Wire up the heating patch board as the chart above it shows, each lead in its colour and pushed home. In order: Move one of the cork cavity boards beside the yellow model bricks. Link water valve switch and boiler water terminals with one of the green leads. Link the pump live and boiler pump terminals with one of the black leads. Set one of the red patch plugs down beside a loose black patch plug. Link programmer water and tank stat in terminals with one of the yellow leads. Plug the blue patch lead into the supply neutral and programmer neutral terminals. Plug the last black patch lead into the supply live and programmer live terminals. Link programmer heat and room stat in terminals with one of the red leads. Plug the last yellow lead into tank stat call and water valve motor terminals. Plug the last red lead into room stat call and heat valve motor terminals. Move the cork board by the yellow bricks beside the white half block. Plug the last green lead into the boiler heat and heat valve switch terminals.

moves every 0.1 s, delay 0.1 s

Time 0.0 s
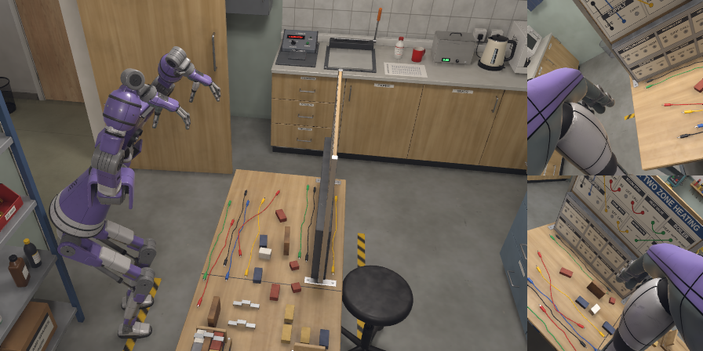C537 R415727626500600500599500513096t515488623i521606624m504606625r487607622e365740589 L435752720500600500401500487096t515512623i521394624m504394625r487393622e381759759

hold
R499497500 L499497500
R498490500e501492501 L499489500e498490499
R498481500500500499500e503484501 L498480500e497482498
R499475500e504480502 L499475499500500499500e497478497
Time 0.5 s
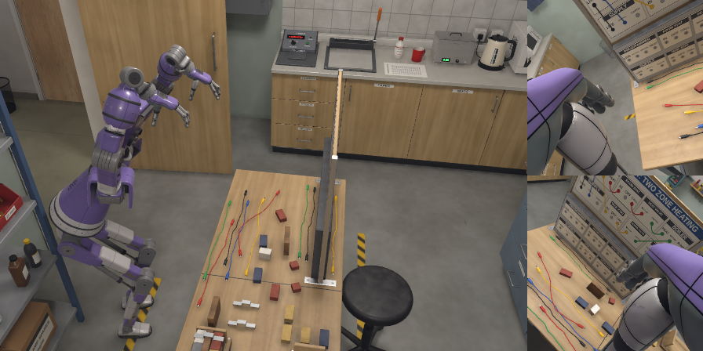C537 R415724626500600500599500513096t515488623i521606624m504606625r487607622e365738590 L435749720500600500401500487096t515512623i521394624m504394625r487393622e381757758

R500475499e504479504 L500475500e498478495
R498477499e501480502 L501477500e499479496
R496480499500500499500e495480496 L501482500e500481499
R496488499e495486493 L502492500500500501500e501489502
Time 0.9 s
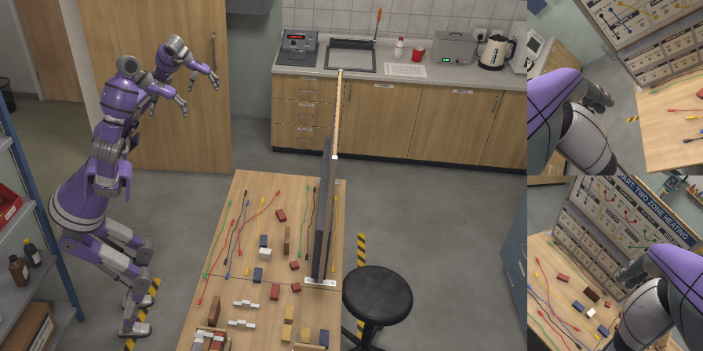C537 R414713626501600500599499513096t515488623i521606624m504606625r487607622e366729591 L435738720501600500401501487096t515512623i521394624m504394625r487393622e380747757

R498496500
hold
hold
hold
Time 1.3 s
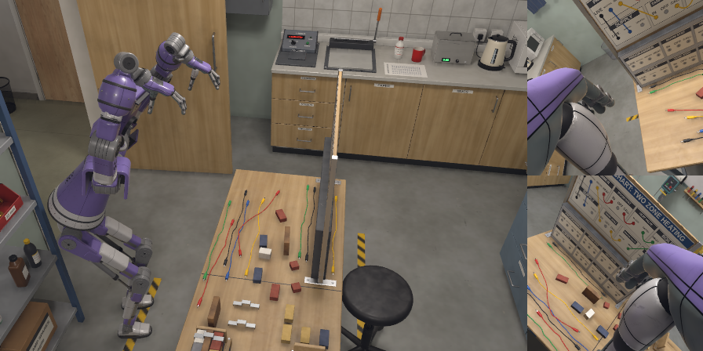C537 R413712626502600500599498513096t515488623i521606624m504606625r487607622e365726589 L435738720500600500401500487096t515512623i521394624m504394625r487393622e380744757

L499499500
Lm500502500
Li498500500m500519499r500511501
Li496500500m500544485r500542494
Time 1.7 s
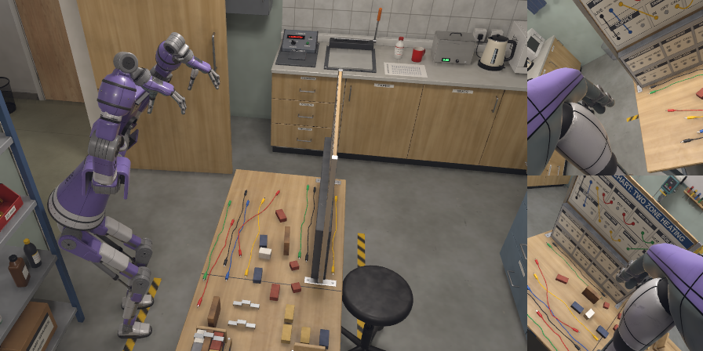C537 R413711626502600500599498513096t515488623i521606624m504606625r487607622e365726589 L435738720500600500401500487096t515512623i521394624m504395625r487393622e380744757

Li495500500m502555462r502563467
Lm502541456r503551448
Li498500500m502518469r503523456
hold
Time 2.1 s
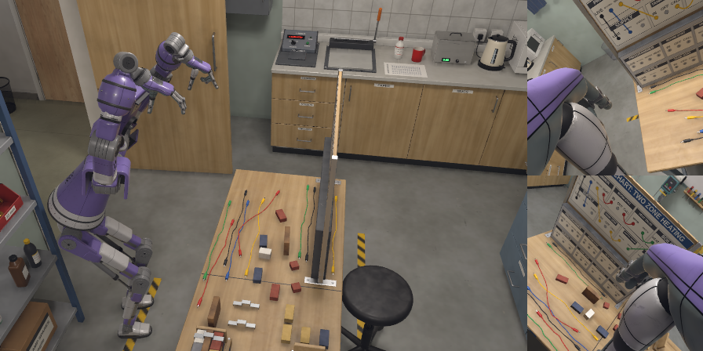C537 R413711626502600500599498513096t515488623i521606624m504606625r487607622e365726589 L435738720500600500401500487072t515512623i516396624m506455585r490460581e380744757

Lm500501494r500500492
Lm500500495r500500496
Rm500498500
Ri498500500m500481499r500489501
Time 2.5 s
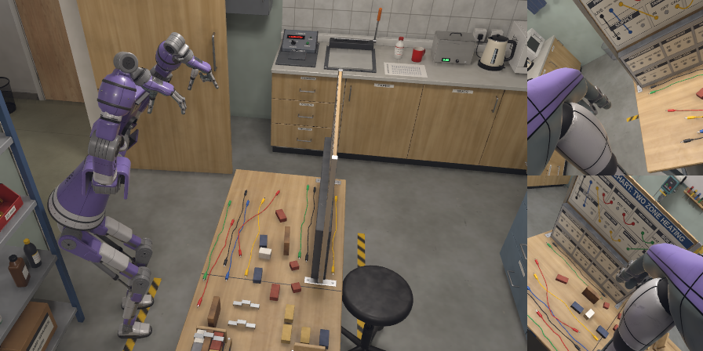C537 R413711626502600500599498513096t515488623i521606624m504606625r487607622e365726589 L435738720500600500401500487072t515512623i515394624m506457575r490460567e380744757

Ri496500500m500456485r500458494
Ri495500500m502445462r502437467
Rm502459456r503449447
Ri498500500m502482469r502478457
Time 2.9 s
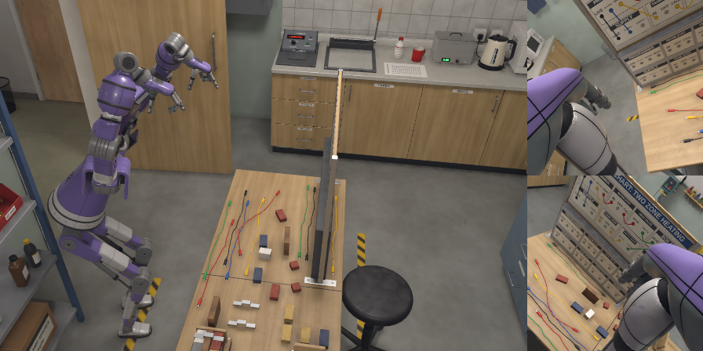C537 R413711626502600500599498513076t515488623i517605624m505553599r488550603e365726589 L435738720500600500401500487072t515512623i515394624m506457574r490460567e380744757

Rr501496479
Rm500499494r500499493
Rm500500495r500500495
L501500498499500499500
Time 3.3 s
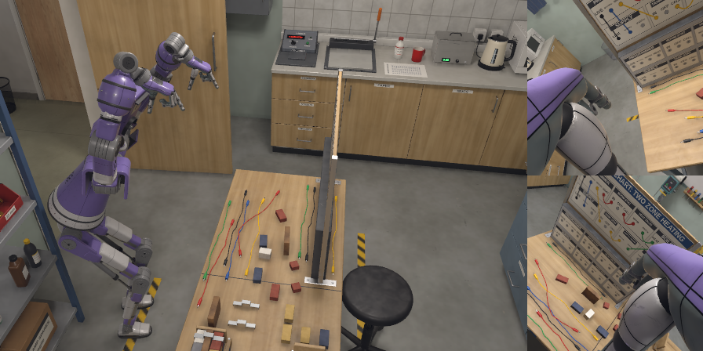C537 R413711626502600500599498513072t515488623i515605624m506543577r490539569e365726589 L435738720500600500401500487072t515512623i515394624m506457574r490460567e380744757

L504501492494501498500
L507503481486502496500e499505507
L508503469477503495500e497507512
L505501459468503497500e498510514
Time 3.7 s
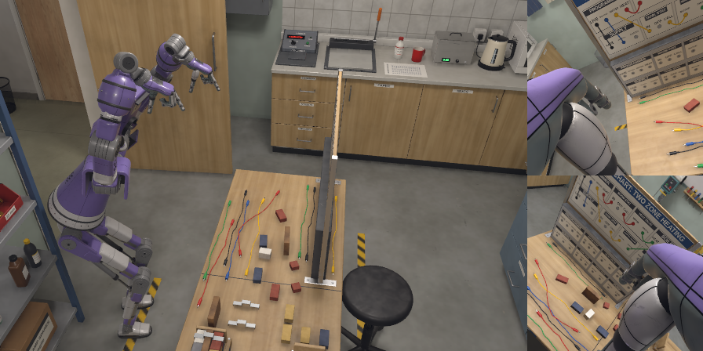C537 R413711626502600500599498513072t515488623i515605624m506543574r490540566e365726590 L437738714504599486401502489072t515512623i515394624m506457574r490460567e380746758

L501498453462503500500e498513516
L495495453459502504500e497514517
L490490460461502507500e497513516
L489489470467501508500e497511513
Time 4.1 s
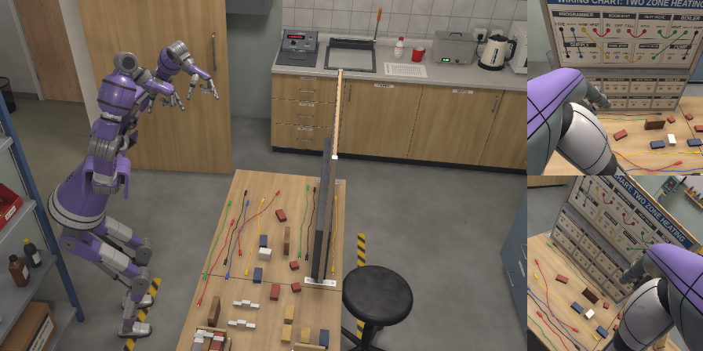C537 R413711626502600500599498513072t515488623i515605624m506543574r490540566e365726590 L437736693501578437400495492072t515512623i515394624m506457574r490460567e379750764

L491490480476501507500e497508509
L495495490487501505500
hold
hold
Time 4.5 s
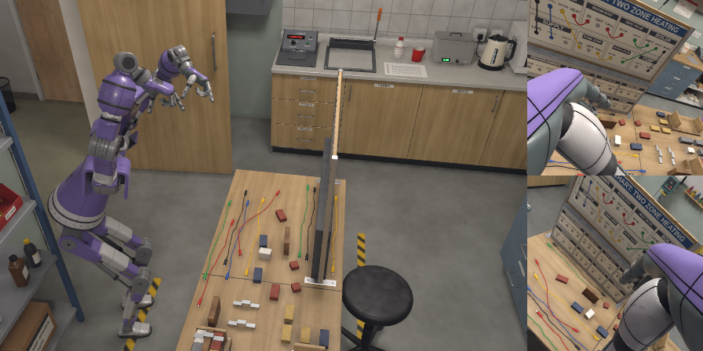C537 R413711626502600500599498513072t515488623i515605624m506543574r490540566e365726590 L433732685494557418401485496072t515512623i515394624m506457574r490460567e378753768

hold
R500500499
R499500497501501500500
R498501492503504500500
R497502486505507501500
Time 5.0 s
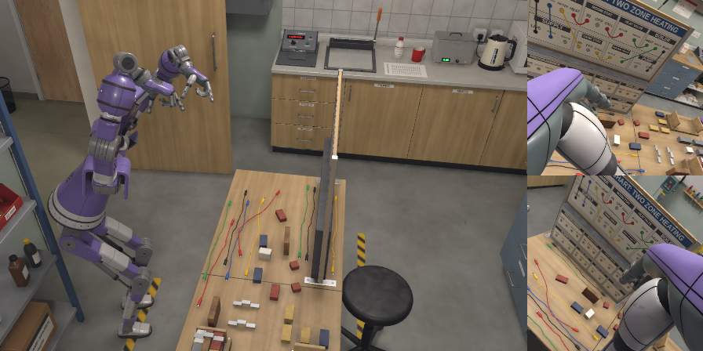C537 R413711625502600501599498511072t515488623i515605624m506543574r490540566e365726589 L433732685494557418401485497072t515512623i515394624m506457574r490460567e378754768

R495504479508509501500e489506483
R494506473510512502500e485508478
R492509469512514503500e485512475
R492513465515516504500e484516472
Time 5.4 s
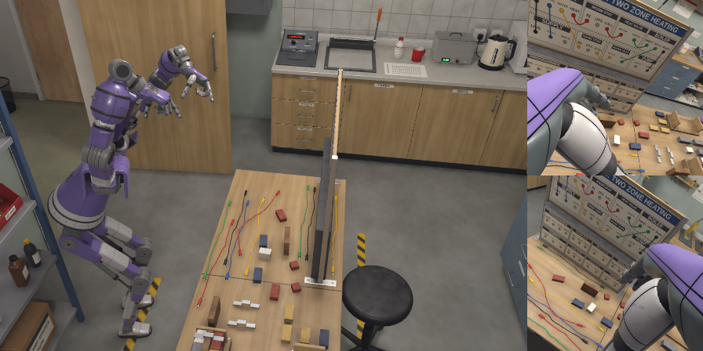C537 R411713616501599514600500496072t515488623i515605624m506543574r490540566e361728583 L433732685494557418401485497072t515512623i515394624m506457574r490460567e378753768

R492517462518517505500e483521469
R492522459521518507500e482526467
R493528460522519509500e484531466
R494535462524519511500e486537466
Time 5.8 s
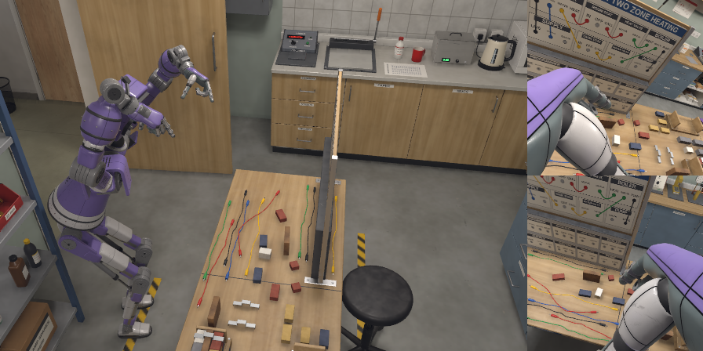C537 R407721601500591541595513472072t515488623i515606624m506543574r490540566e353737570 L433732685494557418401485497072t515512623i515394624m506457574r490460567e378753768

R496540468526517513500e489542468
R499546475528515516500e494549469
R502551483528513520500e500552472
R509555488524510520500e506552478
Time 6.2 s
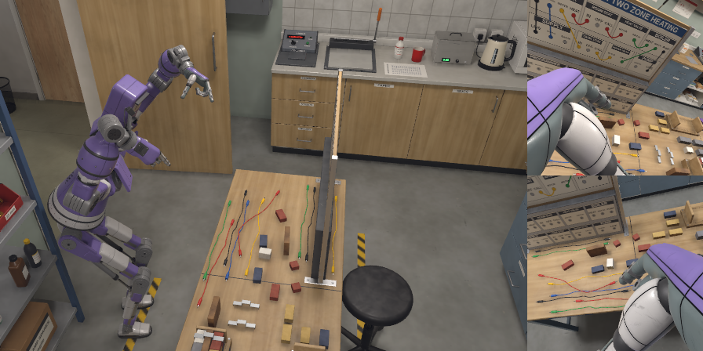C537 R406739590497568574580545462072t515488623i515606624m506543574r490540566e349756555 L433732685494557418401485497072t515512623i515394624m506457574r490460567e378754768

R520557488516507515500e511550484
R530560489509505510500e516548489
R536562496504502508500e522545494
R537563508501499507500e528541499
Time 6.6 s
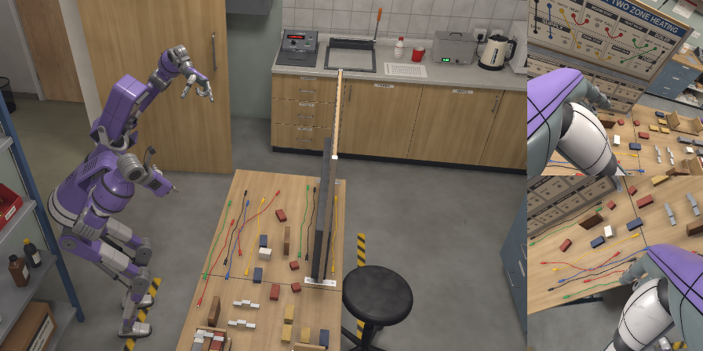C537 R415763585493548587565569468072t515488623i515606624m506543574r490540566e353778547 L433732685494557418401485497072t515512623i515394624m506457574r490460567e378753768

R537560519498496506500e530537504 Le500501500
R535556530496493505500e535532508
R535551537493491501500e536529512
R536551537489489497500e537523515
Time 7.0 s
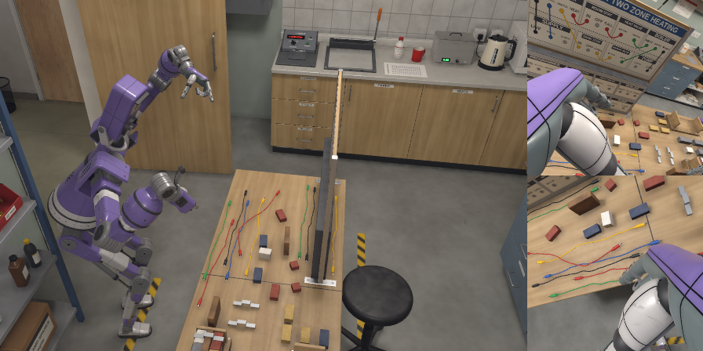C537 R430788595482550585562573471072t515488623i515606624m506543574r490540566e366795549 L433732685494557418401485497072t515512623i515394624m506457574r490460567e378753768

R535547536485487494500e535518517
R533542538483486492500e535512519
R529535539482485490500e534507521
R525530541481484489500e533503522
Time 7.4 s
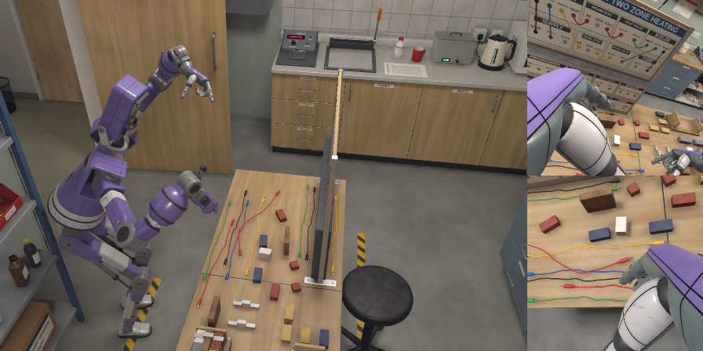C537 R444808610472569567574560470072t515488623i515606624m506543574r490540566e382803556 L433732685494557418401485497072t515512623i515394624m506457574r490460567e378753768

R522524540482484489500e530499522
R519520538482484488500e528498523
R516515535483485488500e524495521
R514512534484485488500e523493522
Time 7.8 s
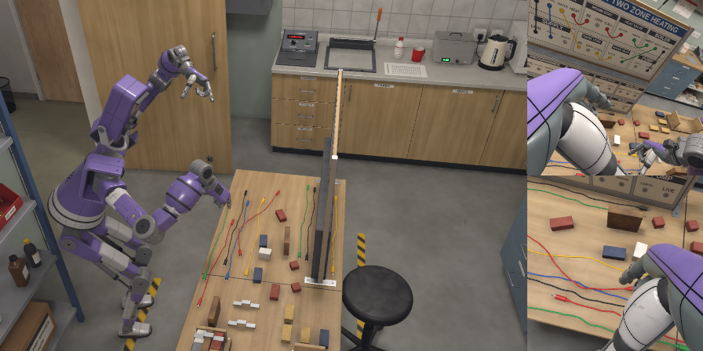C537 R453818626472588539589539476072t515488623i515606624m506543574r490540566e396803566 L433732685494557418401485497072t515512623i515394624m506457574r490460567e378753768

R512509530485486489500e519492519
R509505525486487490500e516492517
R507504522488489490500e513492515
R506502519490491491500e511493514
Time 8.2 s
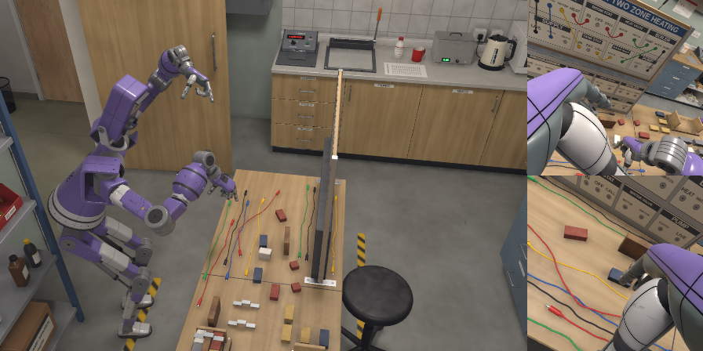C537 R458822637481597513597521489072t515488623i515606624m506543574r490540566e405800575 L433732685494557418401485497072t515512623i515394624m506457574r490460567e378754768

R505501515492492493500e509493512
R503501511494494495500e506495508
R502500506496497497500e503496504
R501500504498498498500
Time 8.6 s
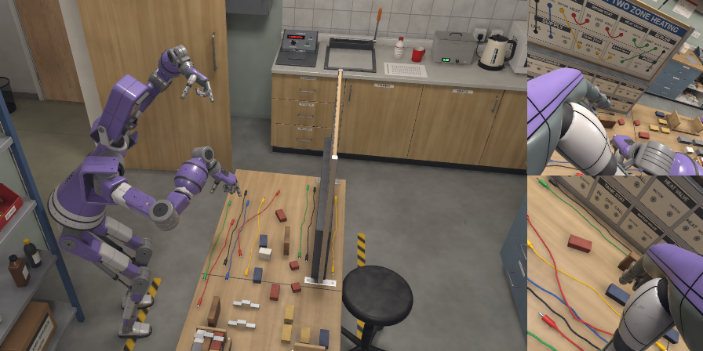C537 R461822643489599500599511497072t515488623i515606624m506543574r490540566e409797579 L433732685494557418401485497072t515512623i515394624m506457574r490460567e378754768

hold
hold
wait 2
L500500498499500500500
L501500495496499502500
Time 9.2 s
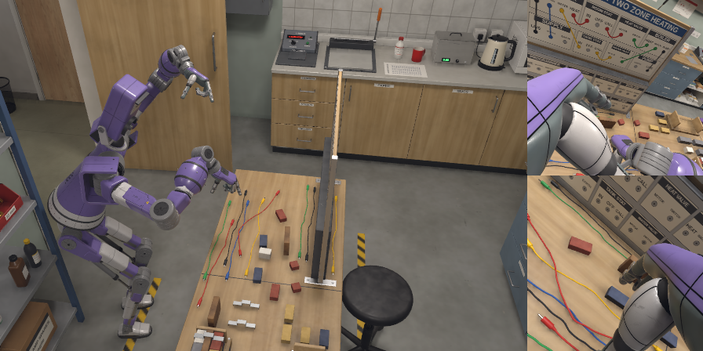C537 R461822643491600499600509498072t515488623i515606624m506543574r490540566e409797580 L433732685494557418401485497072t515512623i515394624m506457574r490460567e378753768

L501500490492499505500e500500500
L501499485488498507500e499499500
L502499481484497510500e499500501
L502499477480497514500e499500501
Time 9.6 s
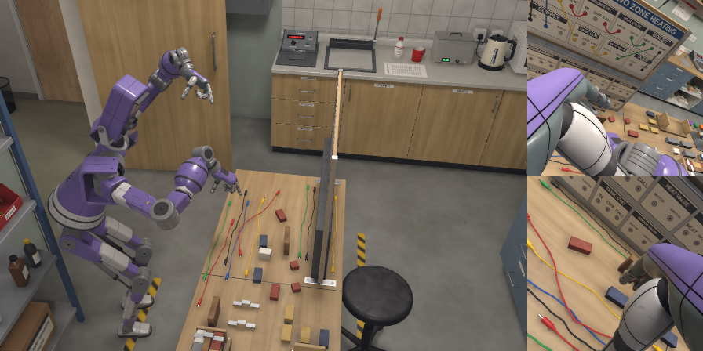C537 R461822643490600499600509498072t515488623i515606624m506543574r490540566e409797580 L434731681492547412402478497072t515512623i515394624m506457574r490460567e378754768

L503499476476496518500e499500501
L505499477472495522500e499500501
L509499479469494527500e499501502
L512500483466493531500e499501502
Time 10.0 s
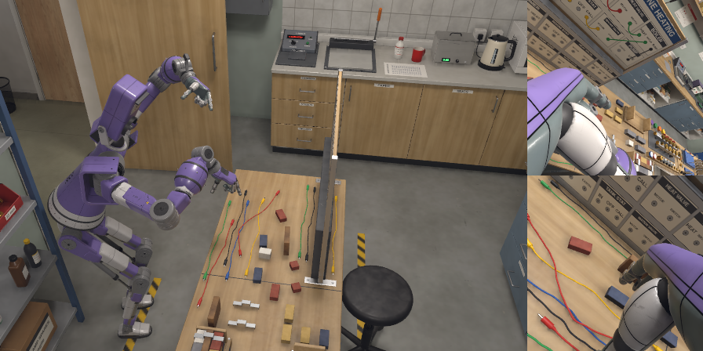C537 R461822643490600499600509498072t515488623i515606624m506543574r490540566e409797580 L435730670490512401411454503072t515512623i515394624m506457574r490460567e378754769

L516502488464492534500e499502502
L521505495462491537500e499502502
L526509503461489540500e498501502
L531514512460488541500e498501503
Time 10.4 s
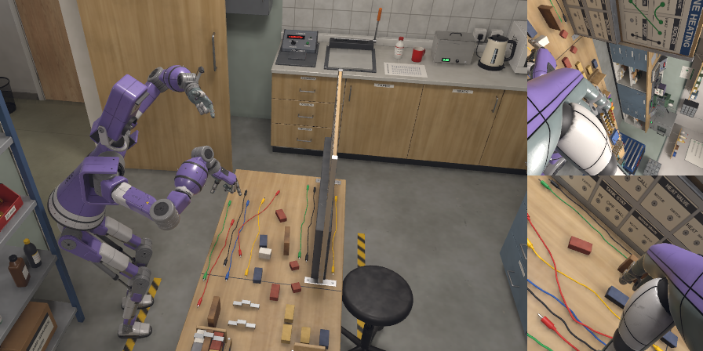C537 R461822643490600499600510498072t515488623i515606624m506543574r490540566e409797580 L442728665509459409442424528072t515512623i515394624m506457574r490460567e378754769

L535521520458487541500
L536527528458486540500
L535535535458484539500
L531538540461483534500e497500502
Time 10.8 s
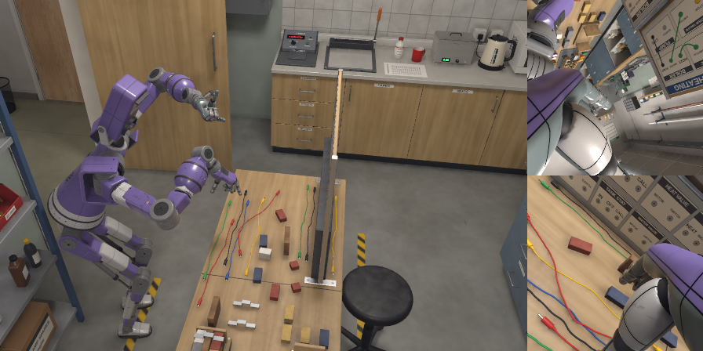C537 R461822643491600499600509498072t515488623i515606624m506543574r490540566e409797580 L459736674558435451480430569072t515512623i515394624m506457574r490460567e377755771

L527542544461482531500e496498502
L521542545464482526500e496498502
L516542544467482522500e498499501
L511540541471482519500e498500502
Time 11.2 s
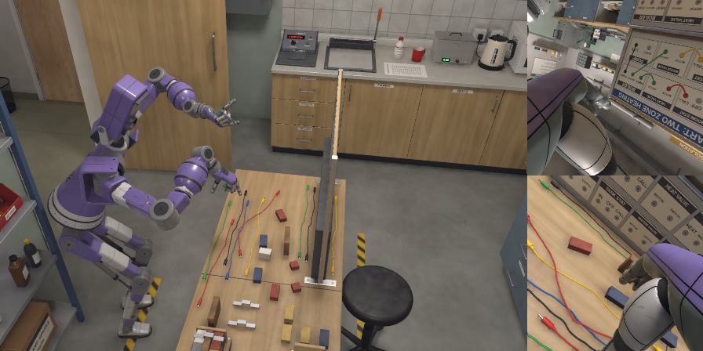C537 R461822643491600499600509498072t515488623i515606624m506543574r490540566e409797580 L471754694590456502483469594072t515512623i515394624m506457574r490460567e376755772

L505533535476484514500e499500501
L502528530481486510500e499500501
L500522524486489507500e499499500
L500515516491493505500e499499500
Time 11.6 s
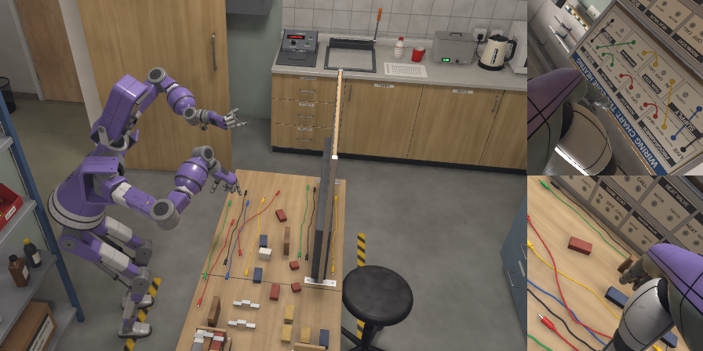C537 R461822643491600499600509498072t515488623i515606624m506543574r490540566e409797580 L475770711592483535464499593072t515512623i515394624m506457574r490460567e376756773

L500507508495496503500e500499499
hold
hold
hold
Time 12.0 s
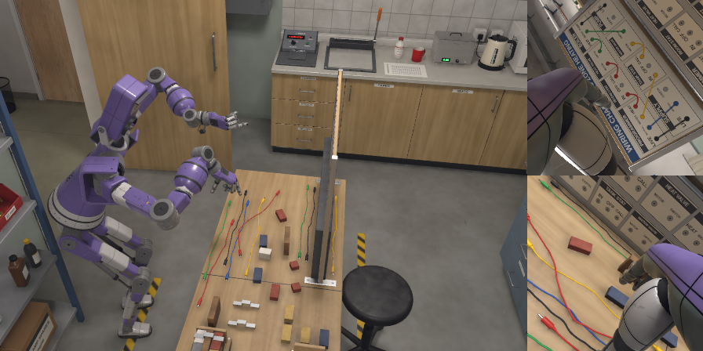C537 R461822643491600499600509498072t515488623i515606624m506543574r490540566e409797580 L474775716590492543458505590072t515512623i515394624m506457574r490460567e375756773

hold
L500501500
L499504501498499501500
L498512505493496503500e504511504
L497522509488493506500e506518507
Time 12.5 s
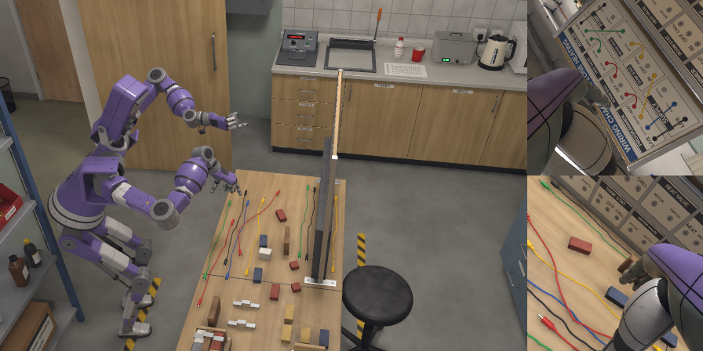C537 R461822643491600499600509498072t515488623i515606624m506543574r490540566e409797580 L474777717589495545455508589072t515512623i515394624m506457574r490460567e376757773

L495532514484489509500e508527510
L490540519482485512500e508533511
L485549523481483516500e506537511
L478555527482481518500e503539511
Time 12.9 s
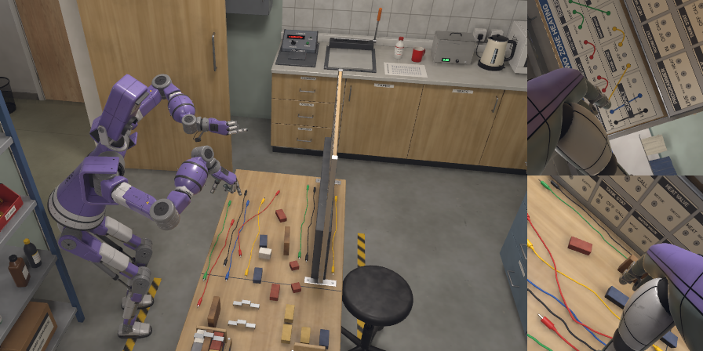C537 R461822643491600499600509498072t515488623i515606624m506543574r490540566e409797580 L470792724579519558439519577072t515512623i515394624m506457574r490460567e379767776

L472556528484480519500e500540511
L468555527487480520500e498537511
L467548523490482519500e496533508
L467540520493485518500e494527507
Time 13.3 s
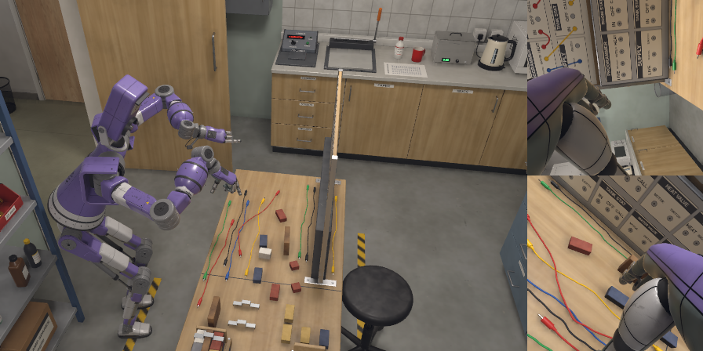C537 R461822643491600499600509498072t515488623i515606624m506543574r490540566e409797580 L457817736550552569416513552072t515512623i515394624m506457574r490460567e379783781

L473529515495489514500e494519505
L481519509497492509500e496513504
L491509504499496504500
hold
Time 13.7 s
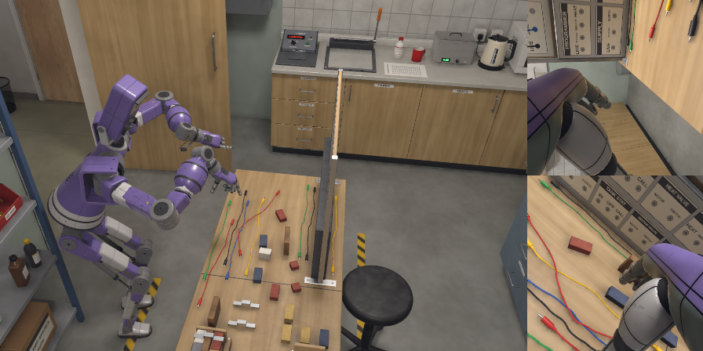C537 R461822643490600499600509498072t515488623i515606624m506543574r490540566e409797580 L446828741530564571408501539072t515512623i515394624m506457574r490460567e376792784

hold
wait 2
B501500499
B508499495
B519497488
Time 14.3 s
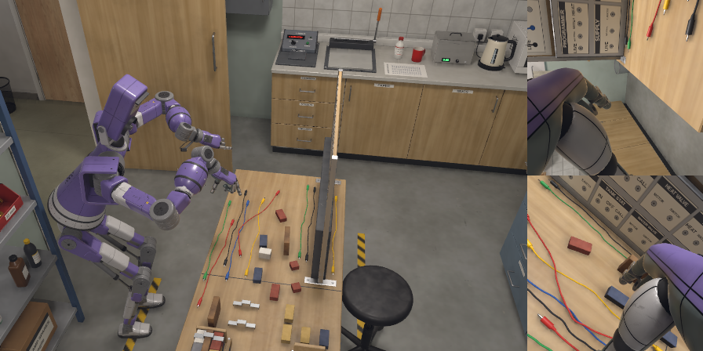C537 R461822643491600499600509498072t515488623i515606624m506543574r490540566e409797580 L446829741530564571408500538072t515512623i515394624m506457574r490460567e376793784

B532494480
L504502500500500501500 B544492473
L503501499 B553490467
B560489462
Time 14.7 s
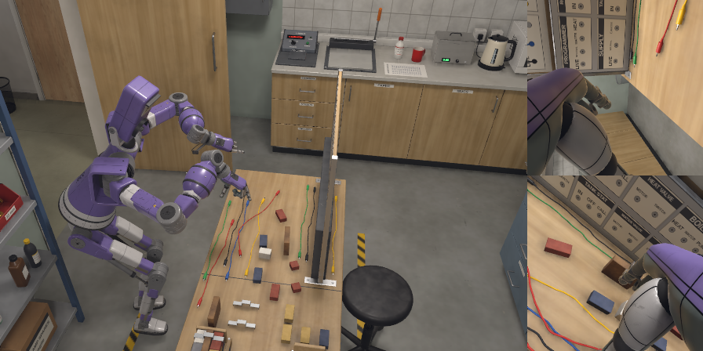C537 R474822633491600500599509492072t515488623i515606624m506543574r490540566e416797575 L466828732534564569410500544072t515512623i515394624m506457574r490460567e395793780

B563488461
B563488461
B560489462
B556489464
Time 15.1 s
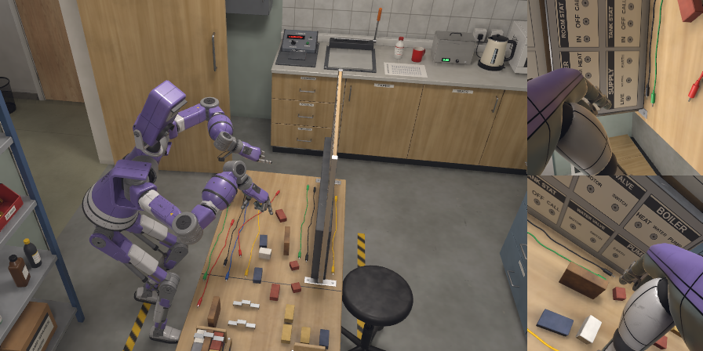C537 R496822613491600501598510480072t515488623i515606624m506543574r490540566e432797562 L500829712542564564416500555072t515512623i515394624m506457574r490460567e434793769

B547491470
B537493477
B526496483
B513498491
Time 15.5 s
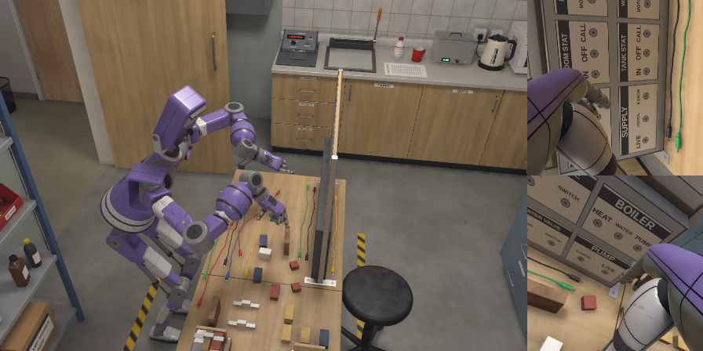C537 R511822597490600502595510472072t515488623i515606624m506543574r490540566e443797550 L522829695547564561421500561072t515512623i515394624m506457574r490460567e464793756

hold
hold
hold
hold
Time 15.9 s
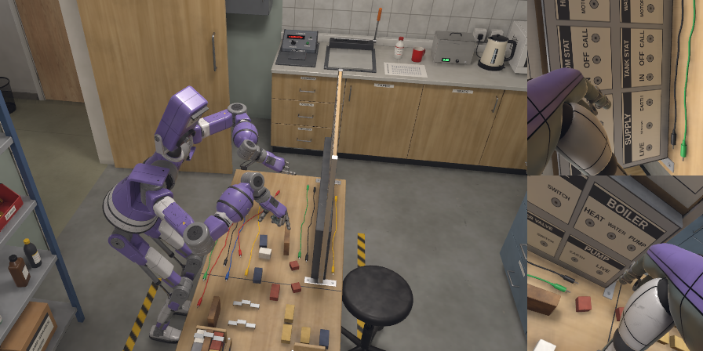C537 R511822595491600502595509471072t515488623i515606624m506543574r490540566e444797549 L524828694548564560422500562072t515512623i515394624m506457574r490460567e469793754

hold
hold
hold
R503505506499499499500t500503501i500497501 L505504504500497500500t500497501i500503501
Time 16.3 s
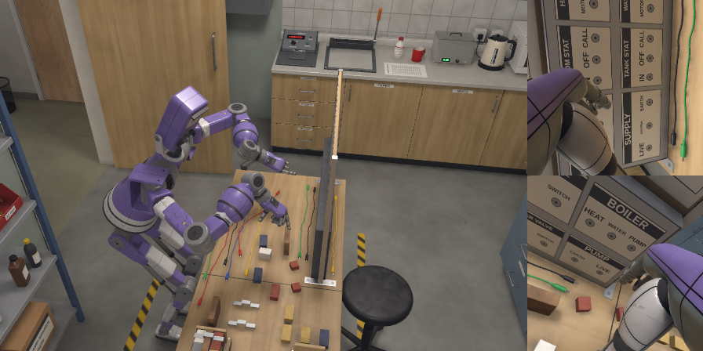C537 R511822595491600502595509471072t515488623i515606624m506543574r490540566e444797549 L524828694548564560422500562072t515512623i515394624m506457574r490460567e469793754

R508511513498497499500t500508502i500492502 L511510509500494500500t500491502i500508502
R514519522496494499500t500511501i500489501 L518517515500490500500t500489501i500511501
R518524528495493498500t500512500i500487500 L524522520499487500500t500489500i500513500
R519528532494492497500t500510500i500489500 L527525522499485500500t500490500i500511500
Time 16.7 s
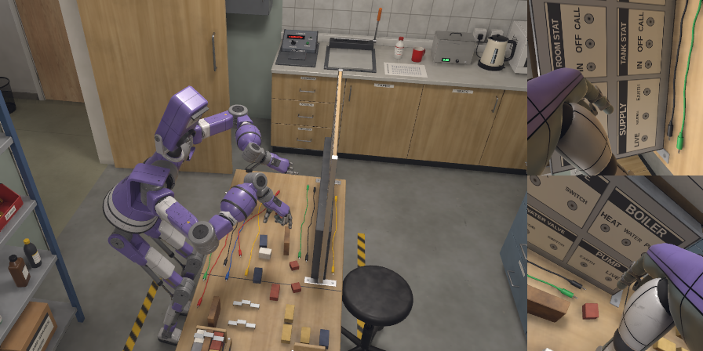C537 R516828602492600497597507476057t515497625i516595626m506543574r490540566e448799552 L529834699540564565415500553057t515502625i516405626m506457574r490460567e469795753

R519528531494492496500t500511500i500488500 L527525522500485500500t500489500i500512500
R518528529495492497500t500513500i500487500 L526524522500485500500t500487500i500513500
R515528525496493498500t500511500e513510519 L524523520499486500500t500489500i500512500e507507489
R510529517497496498500t500503500e507510513 L521520518499488500500t500490500i500512500
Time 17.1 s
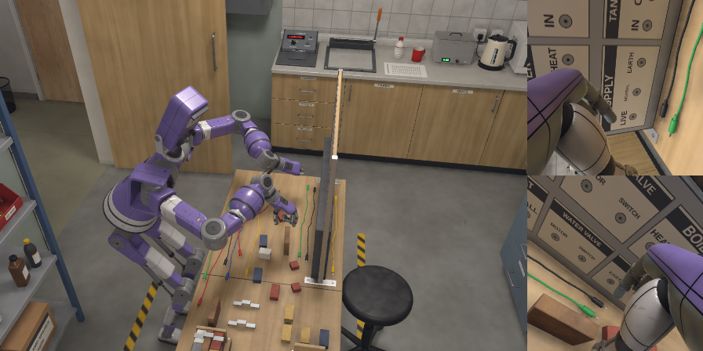C537 R524840614497599488599502487035t515512625i516579625m506543574r490540566e456804562 L540844708524565572405500532035t515488625i516421625m506457574r490460567e472800749

R505529509499498498500t500502500e502512507 L518515515500490499500t500491500i500512500
R502524503500499499500t500502500 L513511510500494499500t500491500i500512500
R500517500t500503500 L508508507500496500500t500490500i500505500
R500508500t500510499i500489499m500500499r500500499 L504504504t500489500i500505500
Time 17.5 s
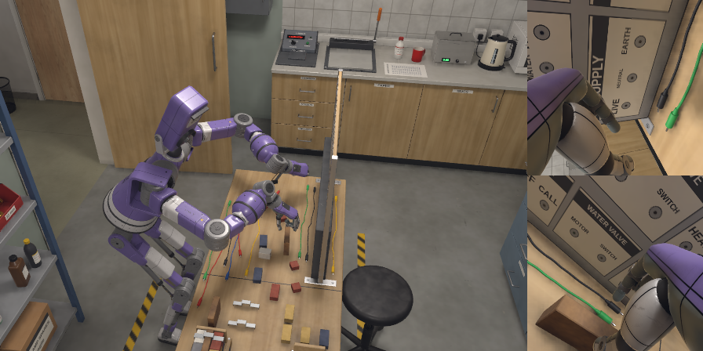C537 R526851618499599486600500490030t515515625i516577625m506543574r490540566e457809566 L547851714515565574402500520017t515477625i516435626m506457574r490460567e474802745

Rt500502500i499500500m500500501r501500500 Lt501488497i502514496m500500499r500499498
Rm500500501r501500500 Lt500499500i500503500m500500501r500500499
R499500500m500500501r500500501 Lt500496499i500504499m500500501
R499501500t500498500 Lt501481493i502516493m500500498r500500498
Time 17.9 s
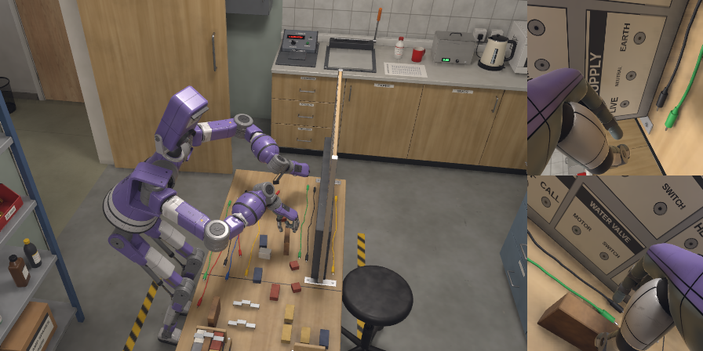C537 R526852618499599486600500490026t515519625i515576625m506543575r491540566e457810566 L547851715514566574402500519004t516468624i516442624m506457574r490460565e475803744

R499507500 Lt500499500i499500500m500499500r500500501
R499513499 Lt499505502i498491503
R499518499 Lm500500501
R500519500 Li499494501
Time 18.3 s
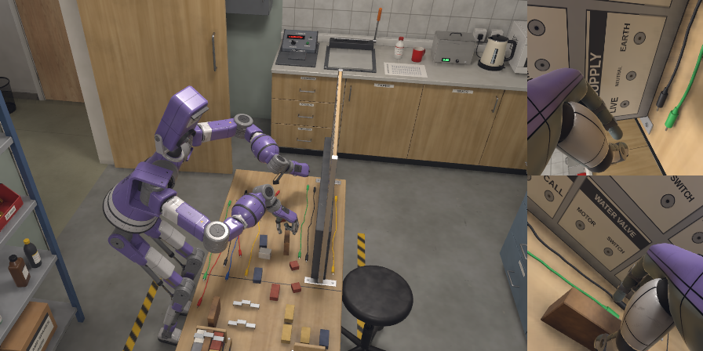C537 R526856617499599486600500490028t515517624i515577625m506543575r490540566e457811565 L547851715514566574402500519002t515466624i516441625m506456574r490460566e475802744

R499517500
R500511500 Lt500501500
R500505500
R500502500
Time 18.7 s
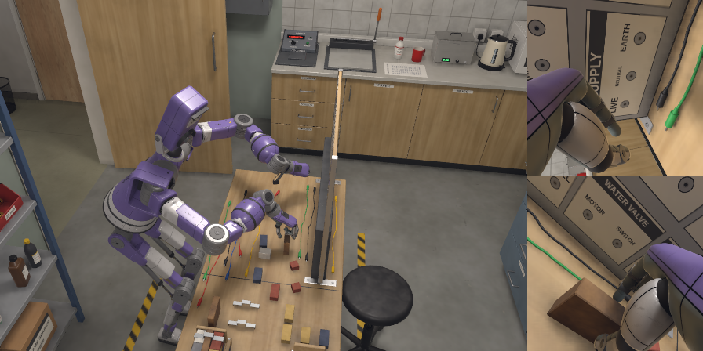C537 R526862618499599486600500490028t515517624i515577625m506543575r490540566e456815566 L547851715514566574402500519006t515468624i515439625m506456574r490460566e475802744

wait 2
R500500500t500506500i500495500
hold
Ri500495500
Rt500505500i500495500
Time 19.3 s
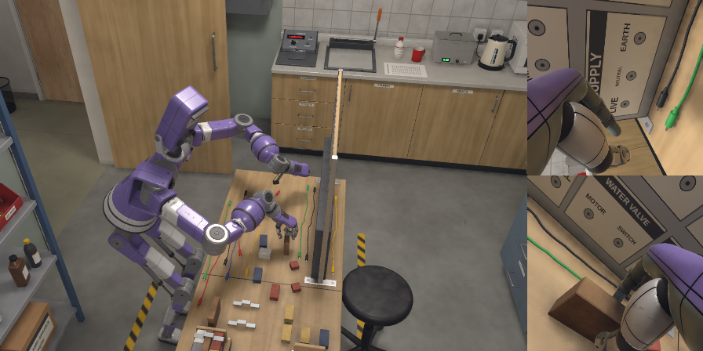C537 R526862617499599486600500490022t515521625i515573625m506543574r490540566e456815566 L547851715514566574402500519006t515468624i515438625m506456574r490460566e475802744

Rt500504500i500495500
Rt500504500i500495500
Rt500505500i500495500
Rt500505500i500495500
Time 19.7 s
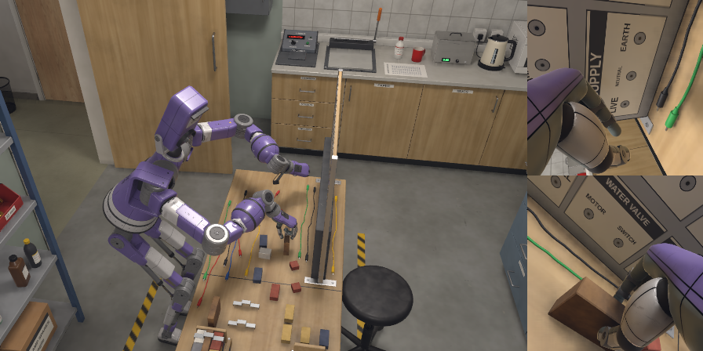C537 R526862618499599486600500490015t515526625i515568625m506543574r490540566e456815566 L547851715514566574402500519006t515468624i515438625m506456574r490460566e475802744

Rt500505500i500495500
Rt500500499i500499500
Rt500504499i500495499m500500499r500500499
Rt500507498i501492498m500500497r500500497
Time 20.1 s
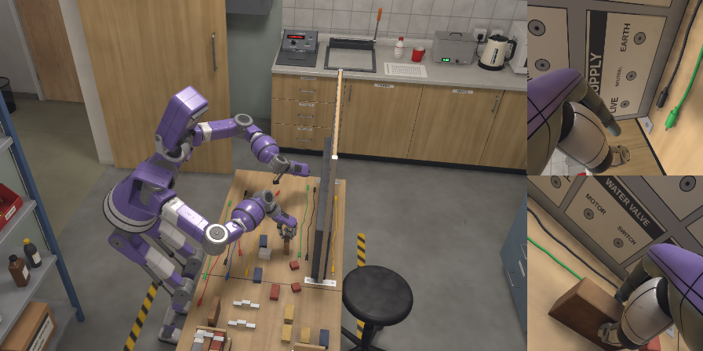C537 R526862618499599486600500490010t515529624i515565626m506543574r490540566e456815566 L547851715514566574402500519006t515468624i515438625m506456574r490460566e475802744

Ri501493498
Rt500508498i501492498m500500497r500500497
Rt501508498m500500497r500500497
Ri501493498m500500497r500500497
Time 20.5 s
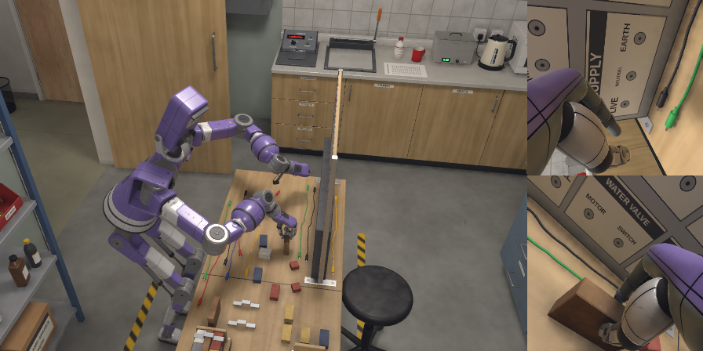C537 R526862618499599486600500490009t515530624i515564625m506543571r490540563e456815566 L547851715514566574402500519006t515468624i515438625m506456574r490460566e475802744

Rm500500497r500500497
hold
Rm500500497r500501498
R500496500
R500490500
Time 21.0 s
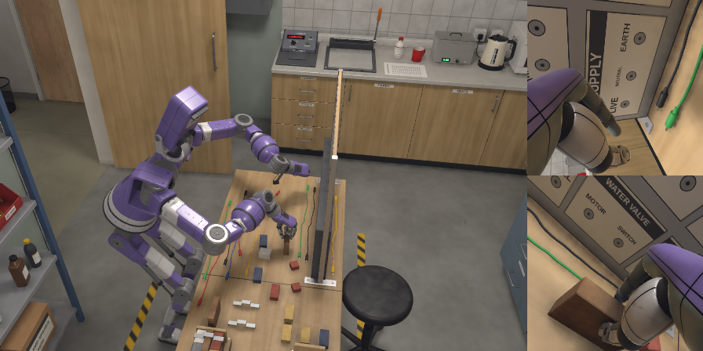C537 R526862618499599486600500490009t515530624i515564625m506544567r490540559e456815566 L547851715514566574402500519006t515468624i515438625m506456574r490460566e475802744

R500483499m500501498r500501499
R499478498e502485496
R498479489e498486491
R496486473500501500500
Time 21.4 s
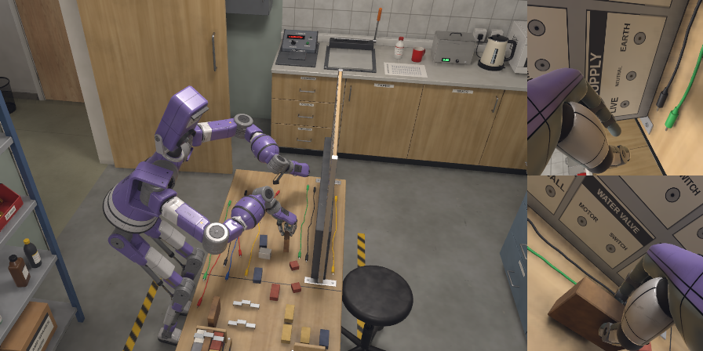C537 R526856617499599486600500490009t515530624i515564625m506544565r490542558e456812565 L547851715514566574402500519006t515468624i515438625m506456574r490460566e475803744

R493495460
R491499453
R491500451500501501500
R492499451e472493473
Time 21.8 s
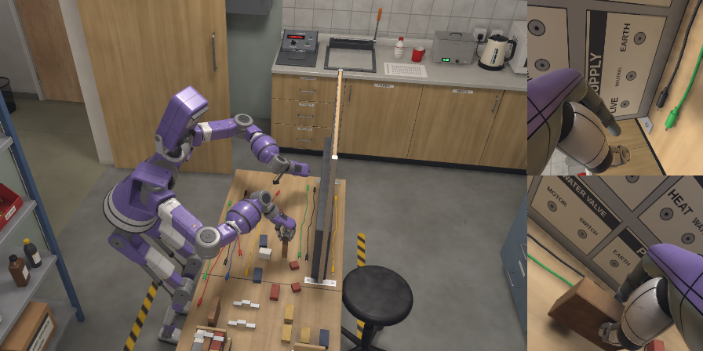C537 R523852602499599486599499489009t515530624i515564625m506545564r490542558e448809555 L547851715514566574402500519006t515468624i515438625m506456574r490460566e475803744

R491500450500501500500e470492474 L500500500
R491500450e469493476
R491500452500501500500e471494480
R491500451e471494482
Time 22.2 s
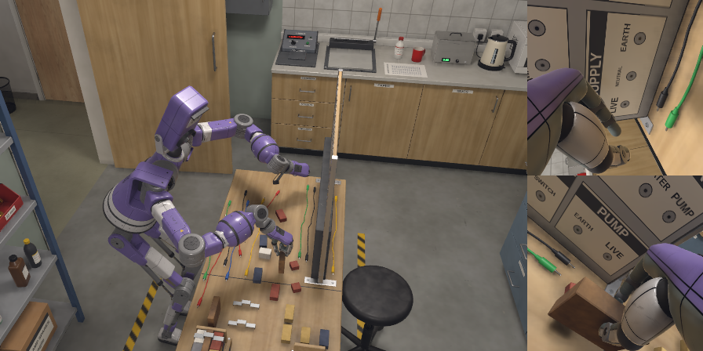C537 R519852581499599486599500488009t515530624i515564625m506545564r490542558e436807544 L547851715514566574402500519006t515468624i515438625m506456574r490460566e475803744

R492500450e473493485
R492500451500501500500
R491500450
R491500450500501500500
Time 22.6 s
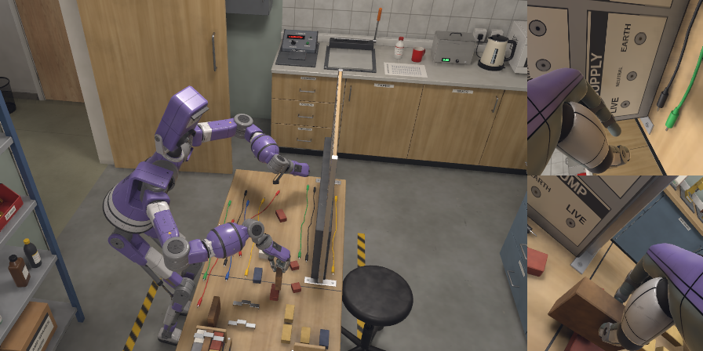C537 R515852560498599486599500487009t515530624i515564625m506545564r490542558e424804537 L547851715514566574402500519006t515468624i515438625m506456574r490460566e475802744

R491500450
R491500452499501500500
R492500452
R492501453500501500500
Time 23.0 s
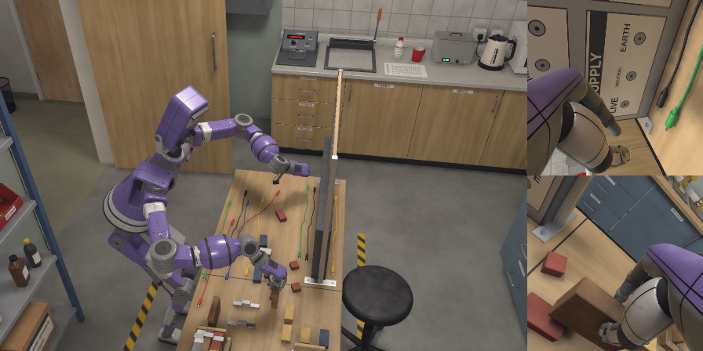C537 R511852539498599486599500486009t515530624i515564625m506545564r490542558e415802534 L547851715514566574402500519006t515468624i515438625m506456574r490460566e475803744

R493506462
R496514476
R498519490
R499521497
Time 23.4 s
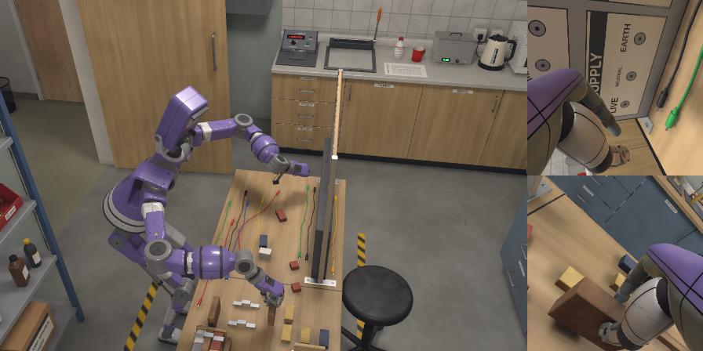C537 R509855523498599486599500485009t515530624i515564625m506545564r490542558e411802533 L547851715514566574402500519006t515468624i515438625m506456574r490460566e475803744

R500516500e501500500
R500510501e501499500
R500503500
hold
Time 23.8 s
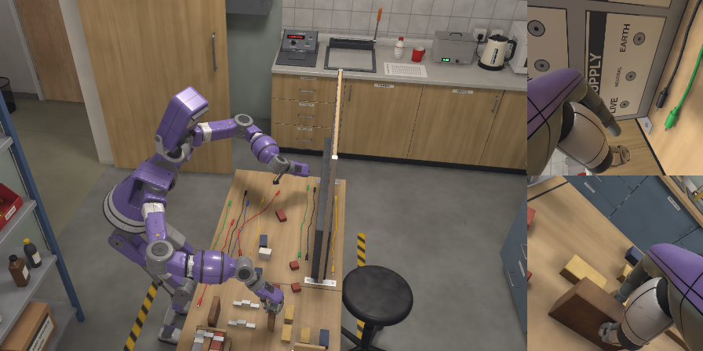C537 R508862522498599486599500485009t515530624i515564625m506545564r490542558e412803533 L547851715514566574402500519006t515468624i515438625m506456574r490460566e475803744

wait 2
Rt501506499i501494499
Rt500502500i500498500
Rt500499500i500501500
Rt500499500i500501500
Rt500498500i500502500
Rt500498500i500502500
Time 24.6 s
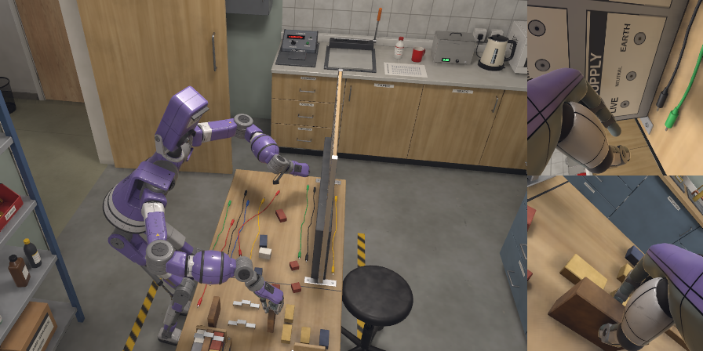C537 R508862522498599486599500485012t515528625i515566626m506545564r490542558e412803533 L547851715514566574402500519006t515468624i515438625m506456574r490460566e475803744

Rt500494500i500505500m500500502r500500501
Rt500493500i500507500m500498504r500499504
Rm500498505r500499505
Rm500500506r500499505
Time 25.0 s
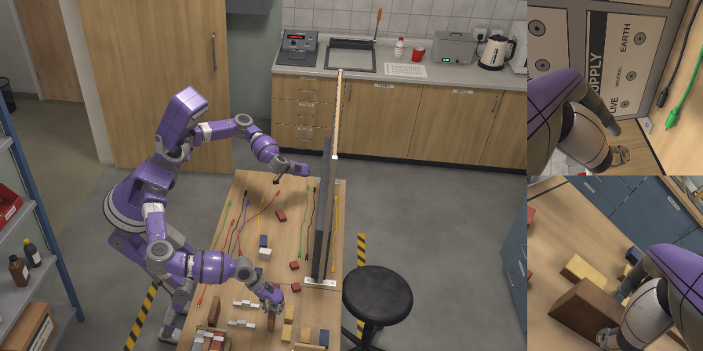C537 R508862522498599486599500485020t515522625i515571626m506543567r490541560e412803533 L547851715514566574402500519006t515468624i515438625m506456574r490460566e475803744

Rm500501506r500499504
hold
Rr500500502
hold
hold
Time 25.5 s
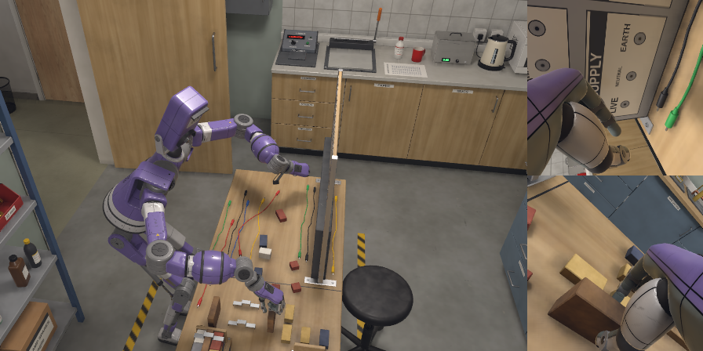C537 R508862522498599486599500485023t515521625i515573626m506544574r490540566e412803533 L547851715514566574402500519006t515468624i515438625m506456574r490460566e475803744

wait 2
R500495500
R500488500
R501478501
R502472505499500500500
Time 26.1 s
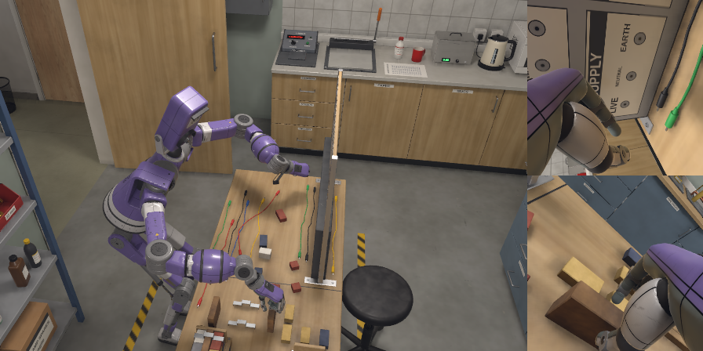C537 R508859522498599486599500485023t515521625i515573626m506544574r490540566e411803533 L547851715514566574402500519006t515468624i515438625m506456574r490460566e475803744

R506475521496500500500
R510483537492500501500
R513488549489500502500
R514491554488500502500
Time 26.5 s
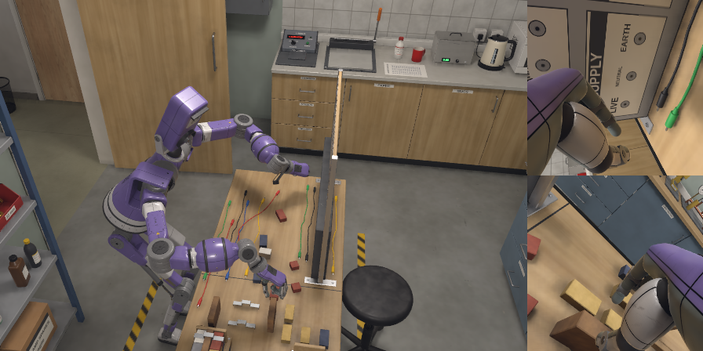C537 R511849533497598478599500485023t515521625i515573626m506544574r490540566e414801533 L547851715514565574402500519006t515468624i515438625m506456574r490460566e475803744

R515492555488500502500e536503514
R515492555488500502500e541501518
R513493547489500502500e538501519
R510495537492500502500e531502518
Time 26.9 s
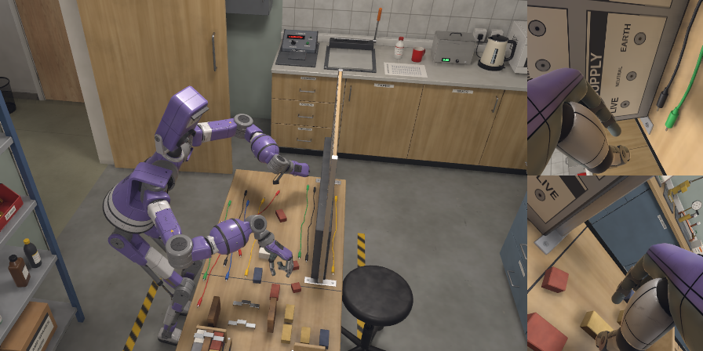C537 R517846555495592461599499485023t515521625i515574626m506544574r490540566e428802539 L547851715514566574402500519006t515468624i515438625m506456574r490460566e475803744

R505497521495500501500
hold
hold
hold
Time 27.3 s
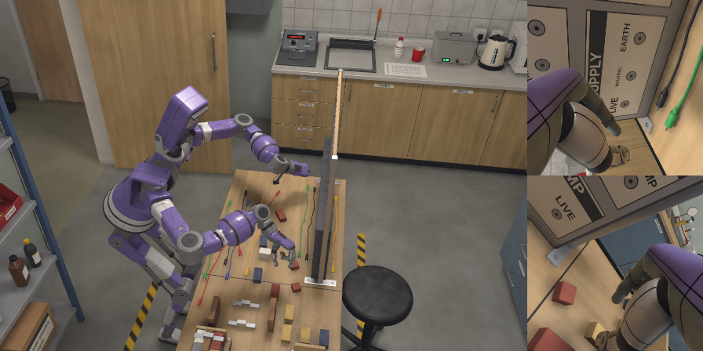C537 R519844562493589455599500485023t515521625i515574626m506544574r490540566e437803544 L547851715514566574402500519006t515468624i515438625m506456574r490460566e475802744

R504502508499500500500t500504500i500495500 L502501500
R508505518496500501500t500509500i500493500 L503502500500499500500
R513508530493500501500t500508500i500493500 L505503499
R517510539491500501500i500493500 L507504499500499500500
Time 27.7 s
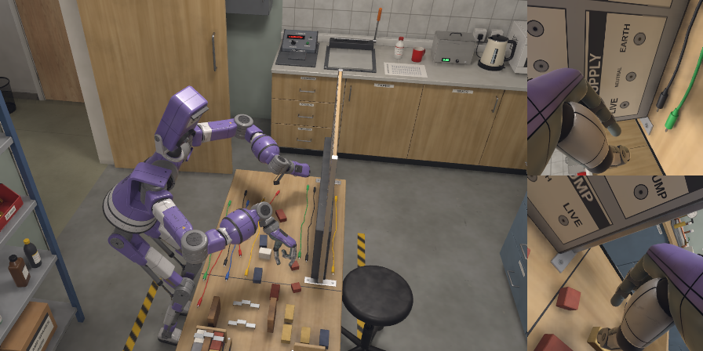C537 R521846567493588452599500485015t515526625i515568626m506544574r490540566e440804546 L548852715514565574402500518006t515468624i515438625m506456574r490460566e475803744

R519512546490500502500i500496500e538506539 L509505499500499500500
R519511546490500502500t500505499i500493498m500500499r500500499e537504543 L509505499500499500500
R520511547489500501500t500502500i500498500m500500501r500499500e534503547 L508505499500499500500
R519511545489500501500t500502499i500496499m500500501r500499500 L507505499500499500500
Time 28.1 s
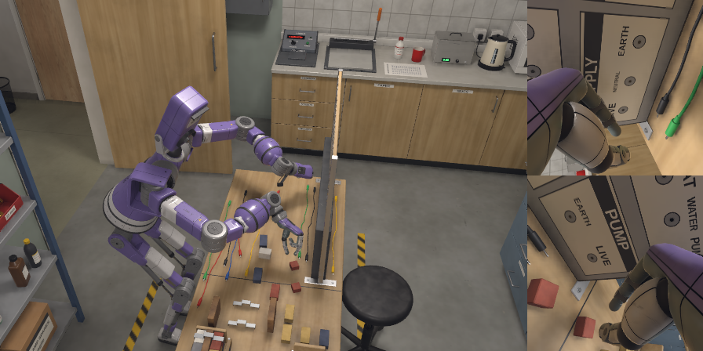C537 R530850585490579440599500485006t515531624i515561625m506544573r490540566e455806562 L552854714512565575401500517006t515468624i515438625m506456574r490460566e476804741

R519511545490499501500t500505498i501494498m500500498r500500498 L508504499500499500500
R518513545490499501500t500501500i500501500m499500500r500501500 L508505499500499500500
R516516539491500501500t500499501 L507509499
R512519529493500501500m500500501 L505514499
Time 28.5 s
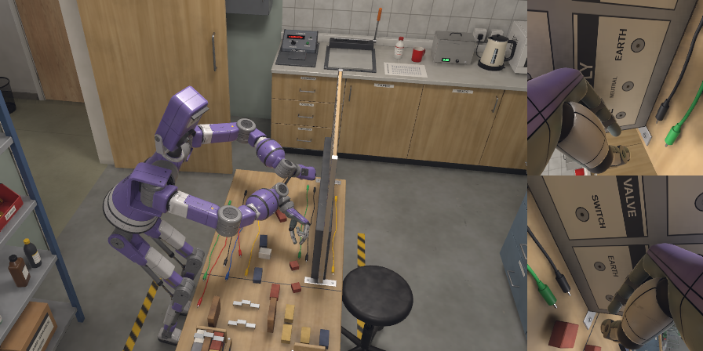C537 R538856606489568428599500484004t515533624i516560625m506544574r490541565e468810590 L555857714511566575401500515006t515468624i515438625m506456574r490460566e478806737

R507524517r500500501 L503521499500499499500
R503526506 L501525499
R501522500 L500522500500500500500
R500516500 L499516500
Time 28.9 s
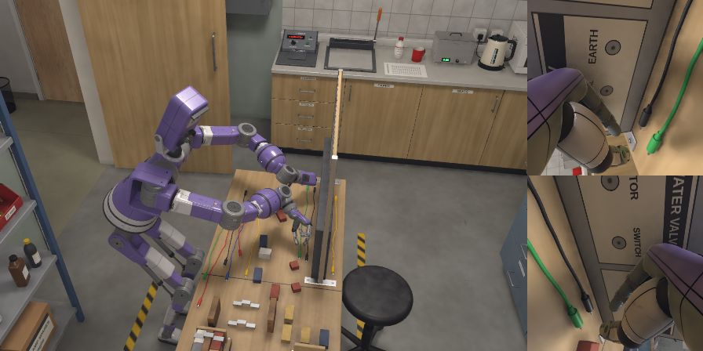C537 R540865610488566425599500484006t515532624i516561625m506544574r490541566e469814599 L556865714511565575401500514006t515468624i515438625m506456574r490460566e478809734

R500508500 L499508500
hold
hold
hold
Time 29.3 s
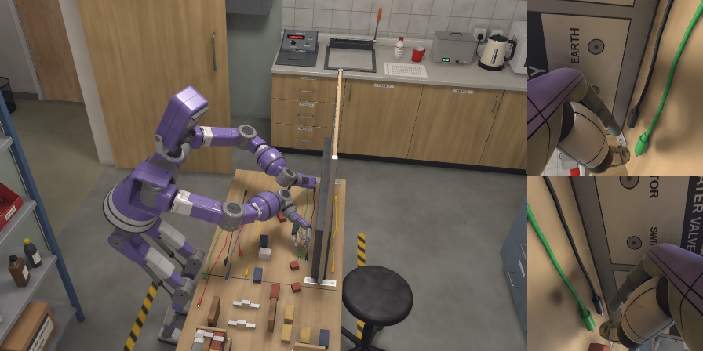C537 R540868610489566426599500485006t515532625i516561625m506544574r490541566e468817600 L556868714511565575401500514006t515468624i515438625m506456574r490460566e478812734

R500506501496499501500 L501506500504500499500
R500513503492499501500 L501513499508500499500
R500518503490499501500 L500518498509499499500e504508483
R500517502491499501500 L500517499508499499500
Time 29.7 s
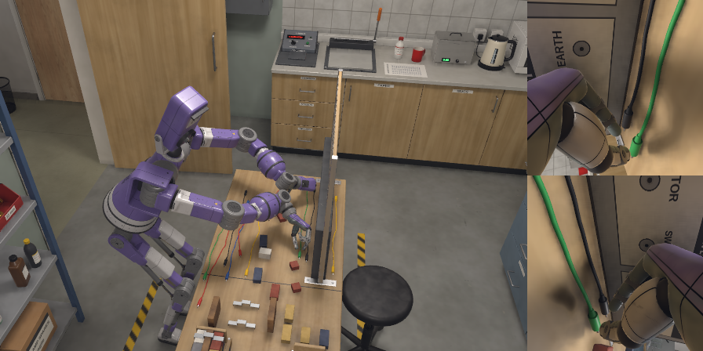C537 R540871610489560421599500486006t515532625i516562625m506544574r490541566e468818603 L556871714511560579401500514006t515468624i515438625m506456574r490460566e479814731

R500513501495500501500 L500513500505500499500
R500508501 L500510500
L500505500
R500502500
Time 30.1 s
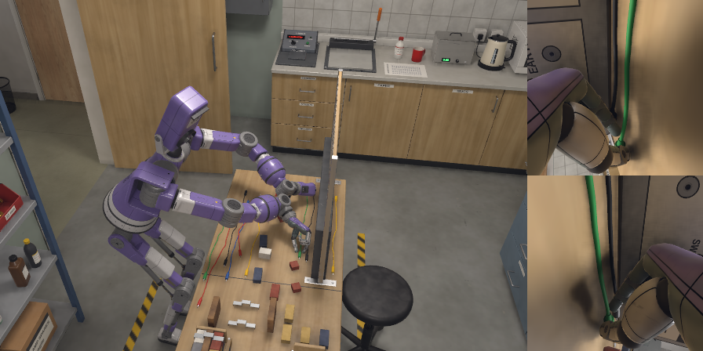C537 R540876611488554417599500486006t515532625i516562625m506544574r490541566e467822610 L556876714512554583401500513006t514468624i515439625m506456574r490460566e479817726

hold
Lt501500500
Rt500504500i500498500 Lt501497500i500502500
R500501500t500506500i500495500 Lt501495500i501504500
R500502500 L500502500
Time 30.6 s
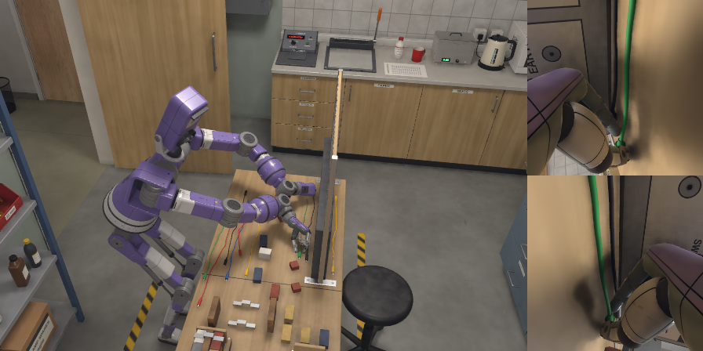C537 R540876611488555417599500486005t515532625i516561625m506544574r490541566e467822610 L556876714512554583401501514006t514468624i515439625m506456574r490460566e479817726

Rt500505500i501494500 Lt501495500i501505500
Rt500505500i501493500 Lt500495500i501506500
Rt500505500i501492499 L499503500t500495500i501507500
Rt500502499i501494498 Lt500495500i501508499
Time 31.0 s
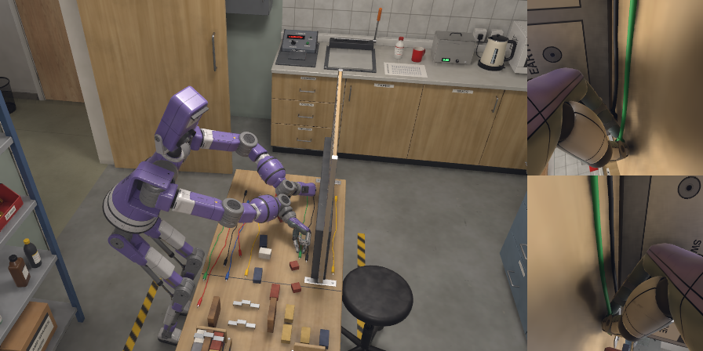C537 R540876611489554417599500486000t515538625i516558627m506544574r490541566e467822610 L556876713512554583401501514000t515463625i516441626m506456574r490460566e480817726

Rt501506497i502491496m500500498r500500498 L499503501t500497499i501507498r500500499
Rm500500497r500500497 Lt501494497i502509496m500500497r500500497
Rt501508498i502490497m500500497
Rm500500497r500500497 Lt501492498i502512497m500500497r500500497
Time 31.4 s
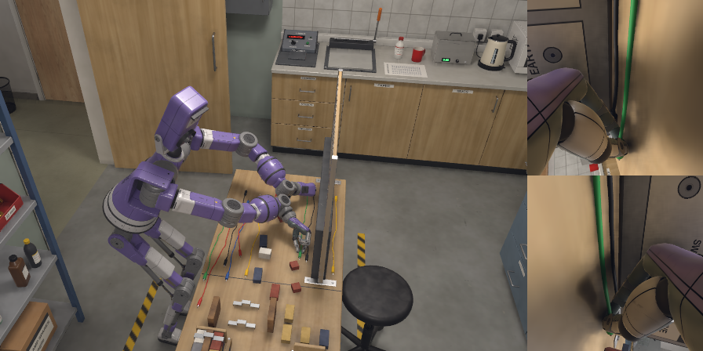C537 R540876611489554417599499486000t515539624i516557626m506544572r490541564e467822610 L556876713512554583401501514000t515461625i516442627m506456573r490460565e479817726

Rm500500497r500500497 Lm500500497r500500497
Rt501507498m500500497 Lm500500497r500500497
R500503500m500500497r500501498
R500502500 Lm500500497r500499498
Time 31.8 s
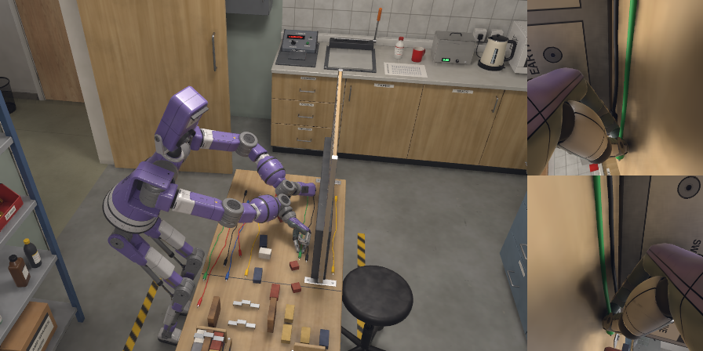C537 R540876611489554417599499486000t515540625i516557626m506544569r490541561e467822610 L556876713512554583401501514000t515460625i516443627m506456569r490460561e479817726

R499500500 L499500500
R500496501500498500500 L499496499500501500500
R501490502500495500500 L500490498500504500500
R500484503500492500500t500505499i501492498 L501484496500508500500t500493498i501509497m500500501
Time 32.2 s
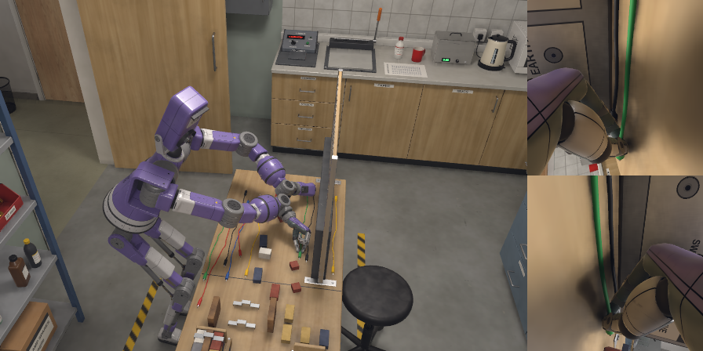C537 R540876611489554417599500487000t515540625i516557626m506544567r490542560e467822609 L556876713512554583401501514000t515461625i516444627m506456566r490459559e479816727

R499481502500489500500m500500501 L499481491500513500500
R497479501500485500500 L495480487500516501500r500500501
R489479498499484500500t501507498i501492498 L487479481501516503500m500500501
R481478495498485499500 L478478474502516506500e497482515
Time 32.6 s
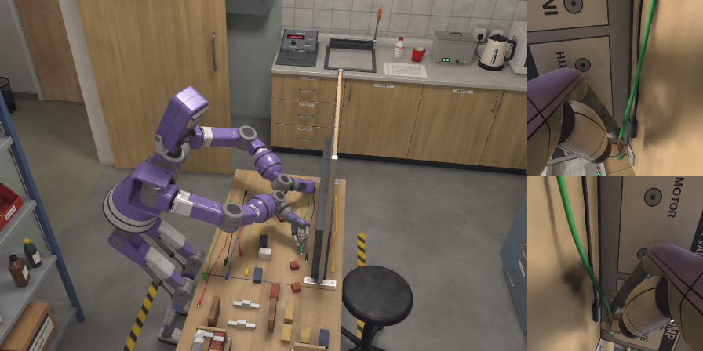C537 R540868612503554416600499504000t515539625i516556626m506544567r490542560e467818597 L556868709526554580405500531000t515461625i516444626m506456567r490459559e478812734

R474478492498485499500 L471477468502516507500e498480512
R471476491498486500500 L468476467502516508500
R470477490498486500500 L467476466502516508500
R471477490498486499500t501509497i501491497 L467477466502515508500
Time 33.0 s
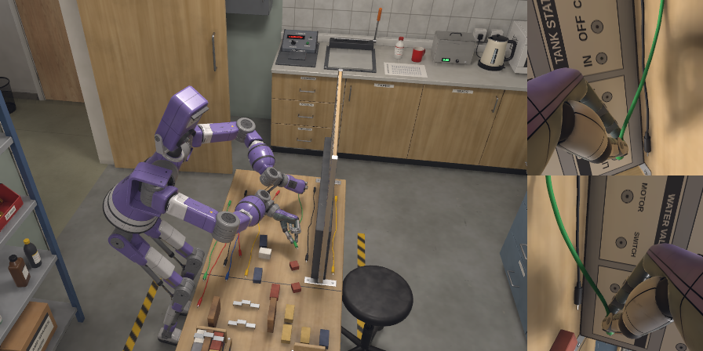C537 R531858609523552418596499526000t515539625i516556627m506544568r490542560e464812578 L545858696540555573416491553000t515461625i516444626m506456568r490459560e477804740

R471477490498486499500i501490497 L467476466503515508500e503485498
R471477490498487500500m500500499 L468476466503515508500t501491497i502509497e505482494
R472476490498487500500r500500499 L468477466502515508500i502510497m500500499r500499499e505482493
R474478489498486500500 L471479466502515508500
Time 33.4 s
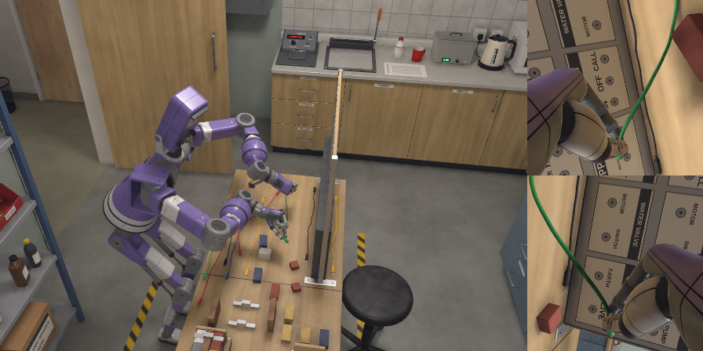C537 R519848605541549423589498546000t515539625i516556627m506544567r490542560e455805562 L531848682550558565432480571000t515461625i516444626m506456568r490459560e478798739

R480484488497486500500 L479485467501516506500
R488491486498486499500 L489494468500517503500
R497498486498487499500i502491497 L500504470499517499500t501492498i501509497
R502502485498487499500t500508498i501492498r500500501 L507510470498518497500t501493498i501508497
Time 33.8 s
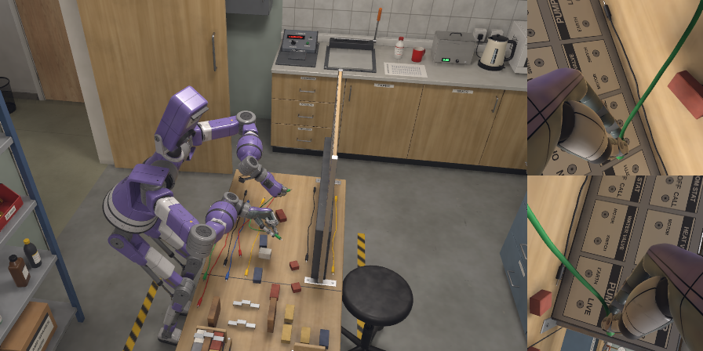C537 R511841601557547432577499564000t515539625i516555627m506544567r490542559e443800548 L523842667559561553453474584000t515461625i517444627m506456567r490458559e480794736

R504505484498486500500m500500501 L510513472497518497500m500500501r500501501e501506497
R505505483498486500500 L511513472497518497500i501508498
R504504484498487499500t501508498 L510512472497518497500
R504505484499486499500 L510513472497518497500
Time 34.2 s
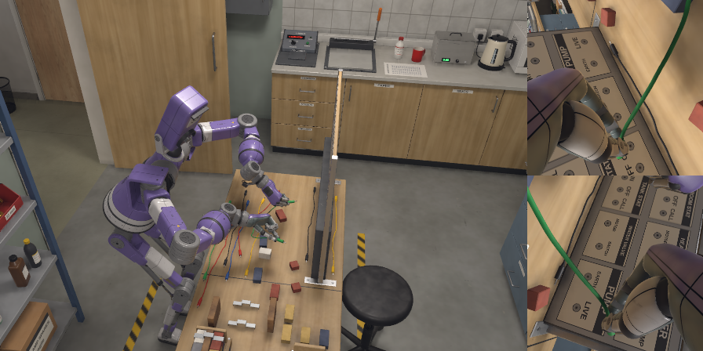C537 R513842594570544443563501578000t514538625i516555627m506544567r490542560e430798539 L527846654573559533475478594000t515461625i516444626m506456568r490459560e481796733

R505504484499486499500 L511513472497518496500t500492498i501509497
R505504483498486499500 L512513472497518496500t500491497i501510497m500500499r500500499
R505505485498487500500 L511513473498517497500
R506506486499489500500 L511513475498515497500
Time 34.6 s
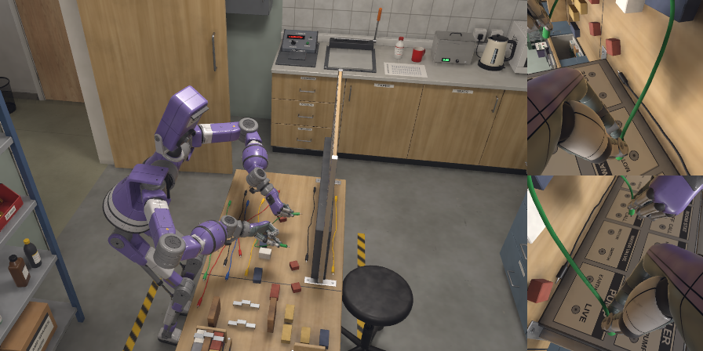C537 R515844588580541457546503589000t514538625i516555627m506544568r490542560e419797534 L532852641582556510500482598000t515462625i516445626m506456568r490459560e481801730

R510507489499492500500 L512514477498510498500
R513509492 L513515480499506499500
R514510495500499500500 L514514482
R514511495 L513514484i502509497
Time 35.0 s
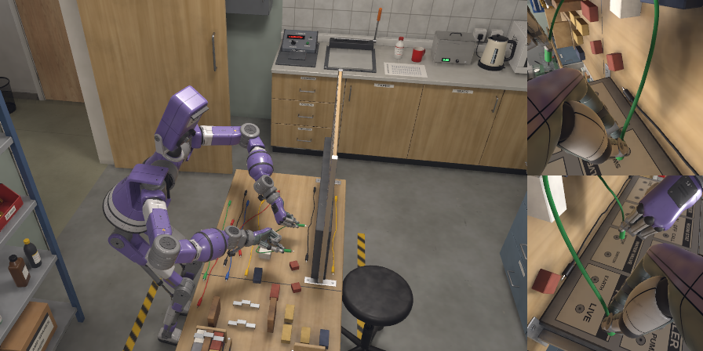C537 R519847583585541466535504594000t514538625i516555627m506544568r490542560e416797534 L537857630584554496515484598000t515461625i516445627m506456567r490459559e483804724

R512509496 L510511488t501492498i502508498
R508506498 L506507492m500500501
R504502499 L503504496i501508497r500500501
hold
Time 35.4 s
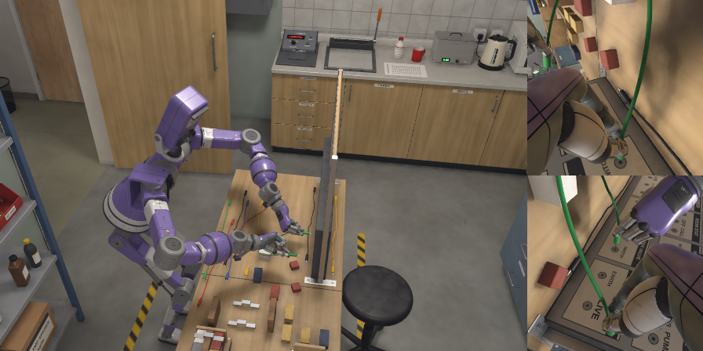C537 R524850582585541466535504594000t514538625i516555627m506544568r490542560e420800535 L541862625584554496515484598000t515461625i517444627m506456567r490459559e484807717

R500500500
hold
L501500500500499500500
L502499499500496500500e501500495
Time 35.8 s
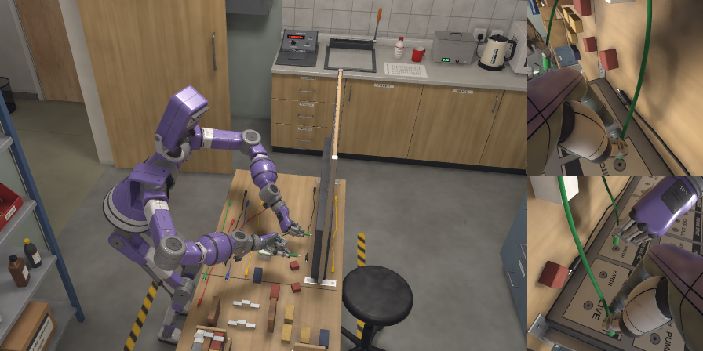C537 R524850582585541466535504594000t514538625i516555627m506544568r490542560e420800535 L541863624584554495515484598000t515461625i516444626m506456568r490459560e484807716

L503499497500493500500e501502492
L504499498500494499500
L503500500
L504499502
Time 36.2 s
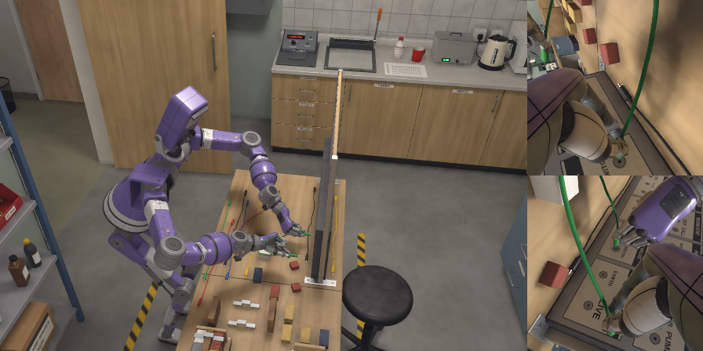C537 R524851582585541466535504594000t514538625i516555627m506544568r490542560e420800535 L543862624585553502508484598000t515461625i516444626m506456568r490459560e484808714

L504499502
L504500501
L504500499
hold
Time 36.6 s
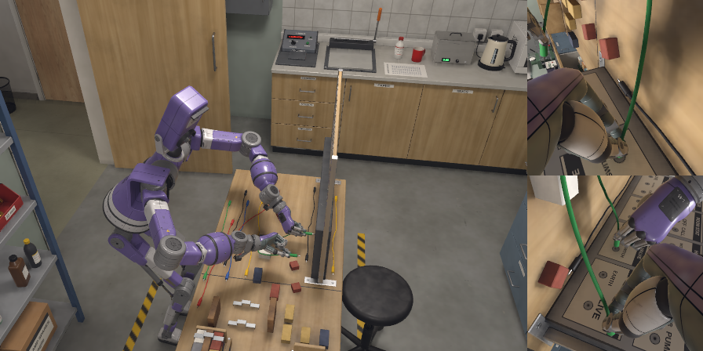C537 R524850582585541466535504594000t514538625i516555627m506544568r490542560e420800535 L544862624585553502508484598000t515461625i516444626m506456568r490459560e484808714

hold
hold
L506500501500504501500
L511500502500508501500t500491498i501509498
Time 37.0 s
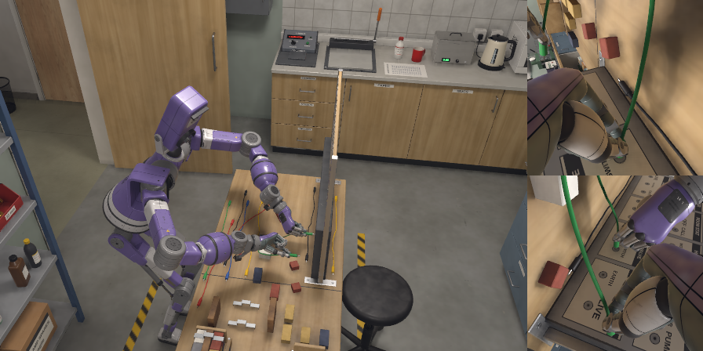C537 R524850582585541466535504594000t514538625i516555627m506544568r490542560e420800535 L544862624585553502508484598000t515461625i516444626m506456568r490459560e484808713

L514500503500506500500t500490497i501510497
L515500502m500500499r500499499
hold
hold
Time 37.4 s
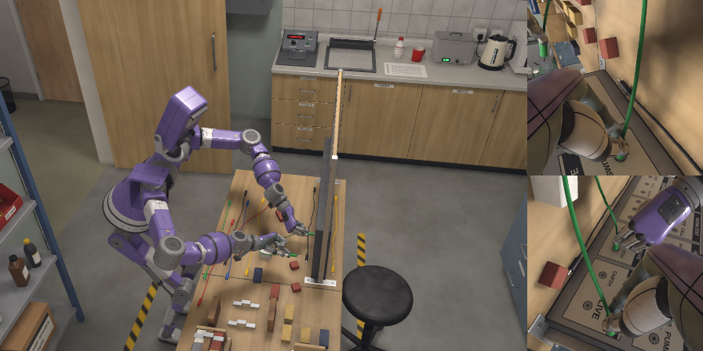C537 R524850582585541466535504594000t514538625i516555627m506544568r490542560e420800535 L547862624584554495516484597000t516461625i516445626m506456568r490459560e485805713

L509501502
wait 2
L507500502t499494498i501506498m500500501r500501501
R502500501 L504499502t499501499i500499499m500500505r500502504
R502499502e502495500 L498496501500500500500t498506499i499494499m500500506r500501505
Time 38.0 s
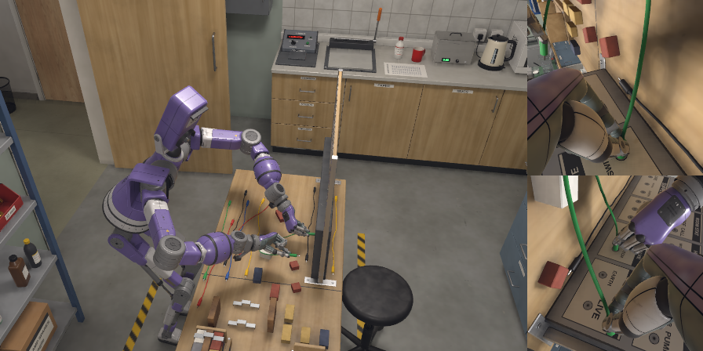C537 R524850582585541466535504594000t514538625i516555627m506544568r490542560e420800535 L547862624584554495516484597000t517462625i516444626m506456568r490459560e485805713

R501498503499501500500 L492493500t498507499i499494499m500500502r500501505
R501494505496506499500 L484488500i499494499m500500502
R501493508494510499500 L481483500i500497500m500500502
R502490510493511500500 L481478501
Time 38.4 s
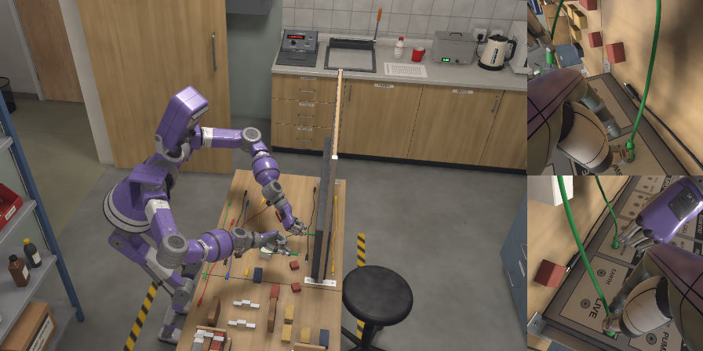C537 R525849583583539460540507591000t514538625i516555627m506544568r490542560e422798536 L543858624584554495516484597006t515468624i515438625m506456572r490460565e485803715

R502488512493508503500 L484476503499498500500e499487512
R502484513494500507500 L490474507497496499500e499488511
R502481513496493511500 L495474510497495498500i500501500e498491513
R503479515498489513500 L497473512496494498500e497493514
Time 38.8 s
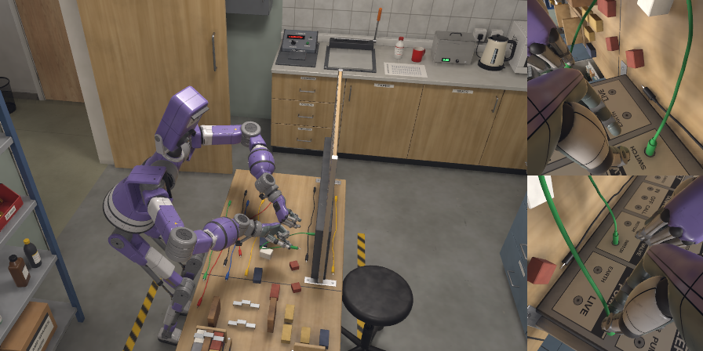C537 R525843588578540452544518588000t514538625i516555627m506544568r490542560e430793539 L537848626585553497512487598007t515469624i516438625m506456574r490460566e485799720

R503479515499488514500 L499474513496494498500
R503479514500488514500e507456512 L500475513496494497500
R503480513500488514500t501509497i502491497e507464513 L500476512497494497500
R506482511501489511500t501510497i502490497e507475512 L499476512497495498500
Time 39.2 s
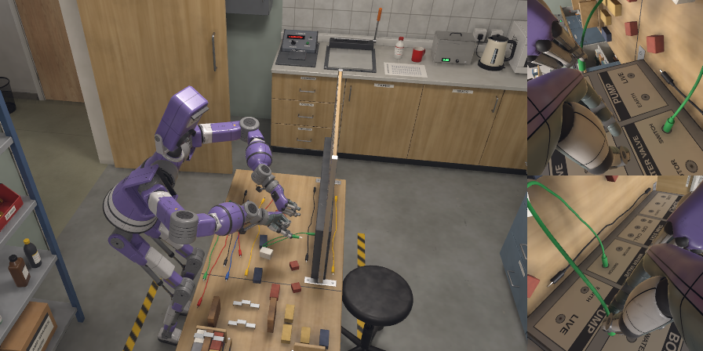C537 R527835594576554465524527593000t514538625i516555627m506544568r490542560e433777543 L537837632587550501503492600007t515469624i516438625m506456574r490460566e483796726

R509486510503491507500e508489509 L499478510497495498500
R515494505505495499500m500500499r500500499e506506502 L500484508498496498500
R520501500507499493500t501508498i501491498e505516498 L500486505498496499500
R519505496507501491500i501491497r499500500e504519497 L500490503
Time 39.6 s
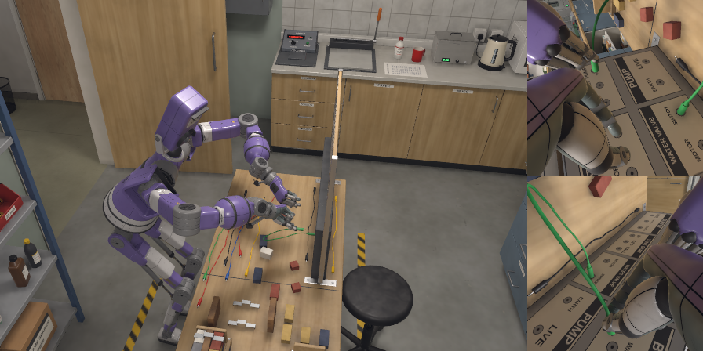C537 R532830598577559476512523596000t515539625i517555627m506544567r490542559e436771546 L537828636588547505496496600007t515469624i516438625m506456574r490460566e482793730

R514504497506501493500t501509497i501490497r500500501 L500494501499499499500
R507502499503500496500t501510497 L500497501
R502501500501500498500t501510497i501493498m500500501 L500499501500499500500
L500500500
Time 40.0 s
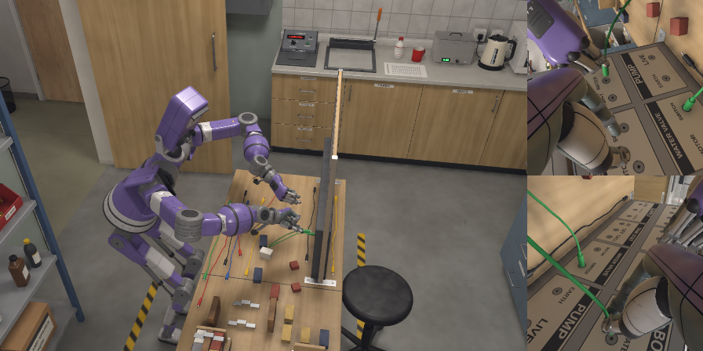C537 R537831597581554479515516598000t514537626i516553626m506544567r490542560e437777545 L537825637588547506495497600007t515469624i516438625m506456574r490460566e482793731

L499501499500500500500
hold
L500500500
hold
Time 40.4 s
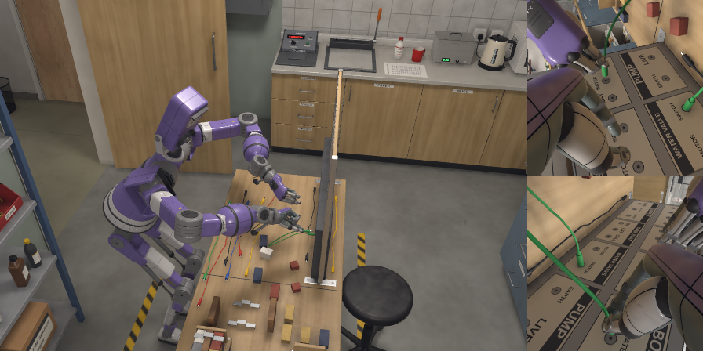C537 R537831597582554479515515598000t514537626i517553626m506544568r490542560e437778545 L537825637588547506494497600007t515469624i516438625m506456574r490460566e482793731

hold
R502501503500505501500
R504501506500512502500
R505499504500511501500
R505498499
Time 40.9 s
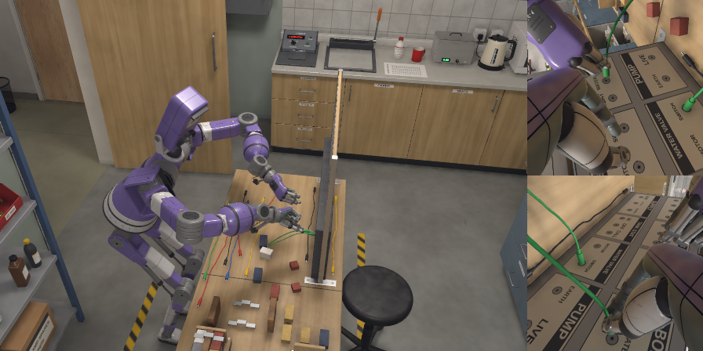C537 R538832598579555472523516596000t514537626i517553626m506544568r490542560e439780546 L537825636588547506494497600007t515469624i516438625m506456574r490460566e482792731

R504499497 L500500500
R503501496
R503500498
R504500500
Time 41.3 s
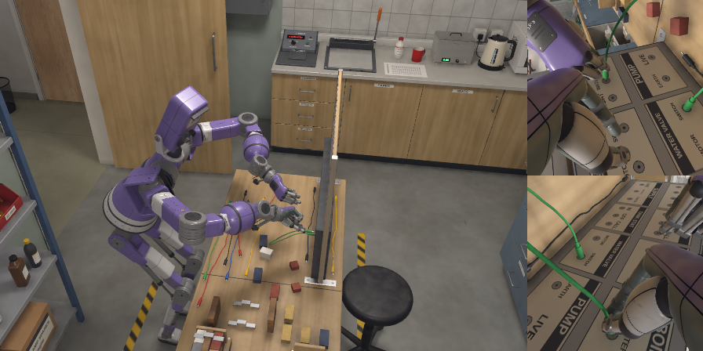C537 R539831597578555469527516595000t514537626i517553626m506544568r490542560e440781546 L537825637588547506494497600007t515469624i516438625m506456574r490460566e482792731

hold
hold
hold
hold
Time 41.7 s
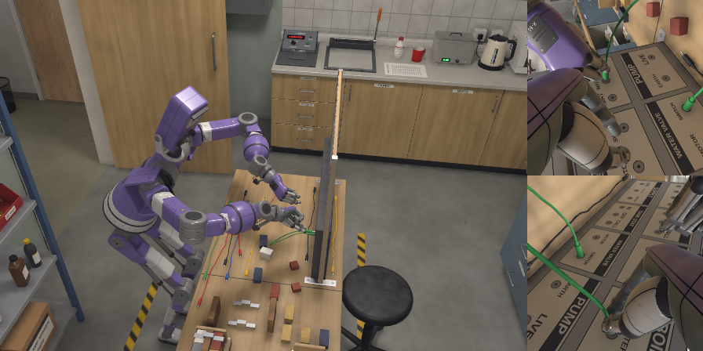C537 R540831597578555469527516595000t514537626i517553626m506544568r490542560e440781547 L537825637588547506494497600007t515469624i516438625m506456574r490460566e482792731

hold
Rt501511497i501492498
R502500499500499500500t501512497
R504501498500494499500m500500499r500500499
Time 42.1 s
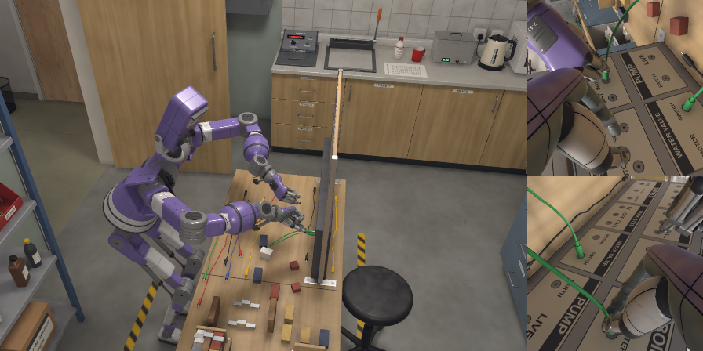C537 R540831597578555469527516595000t514537626i517553626m506544568r490542560e440781547 L537825637588547506494497600007t515469624i516438625m506456574r490460566e482792731

R507501496500488499500t501511497i501491497
R511499494500491499500e504487506
R515497494500496498500e506498505
R514500495e505504503
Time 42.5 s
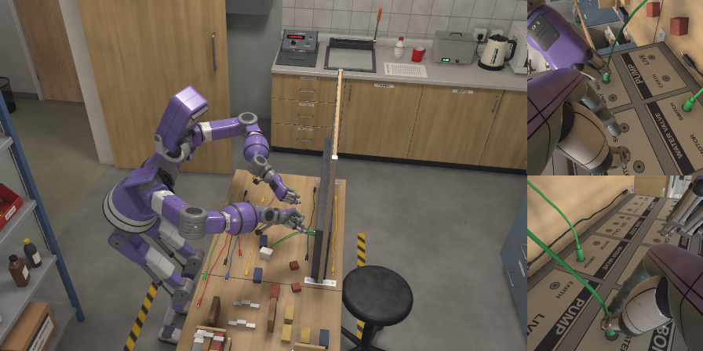C537 R541831597581555478516515598000t517539626i516555626m506544567r490542559e440776548 L536825637588547506494497600007t515469624i516438625m506456574r490460566e482792731

Re505503503
hold
hold
hold
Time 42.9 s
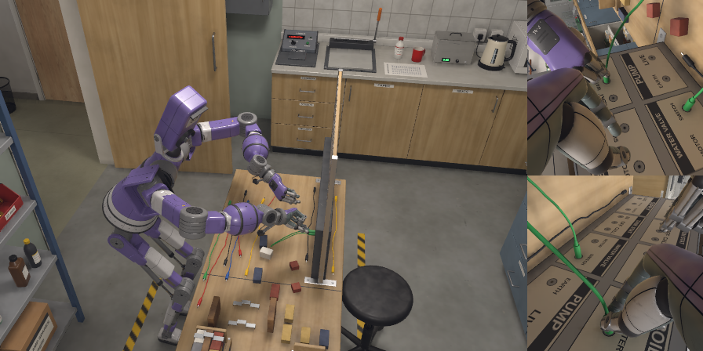C537 R543831596581554479514515598000t517539626i516555626m506544567r490542559e441777548 L536825637588547506494497600007t515469624i516438625m506456574r490460566e482792731

hold
R506501498 L501501500
R503499499t499507497i501493498m500500501r500500501 L499500500
R497497500t498500498i500500499m500500504r500499504 L496499501
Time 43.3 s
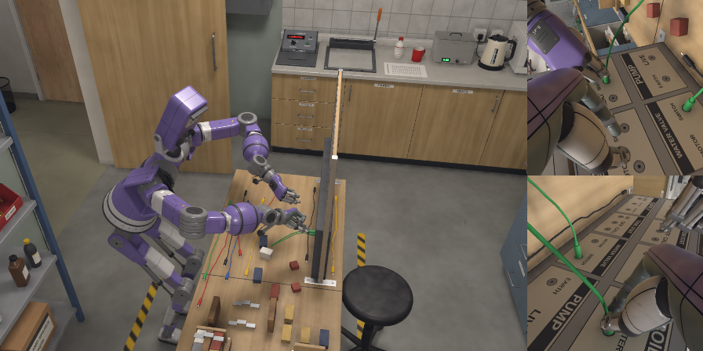C537 R543831596581554479515515598000t517539626i516555626m506544567r490542559e441777548 L536825637588547506494497600007t515469624i516438625m506456574r490460566e482792731

R490494501500500500500t498494499i499506499m500500506r500499506 L492499502
R479488503t499492500i499507499m500500506r500499505 L489501503
R470481504m500499503r500500503 L487503504
R465478503501501500500t500497500m500500502 L486506506500499500500
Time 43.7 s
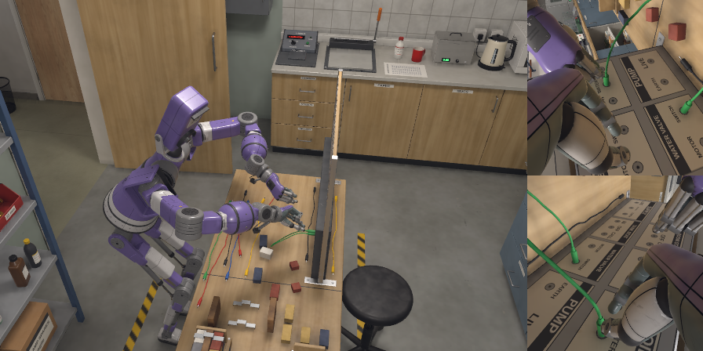C537 R537827597582554479515515598004t515533625i516560625m506544573r490540565e437776546 L532825638588547506494497600007t515469624i516438625m506456574r490460566e481793732

R465480502501502500500 L486507508500498500500
R469487500503506498500 L487509509499495501500
R475493497505510496500 L488509511499492502500
R478498494506514494500 L488510512499490502500
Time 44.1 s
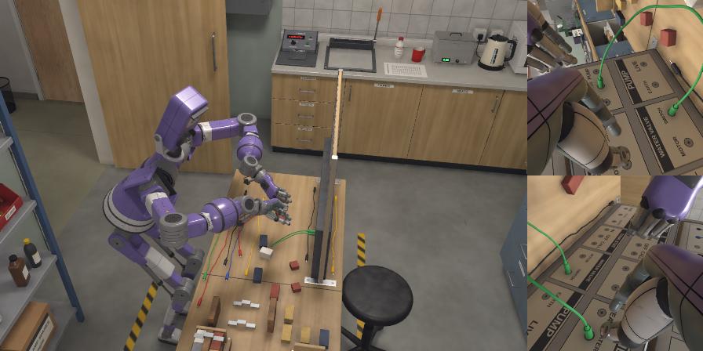C537 R523820597581553476521512597006t515532624i515562625m506544574r490541566e426776539 L526829642587548510489498599007t515469624i516438625m506456574r490460566e480795734

R481500493507516493500 L488511513499489502500
R481501493508517493500 L488511514499488502500e501506496
R482501493508516493500 L489510513499488502500e502504494
R482501493507516493500 L489511513499488502500
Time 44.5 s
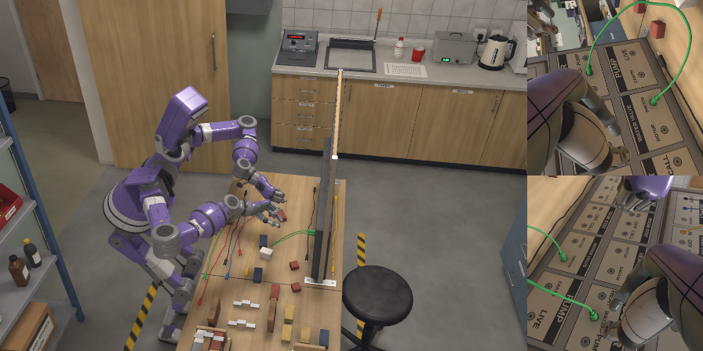C537 R514819594579548462544499590006t515532624i515562625m506544574r490541566e419785535 L521833648583551523473499596007t515469624i516438625m506456574r490460566e480799734

R483501493507515493500 L489511513499489502500
R486501495506512494500 L491508510499491501500
R490501497504509496500 L494506507500493501500
R495500498 L497503503
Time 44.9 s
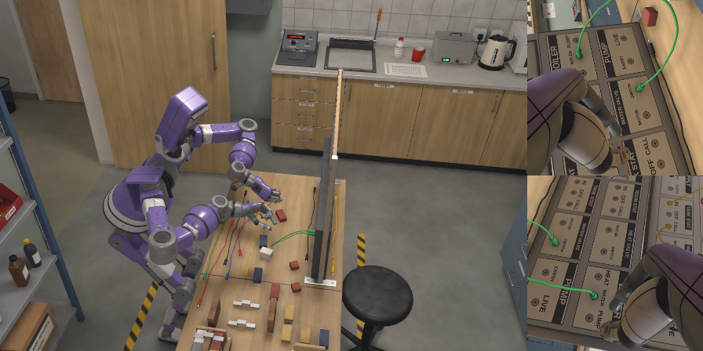C537 R507820591575545452560486579006t515532624i515562625m506544574r490541566e415791533 L517837653577553534459500591007t515469624i516438625m506456574r490460566e480802733

hold
hold
R501500500500500500500 L500500500
hold
B500504500
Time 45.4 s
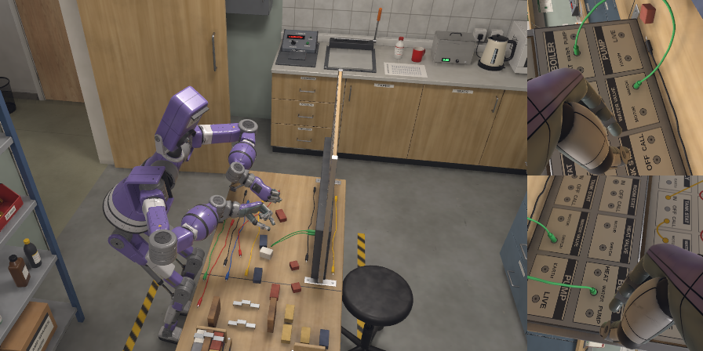C537 R507820590574545450562485577006t515532624i515562625m506544574r490541566e416791533 L516838654577553536458500591007t515469624i516438625m506456574r490460566e481803732

B500510500
B500517500
R500500502 B501523500
B501529500
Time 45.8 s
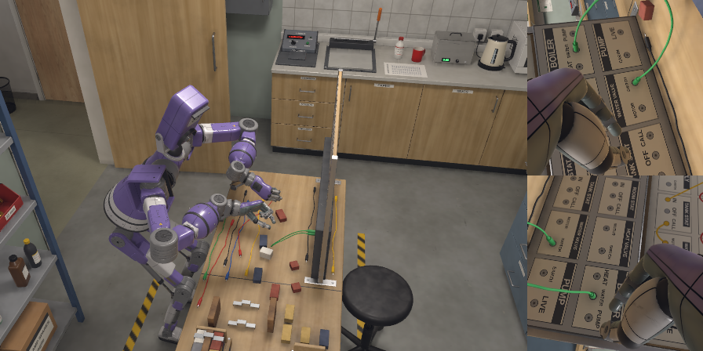C537 R507820594574545450561485577006t515532624i515562625m506544574r490541566e416791537 L517838657577553536458500591007t515469624i516438625m506456574r490460566e481803735

B501532500
B501533500
B501534500
B501534500
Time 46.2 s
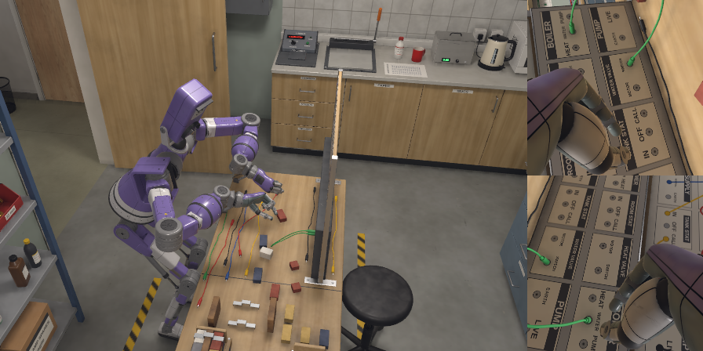C537 R510820607574545450561485577006t515532624i515562625m506544574r490541566e419791550 L519838670577553536458500591007t515469624i516438625m506456574r490460566e484803748

B502531500
B501527500
B501521500
B501515500
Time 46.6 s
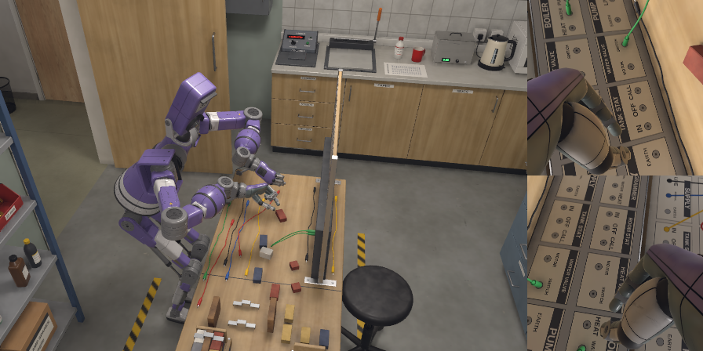C537 R512820621574545450562485577006t515532624i515562625m506544574r490541566e421791563 L522838684577553536458500591007t515469624i516438625m506456574r490460566e486803762

B500508500
hold
hold
hold
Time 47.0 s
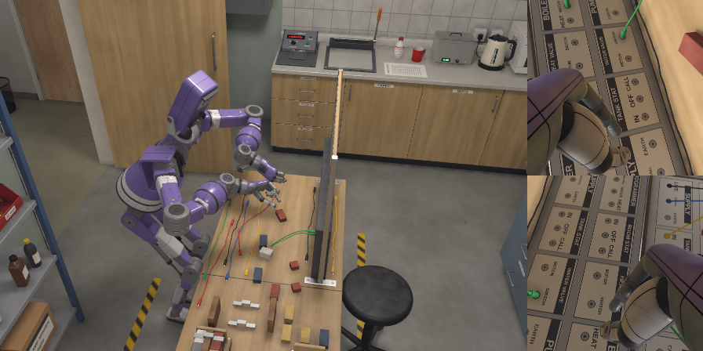C537 R513820625574545450562485577006t515532624i515562625m506544574r490541566e422791567 L523838688577553536458500591007t515469624i516438625m506456574r490460566e487803766

hold
hold
hold
hold
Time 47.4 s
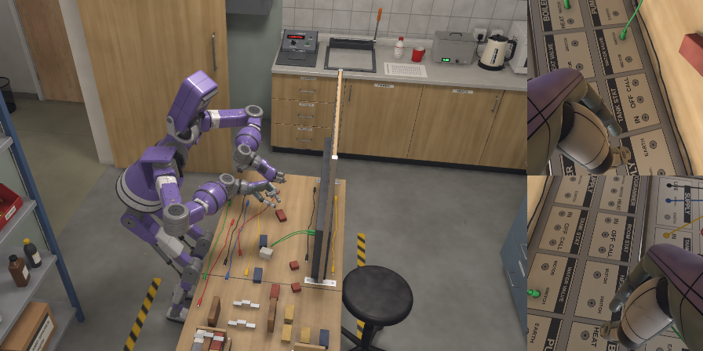C537 R513820624574545450561485577006t515532624i515562625m506544574r490541566e422791567 L523838687577553536458500591007t515469624i516438625m506456574r490460566e487803766

R501500499501503501500 L506505504500498500500
R501499499501506503500 L513511508500496501500
R502498499502510505500 L522518514499494501500
R503498497502513507500 L528523518499492501500
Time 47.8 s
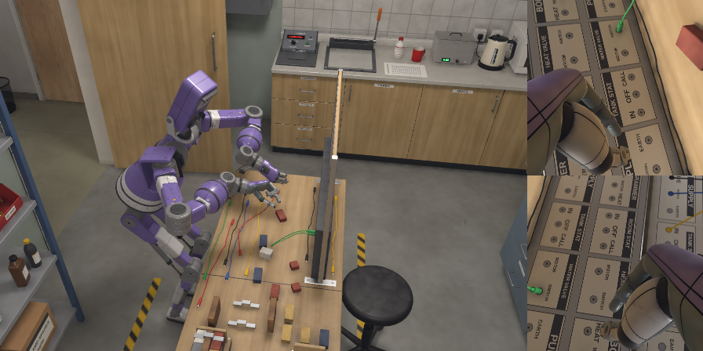C537 R513820624570548446566486573006t515532624i515562625m506544574r490541566e424791568 L526841690575554539454500589007t515469624i516438625m506456574r490460566e486804766

R503498497502515508500 L531526520499491502500
R503498497503516508500 L532527520498491502500e497508502
R503498497503516508500 L533527520498490501500
R504497497502516508500 L532527520499491501500
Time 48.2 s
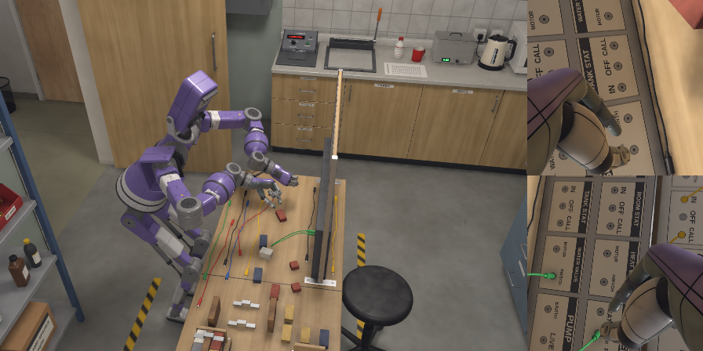C537 R513819622551557435582491556006t515532624i515562625m506544574r490541566e434787572 L539852699567557547443500582007t515469624i516438625m506456574r490460566e485808769

R503498497502515508500 L531526519499492501500
R503499497502513507500e518490513 L531525519499492501500
R502499498502509504500 L529521517499495501500
R501499499501504502500 L525516514499498501500
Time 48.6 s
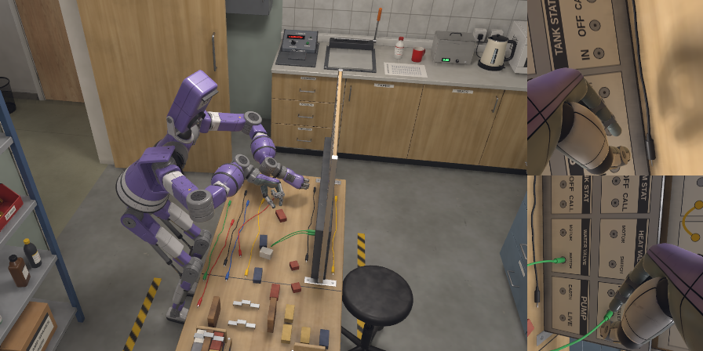C537 R514819620530564429592499538006t515532624i515562625m506544574r490541566e443784578 L553863707560558555433500574007t515469624i516438625m506456574r490460566e484813767

R500500500500502501500 L519511511500499500500
L513507506
R500500499500500500500 L507504503
hold
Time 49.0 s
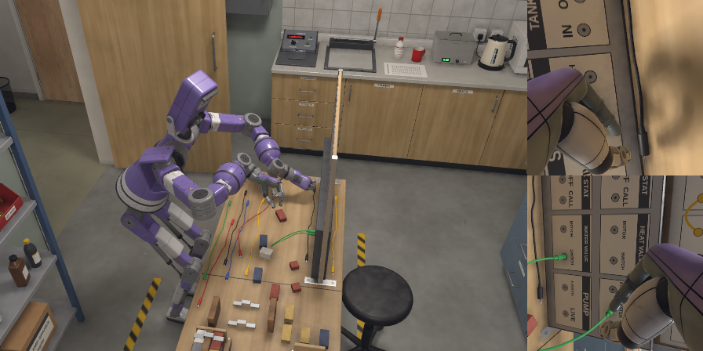C537 R514819620527564428593500536006t515532624i515562625m506544574r490541566e445783579 L560868711559559556432500573007t515469624i516438625m506456574r490460566e484814766

hold
hold
L503506499501500499500
L506513499502499498500e502505491
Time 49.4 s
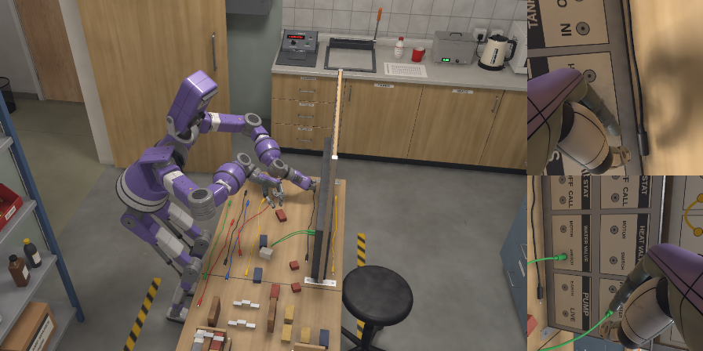C537 R514819620528564429593500536006t515532624i515562625m506544574r490541566e444783579 L560868711559558556432500573007t515469624i516438625m506456574r490460566e484815766

L507518499502499497500e502508488
R500500500 L506517499
L503514499501500499500
L501509500
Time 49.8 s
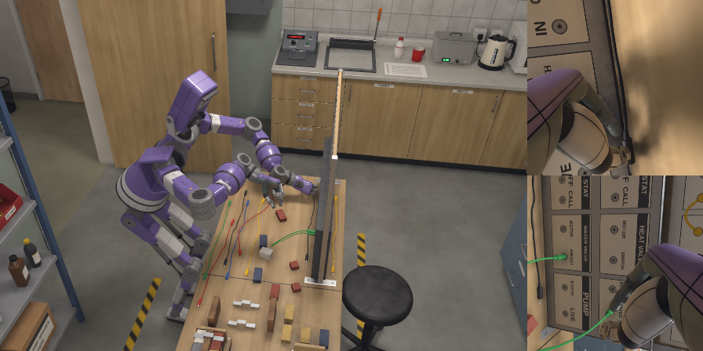C537 R514819620528564429593500536006t515532624i515562625m506544574r490541566e444783579 L563875711560555557431500572007t515469624i516438625m506456574r490460566e484818762

L500504500
hold
hold
hold
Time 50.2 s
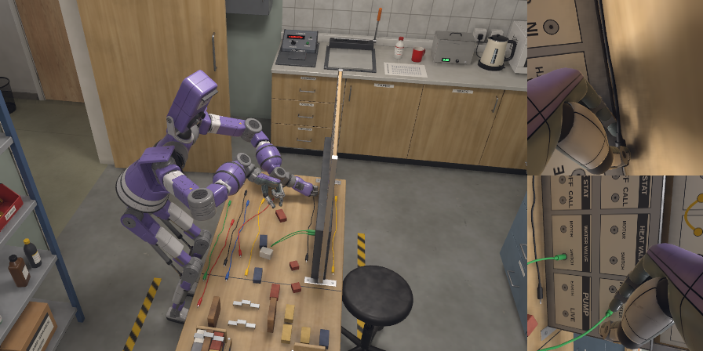C537 R514819620528564429593500536006t515532624i515562625m506544574r490541566e444783579 L563876711561555558431500572007t515469624i516439625m506456574r490460566e484819761

L500502500t500496500i500504500
L500503500
Lt500496500i500505500
Lt500496500i501506500
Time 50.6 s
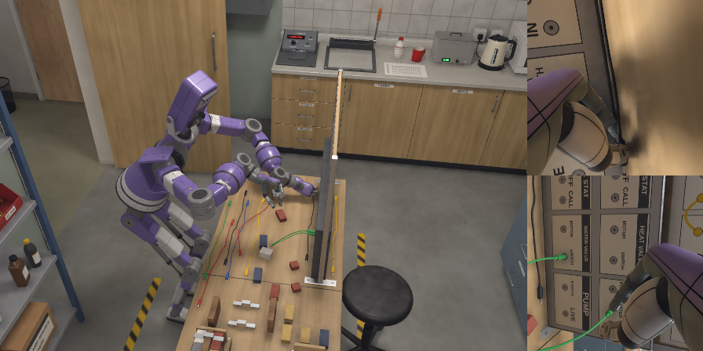C537 R514819620528564429593500536006t515532624i515562625m506544574r490541566e444783579 L563876711561554558431501572003t515466624i515440626m506456574r490460566e484819761

Lt500499500i500503499
Lt501495498i501507497m500500498r500500499
Lm500500497r500500497
Lt501494499i502508498m500500497
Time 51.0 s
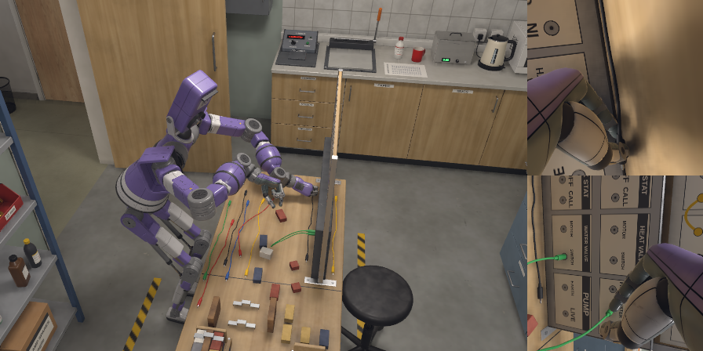C537 R514819620528564429593500536006t515532624i515562625m506544574r490541566e444783579 L563876711561554558431501572000t515464624i516441626m506456573r490460565e484819761

Li501508498m500500497r500500497
Lm500500497r500500497
Lm500500497
Lm500500497r500499498
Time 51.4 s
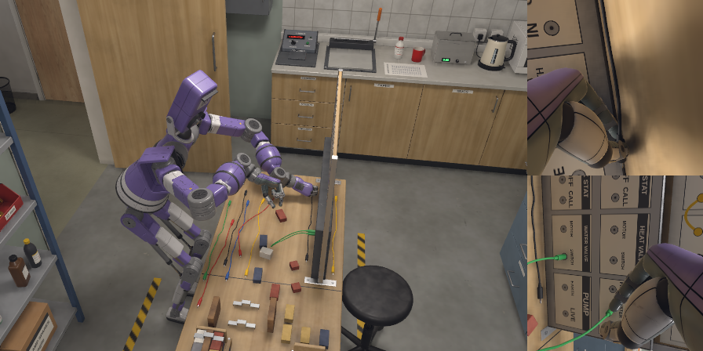C537 R514819620528564429593500536006t515532624i515562625m506544574r490541566e444783579 L563876711561554558431501572000t515463624i516441626m506456569r490460561e484819761

L500500500500500500500
hold
hold
hold
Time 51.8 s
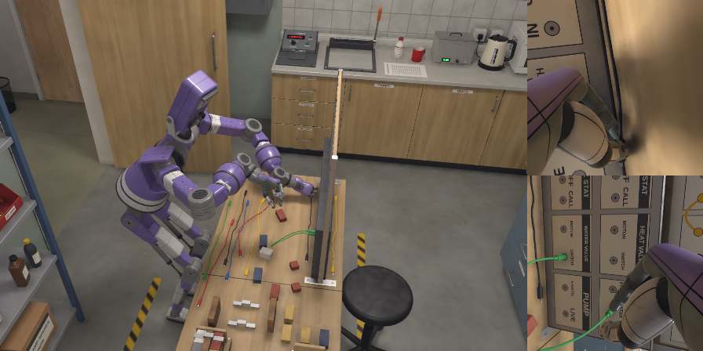C537 R514819620528564429593500536006t515532624i515562625m506544574r490541566e444783579 L563876710561554557431501572000t515464625i516443626m506456567r490459560e484819761

Li501506498r500499499
Lt500498499i500502499
Lt500501500i500499500r500501500
Lt500501500r500501501
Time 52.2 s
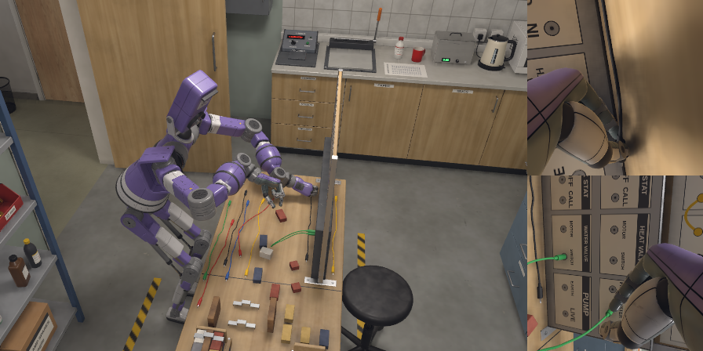C537 R514819620528564429593500536006t515532624i515562625m506544574r490541566e444783579 L563876711561554558431501572000t515464625i516442625m506456567r490458559e484819761

Lt500502500i500498500
Lt500502500i499497500
Lt500503500i499496500
Li499496500
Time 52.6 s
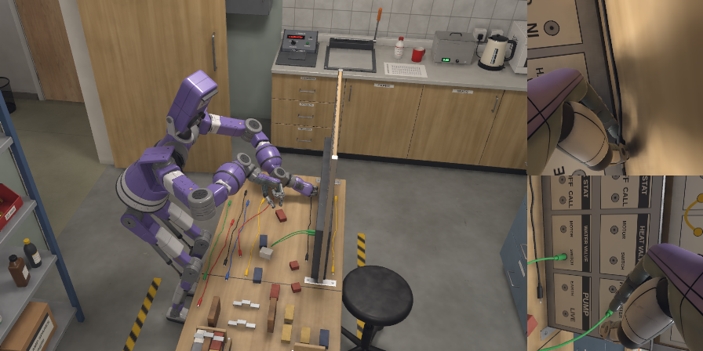C537 R514819620528564429593500536006t515532624i515562625m506544574r490541566e444783579 L563876711561554558431501572004t515467625i516440625m507456567r490459560e484819761

Li500498500m500500502r500500503
Lm500501503
Li500501500m500501505r500500504
hold
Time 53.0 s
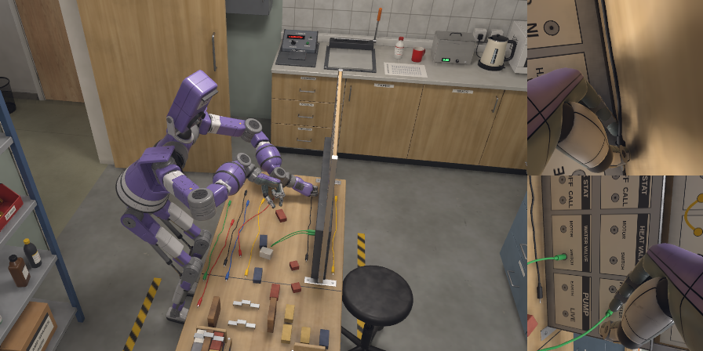C537 R514819620528564429593500536006t515532624i515562625m506544574r490541566e444783579 L563876711561554558431501572007t515468625i516437625m507457569r490459562e484819761

Lr500501502
Lm500500502
Lr500500501
L499501499m500499502
L497501499r500500501
hold
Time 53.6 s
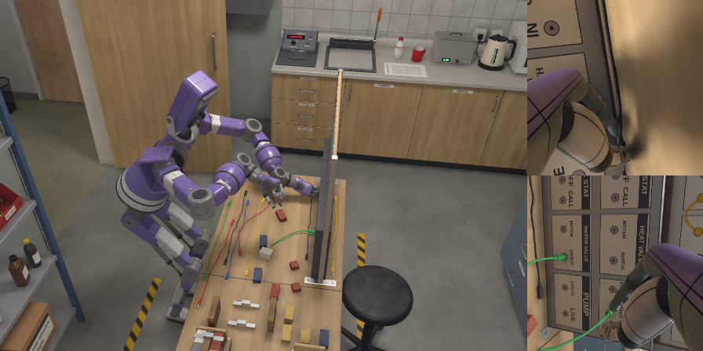C537 R514819620528564429593500536006t515532624i515562625m506544574r490541566e444783579 L563876710561554558431501572006t514469625i515438625m507457574r490460565e484819761

Lt501500500
L500501499
hold
L500501499500500501500t501497500i500502500
Lt501494500i501505500
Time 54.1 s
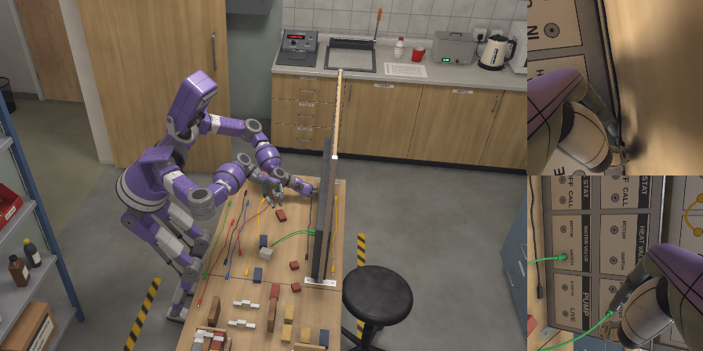C537 R514819620528564429593500536006t515532624i515562625m506544574r490541566e444783579 L563876710561554558431501572007t514469625i515438625m507456574r490460566e484820761

L500502500t501494500
Lt501494500i501506500
L499503501t500494500i501507500
Lt500494499i501508499
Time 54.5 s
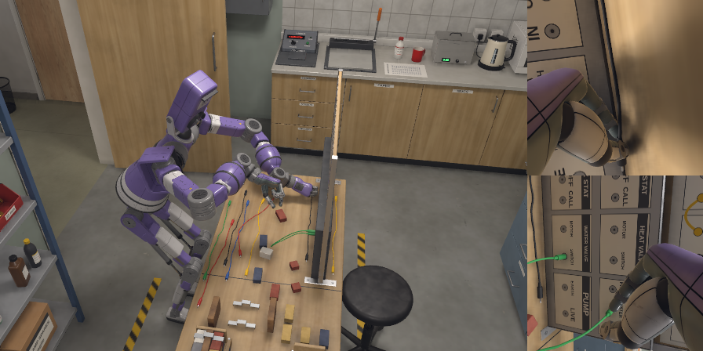C537 R514819620528564429593500536006t515532624i515562625m506544574r490541566e444783579 L563876710561554558431501572000t515463625i515441627m507456574r490460566e484820761

Lt500496499i501507498
Lt501491497i502513496m500500498r500500498
Lt501490497i502514496m500500497r500500497
Lm500500497
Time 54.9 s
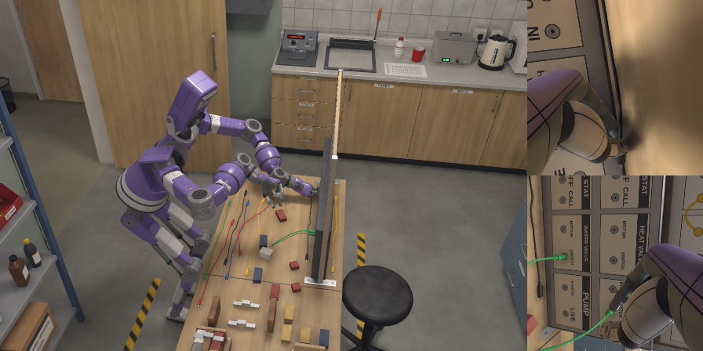C537 R514819620528564429593500536006t515532624i515562625m506544574r490541566e444783579 L563876710561554557431501572000t515460625i516442627m507456573r490460565e484820761

Lm500500497r500500497
Lm500500497r500500497
Lm500500497
Lm500500497r500500497
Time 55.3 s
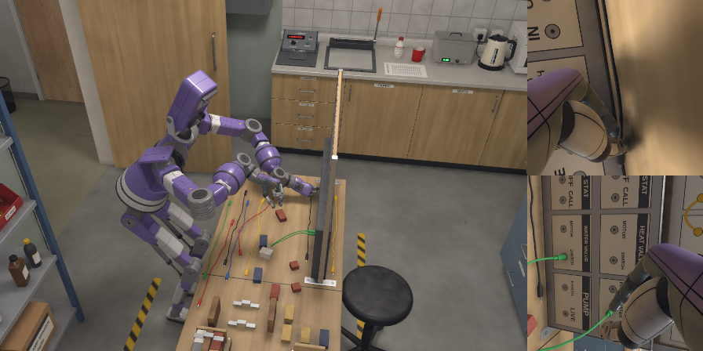C537 R514819620528564429593500536006t515532624i515562625m506544574r490541566e444783579 L563876710561554558431501572000t515459625i516443627m507456569r490460561e484820761

L499501501
L497498501m500500497r500499498
R502502502 L492493502500499500500
R505506505500502500500 L486488504500497499500t501493498i502510497r499498499
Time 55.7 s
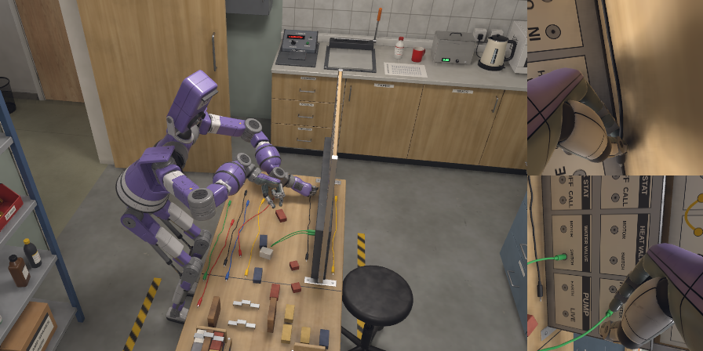C537 R514819620528564429593500536006t515532624i515562625m506544574r490541566e444783579 L561876710561555558431500572000t515460625i516444627m507456566r490459558e484819762

R509512510500504500500 L477488508500494500500i502509497m500500501r499499500
R514516514500505500500 L469490512500491500500t501493498r500500501e496497512
R517518516500505500500 L464491514500490500500m500500502r500500502
R517520518500505500500 L464491515501490500500i501510497
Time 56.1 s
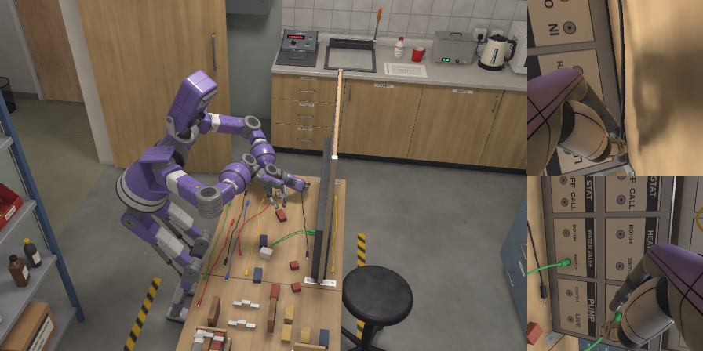C537 R519824625523565427595500530006t515532624i515562625m506544574r490541566e451784583 L550871714555555563424501566000t515460625i517444627m507456566r490458559e483818766

R518523519500506500500 L470493521501490500500t501491497
R521524521501507500500 L480496527500491500500i501511497m500500499
R523526522501508500500 L489498534500492500500t501490497i502512496r500500499e491495521
R523527523500508499500e524513536 L496499538501494500500t501491497i502510497m500500498r500500498e489492524
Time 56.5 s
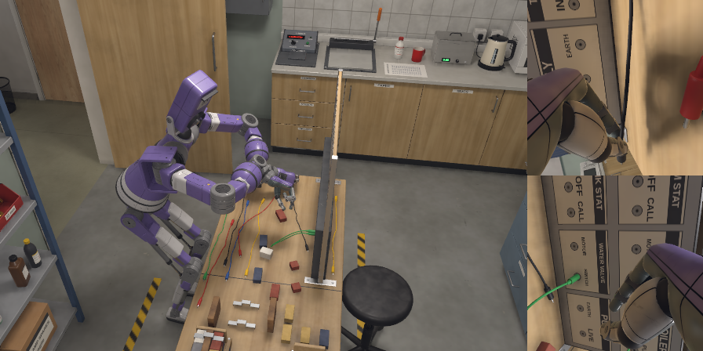C537 R527834633515565426598500521006t515532624i515562625m506544574r490541566e462789595 L539868724547555569417501555000t515461625i516445627m507456567r490458560e479819773

R523528524500508499500 L498499541501494500500t501492498i501508498m500500499r500500499e487492525
R524527525500508500500 L499499541500494501500m500500501r500500501e485492525
R524528524501507500500 L499499540500494501500e484493524
R524528523501507500500 L499499539500494500500m500500502e484493522
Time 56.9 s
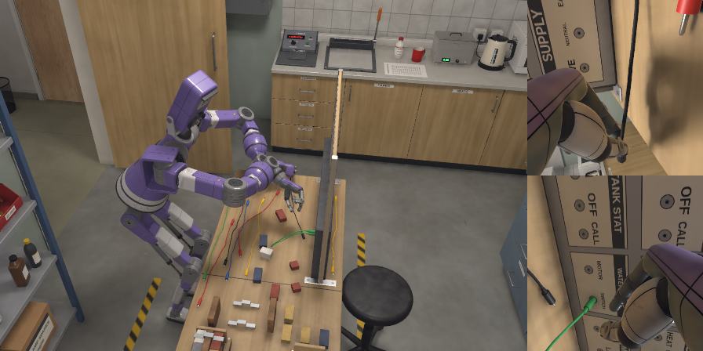C537 R536846643506565424600500508006t515532624i515562625m506544574r490541566e472796611 L538867741540555573412501548000t515461625i516445627m507456566r490458559e474815783

R521530521500507500500 L499500536500495500500e485494519
R517529518500505499500 L499500529500496500500e488493515
R512530511500503499500 L499500519
R506530504 L500499507
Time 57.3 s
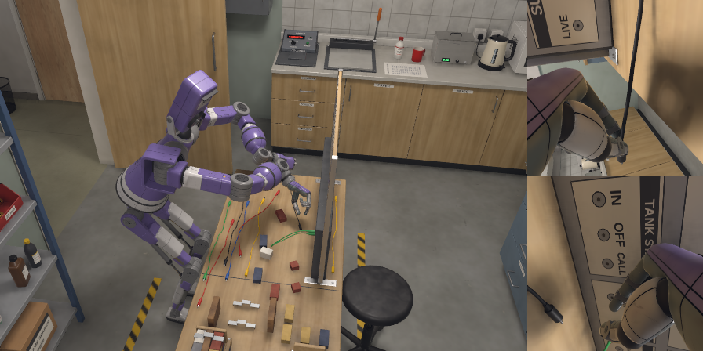C537 R544858652499565424600500499006t515532624i515562625m506544574r490541566e476804629 L537867756535555576409501542000t515461625i516445627m507456568r490458560e468812792

R501527501 L500500502
R500518500
R500510500
hold
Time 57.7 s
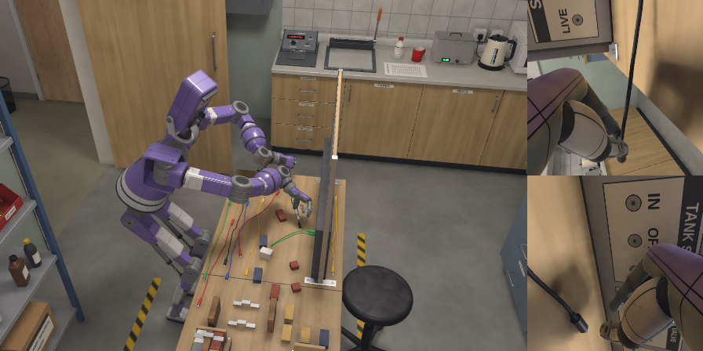C537 R545868652499565424600500498006t515532624i515562625m506544574r490541566e476811634 L537867757535554576409501542000t515461625i516445627m507456568r490458560e467812793

hold
hold
hold
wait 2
R497506504497502500500
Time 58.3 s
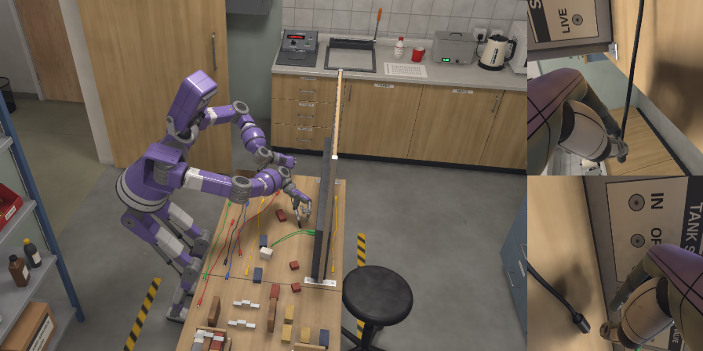C537 R545868652499565424600500498006t515532624i515562625m506544574r490541566e476811634 L537867757535554576409501542000t515461625i516445627m507456568r490458560e467812793

R494513508493503500500
R492517510491503501500
R493517508491503501500e495520526
R496513504494502500500e494518516
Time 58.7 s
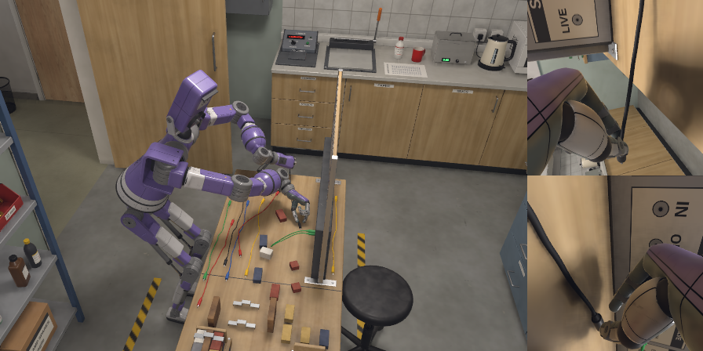C537 R543873655495558418600500494006t515532624i515562625m506544574r490541566e475815641 L537867757535554576409501542000t515461625i516445627m507456568r490458560e467812793

R498510502e495512507
R500504500
R500502500
hold
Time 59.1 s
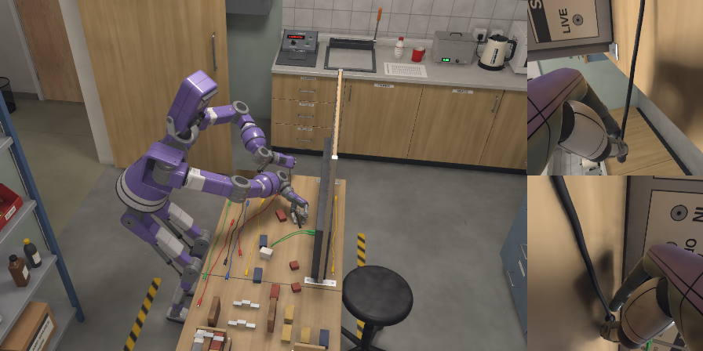C537 R542876655494555416600500493006t515532624i515562625m506544574r490541566e473820646 L537867757535554576409501542000t515461625i516445627m507456568r490458560e467812793

hold
R500502500t500506500i500495500
hold
Ri501495500e498505499
Rt500505500i501493500
Rt500505500i501492499
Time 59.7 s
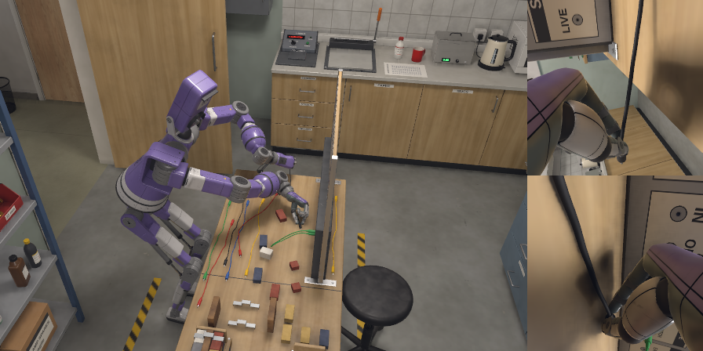C537 R542876655495554416600499493000t515537625i515560626m506544574r490541566e473821646 L537867757535554576409501542000t515461625i516445627m507456568r490458560e467812793

Rt501502499i501495498
Rt501505498i501492497m500500498r500500498
Rm500500497r500500497
Rt501506498i502491497m500500497
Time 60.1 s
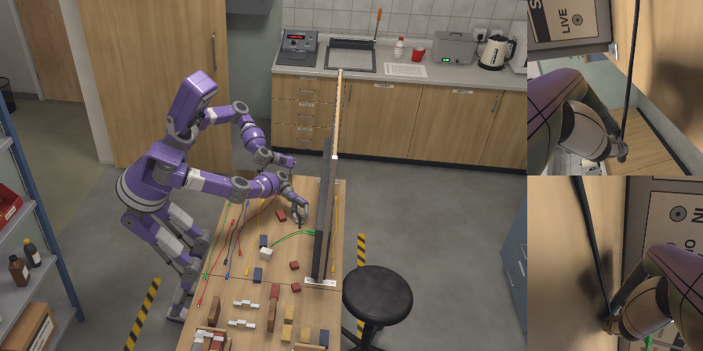C537 R542876655495554416600499493000t515539624i516558626m506544574r490541565e473821646 L537867757535554576409501542000t515461625i516445627m507456568r490458560e467812793

Rm500500497r500500497
Rm500500497r500500497
Rm500500497
Rm500500497r500501498
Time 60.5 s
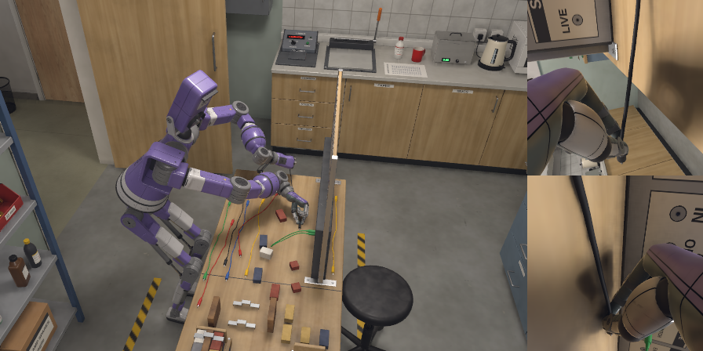C537 R542876655495554416600499493000t515540624i516558626m507544570r490541561e473821646 L537867757535554576409501542000t515461625i516445627m507456568r490458560e467812793

R499500500 L500497500
R499496501500499500500 L500494499500501500500
R497487505500497500500 L499490498500503500500
R494477509500495500500t500504499i500494498 L498487498500505500500
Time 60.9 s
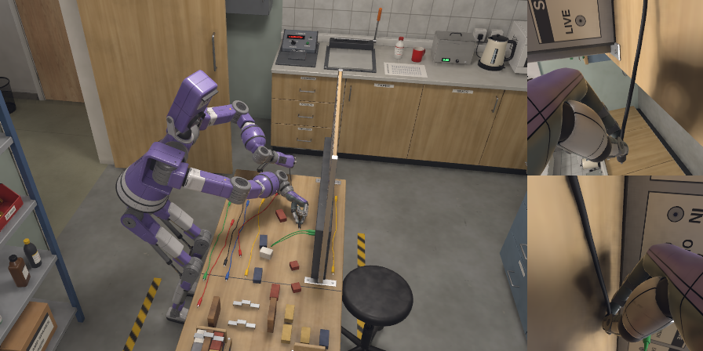C537 R542875656496554416600499495000t515539624i517557626m507544567r490542559e473821645 L537866756536554576410501543000t515461625i516445627m507456568r490458560e467812793

R490470514500494500500 L497485498500506500500
R486467517500493500500r500500501 L497483496500507500500
R484464520500492500500m500500501 L497483496500508500500
R484464519500491501500 L497483496500509500500
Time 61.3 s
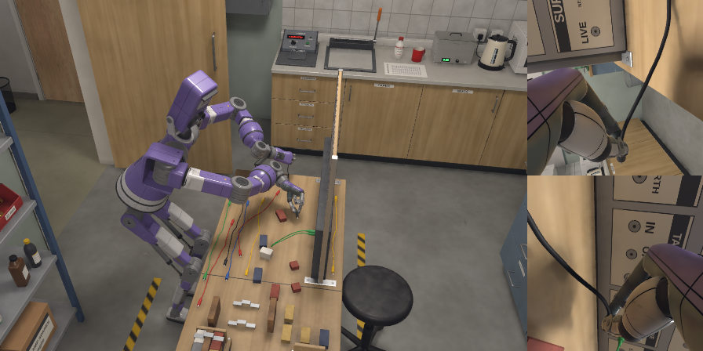C537 R537862662505555416600499505000t515538624i516556626m507544567r490542560e475816639 L536859755543554572414500551000t515461625i516445627m507456568r490458560e464808796

R484468514500490502500 L496482494500510500500
R484471508499489504500t501506498i501493498 L494481489500511499500
R484476499499487506500m500500499r500500499 L491480483501512499500
R484479492500485508500 L490479479501512498500
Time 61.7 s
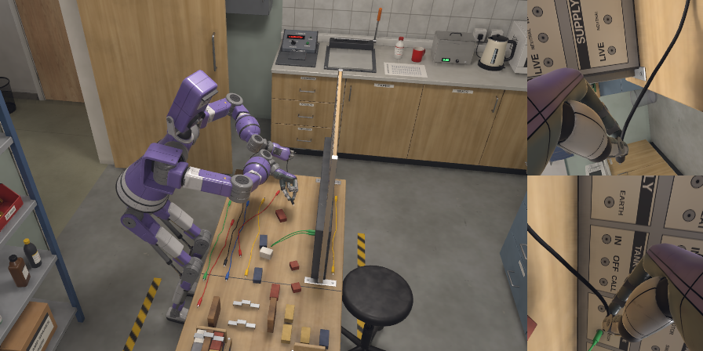C537 R531849668516555418598503521000t515538624i516556626m507544568r490542560e476809633 L534851751554554565423501564000t515461625i516445627m507456568r490458560e459805801

R484481488500484509500i501493498 L489479477501513498500e496492504
R484482489499485509500m500500499 L488479477501513499500e497490503
R485481489499485509500 L488479478501513499500
R485481489499484509500i501494498 L489479478501513498500
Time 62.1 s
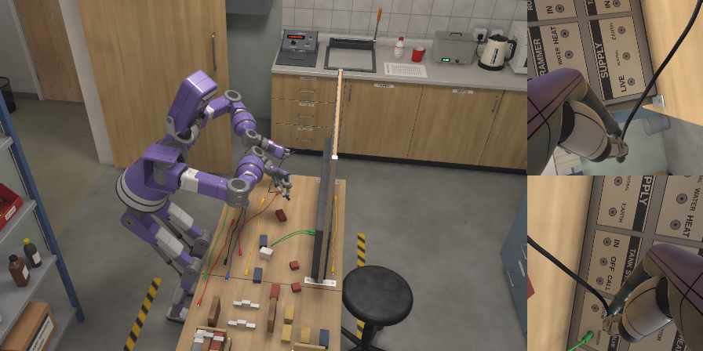C537 R525840663528557423589515543000t515538624i516556626m507544567r490542559e474803619 L530842741567552554436501577000t515461625i516445627m507456568r490458560e458801802

R484482488499484509500i501493498 L489479478501513498500
R485482488500485509500t501505499i501494499m500500501 L489480478501512498500
R489486491500489507500 L492485483501509499500
R492490494500493505500i501494498r500500501 L495489489501507499500
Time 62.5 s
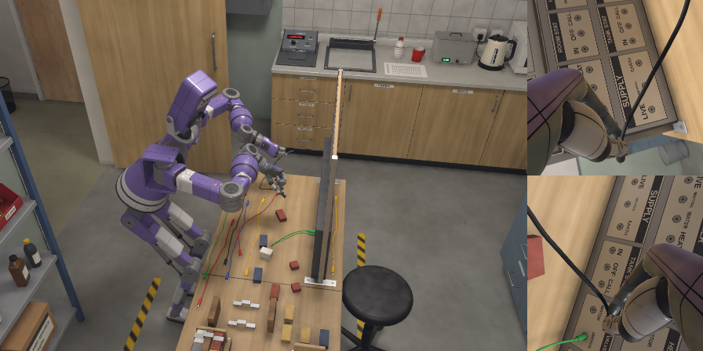C537 R518833659538561430574525562000t515538624i516556626m507544567r490542559e469797606 L526833731577549542451501587000t515461625i516445627m507456568r490458560e456799803

R496496498500496503500t500506499i501494498 L497495495
R499499500
L501500500
L501500500
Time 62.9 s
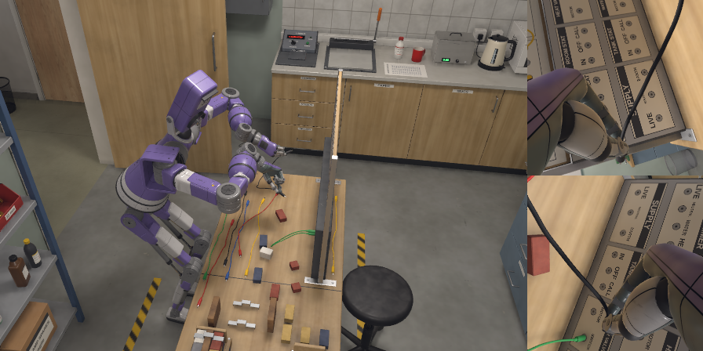C537 R517831658539562432570528566000t515538625i516555626m507544567r490542560e467795602 L525831729579548539456501590000t515461625i516445627m507456568r490458560e456798804

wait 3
B500499500
B500496500
B500492500
B500487500
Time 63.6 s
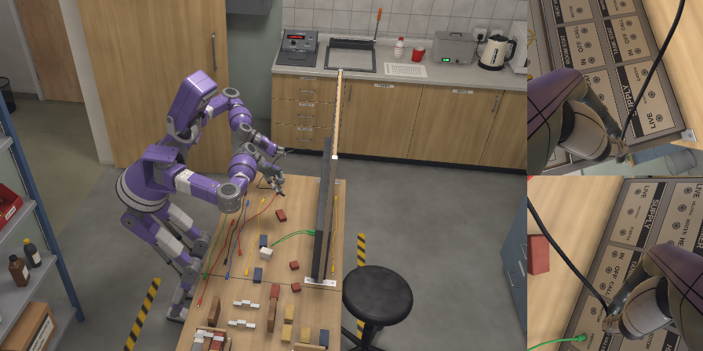C537 R517831657539562432570528565000t515538625i516555626m507544567r490542560e467795601 L525831729579548539455501589000t515461625i516445627m507456568r490458560e456798803

B500482500
B500478499
B500475499
B500472499
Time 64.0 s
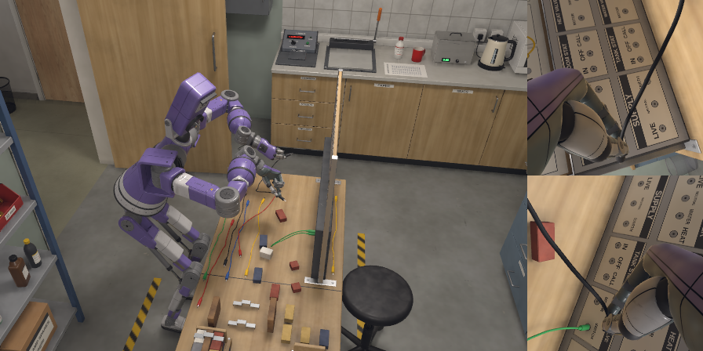C537 R516831650539562432570528565000t515538625i516555626m507544567r490542560e466795594 L524831721579548539455501590000t515461625i516445627m507456568r490458560e455798796

B500468500
B500466500
B500465499
R500500500 B500463499
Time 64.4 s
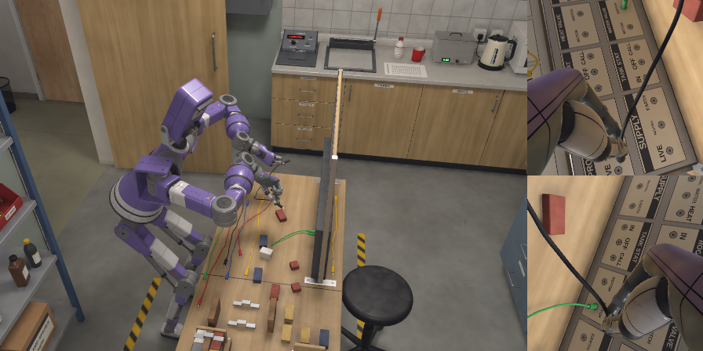C537 R514831637539562432570528565000t515538625i516555626m507544567r490542560e464795581 L522831708579548539456501590000t515461625i516445627m507456568r490458560e453798783

B500462499
B500461499
B500462499
B500463500
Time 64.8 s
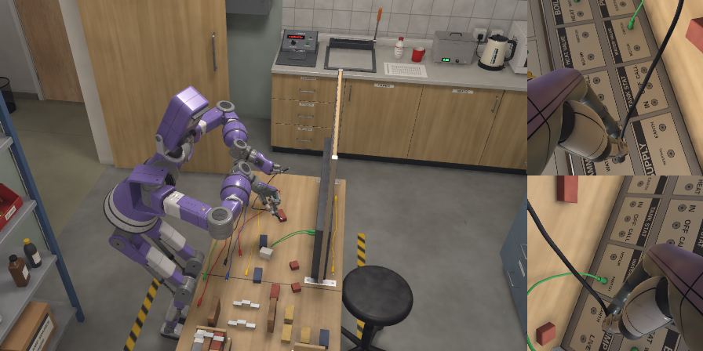C537 R511831620539562432571528565000t515538625i516555626m507544567r490542560e461795565 L519831691579548538456501590000t515461625i516445627m507456568r490458560e451798766

B500464500
B500465499
B501468499
B501471499
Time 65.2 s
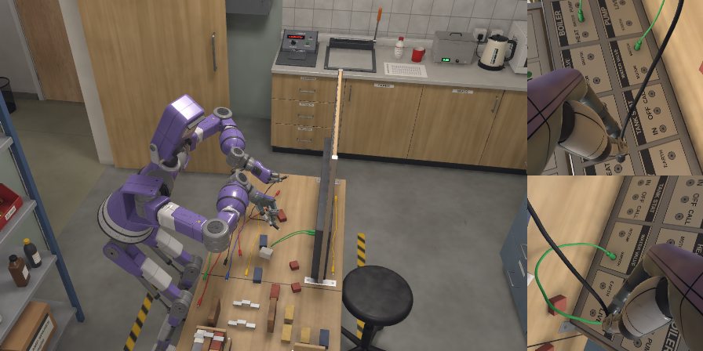C537 R509831605539562431571528565000t515538625i516555626m507544567r490542560e458795549 L517831676579548538456501590000t515461625i516445627m507456568r490458560e449798751

B500474500
B500477500
B500480500
B500485499
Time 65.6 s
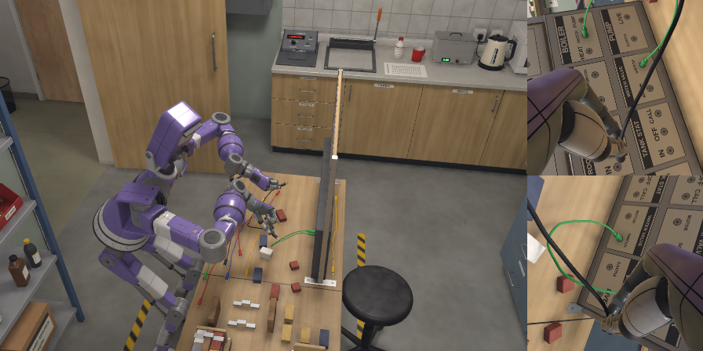C537 R507831593539562431571528565000t515538625i516555626m507544567r490542560e457795538 L516831664579548538456501590000t515461625i516445627m507456568r490458560e448798739

B500490499
B500494500
hold
hold
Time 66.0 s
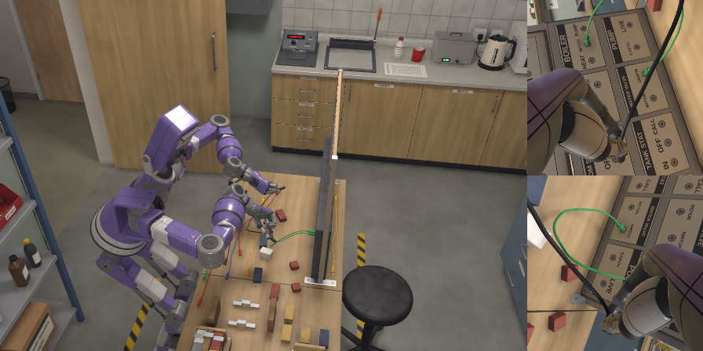C537 R506831588538562431571528565000t515538625i516555626m507544567r490542560e456795533 L515831659579548538456501590000t515461625i516445627m507456568r490458560e447798734

hold
hold
hold
R503504497500497499500 L501504495500502500500
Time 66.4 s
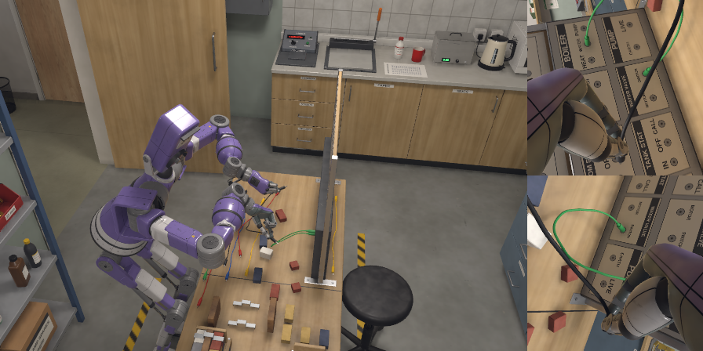C537 R506831588538562431571528565000t515538625i516555626m507544567r490542560e456795533 L515831659579548538456501590000t515461625i516445627m507456568r490458560e447798734

R507508494501493498500 L504508490500505499500
R511513490501487497500 L506514483501509499500
R515517487501484496500 L508518478501511499500
R517520484502482496500 L509520475501512499500
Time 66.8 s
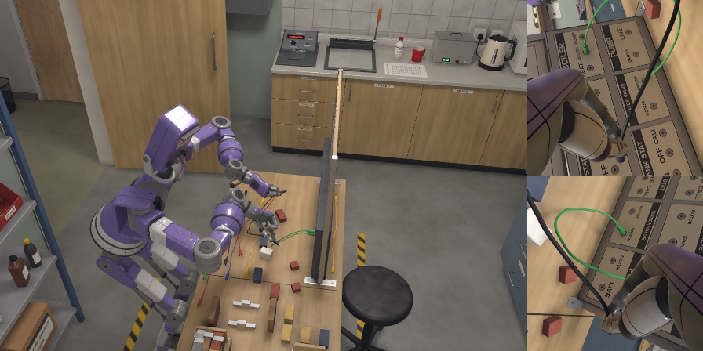C537 R509834586547561436565526572000t515538625i516555626m507544567r490542560e452797528 L516834655582547533463501593000t515461625i516445627m507456568r490458560e449800733

R518520484502481496500 L509521474501513498500
R518521484502481495500 L509521474501513498500
R518521484502480495500 L510521475501513498500
R518520484502481495500 L510521475501513499500
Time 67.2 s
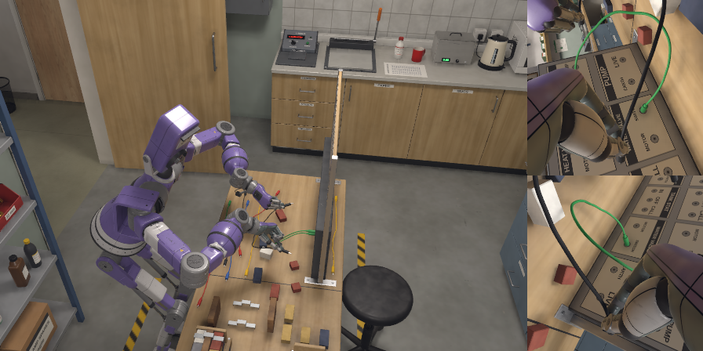C537 R518843580566559453544521587000t515538625i516555626m507544567r490542560e442802516 L521843644588544518480500598000t515461625i516445627m507456568r490458560e454804729

R518520485502482496500t501507498i501493498 L509520476500512499500e512506488
R518520491501484496500t501508498i501492498 L509518479500511499500e511506488
R518519499501487497500t501508497r500500499 L510514483500508499500
R516518512501493498500t501508498 L510509490500505499500
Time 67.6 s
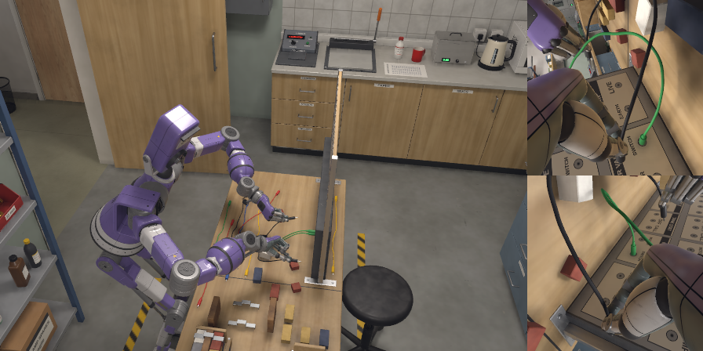C537 R526851575579555473521517596000t515538625i516555626m507544567r490542560e435804511 L525851633590543503498499600000t515461625i516445627m507456568r490458560e459808723

R515516521 L511505496
R513517525e519512520 L510504499
R512515525r500500501 L509503499
R510512521 L508502499
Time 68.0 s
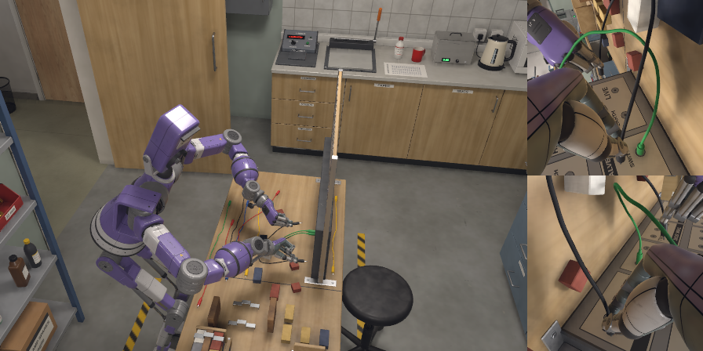C537 R533859582581554478516516598000t515538625i516555626m507544567r490542559e441808518 L529855630591542498502499600000t515461625i516445627m507456568r490458560e461810721

R507509514 L505501499
R503504507 L503500499
hold
R500500500 L500500500
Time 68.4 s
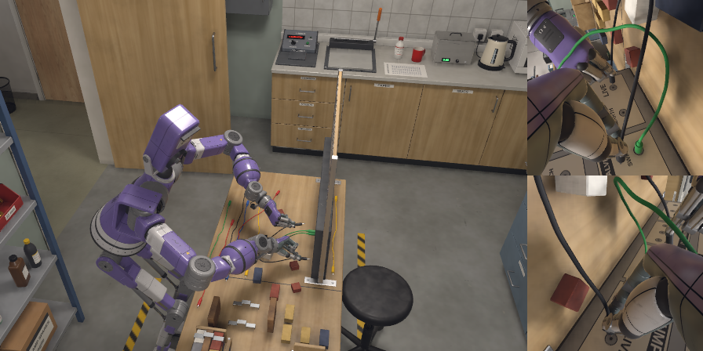C537 R536863589581554478516516597000t515538625i516555627m507544567r490542560e446812523 L532855629591542499502499600000t515461625i516445627m507456568r490458560e462810719

hold
hold
R502500501500503500500
R505500503500506500500
R505500501500505500500
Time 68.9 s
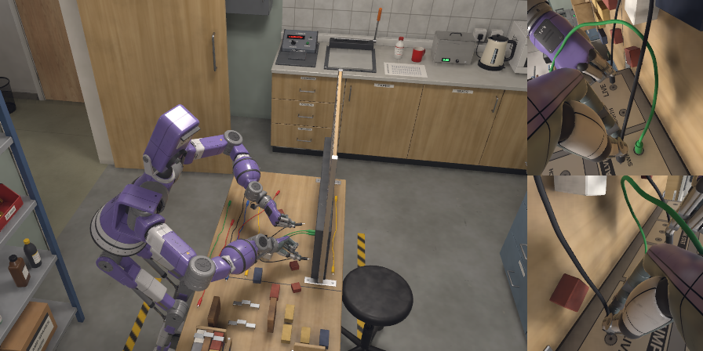C537 R536863589581554477517516597000t515538625i516555627m507544567r490542560e446813524 L532855629591542499502499600000t515461625i516445627m507456568r490458560e462810719

R504499499
R503500497
R503500497
R503500498
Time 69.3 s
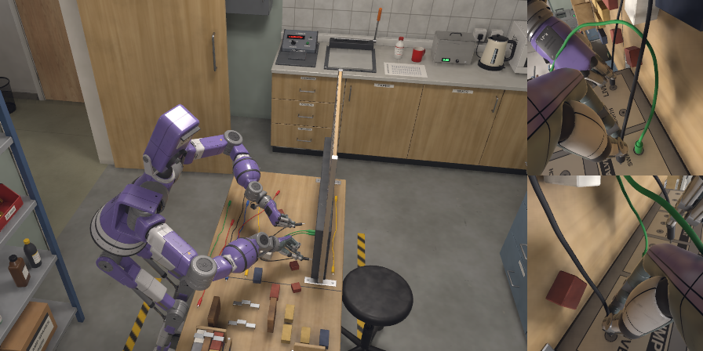C537 R538863589580554473521516596000t515538625i516555627m507544567r490542560e447814525 L532855629591542499502499600000t515461625i516445627m507456568r490458560e462810719

R503500500
R503500500
hold
hold
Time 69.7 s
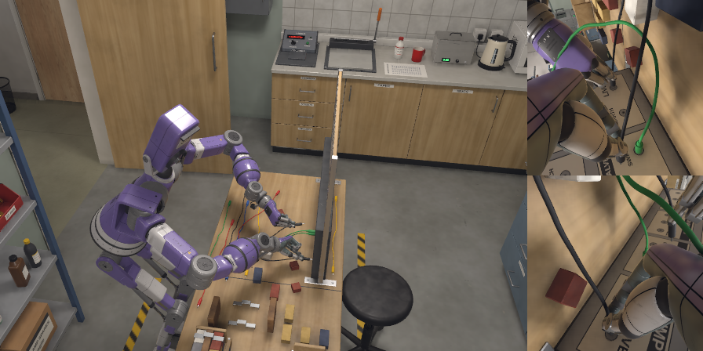C537 R539863588580554473521516596000t515538625i516555626m507544567r490542560e447813526 L532855629591542499502499600000t515461625i516445627m507456568r490458560e462810719

R506500498500496500500
R510500495500494500500i501491497
R513499493500495500500t500509497r500500499
R514499494m500500499
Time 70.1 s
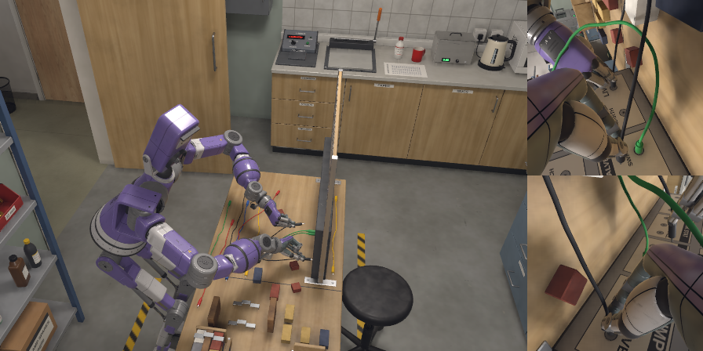C537 R540863588581554477517516597000t516538625i516555626m507544567r490542560e448811525 L532855629591542499502499600000t514461625i516445627m507456568r490458560e462810719

R514499494
Rr500500499
hold
hold
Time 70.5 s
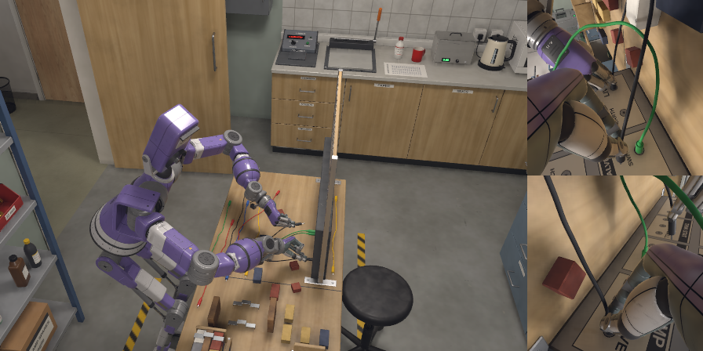C537 R542862588581555480514515598000t517538625i516554626m507544567r490542559e449809526 L531855630591542499502499600000t514461625i516445627m507456568r490458560e462810719

R506500497 L501501499
R504499497t498506498i501495498m500500501r500500502 L501500498
R499498498t498499499i500502499m500499505r500499505 L501498497501500501500
R495496498500500500500t498494499i499507499m500499507r500499507 L500495495
R491493491i499506499m500499504r500499505 L499486492501501501500
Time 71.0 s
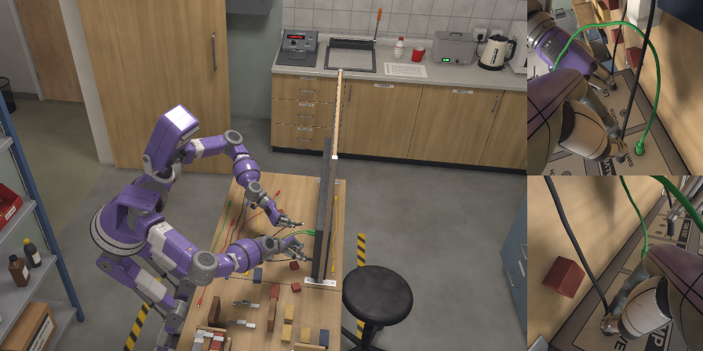C537 R541862587581554479515516598000t516538625i516556626m507544568r490541561e449809525 L532855629591542499502499600000t514461625i516445627m507456568r490458560e462809719

R487489482i499506500m500500502 L499476489501501501500
R487487474i500502500m500500502 L500467487501501501500
R488486470 L499463484502501501500
R488481467501501499500 L499464481502502502500e513468487
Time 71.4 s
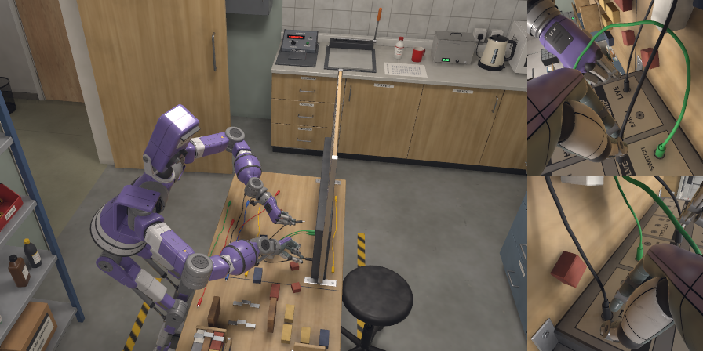C537 R536857579581554479515516598005t515532624i515562625m507543574r490540566e442803516 L531843624590543498503497600000t514461625i516445627m507456568r490458560e467800716

R487477467501502498500 L499469477503502503500
R486472468502504496500 L499476472504503503500
R485466468502507495500 L498481467505504504500
R484465468502508495500 L498485466505504504500
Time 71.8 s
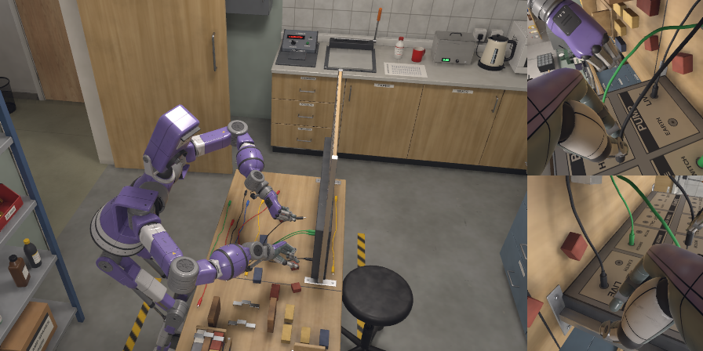C537 R531848567582552478518513597005t515532624i516562625m507543575r490540566e433799509 L531832615589546497507493600000t514461625i516445627m507456568r490458560e471790710

R485464469503507494500 L498485466505504504500
R486467471503506494500 L499488467504504504500
R488472475502506495500 L501492469504503504500e508480469
R491478482501505496500 L504499473e507488472
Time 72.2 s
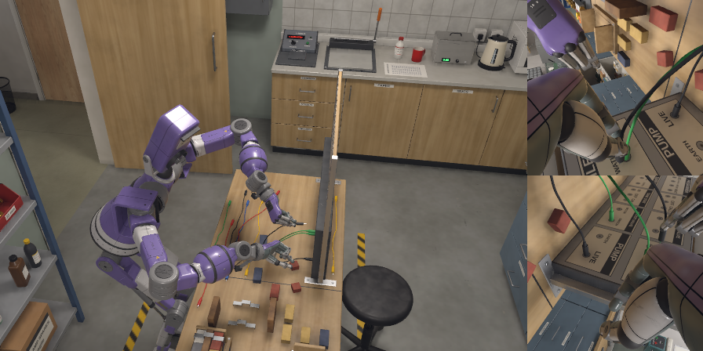C537 R525833553584546471529507595005t515532624i516562625m507543575r490540566e419796501 L530826600585552496513487598000t514461625i516445627m507456568r490458560e477781696

R494484489501503498500 L508505477501501501500
R496489493501502499500 L510511481
R498491495500502499500 L510513483
R498494497500502499500 L507511486
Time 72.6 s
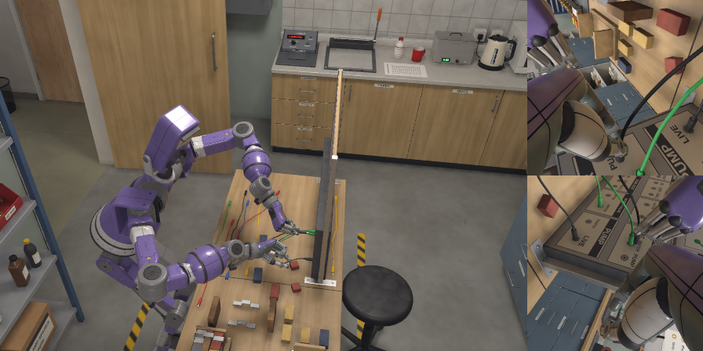C537 R521825547584543467534505594005t515532624i516562625m507543575r490540566e413795499 L533828590584554496515484598000t514461625i516445627m507456568r490458560e480778685

R498495498 L505507490
L503503495
hold
hold
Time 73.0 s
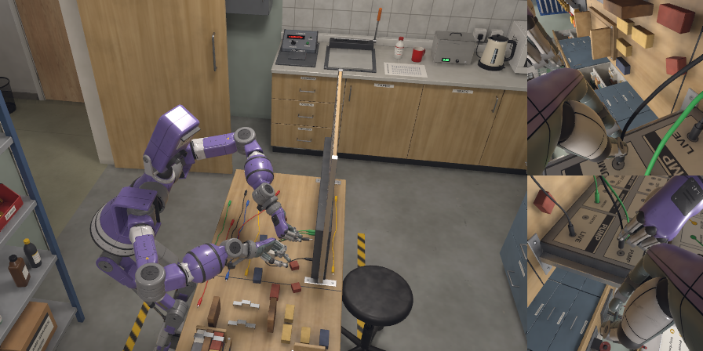C537 R521823546584543466536504593005t515532624i516562625m507543575r490540566e412794499 L535831585584554496515484598000t514461625i516445627m507456568r490458560e481781680

hold
hold
hold
L500500497500498499500
L501500495500495497500
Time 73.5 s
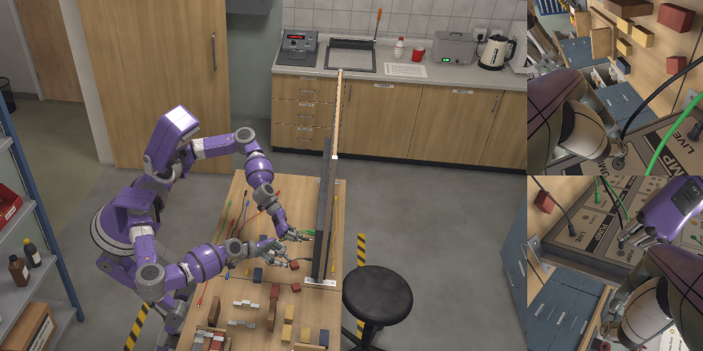C537 R521823546584543466536504593005t515532624i516562625m507543575r490540566e412794499 L535831585584554495515485598000t514461625i516445627m507456568r490458560e481781680

L503500497
L504500500
L504500502
L504500502
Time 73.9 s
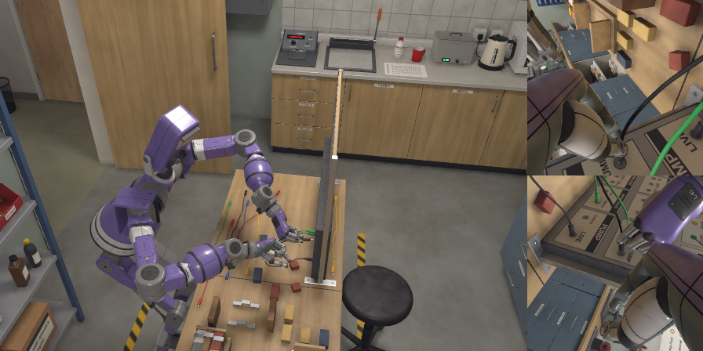C537 R521823546584543466536504593005t515532624i516562625m507543575r490540566e412794499 L536831584586552499511484598000t514461625i516445627m507456568r490458560e482783678

L504500501
L504500499
L503500499
hold
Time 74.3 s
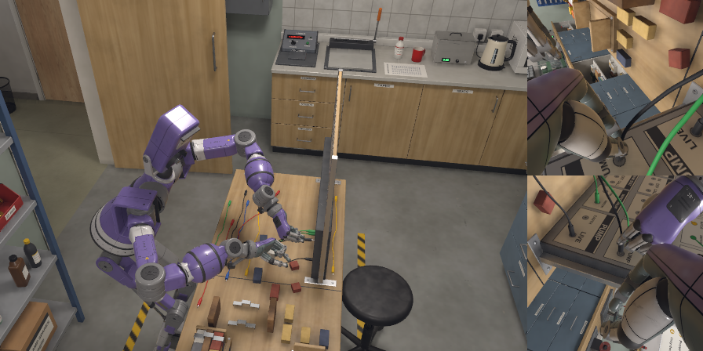C537 R521823546584543466536504593005t515532624i516562625m507543575r490540566e412794499 L537831584585552499511484598000t515461625i516445627m507456568r490458560e482783678

Lt501490497i502510497
Lm500500499
Lt501489496i502511496r500500499
Lm500500498
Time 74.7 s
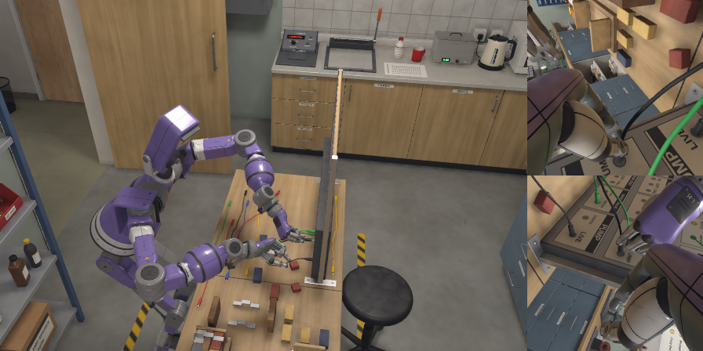C537 R521823546584543466536504593005t515532624i516562625m507543575r490540566e412794499 L537831584585552499511484598000t515461625i517445627m507456567r490458560e482783678

Lr500500498
Lt501489497m500500498
L505500501500501501500
L509500501500504502500
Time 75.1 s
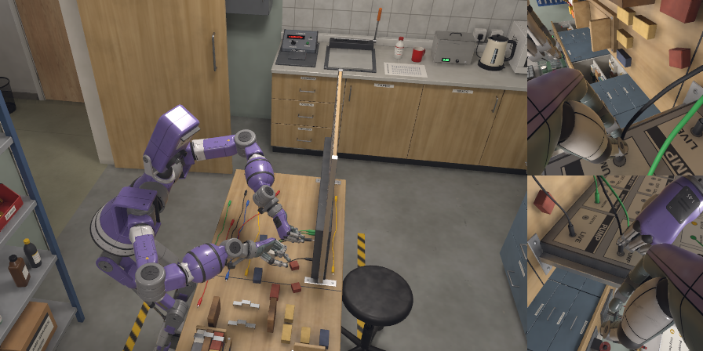C537 R521823546584543466536504593005t515532624i516562625m507543575r490540566e412794499 L538831584585552499511484598000t515461625i517445626m507456565r490458558e482783678

L510499501500504502500
hold
L506500501
hold
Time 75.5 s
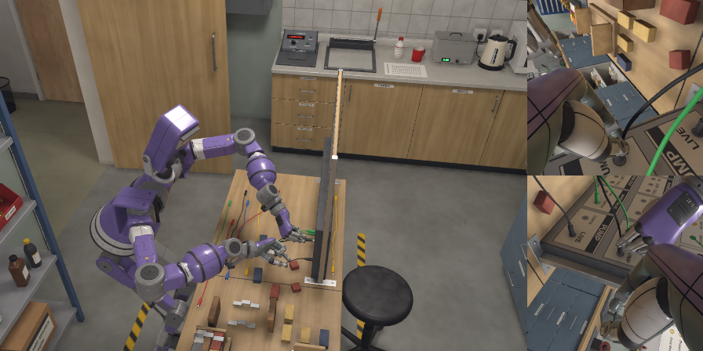C537 R520823546584542466536504593005t515532624i516562625m507543575r490540566e412794499 L539831584584554495516485598000t516461625i517445626m507456565r490458558e481781678

hold
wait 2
L507500501
L509500500
hold
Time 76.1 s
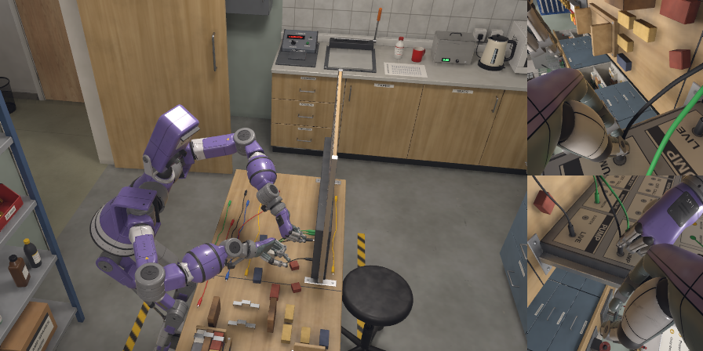C537 R520823546584542466536504593005t515532624i516562625m507543575r490540566e412794499 L539831584584554495516485598000t517461625i517445626m507456565r490458558e481781678

L507501501
R502501499
hold
L508501501
L512501501
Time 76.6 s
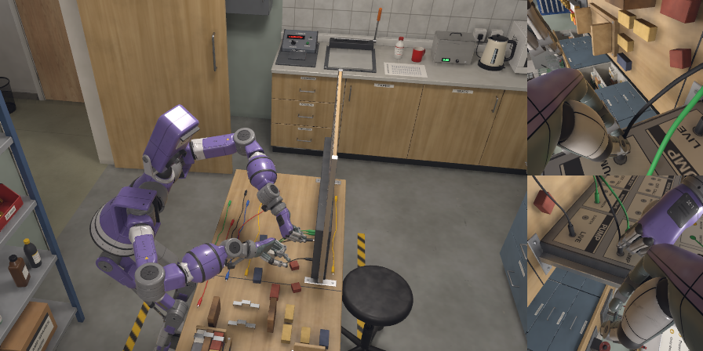C537 R520823546584542466536504593005t515532624i516562625m507543575r490540566e412794499 L540831584584554495516485598000t518461625i517445626m507456565r490458558e481781677

L516501500
L516501501
L515501502
hold
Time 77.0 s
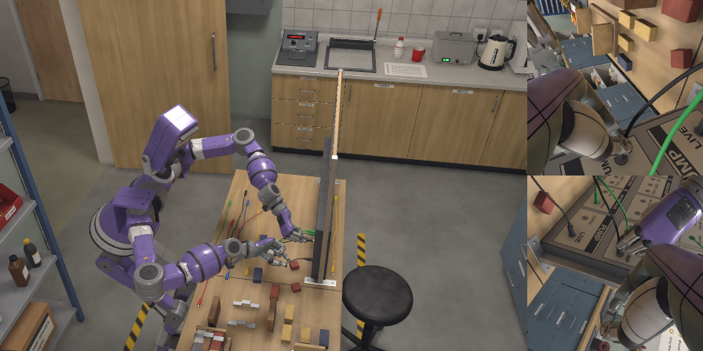C537 R520823546584542466536504593005t515532624i516562625m507543575r490540566e412794499 L540831584583555495516485598000t520461626i517446626m507456565r490458558e481780676

hold
L510501502i501510497
L505501502500500499500t495493497i500506498m500500502r500500502
L501503502500501497500t495501498i499498499m500500506r500501505
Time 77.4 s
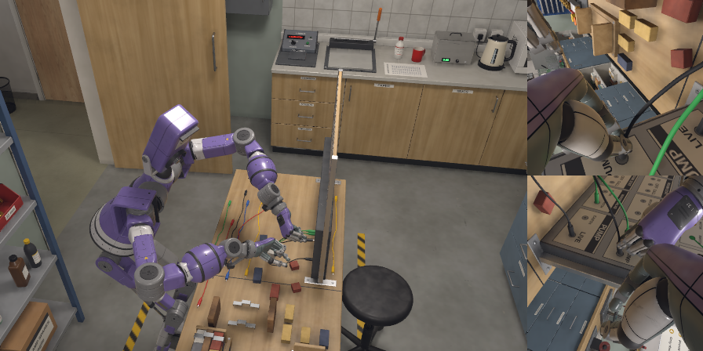C537 R520823546584542466536504593005t515532624i516562625m507543575r490540566e412794499 L540831584583555495516485598000t520461626i517446626m507456565r490458558e481780677

L498503501499501494500t496506499i499494499r500502507e500508507
L498504501498501489500t497506499i499493499m499500506r500501506
L498506501498501486500t498506500i499493500m499500502
L498507502498502485500t499503500i499497500m500500502
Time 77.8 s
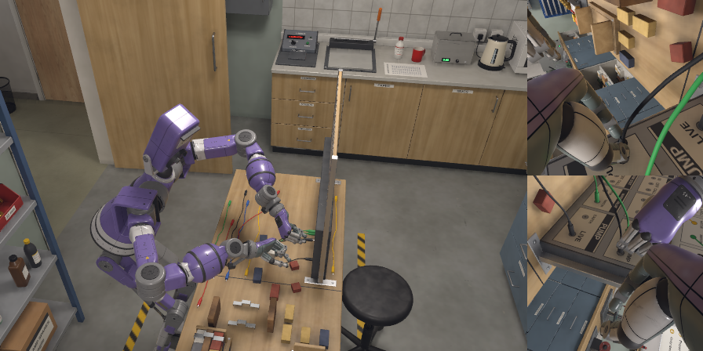C537 R521823546584543466536504593005t515532624i516562625m507543575r490540566e412794499 L539832585589545493516484597003t515466624i516440625m506456572r490460565e482784680

L499504502498502486500t500501500m500500502
L499502501499501492500t500499500
hold
hold
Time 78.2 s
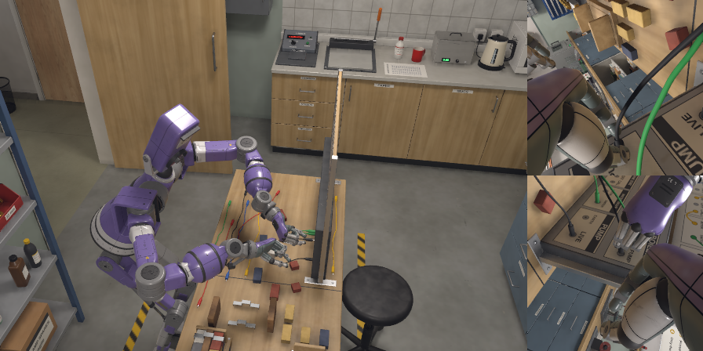C537 R521823546584543466536504593005t515532624i516562625m507543575r490540566e412794499 L539833585595531490515484598006t515468624i515438625m506456574r490459566e481795683

hold
L499500499t500498500i500502500
Lt500496500i500504500
Lt500496500
Lt500496500i501504500
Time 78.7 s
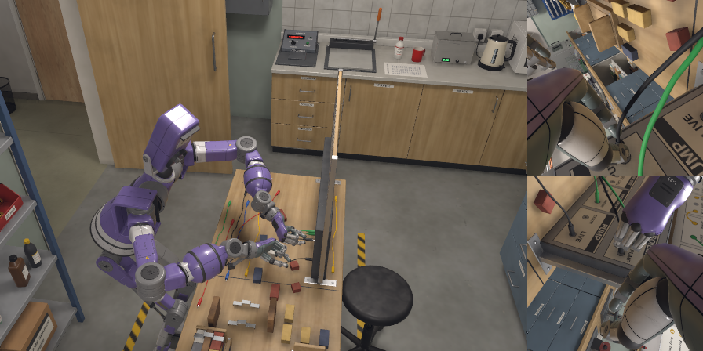C537 R521823546584543466536504593005t515532624i516562625m507543575r490540566e412794499 L539833585595531490515484598002t515465624i516441625m506456574r490459566e481795683

Lt500496500i501504500
Lt500496500i501504500
Lt500501500i500503500
Lt500495498i500505498
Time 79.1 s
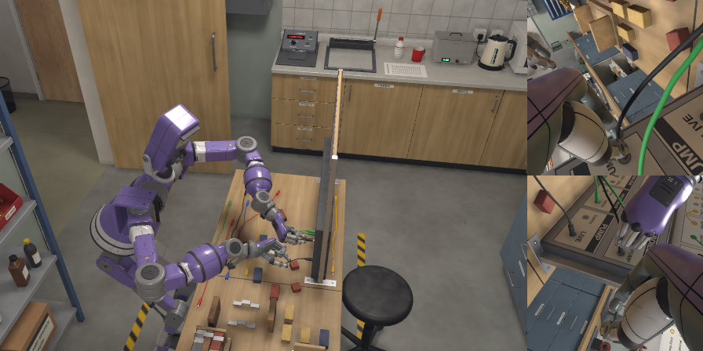C537 R521823546584543466536504593005t515532624i516562625m507543575r490540566e412794499 L539833585595531490515484598000t515463625i517444626m506456574r490459566e481795683

Lt501490497i501509497m500500497r500500497
Lt501489497
Lm500500497r500500497
Lm500500497r500500497
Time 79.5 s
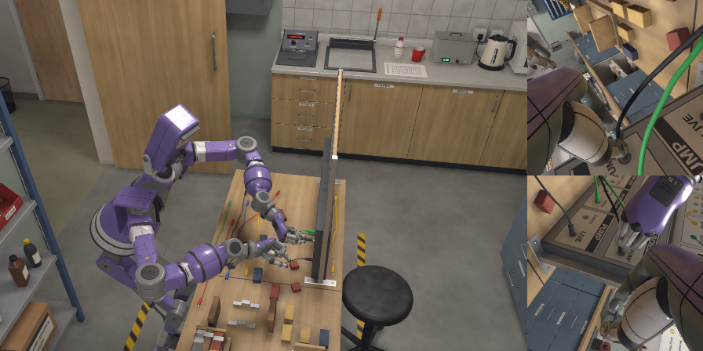C537 R521823546584543466536504593005t515532624i516562625m507543575r490540566e412794499 L539833585595531490515484598000t515462624i516445626m506456571r490459563e481795683

Lm500500497
Lm500500497r500500497
L501500500
L504500500m500500497r500499497
L508499500
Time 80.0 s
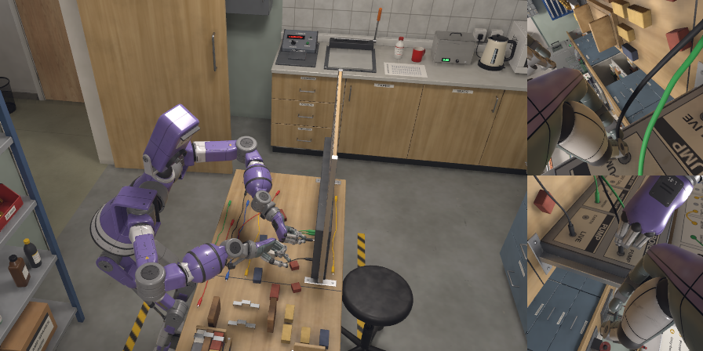C537 R521823546584543466536504593005t515532624i516562625m507543575r490540566e412794499 L539833585595531490515484598000t515462624i516445626m506456568r490459559e481795683

L511499500
L514499501m500500497r500499498
L517500502
L519500502500499499500
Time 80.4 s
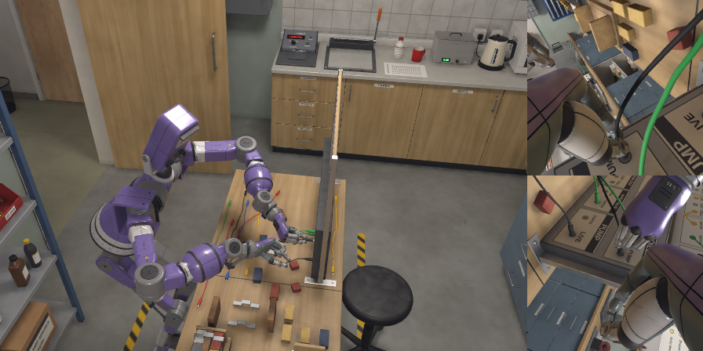C537 R520823546584542466536504593005t515532624i516562625m507543575r490540566e412794499 L540832584594531489516484597000t517461624i516445626m506456565r490458557e481794682

L517500502
L514500502t499491498i501506498m500500501r500500501
hold
hold
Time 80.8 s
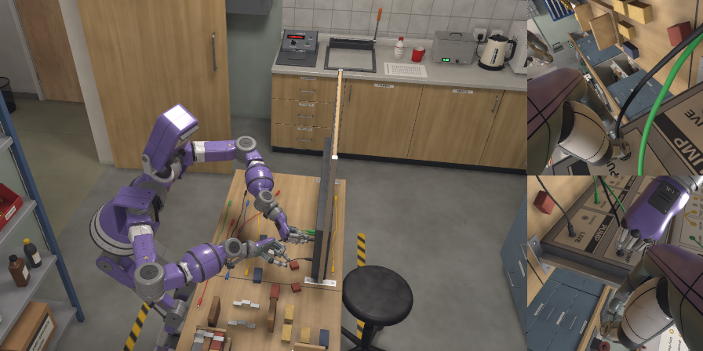C537 R520823546584542466536504593005t515532624i516562625m507543575r490540566e412794499 L541832584594531489517484597000t517462625i516446625m506456563r490458556e481794682

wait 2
Lt498491497i501507498m500500501r500500501
R502501500 L513500502t498493497i500506498m500500502r500501502
R501501500 L511500502t498498498i500501499r500501505
R499500500 L506499501t498504500i499495500m500501507r500502507
R496499500 L501497502500500500500t498506500i499493500m500500504r500502507
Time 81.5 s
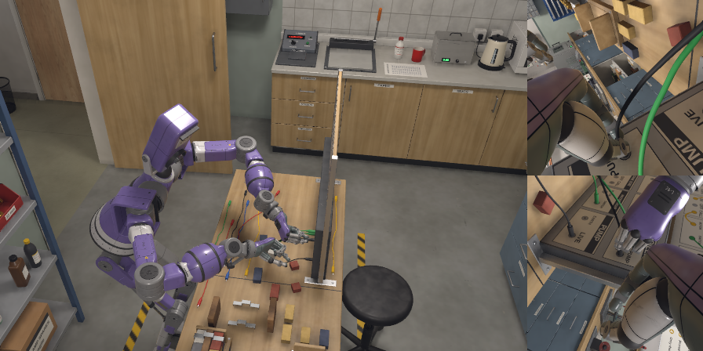C537 R520823546584542466536504593005t515532624i516562625m507543575r490540566e411794499 L541832584594531489516484597000t517462624i516445625m506456566r490459559e482794682

R493499501 L493493501t498506500i499493500m500500503r500501504
R488498501 L484488500t498505500i499495500m500500502r500500502
R484499500501501500500 L478484501500499500500t499501500i499498500m500500502e499486505
R482502499501503500500 L475482504499497501500m500500502
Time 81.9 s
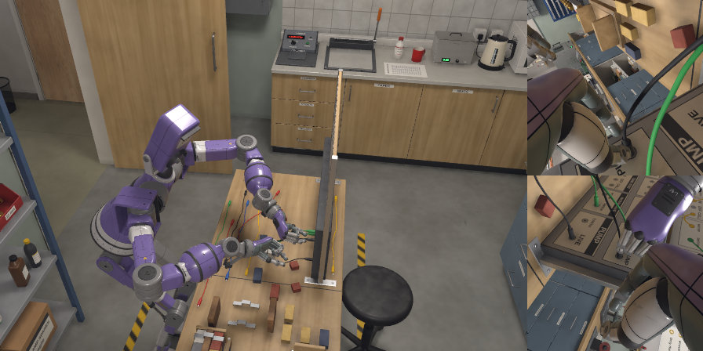C537 R517822547584543466536504593005t515532624i516562625m507543575r490540566e409794498 L539829585594531489516484597007t515468624i516438625m506456571r490460566e481793684

R483506498501507500500 L475489510498493502500t500499500i500501500m500500502
R486509496502512501500 L478500517497489503500
R487513494503516502500 L479510523496485503500
R488513493504518502500 L480514525496483504500
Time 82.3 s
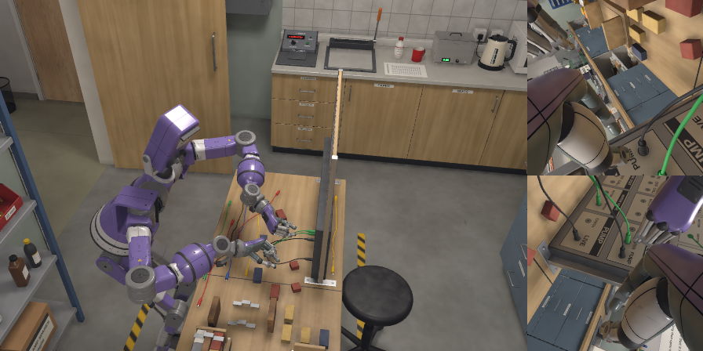C537 R510824545580544458545503589005t515532624i516562625m507543575r490540566e404796497 L528825589594533497508487599007t515468624i515438625m506456574r490460566e480790687

R488513493504518501500 L481514525496483504500
R489513493504518501500e508505502 L480515526496483504500
R489514493503518502500e512503503 L480516526496483504500
R489513493503518502500 L481515526496483504500e499512499
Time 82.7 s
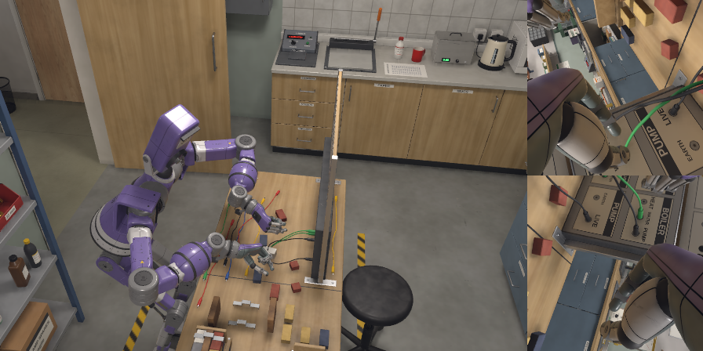C537 R504830542565548442567499574005t515532624i516562625m507543575r490540566e406798497 L519831601590539518484494598006t515468624i515438625m506456574r490460566e480797690

R488513492503518501500 L481515526496482504500e500511499
R488513493504517501500 L482514526496483504500
R490512494503515502500 L484513521497486503500
R493509496502512502500 L488510516498489502500
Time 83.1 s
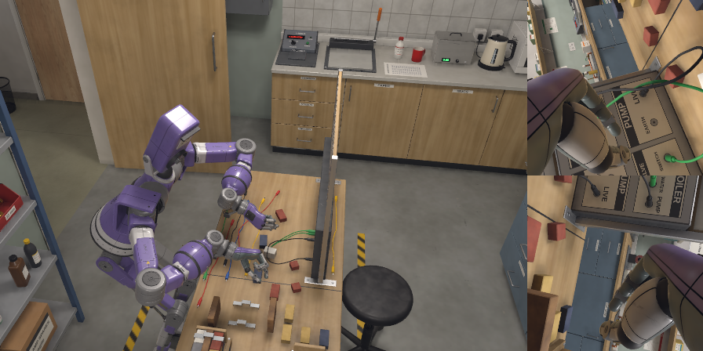C537 R498836538548553430584497554005t515532624i516562625m507543575r490540566e411801499 L511838613581546536460498592006t515468624i515438625m506456574r490460566e479803690

R496505497501507501500 L493506510499493502500
hold
R500500499500501500500 L500501501500499500500
R500500500
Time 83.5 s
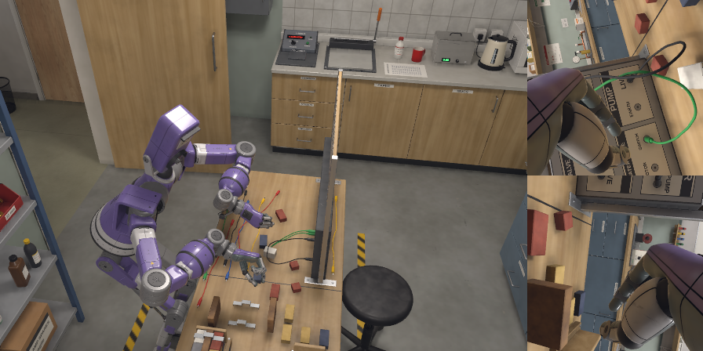C537 R496838536539555426590497544005t515532624i516562625m507543575r490540566e413802500 L507841618575549543450499587006t515468624i515438625m506456574r490460566e479806690

hold
B500501500
B499504500
B498509500
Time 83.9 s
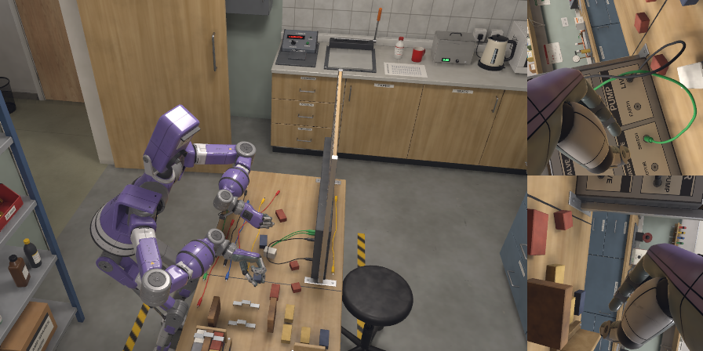C537 R496838536538555426590497544005t515532624i516562625m507543575r490540566e414803500 L507841618575549544450499587006t515468624i515438625m506456574r490460566e479806690

B497514500
B496519500
B495523500
B494527501
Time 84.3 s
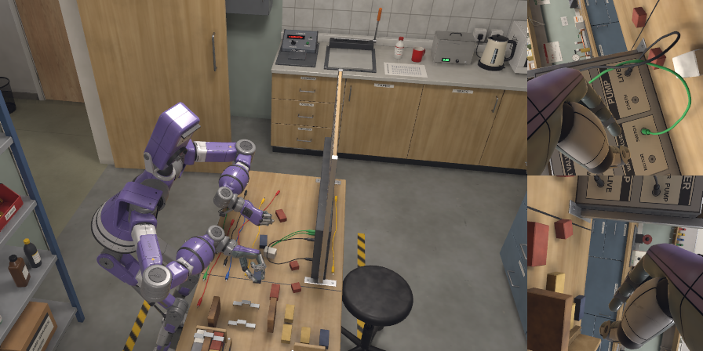C537 R496839542538555426590497544005t515532624i516562625m507543575r490540566e413803506 L507841624575549544450499587006t515468624i515438625m506456574r490460566e478806695

B494530501
B493533500
B493535500
B492537500
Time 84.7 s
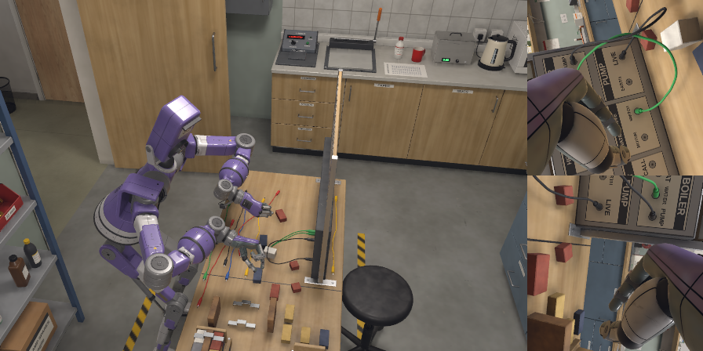C537 R495839555538555426590497544005t515532624i516562625m507543575r490540566e413803519 L506841637575549544450499587006t515468624i515438625m506456574r490460566e478806708

B492538501
B492538501
B492537501
B492536500
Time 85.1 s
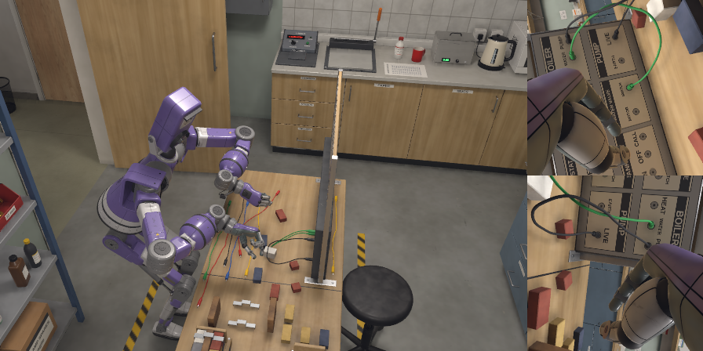C537 R494838574539555426590497544005t515532624i516562625m507543575r490540566e412803539 L505841656575549544450499587006t515468624i515438625m506456574r490460566e476806729

B493534500
B493532500
L500500499 B494529500
B495526500
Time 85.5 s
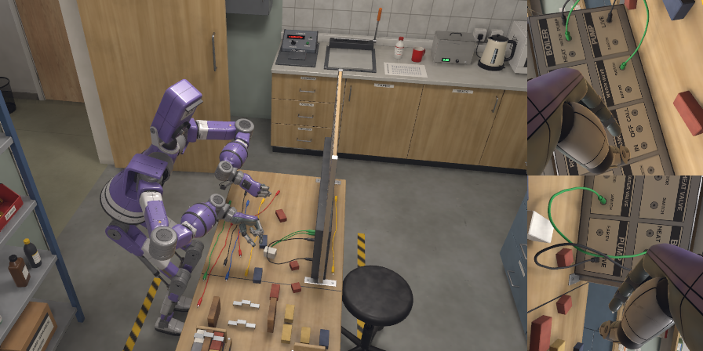C537 R494838587539555426590497544005t515532624i516562625m507543575r490540566e411803550 L505841669575549544450499587006t515468624i515438625m506456574r490460566e476806740

B496522501
B496518501
B497513500
B498509500
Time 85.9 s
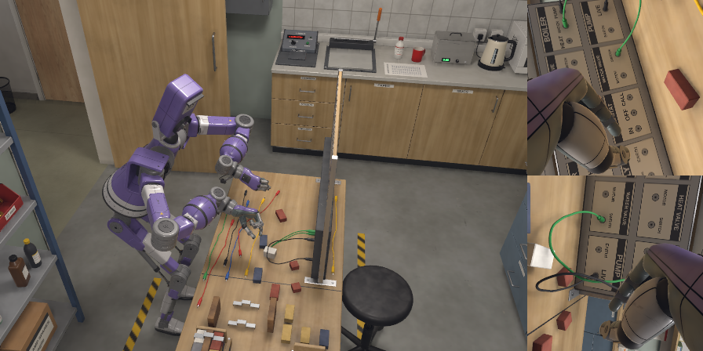C537 R493838597539555426590497544005t515532624i516562625m507543575r490540566e411803560 L504841679575549544450499586006t515468624i515438625m506456574r490460566e475806750

hold
hold
hold
hold
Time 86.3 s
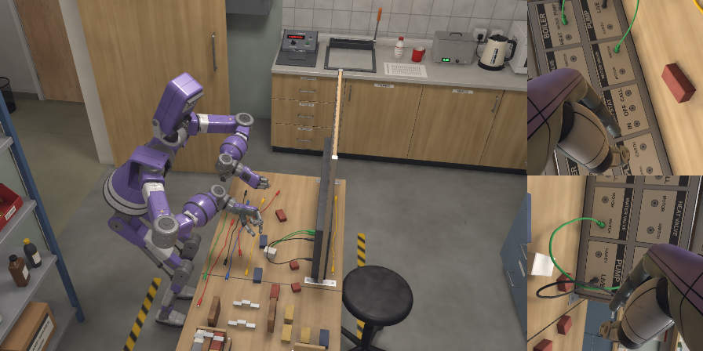C537 R493838600539555426590497544005t515532624i516562625m507543575r490540566e411803563 L504841681575549544450499586006t515468624i515438625m506456574r490460566e475806753

hold
R498505498501504500500 L503503505499497501500
R495512495502508501500 L506507509498493502500
R492520492502513501500 L510511515497488503500
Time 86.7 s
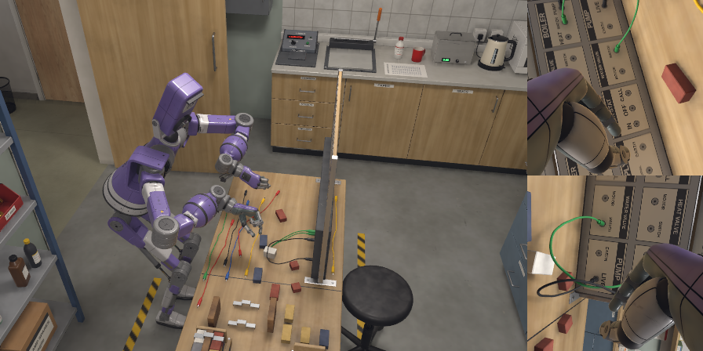C537 R493839599537556426590497542005t515532624i516562625m507543575r490540566e411803563 L504841682574550545448499586006t515468624i515438625m506456574r490460566e475807753

R489525489503516501500 L513513520496484503500
R488528487504518502500 L515515523495482504500
R488529487504519502500 L515515523495482504500
R488529487504520502500 L515516524495482504500e497506505
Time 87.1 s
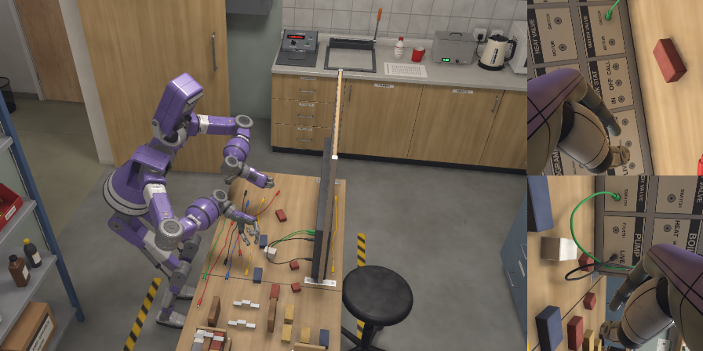C537 R488849595519560422598497522005t515532624i516562625m507543575r490540566e414808565 L509847690560556557431501573006t515468624i515438625m506456574r490460566e474811755

R488528487503519502500 L515517523496483504500
R490526487503517501500e506509505 L514517521496484504500
R493524488503515501500 L512520519496486503500
R500518491502509501500 L507525512498492502500
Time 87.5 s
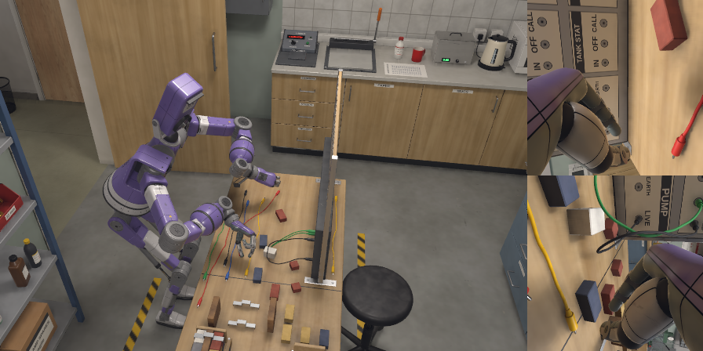C537 R482862589496564423600499494005t515532624i516562625m507543575r490540566e417813567 L515855701541563566415500552006t515468624i515438625m506456574r490460566e472814756

R506512494501504501500 L503529505499496501500
R508507496 L501525501
R507505498 L500519500
R504502499 L500509500
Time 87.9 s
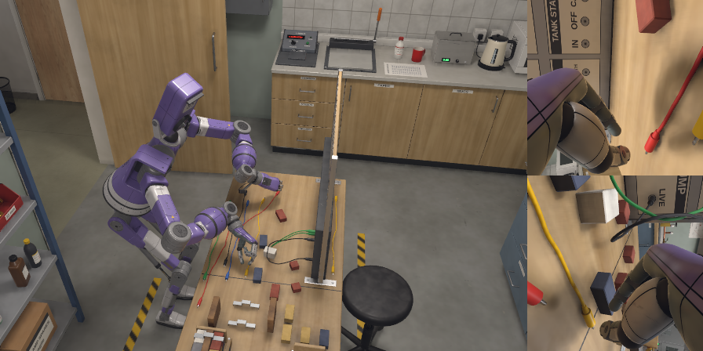C537 R483868586488565425599500485005t515532624i516562625m507543575r490540566e419816569 L516866704534566567411500545006t515468624i515438625m506456574r490460566e470820756

hold
hold
L500500500
L500501500501500499500
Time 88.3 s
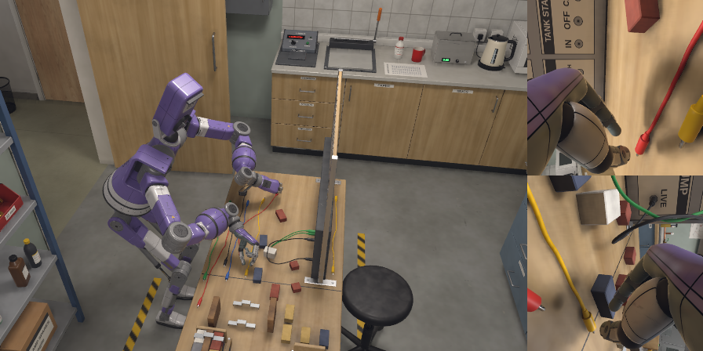C537 R484868586489565425599500485005t515532624i516562625m507543575r490540566e419816569 L516868704534566567411500545006t515468624i515438625m506456574r490460566e470821756

L499506499504500498500
L498512497507500497500e502504488
L498517497508500496500e502507485
L498517498508500495500
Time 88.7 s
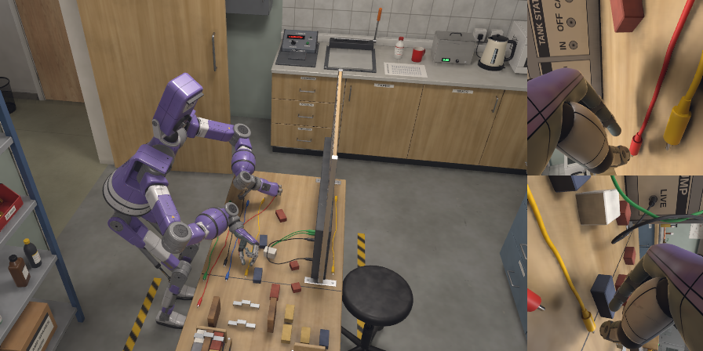C537 R484868586489565425599500485005t515532624i516562625m507543575r490540566e419816569 L516871703536560572411500545006t515468624i515438625m506456574r490460566e470822753

L498515498
L499509499
L500504500
hold
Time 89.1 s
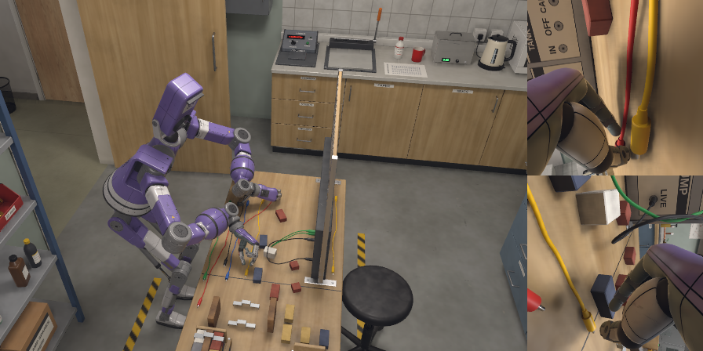C537 R484868586489565425599500485005t515532624i516562625m507543575r490540566e419816569 L516876703538554575411501545006t515468624i515438625m506456574r490460566e470825749

L500501500
hold
Lt501498500i500501500
Lt501495500i501504500
L500502500
Lt501495500i501505500
Lt500495500i500505500
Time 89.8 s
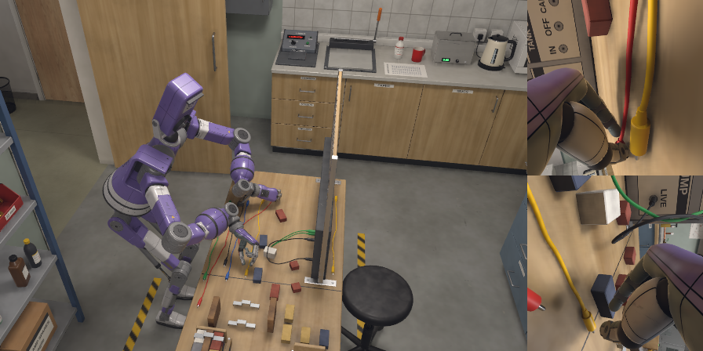C537 R484868586489565425599500485005t515532624i516562625m507543575r490540566e419816569 L516876703538554575411501545001t515464624i516440626m506456574r490460566e470825749

Li501506500
Lt500495500i501507500
Lt500495500i501509499
Lt501496498i501507497r500500499
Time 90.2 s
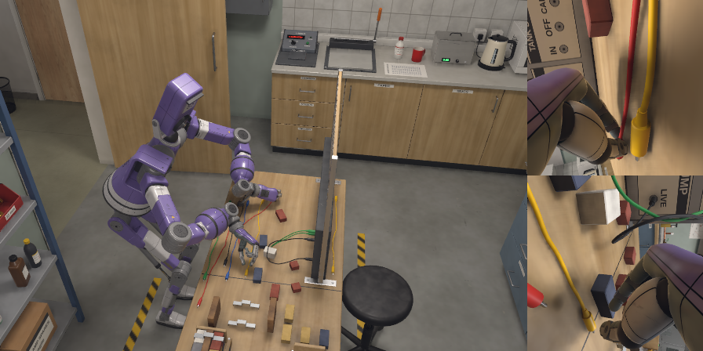C537 R484868586489565425599500485005t515532624i516562625m507543575r490540566e419816569 L516876703538554575411501545000t515461625i516442627m506456574r490460566e470825749

Lt501491497i502512496m500500497r500500497
hold
Lm500500497r500500497
Lm500500497r500500497
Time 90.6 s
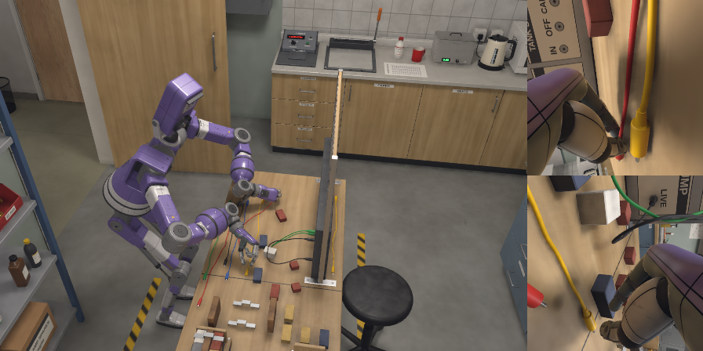C537 R484868586489565425599500485005t515532624i516562625m507543575r490540566e419816569 L516876703539554575411501545000t515459624i516442627m506456571r490460563e470825749

hold
L500498501m500500497r500499498
L498492502
L492484505500498500500t501493498i502511497m500500498r500499499
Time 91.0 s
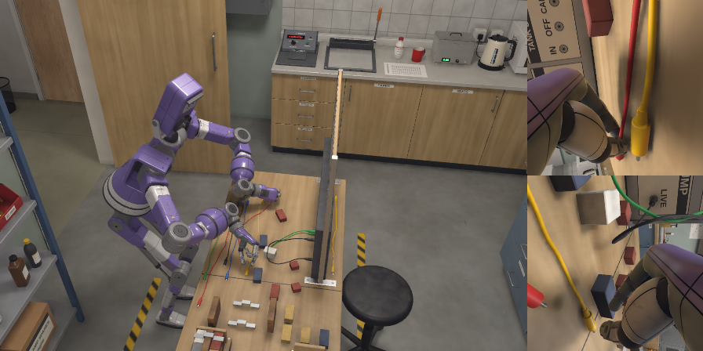C537 R484868586489565425599500485005t515532624i516562625m507543575r490540566e419816569 L516876703538554575411501545000t515460625i516443627m506456568r490459560e470825749

L484480508500496499500i502510497
L483484507500496500500t501493498m500500501
L486490506500497500500m500500501
L488493506500497500500e500497502
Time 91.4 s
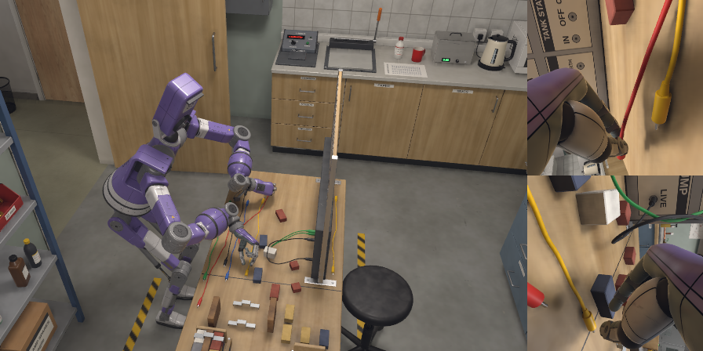C537 R484868586489565425599500485005t515532624i516562625m507543575r490540566e419816569 L510869706535555576409501541000t515460625i516444627m506456567r490459560e470824752

L488494501e507485496
L487494497499499501500e521453482
L485494508501496501500e523437478
L479495521502492500500e514448482
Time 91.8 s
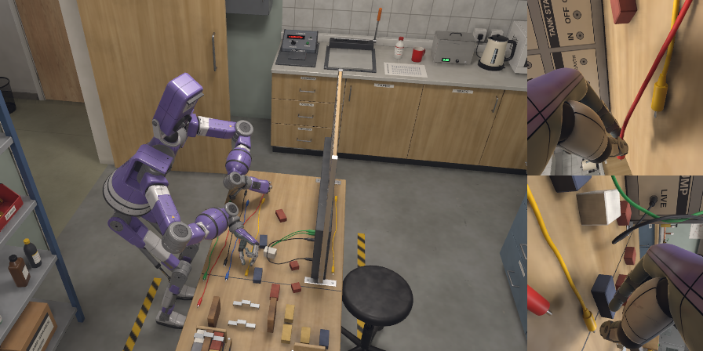C537 R484868586489565425599500485005t515532624i516562625m507543575r490540566e419816569 L504866706534555576408501539000t515460625i516444627m506456568r490459560e474815750

L472500523501490501500e508463482
L473509519500491501500r500500501e505479483
L481515513500493501500t501491498i501510497e503492486
L494521503m500500499r500500499e501506487
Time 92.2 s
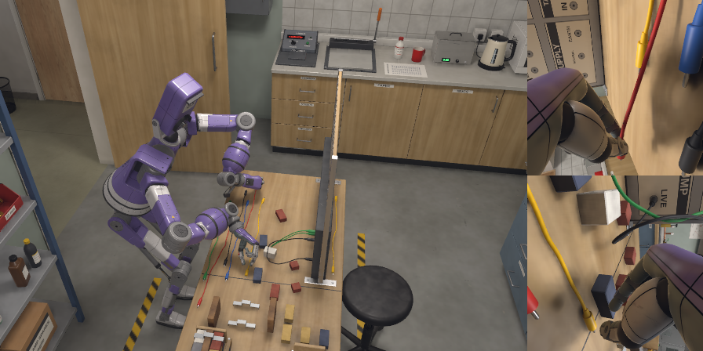C537 R484868586489565425599500485005t515532624i516562625m507543575r490540566e419816569 L493868715524554580404501528000t515461625i516444627m506456568r490459560e478798742

L503522496t501492497
L504516496t500492498i501509498r500500499
L501510498m500500501r500500501
L500505500t501492498
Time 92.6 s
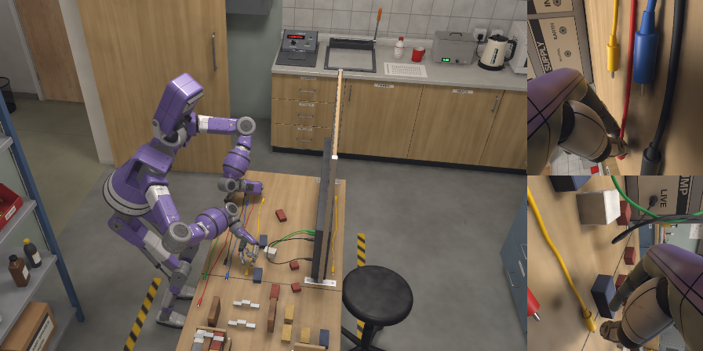C537 R484868586489565425599500485005t515532624i516562625m507543575r490540566e419816569 L494875715522554581403500526000t515461625i516444627m507456567r490459559e479801738

hold
hold
Li502509497
Lt501494498i501507498m500500501r500500501
Lt500501499i500500499m500500504r500501503
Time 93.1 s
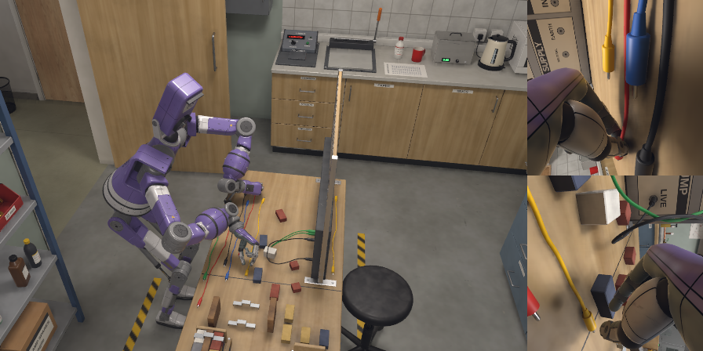C537 R484868586489565425599500485005t515532624i516562625m507543575r490540566e419816569 L493876715522554581404500526000t515461626i516444627m506456568r490459560e478802738

Lt500506499i499495499m500500505r500501505
L500500500t500507499i499494499m500500505r500501505
Li499494499m500500502
Lm500500501
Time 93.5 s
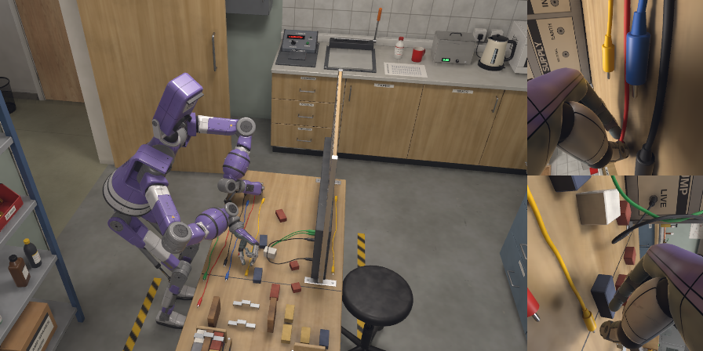C537 R484868586489565425599500485005t515532624i516562625m507543575r490540566e419816569 L494876715522554581404500526002t515466625i516441626m507456573r490460565e478802738

Li500499500
hold
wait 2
L500497500
L500494499
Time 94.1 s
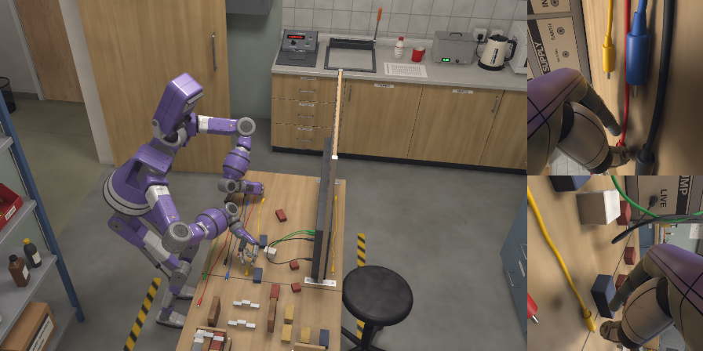C537 R484868586489565425599500485005t515532624i516562625m507543575r490540566e419816569 L493876715522554581404500526007t515469624i515438625m507456574r490460566e478802738

L501486494499500500500
L503479487498500500500
L505481476496501501500e501488489
L507489465495501502500e502491482
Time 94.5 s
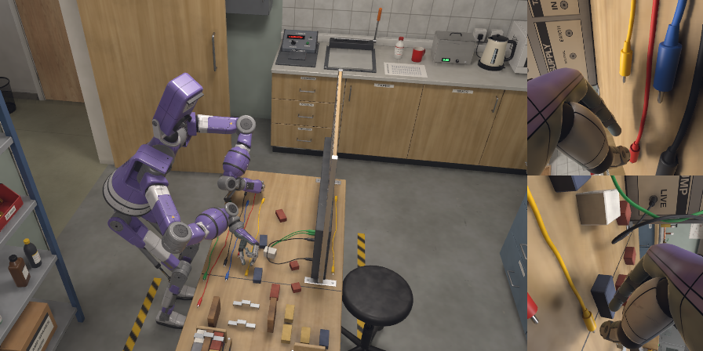C537 R484868586489565425599500485005t515532624i516562625m507543575r490540566e419816569 L494870712522556580404500526007t515469624i515438625m507456574r490460566e479799738

L509495459494501502500e501498477
L510496456494502502500e500501476
L508499464495502501500e499502480
L505502475496501501500e499503485
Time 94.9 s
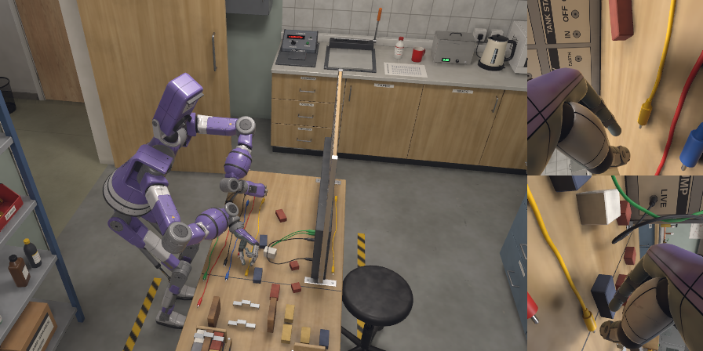C537 R484868586489565425599500485005t515532624i516562625m507543575r490540566e419816569 L498867696522562575404500528007t515469624i515438625m507456574r490460566e479797729

L502503488
hold
hold
hold
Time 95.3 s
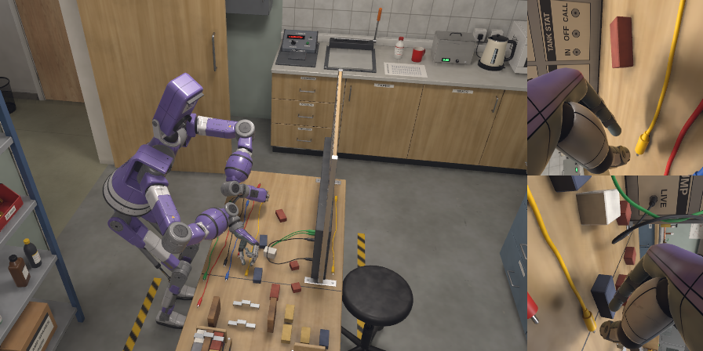C537 R484868586489565425599500485005t515532624i516562625m507543575r490540566e419816569 L499868688522565573404500529007t515469624i515438625m507456574r490460566e479798724

R500507500496500500500 L500506499503500498500
R500514500492500501500 L499513498507500497500
R501518499491500501500 L499518498509500497500
R501517499492500501500 L500517498507500498500
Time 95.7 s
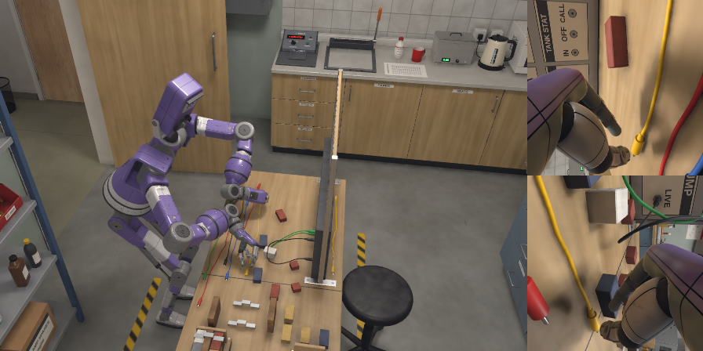C537 R484871585488561422599500485005t515532624i516562625m507543575r490540566e421818571 L499870688523561576404500529007t515469624i515438625m507456574r490460566e478801721

R500514500495500501500 L500514499505500498500
R500509500 L499509500
R500504500 L499504500500501500500
R500502500500500500500
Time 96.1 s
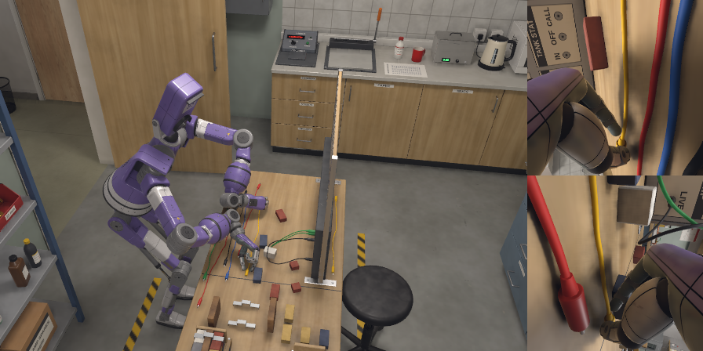C537 R484876585487555417599500485005t515532624i516562625m507543575r490540566e423822573 L499876688524554580404501529007t515469624i515438625m507456574r490460566e477806716

hold
L501501500
Rt501503500i500499500 Lt500497500i500503500
Rt500505500i500497500 L500502500t501495500i501505500
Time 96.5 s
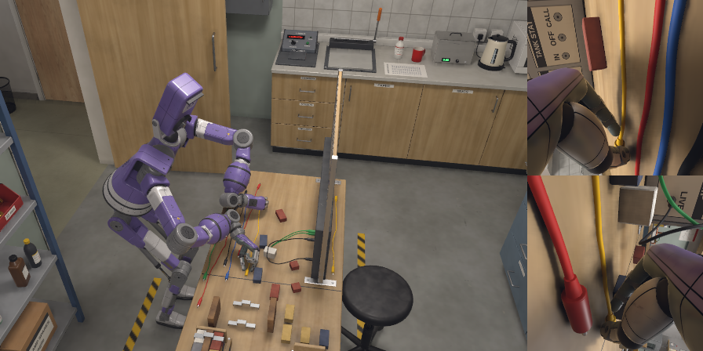C537 R484876585487554417599499485005t514532624i515562625m507543575r490540566e423822573 L499876688525555580404501529007t514469624i515438625m507456574r490460566e477806717

R500502500 Lt501495500
Rt501505500i501496500 L500503500t501495500i501506500
Rt501504500i501495500 Lt500495500i501507500
Rt501504500i501495500 Lt500495500i501508499
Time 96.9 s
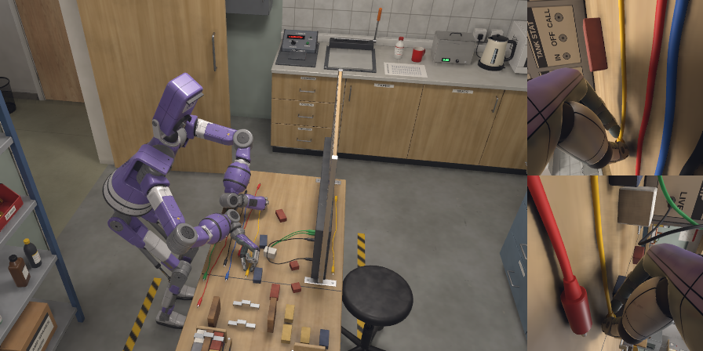C537 R484876585488554417599499485000t515537624i515560626m507543575r490540566e423822573 L499876688525555580404501529000t515463625i515441627m507456574r490460566e477806716

Rt500504500i501493500 Lt500495500i501508499
Rt500505500i501492499 Lt501497499i502508498r500500499
Rt500503499i501494498m499500499 L499503501t501495498i502511497m500500497r500500497
Rt501505498i502492497m500500497r500500498
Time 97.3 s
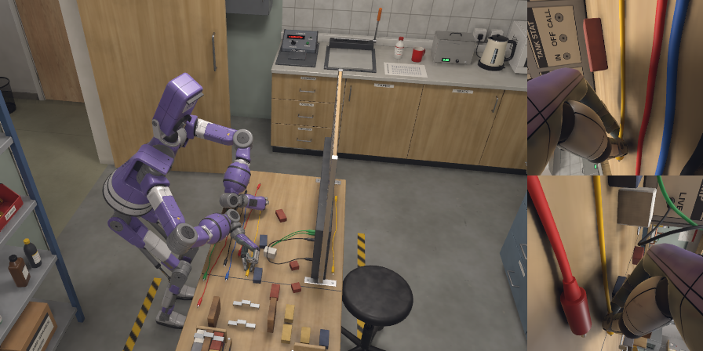C537 R485876585488554417599499485000t515540625i515559627m507543575r490540566e423822574 L499876688525555580404501530000t515461625i516442627m507456574r490460566e477806716

Rr500500497 Lt501493498i502513497m500500497r500500497
Rt501507498i502489497m500500497 Lm500500497r500500497
Rm500500497r500500497 Lm500500497
Rm500500497r500500497 Lm500500497r500499498
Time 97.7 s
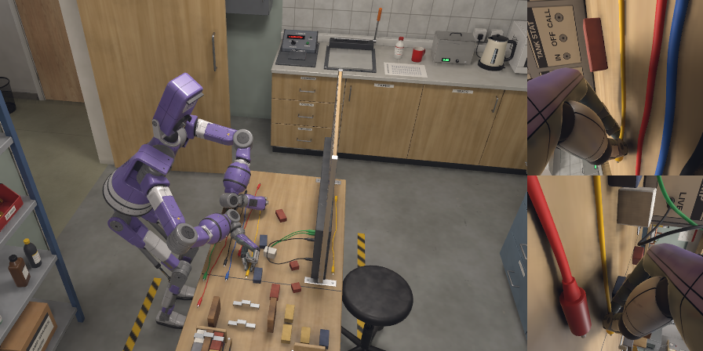C537 R485876585488554417599499485000t515541624i516558626m506543571r490540563e423822574 L499876688526555580404501530000t515461625i516444627m507456570r490460562e477806716

hold
R499499500m500500497r500501498 L499500500
R498496501500499501500 L499495500500501501500m500500499r500499498
R495489504500495500500e496491494 L499486498500505500500e502485502
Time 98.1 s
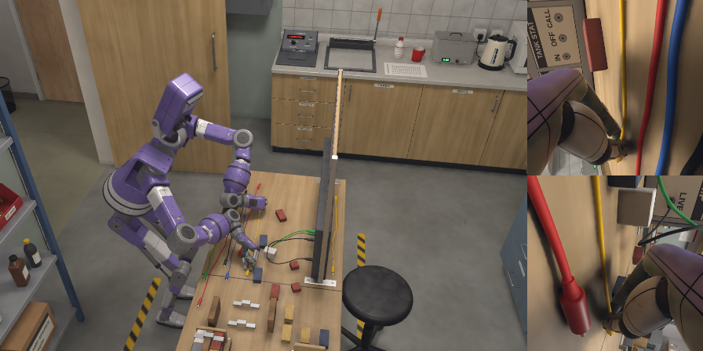C537 R484876585488554417599500485000t515540625i516557626m507543568r490541560e423822573 L499876688525555580405501530000t515462625i516446626m507456567r490459560e477806716

R491483508500491499500t500506498i501492497m500501499 L498476497500509499500t501492498i501508498r500500499
R487479513500487500500i501492498m500501500 L498470497500513500500r500500501
R488478519500483502500m500500501 L501468499501515501500m500500501
R500476527500482504500r500500501 L507469505501515503500
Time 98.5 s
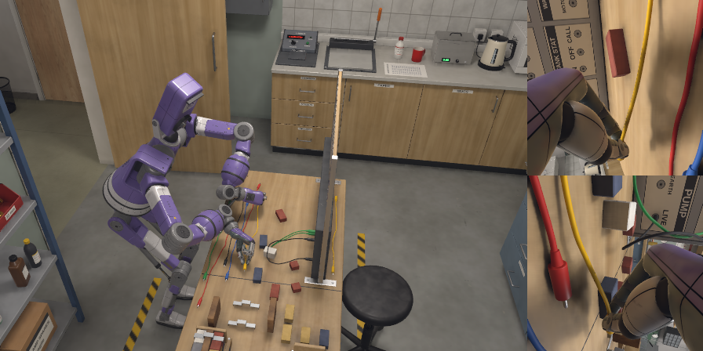C537 R481868590501554416600499500000t515539625i516557626m507544567r490541560e420818570 L499866686537555575410501544000t515463625i516446626m507456567r490458559e478798719

R514475533500484506500 L512473513502513505500e501465529
R523473538500484508500 L517476518503511506500
R526472540500484509500e528487512 L518477519503510506500
R526473538500485508500e529485514 L518477518503510506500
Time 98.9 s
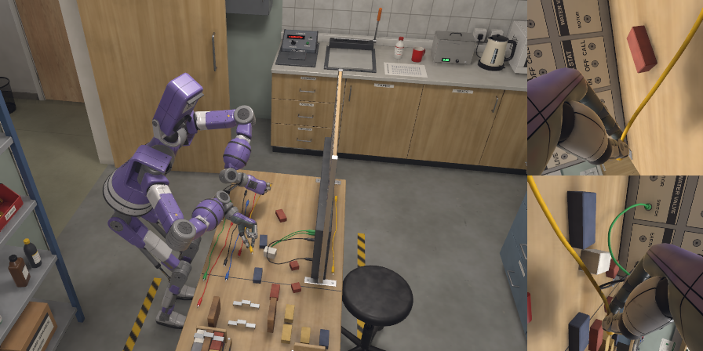C537 R488857604516555418596509525000t515539625i516557627m507544568r490541560e423814570 L505854692547555569420493560000t515463625i516446626m507456568r490458560e479783731

R527471539500485508500e529484515 L518476519503511507500
R526472539500484508500e528483518 L518477520503511507500
R527472539500484508500 L518477519503510506500e486484542
R527475538500484508500 L518479519502510505500e485493544
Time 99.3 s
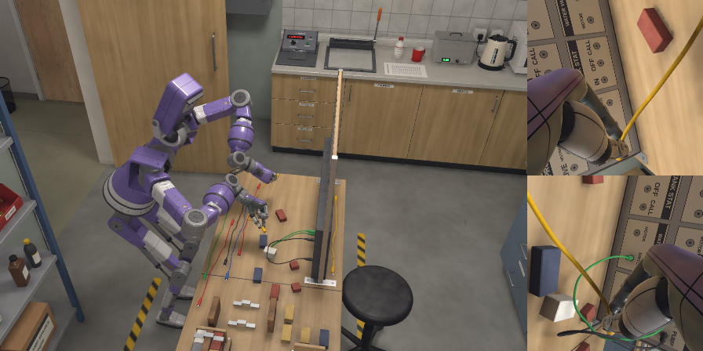C537 R499845621528558423586520547000t515539625i516557627m507544568r490541560e436807577 L512844700552557564432483571000t515463625i516446626m507456568r490458560e475771748

R527478539501484507500t501507498i501492497 L518481519502511505500e484496541
R526488538501483503500t501508498i501491497r500500499 L518490520501512502500t501491497i502509497e485506538
R526501535501483500500m500500499 L518501520500513499500t501490497i502510497e485516539
R526511534501482498500 L517510520500513496500m500500499
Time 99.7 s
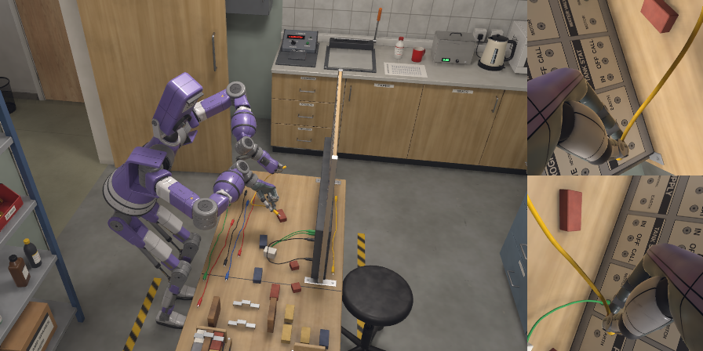C537 R512839638541560432570526566000t515539625i516556626m507544568r490541560e445801586 L520838707560558555446478581000t515463625i517446626m507456568r490458560e468770765

R526516533502481496500 L517513519499514494500r500500499e484524534
R525518532502481495500 L517515519498514494500t501492497i501509497e482528534
R526519533502480495500 L517516521498514494500t501492498i501508498
R526519533502481495500 L517515521498514494500m500500501r500500501
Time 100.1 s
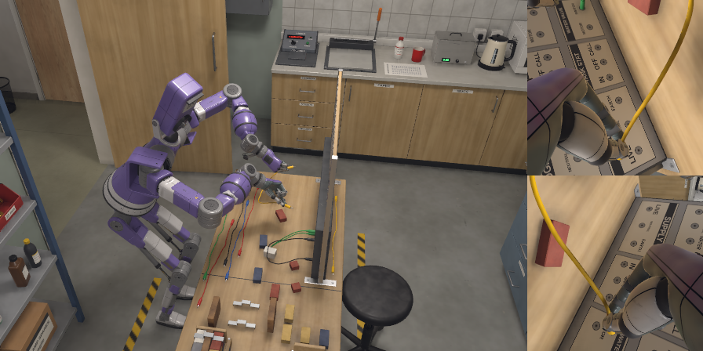C537 R524845653561559447551522583000t515539625i516556626m507544567r490541560e449805591 L528843715574554541462483591000t515464625i517447626m507456567r490458559e461780780

R527520533502481496500 L518516521499514494500
R527520532502480496500 L518516521499514494500
R526518531502481495500 L517514519498514495500
R525519526502485496500 L516512515498511496500
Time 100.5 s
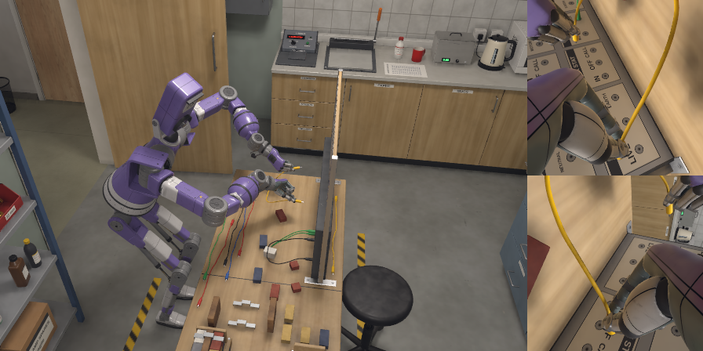C537 R536852668576556468527517595000t515539625i516556626m507544567r490541560e453809598 L536850723585547524480487597000t515463625i517446626m507456568r490458560e454788789

R523519521501490498500 L515510509499507497500
R522518515 L515508503500504498500
R519516510500498499500 L514506499
R515513507 L511503498
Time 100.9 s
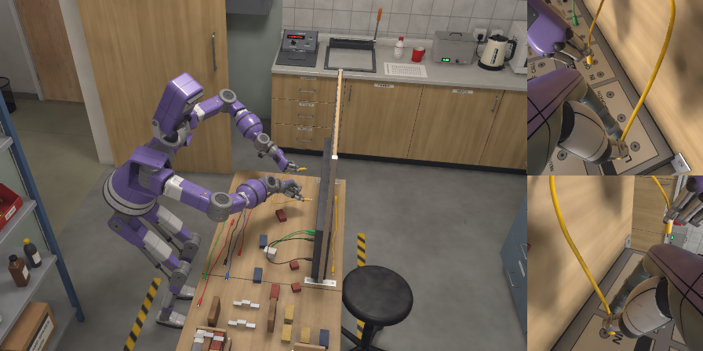C537 R546860677581554478516516597000t515539625i516556626m507544567r490541560e457812608 L543854727589544515489489599000t515463625i517446626m507456568r490458560e452794791

R510508505i501492498 L507502499
R505504503t500507498i501493498 L504500499
Rm500500501
R500501499i501492498r500500501 L500500500
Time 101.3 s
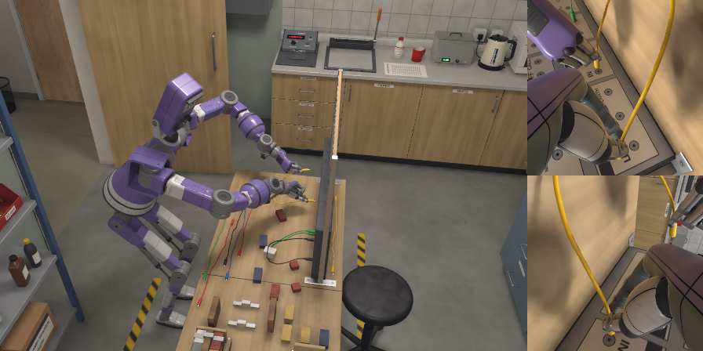C537 R550862679582554479515516598000t515539625i516556626m507544567r490541560e458813614 L546855726589544515489489599000t515463625i517446626m507456568r490458560e454795789

Rt501507498
hold
hold
R503499501501504504500
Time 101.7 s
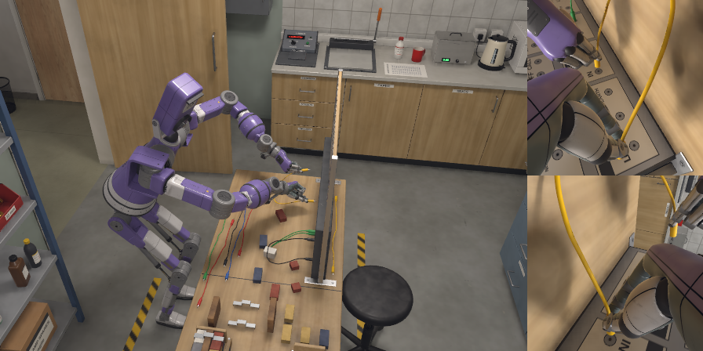C537 R550863679582554479515516598000t515539625i516556627m507544568r490541560e458813614 L546855726589544515489489599000t515463625i517446626m507456568r490458560e454795789

R505498502501506507500
R505498502501505505500
R504499499e503494504
R503500497
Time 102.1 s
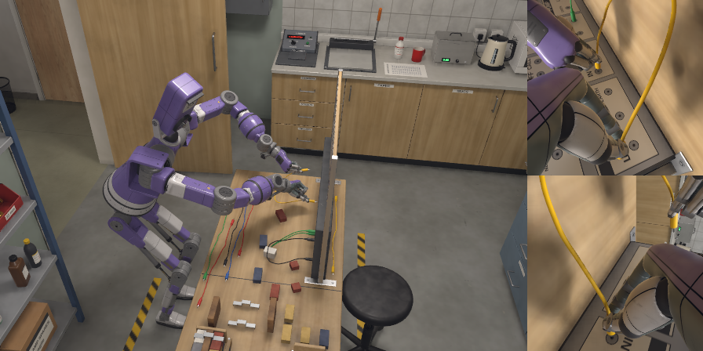C537 R551862679576559474520516597000t515539625i516556627m507544568r490541560e460811617 L546855726589544515489489599000t515463625i517446626m507456568r490458560e454795789

R503499497
R503500498
R504500500
hold
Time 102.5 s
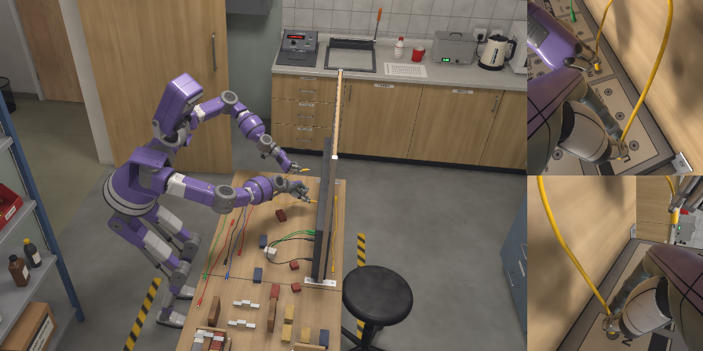C537 R553862678576559474520515597000t515539625i516556627m507544568r490541560e460810617 L546855726589544515489489599000t515463625i517446626m507456568r490458560e454795789

hold
hold
R505501497499497496500
R509502495499494493500
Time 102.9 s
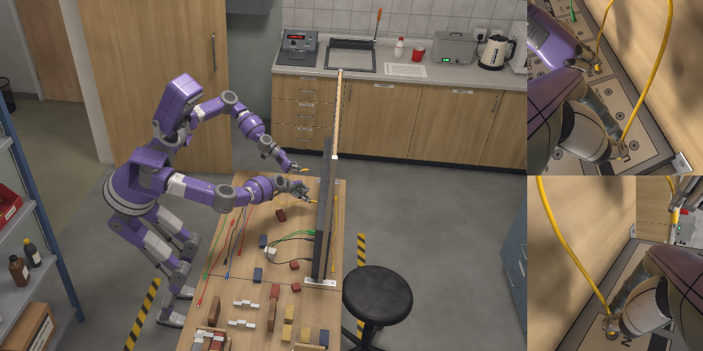C537 R553862678577559475520515597000t515539625i516556627m507544568r490541560e461810618 L546855726589544515489489599000t515463625i517446626m507456568r490458560e454795789

R511502494499495495500t500509497i501491497
R512500494i502490497r500500499
R511500495m500500499
R508500495
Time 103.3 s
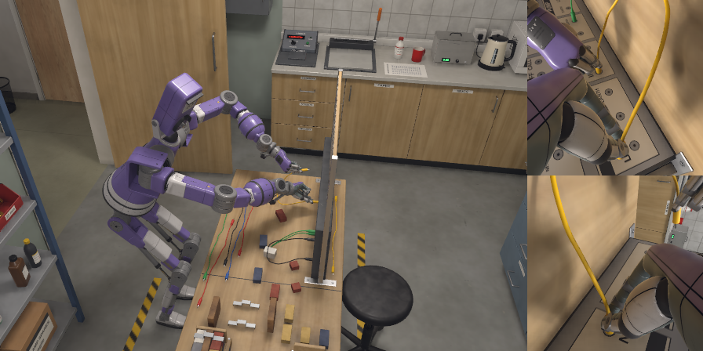C537 R556862677581554479515515598000t516538625i516555626m507544568r490541560e461810618 L546854726589544515489489599000t515463625i517446626m507456568r490458560e454795789

Rt499510497
hold
hold
R505500496t498506498i500495498m500500501r500500501
R503499497t498499499i499502499m500500505r500499504 L501500499
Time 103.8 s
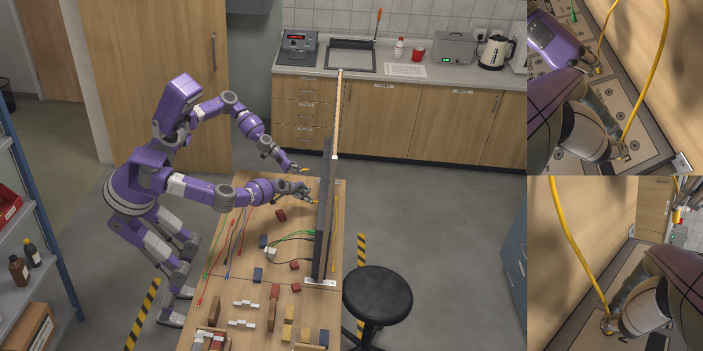C537 R556862677581554479515515598000t517538625i517555627m507544567r490541560e461810618 L546854726589544515489489599000t515463625i517446626m507456568r490458560e454795789

R498497500t498494499i499506499m500500506r500499506 L501499498
R493494502500500500500t498493499i499506499m500500506r500499505 L500498497500499499500
R488491505t499494500i499505499m500500502 L499497495501496495500
R486488506i499502500m500500502 L499496493502492491500
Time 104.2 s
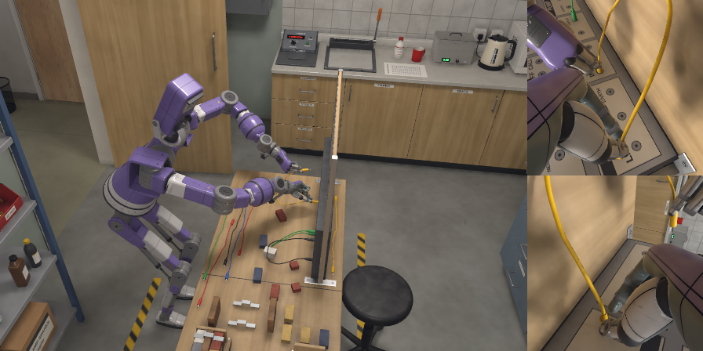C537 R554861678581554479515515598004t515533624i516561625m507544573r490540565e460810616 L546854725589543516488489599000t515463625i517446626m507456568r490458560e455795789

R485485506t500499500 L499495492503490489500
R486484504 L499493491503489488500
R488483501501501499500 L499490489503492491500e511502488
R490482498501501498500 L498488488504497498500e510491490
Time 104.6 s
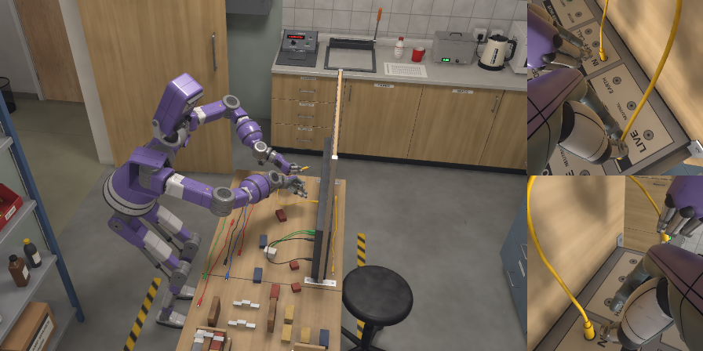C537 R547853680582554479516515598006t515531624i515562625m507543575r490540566e459808611 L545850722591527532471488595000t515463625i517446626m507456568r490458560e458800785

R492482492502502496500 L499483486505503505500
R494482489502504495500 L499482485506507512500
R496482487502504495500 L499480484506510515500
R496482487502504495500 L499479484506510515500
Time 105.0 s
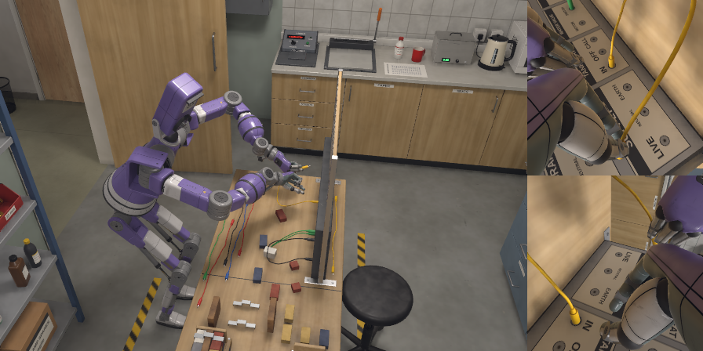C537 R545846676584550477520512597006t515531624i515562625m507544575r490540566e457808606 L545844716590534528479478595000t515463625i517446626m507456568r490458560e460792783

R495482487503504495500 L498479485505510515500e505453483
R495482487502504495500 L499479485505510516500e504451478
R497485489502503496500 L499483487504508514500e503456475
R498487491502503496500 L500485489504507511500t501491497i501509497e502461474
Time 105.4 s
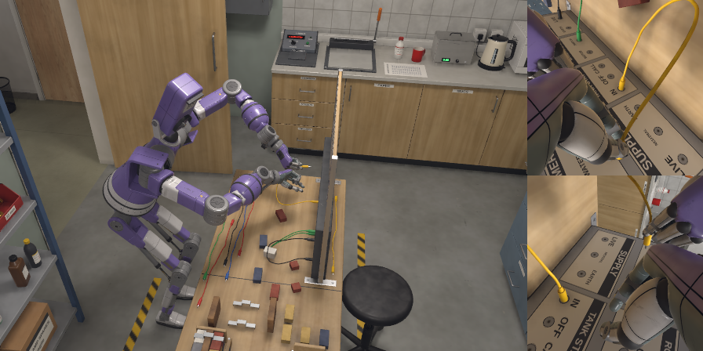C537 R543838671586544474526507596006t515531624i515562625m507544575r490540566e454809600 L544836709584551518499468595000t515463625i517446626m507456568r490458560e462773776

R497489492501503496500 L500488491503506510500t501492498e501470477
R497489492501503497500 L504489490499506507500e502491490
R497488492501503497500 L508492490495506504500e505517505
R498488494502502497500 L514499494491505499500i501508498e506533514
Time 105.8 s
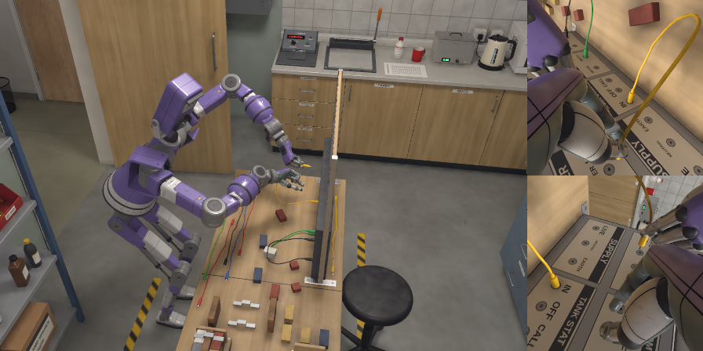C537 R542833667587541471531503595006t515531624i515562625m507544575r490540566e452809597 L545830705579560511512467594000t514463625i517446626m507456568r490458560e463761768

R499491496501502497500 L519504497487504494500
R499494497 L517505499488503493500
R499495498501501498500 L513503500491502495500
L507501500494501497500
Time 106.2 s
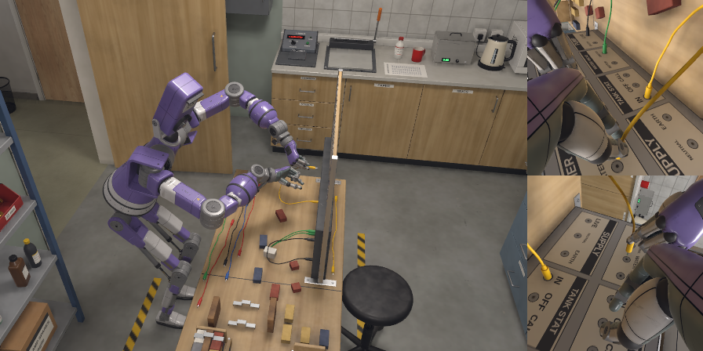C537 R541829665587538469533501594006t515531624i515562625m507544575r490540566e451809595 L552831703583556498515481597000t514462625i517445626m507456568r490458560e465775773

hold
hold
hold
hold
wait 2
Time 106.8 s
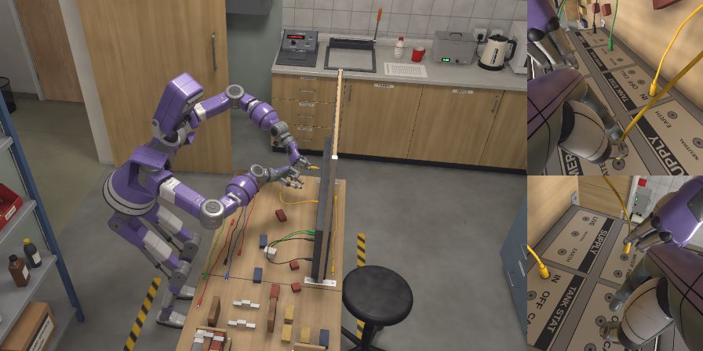C537 R541829665588537469533500594006t515531624i515562625m507544575r490540566e450810595 L553831703584554495515485598000t514462625i517445626m507456568r490458560e465779775

L502500497501495501500
L503500494501491502500e505477483
L504498495
L504500500500498501500
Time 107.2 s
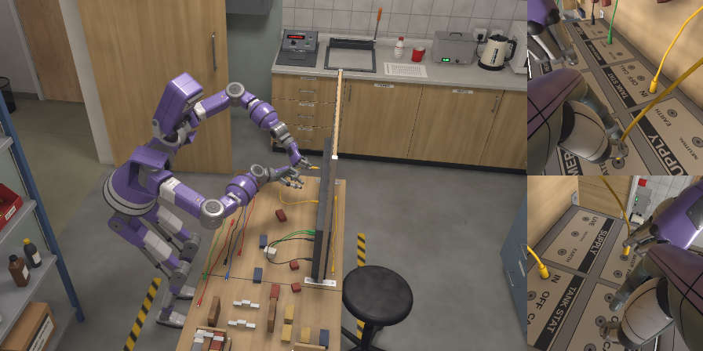C537 R541829665588537469533499594006t515531624i515562625m507544575r490540566e450810595 L554831701583555502508484598000t514462625i517445626m507456568r490458560e466774771

L504500503
L504500502e501508502
L504500500e501507501
L503500499e502505499
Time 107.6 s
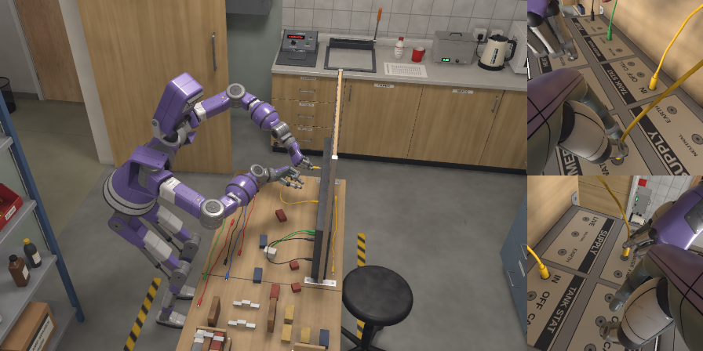C537 R541829665587538469533500594006t515531624i515562625m507544575r490540566e450810595 L556831702583556503508484598000t514462625i517445626m507456568r490458560e467776770

L502500499
hold
hold
hold
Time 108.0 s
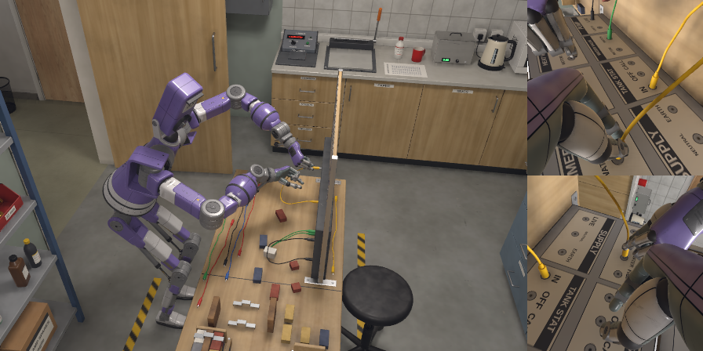C537 R541829665588537469533500594006t515531624i515562625m507544575r490540566e450810595 L557831702583556502508484598000t515462625i517445626m507456568r490458560e467777770

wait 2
L505500500500504499500t501491497i501510497
L510500501499508498500m500500499r500500499
L513501502499507498500
L514500501
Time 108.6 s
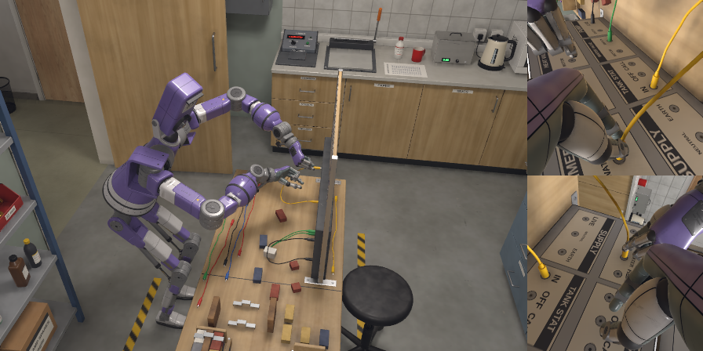C537 R541829665588537469533500594006t515531624i515562625m507544575r490540566e450810595 L558831702583555498513484598000t515463625i516446626m507456568r490458560e468782771

L512499500
hold
L508501501
hold
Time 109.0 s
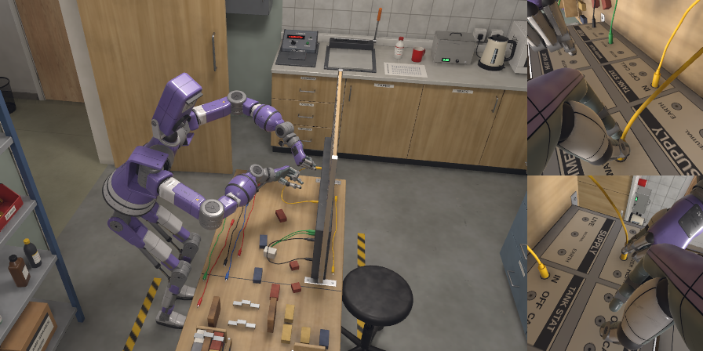C537 R540828665588537469533499594006t515531624i515562625m507544575r490540566e450810595 L560831701584555495516484598000t516463625i516446626m507456567r490458559e468786771

hold
hold
hold
R500501500 L506500501
R498500500 L502499501t499494498i501505498m500500501r500500501
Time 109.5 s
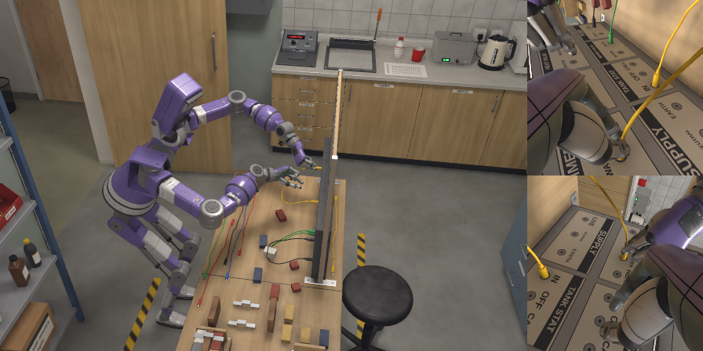C537 R540828665588537469533499594006t515531624i515562625m507544575r490540566e450810595 L560831701584555495516485598000t516463625i516447626m507456567r490458559e468786771

R494498501 L497496501500500500500t499500499i500498499m500501505r500501504
R490495502 L490491501t499505499i499492499m500501507r500502507
R483490501500501500500 L480484501i499491499r500501505e489480511
R479487500500502500500e497492493 L474480500500498500500r500500503
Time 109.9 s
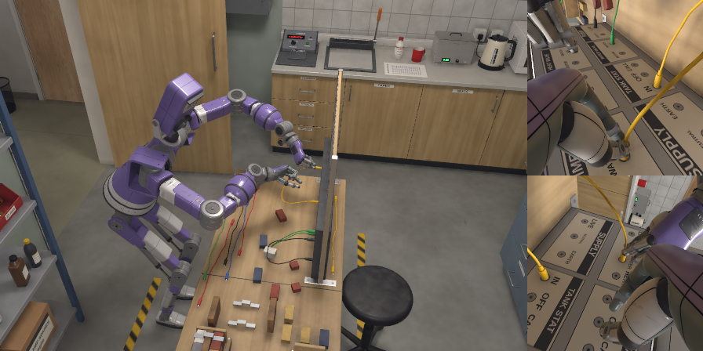C537 R538828665587538469533500594006t515531624i515562625m507544575r490540566e450810594 L558829702584555495516484598000t515464624i516446626m507457571r490459563e467783773

R479492494501505501500 L475486499500494500500e488471507
R483500488502508502500 L478496498499491501500i500499500e490479505
R484507482502511502500 L479505497498488502500e494500508
R485508478502513501500 L480509496498486501500e499520509
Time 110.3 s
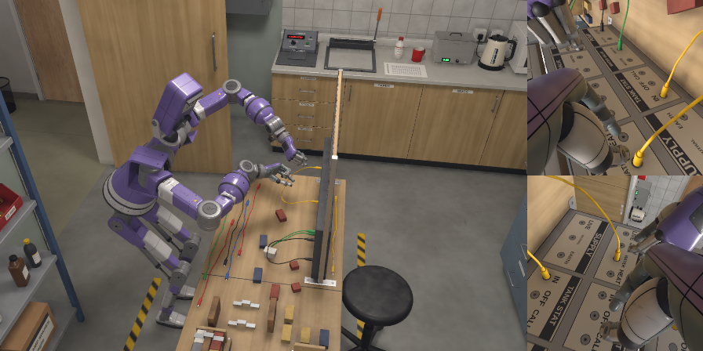C537 R529825663585539464539499592006t515531624i515562625m507544575r490540566e448809591 L548824702584555501509485598006t515468624i516438625m507457574r490459566e462772776

R485511475503514502500 L481512497497483500500
R485513473504515502500 L481512497497481499500
R484513472504516502500 L480512496497481499500
R484514472503517503500 L479514496497481500500
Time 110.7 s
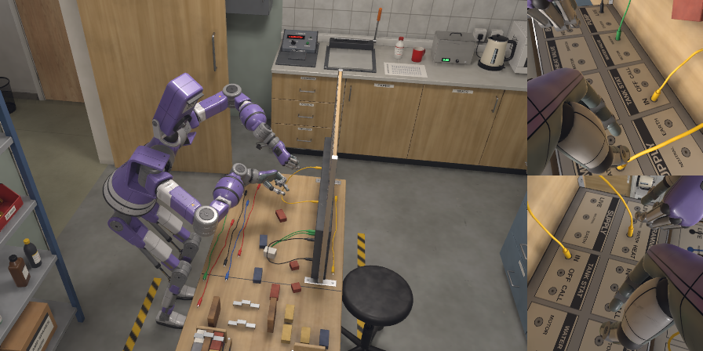C537 R522829652575543450557496582006t515531624i515562625m507544575r490540566e444813587 L539829701581556519485488598006t515468624i516438625m507457574r490459566e462782779

R484514472503517503500 L479514497497481500500
R484514471503517502500e492506494 L479514497497481500500
R484513471503516502500 L479514497498481500500
R484513472503516502500 L480514497498481500500
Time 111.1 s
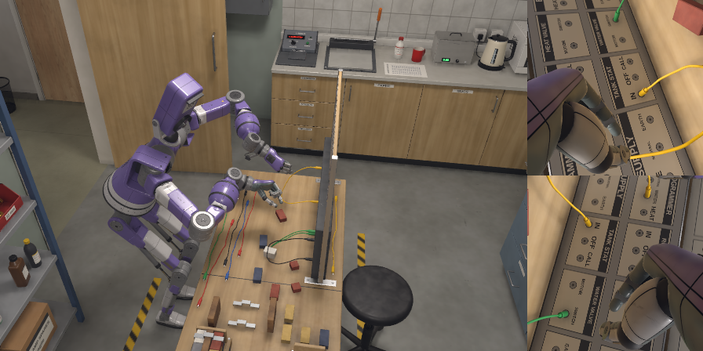C537 R515835639559548436576494565006t515531624i515562625m507544575r490540566e440817585 L529834700573557538459493591006t515468624i516438625m507457574r490459566e466788775

R486512475503515502500 L482513497498483500500e513507477
R490509481502511502500 L486510498499487500500
R493506487501507501500 L491506499500491500500
hold
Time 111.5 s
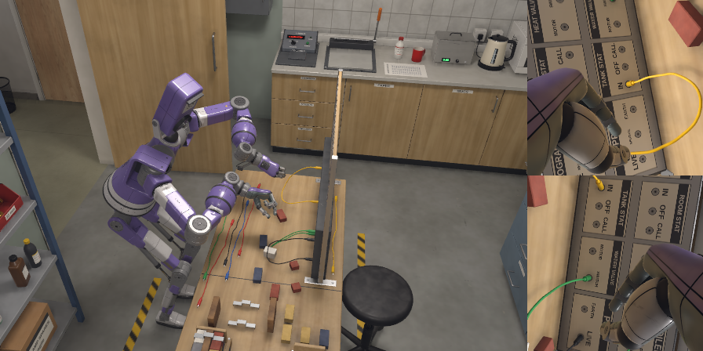C537 R508840628544553427587494548006t515531624i515562625m507544575r490540566e437819583 L521840700562558552438496578006t515468624i516438625m507457574r490459566e471791766

L499501500
hold
hold
B498498500
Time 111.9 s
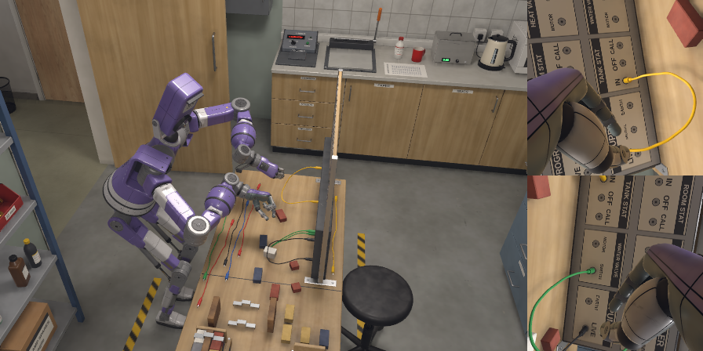C537 R507841626541553426589494546006t515531624i515562625m507544575r490540566e436820582 L520840700560558555435496576006t515468624i516438625m507457574r490459566e472792765

B490492500
B478484499
L497498498500500500500 B467477498
B461473498
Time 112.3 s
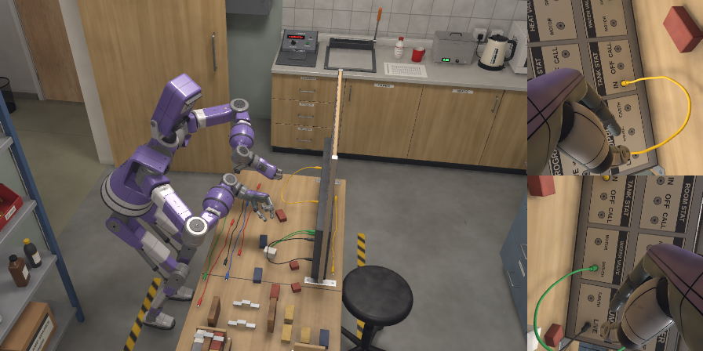C537 R503841624541553426589495545006t515531624i515562625m507544575r490540566e432820580 L516841698560558555435495576006t515468624i516438625m507457574r490459566e467792762

B462474499
B470479499
B481487499
hold
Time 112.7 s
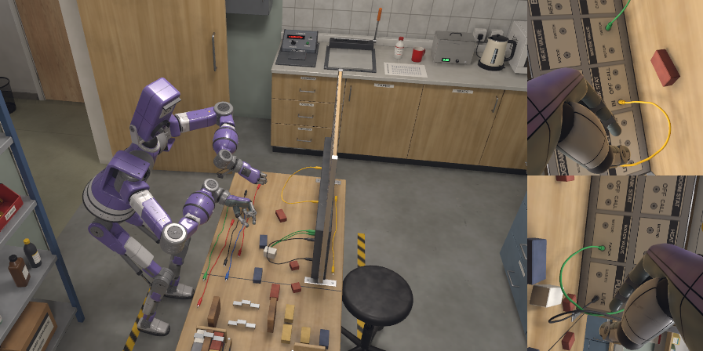C537 R485841615541553426589494545006t515531624i515562625m507544575r490540566e414820571 L498840688560558554435496576006t515468624i516438625m507457574r490459566e451792753

hold
L503502502
hold
hold
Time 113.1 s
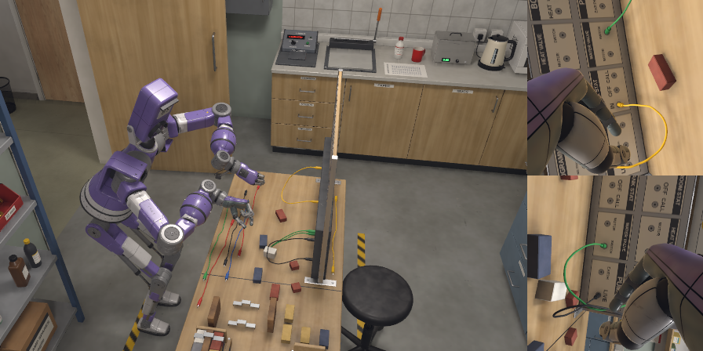C537 R484841614541553426589494545006t515531624i515562625m507544575r490540566e412820570 L497841688560559554435496576006t515468624i516438625m507457574r490459566e449792753

hold
hold
R498503495501503500500 L498503499500497500500
R494505488501506501500 L495505498499493500500
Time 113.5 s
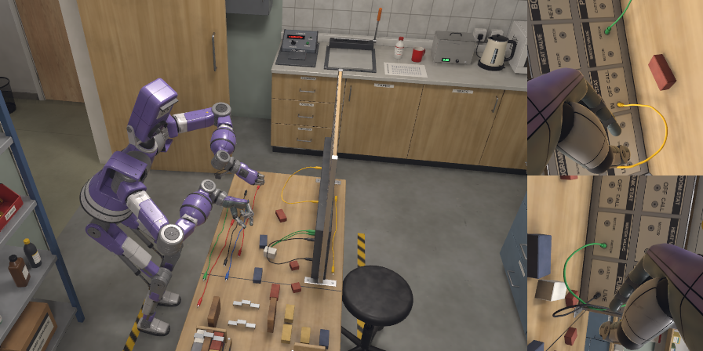C537 R484841614541553426589494545006t515531624i515562625m507544575r490540566e413820570 L497841687560558554436496576006t515468624i516438625m507457574r490459566e449792753

R489509480502510502500 L491509497498488500500
R486511475503514502500 L489512497498484500500
R485513472504516502500 L488514496498482500500
R484513470504516502500 L487514495497481500500
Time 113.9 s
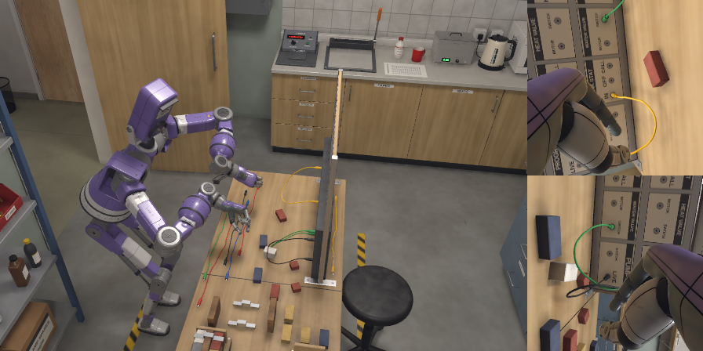C537 R479845606529556423595495532006t515531624i515562625m507544575r490540566e409821569 L493844687551560562424497565006t515468624i516438625m507457574r490459566e452796746

R484513470504516502500e489501492 L488513496497481500500e506513474
R485513471503516502500e489500492 L487514497498481500500e505512475
R485514470503516502500e488501493 L487514497498482500500e504508474
R485515470504516502500 L487514496498482501500e504497473
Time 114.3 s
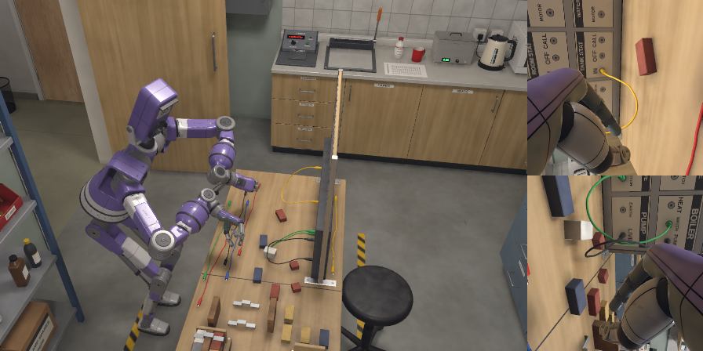C537 R471850594509561422600496508006t515531624i515562625m507544575r490540566e404823565 L487850686532563571409499541006t515468624i516438625m507457574r490459566e455802735

R486516474503514502500 L489516497498484501500e504491474
R489518479502512502500 L492519498498487500500e503492478
R493524487502507502500 L495525499499492500500e502495482
R497527495501503500500 L498526499499496500500e501496485
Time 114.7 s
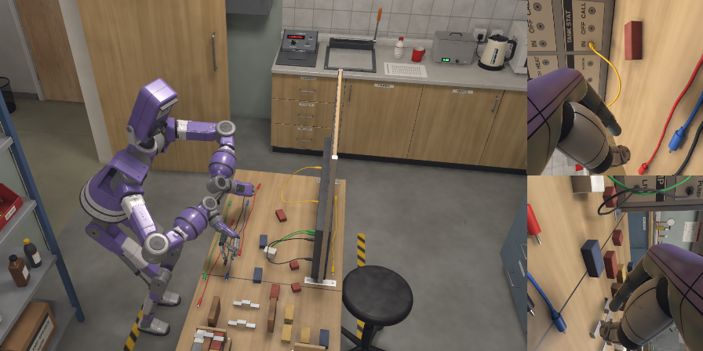C537 R465858582491565425599499487006t515531624i515562625m507544575r490540566e399824563 L482858685514565575402500519006t515468624i516438625m507457574r490459566e456800724

R499525499 L499523500e500500489
R500517500 L500517500e500500493
R500509500 L500510501
hold
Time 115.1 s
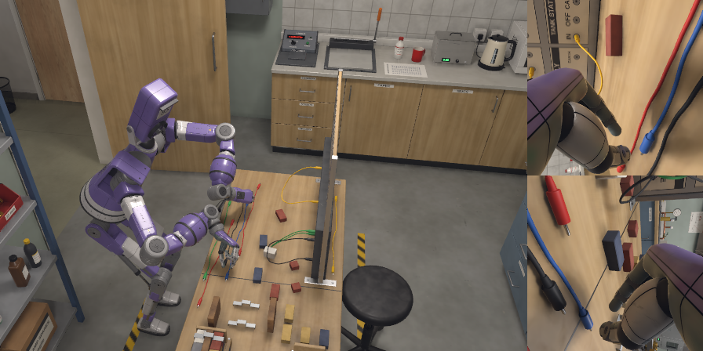C537 R464868581488566425599500484006t515531624i515562625m507544575r490540566e397827563 L481867685511566575401500515006t515468624i516438625m507457574r490459566e456799719

hold
hold
R501505501496499501500 L499506497504500499500
R501512501492499502500 L499512496508500499500
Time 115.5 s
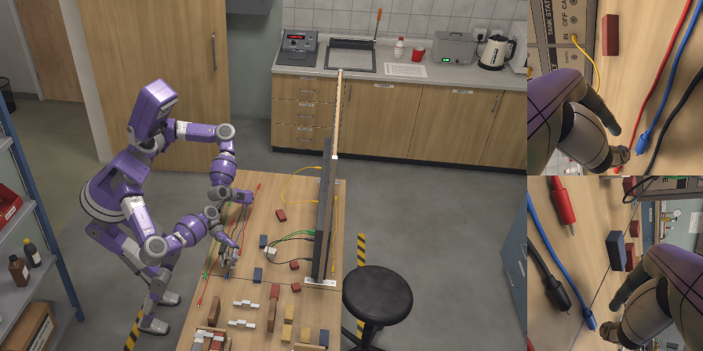C537 R464868581489565425599499485006t515531624i515562625m507544575r490540566e397828563 L481868685512565575401500515006t515468624i516438625m507457574r490459566e456800719

R501517501491499502500 L499516495510499499500
R501517501492499501500 L499517496509499498500
R500513500495499501500 L498514498505500499500
R500509500 L499510500
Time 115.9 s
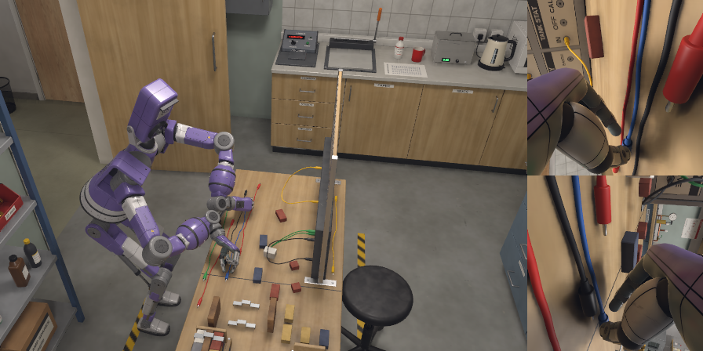C537 R464875581488555418599500486006t515531624i515562625m507544575r490540566e399831567 L480875683512555583401500514006t515468624i516438625m507457574r490459566e455806710

hold
R500502500
hold
Lt502500500
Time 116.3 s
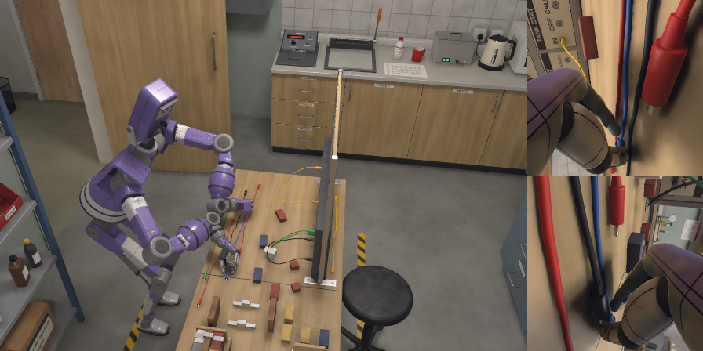C537 R464876581488555417599500486006t515531624i515562625m507544575r490540566e399832567 L480876683512554583401500514006t513468624i516438625m507457574r490459566e454807709

Rt500502500i500497500 Lt502498500i500501500
Rt500505500i501495500 L501503500t502496500i500503500
R500502500 L501504500
R500502500500500500500t500504500i501493500 Lt502495500i500504500
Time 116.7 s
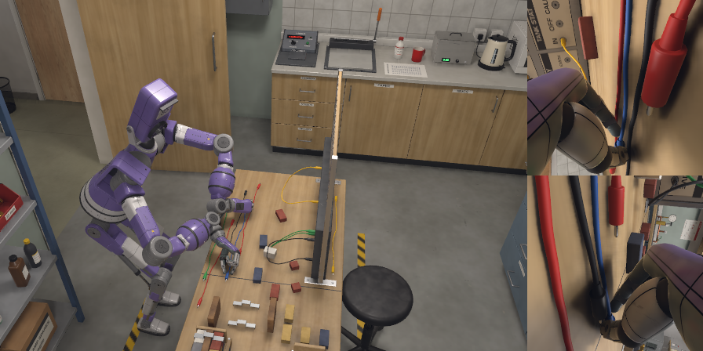C537 R464876581489555417599500486003t515534624i515560626m507544575r490540566e399832567 L480876683512554583401500514005t512468624i516440625m507457574r490459566e454808709

Rt500504500i501493499 Lt503494500i501504500
Rt500504500i501492499 Lt503494500i501505500
Rt500504500i501492499 Lt503493500i501506500
Rt500501499i501494498 Lt503493500i501506500
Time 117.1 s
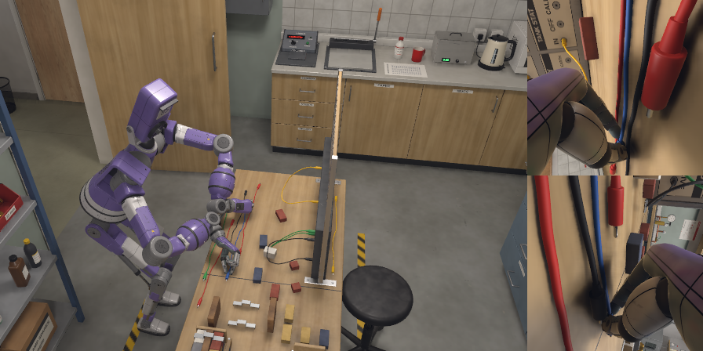C537 R464876581489555417599500487000t515538625i516558627m507544575r490540566e399832568 L481876683512554583401501514001t512465625i516441626m507457574r490459566e454808709

Rt501505498i502490497m500500498r500500498 Lt503492499i501508499
Rm500500497r500500497 Lt502491499i501509498
Rt501506498m500500497 Lt503495498i501507498
Rm500500497r500500497 Lt503490497i502512497m500500498r500500498
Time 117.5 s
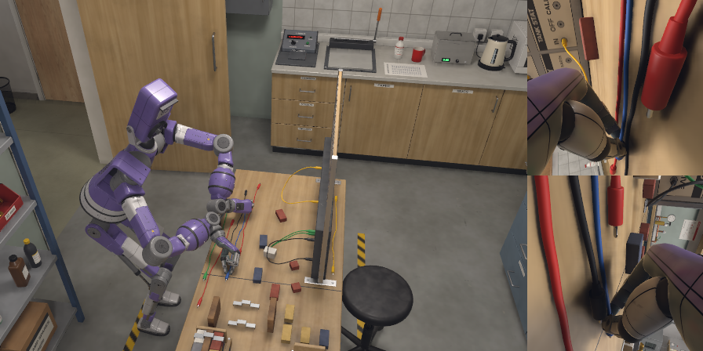C537 R464876581489555417599500487000t515539624i516556627m507544572r490540564e399832568 L481876683513554583401501515000t512461626i516443627m507457574r490459566e454808708

Rm500500497r500500497 Lm500500497r500500497
Rt500505499m500500497 Lm500500497
Lm500500497r500500497
Rm500500497r500501499 L499503501
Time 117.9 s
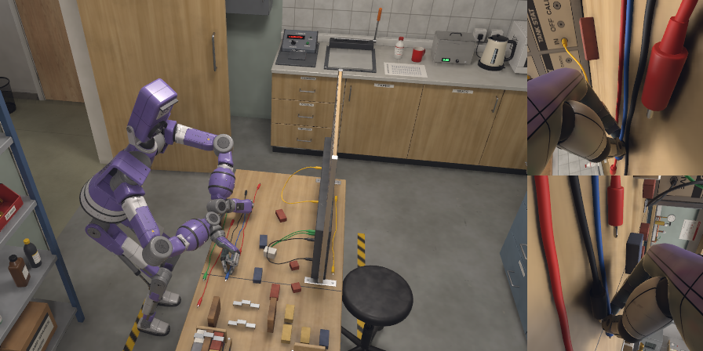C537 R464876581489555417599500487000t515539624i516556627m507544569r490540560e399832568 L481876683513554583401501515000t512460625i516444627m507457571r490459563e454808708

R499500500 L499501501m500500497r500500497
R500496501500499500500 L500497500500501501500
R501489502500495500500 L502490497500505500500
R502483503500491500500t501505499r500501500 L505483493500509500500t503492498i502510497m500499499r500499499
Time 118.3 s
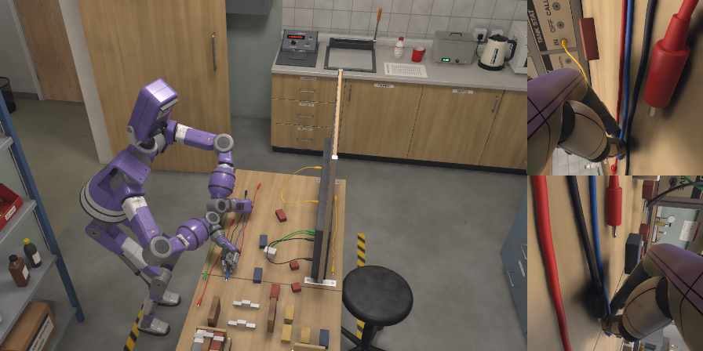C537 R464875581490555417599500488000t515538624i516555626m507544566r490541560e399832567 L481875683513554583401500516000t513460625i516445627m507457568r490459560e454807709

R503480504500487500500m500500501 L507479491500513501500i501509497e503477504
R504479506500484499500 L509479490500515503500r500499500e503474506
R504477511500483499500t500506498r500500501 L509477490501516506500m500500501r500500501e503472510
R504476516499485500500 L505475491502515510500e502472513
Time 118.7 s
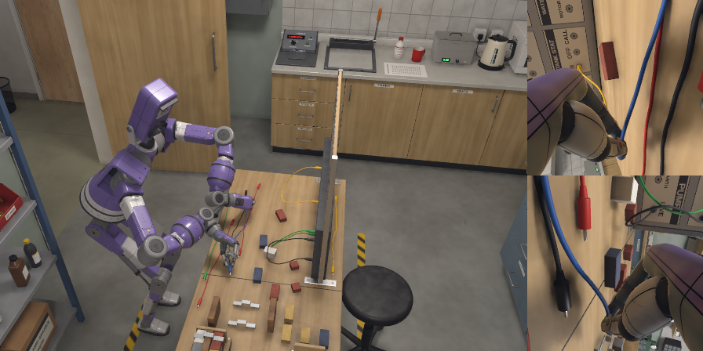C537 R466866584508554416600499508000t515537625i517555626m507544567r490542560e396827562 L485867678528555579406497535000t513461625i516445626m507456567r490458559e456799711

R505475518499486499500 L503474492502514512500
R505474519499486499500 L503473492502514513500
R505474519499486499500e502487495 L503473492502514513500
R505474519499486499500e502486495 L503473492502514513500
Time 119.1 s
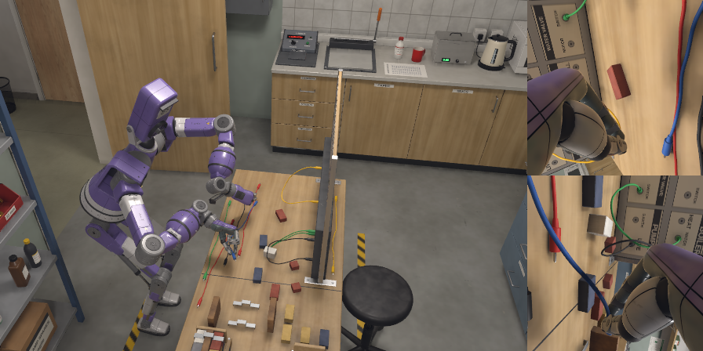C537 R469855592526553419596499530000t515537625i517555626m507544567r490542561e395822560 L486855674535558574418480554000t514459625i516448626m507456568r490459560e456787717

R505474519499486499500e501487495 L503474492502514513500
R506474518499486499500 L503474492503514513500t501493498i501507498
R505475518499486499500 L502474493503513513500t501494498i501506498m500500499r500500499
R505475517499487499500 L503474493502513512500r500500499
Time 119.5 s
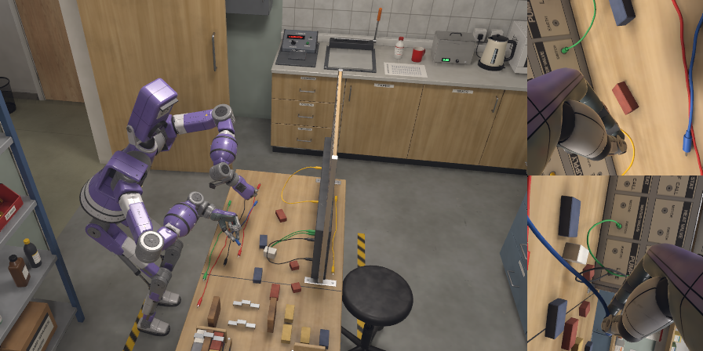C537 R472844600543551426587498549000t515538625i517554626m507544567r490542561e396816558 L488844671538562569437464568000t514458625i516448626m507456568r490459560e455778723

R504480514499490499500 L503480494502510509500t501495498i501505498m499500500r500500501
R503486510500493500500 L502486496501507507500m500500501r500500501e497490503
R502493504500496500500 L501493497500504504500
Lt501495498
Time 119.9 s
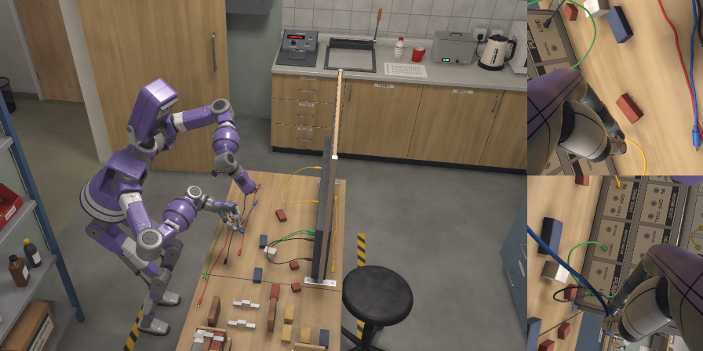C537 R474836605553550432580498560000t515538625i517554626m507544567r490542561e396813557 L489836668539565565451455575000t514459625i517448625m506456568r490459561e453772726

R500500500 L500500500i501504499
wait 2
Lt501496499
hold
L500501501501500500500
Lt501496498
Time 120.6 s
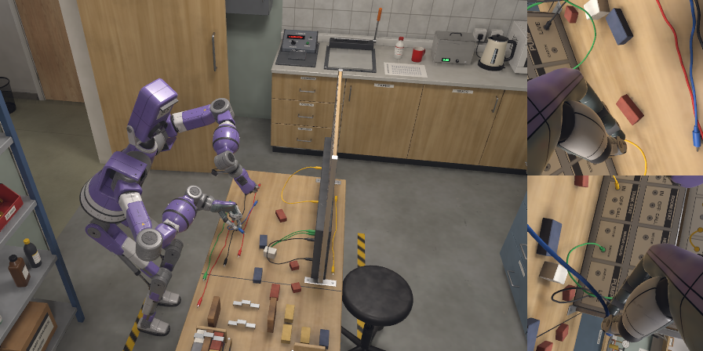C537 R474836605554550432579498561000t515538625i517554626m507544567r490542561e396813557 L489836668539565564452455575000t514459624i517448626m507456568r490459561e453772727

hold
hold
hold
L501507504498496497500t501497499i501502499
L501515509496491494500t500503500i499496500m500500503r500501502
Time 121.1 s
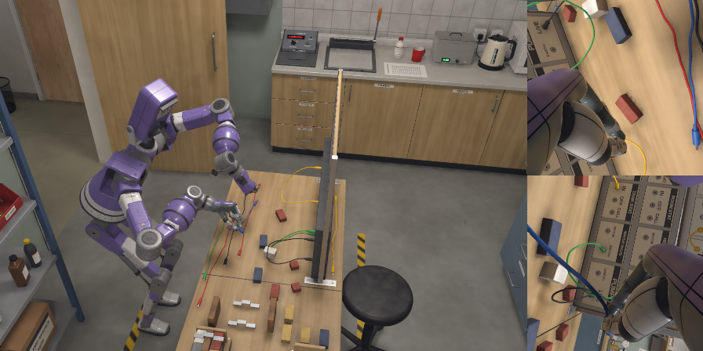C537 R474836605554550432579498561000t515538625i517554626m507544567r490542561e396813557 L489837669539565565451455575000t514459624i517448626m507456568r490459561e453772727

L501522513495488492500t500510500i498489500m500500505r500501505
L502525515494487490500t500512500i498487500m500500505r500501505
L502525516493486489500i499491500
L502526516494486489500t500504500
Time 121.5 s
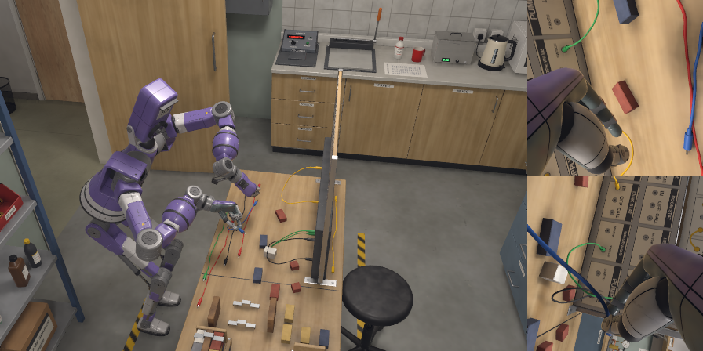C537 R474836605554550432579498561000t515538625i517554626m507544567r490542561e396813557 L489846674536566566433468567008t514469624i516437625m507456573r490460565e454777728

L502526515494486490500i499499500e503518500
Re500498500 L501527515494486490500e502518500
R500500500 L501528516494486490500t501499500e502522499
L502532516494486490500e501526499
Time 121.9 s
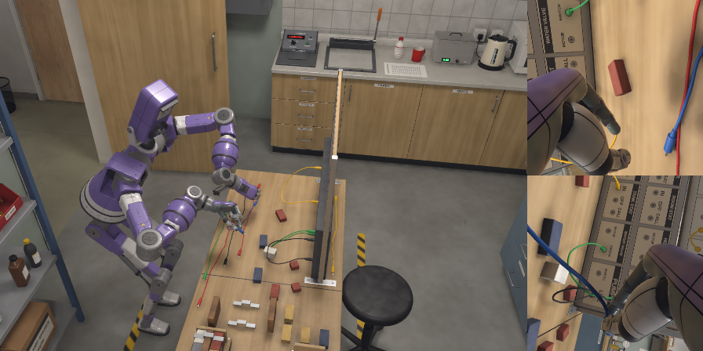C537 R474836605554550432579498561000t515538625i517554626m507544567r490542561e396813557 L490857681532567567417486554011t514471624i515436625m507456574r490460566e455785729

L501534513495488492500e501528498
L502530510495490492500e500525497
L500526506e500519497
L501517502
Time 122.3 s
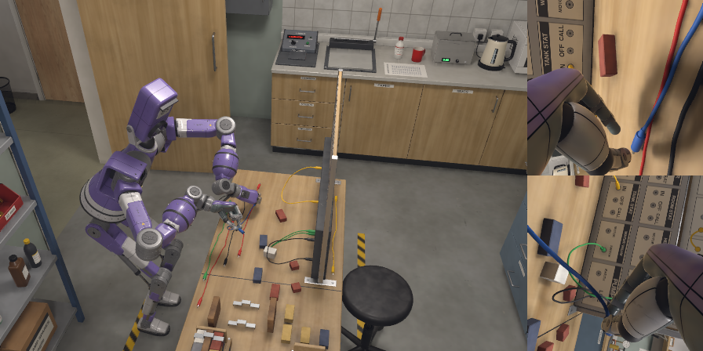C537 R474836606554550432579498561000t515538625i517554626m507544567r490542561e396812557 L490871686528568567408499540010t515470624i515436625m507456574r490460566e456796728

L506511498500500500500
L512505495
L515502493
L514500493
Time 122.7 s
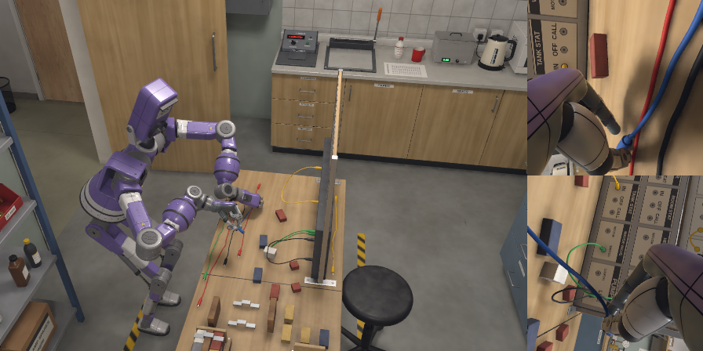C537 R474836606554550432579498561000t515538625i517554626m507544567r490542561e396812557 L494875685529568567408500539010t515470624i515436625m507456574r490460566e456800727

L509494495
L503488496501500499500
L498485493502500499500
L495485490503500499500e501490489
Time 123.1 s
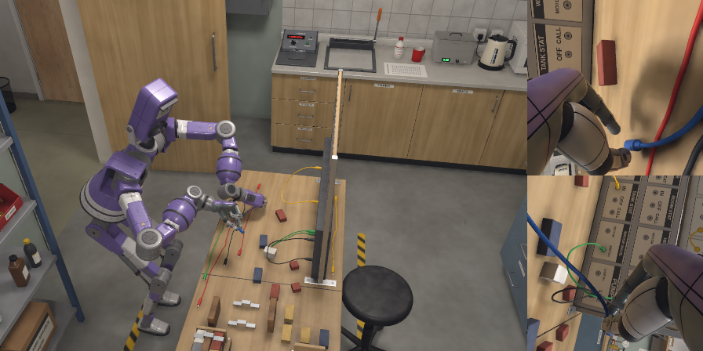C537 R474836606554550432579498561000t515538625i517554626m507544567r490542561e396812557 L497872683529567568408500539010t515470624i515436625m507456574r490460566e456799725

L496490492
hold
hold
L500500500
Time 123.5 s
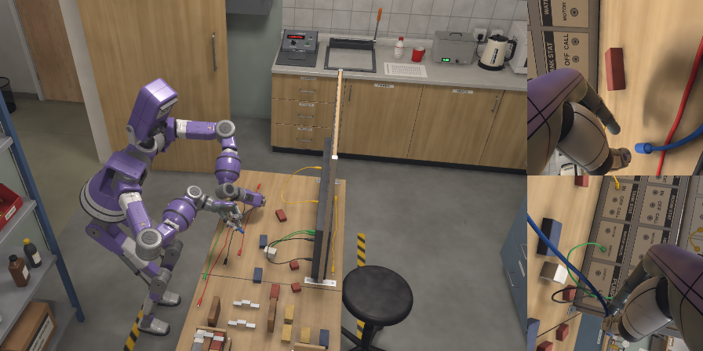C537 R474836605554550432579498561000t515538625i517554626m507544567r490542561e396812557 L496868680529566569408500539010t515470624i515436625m507456574r490460566e456797722

hold
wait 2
L500499499
hold
hold
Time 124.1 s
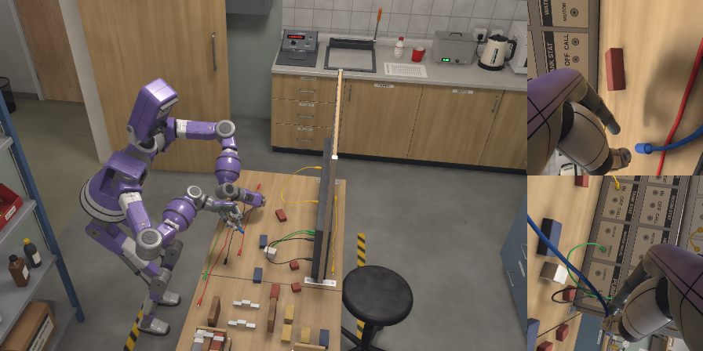C537 R474836606554550432579498561000t515538625i517554626m507544567r490542561e396812557 L495868680529566569408500539010t515470624i515436625m507456574r490460566e456797721

hold
L499501501500504500500
L497501501500508500500t500497499i500503499m500500499r500500499
L495501502500513500500t500499500i500501500m499500501r500500501
L494501503500517500500r500500501
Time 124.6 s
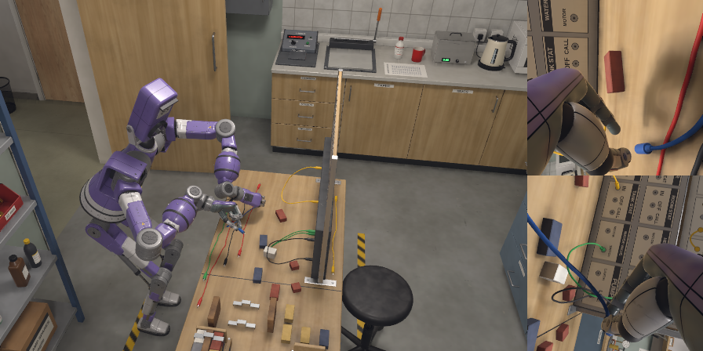C537 R474836605554550432579498561000t515538625i517554626m507544567r490542561e396812557 L495868680533566568410500544009t515470624i515436625m507456574r490460566e456796723

L493501503500519500500t500497500i500503500m500500498r500500498
L493502503500519500500i501504499
L493502503500519500500t500501500i500499500m500500501r501500500e495501529
L494502503500518500500t500498500i500501500m500500501r500500501e493507533
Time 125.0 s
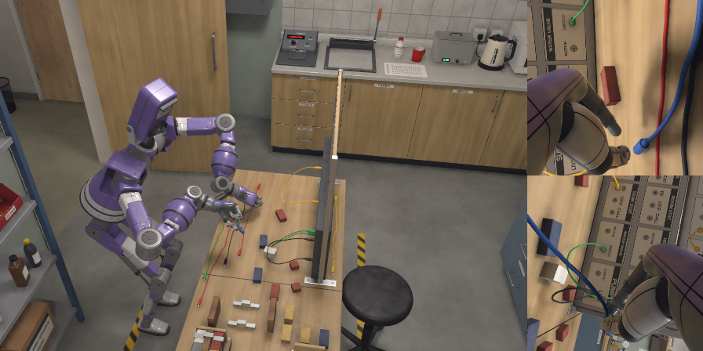C537 R474836606554550432579498561000t515538625i517554626m507544567r490542561e396812557 L493869681550565557425500567005t515467624i516439625m506456572r490460564e455794732

L495501503500514500500t500501501i500497501m500500502r500500502e493507527
L497500502500510500500t500499500i500501500r499500500e494505520
Lt500501501i500498501r500500501
hold
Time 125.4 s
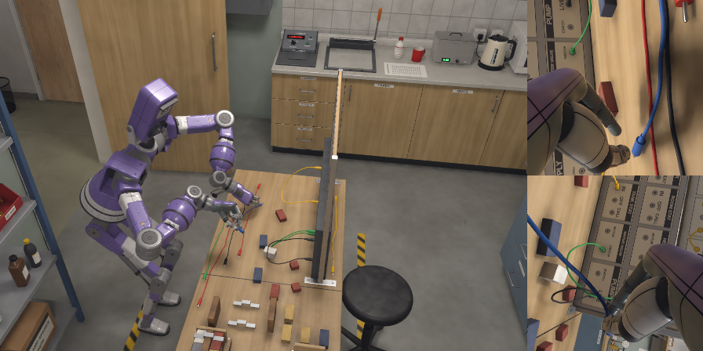C537 R474836606554550432579498561000t515538625i517554626m507544567r490542561e396812557 L491869682561565545441500581006t515467624i516438625m506456574r490460566e453796744

hold
hold
L500505499502499497500
L499510499504498493500
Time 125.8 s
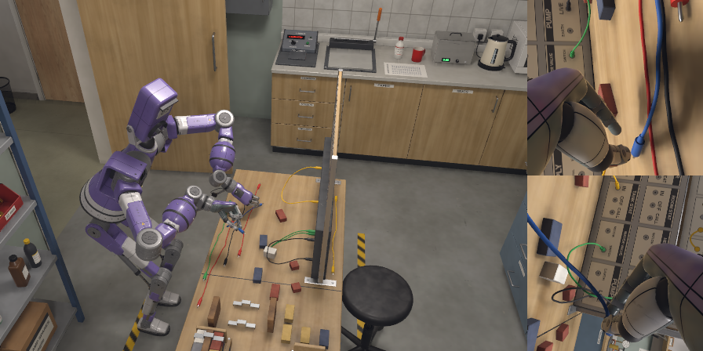C537 R474836606554550432579498561000t515538625i517554626m507544567r490542561e396812557 L491869682562565544442500581007t515468625i516436626m506456574r490460566e452796744

L499514498505498492500e502522485
L499515498505498493500e500525489
L500513499503498496500e499520493
L500509500
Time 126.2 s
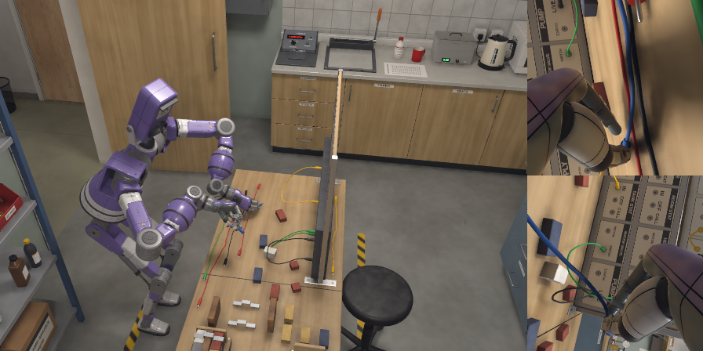C537 R474836605553550432579498561000t515538625i517554626m507544567r490542561e396812557 L491875681566555550440500580007t515468625i516436626m506456574r490460566e453804739

L500504500
Li500501499
hold
Lt501500499i500502499
Lt501496500i500504500
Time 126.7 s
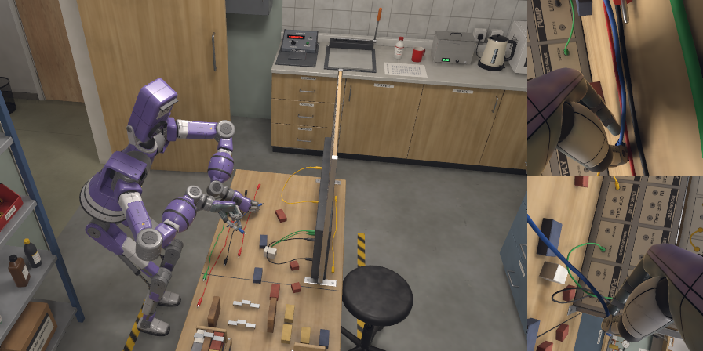C537 R474836606554550432579498561000t515538625i517554626m507544567r490542561e396812557 L491876681567555551439500579007t514468625i515437625m506456574r490460566e453807738

L500503500t500494500i500504500
Lt501495500i501505500
L500504501t501494500i501506500
Lt501494500i501507500
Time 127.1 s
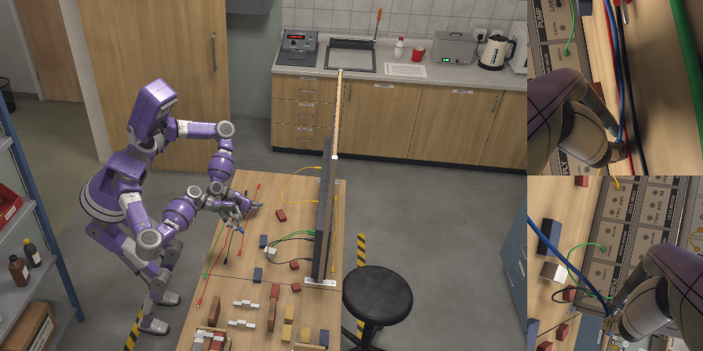C537 R474836605554550432579498561000t515538625i517554626m507544567r490542561e396812557 L491876681567554551439501579001t514464625i515440626m506456574r490460566e453807738

Li501508500
L499504502t500493499i501509498
Lt501493498i502509497r500500499
Lt501490497i502511497m500500497r500500497
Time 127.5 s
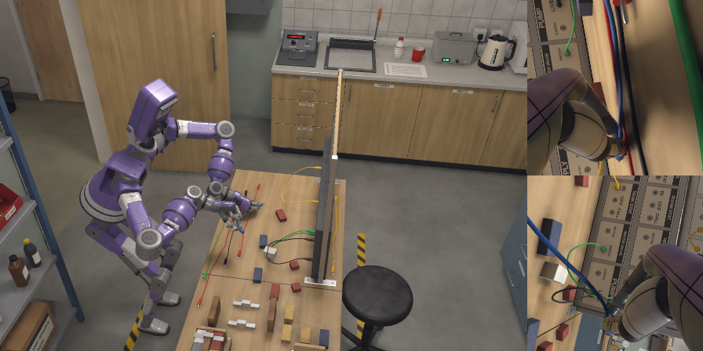C537 R474836605554550432579498561000t515538625i517554626m507544567r490542561e396812557 L491876681567554551439501579000t514461625i516443627m506456574r490460566e453807738

Li502511497
Lm500500497r500500497
Lm500500497r500500497
hold
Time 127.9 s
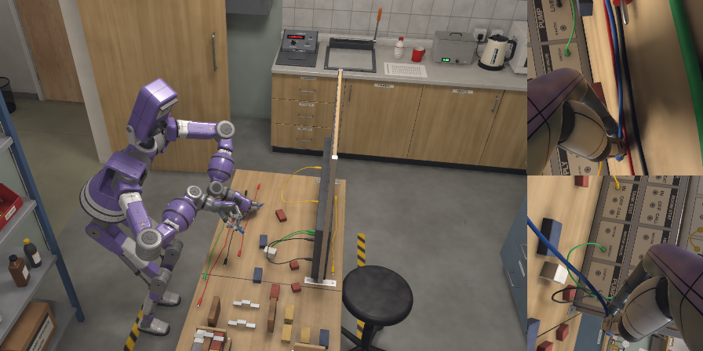C537 R474836605554550432579498561000t515538625i517554626m507544567r490542561e396812557 L491876681567554551439501579000t514461625i516444627m506456571r490460563e453807738

Lm500500497r500499497
L499501501
L499497500500501501500
L497488499500504500500m500500498r500499499
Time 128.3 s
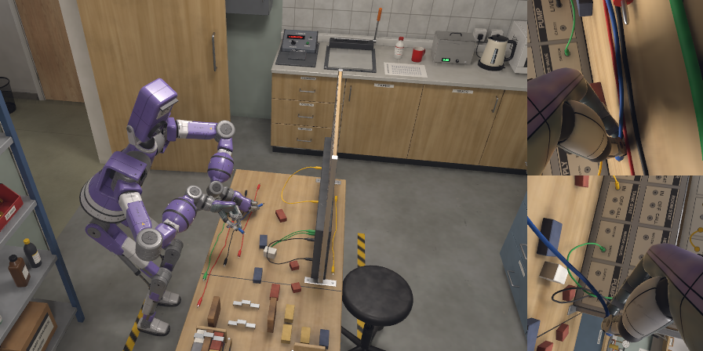C537 R474836605554550432579498561000t515538625i517554626m507544567r490542561e396812557 L491876681567555551439501579000t514461625i516445627m506456568r490459560e453807738

L494477497500507499500t501490497i501509497
L490469497500510500500t501491497i501508497m500500499e499475514
R500500501500499500500 L488464497501512501500m500500501r500500501e498467518
R500500503500496500500 L492463497503513503500e495466520
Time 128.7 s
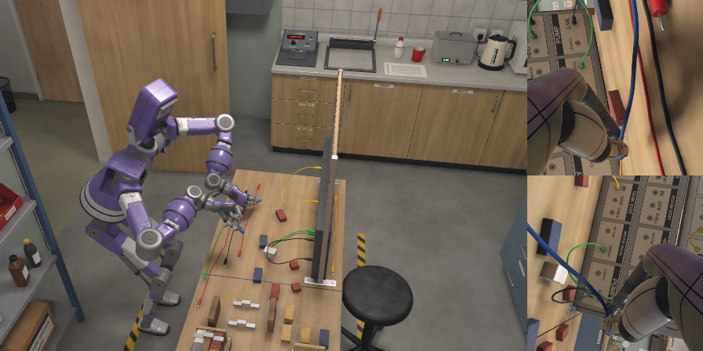C537 R474836606554550432579498561000t515538625i517554626m507544567r490542561e396812557 L488866679573554542449501586000t514463626i516446626m506456566r490458559e453801742

R499500506500493499500 L497463497505513505500e493463518
R498500508500491499500 L502464498508512508500e492458513
R498501509499489500500e494498497 L505465498510511509500e491456509
R499501510499487499500e490495494 L506464498510511510500e490455506
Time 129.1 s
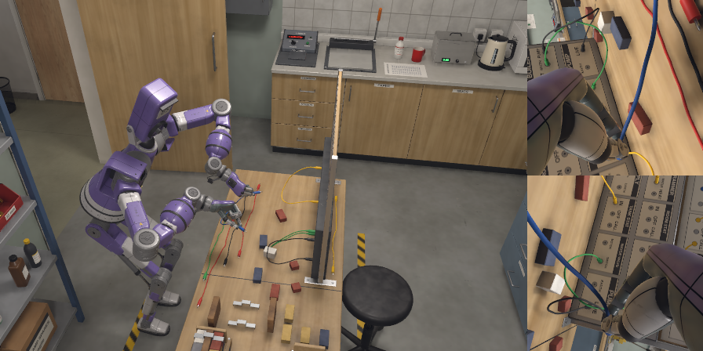C537 R474836609561549438572497569000t515538625i517554626m507544567r490542561e394811555 L487850678575557534467489594000t514463626i516447626m506456567r490458560e450785750

R499500509499488499500 L505467498510510510500e488460503
R499499508499490499500 L505472498508508507500e491474503
R499501505500493500500 L503483499505505505500t501488497i501507498e495491504
R500500503 L502491500502502503500i501508498
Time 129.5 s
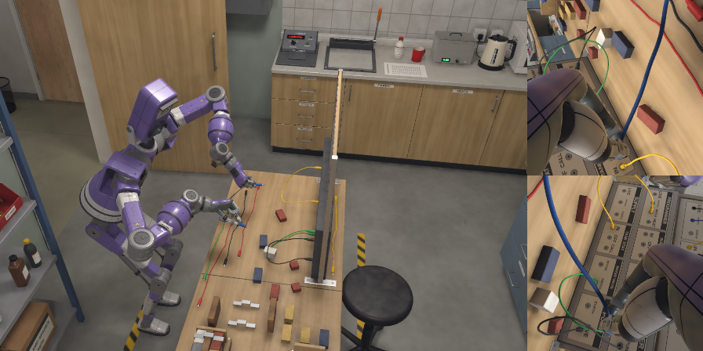C537 R474836613571547448560498580000t515538625i517554626m507544567r490542561e390809553 L489837677572562531482473595000t514463626i516447626m506456567r490458560e445769752

Lt502489497i501506498
hold
hold
hold
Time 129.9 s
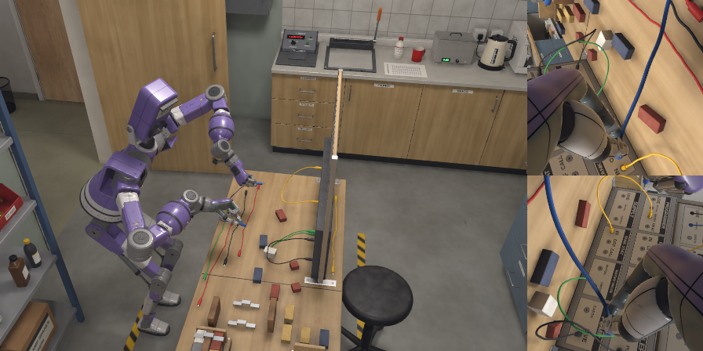C537 R474836613572548449559498581000t515538625i517554626m507544567r490542561e390809553 L490836677571563531483472595000t514461625i516444627m506456567r490458560e445768753

hold
L500501500
hold
hold
hold
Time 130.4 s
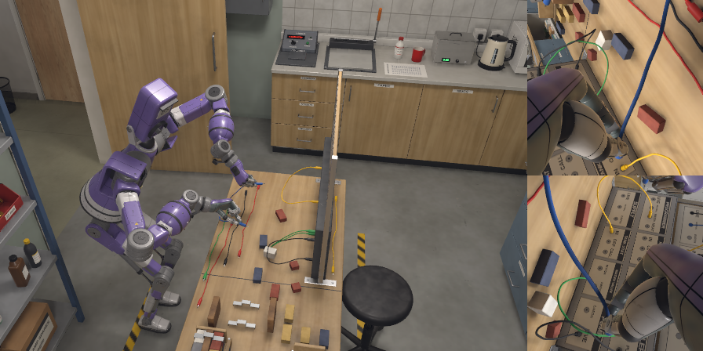C537 R474836613572548449559498581000t515538625i517554626m507544567r490542561e390809553 L490836677571563531483472595000t514461625i516444627m506456567r490458560e445768753

B501501500
B503505500
L501500501 B506510500
B508515500
B511520500
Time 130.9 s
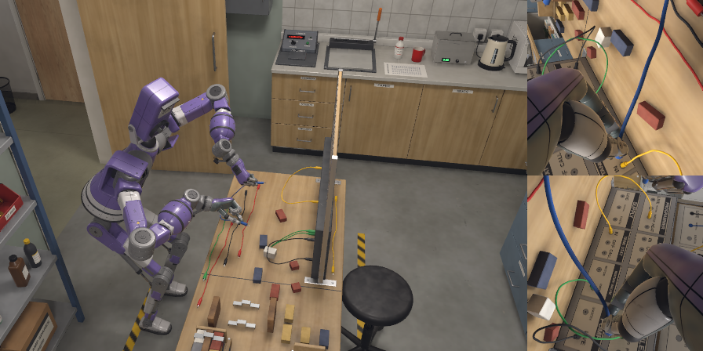C537 R476836615572548449559498581000t515538625i517554626m507544567r490542561e391809555 L492836679571562531483472595000t514461625i516444627m506456567r490458560e446768754

B514524501
B516528501
B517531501
B519534500
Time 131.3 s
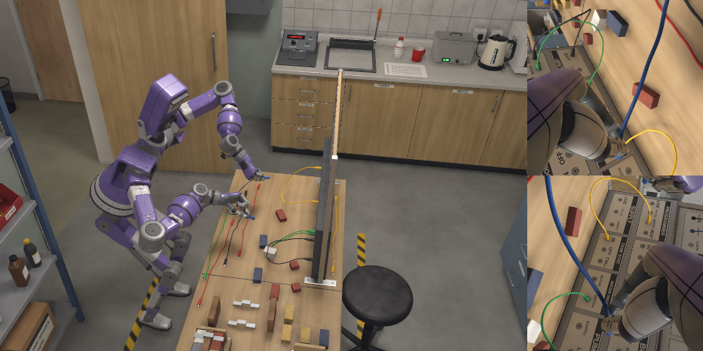C537 R484836625572548449559498581000t515538625i517554626m507544567r490542561e398809564 L500836690571563532483472594000t514461625i516444627m506456567r490458560e453768764

B520536500
B520536500
B521537501
B521537501
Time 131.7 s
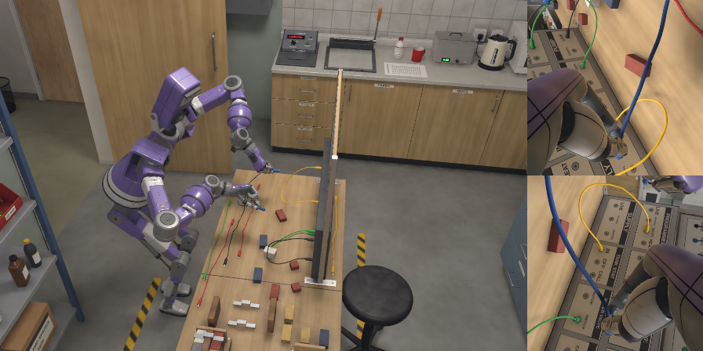C537 R495836639572548449559498581000t515538625i517554626m507544567r490542561e409809577 L510836704571563532483472594000t514461625i516444627m506456567r490458560e464769777

B520536501
B519535500
B518531500
B516528501
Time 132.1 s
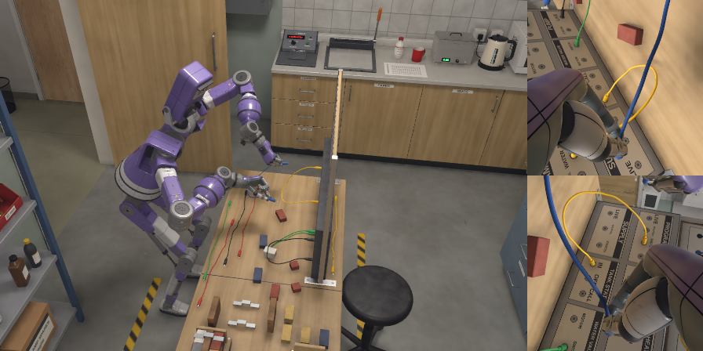C537 R506836654572548449559498581000t515538625i517554626m507544567r490542561e420809591 L521836718571563532482472594000t514461625i516444627m506456567r490458560e475769792

B513524501
L499500499 B511521500
B509515500
B506510500
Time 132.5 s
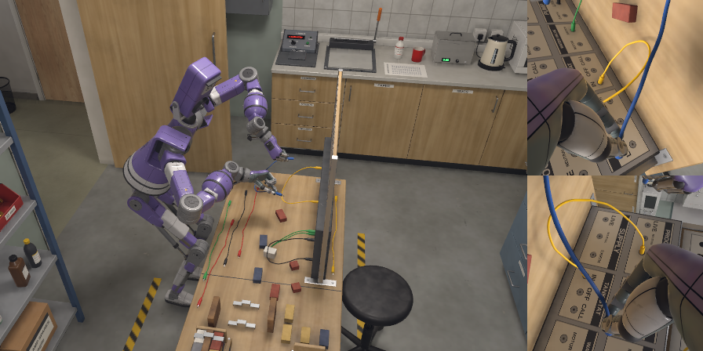C537 R513836663572548449559498581000t515538625i517554626m507544567r490542561e428809601 L528836727571563532482472594000t514461625i516444627m506456567r490458560e482769801

B503505500
hold
hold
hold
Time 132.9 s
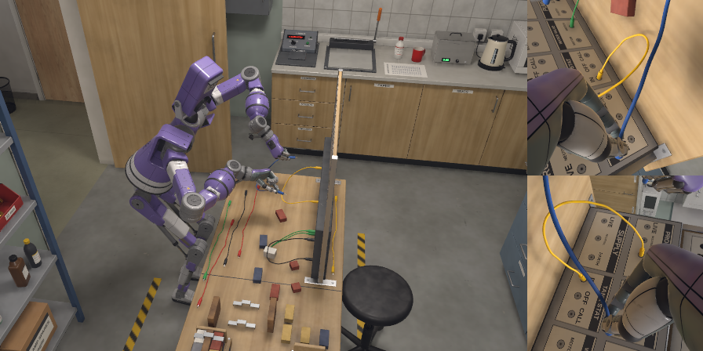C537 R514836665572548449559498581000t515538625i517554626m507544567r490542561e430809604 L530836729571563532482472594000t514461625i516444627m506456567r490458560e484769804

hold
hold
R505505502500498500500 L506507500499503499500
R510510503500495500500 L513516499498507498500
R518518506499491499500 L523528499496511496500
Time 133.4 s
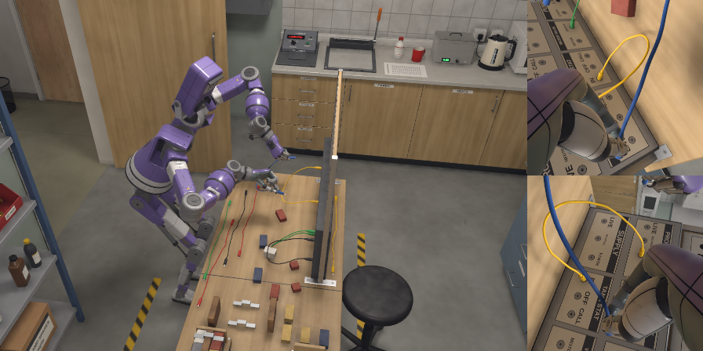C537 R515837665572548450558498582000t515538625i517554626m507544567r490542561e430809604 L531837728572562530484473595000t514461625i516444627m506456567r490458560e484770804

R523523507499488499500 L531535498495514494500
R526526508499487499500 L534540499494516494500
R526526508499487499500 L534541498494517494500
R522522507499489499500 L528534494495514495500
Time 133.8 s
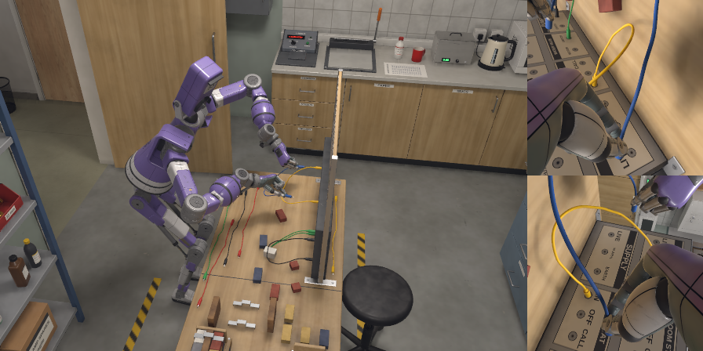C537 R525846668580546461544498590000t515538625i517554626m507544567r490542561e432813605 L543851727580558512500480598000t514461625i516444627m506456567r490458560e486783808

R520517504500492499500 L522527488497511496500
R516510501500495500500 L514514479498506498500t501490497i501510497
R511506499500498500500m500500501 L508505474499502499500
R510503499 L504501471t501491498i501509498
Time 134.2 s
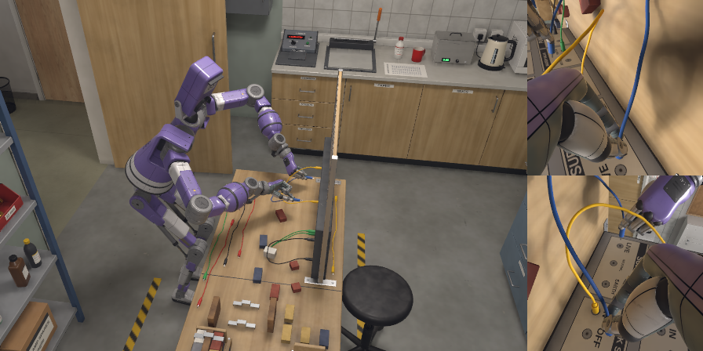C537 R534853670584545471533499594000t515538625i517554626m507544567r490542561e436815608 L553862721584554496515484598000t514461625i516444627m506456567r490458560e488795805

R509503499 L503501472
R508502499 L503500478e507500480
R505502499 L502501484e505499485
L501500493e502499494
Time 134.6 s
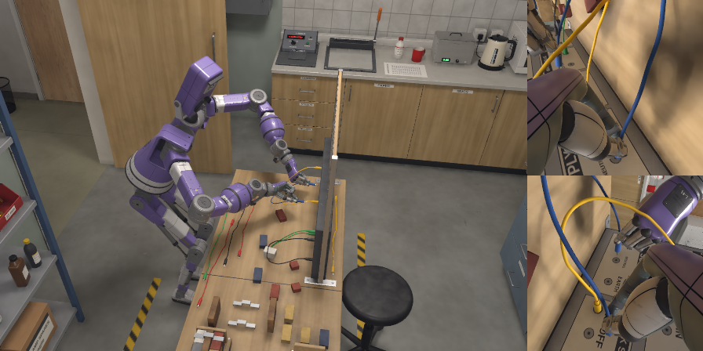C537 R538855670585545471533499595000t515538625i517554626m507544568r490542561e438816609 L554863710584554496515484598000t514462626i516445626m506456567r490458560e492796795

R500500500 Le501500498
L500499500
hold
hold
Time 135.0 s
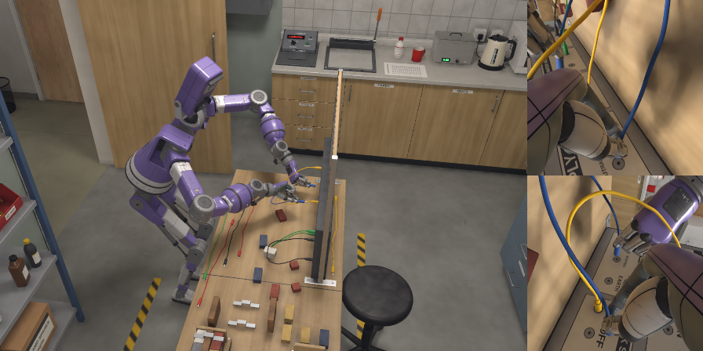C537 R538855670585545471533499595000t515538625i517554626m507544568r490542561e438816609 L554863708584554496515484598000t514462626i516445626m506456567r490458560e493796793

hold
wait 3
L500500498500496499500
L501500496499492498500
L502500496499494498500
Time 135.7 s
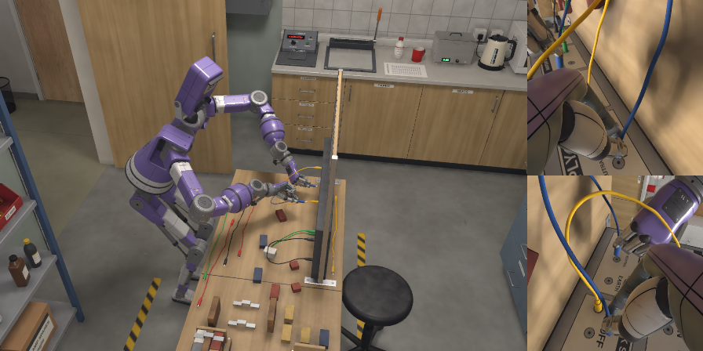C537 R538855670585545471533499595000t515538625i517554626m507544568r490542561e438816609 L555863708585553499511484598000t514462626i516445626m506456567r490458560e493797793

L503500500500498499500
L504500502
L504500501
L503500500
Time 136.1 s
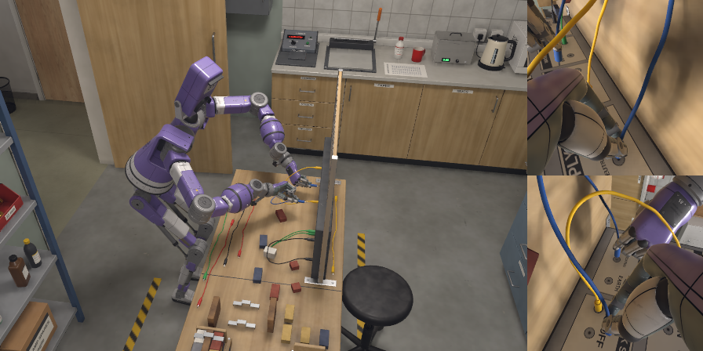C537 R538855670585545471533499595000t515538625i517554626m507544568r490542561e438816609 L556863708585552502507485599000t514462626i516445626m506456567r490458560e493799792

L503500499
hold
hold
hold
L506500501500504501500
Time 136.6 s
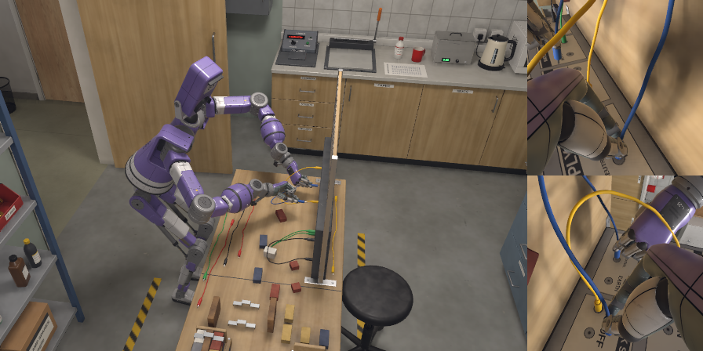C537 R538855670585545471533499595000t515538625i517554626m507544568r490542561e438816609 L557863707585552502507485599000t514462626i516445626m506456567r490458560e493799791

L511499501500508502500
L514499502500506502500
L514500501
L513499501
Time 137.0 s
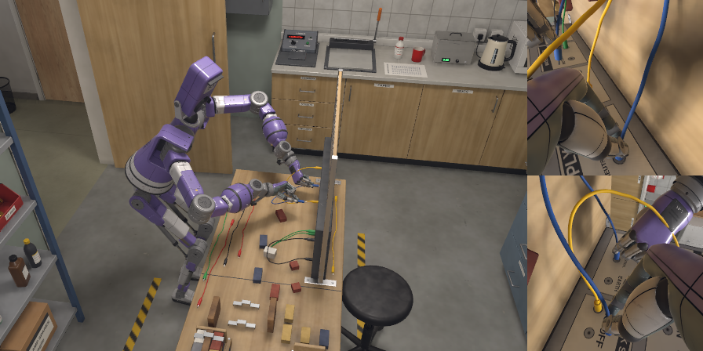C537 R538855670585545471533499595000t515538625i517554626m507544568r490542561e438816609 L559863707584554495515485598000t516462626i516446626m506456567r490458560e494796790

L510499501501500499500t499488496i501509497
L507500502
Lm500500499
Lr500500499
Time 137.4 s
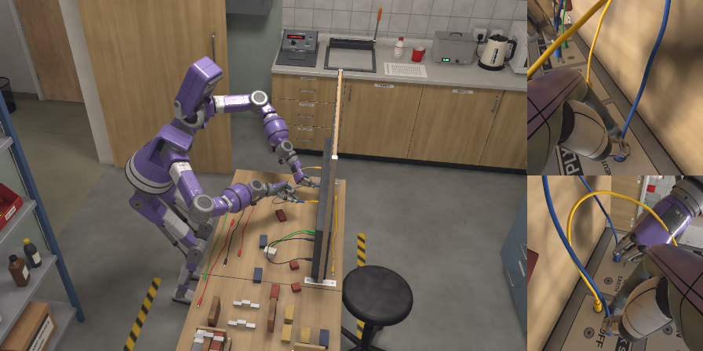C537 R538855670585545471533499594000t515538625i517554626m507544568r490542561e438816609 L560862707584555495516485597000t517463626i516446626m506456567r490458560e494795789

R501500501 L505499502t499492497i501504498m500500501r500501501
R502500502 L502499502t499499498i500497499m500501505r500501504
R502498504 L498497503500500500500t499505499i499491500m500501507r500501506
R501494505499500501500 L494495507t498506499i499493499r500501505
R500486509499499501500 L493494517i499494498
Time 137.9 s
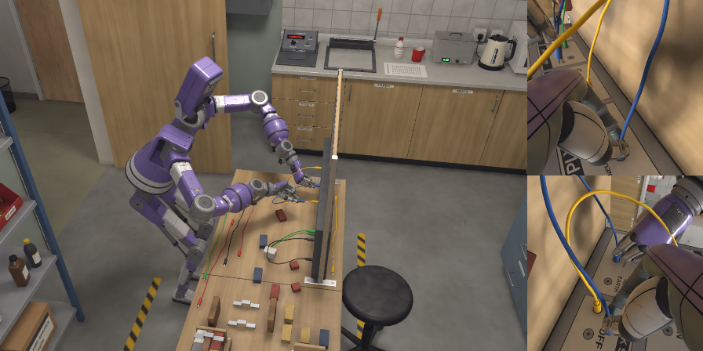C537 R538854670585545471533499595000t515538625i517554626m507544568r490542561e439816610 L560862708584554495516484598000t516463625i516442626m506457571r490459563e494794790

R500479513499498501500e510483501 L496495528i500498500
R500475517498498502500 L498493537
R501473520498498502500 L500490540499499500500t500499500i500502500
R503474525497497503500 L499482539498497498500
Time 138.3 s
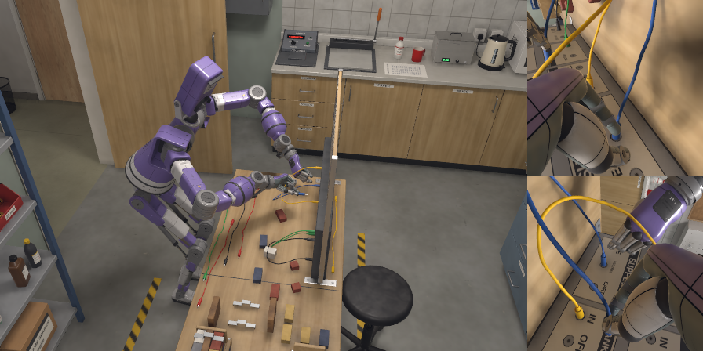C537 R538846676584546472531501595000t515538625i517554626m507544568r490542561e443810610 L558859718584554495516484598007t515469624i516437626m507457574r490460566e490791800

R505474530497496504500 L498473538498496496500
R507476533497495504500 L498467535497495496500
R508476536496495504500 L498463535497494496500
R507477537496495505500e528473524 L497463533496493495500
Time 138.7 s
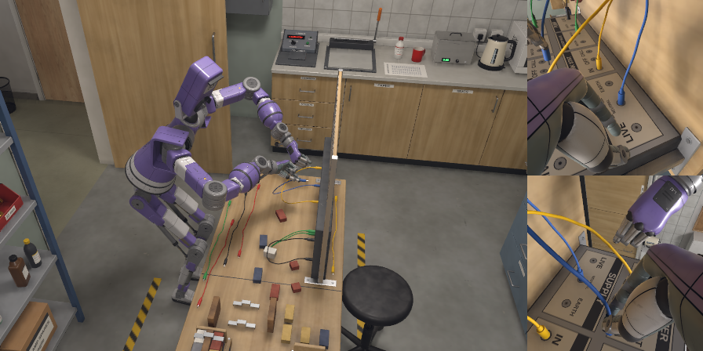C537 R541834690583549476524507597000t515538625i517554626m507544568r490542561e456800618 L557847736587550498509488599006t515468624i515438625m507457574r490460566e480785818

R508477537496495505500 L497463533496493494500
R510482532496496504500 L498468529497494495500
R512489529497496503500 L498472524498495496500
R514499521 L498482516498497498500e487491510
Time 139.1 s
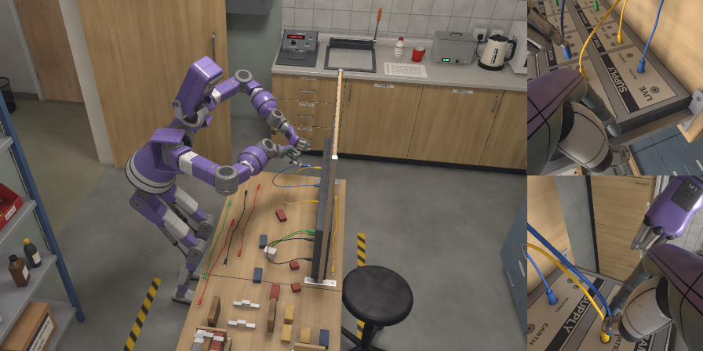C537 R544827703582553478517514597000t515538625i517554626m507544568r490542561e464791627 L556833749590544504500492600006t515468624i515438625m507457574r490460566e472783827

R517506516 L499489510499498499500e492494506
R519512513 L499493506499498499500e494498505
R518512512 L498494505
R514509509 L498495504499499499500
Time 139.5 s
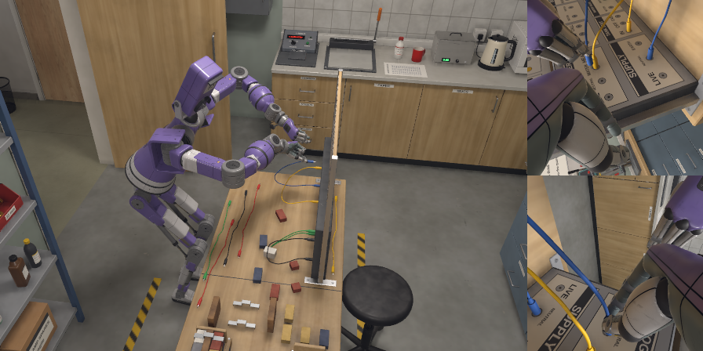C537 R551829711581554479515516598000t515538625i517554626m507544568r490542561e470791636 L556827754591542506496495600006t515468624i515438625m507457574r490460566e467781830

R509506506 L499496503
R505503503
hold
hold
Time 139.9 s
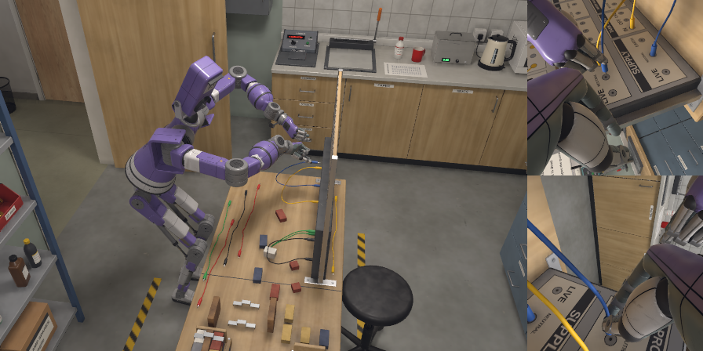C537 R555831714581554479515516598000t515538625i517554626m507544568r490542561e473793640 L555825755591541507495496600006t515468624i515438625m507457574r490460566e466781831

hold
hold
hold
R502500503500503499500
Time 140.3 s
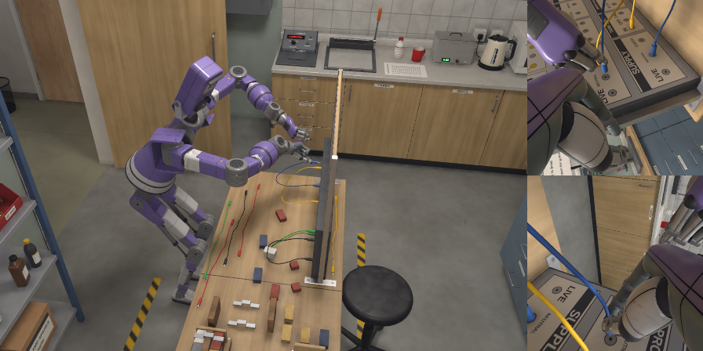C537 R555831714582554479515515598000t515538625i517554626m507544568r490542561e473793640 L555825755591541507495495600006t515468624i515438625m507457574r490460566e466781831

R503500504500505499500
R504499503500504499500
R504499499
R503500497
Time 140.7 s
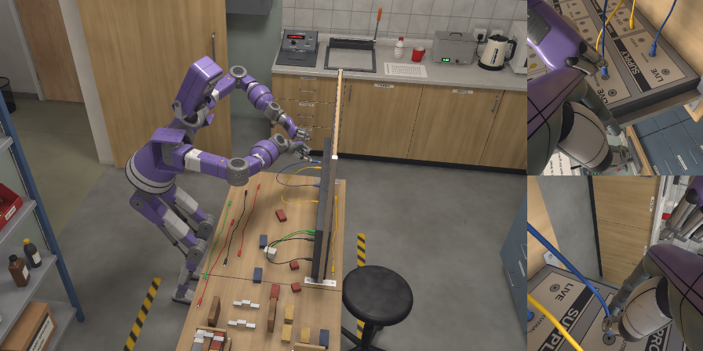C537 R557831715581553474521515597000t515538625i517554626m507544568r490542561e474794642 L555825755591541507495495600006t515468624i515438625m507457574r490460566e466781831

R503500497
R503500499
R503500500
R502500500
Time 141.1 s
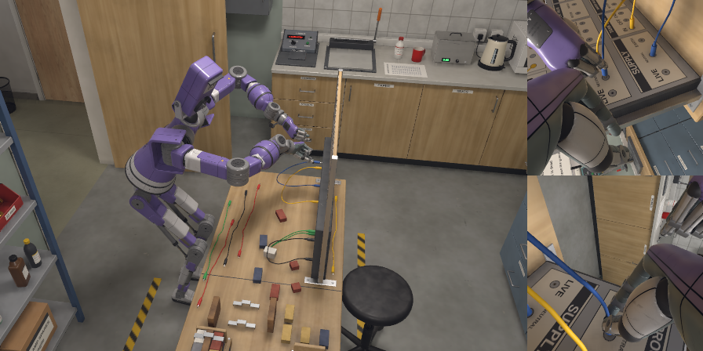C537 R558831714581553475520515597000t515538625i517554626m507544568r490542561e474794642 L555825755591541507495495600006t515468624i515438625m507457574r490460566e466781831

hold
hold
hold
hold
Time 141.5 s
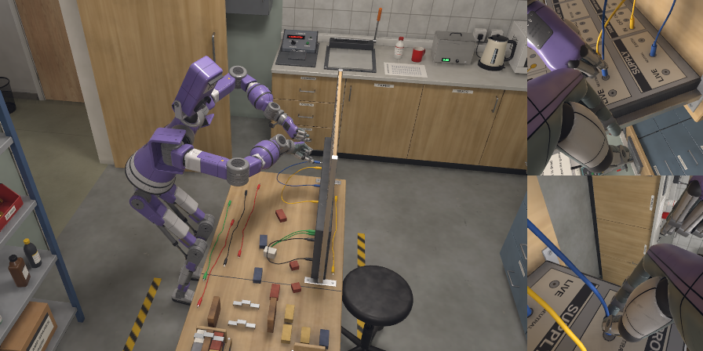C537 R558831714581553474520515597000t515538625i517554626m507544568r490542561e474794642 L555825755591541507495495600006t515468624i515438625m507457574r490460566e466781831

hold
Rt501507498i501492498
R502501499500499501500m500500499r500500499
R506501498500496501500
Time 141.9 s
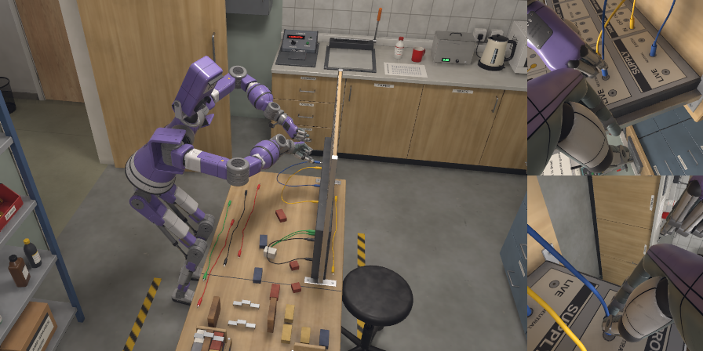C537 R558831714581553475520515597000t515538625i517554626m507544568r490542561e474794642 L555825755591541507495495600006t515468624i515438625m507457574r490460566e466781831

R509500496500495501500t501508498i501491497
R508499496m500500499r500500499
hold
hold
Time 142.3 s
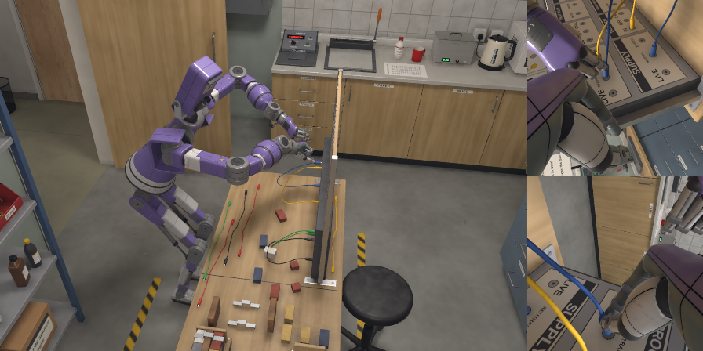C537 R560831714581554479515515598000t517540624i517550625m507544567r490542559e474793642 L555825755591541507495495600006t515468624i515438625m507457574r490460566e466781831

hold
hold
hold
Ri501495498
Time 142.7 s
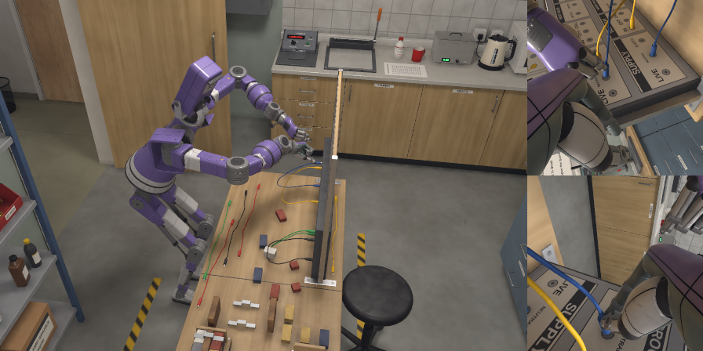C537 R560831714581554479515515598000t517540624i517550625m507544567r490542559e474793642 L555825755591541507495495600006t515468624i515438625m507457574r490460566e466781831

hold
hold
hold
hold
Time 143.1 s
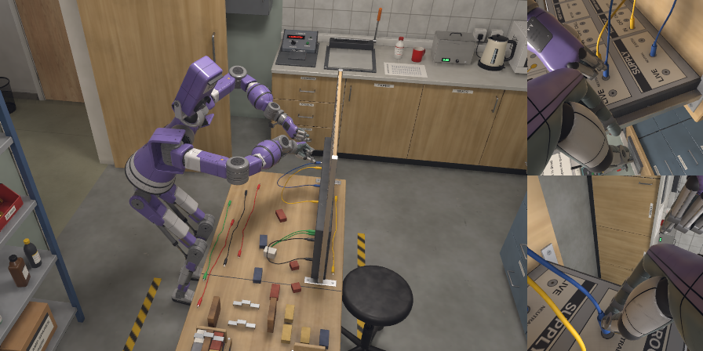C537 R560831714581554479515515598000t516540624i517551625m507544567r490542559e474793642 L555825755591541507495496600006t515468624i515438625m507457574r490460566e466781831

R502501499
R501500499t499503499i500498499m500500501r500500501
R498499500t499496499i499505500m500500504r500499504
R494498501t499491500i498511500m499500506r500499506
R490497502499499498500t500490500i499511500m499500506r500499505
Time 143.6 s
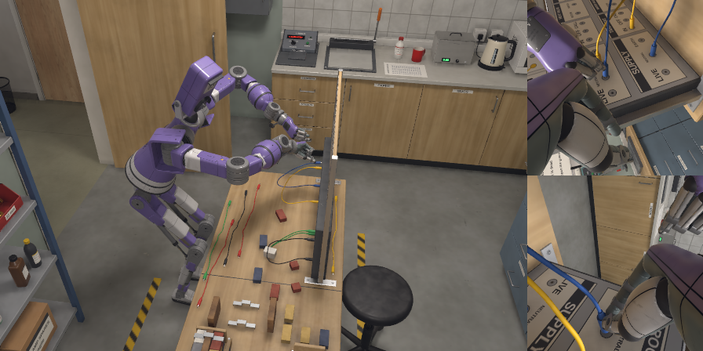C537 R560830713581554478516515598000t515538624i516553625m507544569r490541561e474792642 L555825755591541507495495600006t515468624i515438625m507457574r490460566e466781831

R488497502499499495500m500499503r500499503
R490500502499498490500t500497500m500500502
R493501501498498486500r500500501e495515491
R495502500497498485500
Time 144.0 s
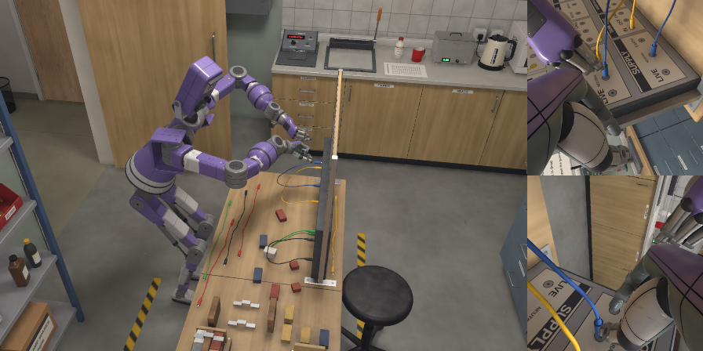C537 R556829714587545479515516598008t515530624i516563625m506543574r490540566e472795639 L555825755591541507495496600006t515468624i515438625m507457574r490460566e466781831

R496501500498498487500
R498500500499498492500
hold
hold
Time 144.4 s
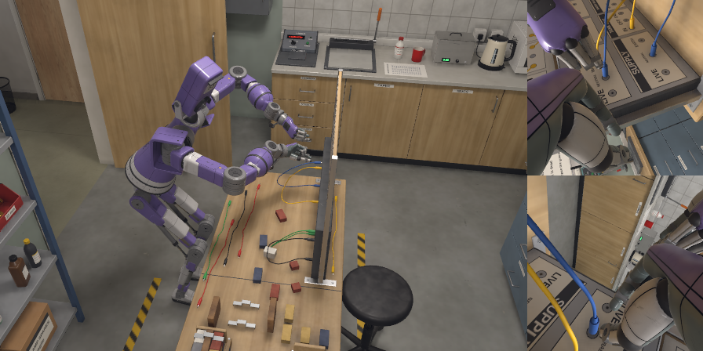C537 R554829714593530481515516598009t515530624i516563625m506544574r490540566e470801636 L555825755591541507495495600006t515468624i515438625m507457574r490460566e466781831

hold
hold
R501502499
R502503498
R504504498
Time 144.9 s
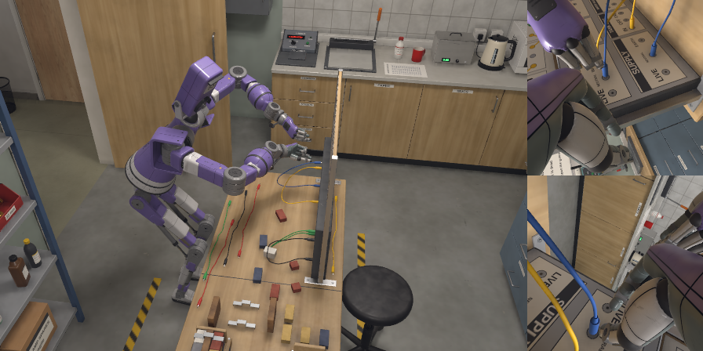C537 R555829714593530481515516598009t515530624i516563625m506544574r490540566e470801636 L555825755591541507495495600006t515468624i515438625m507457574r490460566e466781831

R506505498
R507506498
R508506498
R509506498
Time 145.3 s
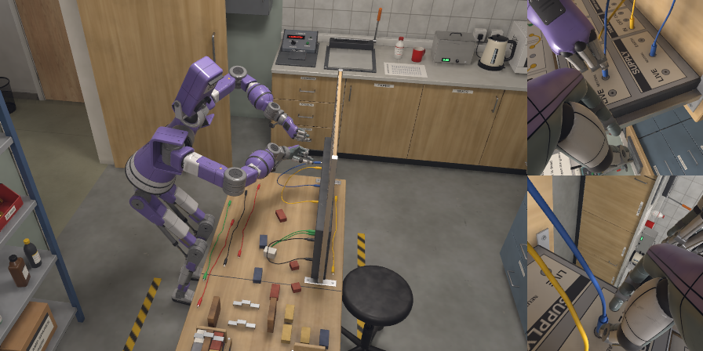C537 R557831713593530481515516598009t515530624i516563625m506544574r490540566e470802637 L555825755591541507495495600006t515468624i515438625m507457574r490460566e466781831

R508506498
hold
R501502500
hold
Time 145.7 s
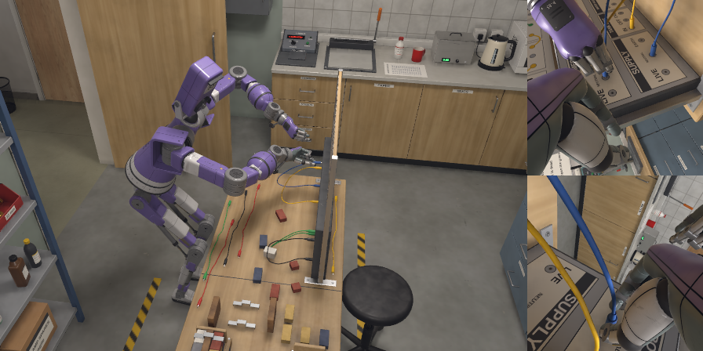C537 R560833713593530481515516598009t515530624i516563625m506544574r490540566e471804638 L555825755591541507495495600006t515468624i515438625m507457574r490460566e466781831

R500500500
Rt500502500i500498500
R499499500t500505500i500496500
R498498501i500496500
R498498501t500504500i500496500
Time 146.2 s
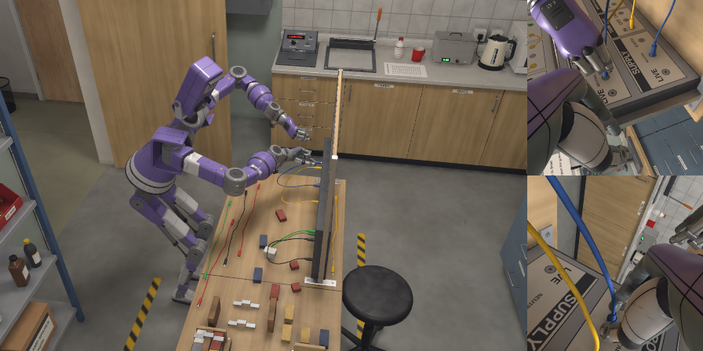C537 R560833713593530481515516598005t515532624i516561625m506544574r490540566e471804638 L555825755591541507495495600006t515468624i515438625m507457574r490460566e466781831

Rt500504500i500496500
Ri501496500
Rt500504500i501495500
Rt500501499i500498499
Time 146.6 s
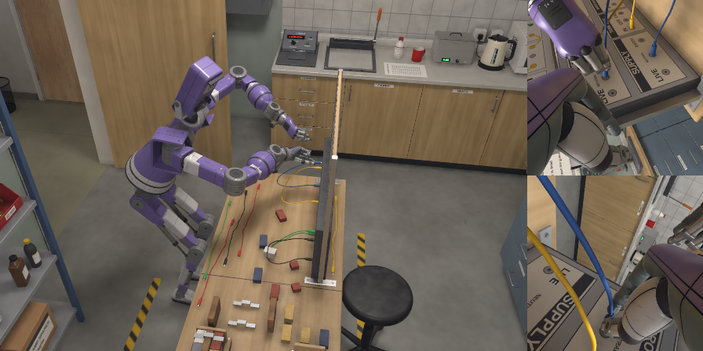C537 R559833713593530481515516598000t515536624i516557626m506544574r490540566e471803637 L555825755591541507495495600006t515468624i515438625m507457574r490460566e466781831

Rt500505498i500495498m500500498r500500498
Rm500500497r500500497
Rt501506498i501494498m500500497
Rm500500497r500500497
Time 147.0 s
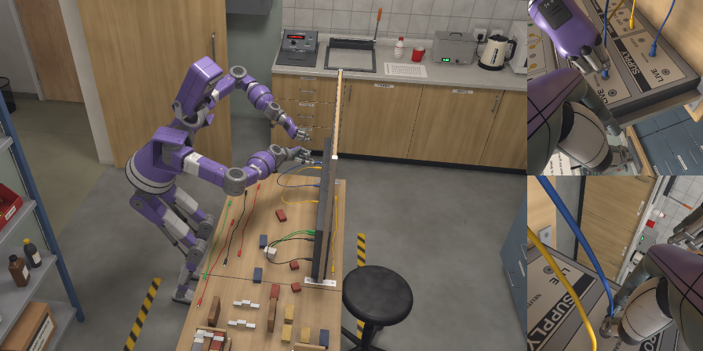C537 R559833713593530481515516598000t515537624i516556625m506544572r490540564e471803637 L555825755591541507495495600006t515468624i515438625m507457574r490460566e466781831

Rm500500497r500500497
Rt500504500i500496499m500500497
Rt500503500m500500497r500501498
R501500500
R505499498m500500499
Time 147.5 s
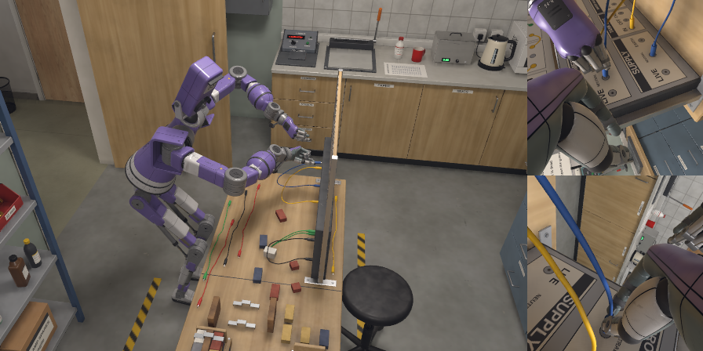C537 R559833713593530481515516598000t515537624i516555625m506544568r490541560e471803637 L555825755591541507495495600006t515468624i515438625m507457574r490460566e466781831

R509499497
R513498496t500504499i501496499
R516498494t500505498
R515499494t499506498i501495498m500500499
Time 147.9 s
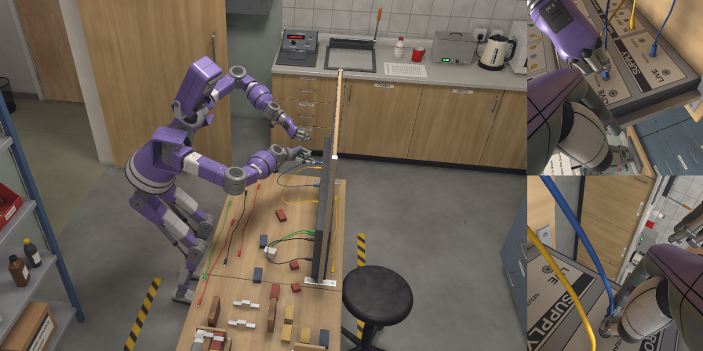C537 R560832713593531482514516598000t516537624i516555625m506544568r490541560e471803638 L555825755591541507495496600006t515468624i515438625m507457574r490460566e466781831

Ri501494498m500500498r500501499
Rt499507498
hold
hold
R507500495t499505499i500495499 L500501500
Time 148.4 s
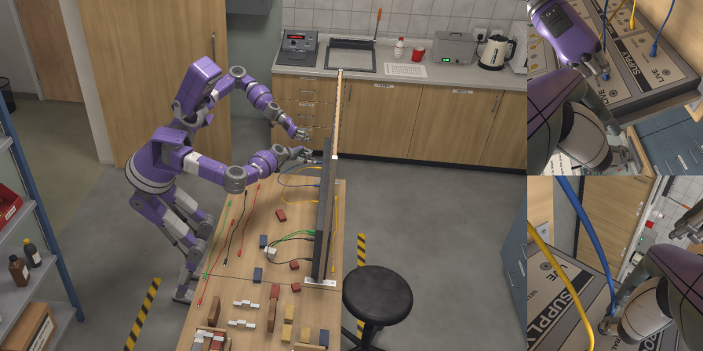C537 R562832713593531482514516598000t516537624i517555625m506544566r490542559e472802639 L555825755591541507495496600006t515468624i515438625m507457574r490460566e466781831

R504499497t500502500i500498500 L497500500
R499496499t500499500i500500499 L493497501
R492491501500500500500t500498500i500501500 L489494502
R482483504500500500500t500497500i500502500 L483490502500499500500e488502509
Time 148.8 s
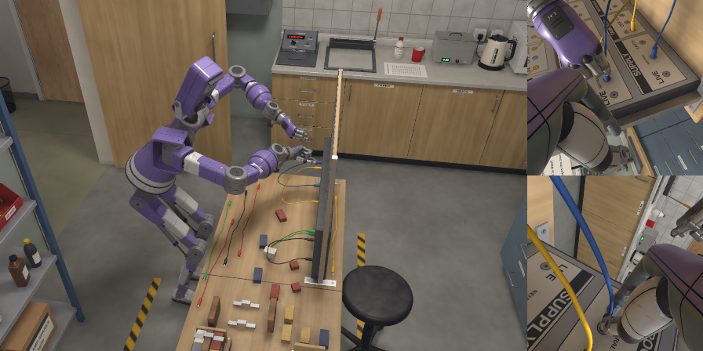C537 R561831713593531481515516598000t516537624i517556625m506544566r490542559e471802638 L553824756591541507495496600006t515468624i515438625m507457574r490460566e465781832

R474480503500502500500t500496500i500504500m500500501r500500501 L478488502500497500500e486506511
R473487494502507500500t499497500i499505500m500501503r500499504 L479495499499494501500e493509506
R474497484504512501500m500501504r500499505 L483504495498490502500e503510499
R474508476505516502500t499499500m500501504r500499505e490511487 L486511492498486502500
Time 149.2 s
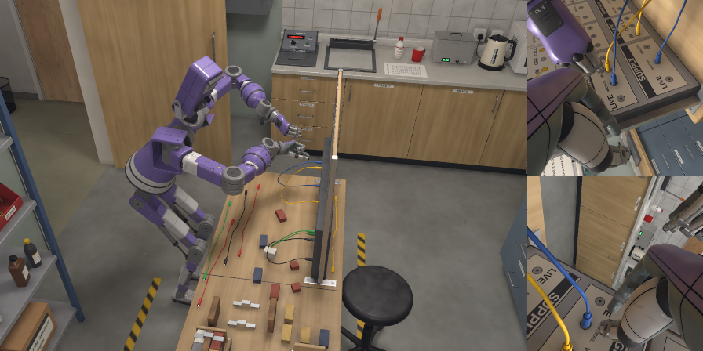C537 R550825712592532476521514597005t516533624i516560625m506545568r490542561e470800635 L544821756590542512488497599006t515468624i515438625m507457574r490460566e460783836

R475512472505518502500m500500502r500499503 L488513491498485502500
R475513470505519501500m500500502r500499502 L488514490497484502500
R474514470505519501500m500500502 L487515490497484502500
R475514470505519502500 L487514490497484502500
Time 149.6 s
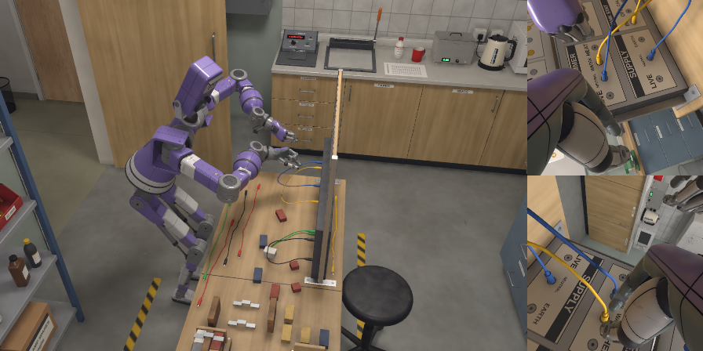C537 R539830699582536456545507589006t515532624i516562626m506545571r490540565e465806629 L538827753584546530466500594006t515468624i515438625m507457574r490460566e467785831

R476514470505519502500m500500502e492511493 L488515492497484503500
R475514470505519502500e492510493 L488515492497484503500
R475514469505519502500m500499501e491511494 L488515491497483502500
R476513470505519501500m500499501e491511495 L489513491498484502500
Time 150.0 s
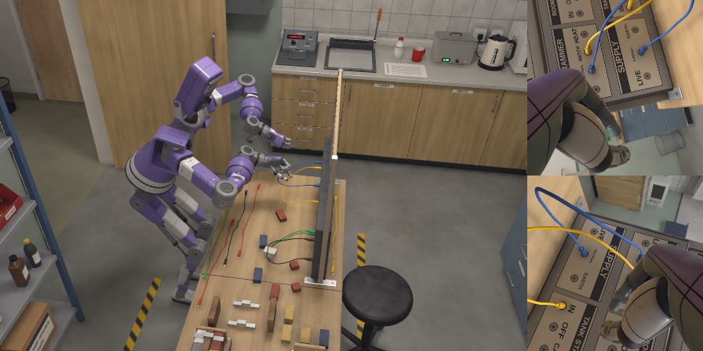C537 R527836685566543438567502574006t515532624i516562626m506545573r490540566e461811625 L533833750573550546445502584006t515468624i515438625m507457574r490460566e477788821

R477513471504518501500 L489514492498485502500
R482510478503514501500 L491511494498488502500
R488507484502510501500 L494508496499491501500
R494503492501505501500 L497503498
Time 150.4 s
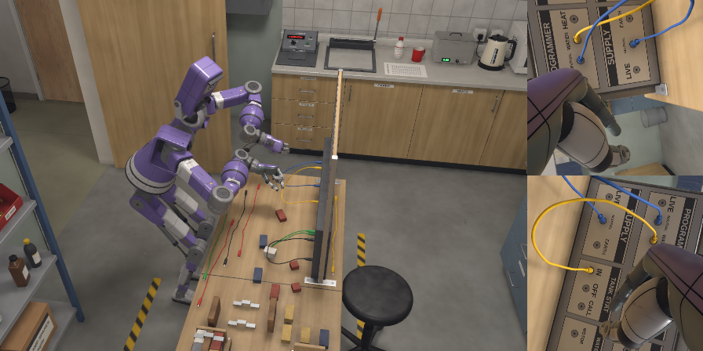C537 R518841674550548428583499556006t515532624i516562626m506544574r490540566e456816623 L528839747561554558430504571006t515468624i515438625m507457574r490460566e486792810

hold
L500500500
hold
hold
B497496500
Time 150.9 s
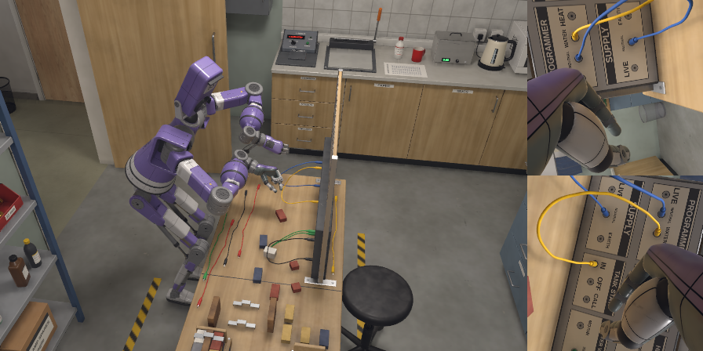C537 R517841672548548426584499554006t515532624i516562626m506544574r490540566e456816622 L527839747560554559428503569006t515468624i515438625m507457574r490460566e487793807

B491491500
R499500499 B485485499
B480479499
B475473499
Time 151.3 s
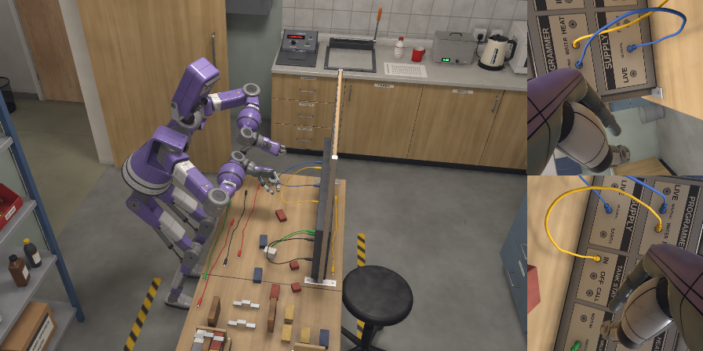C537 R512841669547548426584499554006t515532624i516562626m506544574r490540566e452816619 L523839743560554559428503570006t515468624i515438625m507457574r490460566e483793804

B472469499
B469466499
B467465499
B466464499
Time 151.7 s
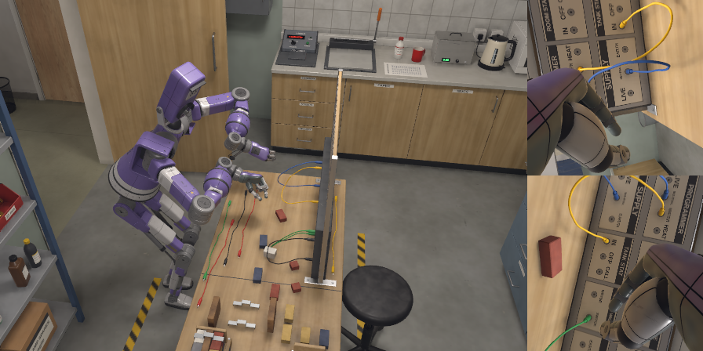C537 R497841657547548426584499554006t515532624i516562626m506544574r490540566e438816609 L508839731560554559428503570006t515468624i515438625m507457574r490460566e470793793

B467465499
B469467499
B473471499
B476475499
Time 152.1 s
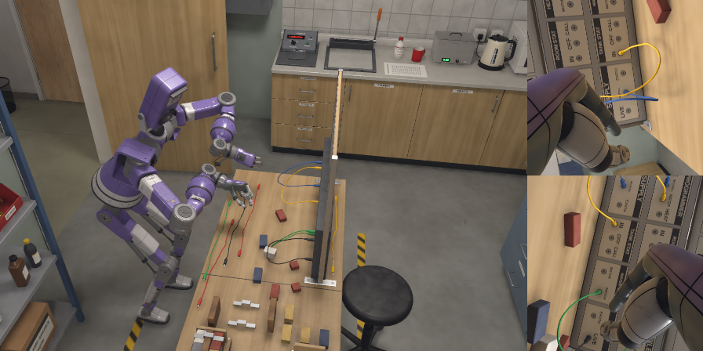C537 R481841644547548426585499553006t515532624i516562626m506544574r490540566e422816596 L492839718560554559429503570006t515468624i515438625m507457574r490460566e454793781

B481480500
B486485500
B492492500
hold
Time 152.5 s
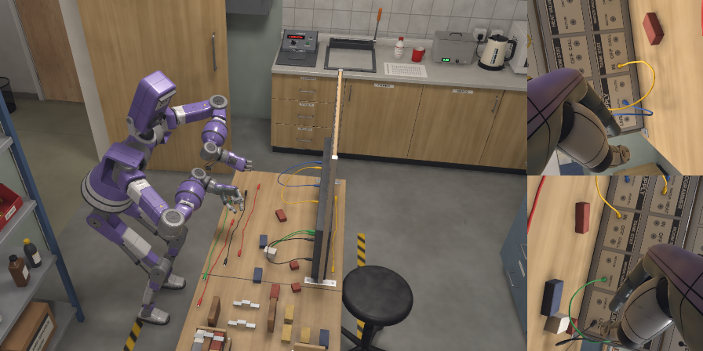C537 R472841637547548426585499553006t515532624i516562626m506544574r490540566e411816588 L483839711560554559429503570006t515468624i515438625m507457574r490460566e444793773

hold
hold
hold
hold
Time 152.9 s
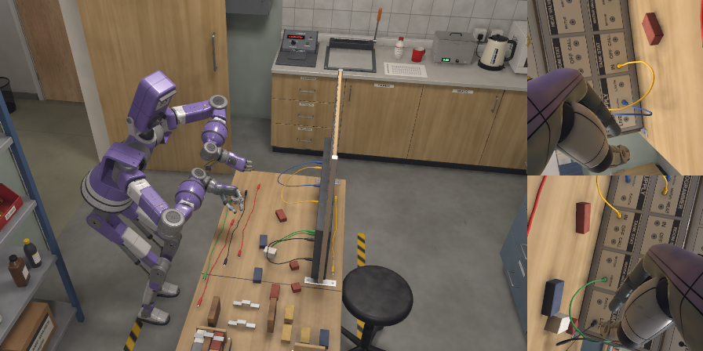C537 R472841637547548426585499553006t515532624i516562626m506544574r490540566e411816588 L484839712560554559429503570006t515468624i515438625m507457574r490460566e444793773

hold
hold
R499502494501503500500 L499503498499497500500
R497505487502507501500 L498506496499494501500
R495509478504512501500 L498509494499490502500
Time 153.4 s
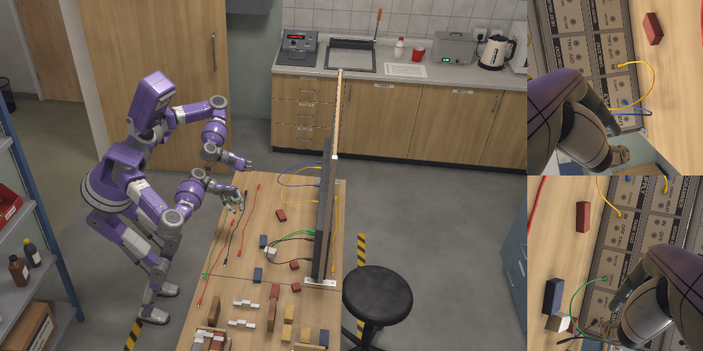C537 R472842636546549426585499552006t515532624i516562626m506544574r490540566e410817587 L483840711559554559428504569006t515468624i515438625m507457574r490460566e444793772

R493511471505516501500 L498513493498486502500
R493513468505518501500 L497515492497484502500
R493513468505519501500 L496515492497484503500
R492513468505519502500e491501493 L496514492497484502500e507512474
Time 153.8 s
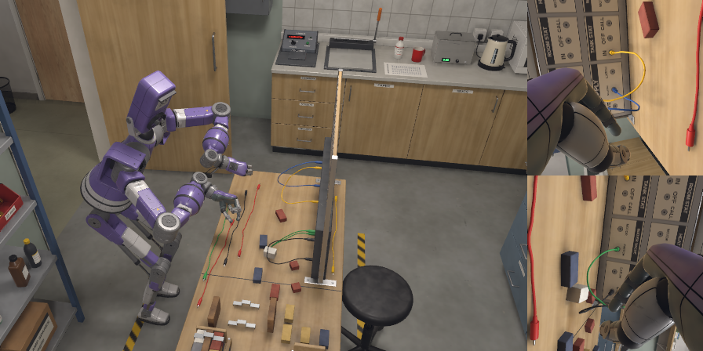C537 R469846625529554421595498532006t515532624i516562626m506544574r490540566e406819585 L482845709546558568416503554006t515468624i515438625m507457574r490460566e448798762

R492513467505519502500 L496515491497484502500e507506473
R493512466505518501500 L497515491497485502500e507495472
R493513466505518501500 L497515492497485503500e506490472
R493515470505516501500 L497515494497486502500e504494476
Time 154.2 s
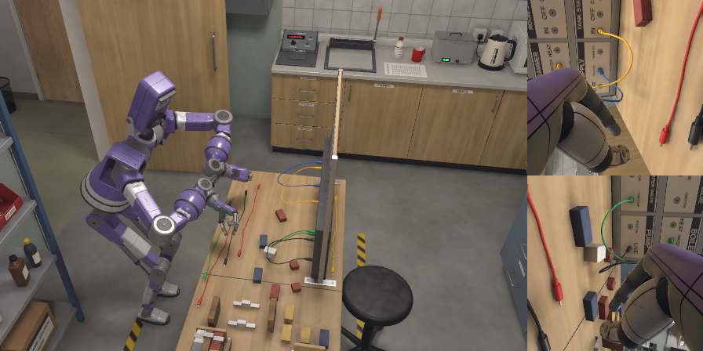C537 R464852611505561421600498505006t515532624i516562626m506544574r490540566e402820582 L479852706527563573406502533006t515468624i515438625m507457574r490460566e451801750

R494519475504514501500 L497519494498488502500e502502479
R497524485503508501500 L499525496499493501500e501503483
R499527494501504500500 L500529498499497501500e501499485
R499525498 L500525500e501497488
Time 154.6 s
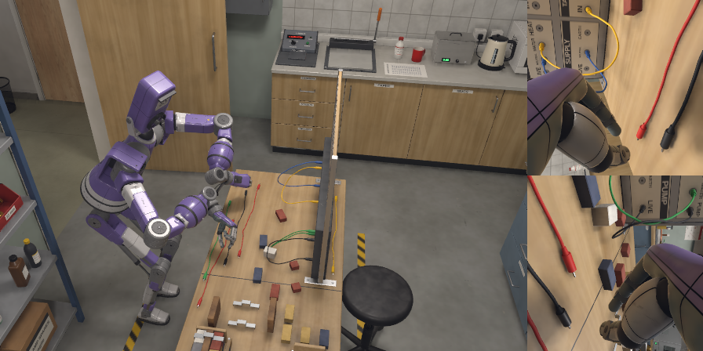C537 R461860601489566425599500486006t515532624i516562626m506544574r490540566e398822580 L478860703513565575401500517006t515468624i515438625m507457574r490460566e452800741

R500517500 L500516500e500500493
R500508500 L500509500
R500503501
hold
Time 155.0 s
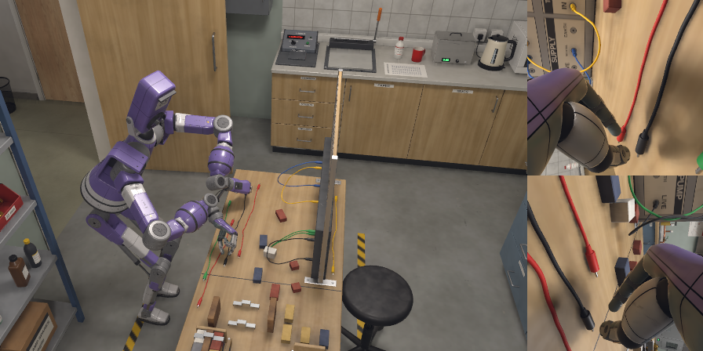C537 R461868600488565425599500484006t515532624i516562626m506544574r490540566e397825581 L478868703512566575401500516006t515468624i515438625m507457574r490460566e452800737

hold
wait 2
L500499501
hold
hold
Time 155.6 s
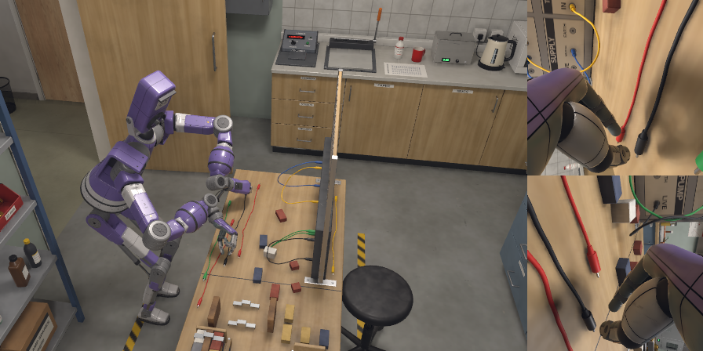C537 R461868600488565425599500484006t515532624i516562626m506544574r490540566e397825581 L478868703512566575401500516006t515468624i515438625m507457574r490460566e452800738

hold
R500506500496498501500 L501506498504497499500
R500512501493497501500 L501513497508494498500
R499517502491497501500 L501518495509494499500
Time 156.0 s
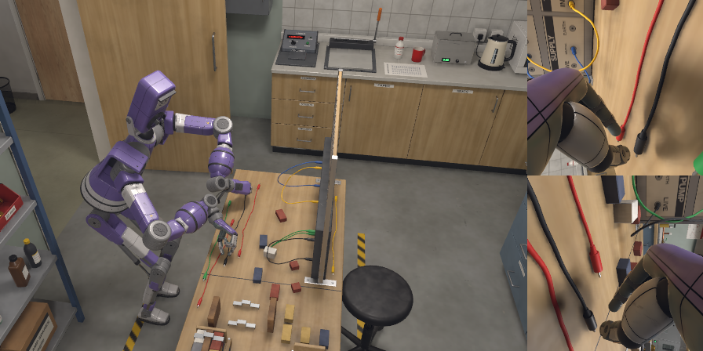C537 R461870600489563423599500486006t515532624i516562626m506544574r490540566e397825581 L478870703510563577401500513006t515468624i515438625m507457574r490460566e452801736

R499517502491497501500 L502518496508494499500
R500514502 L501515498506496499500
R500510500 L500510499
R500505500500499500500
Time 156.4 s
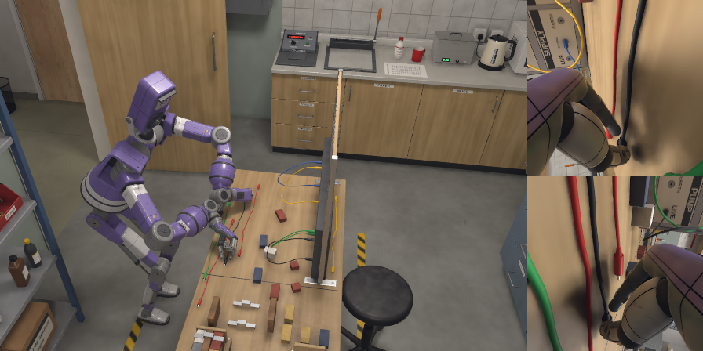C537 R461876600491555417599500489006t515532624i516562626m506544574r490540566e398829584 L478876702505554584400500506006t515468624i515438625m507457574r490460566e450808727

Lt500501500
Lt501501500
hold
Rt500502500i500497500 Lt501497500i500502500
Rt500504500i500495500 L500502500t501495500i501504500
R500502500
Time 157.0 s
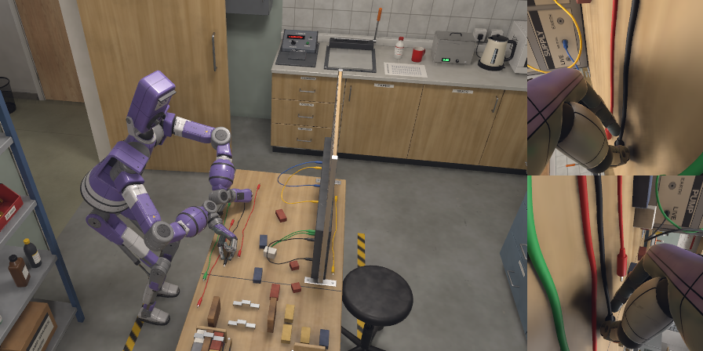C537 R461876601492555417599500490005t515533624i515561626m506544574r490540566e398829585 L478876702505554584400501506005t514467624i515438625m507457574r490460566e450809726

Rt500504500i501493499 Lt501495500i501505500
Rt500504500i501492499 Lt501495500i501506500
Rt500504500 Li501507500
Rt500504500i501492499 Lt500495500i501508499
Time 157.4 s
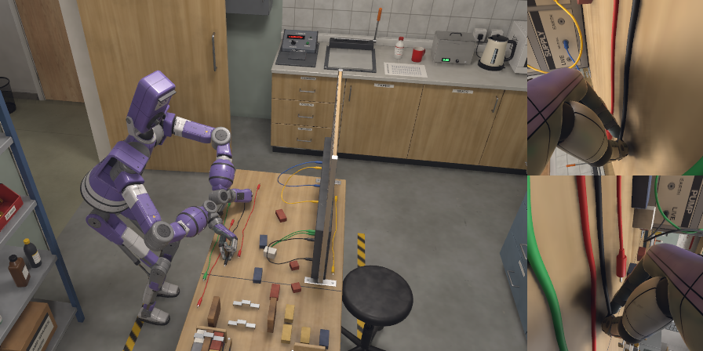C537 R462876601492555417600499490000t515538624i516559627m506544574r490540566e398830585 L479876702506554584400501506000t515462625i515440627m507457574r490460566e450809726

Rt500501500i501494499 Lt500498499
Rt501504498i502490497m500500499r500500499 Lt501494498i502511497m500500498r500500498
Rt501505498m500500497r500500497 Lt501493498i502512497m500500497r500500497
Rt501508498i502489497 Lm500500497
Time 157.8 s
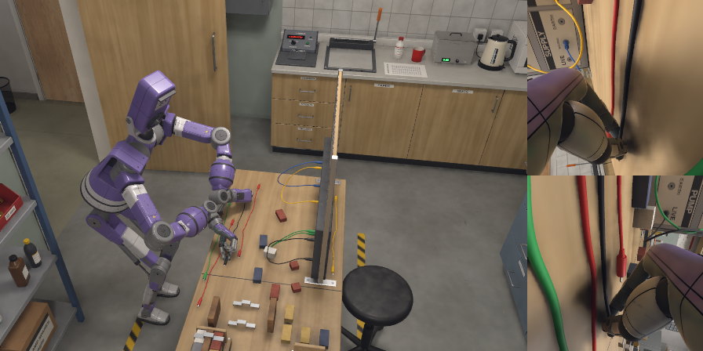C537 R461876601492555417600499490000t515537625i516555626m506544573r490540565e398830585 L479876702506554584400501506000t515459624i516442627m507457573r490460565e450809726

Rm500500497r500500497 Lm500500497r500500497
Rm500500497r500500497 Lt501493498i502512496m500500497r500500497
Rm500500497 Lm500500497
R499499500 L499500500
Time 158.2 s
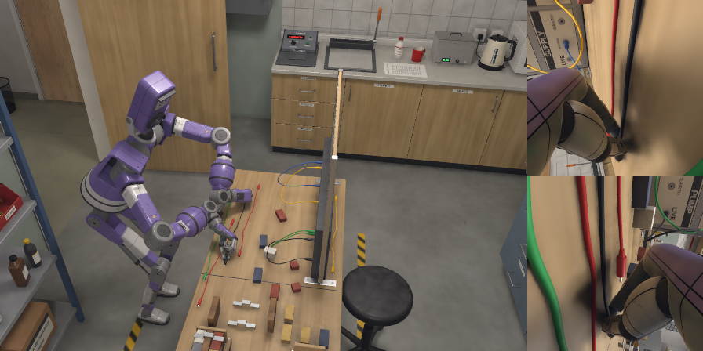C537 R461876601492555417600499490000t515537625i516554626m506544569r490540561e398830585 L479876702506554584400501506000t515459625i516442627m507457569r490460561e450809726

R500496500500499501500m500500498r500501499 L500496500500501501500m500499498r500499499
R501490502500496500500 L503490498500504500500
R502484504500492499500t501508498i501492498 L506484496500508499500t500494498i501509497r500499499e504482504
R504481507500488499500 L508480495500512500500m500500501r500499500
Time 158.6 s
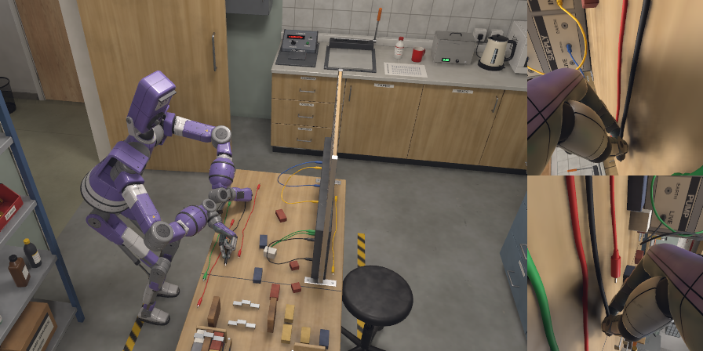C537 R462873601495555416600500494000t515539625i517551626m506544567r490541560e398829584 L480873701509554584401501510000t515460625i516443627m507456567r490459560e450808727

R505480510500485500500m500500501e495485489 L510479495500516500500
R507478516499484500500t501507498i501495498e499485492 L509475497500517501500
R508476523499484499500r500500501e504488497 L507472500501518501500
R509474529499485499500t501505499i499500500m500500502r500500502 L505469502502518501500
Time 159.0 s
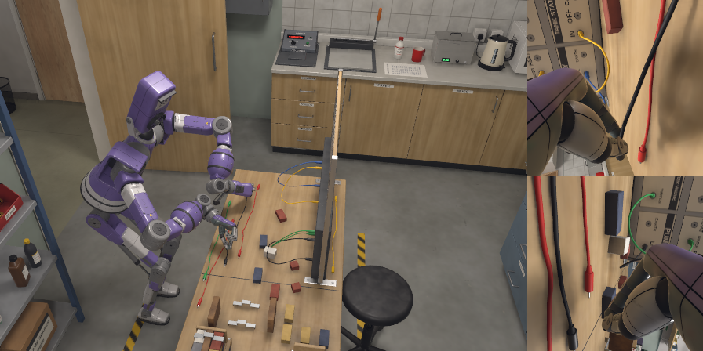C537 R465864607514554417599499516000t515539625i517549625m506544568r490541560e397823580 L484863699528554579406500533000t515460625i516444626m507456568r490458560e452797731

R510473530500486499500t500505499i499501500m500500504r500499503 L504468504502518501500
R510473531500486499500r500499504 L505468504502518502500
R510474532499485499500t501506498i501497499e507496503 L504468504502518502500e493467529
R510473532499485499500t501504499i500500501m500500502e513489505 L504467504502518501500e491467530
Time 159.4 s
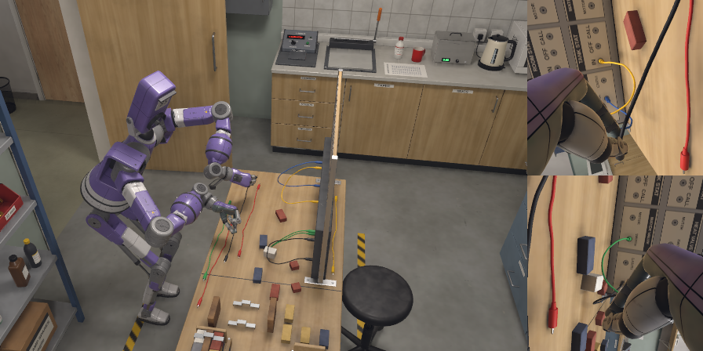C537 R470853620533553422593498537000t514539625i517550625m506544571r490540564e400820581 L487850700548552571418497557000t515460625i516444626m507456568r490458560e452784742

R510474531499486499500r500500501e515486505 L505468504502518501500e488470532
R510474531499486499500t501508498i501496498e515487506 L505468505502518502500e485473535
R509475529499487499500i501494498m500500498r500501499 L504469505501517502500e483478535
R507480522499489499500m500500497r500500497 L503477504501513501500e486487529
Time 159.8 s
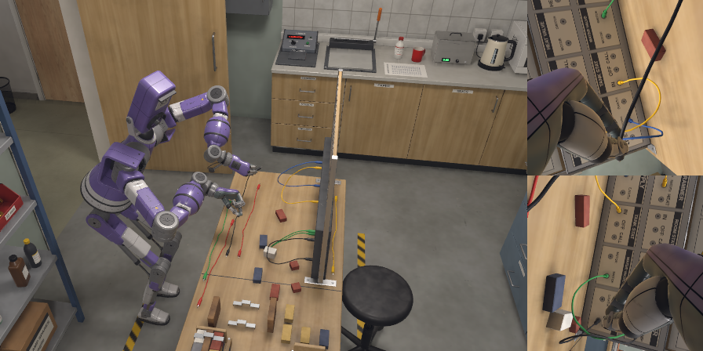C537 R475841634549551429583497556000t515541625i517552625m506544573r490540565e406815583 L489836702564551557436494577000t515460625i516444626m507456568r490458560e447771756

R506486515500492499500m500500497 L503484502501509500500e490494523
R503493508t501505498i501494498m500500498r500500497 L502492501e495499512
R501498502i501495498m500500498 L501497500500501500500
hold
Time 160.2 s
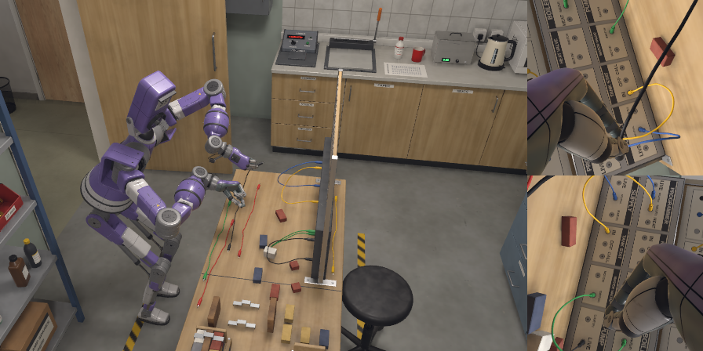C537 R477836640556550434577497563000t515541624i517552626m506544569r490540561e409812585 L490830702570551550445493584000t515460625i516444626m507456568r490458560e442767765

Rr500501500 L500500500
Rt500504499
R498504498500503501500t500501499i500499500m500500501r500500501
R496508495501506501500t500494500i499506501m500500504r500499503
R495512491503511501500t500490500i498510500m500500505r500499505
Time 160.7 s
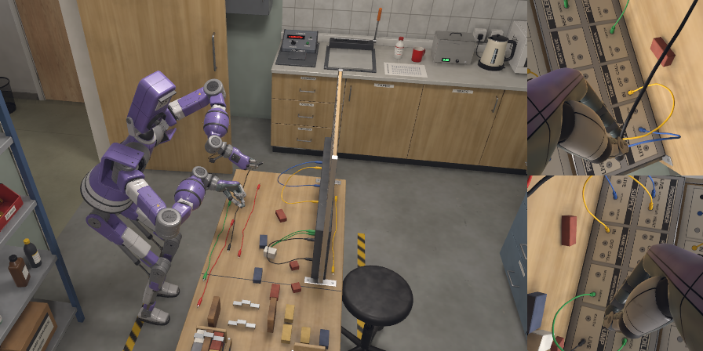C537 R477837639555551433578497562000t514541624i517553626m506544568r490541561e409813585 L490829702570551550445493584000t515460625i516444626m507456568r490458560e442767765

R493516488504515502500m500500505
R492518487503517502500
R492519487503517502500
R492519487504517502500
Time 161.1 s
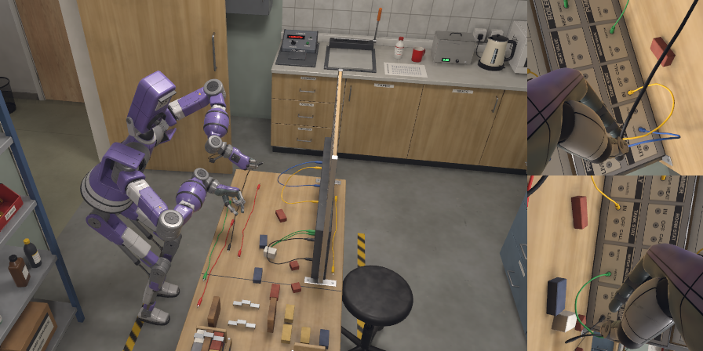C537 R473843634540555426589496545006t514532624i515562626m506544574r490540566e410818588 L490830702570551550445493583000t515460625i516444626m507456568r490458560e442767765

R492519487504517502500
R492518487503517502500e501509507
R492519487503517502500e501508506
R492520487503516502500t501500500
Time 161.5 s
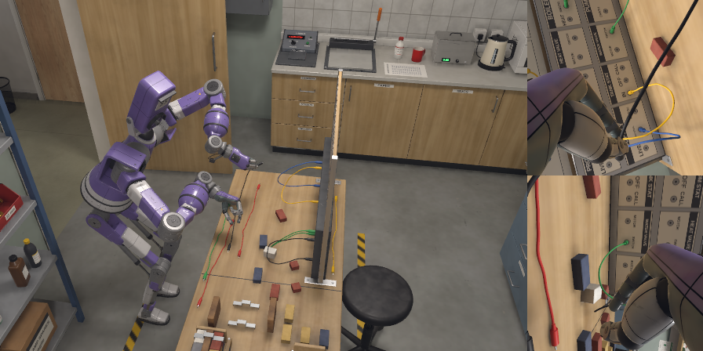C537 R469852628519560422598497521007t514531624i515562626m506544575r490540566e410823591 L490830702570551550445493583000t515460625i516444626m507456568r490458560e442767765

R493523487503515502500
R494525488503513501500t500501500
R494526490503511501500
R496521493502508501500
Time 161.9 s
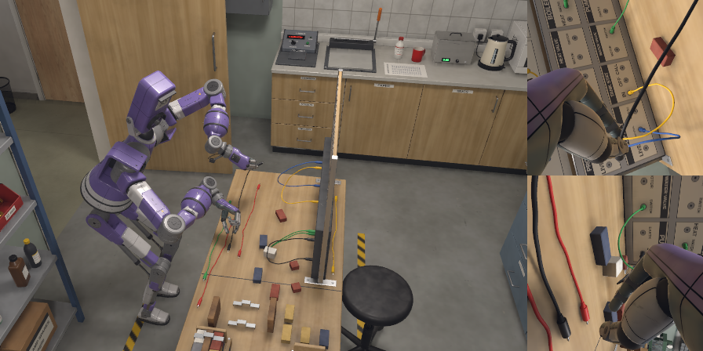C537 R465861623500564423600499499007t515531624i515562626m506544575r490540566e409828593 L490830702570551550445493583000t515460625i516444626m507456568r490458560e442767765

R497515495501506501500
R499507498
R499502500500501500500
hold
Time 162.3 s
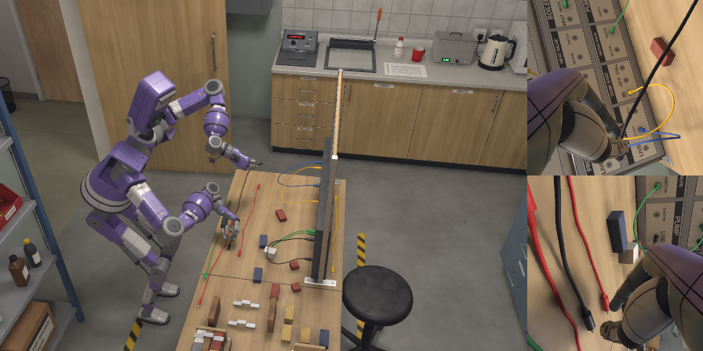C537 R464868621492565425599500490006t515532624i515562626m506544575r490540566e408831594 L490830702570551550445493583000t515460625i516444626m507456568r490458560e442767765

hold
R501506501496500500500e508493503
R502513502493501501500e523476507
R503516501491502501500e526474512
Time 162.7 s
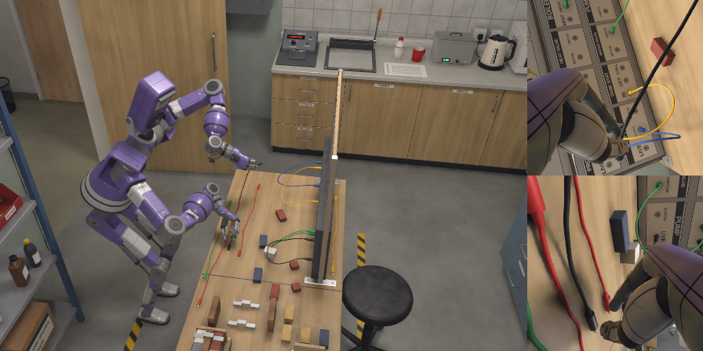C537 R464870621492563422599500489006t515532624i515562626m506544575r490540566e409830594 L490830702570551550445493583000t515460625i516444626m507456568r490458560e442767765

R503516500491502501500e521483514
R501514500e512492511
R500509500499500500500e505496505
R500504500e502498501
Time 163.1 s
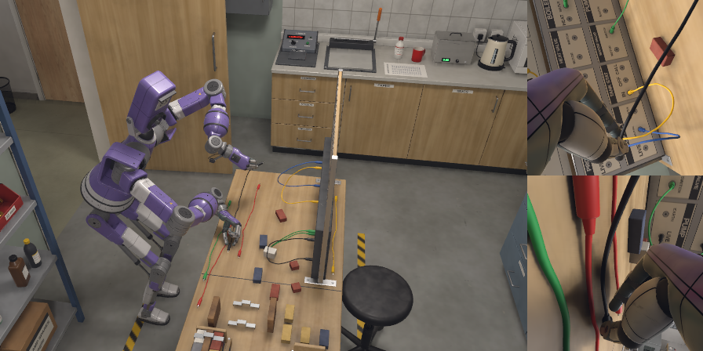C537 R464876621489554417599500487006t515532624i515562626m506544575r490540566e418823599 L490830702570551550445493583000t515460625i516444626m507456568r490458560e442767765

hold
Rt501500500
hold
Ri500499500
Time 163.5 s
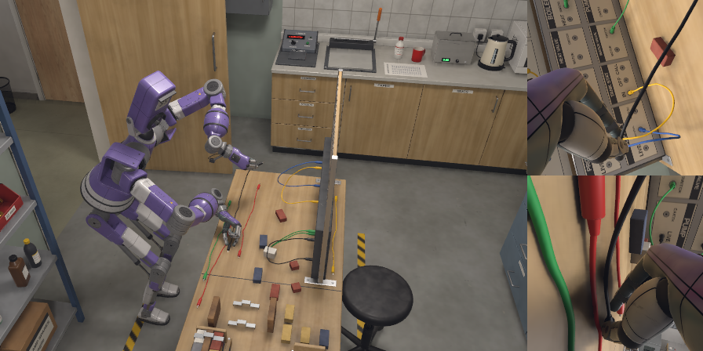C537 R464876621490555417599500487006t514532624i515562626m506544575r490540566e418822600 L490830702570551550445493583000t515460625i516444626m507456568r490458560e442767765

hold
Rt501502500i500496500
Rt501504500i501494500
R500502500t501504500i501493499
Rt500504500i501492499
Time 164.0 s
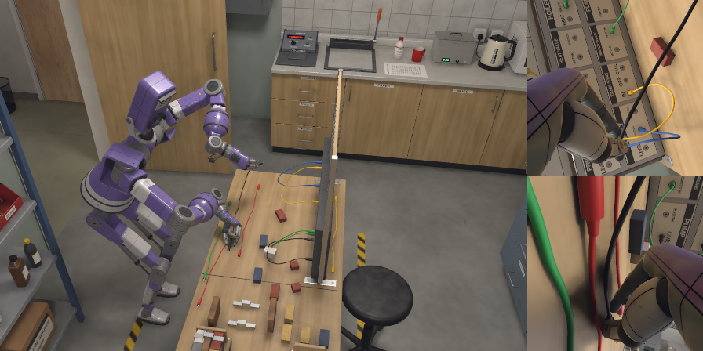C537 R465876621490555417599499488002t515535624i515560626m506544575r490540566e418822600 L490830702570551550445493583000t515460625i516444626m507456568r490458560e442767765

R499503500t500504500i501492499
Rt500504500i501492499
Rt500504500i501492499
Rt500502499m500500499
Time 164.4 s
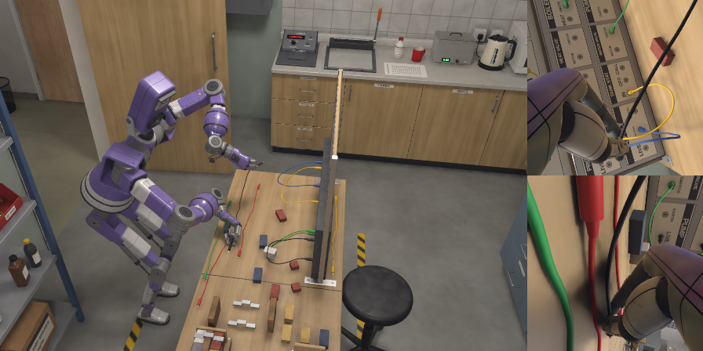C537 R465876621490555417599499488000t515538625i516558627m506544575r490540566e418822600 L490830702570551550445493583000t515460625i516444626m507456568r490458560e442767765

Rt501505498i502489496m500500497r500500498
Rt501508498i502488497r500500497
Rt501508498i502489497m500500497
Rm500500497r500500497
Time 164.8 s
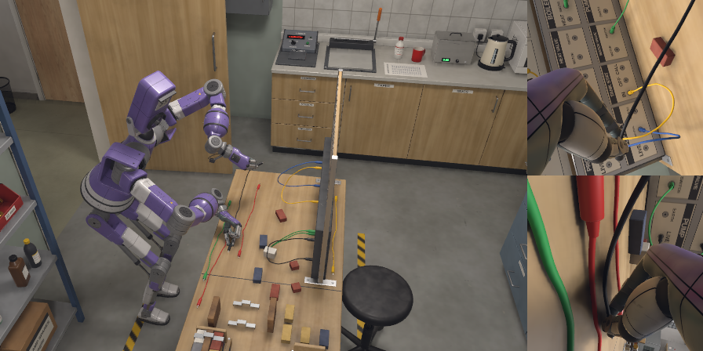C537 R465876621490555417599499488000t515538625i516555626m506544572r490540564e418822600 L490830702570551550445493583000t515460625i516444626m507456568r490458560e442767765

Rm500500497r500500497
Rm500500497
R499501500m500500497r500501498
R499499500
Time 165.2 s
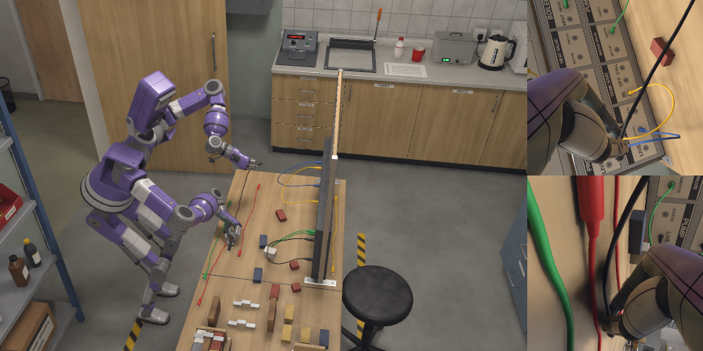C537 R465876621490554417599499488000t515538625i516555626m506544568r490540561e418822600 L490830702570551550445493583000t515460625i516444626m507456568r490458560e442767765

R499496501500499500500
R501491502i501491497
R503484505500496500500t501507498 L498500501
R505478509500493500500i501492498m500500501 L497500502
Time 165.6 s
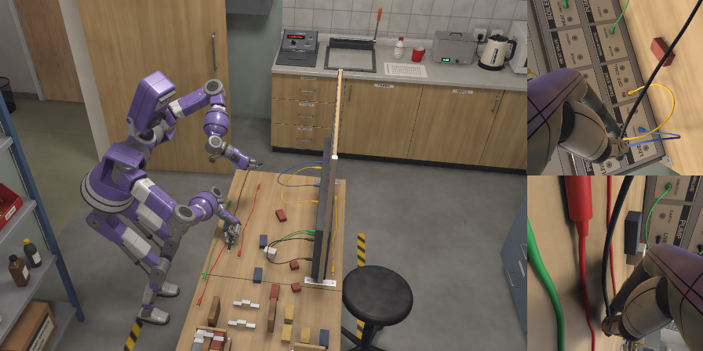C537 R465874622491555417599499489000t515537625i516553626m506544567r490541560e418821599 L490830702570551550445493583000t515460625i516444626m507456568r490458560e442767765

R507470513500490500500 L495500503500501500500
R509464516500487501500r500500501e506476497 L494501504e498506509
R511464517500485502500 L494503505500503501500e497510516
R514468518500483504500 L495505506501507501500e494510519
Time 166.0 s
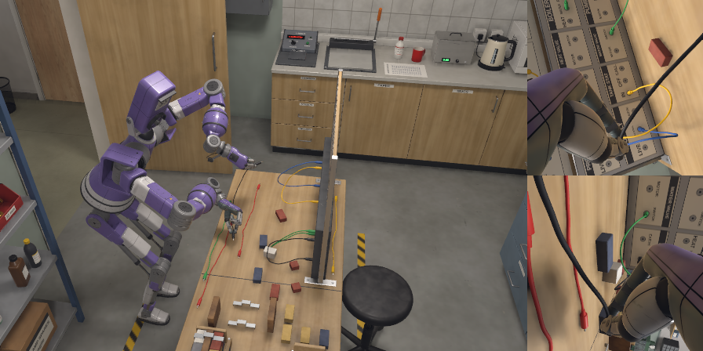C537 R469860628505555416600500506000t515536625i516553626m506544568r490541560e420814598 L488830704570551549447493584000t515460625i516444626m507456568r490458560e442768767

R515472517501483505500 L496505507501510501500e491510521
R515473516501483506500 L496506507501511501500
R515475515501483507500 L497508507501512501500e488513524
R516476516501482507500 L497508507501512501500e486517528
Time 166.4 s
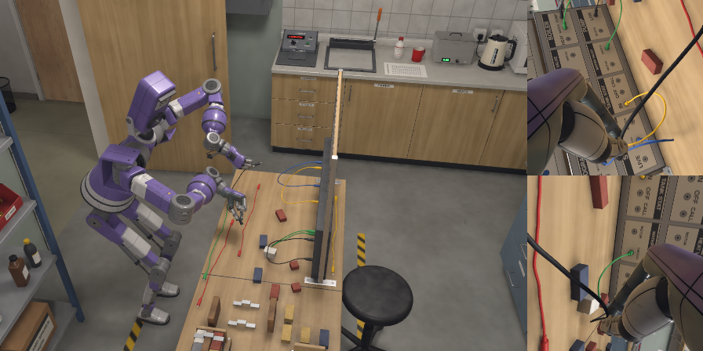C537 R476848635521556420595508531000t515536625i516553626m506544568r490541560e421804596 L486832706576552539460491591000t515460625i516444626m507456568r490458560e438772776

R515476516501482507500 L498507507501512501500
R514477514501483507500 L498506507501511500500
R512482510501487505500 L498505505501509500500
R509487507501491503500t500509497i501491497 L498504503500506501500e491507512
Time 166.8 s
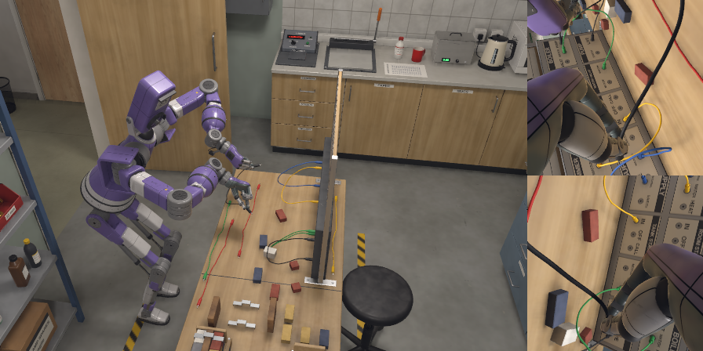C537 R482838642535560428583516554000t515536625i516553626m506544568r490541561e421796594 L486835708581552527475489596000t515460625i516444626m507456568r490458560e432778786

R505493504t500509498i501492498r500500499 L500502502500503501500
L500501501
Rt501508498
hold
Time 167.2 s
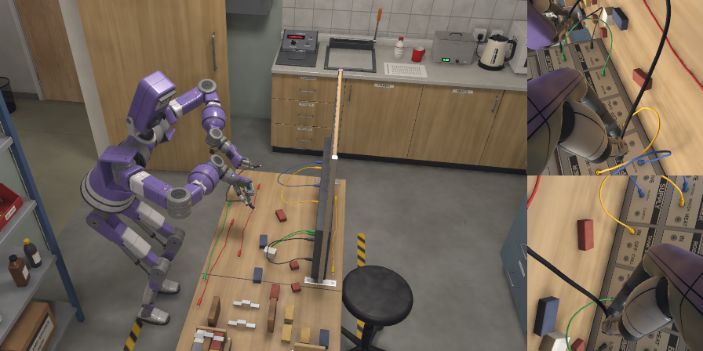C537 R484836643537561430579518558000t514536626i516553626m506544568r490541560e420794593 L485836709582552524479488597000t515460625i516444626m507456568r490458560e430780790

hold
hold
B503502500
B510508500
B519515501
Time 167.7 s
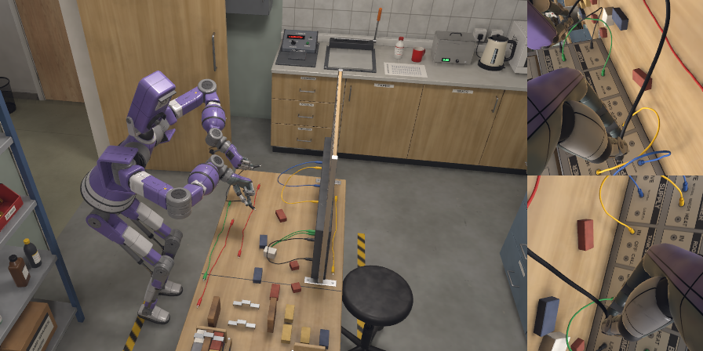C537 R484836643537561430580517558000t515536625i516552626m506544568r490541560e421794593 L485836709582552524479488597000t515460625i516444626m507456568r490458560e430780790

B528523501
B535528501
B540532501
B540532502
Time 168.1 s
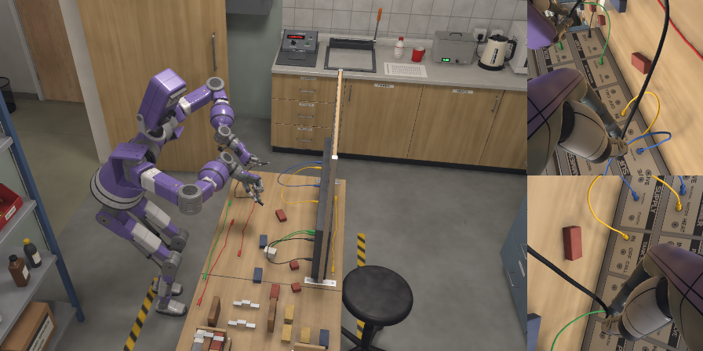C537 R497836650538561431579517558000t515536625i516553626m506544568r490541560e433794600 L497836716582552524479488597000t515460625i516444626m507456568r490458560e442779797

R500500500 B538530501
B532525501
B524519501
B515512501
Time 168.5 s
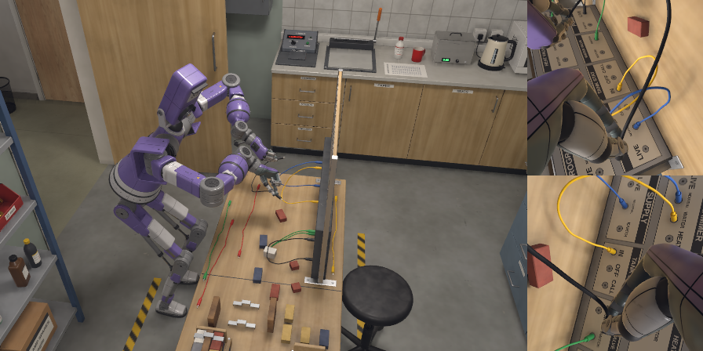C537 R515836661538561431579518559000t515536625i516553626m506544568r490541560e451794611 L516836727582552524479488597000t515460625i516444626m507456568r490458560e460780807

hold
hold
hold
hold
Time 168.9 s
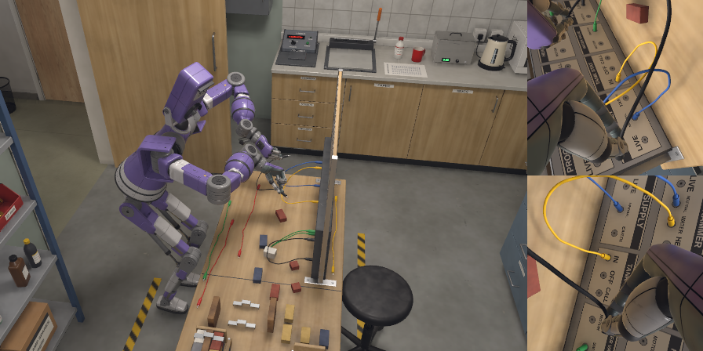C537 R519836664538561431579518559000t515536625i516552626m506544568r490541560e456794613 L520836730582552524479488597000t515460625i516444626m507456568r490458560e464780810

hold
hold
hold
hold
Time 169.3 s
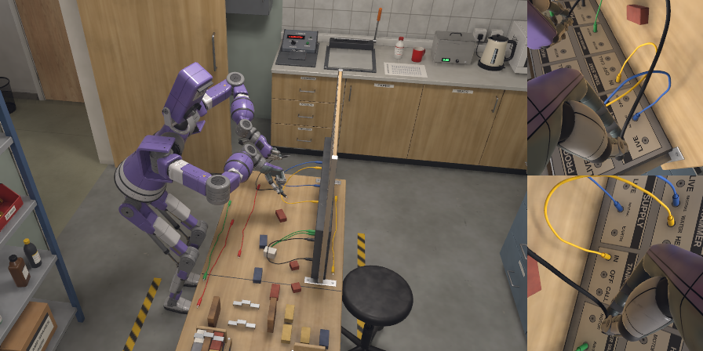C537 R519836664538561431579517559000t515536625i516552626m506544568r490541560e456794613 L520836729582552524479488597000t515460625i516444626m507456568r490458560e464780810

hold
hold
R502502502500497499500 L504503503500502500500
R505505505501493497500 L510507507500504500500
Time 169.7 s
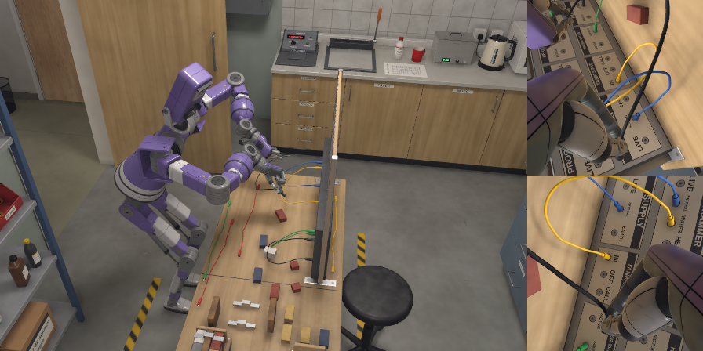C537 R519836664538561431579517559000t515536625i516552626m506544568r490541560e456794613 L520836729582552524479488597000t515460625i516444626m507456568r490458560e464780810

R510510509501489495500 L517512511501506500500e492512510
R513513512501485493500 L522516514501509501500e490514512
R515514512501483492500 L525518517501510501500
R515514512502482492500 L526518518501510500500
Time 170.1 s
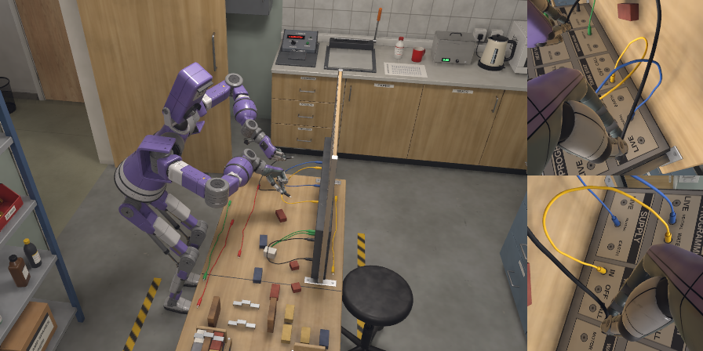C537 R524840668552559438570512570000t515536625i516552626m506544568r490541560e454797612 L526841733583553518487487598000t515460625i516444626m507456568r490458560e460784814

R515514513502482492500 L526518517501510500500
R515515512501482492500 L526518517501510501500
R515515512501482493500 L526518517500510501500
R516514512502483493500t501510497i501492497 L525518515500510501500
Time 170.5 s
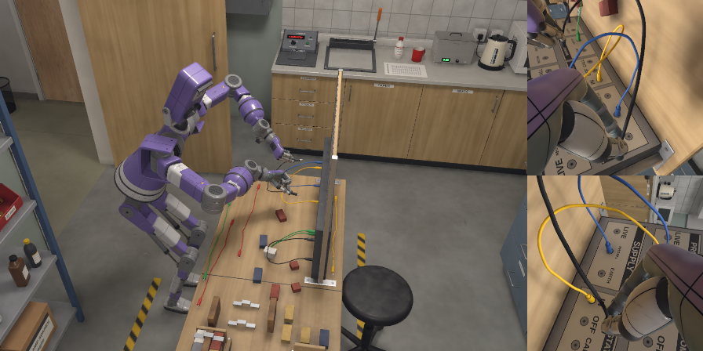C537 R531846674572553456551503586000t515536625i516552626m506544568r490541560e451803609 L538849740585553506502485599000t515460625i516444626m507456568r490458560e459785815

R514513511502486494500 L523517506501508501500
R511513509501489495500t501511497m500500499 L521515494501506500500
R507511508e502508504 L519514479
R504510507500498499500e504505506 L516512468500501500500
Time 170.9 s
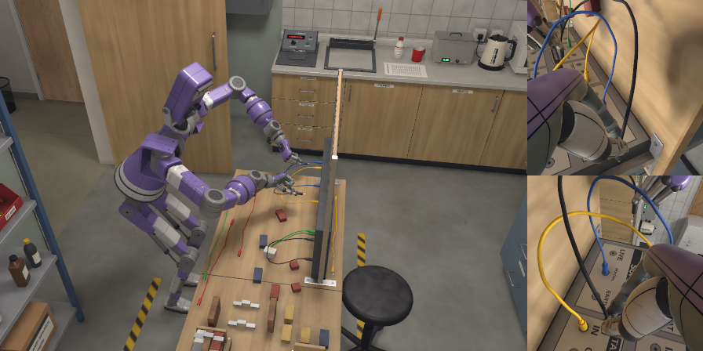C537 R537851679584546473531498595000t515535626i517551625m506544567r490541560e450809609 L548856743584554496514485598000t515460625i516444626m507456568r490458560e465786809

R503509507m500500501 L515511463
R503508506r500500501 L514510464
R502507504 L511509470
R502504503 L508505480
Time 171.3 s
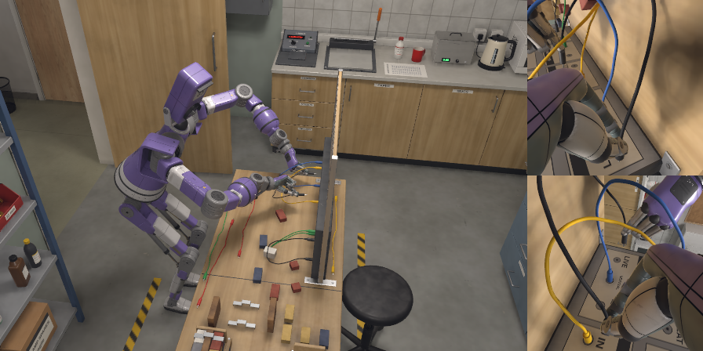C537 R539855682585546474530498595000t515535626i517551625m506544568r490541560e452811611 L555861728584554495515485598000t515460625i516444626m507456568r490458560e474791798

R501502502 L503502491
L501500497
L500500500
hold
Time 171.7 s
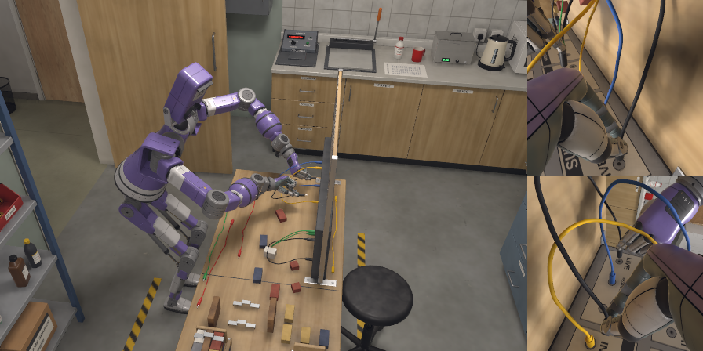C537 R539856683585546475530498595000t515535626i517551625m506544568r490541560e452813612 L557863723584554495515485598000t515460625i516444626m507456568r490458560e477793794

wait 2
L501500499500499499500
L502500498500499498500
L502501499
L503500501
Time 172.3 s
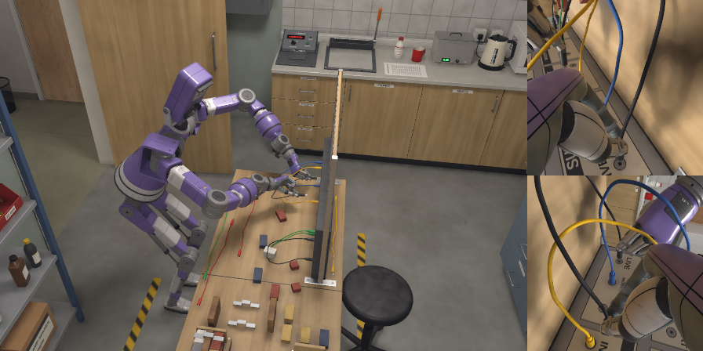C537 R539856683585546475530498595000t515535626i517551625m506544568r490541560e452812612 L557863722585553496514485598000t515460625i516444626m507456568r490458560e477795794

L504500501
L504499501
L504500500
L503500499
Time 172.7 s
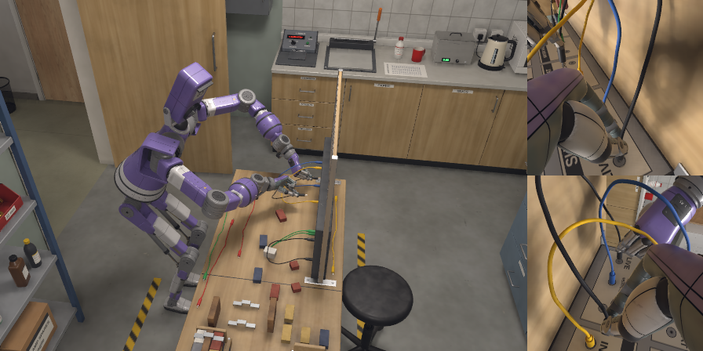C537 R539856683585546474530498595000t515535626i517551625m506544568r490541560e452812612 L559863723585552496514484598000t515460625i516444626m507456568r490458560e477795793

hold
hold
hold
L506500500500500501500
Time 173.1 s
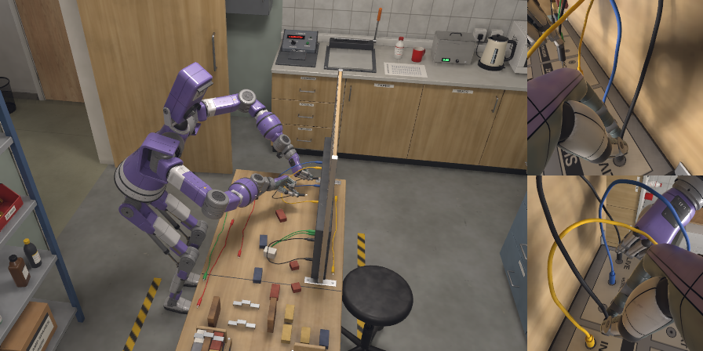C537 R539856683585546474530498595000t515535626i517551625m506544568r490541560e452812612 L559863722585552496514484598000t515460625i516444626m507456568r490458560e478795792

L511500500500501502500
L513499500t500492498i501510498
L513499500i502510497
L511500501m500500499
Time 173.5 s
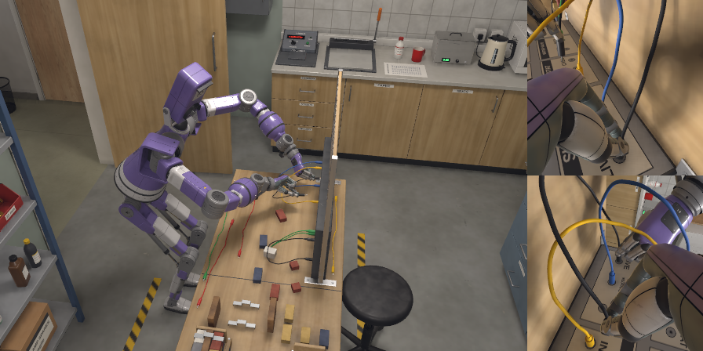C537 R539856683585546474530498595000t515535626i517551625m506544568r490541560e452812612 L562862722584554495516485598000t516461625i516444627m507456568r490458560e479793789

Lt500491497r500500499
hold
R501501500 L507501501
L506501501
R501500500 L504500501t499495498i500505498m500500501r500500502
R502499501 L502499501t498501499i499499499m500501505r500501505
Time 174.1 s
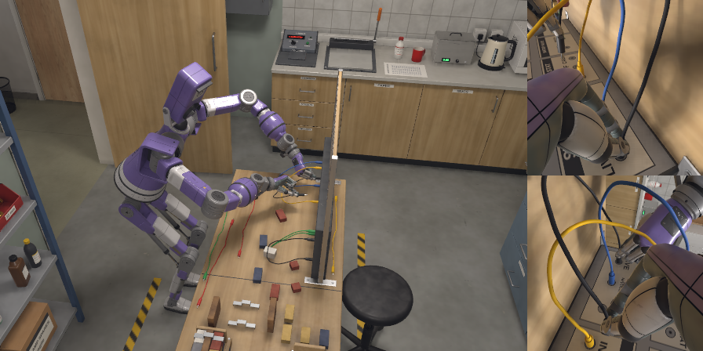C537 R539856683585546475530498595000t515535626i517551625m506544568r490541560e452813612 L563862722584554495516485598000t517461625i517445626m507456567r490458559e480792788

R502497504 L498497502t499506499i499494499m500501507r500501507
R501492507500499500500 L494495505500500500500t498507499i499494499m500500502r500501505
R501482511499499501500 L493494511t499506500i499494500m500500502
R502472514499499501500 L495493516t500503500i500497500m500500502
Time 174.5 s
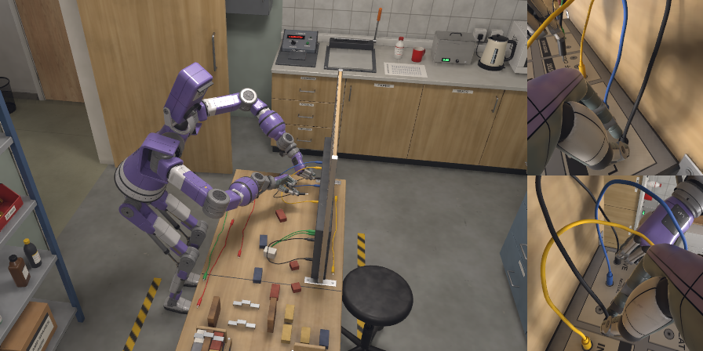C537 R540855684585546475529498596000t515535626i517551625m506544568r490541560e453811613 L562861723584554495516485598003t515466624i516440625m507457572r490459565e479791790

R504465517 L498492520i500499500
R504461518499499501500e513469511 L499491523
R504461519e512466512 L500492523
R504462519499499501500 L500491524
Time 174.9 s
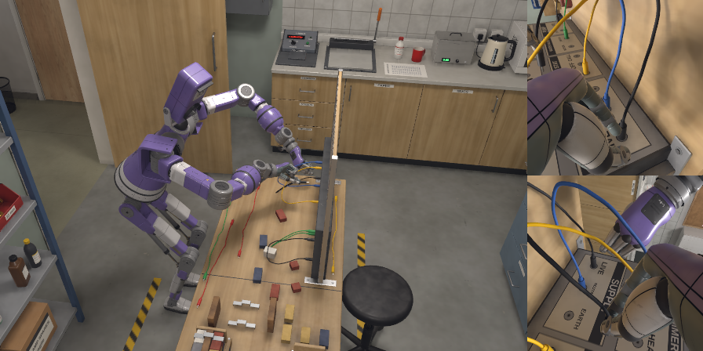C537 R541841691585547476528500596000t515535626i517551625m506544568r490541560e458801617 L560857731584554495516485598007t515469624i516438625m507457574r490460566e476787795

R506468522498499502500 L500487528500497499500
R507476525497498503500 L498484531499494499500
R510486529497497503500 L497480536499491498500
R512493532496496504500 L497475540499488497500
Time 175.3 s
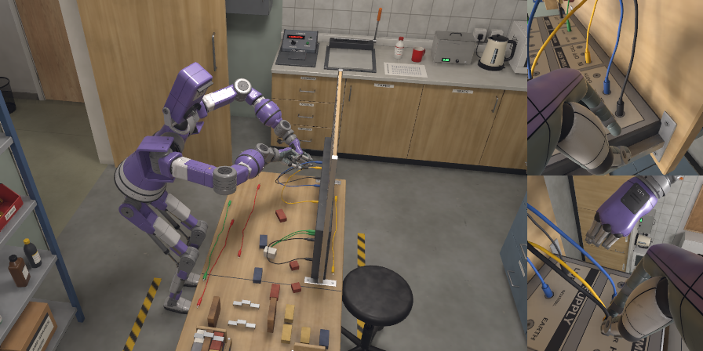C537 R544826702584548476525504597000t514535626i517551625m506544568r490541560e464787627 L560851745585553499510485598007t515469624i516438625m507457574r490460566e469782805

R512498533495495504500 L497474541500486496500
R512499534495495504500e511484538 L497473541500485496500
R513501532496496504500 L496474540499485496500
R514503528496497503500 L496477536499487497500
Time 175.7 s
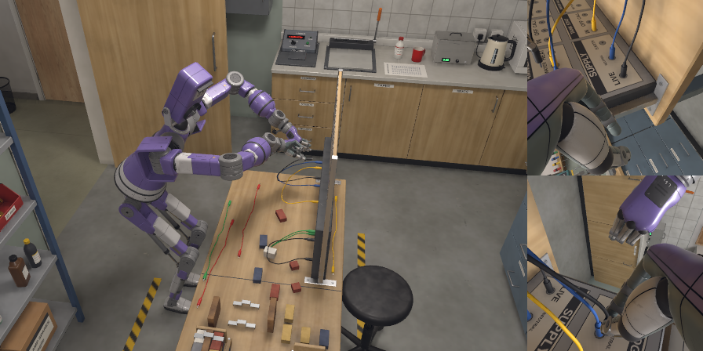C537 R549826715583552478519511598000t514535626i517551625m506544568r490541560e468782639 L559841761586548515491486599007t515469624i516438625m507457574r490460566e461779812

R515508521498498502500 L496482528499490498500
R515512513499498501500 L495486520500492498500e484502512
R512513506 L496491513500495499500e488507510
R508509504 L497495508500497499500e494504505
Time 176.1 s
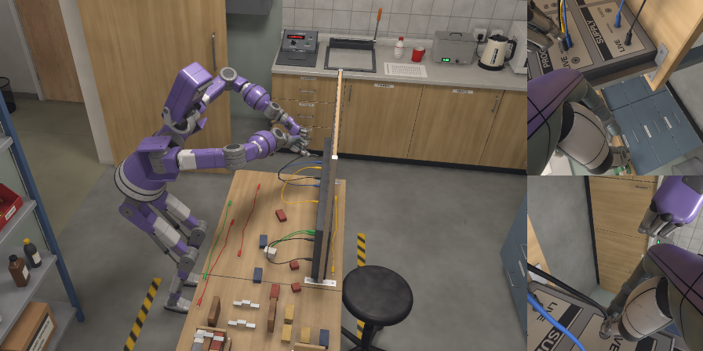C537 R555829724582554478515516598000t514535626i517551625m506544568r490541561e471782652 L557833774585545527475488596007t515469624i516438625m507457574r490460566e452777819

R504504502 L499497504e497500502
Le500500500
hold
R500500499
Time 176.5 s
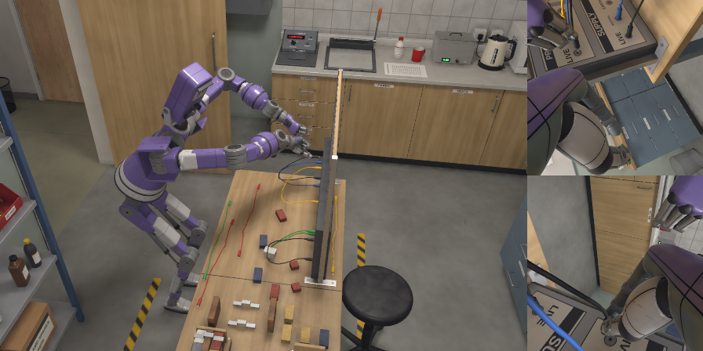C537 R557831725582554479515516598000t514535626i517551625m506544568r490541561e471784655 L556831776584545530473488595007t515469624i516438625m507457574r490460566e450778820

hold
hold
R502500503500506499500
R504500506500512498500
R504500507500512498500e502509519
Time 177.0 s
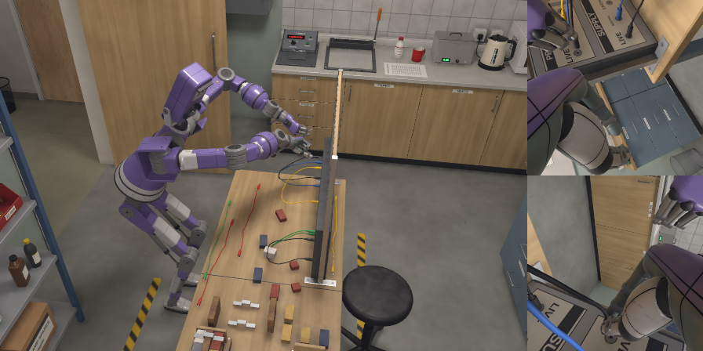C537 R558832725581553474521515597000t514535626i517551625m506544568r490541561e471785656 L556831776584545530473488595007t515469624i516438625m507457574r490460566e450778820

R503499504500509498500e501510512
R503500500500505499500e501510506
R503500498
R503500498e501507500
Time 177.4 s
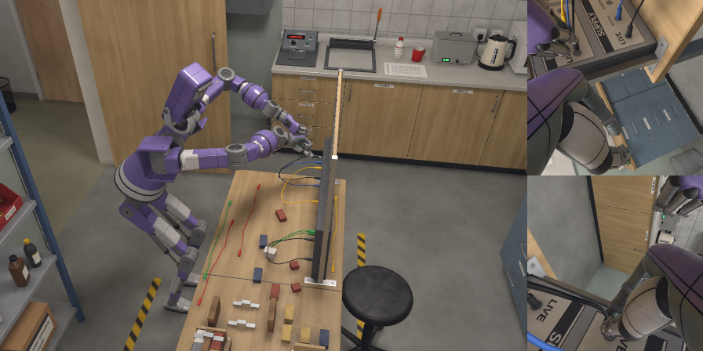C537 R559831726578552465532515594000t514535626i517551625m506544568r490541561e472789661 L556831776584545530473488595007t515469624i516438625m507457574r490460566e450778820

R503500498e500507498
R503500499e500507500
R503500500e500507501
hold
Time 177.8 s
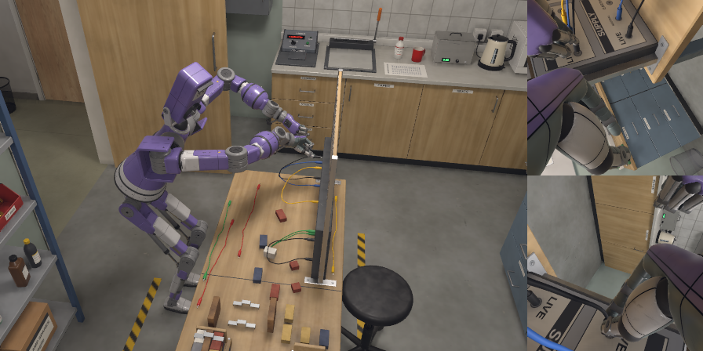C537 R560831726578552465532515594000t514535626i517551625m506544568r490541561e472791661 L556831776584545530473488595007t515469624i516438625m507457574r490460566e450778820

hold
hold
hold
R502500498500493501500e500504492
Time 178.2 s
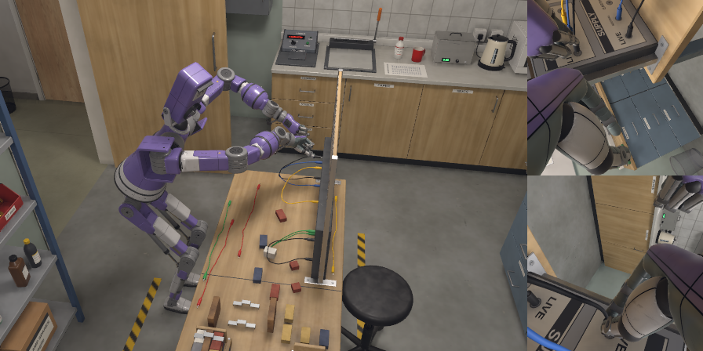C537 R560831726578551465532515594000t514535626i517551625m506544568r490541561e472792661 L556831776584545530473488595007t515469624i516438625m507457574r490460566e450778820

R502500497500487502500t501513497i501492498e500507486
R505501495500488502500m500500499r500500499
R508500495500492501500
hold
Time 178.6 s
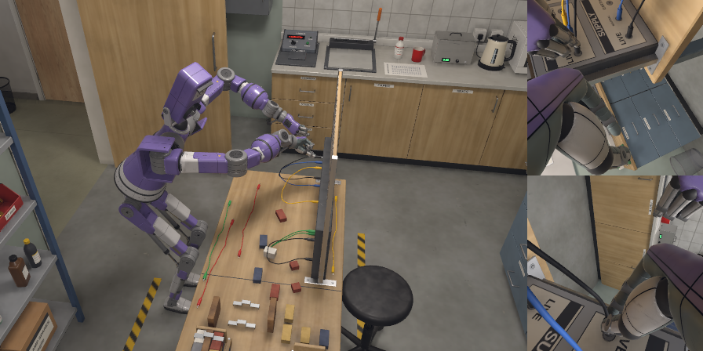C537 R561831725581553477517516597000t515537626i516553626m506544567r490541560e472794657 L556831776584545530473488595007t515469624i516438625m507457574r490460566e450778820

R504500498500499500500
hold
hold
R507500497
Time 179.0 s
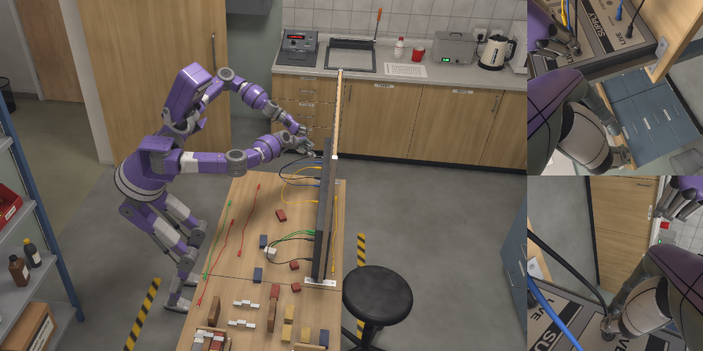C537 R562831725582554479515516598000t516537626i516553626m507544567r490541560e472794657 L556831776584545530473488595007t515469624i516438625m507457574r490460566e450778820

R510500496
R511501495
R511502495
R510502495
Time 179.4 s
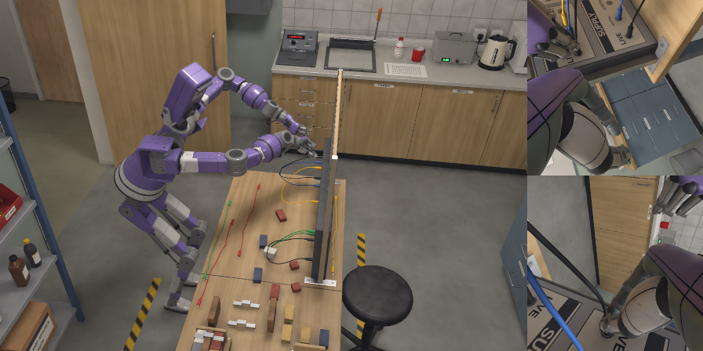C537 R563831725582554479515515598000t517537626i516553626m507544567r490541560e472794658 L556831776585544530473488595007t515469624i516438625m507457574r490460566e450778820

hold
hold
R507502496m500500499r500500499 L501501500
R504500497t497507497i501495498m500500501r500500501 L499501500
R499498499500500500500t497500498i500503499m500499505r500499504 L496499501e493503505
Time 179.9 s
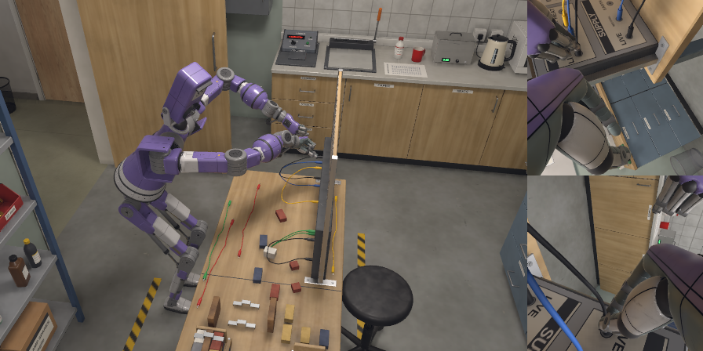C537 R563831725581554479515515598000t518537626i516552626m507544567r490541559e472794658 L555831776585544530473488595007t515469624i516438625m507457574r490460566e450778820

R493494501t497495499i499509500m500499507r500499506 L492497502e490504507
R485487505i499509500m500500506r500499505 L486492502e486504509
R478480506501501500500t499495500m500500502 L481488501500499500500e482505511
R473482498501504500500m500500501 L478490497499497501500e484511510
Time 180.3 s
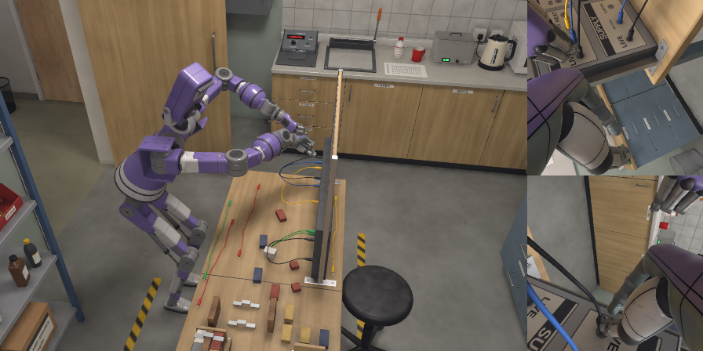C537 R561828725582554479515515598002t515534625i516559625m507543573r490540565e472792655 L552829777584545530473488595007t515469624i516438625m507457574r490460566e446780823

R472490486501508500500 L478495491499495501500e488513508
R471501473501512500500 L479503484498492501500e497516504
R471509463502515500500 L480507478498490501500e506513499
R472514459502517500500 L481511476497489501500e512509496
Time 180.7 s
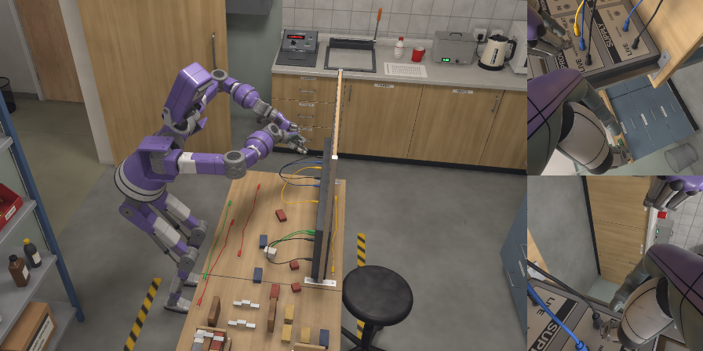C537 R547824718578554469528513595006t515532624i516562626m507543574r490540566e469790642 L541828773581546536464490593007t515469624i516438625m507457574r490460566e442786826

R472515457502518500500 L481510475497489500500e517503491
R471514457502518500500 L481511475497488501500
R471515457502518500500 L480511475497488501500
R472515457502518500500 L480511475497489501500
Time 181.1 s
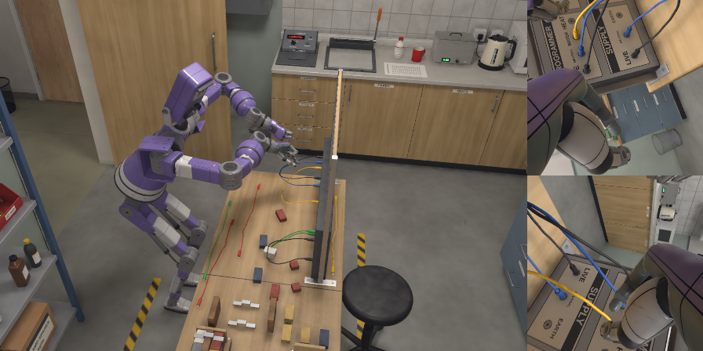C537 R536829702570555455548510587006t515532624i516562626m507543574r490540566e466793632 L534832764574549546451493587007t515469624i516438625m507457574r490460566e448787823

R471515457502518500500 L481511476497489501500
R471514458502518500500e488509478 L482511476497488501500
R472515457502518500500e487507478 L481511476498488501500
R472515456502518500500e486508479 L480511476498489501500
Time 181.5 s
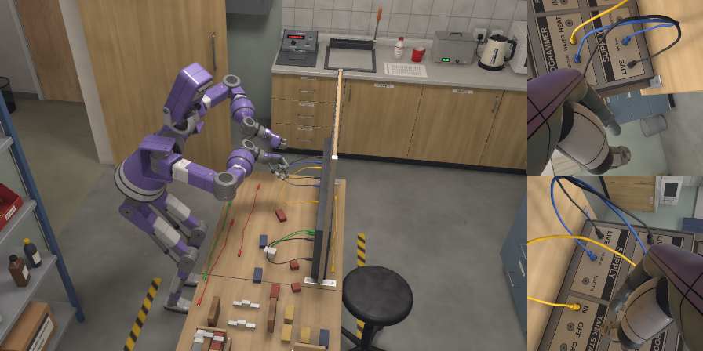C537 R523834684558556441569506572006t515532624i516562626m507543574r490540566e461798622 L525836754565552555437496578007t515469624i516438625m507457574r490460566e459787815

R472515457502518501500e485510480 L481511476497489501500
R472515457502519501500e484511479 L481511476497488501500
R473514458502518500500e483510481 L482511476498488502500e529502459
R472515457502518500500e481509480 L481513476498489502500e526503457
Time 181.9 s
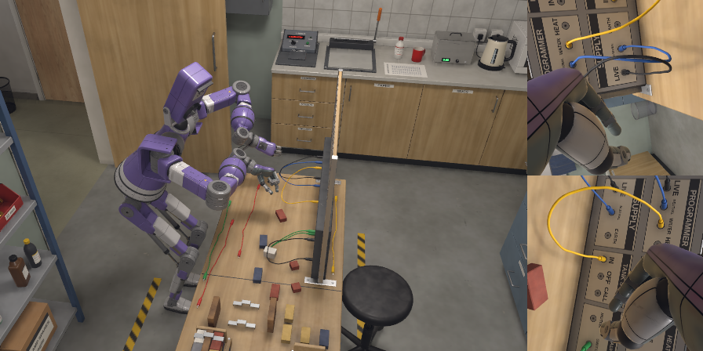C537 R510840665541559430585503552006t515532624i516562626m507543574r490540566e455802613 L517841744554556563425499566007t515469624i516438625m507457574r490460566e472788801

R472514457502517500500e479508480 L482512476497489501500
R472514457501517500500e477508479 L481513477497489501500
R472514457502518500500e476507480 L481512476497489501500e514513458
R473513457502518500500e474505480 L482512476497489501500e513501454
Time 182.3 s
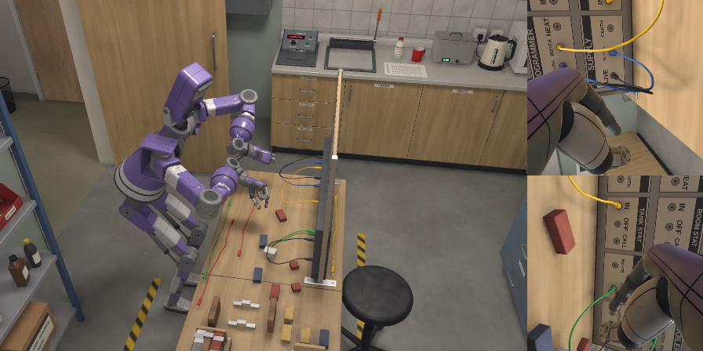C537 R497846646522561424596501529006t515532624i516562626m507543574r490540566e445806603 L508847734542560568415499553007t515469624i516438625m507457574r490460566e482792783

R472514456502518500500e471504480 L481512476498488501500e512487448
R472513456502517500500 L482511477498488501500e507482446
R473513457502517500500 L482512477497489501500e503487451
R476516462502515500500 L483515479497490501500e501497460
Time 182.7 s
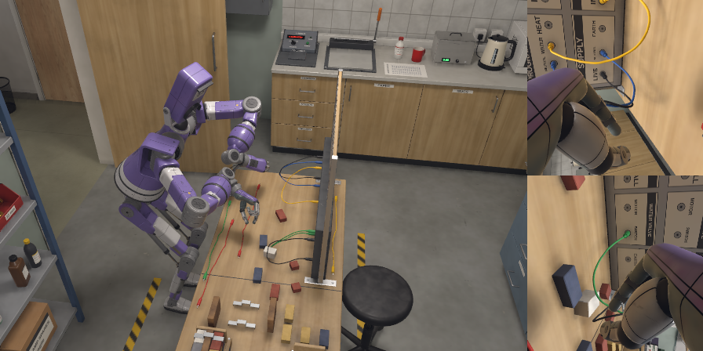C537 R485852627503564423600500504006t515532624i516562626m507543574r490540566e433807594 L500852724529562572407500538007t515469624i516438625m507457574r490460566e486789762

R481519469501513500500 L486518483497492501500e499504468
R488524481501508500500 L492524490498495501500e498508475
R495527492 L497528495e499512485
R499524498500501500500 L499525499500499500500e500514493
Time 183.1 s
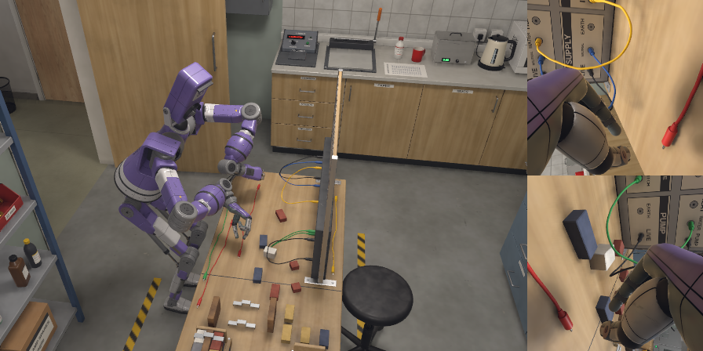C537 R476860614489566425599500485006t515532624i516562626m507543574r490540566e422809590 L493860717520565573404500526007t515469624i516438625m507457574r490460566e486790747

R500518500 L500518500
R500509500 L500508500
hold
hold
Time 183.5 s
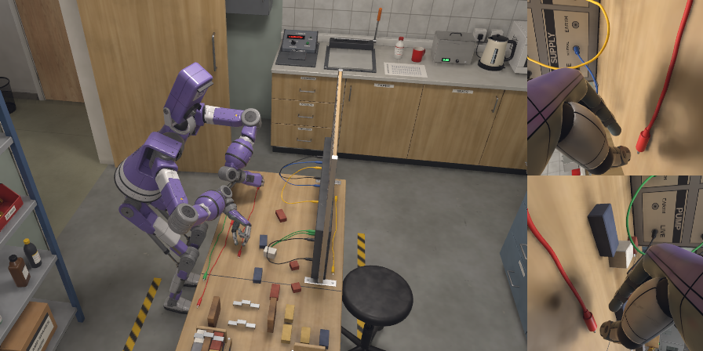C537 R475868614488566425599500484006t515532624i516562626m507543574r490540566e423812591 L493868716519565573403500525007t515469624i516438625m507457574r490460566e486795745

hold
R500505500496499501500 L500506498504499500500
R501512499492499501500 L500513495508498499500
R501517498491499501500 L500518494509497498500
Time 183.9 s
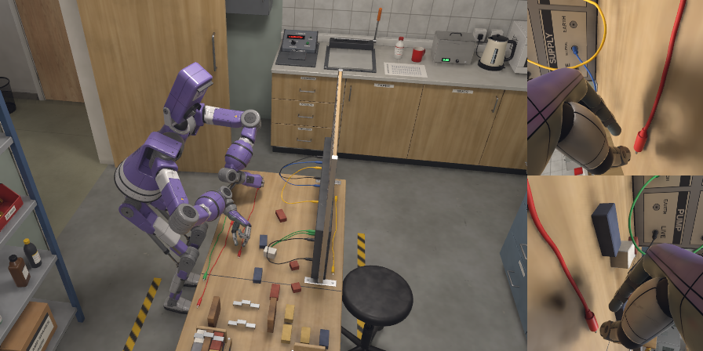C537 R475870613488562423599500485006t515532624i516562626m507543574r490540566e423812591 L493869716519562576403500524007t515469624i516438625m507457574r490460566e485796743

R500517498492499501500 L500518494508498498500
R500514499495500501500 L500514497505499499500
R500509500 L500509499
R500504500 L500505500
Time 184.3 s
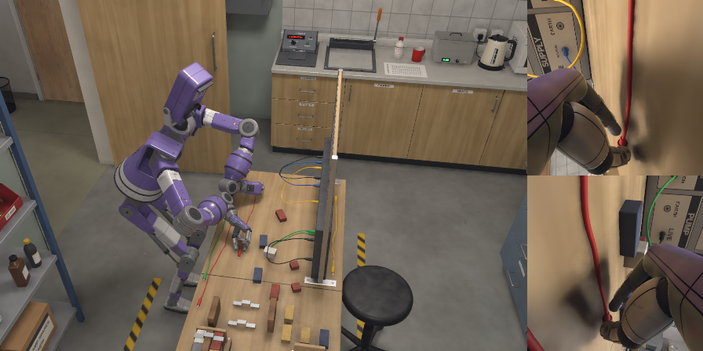C537 R476876612488555417599500486006t515532624i516562626m507543574r490540566e427817594 L493876714518554582402499522007t515469624i516438625m507457574r490460566e483803735

hold
Lt500497500i500502500
L500501500t501495499i501505499m500500497r500500497
R500501500t500503500i500497500 Lt501495499
R500502500t500505500i500495500 Lt501496499i501505499m500500497r500500497
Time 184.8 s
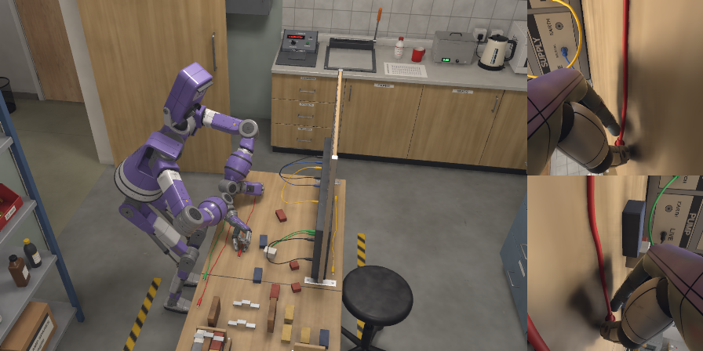C537 R476876613488555417599500486006t515532624i515562626m507543574r490540566e427818594 L493876714518554582402500522005t515467624i515438625m507457574r490460565e483804735

Rt500505500i501494500 L500502500m500500497r500500497
R500503500t500504500i501493500 Lm500500497
Rt500504500i501492499 Lt500498500i500503499m500500497r500499497
Rt500504500i501491499 Lm500500497
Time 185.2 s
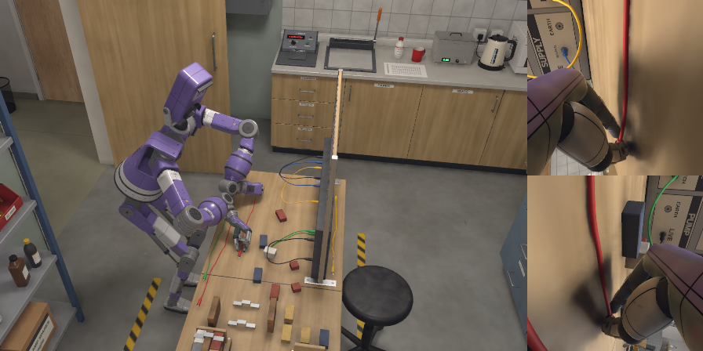C537 R476876613488555417599499486000t515537624i515559627m507543574r490540566e427818595 L493876714518554582402500522000t515463623i516441625m507456570r490460561e483804735

Rt500504500 L499502500i500504499
Rt501503499i502491498 Lt500499500
Rt501505498i502489497m500500497r500500497
Rt501507497i502487496 Lt500499500i501504499
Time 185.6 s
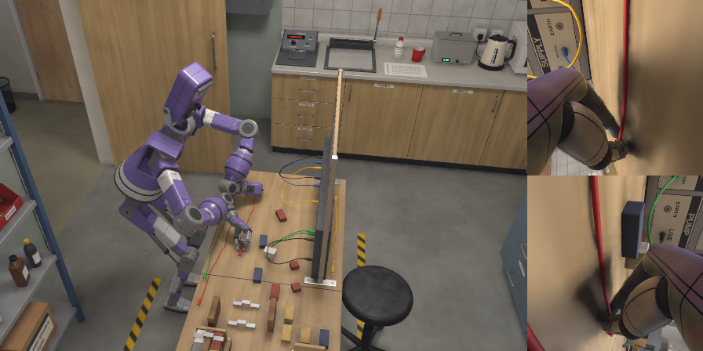C537 R476876613488555417599499486000t515539625i516557627m507543574r490540566e427818595 L493876714518554582402500522000t515462623i516441625m507456567r490459559e483804735

Rt501507498m500500497r500500497 Lt500498500i501505499
Rm500500497r500500497
R498503500
Rm500500497r500501498 Lt500498499i501506498
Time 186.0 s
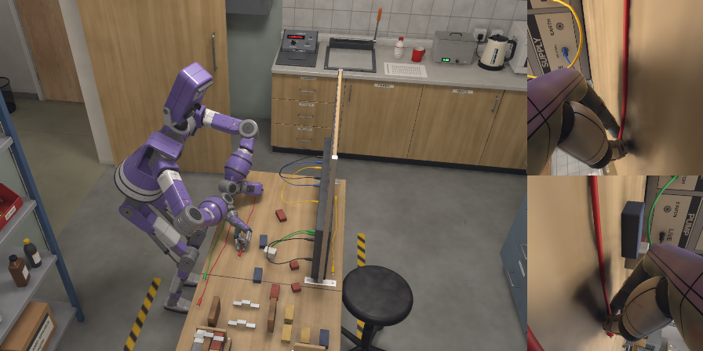C537 R476876613488555417599499486000t515539624i516556627m507543570r490540562e427818595 L493876714518554582402500522000t515461623i516441625m507456567r490459559e483804735

hold
L500500500500500500500
Rm500501498r499501499
hold
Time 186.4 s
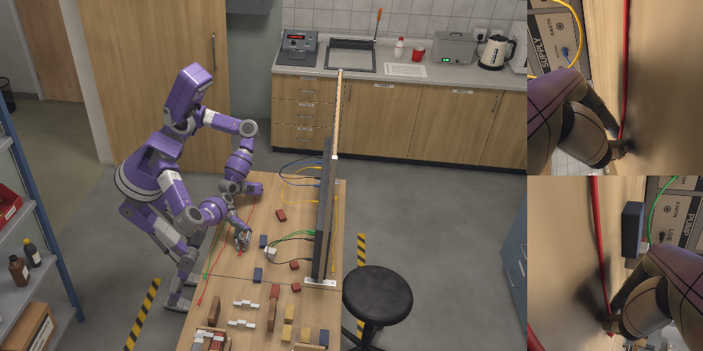C537 R476876613488555417599499486000t515539624i516556627m507543568r490541560e427818595 L493876714518554582402500522000t515461623i516443625m507457567r490459559e483804735

hold
Lm500499500
Lt500499500i500502500m500500501r500500501
Lt500503500i500499500m500501503r500501504
Lt500506501i499496501m500502505r500501506
Lt500506501i499495501r500501505
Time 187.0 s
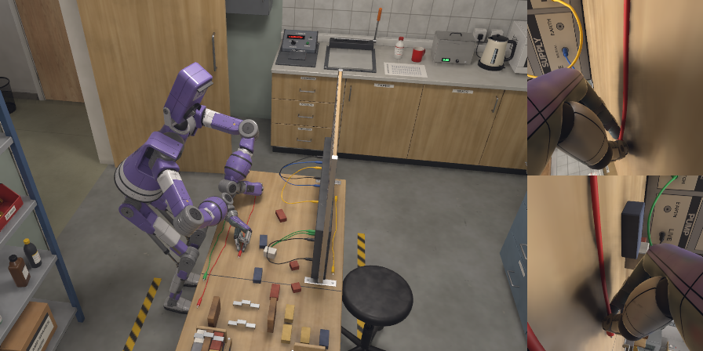C537 R476876613488555417599499486000t515539624i516556627m507544566r489542559e427818595 L493876714518554582402500522000t515462623i516443625m507457568r490459561e483804735

Lm499500502r500500503
Li500497500m499500502
Li500499500m500499502
L499500499m500499502
hold
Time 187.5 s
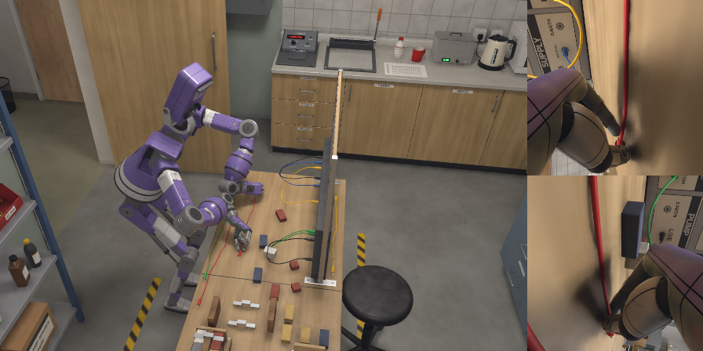C537 R476876613488555417599499486000t515539624i516556627m507544566r489542559e427818595 L493876714518554582402500522005t515468624i516438625m506458573r490460566e483804735

Lm500499501
hold
hold
L500501500t500495500i500505500
L500502500i501506500
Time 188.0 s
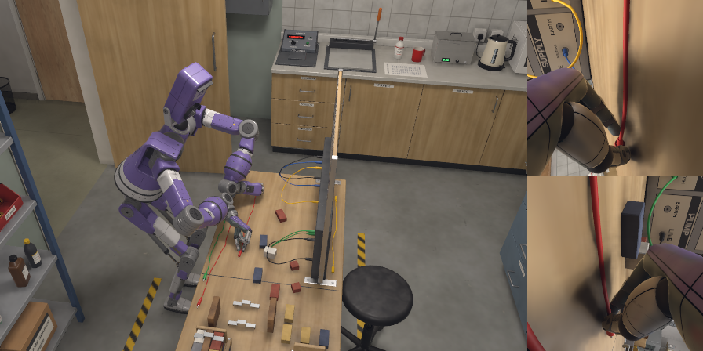C537 R476876613488555417599499486000t515539624i516556627m507544566r489542559e427818595 L493876714518554582402500522006t515468624i515438626m507456574r490460566e483804735

Lt500495500i501507500
Lt500495500i501508499
R498503500500500501500 L499502500t500495500i501509499
Lt500495500
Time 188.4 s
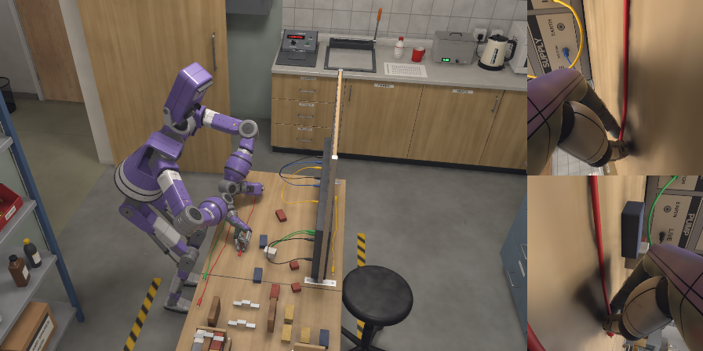C537 R476876613488555417599499486000t515539624i516556627m507544566r489542559e427818595 L493876714519554582402501522000t515462625i515441627m507456574r490460566e483804735

Lt500498499i501507498
Lt501492497i502513496m500500498r500500499
Lt501490497i502514496m500500497r500500497
Lm500500497
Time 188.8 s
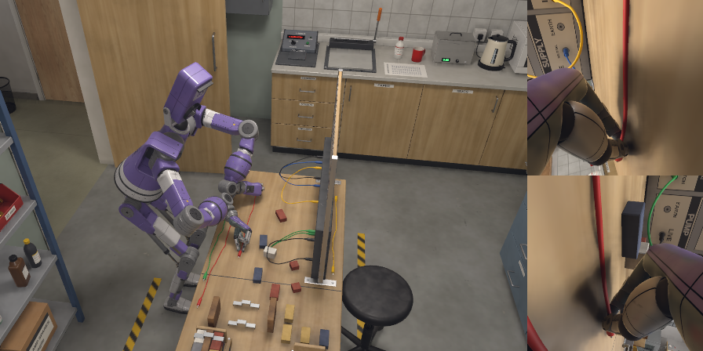C537 R476876613489554417599499486000t515539624i516556627m507544566r489542559e427818595 L493876714519554582402501522000t515462625i516446626m507456573r490460565e483804735

Lm500500497r500500497
Lm500500497r500500497
Lm500500497
R499501500 L499501500m500500497r500500497
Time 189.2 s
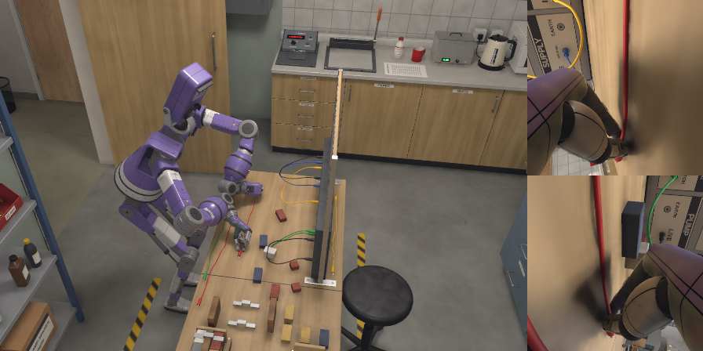C537 R476876613489554417599499486000t515539624i516556627m507544566r489542559e427818595 L493876714519554582402501522000t515462625i516446626m507456569r490460561e483804735

R499499500500499501500 L499499500
R499496500500499500500 L499496499500501501500m500500497r500499498e501493500
R500492501500498499500i502490497 L500492499500502500500t501490497i502510497e501490499
R503488502500495499500t500506498m500500501 L500489497500505499500t501492498i502508498m500500499
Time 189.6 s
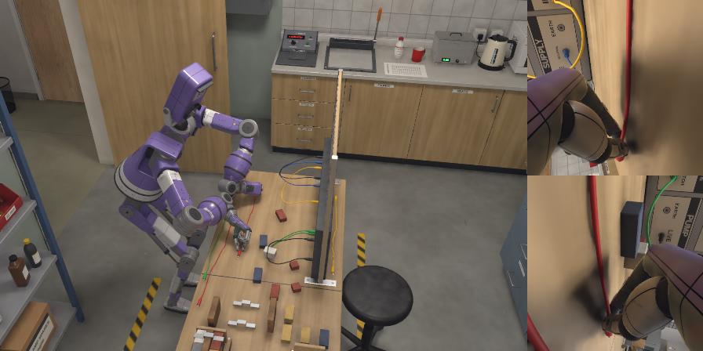C537 R476875613489554417599499487000t515539625i516555627m507544566r489542559e427818594 L493875713519554582403500523000t515462625i516446626m507456566r490459559e483803735

R505485504500492500500r500500501 L501486496500508500500m500500501r500500501
R509481507500487501500m500500502 L502483495500512501500m500500502e503485507
R514478512500483502500 L505478495501515502500e504479511
R521474520500482504500 L510474497501516506500
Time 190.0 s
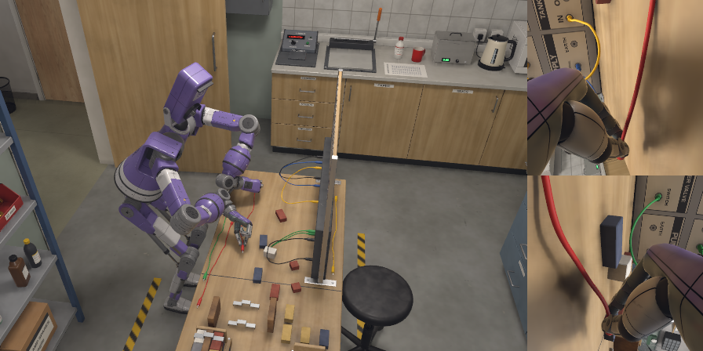C537 R479868615502554416600500502000t515538625i517555626m507544567r489542560e425814592 L494869712530554578407500536000t515462626i517446626m507456567r490459559e484798736

R526472527500483507500 L514472500501514509500e505467528
R529471532500483508500 L517471502502512510500e503470532
R530471534500483509500 L519470502502512511500e501468533
R530471534500483509500 L519470502502512511500t500491497i500509497m500500501r500500501
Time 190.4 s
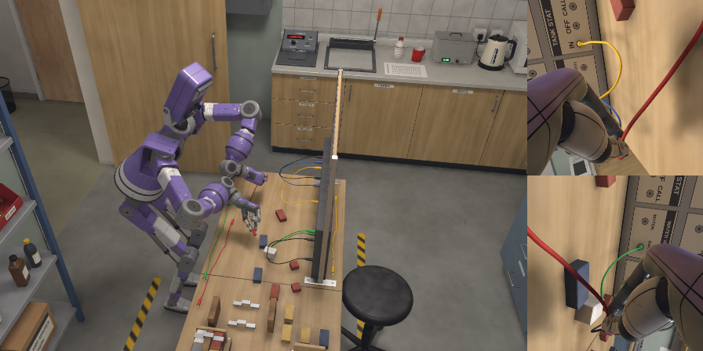C537 R491856627518555419596510528000t515537625i517554626m507544568r489542560e429808593 L501856711539557572417487555000t515462626i517446626m507456567r490459559e485785746

R530470534500483509500t501508498 L519469502502512512500t500490497i500510497
R530470533500483508500t501509498i501490497m500500499e522478512 L519469501502512512500t501489497i501510497m500500499r500500499
R531471533500483508500r500500499 L519470502502512511500i502510497r500499498
R530473532501483507500 L519473502502512508500t501488496m500500498
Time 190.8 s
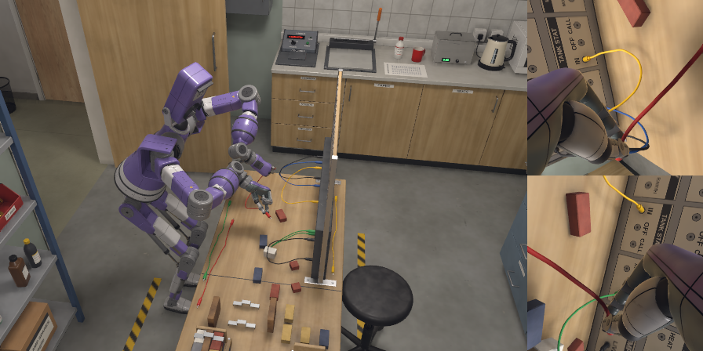C537 R505843642530558424584522550000t515538625i516554626m507544568r489542560e439800597 L509843712541562567432472568000t515463626i516447626m507456567r490459559e484772760

R527478528501483505500m500500499 L519477503500513504500m500499498
R525483524501483502500 L519482503498514499500r500500499
R522489520501483499500 L519489504497515493500e493497527
R521493518501483497500 L519493505496515490500t501489497i501509497e493501527
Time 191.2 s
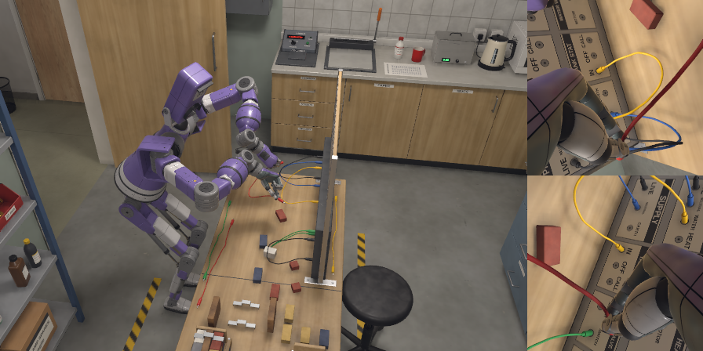C537 R517835654544561434567526569000t515537625i516554626m507544567r489542559e446794602 L517834712552563557447471580000t515463625i517447626m507455565r490458558e480767772

R520494517502483496500 L519493505495515489500t501491498i501507498m500501501r500500501e492504530
R520493517502483495500 L519494505495515489500m500501502
R520493517502483495500 L520494505495515489500r500501502
R520494516502483496500t501509497e501496501 L519494505495515490500m500500502
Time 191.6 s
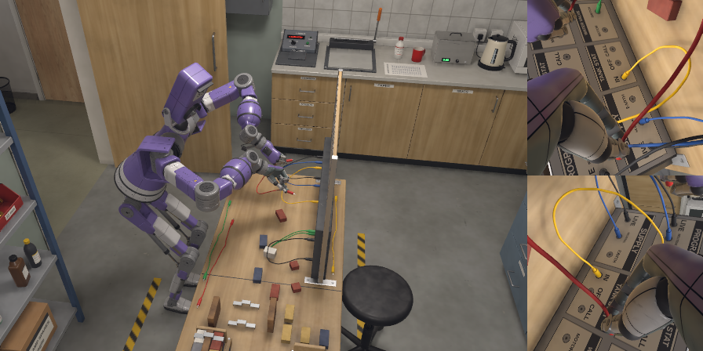C537 R526832662563559449549521584000t515537625i516554626m507544566r489542559e446794603 L526831714573556539463484591000t515463626i517446626m507456566r490458558e477768784

R521495516501483496500t501508498i502492498m500500501 L520494505494515490500
R521494516501484496500i502491497 L520494505494515489500
R521495517502484497500i501492498r500500501 L521495505495515489500
R522496516502486497500 L520495506496513491500
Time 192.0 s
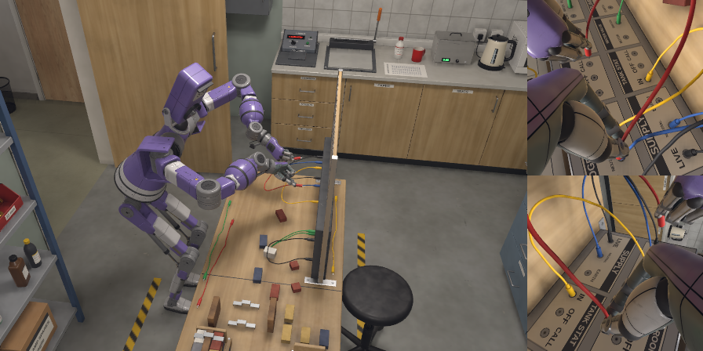C537 R535829670576556467528517594000t515536626i517552626m507544567r489542559e448792604 L535828715587546518482496598000t515463626i517446626m507456568r490459560e473775796

R523500514501489497500t501510497 L518496507497510493500i501509497
R522504513500493498500 L515498507498506496500i500508497
R521507511 L514499507r500500501
R517507509 L511500506
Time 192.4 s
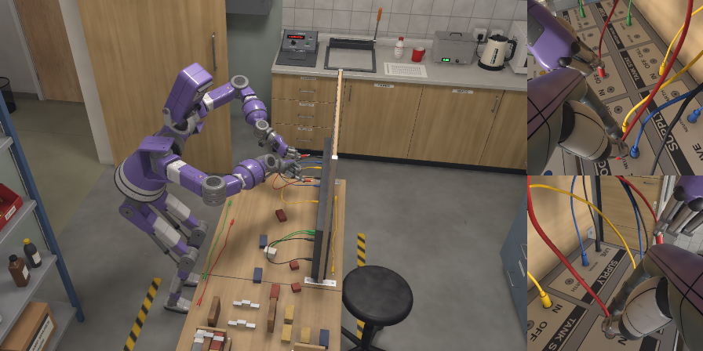C537 R545830676582554479515516598000t515537625i516554626m507544567r489542560e452792609 L543826717592539505495500600000t515462626i516446626m507456568r490459560e470781803

R512505506 L507500503
L503500502
hold
R500500500
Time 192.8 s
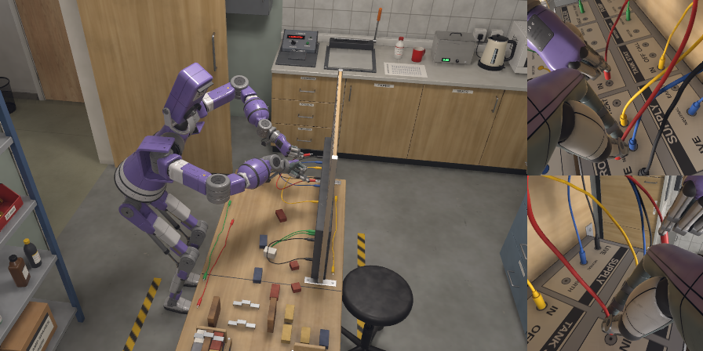C537 R550831678582554479515516598000t515537625i516554626m507544567r489542560e456793613 L546826719592539505495500600000t515462626i516445626m507456568r490459560e469781803

hold
R500500500
hold
R501500501500503501500
R503499505501508502500
R505499505501509502500
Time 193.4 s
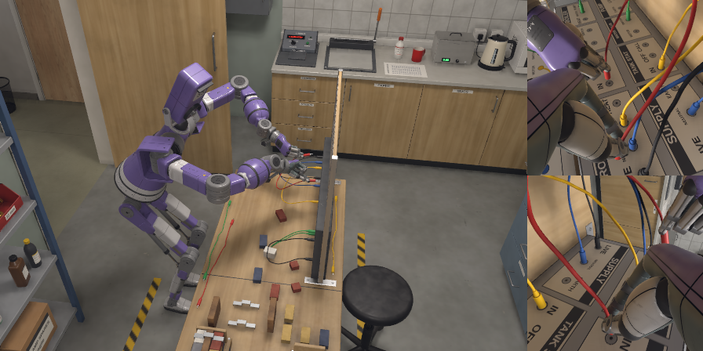C537 R550831678581554477517516597000t515537625i516554626m507544567r489542560e456793614 L545826719592539505495500600000t515462626i516445626m507456568r490459560e469781803

R504499501500505502500
R503499497
R503500497
R504501498
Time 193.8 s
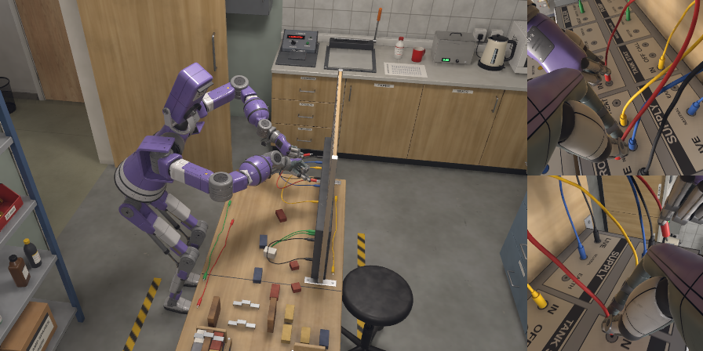C537 R551831678577556471524516596000t515537625i516554626m507544567r489542560e458793617 L545826719592539505495500600000t515462626i516445626m507456568r490459560e469781803

R504500500 L500500500
R503500500
hold
hold
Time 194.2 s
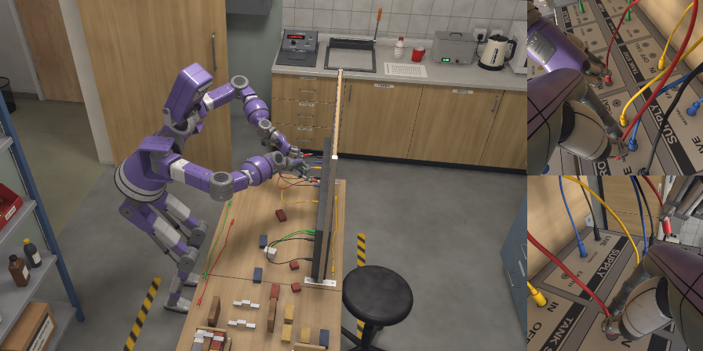C537 R553831678577556471524516596000t515537625i516554626m507544567r489542560e459793617 L545826719592539505495500600000t515462626i516445626m507456568r490459560e469781803

hold
hold
hold
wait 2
R504500498500495498500
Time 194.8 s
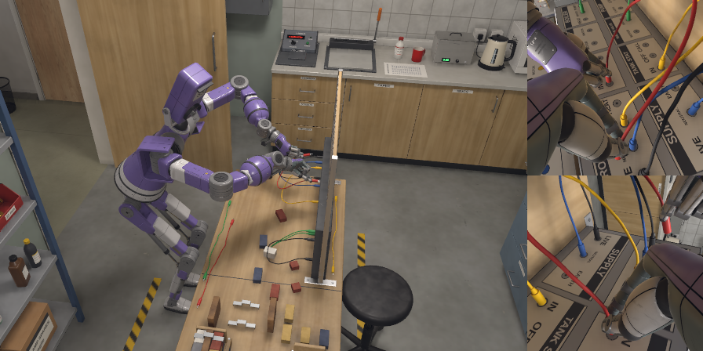C537 R553831678577556471524516596000t515537625i516554626m507544567r489542560e459793617 L545826719592539505495500600000t515462626i516445626m507456568r490459560e469781803

R508501496500490497500
R512500494500492497500e500495500
R513500494t500509498i501490497
R511499495
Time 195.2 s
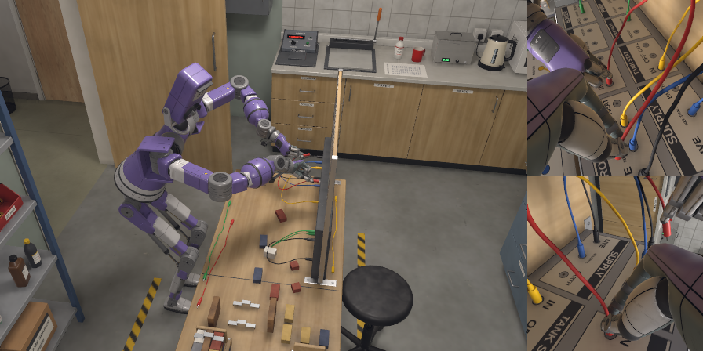C537 R555831678581554479515515598000t516537625i516554626m507544567r489542560e458793617 L545826719592539505495500600000t515462626i516445626m507456568r490459560e469781803

Rt499510497r500500499
Ri502490497m500500499
R507501496
hold
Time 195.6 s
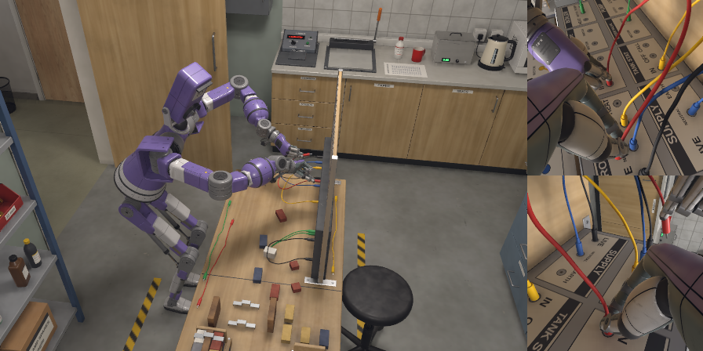C537 R556831678582554479515515598000t517537625i516554626m507544567r489542559e458792617 L545826719592539505495500600000t515462626i516445626m507456568r490459560e469781803

hold
R505501496 L502501499
R502500497t498506498i500494498m500499502r501499501
R498498498t498499499i499502499m500499505r501499504 L501501498
R492496498500500500500t498495499i498507499m500499507r500499506 L500501496501501500500
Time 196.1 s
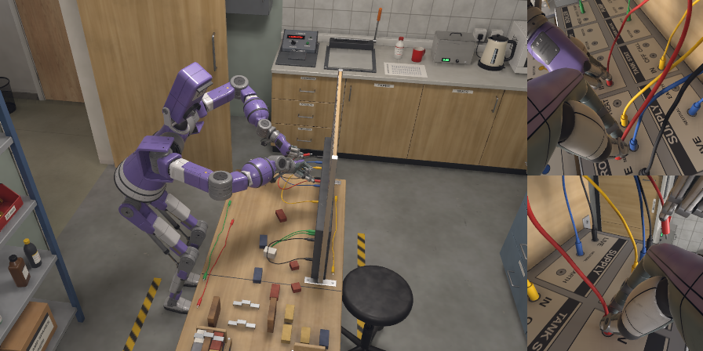C537 R556831678582554479515515598000t517538625i517554626m507544567r490542559e458792617 L545826719592539505495500600000t515462626i516445626m507456568r490459560e470781803

R485493492t499494499i499510499r500499505 L499501492502502501500
R480492484i499509498 L498501488502503502500
R479492477501502497500t500498500i500504499 L497501479504504504500e509482481
R479495473503504495500r500500501 L496503471506506506500e512475471
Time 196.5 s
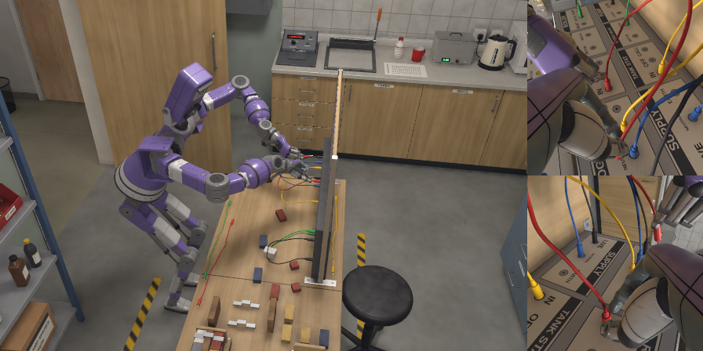C537 R550828674582554479515515598006t515532624i515562625m507543574r490540565e454791611 L545827715591540503497498600000t515462626i516445626m507456568r490459560e471780801

R482498472504506492500i500499501 L495503462507508507500e513470462
R484499472504507490500 L495504457508510508500e513469453
R488499477504506490500 L501504462507508508500
R491500483503505492500 L508505472505506506500
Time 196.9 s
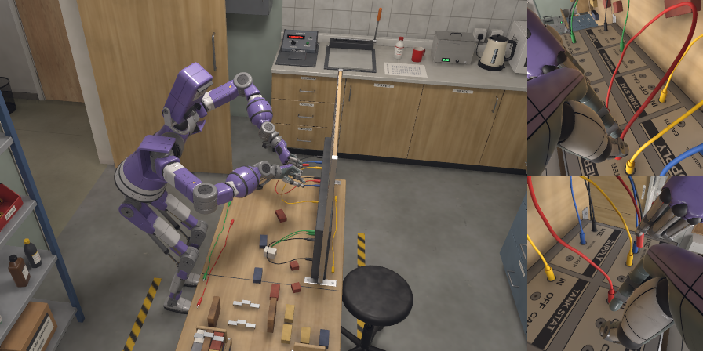C537 R542826662585545475524508597006t515532624i516562626m507543574r490540566e443796600 L543829700587549497509489599000t515462626i516445626m507456568r490459560e476768785

R495500490502504495500 L515504483
R498500494501503497500 L519504492501501501500
R499500497 L517504498
R499501498500500499500 L512503499
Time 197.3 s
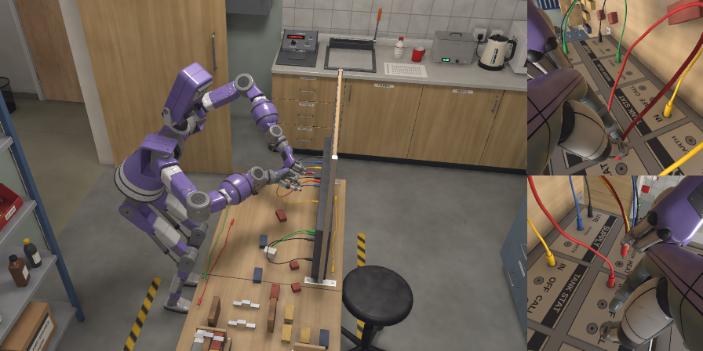C537 R540826657587539471530502595006t515532624i516562626m507543574r490540566e438802597 L548831691584554495515484598000t515462626i516445626m507456568r490459560e479763772

L506501499
hold
hold
hold
L501499498500494502500
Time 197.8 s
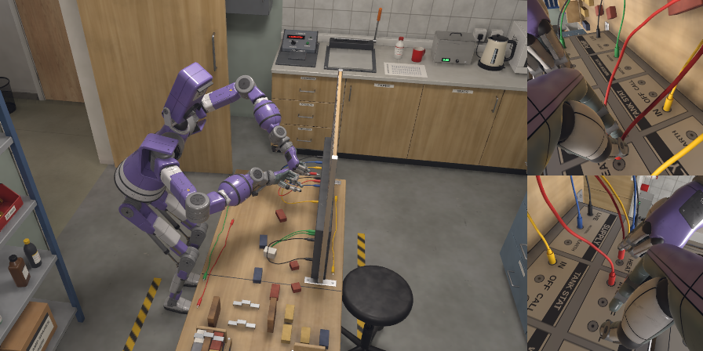C537 R540826656588538471530502595006t515532624i516562626m507543574r490540566e437803596 L552831691584554496515484598000t515462626i516445626m507456568r490459560e479764770

L502499495501488504500e499491482
L503499496501491504500e500494484
L503500499e500499495
L504500502e500501501
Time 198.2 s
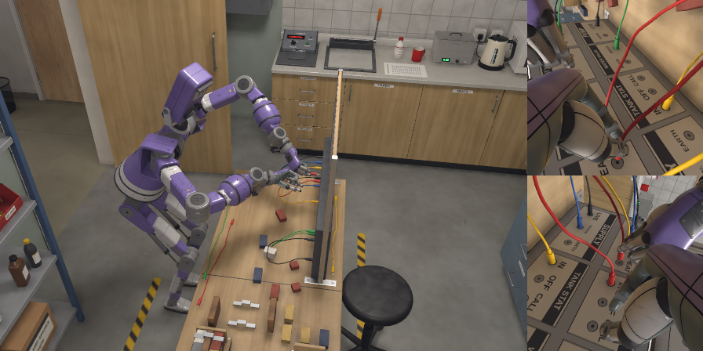C537 R540826656588538471530502595006t515532624i516562626m507543574r490540566e437802596 L552831690582557505505484599000t515462626i516445626m507456568r490459560e479761765

L504500502e501503502
L504500500e501503501
L503500499e501503501
L502500499
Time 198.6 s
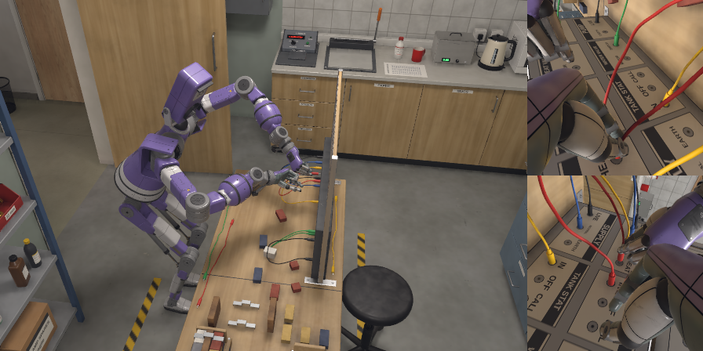C537 R540826656588538471530502595006t515532624i516562626m507543574r490540566e437803596 L554831691581558505505484599000t515462626i516445626m507456568r490459560e480763765

hold
hold
hold
Lt500491497i501510497
L503500501500502498500t501490497i502511497m500500499r500499499
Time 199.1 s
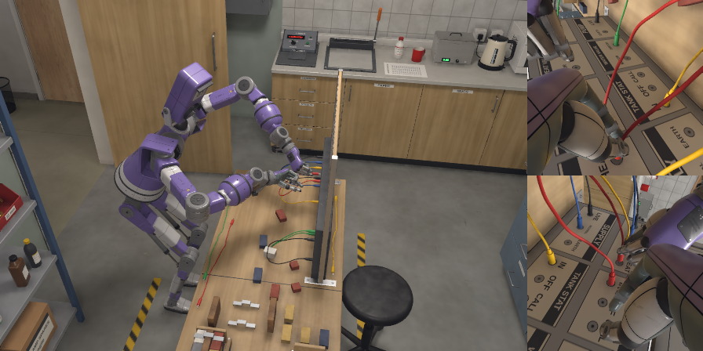C537 R539826656588538471530502595006t515532624i516562626m507543574r490540566e437803596 L554831690581558505505484599000t515462626i516445626m507456568r490459560e480763765

L505500502499507496500t501489496i502512496m500500498r500499498
L507501503499509496500
L510501503500507497500m500500498r500500498
L512500501
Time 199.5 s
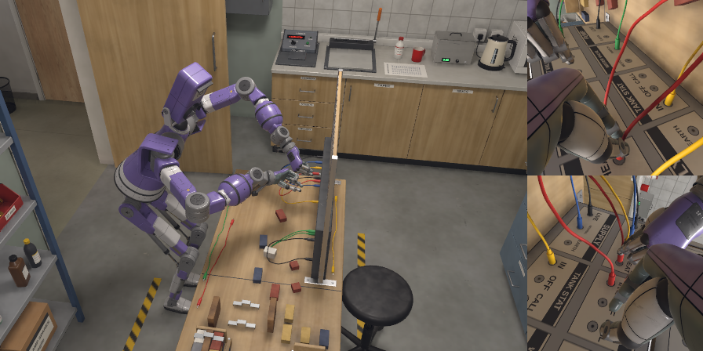C537 R539826657588538471530502595006t515532624i516562626m507543574r490540566e437803596 L555831691584555498512485598000t516462625i516446626m507456566r490458559e480765768

L512499500
L513500501
hold
hold
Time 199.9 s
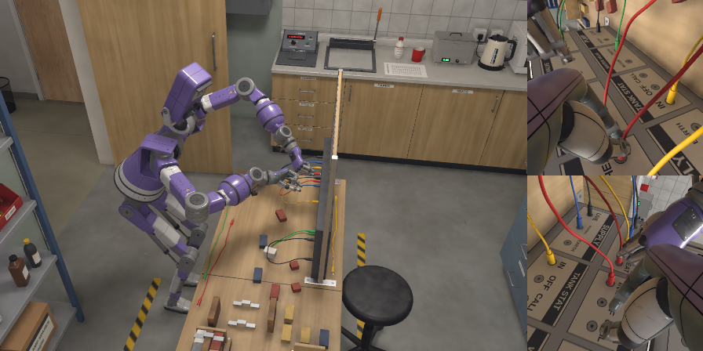C537 R539826656588538471530502595006t515532624i516562626m507543574r490540566e437803596 L557831690584554495516484598000t518463625i516447626m507456565r490458558e480765766

hold
hold
hold
L513501503
L515501503
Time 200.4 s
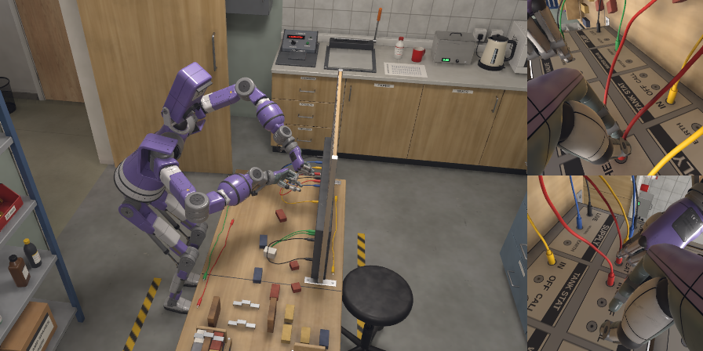C537 R539826657588538471530502595006t515532624i516562626m507543574r490540566e437803596 L557831690584554495516485598000t518463625i516447626m507456565r490458558e480764765

L513501502
L512501503
hold
hold
R501501500 L509501503t498490497i501509497
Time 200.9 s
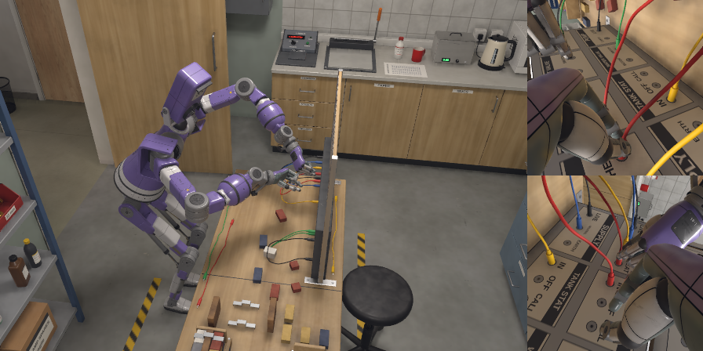C537 R539826657588538471530502595006t515532624i516562626m507543574r490540566e437803596 L558831690584554495516485598000t518463625i516447626m507456565r490458558e480764764

R500500500 L506500503500500499500t497496498i500501499m500500504r500501503
R497499501 L501499502t497504499i499493500m500500506r500501505
R494498502 L495496500t497506499i499491499m500500506r500500507
R489494502 L487489499500500500500t498507499i499491499m500500502r500501506
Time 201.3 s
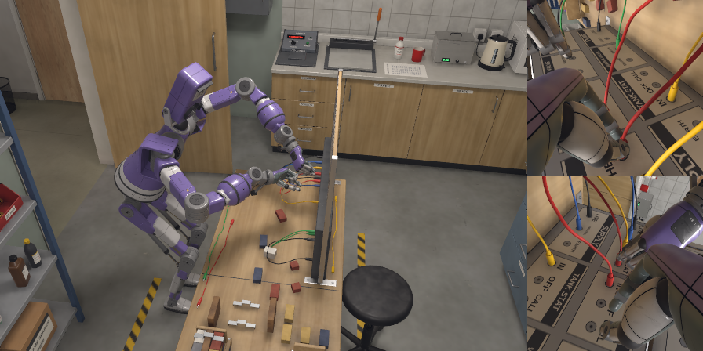C537 R538825657588538471530502595006t515532624i516562626m507543574r490540566e436802596 L558830690584554495516484597000t516464624i516443626m507456570r490459561e480764766

R483490501501501500500 L479482500t500504500i500495500m500500502
R478487495501503500500 L474479504499502500500i500498500m500500502
R475488488501505501500 L472481511499503501500
R474491476502509503500 L473487521499506501500m499500502
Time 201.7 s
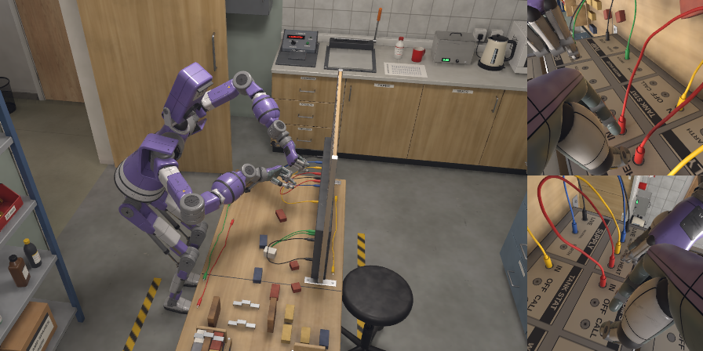C537 R530821656587539469533501594006t515532624i516562626m507543574r490540566e432801593 L548823691584554493518485597008t515469624i516437625m507456573r490460566e477759771

R473494465503513504500 L474494529498509500500
R472496459504515504500 L473498533497510500500
R473497459504515504500 L473499534497510501500
R477498465503513503500 L478499528498509501500
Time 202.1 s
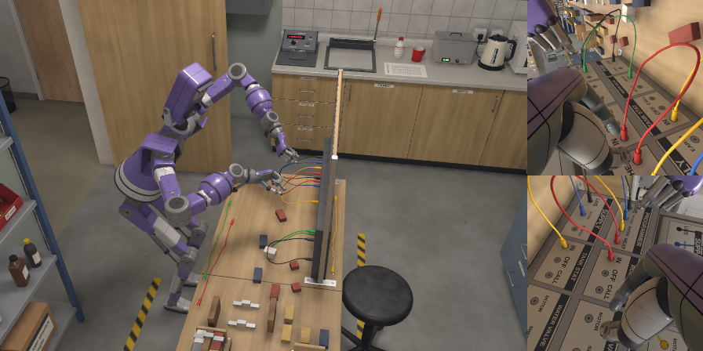C537 R518819640578545456550499587006t515532624i516562626m507543574r490540566e420799587 L537820703582553481529488595008t515469624i516437625m506456574r490460566e470756787

R481499469503511503500 L482500524498508501500
R483499472503510503500 L483500522498507501500e484502523
R481498470503511503500 L481499524498508501500e482511531
R478497466503513503500 L479500528498509501500e479519536
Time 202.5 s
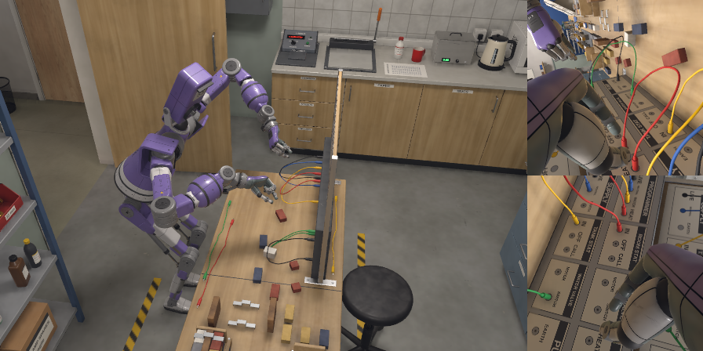C537 R509818627568550446563497577006t515532624i516562626m507543574r490540566e408797584 L528820713579553469541492591008t515469624i516437625m506456574r490460566e462755799

R476497462503514503500 L477500531498509500500e475524539
R474498459503515504500 L475499532497510500500e471529539
R473497456504516504500 L474498533497511500500e468535538
R473497456504516504500 L474500534497511501500e467538534
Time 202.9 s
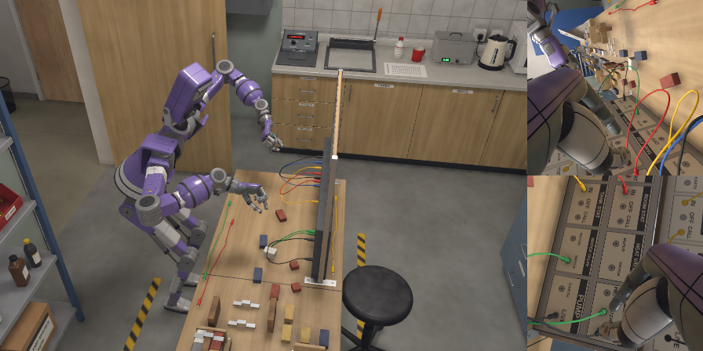C537 R498818610553556436578497562006t515532624i516562626m507543574r490540566e395794582 L518819726574552456553496585008t515469624i516437625m506456574r490460566e451765815

R474496457503515504500 L475499534498510501500e468539528
R474498457504515504500 L475499534498510500500e468540523
R477498462503513504500 L478499529498509500500e473533516
R482498471502510503500 L484499522498507501500e481524510
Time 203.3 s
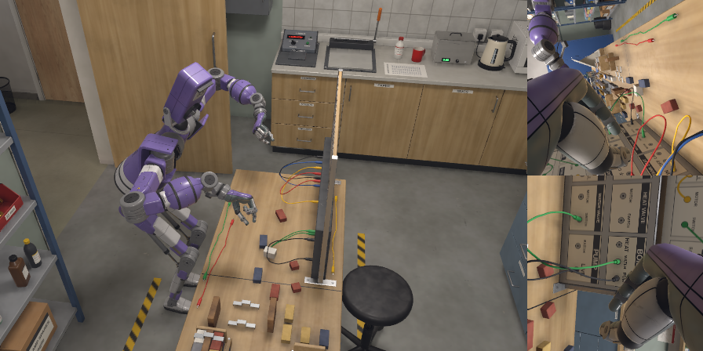C537 R486816591535563430590499543006t515532624i516562626m507543574r490540566e381791583 L507819740566550444565499576008t515469624i516437625m506456574r490460566e437782828

R490499484501506502500 L491499513499504501500
R496500493501503501500 L497500506
R500500498500501500500 L500500501500501500500
hold
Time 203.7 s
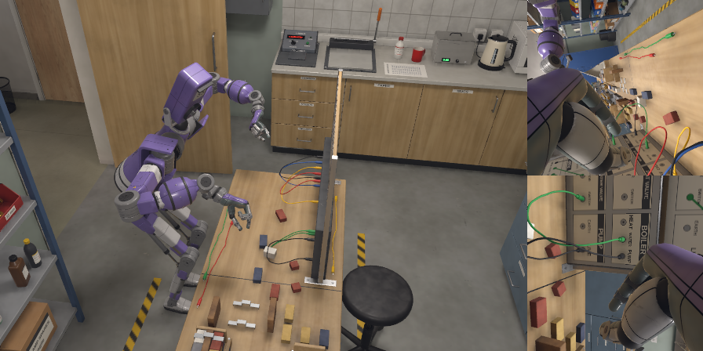C537 R481816585528564429593500536006t515532624i516562626m507543574r490540566e377790584 L503819744563550440569500572008t515469624i516437625m506456574r490460566e431789831

hold
R500500501
B500502499
B499505498
B499508497
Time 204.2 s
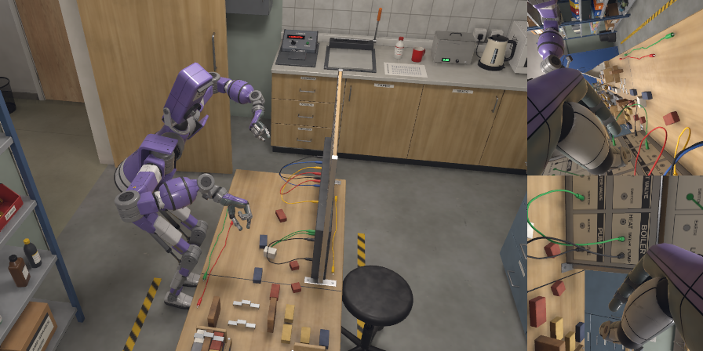C537 R481816585528564428593500536006t515532624i516562626m507543574r490540566e377790585 L503819744562550440569500572008t515469624i516437625m506456574r490460566e432789831

B499511496
B499513494
B499515493
B498517492
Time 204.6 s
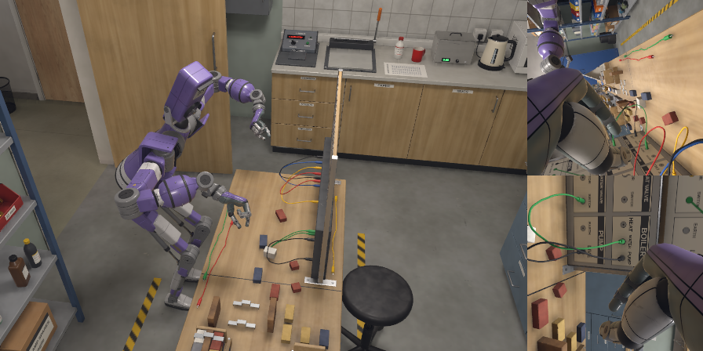C537 R480816588527564428594500535006t515532624i516562626m507543574r490540566e375790589 L504819747562550439570500571008t515469624i516437625m506456574r490460566e433789835

B498521491
B498523491
B498525490
B497527489
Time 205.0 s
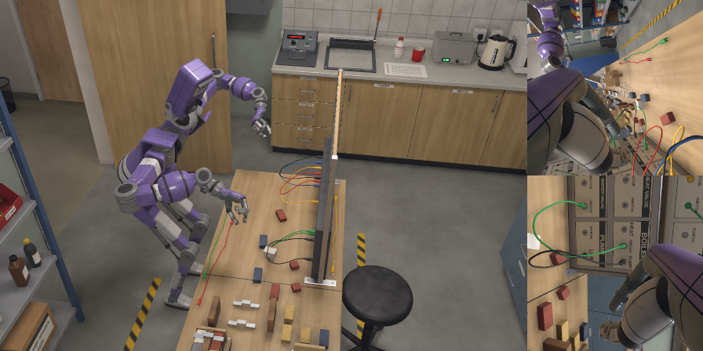C537 R477816594525564427594500533006t515532624i516562626m507543574r490540566e373790598 L505819753560550438572500570008t515469624i516437625m506456574r490460566e437789842

B497528488
B497530487
B497531486
B497534485
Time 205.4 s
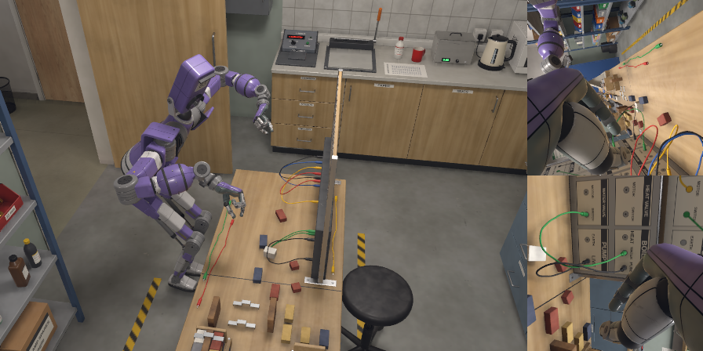C537 R474816603523564427596500529006t515532624i516562626m507543574r490540566e369790610 L507819760558550436574500567008t515469624i516437625m506456574r490460566e442789852

B497535485
B497537485
B497537484
B497539483
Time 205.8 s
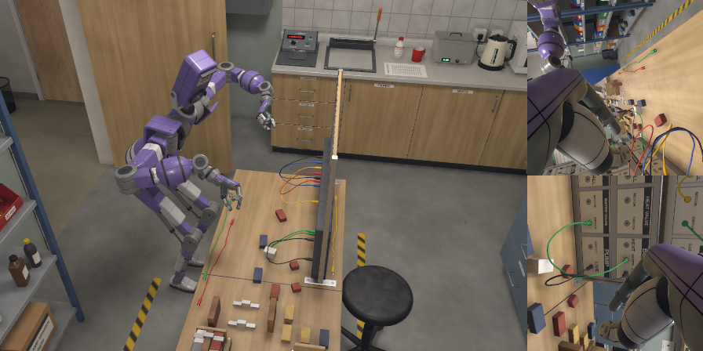C537 R470816614519564426597500525006t515532624i516562626m507543574r490540566e366790626 L510819770555550433577500564008t515469624i516437625m506456574r490460566e450789864

B497539483
B496540483
B496540483
B496540483
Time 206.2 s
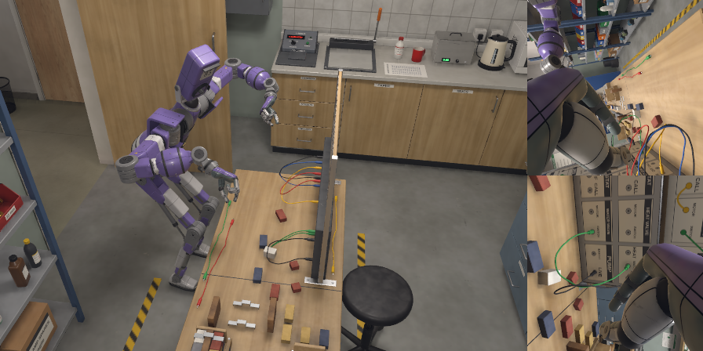C537 R466816627515564425598500520006t515532624i516562626m507543574r490540566e363790644 L515819780551550430580500560008t515469624i516437625m506456574r490460566e459789877

B497540483
B497541483
B496541483
B496541483
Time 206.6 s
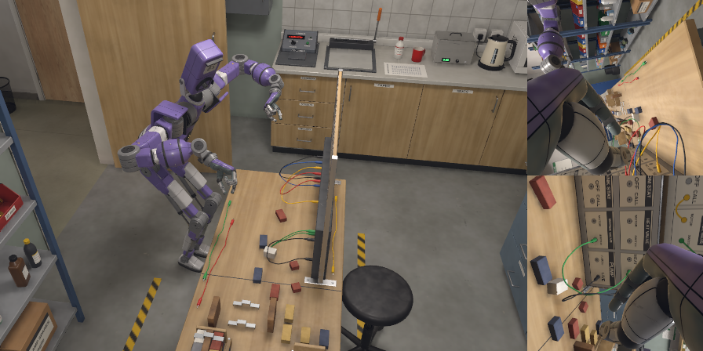C537 R463816640512564424599500515006t515532624i516562626m507543574r490540566e361790662 L519819790548550428583500555008t515469624i516437625m506456574r490460566e468789890

B496539483
B497538483
B497538484
B497537484
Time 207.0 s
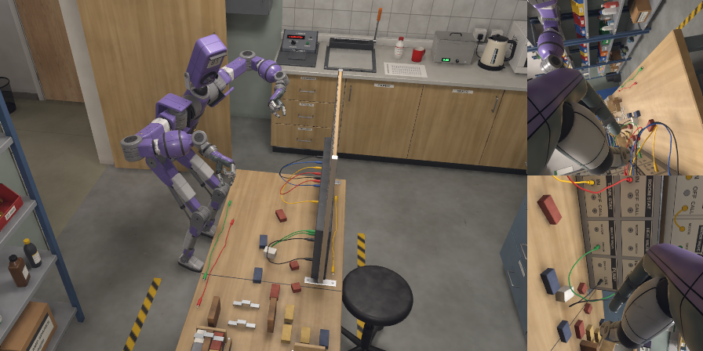C537 R461816653508564424599500510006t515532624i516562626m507543574r490540566e360790680 L524819801544550426586500551008t515469624i516437625m506456574r490460566e479789903

B497536485
B497534486
B497533486
B497531486
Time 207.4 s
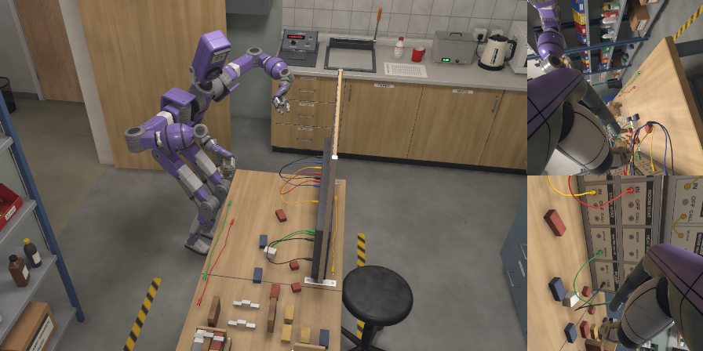C537 R459816665504564423600500506006t515532624i516562626m507543574r490540566e360790697 L529819809541550424588500547008t515469624i516437625m506456574r490460566e488789914

B497530487
B497528488
B498525490
B498522491
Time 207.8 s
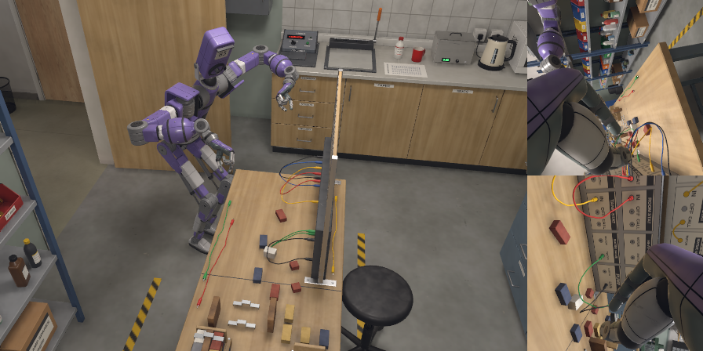C537 R458816675501564423600500502006t515532624i516562626m507543574r490540566e360790711 L534819817538550422590500544008t515469624i516437625m506456574r490460566e497789922

B498520491
B498519492
B498516493
B499514494
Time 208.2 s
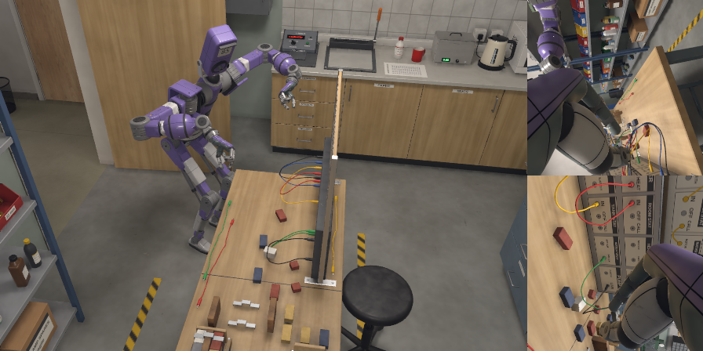C537 R458816682499564423600500499006t515532624i516562626m507543574r490540566e360790720 L537819821536550421591500541008t515469624i516437625m506456574r490460566e503789928

B499511495
B499508497
B499506498
hold
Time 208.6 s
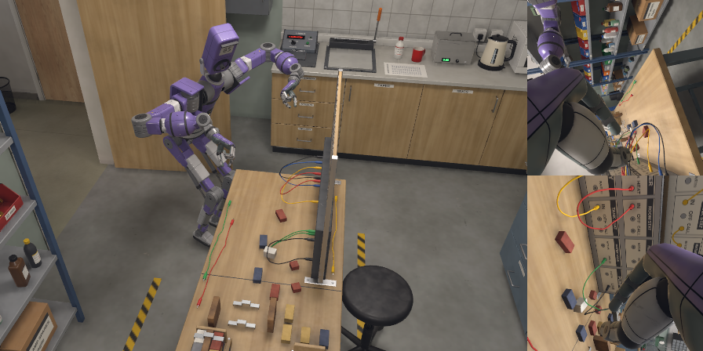C537 R458816686498564423600500497006t515532624i516562626m507543574r490540566e361790726 L539819825534550421592500540008t515469624i516437625m506456574r490460566e507789932

B501502498
B505503496
B510507492
B515511488
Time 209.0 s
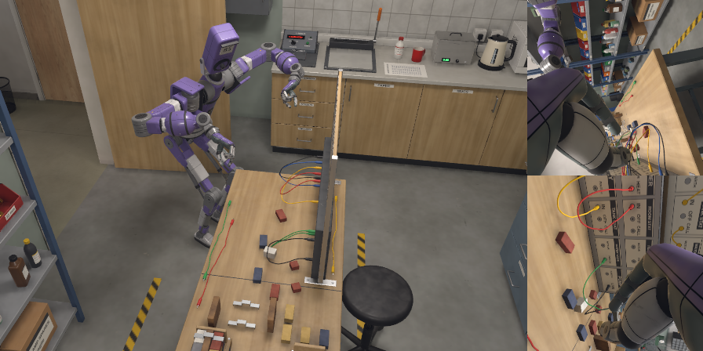C537 R457816686498564423600500497006t515532624i516562626m507543574r490540566e361790727 L540818824534550420592500539008t515469624i516437625m506456574r490460566e509789932

B520516483
B525519479
B530522475
B534525472
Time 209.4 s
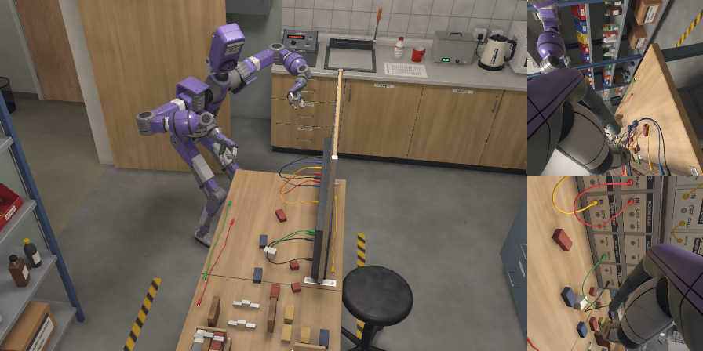C537 R460816685494564423600500492006t515532624i516562626m507543574r490540566e366790730 L549818819530550419594500535008t515469624i516437625m506456574r490460566e523789928

B538528469
B542530466
B546533463
B548534461
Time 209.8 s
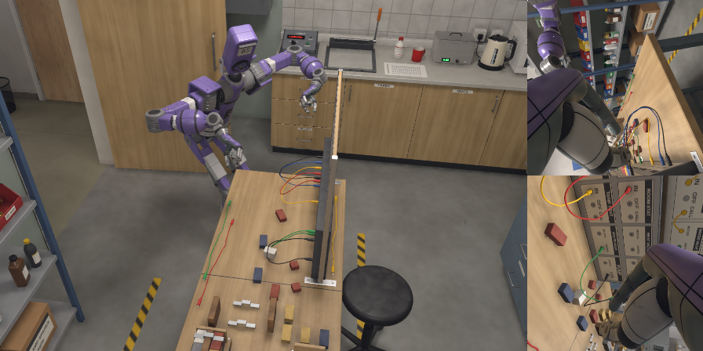C537 R466816683487564424599500483006t515532624i516562626m507543574r490540566e376790737 L567818808523550416597500526008t515469624i516437625m506456574r490460566e551789919

B549535460
B550536459
B551536458
B552537457
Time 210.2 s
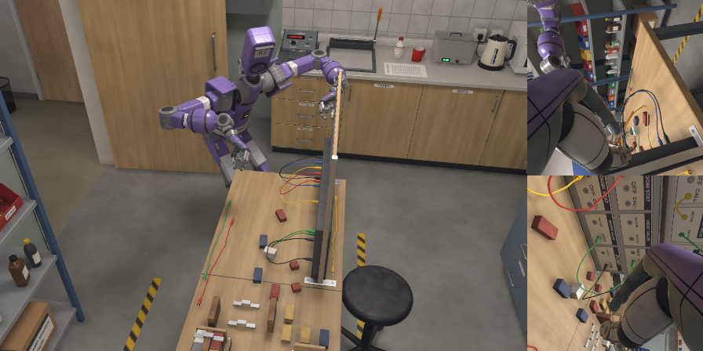C537 R473816679478564426596500471006t515532624i516562626m507543574r490540566e390790743 L588819791512550414599500514008t515469624i516437625m506456574r490460566e585789903

B552536458
B551536459
B548534461
B545533463
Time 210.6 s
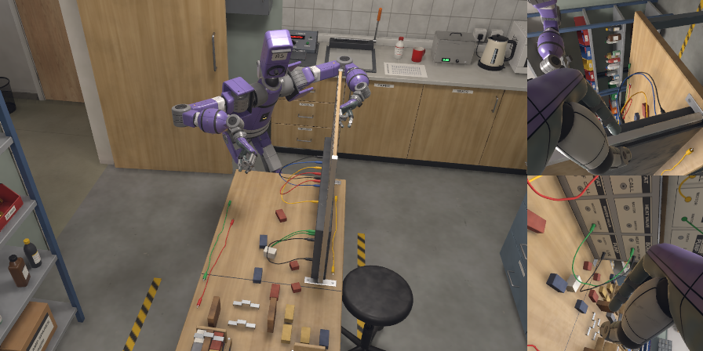C537 R479816674469564430591500459006t515532624i516562626m507543574r490540566e405790748 L608819771501550414600500502008t515469624i516437625m506456574r490460566e619789882

B544532464
B540529467
B537527469
B533524473
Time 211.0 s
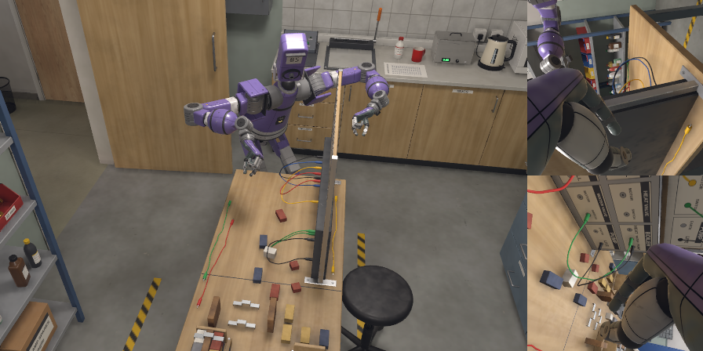C537 R484816669462564434587500450006t515532624i516562626m507543574r490540566e418790751 L622819752492550414600500491008t515469624i516437625m506456574r490460566e645789862

B528520477
B523516481
B518513485
B512510490
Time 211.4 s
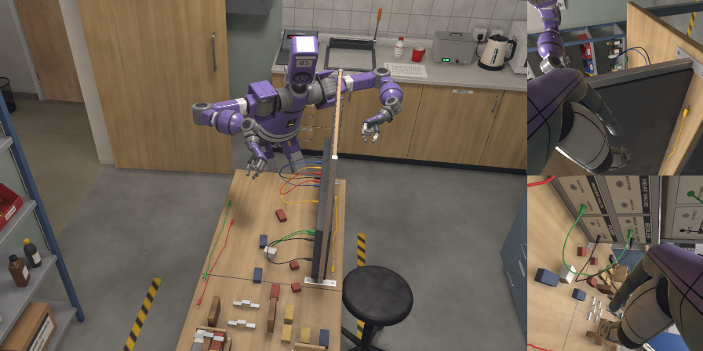C537 R487816666457564437583500444006t515532624i516562626m507543574r490540566e427790752 L631819738486550415599500484008t515469624i516437625m506456574r490460566e661789846

B507506494
hold
hold
hold
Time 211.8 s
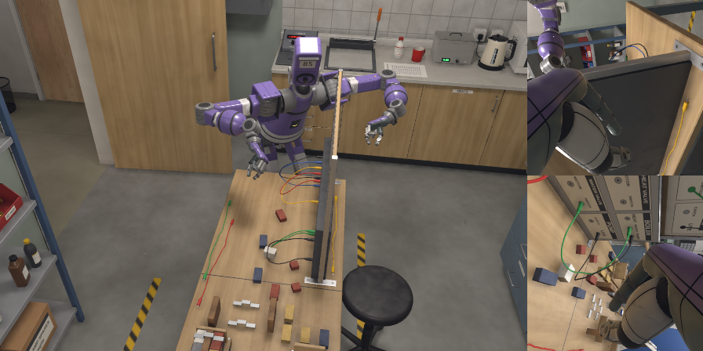C537 R488816665455564438581500442006t515532624i516562626m507543574r490540566e430790752 L633819734484550415598500482008t515469624i516437625m506456574r490460566e666789841

hold
hold
L496506494500502500500
L491513488501504500500
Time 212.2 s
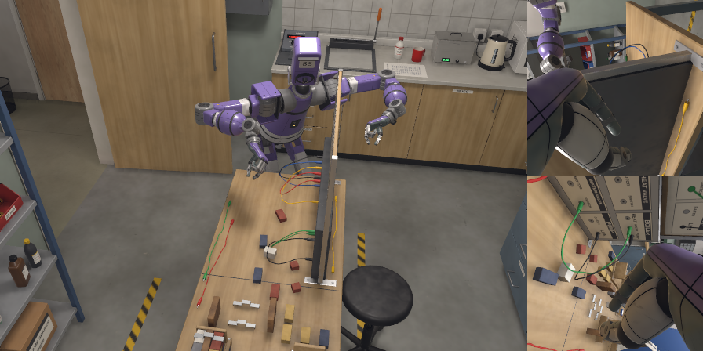C537 R488816665455564437582500442006t515532624i516562626m507543574r490540566e429790752 L633819734484550415598500482008t515469624i516437625m506456574r490460566e665789842

L485521480501507500500e507491468
L480528473501509501500e507496455
L476533469502511501500e505498446
L476532469502511501500
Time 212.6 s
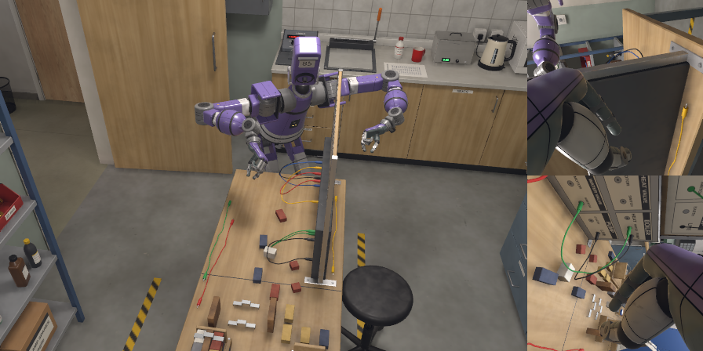C537 R487816665455564437581500442006t515532624i516562626m507543574r490540566e429790752 L626827726476551418596501472008t515469624i516437625m506456574r490460566e668785828

L476532470501511500500
L476533470501511500500
L477532469501510501500
L476533468502510501500
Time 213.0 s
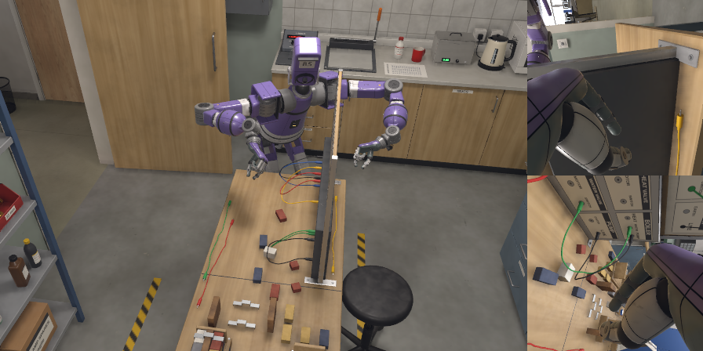C537 R488816665455564437581500442006t515532624i516562626m507543574r490540566e430790752 L615841714462553424590503457008t515469624i516437625m506456574r490460566e667787804

L477531470502510500500
L477530473501509500500
L478529477500507500500
L481525483500503500500
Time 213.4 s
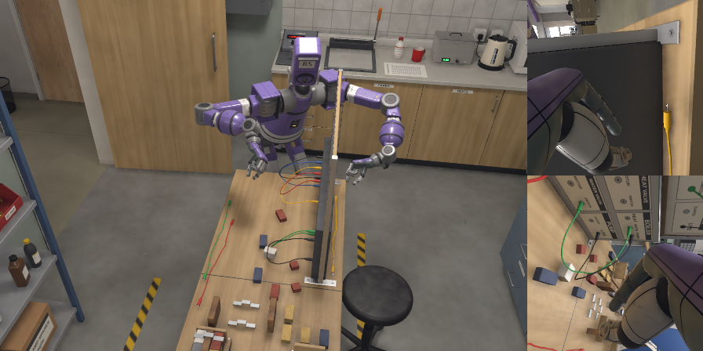C537 R488816665455564438581500442006t515532624i516562626m507543574r490540566e430790752 L605855701450554432582505443008t515469624i516437625m506456574r490460566e659796782

L483522489500501500500
L485520492
L488516494e491508490
L492510496e494503493
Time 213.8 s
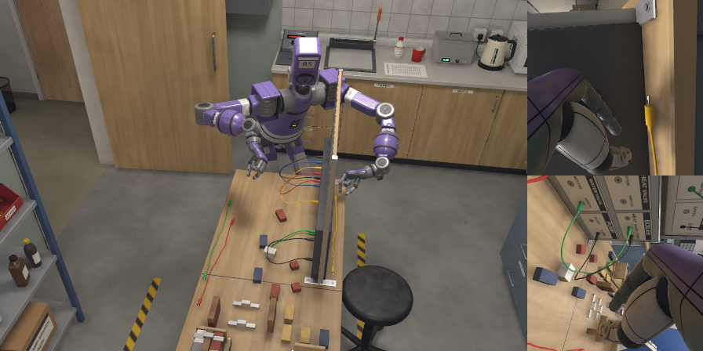C537 R488816665455564437582500442006t515532624i516562626m507543574r490540566e430790752 L597865695447554434580505440008t515469624i516437625m506456574r490460566e652804773

L496505498
hold
hold
hold
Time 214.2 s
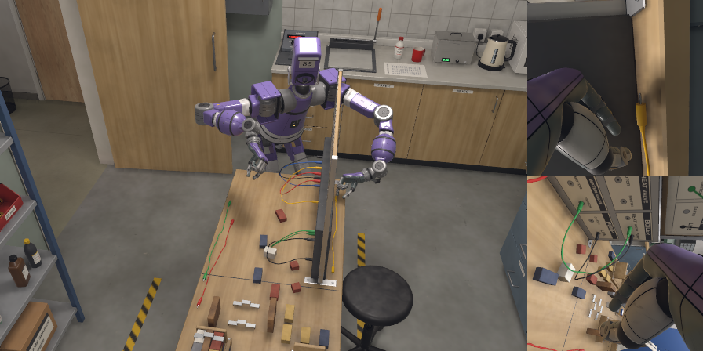C537 R488816665455564437582500442006t515532624i516562626m507543574r490540566e430790752 L595868694448554434580505441008t515469624i516437625m506456574r490460566e651805771

L496506501
L491512501
L489516501501499500500
L491517501
L494514501
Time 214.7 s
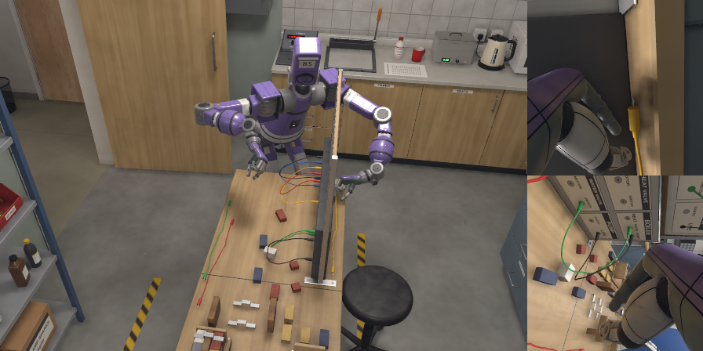C537 R487816665455564437582500442006t515532624i516562626m507543574r490540566e430790752 L592872694448554434581506441008t515469624i516437625m506456574r490460566e649807770

L498509500
hold
hold
hold
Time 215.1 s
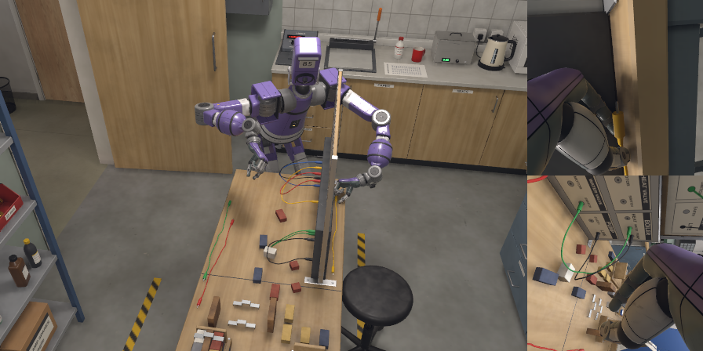C537 R488816665455564437582500442006t515532624i516562626m507543574r490540566e430790752 L590876694448555434581506442008t514469624i516437625m506456574r490460566e648810770

Lt501495500i500504500
hold
Lt501495500i500504500
Lt500495500i500504500
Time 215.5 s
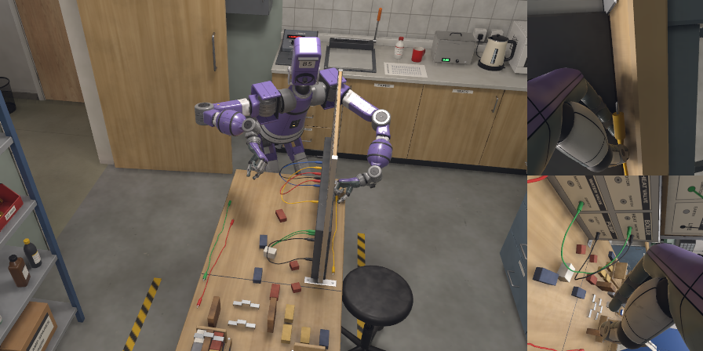C537 R488816665455564437582500442006t515532624i516562626m507543574r490540566e430790752 L590876694449555434581506442003t514466624i516440625m506456574r490460566e648810770

Li500504500
Lt501499500i500501500
Lt501496499i500503499m500500499r500500499
Lt501494498i501506498m500500497r500500497
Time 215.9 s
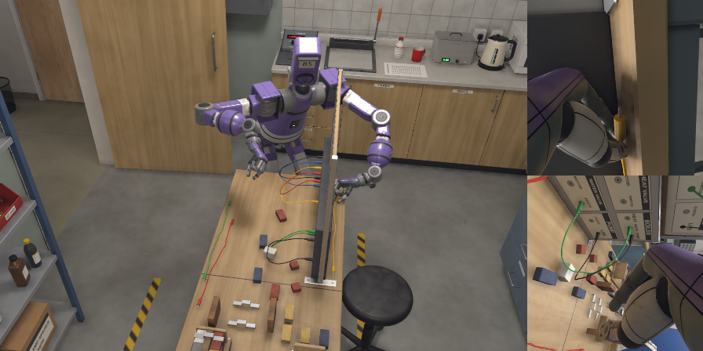C537 R488816665455564437582500442006t515532624i516562626m507543574r490540566e430790752 L590876694448555434581506442000t514463625i516442626m506456574r490460566e648810770

hold
Li501504499m500500497r500500497
Lt501497499i500502499m500500497r500500497
Lm500500497
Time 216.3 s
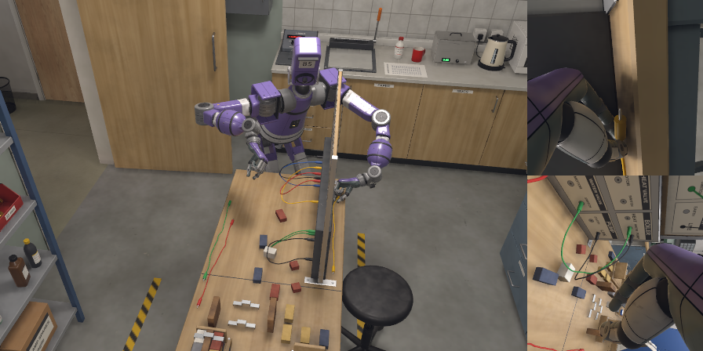C537 R487816665455564437582500442006t515532624i516562626m507543574r490540566e430790752 L590876694448555434581506442000t514462624i516444625m506456570r490460563e648810770

Li500503499r500499498
hold
hold
hold
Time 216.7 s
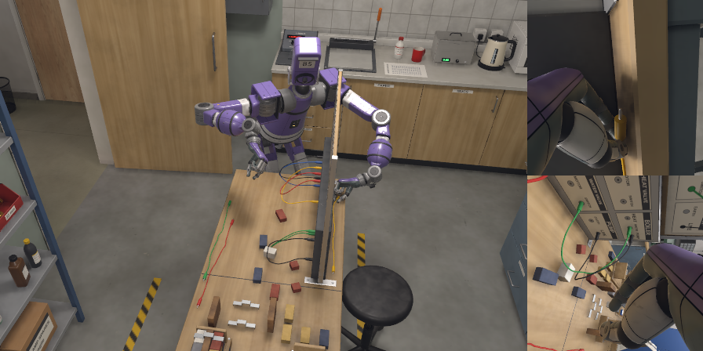C537 R488816665455564437582500442006t515532624i516562626m507543574r490540566e430790752 L590876694449555434581506442000t515462624i516444625m506456568r490459560e648810770

hold
L500498500
L501496500
L501493500
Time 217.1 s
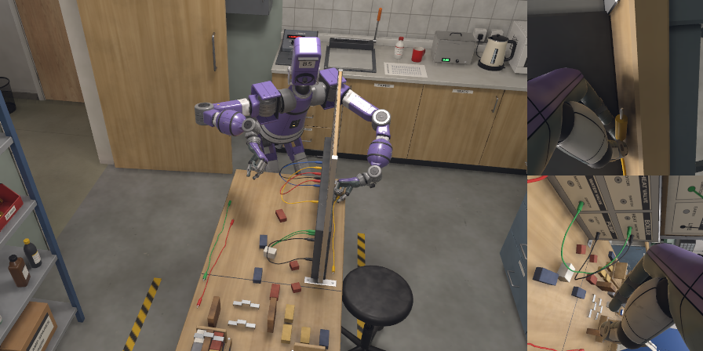C537 R488816665455564437582500442006t515532624i516562626m507543574r490540566e430790752 L590876694449555434581506442000t515462624i516444625m506456568r490459560e648810770

L501491500
L501491500
L502492500
hold
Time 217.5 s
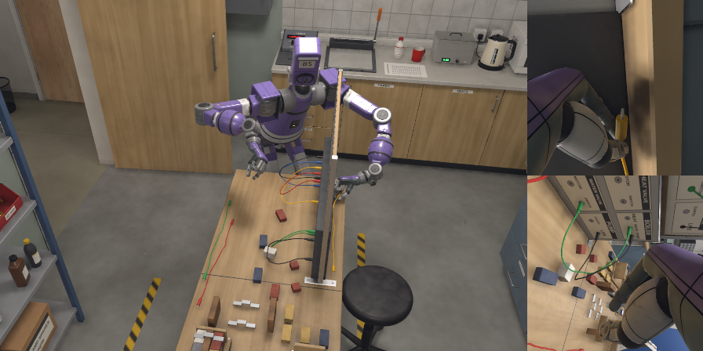C537 R488816665455564437582500442006t515532624i516562626m507543574r490540566e430790752 L591872694449555434581506442000t515462624i516444625m506456568r490459560e649808770

hold
hold
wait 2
L499500500
hold
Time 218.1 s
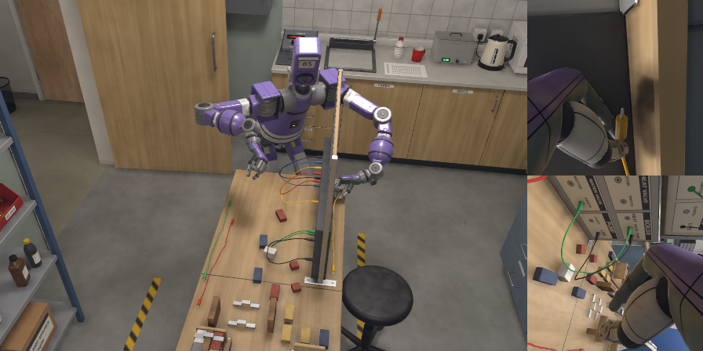C537 R488816665455564437582500442006t515532624i516562626m507543574r490540566e430790752 L591871694449555434581506442000t515462624i516444625m506456568r490459560e650807771

hold
hold
L501497501
L502494502
L503490503
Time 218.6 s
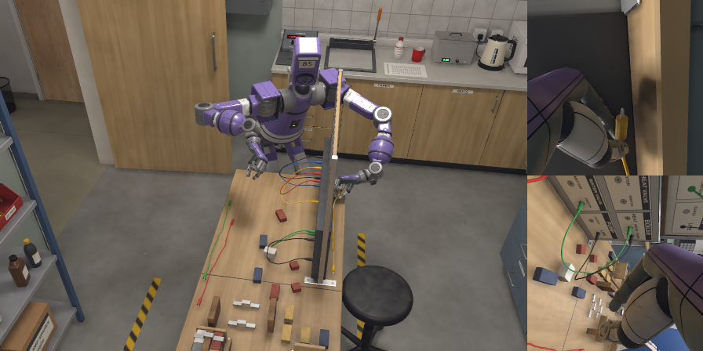C537 R488816665455564437582500442006t515532624i516562626m507543574r490540566e430790752 L591871695449555434581506442000t515462624i516444625m506456568r490459560e650807771

L504487504
L505481505
L506477506
L507473507500499500500
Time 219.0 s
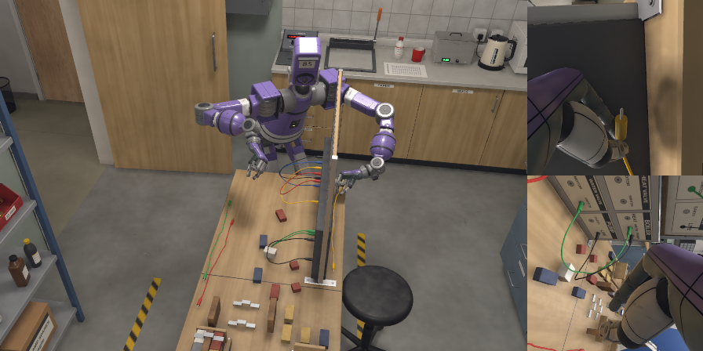C537 R488816665456564437582500442006t515532624i516562626m507543574r490540566e430790752 L593864696449555434581506442000t515462624i516444625m506456568r490459560e653803773

L507469508500498500500e511477514
L507465509499496500500e512475517
L506462510499495500500
L505460511499493500500
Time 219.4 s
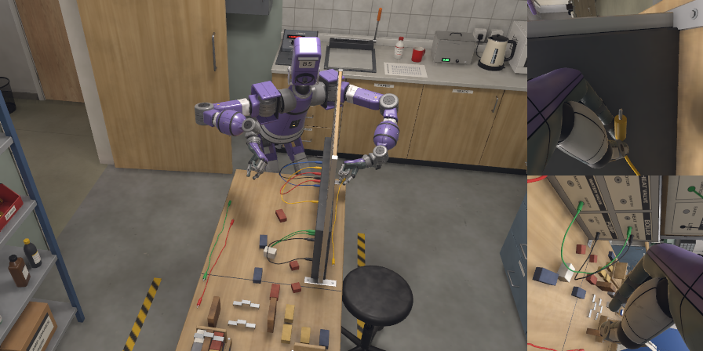C537 R488816665456564437582500442006t515532624i516562626m507543574r490540566e430790752 L596850700452554431584505446000t515462624i516444625m506456568r490459560e657793780

L504458511499492500500
L503458511499491500500
L503457511498491500500
L503457511498491500500
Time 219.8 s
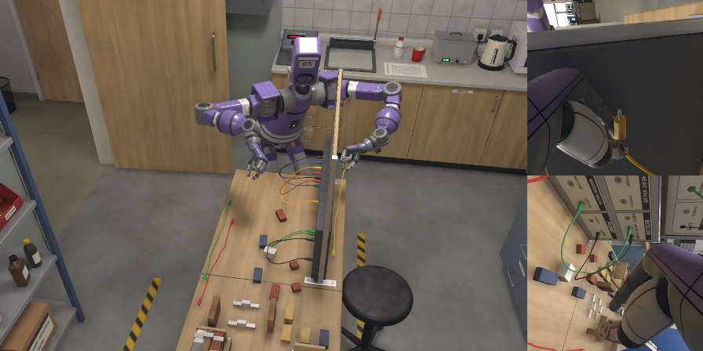C537 R487816665456564437582500442006t515532624i516562626m507543574r490540566e430790752 L598832704461553425590504456000t515462624i516444625m506456568r490459560e662783791

L503456511498490500500e502472527
L503456511499490500500e501475527
L502456511499491500500t501496499e502484528
L502458511499491499500e502491526
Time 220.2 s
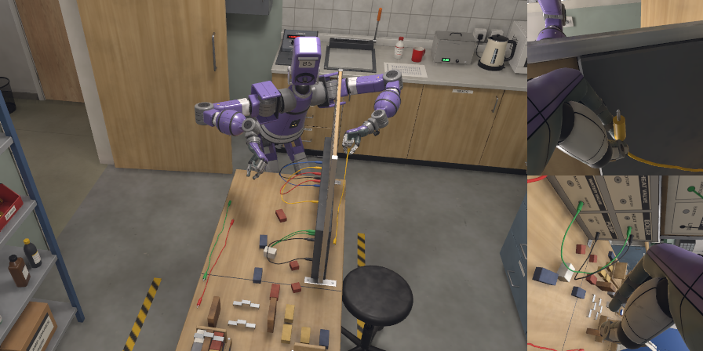C537 R487816665456564437582500442006t515532624i516562626m507543574r490540566e429790752 L600813709473552419595503470000t515462624i516444625m506456568r490459560e664772803

L503456511498490499500e501492525
L503455511498490500500e500491524
L503456511498490500500e499493520
L503457510499490500500e498493516
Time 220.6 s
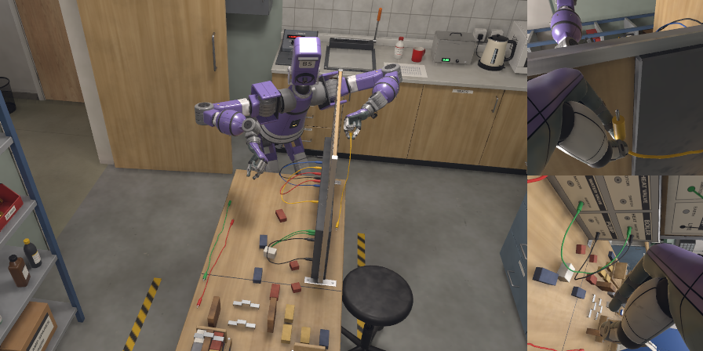C537 R487816665456564437582500442006t515532624i516562626m507543574r490540566e430790752 L601794714486549414599501484000t515462624i516444625m506456568r490459560e664768814

L503457511499490500500e498493515
L505461510499491500500e498495512
L509463509498491500500e498497510
L514468508498491500500e500501510
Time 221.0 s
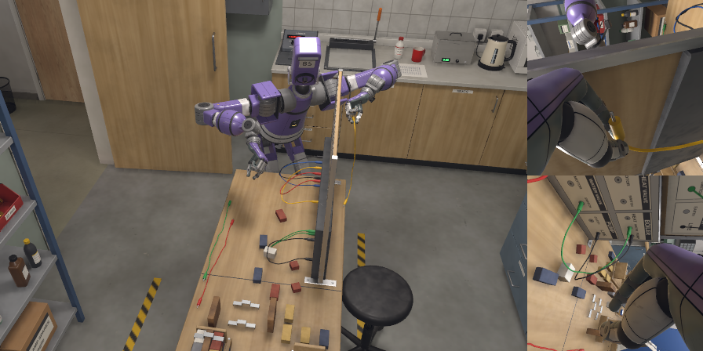C537 R487816665455564438582500442006t515532624i516562626m507543574r490540566e430790752 L604776718498547412600500498000t515462624i516444625m506456568r490459560e664765821

L518473507499491500500e502505508
L524480505499492500500e503510506
L529485504499492500500t500497499i501502499m500500499e504513506
L526490503499494500500t499499501i500501501m500500506r500501506e504513504
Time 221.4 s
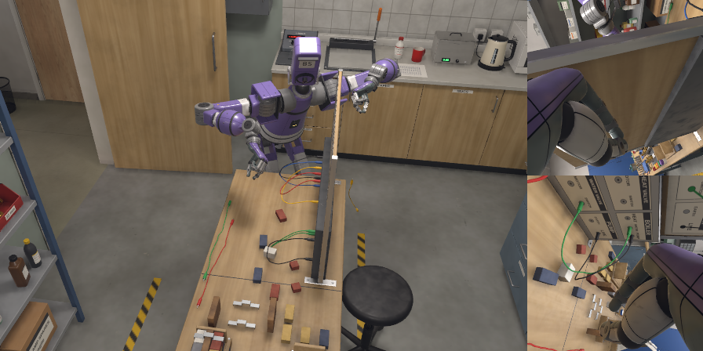C537 R487816665456564438582500442006t515532624i516562626m507543574r490540566e430790752 L613766721510546412599500511000t516459623i516446624m506456568r490459560e664767824

L513496502t499499501e502506503
Lt500498501i500502501
Lt500499500m500500502
L500500500t500494498i501506498m500500499r500500499
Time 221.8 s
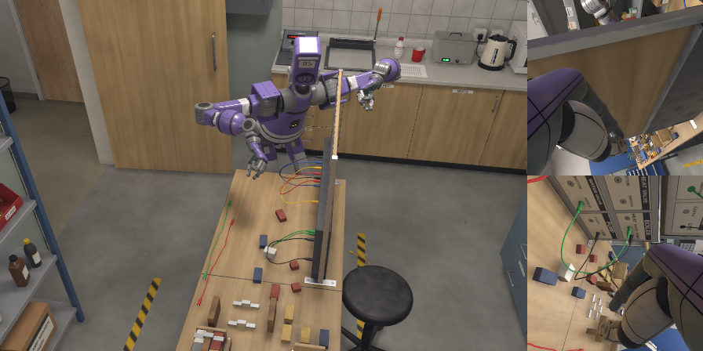C537 R487816665456564437582500442006t515532624i516562626m507543574r490540566e429790752 L618764722513545412599500515000t515459625i516446626m506456574r490460566e665770826

Lt501489496i502511496m500500497r500500497
Lt501490497i502509497
Lt500495499i500504499m500500497r500500497
Lm500500497r500500497
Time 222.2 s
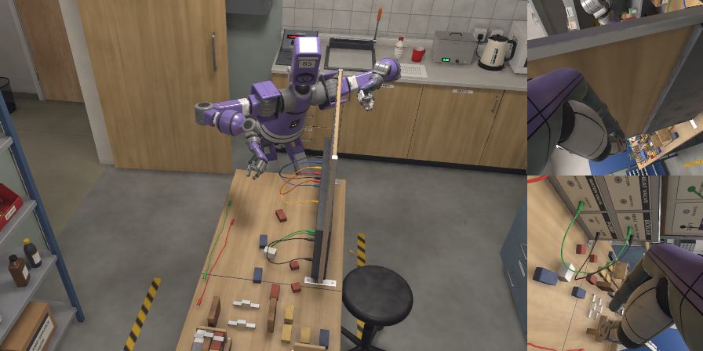C537 R488816665455564437582500442006t515532624i516562626m507543574r490540566e429790752 L618764722513545412599500515000t515458624i517447626m506456571r490460563e665770826

Lt500496498m500500497
Li501505498r500499498
hold
B499502500
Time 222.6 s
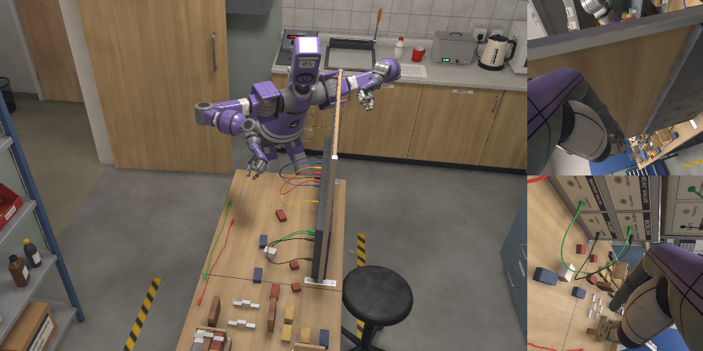C537 R488816665455564437582500442006t515532624i516562626m507543574r490540566e429790752 L618764722513545412599500515000t515458624i516447626m506456568r490459560e665770826

Li501504499 B497504500
B494508500
Li501504499 B492511500
B490515500
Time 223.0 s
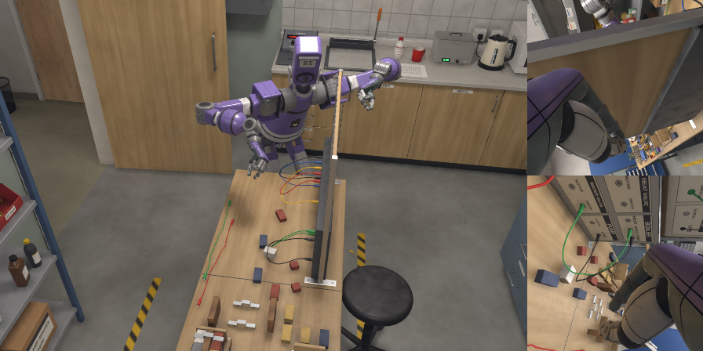C537 R489816668456564438582500442006t515532624i516562626m507543574r490540566e431790756 L620764725513545412599500515000t515458624i517447626m506456568r490459560e667770829

B488518500
B485521499
B483523499
Lt500496499 B481527499
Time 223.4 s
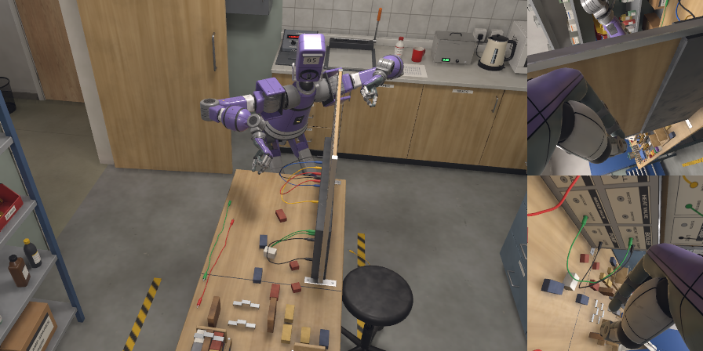C537 R494816676455564438581500442006t515532624i516562626m507543574r490540566e435790762 L624764732513545412599500514000t515458624i517447626m506456568r490459560e671770835

B480529500
Li500503499 B479531500
B477533500
B476535499
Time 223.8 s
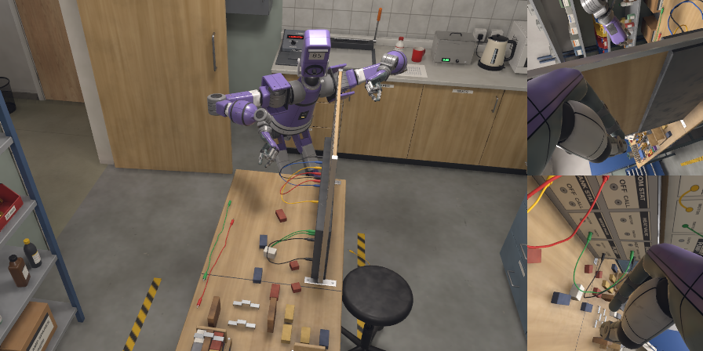C537 R502816689455564438581500442006t515532624i516562626m507543574r490540566e443790775 L632764745513545412599500514000t515458624i517447626m506456568r490459560e678770848

B474537499
B474538499
B473539500
B473539500
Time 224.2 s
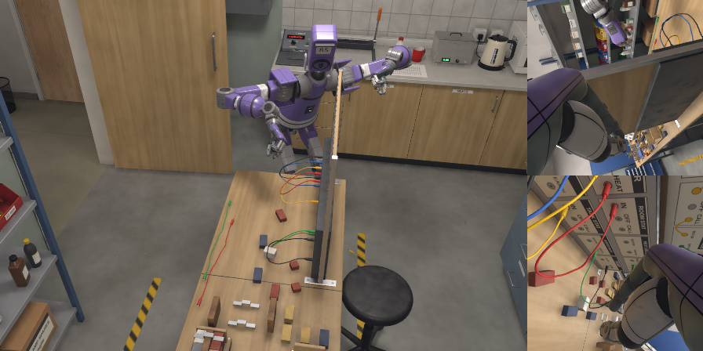C537 R511816706455564438581500442006t515532624i516562626m507543574r490540566e452790792 L642764762513545412599500514000t515458624i517447626m506456568r490459560e688770864

B472539499
B472540499
B472540499
B473539500
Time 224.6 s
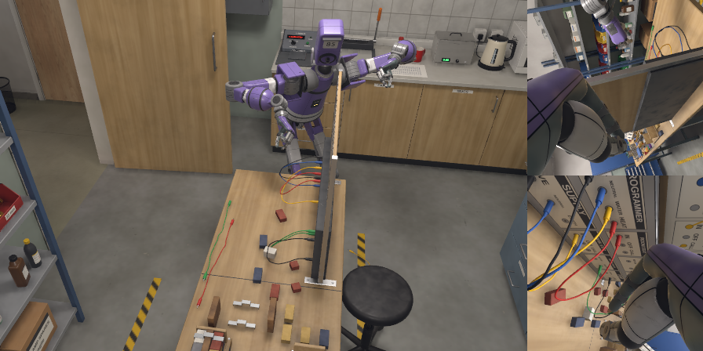C537 R521816724455564438581500442006t515532624i516562626m507543574r490540566e463790809 L653764780512545412599500514000t515458624i517447626m506456568r490459560e699770881

B473538500
B475536499
Lt501497499 B475535499
Lt501497498 B477533499
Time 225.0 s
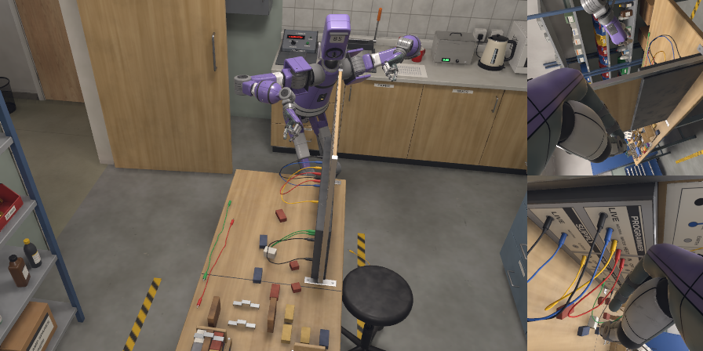C537 R531816741455564438581500441006t515532624i516562626m507543574r490540566e473790827 L662764797512545412599500514000t515458624i517447626m506456568r490459560e709770898

B478532500
Li501503499 B479530500
B481527500
B483524499
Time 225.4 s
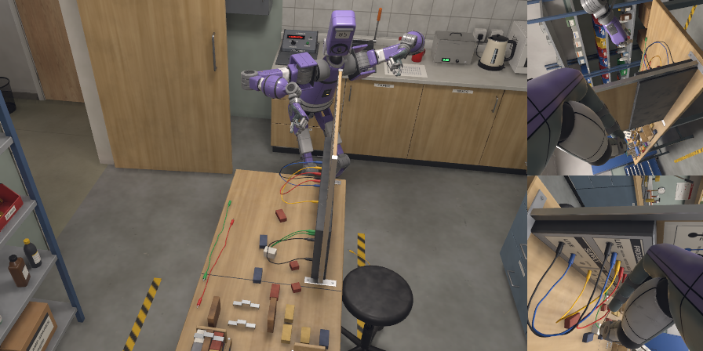C537 R540816755455564438581500441006t515532624i516562626m507543574r490540566e481790841 L671764810512545412599500514000t515459623i517447626m506456568r490459560e718770912

B485522499
B487519500
B489516500
B491512500
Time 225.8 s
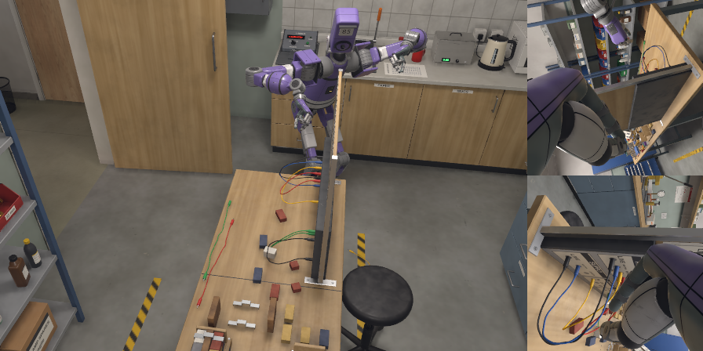C537 R545816764455564438581500441006t515532624i516562626m507543574r490540566e487790851 L676764820512545412599500514000t515459623i517447626m506456568r490459560e724770922

B494508500
B497505500
hold
B502503500
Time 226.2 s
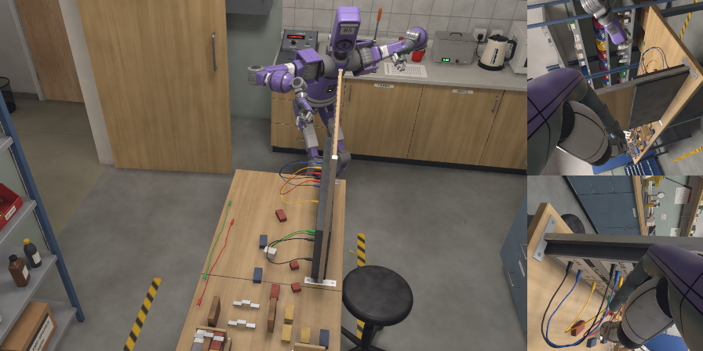C537 R547816768455564438581500441006t515532624i516562626m507543574r490540566e490790856 L678764823512545411599500514000t515459623i517447626m506456568r490459560e726770926

B506506500
B511511499
B516515499
B521519499
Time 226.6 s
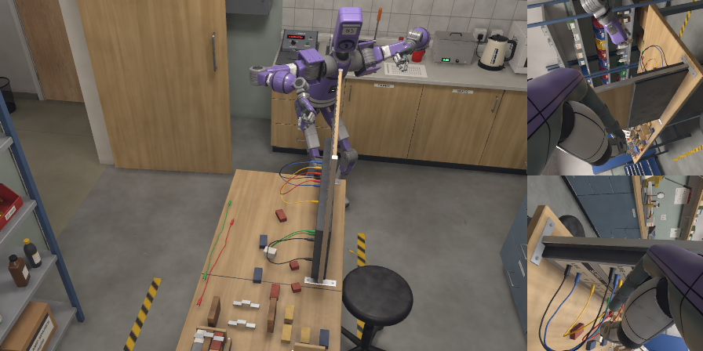C537 R551816766455564438581500441006t515532624i516562626m507543574r490540566e493790854 L682764821512545411599500513000t515459623i517447626m506456568r490459560e729770925

B524523499
B527526499
B531529499
B534531499
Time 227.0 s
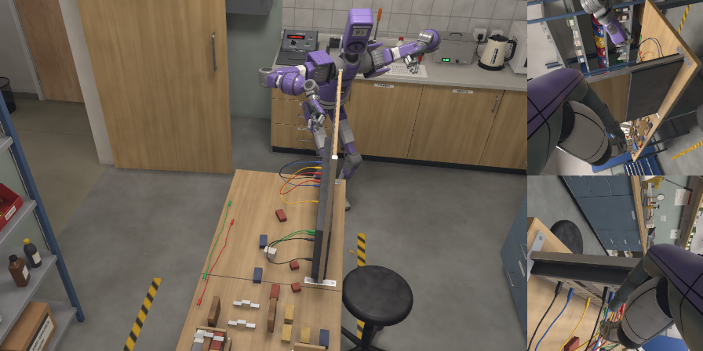C537 R564816761455564438581500441006t515532624i516562626m507543574r490540566e505790850 L695764815512545411599500513000t515459623i517447626m506456568r490459560e742770919

B536533499
B539536499
B540538498
B541539498
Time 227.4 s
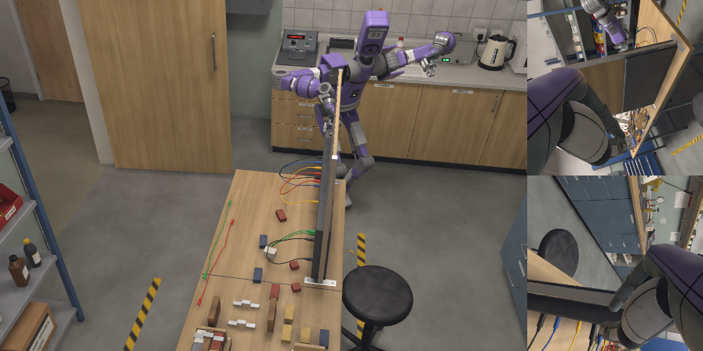C537 R583816752455564438580500441006t515532624i516562626m507543574r490540566e524790841 L715764806512545411599500513000t515459623i517447626m506456568r490459560e761770911

B541538498
Lt500496499 B542539499
B541539499
B539537499
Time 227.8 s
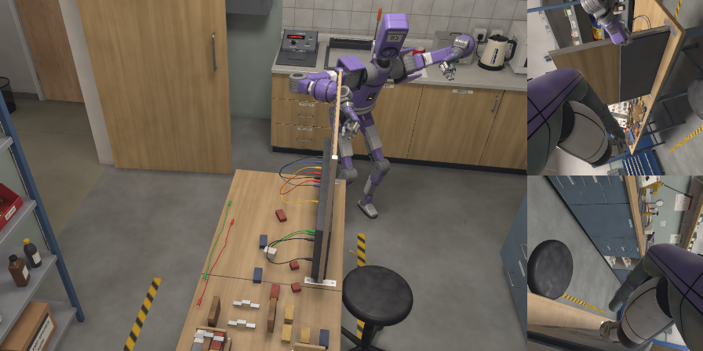C537 R605816742454564439580500440006t515532624i516562626m507543574r490540566e546790832 L737764796511545411599500512000t515459624i517447626m506456568r490459560e784770900

B539536498
B537534498
B535532499
B532530499
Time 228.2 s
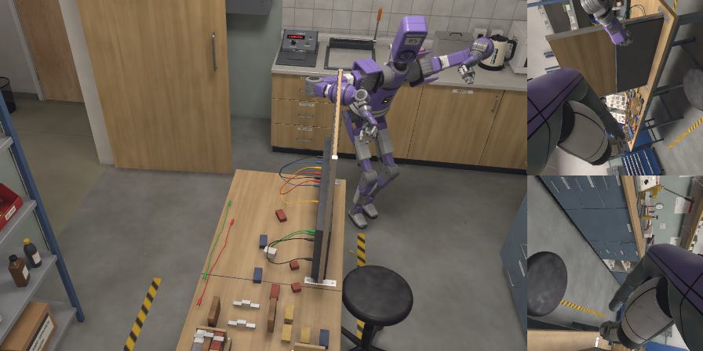C537 R625816734454564439580500440006t515532624i516562626m507543574r490540566e567790824 L757764786511545411599500512000t515459624i517447626m506456568r490459560e804770890

B528526499
B524523499
B521520499
B517516499
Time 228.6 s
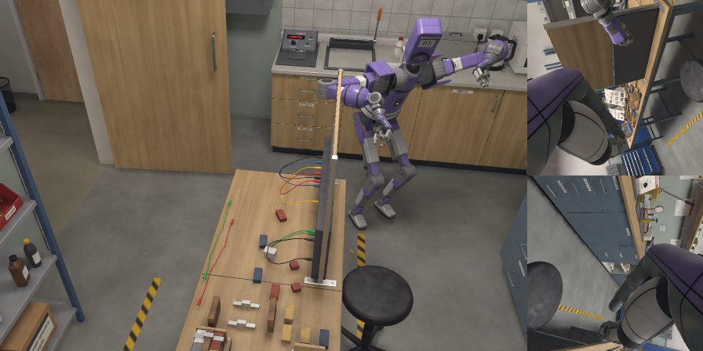C537 R639816727454564439580500440006t515532624i516562626m507543574r490540566e582790817 L772764780510545411599500512000t515459624i517447626m506456568r490459560e820770883

B513512500
B508508500
hold
hold
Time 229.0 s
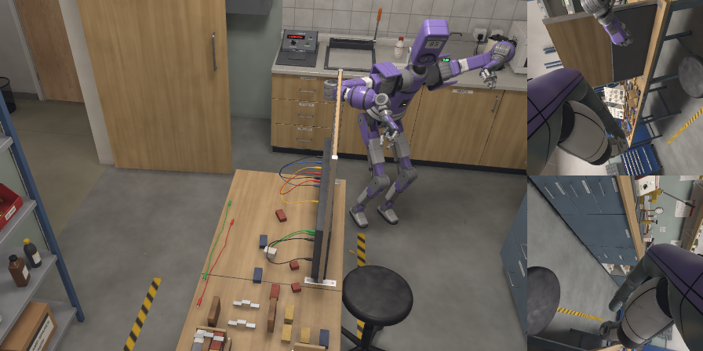C537 R645816724453564439580500439006t515532624i516562626m507543574r490540566e590790814 L778764777510545411599500511000t515459624i517447626m506456568r490459560e828770880

hold
hold
hold
hold
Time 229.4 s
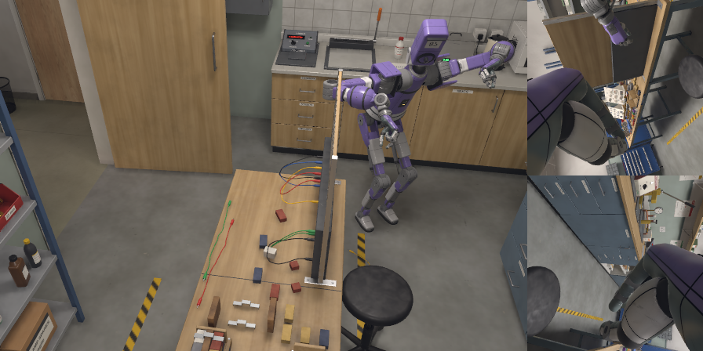C537 R645816725454564439580500440006t515532624i516562626m507543574r490540566e590790814 L777764777510545411599500511000t515459624i517447626m506456568r490459560e827770880

hold
hold
L499500499
L495499498499502502500
L490497496496504504500
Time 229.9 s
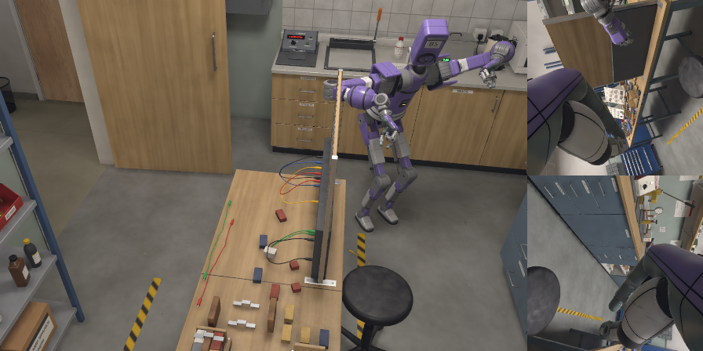C537 R645816725454564439580500440006t515532624i516562626m507543574r490540566e590790814 L777764777510545411599500511000t515459624i517447626m506456568r490459560e827770880

L485494494494506507500
L481491491493507510500e501502493
L479488489491507513500e500500492
L480486486489506515500e501503490
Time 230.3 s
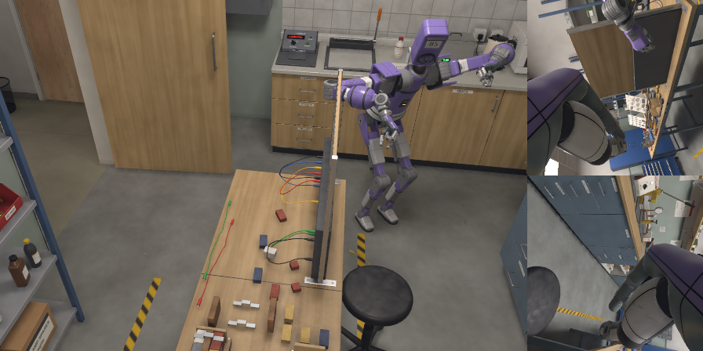C537 R645816725453564439580500439006t515532624i516562626m507543574r490540566e590790814 L768760773495535407599515500000t515459624i517447626m506456568r490459560e828771876

L484484483488503518500e501505487
L491484480488499520500e502508487
L500486476489494522500e501508485
L510492472491489522500
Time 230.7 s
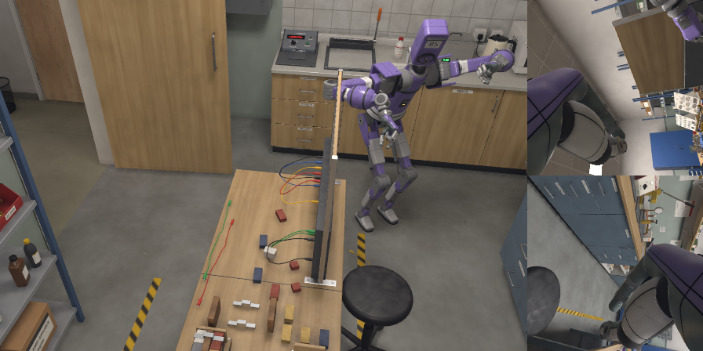C537 R645816725453564439580500439006t515532624i516562626m507543574r490540566e590790814 L763753766487519403592539495000t515459624i517447626m506456568r490459560e828773872

L520502468494483521500e501512483
L530514467499478519500e501513484
L538530467506474517500e500512484
L541544471511472513500e500515484
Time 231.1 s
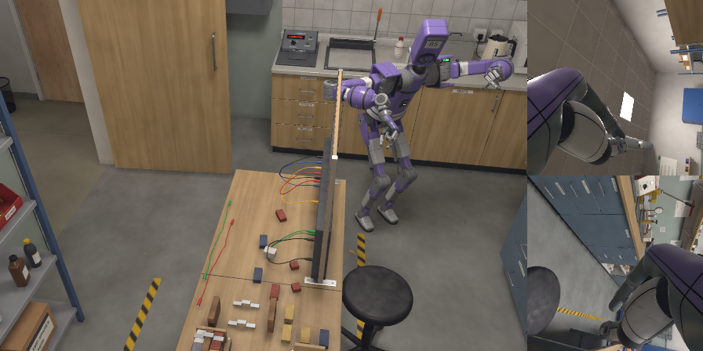C537 R645816725454564439580500440006t515532624i516562626m507543574r490540566e590790814 L774755752509513401575564515000t515459624i517447626m506456568r490459560e828777865

L542559477517470509500t500497499e500517484
L539570487522471505500e499515485
L533575498526474502500e499513487
L527578507529478499500e498515487
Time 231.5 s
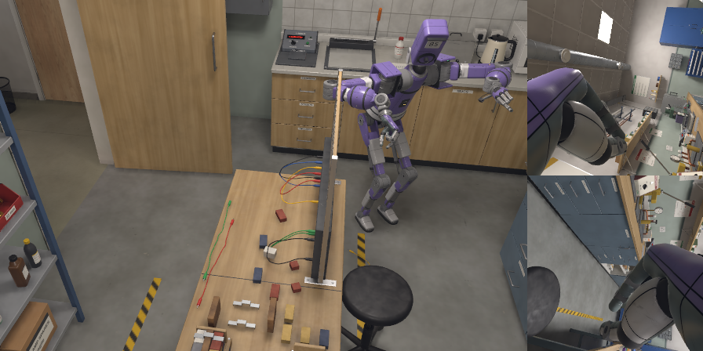C537 R645816725454564439580500440006t515532624i516562626m507543574r490540566e590790814 L793782745545540420552561560000t515459624i517447626m506456568r490459560e828783859

L521573515530482497500e499513490
L515565521529486497500e499511492
L510556524527490497500e498510492
L506547525525493496500e499510494
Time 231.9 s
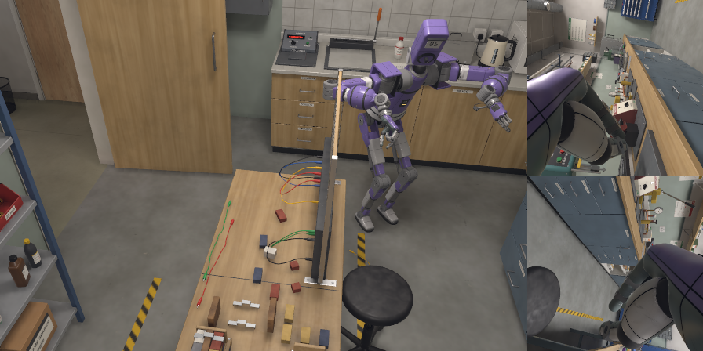C537 R645816725454564439580500440006t515532624i516562626m507543574r490540566e590790814 L802813753562565456535527590000t515459624i517447626m506456568r490459560e828789855

L503535522520495497500e499507495
L501523515514497498500e500504497
L501514509508498499500e499503497
hold
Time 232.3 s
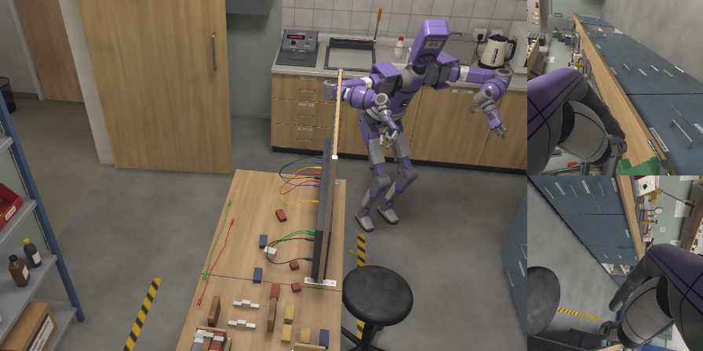C537 R645816725454564439580500439006t515532624i516562626m507543574r490540566e590790814 L803827762567571478530501595000t515459624i517447626m506456568r490459560e827793853

hold
L500500500500500500500
hold
R500501500
R502508502501503499500
R504516505502506497500
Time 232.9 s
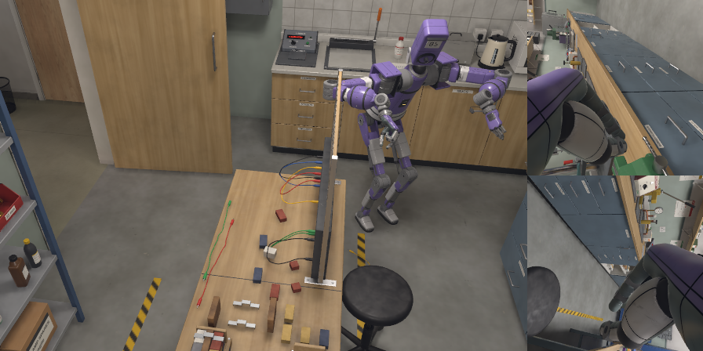C537 R645816725453564439579500439006t515532624i516562626m507543574r490540566e590790814 L803828762568571479530500596000t515459624i517447626m506456568r490459560e827793852

R507528508503510495500
R509537511504514493500
R510542512504516492500
R510543512505516492500
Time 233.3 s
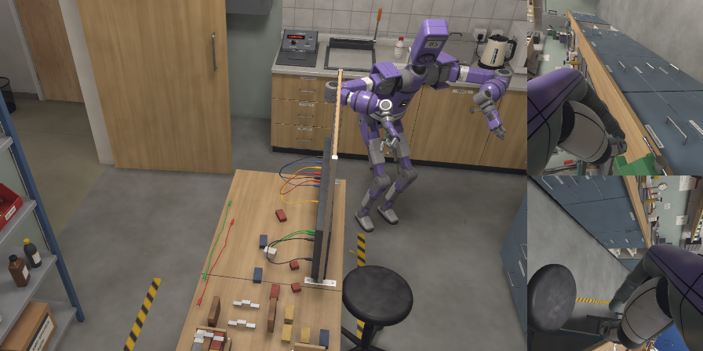C537 R648830729450571451568497427006t515532624i516562626m507543574r490540566e591791810 L803828762568571479530500596000t515459624i517447626m506456568r490459560e827793852

R509542512505515492500
R510543512505516492500
R510543512505516492500
R509543512505516492500
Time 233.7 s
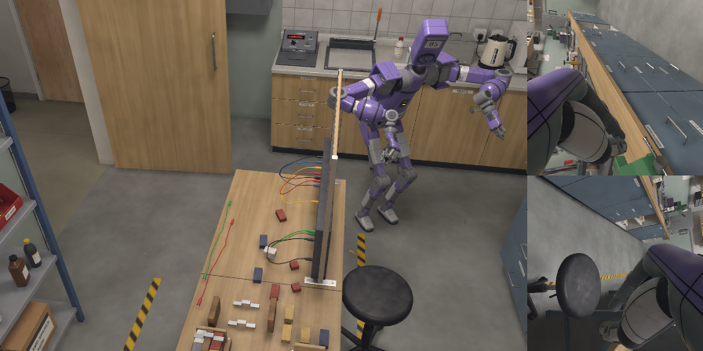C537 R652849735449580468548496413006t515532624i516562626m507543574r490540566e595795801 L803828762568571479530500596000t515459624i517447626m506456568r490459560e827793852

R509542512504516492500
R509544513504516492500
R508543513505516492500e515515483
R506543515504516492500
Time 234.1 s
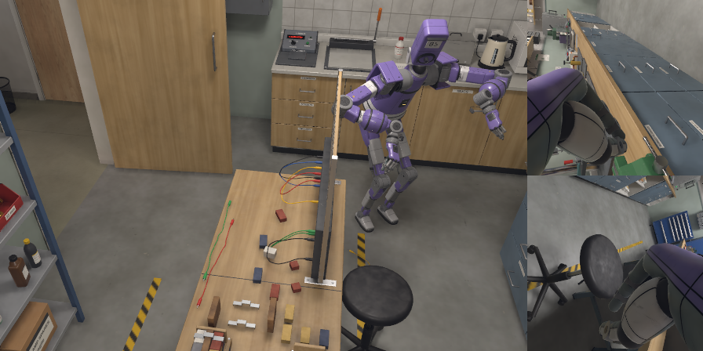C537 R656868741454587485526497403006t515532624i516562626m507543574r490540566e601803793 L803828762568571479530500596000t515459624i517447626m506456568r490459560e827793852

R503539518502516492500
R498539523501516493500
R495537526499516493500
R493537528498517492500
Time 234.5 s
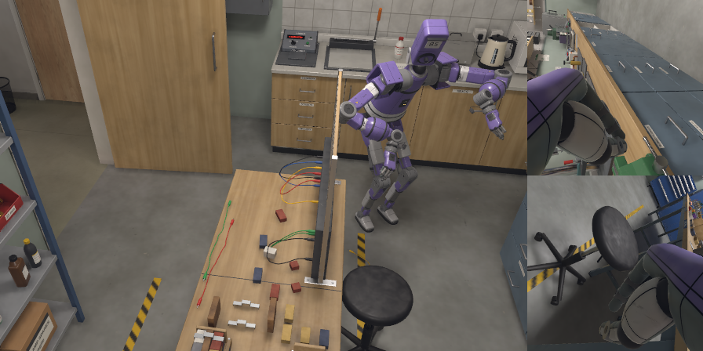C537 R657885750462592498502498400006t515532624i516562626m507543574r490540566e606810789 L803828762568571479530500596000t515459624i517447626m506456568r490459560e827793852

R492537529498517492500
R492537529498517492500
R493536529498516493500e505516502
R492537530498516493500
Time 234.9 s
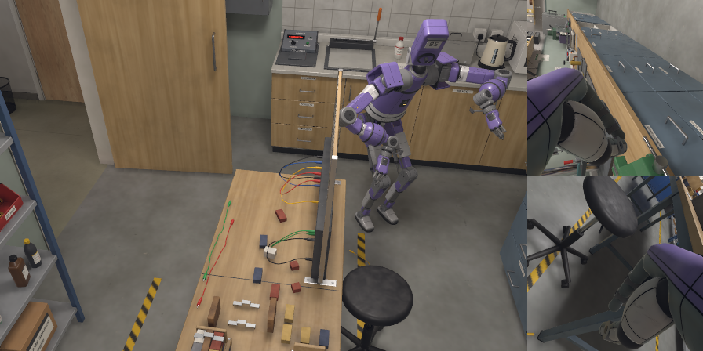C537 R654901762473596503477496403006t515532624i516562626m507543574r490540566e607817791 L803828762567571479530500596000t515459624i517447626m506456568r490459560e827793852

R492537529498517492500
R492537529499517492500
R492536529498517493500
R493534528498516493500 Lt500496499
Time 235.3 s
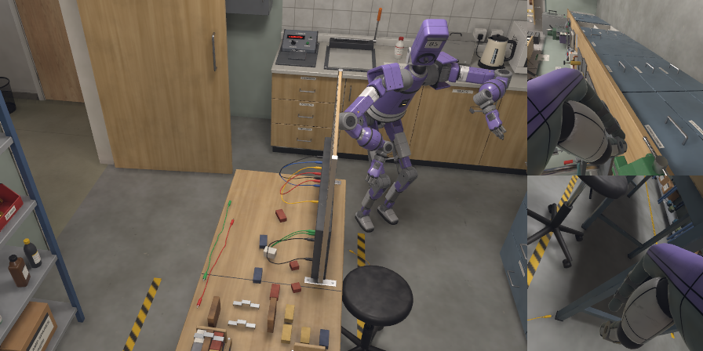C537 R651917775485599506454498411006t515532624i516562626m507543574r490540566e609825793 L803828762567571479530500596000t515459624i517447626m506456568r490459560e827793852

R494527522499512494500
R496518514499508496500
R498509508
R500503503500502500500
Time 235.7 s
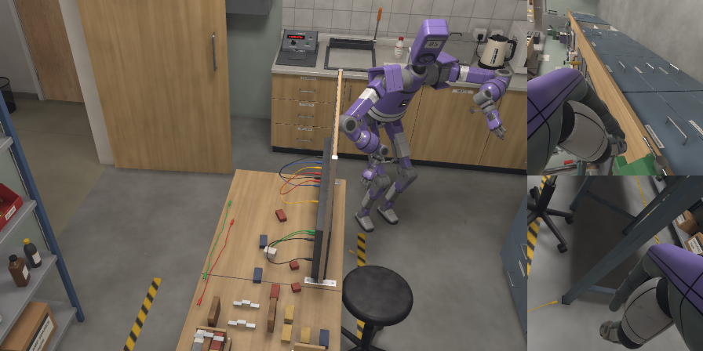C537 R649928784493600505440500420006t515532624i516562626m507543574r490540566e610832797 L803828762568571479530500596000t515458624i517447626m506456568r490459560e827793852

Re502499497
R500500499
hold
hold
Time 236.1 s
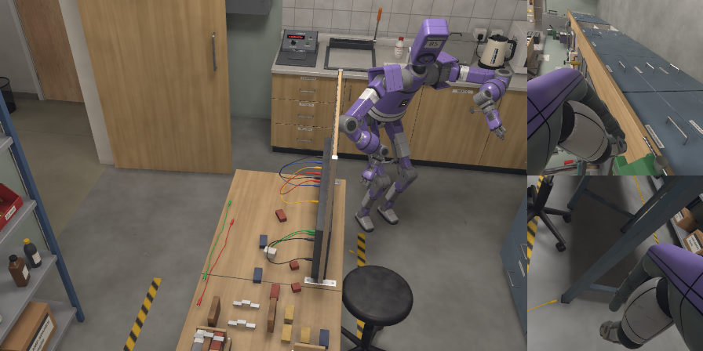C537 R649928784493600505439500421006t515532624i516562626m507543574r490540566e611832796 L803828762568571479530500596000t515458624i517447626m506456568r490459560e827793852

R500502501 L500502500e499505498
R500505501e497507505 L500505500e500513499
R500509501e495512509 L500509500t500497499e500519499
R500512500e495515509 L500513500e500522498
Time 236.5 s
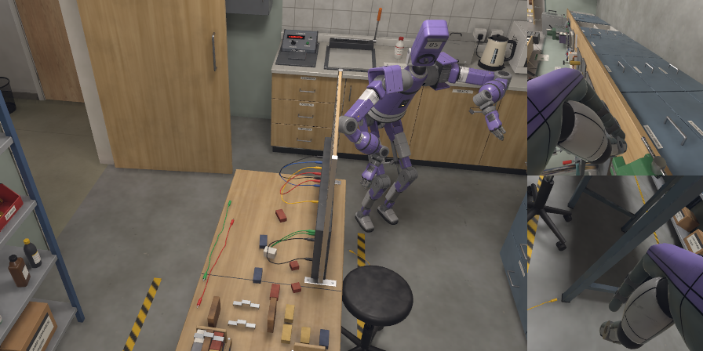C537 R649929784493600506439500421006t515532624i516562626m507543574r490540566e611833797 L803830762567571479530500596000t515458624i517447626m506456568r490459560e827795852

R500515500e496518507 L500516500501500500500e501525498
R500518500e496521507 L500519500e501528498
R500522500e497523507 L500522500e501531498
R500524500e498524508 L500524500e500531499
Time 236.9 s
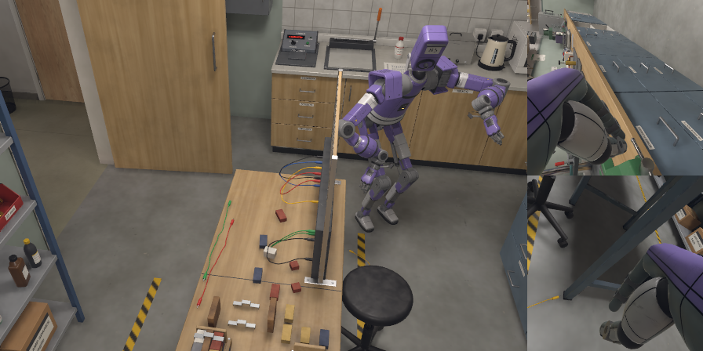C537 R649936784493600506439500421006t515532624i516562626m507543574r490540566e609841801 L803837762567571480530499596000t515458624i517447626m506456568r490459560e827806851

R500524500e499524507 L500524499e500529499
R500521500e499521505 L500521499e501526499
R500519500e498520503 L500519500e501525498
R500520500e498521503 L500519500e501526498
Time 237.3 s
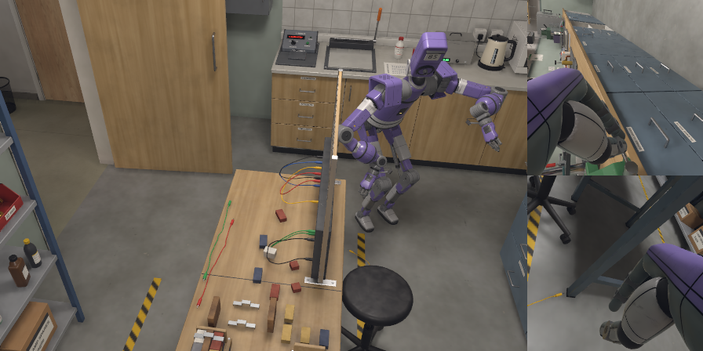C537 R649947784493600506439500421006t515532624i516562626m507543574r490540566e609852804 L803847762567571480530499596000t515458624i517447626m506456568r490459560e827819851

R500520500e498521504 L500520500e501526498
R500521500e499521504 L500522500e501526498
R500522500501500500500e499522504 L500522500e501526498
R500520500e499521503 L500520500e501525498
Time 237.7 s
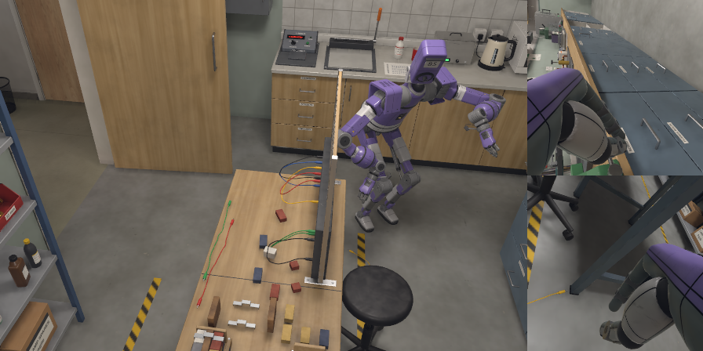C537 R649955784493600506439500421006t515532624i516562626m507543574r490540566e608861805 L803856762567571480530499596000t515458624i517447626m506456568r490459560e828830850

R500521500e499522503 L500521500e501526498
R500521500e499522502 L500521499e501526497
R500522500e500523502 L500523499e501527497
R501520500e499521502 L500521500e501526497
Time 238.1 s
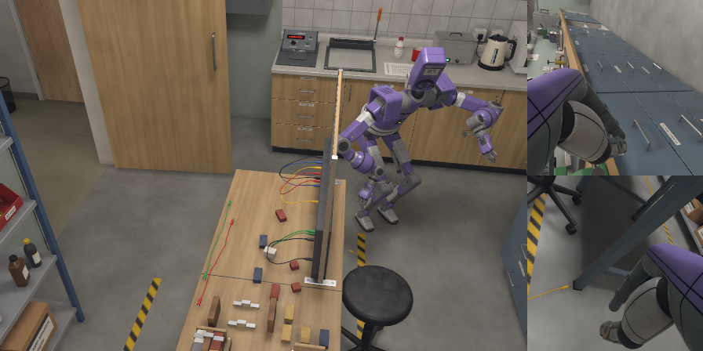C537 R649966784492600506439501421006t515532624i516562626m507543574r490540566e608873806 L803867762567571480530499596000t515458624i517447626m506456568r490459560e828844849

R500521501e499522502 L500520500e502526497
R500522500e499523502 L500521500e502527497
R500522499e499523501 L500523500e502528497
R500521500e499522501 L500521500e502527496
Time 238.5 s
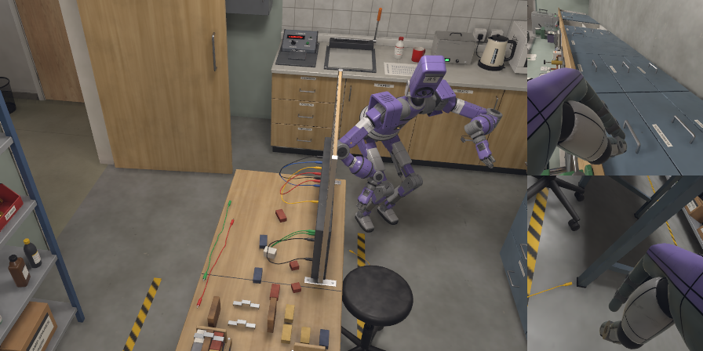C537 R649974784492600507439501421006t515532624i516562626m507543574r490540566e608880807 L803875762567571480530499596000t515458624i517447626m506456568r490459560e829852848

R500521500e499522501 L500521500e502527496
R500522500e499523501 L500522499e502528496
R501520500e499522501 L500520499e502527495
R500521500e499522501 L500521500e502528496
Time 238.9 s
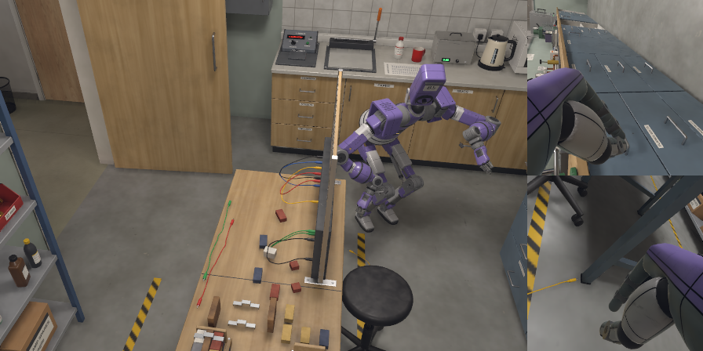C537 R649983784492600507439501421006t515532624i516562626m507543574r490540566e608890807 L803884762567571480530499596000t515458624i517447626m506456568r490459560e830864846

R500520500e499521501 L500521500e502527496
R500520500e499521501 L500520500e502526495
R500520499e499521501 L500519500e502525495
R500521500e499522501 L500520500e502527495
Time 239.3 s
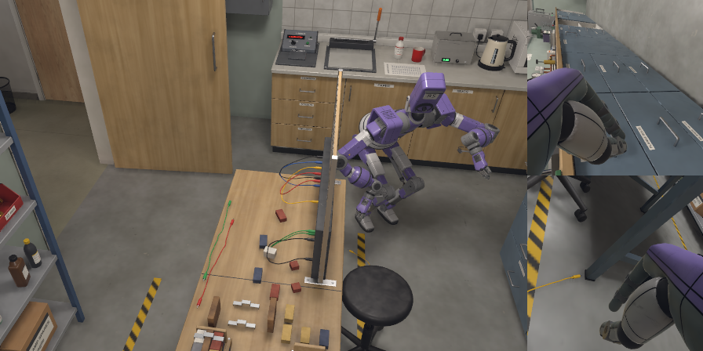C537 R649992784493600507439501421006t515532624i516562626m507543574r490540566e607899808 L803893762567571479530499595000t515458624i517447626m506456568r490459560e830876844

R500521500e499522501 L500521500e502527495
R500520500e499521501 L500520500e502526495
R500520500e500521502 L500520500e502526495
R501519499499500500500e500520502 L500519500e501525495
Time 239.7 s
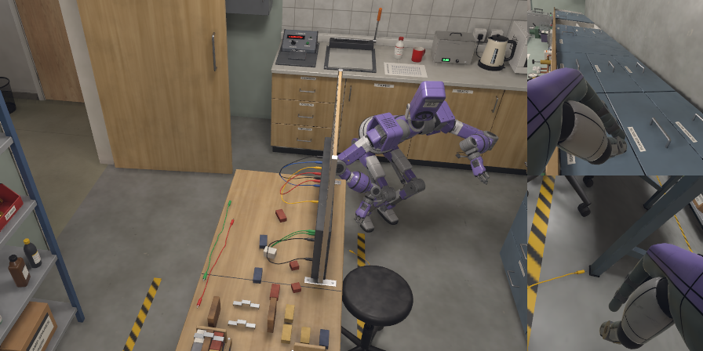C537 R649999784492600507439501421006t515532624i516562626m507543574r490540566e607908808 L804901762567571480530499596000t515458624i517447626m506456568r490459560e831887842

R500519500e500519503 L500518500e501524496
R500518499e500519503 L500518500500500500500e501524496
R500518499e500518503 L500517500e501523496
R501519499e500519505 L500518501e501524497
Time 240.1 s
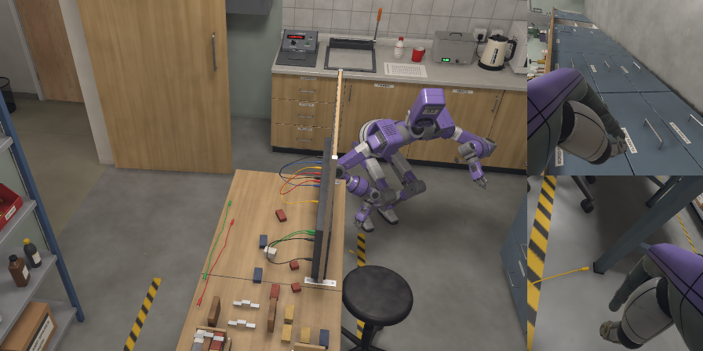C537 R649999784492600506439500421006t515532624i516562626m507543574r490540566e607917809 L803909762567571479530500595000t515458624i517447626m506456568r490459560e832897840

R500520500e500519507 L500519501e500524497
R500518500e500518508 L500518500e500523497
R500515500e500516508 L500514500e500521497
R500512500499500499500e500512509 L500511500e499517498
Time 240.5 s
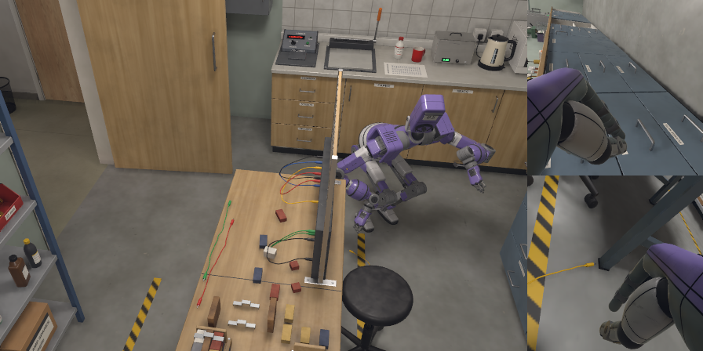C537 R649999784493600506439500420006t515532624i516562626m507543574r490540566e607925812 L803917762567571479530500595000t515458624i517447626m506456568r490459560e832907839

R500509500e501509511 L499508500e498513499
R500506501500500500500e501506512 L499506500e499511500
Re501504509 Le499506500
hold
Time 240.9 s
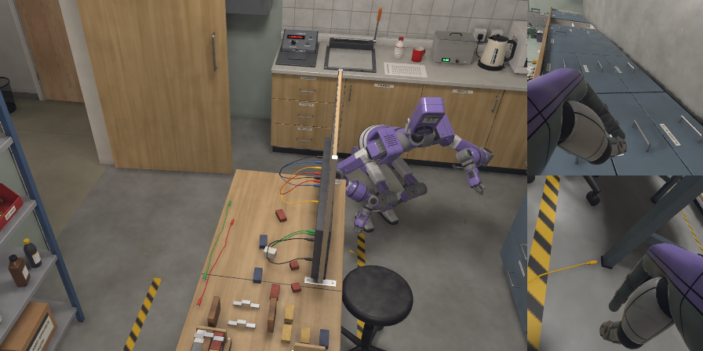C537 R649999784493600505439500421006t515532624i516562626m507543574r490540566e608929816 L803920762567571479530500595000t515458624i517447626m506456568r490459560e831913838

hold
hold
Rt500499500i500501500 L500500500499500500500
Rt500491502i499511502
Rt500476503i499527502
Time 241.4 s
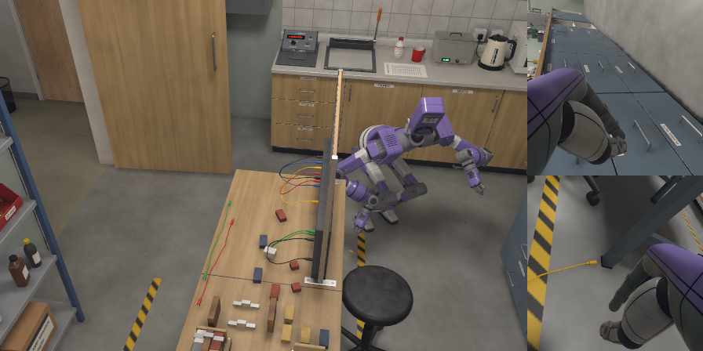C537 R649999784493600505439500421007t515531624i516563626m507543574r490540566e608929817 L803920762567571479530500595000t515458624i517447626m506456568r490459560e831914838

Rt500464500i500537499
Rt500466497i500531496
Rt500478496
Ri500507498
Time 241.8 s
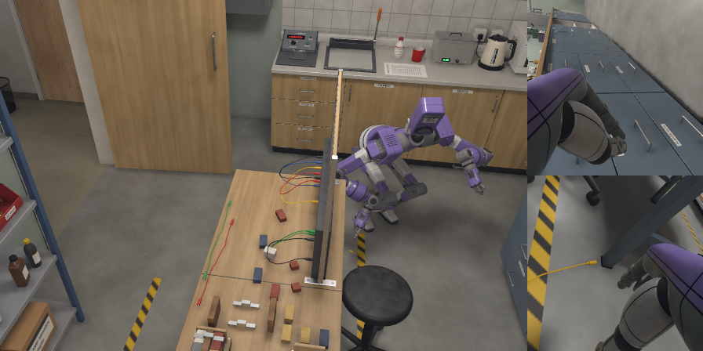C537 R649999784493600505439500421064t515494625i515602625m507543574r490540566e608929817 L803920762567571479530500595000t515458624i517447626m506456568r490459560e831914838

hold
hold
R499504501t500509501i500495501
R498509503t500515501i500490501
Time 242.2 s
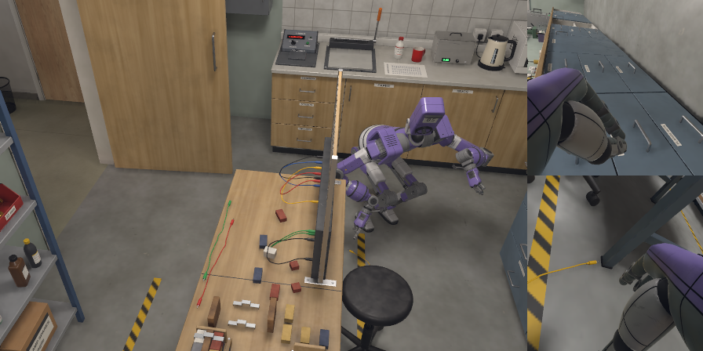C537 R649999784493600505439500421071t515488623i515605624m507543574r490540566e608929817 L803920762567571479530500595000t515458624i517447626m506456568r490459560e831914838

R497514506t500515499i500488501
R497519508t500511494i500491499
R496522510500501500500t500511487i500490491
R496522509t501511485i501488484
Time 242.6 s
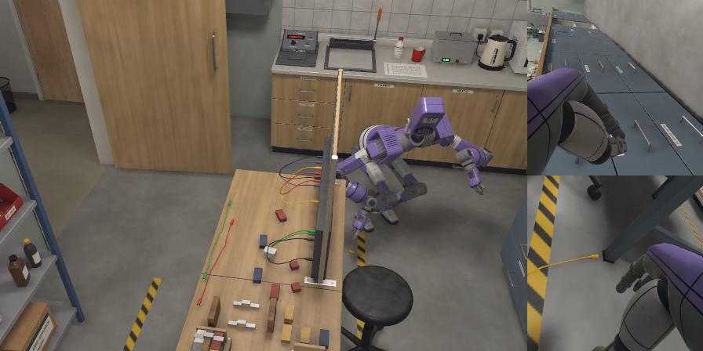C537 R648999786493600505439500421045t515507621i515590625m507543574r490540566e609931819 L803920762567571479530500595000t515458624i517447626m506456568r490459560e831914838

R496522509t501510488i501489484
R496522509t501511494i501491491
R496522509500501500500t501512498i501490497e508509504
R496522509t501511499i501490499
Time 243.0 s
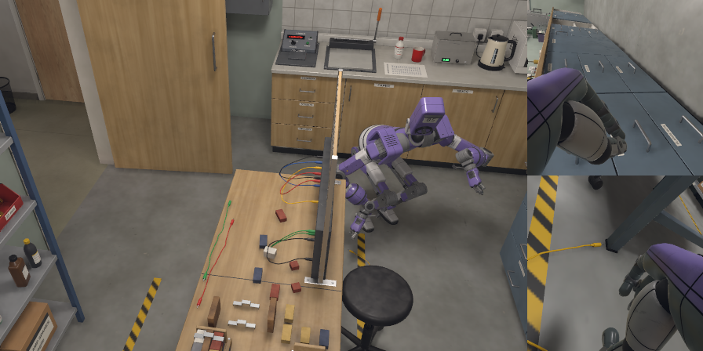C537 R646999790493600505439500421023t516521607i516575608m507543574r490540566e613935823 L803920762567571479530500595000t515458624i517447626m506456568r490459560e831914838

R496521508t500504500i500497499
R496521509500501500500t500497499i501499499m500500499r500500498
R496522509t499492500i500498500m500500501r500501500
R496522509t500499500i500495501r500500501
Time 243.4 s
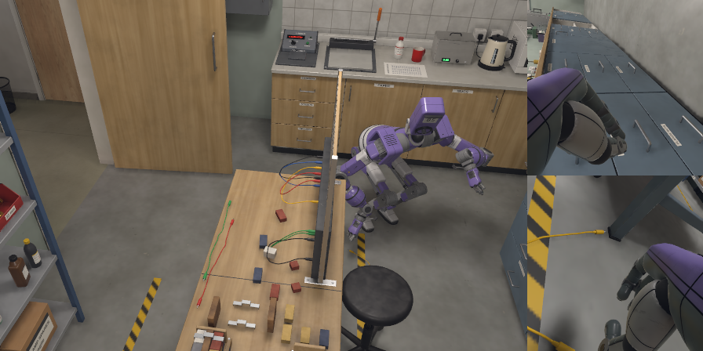C537 R644999794493600506437500422015t517526606i517569607m507543573r490540565e617940825 L803920762567571479530500595000t515458624i517447626m506456568r490459560e831914838

R496522509t500503500r500500501
R496521509t501504500i500497500
R495521509500501500500t501504500e512510501
R496520508t501504500
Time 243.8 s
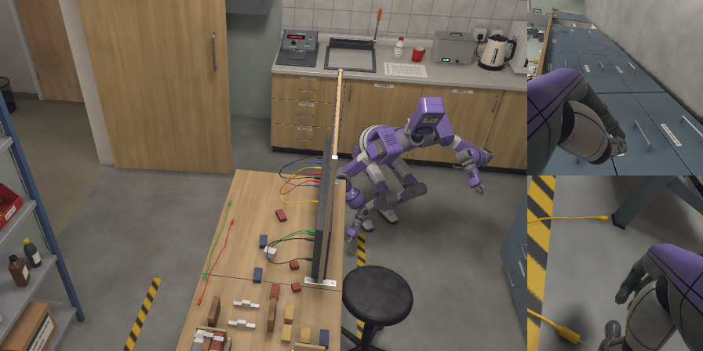C537 R643999798493600506437500422012t517526606i517564608m507543575r490540566e622944828 L803920762567571479530500595000t515458624i517447626m506456568r490459560e831914838

R497516506t500499499i500499499 Li500502499
R498511505t500501499i501496499m500500498r500500498
R499506502t500499500i500499500m499500500r500500499
Rt500502500i500498500m500500499r500500499
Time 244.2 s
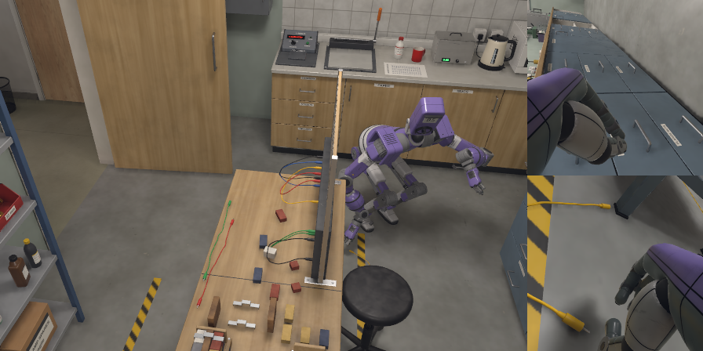C537 R641999801493600506437500423009t517529606i518562607m506543574r490540565e627948829 L803920762567571479530500595000t515458624i517447626m506456568r490459560e831914838

Rt500502501i499502501m500501501r500500501
Ri500502500
R500501500t500501500
R504508497
R508517493
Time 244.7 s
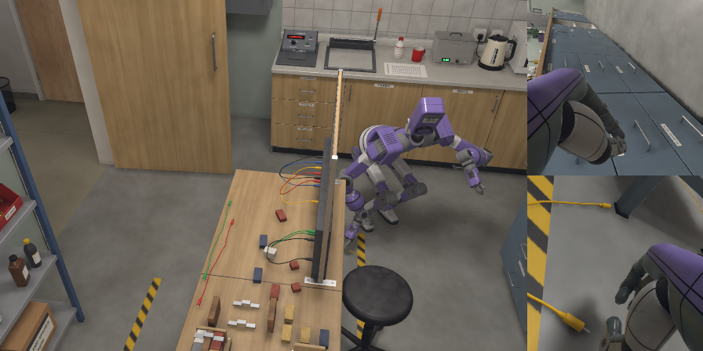C537 R641999800493600506437500423008t517530607i518564608m506544574r490540566e627948829 L803920762567571479530500595000t515458624i517446626m506456568r490459560e831914838

R511524491 Li500503499
R512527490
R512528490
R510525491 Li501503499
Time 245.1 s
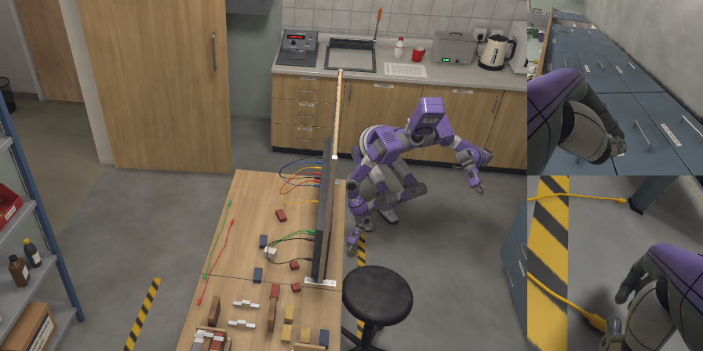C537 R646999796493600505437500423008t517531606i518564608m506544575r490540566e638955826 L803920762567571479530500595000t515458624i517447625m506456568r490459560e831914838

R505517495
R501511499
hold
hold
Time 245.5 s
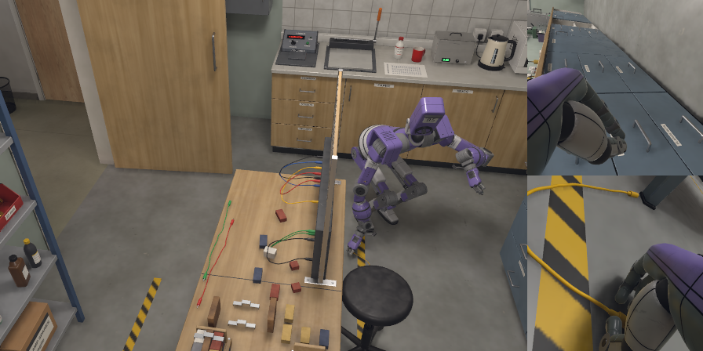C537 R648999795493600506437500422008t517531606i518564608m506544575r490540566e651960822 L803920762567571479530500595000t515458624i517447625m506456568r490459560e831914838

R499500500
hold
hold
hold
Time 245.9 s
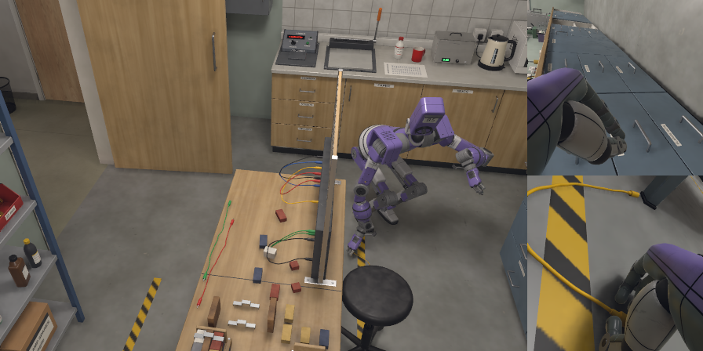C537 R648999795493600506437500423008t517531606i518564608m506544575r490540566e652960822 L803920762567571479530500595000t515458624i517447625m506456568r490459560e831914838

hold
hold
R500501500
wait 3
R500501500
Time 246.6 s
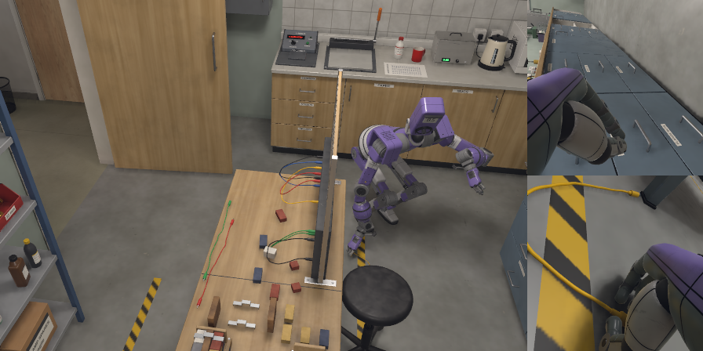C537 R648999795493600506437500423008t517531606i518564607m506544575r490540566e652960822 L803920762567571479530500595000t515458624i517447625m506456568r490459560e831914838

hold
Ri499500501
hold
hold
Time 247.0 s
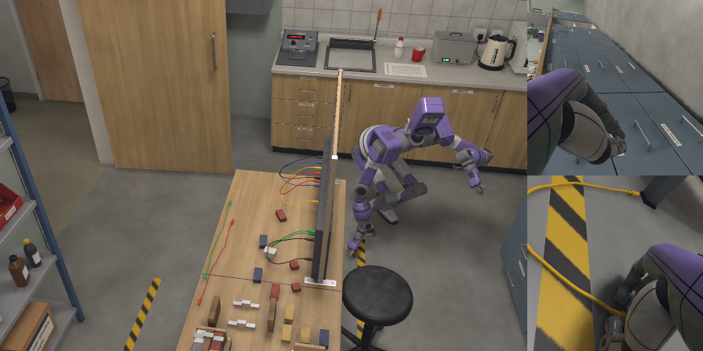C537 R648999795493600505437500423008t517531606i518564607m506544575r490540566e653960822 L803920762567571479530500595000t515458624i517447625m506456568r490459560e831914838

hold
hold
Rt500505500i500496501
hold
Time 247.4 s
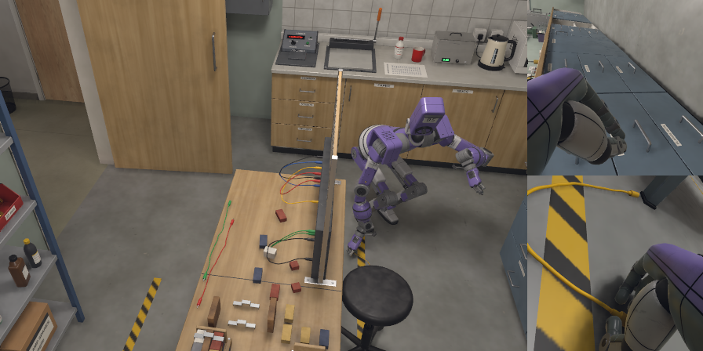C537 R648999795493600505437500423008t517531606i518563607m506544575r490540566e653960822 L803920762567571479530500595000t515458624i517447625m506456568r490459560e831914838

Ri500495500
Ri501495500
R501500501t500501500i501495500
Rt500501500i500495500
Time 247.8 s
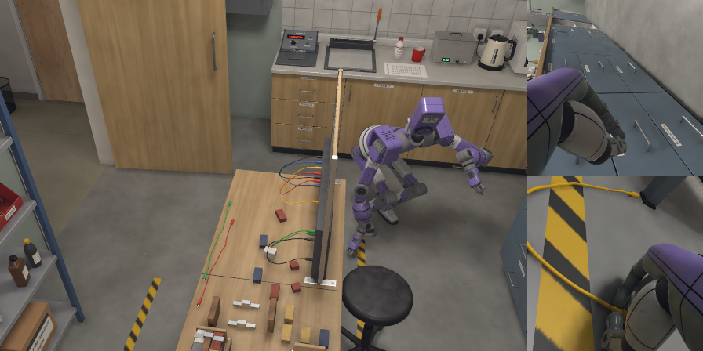C537 R648999794493600505437500423001t517536606i518558608m506544575r490540566e652960822 L803920762567571479530500595000t515458624i517447625m506456568r490459560e831914838

Rt500502500i500495500
Rt500503500i500495500
Rt500500499i500499499m500500499
R500501501t501502498i501497498m500500497r500500497
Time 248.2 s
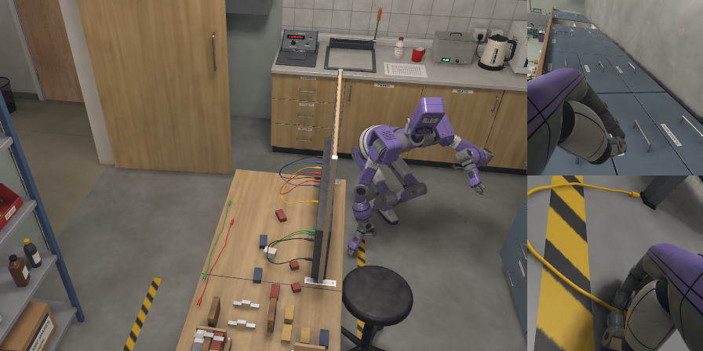C537 R648999794493600505437500423000t517536607i519555608m507544574r490540566e652960822 L803920762567571479530500595000t515458624i517447625m506456568r490459560e831914838

Lt501496499
Rt501504498i501496498m500500497r500500497
Rm500500497r500500497 Li500504499
Rm500500497 Lt500497499i500504499
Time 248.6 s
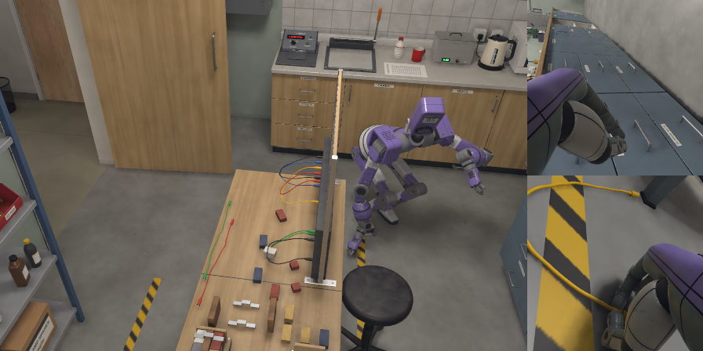C537 R648999795493600506437500423000t518536606i519554607m507544571r490540563e652960822 L803920762567571479530500595000t515458624i517446626m506456568r490459560e831914838

Rm500500497r500500497
R501501500m500500497r500500497
Rm500500497r500501498
hold
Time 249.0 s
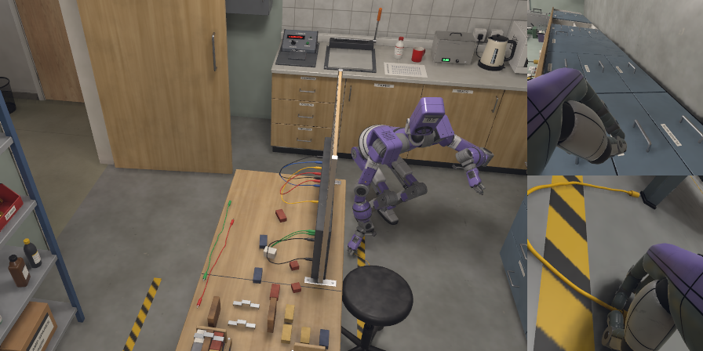C537 R648999795493600506437500423000t518537606i519554607m507544568r490540559e653960822 L803920762567571479530500595000t515458624i517447626m506456568r490459560e831914838

hold
Rm500500499r500501499
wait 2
R500497500 Li500503499
R500493500
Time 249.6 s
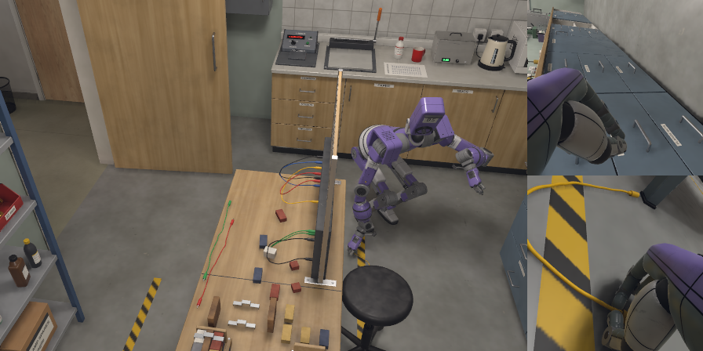C537 R648999795493600506437500423000t518537606i519554607m507544565r490542558e653960822 L803920762567571479530500595000t515458624i517447626m506456568r490459560e831914838

R499490500
R500490500 Li501503499
R500490500
R501491500
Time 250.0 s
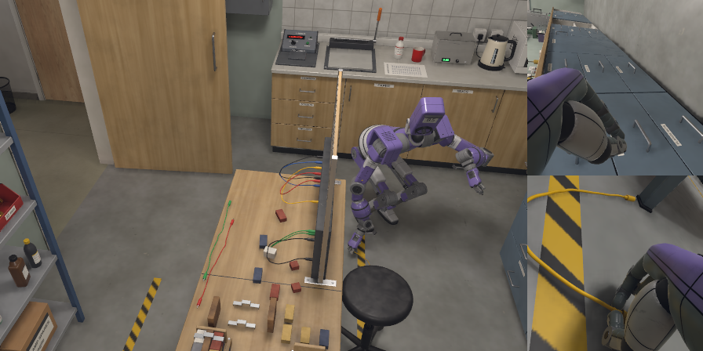C537 R648999795493600506437500423000t518537606i519554607m507544565r490542558e646958824 L803920762567571479530500595000t515458624i517447626m506456568r490459560e831914838

R499491500
R500491500
R500490500
R500491500
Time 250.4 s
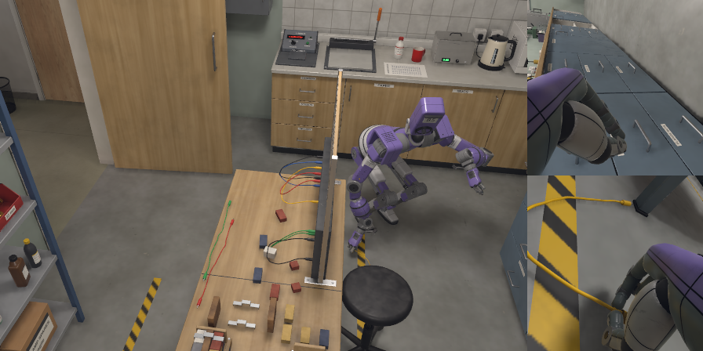C537 R648999795493600506437500423000t518537606i519554607m507544565r490542558e641956825 L803920762567571479530500595000t515458624i517447626m506456568r490459560e831914838

hold
hold
R501500500
hold
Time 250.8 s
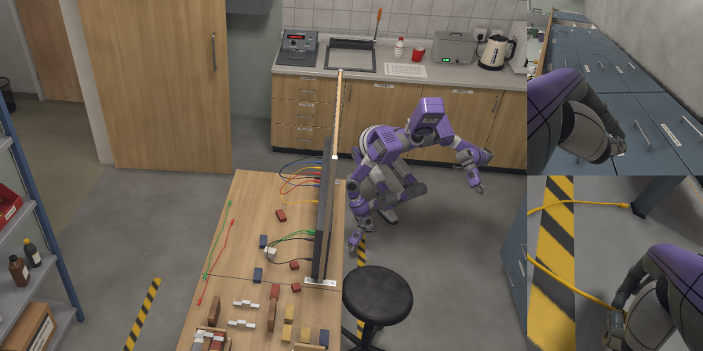C537 R648999795493600506437500423000t518537606i519554607m507544565r490542558e639955826 L803920762567571479530500595000t515458624i517447626m506456568r490459560e831914838

Rt500504498i500496498
Rt501507497i501493497m500501499
Rr500501499
Rm500501498
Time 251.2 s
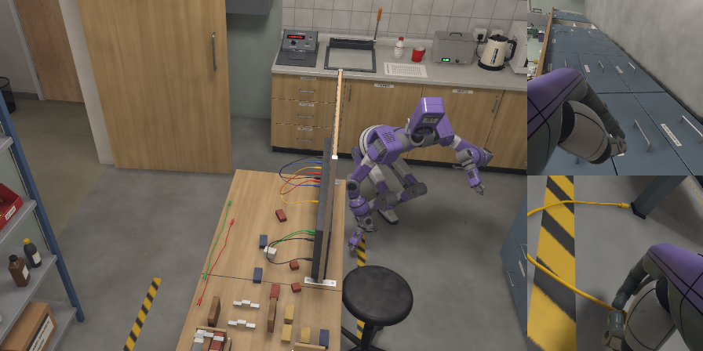C537 R648999795493600506437500423000t518537606i519553607m507545564r490542558e639955826 L803920762567571479530500595000t515458624i517447626m506456568r490459560e831914838

Rt500508497i501493496r500501499
hold
hold
hold
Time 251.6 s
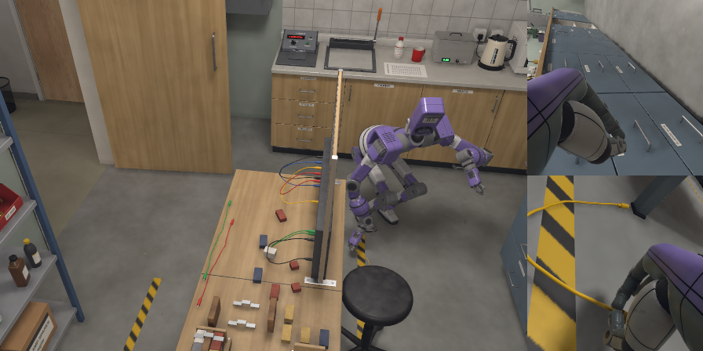C537 R648999795493600506437500423000t517538606i519553608m507545563r490543556e639955826 L803920762567571479530500595000t515458624i517447626m506456568r490459560e831914838

Rt501504498i501495497r500500499
R500498499t501503499i501496498m500499501r500499500
R500494498500500501500r500499501
R499488496501499502500m500499502
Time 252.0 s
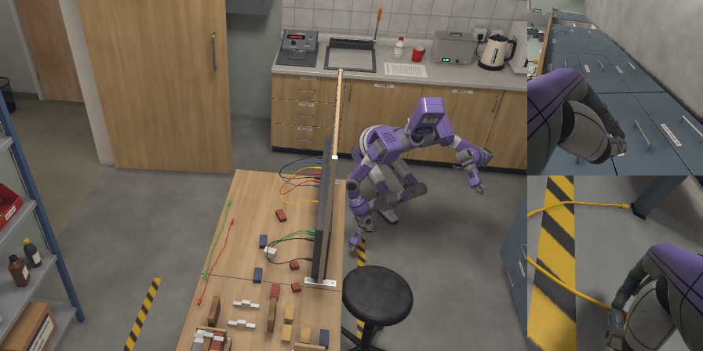C537 R648999794493600506437500423000t517537606i519553608m507545563r490543556e638954826 L803920762567571479530500595000t515458624i517447626m506456568r490459560e831914838

R499482494502497503500
R498476492503496504500
R499471490503495505500e479488493
R499468489503495506500t501504498
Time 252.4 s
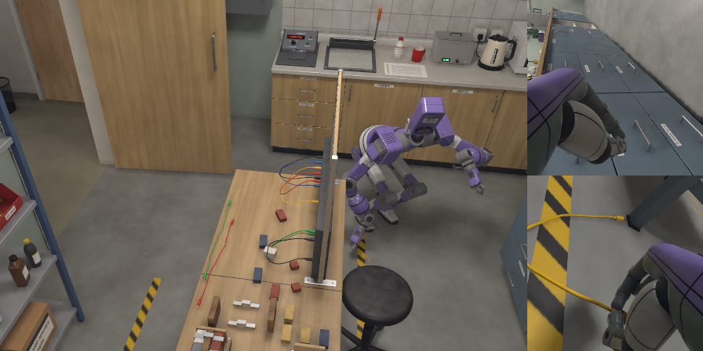C537 R647999792488599508440499420000t517537606i519553608m507544565r490542557e632951826 L803920762567571479530500595000t515458624i517447626m506456568r490459560e831914838

R499467489504495506500t501505497i501495497
R499468488504495506500t501506497i501494497m500501499r500500499
R499467488503495506500t501507497i501493496
R499467489503495506500t501508496m500501498r500501499e485488489 Lt500497499
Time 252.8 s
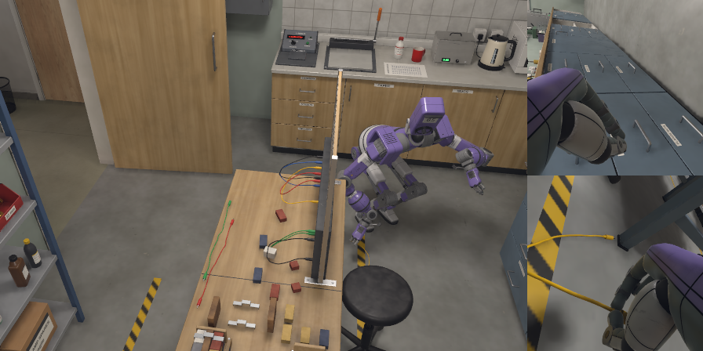C537 R647999787478597512447499415000t518537606i519553608m507545564r490542557e624946823 L803920762567571479530500595000t515458624i517447626m506456568r490459560e831914838

R499467489504495506500i501492495e486488487
R499468488504496506500t501508496e488489488
R499468488503496506500e489489488
R499468489503495506500
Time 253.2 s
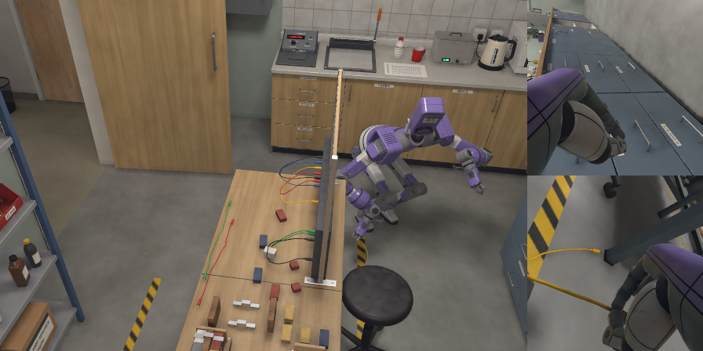C537 R646999782469594515453499412000t518538606i519553608m507545563r490543556e617941818 L803920762567571479530500595000t514458624i517447626m506456568r490459560e831914838

R499468489504495506500
R499469489504495505500
R499474491503496505500
R499479493502497504500t501507497i502493496
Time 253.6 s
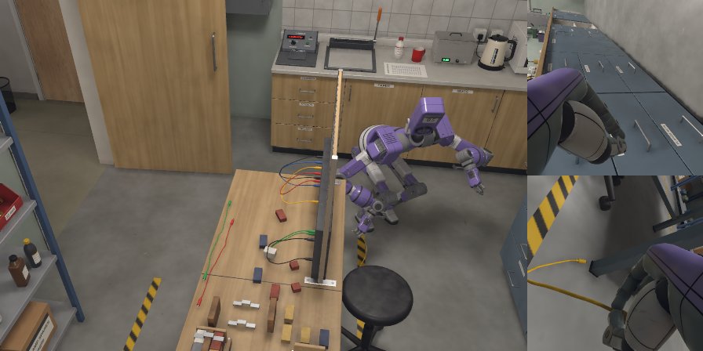C537 R645999778460590517459500409000t518538606i519553608m507545563r490543556e613936813 L803920762567571479530500595000t514458624i517447626m506456568r490459560e831914838

R500486495501498503500t500504498i501495497
R500492497i500496498m500500501
Rr500499501
Rm500499502
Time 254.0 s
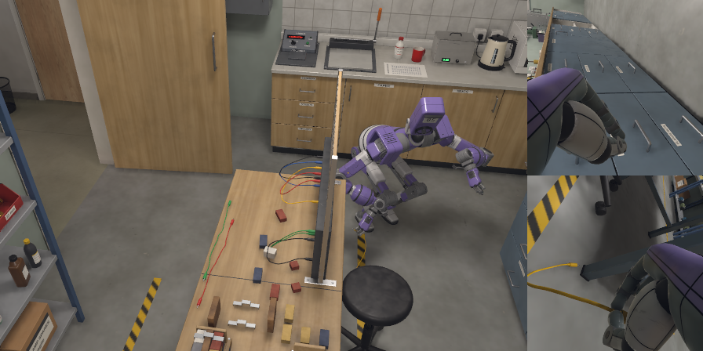C537 R645999776457589518462500408000t517537606i519553608m507545563r490543556e612934811 L803920762567571479530500595000t514458624i517447626m506456568r490459560e831914838

hold
hold
hold
R500497500 L500498500
R500494500e500497507 L500494500e497500498
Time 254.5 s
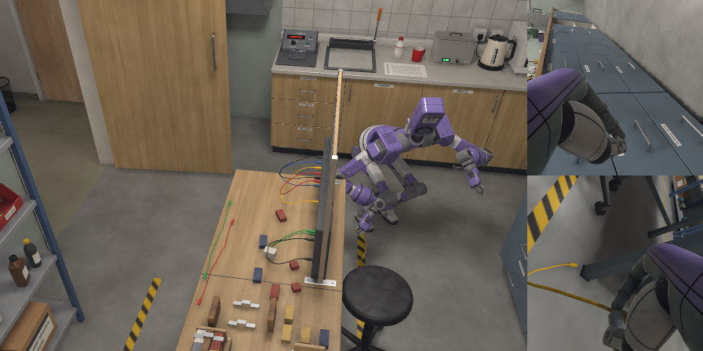C537 R645999776457588518462500408000t517537606i519553609m507544565r490542557e612934811 L803920762567571479530500595000t514458624i517447626m506456568r490459560e831914838

R499490500e500495511 L500489500e496498498
R500487501e501492512 L500486501e496494498
R500482500e500489511 L500483501e496490499
R500479500e500487511 L500479500e496486499
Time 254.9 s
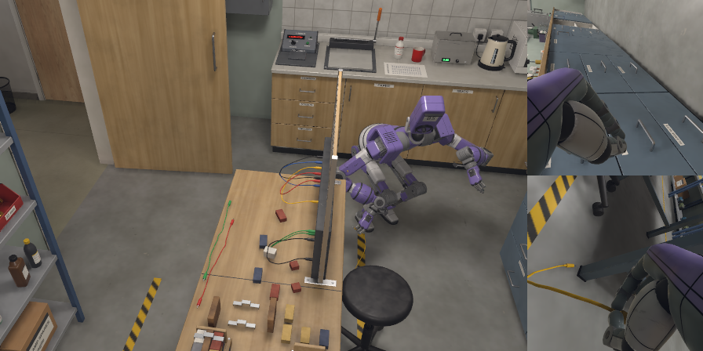C537 R645999776457589518461500408000t517537606i519553609m507544565r490542557e612932815 L803916762567571479530500595000t514458624i517447626m506456568r490459560e830913838

R500476500e500485511 L500475500e496483498
R500473500e500484511 L500472500e496481497
R500476499e501484510 L500476500e496481500
R500478499e502484509 L500478500e496480502
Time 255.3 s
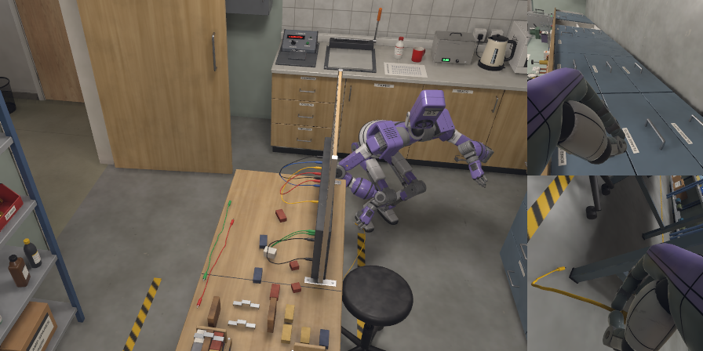C537 R645998776457589518461500408000t517537606i519553609m507544565r490542557e612925819 L803905763567571479530500595000t514458624i517447626m506456568r490459560e828906837

R500479499e502483509 L500478501i500502499e496480504
R501478500e502483509 L500477501e496479503
R500479500e502483508 L500479500e496479504
R500479500e502482508 L500479500e496479504
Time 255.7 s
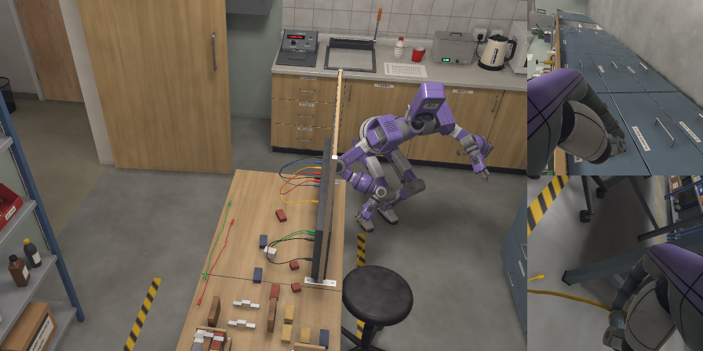C537 R645989776457589518462500408000t517537606i519553609m507544565r490542557e613918823 L803895763567571479530500595000t514458624i517446625m506456568r490459560e827897838

R500480500e503482508 L500480500e496479506
R500479500e503482508 L500478500499500499500e496478506
R500478499499500500500e503482508 L499478500e496478504
R501479500e503482508 L499478500e496478504
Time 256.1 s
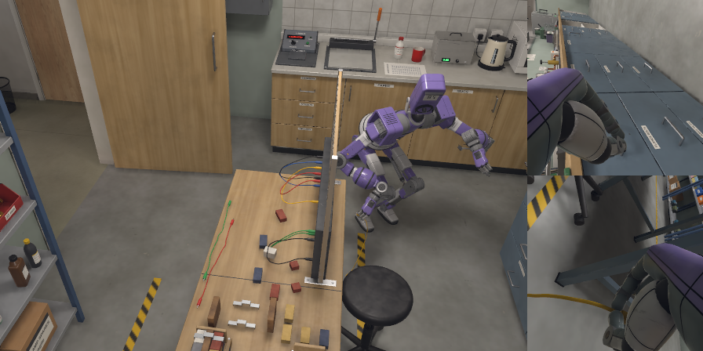C537 R645980776457588518461500408000t517537606i519553609m507544565r490542557e614911826 L803886763568570479530501595000t514458624i517446625m506456568r490459560e825887840

R500480500e503482507 L500480500i501503499e496479505
R500480500e503482506 L500481500e496479506
R500478500e503481507 L500479500e496478504
R500479500e503482507 L500479500i500503499e496478504
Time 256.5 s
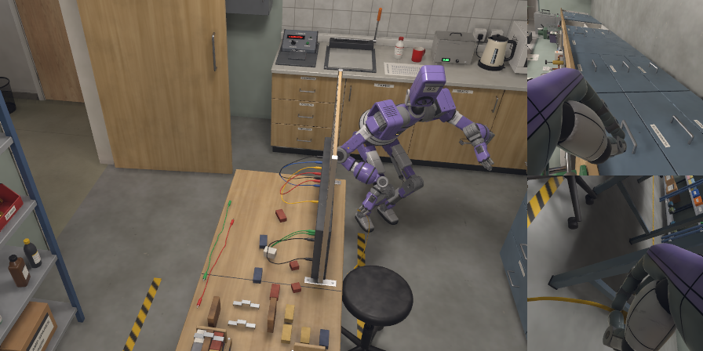C537 R645971775457589517462499408000t517537606i519553609m507544565r490542557e615903829 L803877763568570478530501596000t514458624i518446625m506456568r490459560e823878842

R500480499e503482506 L501479499e496478504
R500479500e503482506 L500479500e496479504
R500479500e503482506 L500479500e497479504
R500480500e503482506 L500481500e497479504
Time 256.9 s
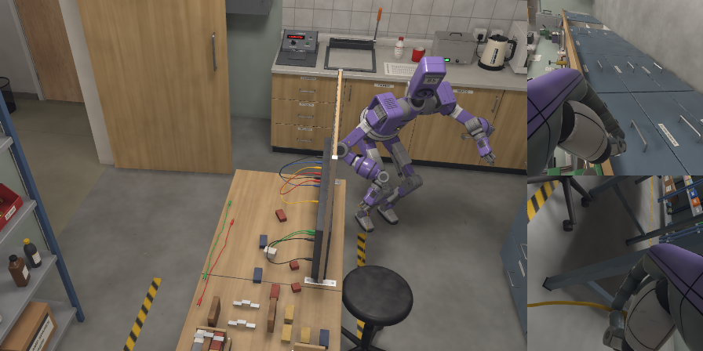C537 R645961775457589517462499408000t517537606i519553609m507544565r490542557e616895832 L803868763568570478530501595000t514458624i517446625m506456568r490459560e821869843

R500480500e503483506 L500481500e497480503
R500479500e503483506 L500479500e497480502
R500481500e503484505 L500481500e497481502
R501480500e503483505 L500480499e497480502
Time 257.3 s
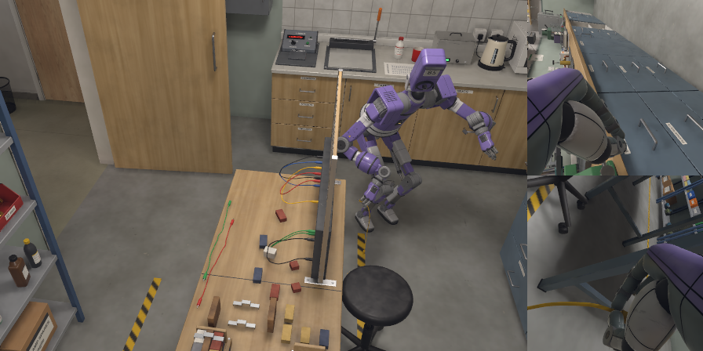C537 R645953775457589517461499408000t517537606i519553609m507544565r490542557e618888835 L803859763568570478530501596000t514458624i517446625m506456568r490459560e820860845

R501480500e503483505 L500480499e497480502
R500479500e503483505 L500480500e497480502
R499479500e503483505 L500480500e497480502
R500480500e503483506 L500480500e497481501
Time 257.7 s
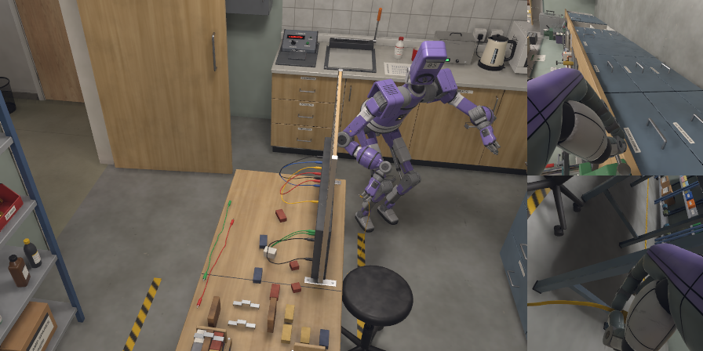C537 R645944775457589517461499408000t517537606i519553609m507544565r490542557e619880837 L803850762568570478530501595000t514458624i517446625m506456568r490459560e819851846

R500479500e503483506 L500479500e497480501
R500477500e503483506 L500477500e498479500
R500479500e504484506 L500479500e498481500
R500481500501500500500e504484506 L500481500e497482501
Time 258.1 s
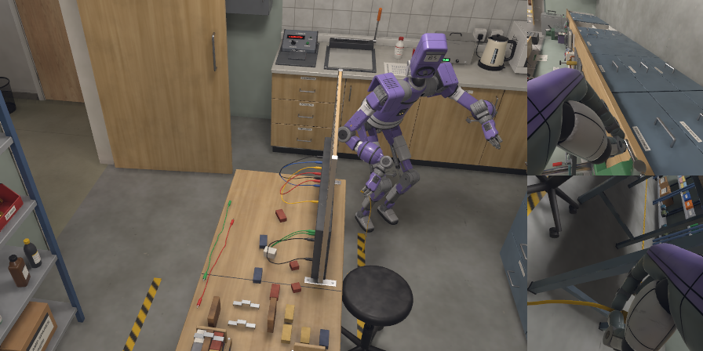C537 R645935775457589517462499408000t517537606i519553609m507544565r490542557e620873839 L803841762568570478530501595000t514458624i517446625m506456568r490459560e818843846

R500480500e505484506 L500481500501500501500e497481501
R500481500e505484507 L500481500e497481501
R500482501e506484508 L500482500500500500500e497482502
R500486501e506486507 L500487500e497486503
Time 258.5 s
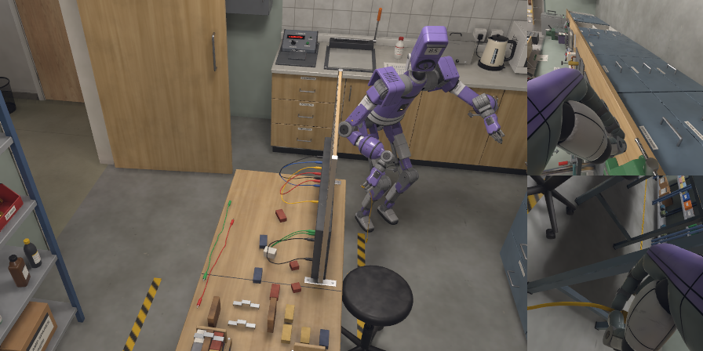C537 R645926775457589518462500408000t517537606i519553609m507544565r490542557e623866842 L803833762567571479530500595000t514458624i517446625m506456568r490459560e817835846

R500489500e506491507 L500491500e498490502
R500494500e507497508 L501494500t501497499e498495500
R500498501e505500507 L500498500
Re503501504 L500499500
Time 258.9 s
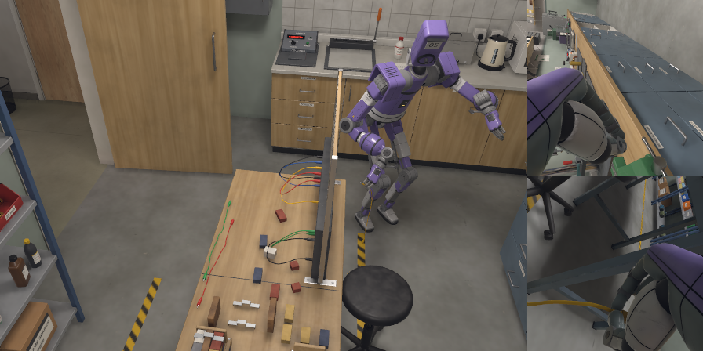C537 R645922776457589518462500408000t517537606i519553609m507544565r490542557e625862845 L803829762568571479530500595000t514458624i517446625m506456568r490459560e815830847

R500499500
hold
hold
hold
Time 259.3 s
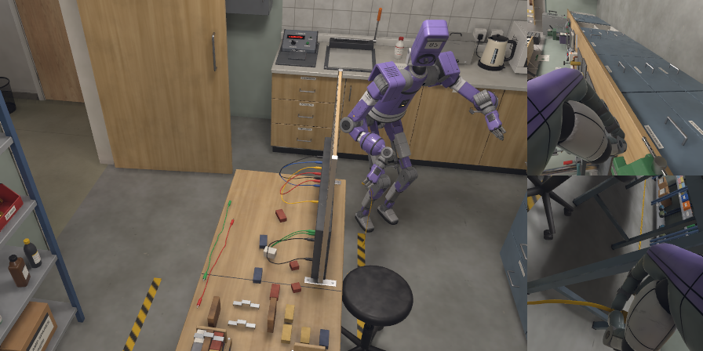C537 R645922776457588518461500408000t517537606i519553609m507544565r490542557e626862846 L803829762568571479530500595000t515458624i517446625m506456568r490459560e815831847

hold
hold
hold
hold
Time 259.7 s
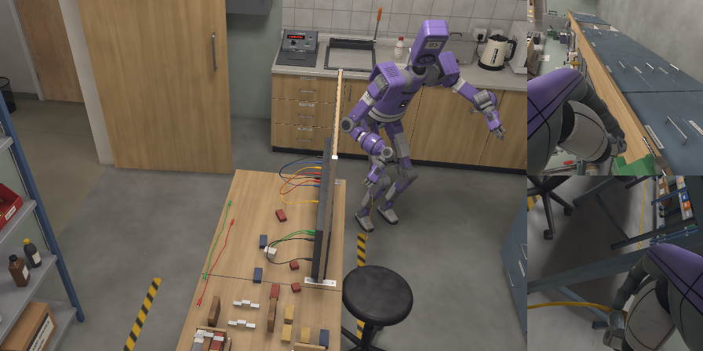C537 R645922776457588518461500408000t517537606i519553609m507544565r490542557e626862846 L803829762568571479530500596000t515458624i517446625m506456568r490459560e815831847

hold
hold
Lt500498499
hold
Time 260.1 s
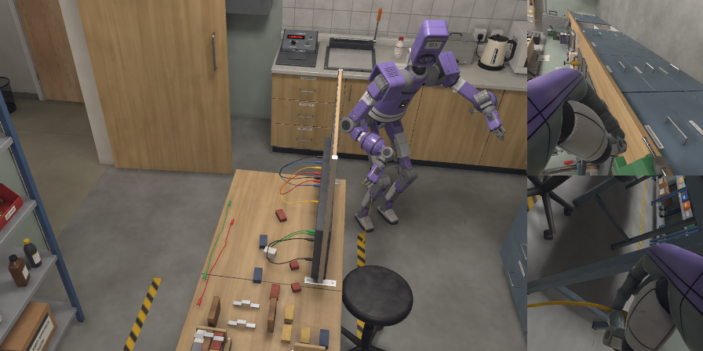C537 R645922776457588518461500408000t517537606i519553609m507544565r490542557e626862846 L803829762568571479530500596000t515458624i517446625m506456568r490459560e815831847

hold
hold
hold
hold
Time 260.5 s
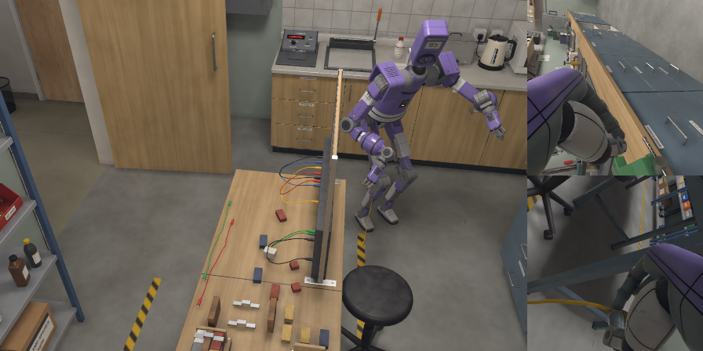C537 R645922776457588518461500408000t517537606i519553609m507544565r490542557e626862846 L803829762568571479530500596000t515458623i517446625m506456568r490459560e815830847

hold
hold
Lt500497499
hold
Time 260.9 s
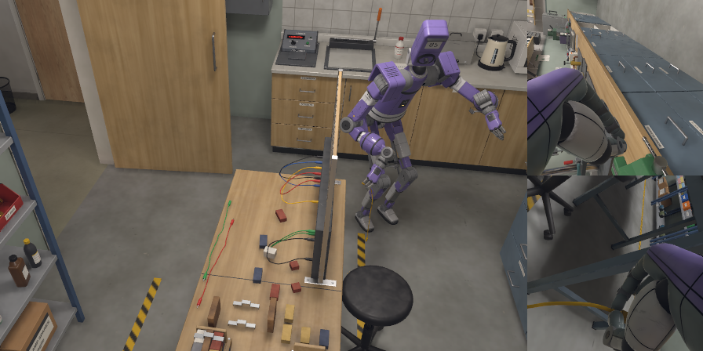C537 R645922776457588518461500408000t517537606i519553609m507544565r490542557e626862846 L803829762568570479530500596000t515458623i517446625m506456568r490459560e815830847

R500499500
R501497498500499501500 L501499501
R501494497500498501500 L502499503
R502491495500497501500 L503499505500499500500
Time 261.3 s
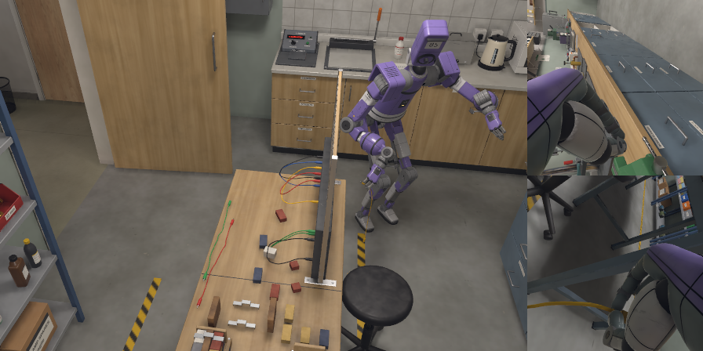C537 R645921776456588518462500408000t517537606i519553609m507544565r490542557e626862846 L803829762568571479530500595000t514458623i517446625m506456568r490459560e815830847

R503488494500496502500 L504499506500498501500
R505485491500495502500 L504498507500498501500t501497499
R505482489500494502500 L505498508501498500500i500504499
R506479488500493503500 L506498510501498500500
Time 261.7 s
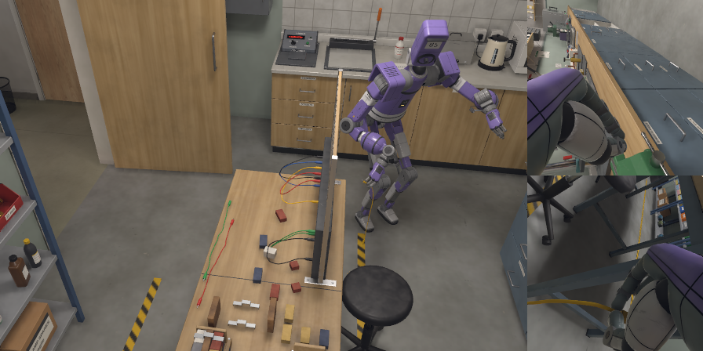C537 R646916773453587515467499405000t517537606i519553609m507544565r490542557e625862844 L805828765567571480528501596000t515458623i517446625m506456568r490459560e816830849

R506476487500493504500 L507498512500497500500
R507472485499492504500 L508497514500496501500
R509470483499490504500 L509497515500496501500
R509468482500489505500e495496477 L510497516500496500500
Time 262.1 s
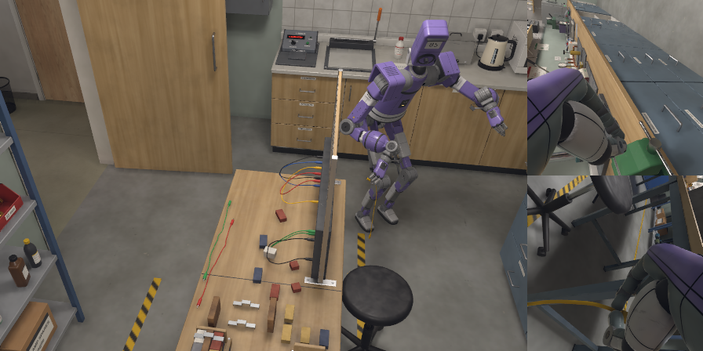C537 R649906767448585509478497402000t517537606i519553609m507544565r490542557e624862838 L808827770568572483524500597000t515458623i517447625m506456568r490459560e818829853

R510465480500489506500e496495474 L511496517500496500500i501503499
R510461478499488506500e497494472 L512496519501495501500
R511459477500487506500 L512496520500495501500
R511458477500487506500 L512496520500495501500i500503499
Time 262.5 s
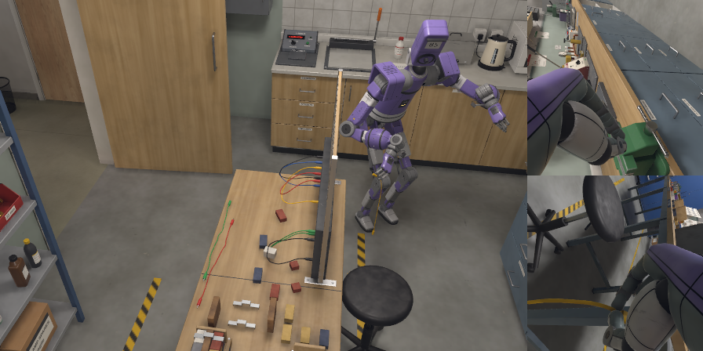C537 R653891758440580499495495400000t517537606i519553609m507544565r490542557e623860828 L812826778568572488517500598000t515458623i517447625m506456568r490459560e821828859

R511458477499487506500 L512495520500495501500
R511459477499487506500 L513495520501495501500
R511459477499486506500 L512496520501495501500
R511459478500486506500r500500501 L512496520500495500500
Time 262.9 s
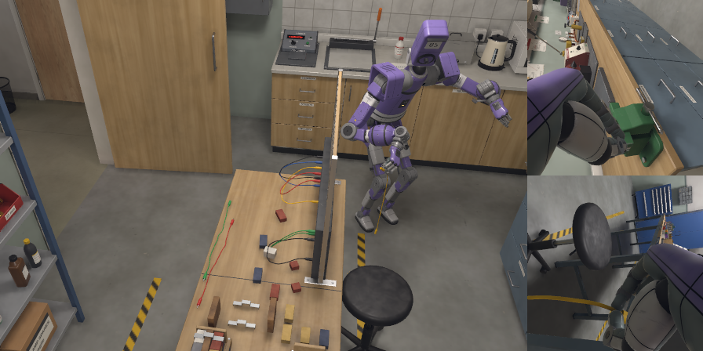C537 R657872747435574486515495401000t517537606i519553609m507544565r490542557e623856815 L818824787568573493510500599000t515458623i517447625m506456568r490459560e824825866

R512459480500487506500t501505498i501495497e503486470 L512496519500495500500
R515459482499487505500t501504498e505485470 L511496518500496501500
R517462484498487505500m500500499r500500499 L510497517501496501500
R518464488499487505500i501496497 L509498515501496500500
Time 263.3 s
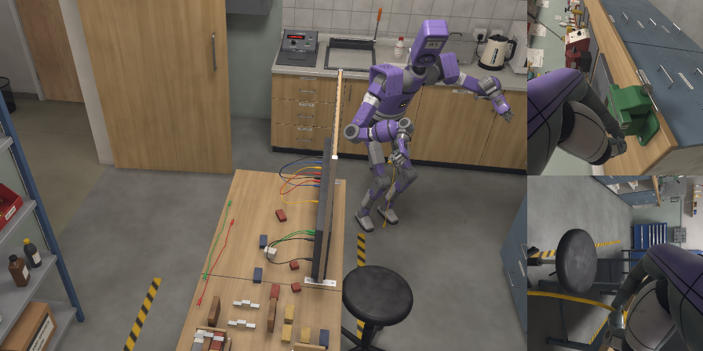C537 R663855738433569472535497406000t517537606i519553609m507544565r490542558e625851803 L823822795568574497504501600000t515458623i517447625m506456568r490459560e826822875

R520463491499487504500m499500500r499500500 L508497513500496500500
R523465494499487503500m500500501r500500501 L507498511500497501500
R525466496498487503500 L507498510500498501500
R527467499498488503500 L506498509500498500500
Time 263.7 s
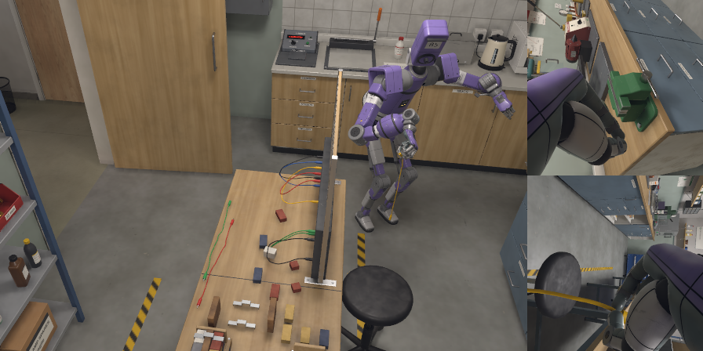C537 R671839733435564458553498415000t517537606i519553608m506544564r490542557e630846792 L826821801567574501498500600000t515458623i517447625m506456568r490459560e827819881

R529467501498488502500 L504498508
R531469505499487502500 L503499506500499500500t500497499
R533471507498487502500e516476474 L503499504500499500500
R532474509498489501500e498452468 Li500502499
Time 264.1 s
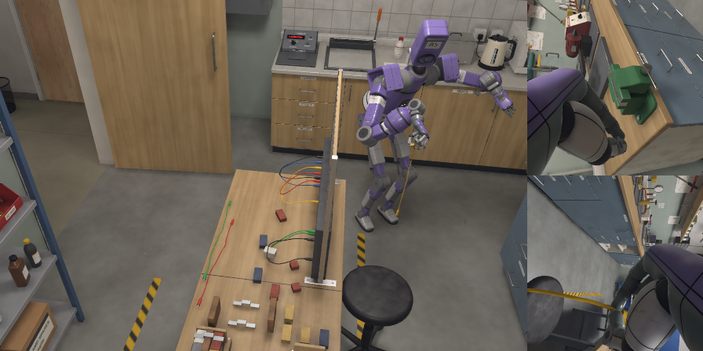C537 R684825733442560445568498426000t517537606i519553608m507544565r490542558e640842782 L828820804567574503496500600000t515458623i517447625m506456568r490459560e827816886

R528478510499491500500t501505498i501495497e493444470 L501500501
R530478512500490500500i501494497m500500499r500500499e500446474
R535476514500489500500t501506497e513455478
R537474515499488500500t501507497i501493496m500501499r500501498e522462483
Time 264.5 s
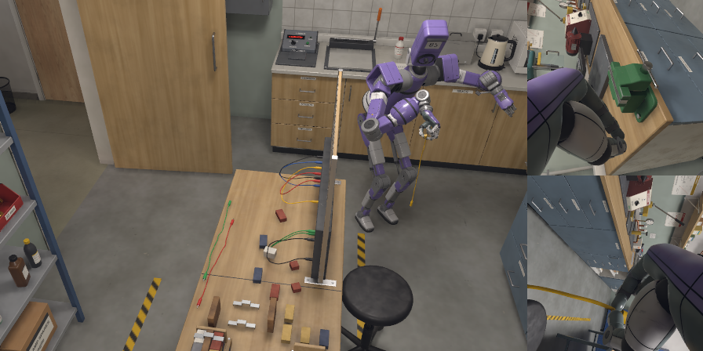C537 R698814738450557435579498438000t518537606i519553608m507544565r490542558e640821770 L829820805567574503496500600000t514458623i517447625m506456568r490459560e827816886

R539473515499488500500t501506497i501494496m500501499e524461485 L500500500
R539473515499488500500i501495497e521459487
R538474515499488500500i501494496e519456491
R539473515499487500500t501507497i502493496e519453495
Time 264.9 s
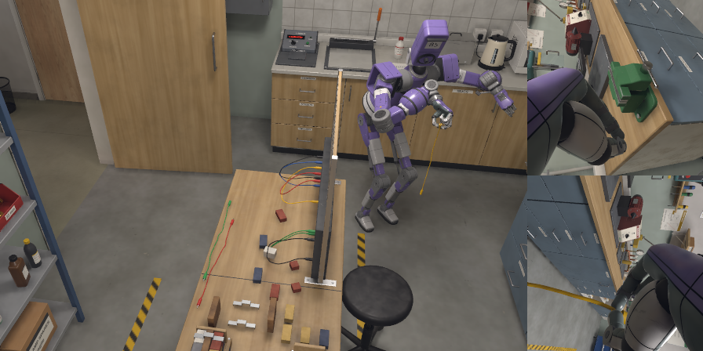C537 R715803743462556426588498453000t518537606i519553608m507545563r490543556e650804763 L829820805567574503496500600000t514458623i517447625m506456568r490459560e827816886

R538474515499488500500t501508496i502492495e516454498
R538474515498488500500e520464500
R538474515498487500500t501508496e524476501
R539473515499487500500t501506497i499494496m500500499
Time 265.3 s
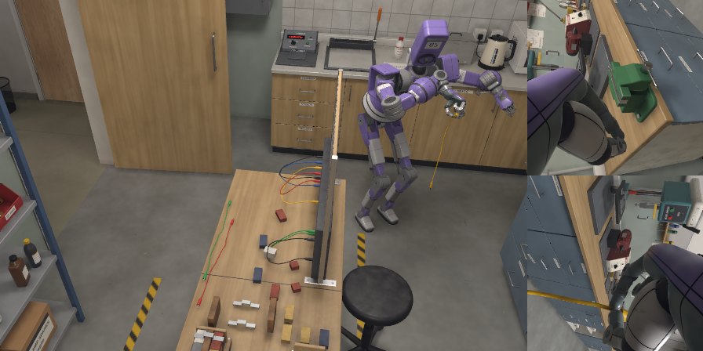C537 R732791750475553419595498469000t518538606i522553608m507545563r490543556e659785762 L829820805567574503496500600000t514458623i517447625m506456568r490459560e827816886

R537473514499488500500
R538473514498488500500t501505498
R539473515498487500500t501504498i499496497
R538474514499487500500m500500501r500500501 Li501503499
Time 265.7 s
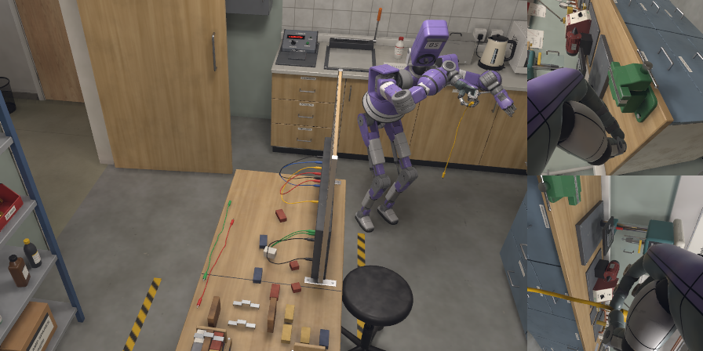C537 R749780756490551415599498487000t517538606i521553608m507545562r490543556e671778763 L829820805567574503496500600000t514458623i517447625m506456568r490459560e827816886

R537474514498488500500t501505498i500494497
R536475514498488500500t501506497i501493496
R535475513498488500500t501507497r500500499e521485510
R531478511499490500500t501508496i501492495
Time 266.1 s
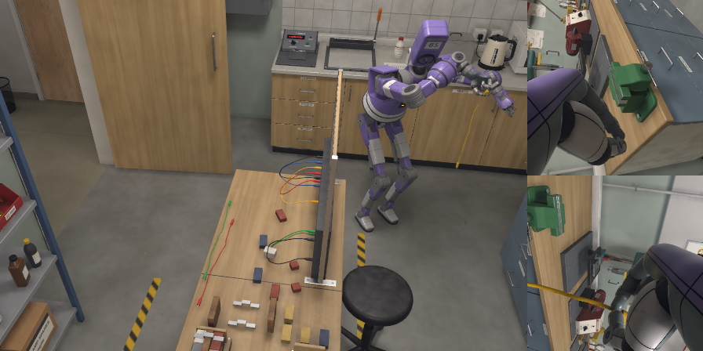C537 R766769762505550413600499505000t517538606i519553608m507545563r490543557e682772766 L829820805567574503496500600000t514458623i517447625m506456568r490459560e827816886

R528480510499491500500
R526482510498491500500m500500499
R524484509498492500500
R520486507499493500500
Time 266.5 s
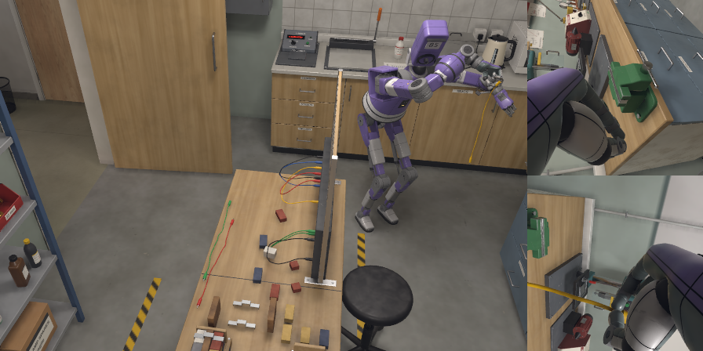C537 R779760766516548414598500519000t517538606i519553608m507545563r490543556e690767771 L829820805567574503496500600000t514458623i517447625m506456568r490459560e827816886

R517487506499494500500
R514489505499495499500t501505497i501494496
R512492505500496499500t501503499i501496498m500500501
R509494504500497500500r500499501
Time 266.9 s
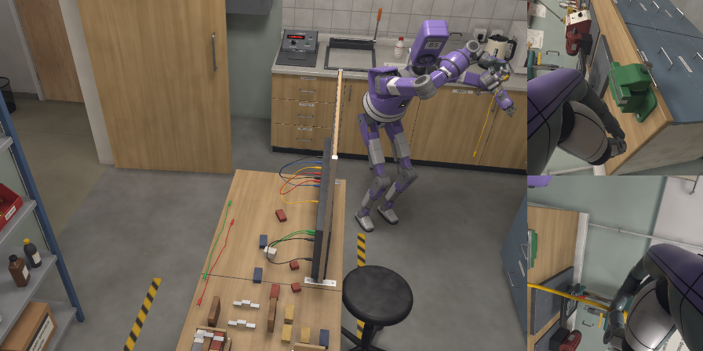C537 R787754769524547415596500527000t517538606i519553608m507545562r490543556e695765774 L829820805567574503496500600000t514458623i517447625m506456568r490459560e827816886

R507495503m500499502r500499502
R504497501499499500500t501504498
hold
hold
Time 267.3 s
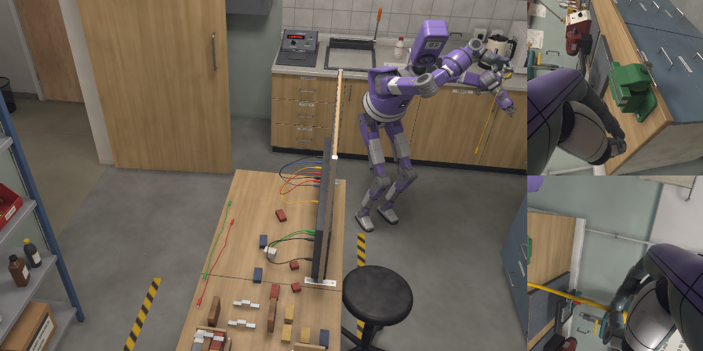C537 R790752771527547416595500530000t517537606i519553609m507544564r490542557e697764775 L829820805567574503496500600000t514458623i517447625m506456568r490459560e827816886

hold
hold
hold
hold
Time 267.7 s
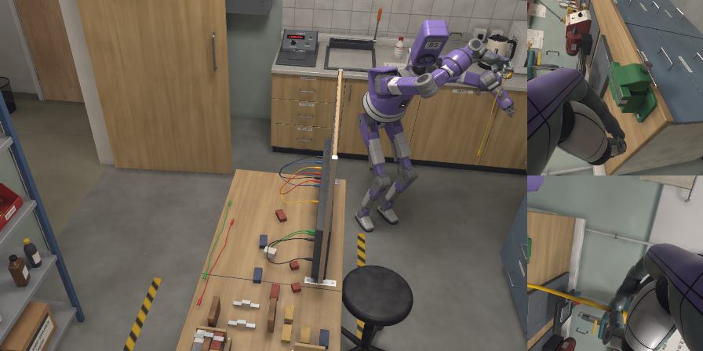C537 R790752770527546416595500530000t517537606i519553609m507544564r490542557e697764775 L829820805567574503496500600000t514458623i517447625m506456568r490459560e827816886

hold
hold
hold
hold
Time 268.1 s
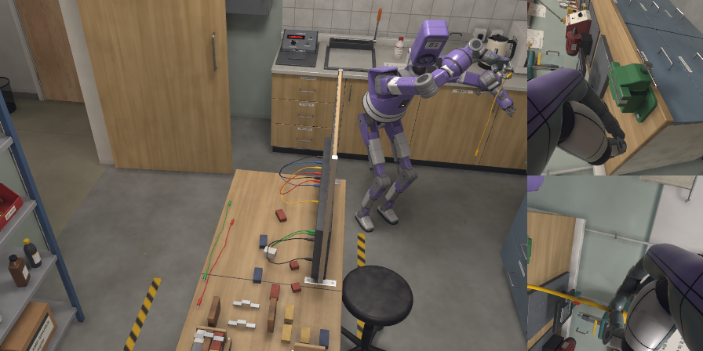C537 R790752770527546416595500530000t517537606i519553609m507544564r490542557e697764775 L829820805567574503496500600000t514458623i517447625m506456568r490459560e827816886

hold
hold
hold
hold
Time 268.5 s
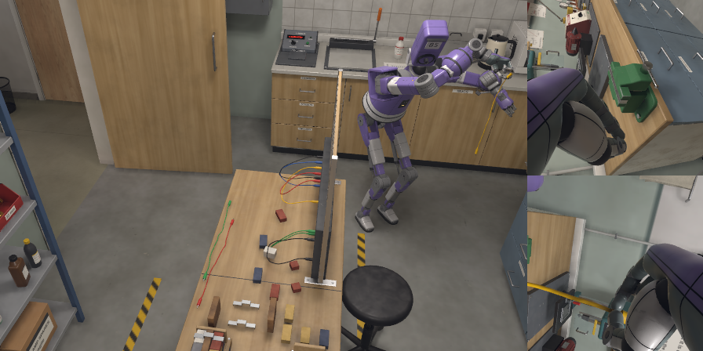C537 R790752770527546416595500530000t517537606i519553609m507544564r490542557e697764775 L829820805567574503496500600000t514458623i517447625m506456568r490459560e827816886

hold
hold
hold
B499498501
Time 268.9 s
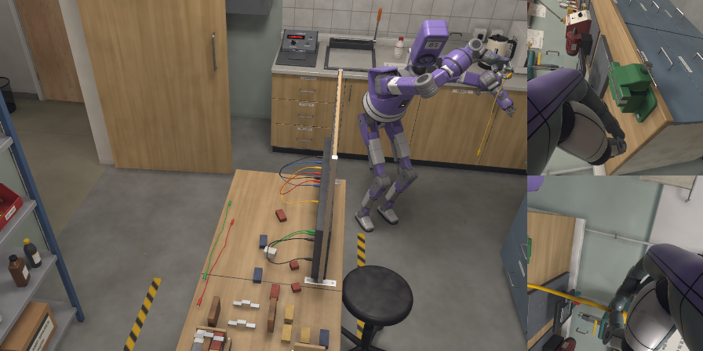C537 R790752770527546416595500530000t517537606i519553609m507544564r490542557e697764775 L829820805567574503496500600000t514458623i517447625m506456568r490459560e827816886

B497497501
B496495502
B495494503
B493492504
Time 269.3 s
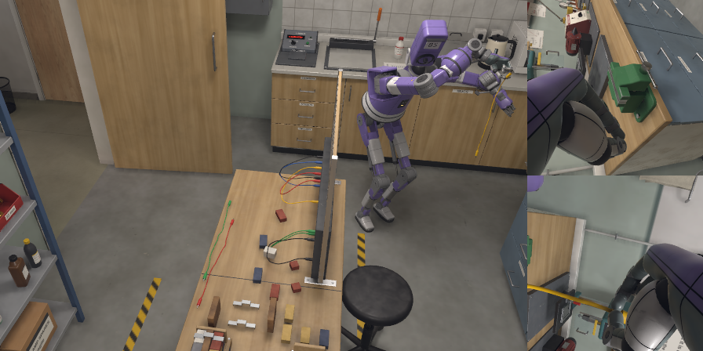C537 R789752771527546416595500531000t517537606i519553609m507544564r490542557e696764776 L828820806567574503495500600000t514458623i517447625m506456568r490459560e826816887

B492490504
Li500503499 B491489504
B489487505
B488486506
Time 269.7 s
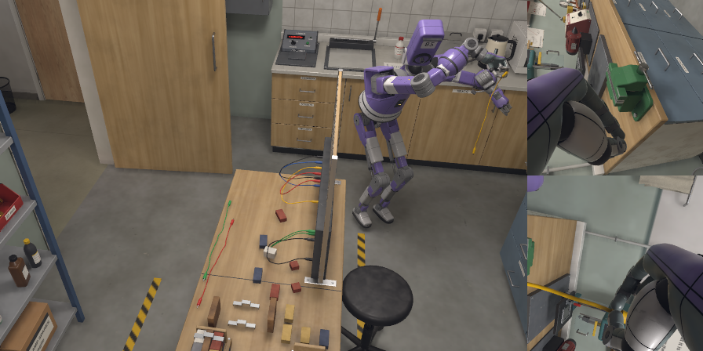C537 R785752774528546416595500532000t517537606i519553609m507544564r490542557e692764777 L823820809567574504494500600000t514458623i517447625m506456568r490459560e821816890

B487484507
B486483508
B484481508
B483479509
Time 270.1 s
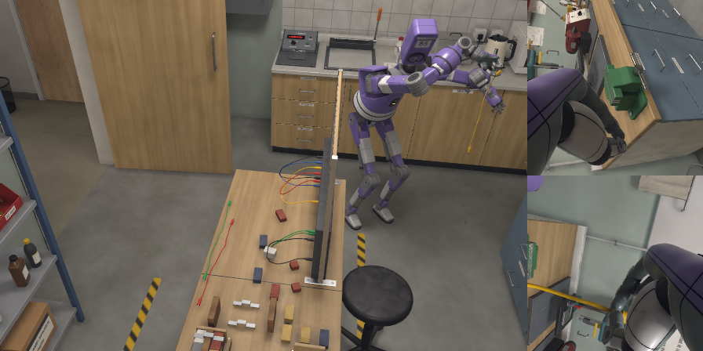C537 R779752778530546417594500534000t517537606i519553609m507544564r490542557e686764779 L817820814567574505492500600000t514458623i517447625m506456568r490459560e812816895

B482478509
B481476510
B480475511
B479474511
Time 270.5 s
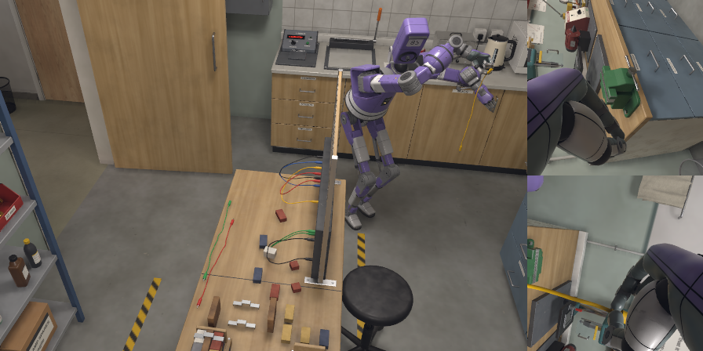C537 R770752783532546417593500536000t517537606i519553609m507544564r490542557e677764783 L807820820567574507490500599000t514458623i517447625m506456568r490459560e800816901

B478473512
B477472512
B476471513
B474469513
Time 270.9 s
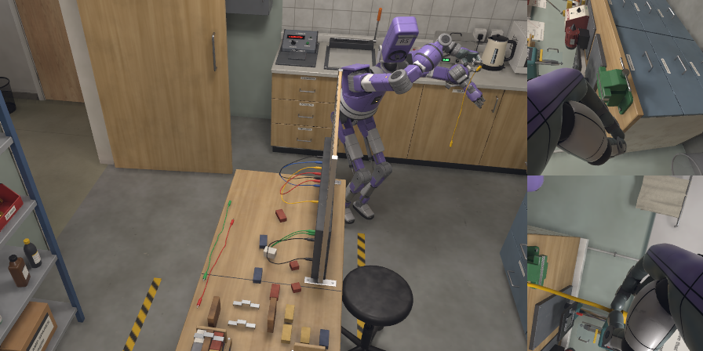C537 R759752790535546418592500539000t517537606i519553609m507544564r490542557e666764786 L794820828566574509486500599000t514458623i517447625m506456568r490459560e785816909

B474468513
B474467514
B473466515
B472465515
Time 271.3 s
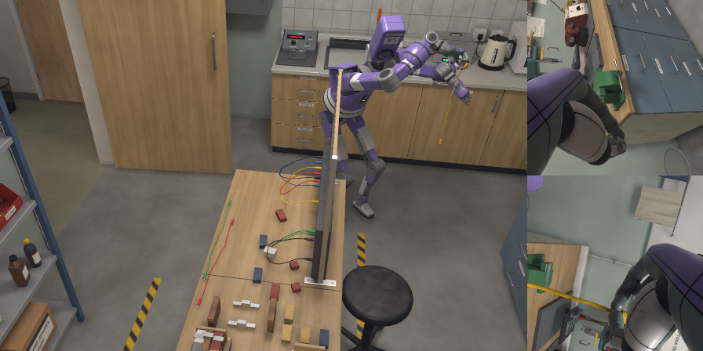C537 R746752798538546420590500543000t517537606i519553609m507544564r490542557e653764789 L779820837566574512482500598000t514458623i517447625m506456568r490459560e766816917

B470463515
B470463515
B470463516
B470463516
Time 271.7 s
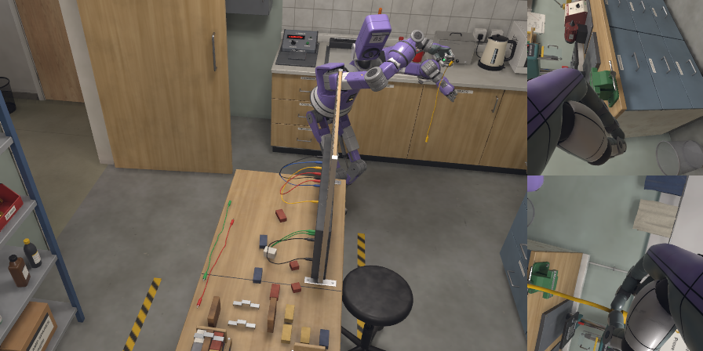C537 R730752805542546422588500547000t517537606i519553609m507544564r490542557e637764793 L761820846565574515478500597000t514458623i517447625m506456568r490459560e745816926

B468461517
B468461517
B468460517
B467458517
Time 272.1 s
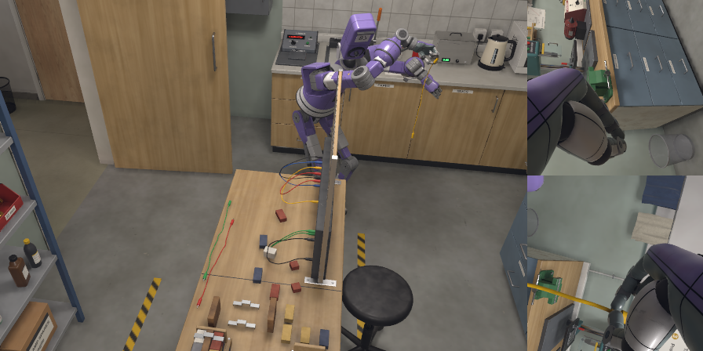C537 R713752812546546424586500551000t517537606i519553609m507544564r490542557e621764796 L742820855565574518473500596000t514458623i517447625m506456568r490459560e722816934

B467459517
B466458518
B467459518
B466458518
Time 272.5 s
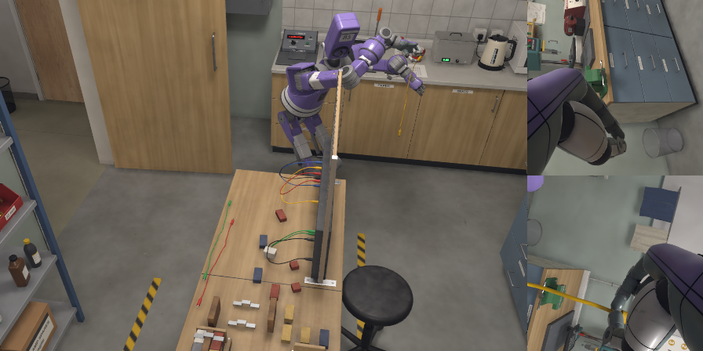C537 R694752819549546426583500556000t517537606i519553609m507544564r490542557e604764798 L721820863564574522468500595000t514458623i517447625m506456568r490459560e697816941

B466458518
B465457518
B466457518
B466458518
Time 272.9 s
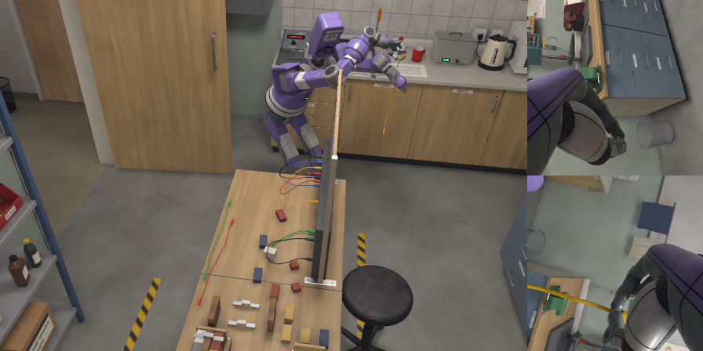C537 R675752825553546429580500560000t517537606i519553609m507544564r490542557e586764799 L700820871562574525463500593000t514458623i517447625m506456568r490459560e671816947

B466458518
B466458518
B466457518
B466458518
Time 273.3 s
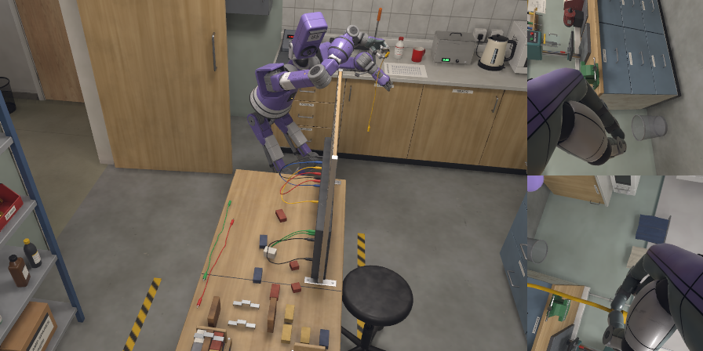C537 R655752830557546432576500564000t517537606i519553609m507544564r490542557e568764799 L678820877561574528458500591000t514458623i517447625m506456568r490459560e645816951

B467459517
B467459517
B468459517
B468460517
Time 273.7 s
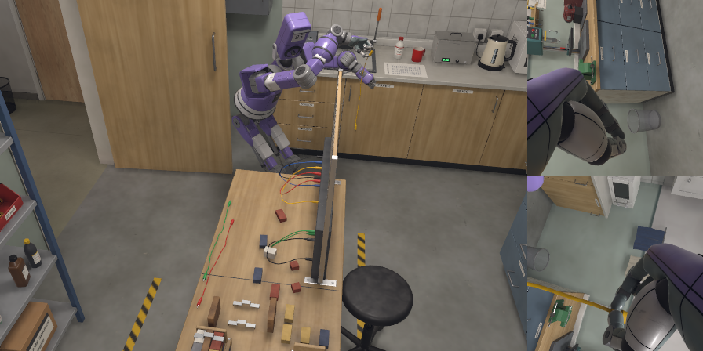C537 R636752834560546435573500568000t517537606i519553609m507544564r490542557e550764798 L655820882559574531453500588000t514458623i517447625m506456568r490459560e619816954

B468460517
B468461517
B469462517
B471464515
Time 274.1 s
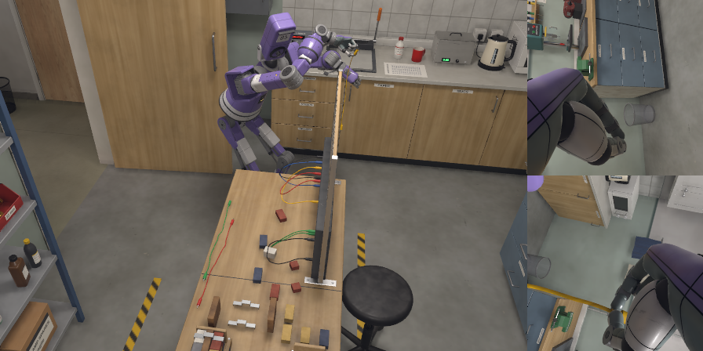C537 R617752837564546438569500572000t517537606i519553609m507544564r490542557e532764796 L634820885558574534449500586000t514458623i517447625m506456568r490459560e593816956

B471464515
B471465515
B471465515
B473466514
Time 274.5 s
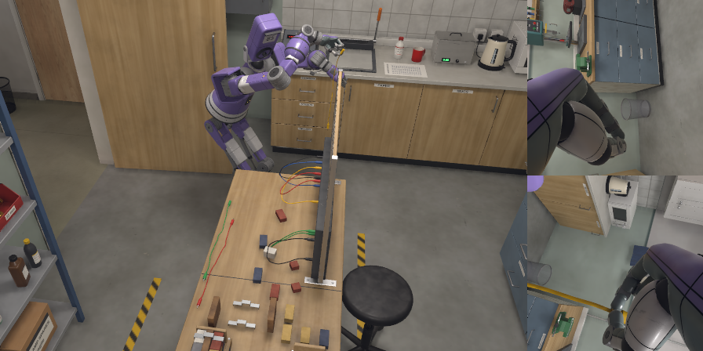C537 R600752838566546441566500575000t517537606i519553609m507544564r490542557e517764794 L615820888556574537445500583000t514458623i517447625m506456568r490459560e571816956

B474468514
B475469513
B475469513
B476470513
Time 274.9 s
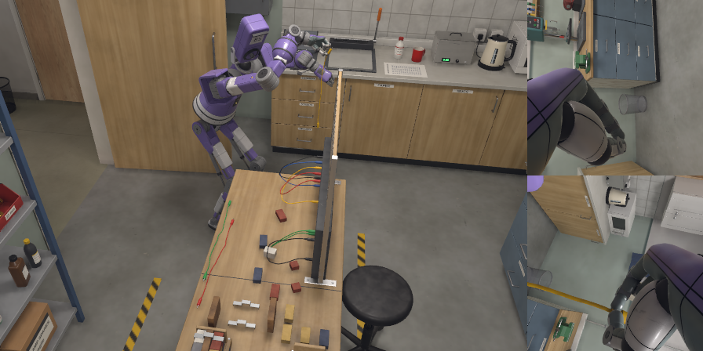C537 R584752839569546444563500578000t517537606i519553609m507544564r490542557e503764792 L597820889554574539441500581000t514458623i517447625m506456568r490459560e550816956

B477472512
B478474511
B480475511
B481476511
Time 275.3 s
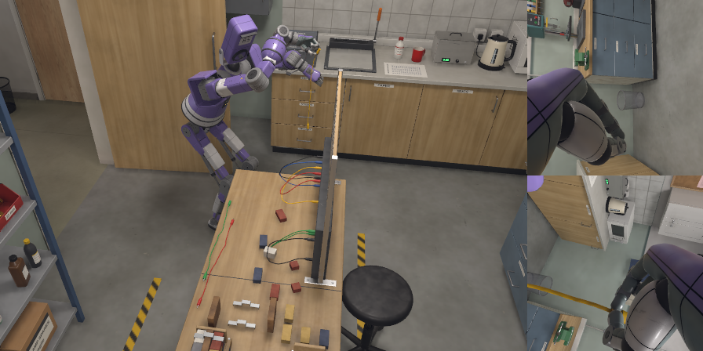C537 R570752839571546447560500580000t517537606i519553609m507544564r490542557e491764789 L581820889553574541438500579000t514458623i517447625m506456568r490459560e532816955

B482478509
B482479509
B484480508
B485482508
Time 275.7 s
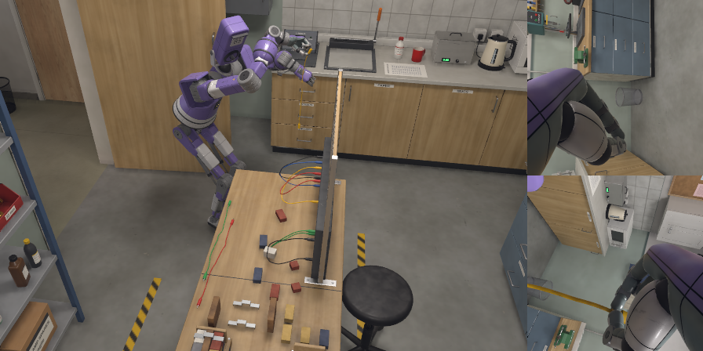C537 R559752839572546449558500582000t517537606i519553609m507544564r490542557e482764786 L568820889552574543436500577000t514458623i517447625m506456568r490459560e518816953

B486483507
B488485506
B489486506
B491489505
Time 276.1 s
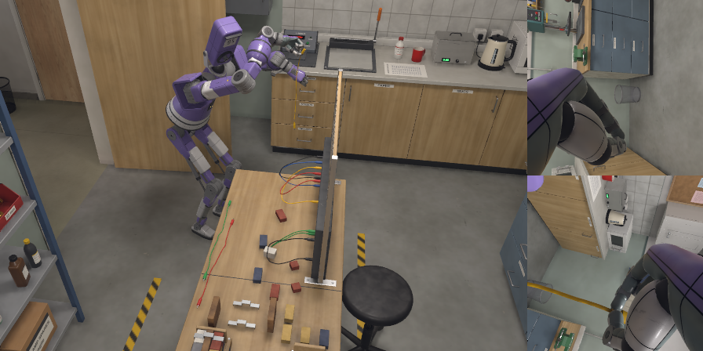C537 R550752838573546450556500583000t517537606i519553609m507544564r490542557e475764784 L559820889551574544435500576000t514458623i517447625m506456568r490459560e507816952

B492490505
B493491504
B494493503
B495495502
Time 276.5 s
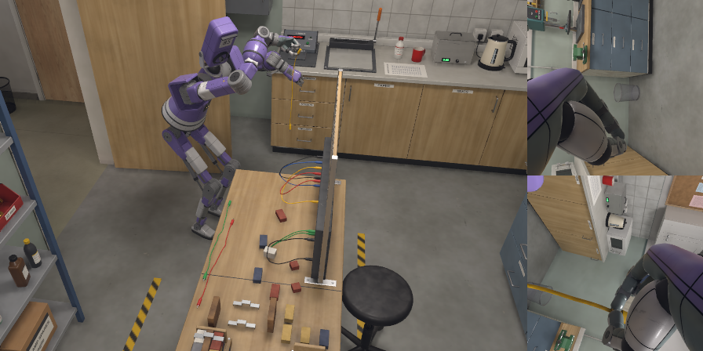C537 R546752838574546452555500584000t517537606i519553609m507544564r490542557e471764783 L553820889550574545433500575000t514458623i517447625m506456568r490459560e501816951

B496496502
hold
hold
B500498500
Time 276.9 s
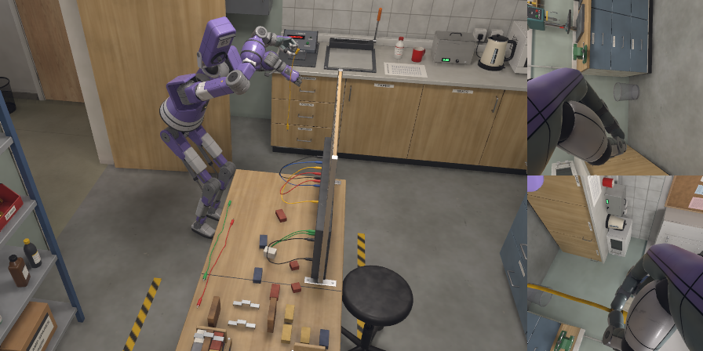C537 R543752838574546452554500584000t517537606i519553609m507544564r490542557e469764782 L551820889550574545433500574000t514458623i517447625m506456568r490459560e498816951

B500496501
B501494502
B501492502
B500490502
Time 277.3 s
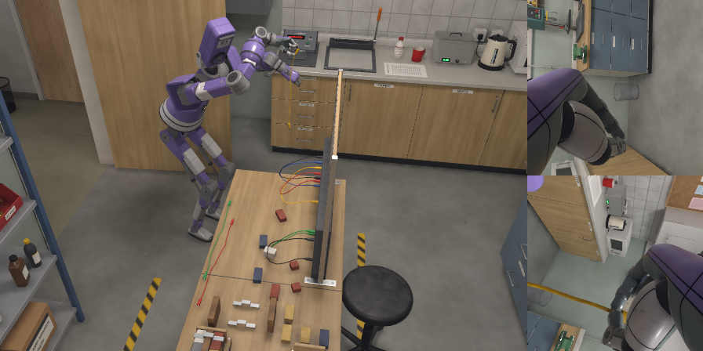C537 R543752837575546452554500584000t517537606i519553609m507544564r490542557e469764781 L550820888550574545433500574000t514458623i517447625m506456568r490459560e497816950

B500488503
B501486504
B501485505
B501482505
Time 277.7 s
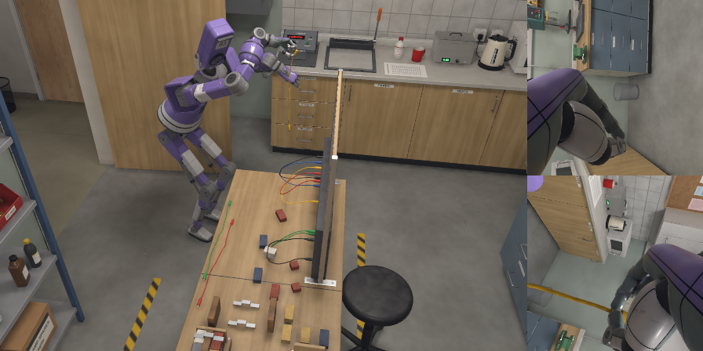C537 R541752834575546453553500585000t517537606i519553609m507544564r490542557e467764777 L548820885549574545432500573000t514458623i517447625m506456568r490459560e494816946

B501480506
B502479506
B502477507
B501475507
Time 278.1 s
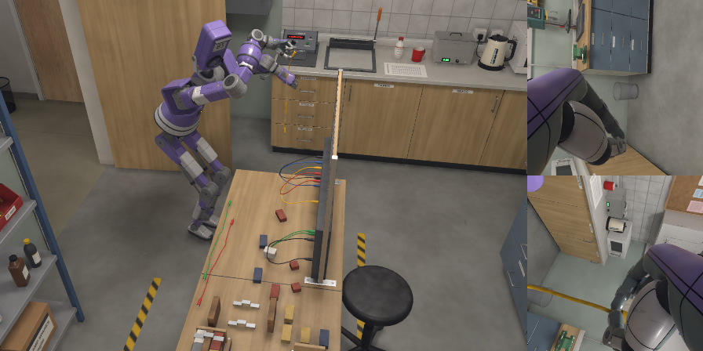C537 R538752828576546454552500586000t517537606i519553609m507544564r490542557e465764771 L544820880549574546431500572000t514458623i517447625m506456568r490459560e489816940

B501473508
B502472508
B502470509
B502469509
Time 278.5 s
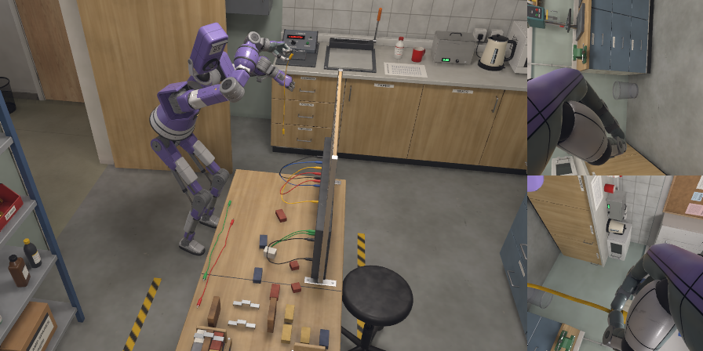C537 R534752821577546456550500587000t517537606i519553609m507544564r490542557e463764762 L539820873547574547429500571000t514458623i517447625m506456568r490459560e483816931

B502468509
B502467509
B502466510
B503464511
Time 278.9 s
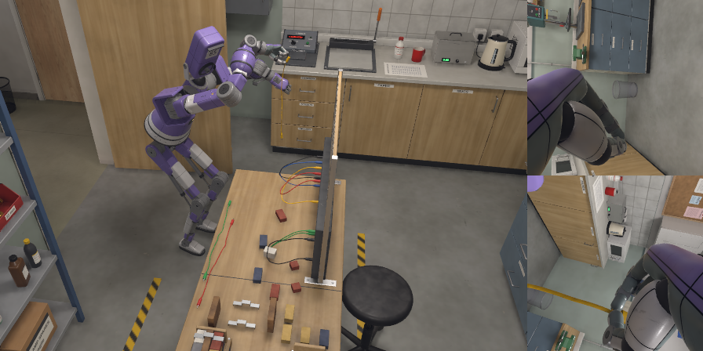C537 R530752812578546458547500588000t517537606i519553609m507544564r490542557e460764751 L533820864546574549427500569000t514458623i517447625m506456568r490459560e476816921

B503463511
B503462511
B502461511
B502460512
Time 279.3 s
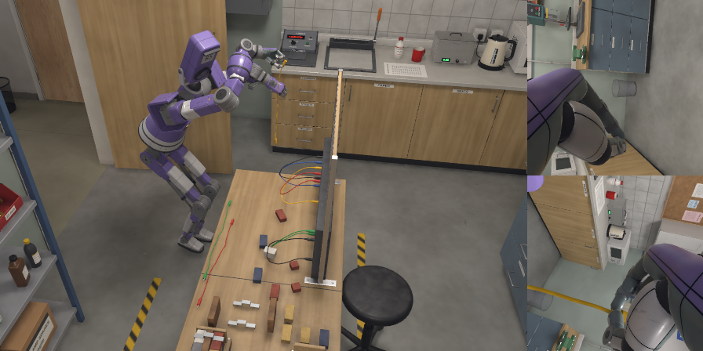C537 R525752801579546460544500590000t517537606i519553609m507544564r490542557e457764738 L527820853545574550425500566000t514458623i517447625m506456568r490459560e467816908

B503460512
B503460512
B503459511
B503459511
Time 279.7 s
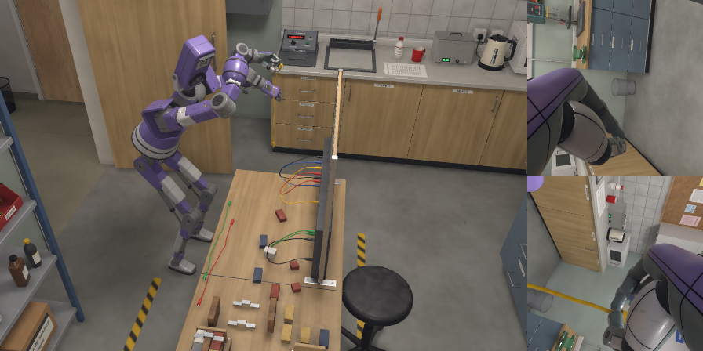C537 R520752790581546463541500591000t517537606i519553609m507544564r490542557e454764724 L520820841543574552423500564000t514458623i517447625m506456568r490459560e459816895

B503458512
B503459513
B503460512
B502459512
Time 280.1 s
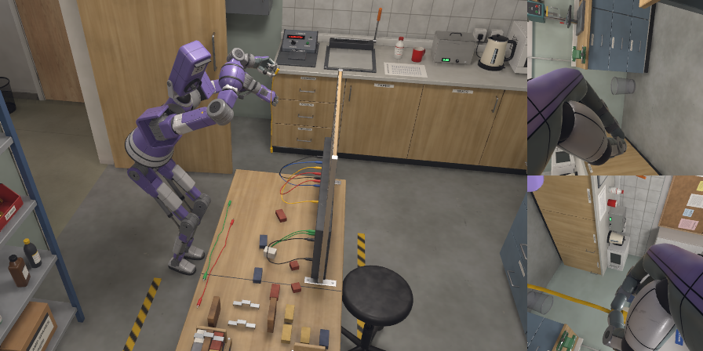C537 R516752777582546466538500593000t517537606i519553609m507544564r490542557e452764709 L514820829541574553421500561000t514458623i517447625m506456568r490459560e450816880

B502459512
B503459512
B503461511
B503460511
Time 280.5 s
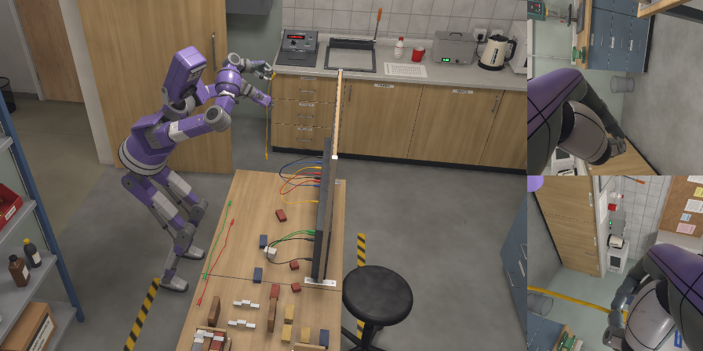C537 R511752765583546469535500594000t517537606i519553609m507544564r490542557e451764695 L508820817539574555419500558000t514458623i517447625m506456568r490459560e443816866

B502462511
B502463511
B502463511
B503464510
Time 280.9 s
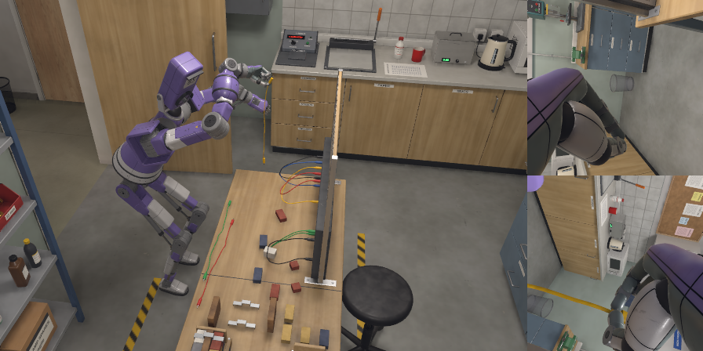C537 R508752753584546472531500595000t517537606i519553609m507544564r490542557e449764681 L502820805537574556417500555000t514458623i517447625m506456568r490459560e436816851

B503465510
B502467510
B502468509
B502468509
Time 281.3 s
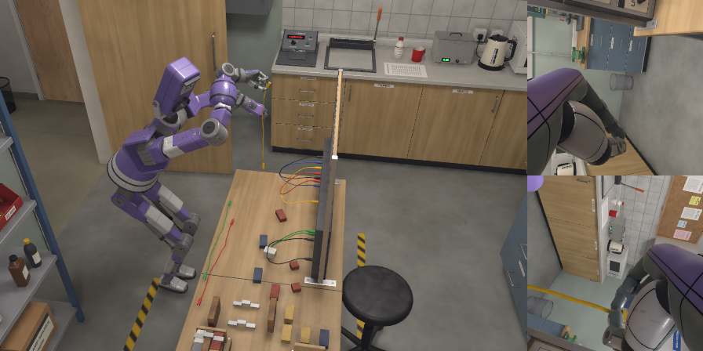C537 R505752742585546475529500596000t517537606i519553609m507544564r490542557e449764669 L498820794535574557415500553000t514458623i517447625m506456568r490459560e430816839

B502470509
B502472508
B502473508
B501475507
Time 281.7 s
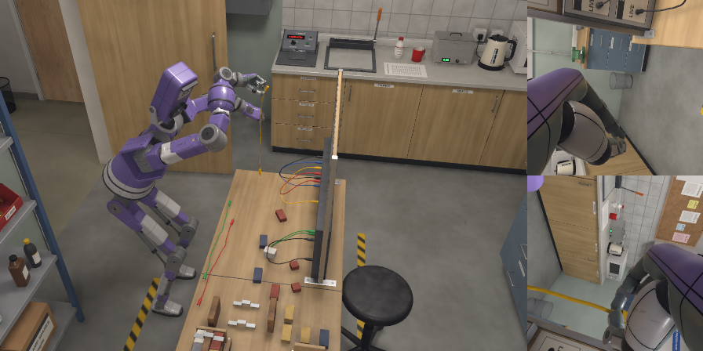C537 R503752733586546477526500597000t517537606i519553609m507544564r490542557e449764658 L495820784534574558414500550000t514458623i517447625m506456568r490459560e426816827

B501477507
B501479506
B501481506
B501482505
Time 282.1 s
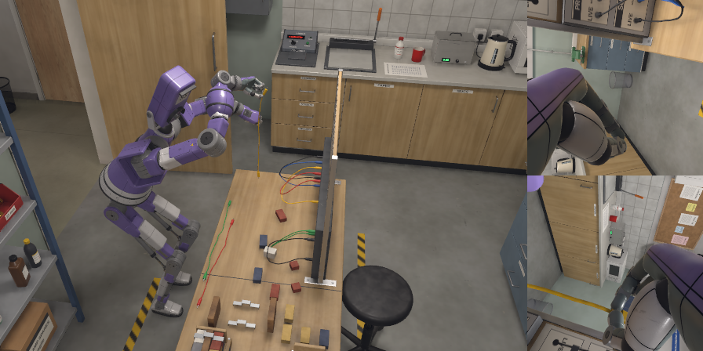C537 R501752726586546479524500597000t517537606i519553609m507544564r490542557e449764650 L492820777533574559413500549000t514458623i517447625m506456568r490459560e422816818

B501484504
B501486504
B501488504
B501490503
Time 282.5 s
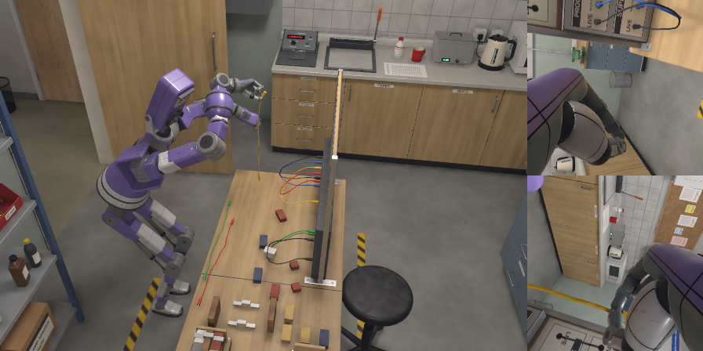C537 R501752721586546480523500597000t517537606i519553609m507544564r490542557e449764644 L490820772532574559412500547000t514458623i517447625m506456568r490459560e420816812

B501493502
B500495501
B500497501
hold
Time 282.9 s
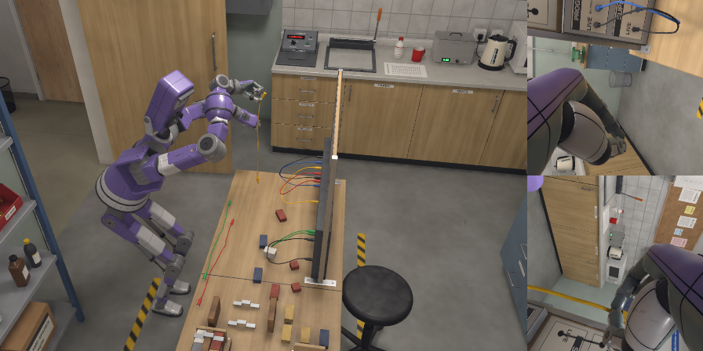C537 R500752719586546480522500598000t517537606i519553609m507544564r490542557e449764641 L490820769531574559412500547000t514458623i517447625m506456568r490459560e419816809

hold
hold
hold
hold
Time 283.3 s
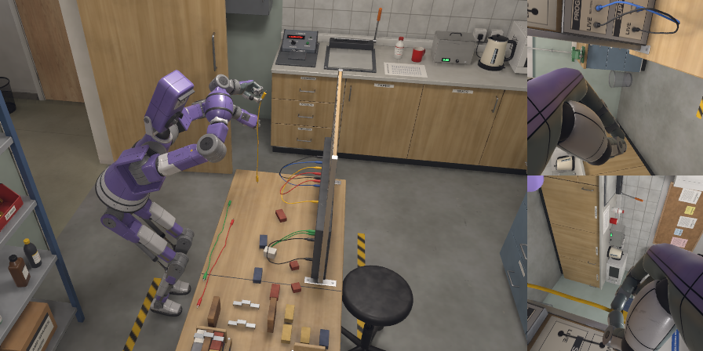C537 R500752719586546480522500598000t517537606i519553609m507544564r490542557e449764641 L490820769531574559412500547000t514458623i517447625m506456568r490459560e419816809

hold
hold
hold
hold
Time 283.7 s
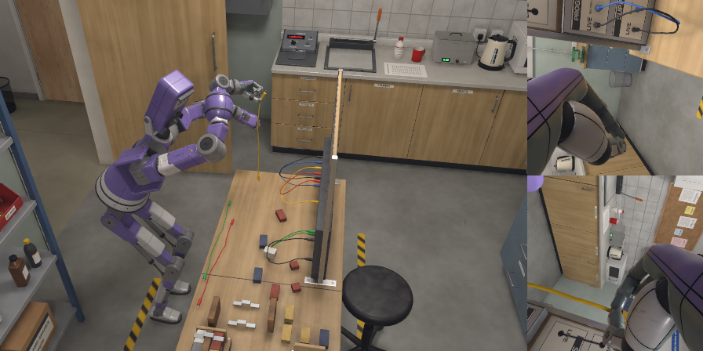C537 R500752719586546480522500598000t517537606i519553609m507544564r490542557e449764641 L490820769531574559412500547000t514458623i517447625m506456568r490459560e419816809

R499506500
R497513501500500501500
R495522502500501502500
R494528502501501502500
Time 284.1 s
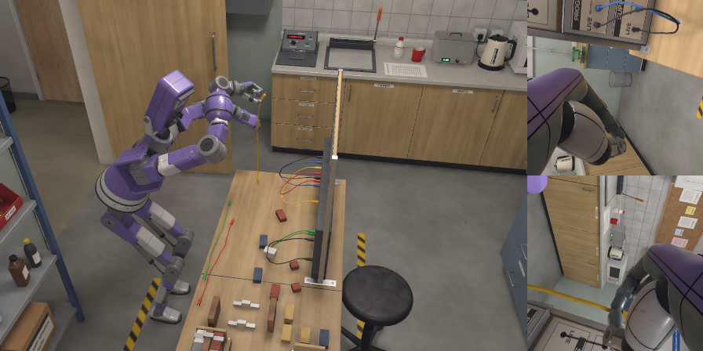C537 R500755719586547481522500598000t517537606i519553609m507544564r490542557e450765640 L490820769531574559412500547000t514458623i517447625m506456568r490459560e419816809

R493532502501501503500
R493533502t501505498i501495497
R493533502500501503500t501506497i501494496r500500499
R493532501501501503500t501505498i501495497m500501499
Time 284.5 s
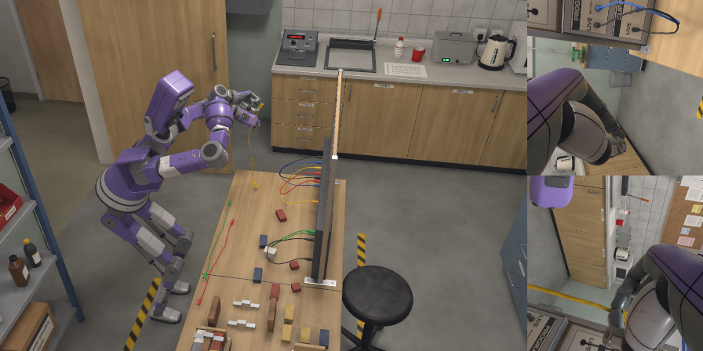C537 R497768720584550480523500597000t517537606i519553609m507544564r490542557e452772639 L490820769531574559412500547000t514458623i517447625m506456568r490459560e419816809

R493532495502503504500t501506497i501494496r500501499
R493533486502506505500t501505498i501495497
R494531475503509506500t500504498e501514482
R495531467504512507500t501505498
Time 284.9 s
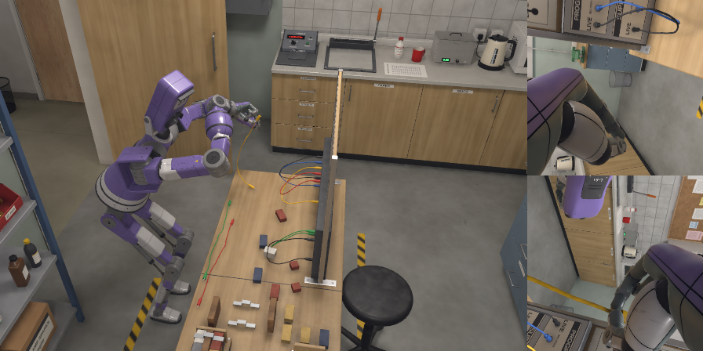C537 R493782717580555477528499596000t518538606i519553609m507545563r490543556e453780636 L490820769531574559412500547000t514458623i517447625m506456568r490459560e419816809

R495531463505513507500t501506497i501494496
R496531463505513507500t501507497i501493496
R496531464505513507500t501507496i501492495
R495531463504513508500i500493496m500500499
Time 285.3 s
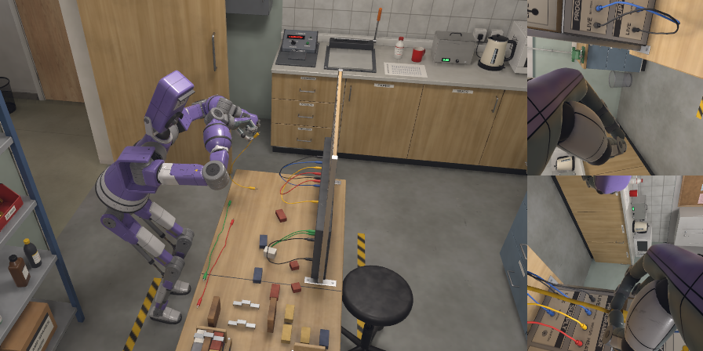C537 R491796702570564468545496589000t518538606i520553609m507545563r490543556e453788625 L490820769531574559412500547000t514458623i517447625m506456568r490459560e419816809

R495531463504514508500t501506497i500494496r500500499
R496530463505514507500i500493495
R496531463505513507500i501494496e488519473
R496530463504513507500t501504498i501496497e486517472
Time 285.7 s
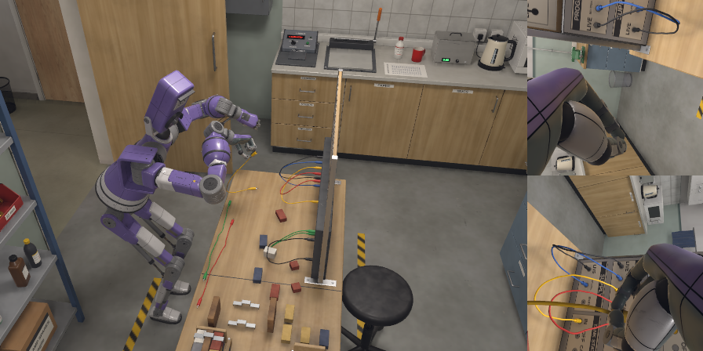C537 R488810686555574461562495578000t517538606i519553609m507545563r490543556e450797615 L490820769531574559412500547000t514458623i517447625m506456568r490459560e419816809

R496531462504513508500m500500501r500500501
R496532462505514508500m500499502r500499502
R495532462505514507500
R496531463505514506500
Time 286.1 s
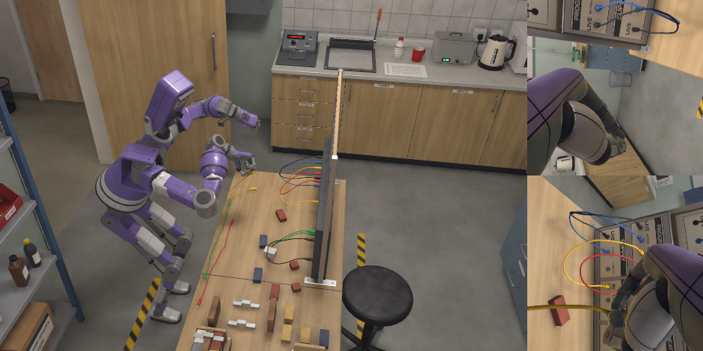C537 R486823669539582457576498565000t517538606i519553609m507545563r490543556e443806603 L490820769531574559412500547000t514458623i517447625m506456568r490459560e419816809

R496531464507514505500
R496530465508514503500
R496530466509514502500e470513474
R496530466509515502500
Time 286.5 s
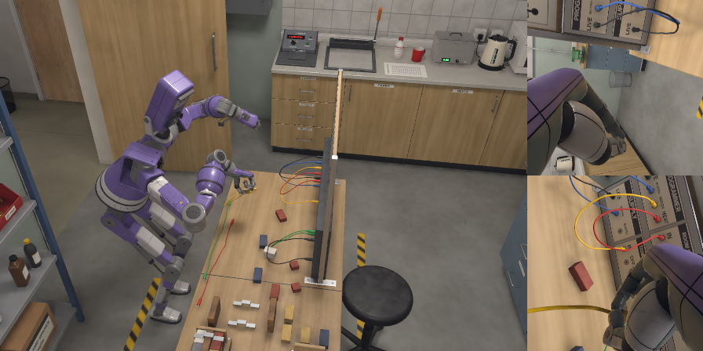C537 R483837654524588459588498547000t517538606i519553609m507544564r490542557e432814592 L490820769531574559412500547000t514458623i517447625m506456568r490459560e419816809

R496530466509515502500
R496530466509515502500
R496530466509515502500
R496530466510515502500
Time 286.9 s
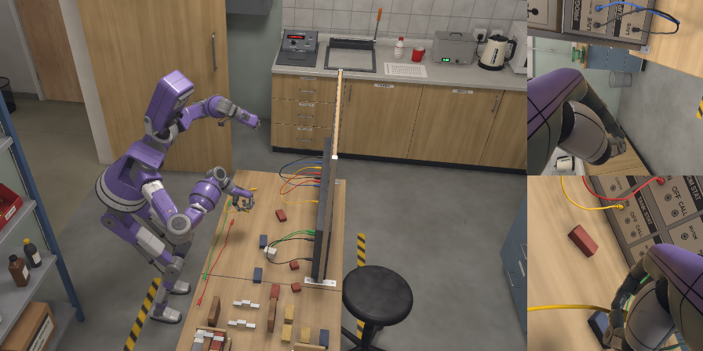C537 R481850640513594468596496526000t517538606i519553609m507544564r490542557e418819582 L490820769531574559412500547000t514458623i517447625m506456568r490459560e419816809

R496531466510515502500
R496530466509515502500
R496531466509515502500
R496530466509514502500e476494489
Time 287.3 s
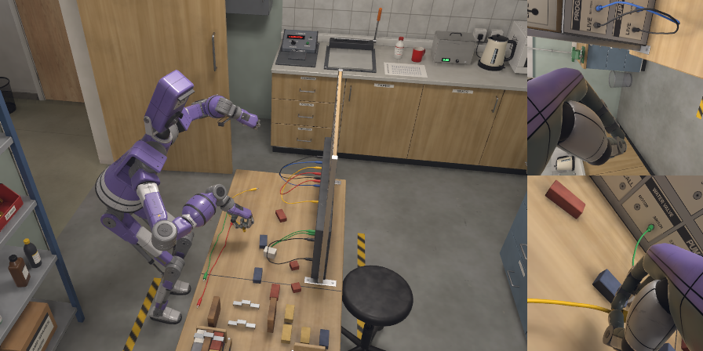C537 R479863626504598480600497504000t517538606i519553609m507544564r490542557e405820576 L490820769531574559412500547000t514458623i517447625m506456568r490459560e419816809

R496526471507512501500
R497522477505509501500
R498518486503504501500
R499513492501501500500
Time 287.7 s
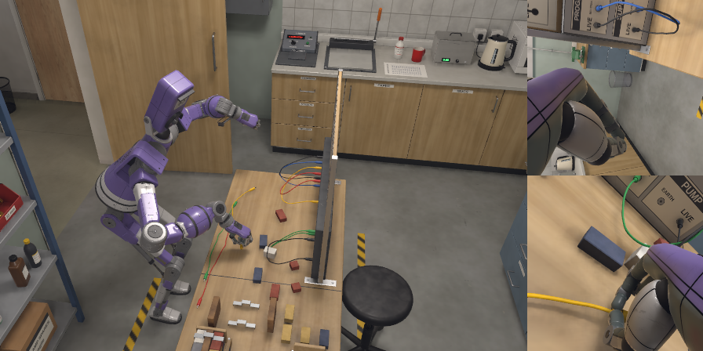C537 R477875613499600490599500486000t517538606i519554609m507544564r490542557e396819572 L490820769531574559412500547000t514458623i517447625m506456568r490459560e419816809

R499510495
R499506497
hold
R500501500
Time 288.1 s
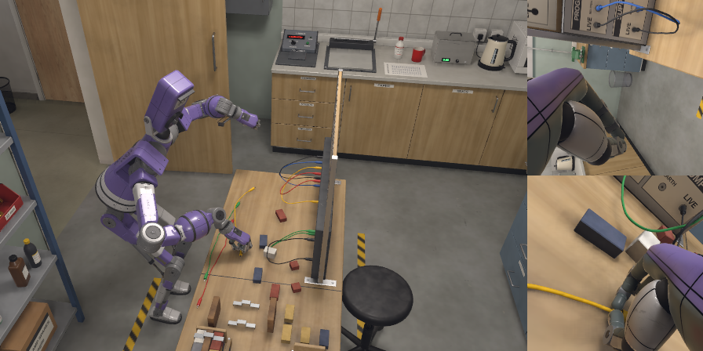C537 R477879611499600491599500485000t517538606i519554609m507544564r490542557e394819572 L490820769531574559412500547000t514458623i517447625m506456568r490459560e419816809

hold
hold
Rm500500501r500500501
Rt500501499i500499498m500500503r500499502
Rt500496500i499506499m499500506r500499505
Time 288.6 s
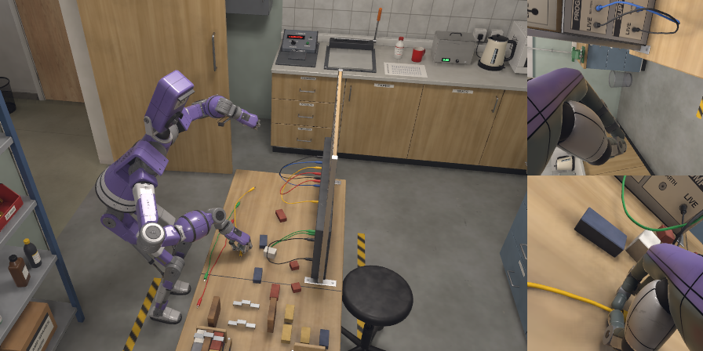C537 R477880611499600491599500485000t517538606i519554609m507544565r490542558e394819572 L490820769531574559412500547000t514458623i517447625m506456568r490459560e419816809

Rt500492501i499510500m500498505r500498507
Rt501491501i499510500m500498505r500499506
Rt500495500m500499504
Rt500498500m500501503
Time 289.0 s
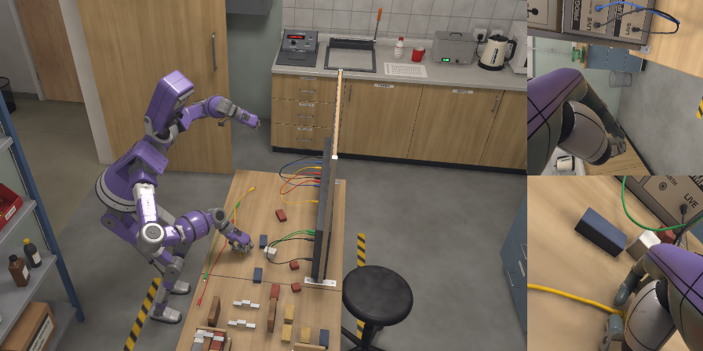C537 R477880611499600491599500485006t517531606i518563608m507542571r490540565e394819572 L490820769531574559412500547000t514458623i517447625m506456568r490459560e419816809

Rr500500501
hold
hold
R500499500
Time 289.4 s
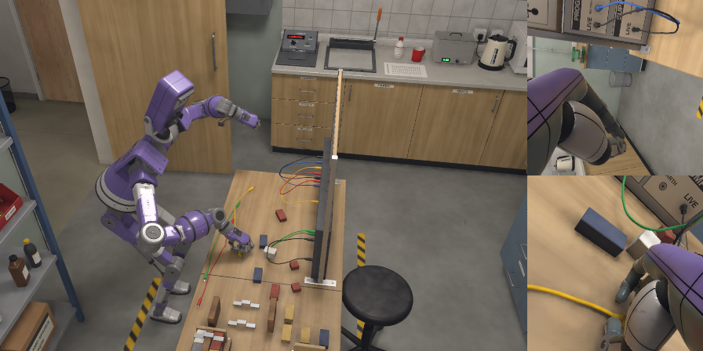C537 R477880611499600491599500485010t518529606i518565608m507543574r490540566e394819572 L490820769531574559412500547000t514458623i517447625m506456568r490459560e419816809

R500495500
R500489500
R500480500499499500500
R500474500498498500500
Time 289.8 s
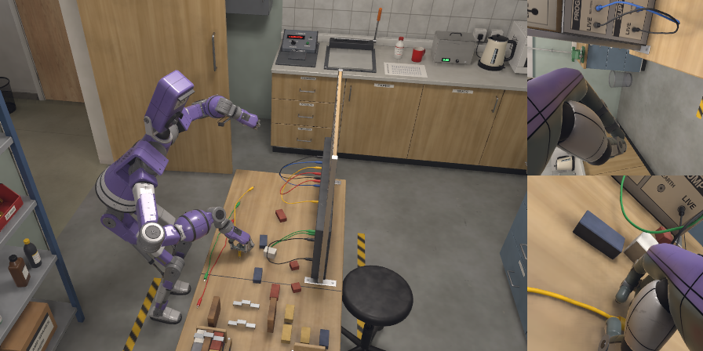C537 R477877611499600491599500485010t518529606i518565608m507543574r490540566e394818572 L490820769531574559412500547000t514458623i517447625m506456568r490459560e419816809

R501475500493494500500
R501479501489490500500
R500482501487488500500
R500482501486488500500
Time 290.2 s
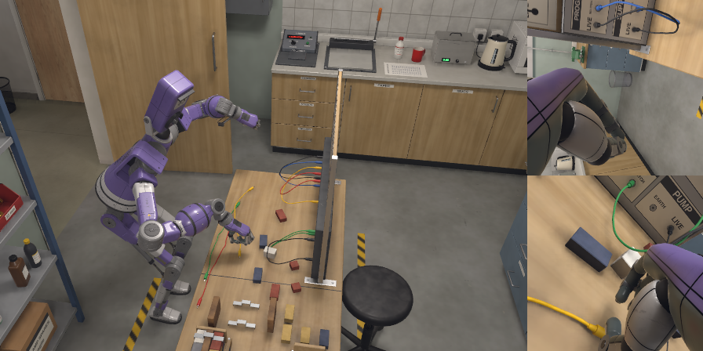C537 R477867611500598482600499493010t518529606i518565608m507543574r490540566e395815571 L490820769531574559412500547000t514458623i517447625m506456568r490459560e419816809

R500482501485488500500
R500483501486488500500
R500486500488489500500
R500490500491492500500
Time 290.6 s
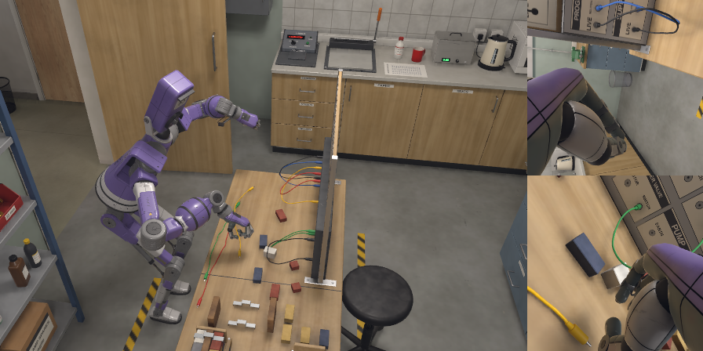C537 R477859610505592462599499512010t518529606i518565608m507543574r490540566e398814571 L490820769531574559412500547000t514458623i517447625m506456568r490459560e419816809

R500494500495496500500
hold
hold
R500500500500500500500
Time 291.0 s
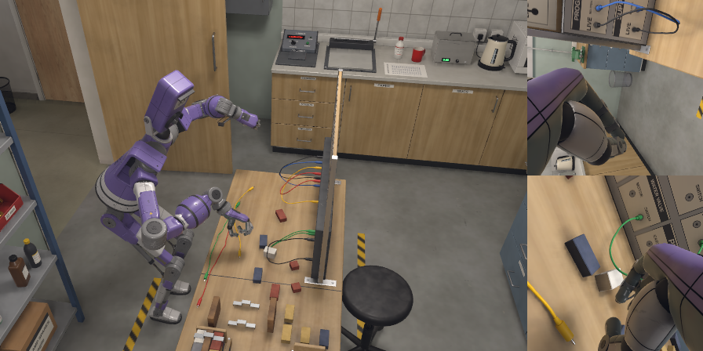C537 R477856610509589455598500519010t518529606i518565608m507543574r490540566e398813571 L490820769531574559412500547000t514458623i517447625m506456568r490459560e419816809

Rt501497504i499504506
Rt500487514i497516515
Rt499472517i497531516
Rt500465512i499534508
Rt499472503
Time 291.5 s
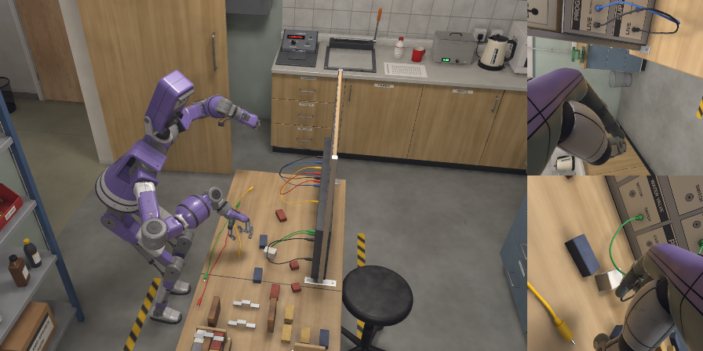C537 R477856610509589455598500519043t517509623i514590625m507543574r490540566e398813571 L490820769531574559412500547000t514458623i517447625m506456568r490459560e419816809

Rt498486499
Rt497495499
Ri500501500
hold
Rt500499500
R500499500t500507501i500497501 L500501499r500500501
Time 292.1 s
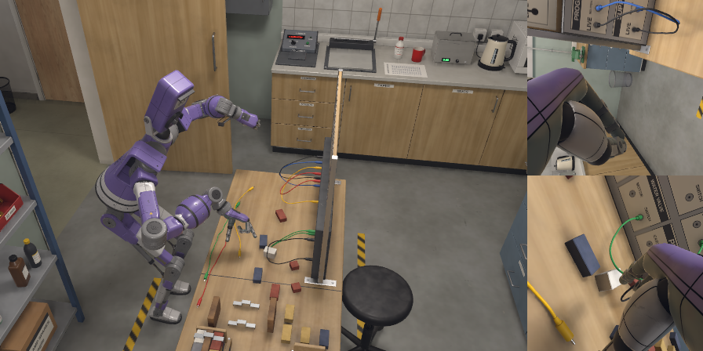C537 R477856610509589455598500519071t515488623i515606624m507543574r490540566e398813571 L490820769531574559412500547000t514458623i517447625m506456568r490459560e419816809

R500496500498501500500t500513502i500492502 L499505492500501502500t501501499i500499500m500500502r500500502
R500492501497502499500t500513501i500489501 L498511483501501504500t500508500i499493501m500500504r500501504
R499486503495502499500t500510501i500487501e511498503 L497518471501502506500t500512501i498490501m500500502r500501505e525513483
R499481503493503499500t500505500i500489500e515497505 L495524461501503508500t500510501m500500502e530514478
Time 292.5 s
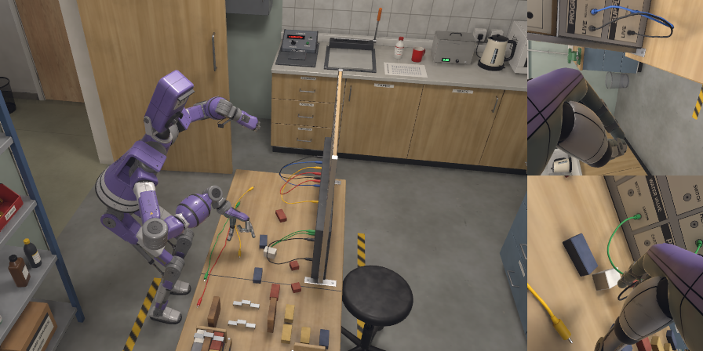C537 R477855610508588453598500518058t515498624i515598626m507543574r490540566e399813572 L489823766530575559412497548000t515460623i517445625m506456570r490459562e422818807

R499479503491504499500i500488500 L494527456501503509500i499495500m500500502e533513473
R499479503491505499500t500502498i500489500 L494528455501503509500t500501500e532509473
R498482504491505500500t500507499i500489500 L494528456501504507500m500500502e528512471
R498485504491504500500t500510500i500488500 L493529456502504504500e523519468
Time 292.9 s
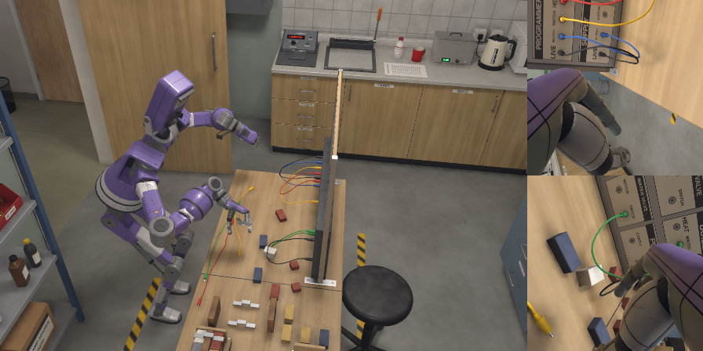C537 R476846611507581442599500512044t515504625i515582626m507543574r490540566e406813574 L487834748523577560415486551009t515470624i515437626m506456573r490460566e435823796

R498491504491504499500t500511500i500488500 L493529455502504497500e517524467
R497496504491504499500t500511500i500487500 L492530454502504491500e511525468
R497500505492505499500t500510500i500494500 L491530455502504487500
R497503505492504499500t500510500i500494500 L491529457502503486500t501499500
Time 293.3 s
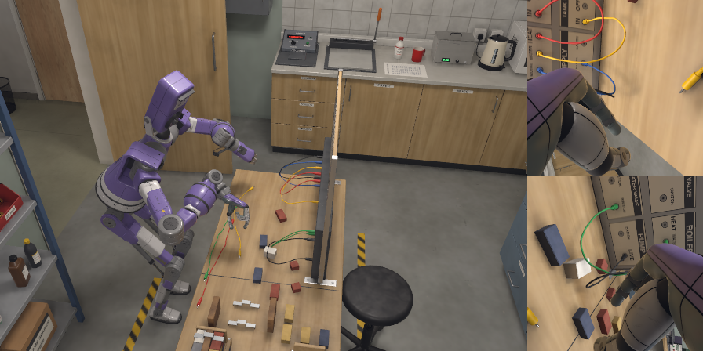C537 R475841612504573432600501506024t515516625i515568626m507543574r490540566e414814578 L484846729528574561418486555009t515469624i515436626m506456574r490460566e443832782

R498512503493503500500t500511500e510504508 L493528465502503488500
R499520501495503500500t500501499i500496499e506503505 L495525475501503491500
R500530500t500505499i501492498m500500499r500500498e500508503 L497522487
R501538499499500500500t500504500i500500499m499500500r499500500e495514502 L499520496
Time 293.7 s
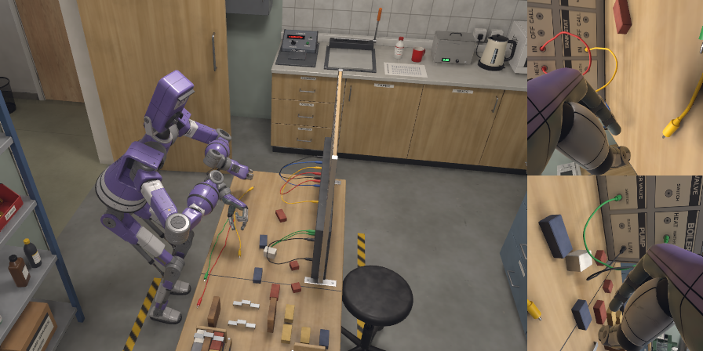C537 R474846613500566425600500500010t515527624i515562626m507543574r490540566e418816581 L481857714543566561419499558008t515469624i515436626m506456574r490460566e443841771

R501543498t500504500i500498500r500500499e493516502 L500519500500500500500
R501541498t501507498i501495498m500500498r500500498e493515502 L500517500
R501531499t500501500i500503501m500500501r500500501e495511502 L500514500
R501522499m500500501 L500510500
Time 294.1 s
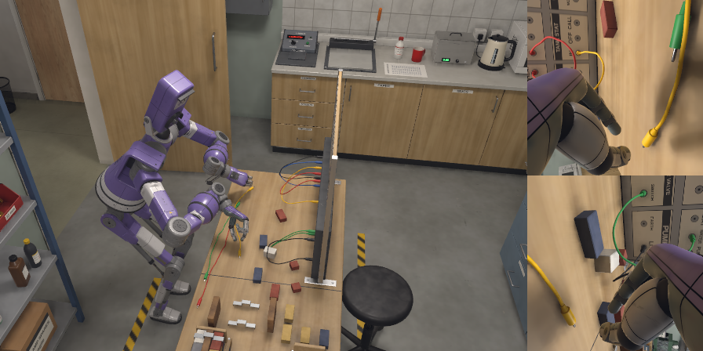C537 R475862613500565424600500500004t515532624i516557624m506543573r490540565e416822582 L481865713544565561419500558008t515469624i515436626m506456574r490460566e441844771

R500511500 L500505501
R500504500
R500500500
hold
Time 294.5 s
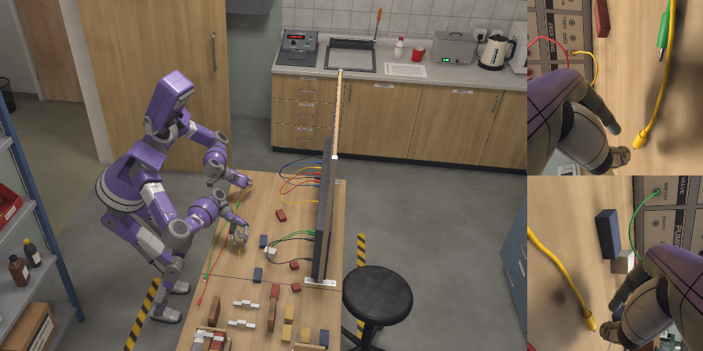C537 R475868612500566424600500500006t515531624i516562625m506543574r490540566e415825583 L481868713544566561419500559008t515469624i515436626m506456574r490460566e440845772

hold
hold
R500505500496500500500 L500505499503503497500
R500511501493499499500 L499511497505507495500
R500516501491498499500 L498517497507508494500
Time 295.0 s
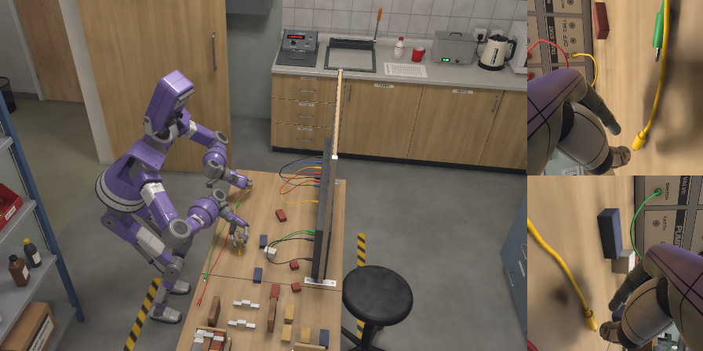C537 R475870612500563422600500501006t515531624i516562625m506543574r490540566e416825584 L481869713548563562421500561008t515469624i515436626m506456574r490460566e440845772

R500517501491499500500 L498518497507508494500
R499514501494499500500 L499515498
R500510500 L500511500502502499500
R500505499
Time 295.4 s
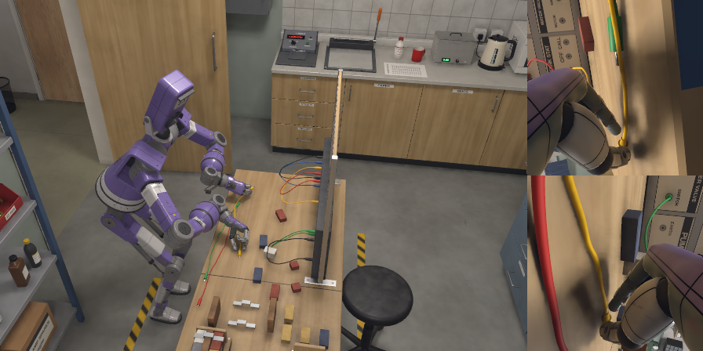C537 R475875612502554416600500503006t515531624i516562625m506543574r490540566e417829587 L481876712557555561427500568008t515469624i515436626m506456574r490460566e437846773

hold
Lt500498500i500504499
R500501500i499500500 Lt500494499i501508498m500500497r500500498
Rt500503500i500497500 L500501500t501493498i502510497r500500497
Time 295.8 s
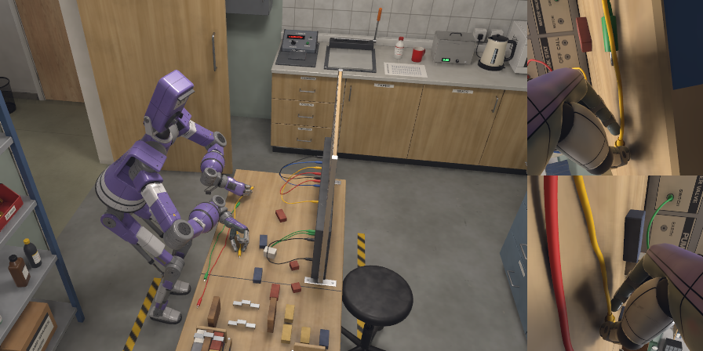C537 R475876612503554416600499503006t515531624i516562625m506543574r490540566e417830587 L481876712557554562427500568006t515468624i515438626m506456574r490460566e437846773

R500502500t500505500i500495500 L500502500m500500497
Ri501495500 Lm500500497r500500497
Rt500504500i501493500 Lt500501501i500502500m500500497r500500497
Rt500504500i501492499 Lm500500497
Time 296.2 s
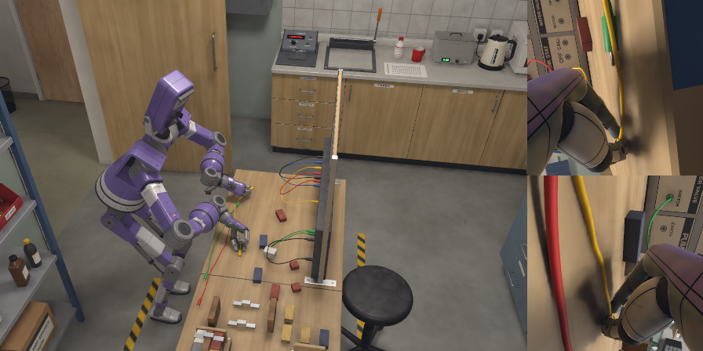C537 R475876612503554416600499503001t515536624i515560626m506543574r490540566e417830587 L481876712558554561427500568000t516462622i516443624m506456570r490460562e437846773

Rt500504500i501491499 Lm500500497r500499498
R499503499t500504500 Lt500499500i500503500
Rt500502499i501492498r500500499
Rt501505498i502490497m500500497r500500497 Lt500498499i500504499r500499499
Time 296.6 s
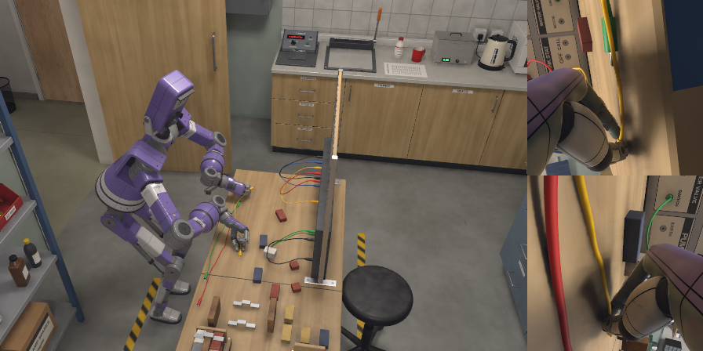C537 R475876612503554416600499503000t515538625i516557627m506543574r490540566e417830587 L481876712558554561427500568000t515463623i516443625m506456566r490459559e437846773

L500503500t500497500i501504499
Rt501507498i502489496m500500497r500500497
Ri502489497m500500497r500500497
Rm500500497 Li501505499
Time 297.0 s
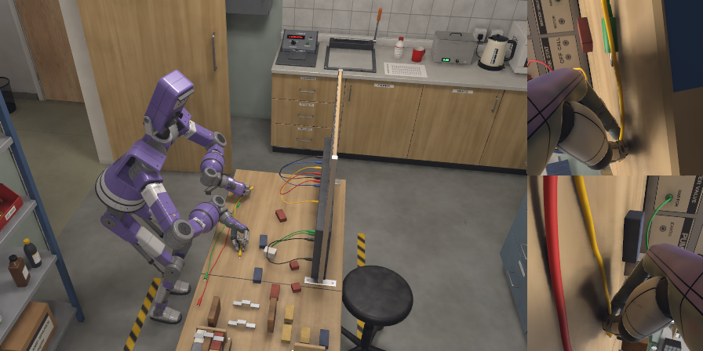C537 R475876612503554416600499503000t515539624i516557627m506543571r490540563e417830587 L481876712558554561427501568000t515463624i516444625m506456566r490458559e437847773

Rm500500497r500501497 L500500500500500500500t501497499
hold
Rm500501498 Lt501496499i501505498
Lt500496499
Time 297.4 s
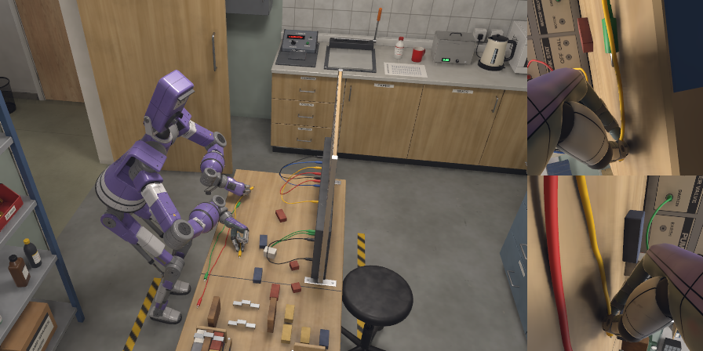C537 R475876612503554416600499503000t515539624i516556627m506544568r490541560e417830587 L481876712558554561427501568000t515463624i516445625m506456566r490458559e437847773

hold
Lt500498499i500503499m500500501r500500501
Lt500502500i500498500m500499503r500501504
Lt500505500i499494500m500499505r500502507
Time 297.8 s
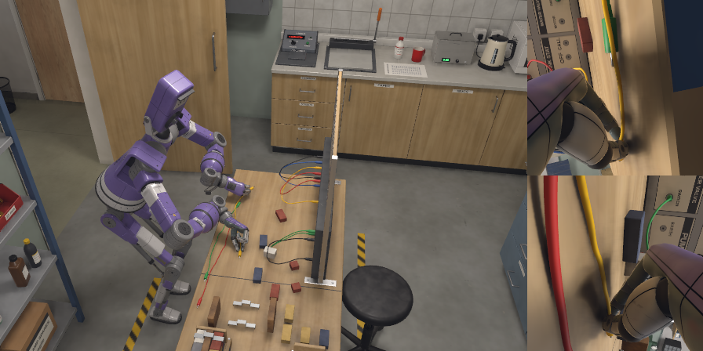C537 R475876612503554416600499503000t515539624i516556627m506545567r490541559e417830587 L481876712558554561427501568000t515463624i516445625m506456567r490458559e437847773

Lt500505501i499494501r500501505
Li499494501r500500504
Li500498500m500500502
Lr500500501
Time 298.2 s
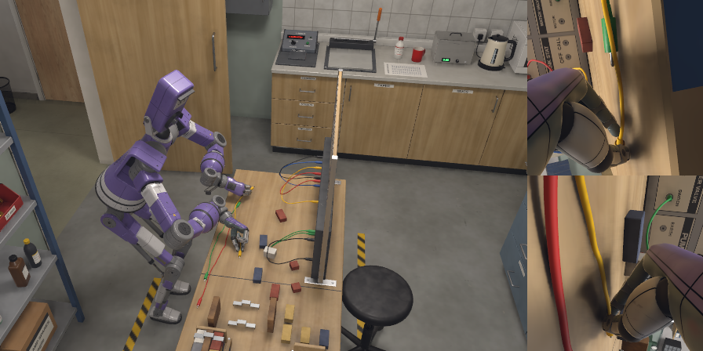C537 R475876612503554416600499503000t515539624i516556627m506545567r490541559e417830587 L481876712558554561427501568007t515468625i516438625m506455572r490459566e437847773

L499501499
L499501499500500501500m500501501
hold
Lm500501501
Lm500501501
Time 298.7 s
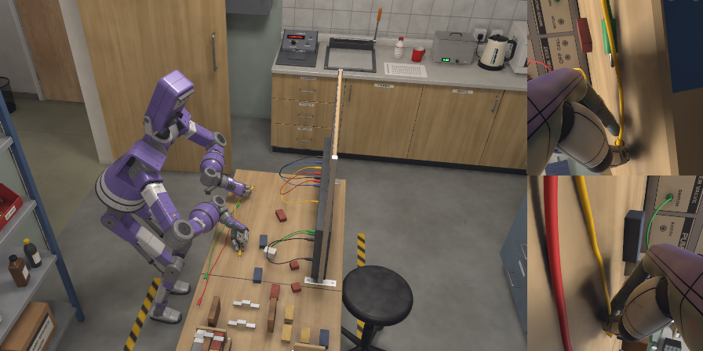C537 R475876612503554416600499503000t515539624i516556627m506545567r490541559e417830587 L481876711557554561427500568006t515468625i515438625m506456574r490459566e437847773

Lt501497500
Lt500494500i500504501
L500502500
L500503500t501494500i501505500
L500503501500500500500t500494499i501508499
Lt500494500i501509499
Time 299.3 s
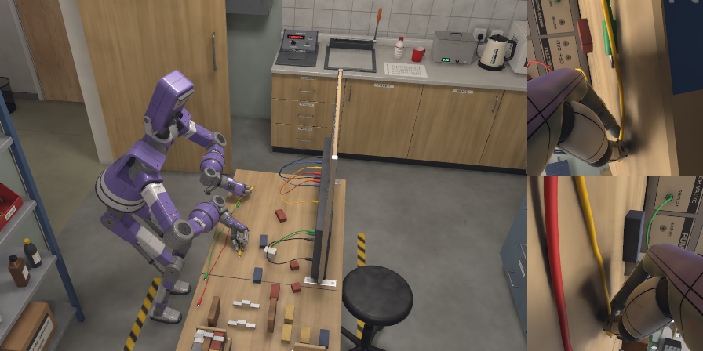C537 R475876612503554416600499503000t515539624i516556627m506545567r490541559e417830587 L481876711558554561427501568000t515462625i515440626m506457574r490459566e437847773

hold
Lt501494498i502509497m500500499r500500499
Lt501489497i502514496m500500497r500500497
hold
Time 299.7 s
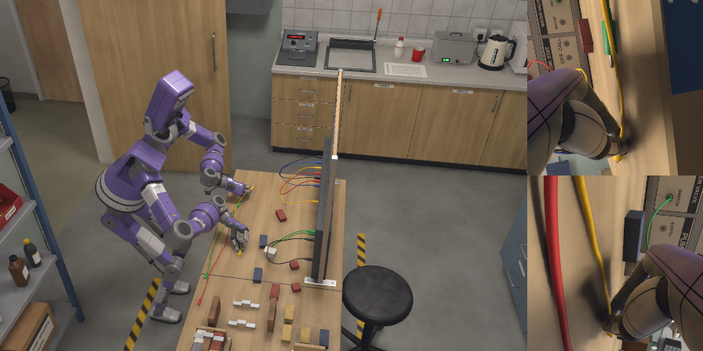C537 R475876612503554416600499503000t515539624i516556627m506545567r490541559e417830587 L481876711558554561427501568000t515460625i516442627m506457574r490459566e437847773

Lt501490497m500500497r500500497
Lm500500497r500500497
Lm500500497r500500497
hold
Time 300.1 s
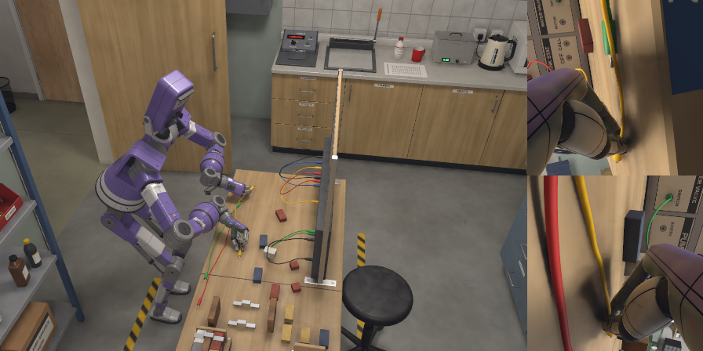C537 R475876612503554416600499503000t515539624i516556627m506545567r490541559e417830587 L481876711558554561427501568000t515459625i516443627m506456570r490459562e437847773

R499501500 L500501501m500500497r500500497
R499500500 L499500500
R500497500 L499497500500501500500
R500493501500499500500 L499493499t501490497i502512496m500499498r500499499
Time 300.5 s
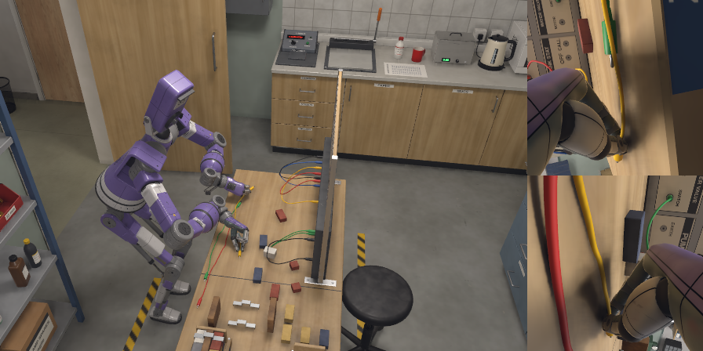C537 R475876612503554416600499503000t515538624i516555627m506545567r490541559e417830587 L481876711558554561427501568000t515459625i516444627m506456567r490459559e437847773

R500487503500496499500t501505499i501492498 L499487499500504500500t501492498i502509497m500499499
R500482504500492499500m500499501 L497482497500507500500m500500501r500499501
R500476507500488500500 L496476497500511499500
R500470510500485500500t500508498i501493498r500500501 L497470497500514499500r500500502e506481516
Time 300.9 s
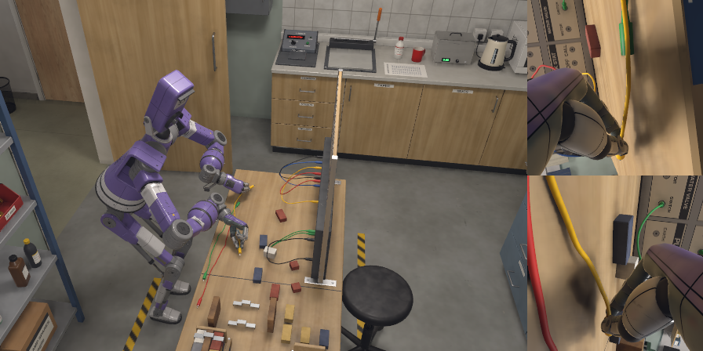C537 R475871614508555417600499509000t515536625i516553626m506544567r490541559e416827585 L480871710561554558431501573000t515460626i516444627m506456566r490458558e437845775

R503469515500483500500 L503469498501513499500e508478516
R508470519499482501500 L509470498502512498500e508478514
R512472522499482501500 L515472499502510497500e507478513
R513473523499482501500 L520473499502509497500
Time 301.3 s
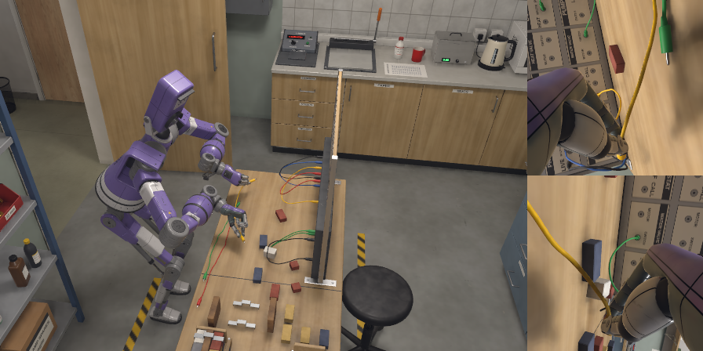C537 R477858620528554421594500533000t515536625i516553626m506544567r490541560e415820581 L481858709572552545447501584000t515460626i517444627m506456567r490458560e440836782

R513473524499482501500 L521474500502509497500
R514472524500482500500e505482497 L520473500502509497500
R514472524500482500500 L517473500502509497500
R513473523500482501500 L515473500502509497500
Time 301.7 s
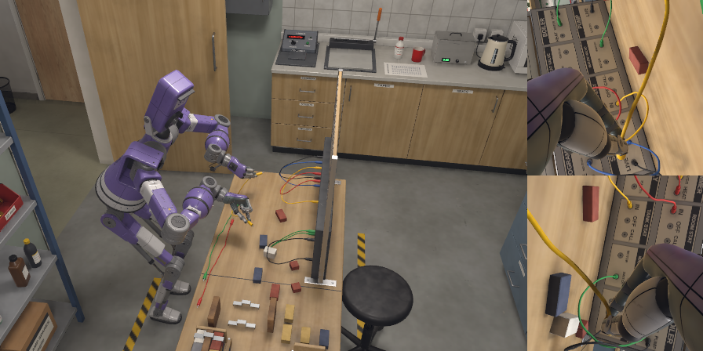C537 R484846630547554430582501557000t515536625i516553626m506544567r490541560e417814580 L490846708580547537458500591000t515460626i517444627m506456567r490458560e443827787

R511478519500485501500 L511478500502507497500
R508485513500490500500 L507485500501505498500
R504492507500494500500 L503492500
hold
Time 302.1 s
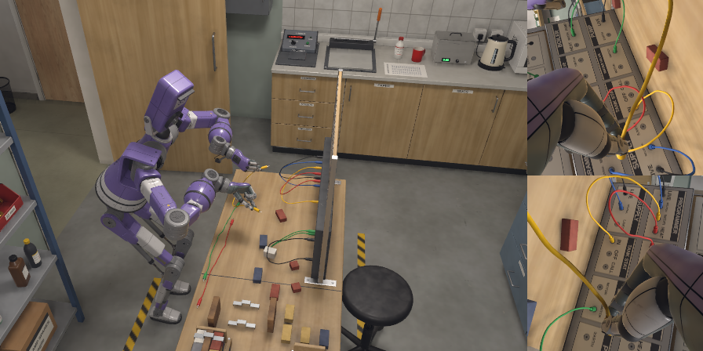C537 R489837639561554441568502573000t515536625i516553626m506544567r490541560e418808579 L495837708585543529468499595000t515460626i517444627m506456567r490458560e443820791

L500500500
hold
hold
hold
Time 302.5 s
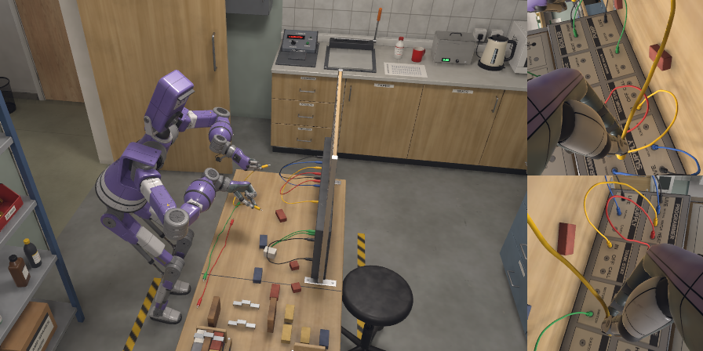C537 R489836640562554443567502574000t515536625i516553626m506544567r490541560e418808579 L495836708586543529469499595000t515460626i517444627m506456567r490458560e443820791

hold
L501501501
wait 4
B502499500
B512493498
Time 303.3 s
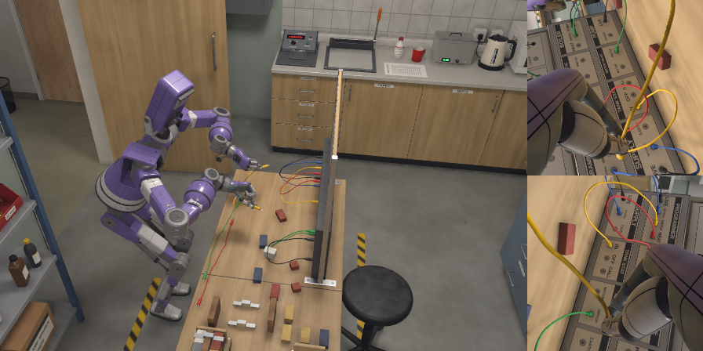C537 R489836640562554443567502574000t515536625i516553626m506544567r490541560e418808579 L496836708586543529469499595000t515460626i517444627m506456567r490458560e443820791

B526485495
B538478493
B542475493
B539477493
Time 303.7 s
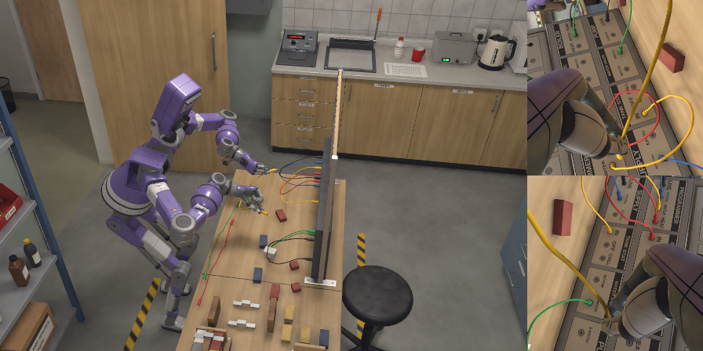C537 R499836629561554442568502573000t515536625i516553626m506544567r490541560e425808572 L506836698586543527470499595000t515460626i517444627m506456567r490458560e452820784

B528484495
B512493498
hold
hold
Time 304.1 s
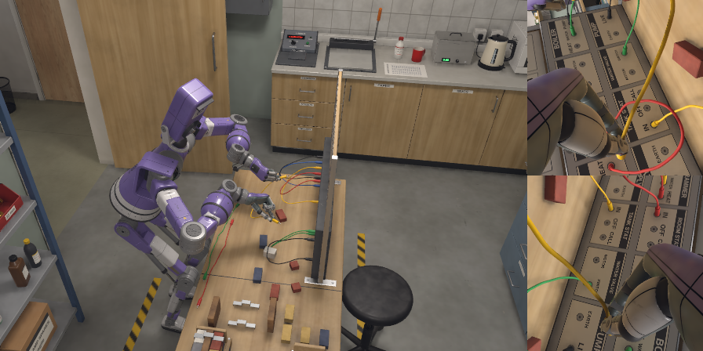C537 R508837620560554441569502573000t515536625i516553626m506544567r490541560e435808562 L516837689586543527471499596000t515460626i517444627m506456567r490458560e465820773

hold
R502501499
hold
hold
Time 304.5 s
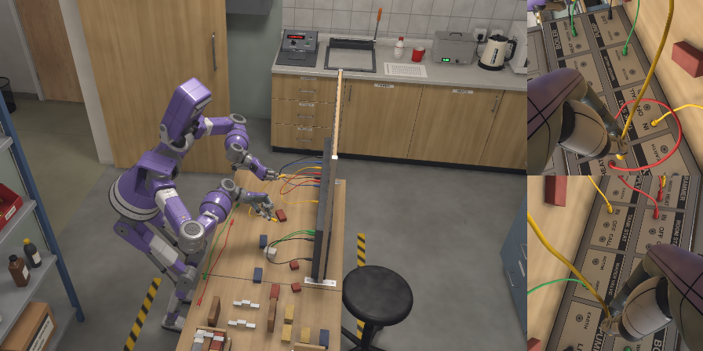C537 R508836621560554441569502573000t515536625i516553626m506544567r490541560e434808562 L515836689586543526471499596000t515460626i517444627m506456567r490458560e464820774

hold
hold
hold
hold
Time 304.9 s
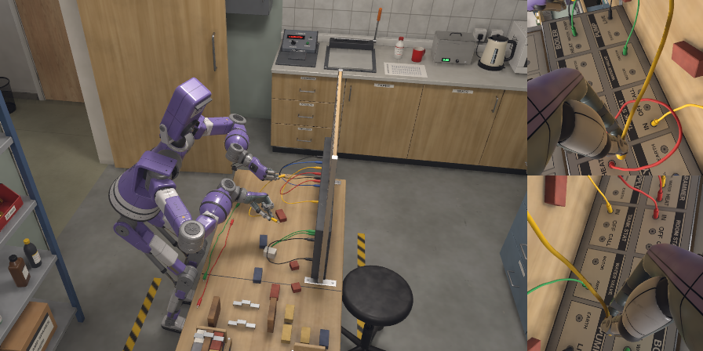C537 R507836621560554441569502573000t515536625i516553626m506544567r490541560e434808562 L515836689586543526471499596000t515460626i517444627m506456567r490458560e464820774

hold
hold
hold
R505505504500496500500 L502502500500502499500
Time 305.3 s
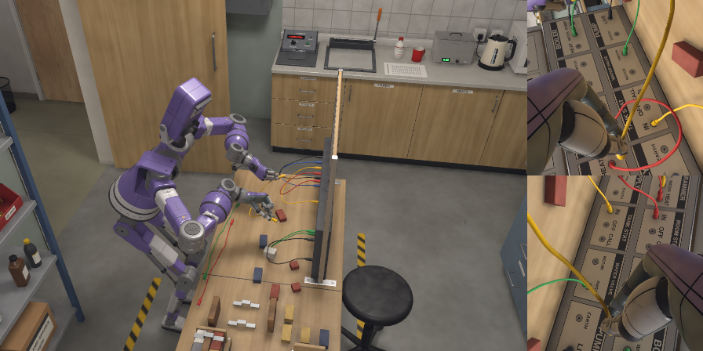C537 R507836621561554441569502573000t515536625i516553626m506544567r490541560e435808562 L515836689586543526471499596000t515460626i517444627m506456567r490458560e464820774

R511511509500492500500 L504504500501504499500
R519519515499487501500 L507506501502506498500
R525524520499483501500 L509508500502508497500
R527527522499481501500 L510509501502509496500
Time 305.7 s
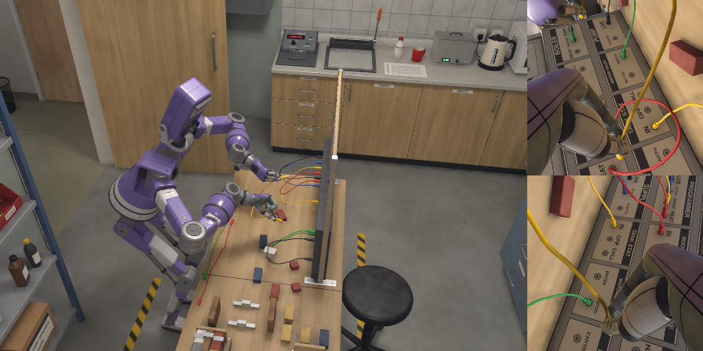C537 R514842626568554450558503582000t515536625i516553626m506544567r490541560e435809563 L517838689589540521477498597000t515460626i517444627m506456567r490458560e463819776

R528527522500480500500 L510509501502510496500
R529528522500480500500 L511510501502510497500
R529528521500480501500 L511509500502510497500
R528524518499483501500t501509497i501492497e518497513 L512508500502508497500
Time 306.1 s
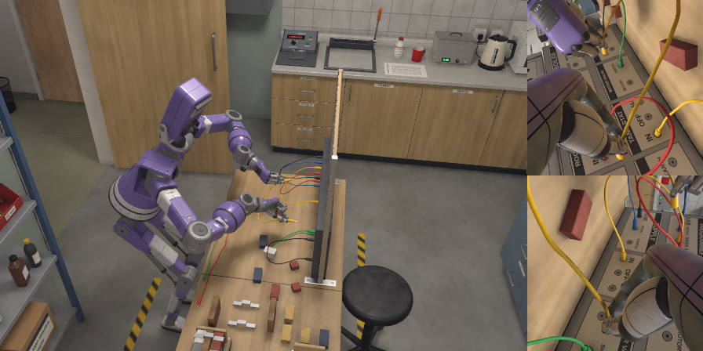C537 R526854636579554470533505594000t515536625i516553626m506544567r490541560e439813567 L522842689593535510491496600000t515460626i517444627m506456567r490458560e459818780

R528520514500486500500t501510497i501491497r500500499e520493515 L513508500502506497500
R529515507500491500500m500501499e519493515 L514507499501504498500
R527509500500496500500 L515506498
R520505498 L512504498
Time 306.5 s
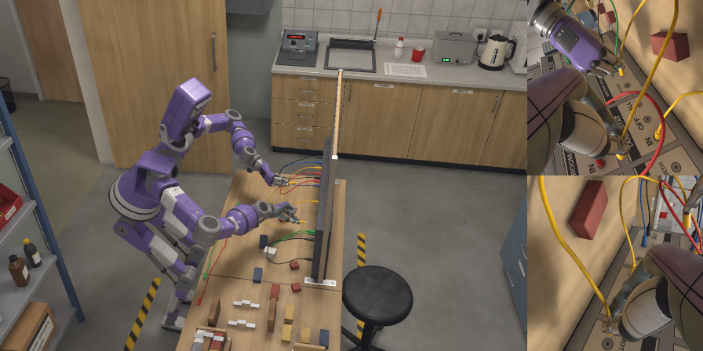C537 R539862641582554484516506599000t515537625i516554626m506544567r490541560e447811573 L528845688595532503499494600000t515460626i517444627m506456567r490458560e458817781

R513502498t501508498i502492498 L508502498
R507501499i501492498 L504501499
Rm500499501
Rt501508498r500500501
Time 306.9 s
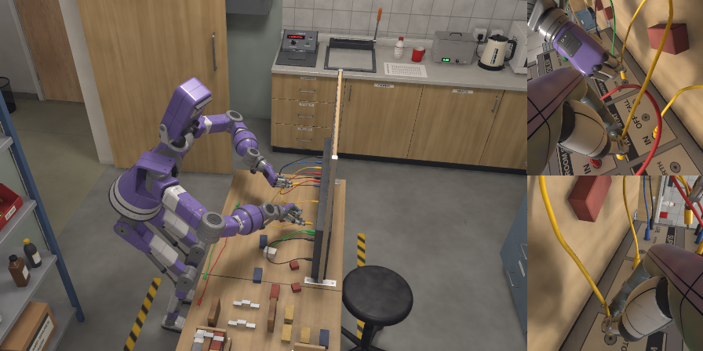C537 R544863641583554484515505599000t515537625i516554626m506544567r490541559e451810576 L531846688595532503499494600000t515460626i517444627m506456567r490458560e460818779

hold
hold
hold
R502499503500503502500
R504499505501505504500
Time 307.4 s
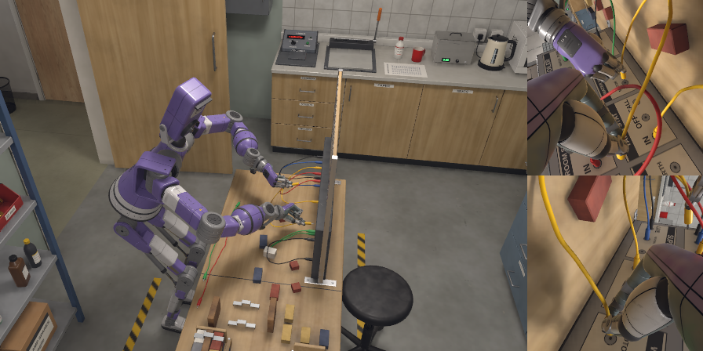C537 R544863641582554484516505599000t515537625i516554626m506544567r490541560e451810576 L531846688595532503499494600000t515460626i517444627m506456567r490458560e460818779

R505499503
R504500498500502501500
R503500497
R502500498
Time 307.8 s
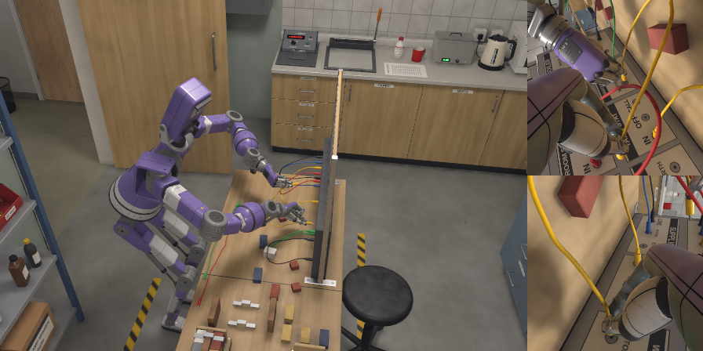C537 R546862641580557480521505598000t515537625i516554626m506544567r490541560e453809578 L531846688595532503499494600000t515460626i517444627m506456567r490458560e460818779

R503500499
R504500500
hold
hold
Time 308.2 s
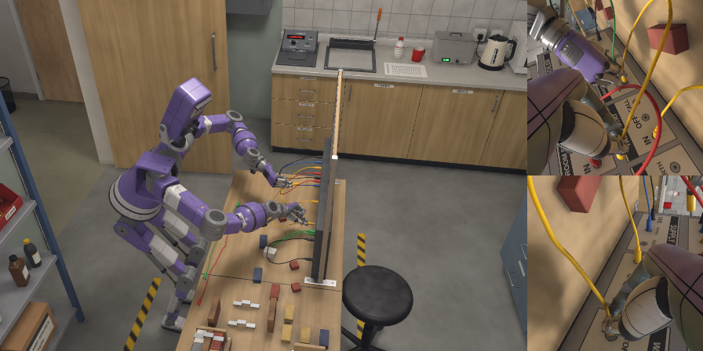C537 R547863641580557480520505598000t515537625i516554626m506544568r490541560e454808579 L531846688595532503499494600000t515460626i517444627m506456567r490458560e459818779

hold
R505500498500497498500
R509501496499495496500
R512501495499496497500
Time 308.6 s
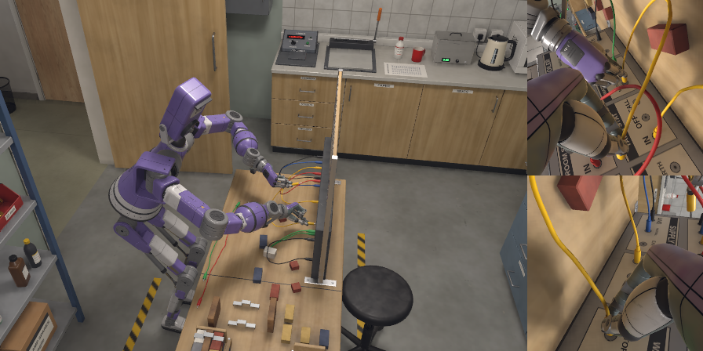C537 R548862641581556482518505598000t515537625i516554626m506544568r490541560e454808579 L531846688595532503499494600000t515460626i517444627m506456567r490458560e459818779

R512500495
R511499495
hold
Ri502491497
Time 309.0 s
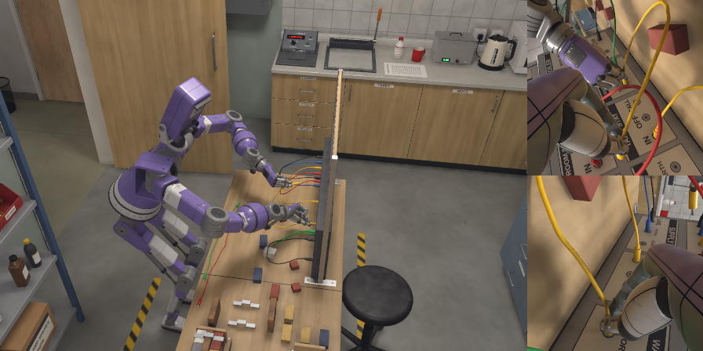C537 R550862640582555485515505599000t517537625i517554626m506544568r490541560e455807580 L531846688595532503499494600000t515460626i517444627m506456567r490458560e459818779

Rt499509497r500500499
Ri501491497
R505500497t498506498i500495498m500500501r500500501 L502501499
R502499498t498500499i499502499m500500504r500499504 L502501498
R497496499500500500500t498496499i499507499m500500506r500499506 L500500496500501501500
R491492501t498495499i499508499m500500505 L497496494501501501500
R485488504t499495500 L492485489501501502500
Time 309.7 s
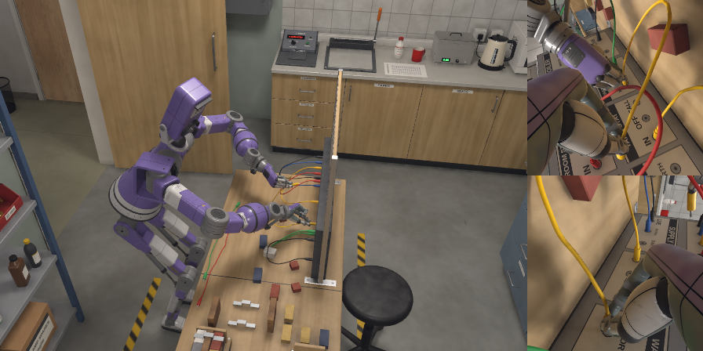C537 R550862640582555484515505599000t516536624i516556625m506543571r490540563e454806579 L531846687595532503499494600000t515460626i517444627m506456567r490458560e460818779

R483485504i500503500m500500501 L488476483501501502500
R483483501t500499500 L486474478501502503500
R484486496500501500500 L489479474502502504500
R486493486501504499500 L498493469503503506500e525491475
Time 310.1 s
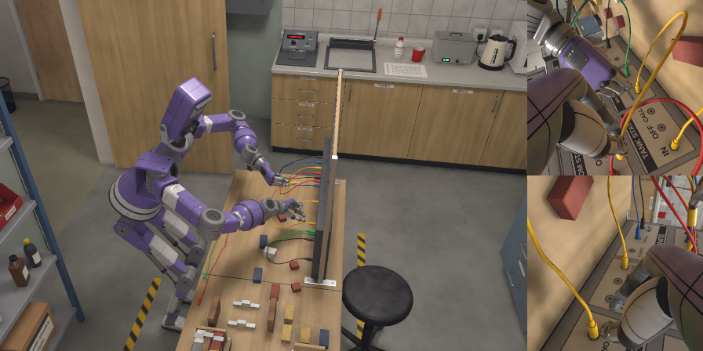C537 R543856641582555484515505599006t515532624i516562625m506544574r490540566e451804575 L527838680594535501502492600000t515460626i517444627m506456567r490458560e465815776

R488500475502506499500 L507510463504504508500
R489505466502508499500 L514522460504505510500
R491506463502508499500 L517527459504506510500
R492507469501507499500 L518528467503505508500
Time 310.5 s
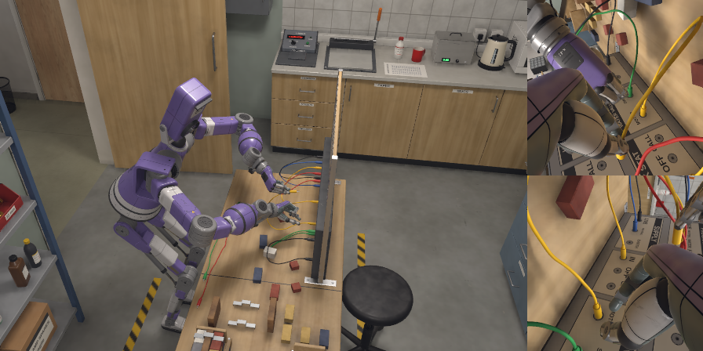C537 R537855629581554478525503597006t515531624i516562625m506544574r490540566e440808566 L529842663588547498509487599000t515460626i517444627m506456567r490458560e478813758

R493506476501506499500 L519528476503504506500
R496504485501504499500 L521525489t501490497i501510497
R498502491 L521523499500501501500i501511497
R499501495500502500500 L521522504t501489497m500500499r500500499
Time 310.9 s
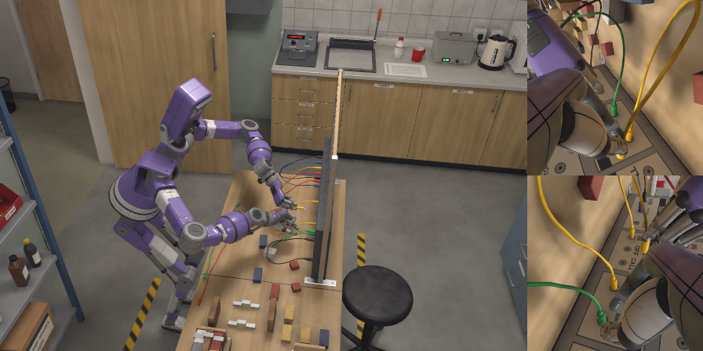C537 R534857621580553473532501595006t515531624i516562625m506544574r490540566e435811563 L536852655585553496515484598000t515460626i517444627m506456567r490458560e481815751

R499501496 L521521505
R499501497 L517518504t501491497i501508497
R499501498 L511511502m500500501
L505505501r500500501
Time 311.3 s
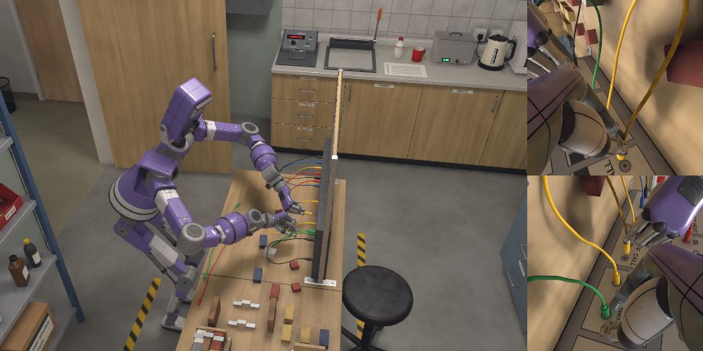C537 R534857618580553471533501594006t515531624i516562625m506544574r490540566e434811563 L545861656584554495515484598000t515460626i516445627m506456566r490458559e481817749

hold
R500500500
hold
R500500500500501499500
hold
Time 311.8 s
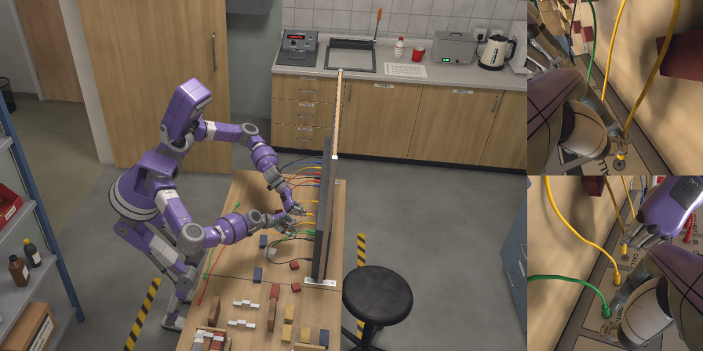C537 R534857618580553471533501594006t515531624i516562625m506544574r490540566e434811562 L546863656584554495515484598000t515460625i516444626m506456567r490458560e481818748

R500500500500500500500
hold
hold
hold
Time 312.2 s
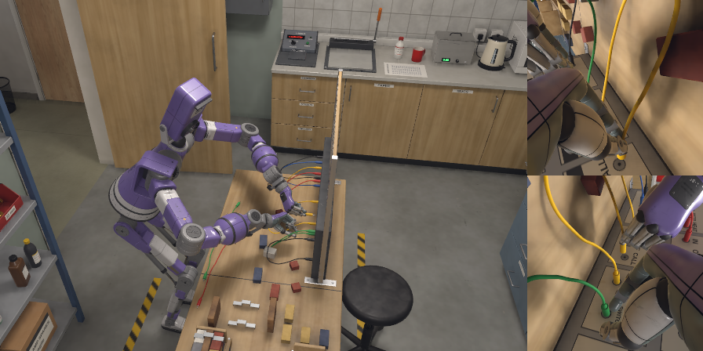C537 R534857618580553471534501594006t515531624i516562625m506544574r490540566e434811563 L546863656584554495515484598000t515460625i516444626m506456567r490458560e481818748

L501499498500496499500
L502498496500492498500
L503499497500494498500
L504499500
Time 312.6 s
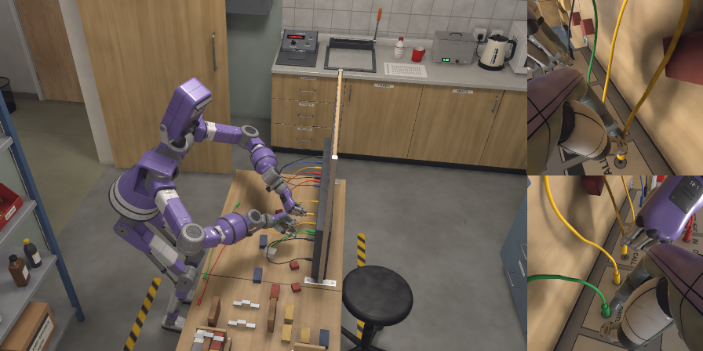C537 R534857618580553471534501594006t515531624i516562625m506544574r490540566e434811563 L547862656585552501508484598000t515460625i516444626m506456567r490458560e480820746

L504500503
L503500502
L503501500
L503500499
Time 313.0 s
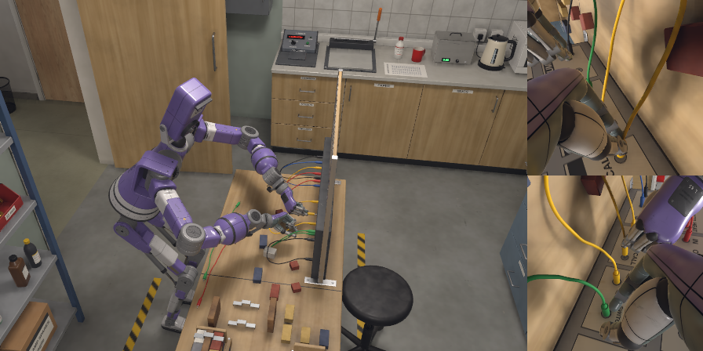C537 R534857618580553471534501594006t515531624i516562625m506544574r490540566e434811563 L548862656586552502508484598000t515460625i516444626m506456567r490458560e480820746

L503500499
L502500500
hold
Lt501490497i502510497
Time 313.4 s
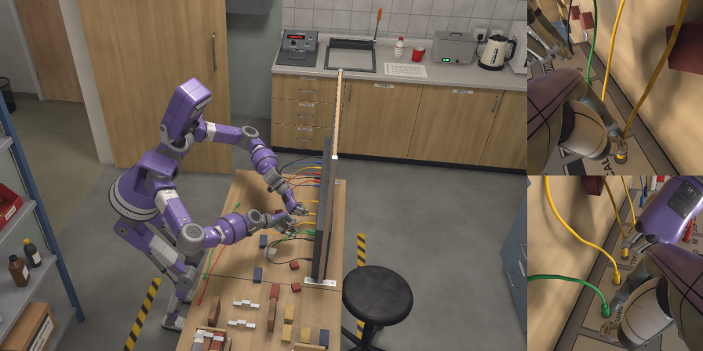C537 R534857618580553471534501594006t515531624i516562625m506544574r490540566e434811563 L549862656586552501508484598000t515460625i516445626m506456567r490458560e481820745

Lt501489497i502511497
L506500501500504501500m500500499r500500499
L510500502500507503500t501488497i502512497m500500498r500500498e506480501
L510499502500505502500i501510497
Lr499499498
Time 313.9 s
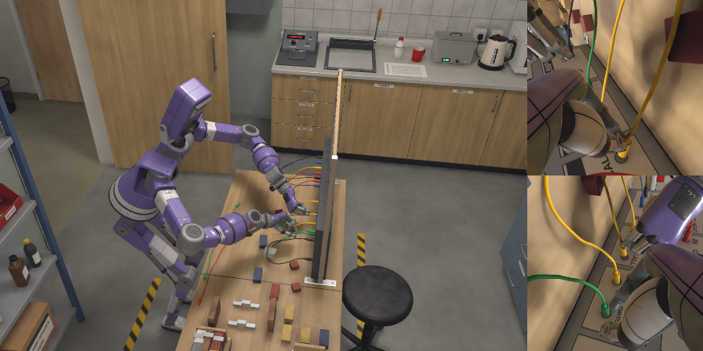C537 R534857618580553471534501594006t515531624i516562625m506544574r490540566e434811563 L550862656585553497513484598000t515457625i517448626m506456566r490458559e482817745

Lm500499499
Lt501495498i501504499r500499500
Lm500500503r500501503
Lm500501505r500502504
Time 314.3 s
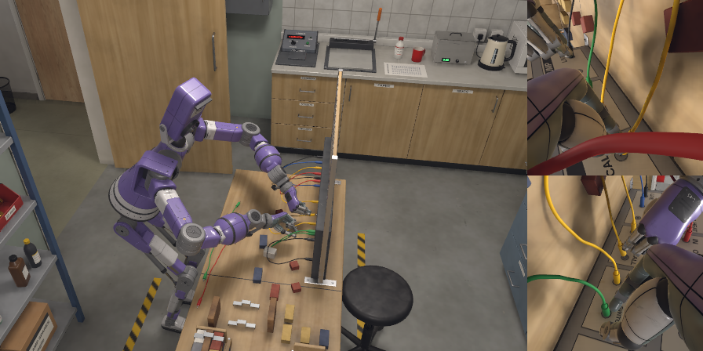C537 R534857618580553471534501594006t515531624i516562625m506544574r490540566e434811563 L551862656584554496515484598000t514459625i517448626m506455565r490457558e482815745

Lt501494498i500505498m500501505r500502504
Lt501493498i500506498
Lt501495498i501504498
Lt501494498i501505498
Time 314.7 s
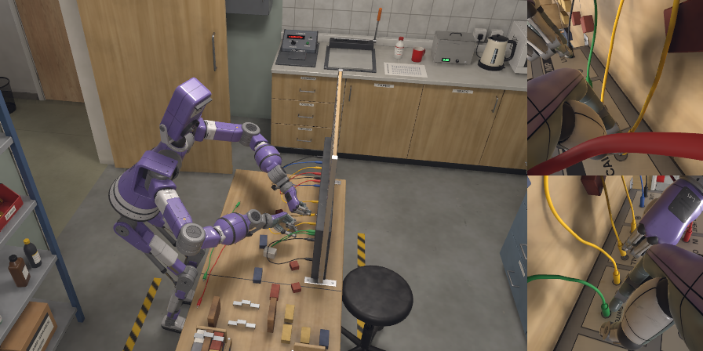C537 R534857618580553471534501594006t515531624i516562625m506544574r490540566e434811563 L551862656584554496515484598000t514458625i516448626m506456570r490460562e482815745

hold
Lm500500499r500499499
L500500500t501498498i501503499r500499500
L499498500t501505499i500496500m500500502r500500502
L497497500t501512500i499489500m500500504r500501504
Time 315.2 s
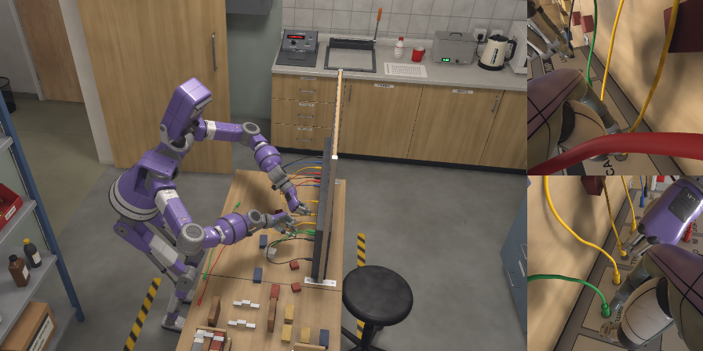C537 R534857618580553471534501594006t515531624i516562625m506544574r490540566e434811563 L551862656584554496515484598000t514459624i517447626m506456570r490459562e482815745

L494496500t500512500i498489500m500500504r500501504
L490497501500501499500i498491500
L488497501500501496500t500503500i499496500
L489498501499502492500i500499500
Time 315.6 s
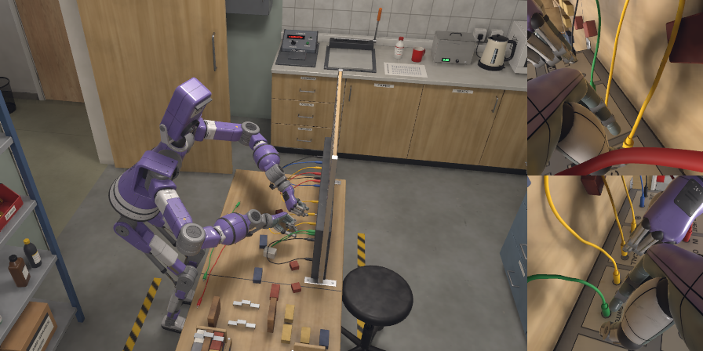C537 R534857618580553471534501594006t515531624i516562625m506544574r490540566e434811563 L548860656585553495515484598010t515471624i515436625m507456574r490460566e482815747

L492500500498502487500
L494501500497502485500
L494502501498502486500
L496501501499502491500
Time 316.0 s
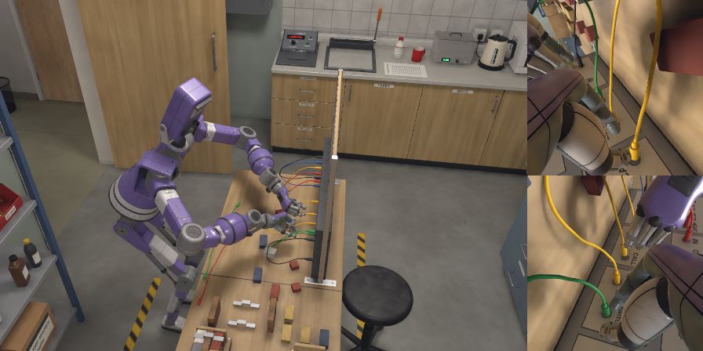C537 R534857618580553471534501594006t515531624i516562625m506544574r490540566e434811563 L545860656593537492515484598010t515471624i515436625m507456574r490460566e477824751

hold
hold
L501500499500500499500
hold
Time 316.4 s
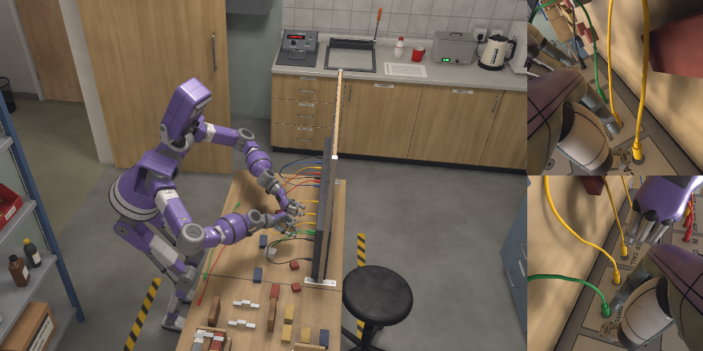C537 R534857618580553471534501594006t515531624i516562625m506544574r490540566e434811563 L544860656595531490516484597010t515471624i515436625m507456574r490460566e475828752

L500500500
hold
L499501500
L499502500
L501503500
L504504500
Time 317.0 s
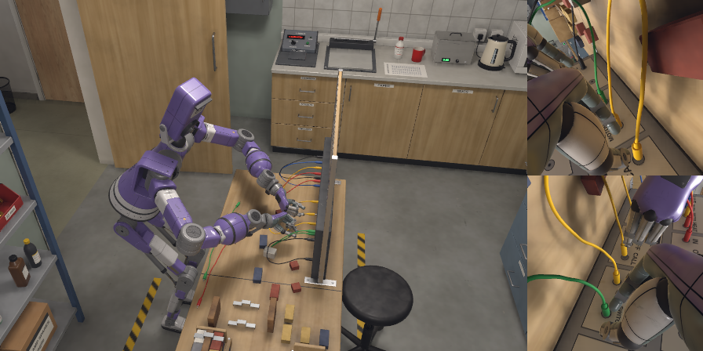C537 R534857618580553471534501594006t515531624i516562625m506544574r490540566e434811563 L544860656595530490516484597010t515471624i515436625m507456574r490460566e474829752

L507506500
L508507500
L508507500
L508507500
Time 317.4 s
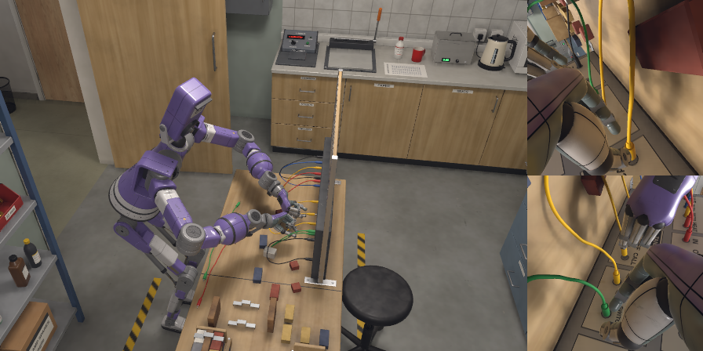C537 R534857618580553471534501594006t515531624i516562625m506544574r490540566e434811563 L547862656595530490516484597010t515471624i515436625m507456574r490460566e475829750

L506505499
hold
hold
L500499500t500499500
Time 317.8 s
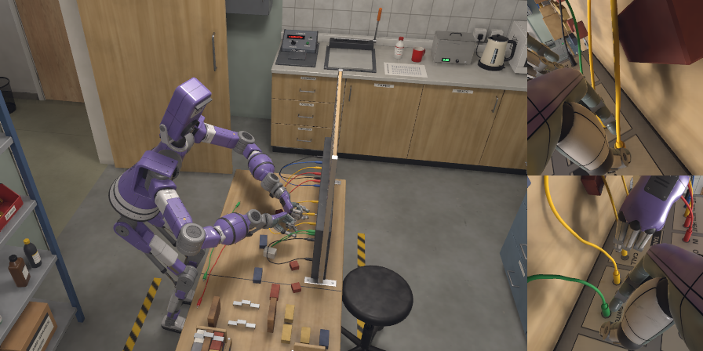C537 R534857618580553471534501594006t515531624i516562625m506544574r490540566e434811563 L549865656595530490516484597010t515471624i515436625m507456574r490460566e475830749

L500499500t500495500i500504500
L500499500
Lt500496500i500505500
Lt500496500i501505500
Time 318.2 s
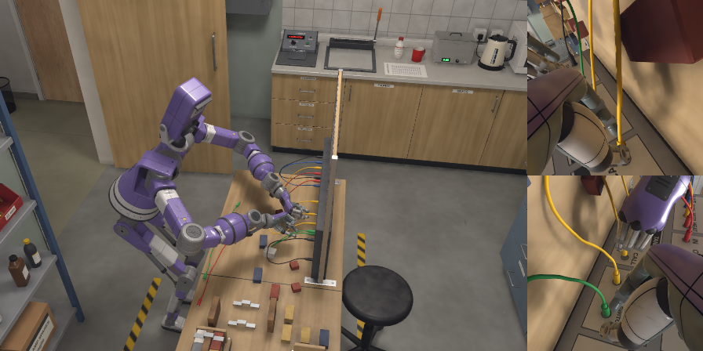C537 R534857618580553471534501594006t515531624i516562625m506544574r490540566e434811563 L549864656595530490516484597004t515467624i515439626m507456574r490460566e475830749

Lt500496500i501505500
Lt500496500i501505500
Lt500496500i500505500
Lt500499500i500502500
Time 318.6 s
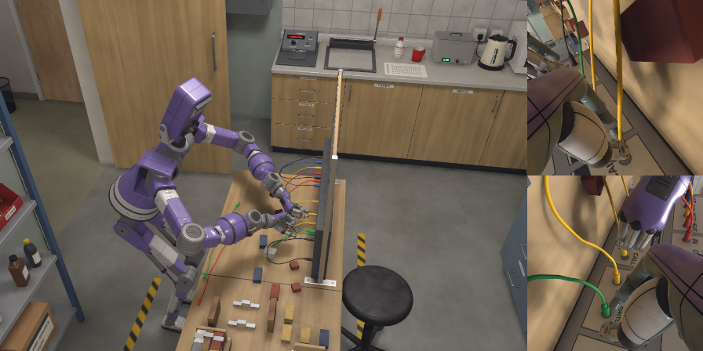C537 R534857618580553471534501594006t515531624i516562625m506544574r490540566e434811563 L549864656595530490516484597000t515463625i516444626m506456574r490460566e475830749

Lt501495498i501506497m500500499r500500499
Lt501491497i502509496m500500497r500500497
Lt501490497i502510497
Lm500500497r500500497
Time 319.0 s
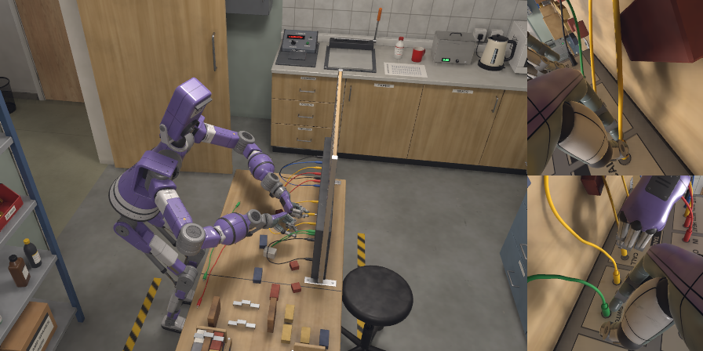C537 R534857618580553471534501594006t515531624i516562625m506544574r490540566e434811563 L549864656595530490516484597000t515462624i517445626m507456571r490460564e475830749

Li501510497m500500497r500500497
L501500500m500500497
L505499500m500500497r500500497
L510498500
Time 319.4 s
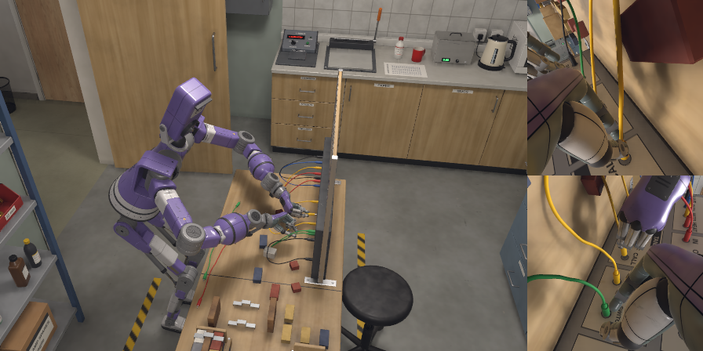C537 R534857618580553471534501594006t515531624i516562625m506544574r490540566e434811563 L549864656595530490516484597000t515463625i516446626m507456568r490460561e475830749

L510498501m500500497r500499497
hold
Lt500490497m500500497r500499498
hold
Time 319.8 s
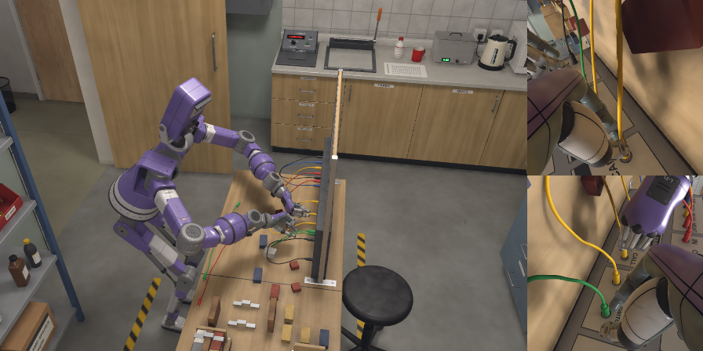C537 R533857618580553471534501594006t515531624i516562625m506544574r490540566e434811563 L551864656595531489516484597000t516463625i516446626m507456565r490459558e476829748

Lm500499498r500499499
L509500502
L512500502
L514499502r500499499
L516500503
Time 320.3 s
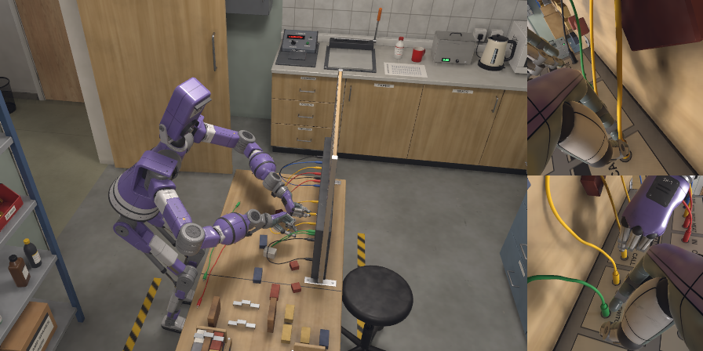C537 R533857618580553471534501594006t515531624i516562625m506544574r490540566e434811563 L551863656595531489516484597000t516463625i516446626m507455563r490458557e476828748

hold
L512501504t500491497i501508497m500500501r500500501
hold
hold
R500501500 L509501503t500492498m500501501r500501501
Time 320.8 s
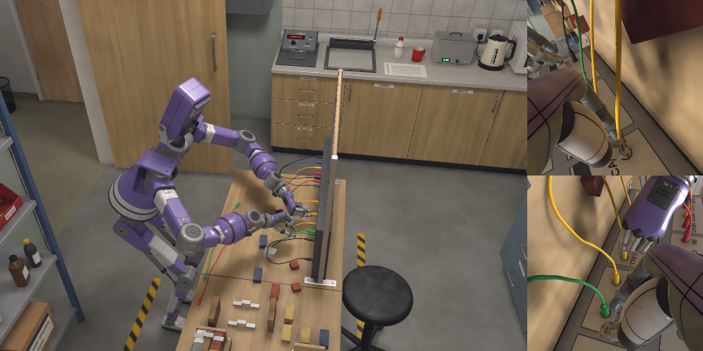C537 R533857618580553471534501594006t515531624i516562625m506544574r490540566e434811563 L552863656595531489517484597000t515463624i516446626m507455564r490457557e477828747

R499500501 L506500503t500495499i501504499m500500502r500501503
R497499501 L501498502500500500500t500501500i500498500m500501507r500501505
R494498501 L496496500t500505500i499493500m500501505r500501505
R489494501 L488492494t500506500i499493499m500500503r500501506
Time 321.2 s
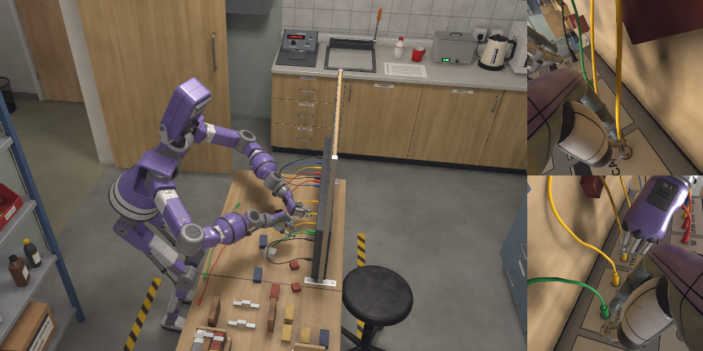C537 R533857619580553471534501594006t515531624i516562625m506544574r490540566e433811562 L552863656595531489517484597000t515463624i516445626m507456567r490458560e477827748

R484490502 L481488488m500500502
R481487501501502500500 L477484484500498501500r500501503
R481487500501504500500e489493493 L478482485500496502500m500500502
R484489496501507501500 L481484493500491503500i500500501m500500502
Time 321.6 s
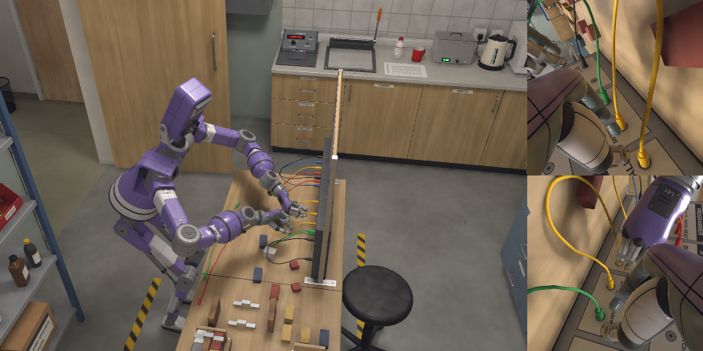C537 R526853619579553470535500594006t515531624i516562625m506544574r490540566e429810560 L545858652594531490516484598007t515468624i516438625m507456571r490459566e477828748

R487491493501510501500 L484488503499487505500e501502494
R488494492501513501500 L485491508499484506500m499500502
R489494491501514501500 L487490510499483506500
R490494491501513501500 L488491509499483506500
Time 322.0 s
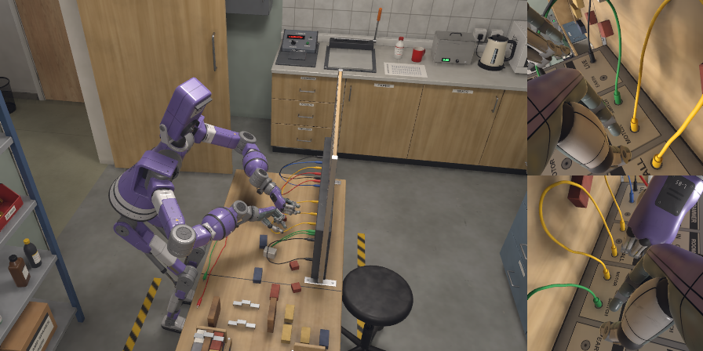C537 R520849616574554460548499588006t515531624i516562625m506544574r490540566e426809558 L538852652593537506499486599007t515469624i516438626m506456573r490460566e477829745

R490494491501513501500 L488490509499483506500
R490494490501514501500 L487491510499483506500
R490494490501514500500 L487491510499483506500
R490493491501513500500 L488491510500483506500
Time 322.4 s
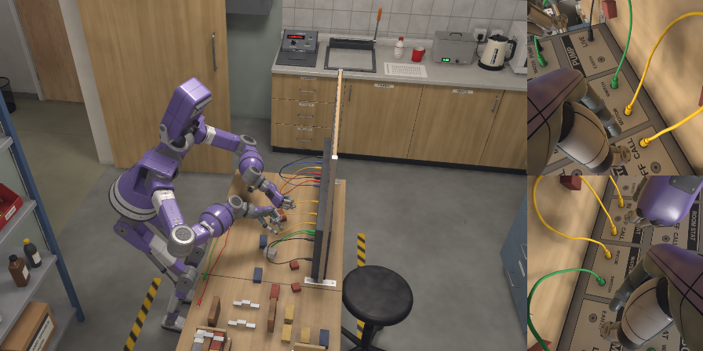C537 R515846612564556447564498576006t515531624i516562625m506544574r490540566e426810558 L532849657585546527476487596007t515469624i516438626m506456574r490460566e477830740

R489493491502513501500 L488490510500482506500
R489494490502514501500 L488491510500483506500
R490494490501514501500 L488491510499483506500
R491494490501513501500 L488491511499483506500e504496484
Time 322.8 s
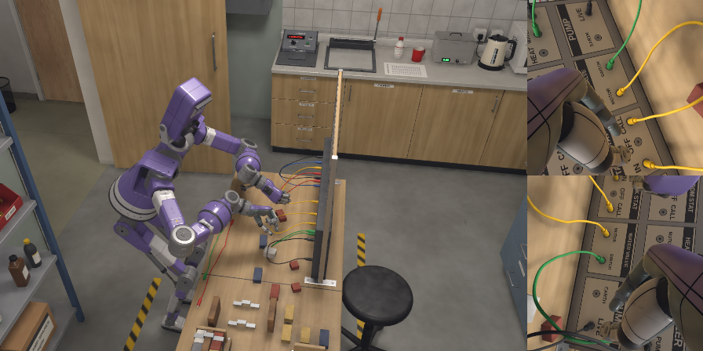C537 R510844607552558438578497562006t515531624i516562625m506544574r490540566e426810559 L526845663571553546455484588007t515469624i516438626m506456574r490460566e479831733

R491494491501512501500 L489491510500484506500
R492495493501510501500 L492493508500487504500
R495497495500508501500 L494496505500491503500
R498499497 L497498503500495502500
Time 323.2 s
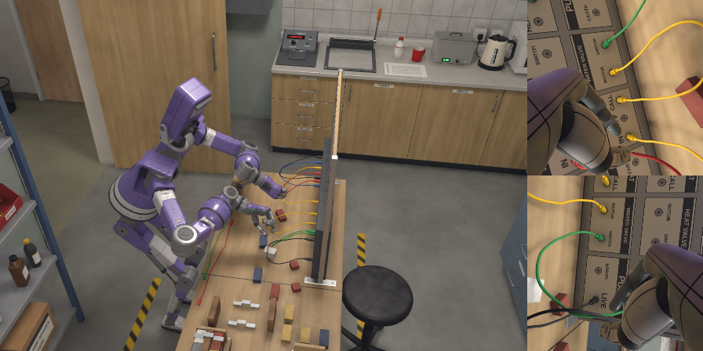C537 R506841603540560431588497548006t515531624i516562625m506544574r490540566e428811560 L521842667555559560437481576007t515469624i516438626m506456574r490460566e480829727

R499500499500501500500
R500500500
hold
hold
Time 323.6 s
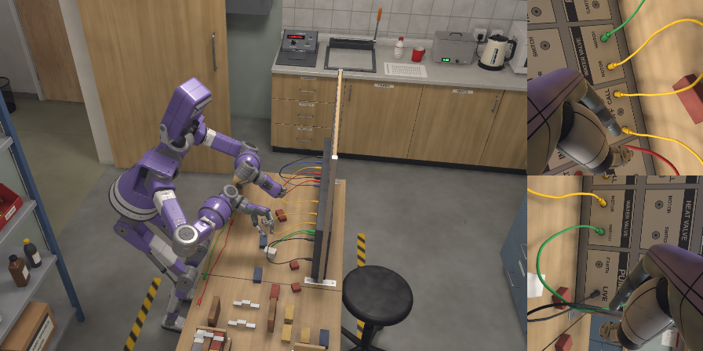C537 R505841602537560429589497545006t515531624i516562625m506544574r490540566e429811560 L520841668551560562434480573007t515469624i516438626m506456574r490460566e480829726

hold
B498499500
B494495500
B488489500
B482483501
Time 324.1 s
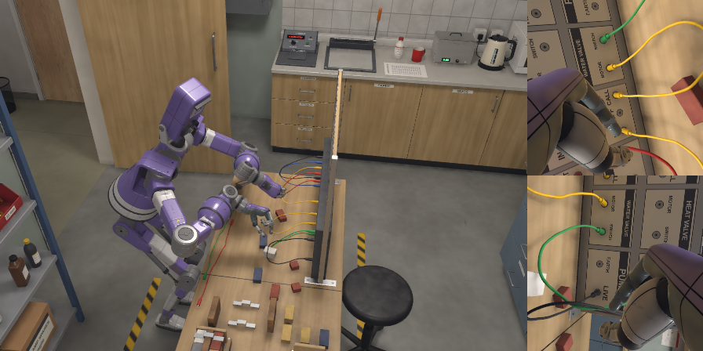C537 R504841602537560429589498545006t515531624i516562625m506544574r490540566e428811559 L519842667551560562435480573007t515469624i516438626m506456574r490460566e479829725

B477478501
L499499499 B472474501
B468470501
B465466501
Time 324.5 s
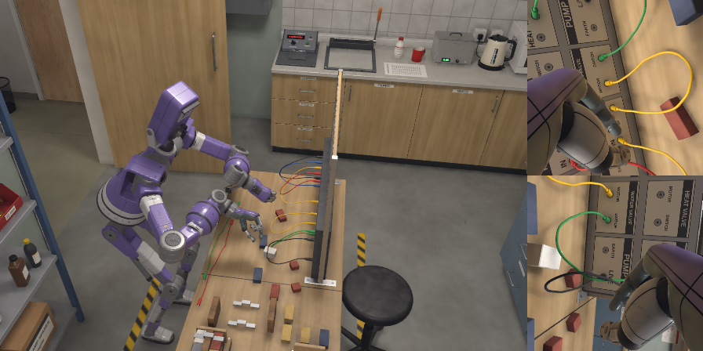C537 R492841594537560429589498545006t515531624i516562625m506544574r490540566e418811552 L507842660551560562434480573007t515469624i516438626m506456574r490460566e468829718

B463465501
B461463501
B461463501
B463465501
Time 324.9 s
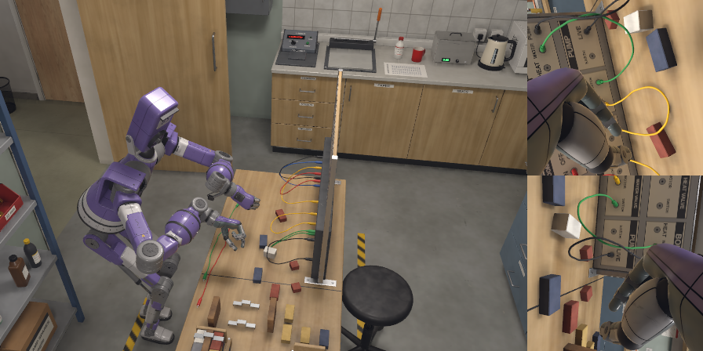C537 R473841581537560429589498545006t515531624i516562625m506544574r490540566e400811540 L488841647550560562434480573007t515469624i516438626m506456574r490460566e450829706

B465467501
B467469501
B471472501
B476477501
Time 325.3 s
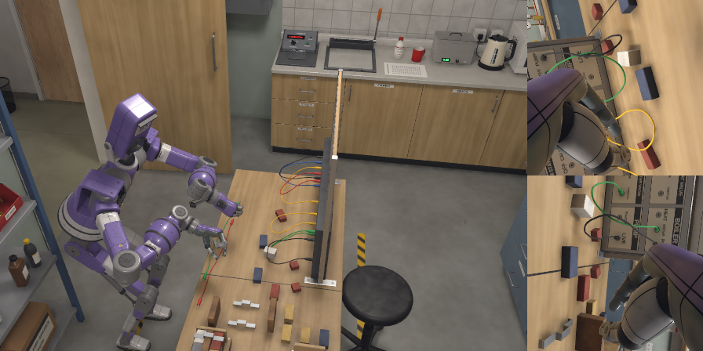C537 R456841570538560430589497545006t515531624i516562625m506544574r490540566e383811528 L471841636550560563434480572007t515469624i516438626m506456574r490460566e432829694

B481482501
B487488500
B493494500
hold
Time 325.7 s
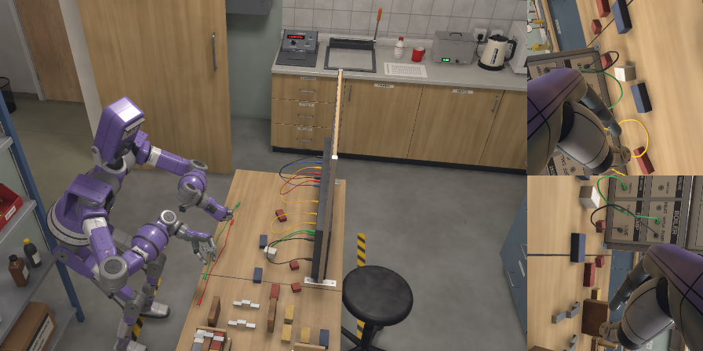C537 R448841564538560430589497546006t515531624i516562625m506544574r490540566e373811521 L463841630550560563434480572007t515469624i516438626m506456574r490460566e423829688

hold
hold
hold
hold
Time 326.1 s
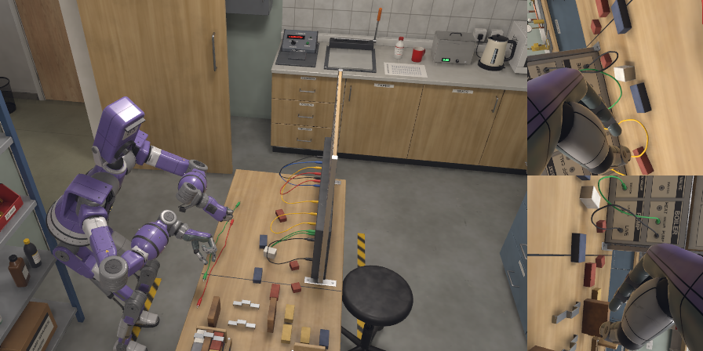C537 R448841564538560430589498546006t515531624i516562625m506544574r490540566e373811521 L463841630550560563434480572007t515469624i516438626m506456574r490460566e422829688

hold
hold
R499502498500503500500 L500503503499497499500
R497505495501506500500 L500506507498493498500
R496510491501511501500 L501511511498488498500
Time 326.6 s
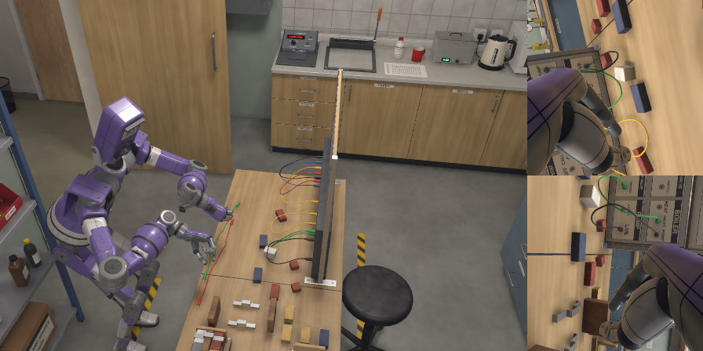C537 R448841564537560429590497544006t515531624i516562625m506544574r490540566e373811521 L463842631550560563433481571007t515469624i516438626m506456574r490460566e422830688

R494512488501515501500 L502514514497485497500
R494513486502516501500 L502515515496483496500e498503503
R493514486502516501500 L501516515496483496500e514471510
R493514486501516501500 L502515517496483496500e523447512
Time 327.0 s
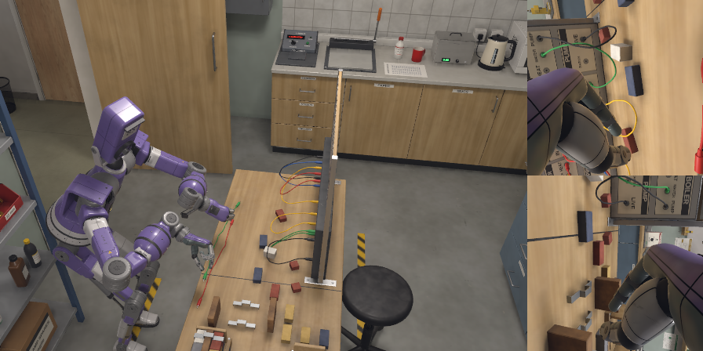C537 R445846559522562425596498526006t515531624i516562625m506544574r490540566e375814523 L463847636538561569419487557007t515469624i516438626m506456574r490460566e420832688

R494514486501517501500 L503515521496481496500e519450508
R494513486502516501500 L502516519496481497500e510466501
R493514486502516501500 L502516518496482497500e506476498
R494516488501514501500 L502516515496485496500e503488499
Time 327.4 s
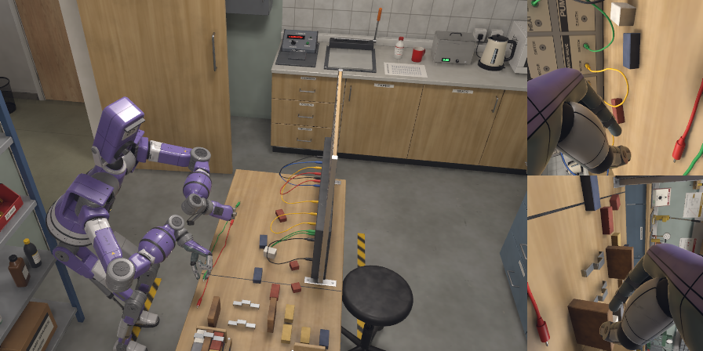C537 R442852553503564423600499502006t515531624i516562625m506544574r490540566e377818525 L463854644523563574406495534007t515469624i516438626m506456574r490460566e428814691

R496520490501512501500 L501519513496487497500e501499499
R498524493501507500500 L501521509498492499500e499506499
R499527497500503500500 L501522505
R499524500 L501518502
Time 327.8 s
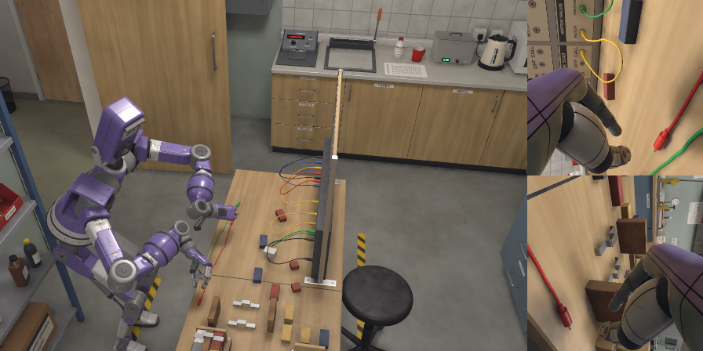C537 R439861549489566425599500485006t515531624i516562625m506544574r490540566e377821527 L463862650512565575401500516007t515469624i516438626m506456574r490460566e428812691

R500517501 L501513501
R500509500
L500502500
hold
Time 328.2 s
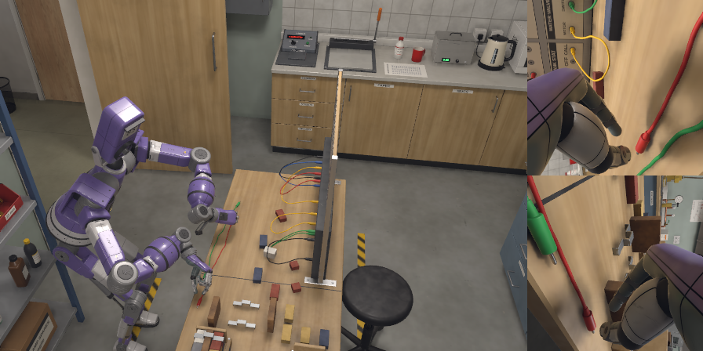C537 R439868549489565425599500485006t515531624i516562625m506544574r490540566e376825528 L464868651512565575401499516007t515469624i516438626m506456574r490460566e427815691

hold
R501505500496502501500 L499506498503501499500
R502512500493503501500 L498512496507502498500
R502517500491504502500 L498517495509502498500
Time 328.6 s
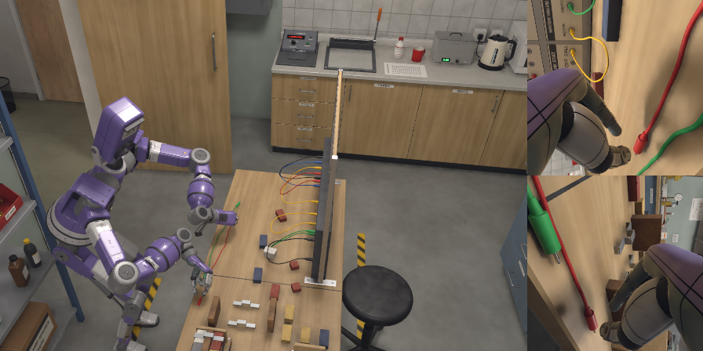C537 R439870548487562423599500483006t515531624i516562625m506544574r490540566e377825529 L464870650513563577401500517007t515469624i516438626m506456574r490460566e427815690

R501517500492503502500e511508513 L498518495509502498500
R501514500495502501500 L498515497
R501509500 L499510499
hold
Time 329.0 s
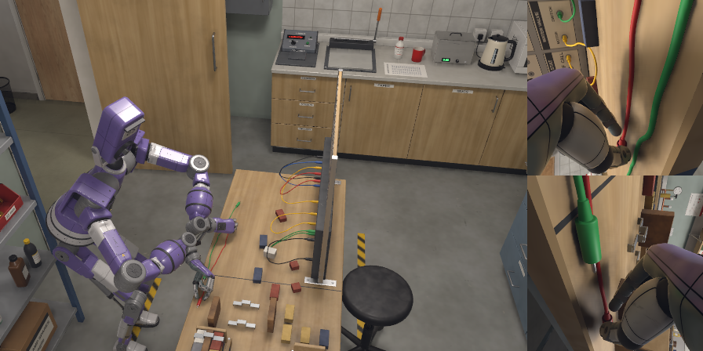C537 R440876548482555418598500479006t515531624i516562625m506544574r490540566e381829534 L463876649516555582402500519007t515469624i516438626m506456574r490460566e426820683

L500502500500500500500
R500501500 Lt500499500i500500499
hold
Rt500502500i500499500 Lt501497500i501504500
R500502500t500504500i500497500 Lt501495500
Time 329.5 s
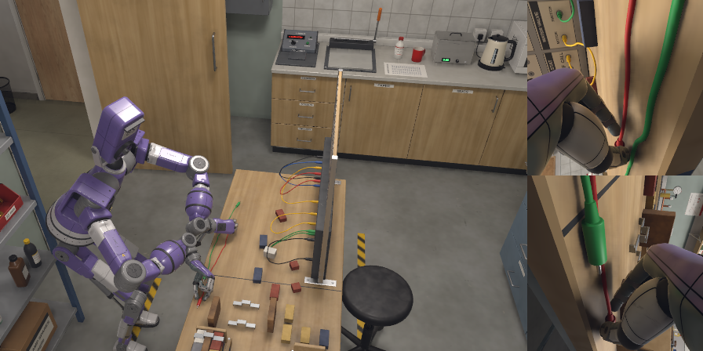C537 R440876548483555418598500479006t515531624i516562625m506544574r490540566e381830534 L463876649516554582402501519007t514468624i515438625m506456574r490460566e426820683

Rt500504500 Lt501495500i501505500
Rt500504500i500496500 Lt500495500i501507500
Rt500504500i500495500 Lt500495500i501508499
Ri501495500 Lt500495500i501509499
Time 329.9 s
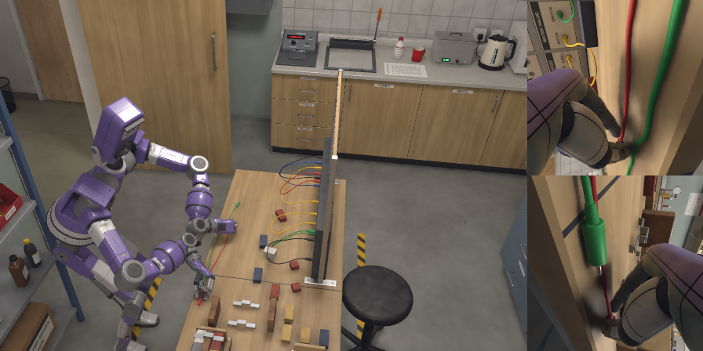C537 R440876548483555418598499479002t515535624i515561626m506544574r490540566e381830535 L463876649517554582402501519000t515464625i515440627m506456574r490460566e426820683

Rt500504500i501493499 Lt500495500
Rt500504500i501492499 Lt500497499i501508498
Rt500504500i501492499 Lt501492497i502513496m501500497r500500497
Rt501502499i501494498
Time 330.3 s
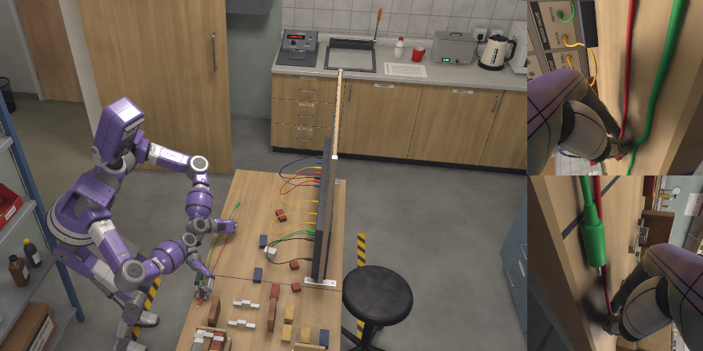C537 R440876548483555418598499479000t515539624i515559627m506544574r490540566e381830535 L463876649517554582402501519000t515461625i516443627m506456574r490460566e426820683

Rt501505498i502491497m500500497r500500498 Lm500500497r500500497
Rr500500497 Lm500500497r500500497
Rt501506498i502490497m500500497 Lm500500497
Rm500500497r500500497
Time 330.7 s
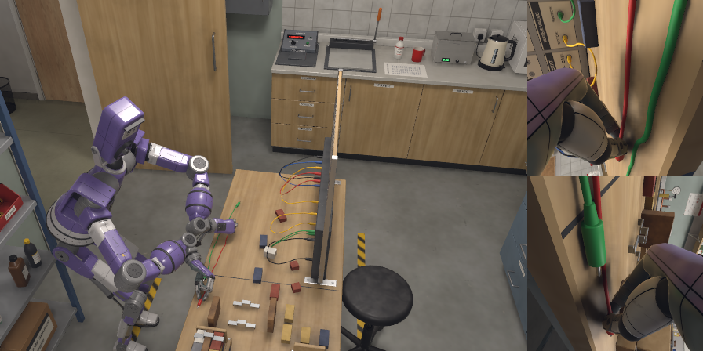C537 R440876548483555418598499479000t515540624i516558626m506544572r490540564e381830535 L463876649517554582402501519000t515460624i516443627m506456570r490460562e426820683

Rm500500497r500500497 Lm500500497r500499498
Rm500500497
R499501499m500500497r500501498 L499501501
R500499500 L500499500
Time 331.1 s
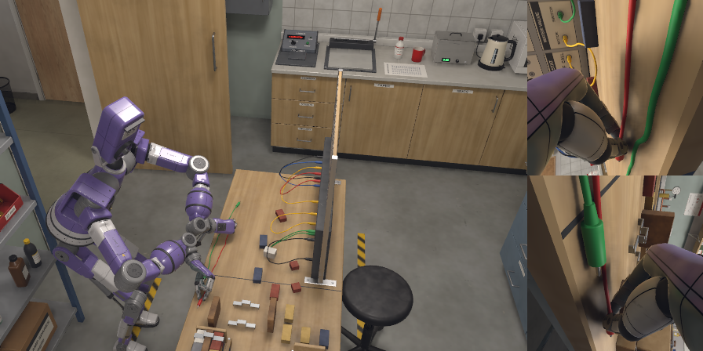C537 R440876548483555418598499479000t515540624i516558626m506544569r490540561e381830535 L463876649517554582402501519000t515460624i516443627m506456567r490459560e426820683

R500496500500499500500 L500496500500501500500
R501493501t500505499 L501492499500502500500t501493498i502510497r500499500
R503486501500498500500i500493498 L503486498500502500500m500500501
R506479502500497500500m500500501 L505480497500503500500e505484503
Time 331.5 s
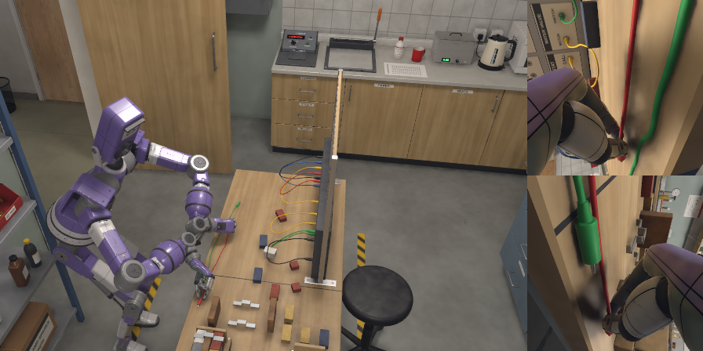C537 R440875548484555418598499480000t515539624i516556626m506544567r490541559e381829534 L463874649518554582402501521000t515461625i516444627m506456566r490459559e426819684

R508470501500495500500i501493498r500500501 L506471497500505500500r500500501
R509461502500493500500 L507461496500507500500
R508457505500491500500e502478491 L506458496500509500500
R507458509499489500500e503477492 L504457496500511500500
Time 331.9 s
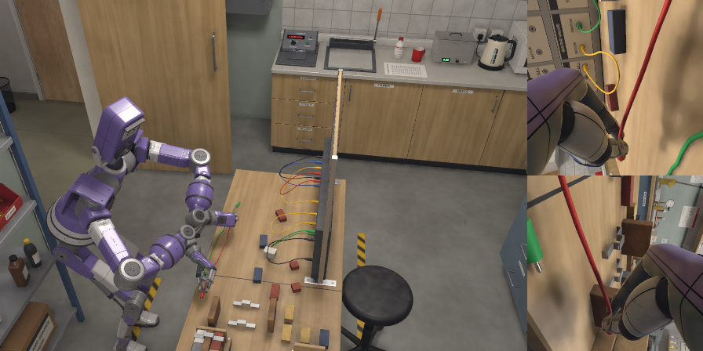C537 R443862549490555417599499487000t515539625i516556626m506544567r490541560e382824531 L466863647523554581404501527000t515461625i517444627m506456567r490458560e429811686

R505466517499486501500 L500465500501512499500
R503476525499484501500 L496476505501513499500
R502482529499483501500 L493483509501514498500
R502485532498482502500 L492485510502515498500
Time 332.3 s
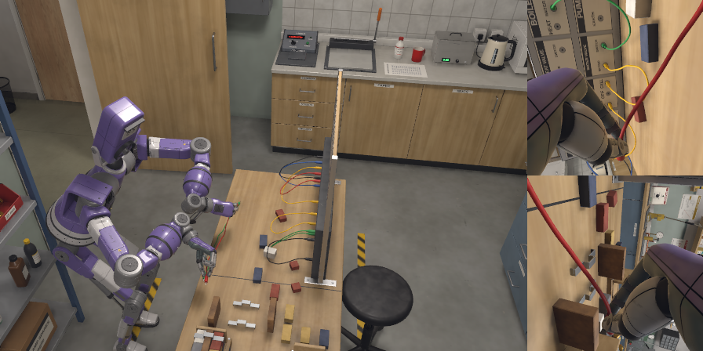C537 R446848556506554416600500507000t515539625i516556626m506544567r490541560e383817529 L467848647538554575410502544000t515461625i517444627m506456567r490458560e430801694

R502486532498482502500 L492487510502514498500e496483526
R502486532499482502500 L492487510501514499500
R501486531499482501500e506491502 L491486510501514499500
R501486531499482501500 L491486511502514498500
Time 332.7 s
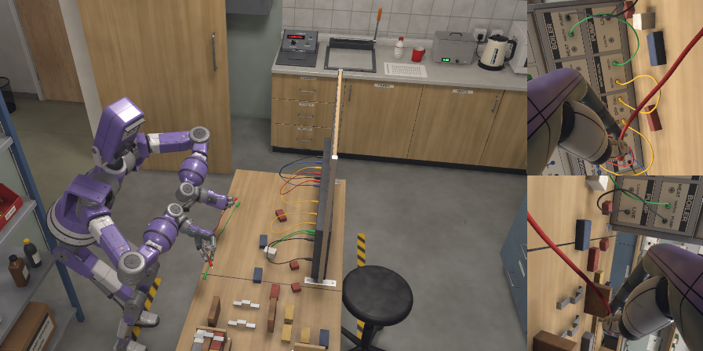C537 R448841570527553419594503533000t515539625i516556626m506544567r490541560e386815531 L464842651555551566422503563000t515461625i517444627m506456567r490458560e428795705

R501487532499482502500 L492487511502515498500
R502488530499483502500 L493488510501514499500
R502489523499486501500 L494490508501511499500
R501492515499490501500 L496493505501507499500
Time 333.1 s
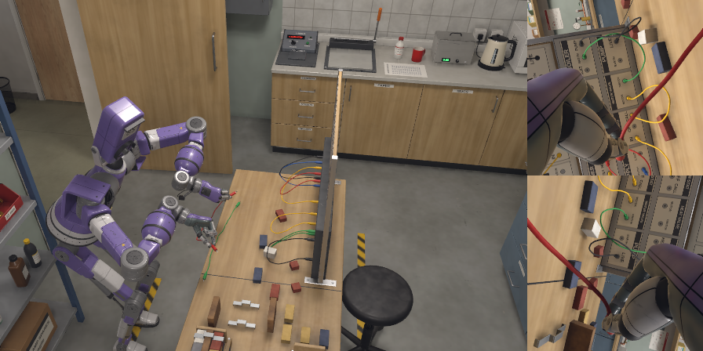C537 R449836583546552428582506556000t515539625i516556626m506544567r490541560e389811532 L461836655569548554437503578000t515461625i517444627m506456567r490458560e423790719

R500497507 L498497502
L500499501500501500500
hold
R500500500 L500500500
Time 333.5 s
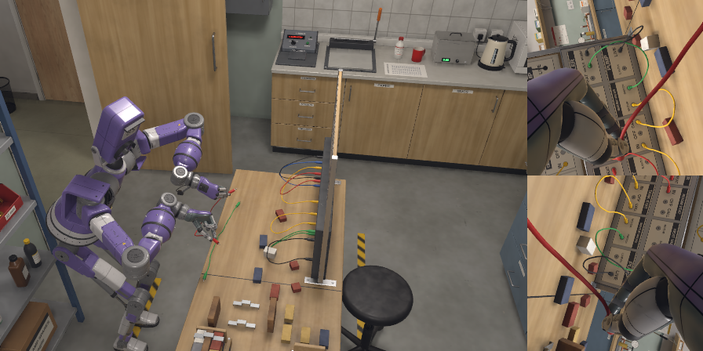C537 R450834588551552432577508563000t515539625i516556626m506544567r490541560e390810533 L460834656573547550443503582000t515461625i517444627m506456567r490458560e420789723

hold
B501501500
B506504500
B516509500
B528516500
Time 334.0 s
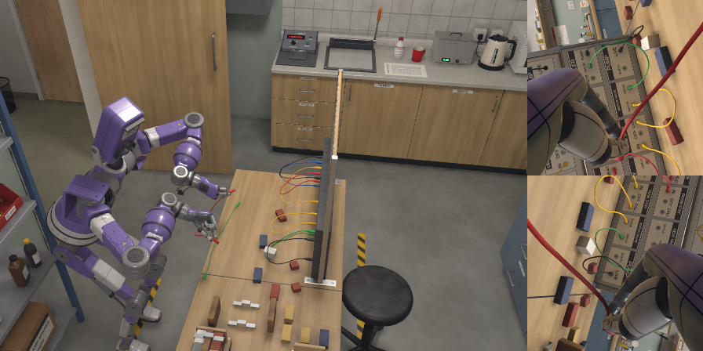C537 R450833588551552432577507563000t515539625i516556626m506544567r490541560e391810533 L460833656573547549443503582000t515461625i517444627m506456567r490458560e421789724

B538523499
B546527499
B552531500
B554532500
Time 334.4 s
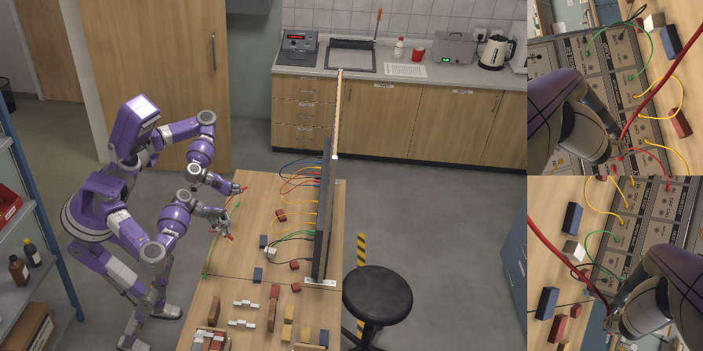C537 R466833594551552431577507563000t515539625i516556626m506544567r490541560e407810540 L477834662573547549443503582000t515461625i517444627m506456567r490458560e437789730

B554532499
B552530499
B547527500
B539523500
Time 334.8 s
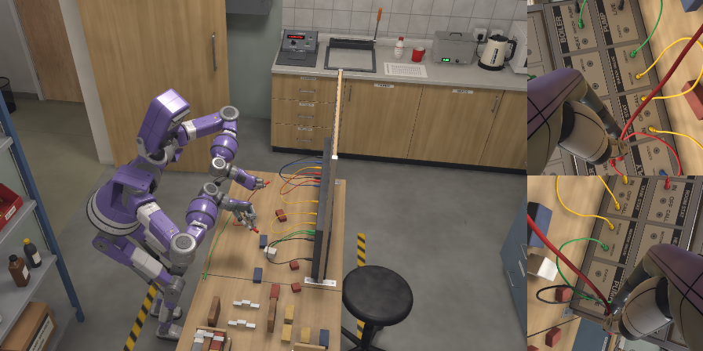C537 R492834604551552431577508563000t515539625i516556626m506544567r490541560e431810550 L502834672573547549443503582000t515461625i517444627m506456567r490458560e462789740

B529518500
B518511500
B508504500
hold
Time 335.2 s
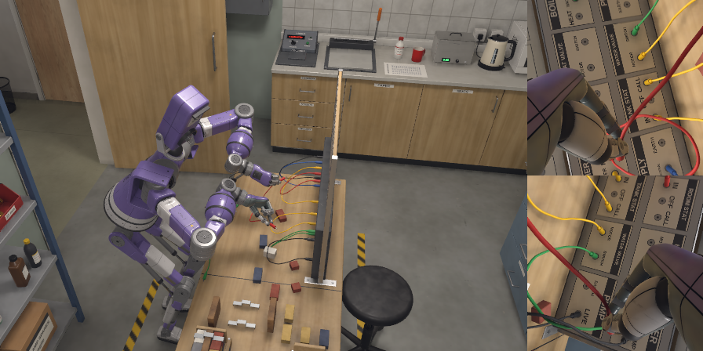C537 R507834610551552431577508563000t515539625i516556626m506544568r490541560e446810556 L517834679573547549443503582000t515461625i517444627m506456567r490458560e477789746

hold
hold
hold
hold
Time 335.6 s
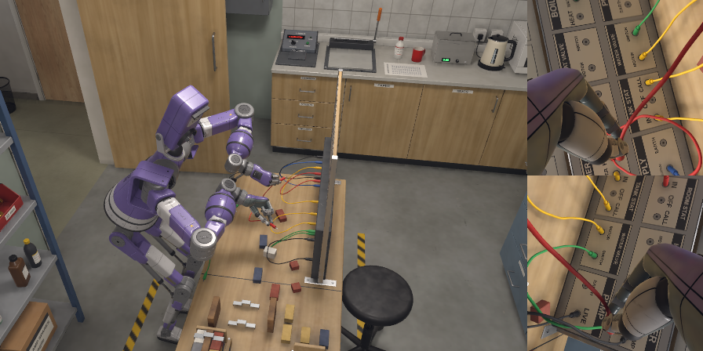C537 R506834610551552431577507563000t515539625i516556626m506544567r490541560e446810555 L516834678573547549443503582000t515461625i517444627m506456567r490458560e477789746

hold
hold
hold
R504499505500497500500 L503498501500503500500
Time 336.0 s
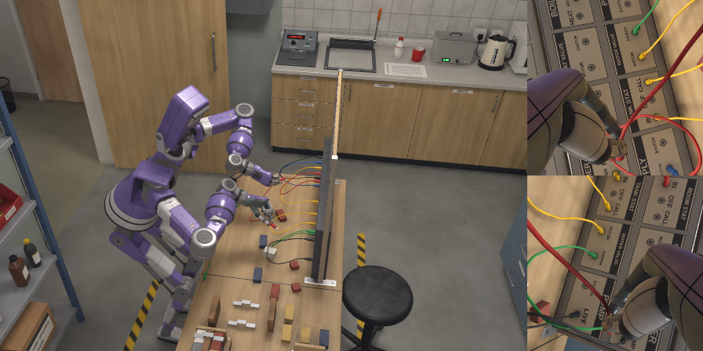C537 R506834610551552431577507563000t515539625i516556626m506544568r490541560e446810555 L517834678573547549443503582000t515461625i517444627m506456567r490458560e477789746

R509498511499492501500 L506496503501506499500
R515497519499487501500 L509493505501510499500
R521497525499484501500 L512491506501514499500
R523497528499482502500 L514489507501515498500
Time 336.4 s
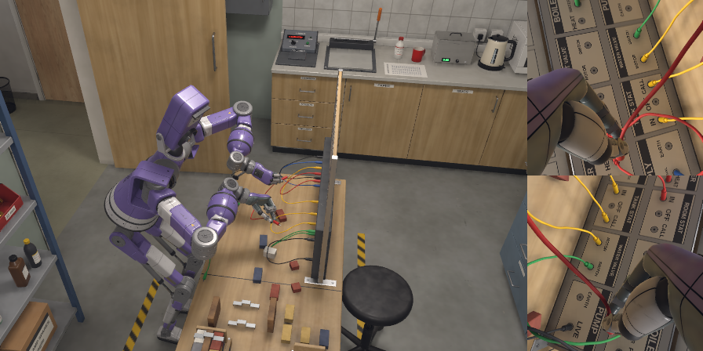C537 R510833615558552437570509571000t515539625i516556626m506544567r490541560e447809556 L519832679578546543450503587000t515461625i517444627m506456567r490458560e474788751

R523496528499481502500 L515490508501515498500
R524495528499480501500e507490505 L515489507501516498500
R524496527499480501500 L515490507501516498500
R525496528499480502500t501507498i501492498 L516489507501516498500i501510497
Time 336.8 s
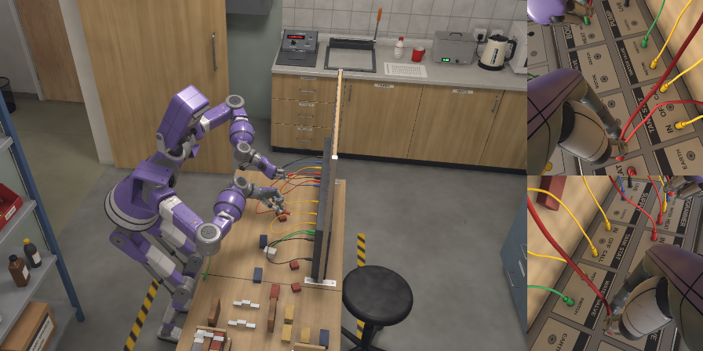C537 R521831627571552453548512587000t515539625i516556626m506544568r490541560e451807559 L526828681587543526471502596000t515461625i517444627m506456567r490458560e464786763

R525497527499481502500r500500499 L515490507501516498500t500492498i501511497r500500499
R525497523499483501500i501491497m500500499 L515491506501514499500m500500499
R525499517499486501500t501508498 L516494504501511499500
R526501508499492501500 L516499501500506499500t501492498i501508498
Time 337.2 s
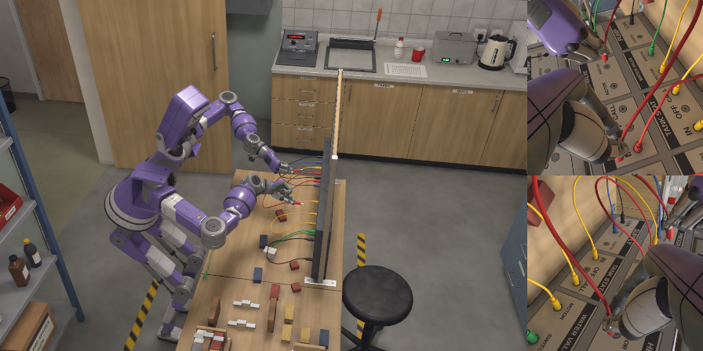C537 R532830639580553473523515596000t515539625i516556626m506544567r490541560e455803564 L533823684591540507493500600000t515462625i516446626m506456567r490458560e456785769

R525504501500497500500 L515503499500502500500m500500501
R520504498t501507498i501492498 L512504498500501500500r500500501
R513503498i501493498 L508502498
R506501499m500500501 L504501499
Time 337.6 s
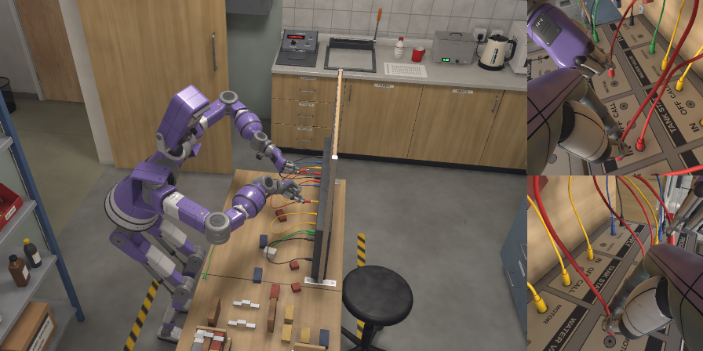C537 R542831641582554479515516598000t515539625i516556626m506544567r490541559e459802568 L539823683592539501499500600000t514462625i516446626m506456567r490458559e457785768

Ri501492498r500500501
R500500500
L500500500
hold
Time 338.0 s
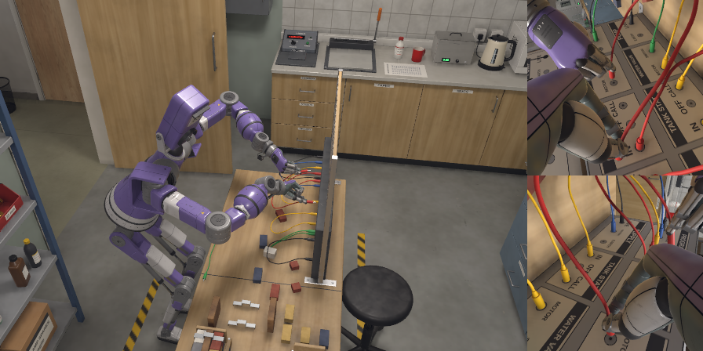C537 R544831641582553479515516598000t515539625i516556627m506544568r490541560e459802568 L540824683592539501499500600000t514462625i516446626m506456568r490458560e458785768

hold
hold
R502499501500500503500
R504498502501500506500
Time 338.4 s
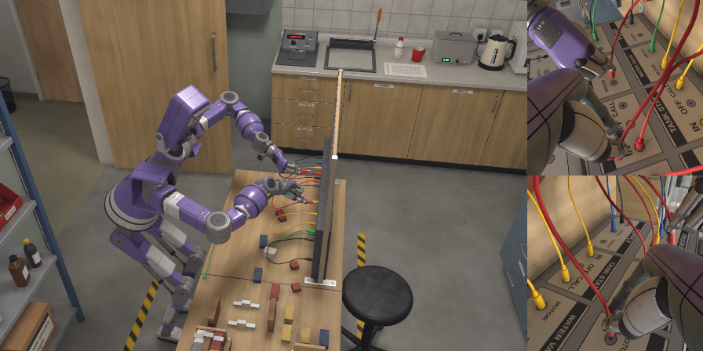C537 R544832641581554479515516598000t515538625i516555627m506544568r490541560e459802568 L540824683592539501499500600000t514462625i516446626m506456568r490458560e458785768

R505498501
R504500498
R503500497
R503500497
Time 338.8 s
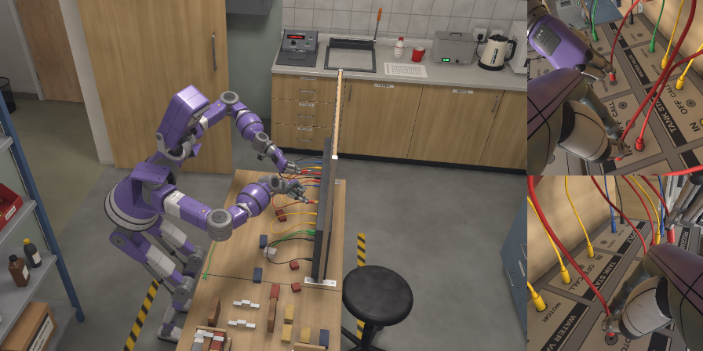C537 R546831641579558479515515598000t515538625i516555627m506544568r490541560e460800570 L540824683592539501499500600000t514462625i516446626m506456568r490458560e458785768

R503500499
R503500500
hold
hold
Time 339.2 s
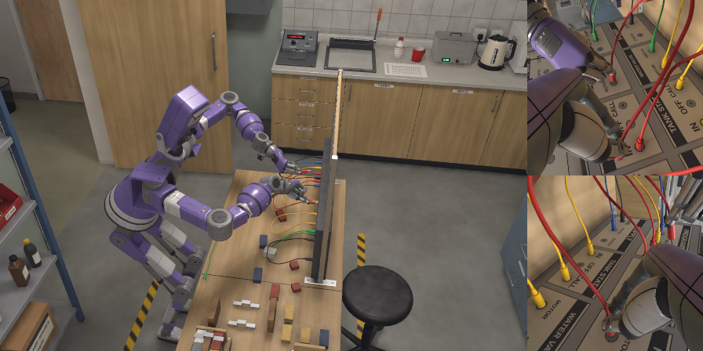C537 R547831641579558479515515598000t515538625i516555627m506544568r490541560e460800570 L540824683592539501499500600000t514462625i516446626m506456568r490458560e458785768

R501500500
hold
hold
R505501498499500498500
R509501497499500495500
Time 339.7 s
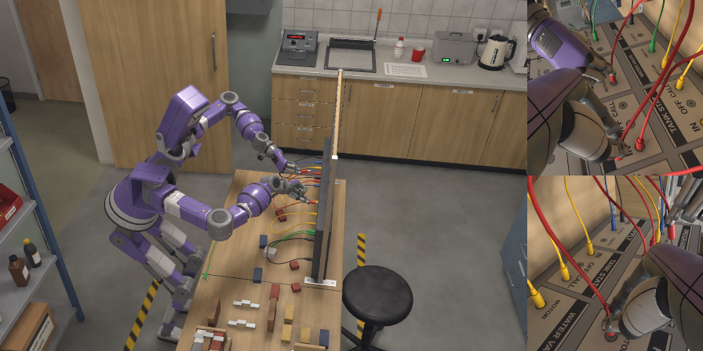C537 R547831641579558479515515598000t515538625i516555627m506544568r490541560e460800570 L540824683592539501499500600000t514462625i516446626m506456568r490458560e458785768

R512501496
R512500495500500498500t500509497i502491497
R511500495
Rt499510497i501490497m500500499r500500499
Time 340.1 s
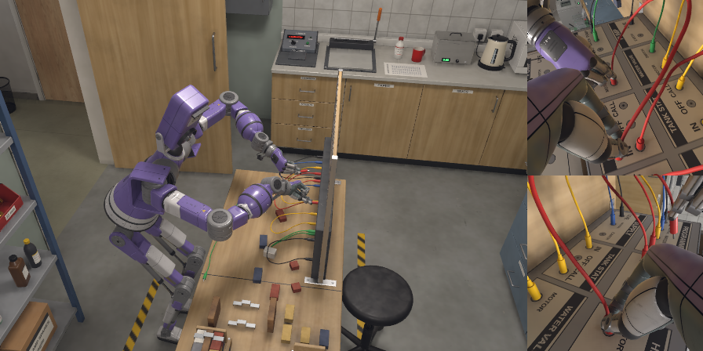C537 R550831640581554479515515598000t516538625i516555627m506544568r490541560e461801571 L540824683592539501499500600000t514462625i516446626m506456568r490458560e458785768

hold
hold
R505500496t499509497i502491497e500496499 L502501499
R502499497t499506498i501495498m500500502r500500501 Le501494498
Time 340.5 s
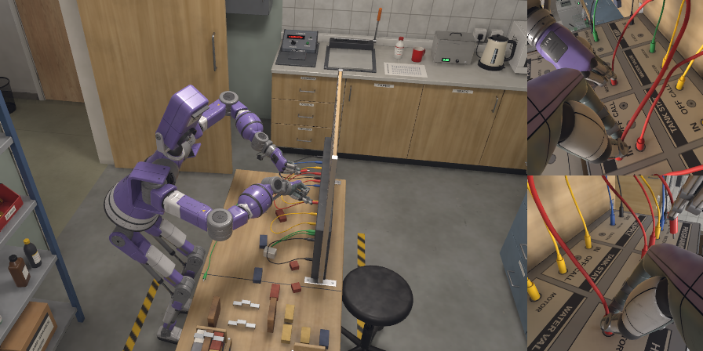C537 R550831640581554479514515598000t517538625i516555626m506544567r490541559e461801571 L540823683592539501499500600000t514462625i516446626m506456568r490458560e458785768

R496497497500500500500t499499499i500502499m500500505r500499504 L501501497501500501500
R489494496t499494500i499506499m500500506r500499506 L500501493502501501500
R481492489501501499500t499492500m500500505r500499505 L498503486503503503500
R477493481502502498500i499505499 L496505479504504504500
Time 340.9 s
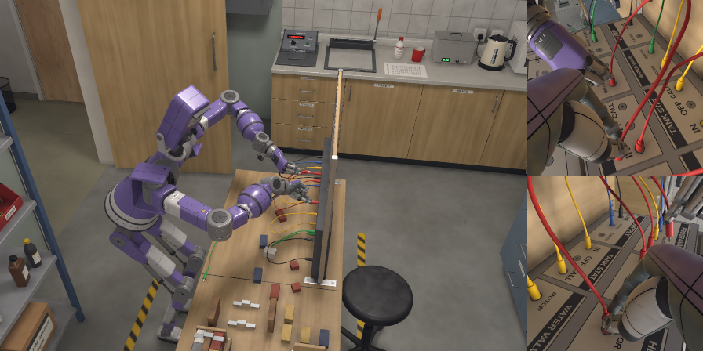C537 R548830639581554479514515598000t516538624i516558626m506544571r490540563e460800569 L540824682592540501499499600000t514462625i516445626m506456568r490458560e459782766

R479495475504504494500t500497500 L495506466506506506500
R483499473506507491500i500501500 L495509457508507508500
R487501474506508491500 L499509456509508508500
R490501478505507491500 L504509463507506507500e521481462
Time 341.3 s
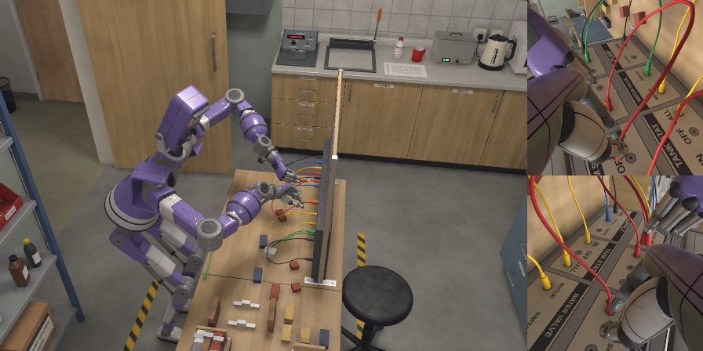C537 R539827630584549477522509597006t515532625i515562625m506544574r490540566e451804558 L538827668588548498508491599000t515462625i516445626m506456568r490458560e468774755

R491500484504505493500 L513507476504504504500
R492500490503503496500 L519506488
R494500494 L518504495
R496501496500501499500 L513503498
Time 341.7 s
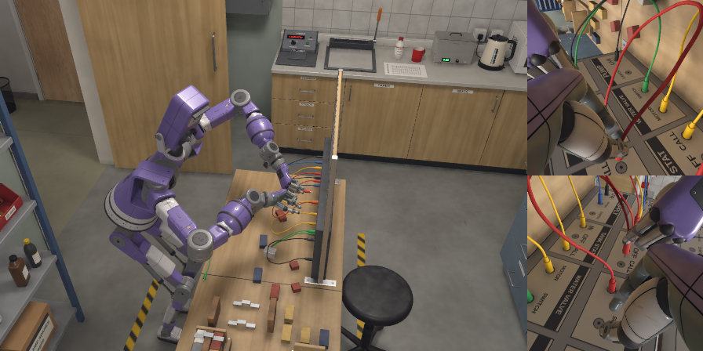C537 R535827622587542473530500596007t515531625i516562625m506544574r490540566e443810552 L543831657584553496515484598000t514462625i516445626m506456568r490458560e475769742

R498500498 L507501500
hold
L500500500
hold
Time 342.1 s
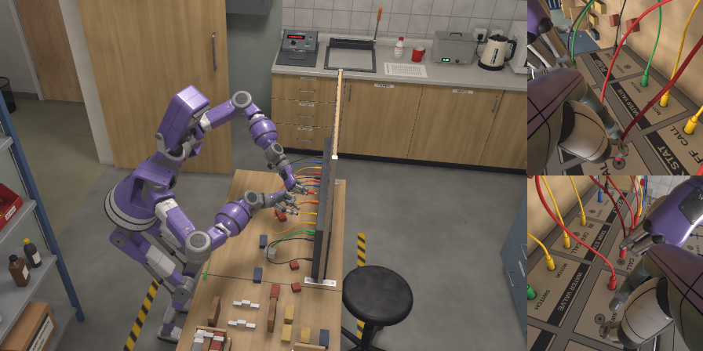C537 R534827621587541472530499595007t515531625i516562625m506544574r490540566e442810552 L546831657584553496515484598000t514462625i516445626m506456568r490458560e476769740

L500500499500499501500
L500499497500495502500
L501499495501492502500
L502500496501494502500
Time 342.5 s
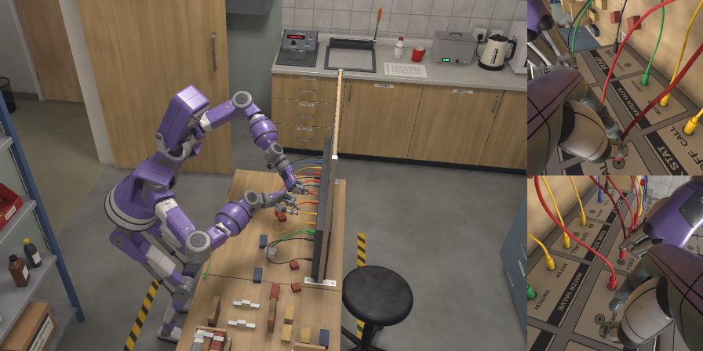C537 R534827621587541472530500595007t515531625i516562625m506544574r490540566e442810552 L546831656584555500511485598000t514462625i516445626m506456568r490458560e476769739

L503500500
L504500502
L504500502
L504500500
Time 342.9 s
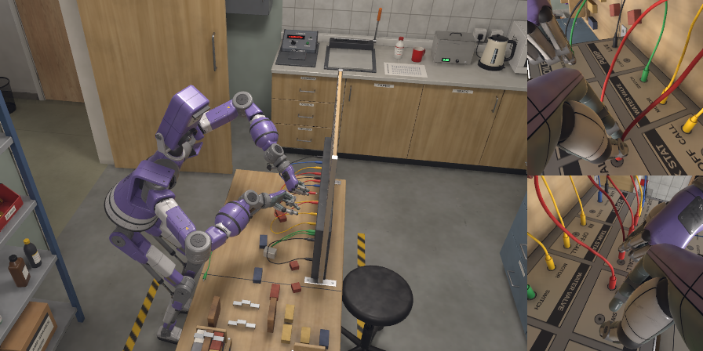C537 R534827621587541472530500595007t515531625i516562625m506544574r490540566e442810552 L548831656583556503507484598000t514462625i516445626m506456568r490458560e477768736

L503500499
L502500499
hold
hold
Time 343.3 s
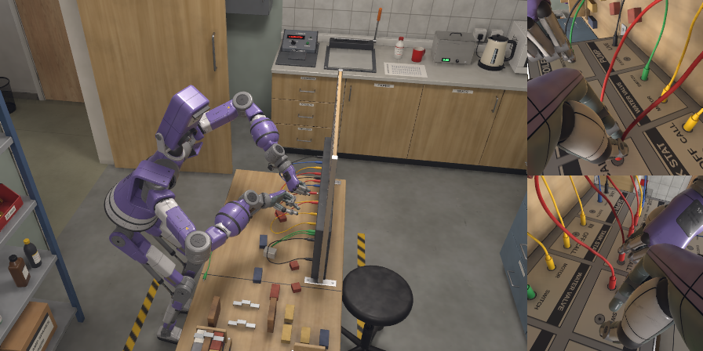C537 R534827621587541472530500595007t515531625i516562625m506544574r490540566e442810552 L549831656583556503507484598000t515462625i516446626m506456568r490458560e478768735

L505500501499505498500
L510501502499509497500
L513501502
L513500501500502499500
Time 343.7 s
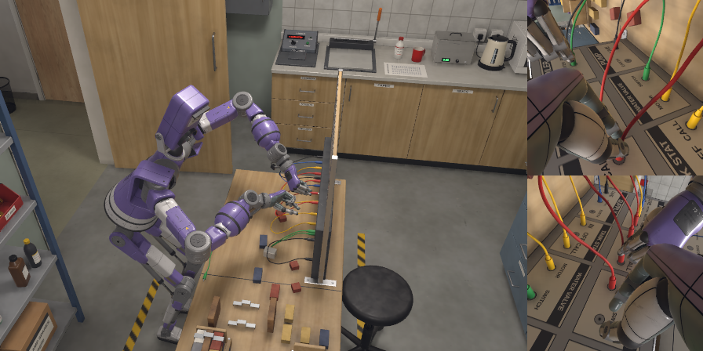C537 R534827621587541472530500595007t515531625i516562625m506544574r490540566e442810552 L551831656584554496515485598000t516462625i516446626m506456568r490458560e477768735

L511500500
Lt500491497i502509497
L507501501
Lt499490497i501510497m500500499r500500499
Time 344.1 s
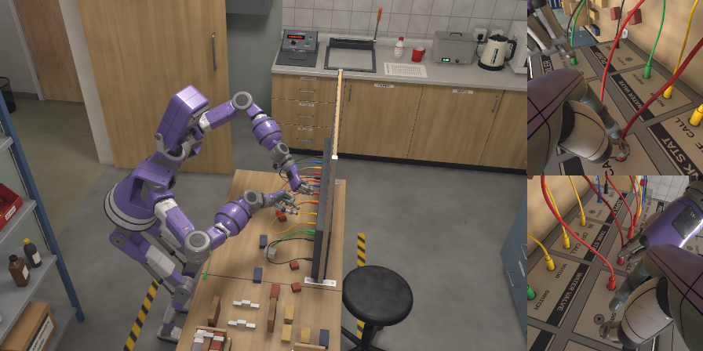C537 R534827621587541472530500595007t515531625i516562625m506544574r490540566e442810552 L552831655584554495515485598000t516462625i517446626m506456568r490458560e478767734

R501501500t500498500i499503500
R499500500t500492500i499508500 L504500501t499494498i500506498m500500501r500501501
R498500500t500487500i500513500 L501499501t499500499i500498499m500500505r500501504
R495499500t500488500i500512500 L496495501500500500500t499505499i499492499m500500506r500501505
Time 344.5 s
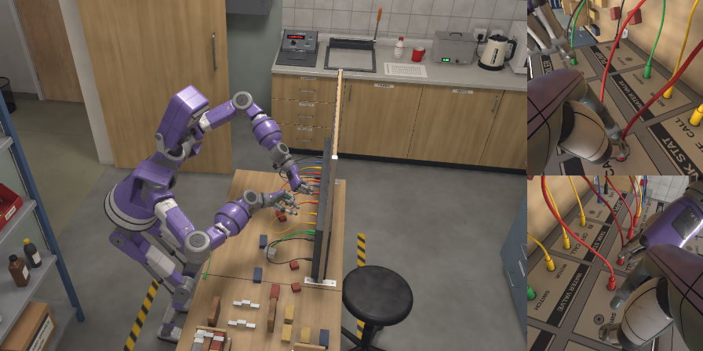C537 R533827621587541472530499595013t515527625i515567625m506544574r490540566e441810551 L552831655584554495515485598000t516463625i516446626m506456568r490459560e478767734

R492498499i500507500 L489490501t499505499i499491499m500500506r500501505
R490497496501500500500 L479482500i499492498m500500503e491493513
R489497491502502501500 L474478501i500496500e489495518
R487498483503506502500 L474481504499499501500e488497521
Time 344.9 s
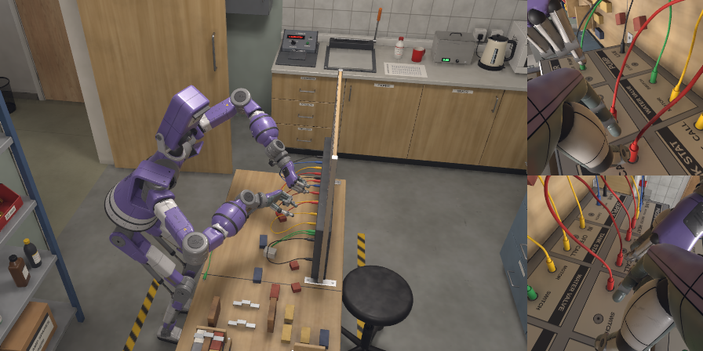C537 R530826620587541473531499595028t515517625i515576625m506544574r490540566e439810550 L546825656584554495515485598006t515468624i515438625m506456574r490460566e475765738

R486499476505509503500 L476487506499499502500e490501519
R484500470507512505500 L477493508499499503500i500501500e491507520
R483499467508515506500 L478496510499498504500e491510521
R483499465509516506500 L478498511498498504500e491513521
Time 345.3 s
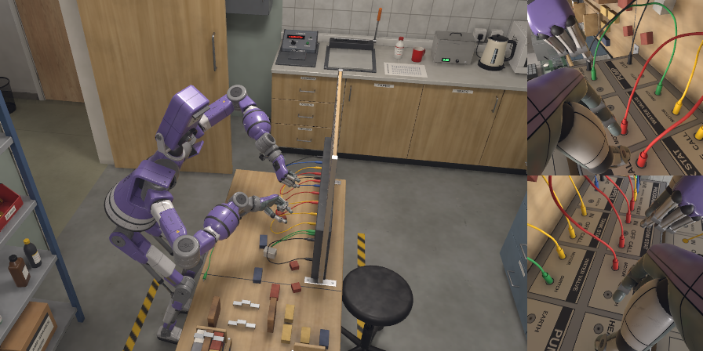C537 R523826608580549464545493589028t515517625i515576625m506544574r490540566e432809545 L536820659583556496514487598007t515468624i516438626m506456574r490460566e471765746

R484499466509516505500 L479498511498498503500e491512518
R483499466509516506500 L479498511499498503500e490511518
R482499465509516506500 L478498511499498503500
R483499465509516506500 L478498511498498503500
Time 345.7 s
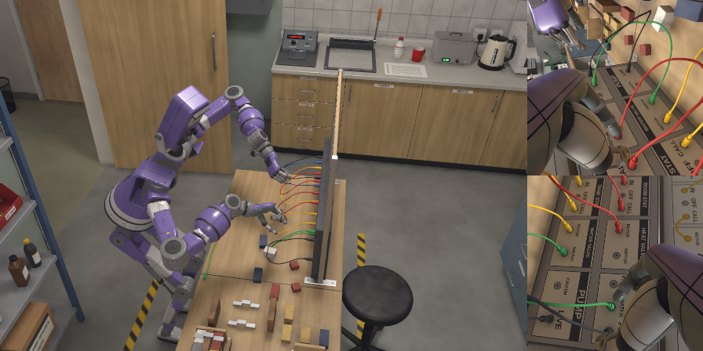C537 R515826593565561454565486575028t515517625i515576625m506544574r490540566e423807540 L526819664580560497511489599007t515468624i516438625m506456574r490460566e466771755

R484500466508515506500 L480497511498499504500
R485500465508515506500 L481497511499499504500e488505514
R488501466509516506500 L482498510499498503500e490510513
R493503466509516506500 L487498510499498503500
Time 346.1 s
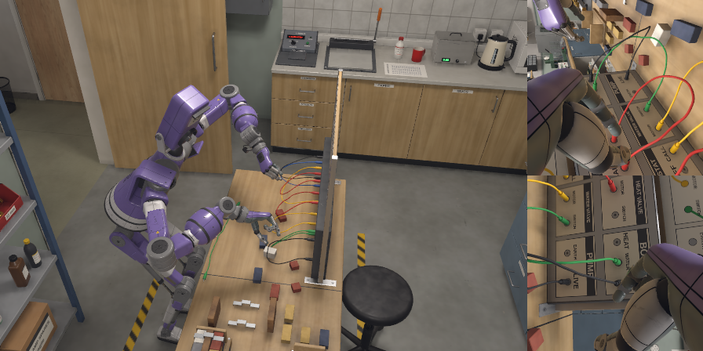C537 R508826578549572450581484556028t515517625i515576625m506544574r490540566e413803536 L517818668577564497510492599007t515468624i516438625m506456574r490460566e461773762

R498506468508515506500 L492498509498498504500
R502508468508515506500 L495498508498498504500
R504508468509516505500 L496498508499498503500
R503508468509516505500 L497498508499498503500
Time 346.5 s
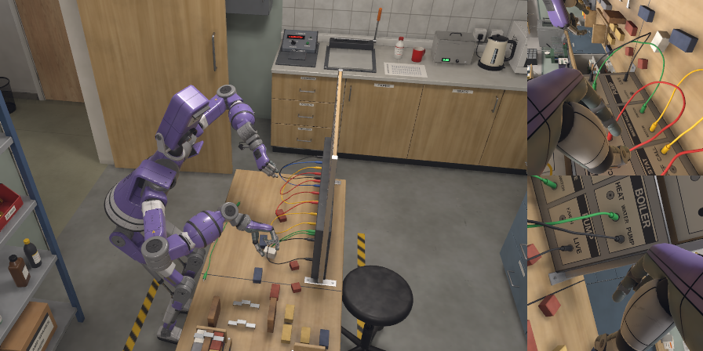C537 R506829564531582451593486534028t515517625i515576625m506544574r490540566e409801535 L514818672574567498507495600007t515468624i516438625m506456574r490460566e457775766

R503508468508516506500e503496500 L497497508498498503500
R503509468508516506500 L497497508498498503500
R503508468509515505500 L497498508499498503500
R503509468509515505500 L497498508499498504500e495506505
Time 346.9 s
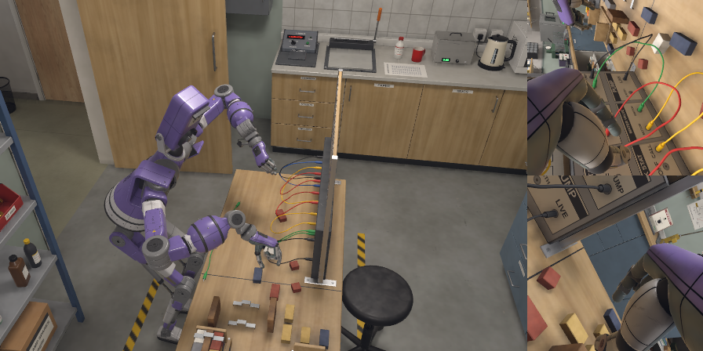C537 R507833551512590457599491509028t515517625i515576625m506544574r490540566e410800535 L512817676571571498504498600007t515468624i516438625m506456574r490460566e454776769

R503509468508515506500 L496498508499498504500e494508507
R504511469507513505500 L497498508499499503500
R503514470506510504500 L498499506499499502500
R502518472503506502500 L499499503
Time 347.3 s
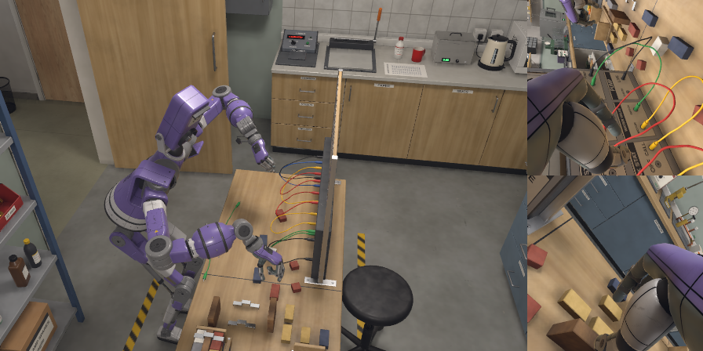C537 R508838537498595467599498488028t515517625i515576625m506544574r490540566e412801536 L511816679567574499502499600007t515468624i516438625m506456574r490460566e451778771

R502521475501503500500
R502523476500501500500 L500500501
R502522477
R501518482
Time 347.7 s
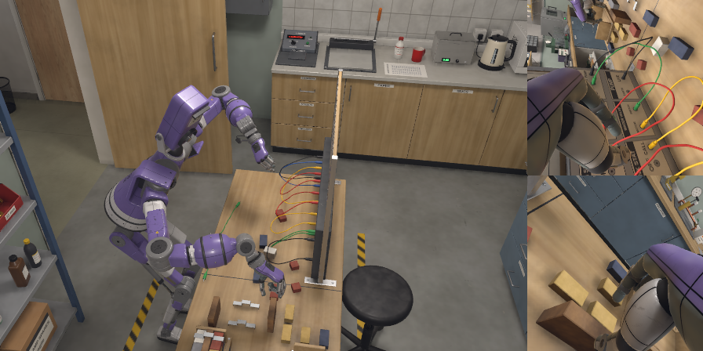C537 R508847527495595470599500484028t515517625i515576625m506544574r490540566e412803536 L510816680567574499502500600007t515468624i516438625m506456574r490460566e451779772

R501512488
R500506494
hold
hold
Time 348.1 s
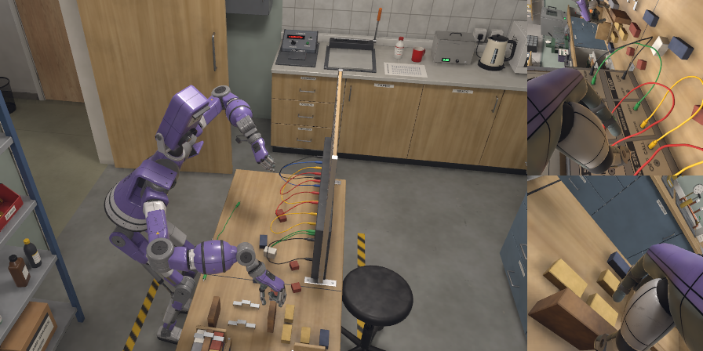C537 R508851522495595470599500484028t515517625i515576625m506544574r490540566e412804536 L510816680567574499502500600007t515468624i516438625m506456574r490460566e450779772

hold
R500507500
R500515500
R500521500
R500523500
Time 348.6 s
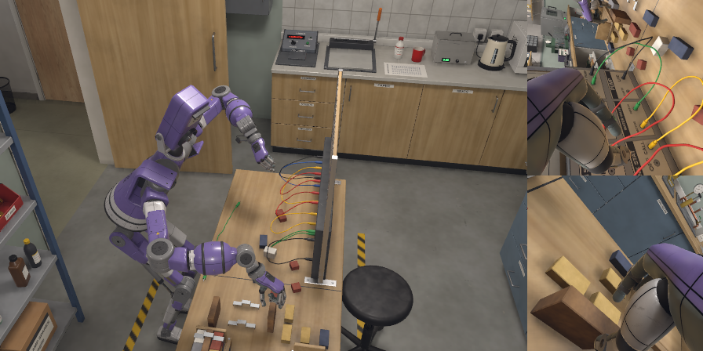C537 R508854522495595469599500485028t515517625i515576625m506544574r490540566e412805536 L510816680567574499502500600007t515468624i516438625m506456574r490460566e450779772

R500519501
R500512501
R500506500
hold
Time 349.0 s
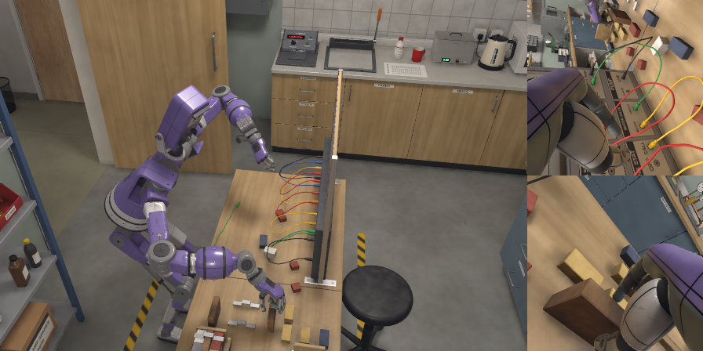C537 R508862523495595470599500485028t515517625i515576625m506544574r490540566e412807537 L510816680567574499502500600007t515468624i516438625m506456574r490460566e450779772

hold
hold
Rt500506500i500495500
hold
Rt500506500i500495500
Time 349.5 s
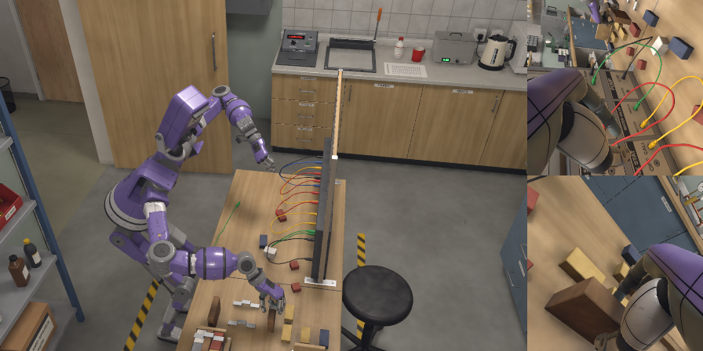C537 R508862522495595469599500485024t515520625i515574625m506544574r490540566e412808537 L510816680567574499502500600007t515468624i516438625m506456574r490460566e450779772

Rt500505500i500495500
Rt500505500i500495500
Rt500505500i500495500
Rt500505500i500495500
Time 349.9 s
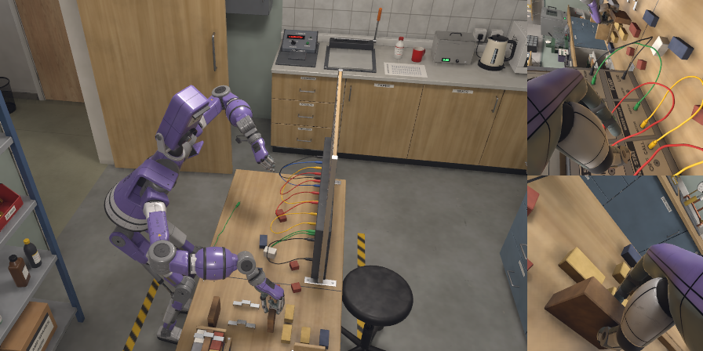C537 R508862522495595469599500485015t515526625i515568625m506544574r490540566e412808537 L510816680567574499502500600007t515468624i516438625m506456574r490460566e450779772

Rt500505500i500495500
Rt500505500i500495500
Rt500503499i500497499
Rt501507498i501493498m500500498r500501498
Rm500500497r500500497
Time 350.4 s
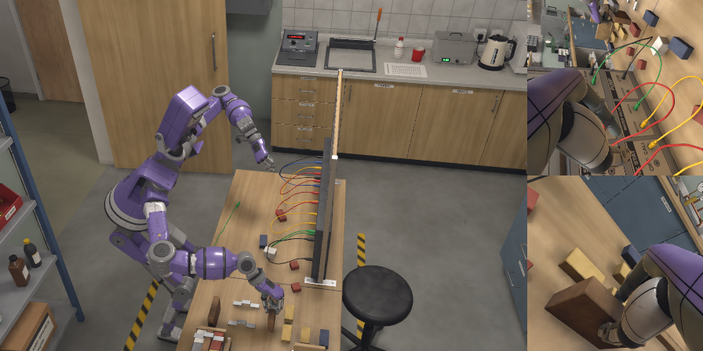C537 R508862522495595469599500485010t515530625i515564626m506544574r490540566e412808537 L510816680567574499502500600007t515468624i516438625m506456574r490460566e450779772

Rt500509498i501492498m500500497
Rm500500497r500500497
Rm500500497r500500497
Rm500500497
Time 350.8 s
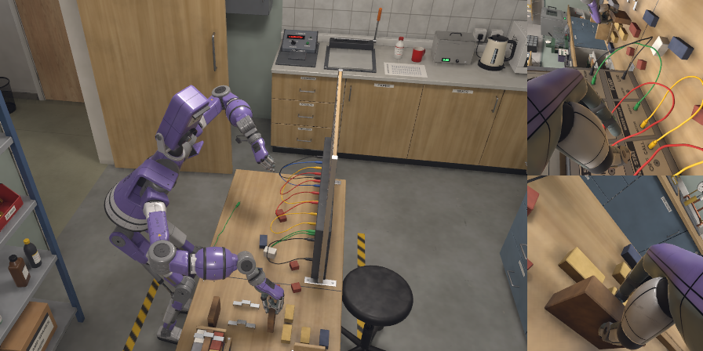C537 R508862522495595469599500484009t515530625i515564626m506544570r490540562e412808537 L510816680567574499502500600007t515468624i516438625m506456574r490460566e450779772

Rm500500497r500501497
hold
Rt501508498m500500497r500501498
R500497500
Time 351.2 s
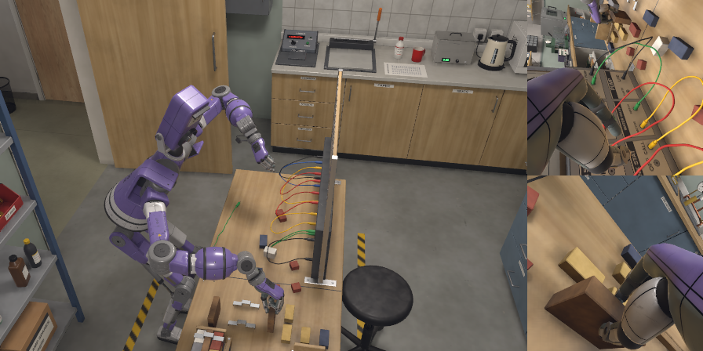C537 R508862522495595469599500484009t515530625i515564626m507544567r490541559e412808537 L510816680567574499502500600007t515468624i516438625m506456574r490460566e450779772

R500492500
R499484500
R499477501
R498471508
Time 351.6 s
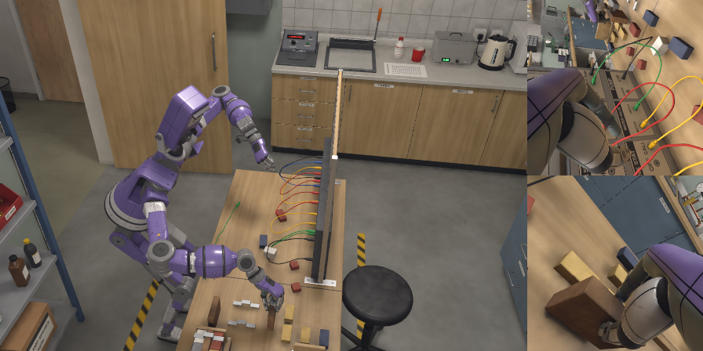C537 R508858522495595469599500484009t515530625i515564626m507544565r490541558e412807537 L510816680567574499502500600007t515468624i516438625m506456574r490460566e450779772

R496468518
R493466527
R491465533e497488498
R490466534
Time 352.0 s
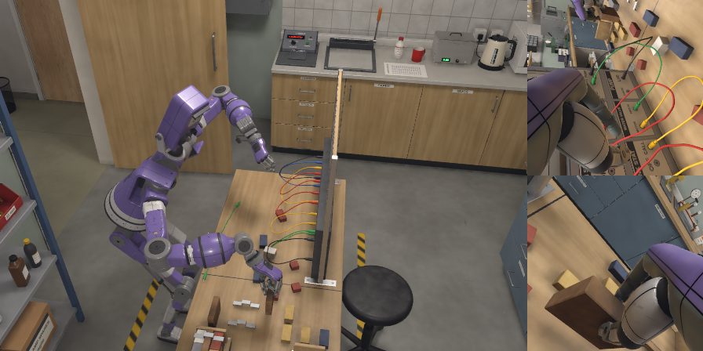C537 R506844531496595469599500485009t515530625i515564626m507544565r490541558e411803536 L510816680567574499502500600007t515468624i516438625m506456574r490460566e450779772

R490465536
R491467537
R493470538
R495476542
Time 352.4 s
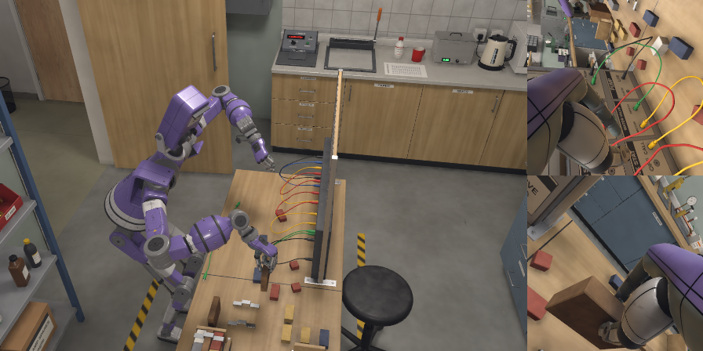C537 R502829546496595469599500485009t515530625i515564626m507544565r490541558e412799536 L510816680567574499502500600007t515468624i516438625m506456574r490460566e450779772

R499484546500501501500
R502490549500502500500
R504494551500502500500e536500514
R504495551500502501500e538498517
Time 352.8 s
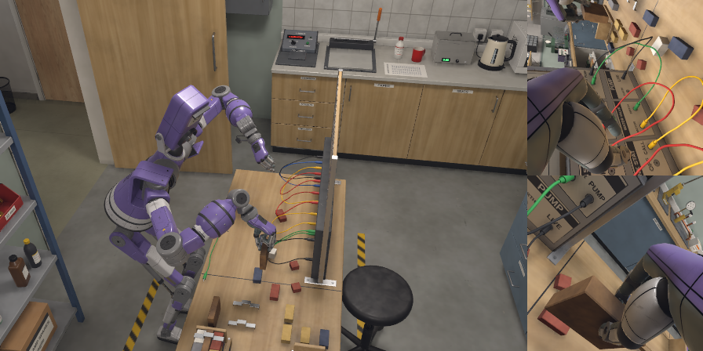C537 R502823566495595469598499483009t515530625i515564626m507544565r490541558e422800539 L510816680567574499502500600007t515468624i516438625m506456574r490460566e450779772

R503494550500502501500 L500499500
R505496550500502500500e538495523
R508500548500502500500e535485524
R512503546501502500500e533478526
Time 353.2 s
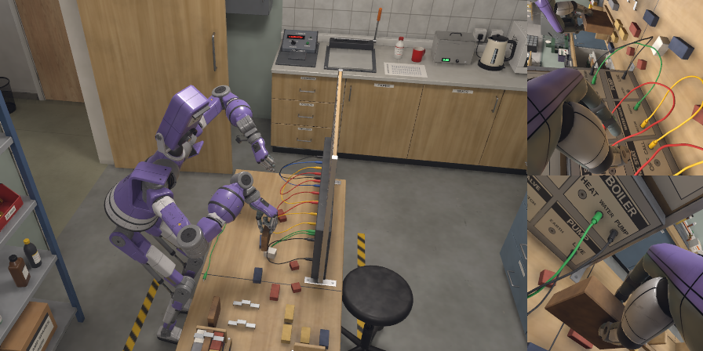C537 R504821587494595469598499480009t515530625i515564626m507544565r490541558e439798547 L510816680567574499502500600007t515468624i516438625m506456574r490460566e451779772

R516507543501502500500e530475527
R519510540500502500500e528481528
R520510540500502500500e528487532
R520512537500502500500e525490532
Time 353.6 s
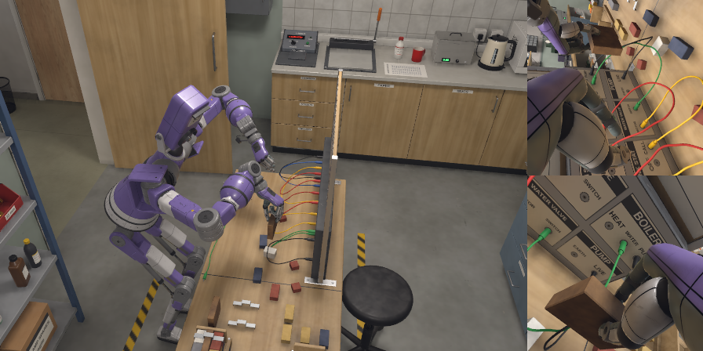C537 R511824606493595469597500477009t515530625i515564626m507544565r490541558e452789559 L510816680567574499502500600007t515468624i516438625m506456574r490460566e451779772

R520513529501502500500e520498528 L500500500
R520518517501502500500e513505519
R521522503500502500500
R522525494500502499500
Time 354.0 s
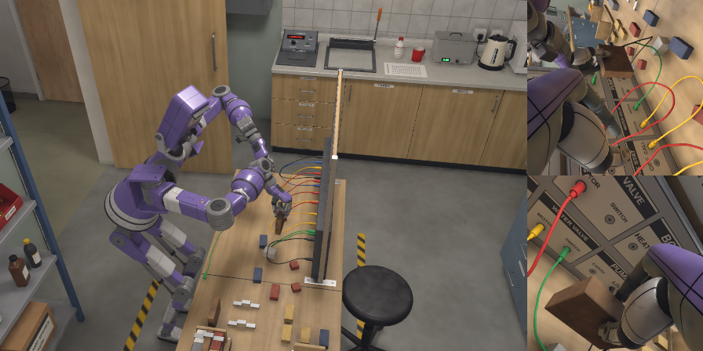C537 R519831616491595470596501473009t515530625i515564626m507544565r490541558e461788571 L510816680567574499502500600007t515468624i516438625m506456574r490460566e451779772

R520526492
R516524492500501499500
R511523492
R506519493
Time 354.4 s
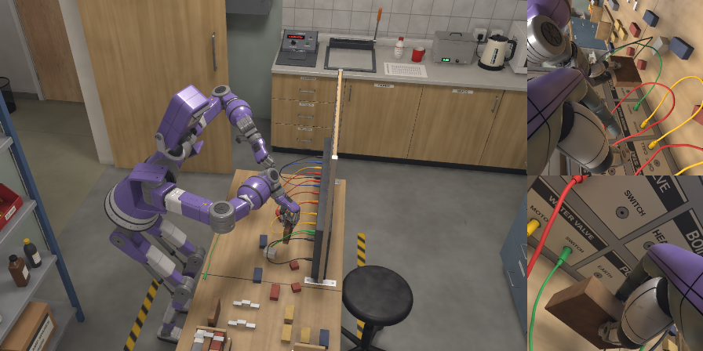C537 R527842613491595470596500471009t515530625i515564626m507544565r490541558e463794573 L510816680567574499502500600007t515468624i516438625m506456574r490460566e451779772

R503515495
R502509497
hold
hold
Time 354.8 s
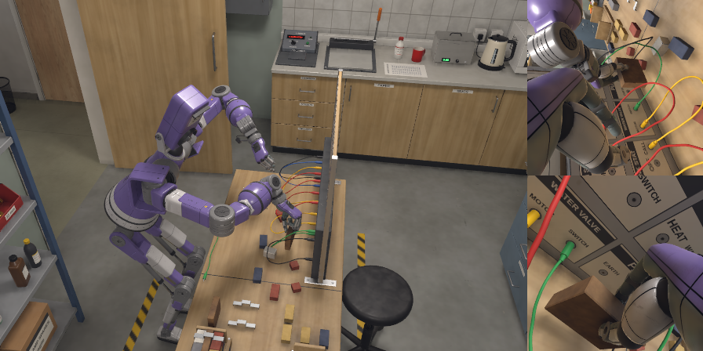C537 R529847611491595470596500471009t515530625i515564626m507544565r490541558e462797573 L510816680567574499502500600007t515468624i516438625m506456574r490460566e451779772

hold
R500504498
R500509496
R500515496
R501517498e500504500
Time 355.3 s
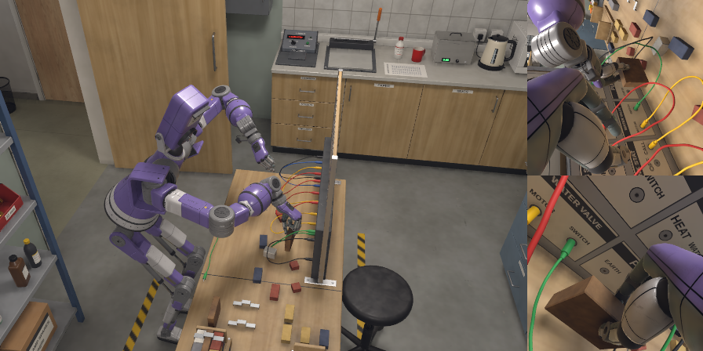C537 R529849610491595470596500471009t515530625i515564626m507544565r490541558e462798572 L510816680567574499502500600007t515468624i516438625m506456574r490460566e451779772

R500519499
R500520500
R500518501
R500516501
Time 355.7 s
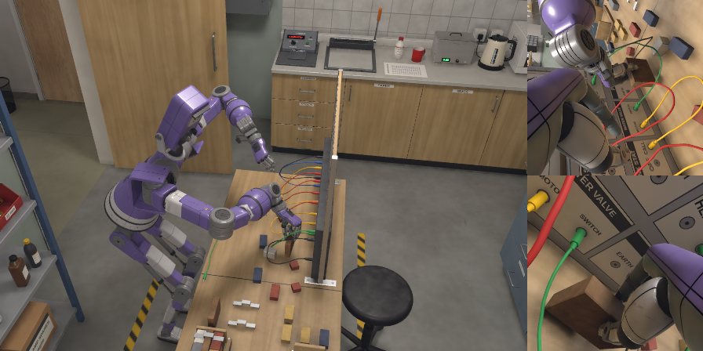C537 R529858609491595470596500471009t515530625i515564626m507544565r490541558e462802573 L510816680567574499502500600007t515468624i516438625m506456574r490460566e451779772

R500510500
R500506500
R500502500
R500501500
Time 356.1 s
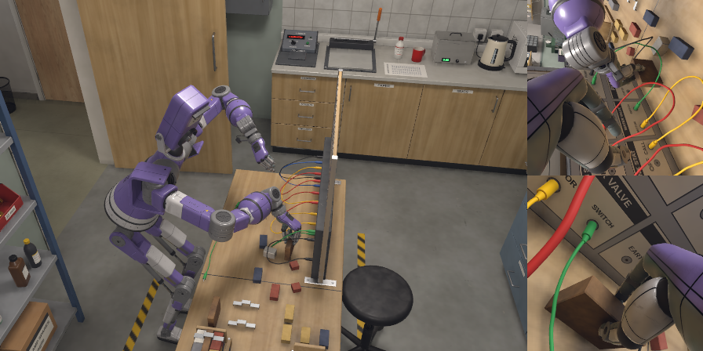C537 R529862610491595470596500471009t515530625i515564626m507544565r490541558e462804573 L510816680567574499502500600007t515468624i516438625m506456574r490460566e451779772

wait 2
Rt500504499i501496499
Rt499500500i500499500
Rt500499500i500501500
Rt500498500i500502500
Rt500498500i500502500
Rt500497500i500503500
Rt500492500i500508500m500499503r500499503
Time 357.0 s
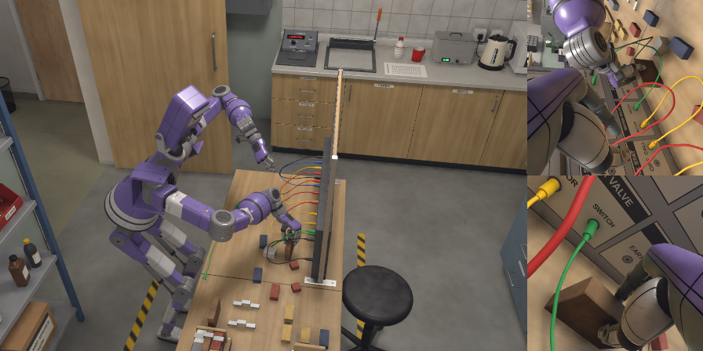C537 R529862610491595470596500471013t515528625i515566626m507544565r490541558e462804573 L510816680567574499502500600007t515468624i516438625m506456574r490460566e451779772

Rt500492500m500500506r500499505
Rm500500506r500499506
Rm500500506r500500505
hold
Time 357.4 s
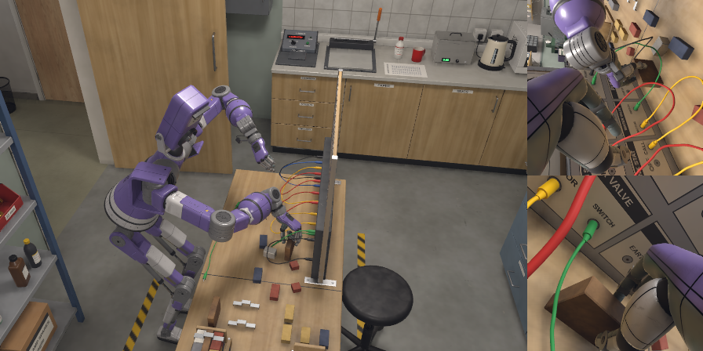C537 R529862610491595470596500471024t515520625i515574626m507544571r490540563e462804573 L510816680567574499502500600007t515468624i516438625m506456574r490460566e451779772

hold
hold
Rm500500501
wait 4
R500497500
R500493501
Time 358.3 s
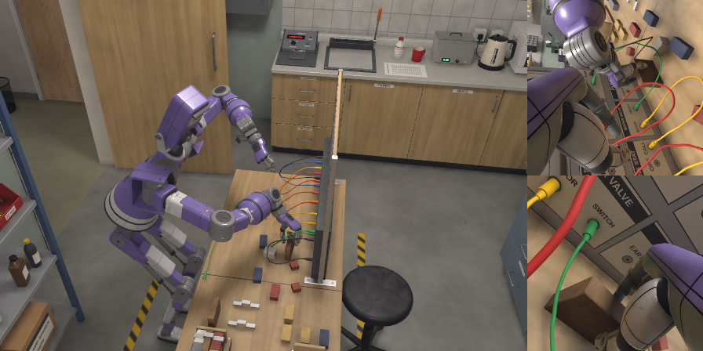C537 R529862610491595470596500471025t515519625i515574626m507543574r490541565e462804573 L510816680567574499502500600007t515468624i516438625m506456574r490460566e451779772

R500484502
R499474504
R492468508
R482465512e499481496
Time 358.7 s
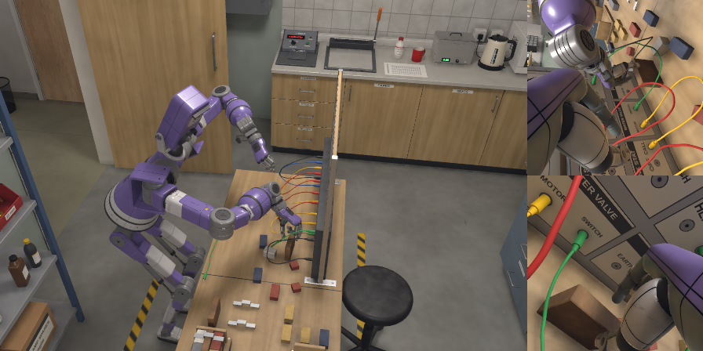C537 R528854611491595470596499471025t515519625i515574626m507543574r490541565e462801573 L510816680567574499502500600007t515468624i516438625m506456574r490460566e451779772

R476467510e499480496 L500502500500498500500
R475469506498500501500 L501504499499495498500
R478478497496499502500 L502508497499491496500
R482485488494498502500 L504513496498487494500
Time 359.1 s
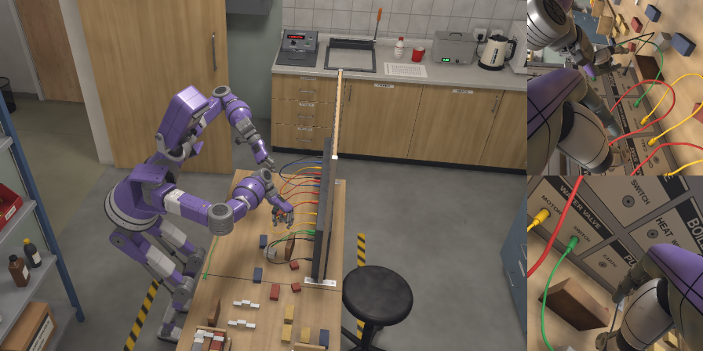C537 R519840614492595469596499472025t515519625i515574626m507543574r490541565e461794571 L511817680568573502497501600007t515468624i516438625m506456574r490460566e451779772

R484492481492498502500 L505516495497484493500
R486494478492499502500 L505516495496482493500
R487494479492498503500 L506515495496482492500
R487494479492498503500e491490489 L507515495497482492500
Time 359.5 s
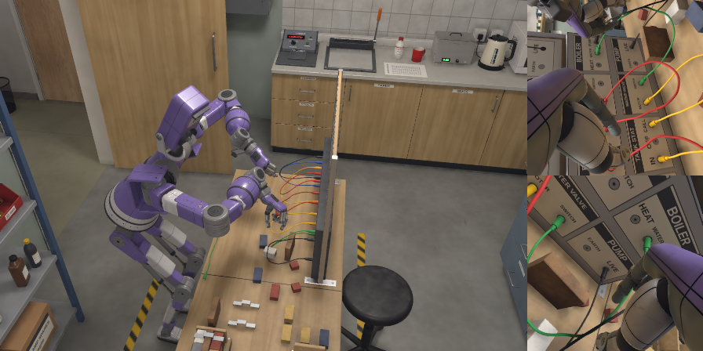C537 R512836606490590458597499474025t515519625i515574626m507543574r490541565e458791566 L513824678573567516473506596007t515468624i516438625m506456574r490460566e457782768

R487493479492498502500e490482490 L506515494497482492500
R486493479492498502500e489478491 L505515495497482492500
R488494481493498502500e489480491 L504514495497484493500
R490496485494499502500e492488493 L503511496498488494500
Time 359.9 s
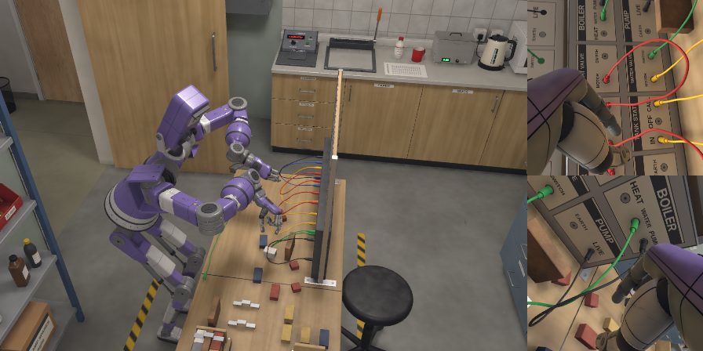C537 R506833597489584447597499478025t515519625i515574626m507543574r490541565e453784561 L516830677574559532451515586007t515468624i516438625m506456574r490460566e469787757

R493497491496499501500e495494496 L502508498499492496500
R498498496e498497499 L501503500499496498500
hold
hold
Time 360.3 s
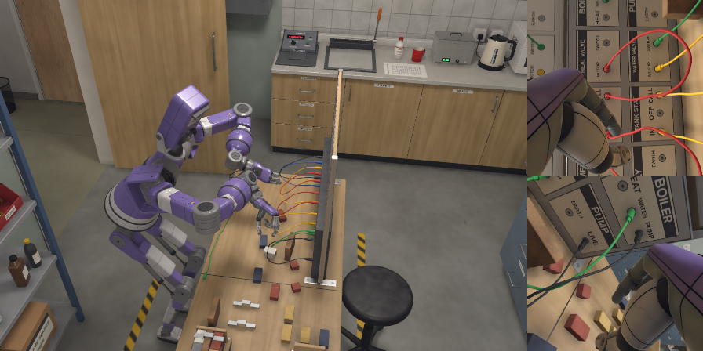C537 R504832593489582443598499479025t515519625i515574626m507543574r490541565e451781559 L516832676573557538443520580007t515468624i516438625m506456574r490460566e474791750

hold
B496500500
B487500500
L499499500 B473500500
B459500500
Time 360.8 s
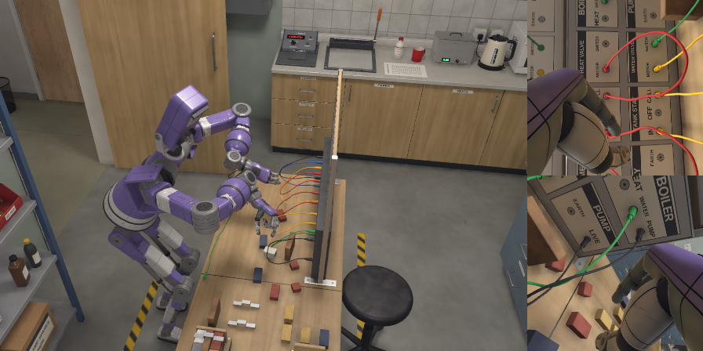C537 R500833594488582444598499479025t515519625i515574626m507543574r490541565e446781560 L512833677573557538443519580007t515468624i516438625m506456574r490460566e469791751

B449500500
B442500499
B438500499
B438500500
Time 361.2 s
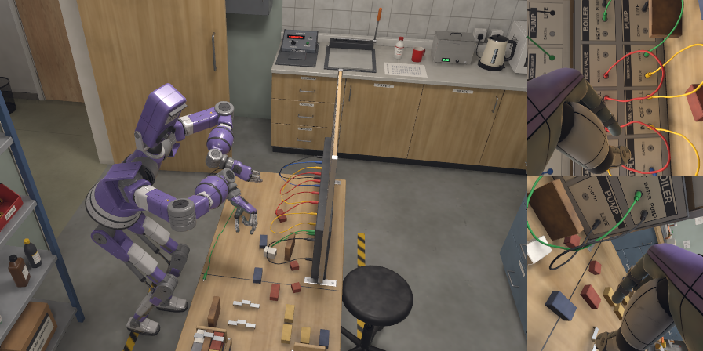C537 R478832597489582444598499479025t515519625i515574626m507543574r490541565e429781562 L491832680573557538443520580007t515468624i516438625m506456574r490460566e452791754

B443500500
B450500500
R502501500 B460500500
B472500500
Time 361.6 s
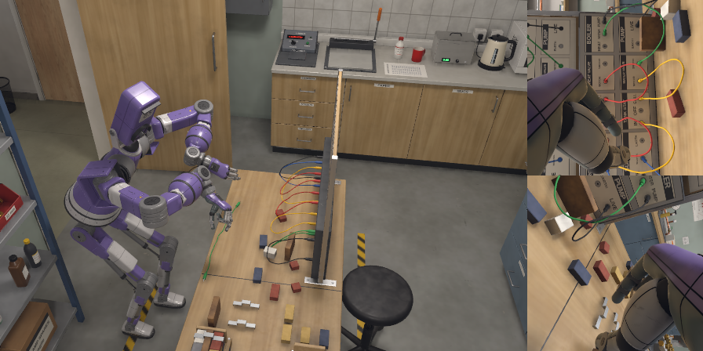C537 R455832600489582444598499479025t515519625i515574626m507543574r490541565e404781566 L467832683573557538443520580007t515468624i516438625m506456574r490460566e428791757

B487500500
hold
hold
hold
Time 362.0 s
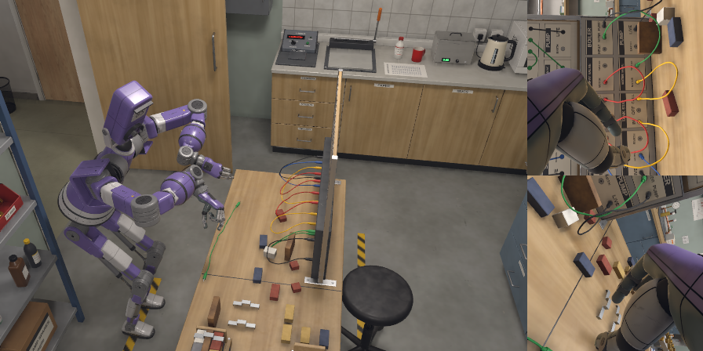C537 R450832601489582444598499479025t515519625i515574626m507543574r490541565e396781567 L462832684573557538443520580007t515468624i516438625m506456574r490460566e420791759

hold
hold
hold
hold
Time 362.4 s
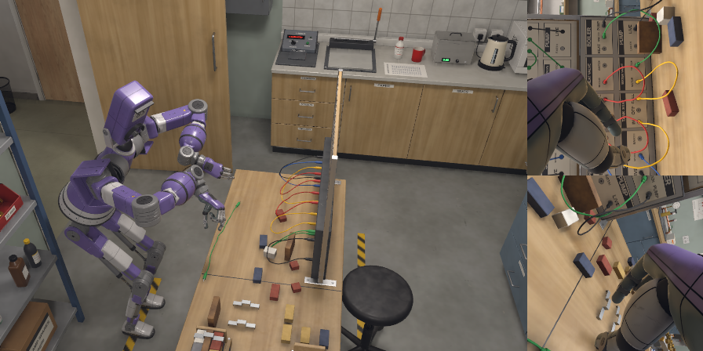C537 R450832601489582444598499479025t515519625i515574626m507543574r490541565e397781567 L462832684573557538443520580007t515468624i516438625m506456574r490460566e421791758

hold
R498505496499500500500t500503500i499498500 L501504499500497501500
R496511492497499501500t500508500i499492500 L503510498501493503500
R494519486495499501500t500512500i500488500 L505518496501489505500
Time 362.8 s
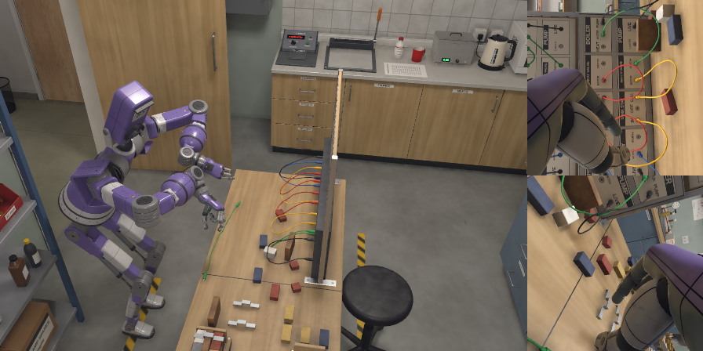C537 R449833600489581443598499479023t515521625i515573626m507543574r490541565e397781567 L463833684571557540441519578007t515468624i516438625m506456574r490460566e421791758

R492524481493498501500t501506499i501494499m500500499 L507523495501485506500
R490527478493498502500t500502499i500497499m499500500 L508525494502483507500
R490528478493498502500t500500499i500498500 L508526494502482507500e514514465
R490529478492498502500t500505499i500494499m500500499 L507526494502482507500e512513467
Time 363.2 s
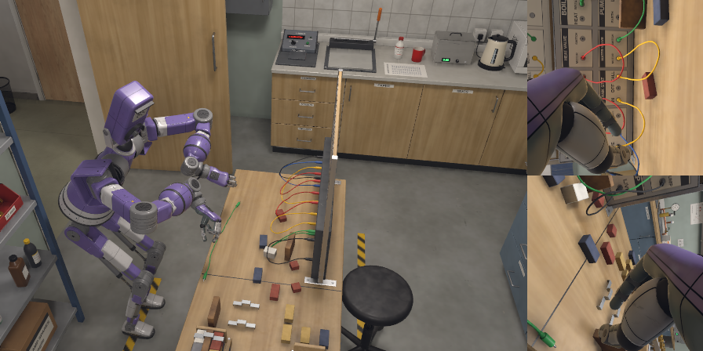C537 R446843592488575435598499482010t515529624i515564625m506543574r490541565e394786564 L465843683555562556423511563007t515468624i516438625m506456574r490460566e427796746

R491527480492498502500t500500501i500499500m500501500e495510495 L507526495501483506500e508516470
R491529482493499502500t500499500i500499500e496510496 L506527495501485506500e505519474
R493529485495499501500t500503499i500496499m500500499r500500499e498512498 L506528496501488505500e503517479
R495532490497499500500t500501500i500501500m500500501r500500501e500515500 L504530498501493503500e501516485
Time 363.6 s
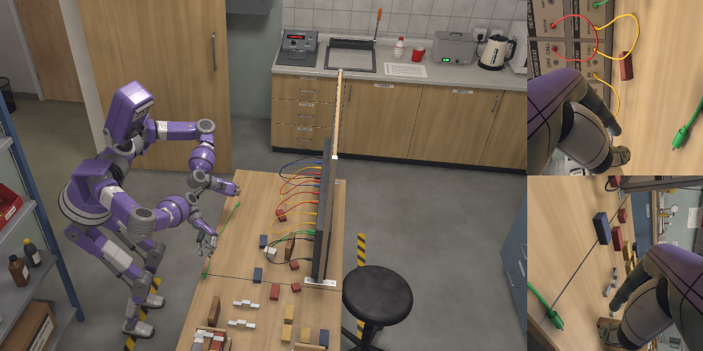C537 R442855583488567427599500484008t515530624i515562625m506544574r490541565e392790561 L467855681534565568410502543007t515468624i516438625m506456574r490460566e431803733

R498530496t500505499i500497499m500500499r500500499 L502530499500497501500e499516492
R499524499t500505499i500497499m500500497r500500497 L500525500e498513496
R500518500 L500518500
R500508500500500500500t500498501i500503501m500500502r500500502 L500508500
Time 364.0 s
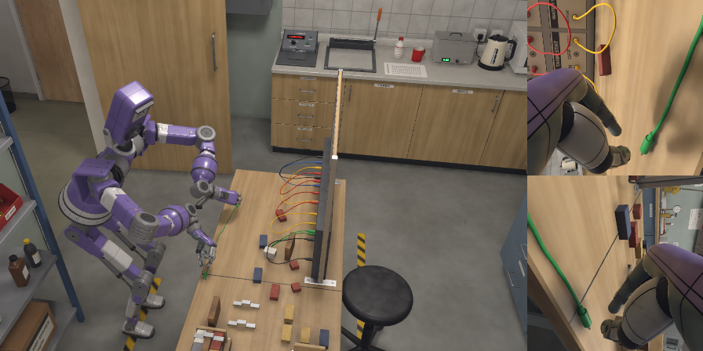C537 R441867581489566426599500485001t515535623i516558624m506544572r490541563e393797562 L468867681529566570408500539007t515468624i516438625m506456574r490460566e431810728

Rt500498501i500502501m500500503r500500503
R500500500t500496501i499505501
Rt500498501i499502501m500500501
R500500500
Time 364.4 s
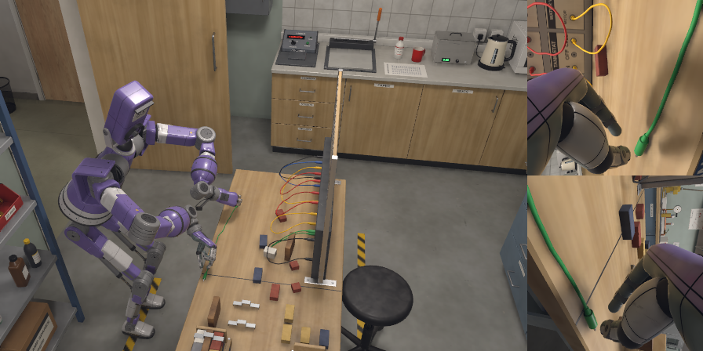C537 R441868581489566426599500485004t515533624i516561625m506544574r490541566e393798562 L468868681529566569408500539007t515468624i516438625m506456574r490460566e431811728

hold
hold
L501500500
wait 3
R501506500496500501500 L499506499504500498500
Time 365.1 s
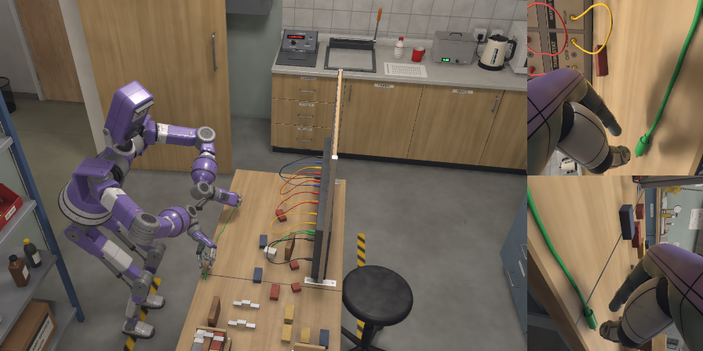C537 R441868581489566426599500485006t515532625i515562626m506544574r490541566e393798562 L468868681530566569408500539007t515468624i516438625m506456574r490460566e431811728

R502513500492500502500 L498513498508501497500
R503517499490500502500 L498517498509501497500
R503517499491500501500 L499517499508501497500
R501514500 L499514499505501498500
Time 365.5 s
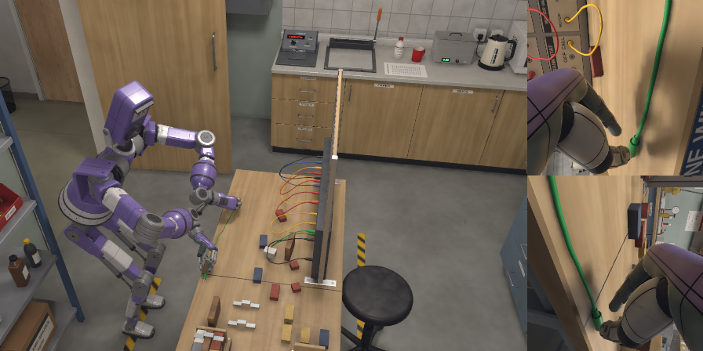C537 R442872581487558420599500484006t515532625i515562626m506544574r490541566e397802567 L468872681532558575408500540007t515468624i516438625m506456574r490460566e430814724

R500509500498500500500 L499509500
R500504500 L499505500
L500502500
R500501500
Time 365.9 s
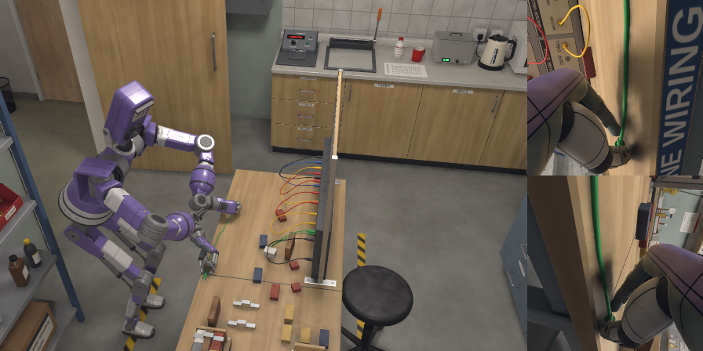C537 R442876581487554417599500484006t515532625i515562626m506544574r490541566e399805569 L467876680534554577408500540007t515468624i516438625m506456574r490460566e430817721

hold
Rt500504500i500496500 Lt500498500i500503500
Rt501506500i501494500 L500501500t500495500i500505500
R500502500t500506500i501493500 L500502500
Rt500506500i501492499 Lt500496500i501507500
Rt500505500i501491499 Lt500496500i501507499
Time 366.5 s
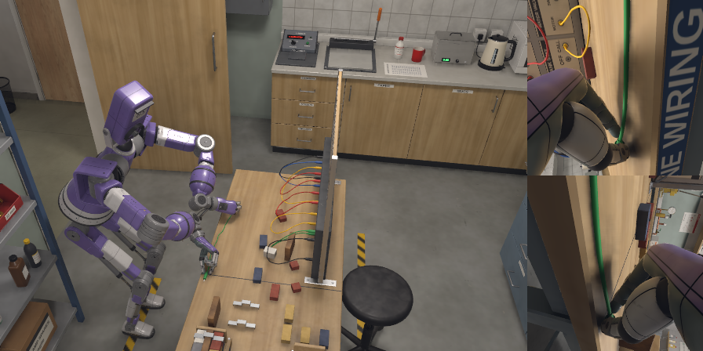C537 R442876581487554417599499484000t515536625i515559627m506544574r490541566e399805569 L467876680534554577409500540002t515465624i515440626m506456574r490460566e430817721

Lt500496500i501509499
Rt501505498i502491497m500500499r500500499 Lt500496500
Rt501506497i502490496m500500497r500500497 Lt500499500i501507499
Rt501508497i502488496 Lt501494498i502511497m500500499r500500499
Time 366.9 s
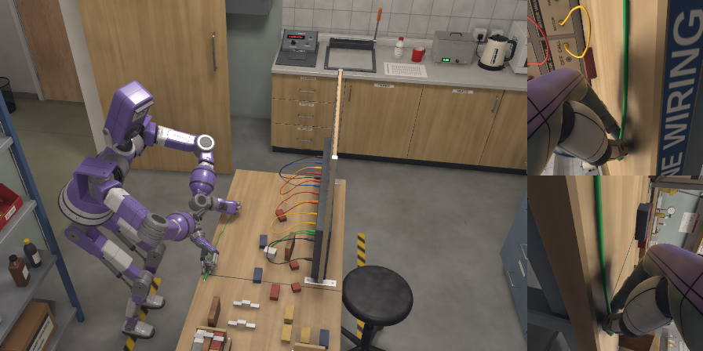C537 R442876581487554417599499484000t515539625i516557627m506544574r490541566e399805569 L467876680534554577409501540000t515462625i516443627m506456574r490460566e430817721

R499503500501500501500i502488497m500500497r500500497 Lt501492498i502512497m500500497r500500497
Rm500500497r500500497
Lm500500497r500500497
Rm500500497r500501498 Lm500500497r500500497
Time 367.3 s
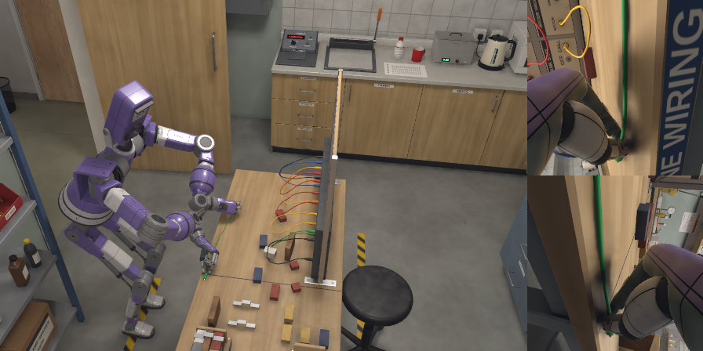C537 R442876581487554417599499484000t515539625i516556627m506544570r490541562e399805569 L467876680534554577409500540000t515462625i516445626m506456572r490460564e430817721

R499502500 Li502510497m500500497
R499501500 L500501501
R499499500 L500499500m500500497r500499498
R500496500500499500500 L500496500500501500500
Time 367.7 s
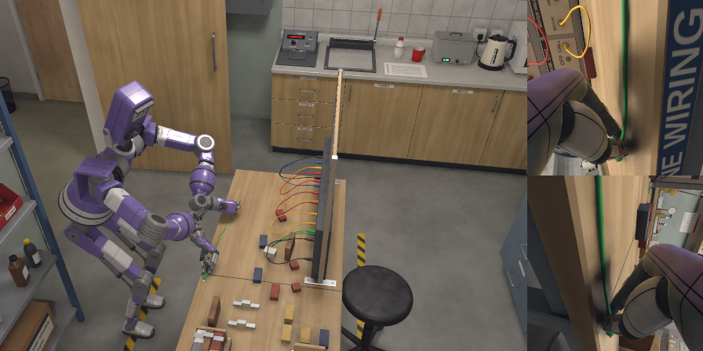C537 R442876581487554417599500484000t515539625i516556627m506544567r490542560e399805569 L467876680534554577409500540000t515462625i516446626m506456568r490460561e430817721

R501492500t501507498i502490497m500500499r500500499 L501492499
R503487501500498499500i501491497e500489498 L502486499500502499500t500492498i500508498r500499500e503489502
R505481501500497500500m500500501r500500501e499484497 L504481498500503500500m500500501e504484503
R507471502500495500500m500500501e496479493 L506471496500505500500i501508498
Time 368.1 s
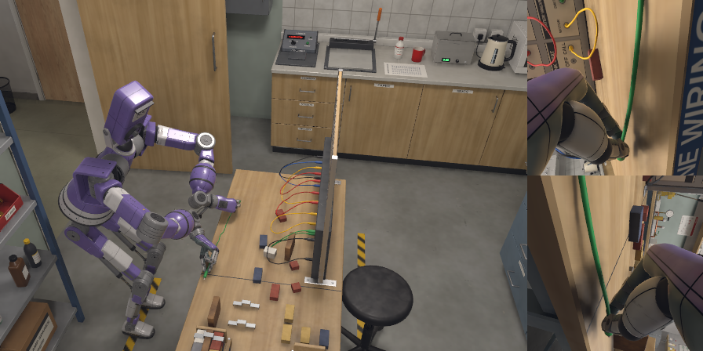C537 R443872581490554417599499487000t515538625i516555626m506544567r490542559e398803568 L468872680536554576410501543000t515463625i516446626m506456566r490459559e430814722

R509462502500493500500e494475492 L507462495500507500500r500500501
R508458504500491500500 L505458496500508500500
R507458507500490501500 L503458496500509501500
R507463512500488504500 L499465496501511502500
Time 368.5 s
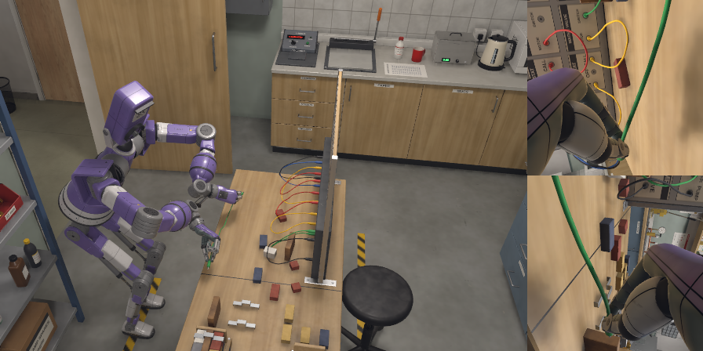C537 R447856582499554416600499498000t515538625i516555626m506544568r490542560e396793565 L471856678544554572415501552000t515463626i516447626m506456567r490458560e432804726

R507472517500486506500 L495474497502511503500
R506478521500484507500e496480500 L493481499503511504500e498482513
R506481522500484507500 L492485500503510504500e498483513
R506482523500484508500 L491487499502510505500e497486513
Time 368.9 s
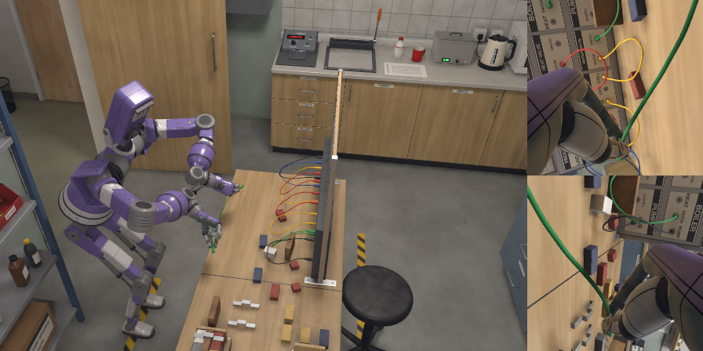C537 R450844590512555417598508520000t515538625i516555626m506544568r490542560e393783563 L469845676553554565425495565000t515463626i516447626m506456567r490458560e432796732

R506483523501484508500 L491486499502511505500e496487514
R506482523501484508500 L492485500502511505500e495487514
R505483522500485508500 L491487500503510505500e496487515
R506482522500485508500 L492486499503510504500e495487513
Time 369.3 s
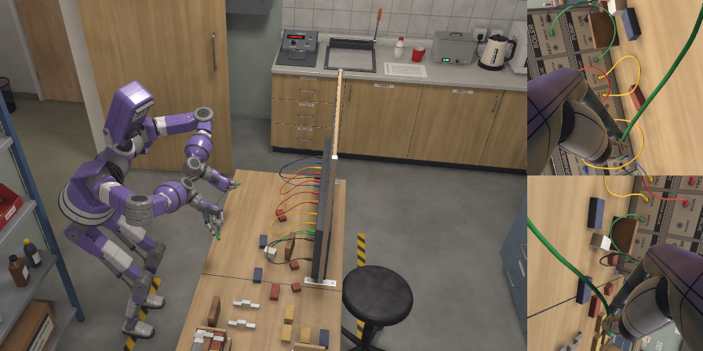C537 R453837600525557422589519542000t515538625i516555626m506544568r490542560e392777563 L465839676559556558436487576000t515463626i516447626m506456567r490458560e430790738

R506483521501485508500 L492487499503510504500e495488513
R506485517501488506500 L494488500501508504500
R502494511500492505500 L495495501501505503500
R502493505500495501500 L498494499501503501500
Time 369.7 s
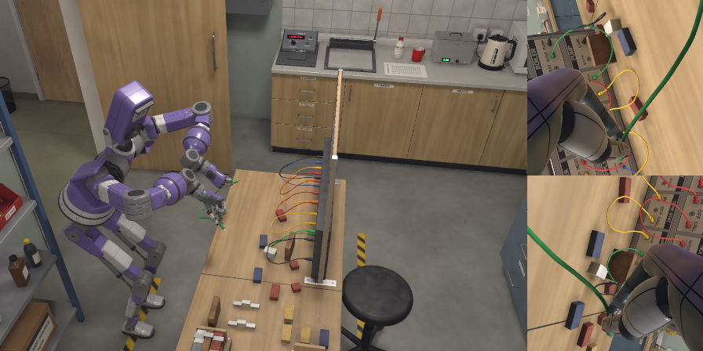C537 R456830608533561428577528558000t515538625i516555626m506544568r490542560e391771565 L462834676563558552448482583000t515463626i516447626m506456567r490458560e428785743

R500499501
hold
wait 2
B501500500
B507498500
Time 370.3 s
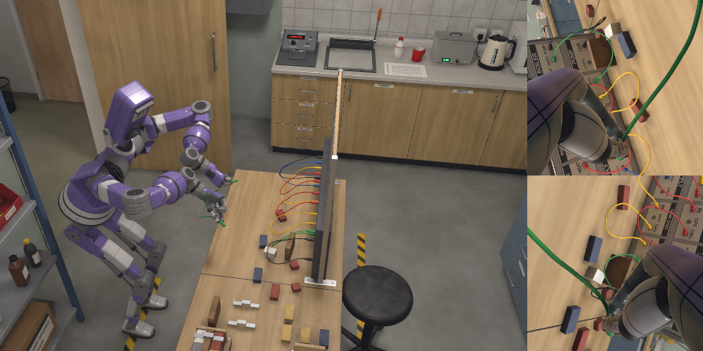C537 R456830609535561429575528560000t515538625i516555626m506544568r490542560e390770564 L462833675563558551450481584000t515463626i516447626m506456567r490458560e428784744

B519495500
B533492500
B545490501
B554488501
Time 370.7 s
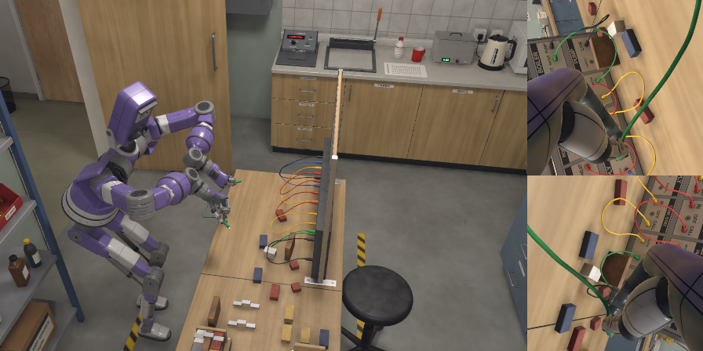C537 R462829607535561429575528560000t515538625i516555626m506544568r490542560e397770562 L468833673564558551449481584000t515463626i516447626m506456567r490458560e435784741

B558486501
B560485501
B558486501
B555488500
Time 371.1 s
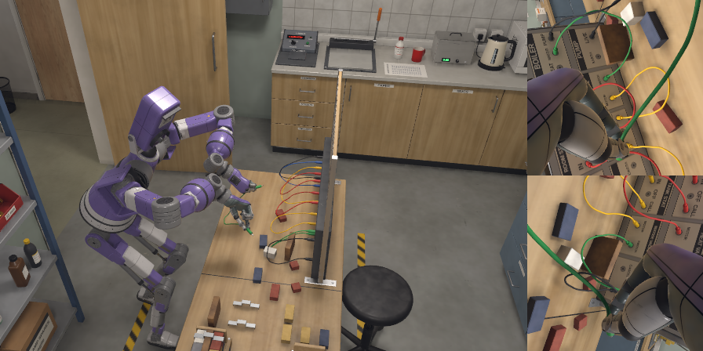C537 R486830597535561429574528561000t515538625i516555626m506544568r490542560e421770552 L492834663563558552449481584000t515463626i516447626m506456567r490458560e457784732

B546490500
B534492500
B520495501
B507498500
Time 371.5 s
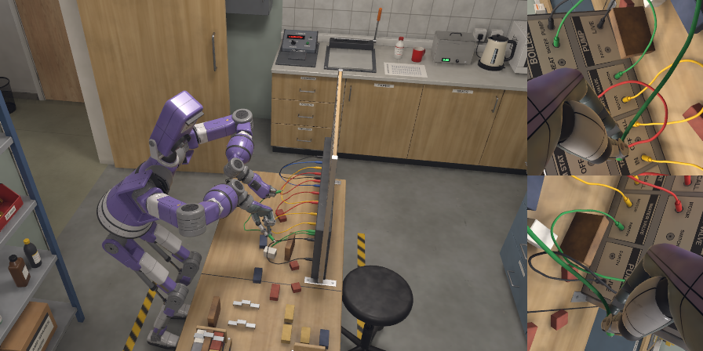C537 R506830590535561429574528561000t515538625i516555626m506544568r490542560e440770545 L512834656563558552449480584000t515463626i516447626m506456567r490458560e477784724

hold
hold
hold
hold
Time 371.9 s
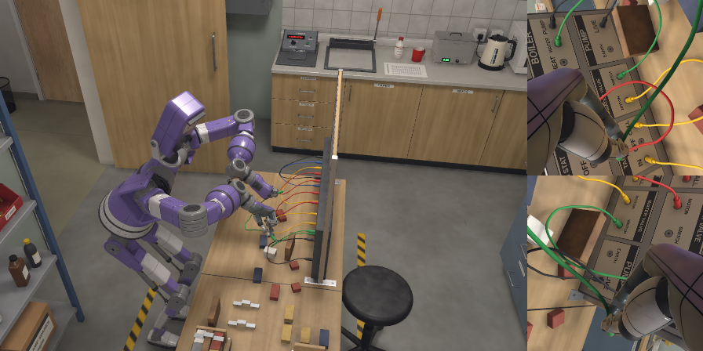C537 R507829589535561429574528561000t515538625i516555626m506544568r490542560e442770544 L513833655563558552449481584000t515463626i516447626m506456567r490458560e478784723

hold
hold
hold
hold
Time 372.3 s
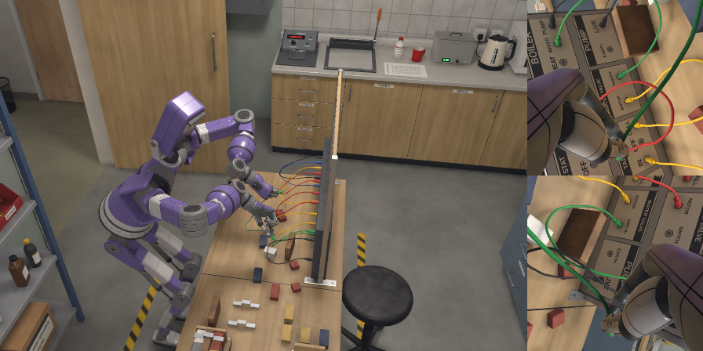C537 R507830589535561429574528561000t515538625i516555626m506544568r490542560e442770544 L513833655563558552449481584000t515463626i516447626m506456567r490458560e478784723

hold
hold
R502499502500497499500 L502499499500502499500
R504499504500493498500 L504497499499505498500
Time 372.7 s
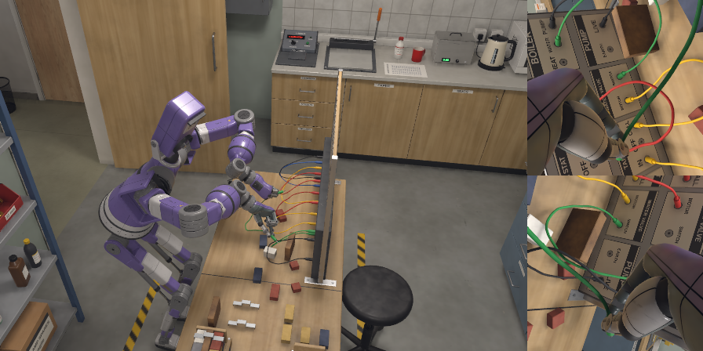C537 R507830589535561429574528561000t515538625i516555626m506544568r490542560e442770544 L513833655563558552449481584000t515463626i516447626m506456567r490458560e479784723

R506499506501488498500 L507495499498509496500
R508498508502485497500 L509494498498511494500
R509498509502483496500 L511493497497513494500
R510498509501482496500 L511493497497513494500
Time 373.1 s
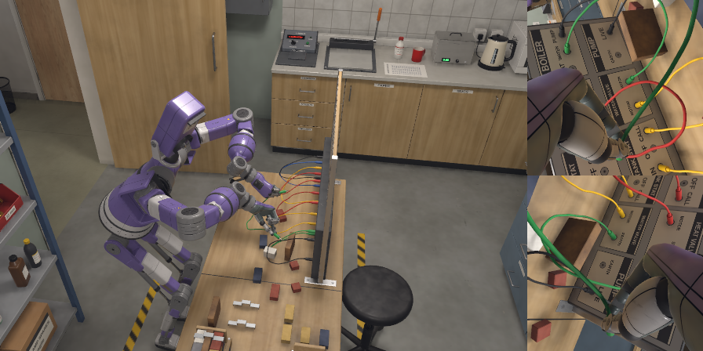C537 R510829592548560436565525572000t515538625i516555626m506544568r490542560e439772541 L516831654572555543458485589000t515463626i516447626m506456567r490458560e477784728

R511498509501482496500 L511493498497513493500
R511497509501482496500 L512494497498513493500
R510498509502483496500e492501494 L512494497498513494500
R511498508502483497500e493500495 L512494498497513494500
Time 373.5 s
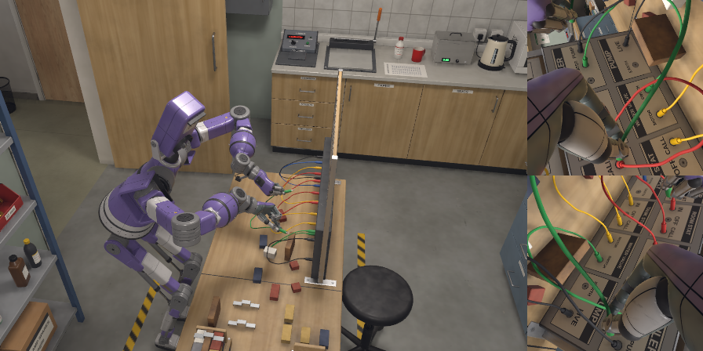C537 R515828596566558452545520587000t515538625i516555626m506544568r490542560e436775537 L522828652583549526475492596000t515463626i516447626m506456567r490458560e473786736

R511498508501483497500e495502496 L512494498497513494500
R512499509501483496500e498500499 L512494498497513494500
R515501509501487497500e504499503 L511495498498510495500
R519502509501491498500e510499507 L511498498499507497500
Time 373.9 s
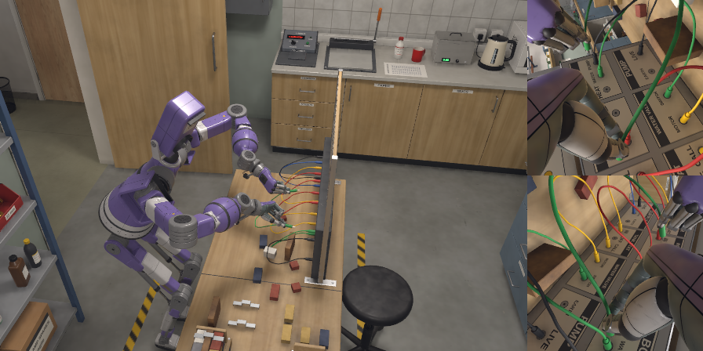C537 R521827601579555471523517596000t515538625i516555626m506544568r490542560e434775536 L527825650590542508493497600000t515463626i516447626m506456567r490458560e468788742

R522505510501495499500e516499512 L510501498499503499500
R525507510 L510503499
R525508510 L510503498
R524506510 L509502498
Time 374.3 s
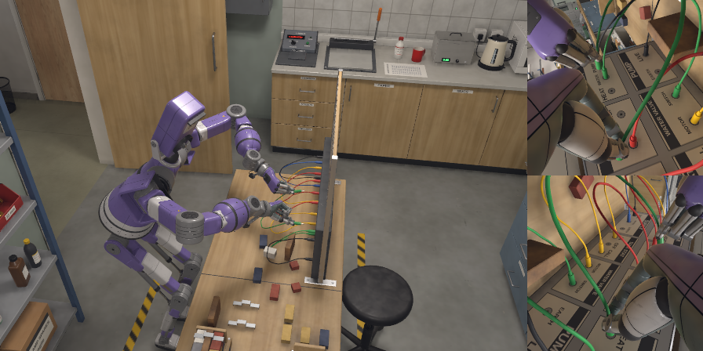C537 R530829605582554479515516598000t515538625i516555626m506544568r490542560e440775541 L531825649592539502499498600000t515463626i516447626m506456567r490458560e468789743

R518504507 L507502499
R513504505 L504502499
R507502502 L502501500
L501500500
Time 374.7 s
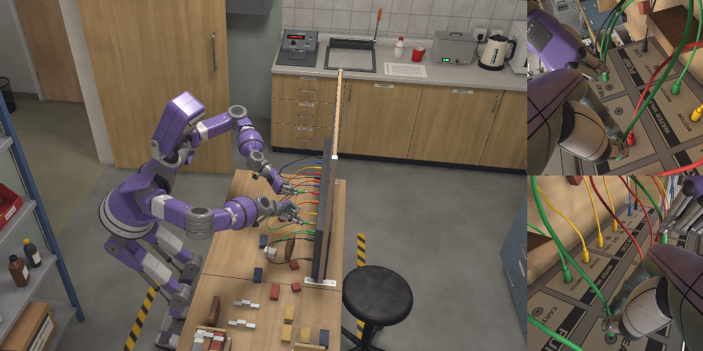C537 R538831608582554479515516598000t515538625i516555626m506544568r490542560e446775546 L534826649592539502499498600000t515463626i516447626m506456567r490458560e469789742

R500500500
hold
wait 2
L499500500
hold
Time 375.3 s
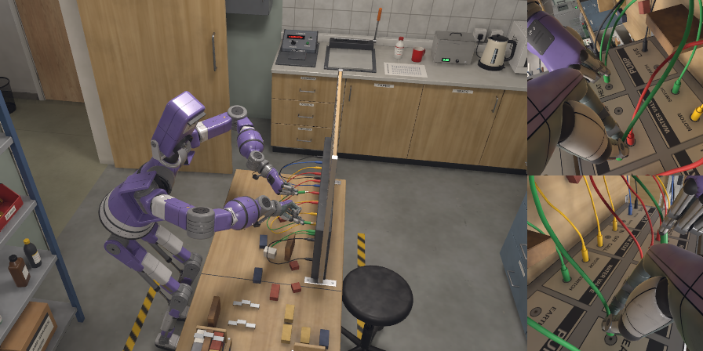C537 R539831609582554479515515598000t515538625i516555626m506544568r490542560e447776547 L535826649592539502499498600000t515463626i516447626m506456567r490458560e469790742

hold
hold
R502499502500501503500
R504499503501501504500
R505498501501501503500
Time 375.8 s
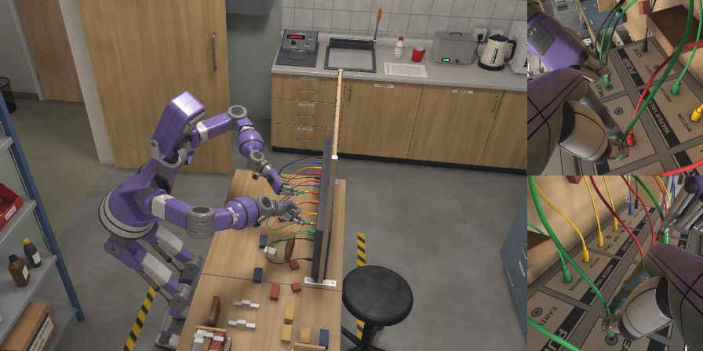C537 R539832609581555478515516598000t515538625i516555626m506544568r490542560e447774548 L534826649592539502499498600000t515463626i516447626m506456567r490458560e469790742

R503500498
R503499497
R503500498
R503500499
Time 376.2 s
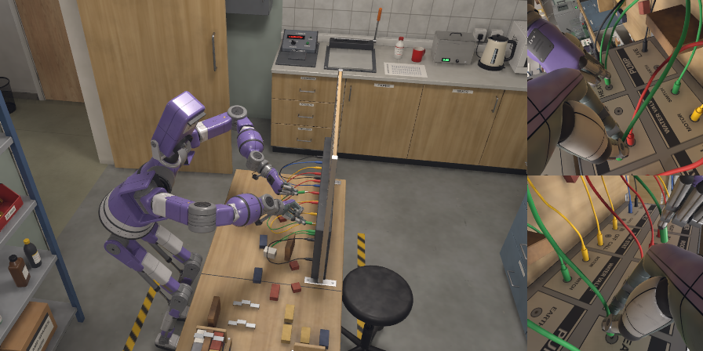C537 R541831609579557478516515598000t515538625i516555626m506544568r490542560e448772550 L534826649592539502499498600000t515463626i516447626m506456567r490458560e469790742

R503500500
R502500500
hold
R501500500
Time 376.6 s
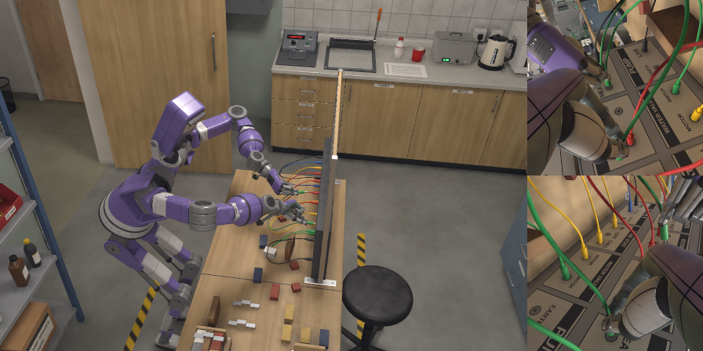C537 R542831609579557478516515598000t515538625i516555626m506544568r490542560e449771551 L534826649592539502499498600000t515463626i516447626m506456567r490458560e469790742

hold
hold
hold
R505501498499499498500
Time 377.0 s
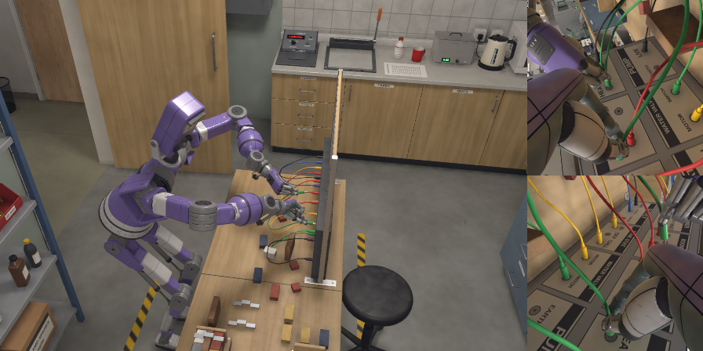C537 R542831609579557478516515598000t515538625i516555626m506544568r490542560e449771551 L534826649592539502499498600000t515463626i516447626m506456567r490458560e469790742

R510501496499499496500t500508498
R513501495i502490497r500500499
R513501495500500498500t500509497m500500499
R512499495
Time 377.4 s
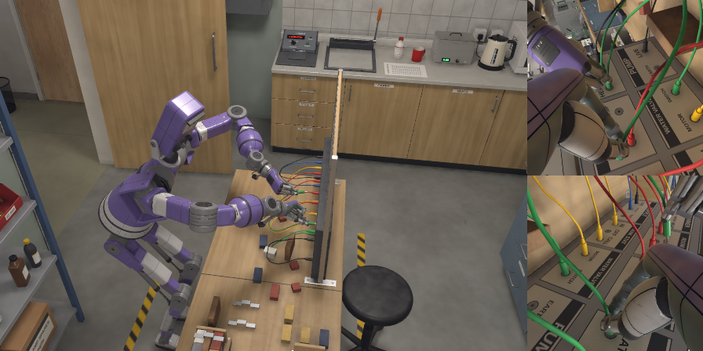C537 R544831608581555479515515598000t517537625i517554626m506544568r490542560e450773551 L534826649592539502499498600000t515463626i516447626m506456567r490458560e469790742

Rr500500499
hold
hold
hold
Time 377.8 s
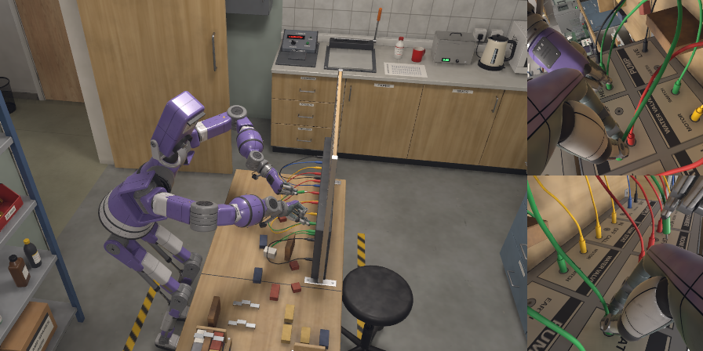C537 R545831608581554479515515598000t517538625i517554626m506544567r490542559e450773551 L534826649592539502499498600000t515463626i516447626m506456567r490458560e469790742

hold
hold
hold
hold
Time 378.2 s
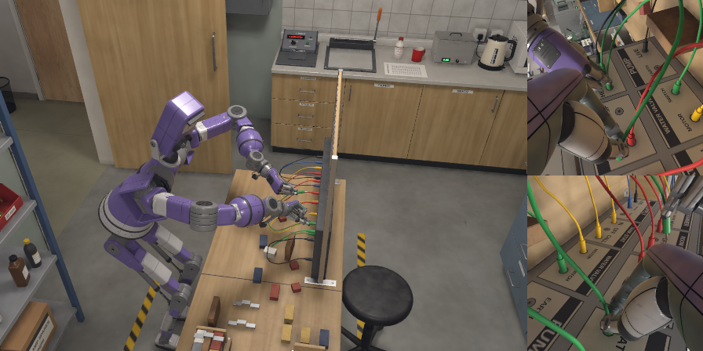C537 R545831608581554479515515598000t517538625i517554626m506544567r490542559e450773551 L534826649592539502499498600000t515463626i516447626m506456567r490458560e469790742

hold
hold
R505500497
R502499498t498507498i500493498m500500501r500500501 L501501498
R496495500t498501499i499500499m500500504r500499504 L501501497501501500500
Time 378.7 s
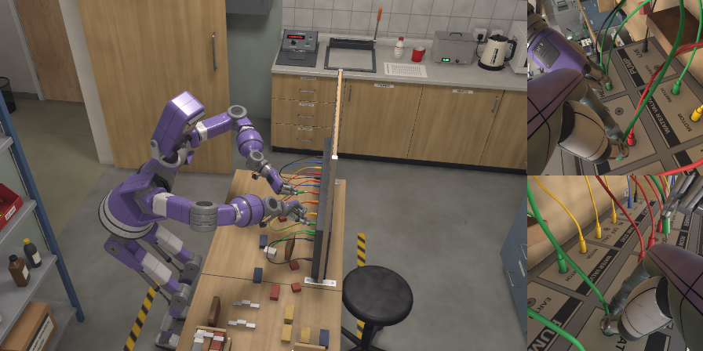C537 R545831608581554479515515598000t517538625i517555626m506544567r490542559e450773551 L534826649592539502499498600000t515463626i516447626m506456567r490458560e469790742

R489490503500500500500t499495499i499505499m500500506r500499506 L500501495501501501500
R481483504501500500500t500493500i499508499m500500506r500499505 L499501490502502502500e506491490
R475479501502500499500r500500504 L497502483503503504500
R477485485503502496500i499505500r500500502 L496503471505505506500
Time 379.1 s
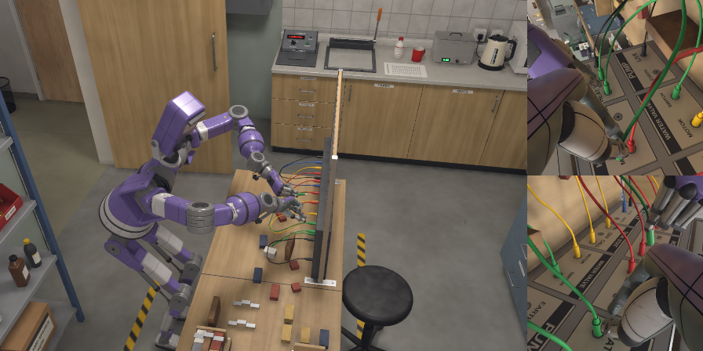C537 R539825609582554479515514598003t515534624i516559625m506544573r490540565e447771548 L534827646591541500501496600000t515463626i516447626m506456567r490458560e470788740

R480496470505504493500 L495505462507507508500
R484503461507505492500 L498505458508508508500
R488506463507505493500 L504505463507507507500e513474458
R492505474505504495500 L513505475504504505500e509482467
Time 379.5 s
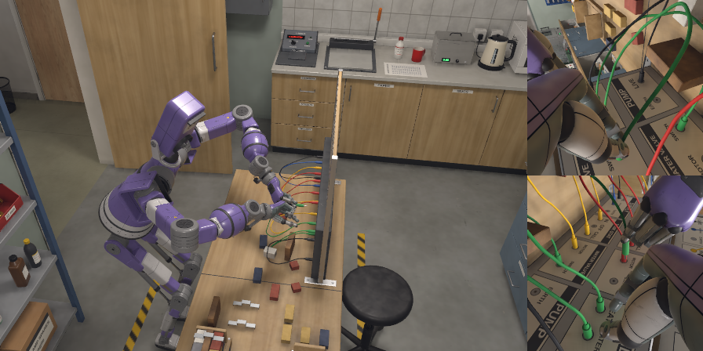C537 R531823596585548478522505597006t515532624i515562626m506544574r490540566e435779536 L533829630586551496512487598000t515463626i516447626m506456567r490458560e477780726

R496503486503502497500 L520504488502502502500
R499501494502501498500 L519504496
R499501497 L514503498
L507502499
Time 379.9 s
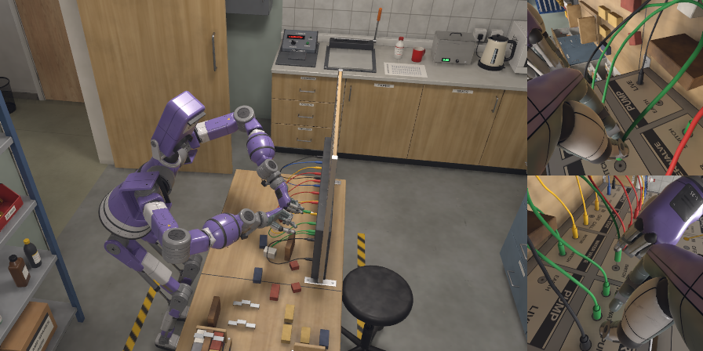C537 R530825591587545478525500597006t515532624i515562626m506544574r490540566e428786530 L540831625584553496515484598000t515463626i516447626m506456567r490458560e479775716

hold
hold
hold
hold
L501500496500493501500
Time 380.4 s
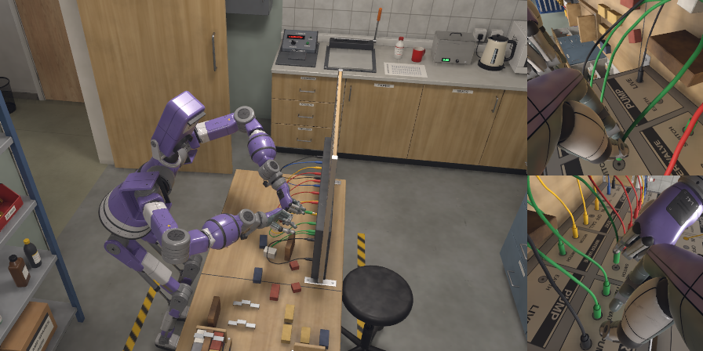C537 R529825590587545478525500597006t515532624i515562626m506544574r490540566e427786530 L541831625584553495515484598000t515463626i516447626m506456567r490458560e480775715

L501499494500487501500
L502499495500490501500
L503500499
L505500502
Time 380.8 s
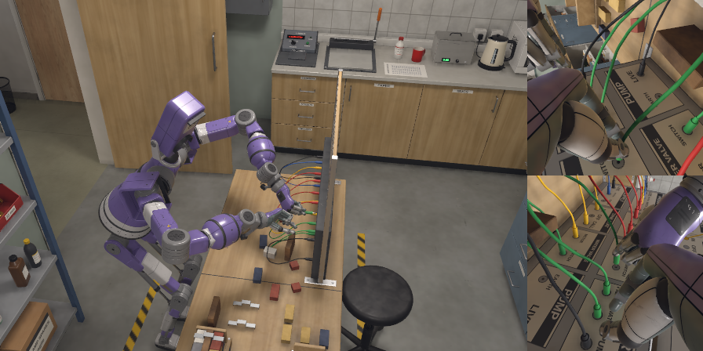C537 R529825590587545478525500597006t515532624i515562626m506544574r490540566e427786530 L542831623584555506503484599000t515463626i516447626m506456567r490458560e481777711

L504500502
L504500501
L503500499
L502500499
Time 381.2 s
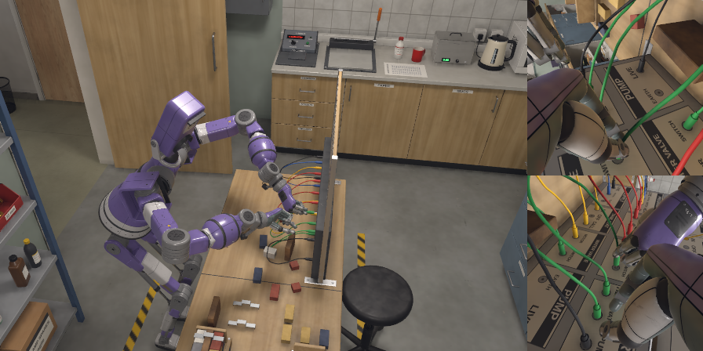C537 R529825590587545478525500597006t515532624i515562626m506544574r490540566e427786530 L544831624584555506503484599000t515463626i516447626m506456567r490458560e481777711

hold
L502500500
hold
hold
L504500501500505499500t501490497i502509497
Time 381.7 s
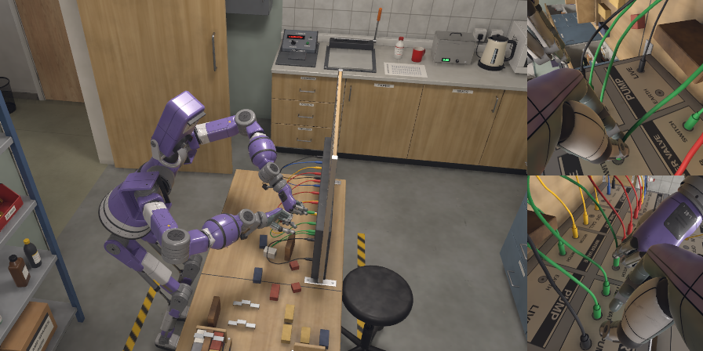C537 R529825590587545478525500597006t515532624i515562626m506544574r490540566e427786530 L544831623583555506503484599000t515463626i516447626m506456567r490458560e481777711

L506501502500510499500r500500499
L509500503500509499500
L511500502500506499500t500487496i501509497m500500499
L512500501
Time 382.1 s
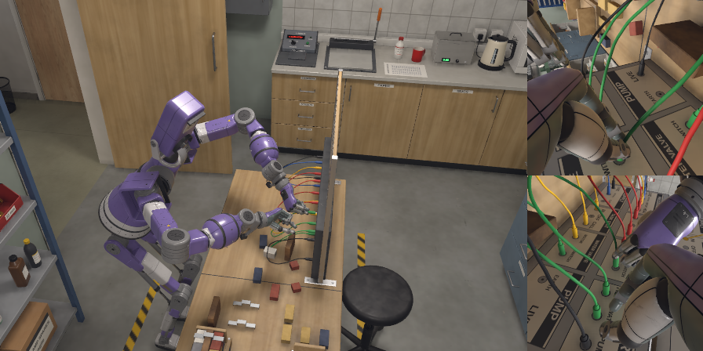C537 R529824590587545478525500597006t515532624i515562626m506544574r490540566e427786530 L545831624584554497514484598000t516465626i518449625m506456567r490458560e481776712

L513500502
L512501502
R503502500500500500500
hold
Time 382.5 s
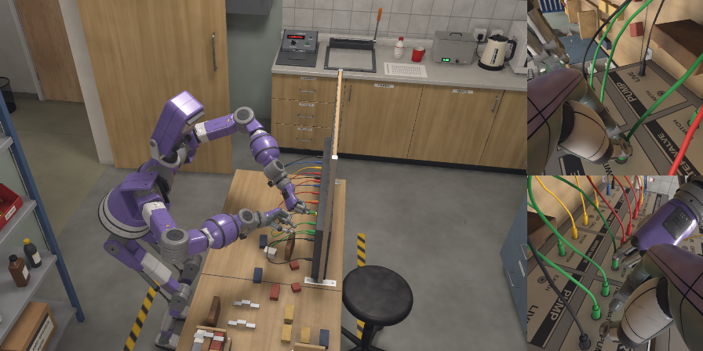C537 R529824590587545478525500597006t515532624i515562626m506544574r490540566e427786530 L546831624584554495516484598000t519464626i518450625m506456566r490458559e480775711

hold
L513501501
L515501501
hold
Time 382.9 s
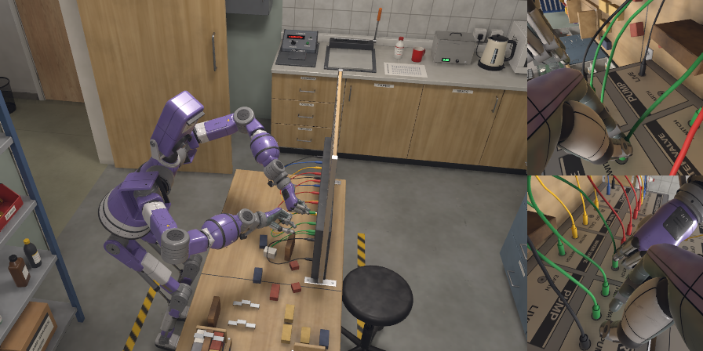C537 R529824591587544478525500597006t515532624i515562626m506544574r490540566e427787530 L546831623584554495516484597000t519464626i518450625m506456566r490458559e480774711

hold
hold
hold
L508502502t496487497
L503502501500500499500t496491498i500503499m500500502r500500501
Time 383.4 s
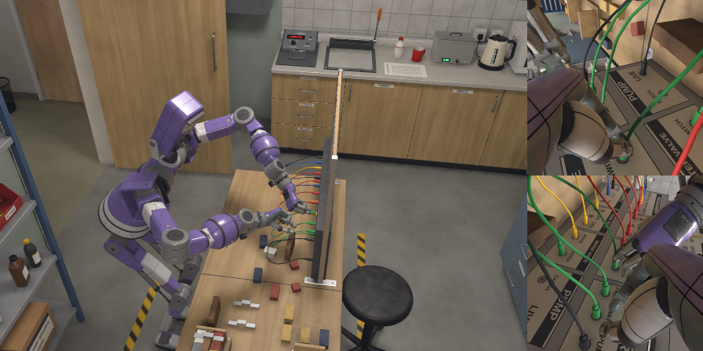C537 R529824590587544478525499597006t515532624i515562626m506544574r490540566e427787530 L547830623584554495516484598000t519464626i518450625m506456566r490458559e480774710

L499503501500501497500t496498498i499495500m500500505r500501504
L497503501499501494500t496503498i498490500m500500506r500501506
R500500500 L497505501498502490500i498489500m500500506r500501505
L497506502498502486500t499504499i499490498
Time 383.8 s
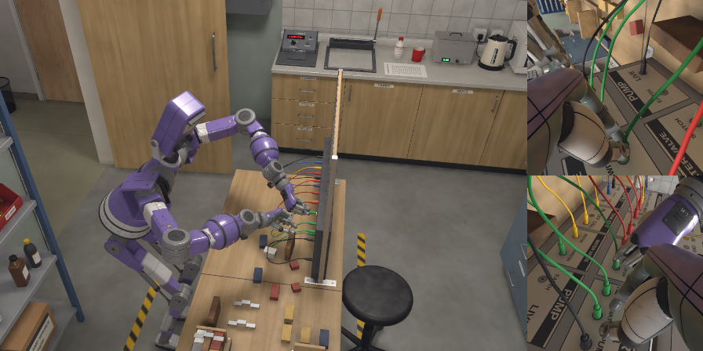C537 R530825590587545478525500597006t515532624i515562626m506544574r490540566e428787530 L546831623587549494516484597000t515465625i516445626m506456572r490460564e481778713

L498506502498502485500t500502500i500495500
L499504502497502487500i500499500
L500503501498501492500
Lt500499500
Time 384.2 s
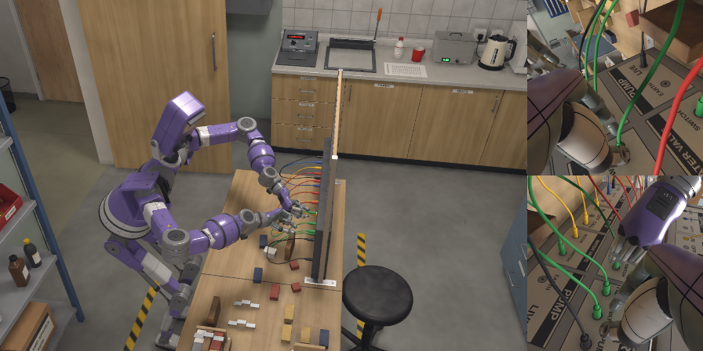C537 R529825590587545478525500597006t515532624i515562626m506544574r490540566e427787530 L545833624594532490516485598007t515468624i516438625m507456574r490460566e481792719

L499500499500500499500
hold
L500500500
Lt500498500i500502500
L501500501t500495500i500504500
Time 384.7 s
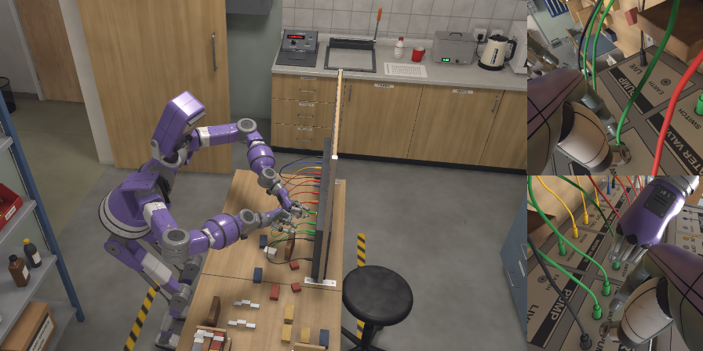C537 R529825590587545478525500597006t515532624i515562626m506544574r490540566e427787530 L545833624595530490515484598005t515467624i516438625m507456574r490460566e480794720

L501500501
Lt500495500i500504500
Lt500496500i501504500
Lt500501500i501504500
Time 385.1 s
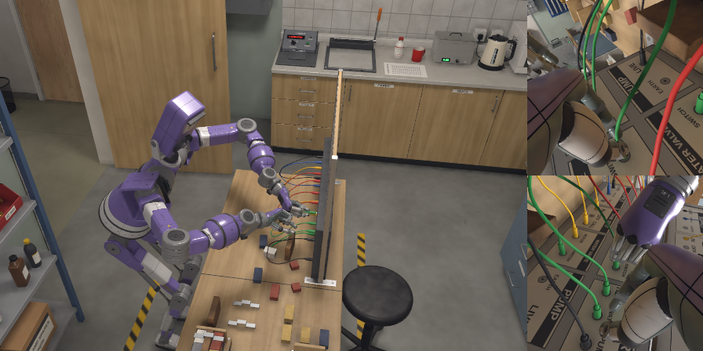C537 R529825590587545478525500597006t515532624i515562626m506544574r490540566e427787530 L545833624595530490515484598000t515462625i516443625m506456574r490460566e480794720

Lt500499499i500501499
L501500500t500494498i500505498m500500499r500500499
Lt501489496i501507497m500500497r500500497
Lt501491497
Lm500500497r500500497
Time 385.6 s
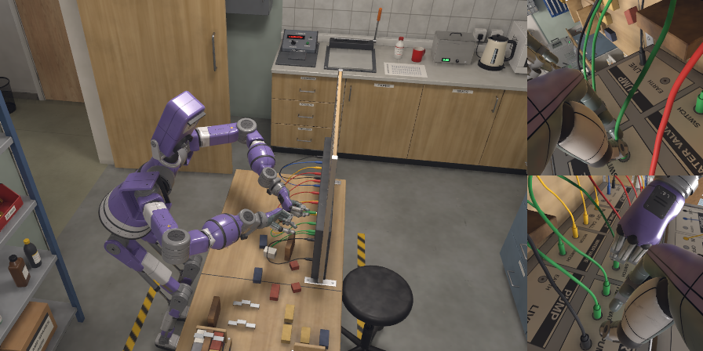C537 R529825590587545478525500597006t515532624i515562626m506544574r490540566e427787530 L546833624595530490515484598000t515461624i516444625m507456573r490460565e480794720

Lm500500497r500500497
Lm500500497
Lm500500497r500500497
L505499500
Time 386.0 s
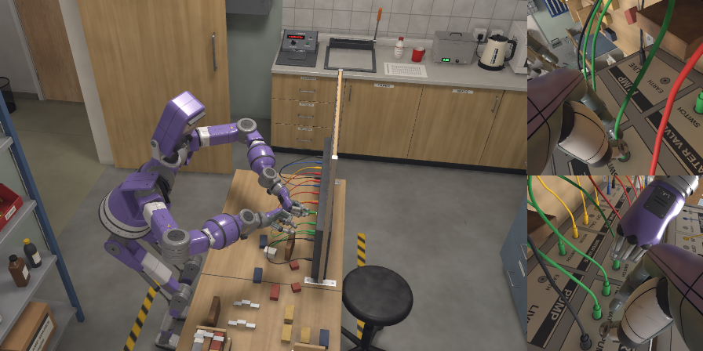C537 R529825590587545478525500597006t515532624i515562626m506544574r490540566e427787530 L546833624595530490515484598000t515461624i516444625m507456569r490460560e480794720

L509499500m500500497r500499497
L513499501
L516499501
L516499502i501507498m500500497r500499499
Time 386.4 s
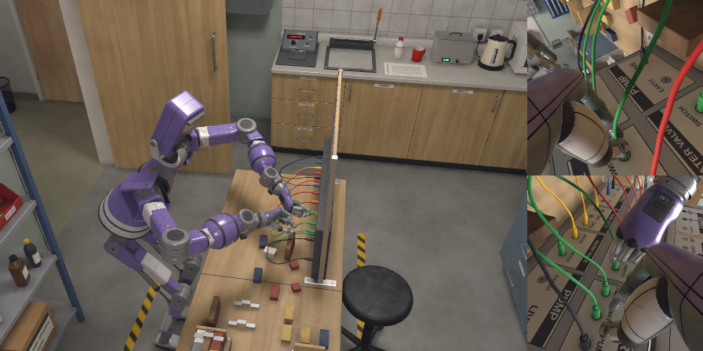C537 R529824590587544478525500597006t515532624i515562626m506544574r490540566e427787530 L547832624595530489516485598000t517461624i517445625m507456566r490459557e480794719

Lt499493499i501505499
hold
Lt498493498m500500501r500500501
Rt500498500i500502500
R501501500t500492500i500507500 L510500502t498501499i499498500m500500502r500500503
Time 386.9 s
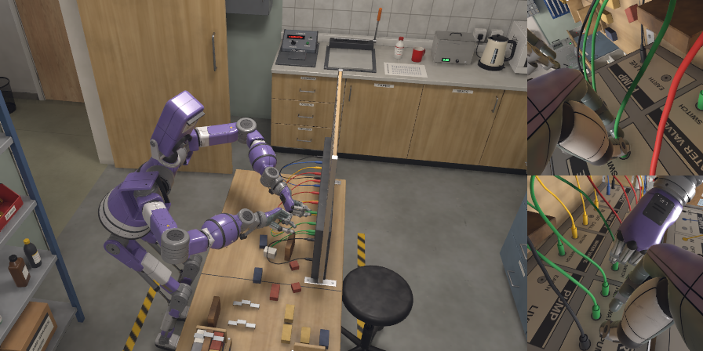C537 R529824591587544478525500597006t515532624i515562626m506544574r490540566e427787530 L548832624594531489516485597000t518461624i517445625m507456564r490458557e481793719

R499501500t500487500i500513500 L506499501t497514501i498485501m500501505r500501505
R497499500t500485500i500515500 L501498501t497523501i498477501m500501508r500501506e500493500
R494497501 L494495500500500500500t498523500i499478500r500501506e499493503
R487493502 L483490500t500514499i500488499m499500505r500501504e498491505
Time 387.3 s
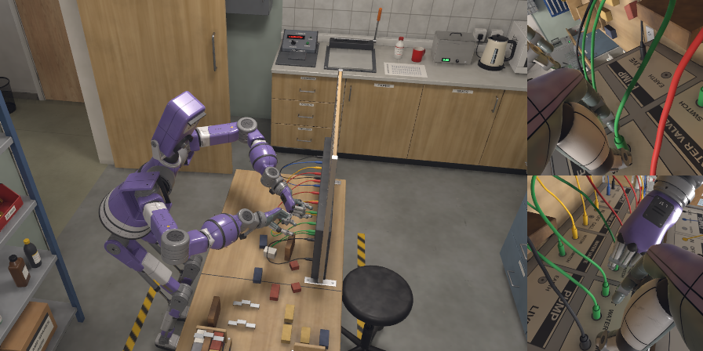C537 R528824591587545478525500597027t515518625i515576626m506544574r490540566e427787530 L548832624595530490515484598020t515477625i515428626m507457571r490459563e481792719

R483490502 L478483501t500505499e496488510
R480488502500501501500 L475479507499499501500t500501500
R478487500500502502500 L474479515499497503500
R477489498501503503500 L475482528498495505500i500501500
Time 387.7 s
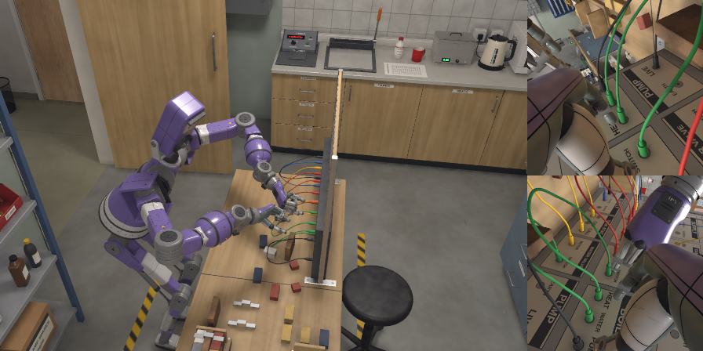C537 R520820591586545477526500597032t515515624i515579626m506544574r490540566e422785528 L538824626594531490515486598033t515486624i515420625m506457574r490460566e479788723

R478493495502505503500 L476487539497493507500
R480495494502506504500e485494496 L478491544496491508500
R481495494501506505500e486493496 L478493546496491509500
R481495494501506505500 L478493546497491509500
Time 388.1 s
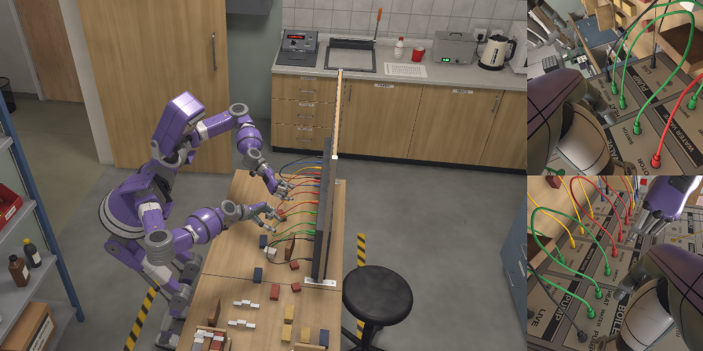C537 R511817589582550472533499594032t515515624i515579626m506544574r490540566e415783526 L528819643591540498506491599033t515486624i516421625m506457574r490460566e472784737

R480495493502506505500 L478492547497490509500e468492535
R480496493502506504500 L478492547496490509500e464496536
R480496493501506504500 L478492547496491508500e461500533
R481496494501506505500 L479492546497491508500
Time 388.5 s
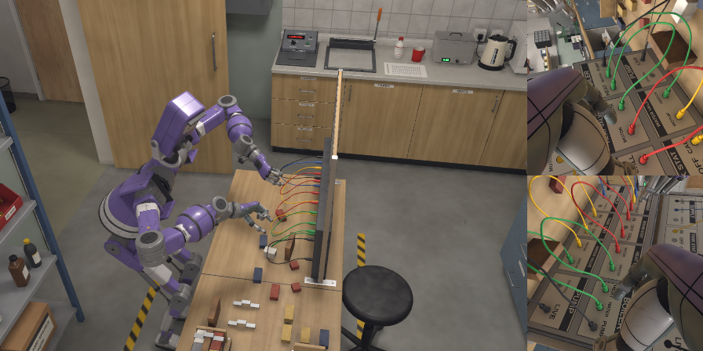C537 R502815586576556467541499591032t515515624i515579626m506544574r490540566e409783524 L518816663585552508493497600033t515486624i516421625m506457574r490460566e458782752

R481496494502506505500 L479493545497491508500
R485496495502505504500 L483494535497493507500
R490498496 L489496524498495505500
R496499498500501501500 L496499512
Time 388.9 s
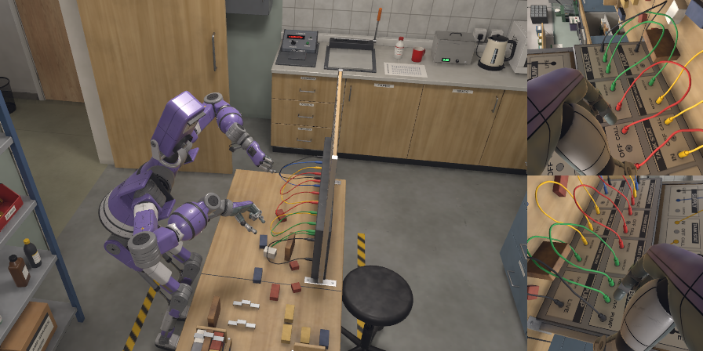C537 R495814584570561462548499588032t515515624i515579626m506544574r490540566e404783523 L510814680579560514483500598033t515486624i515421625m506457574r490460566e441784764

hold
hold
hold
hold
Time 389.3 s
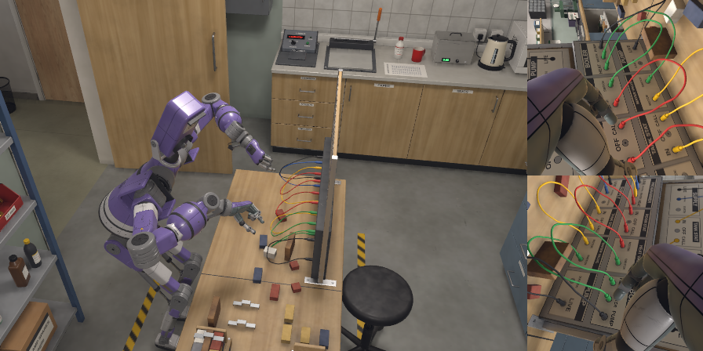C537 R494814583569561462548500588032t515515624i515579626m506544574r490540566e403783523 L509814682578561515481500598033t515486624i516421625m506457574r490460566e438785766

hold
hold
hold
hold
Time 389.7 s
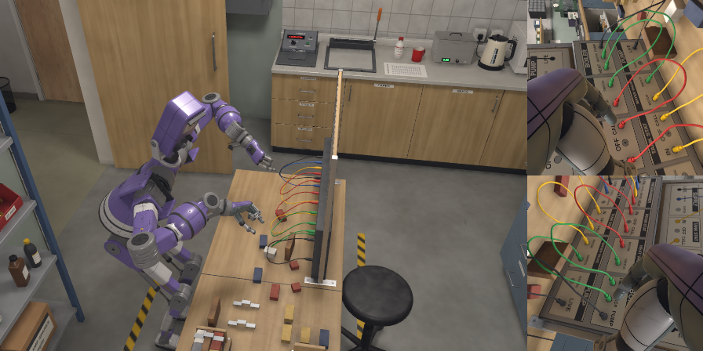C537 R494814583569561462548500588032t515515624i515579626m506544574r490540566e403783523 L509814682578561515481500598033t515486624i516421625m506457574r490460566e438785766

hold
hold
hold
hold
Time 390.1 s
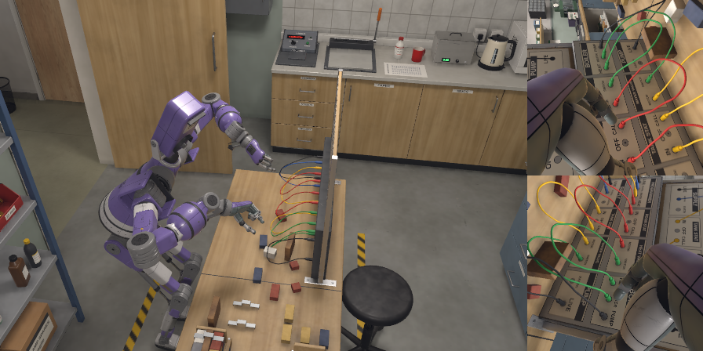C537 R494814583569561462548500588032t515515624i515579626m506544574r490540566e403783523 L509814682578561515481500598033t515486624i515421625m506457574r490460566e438785766

done
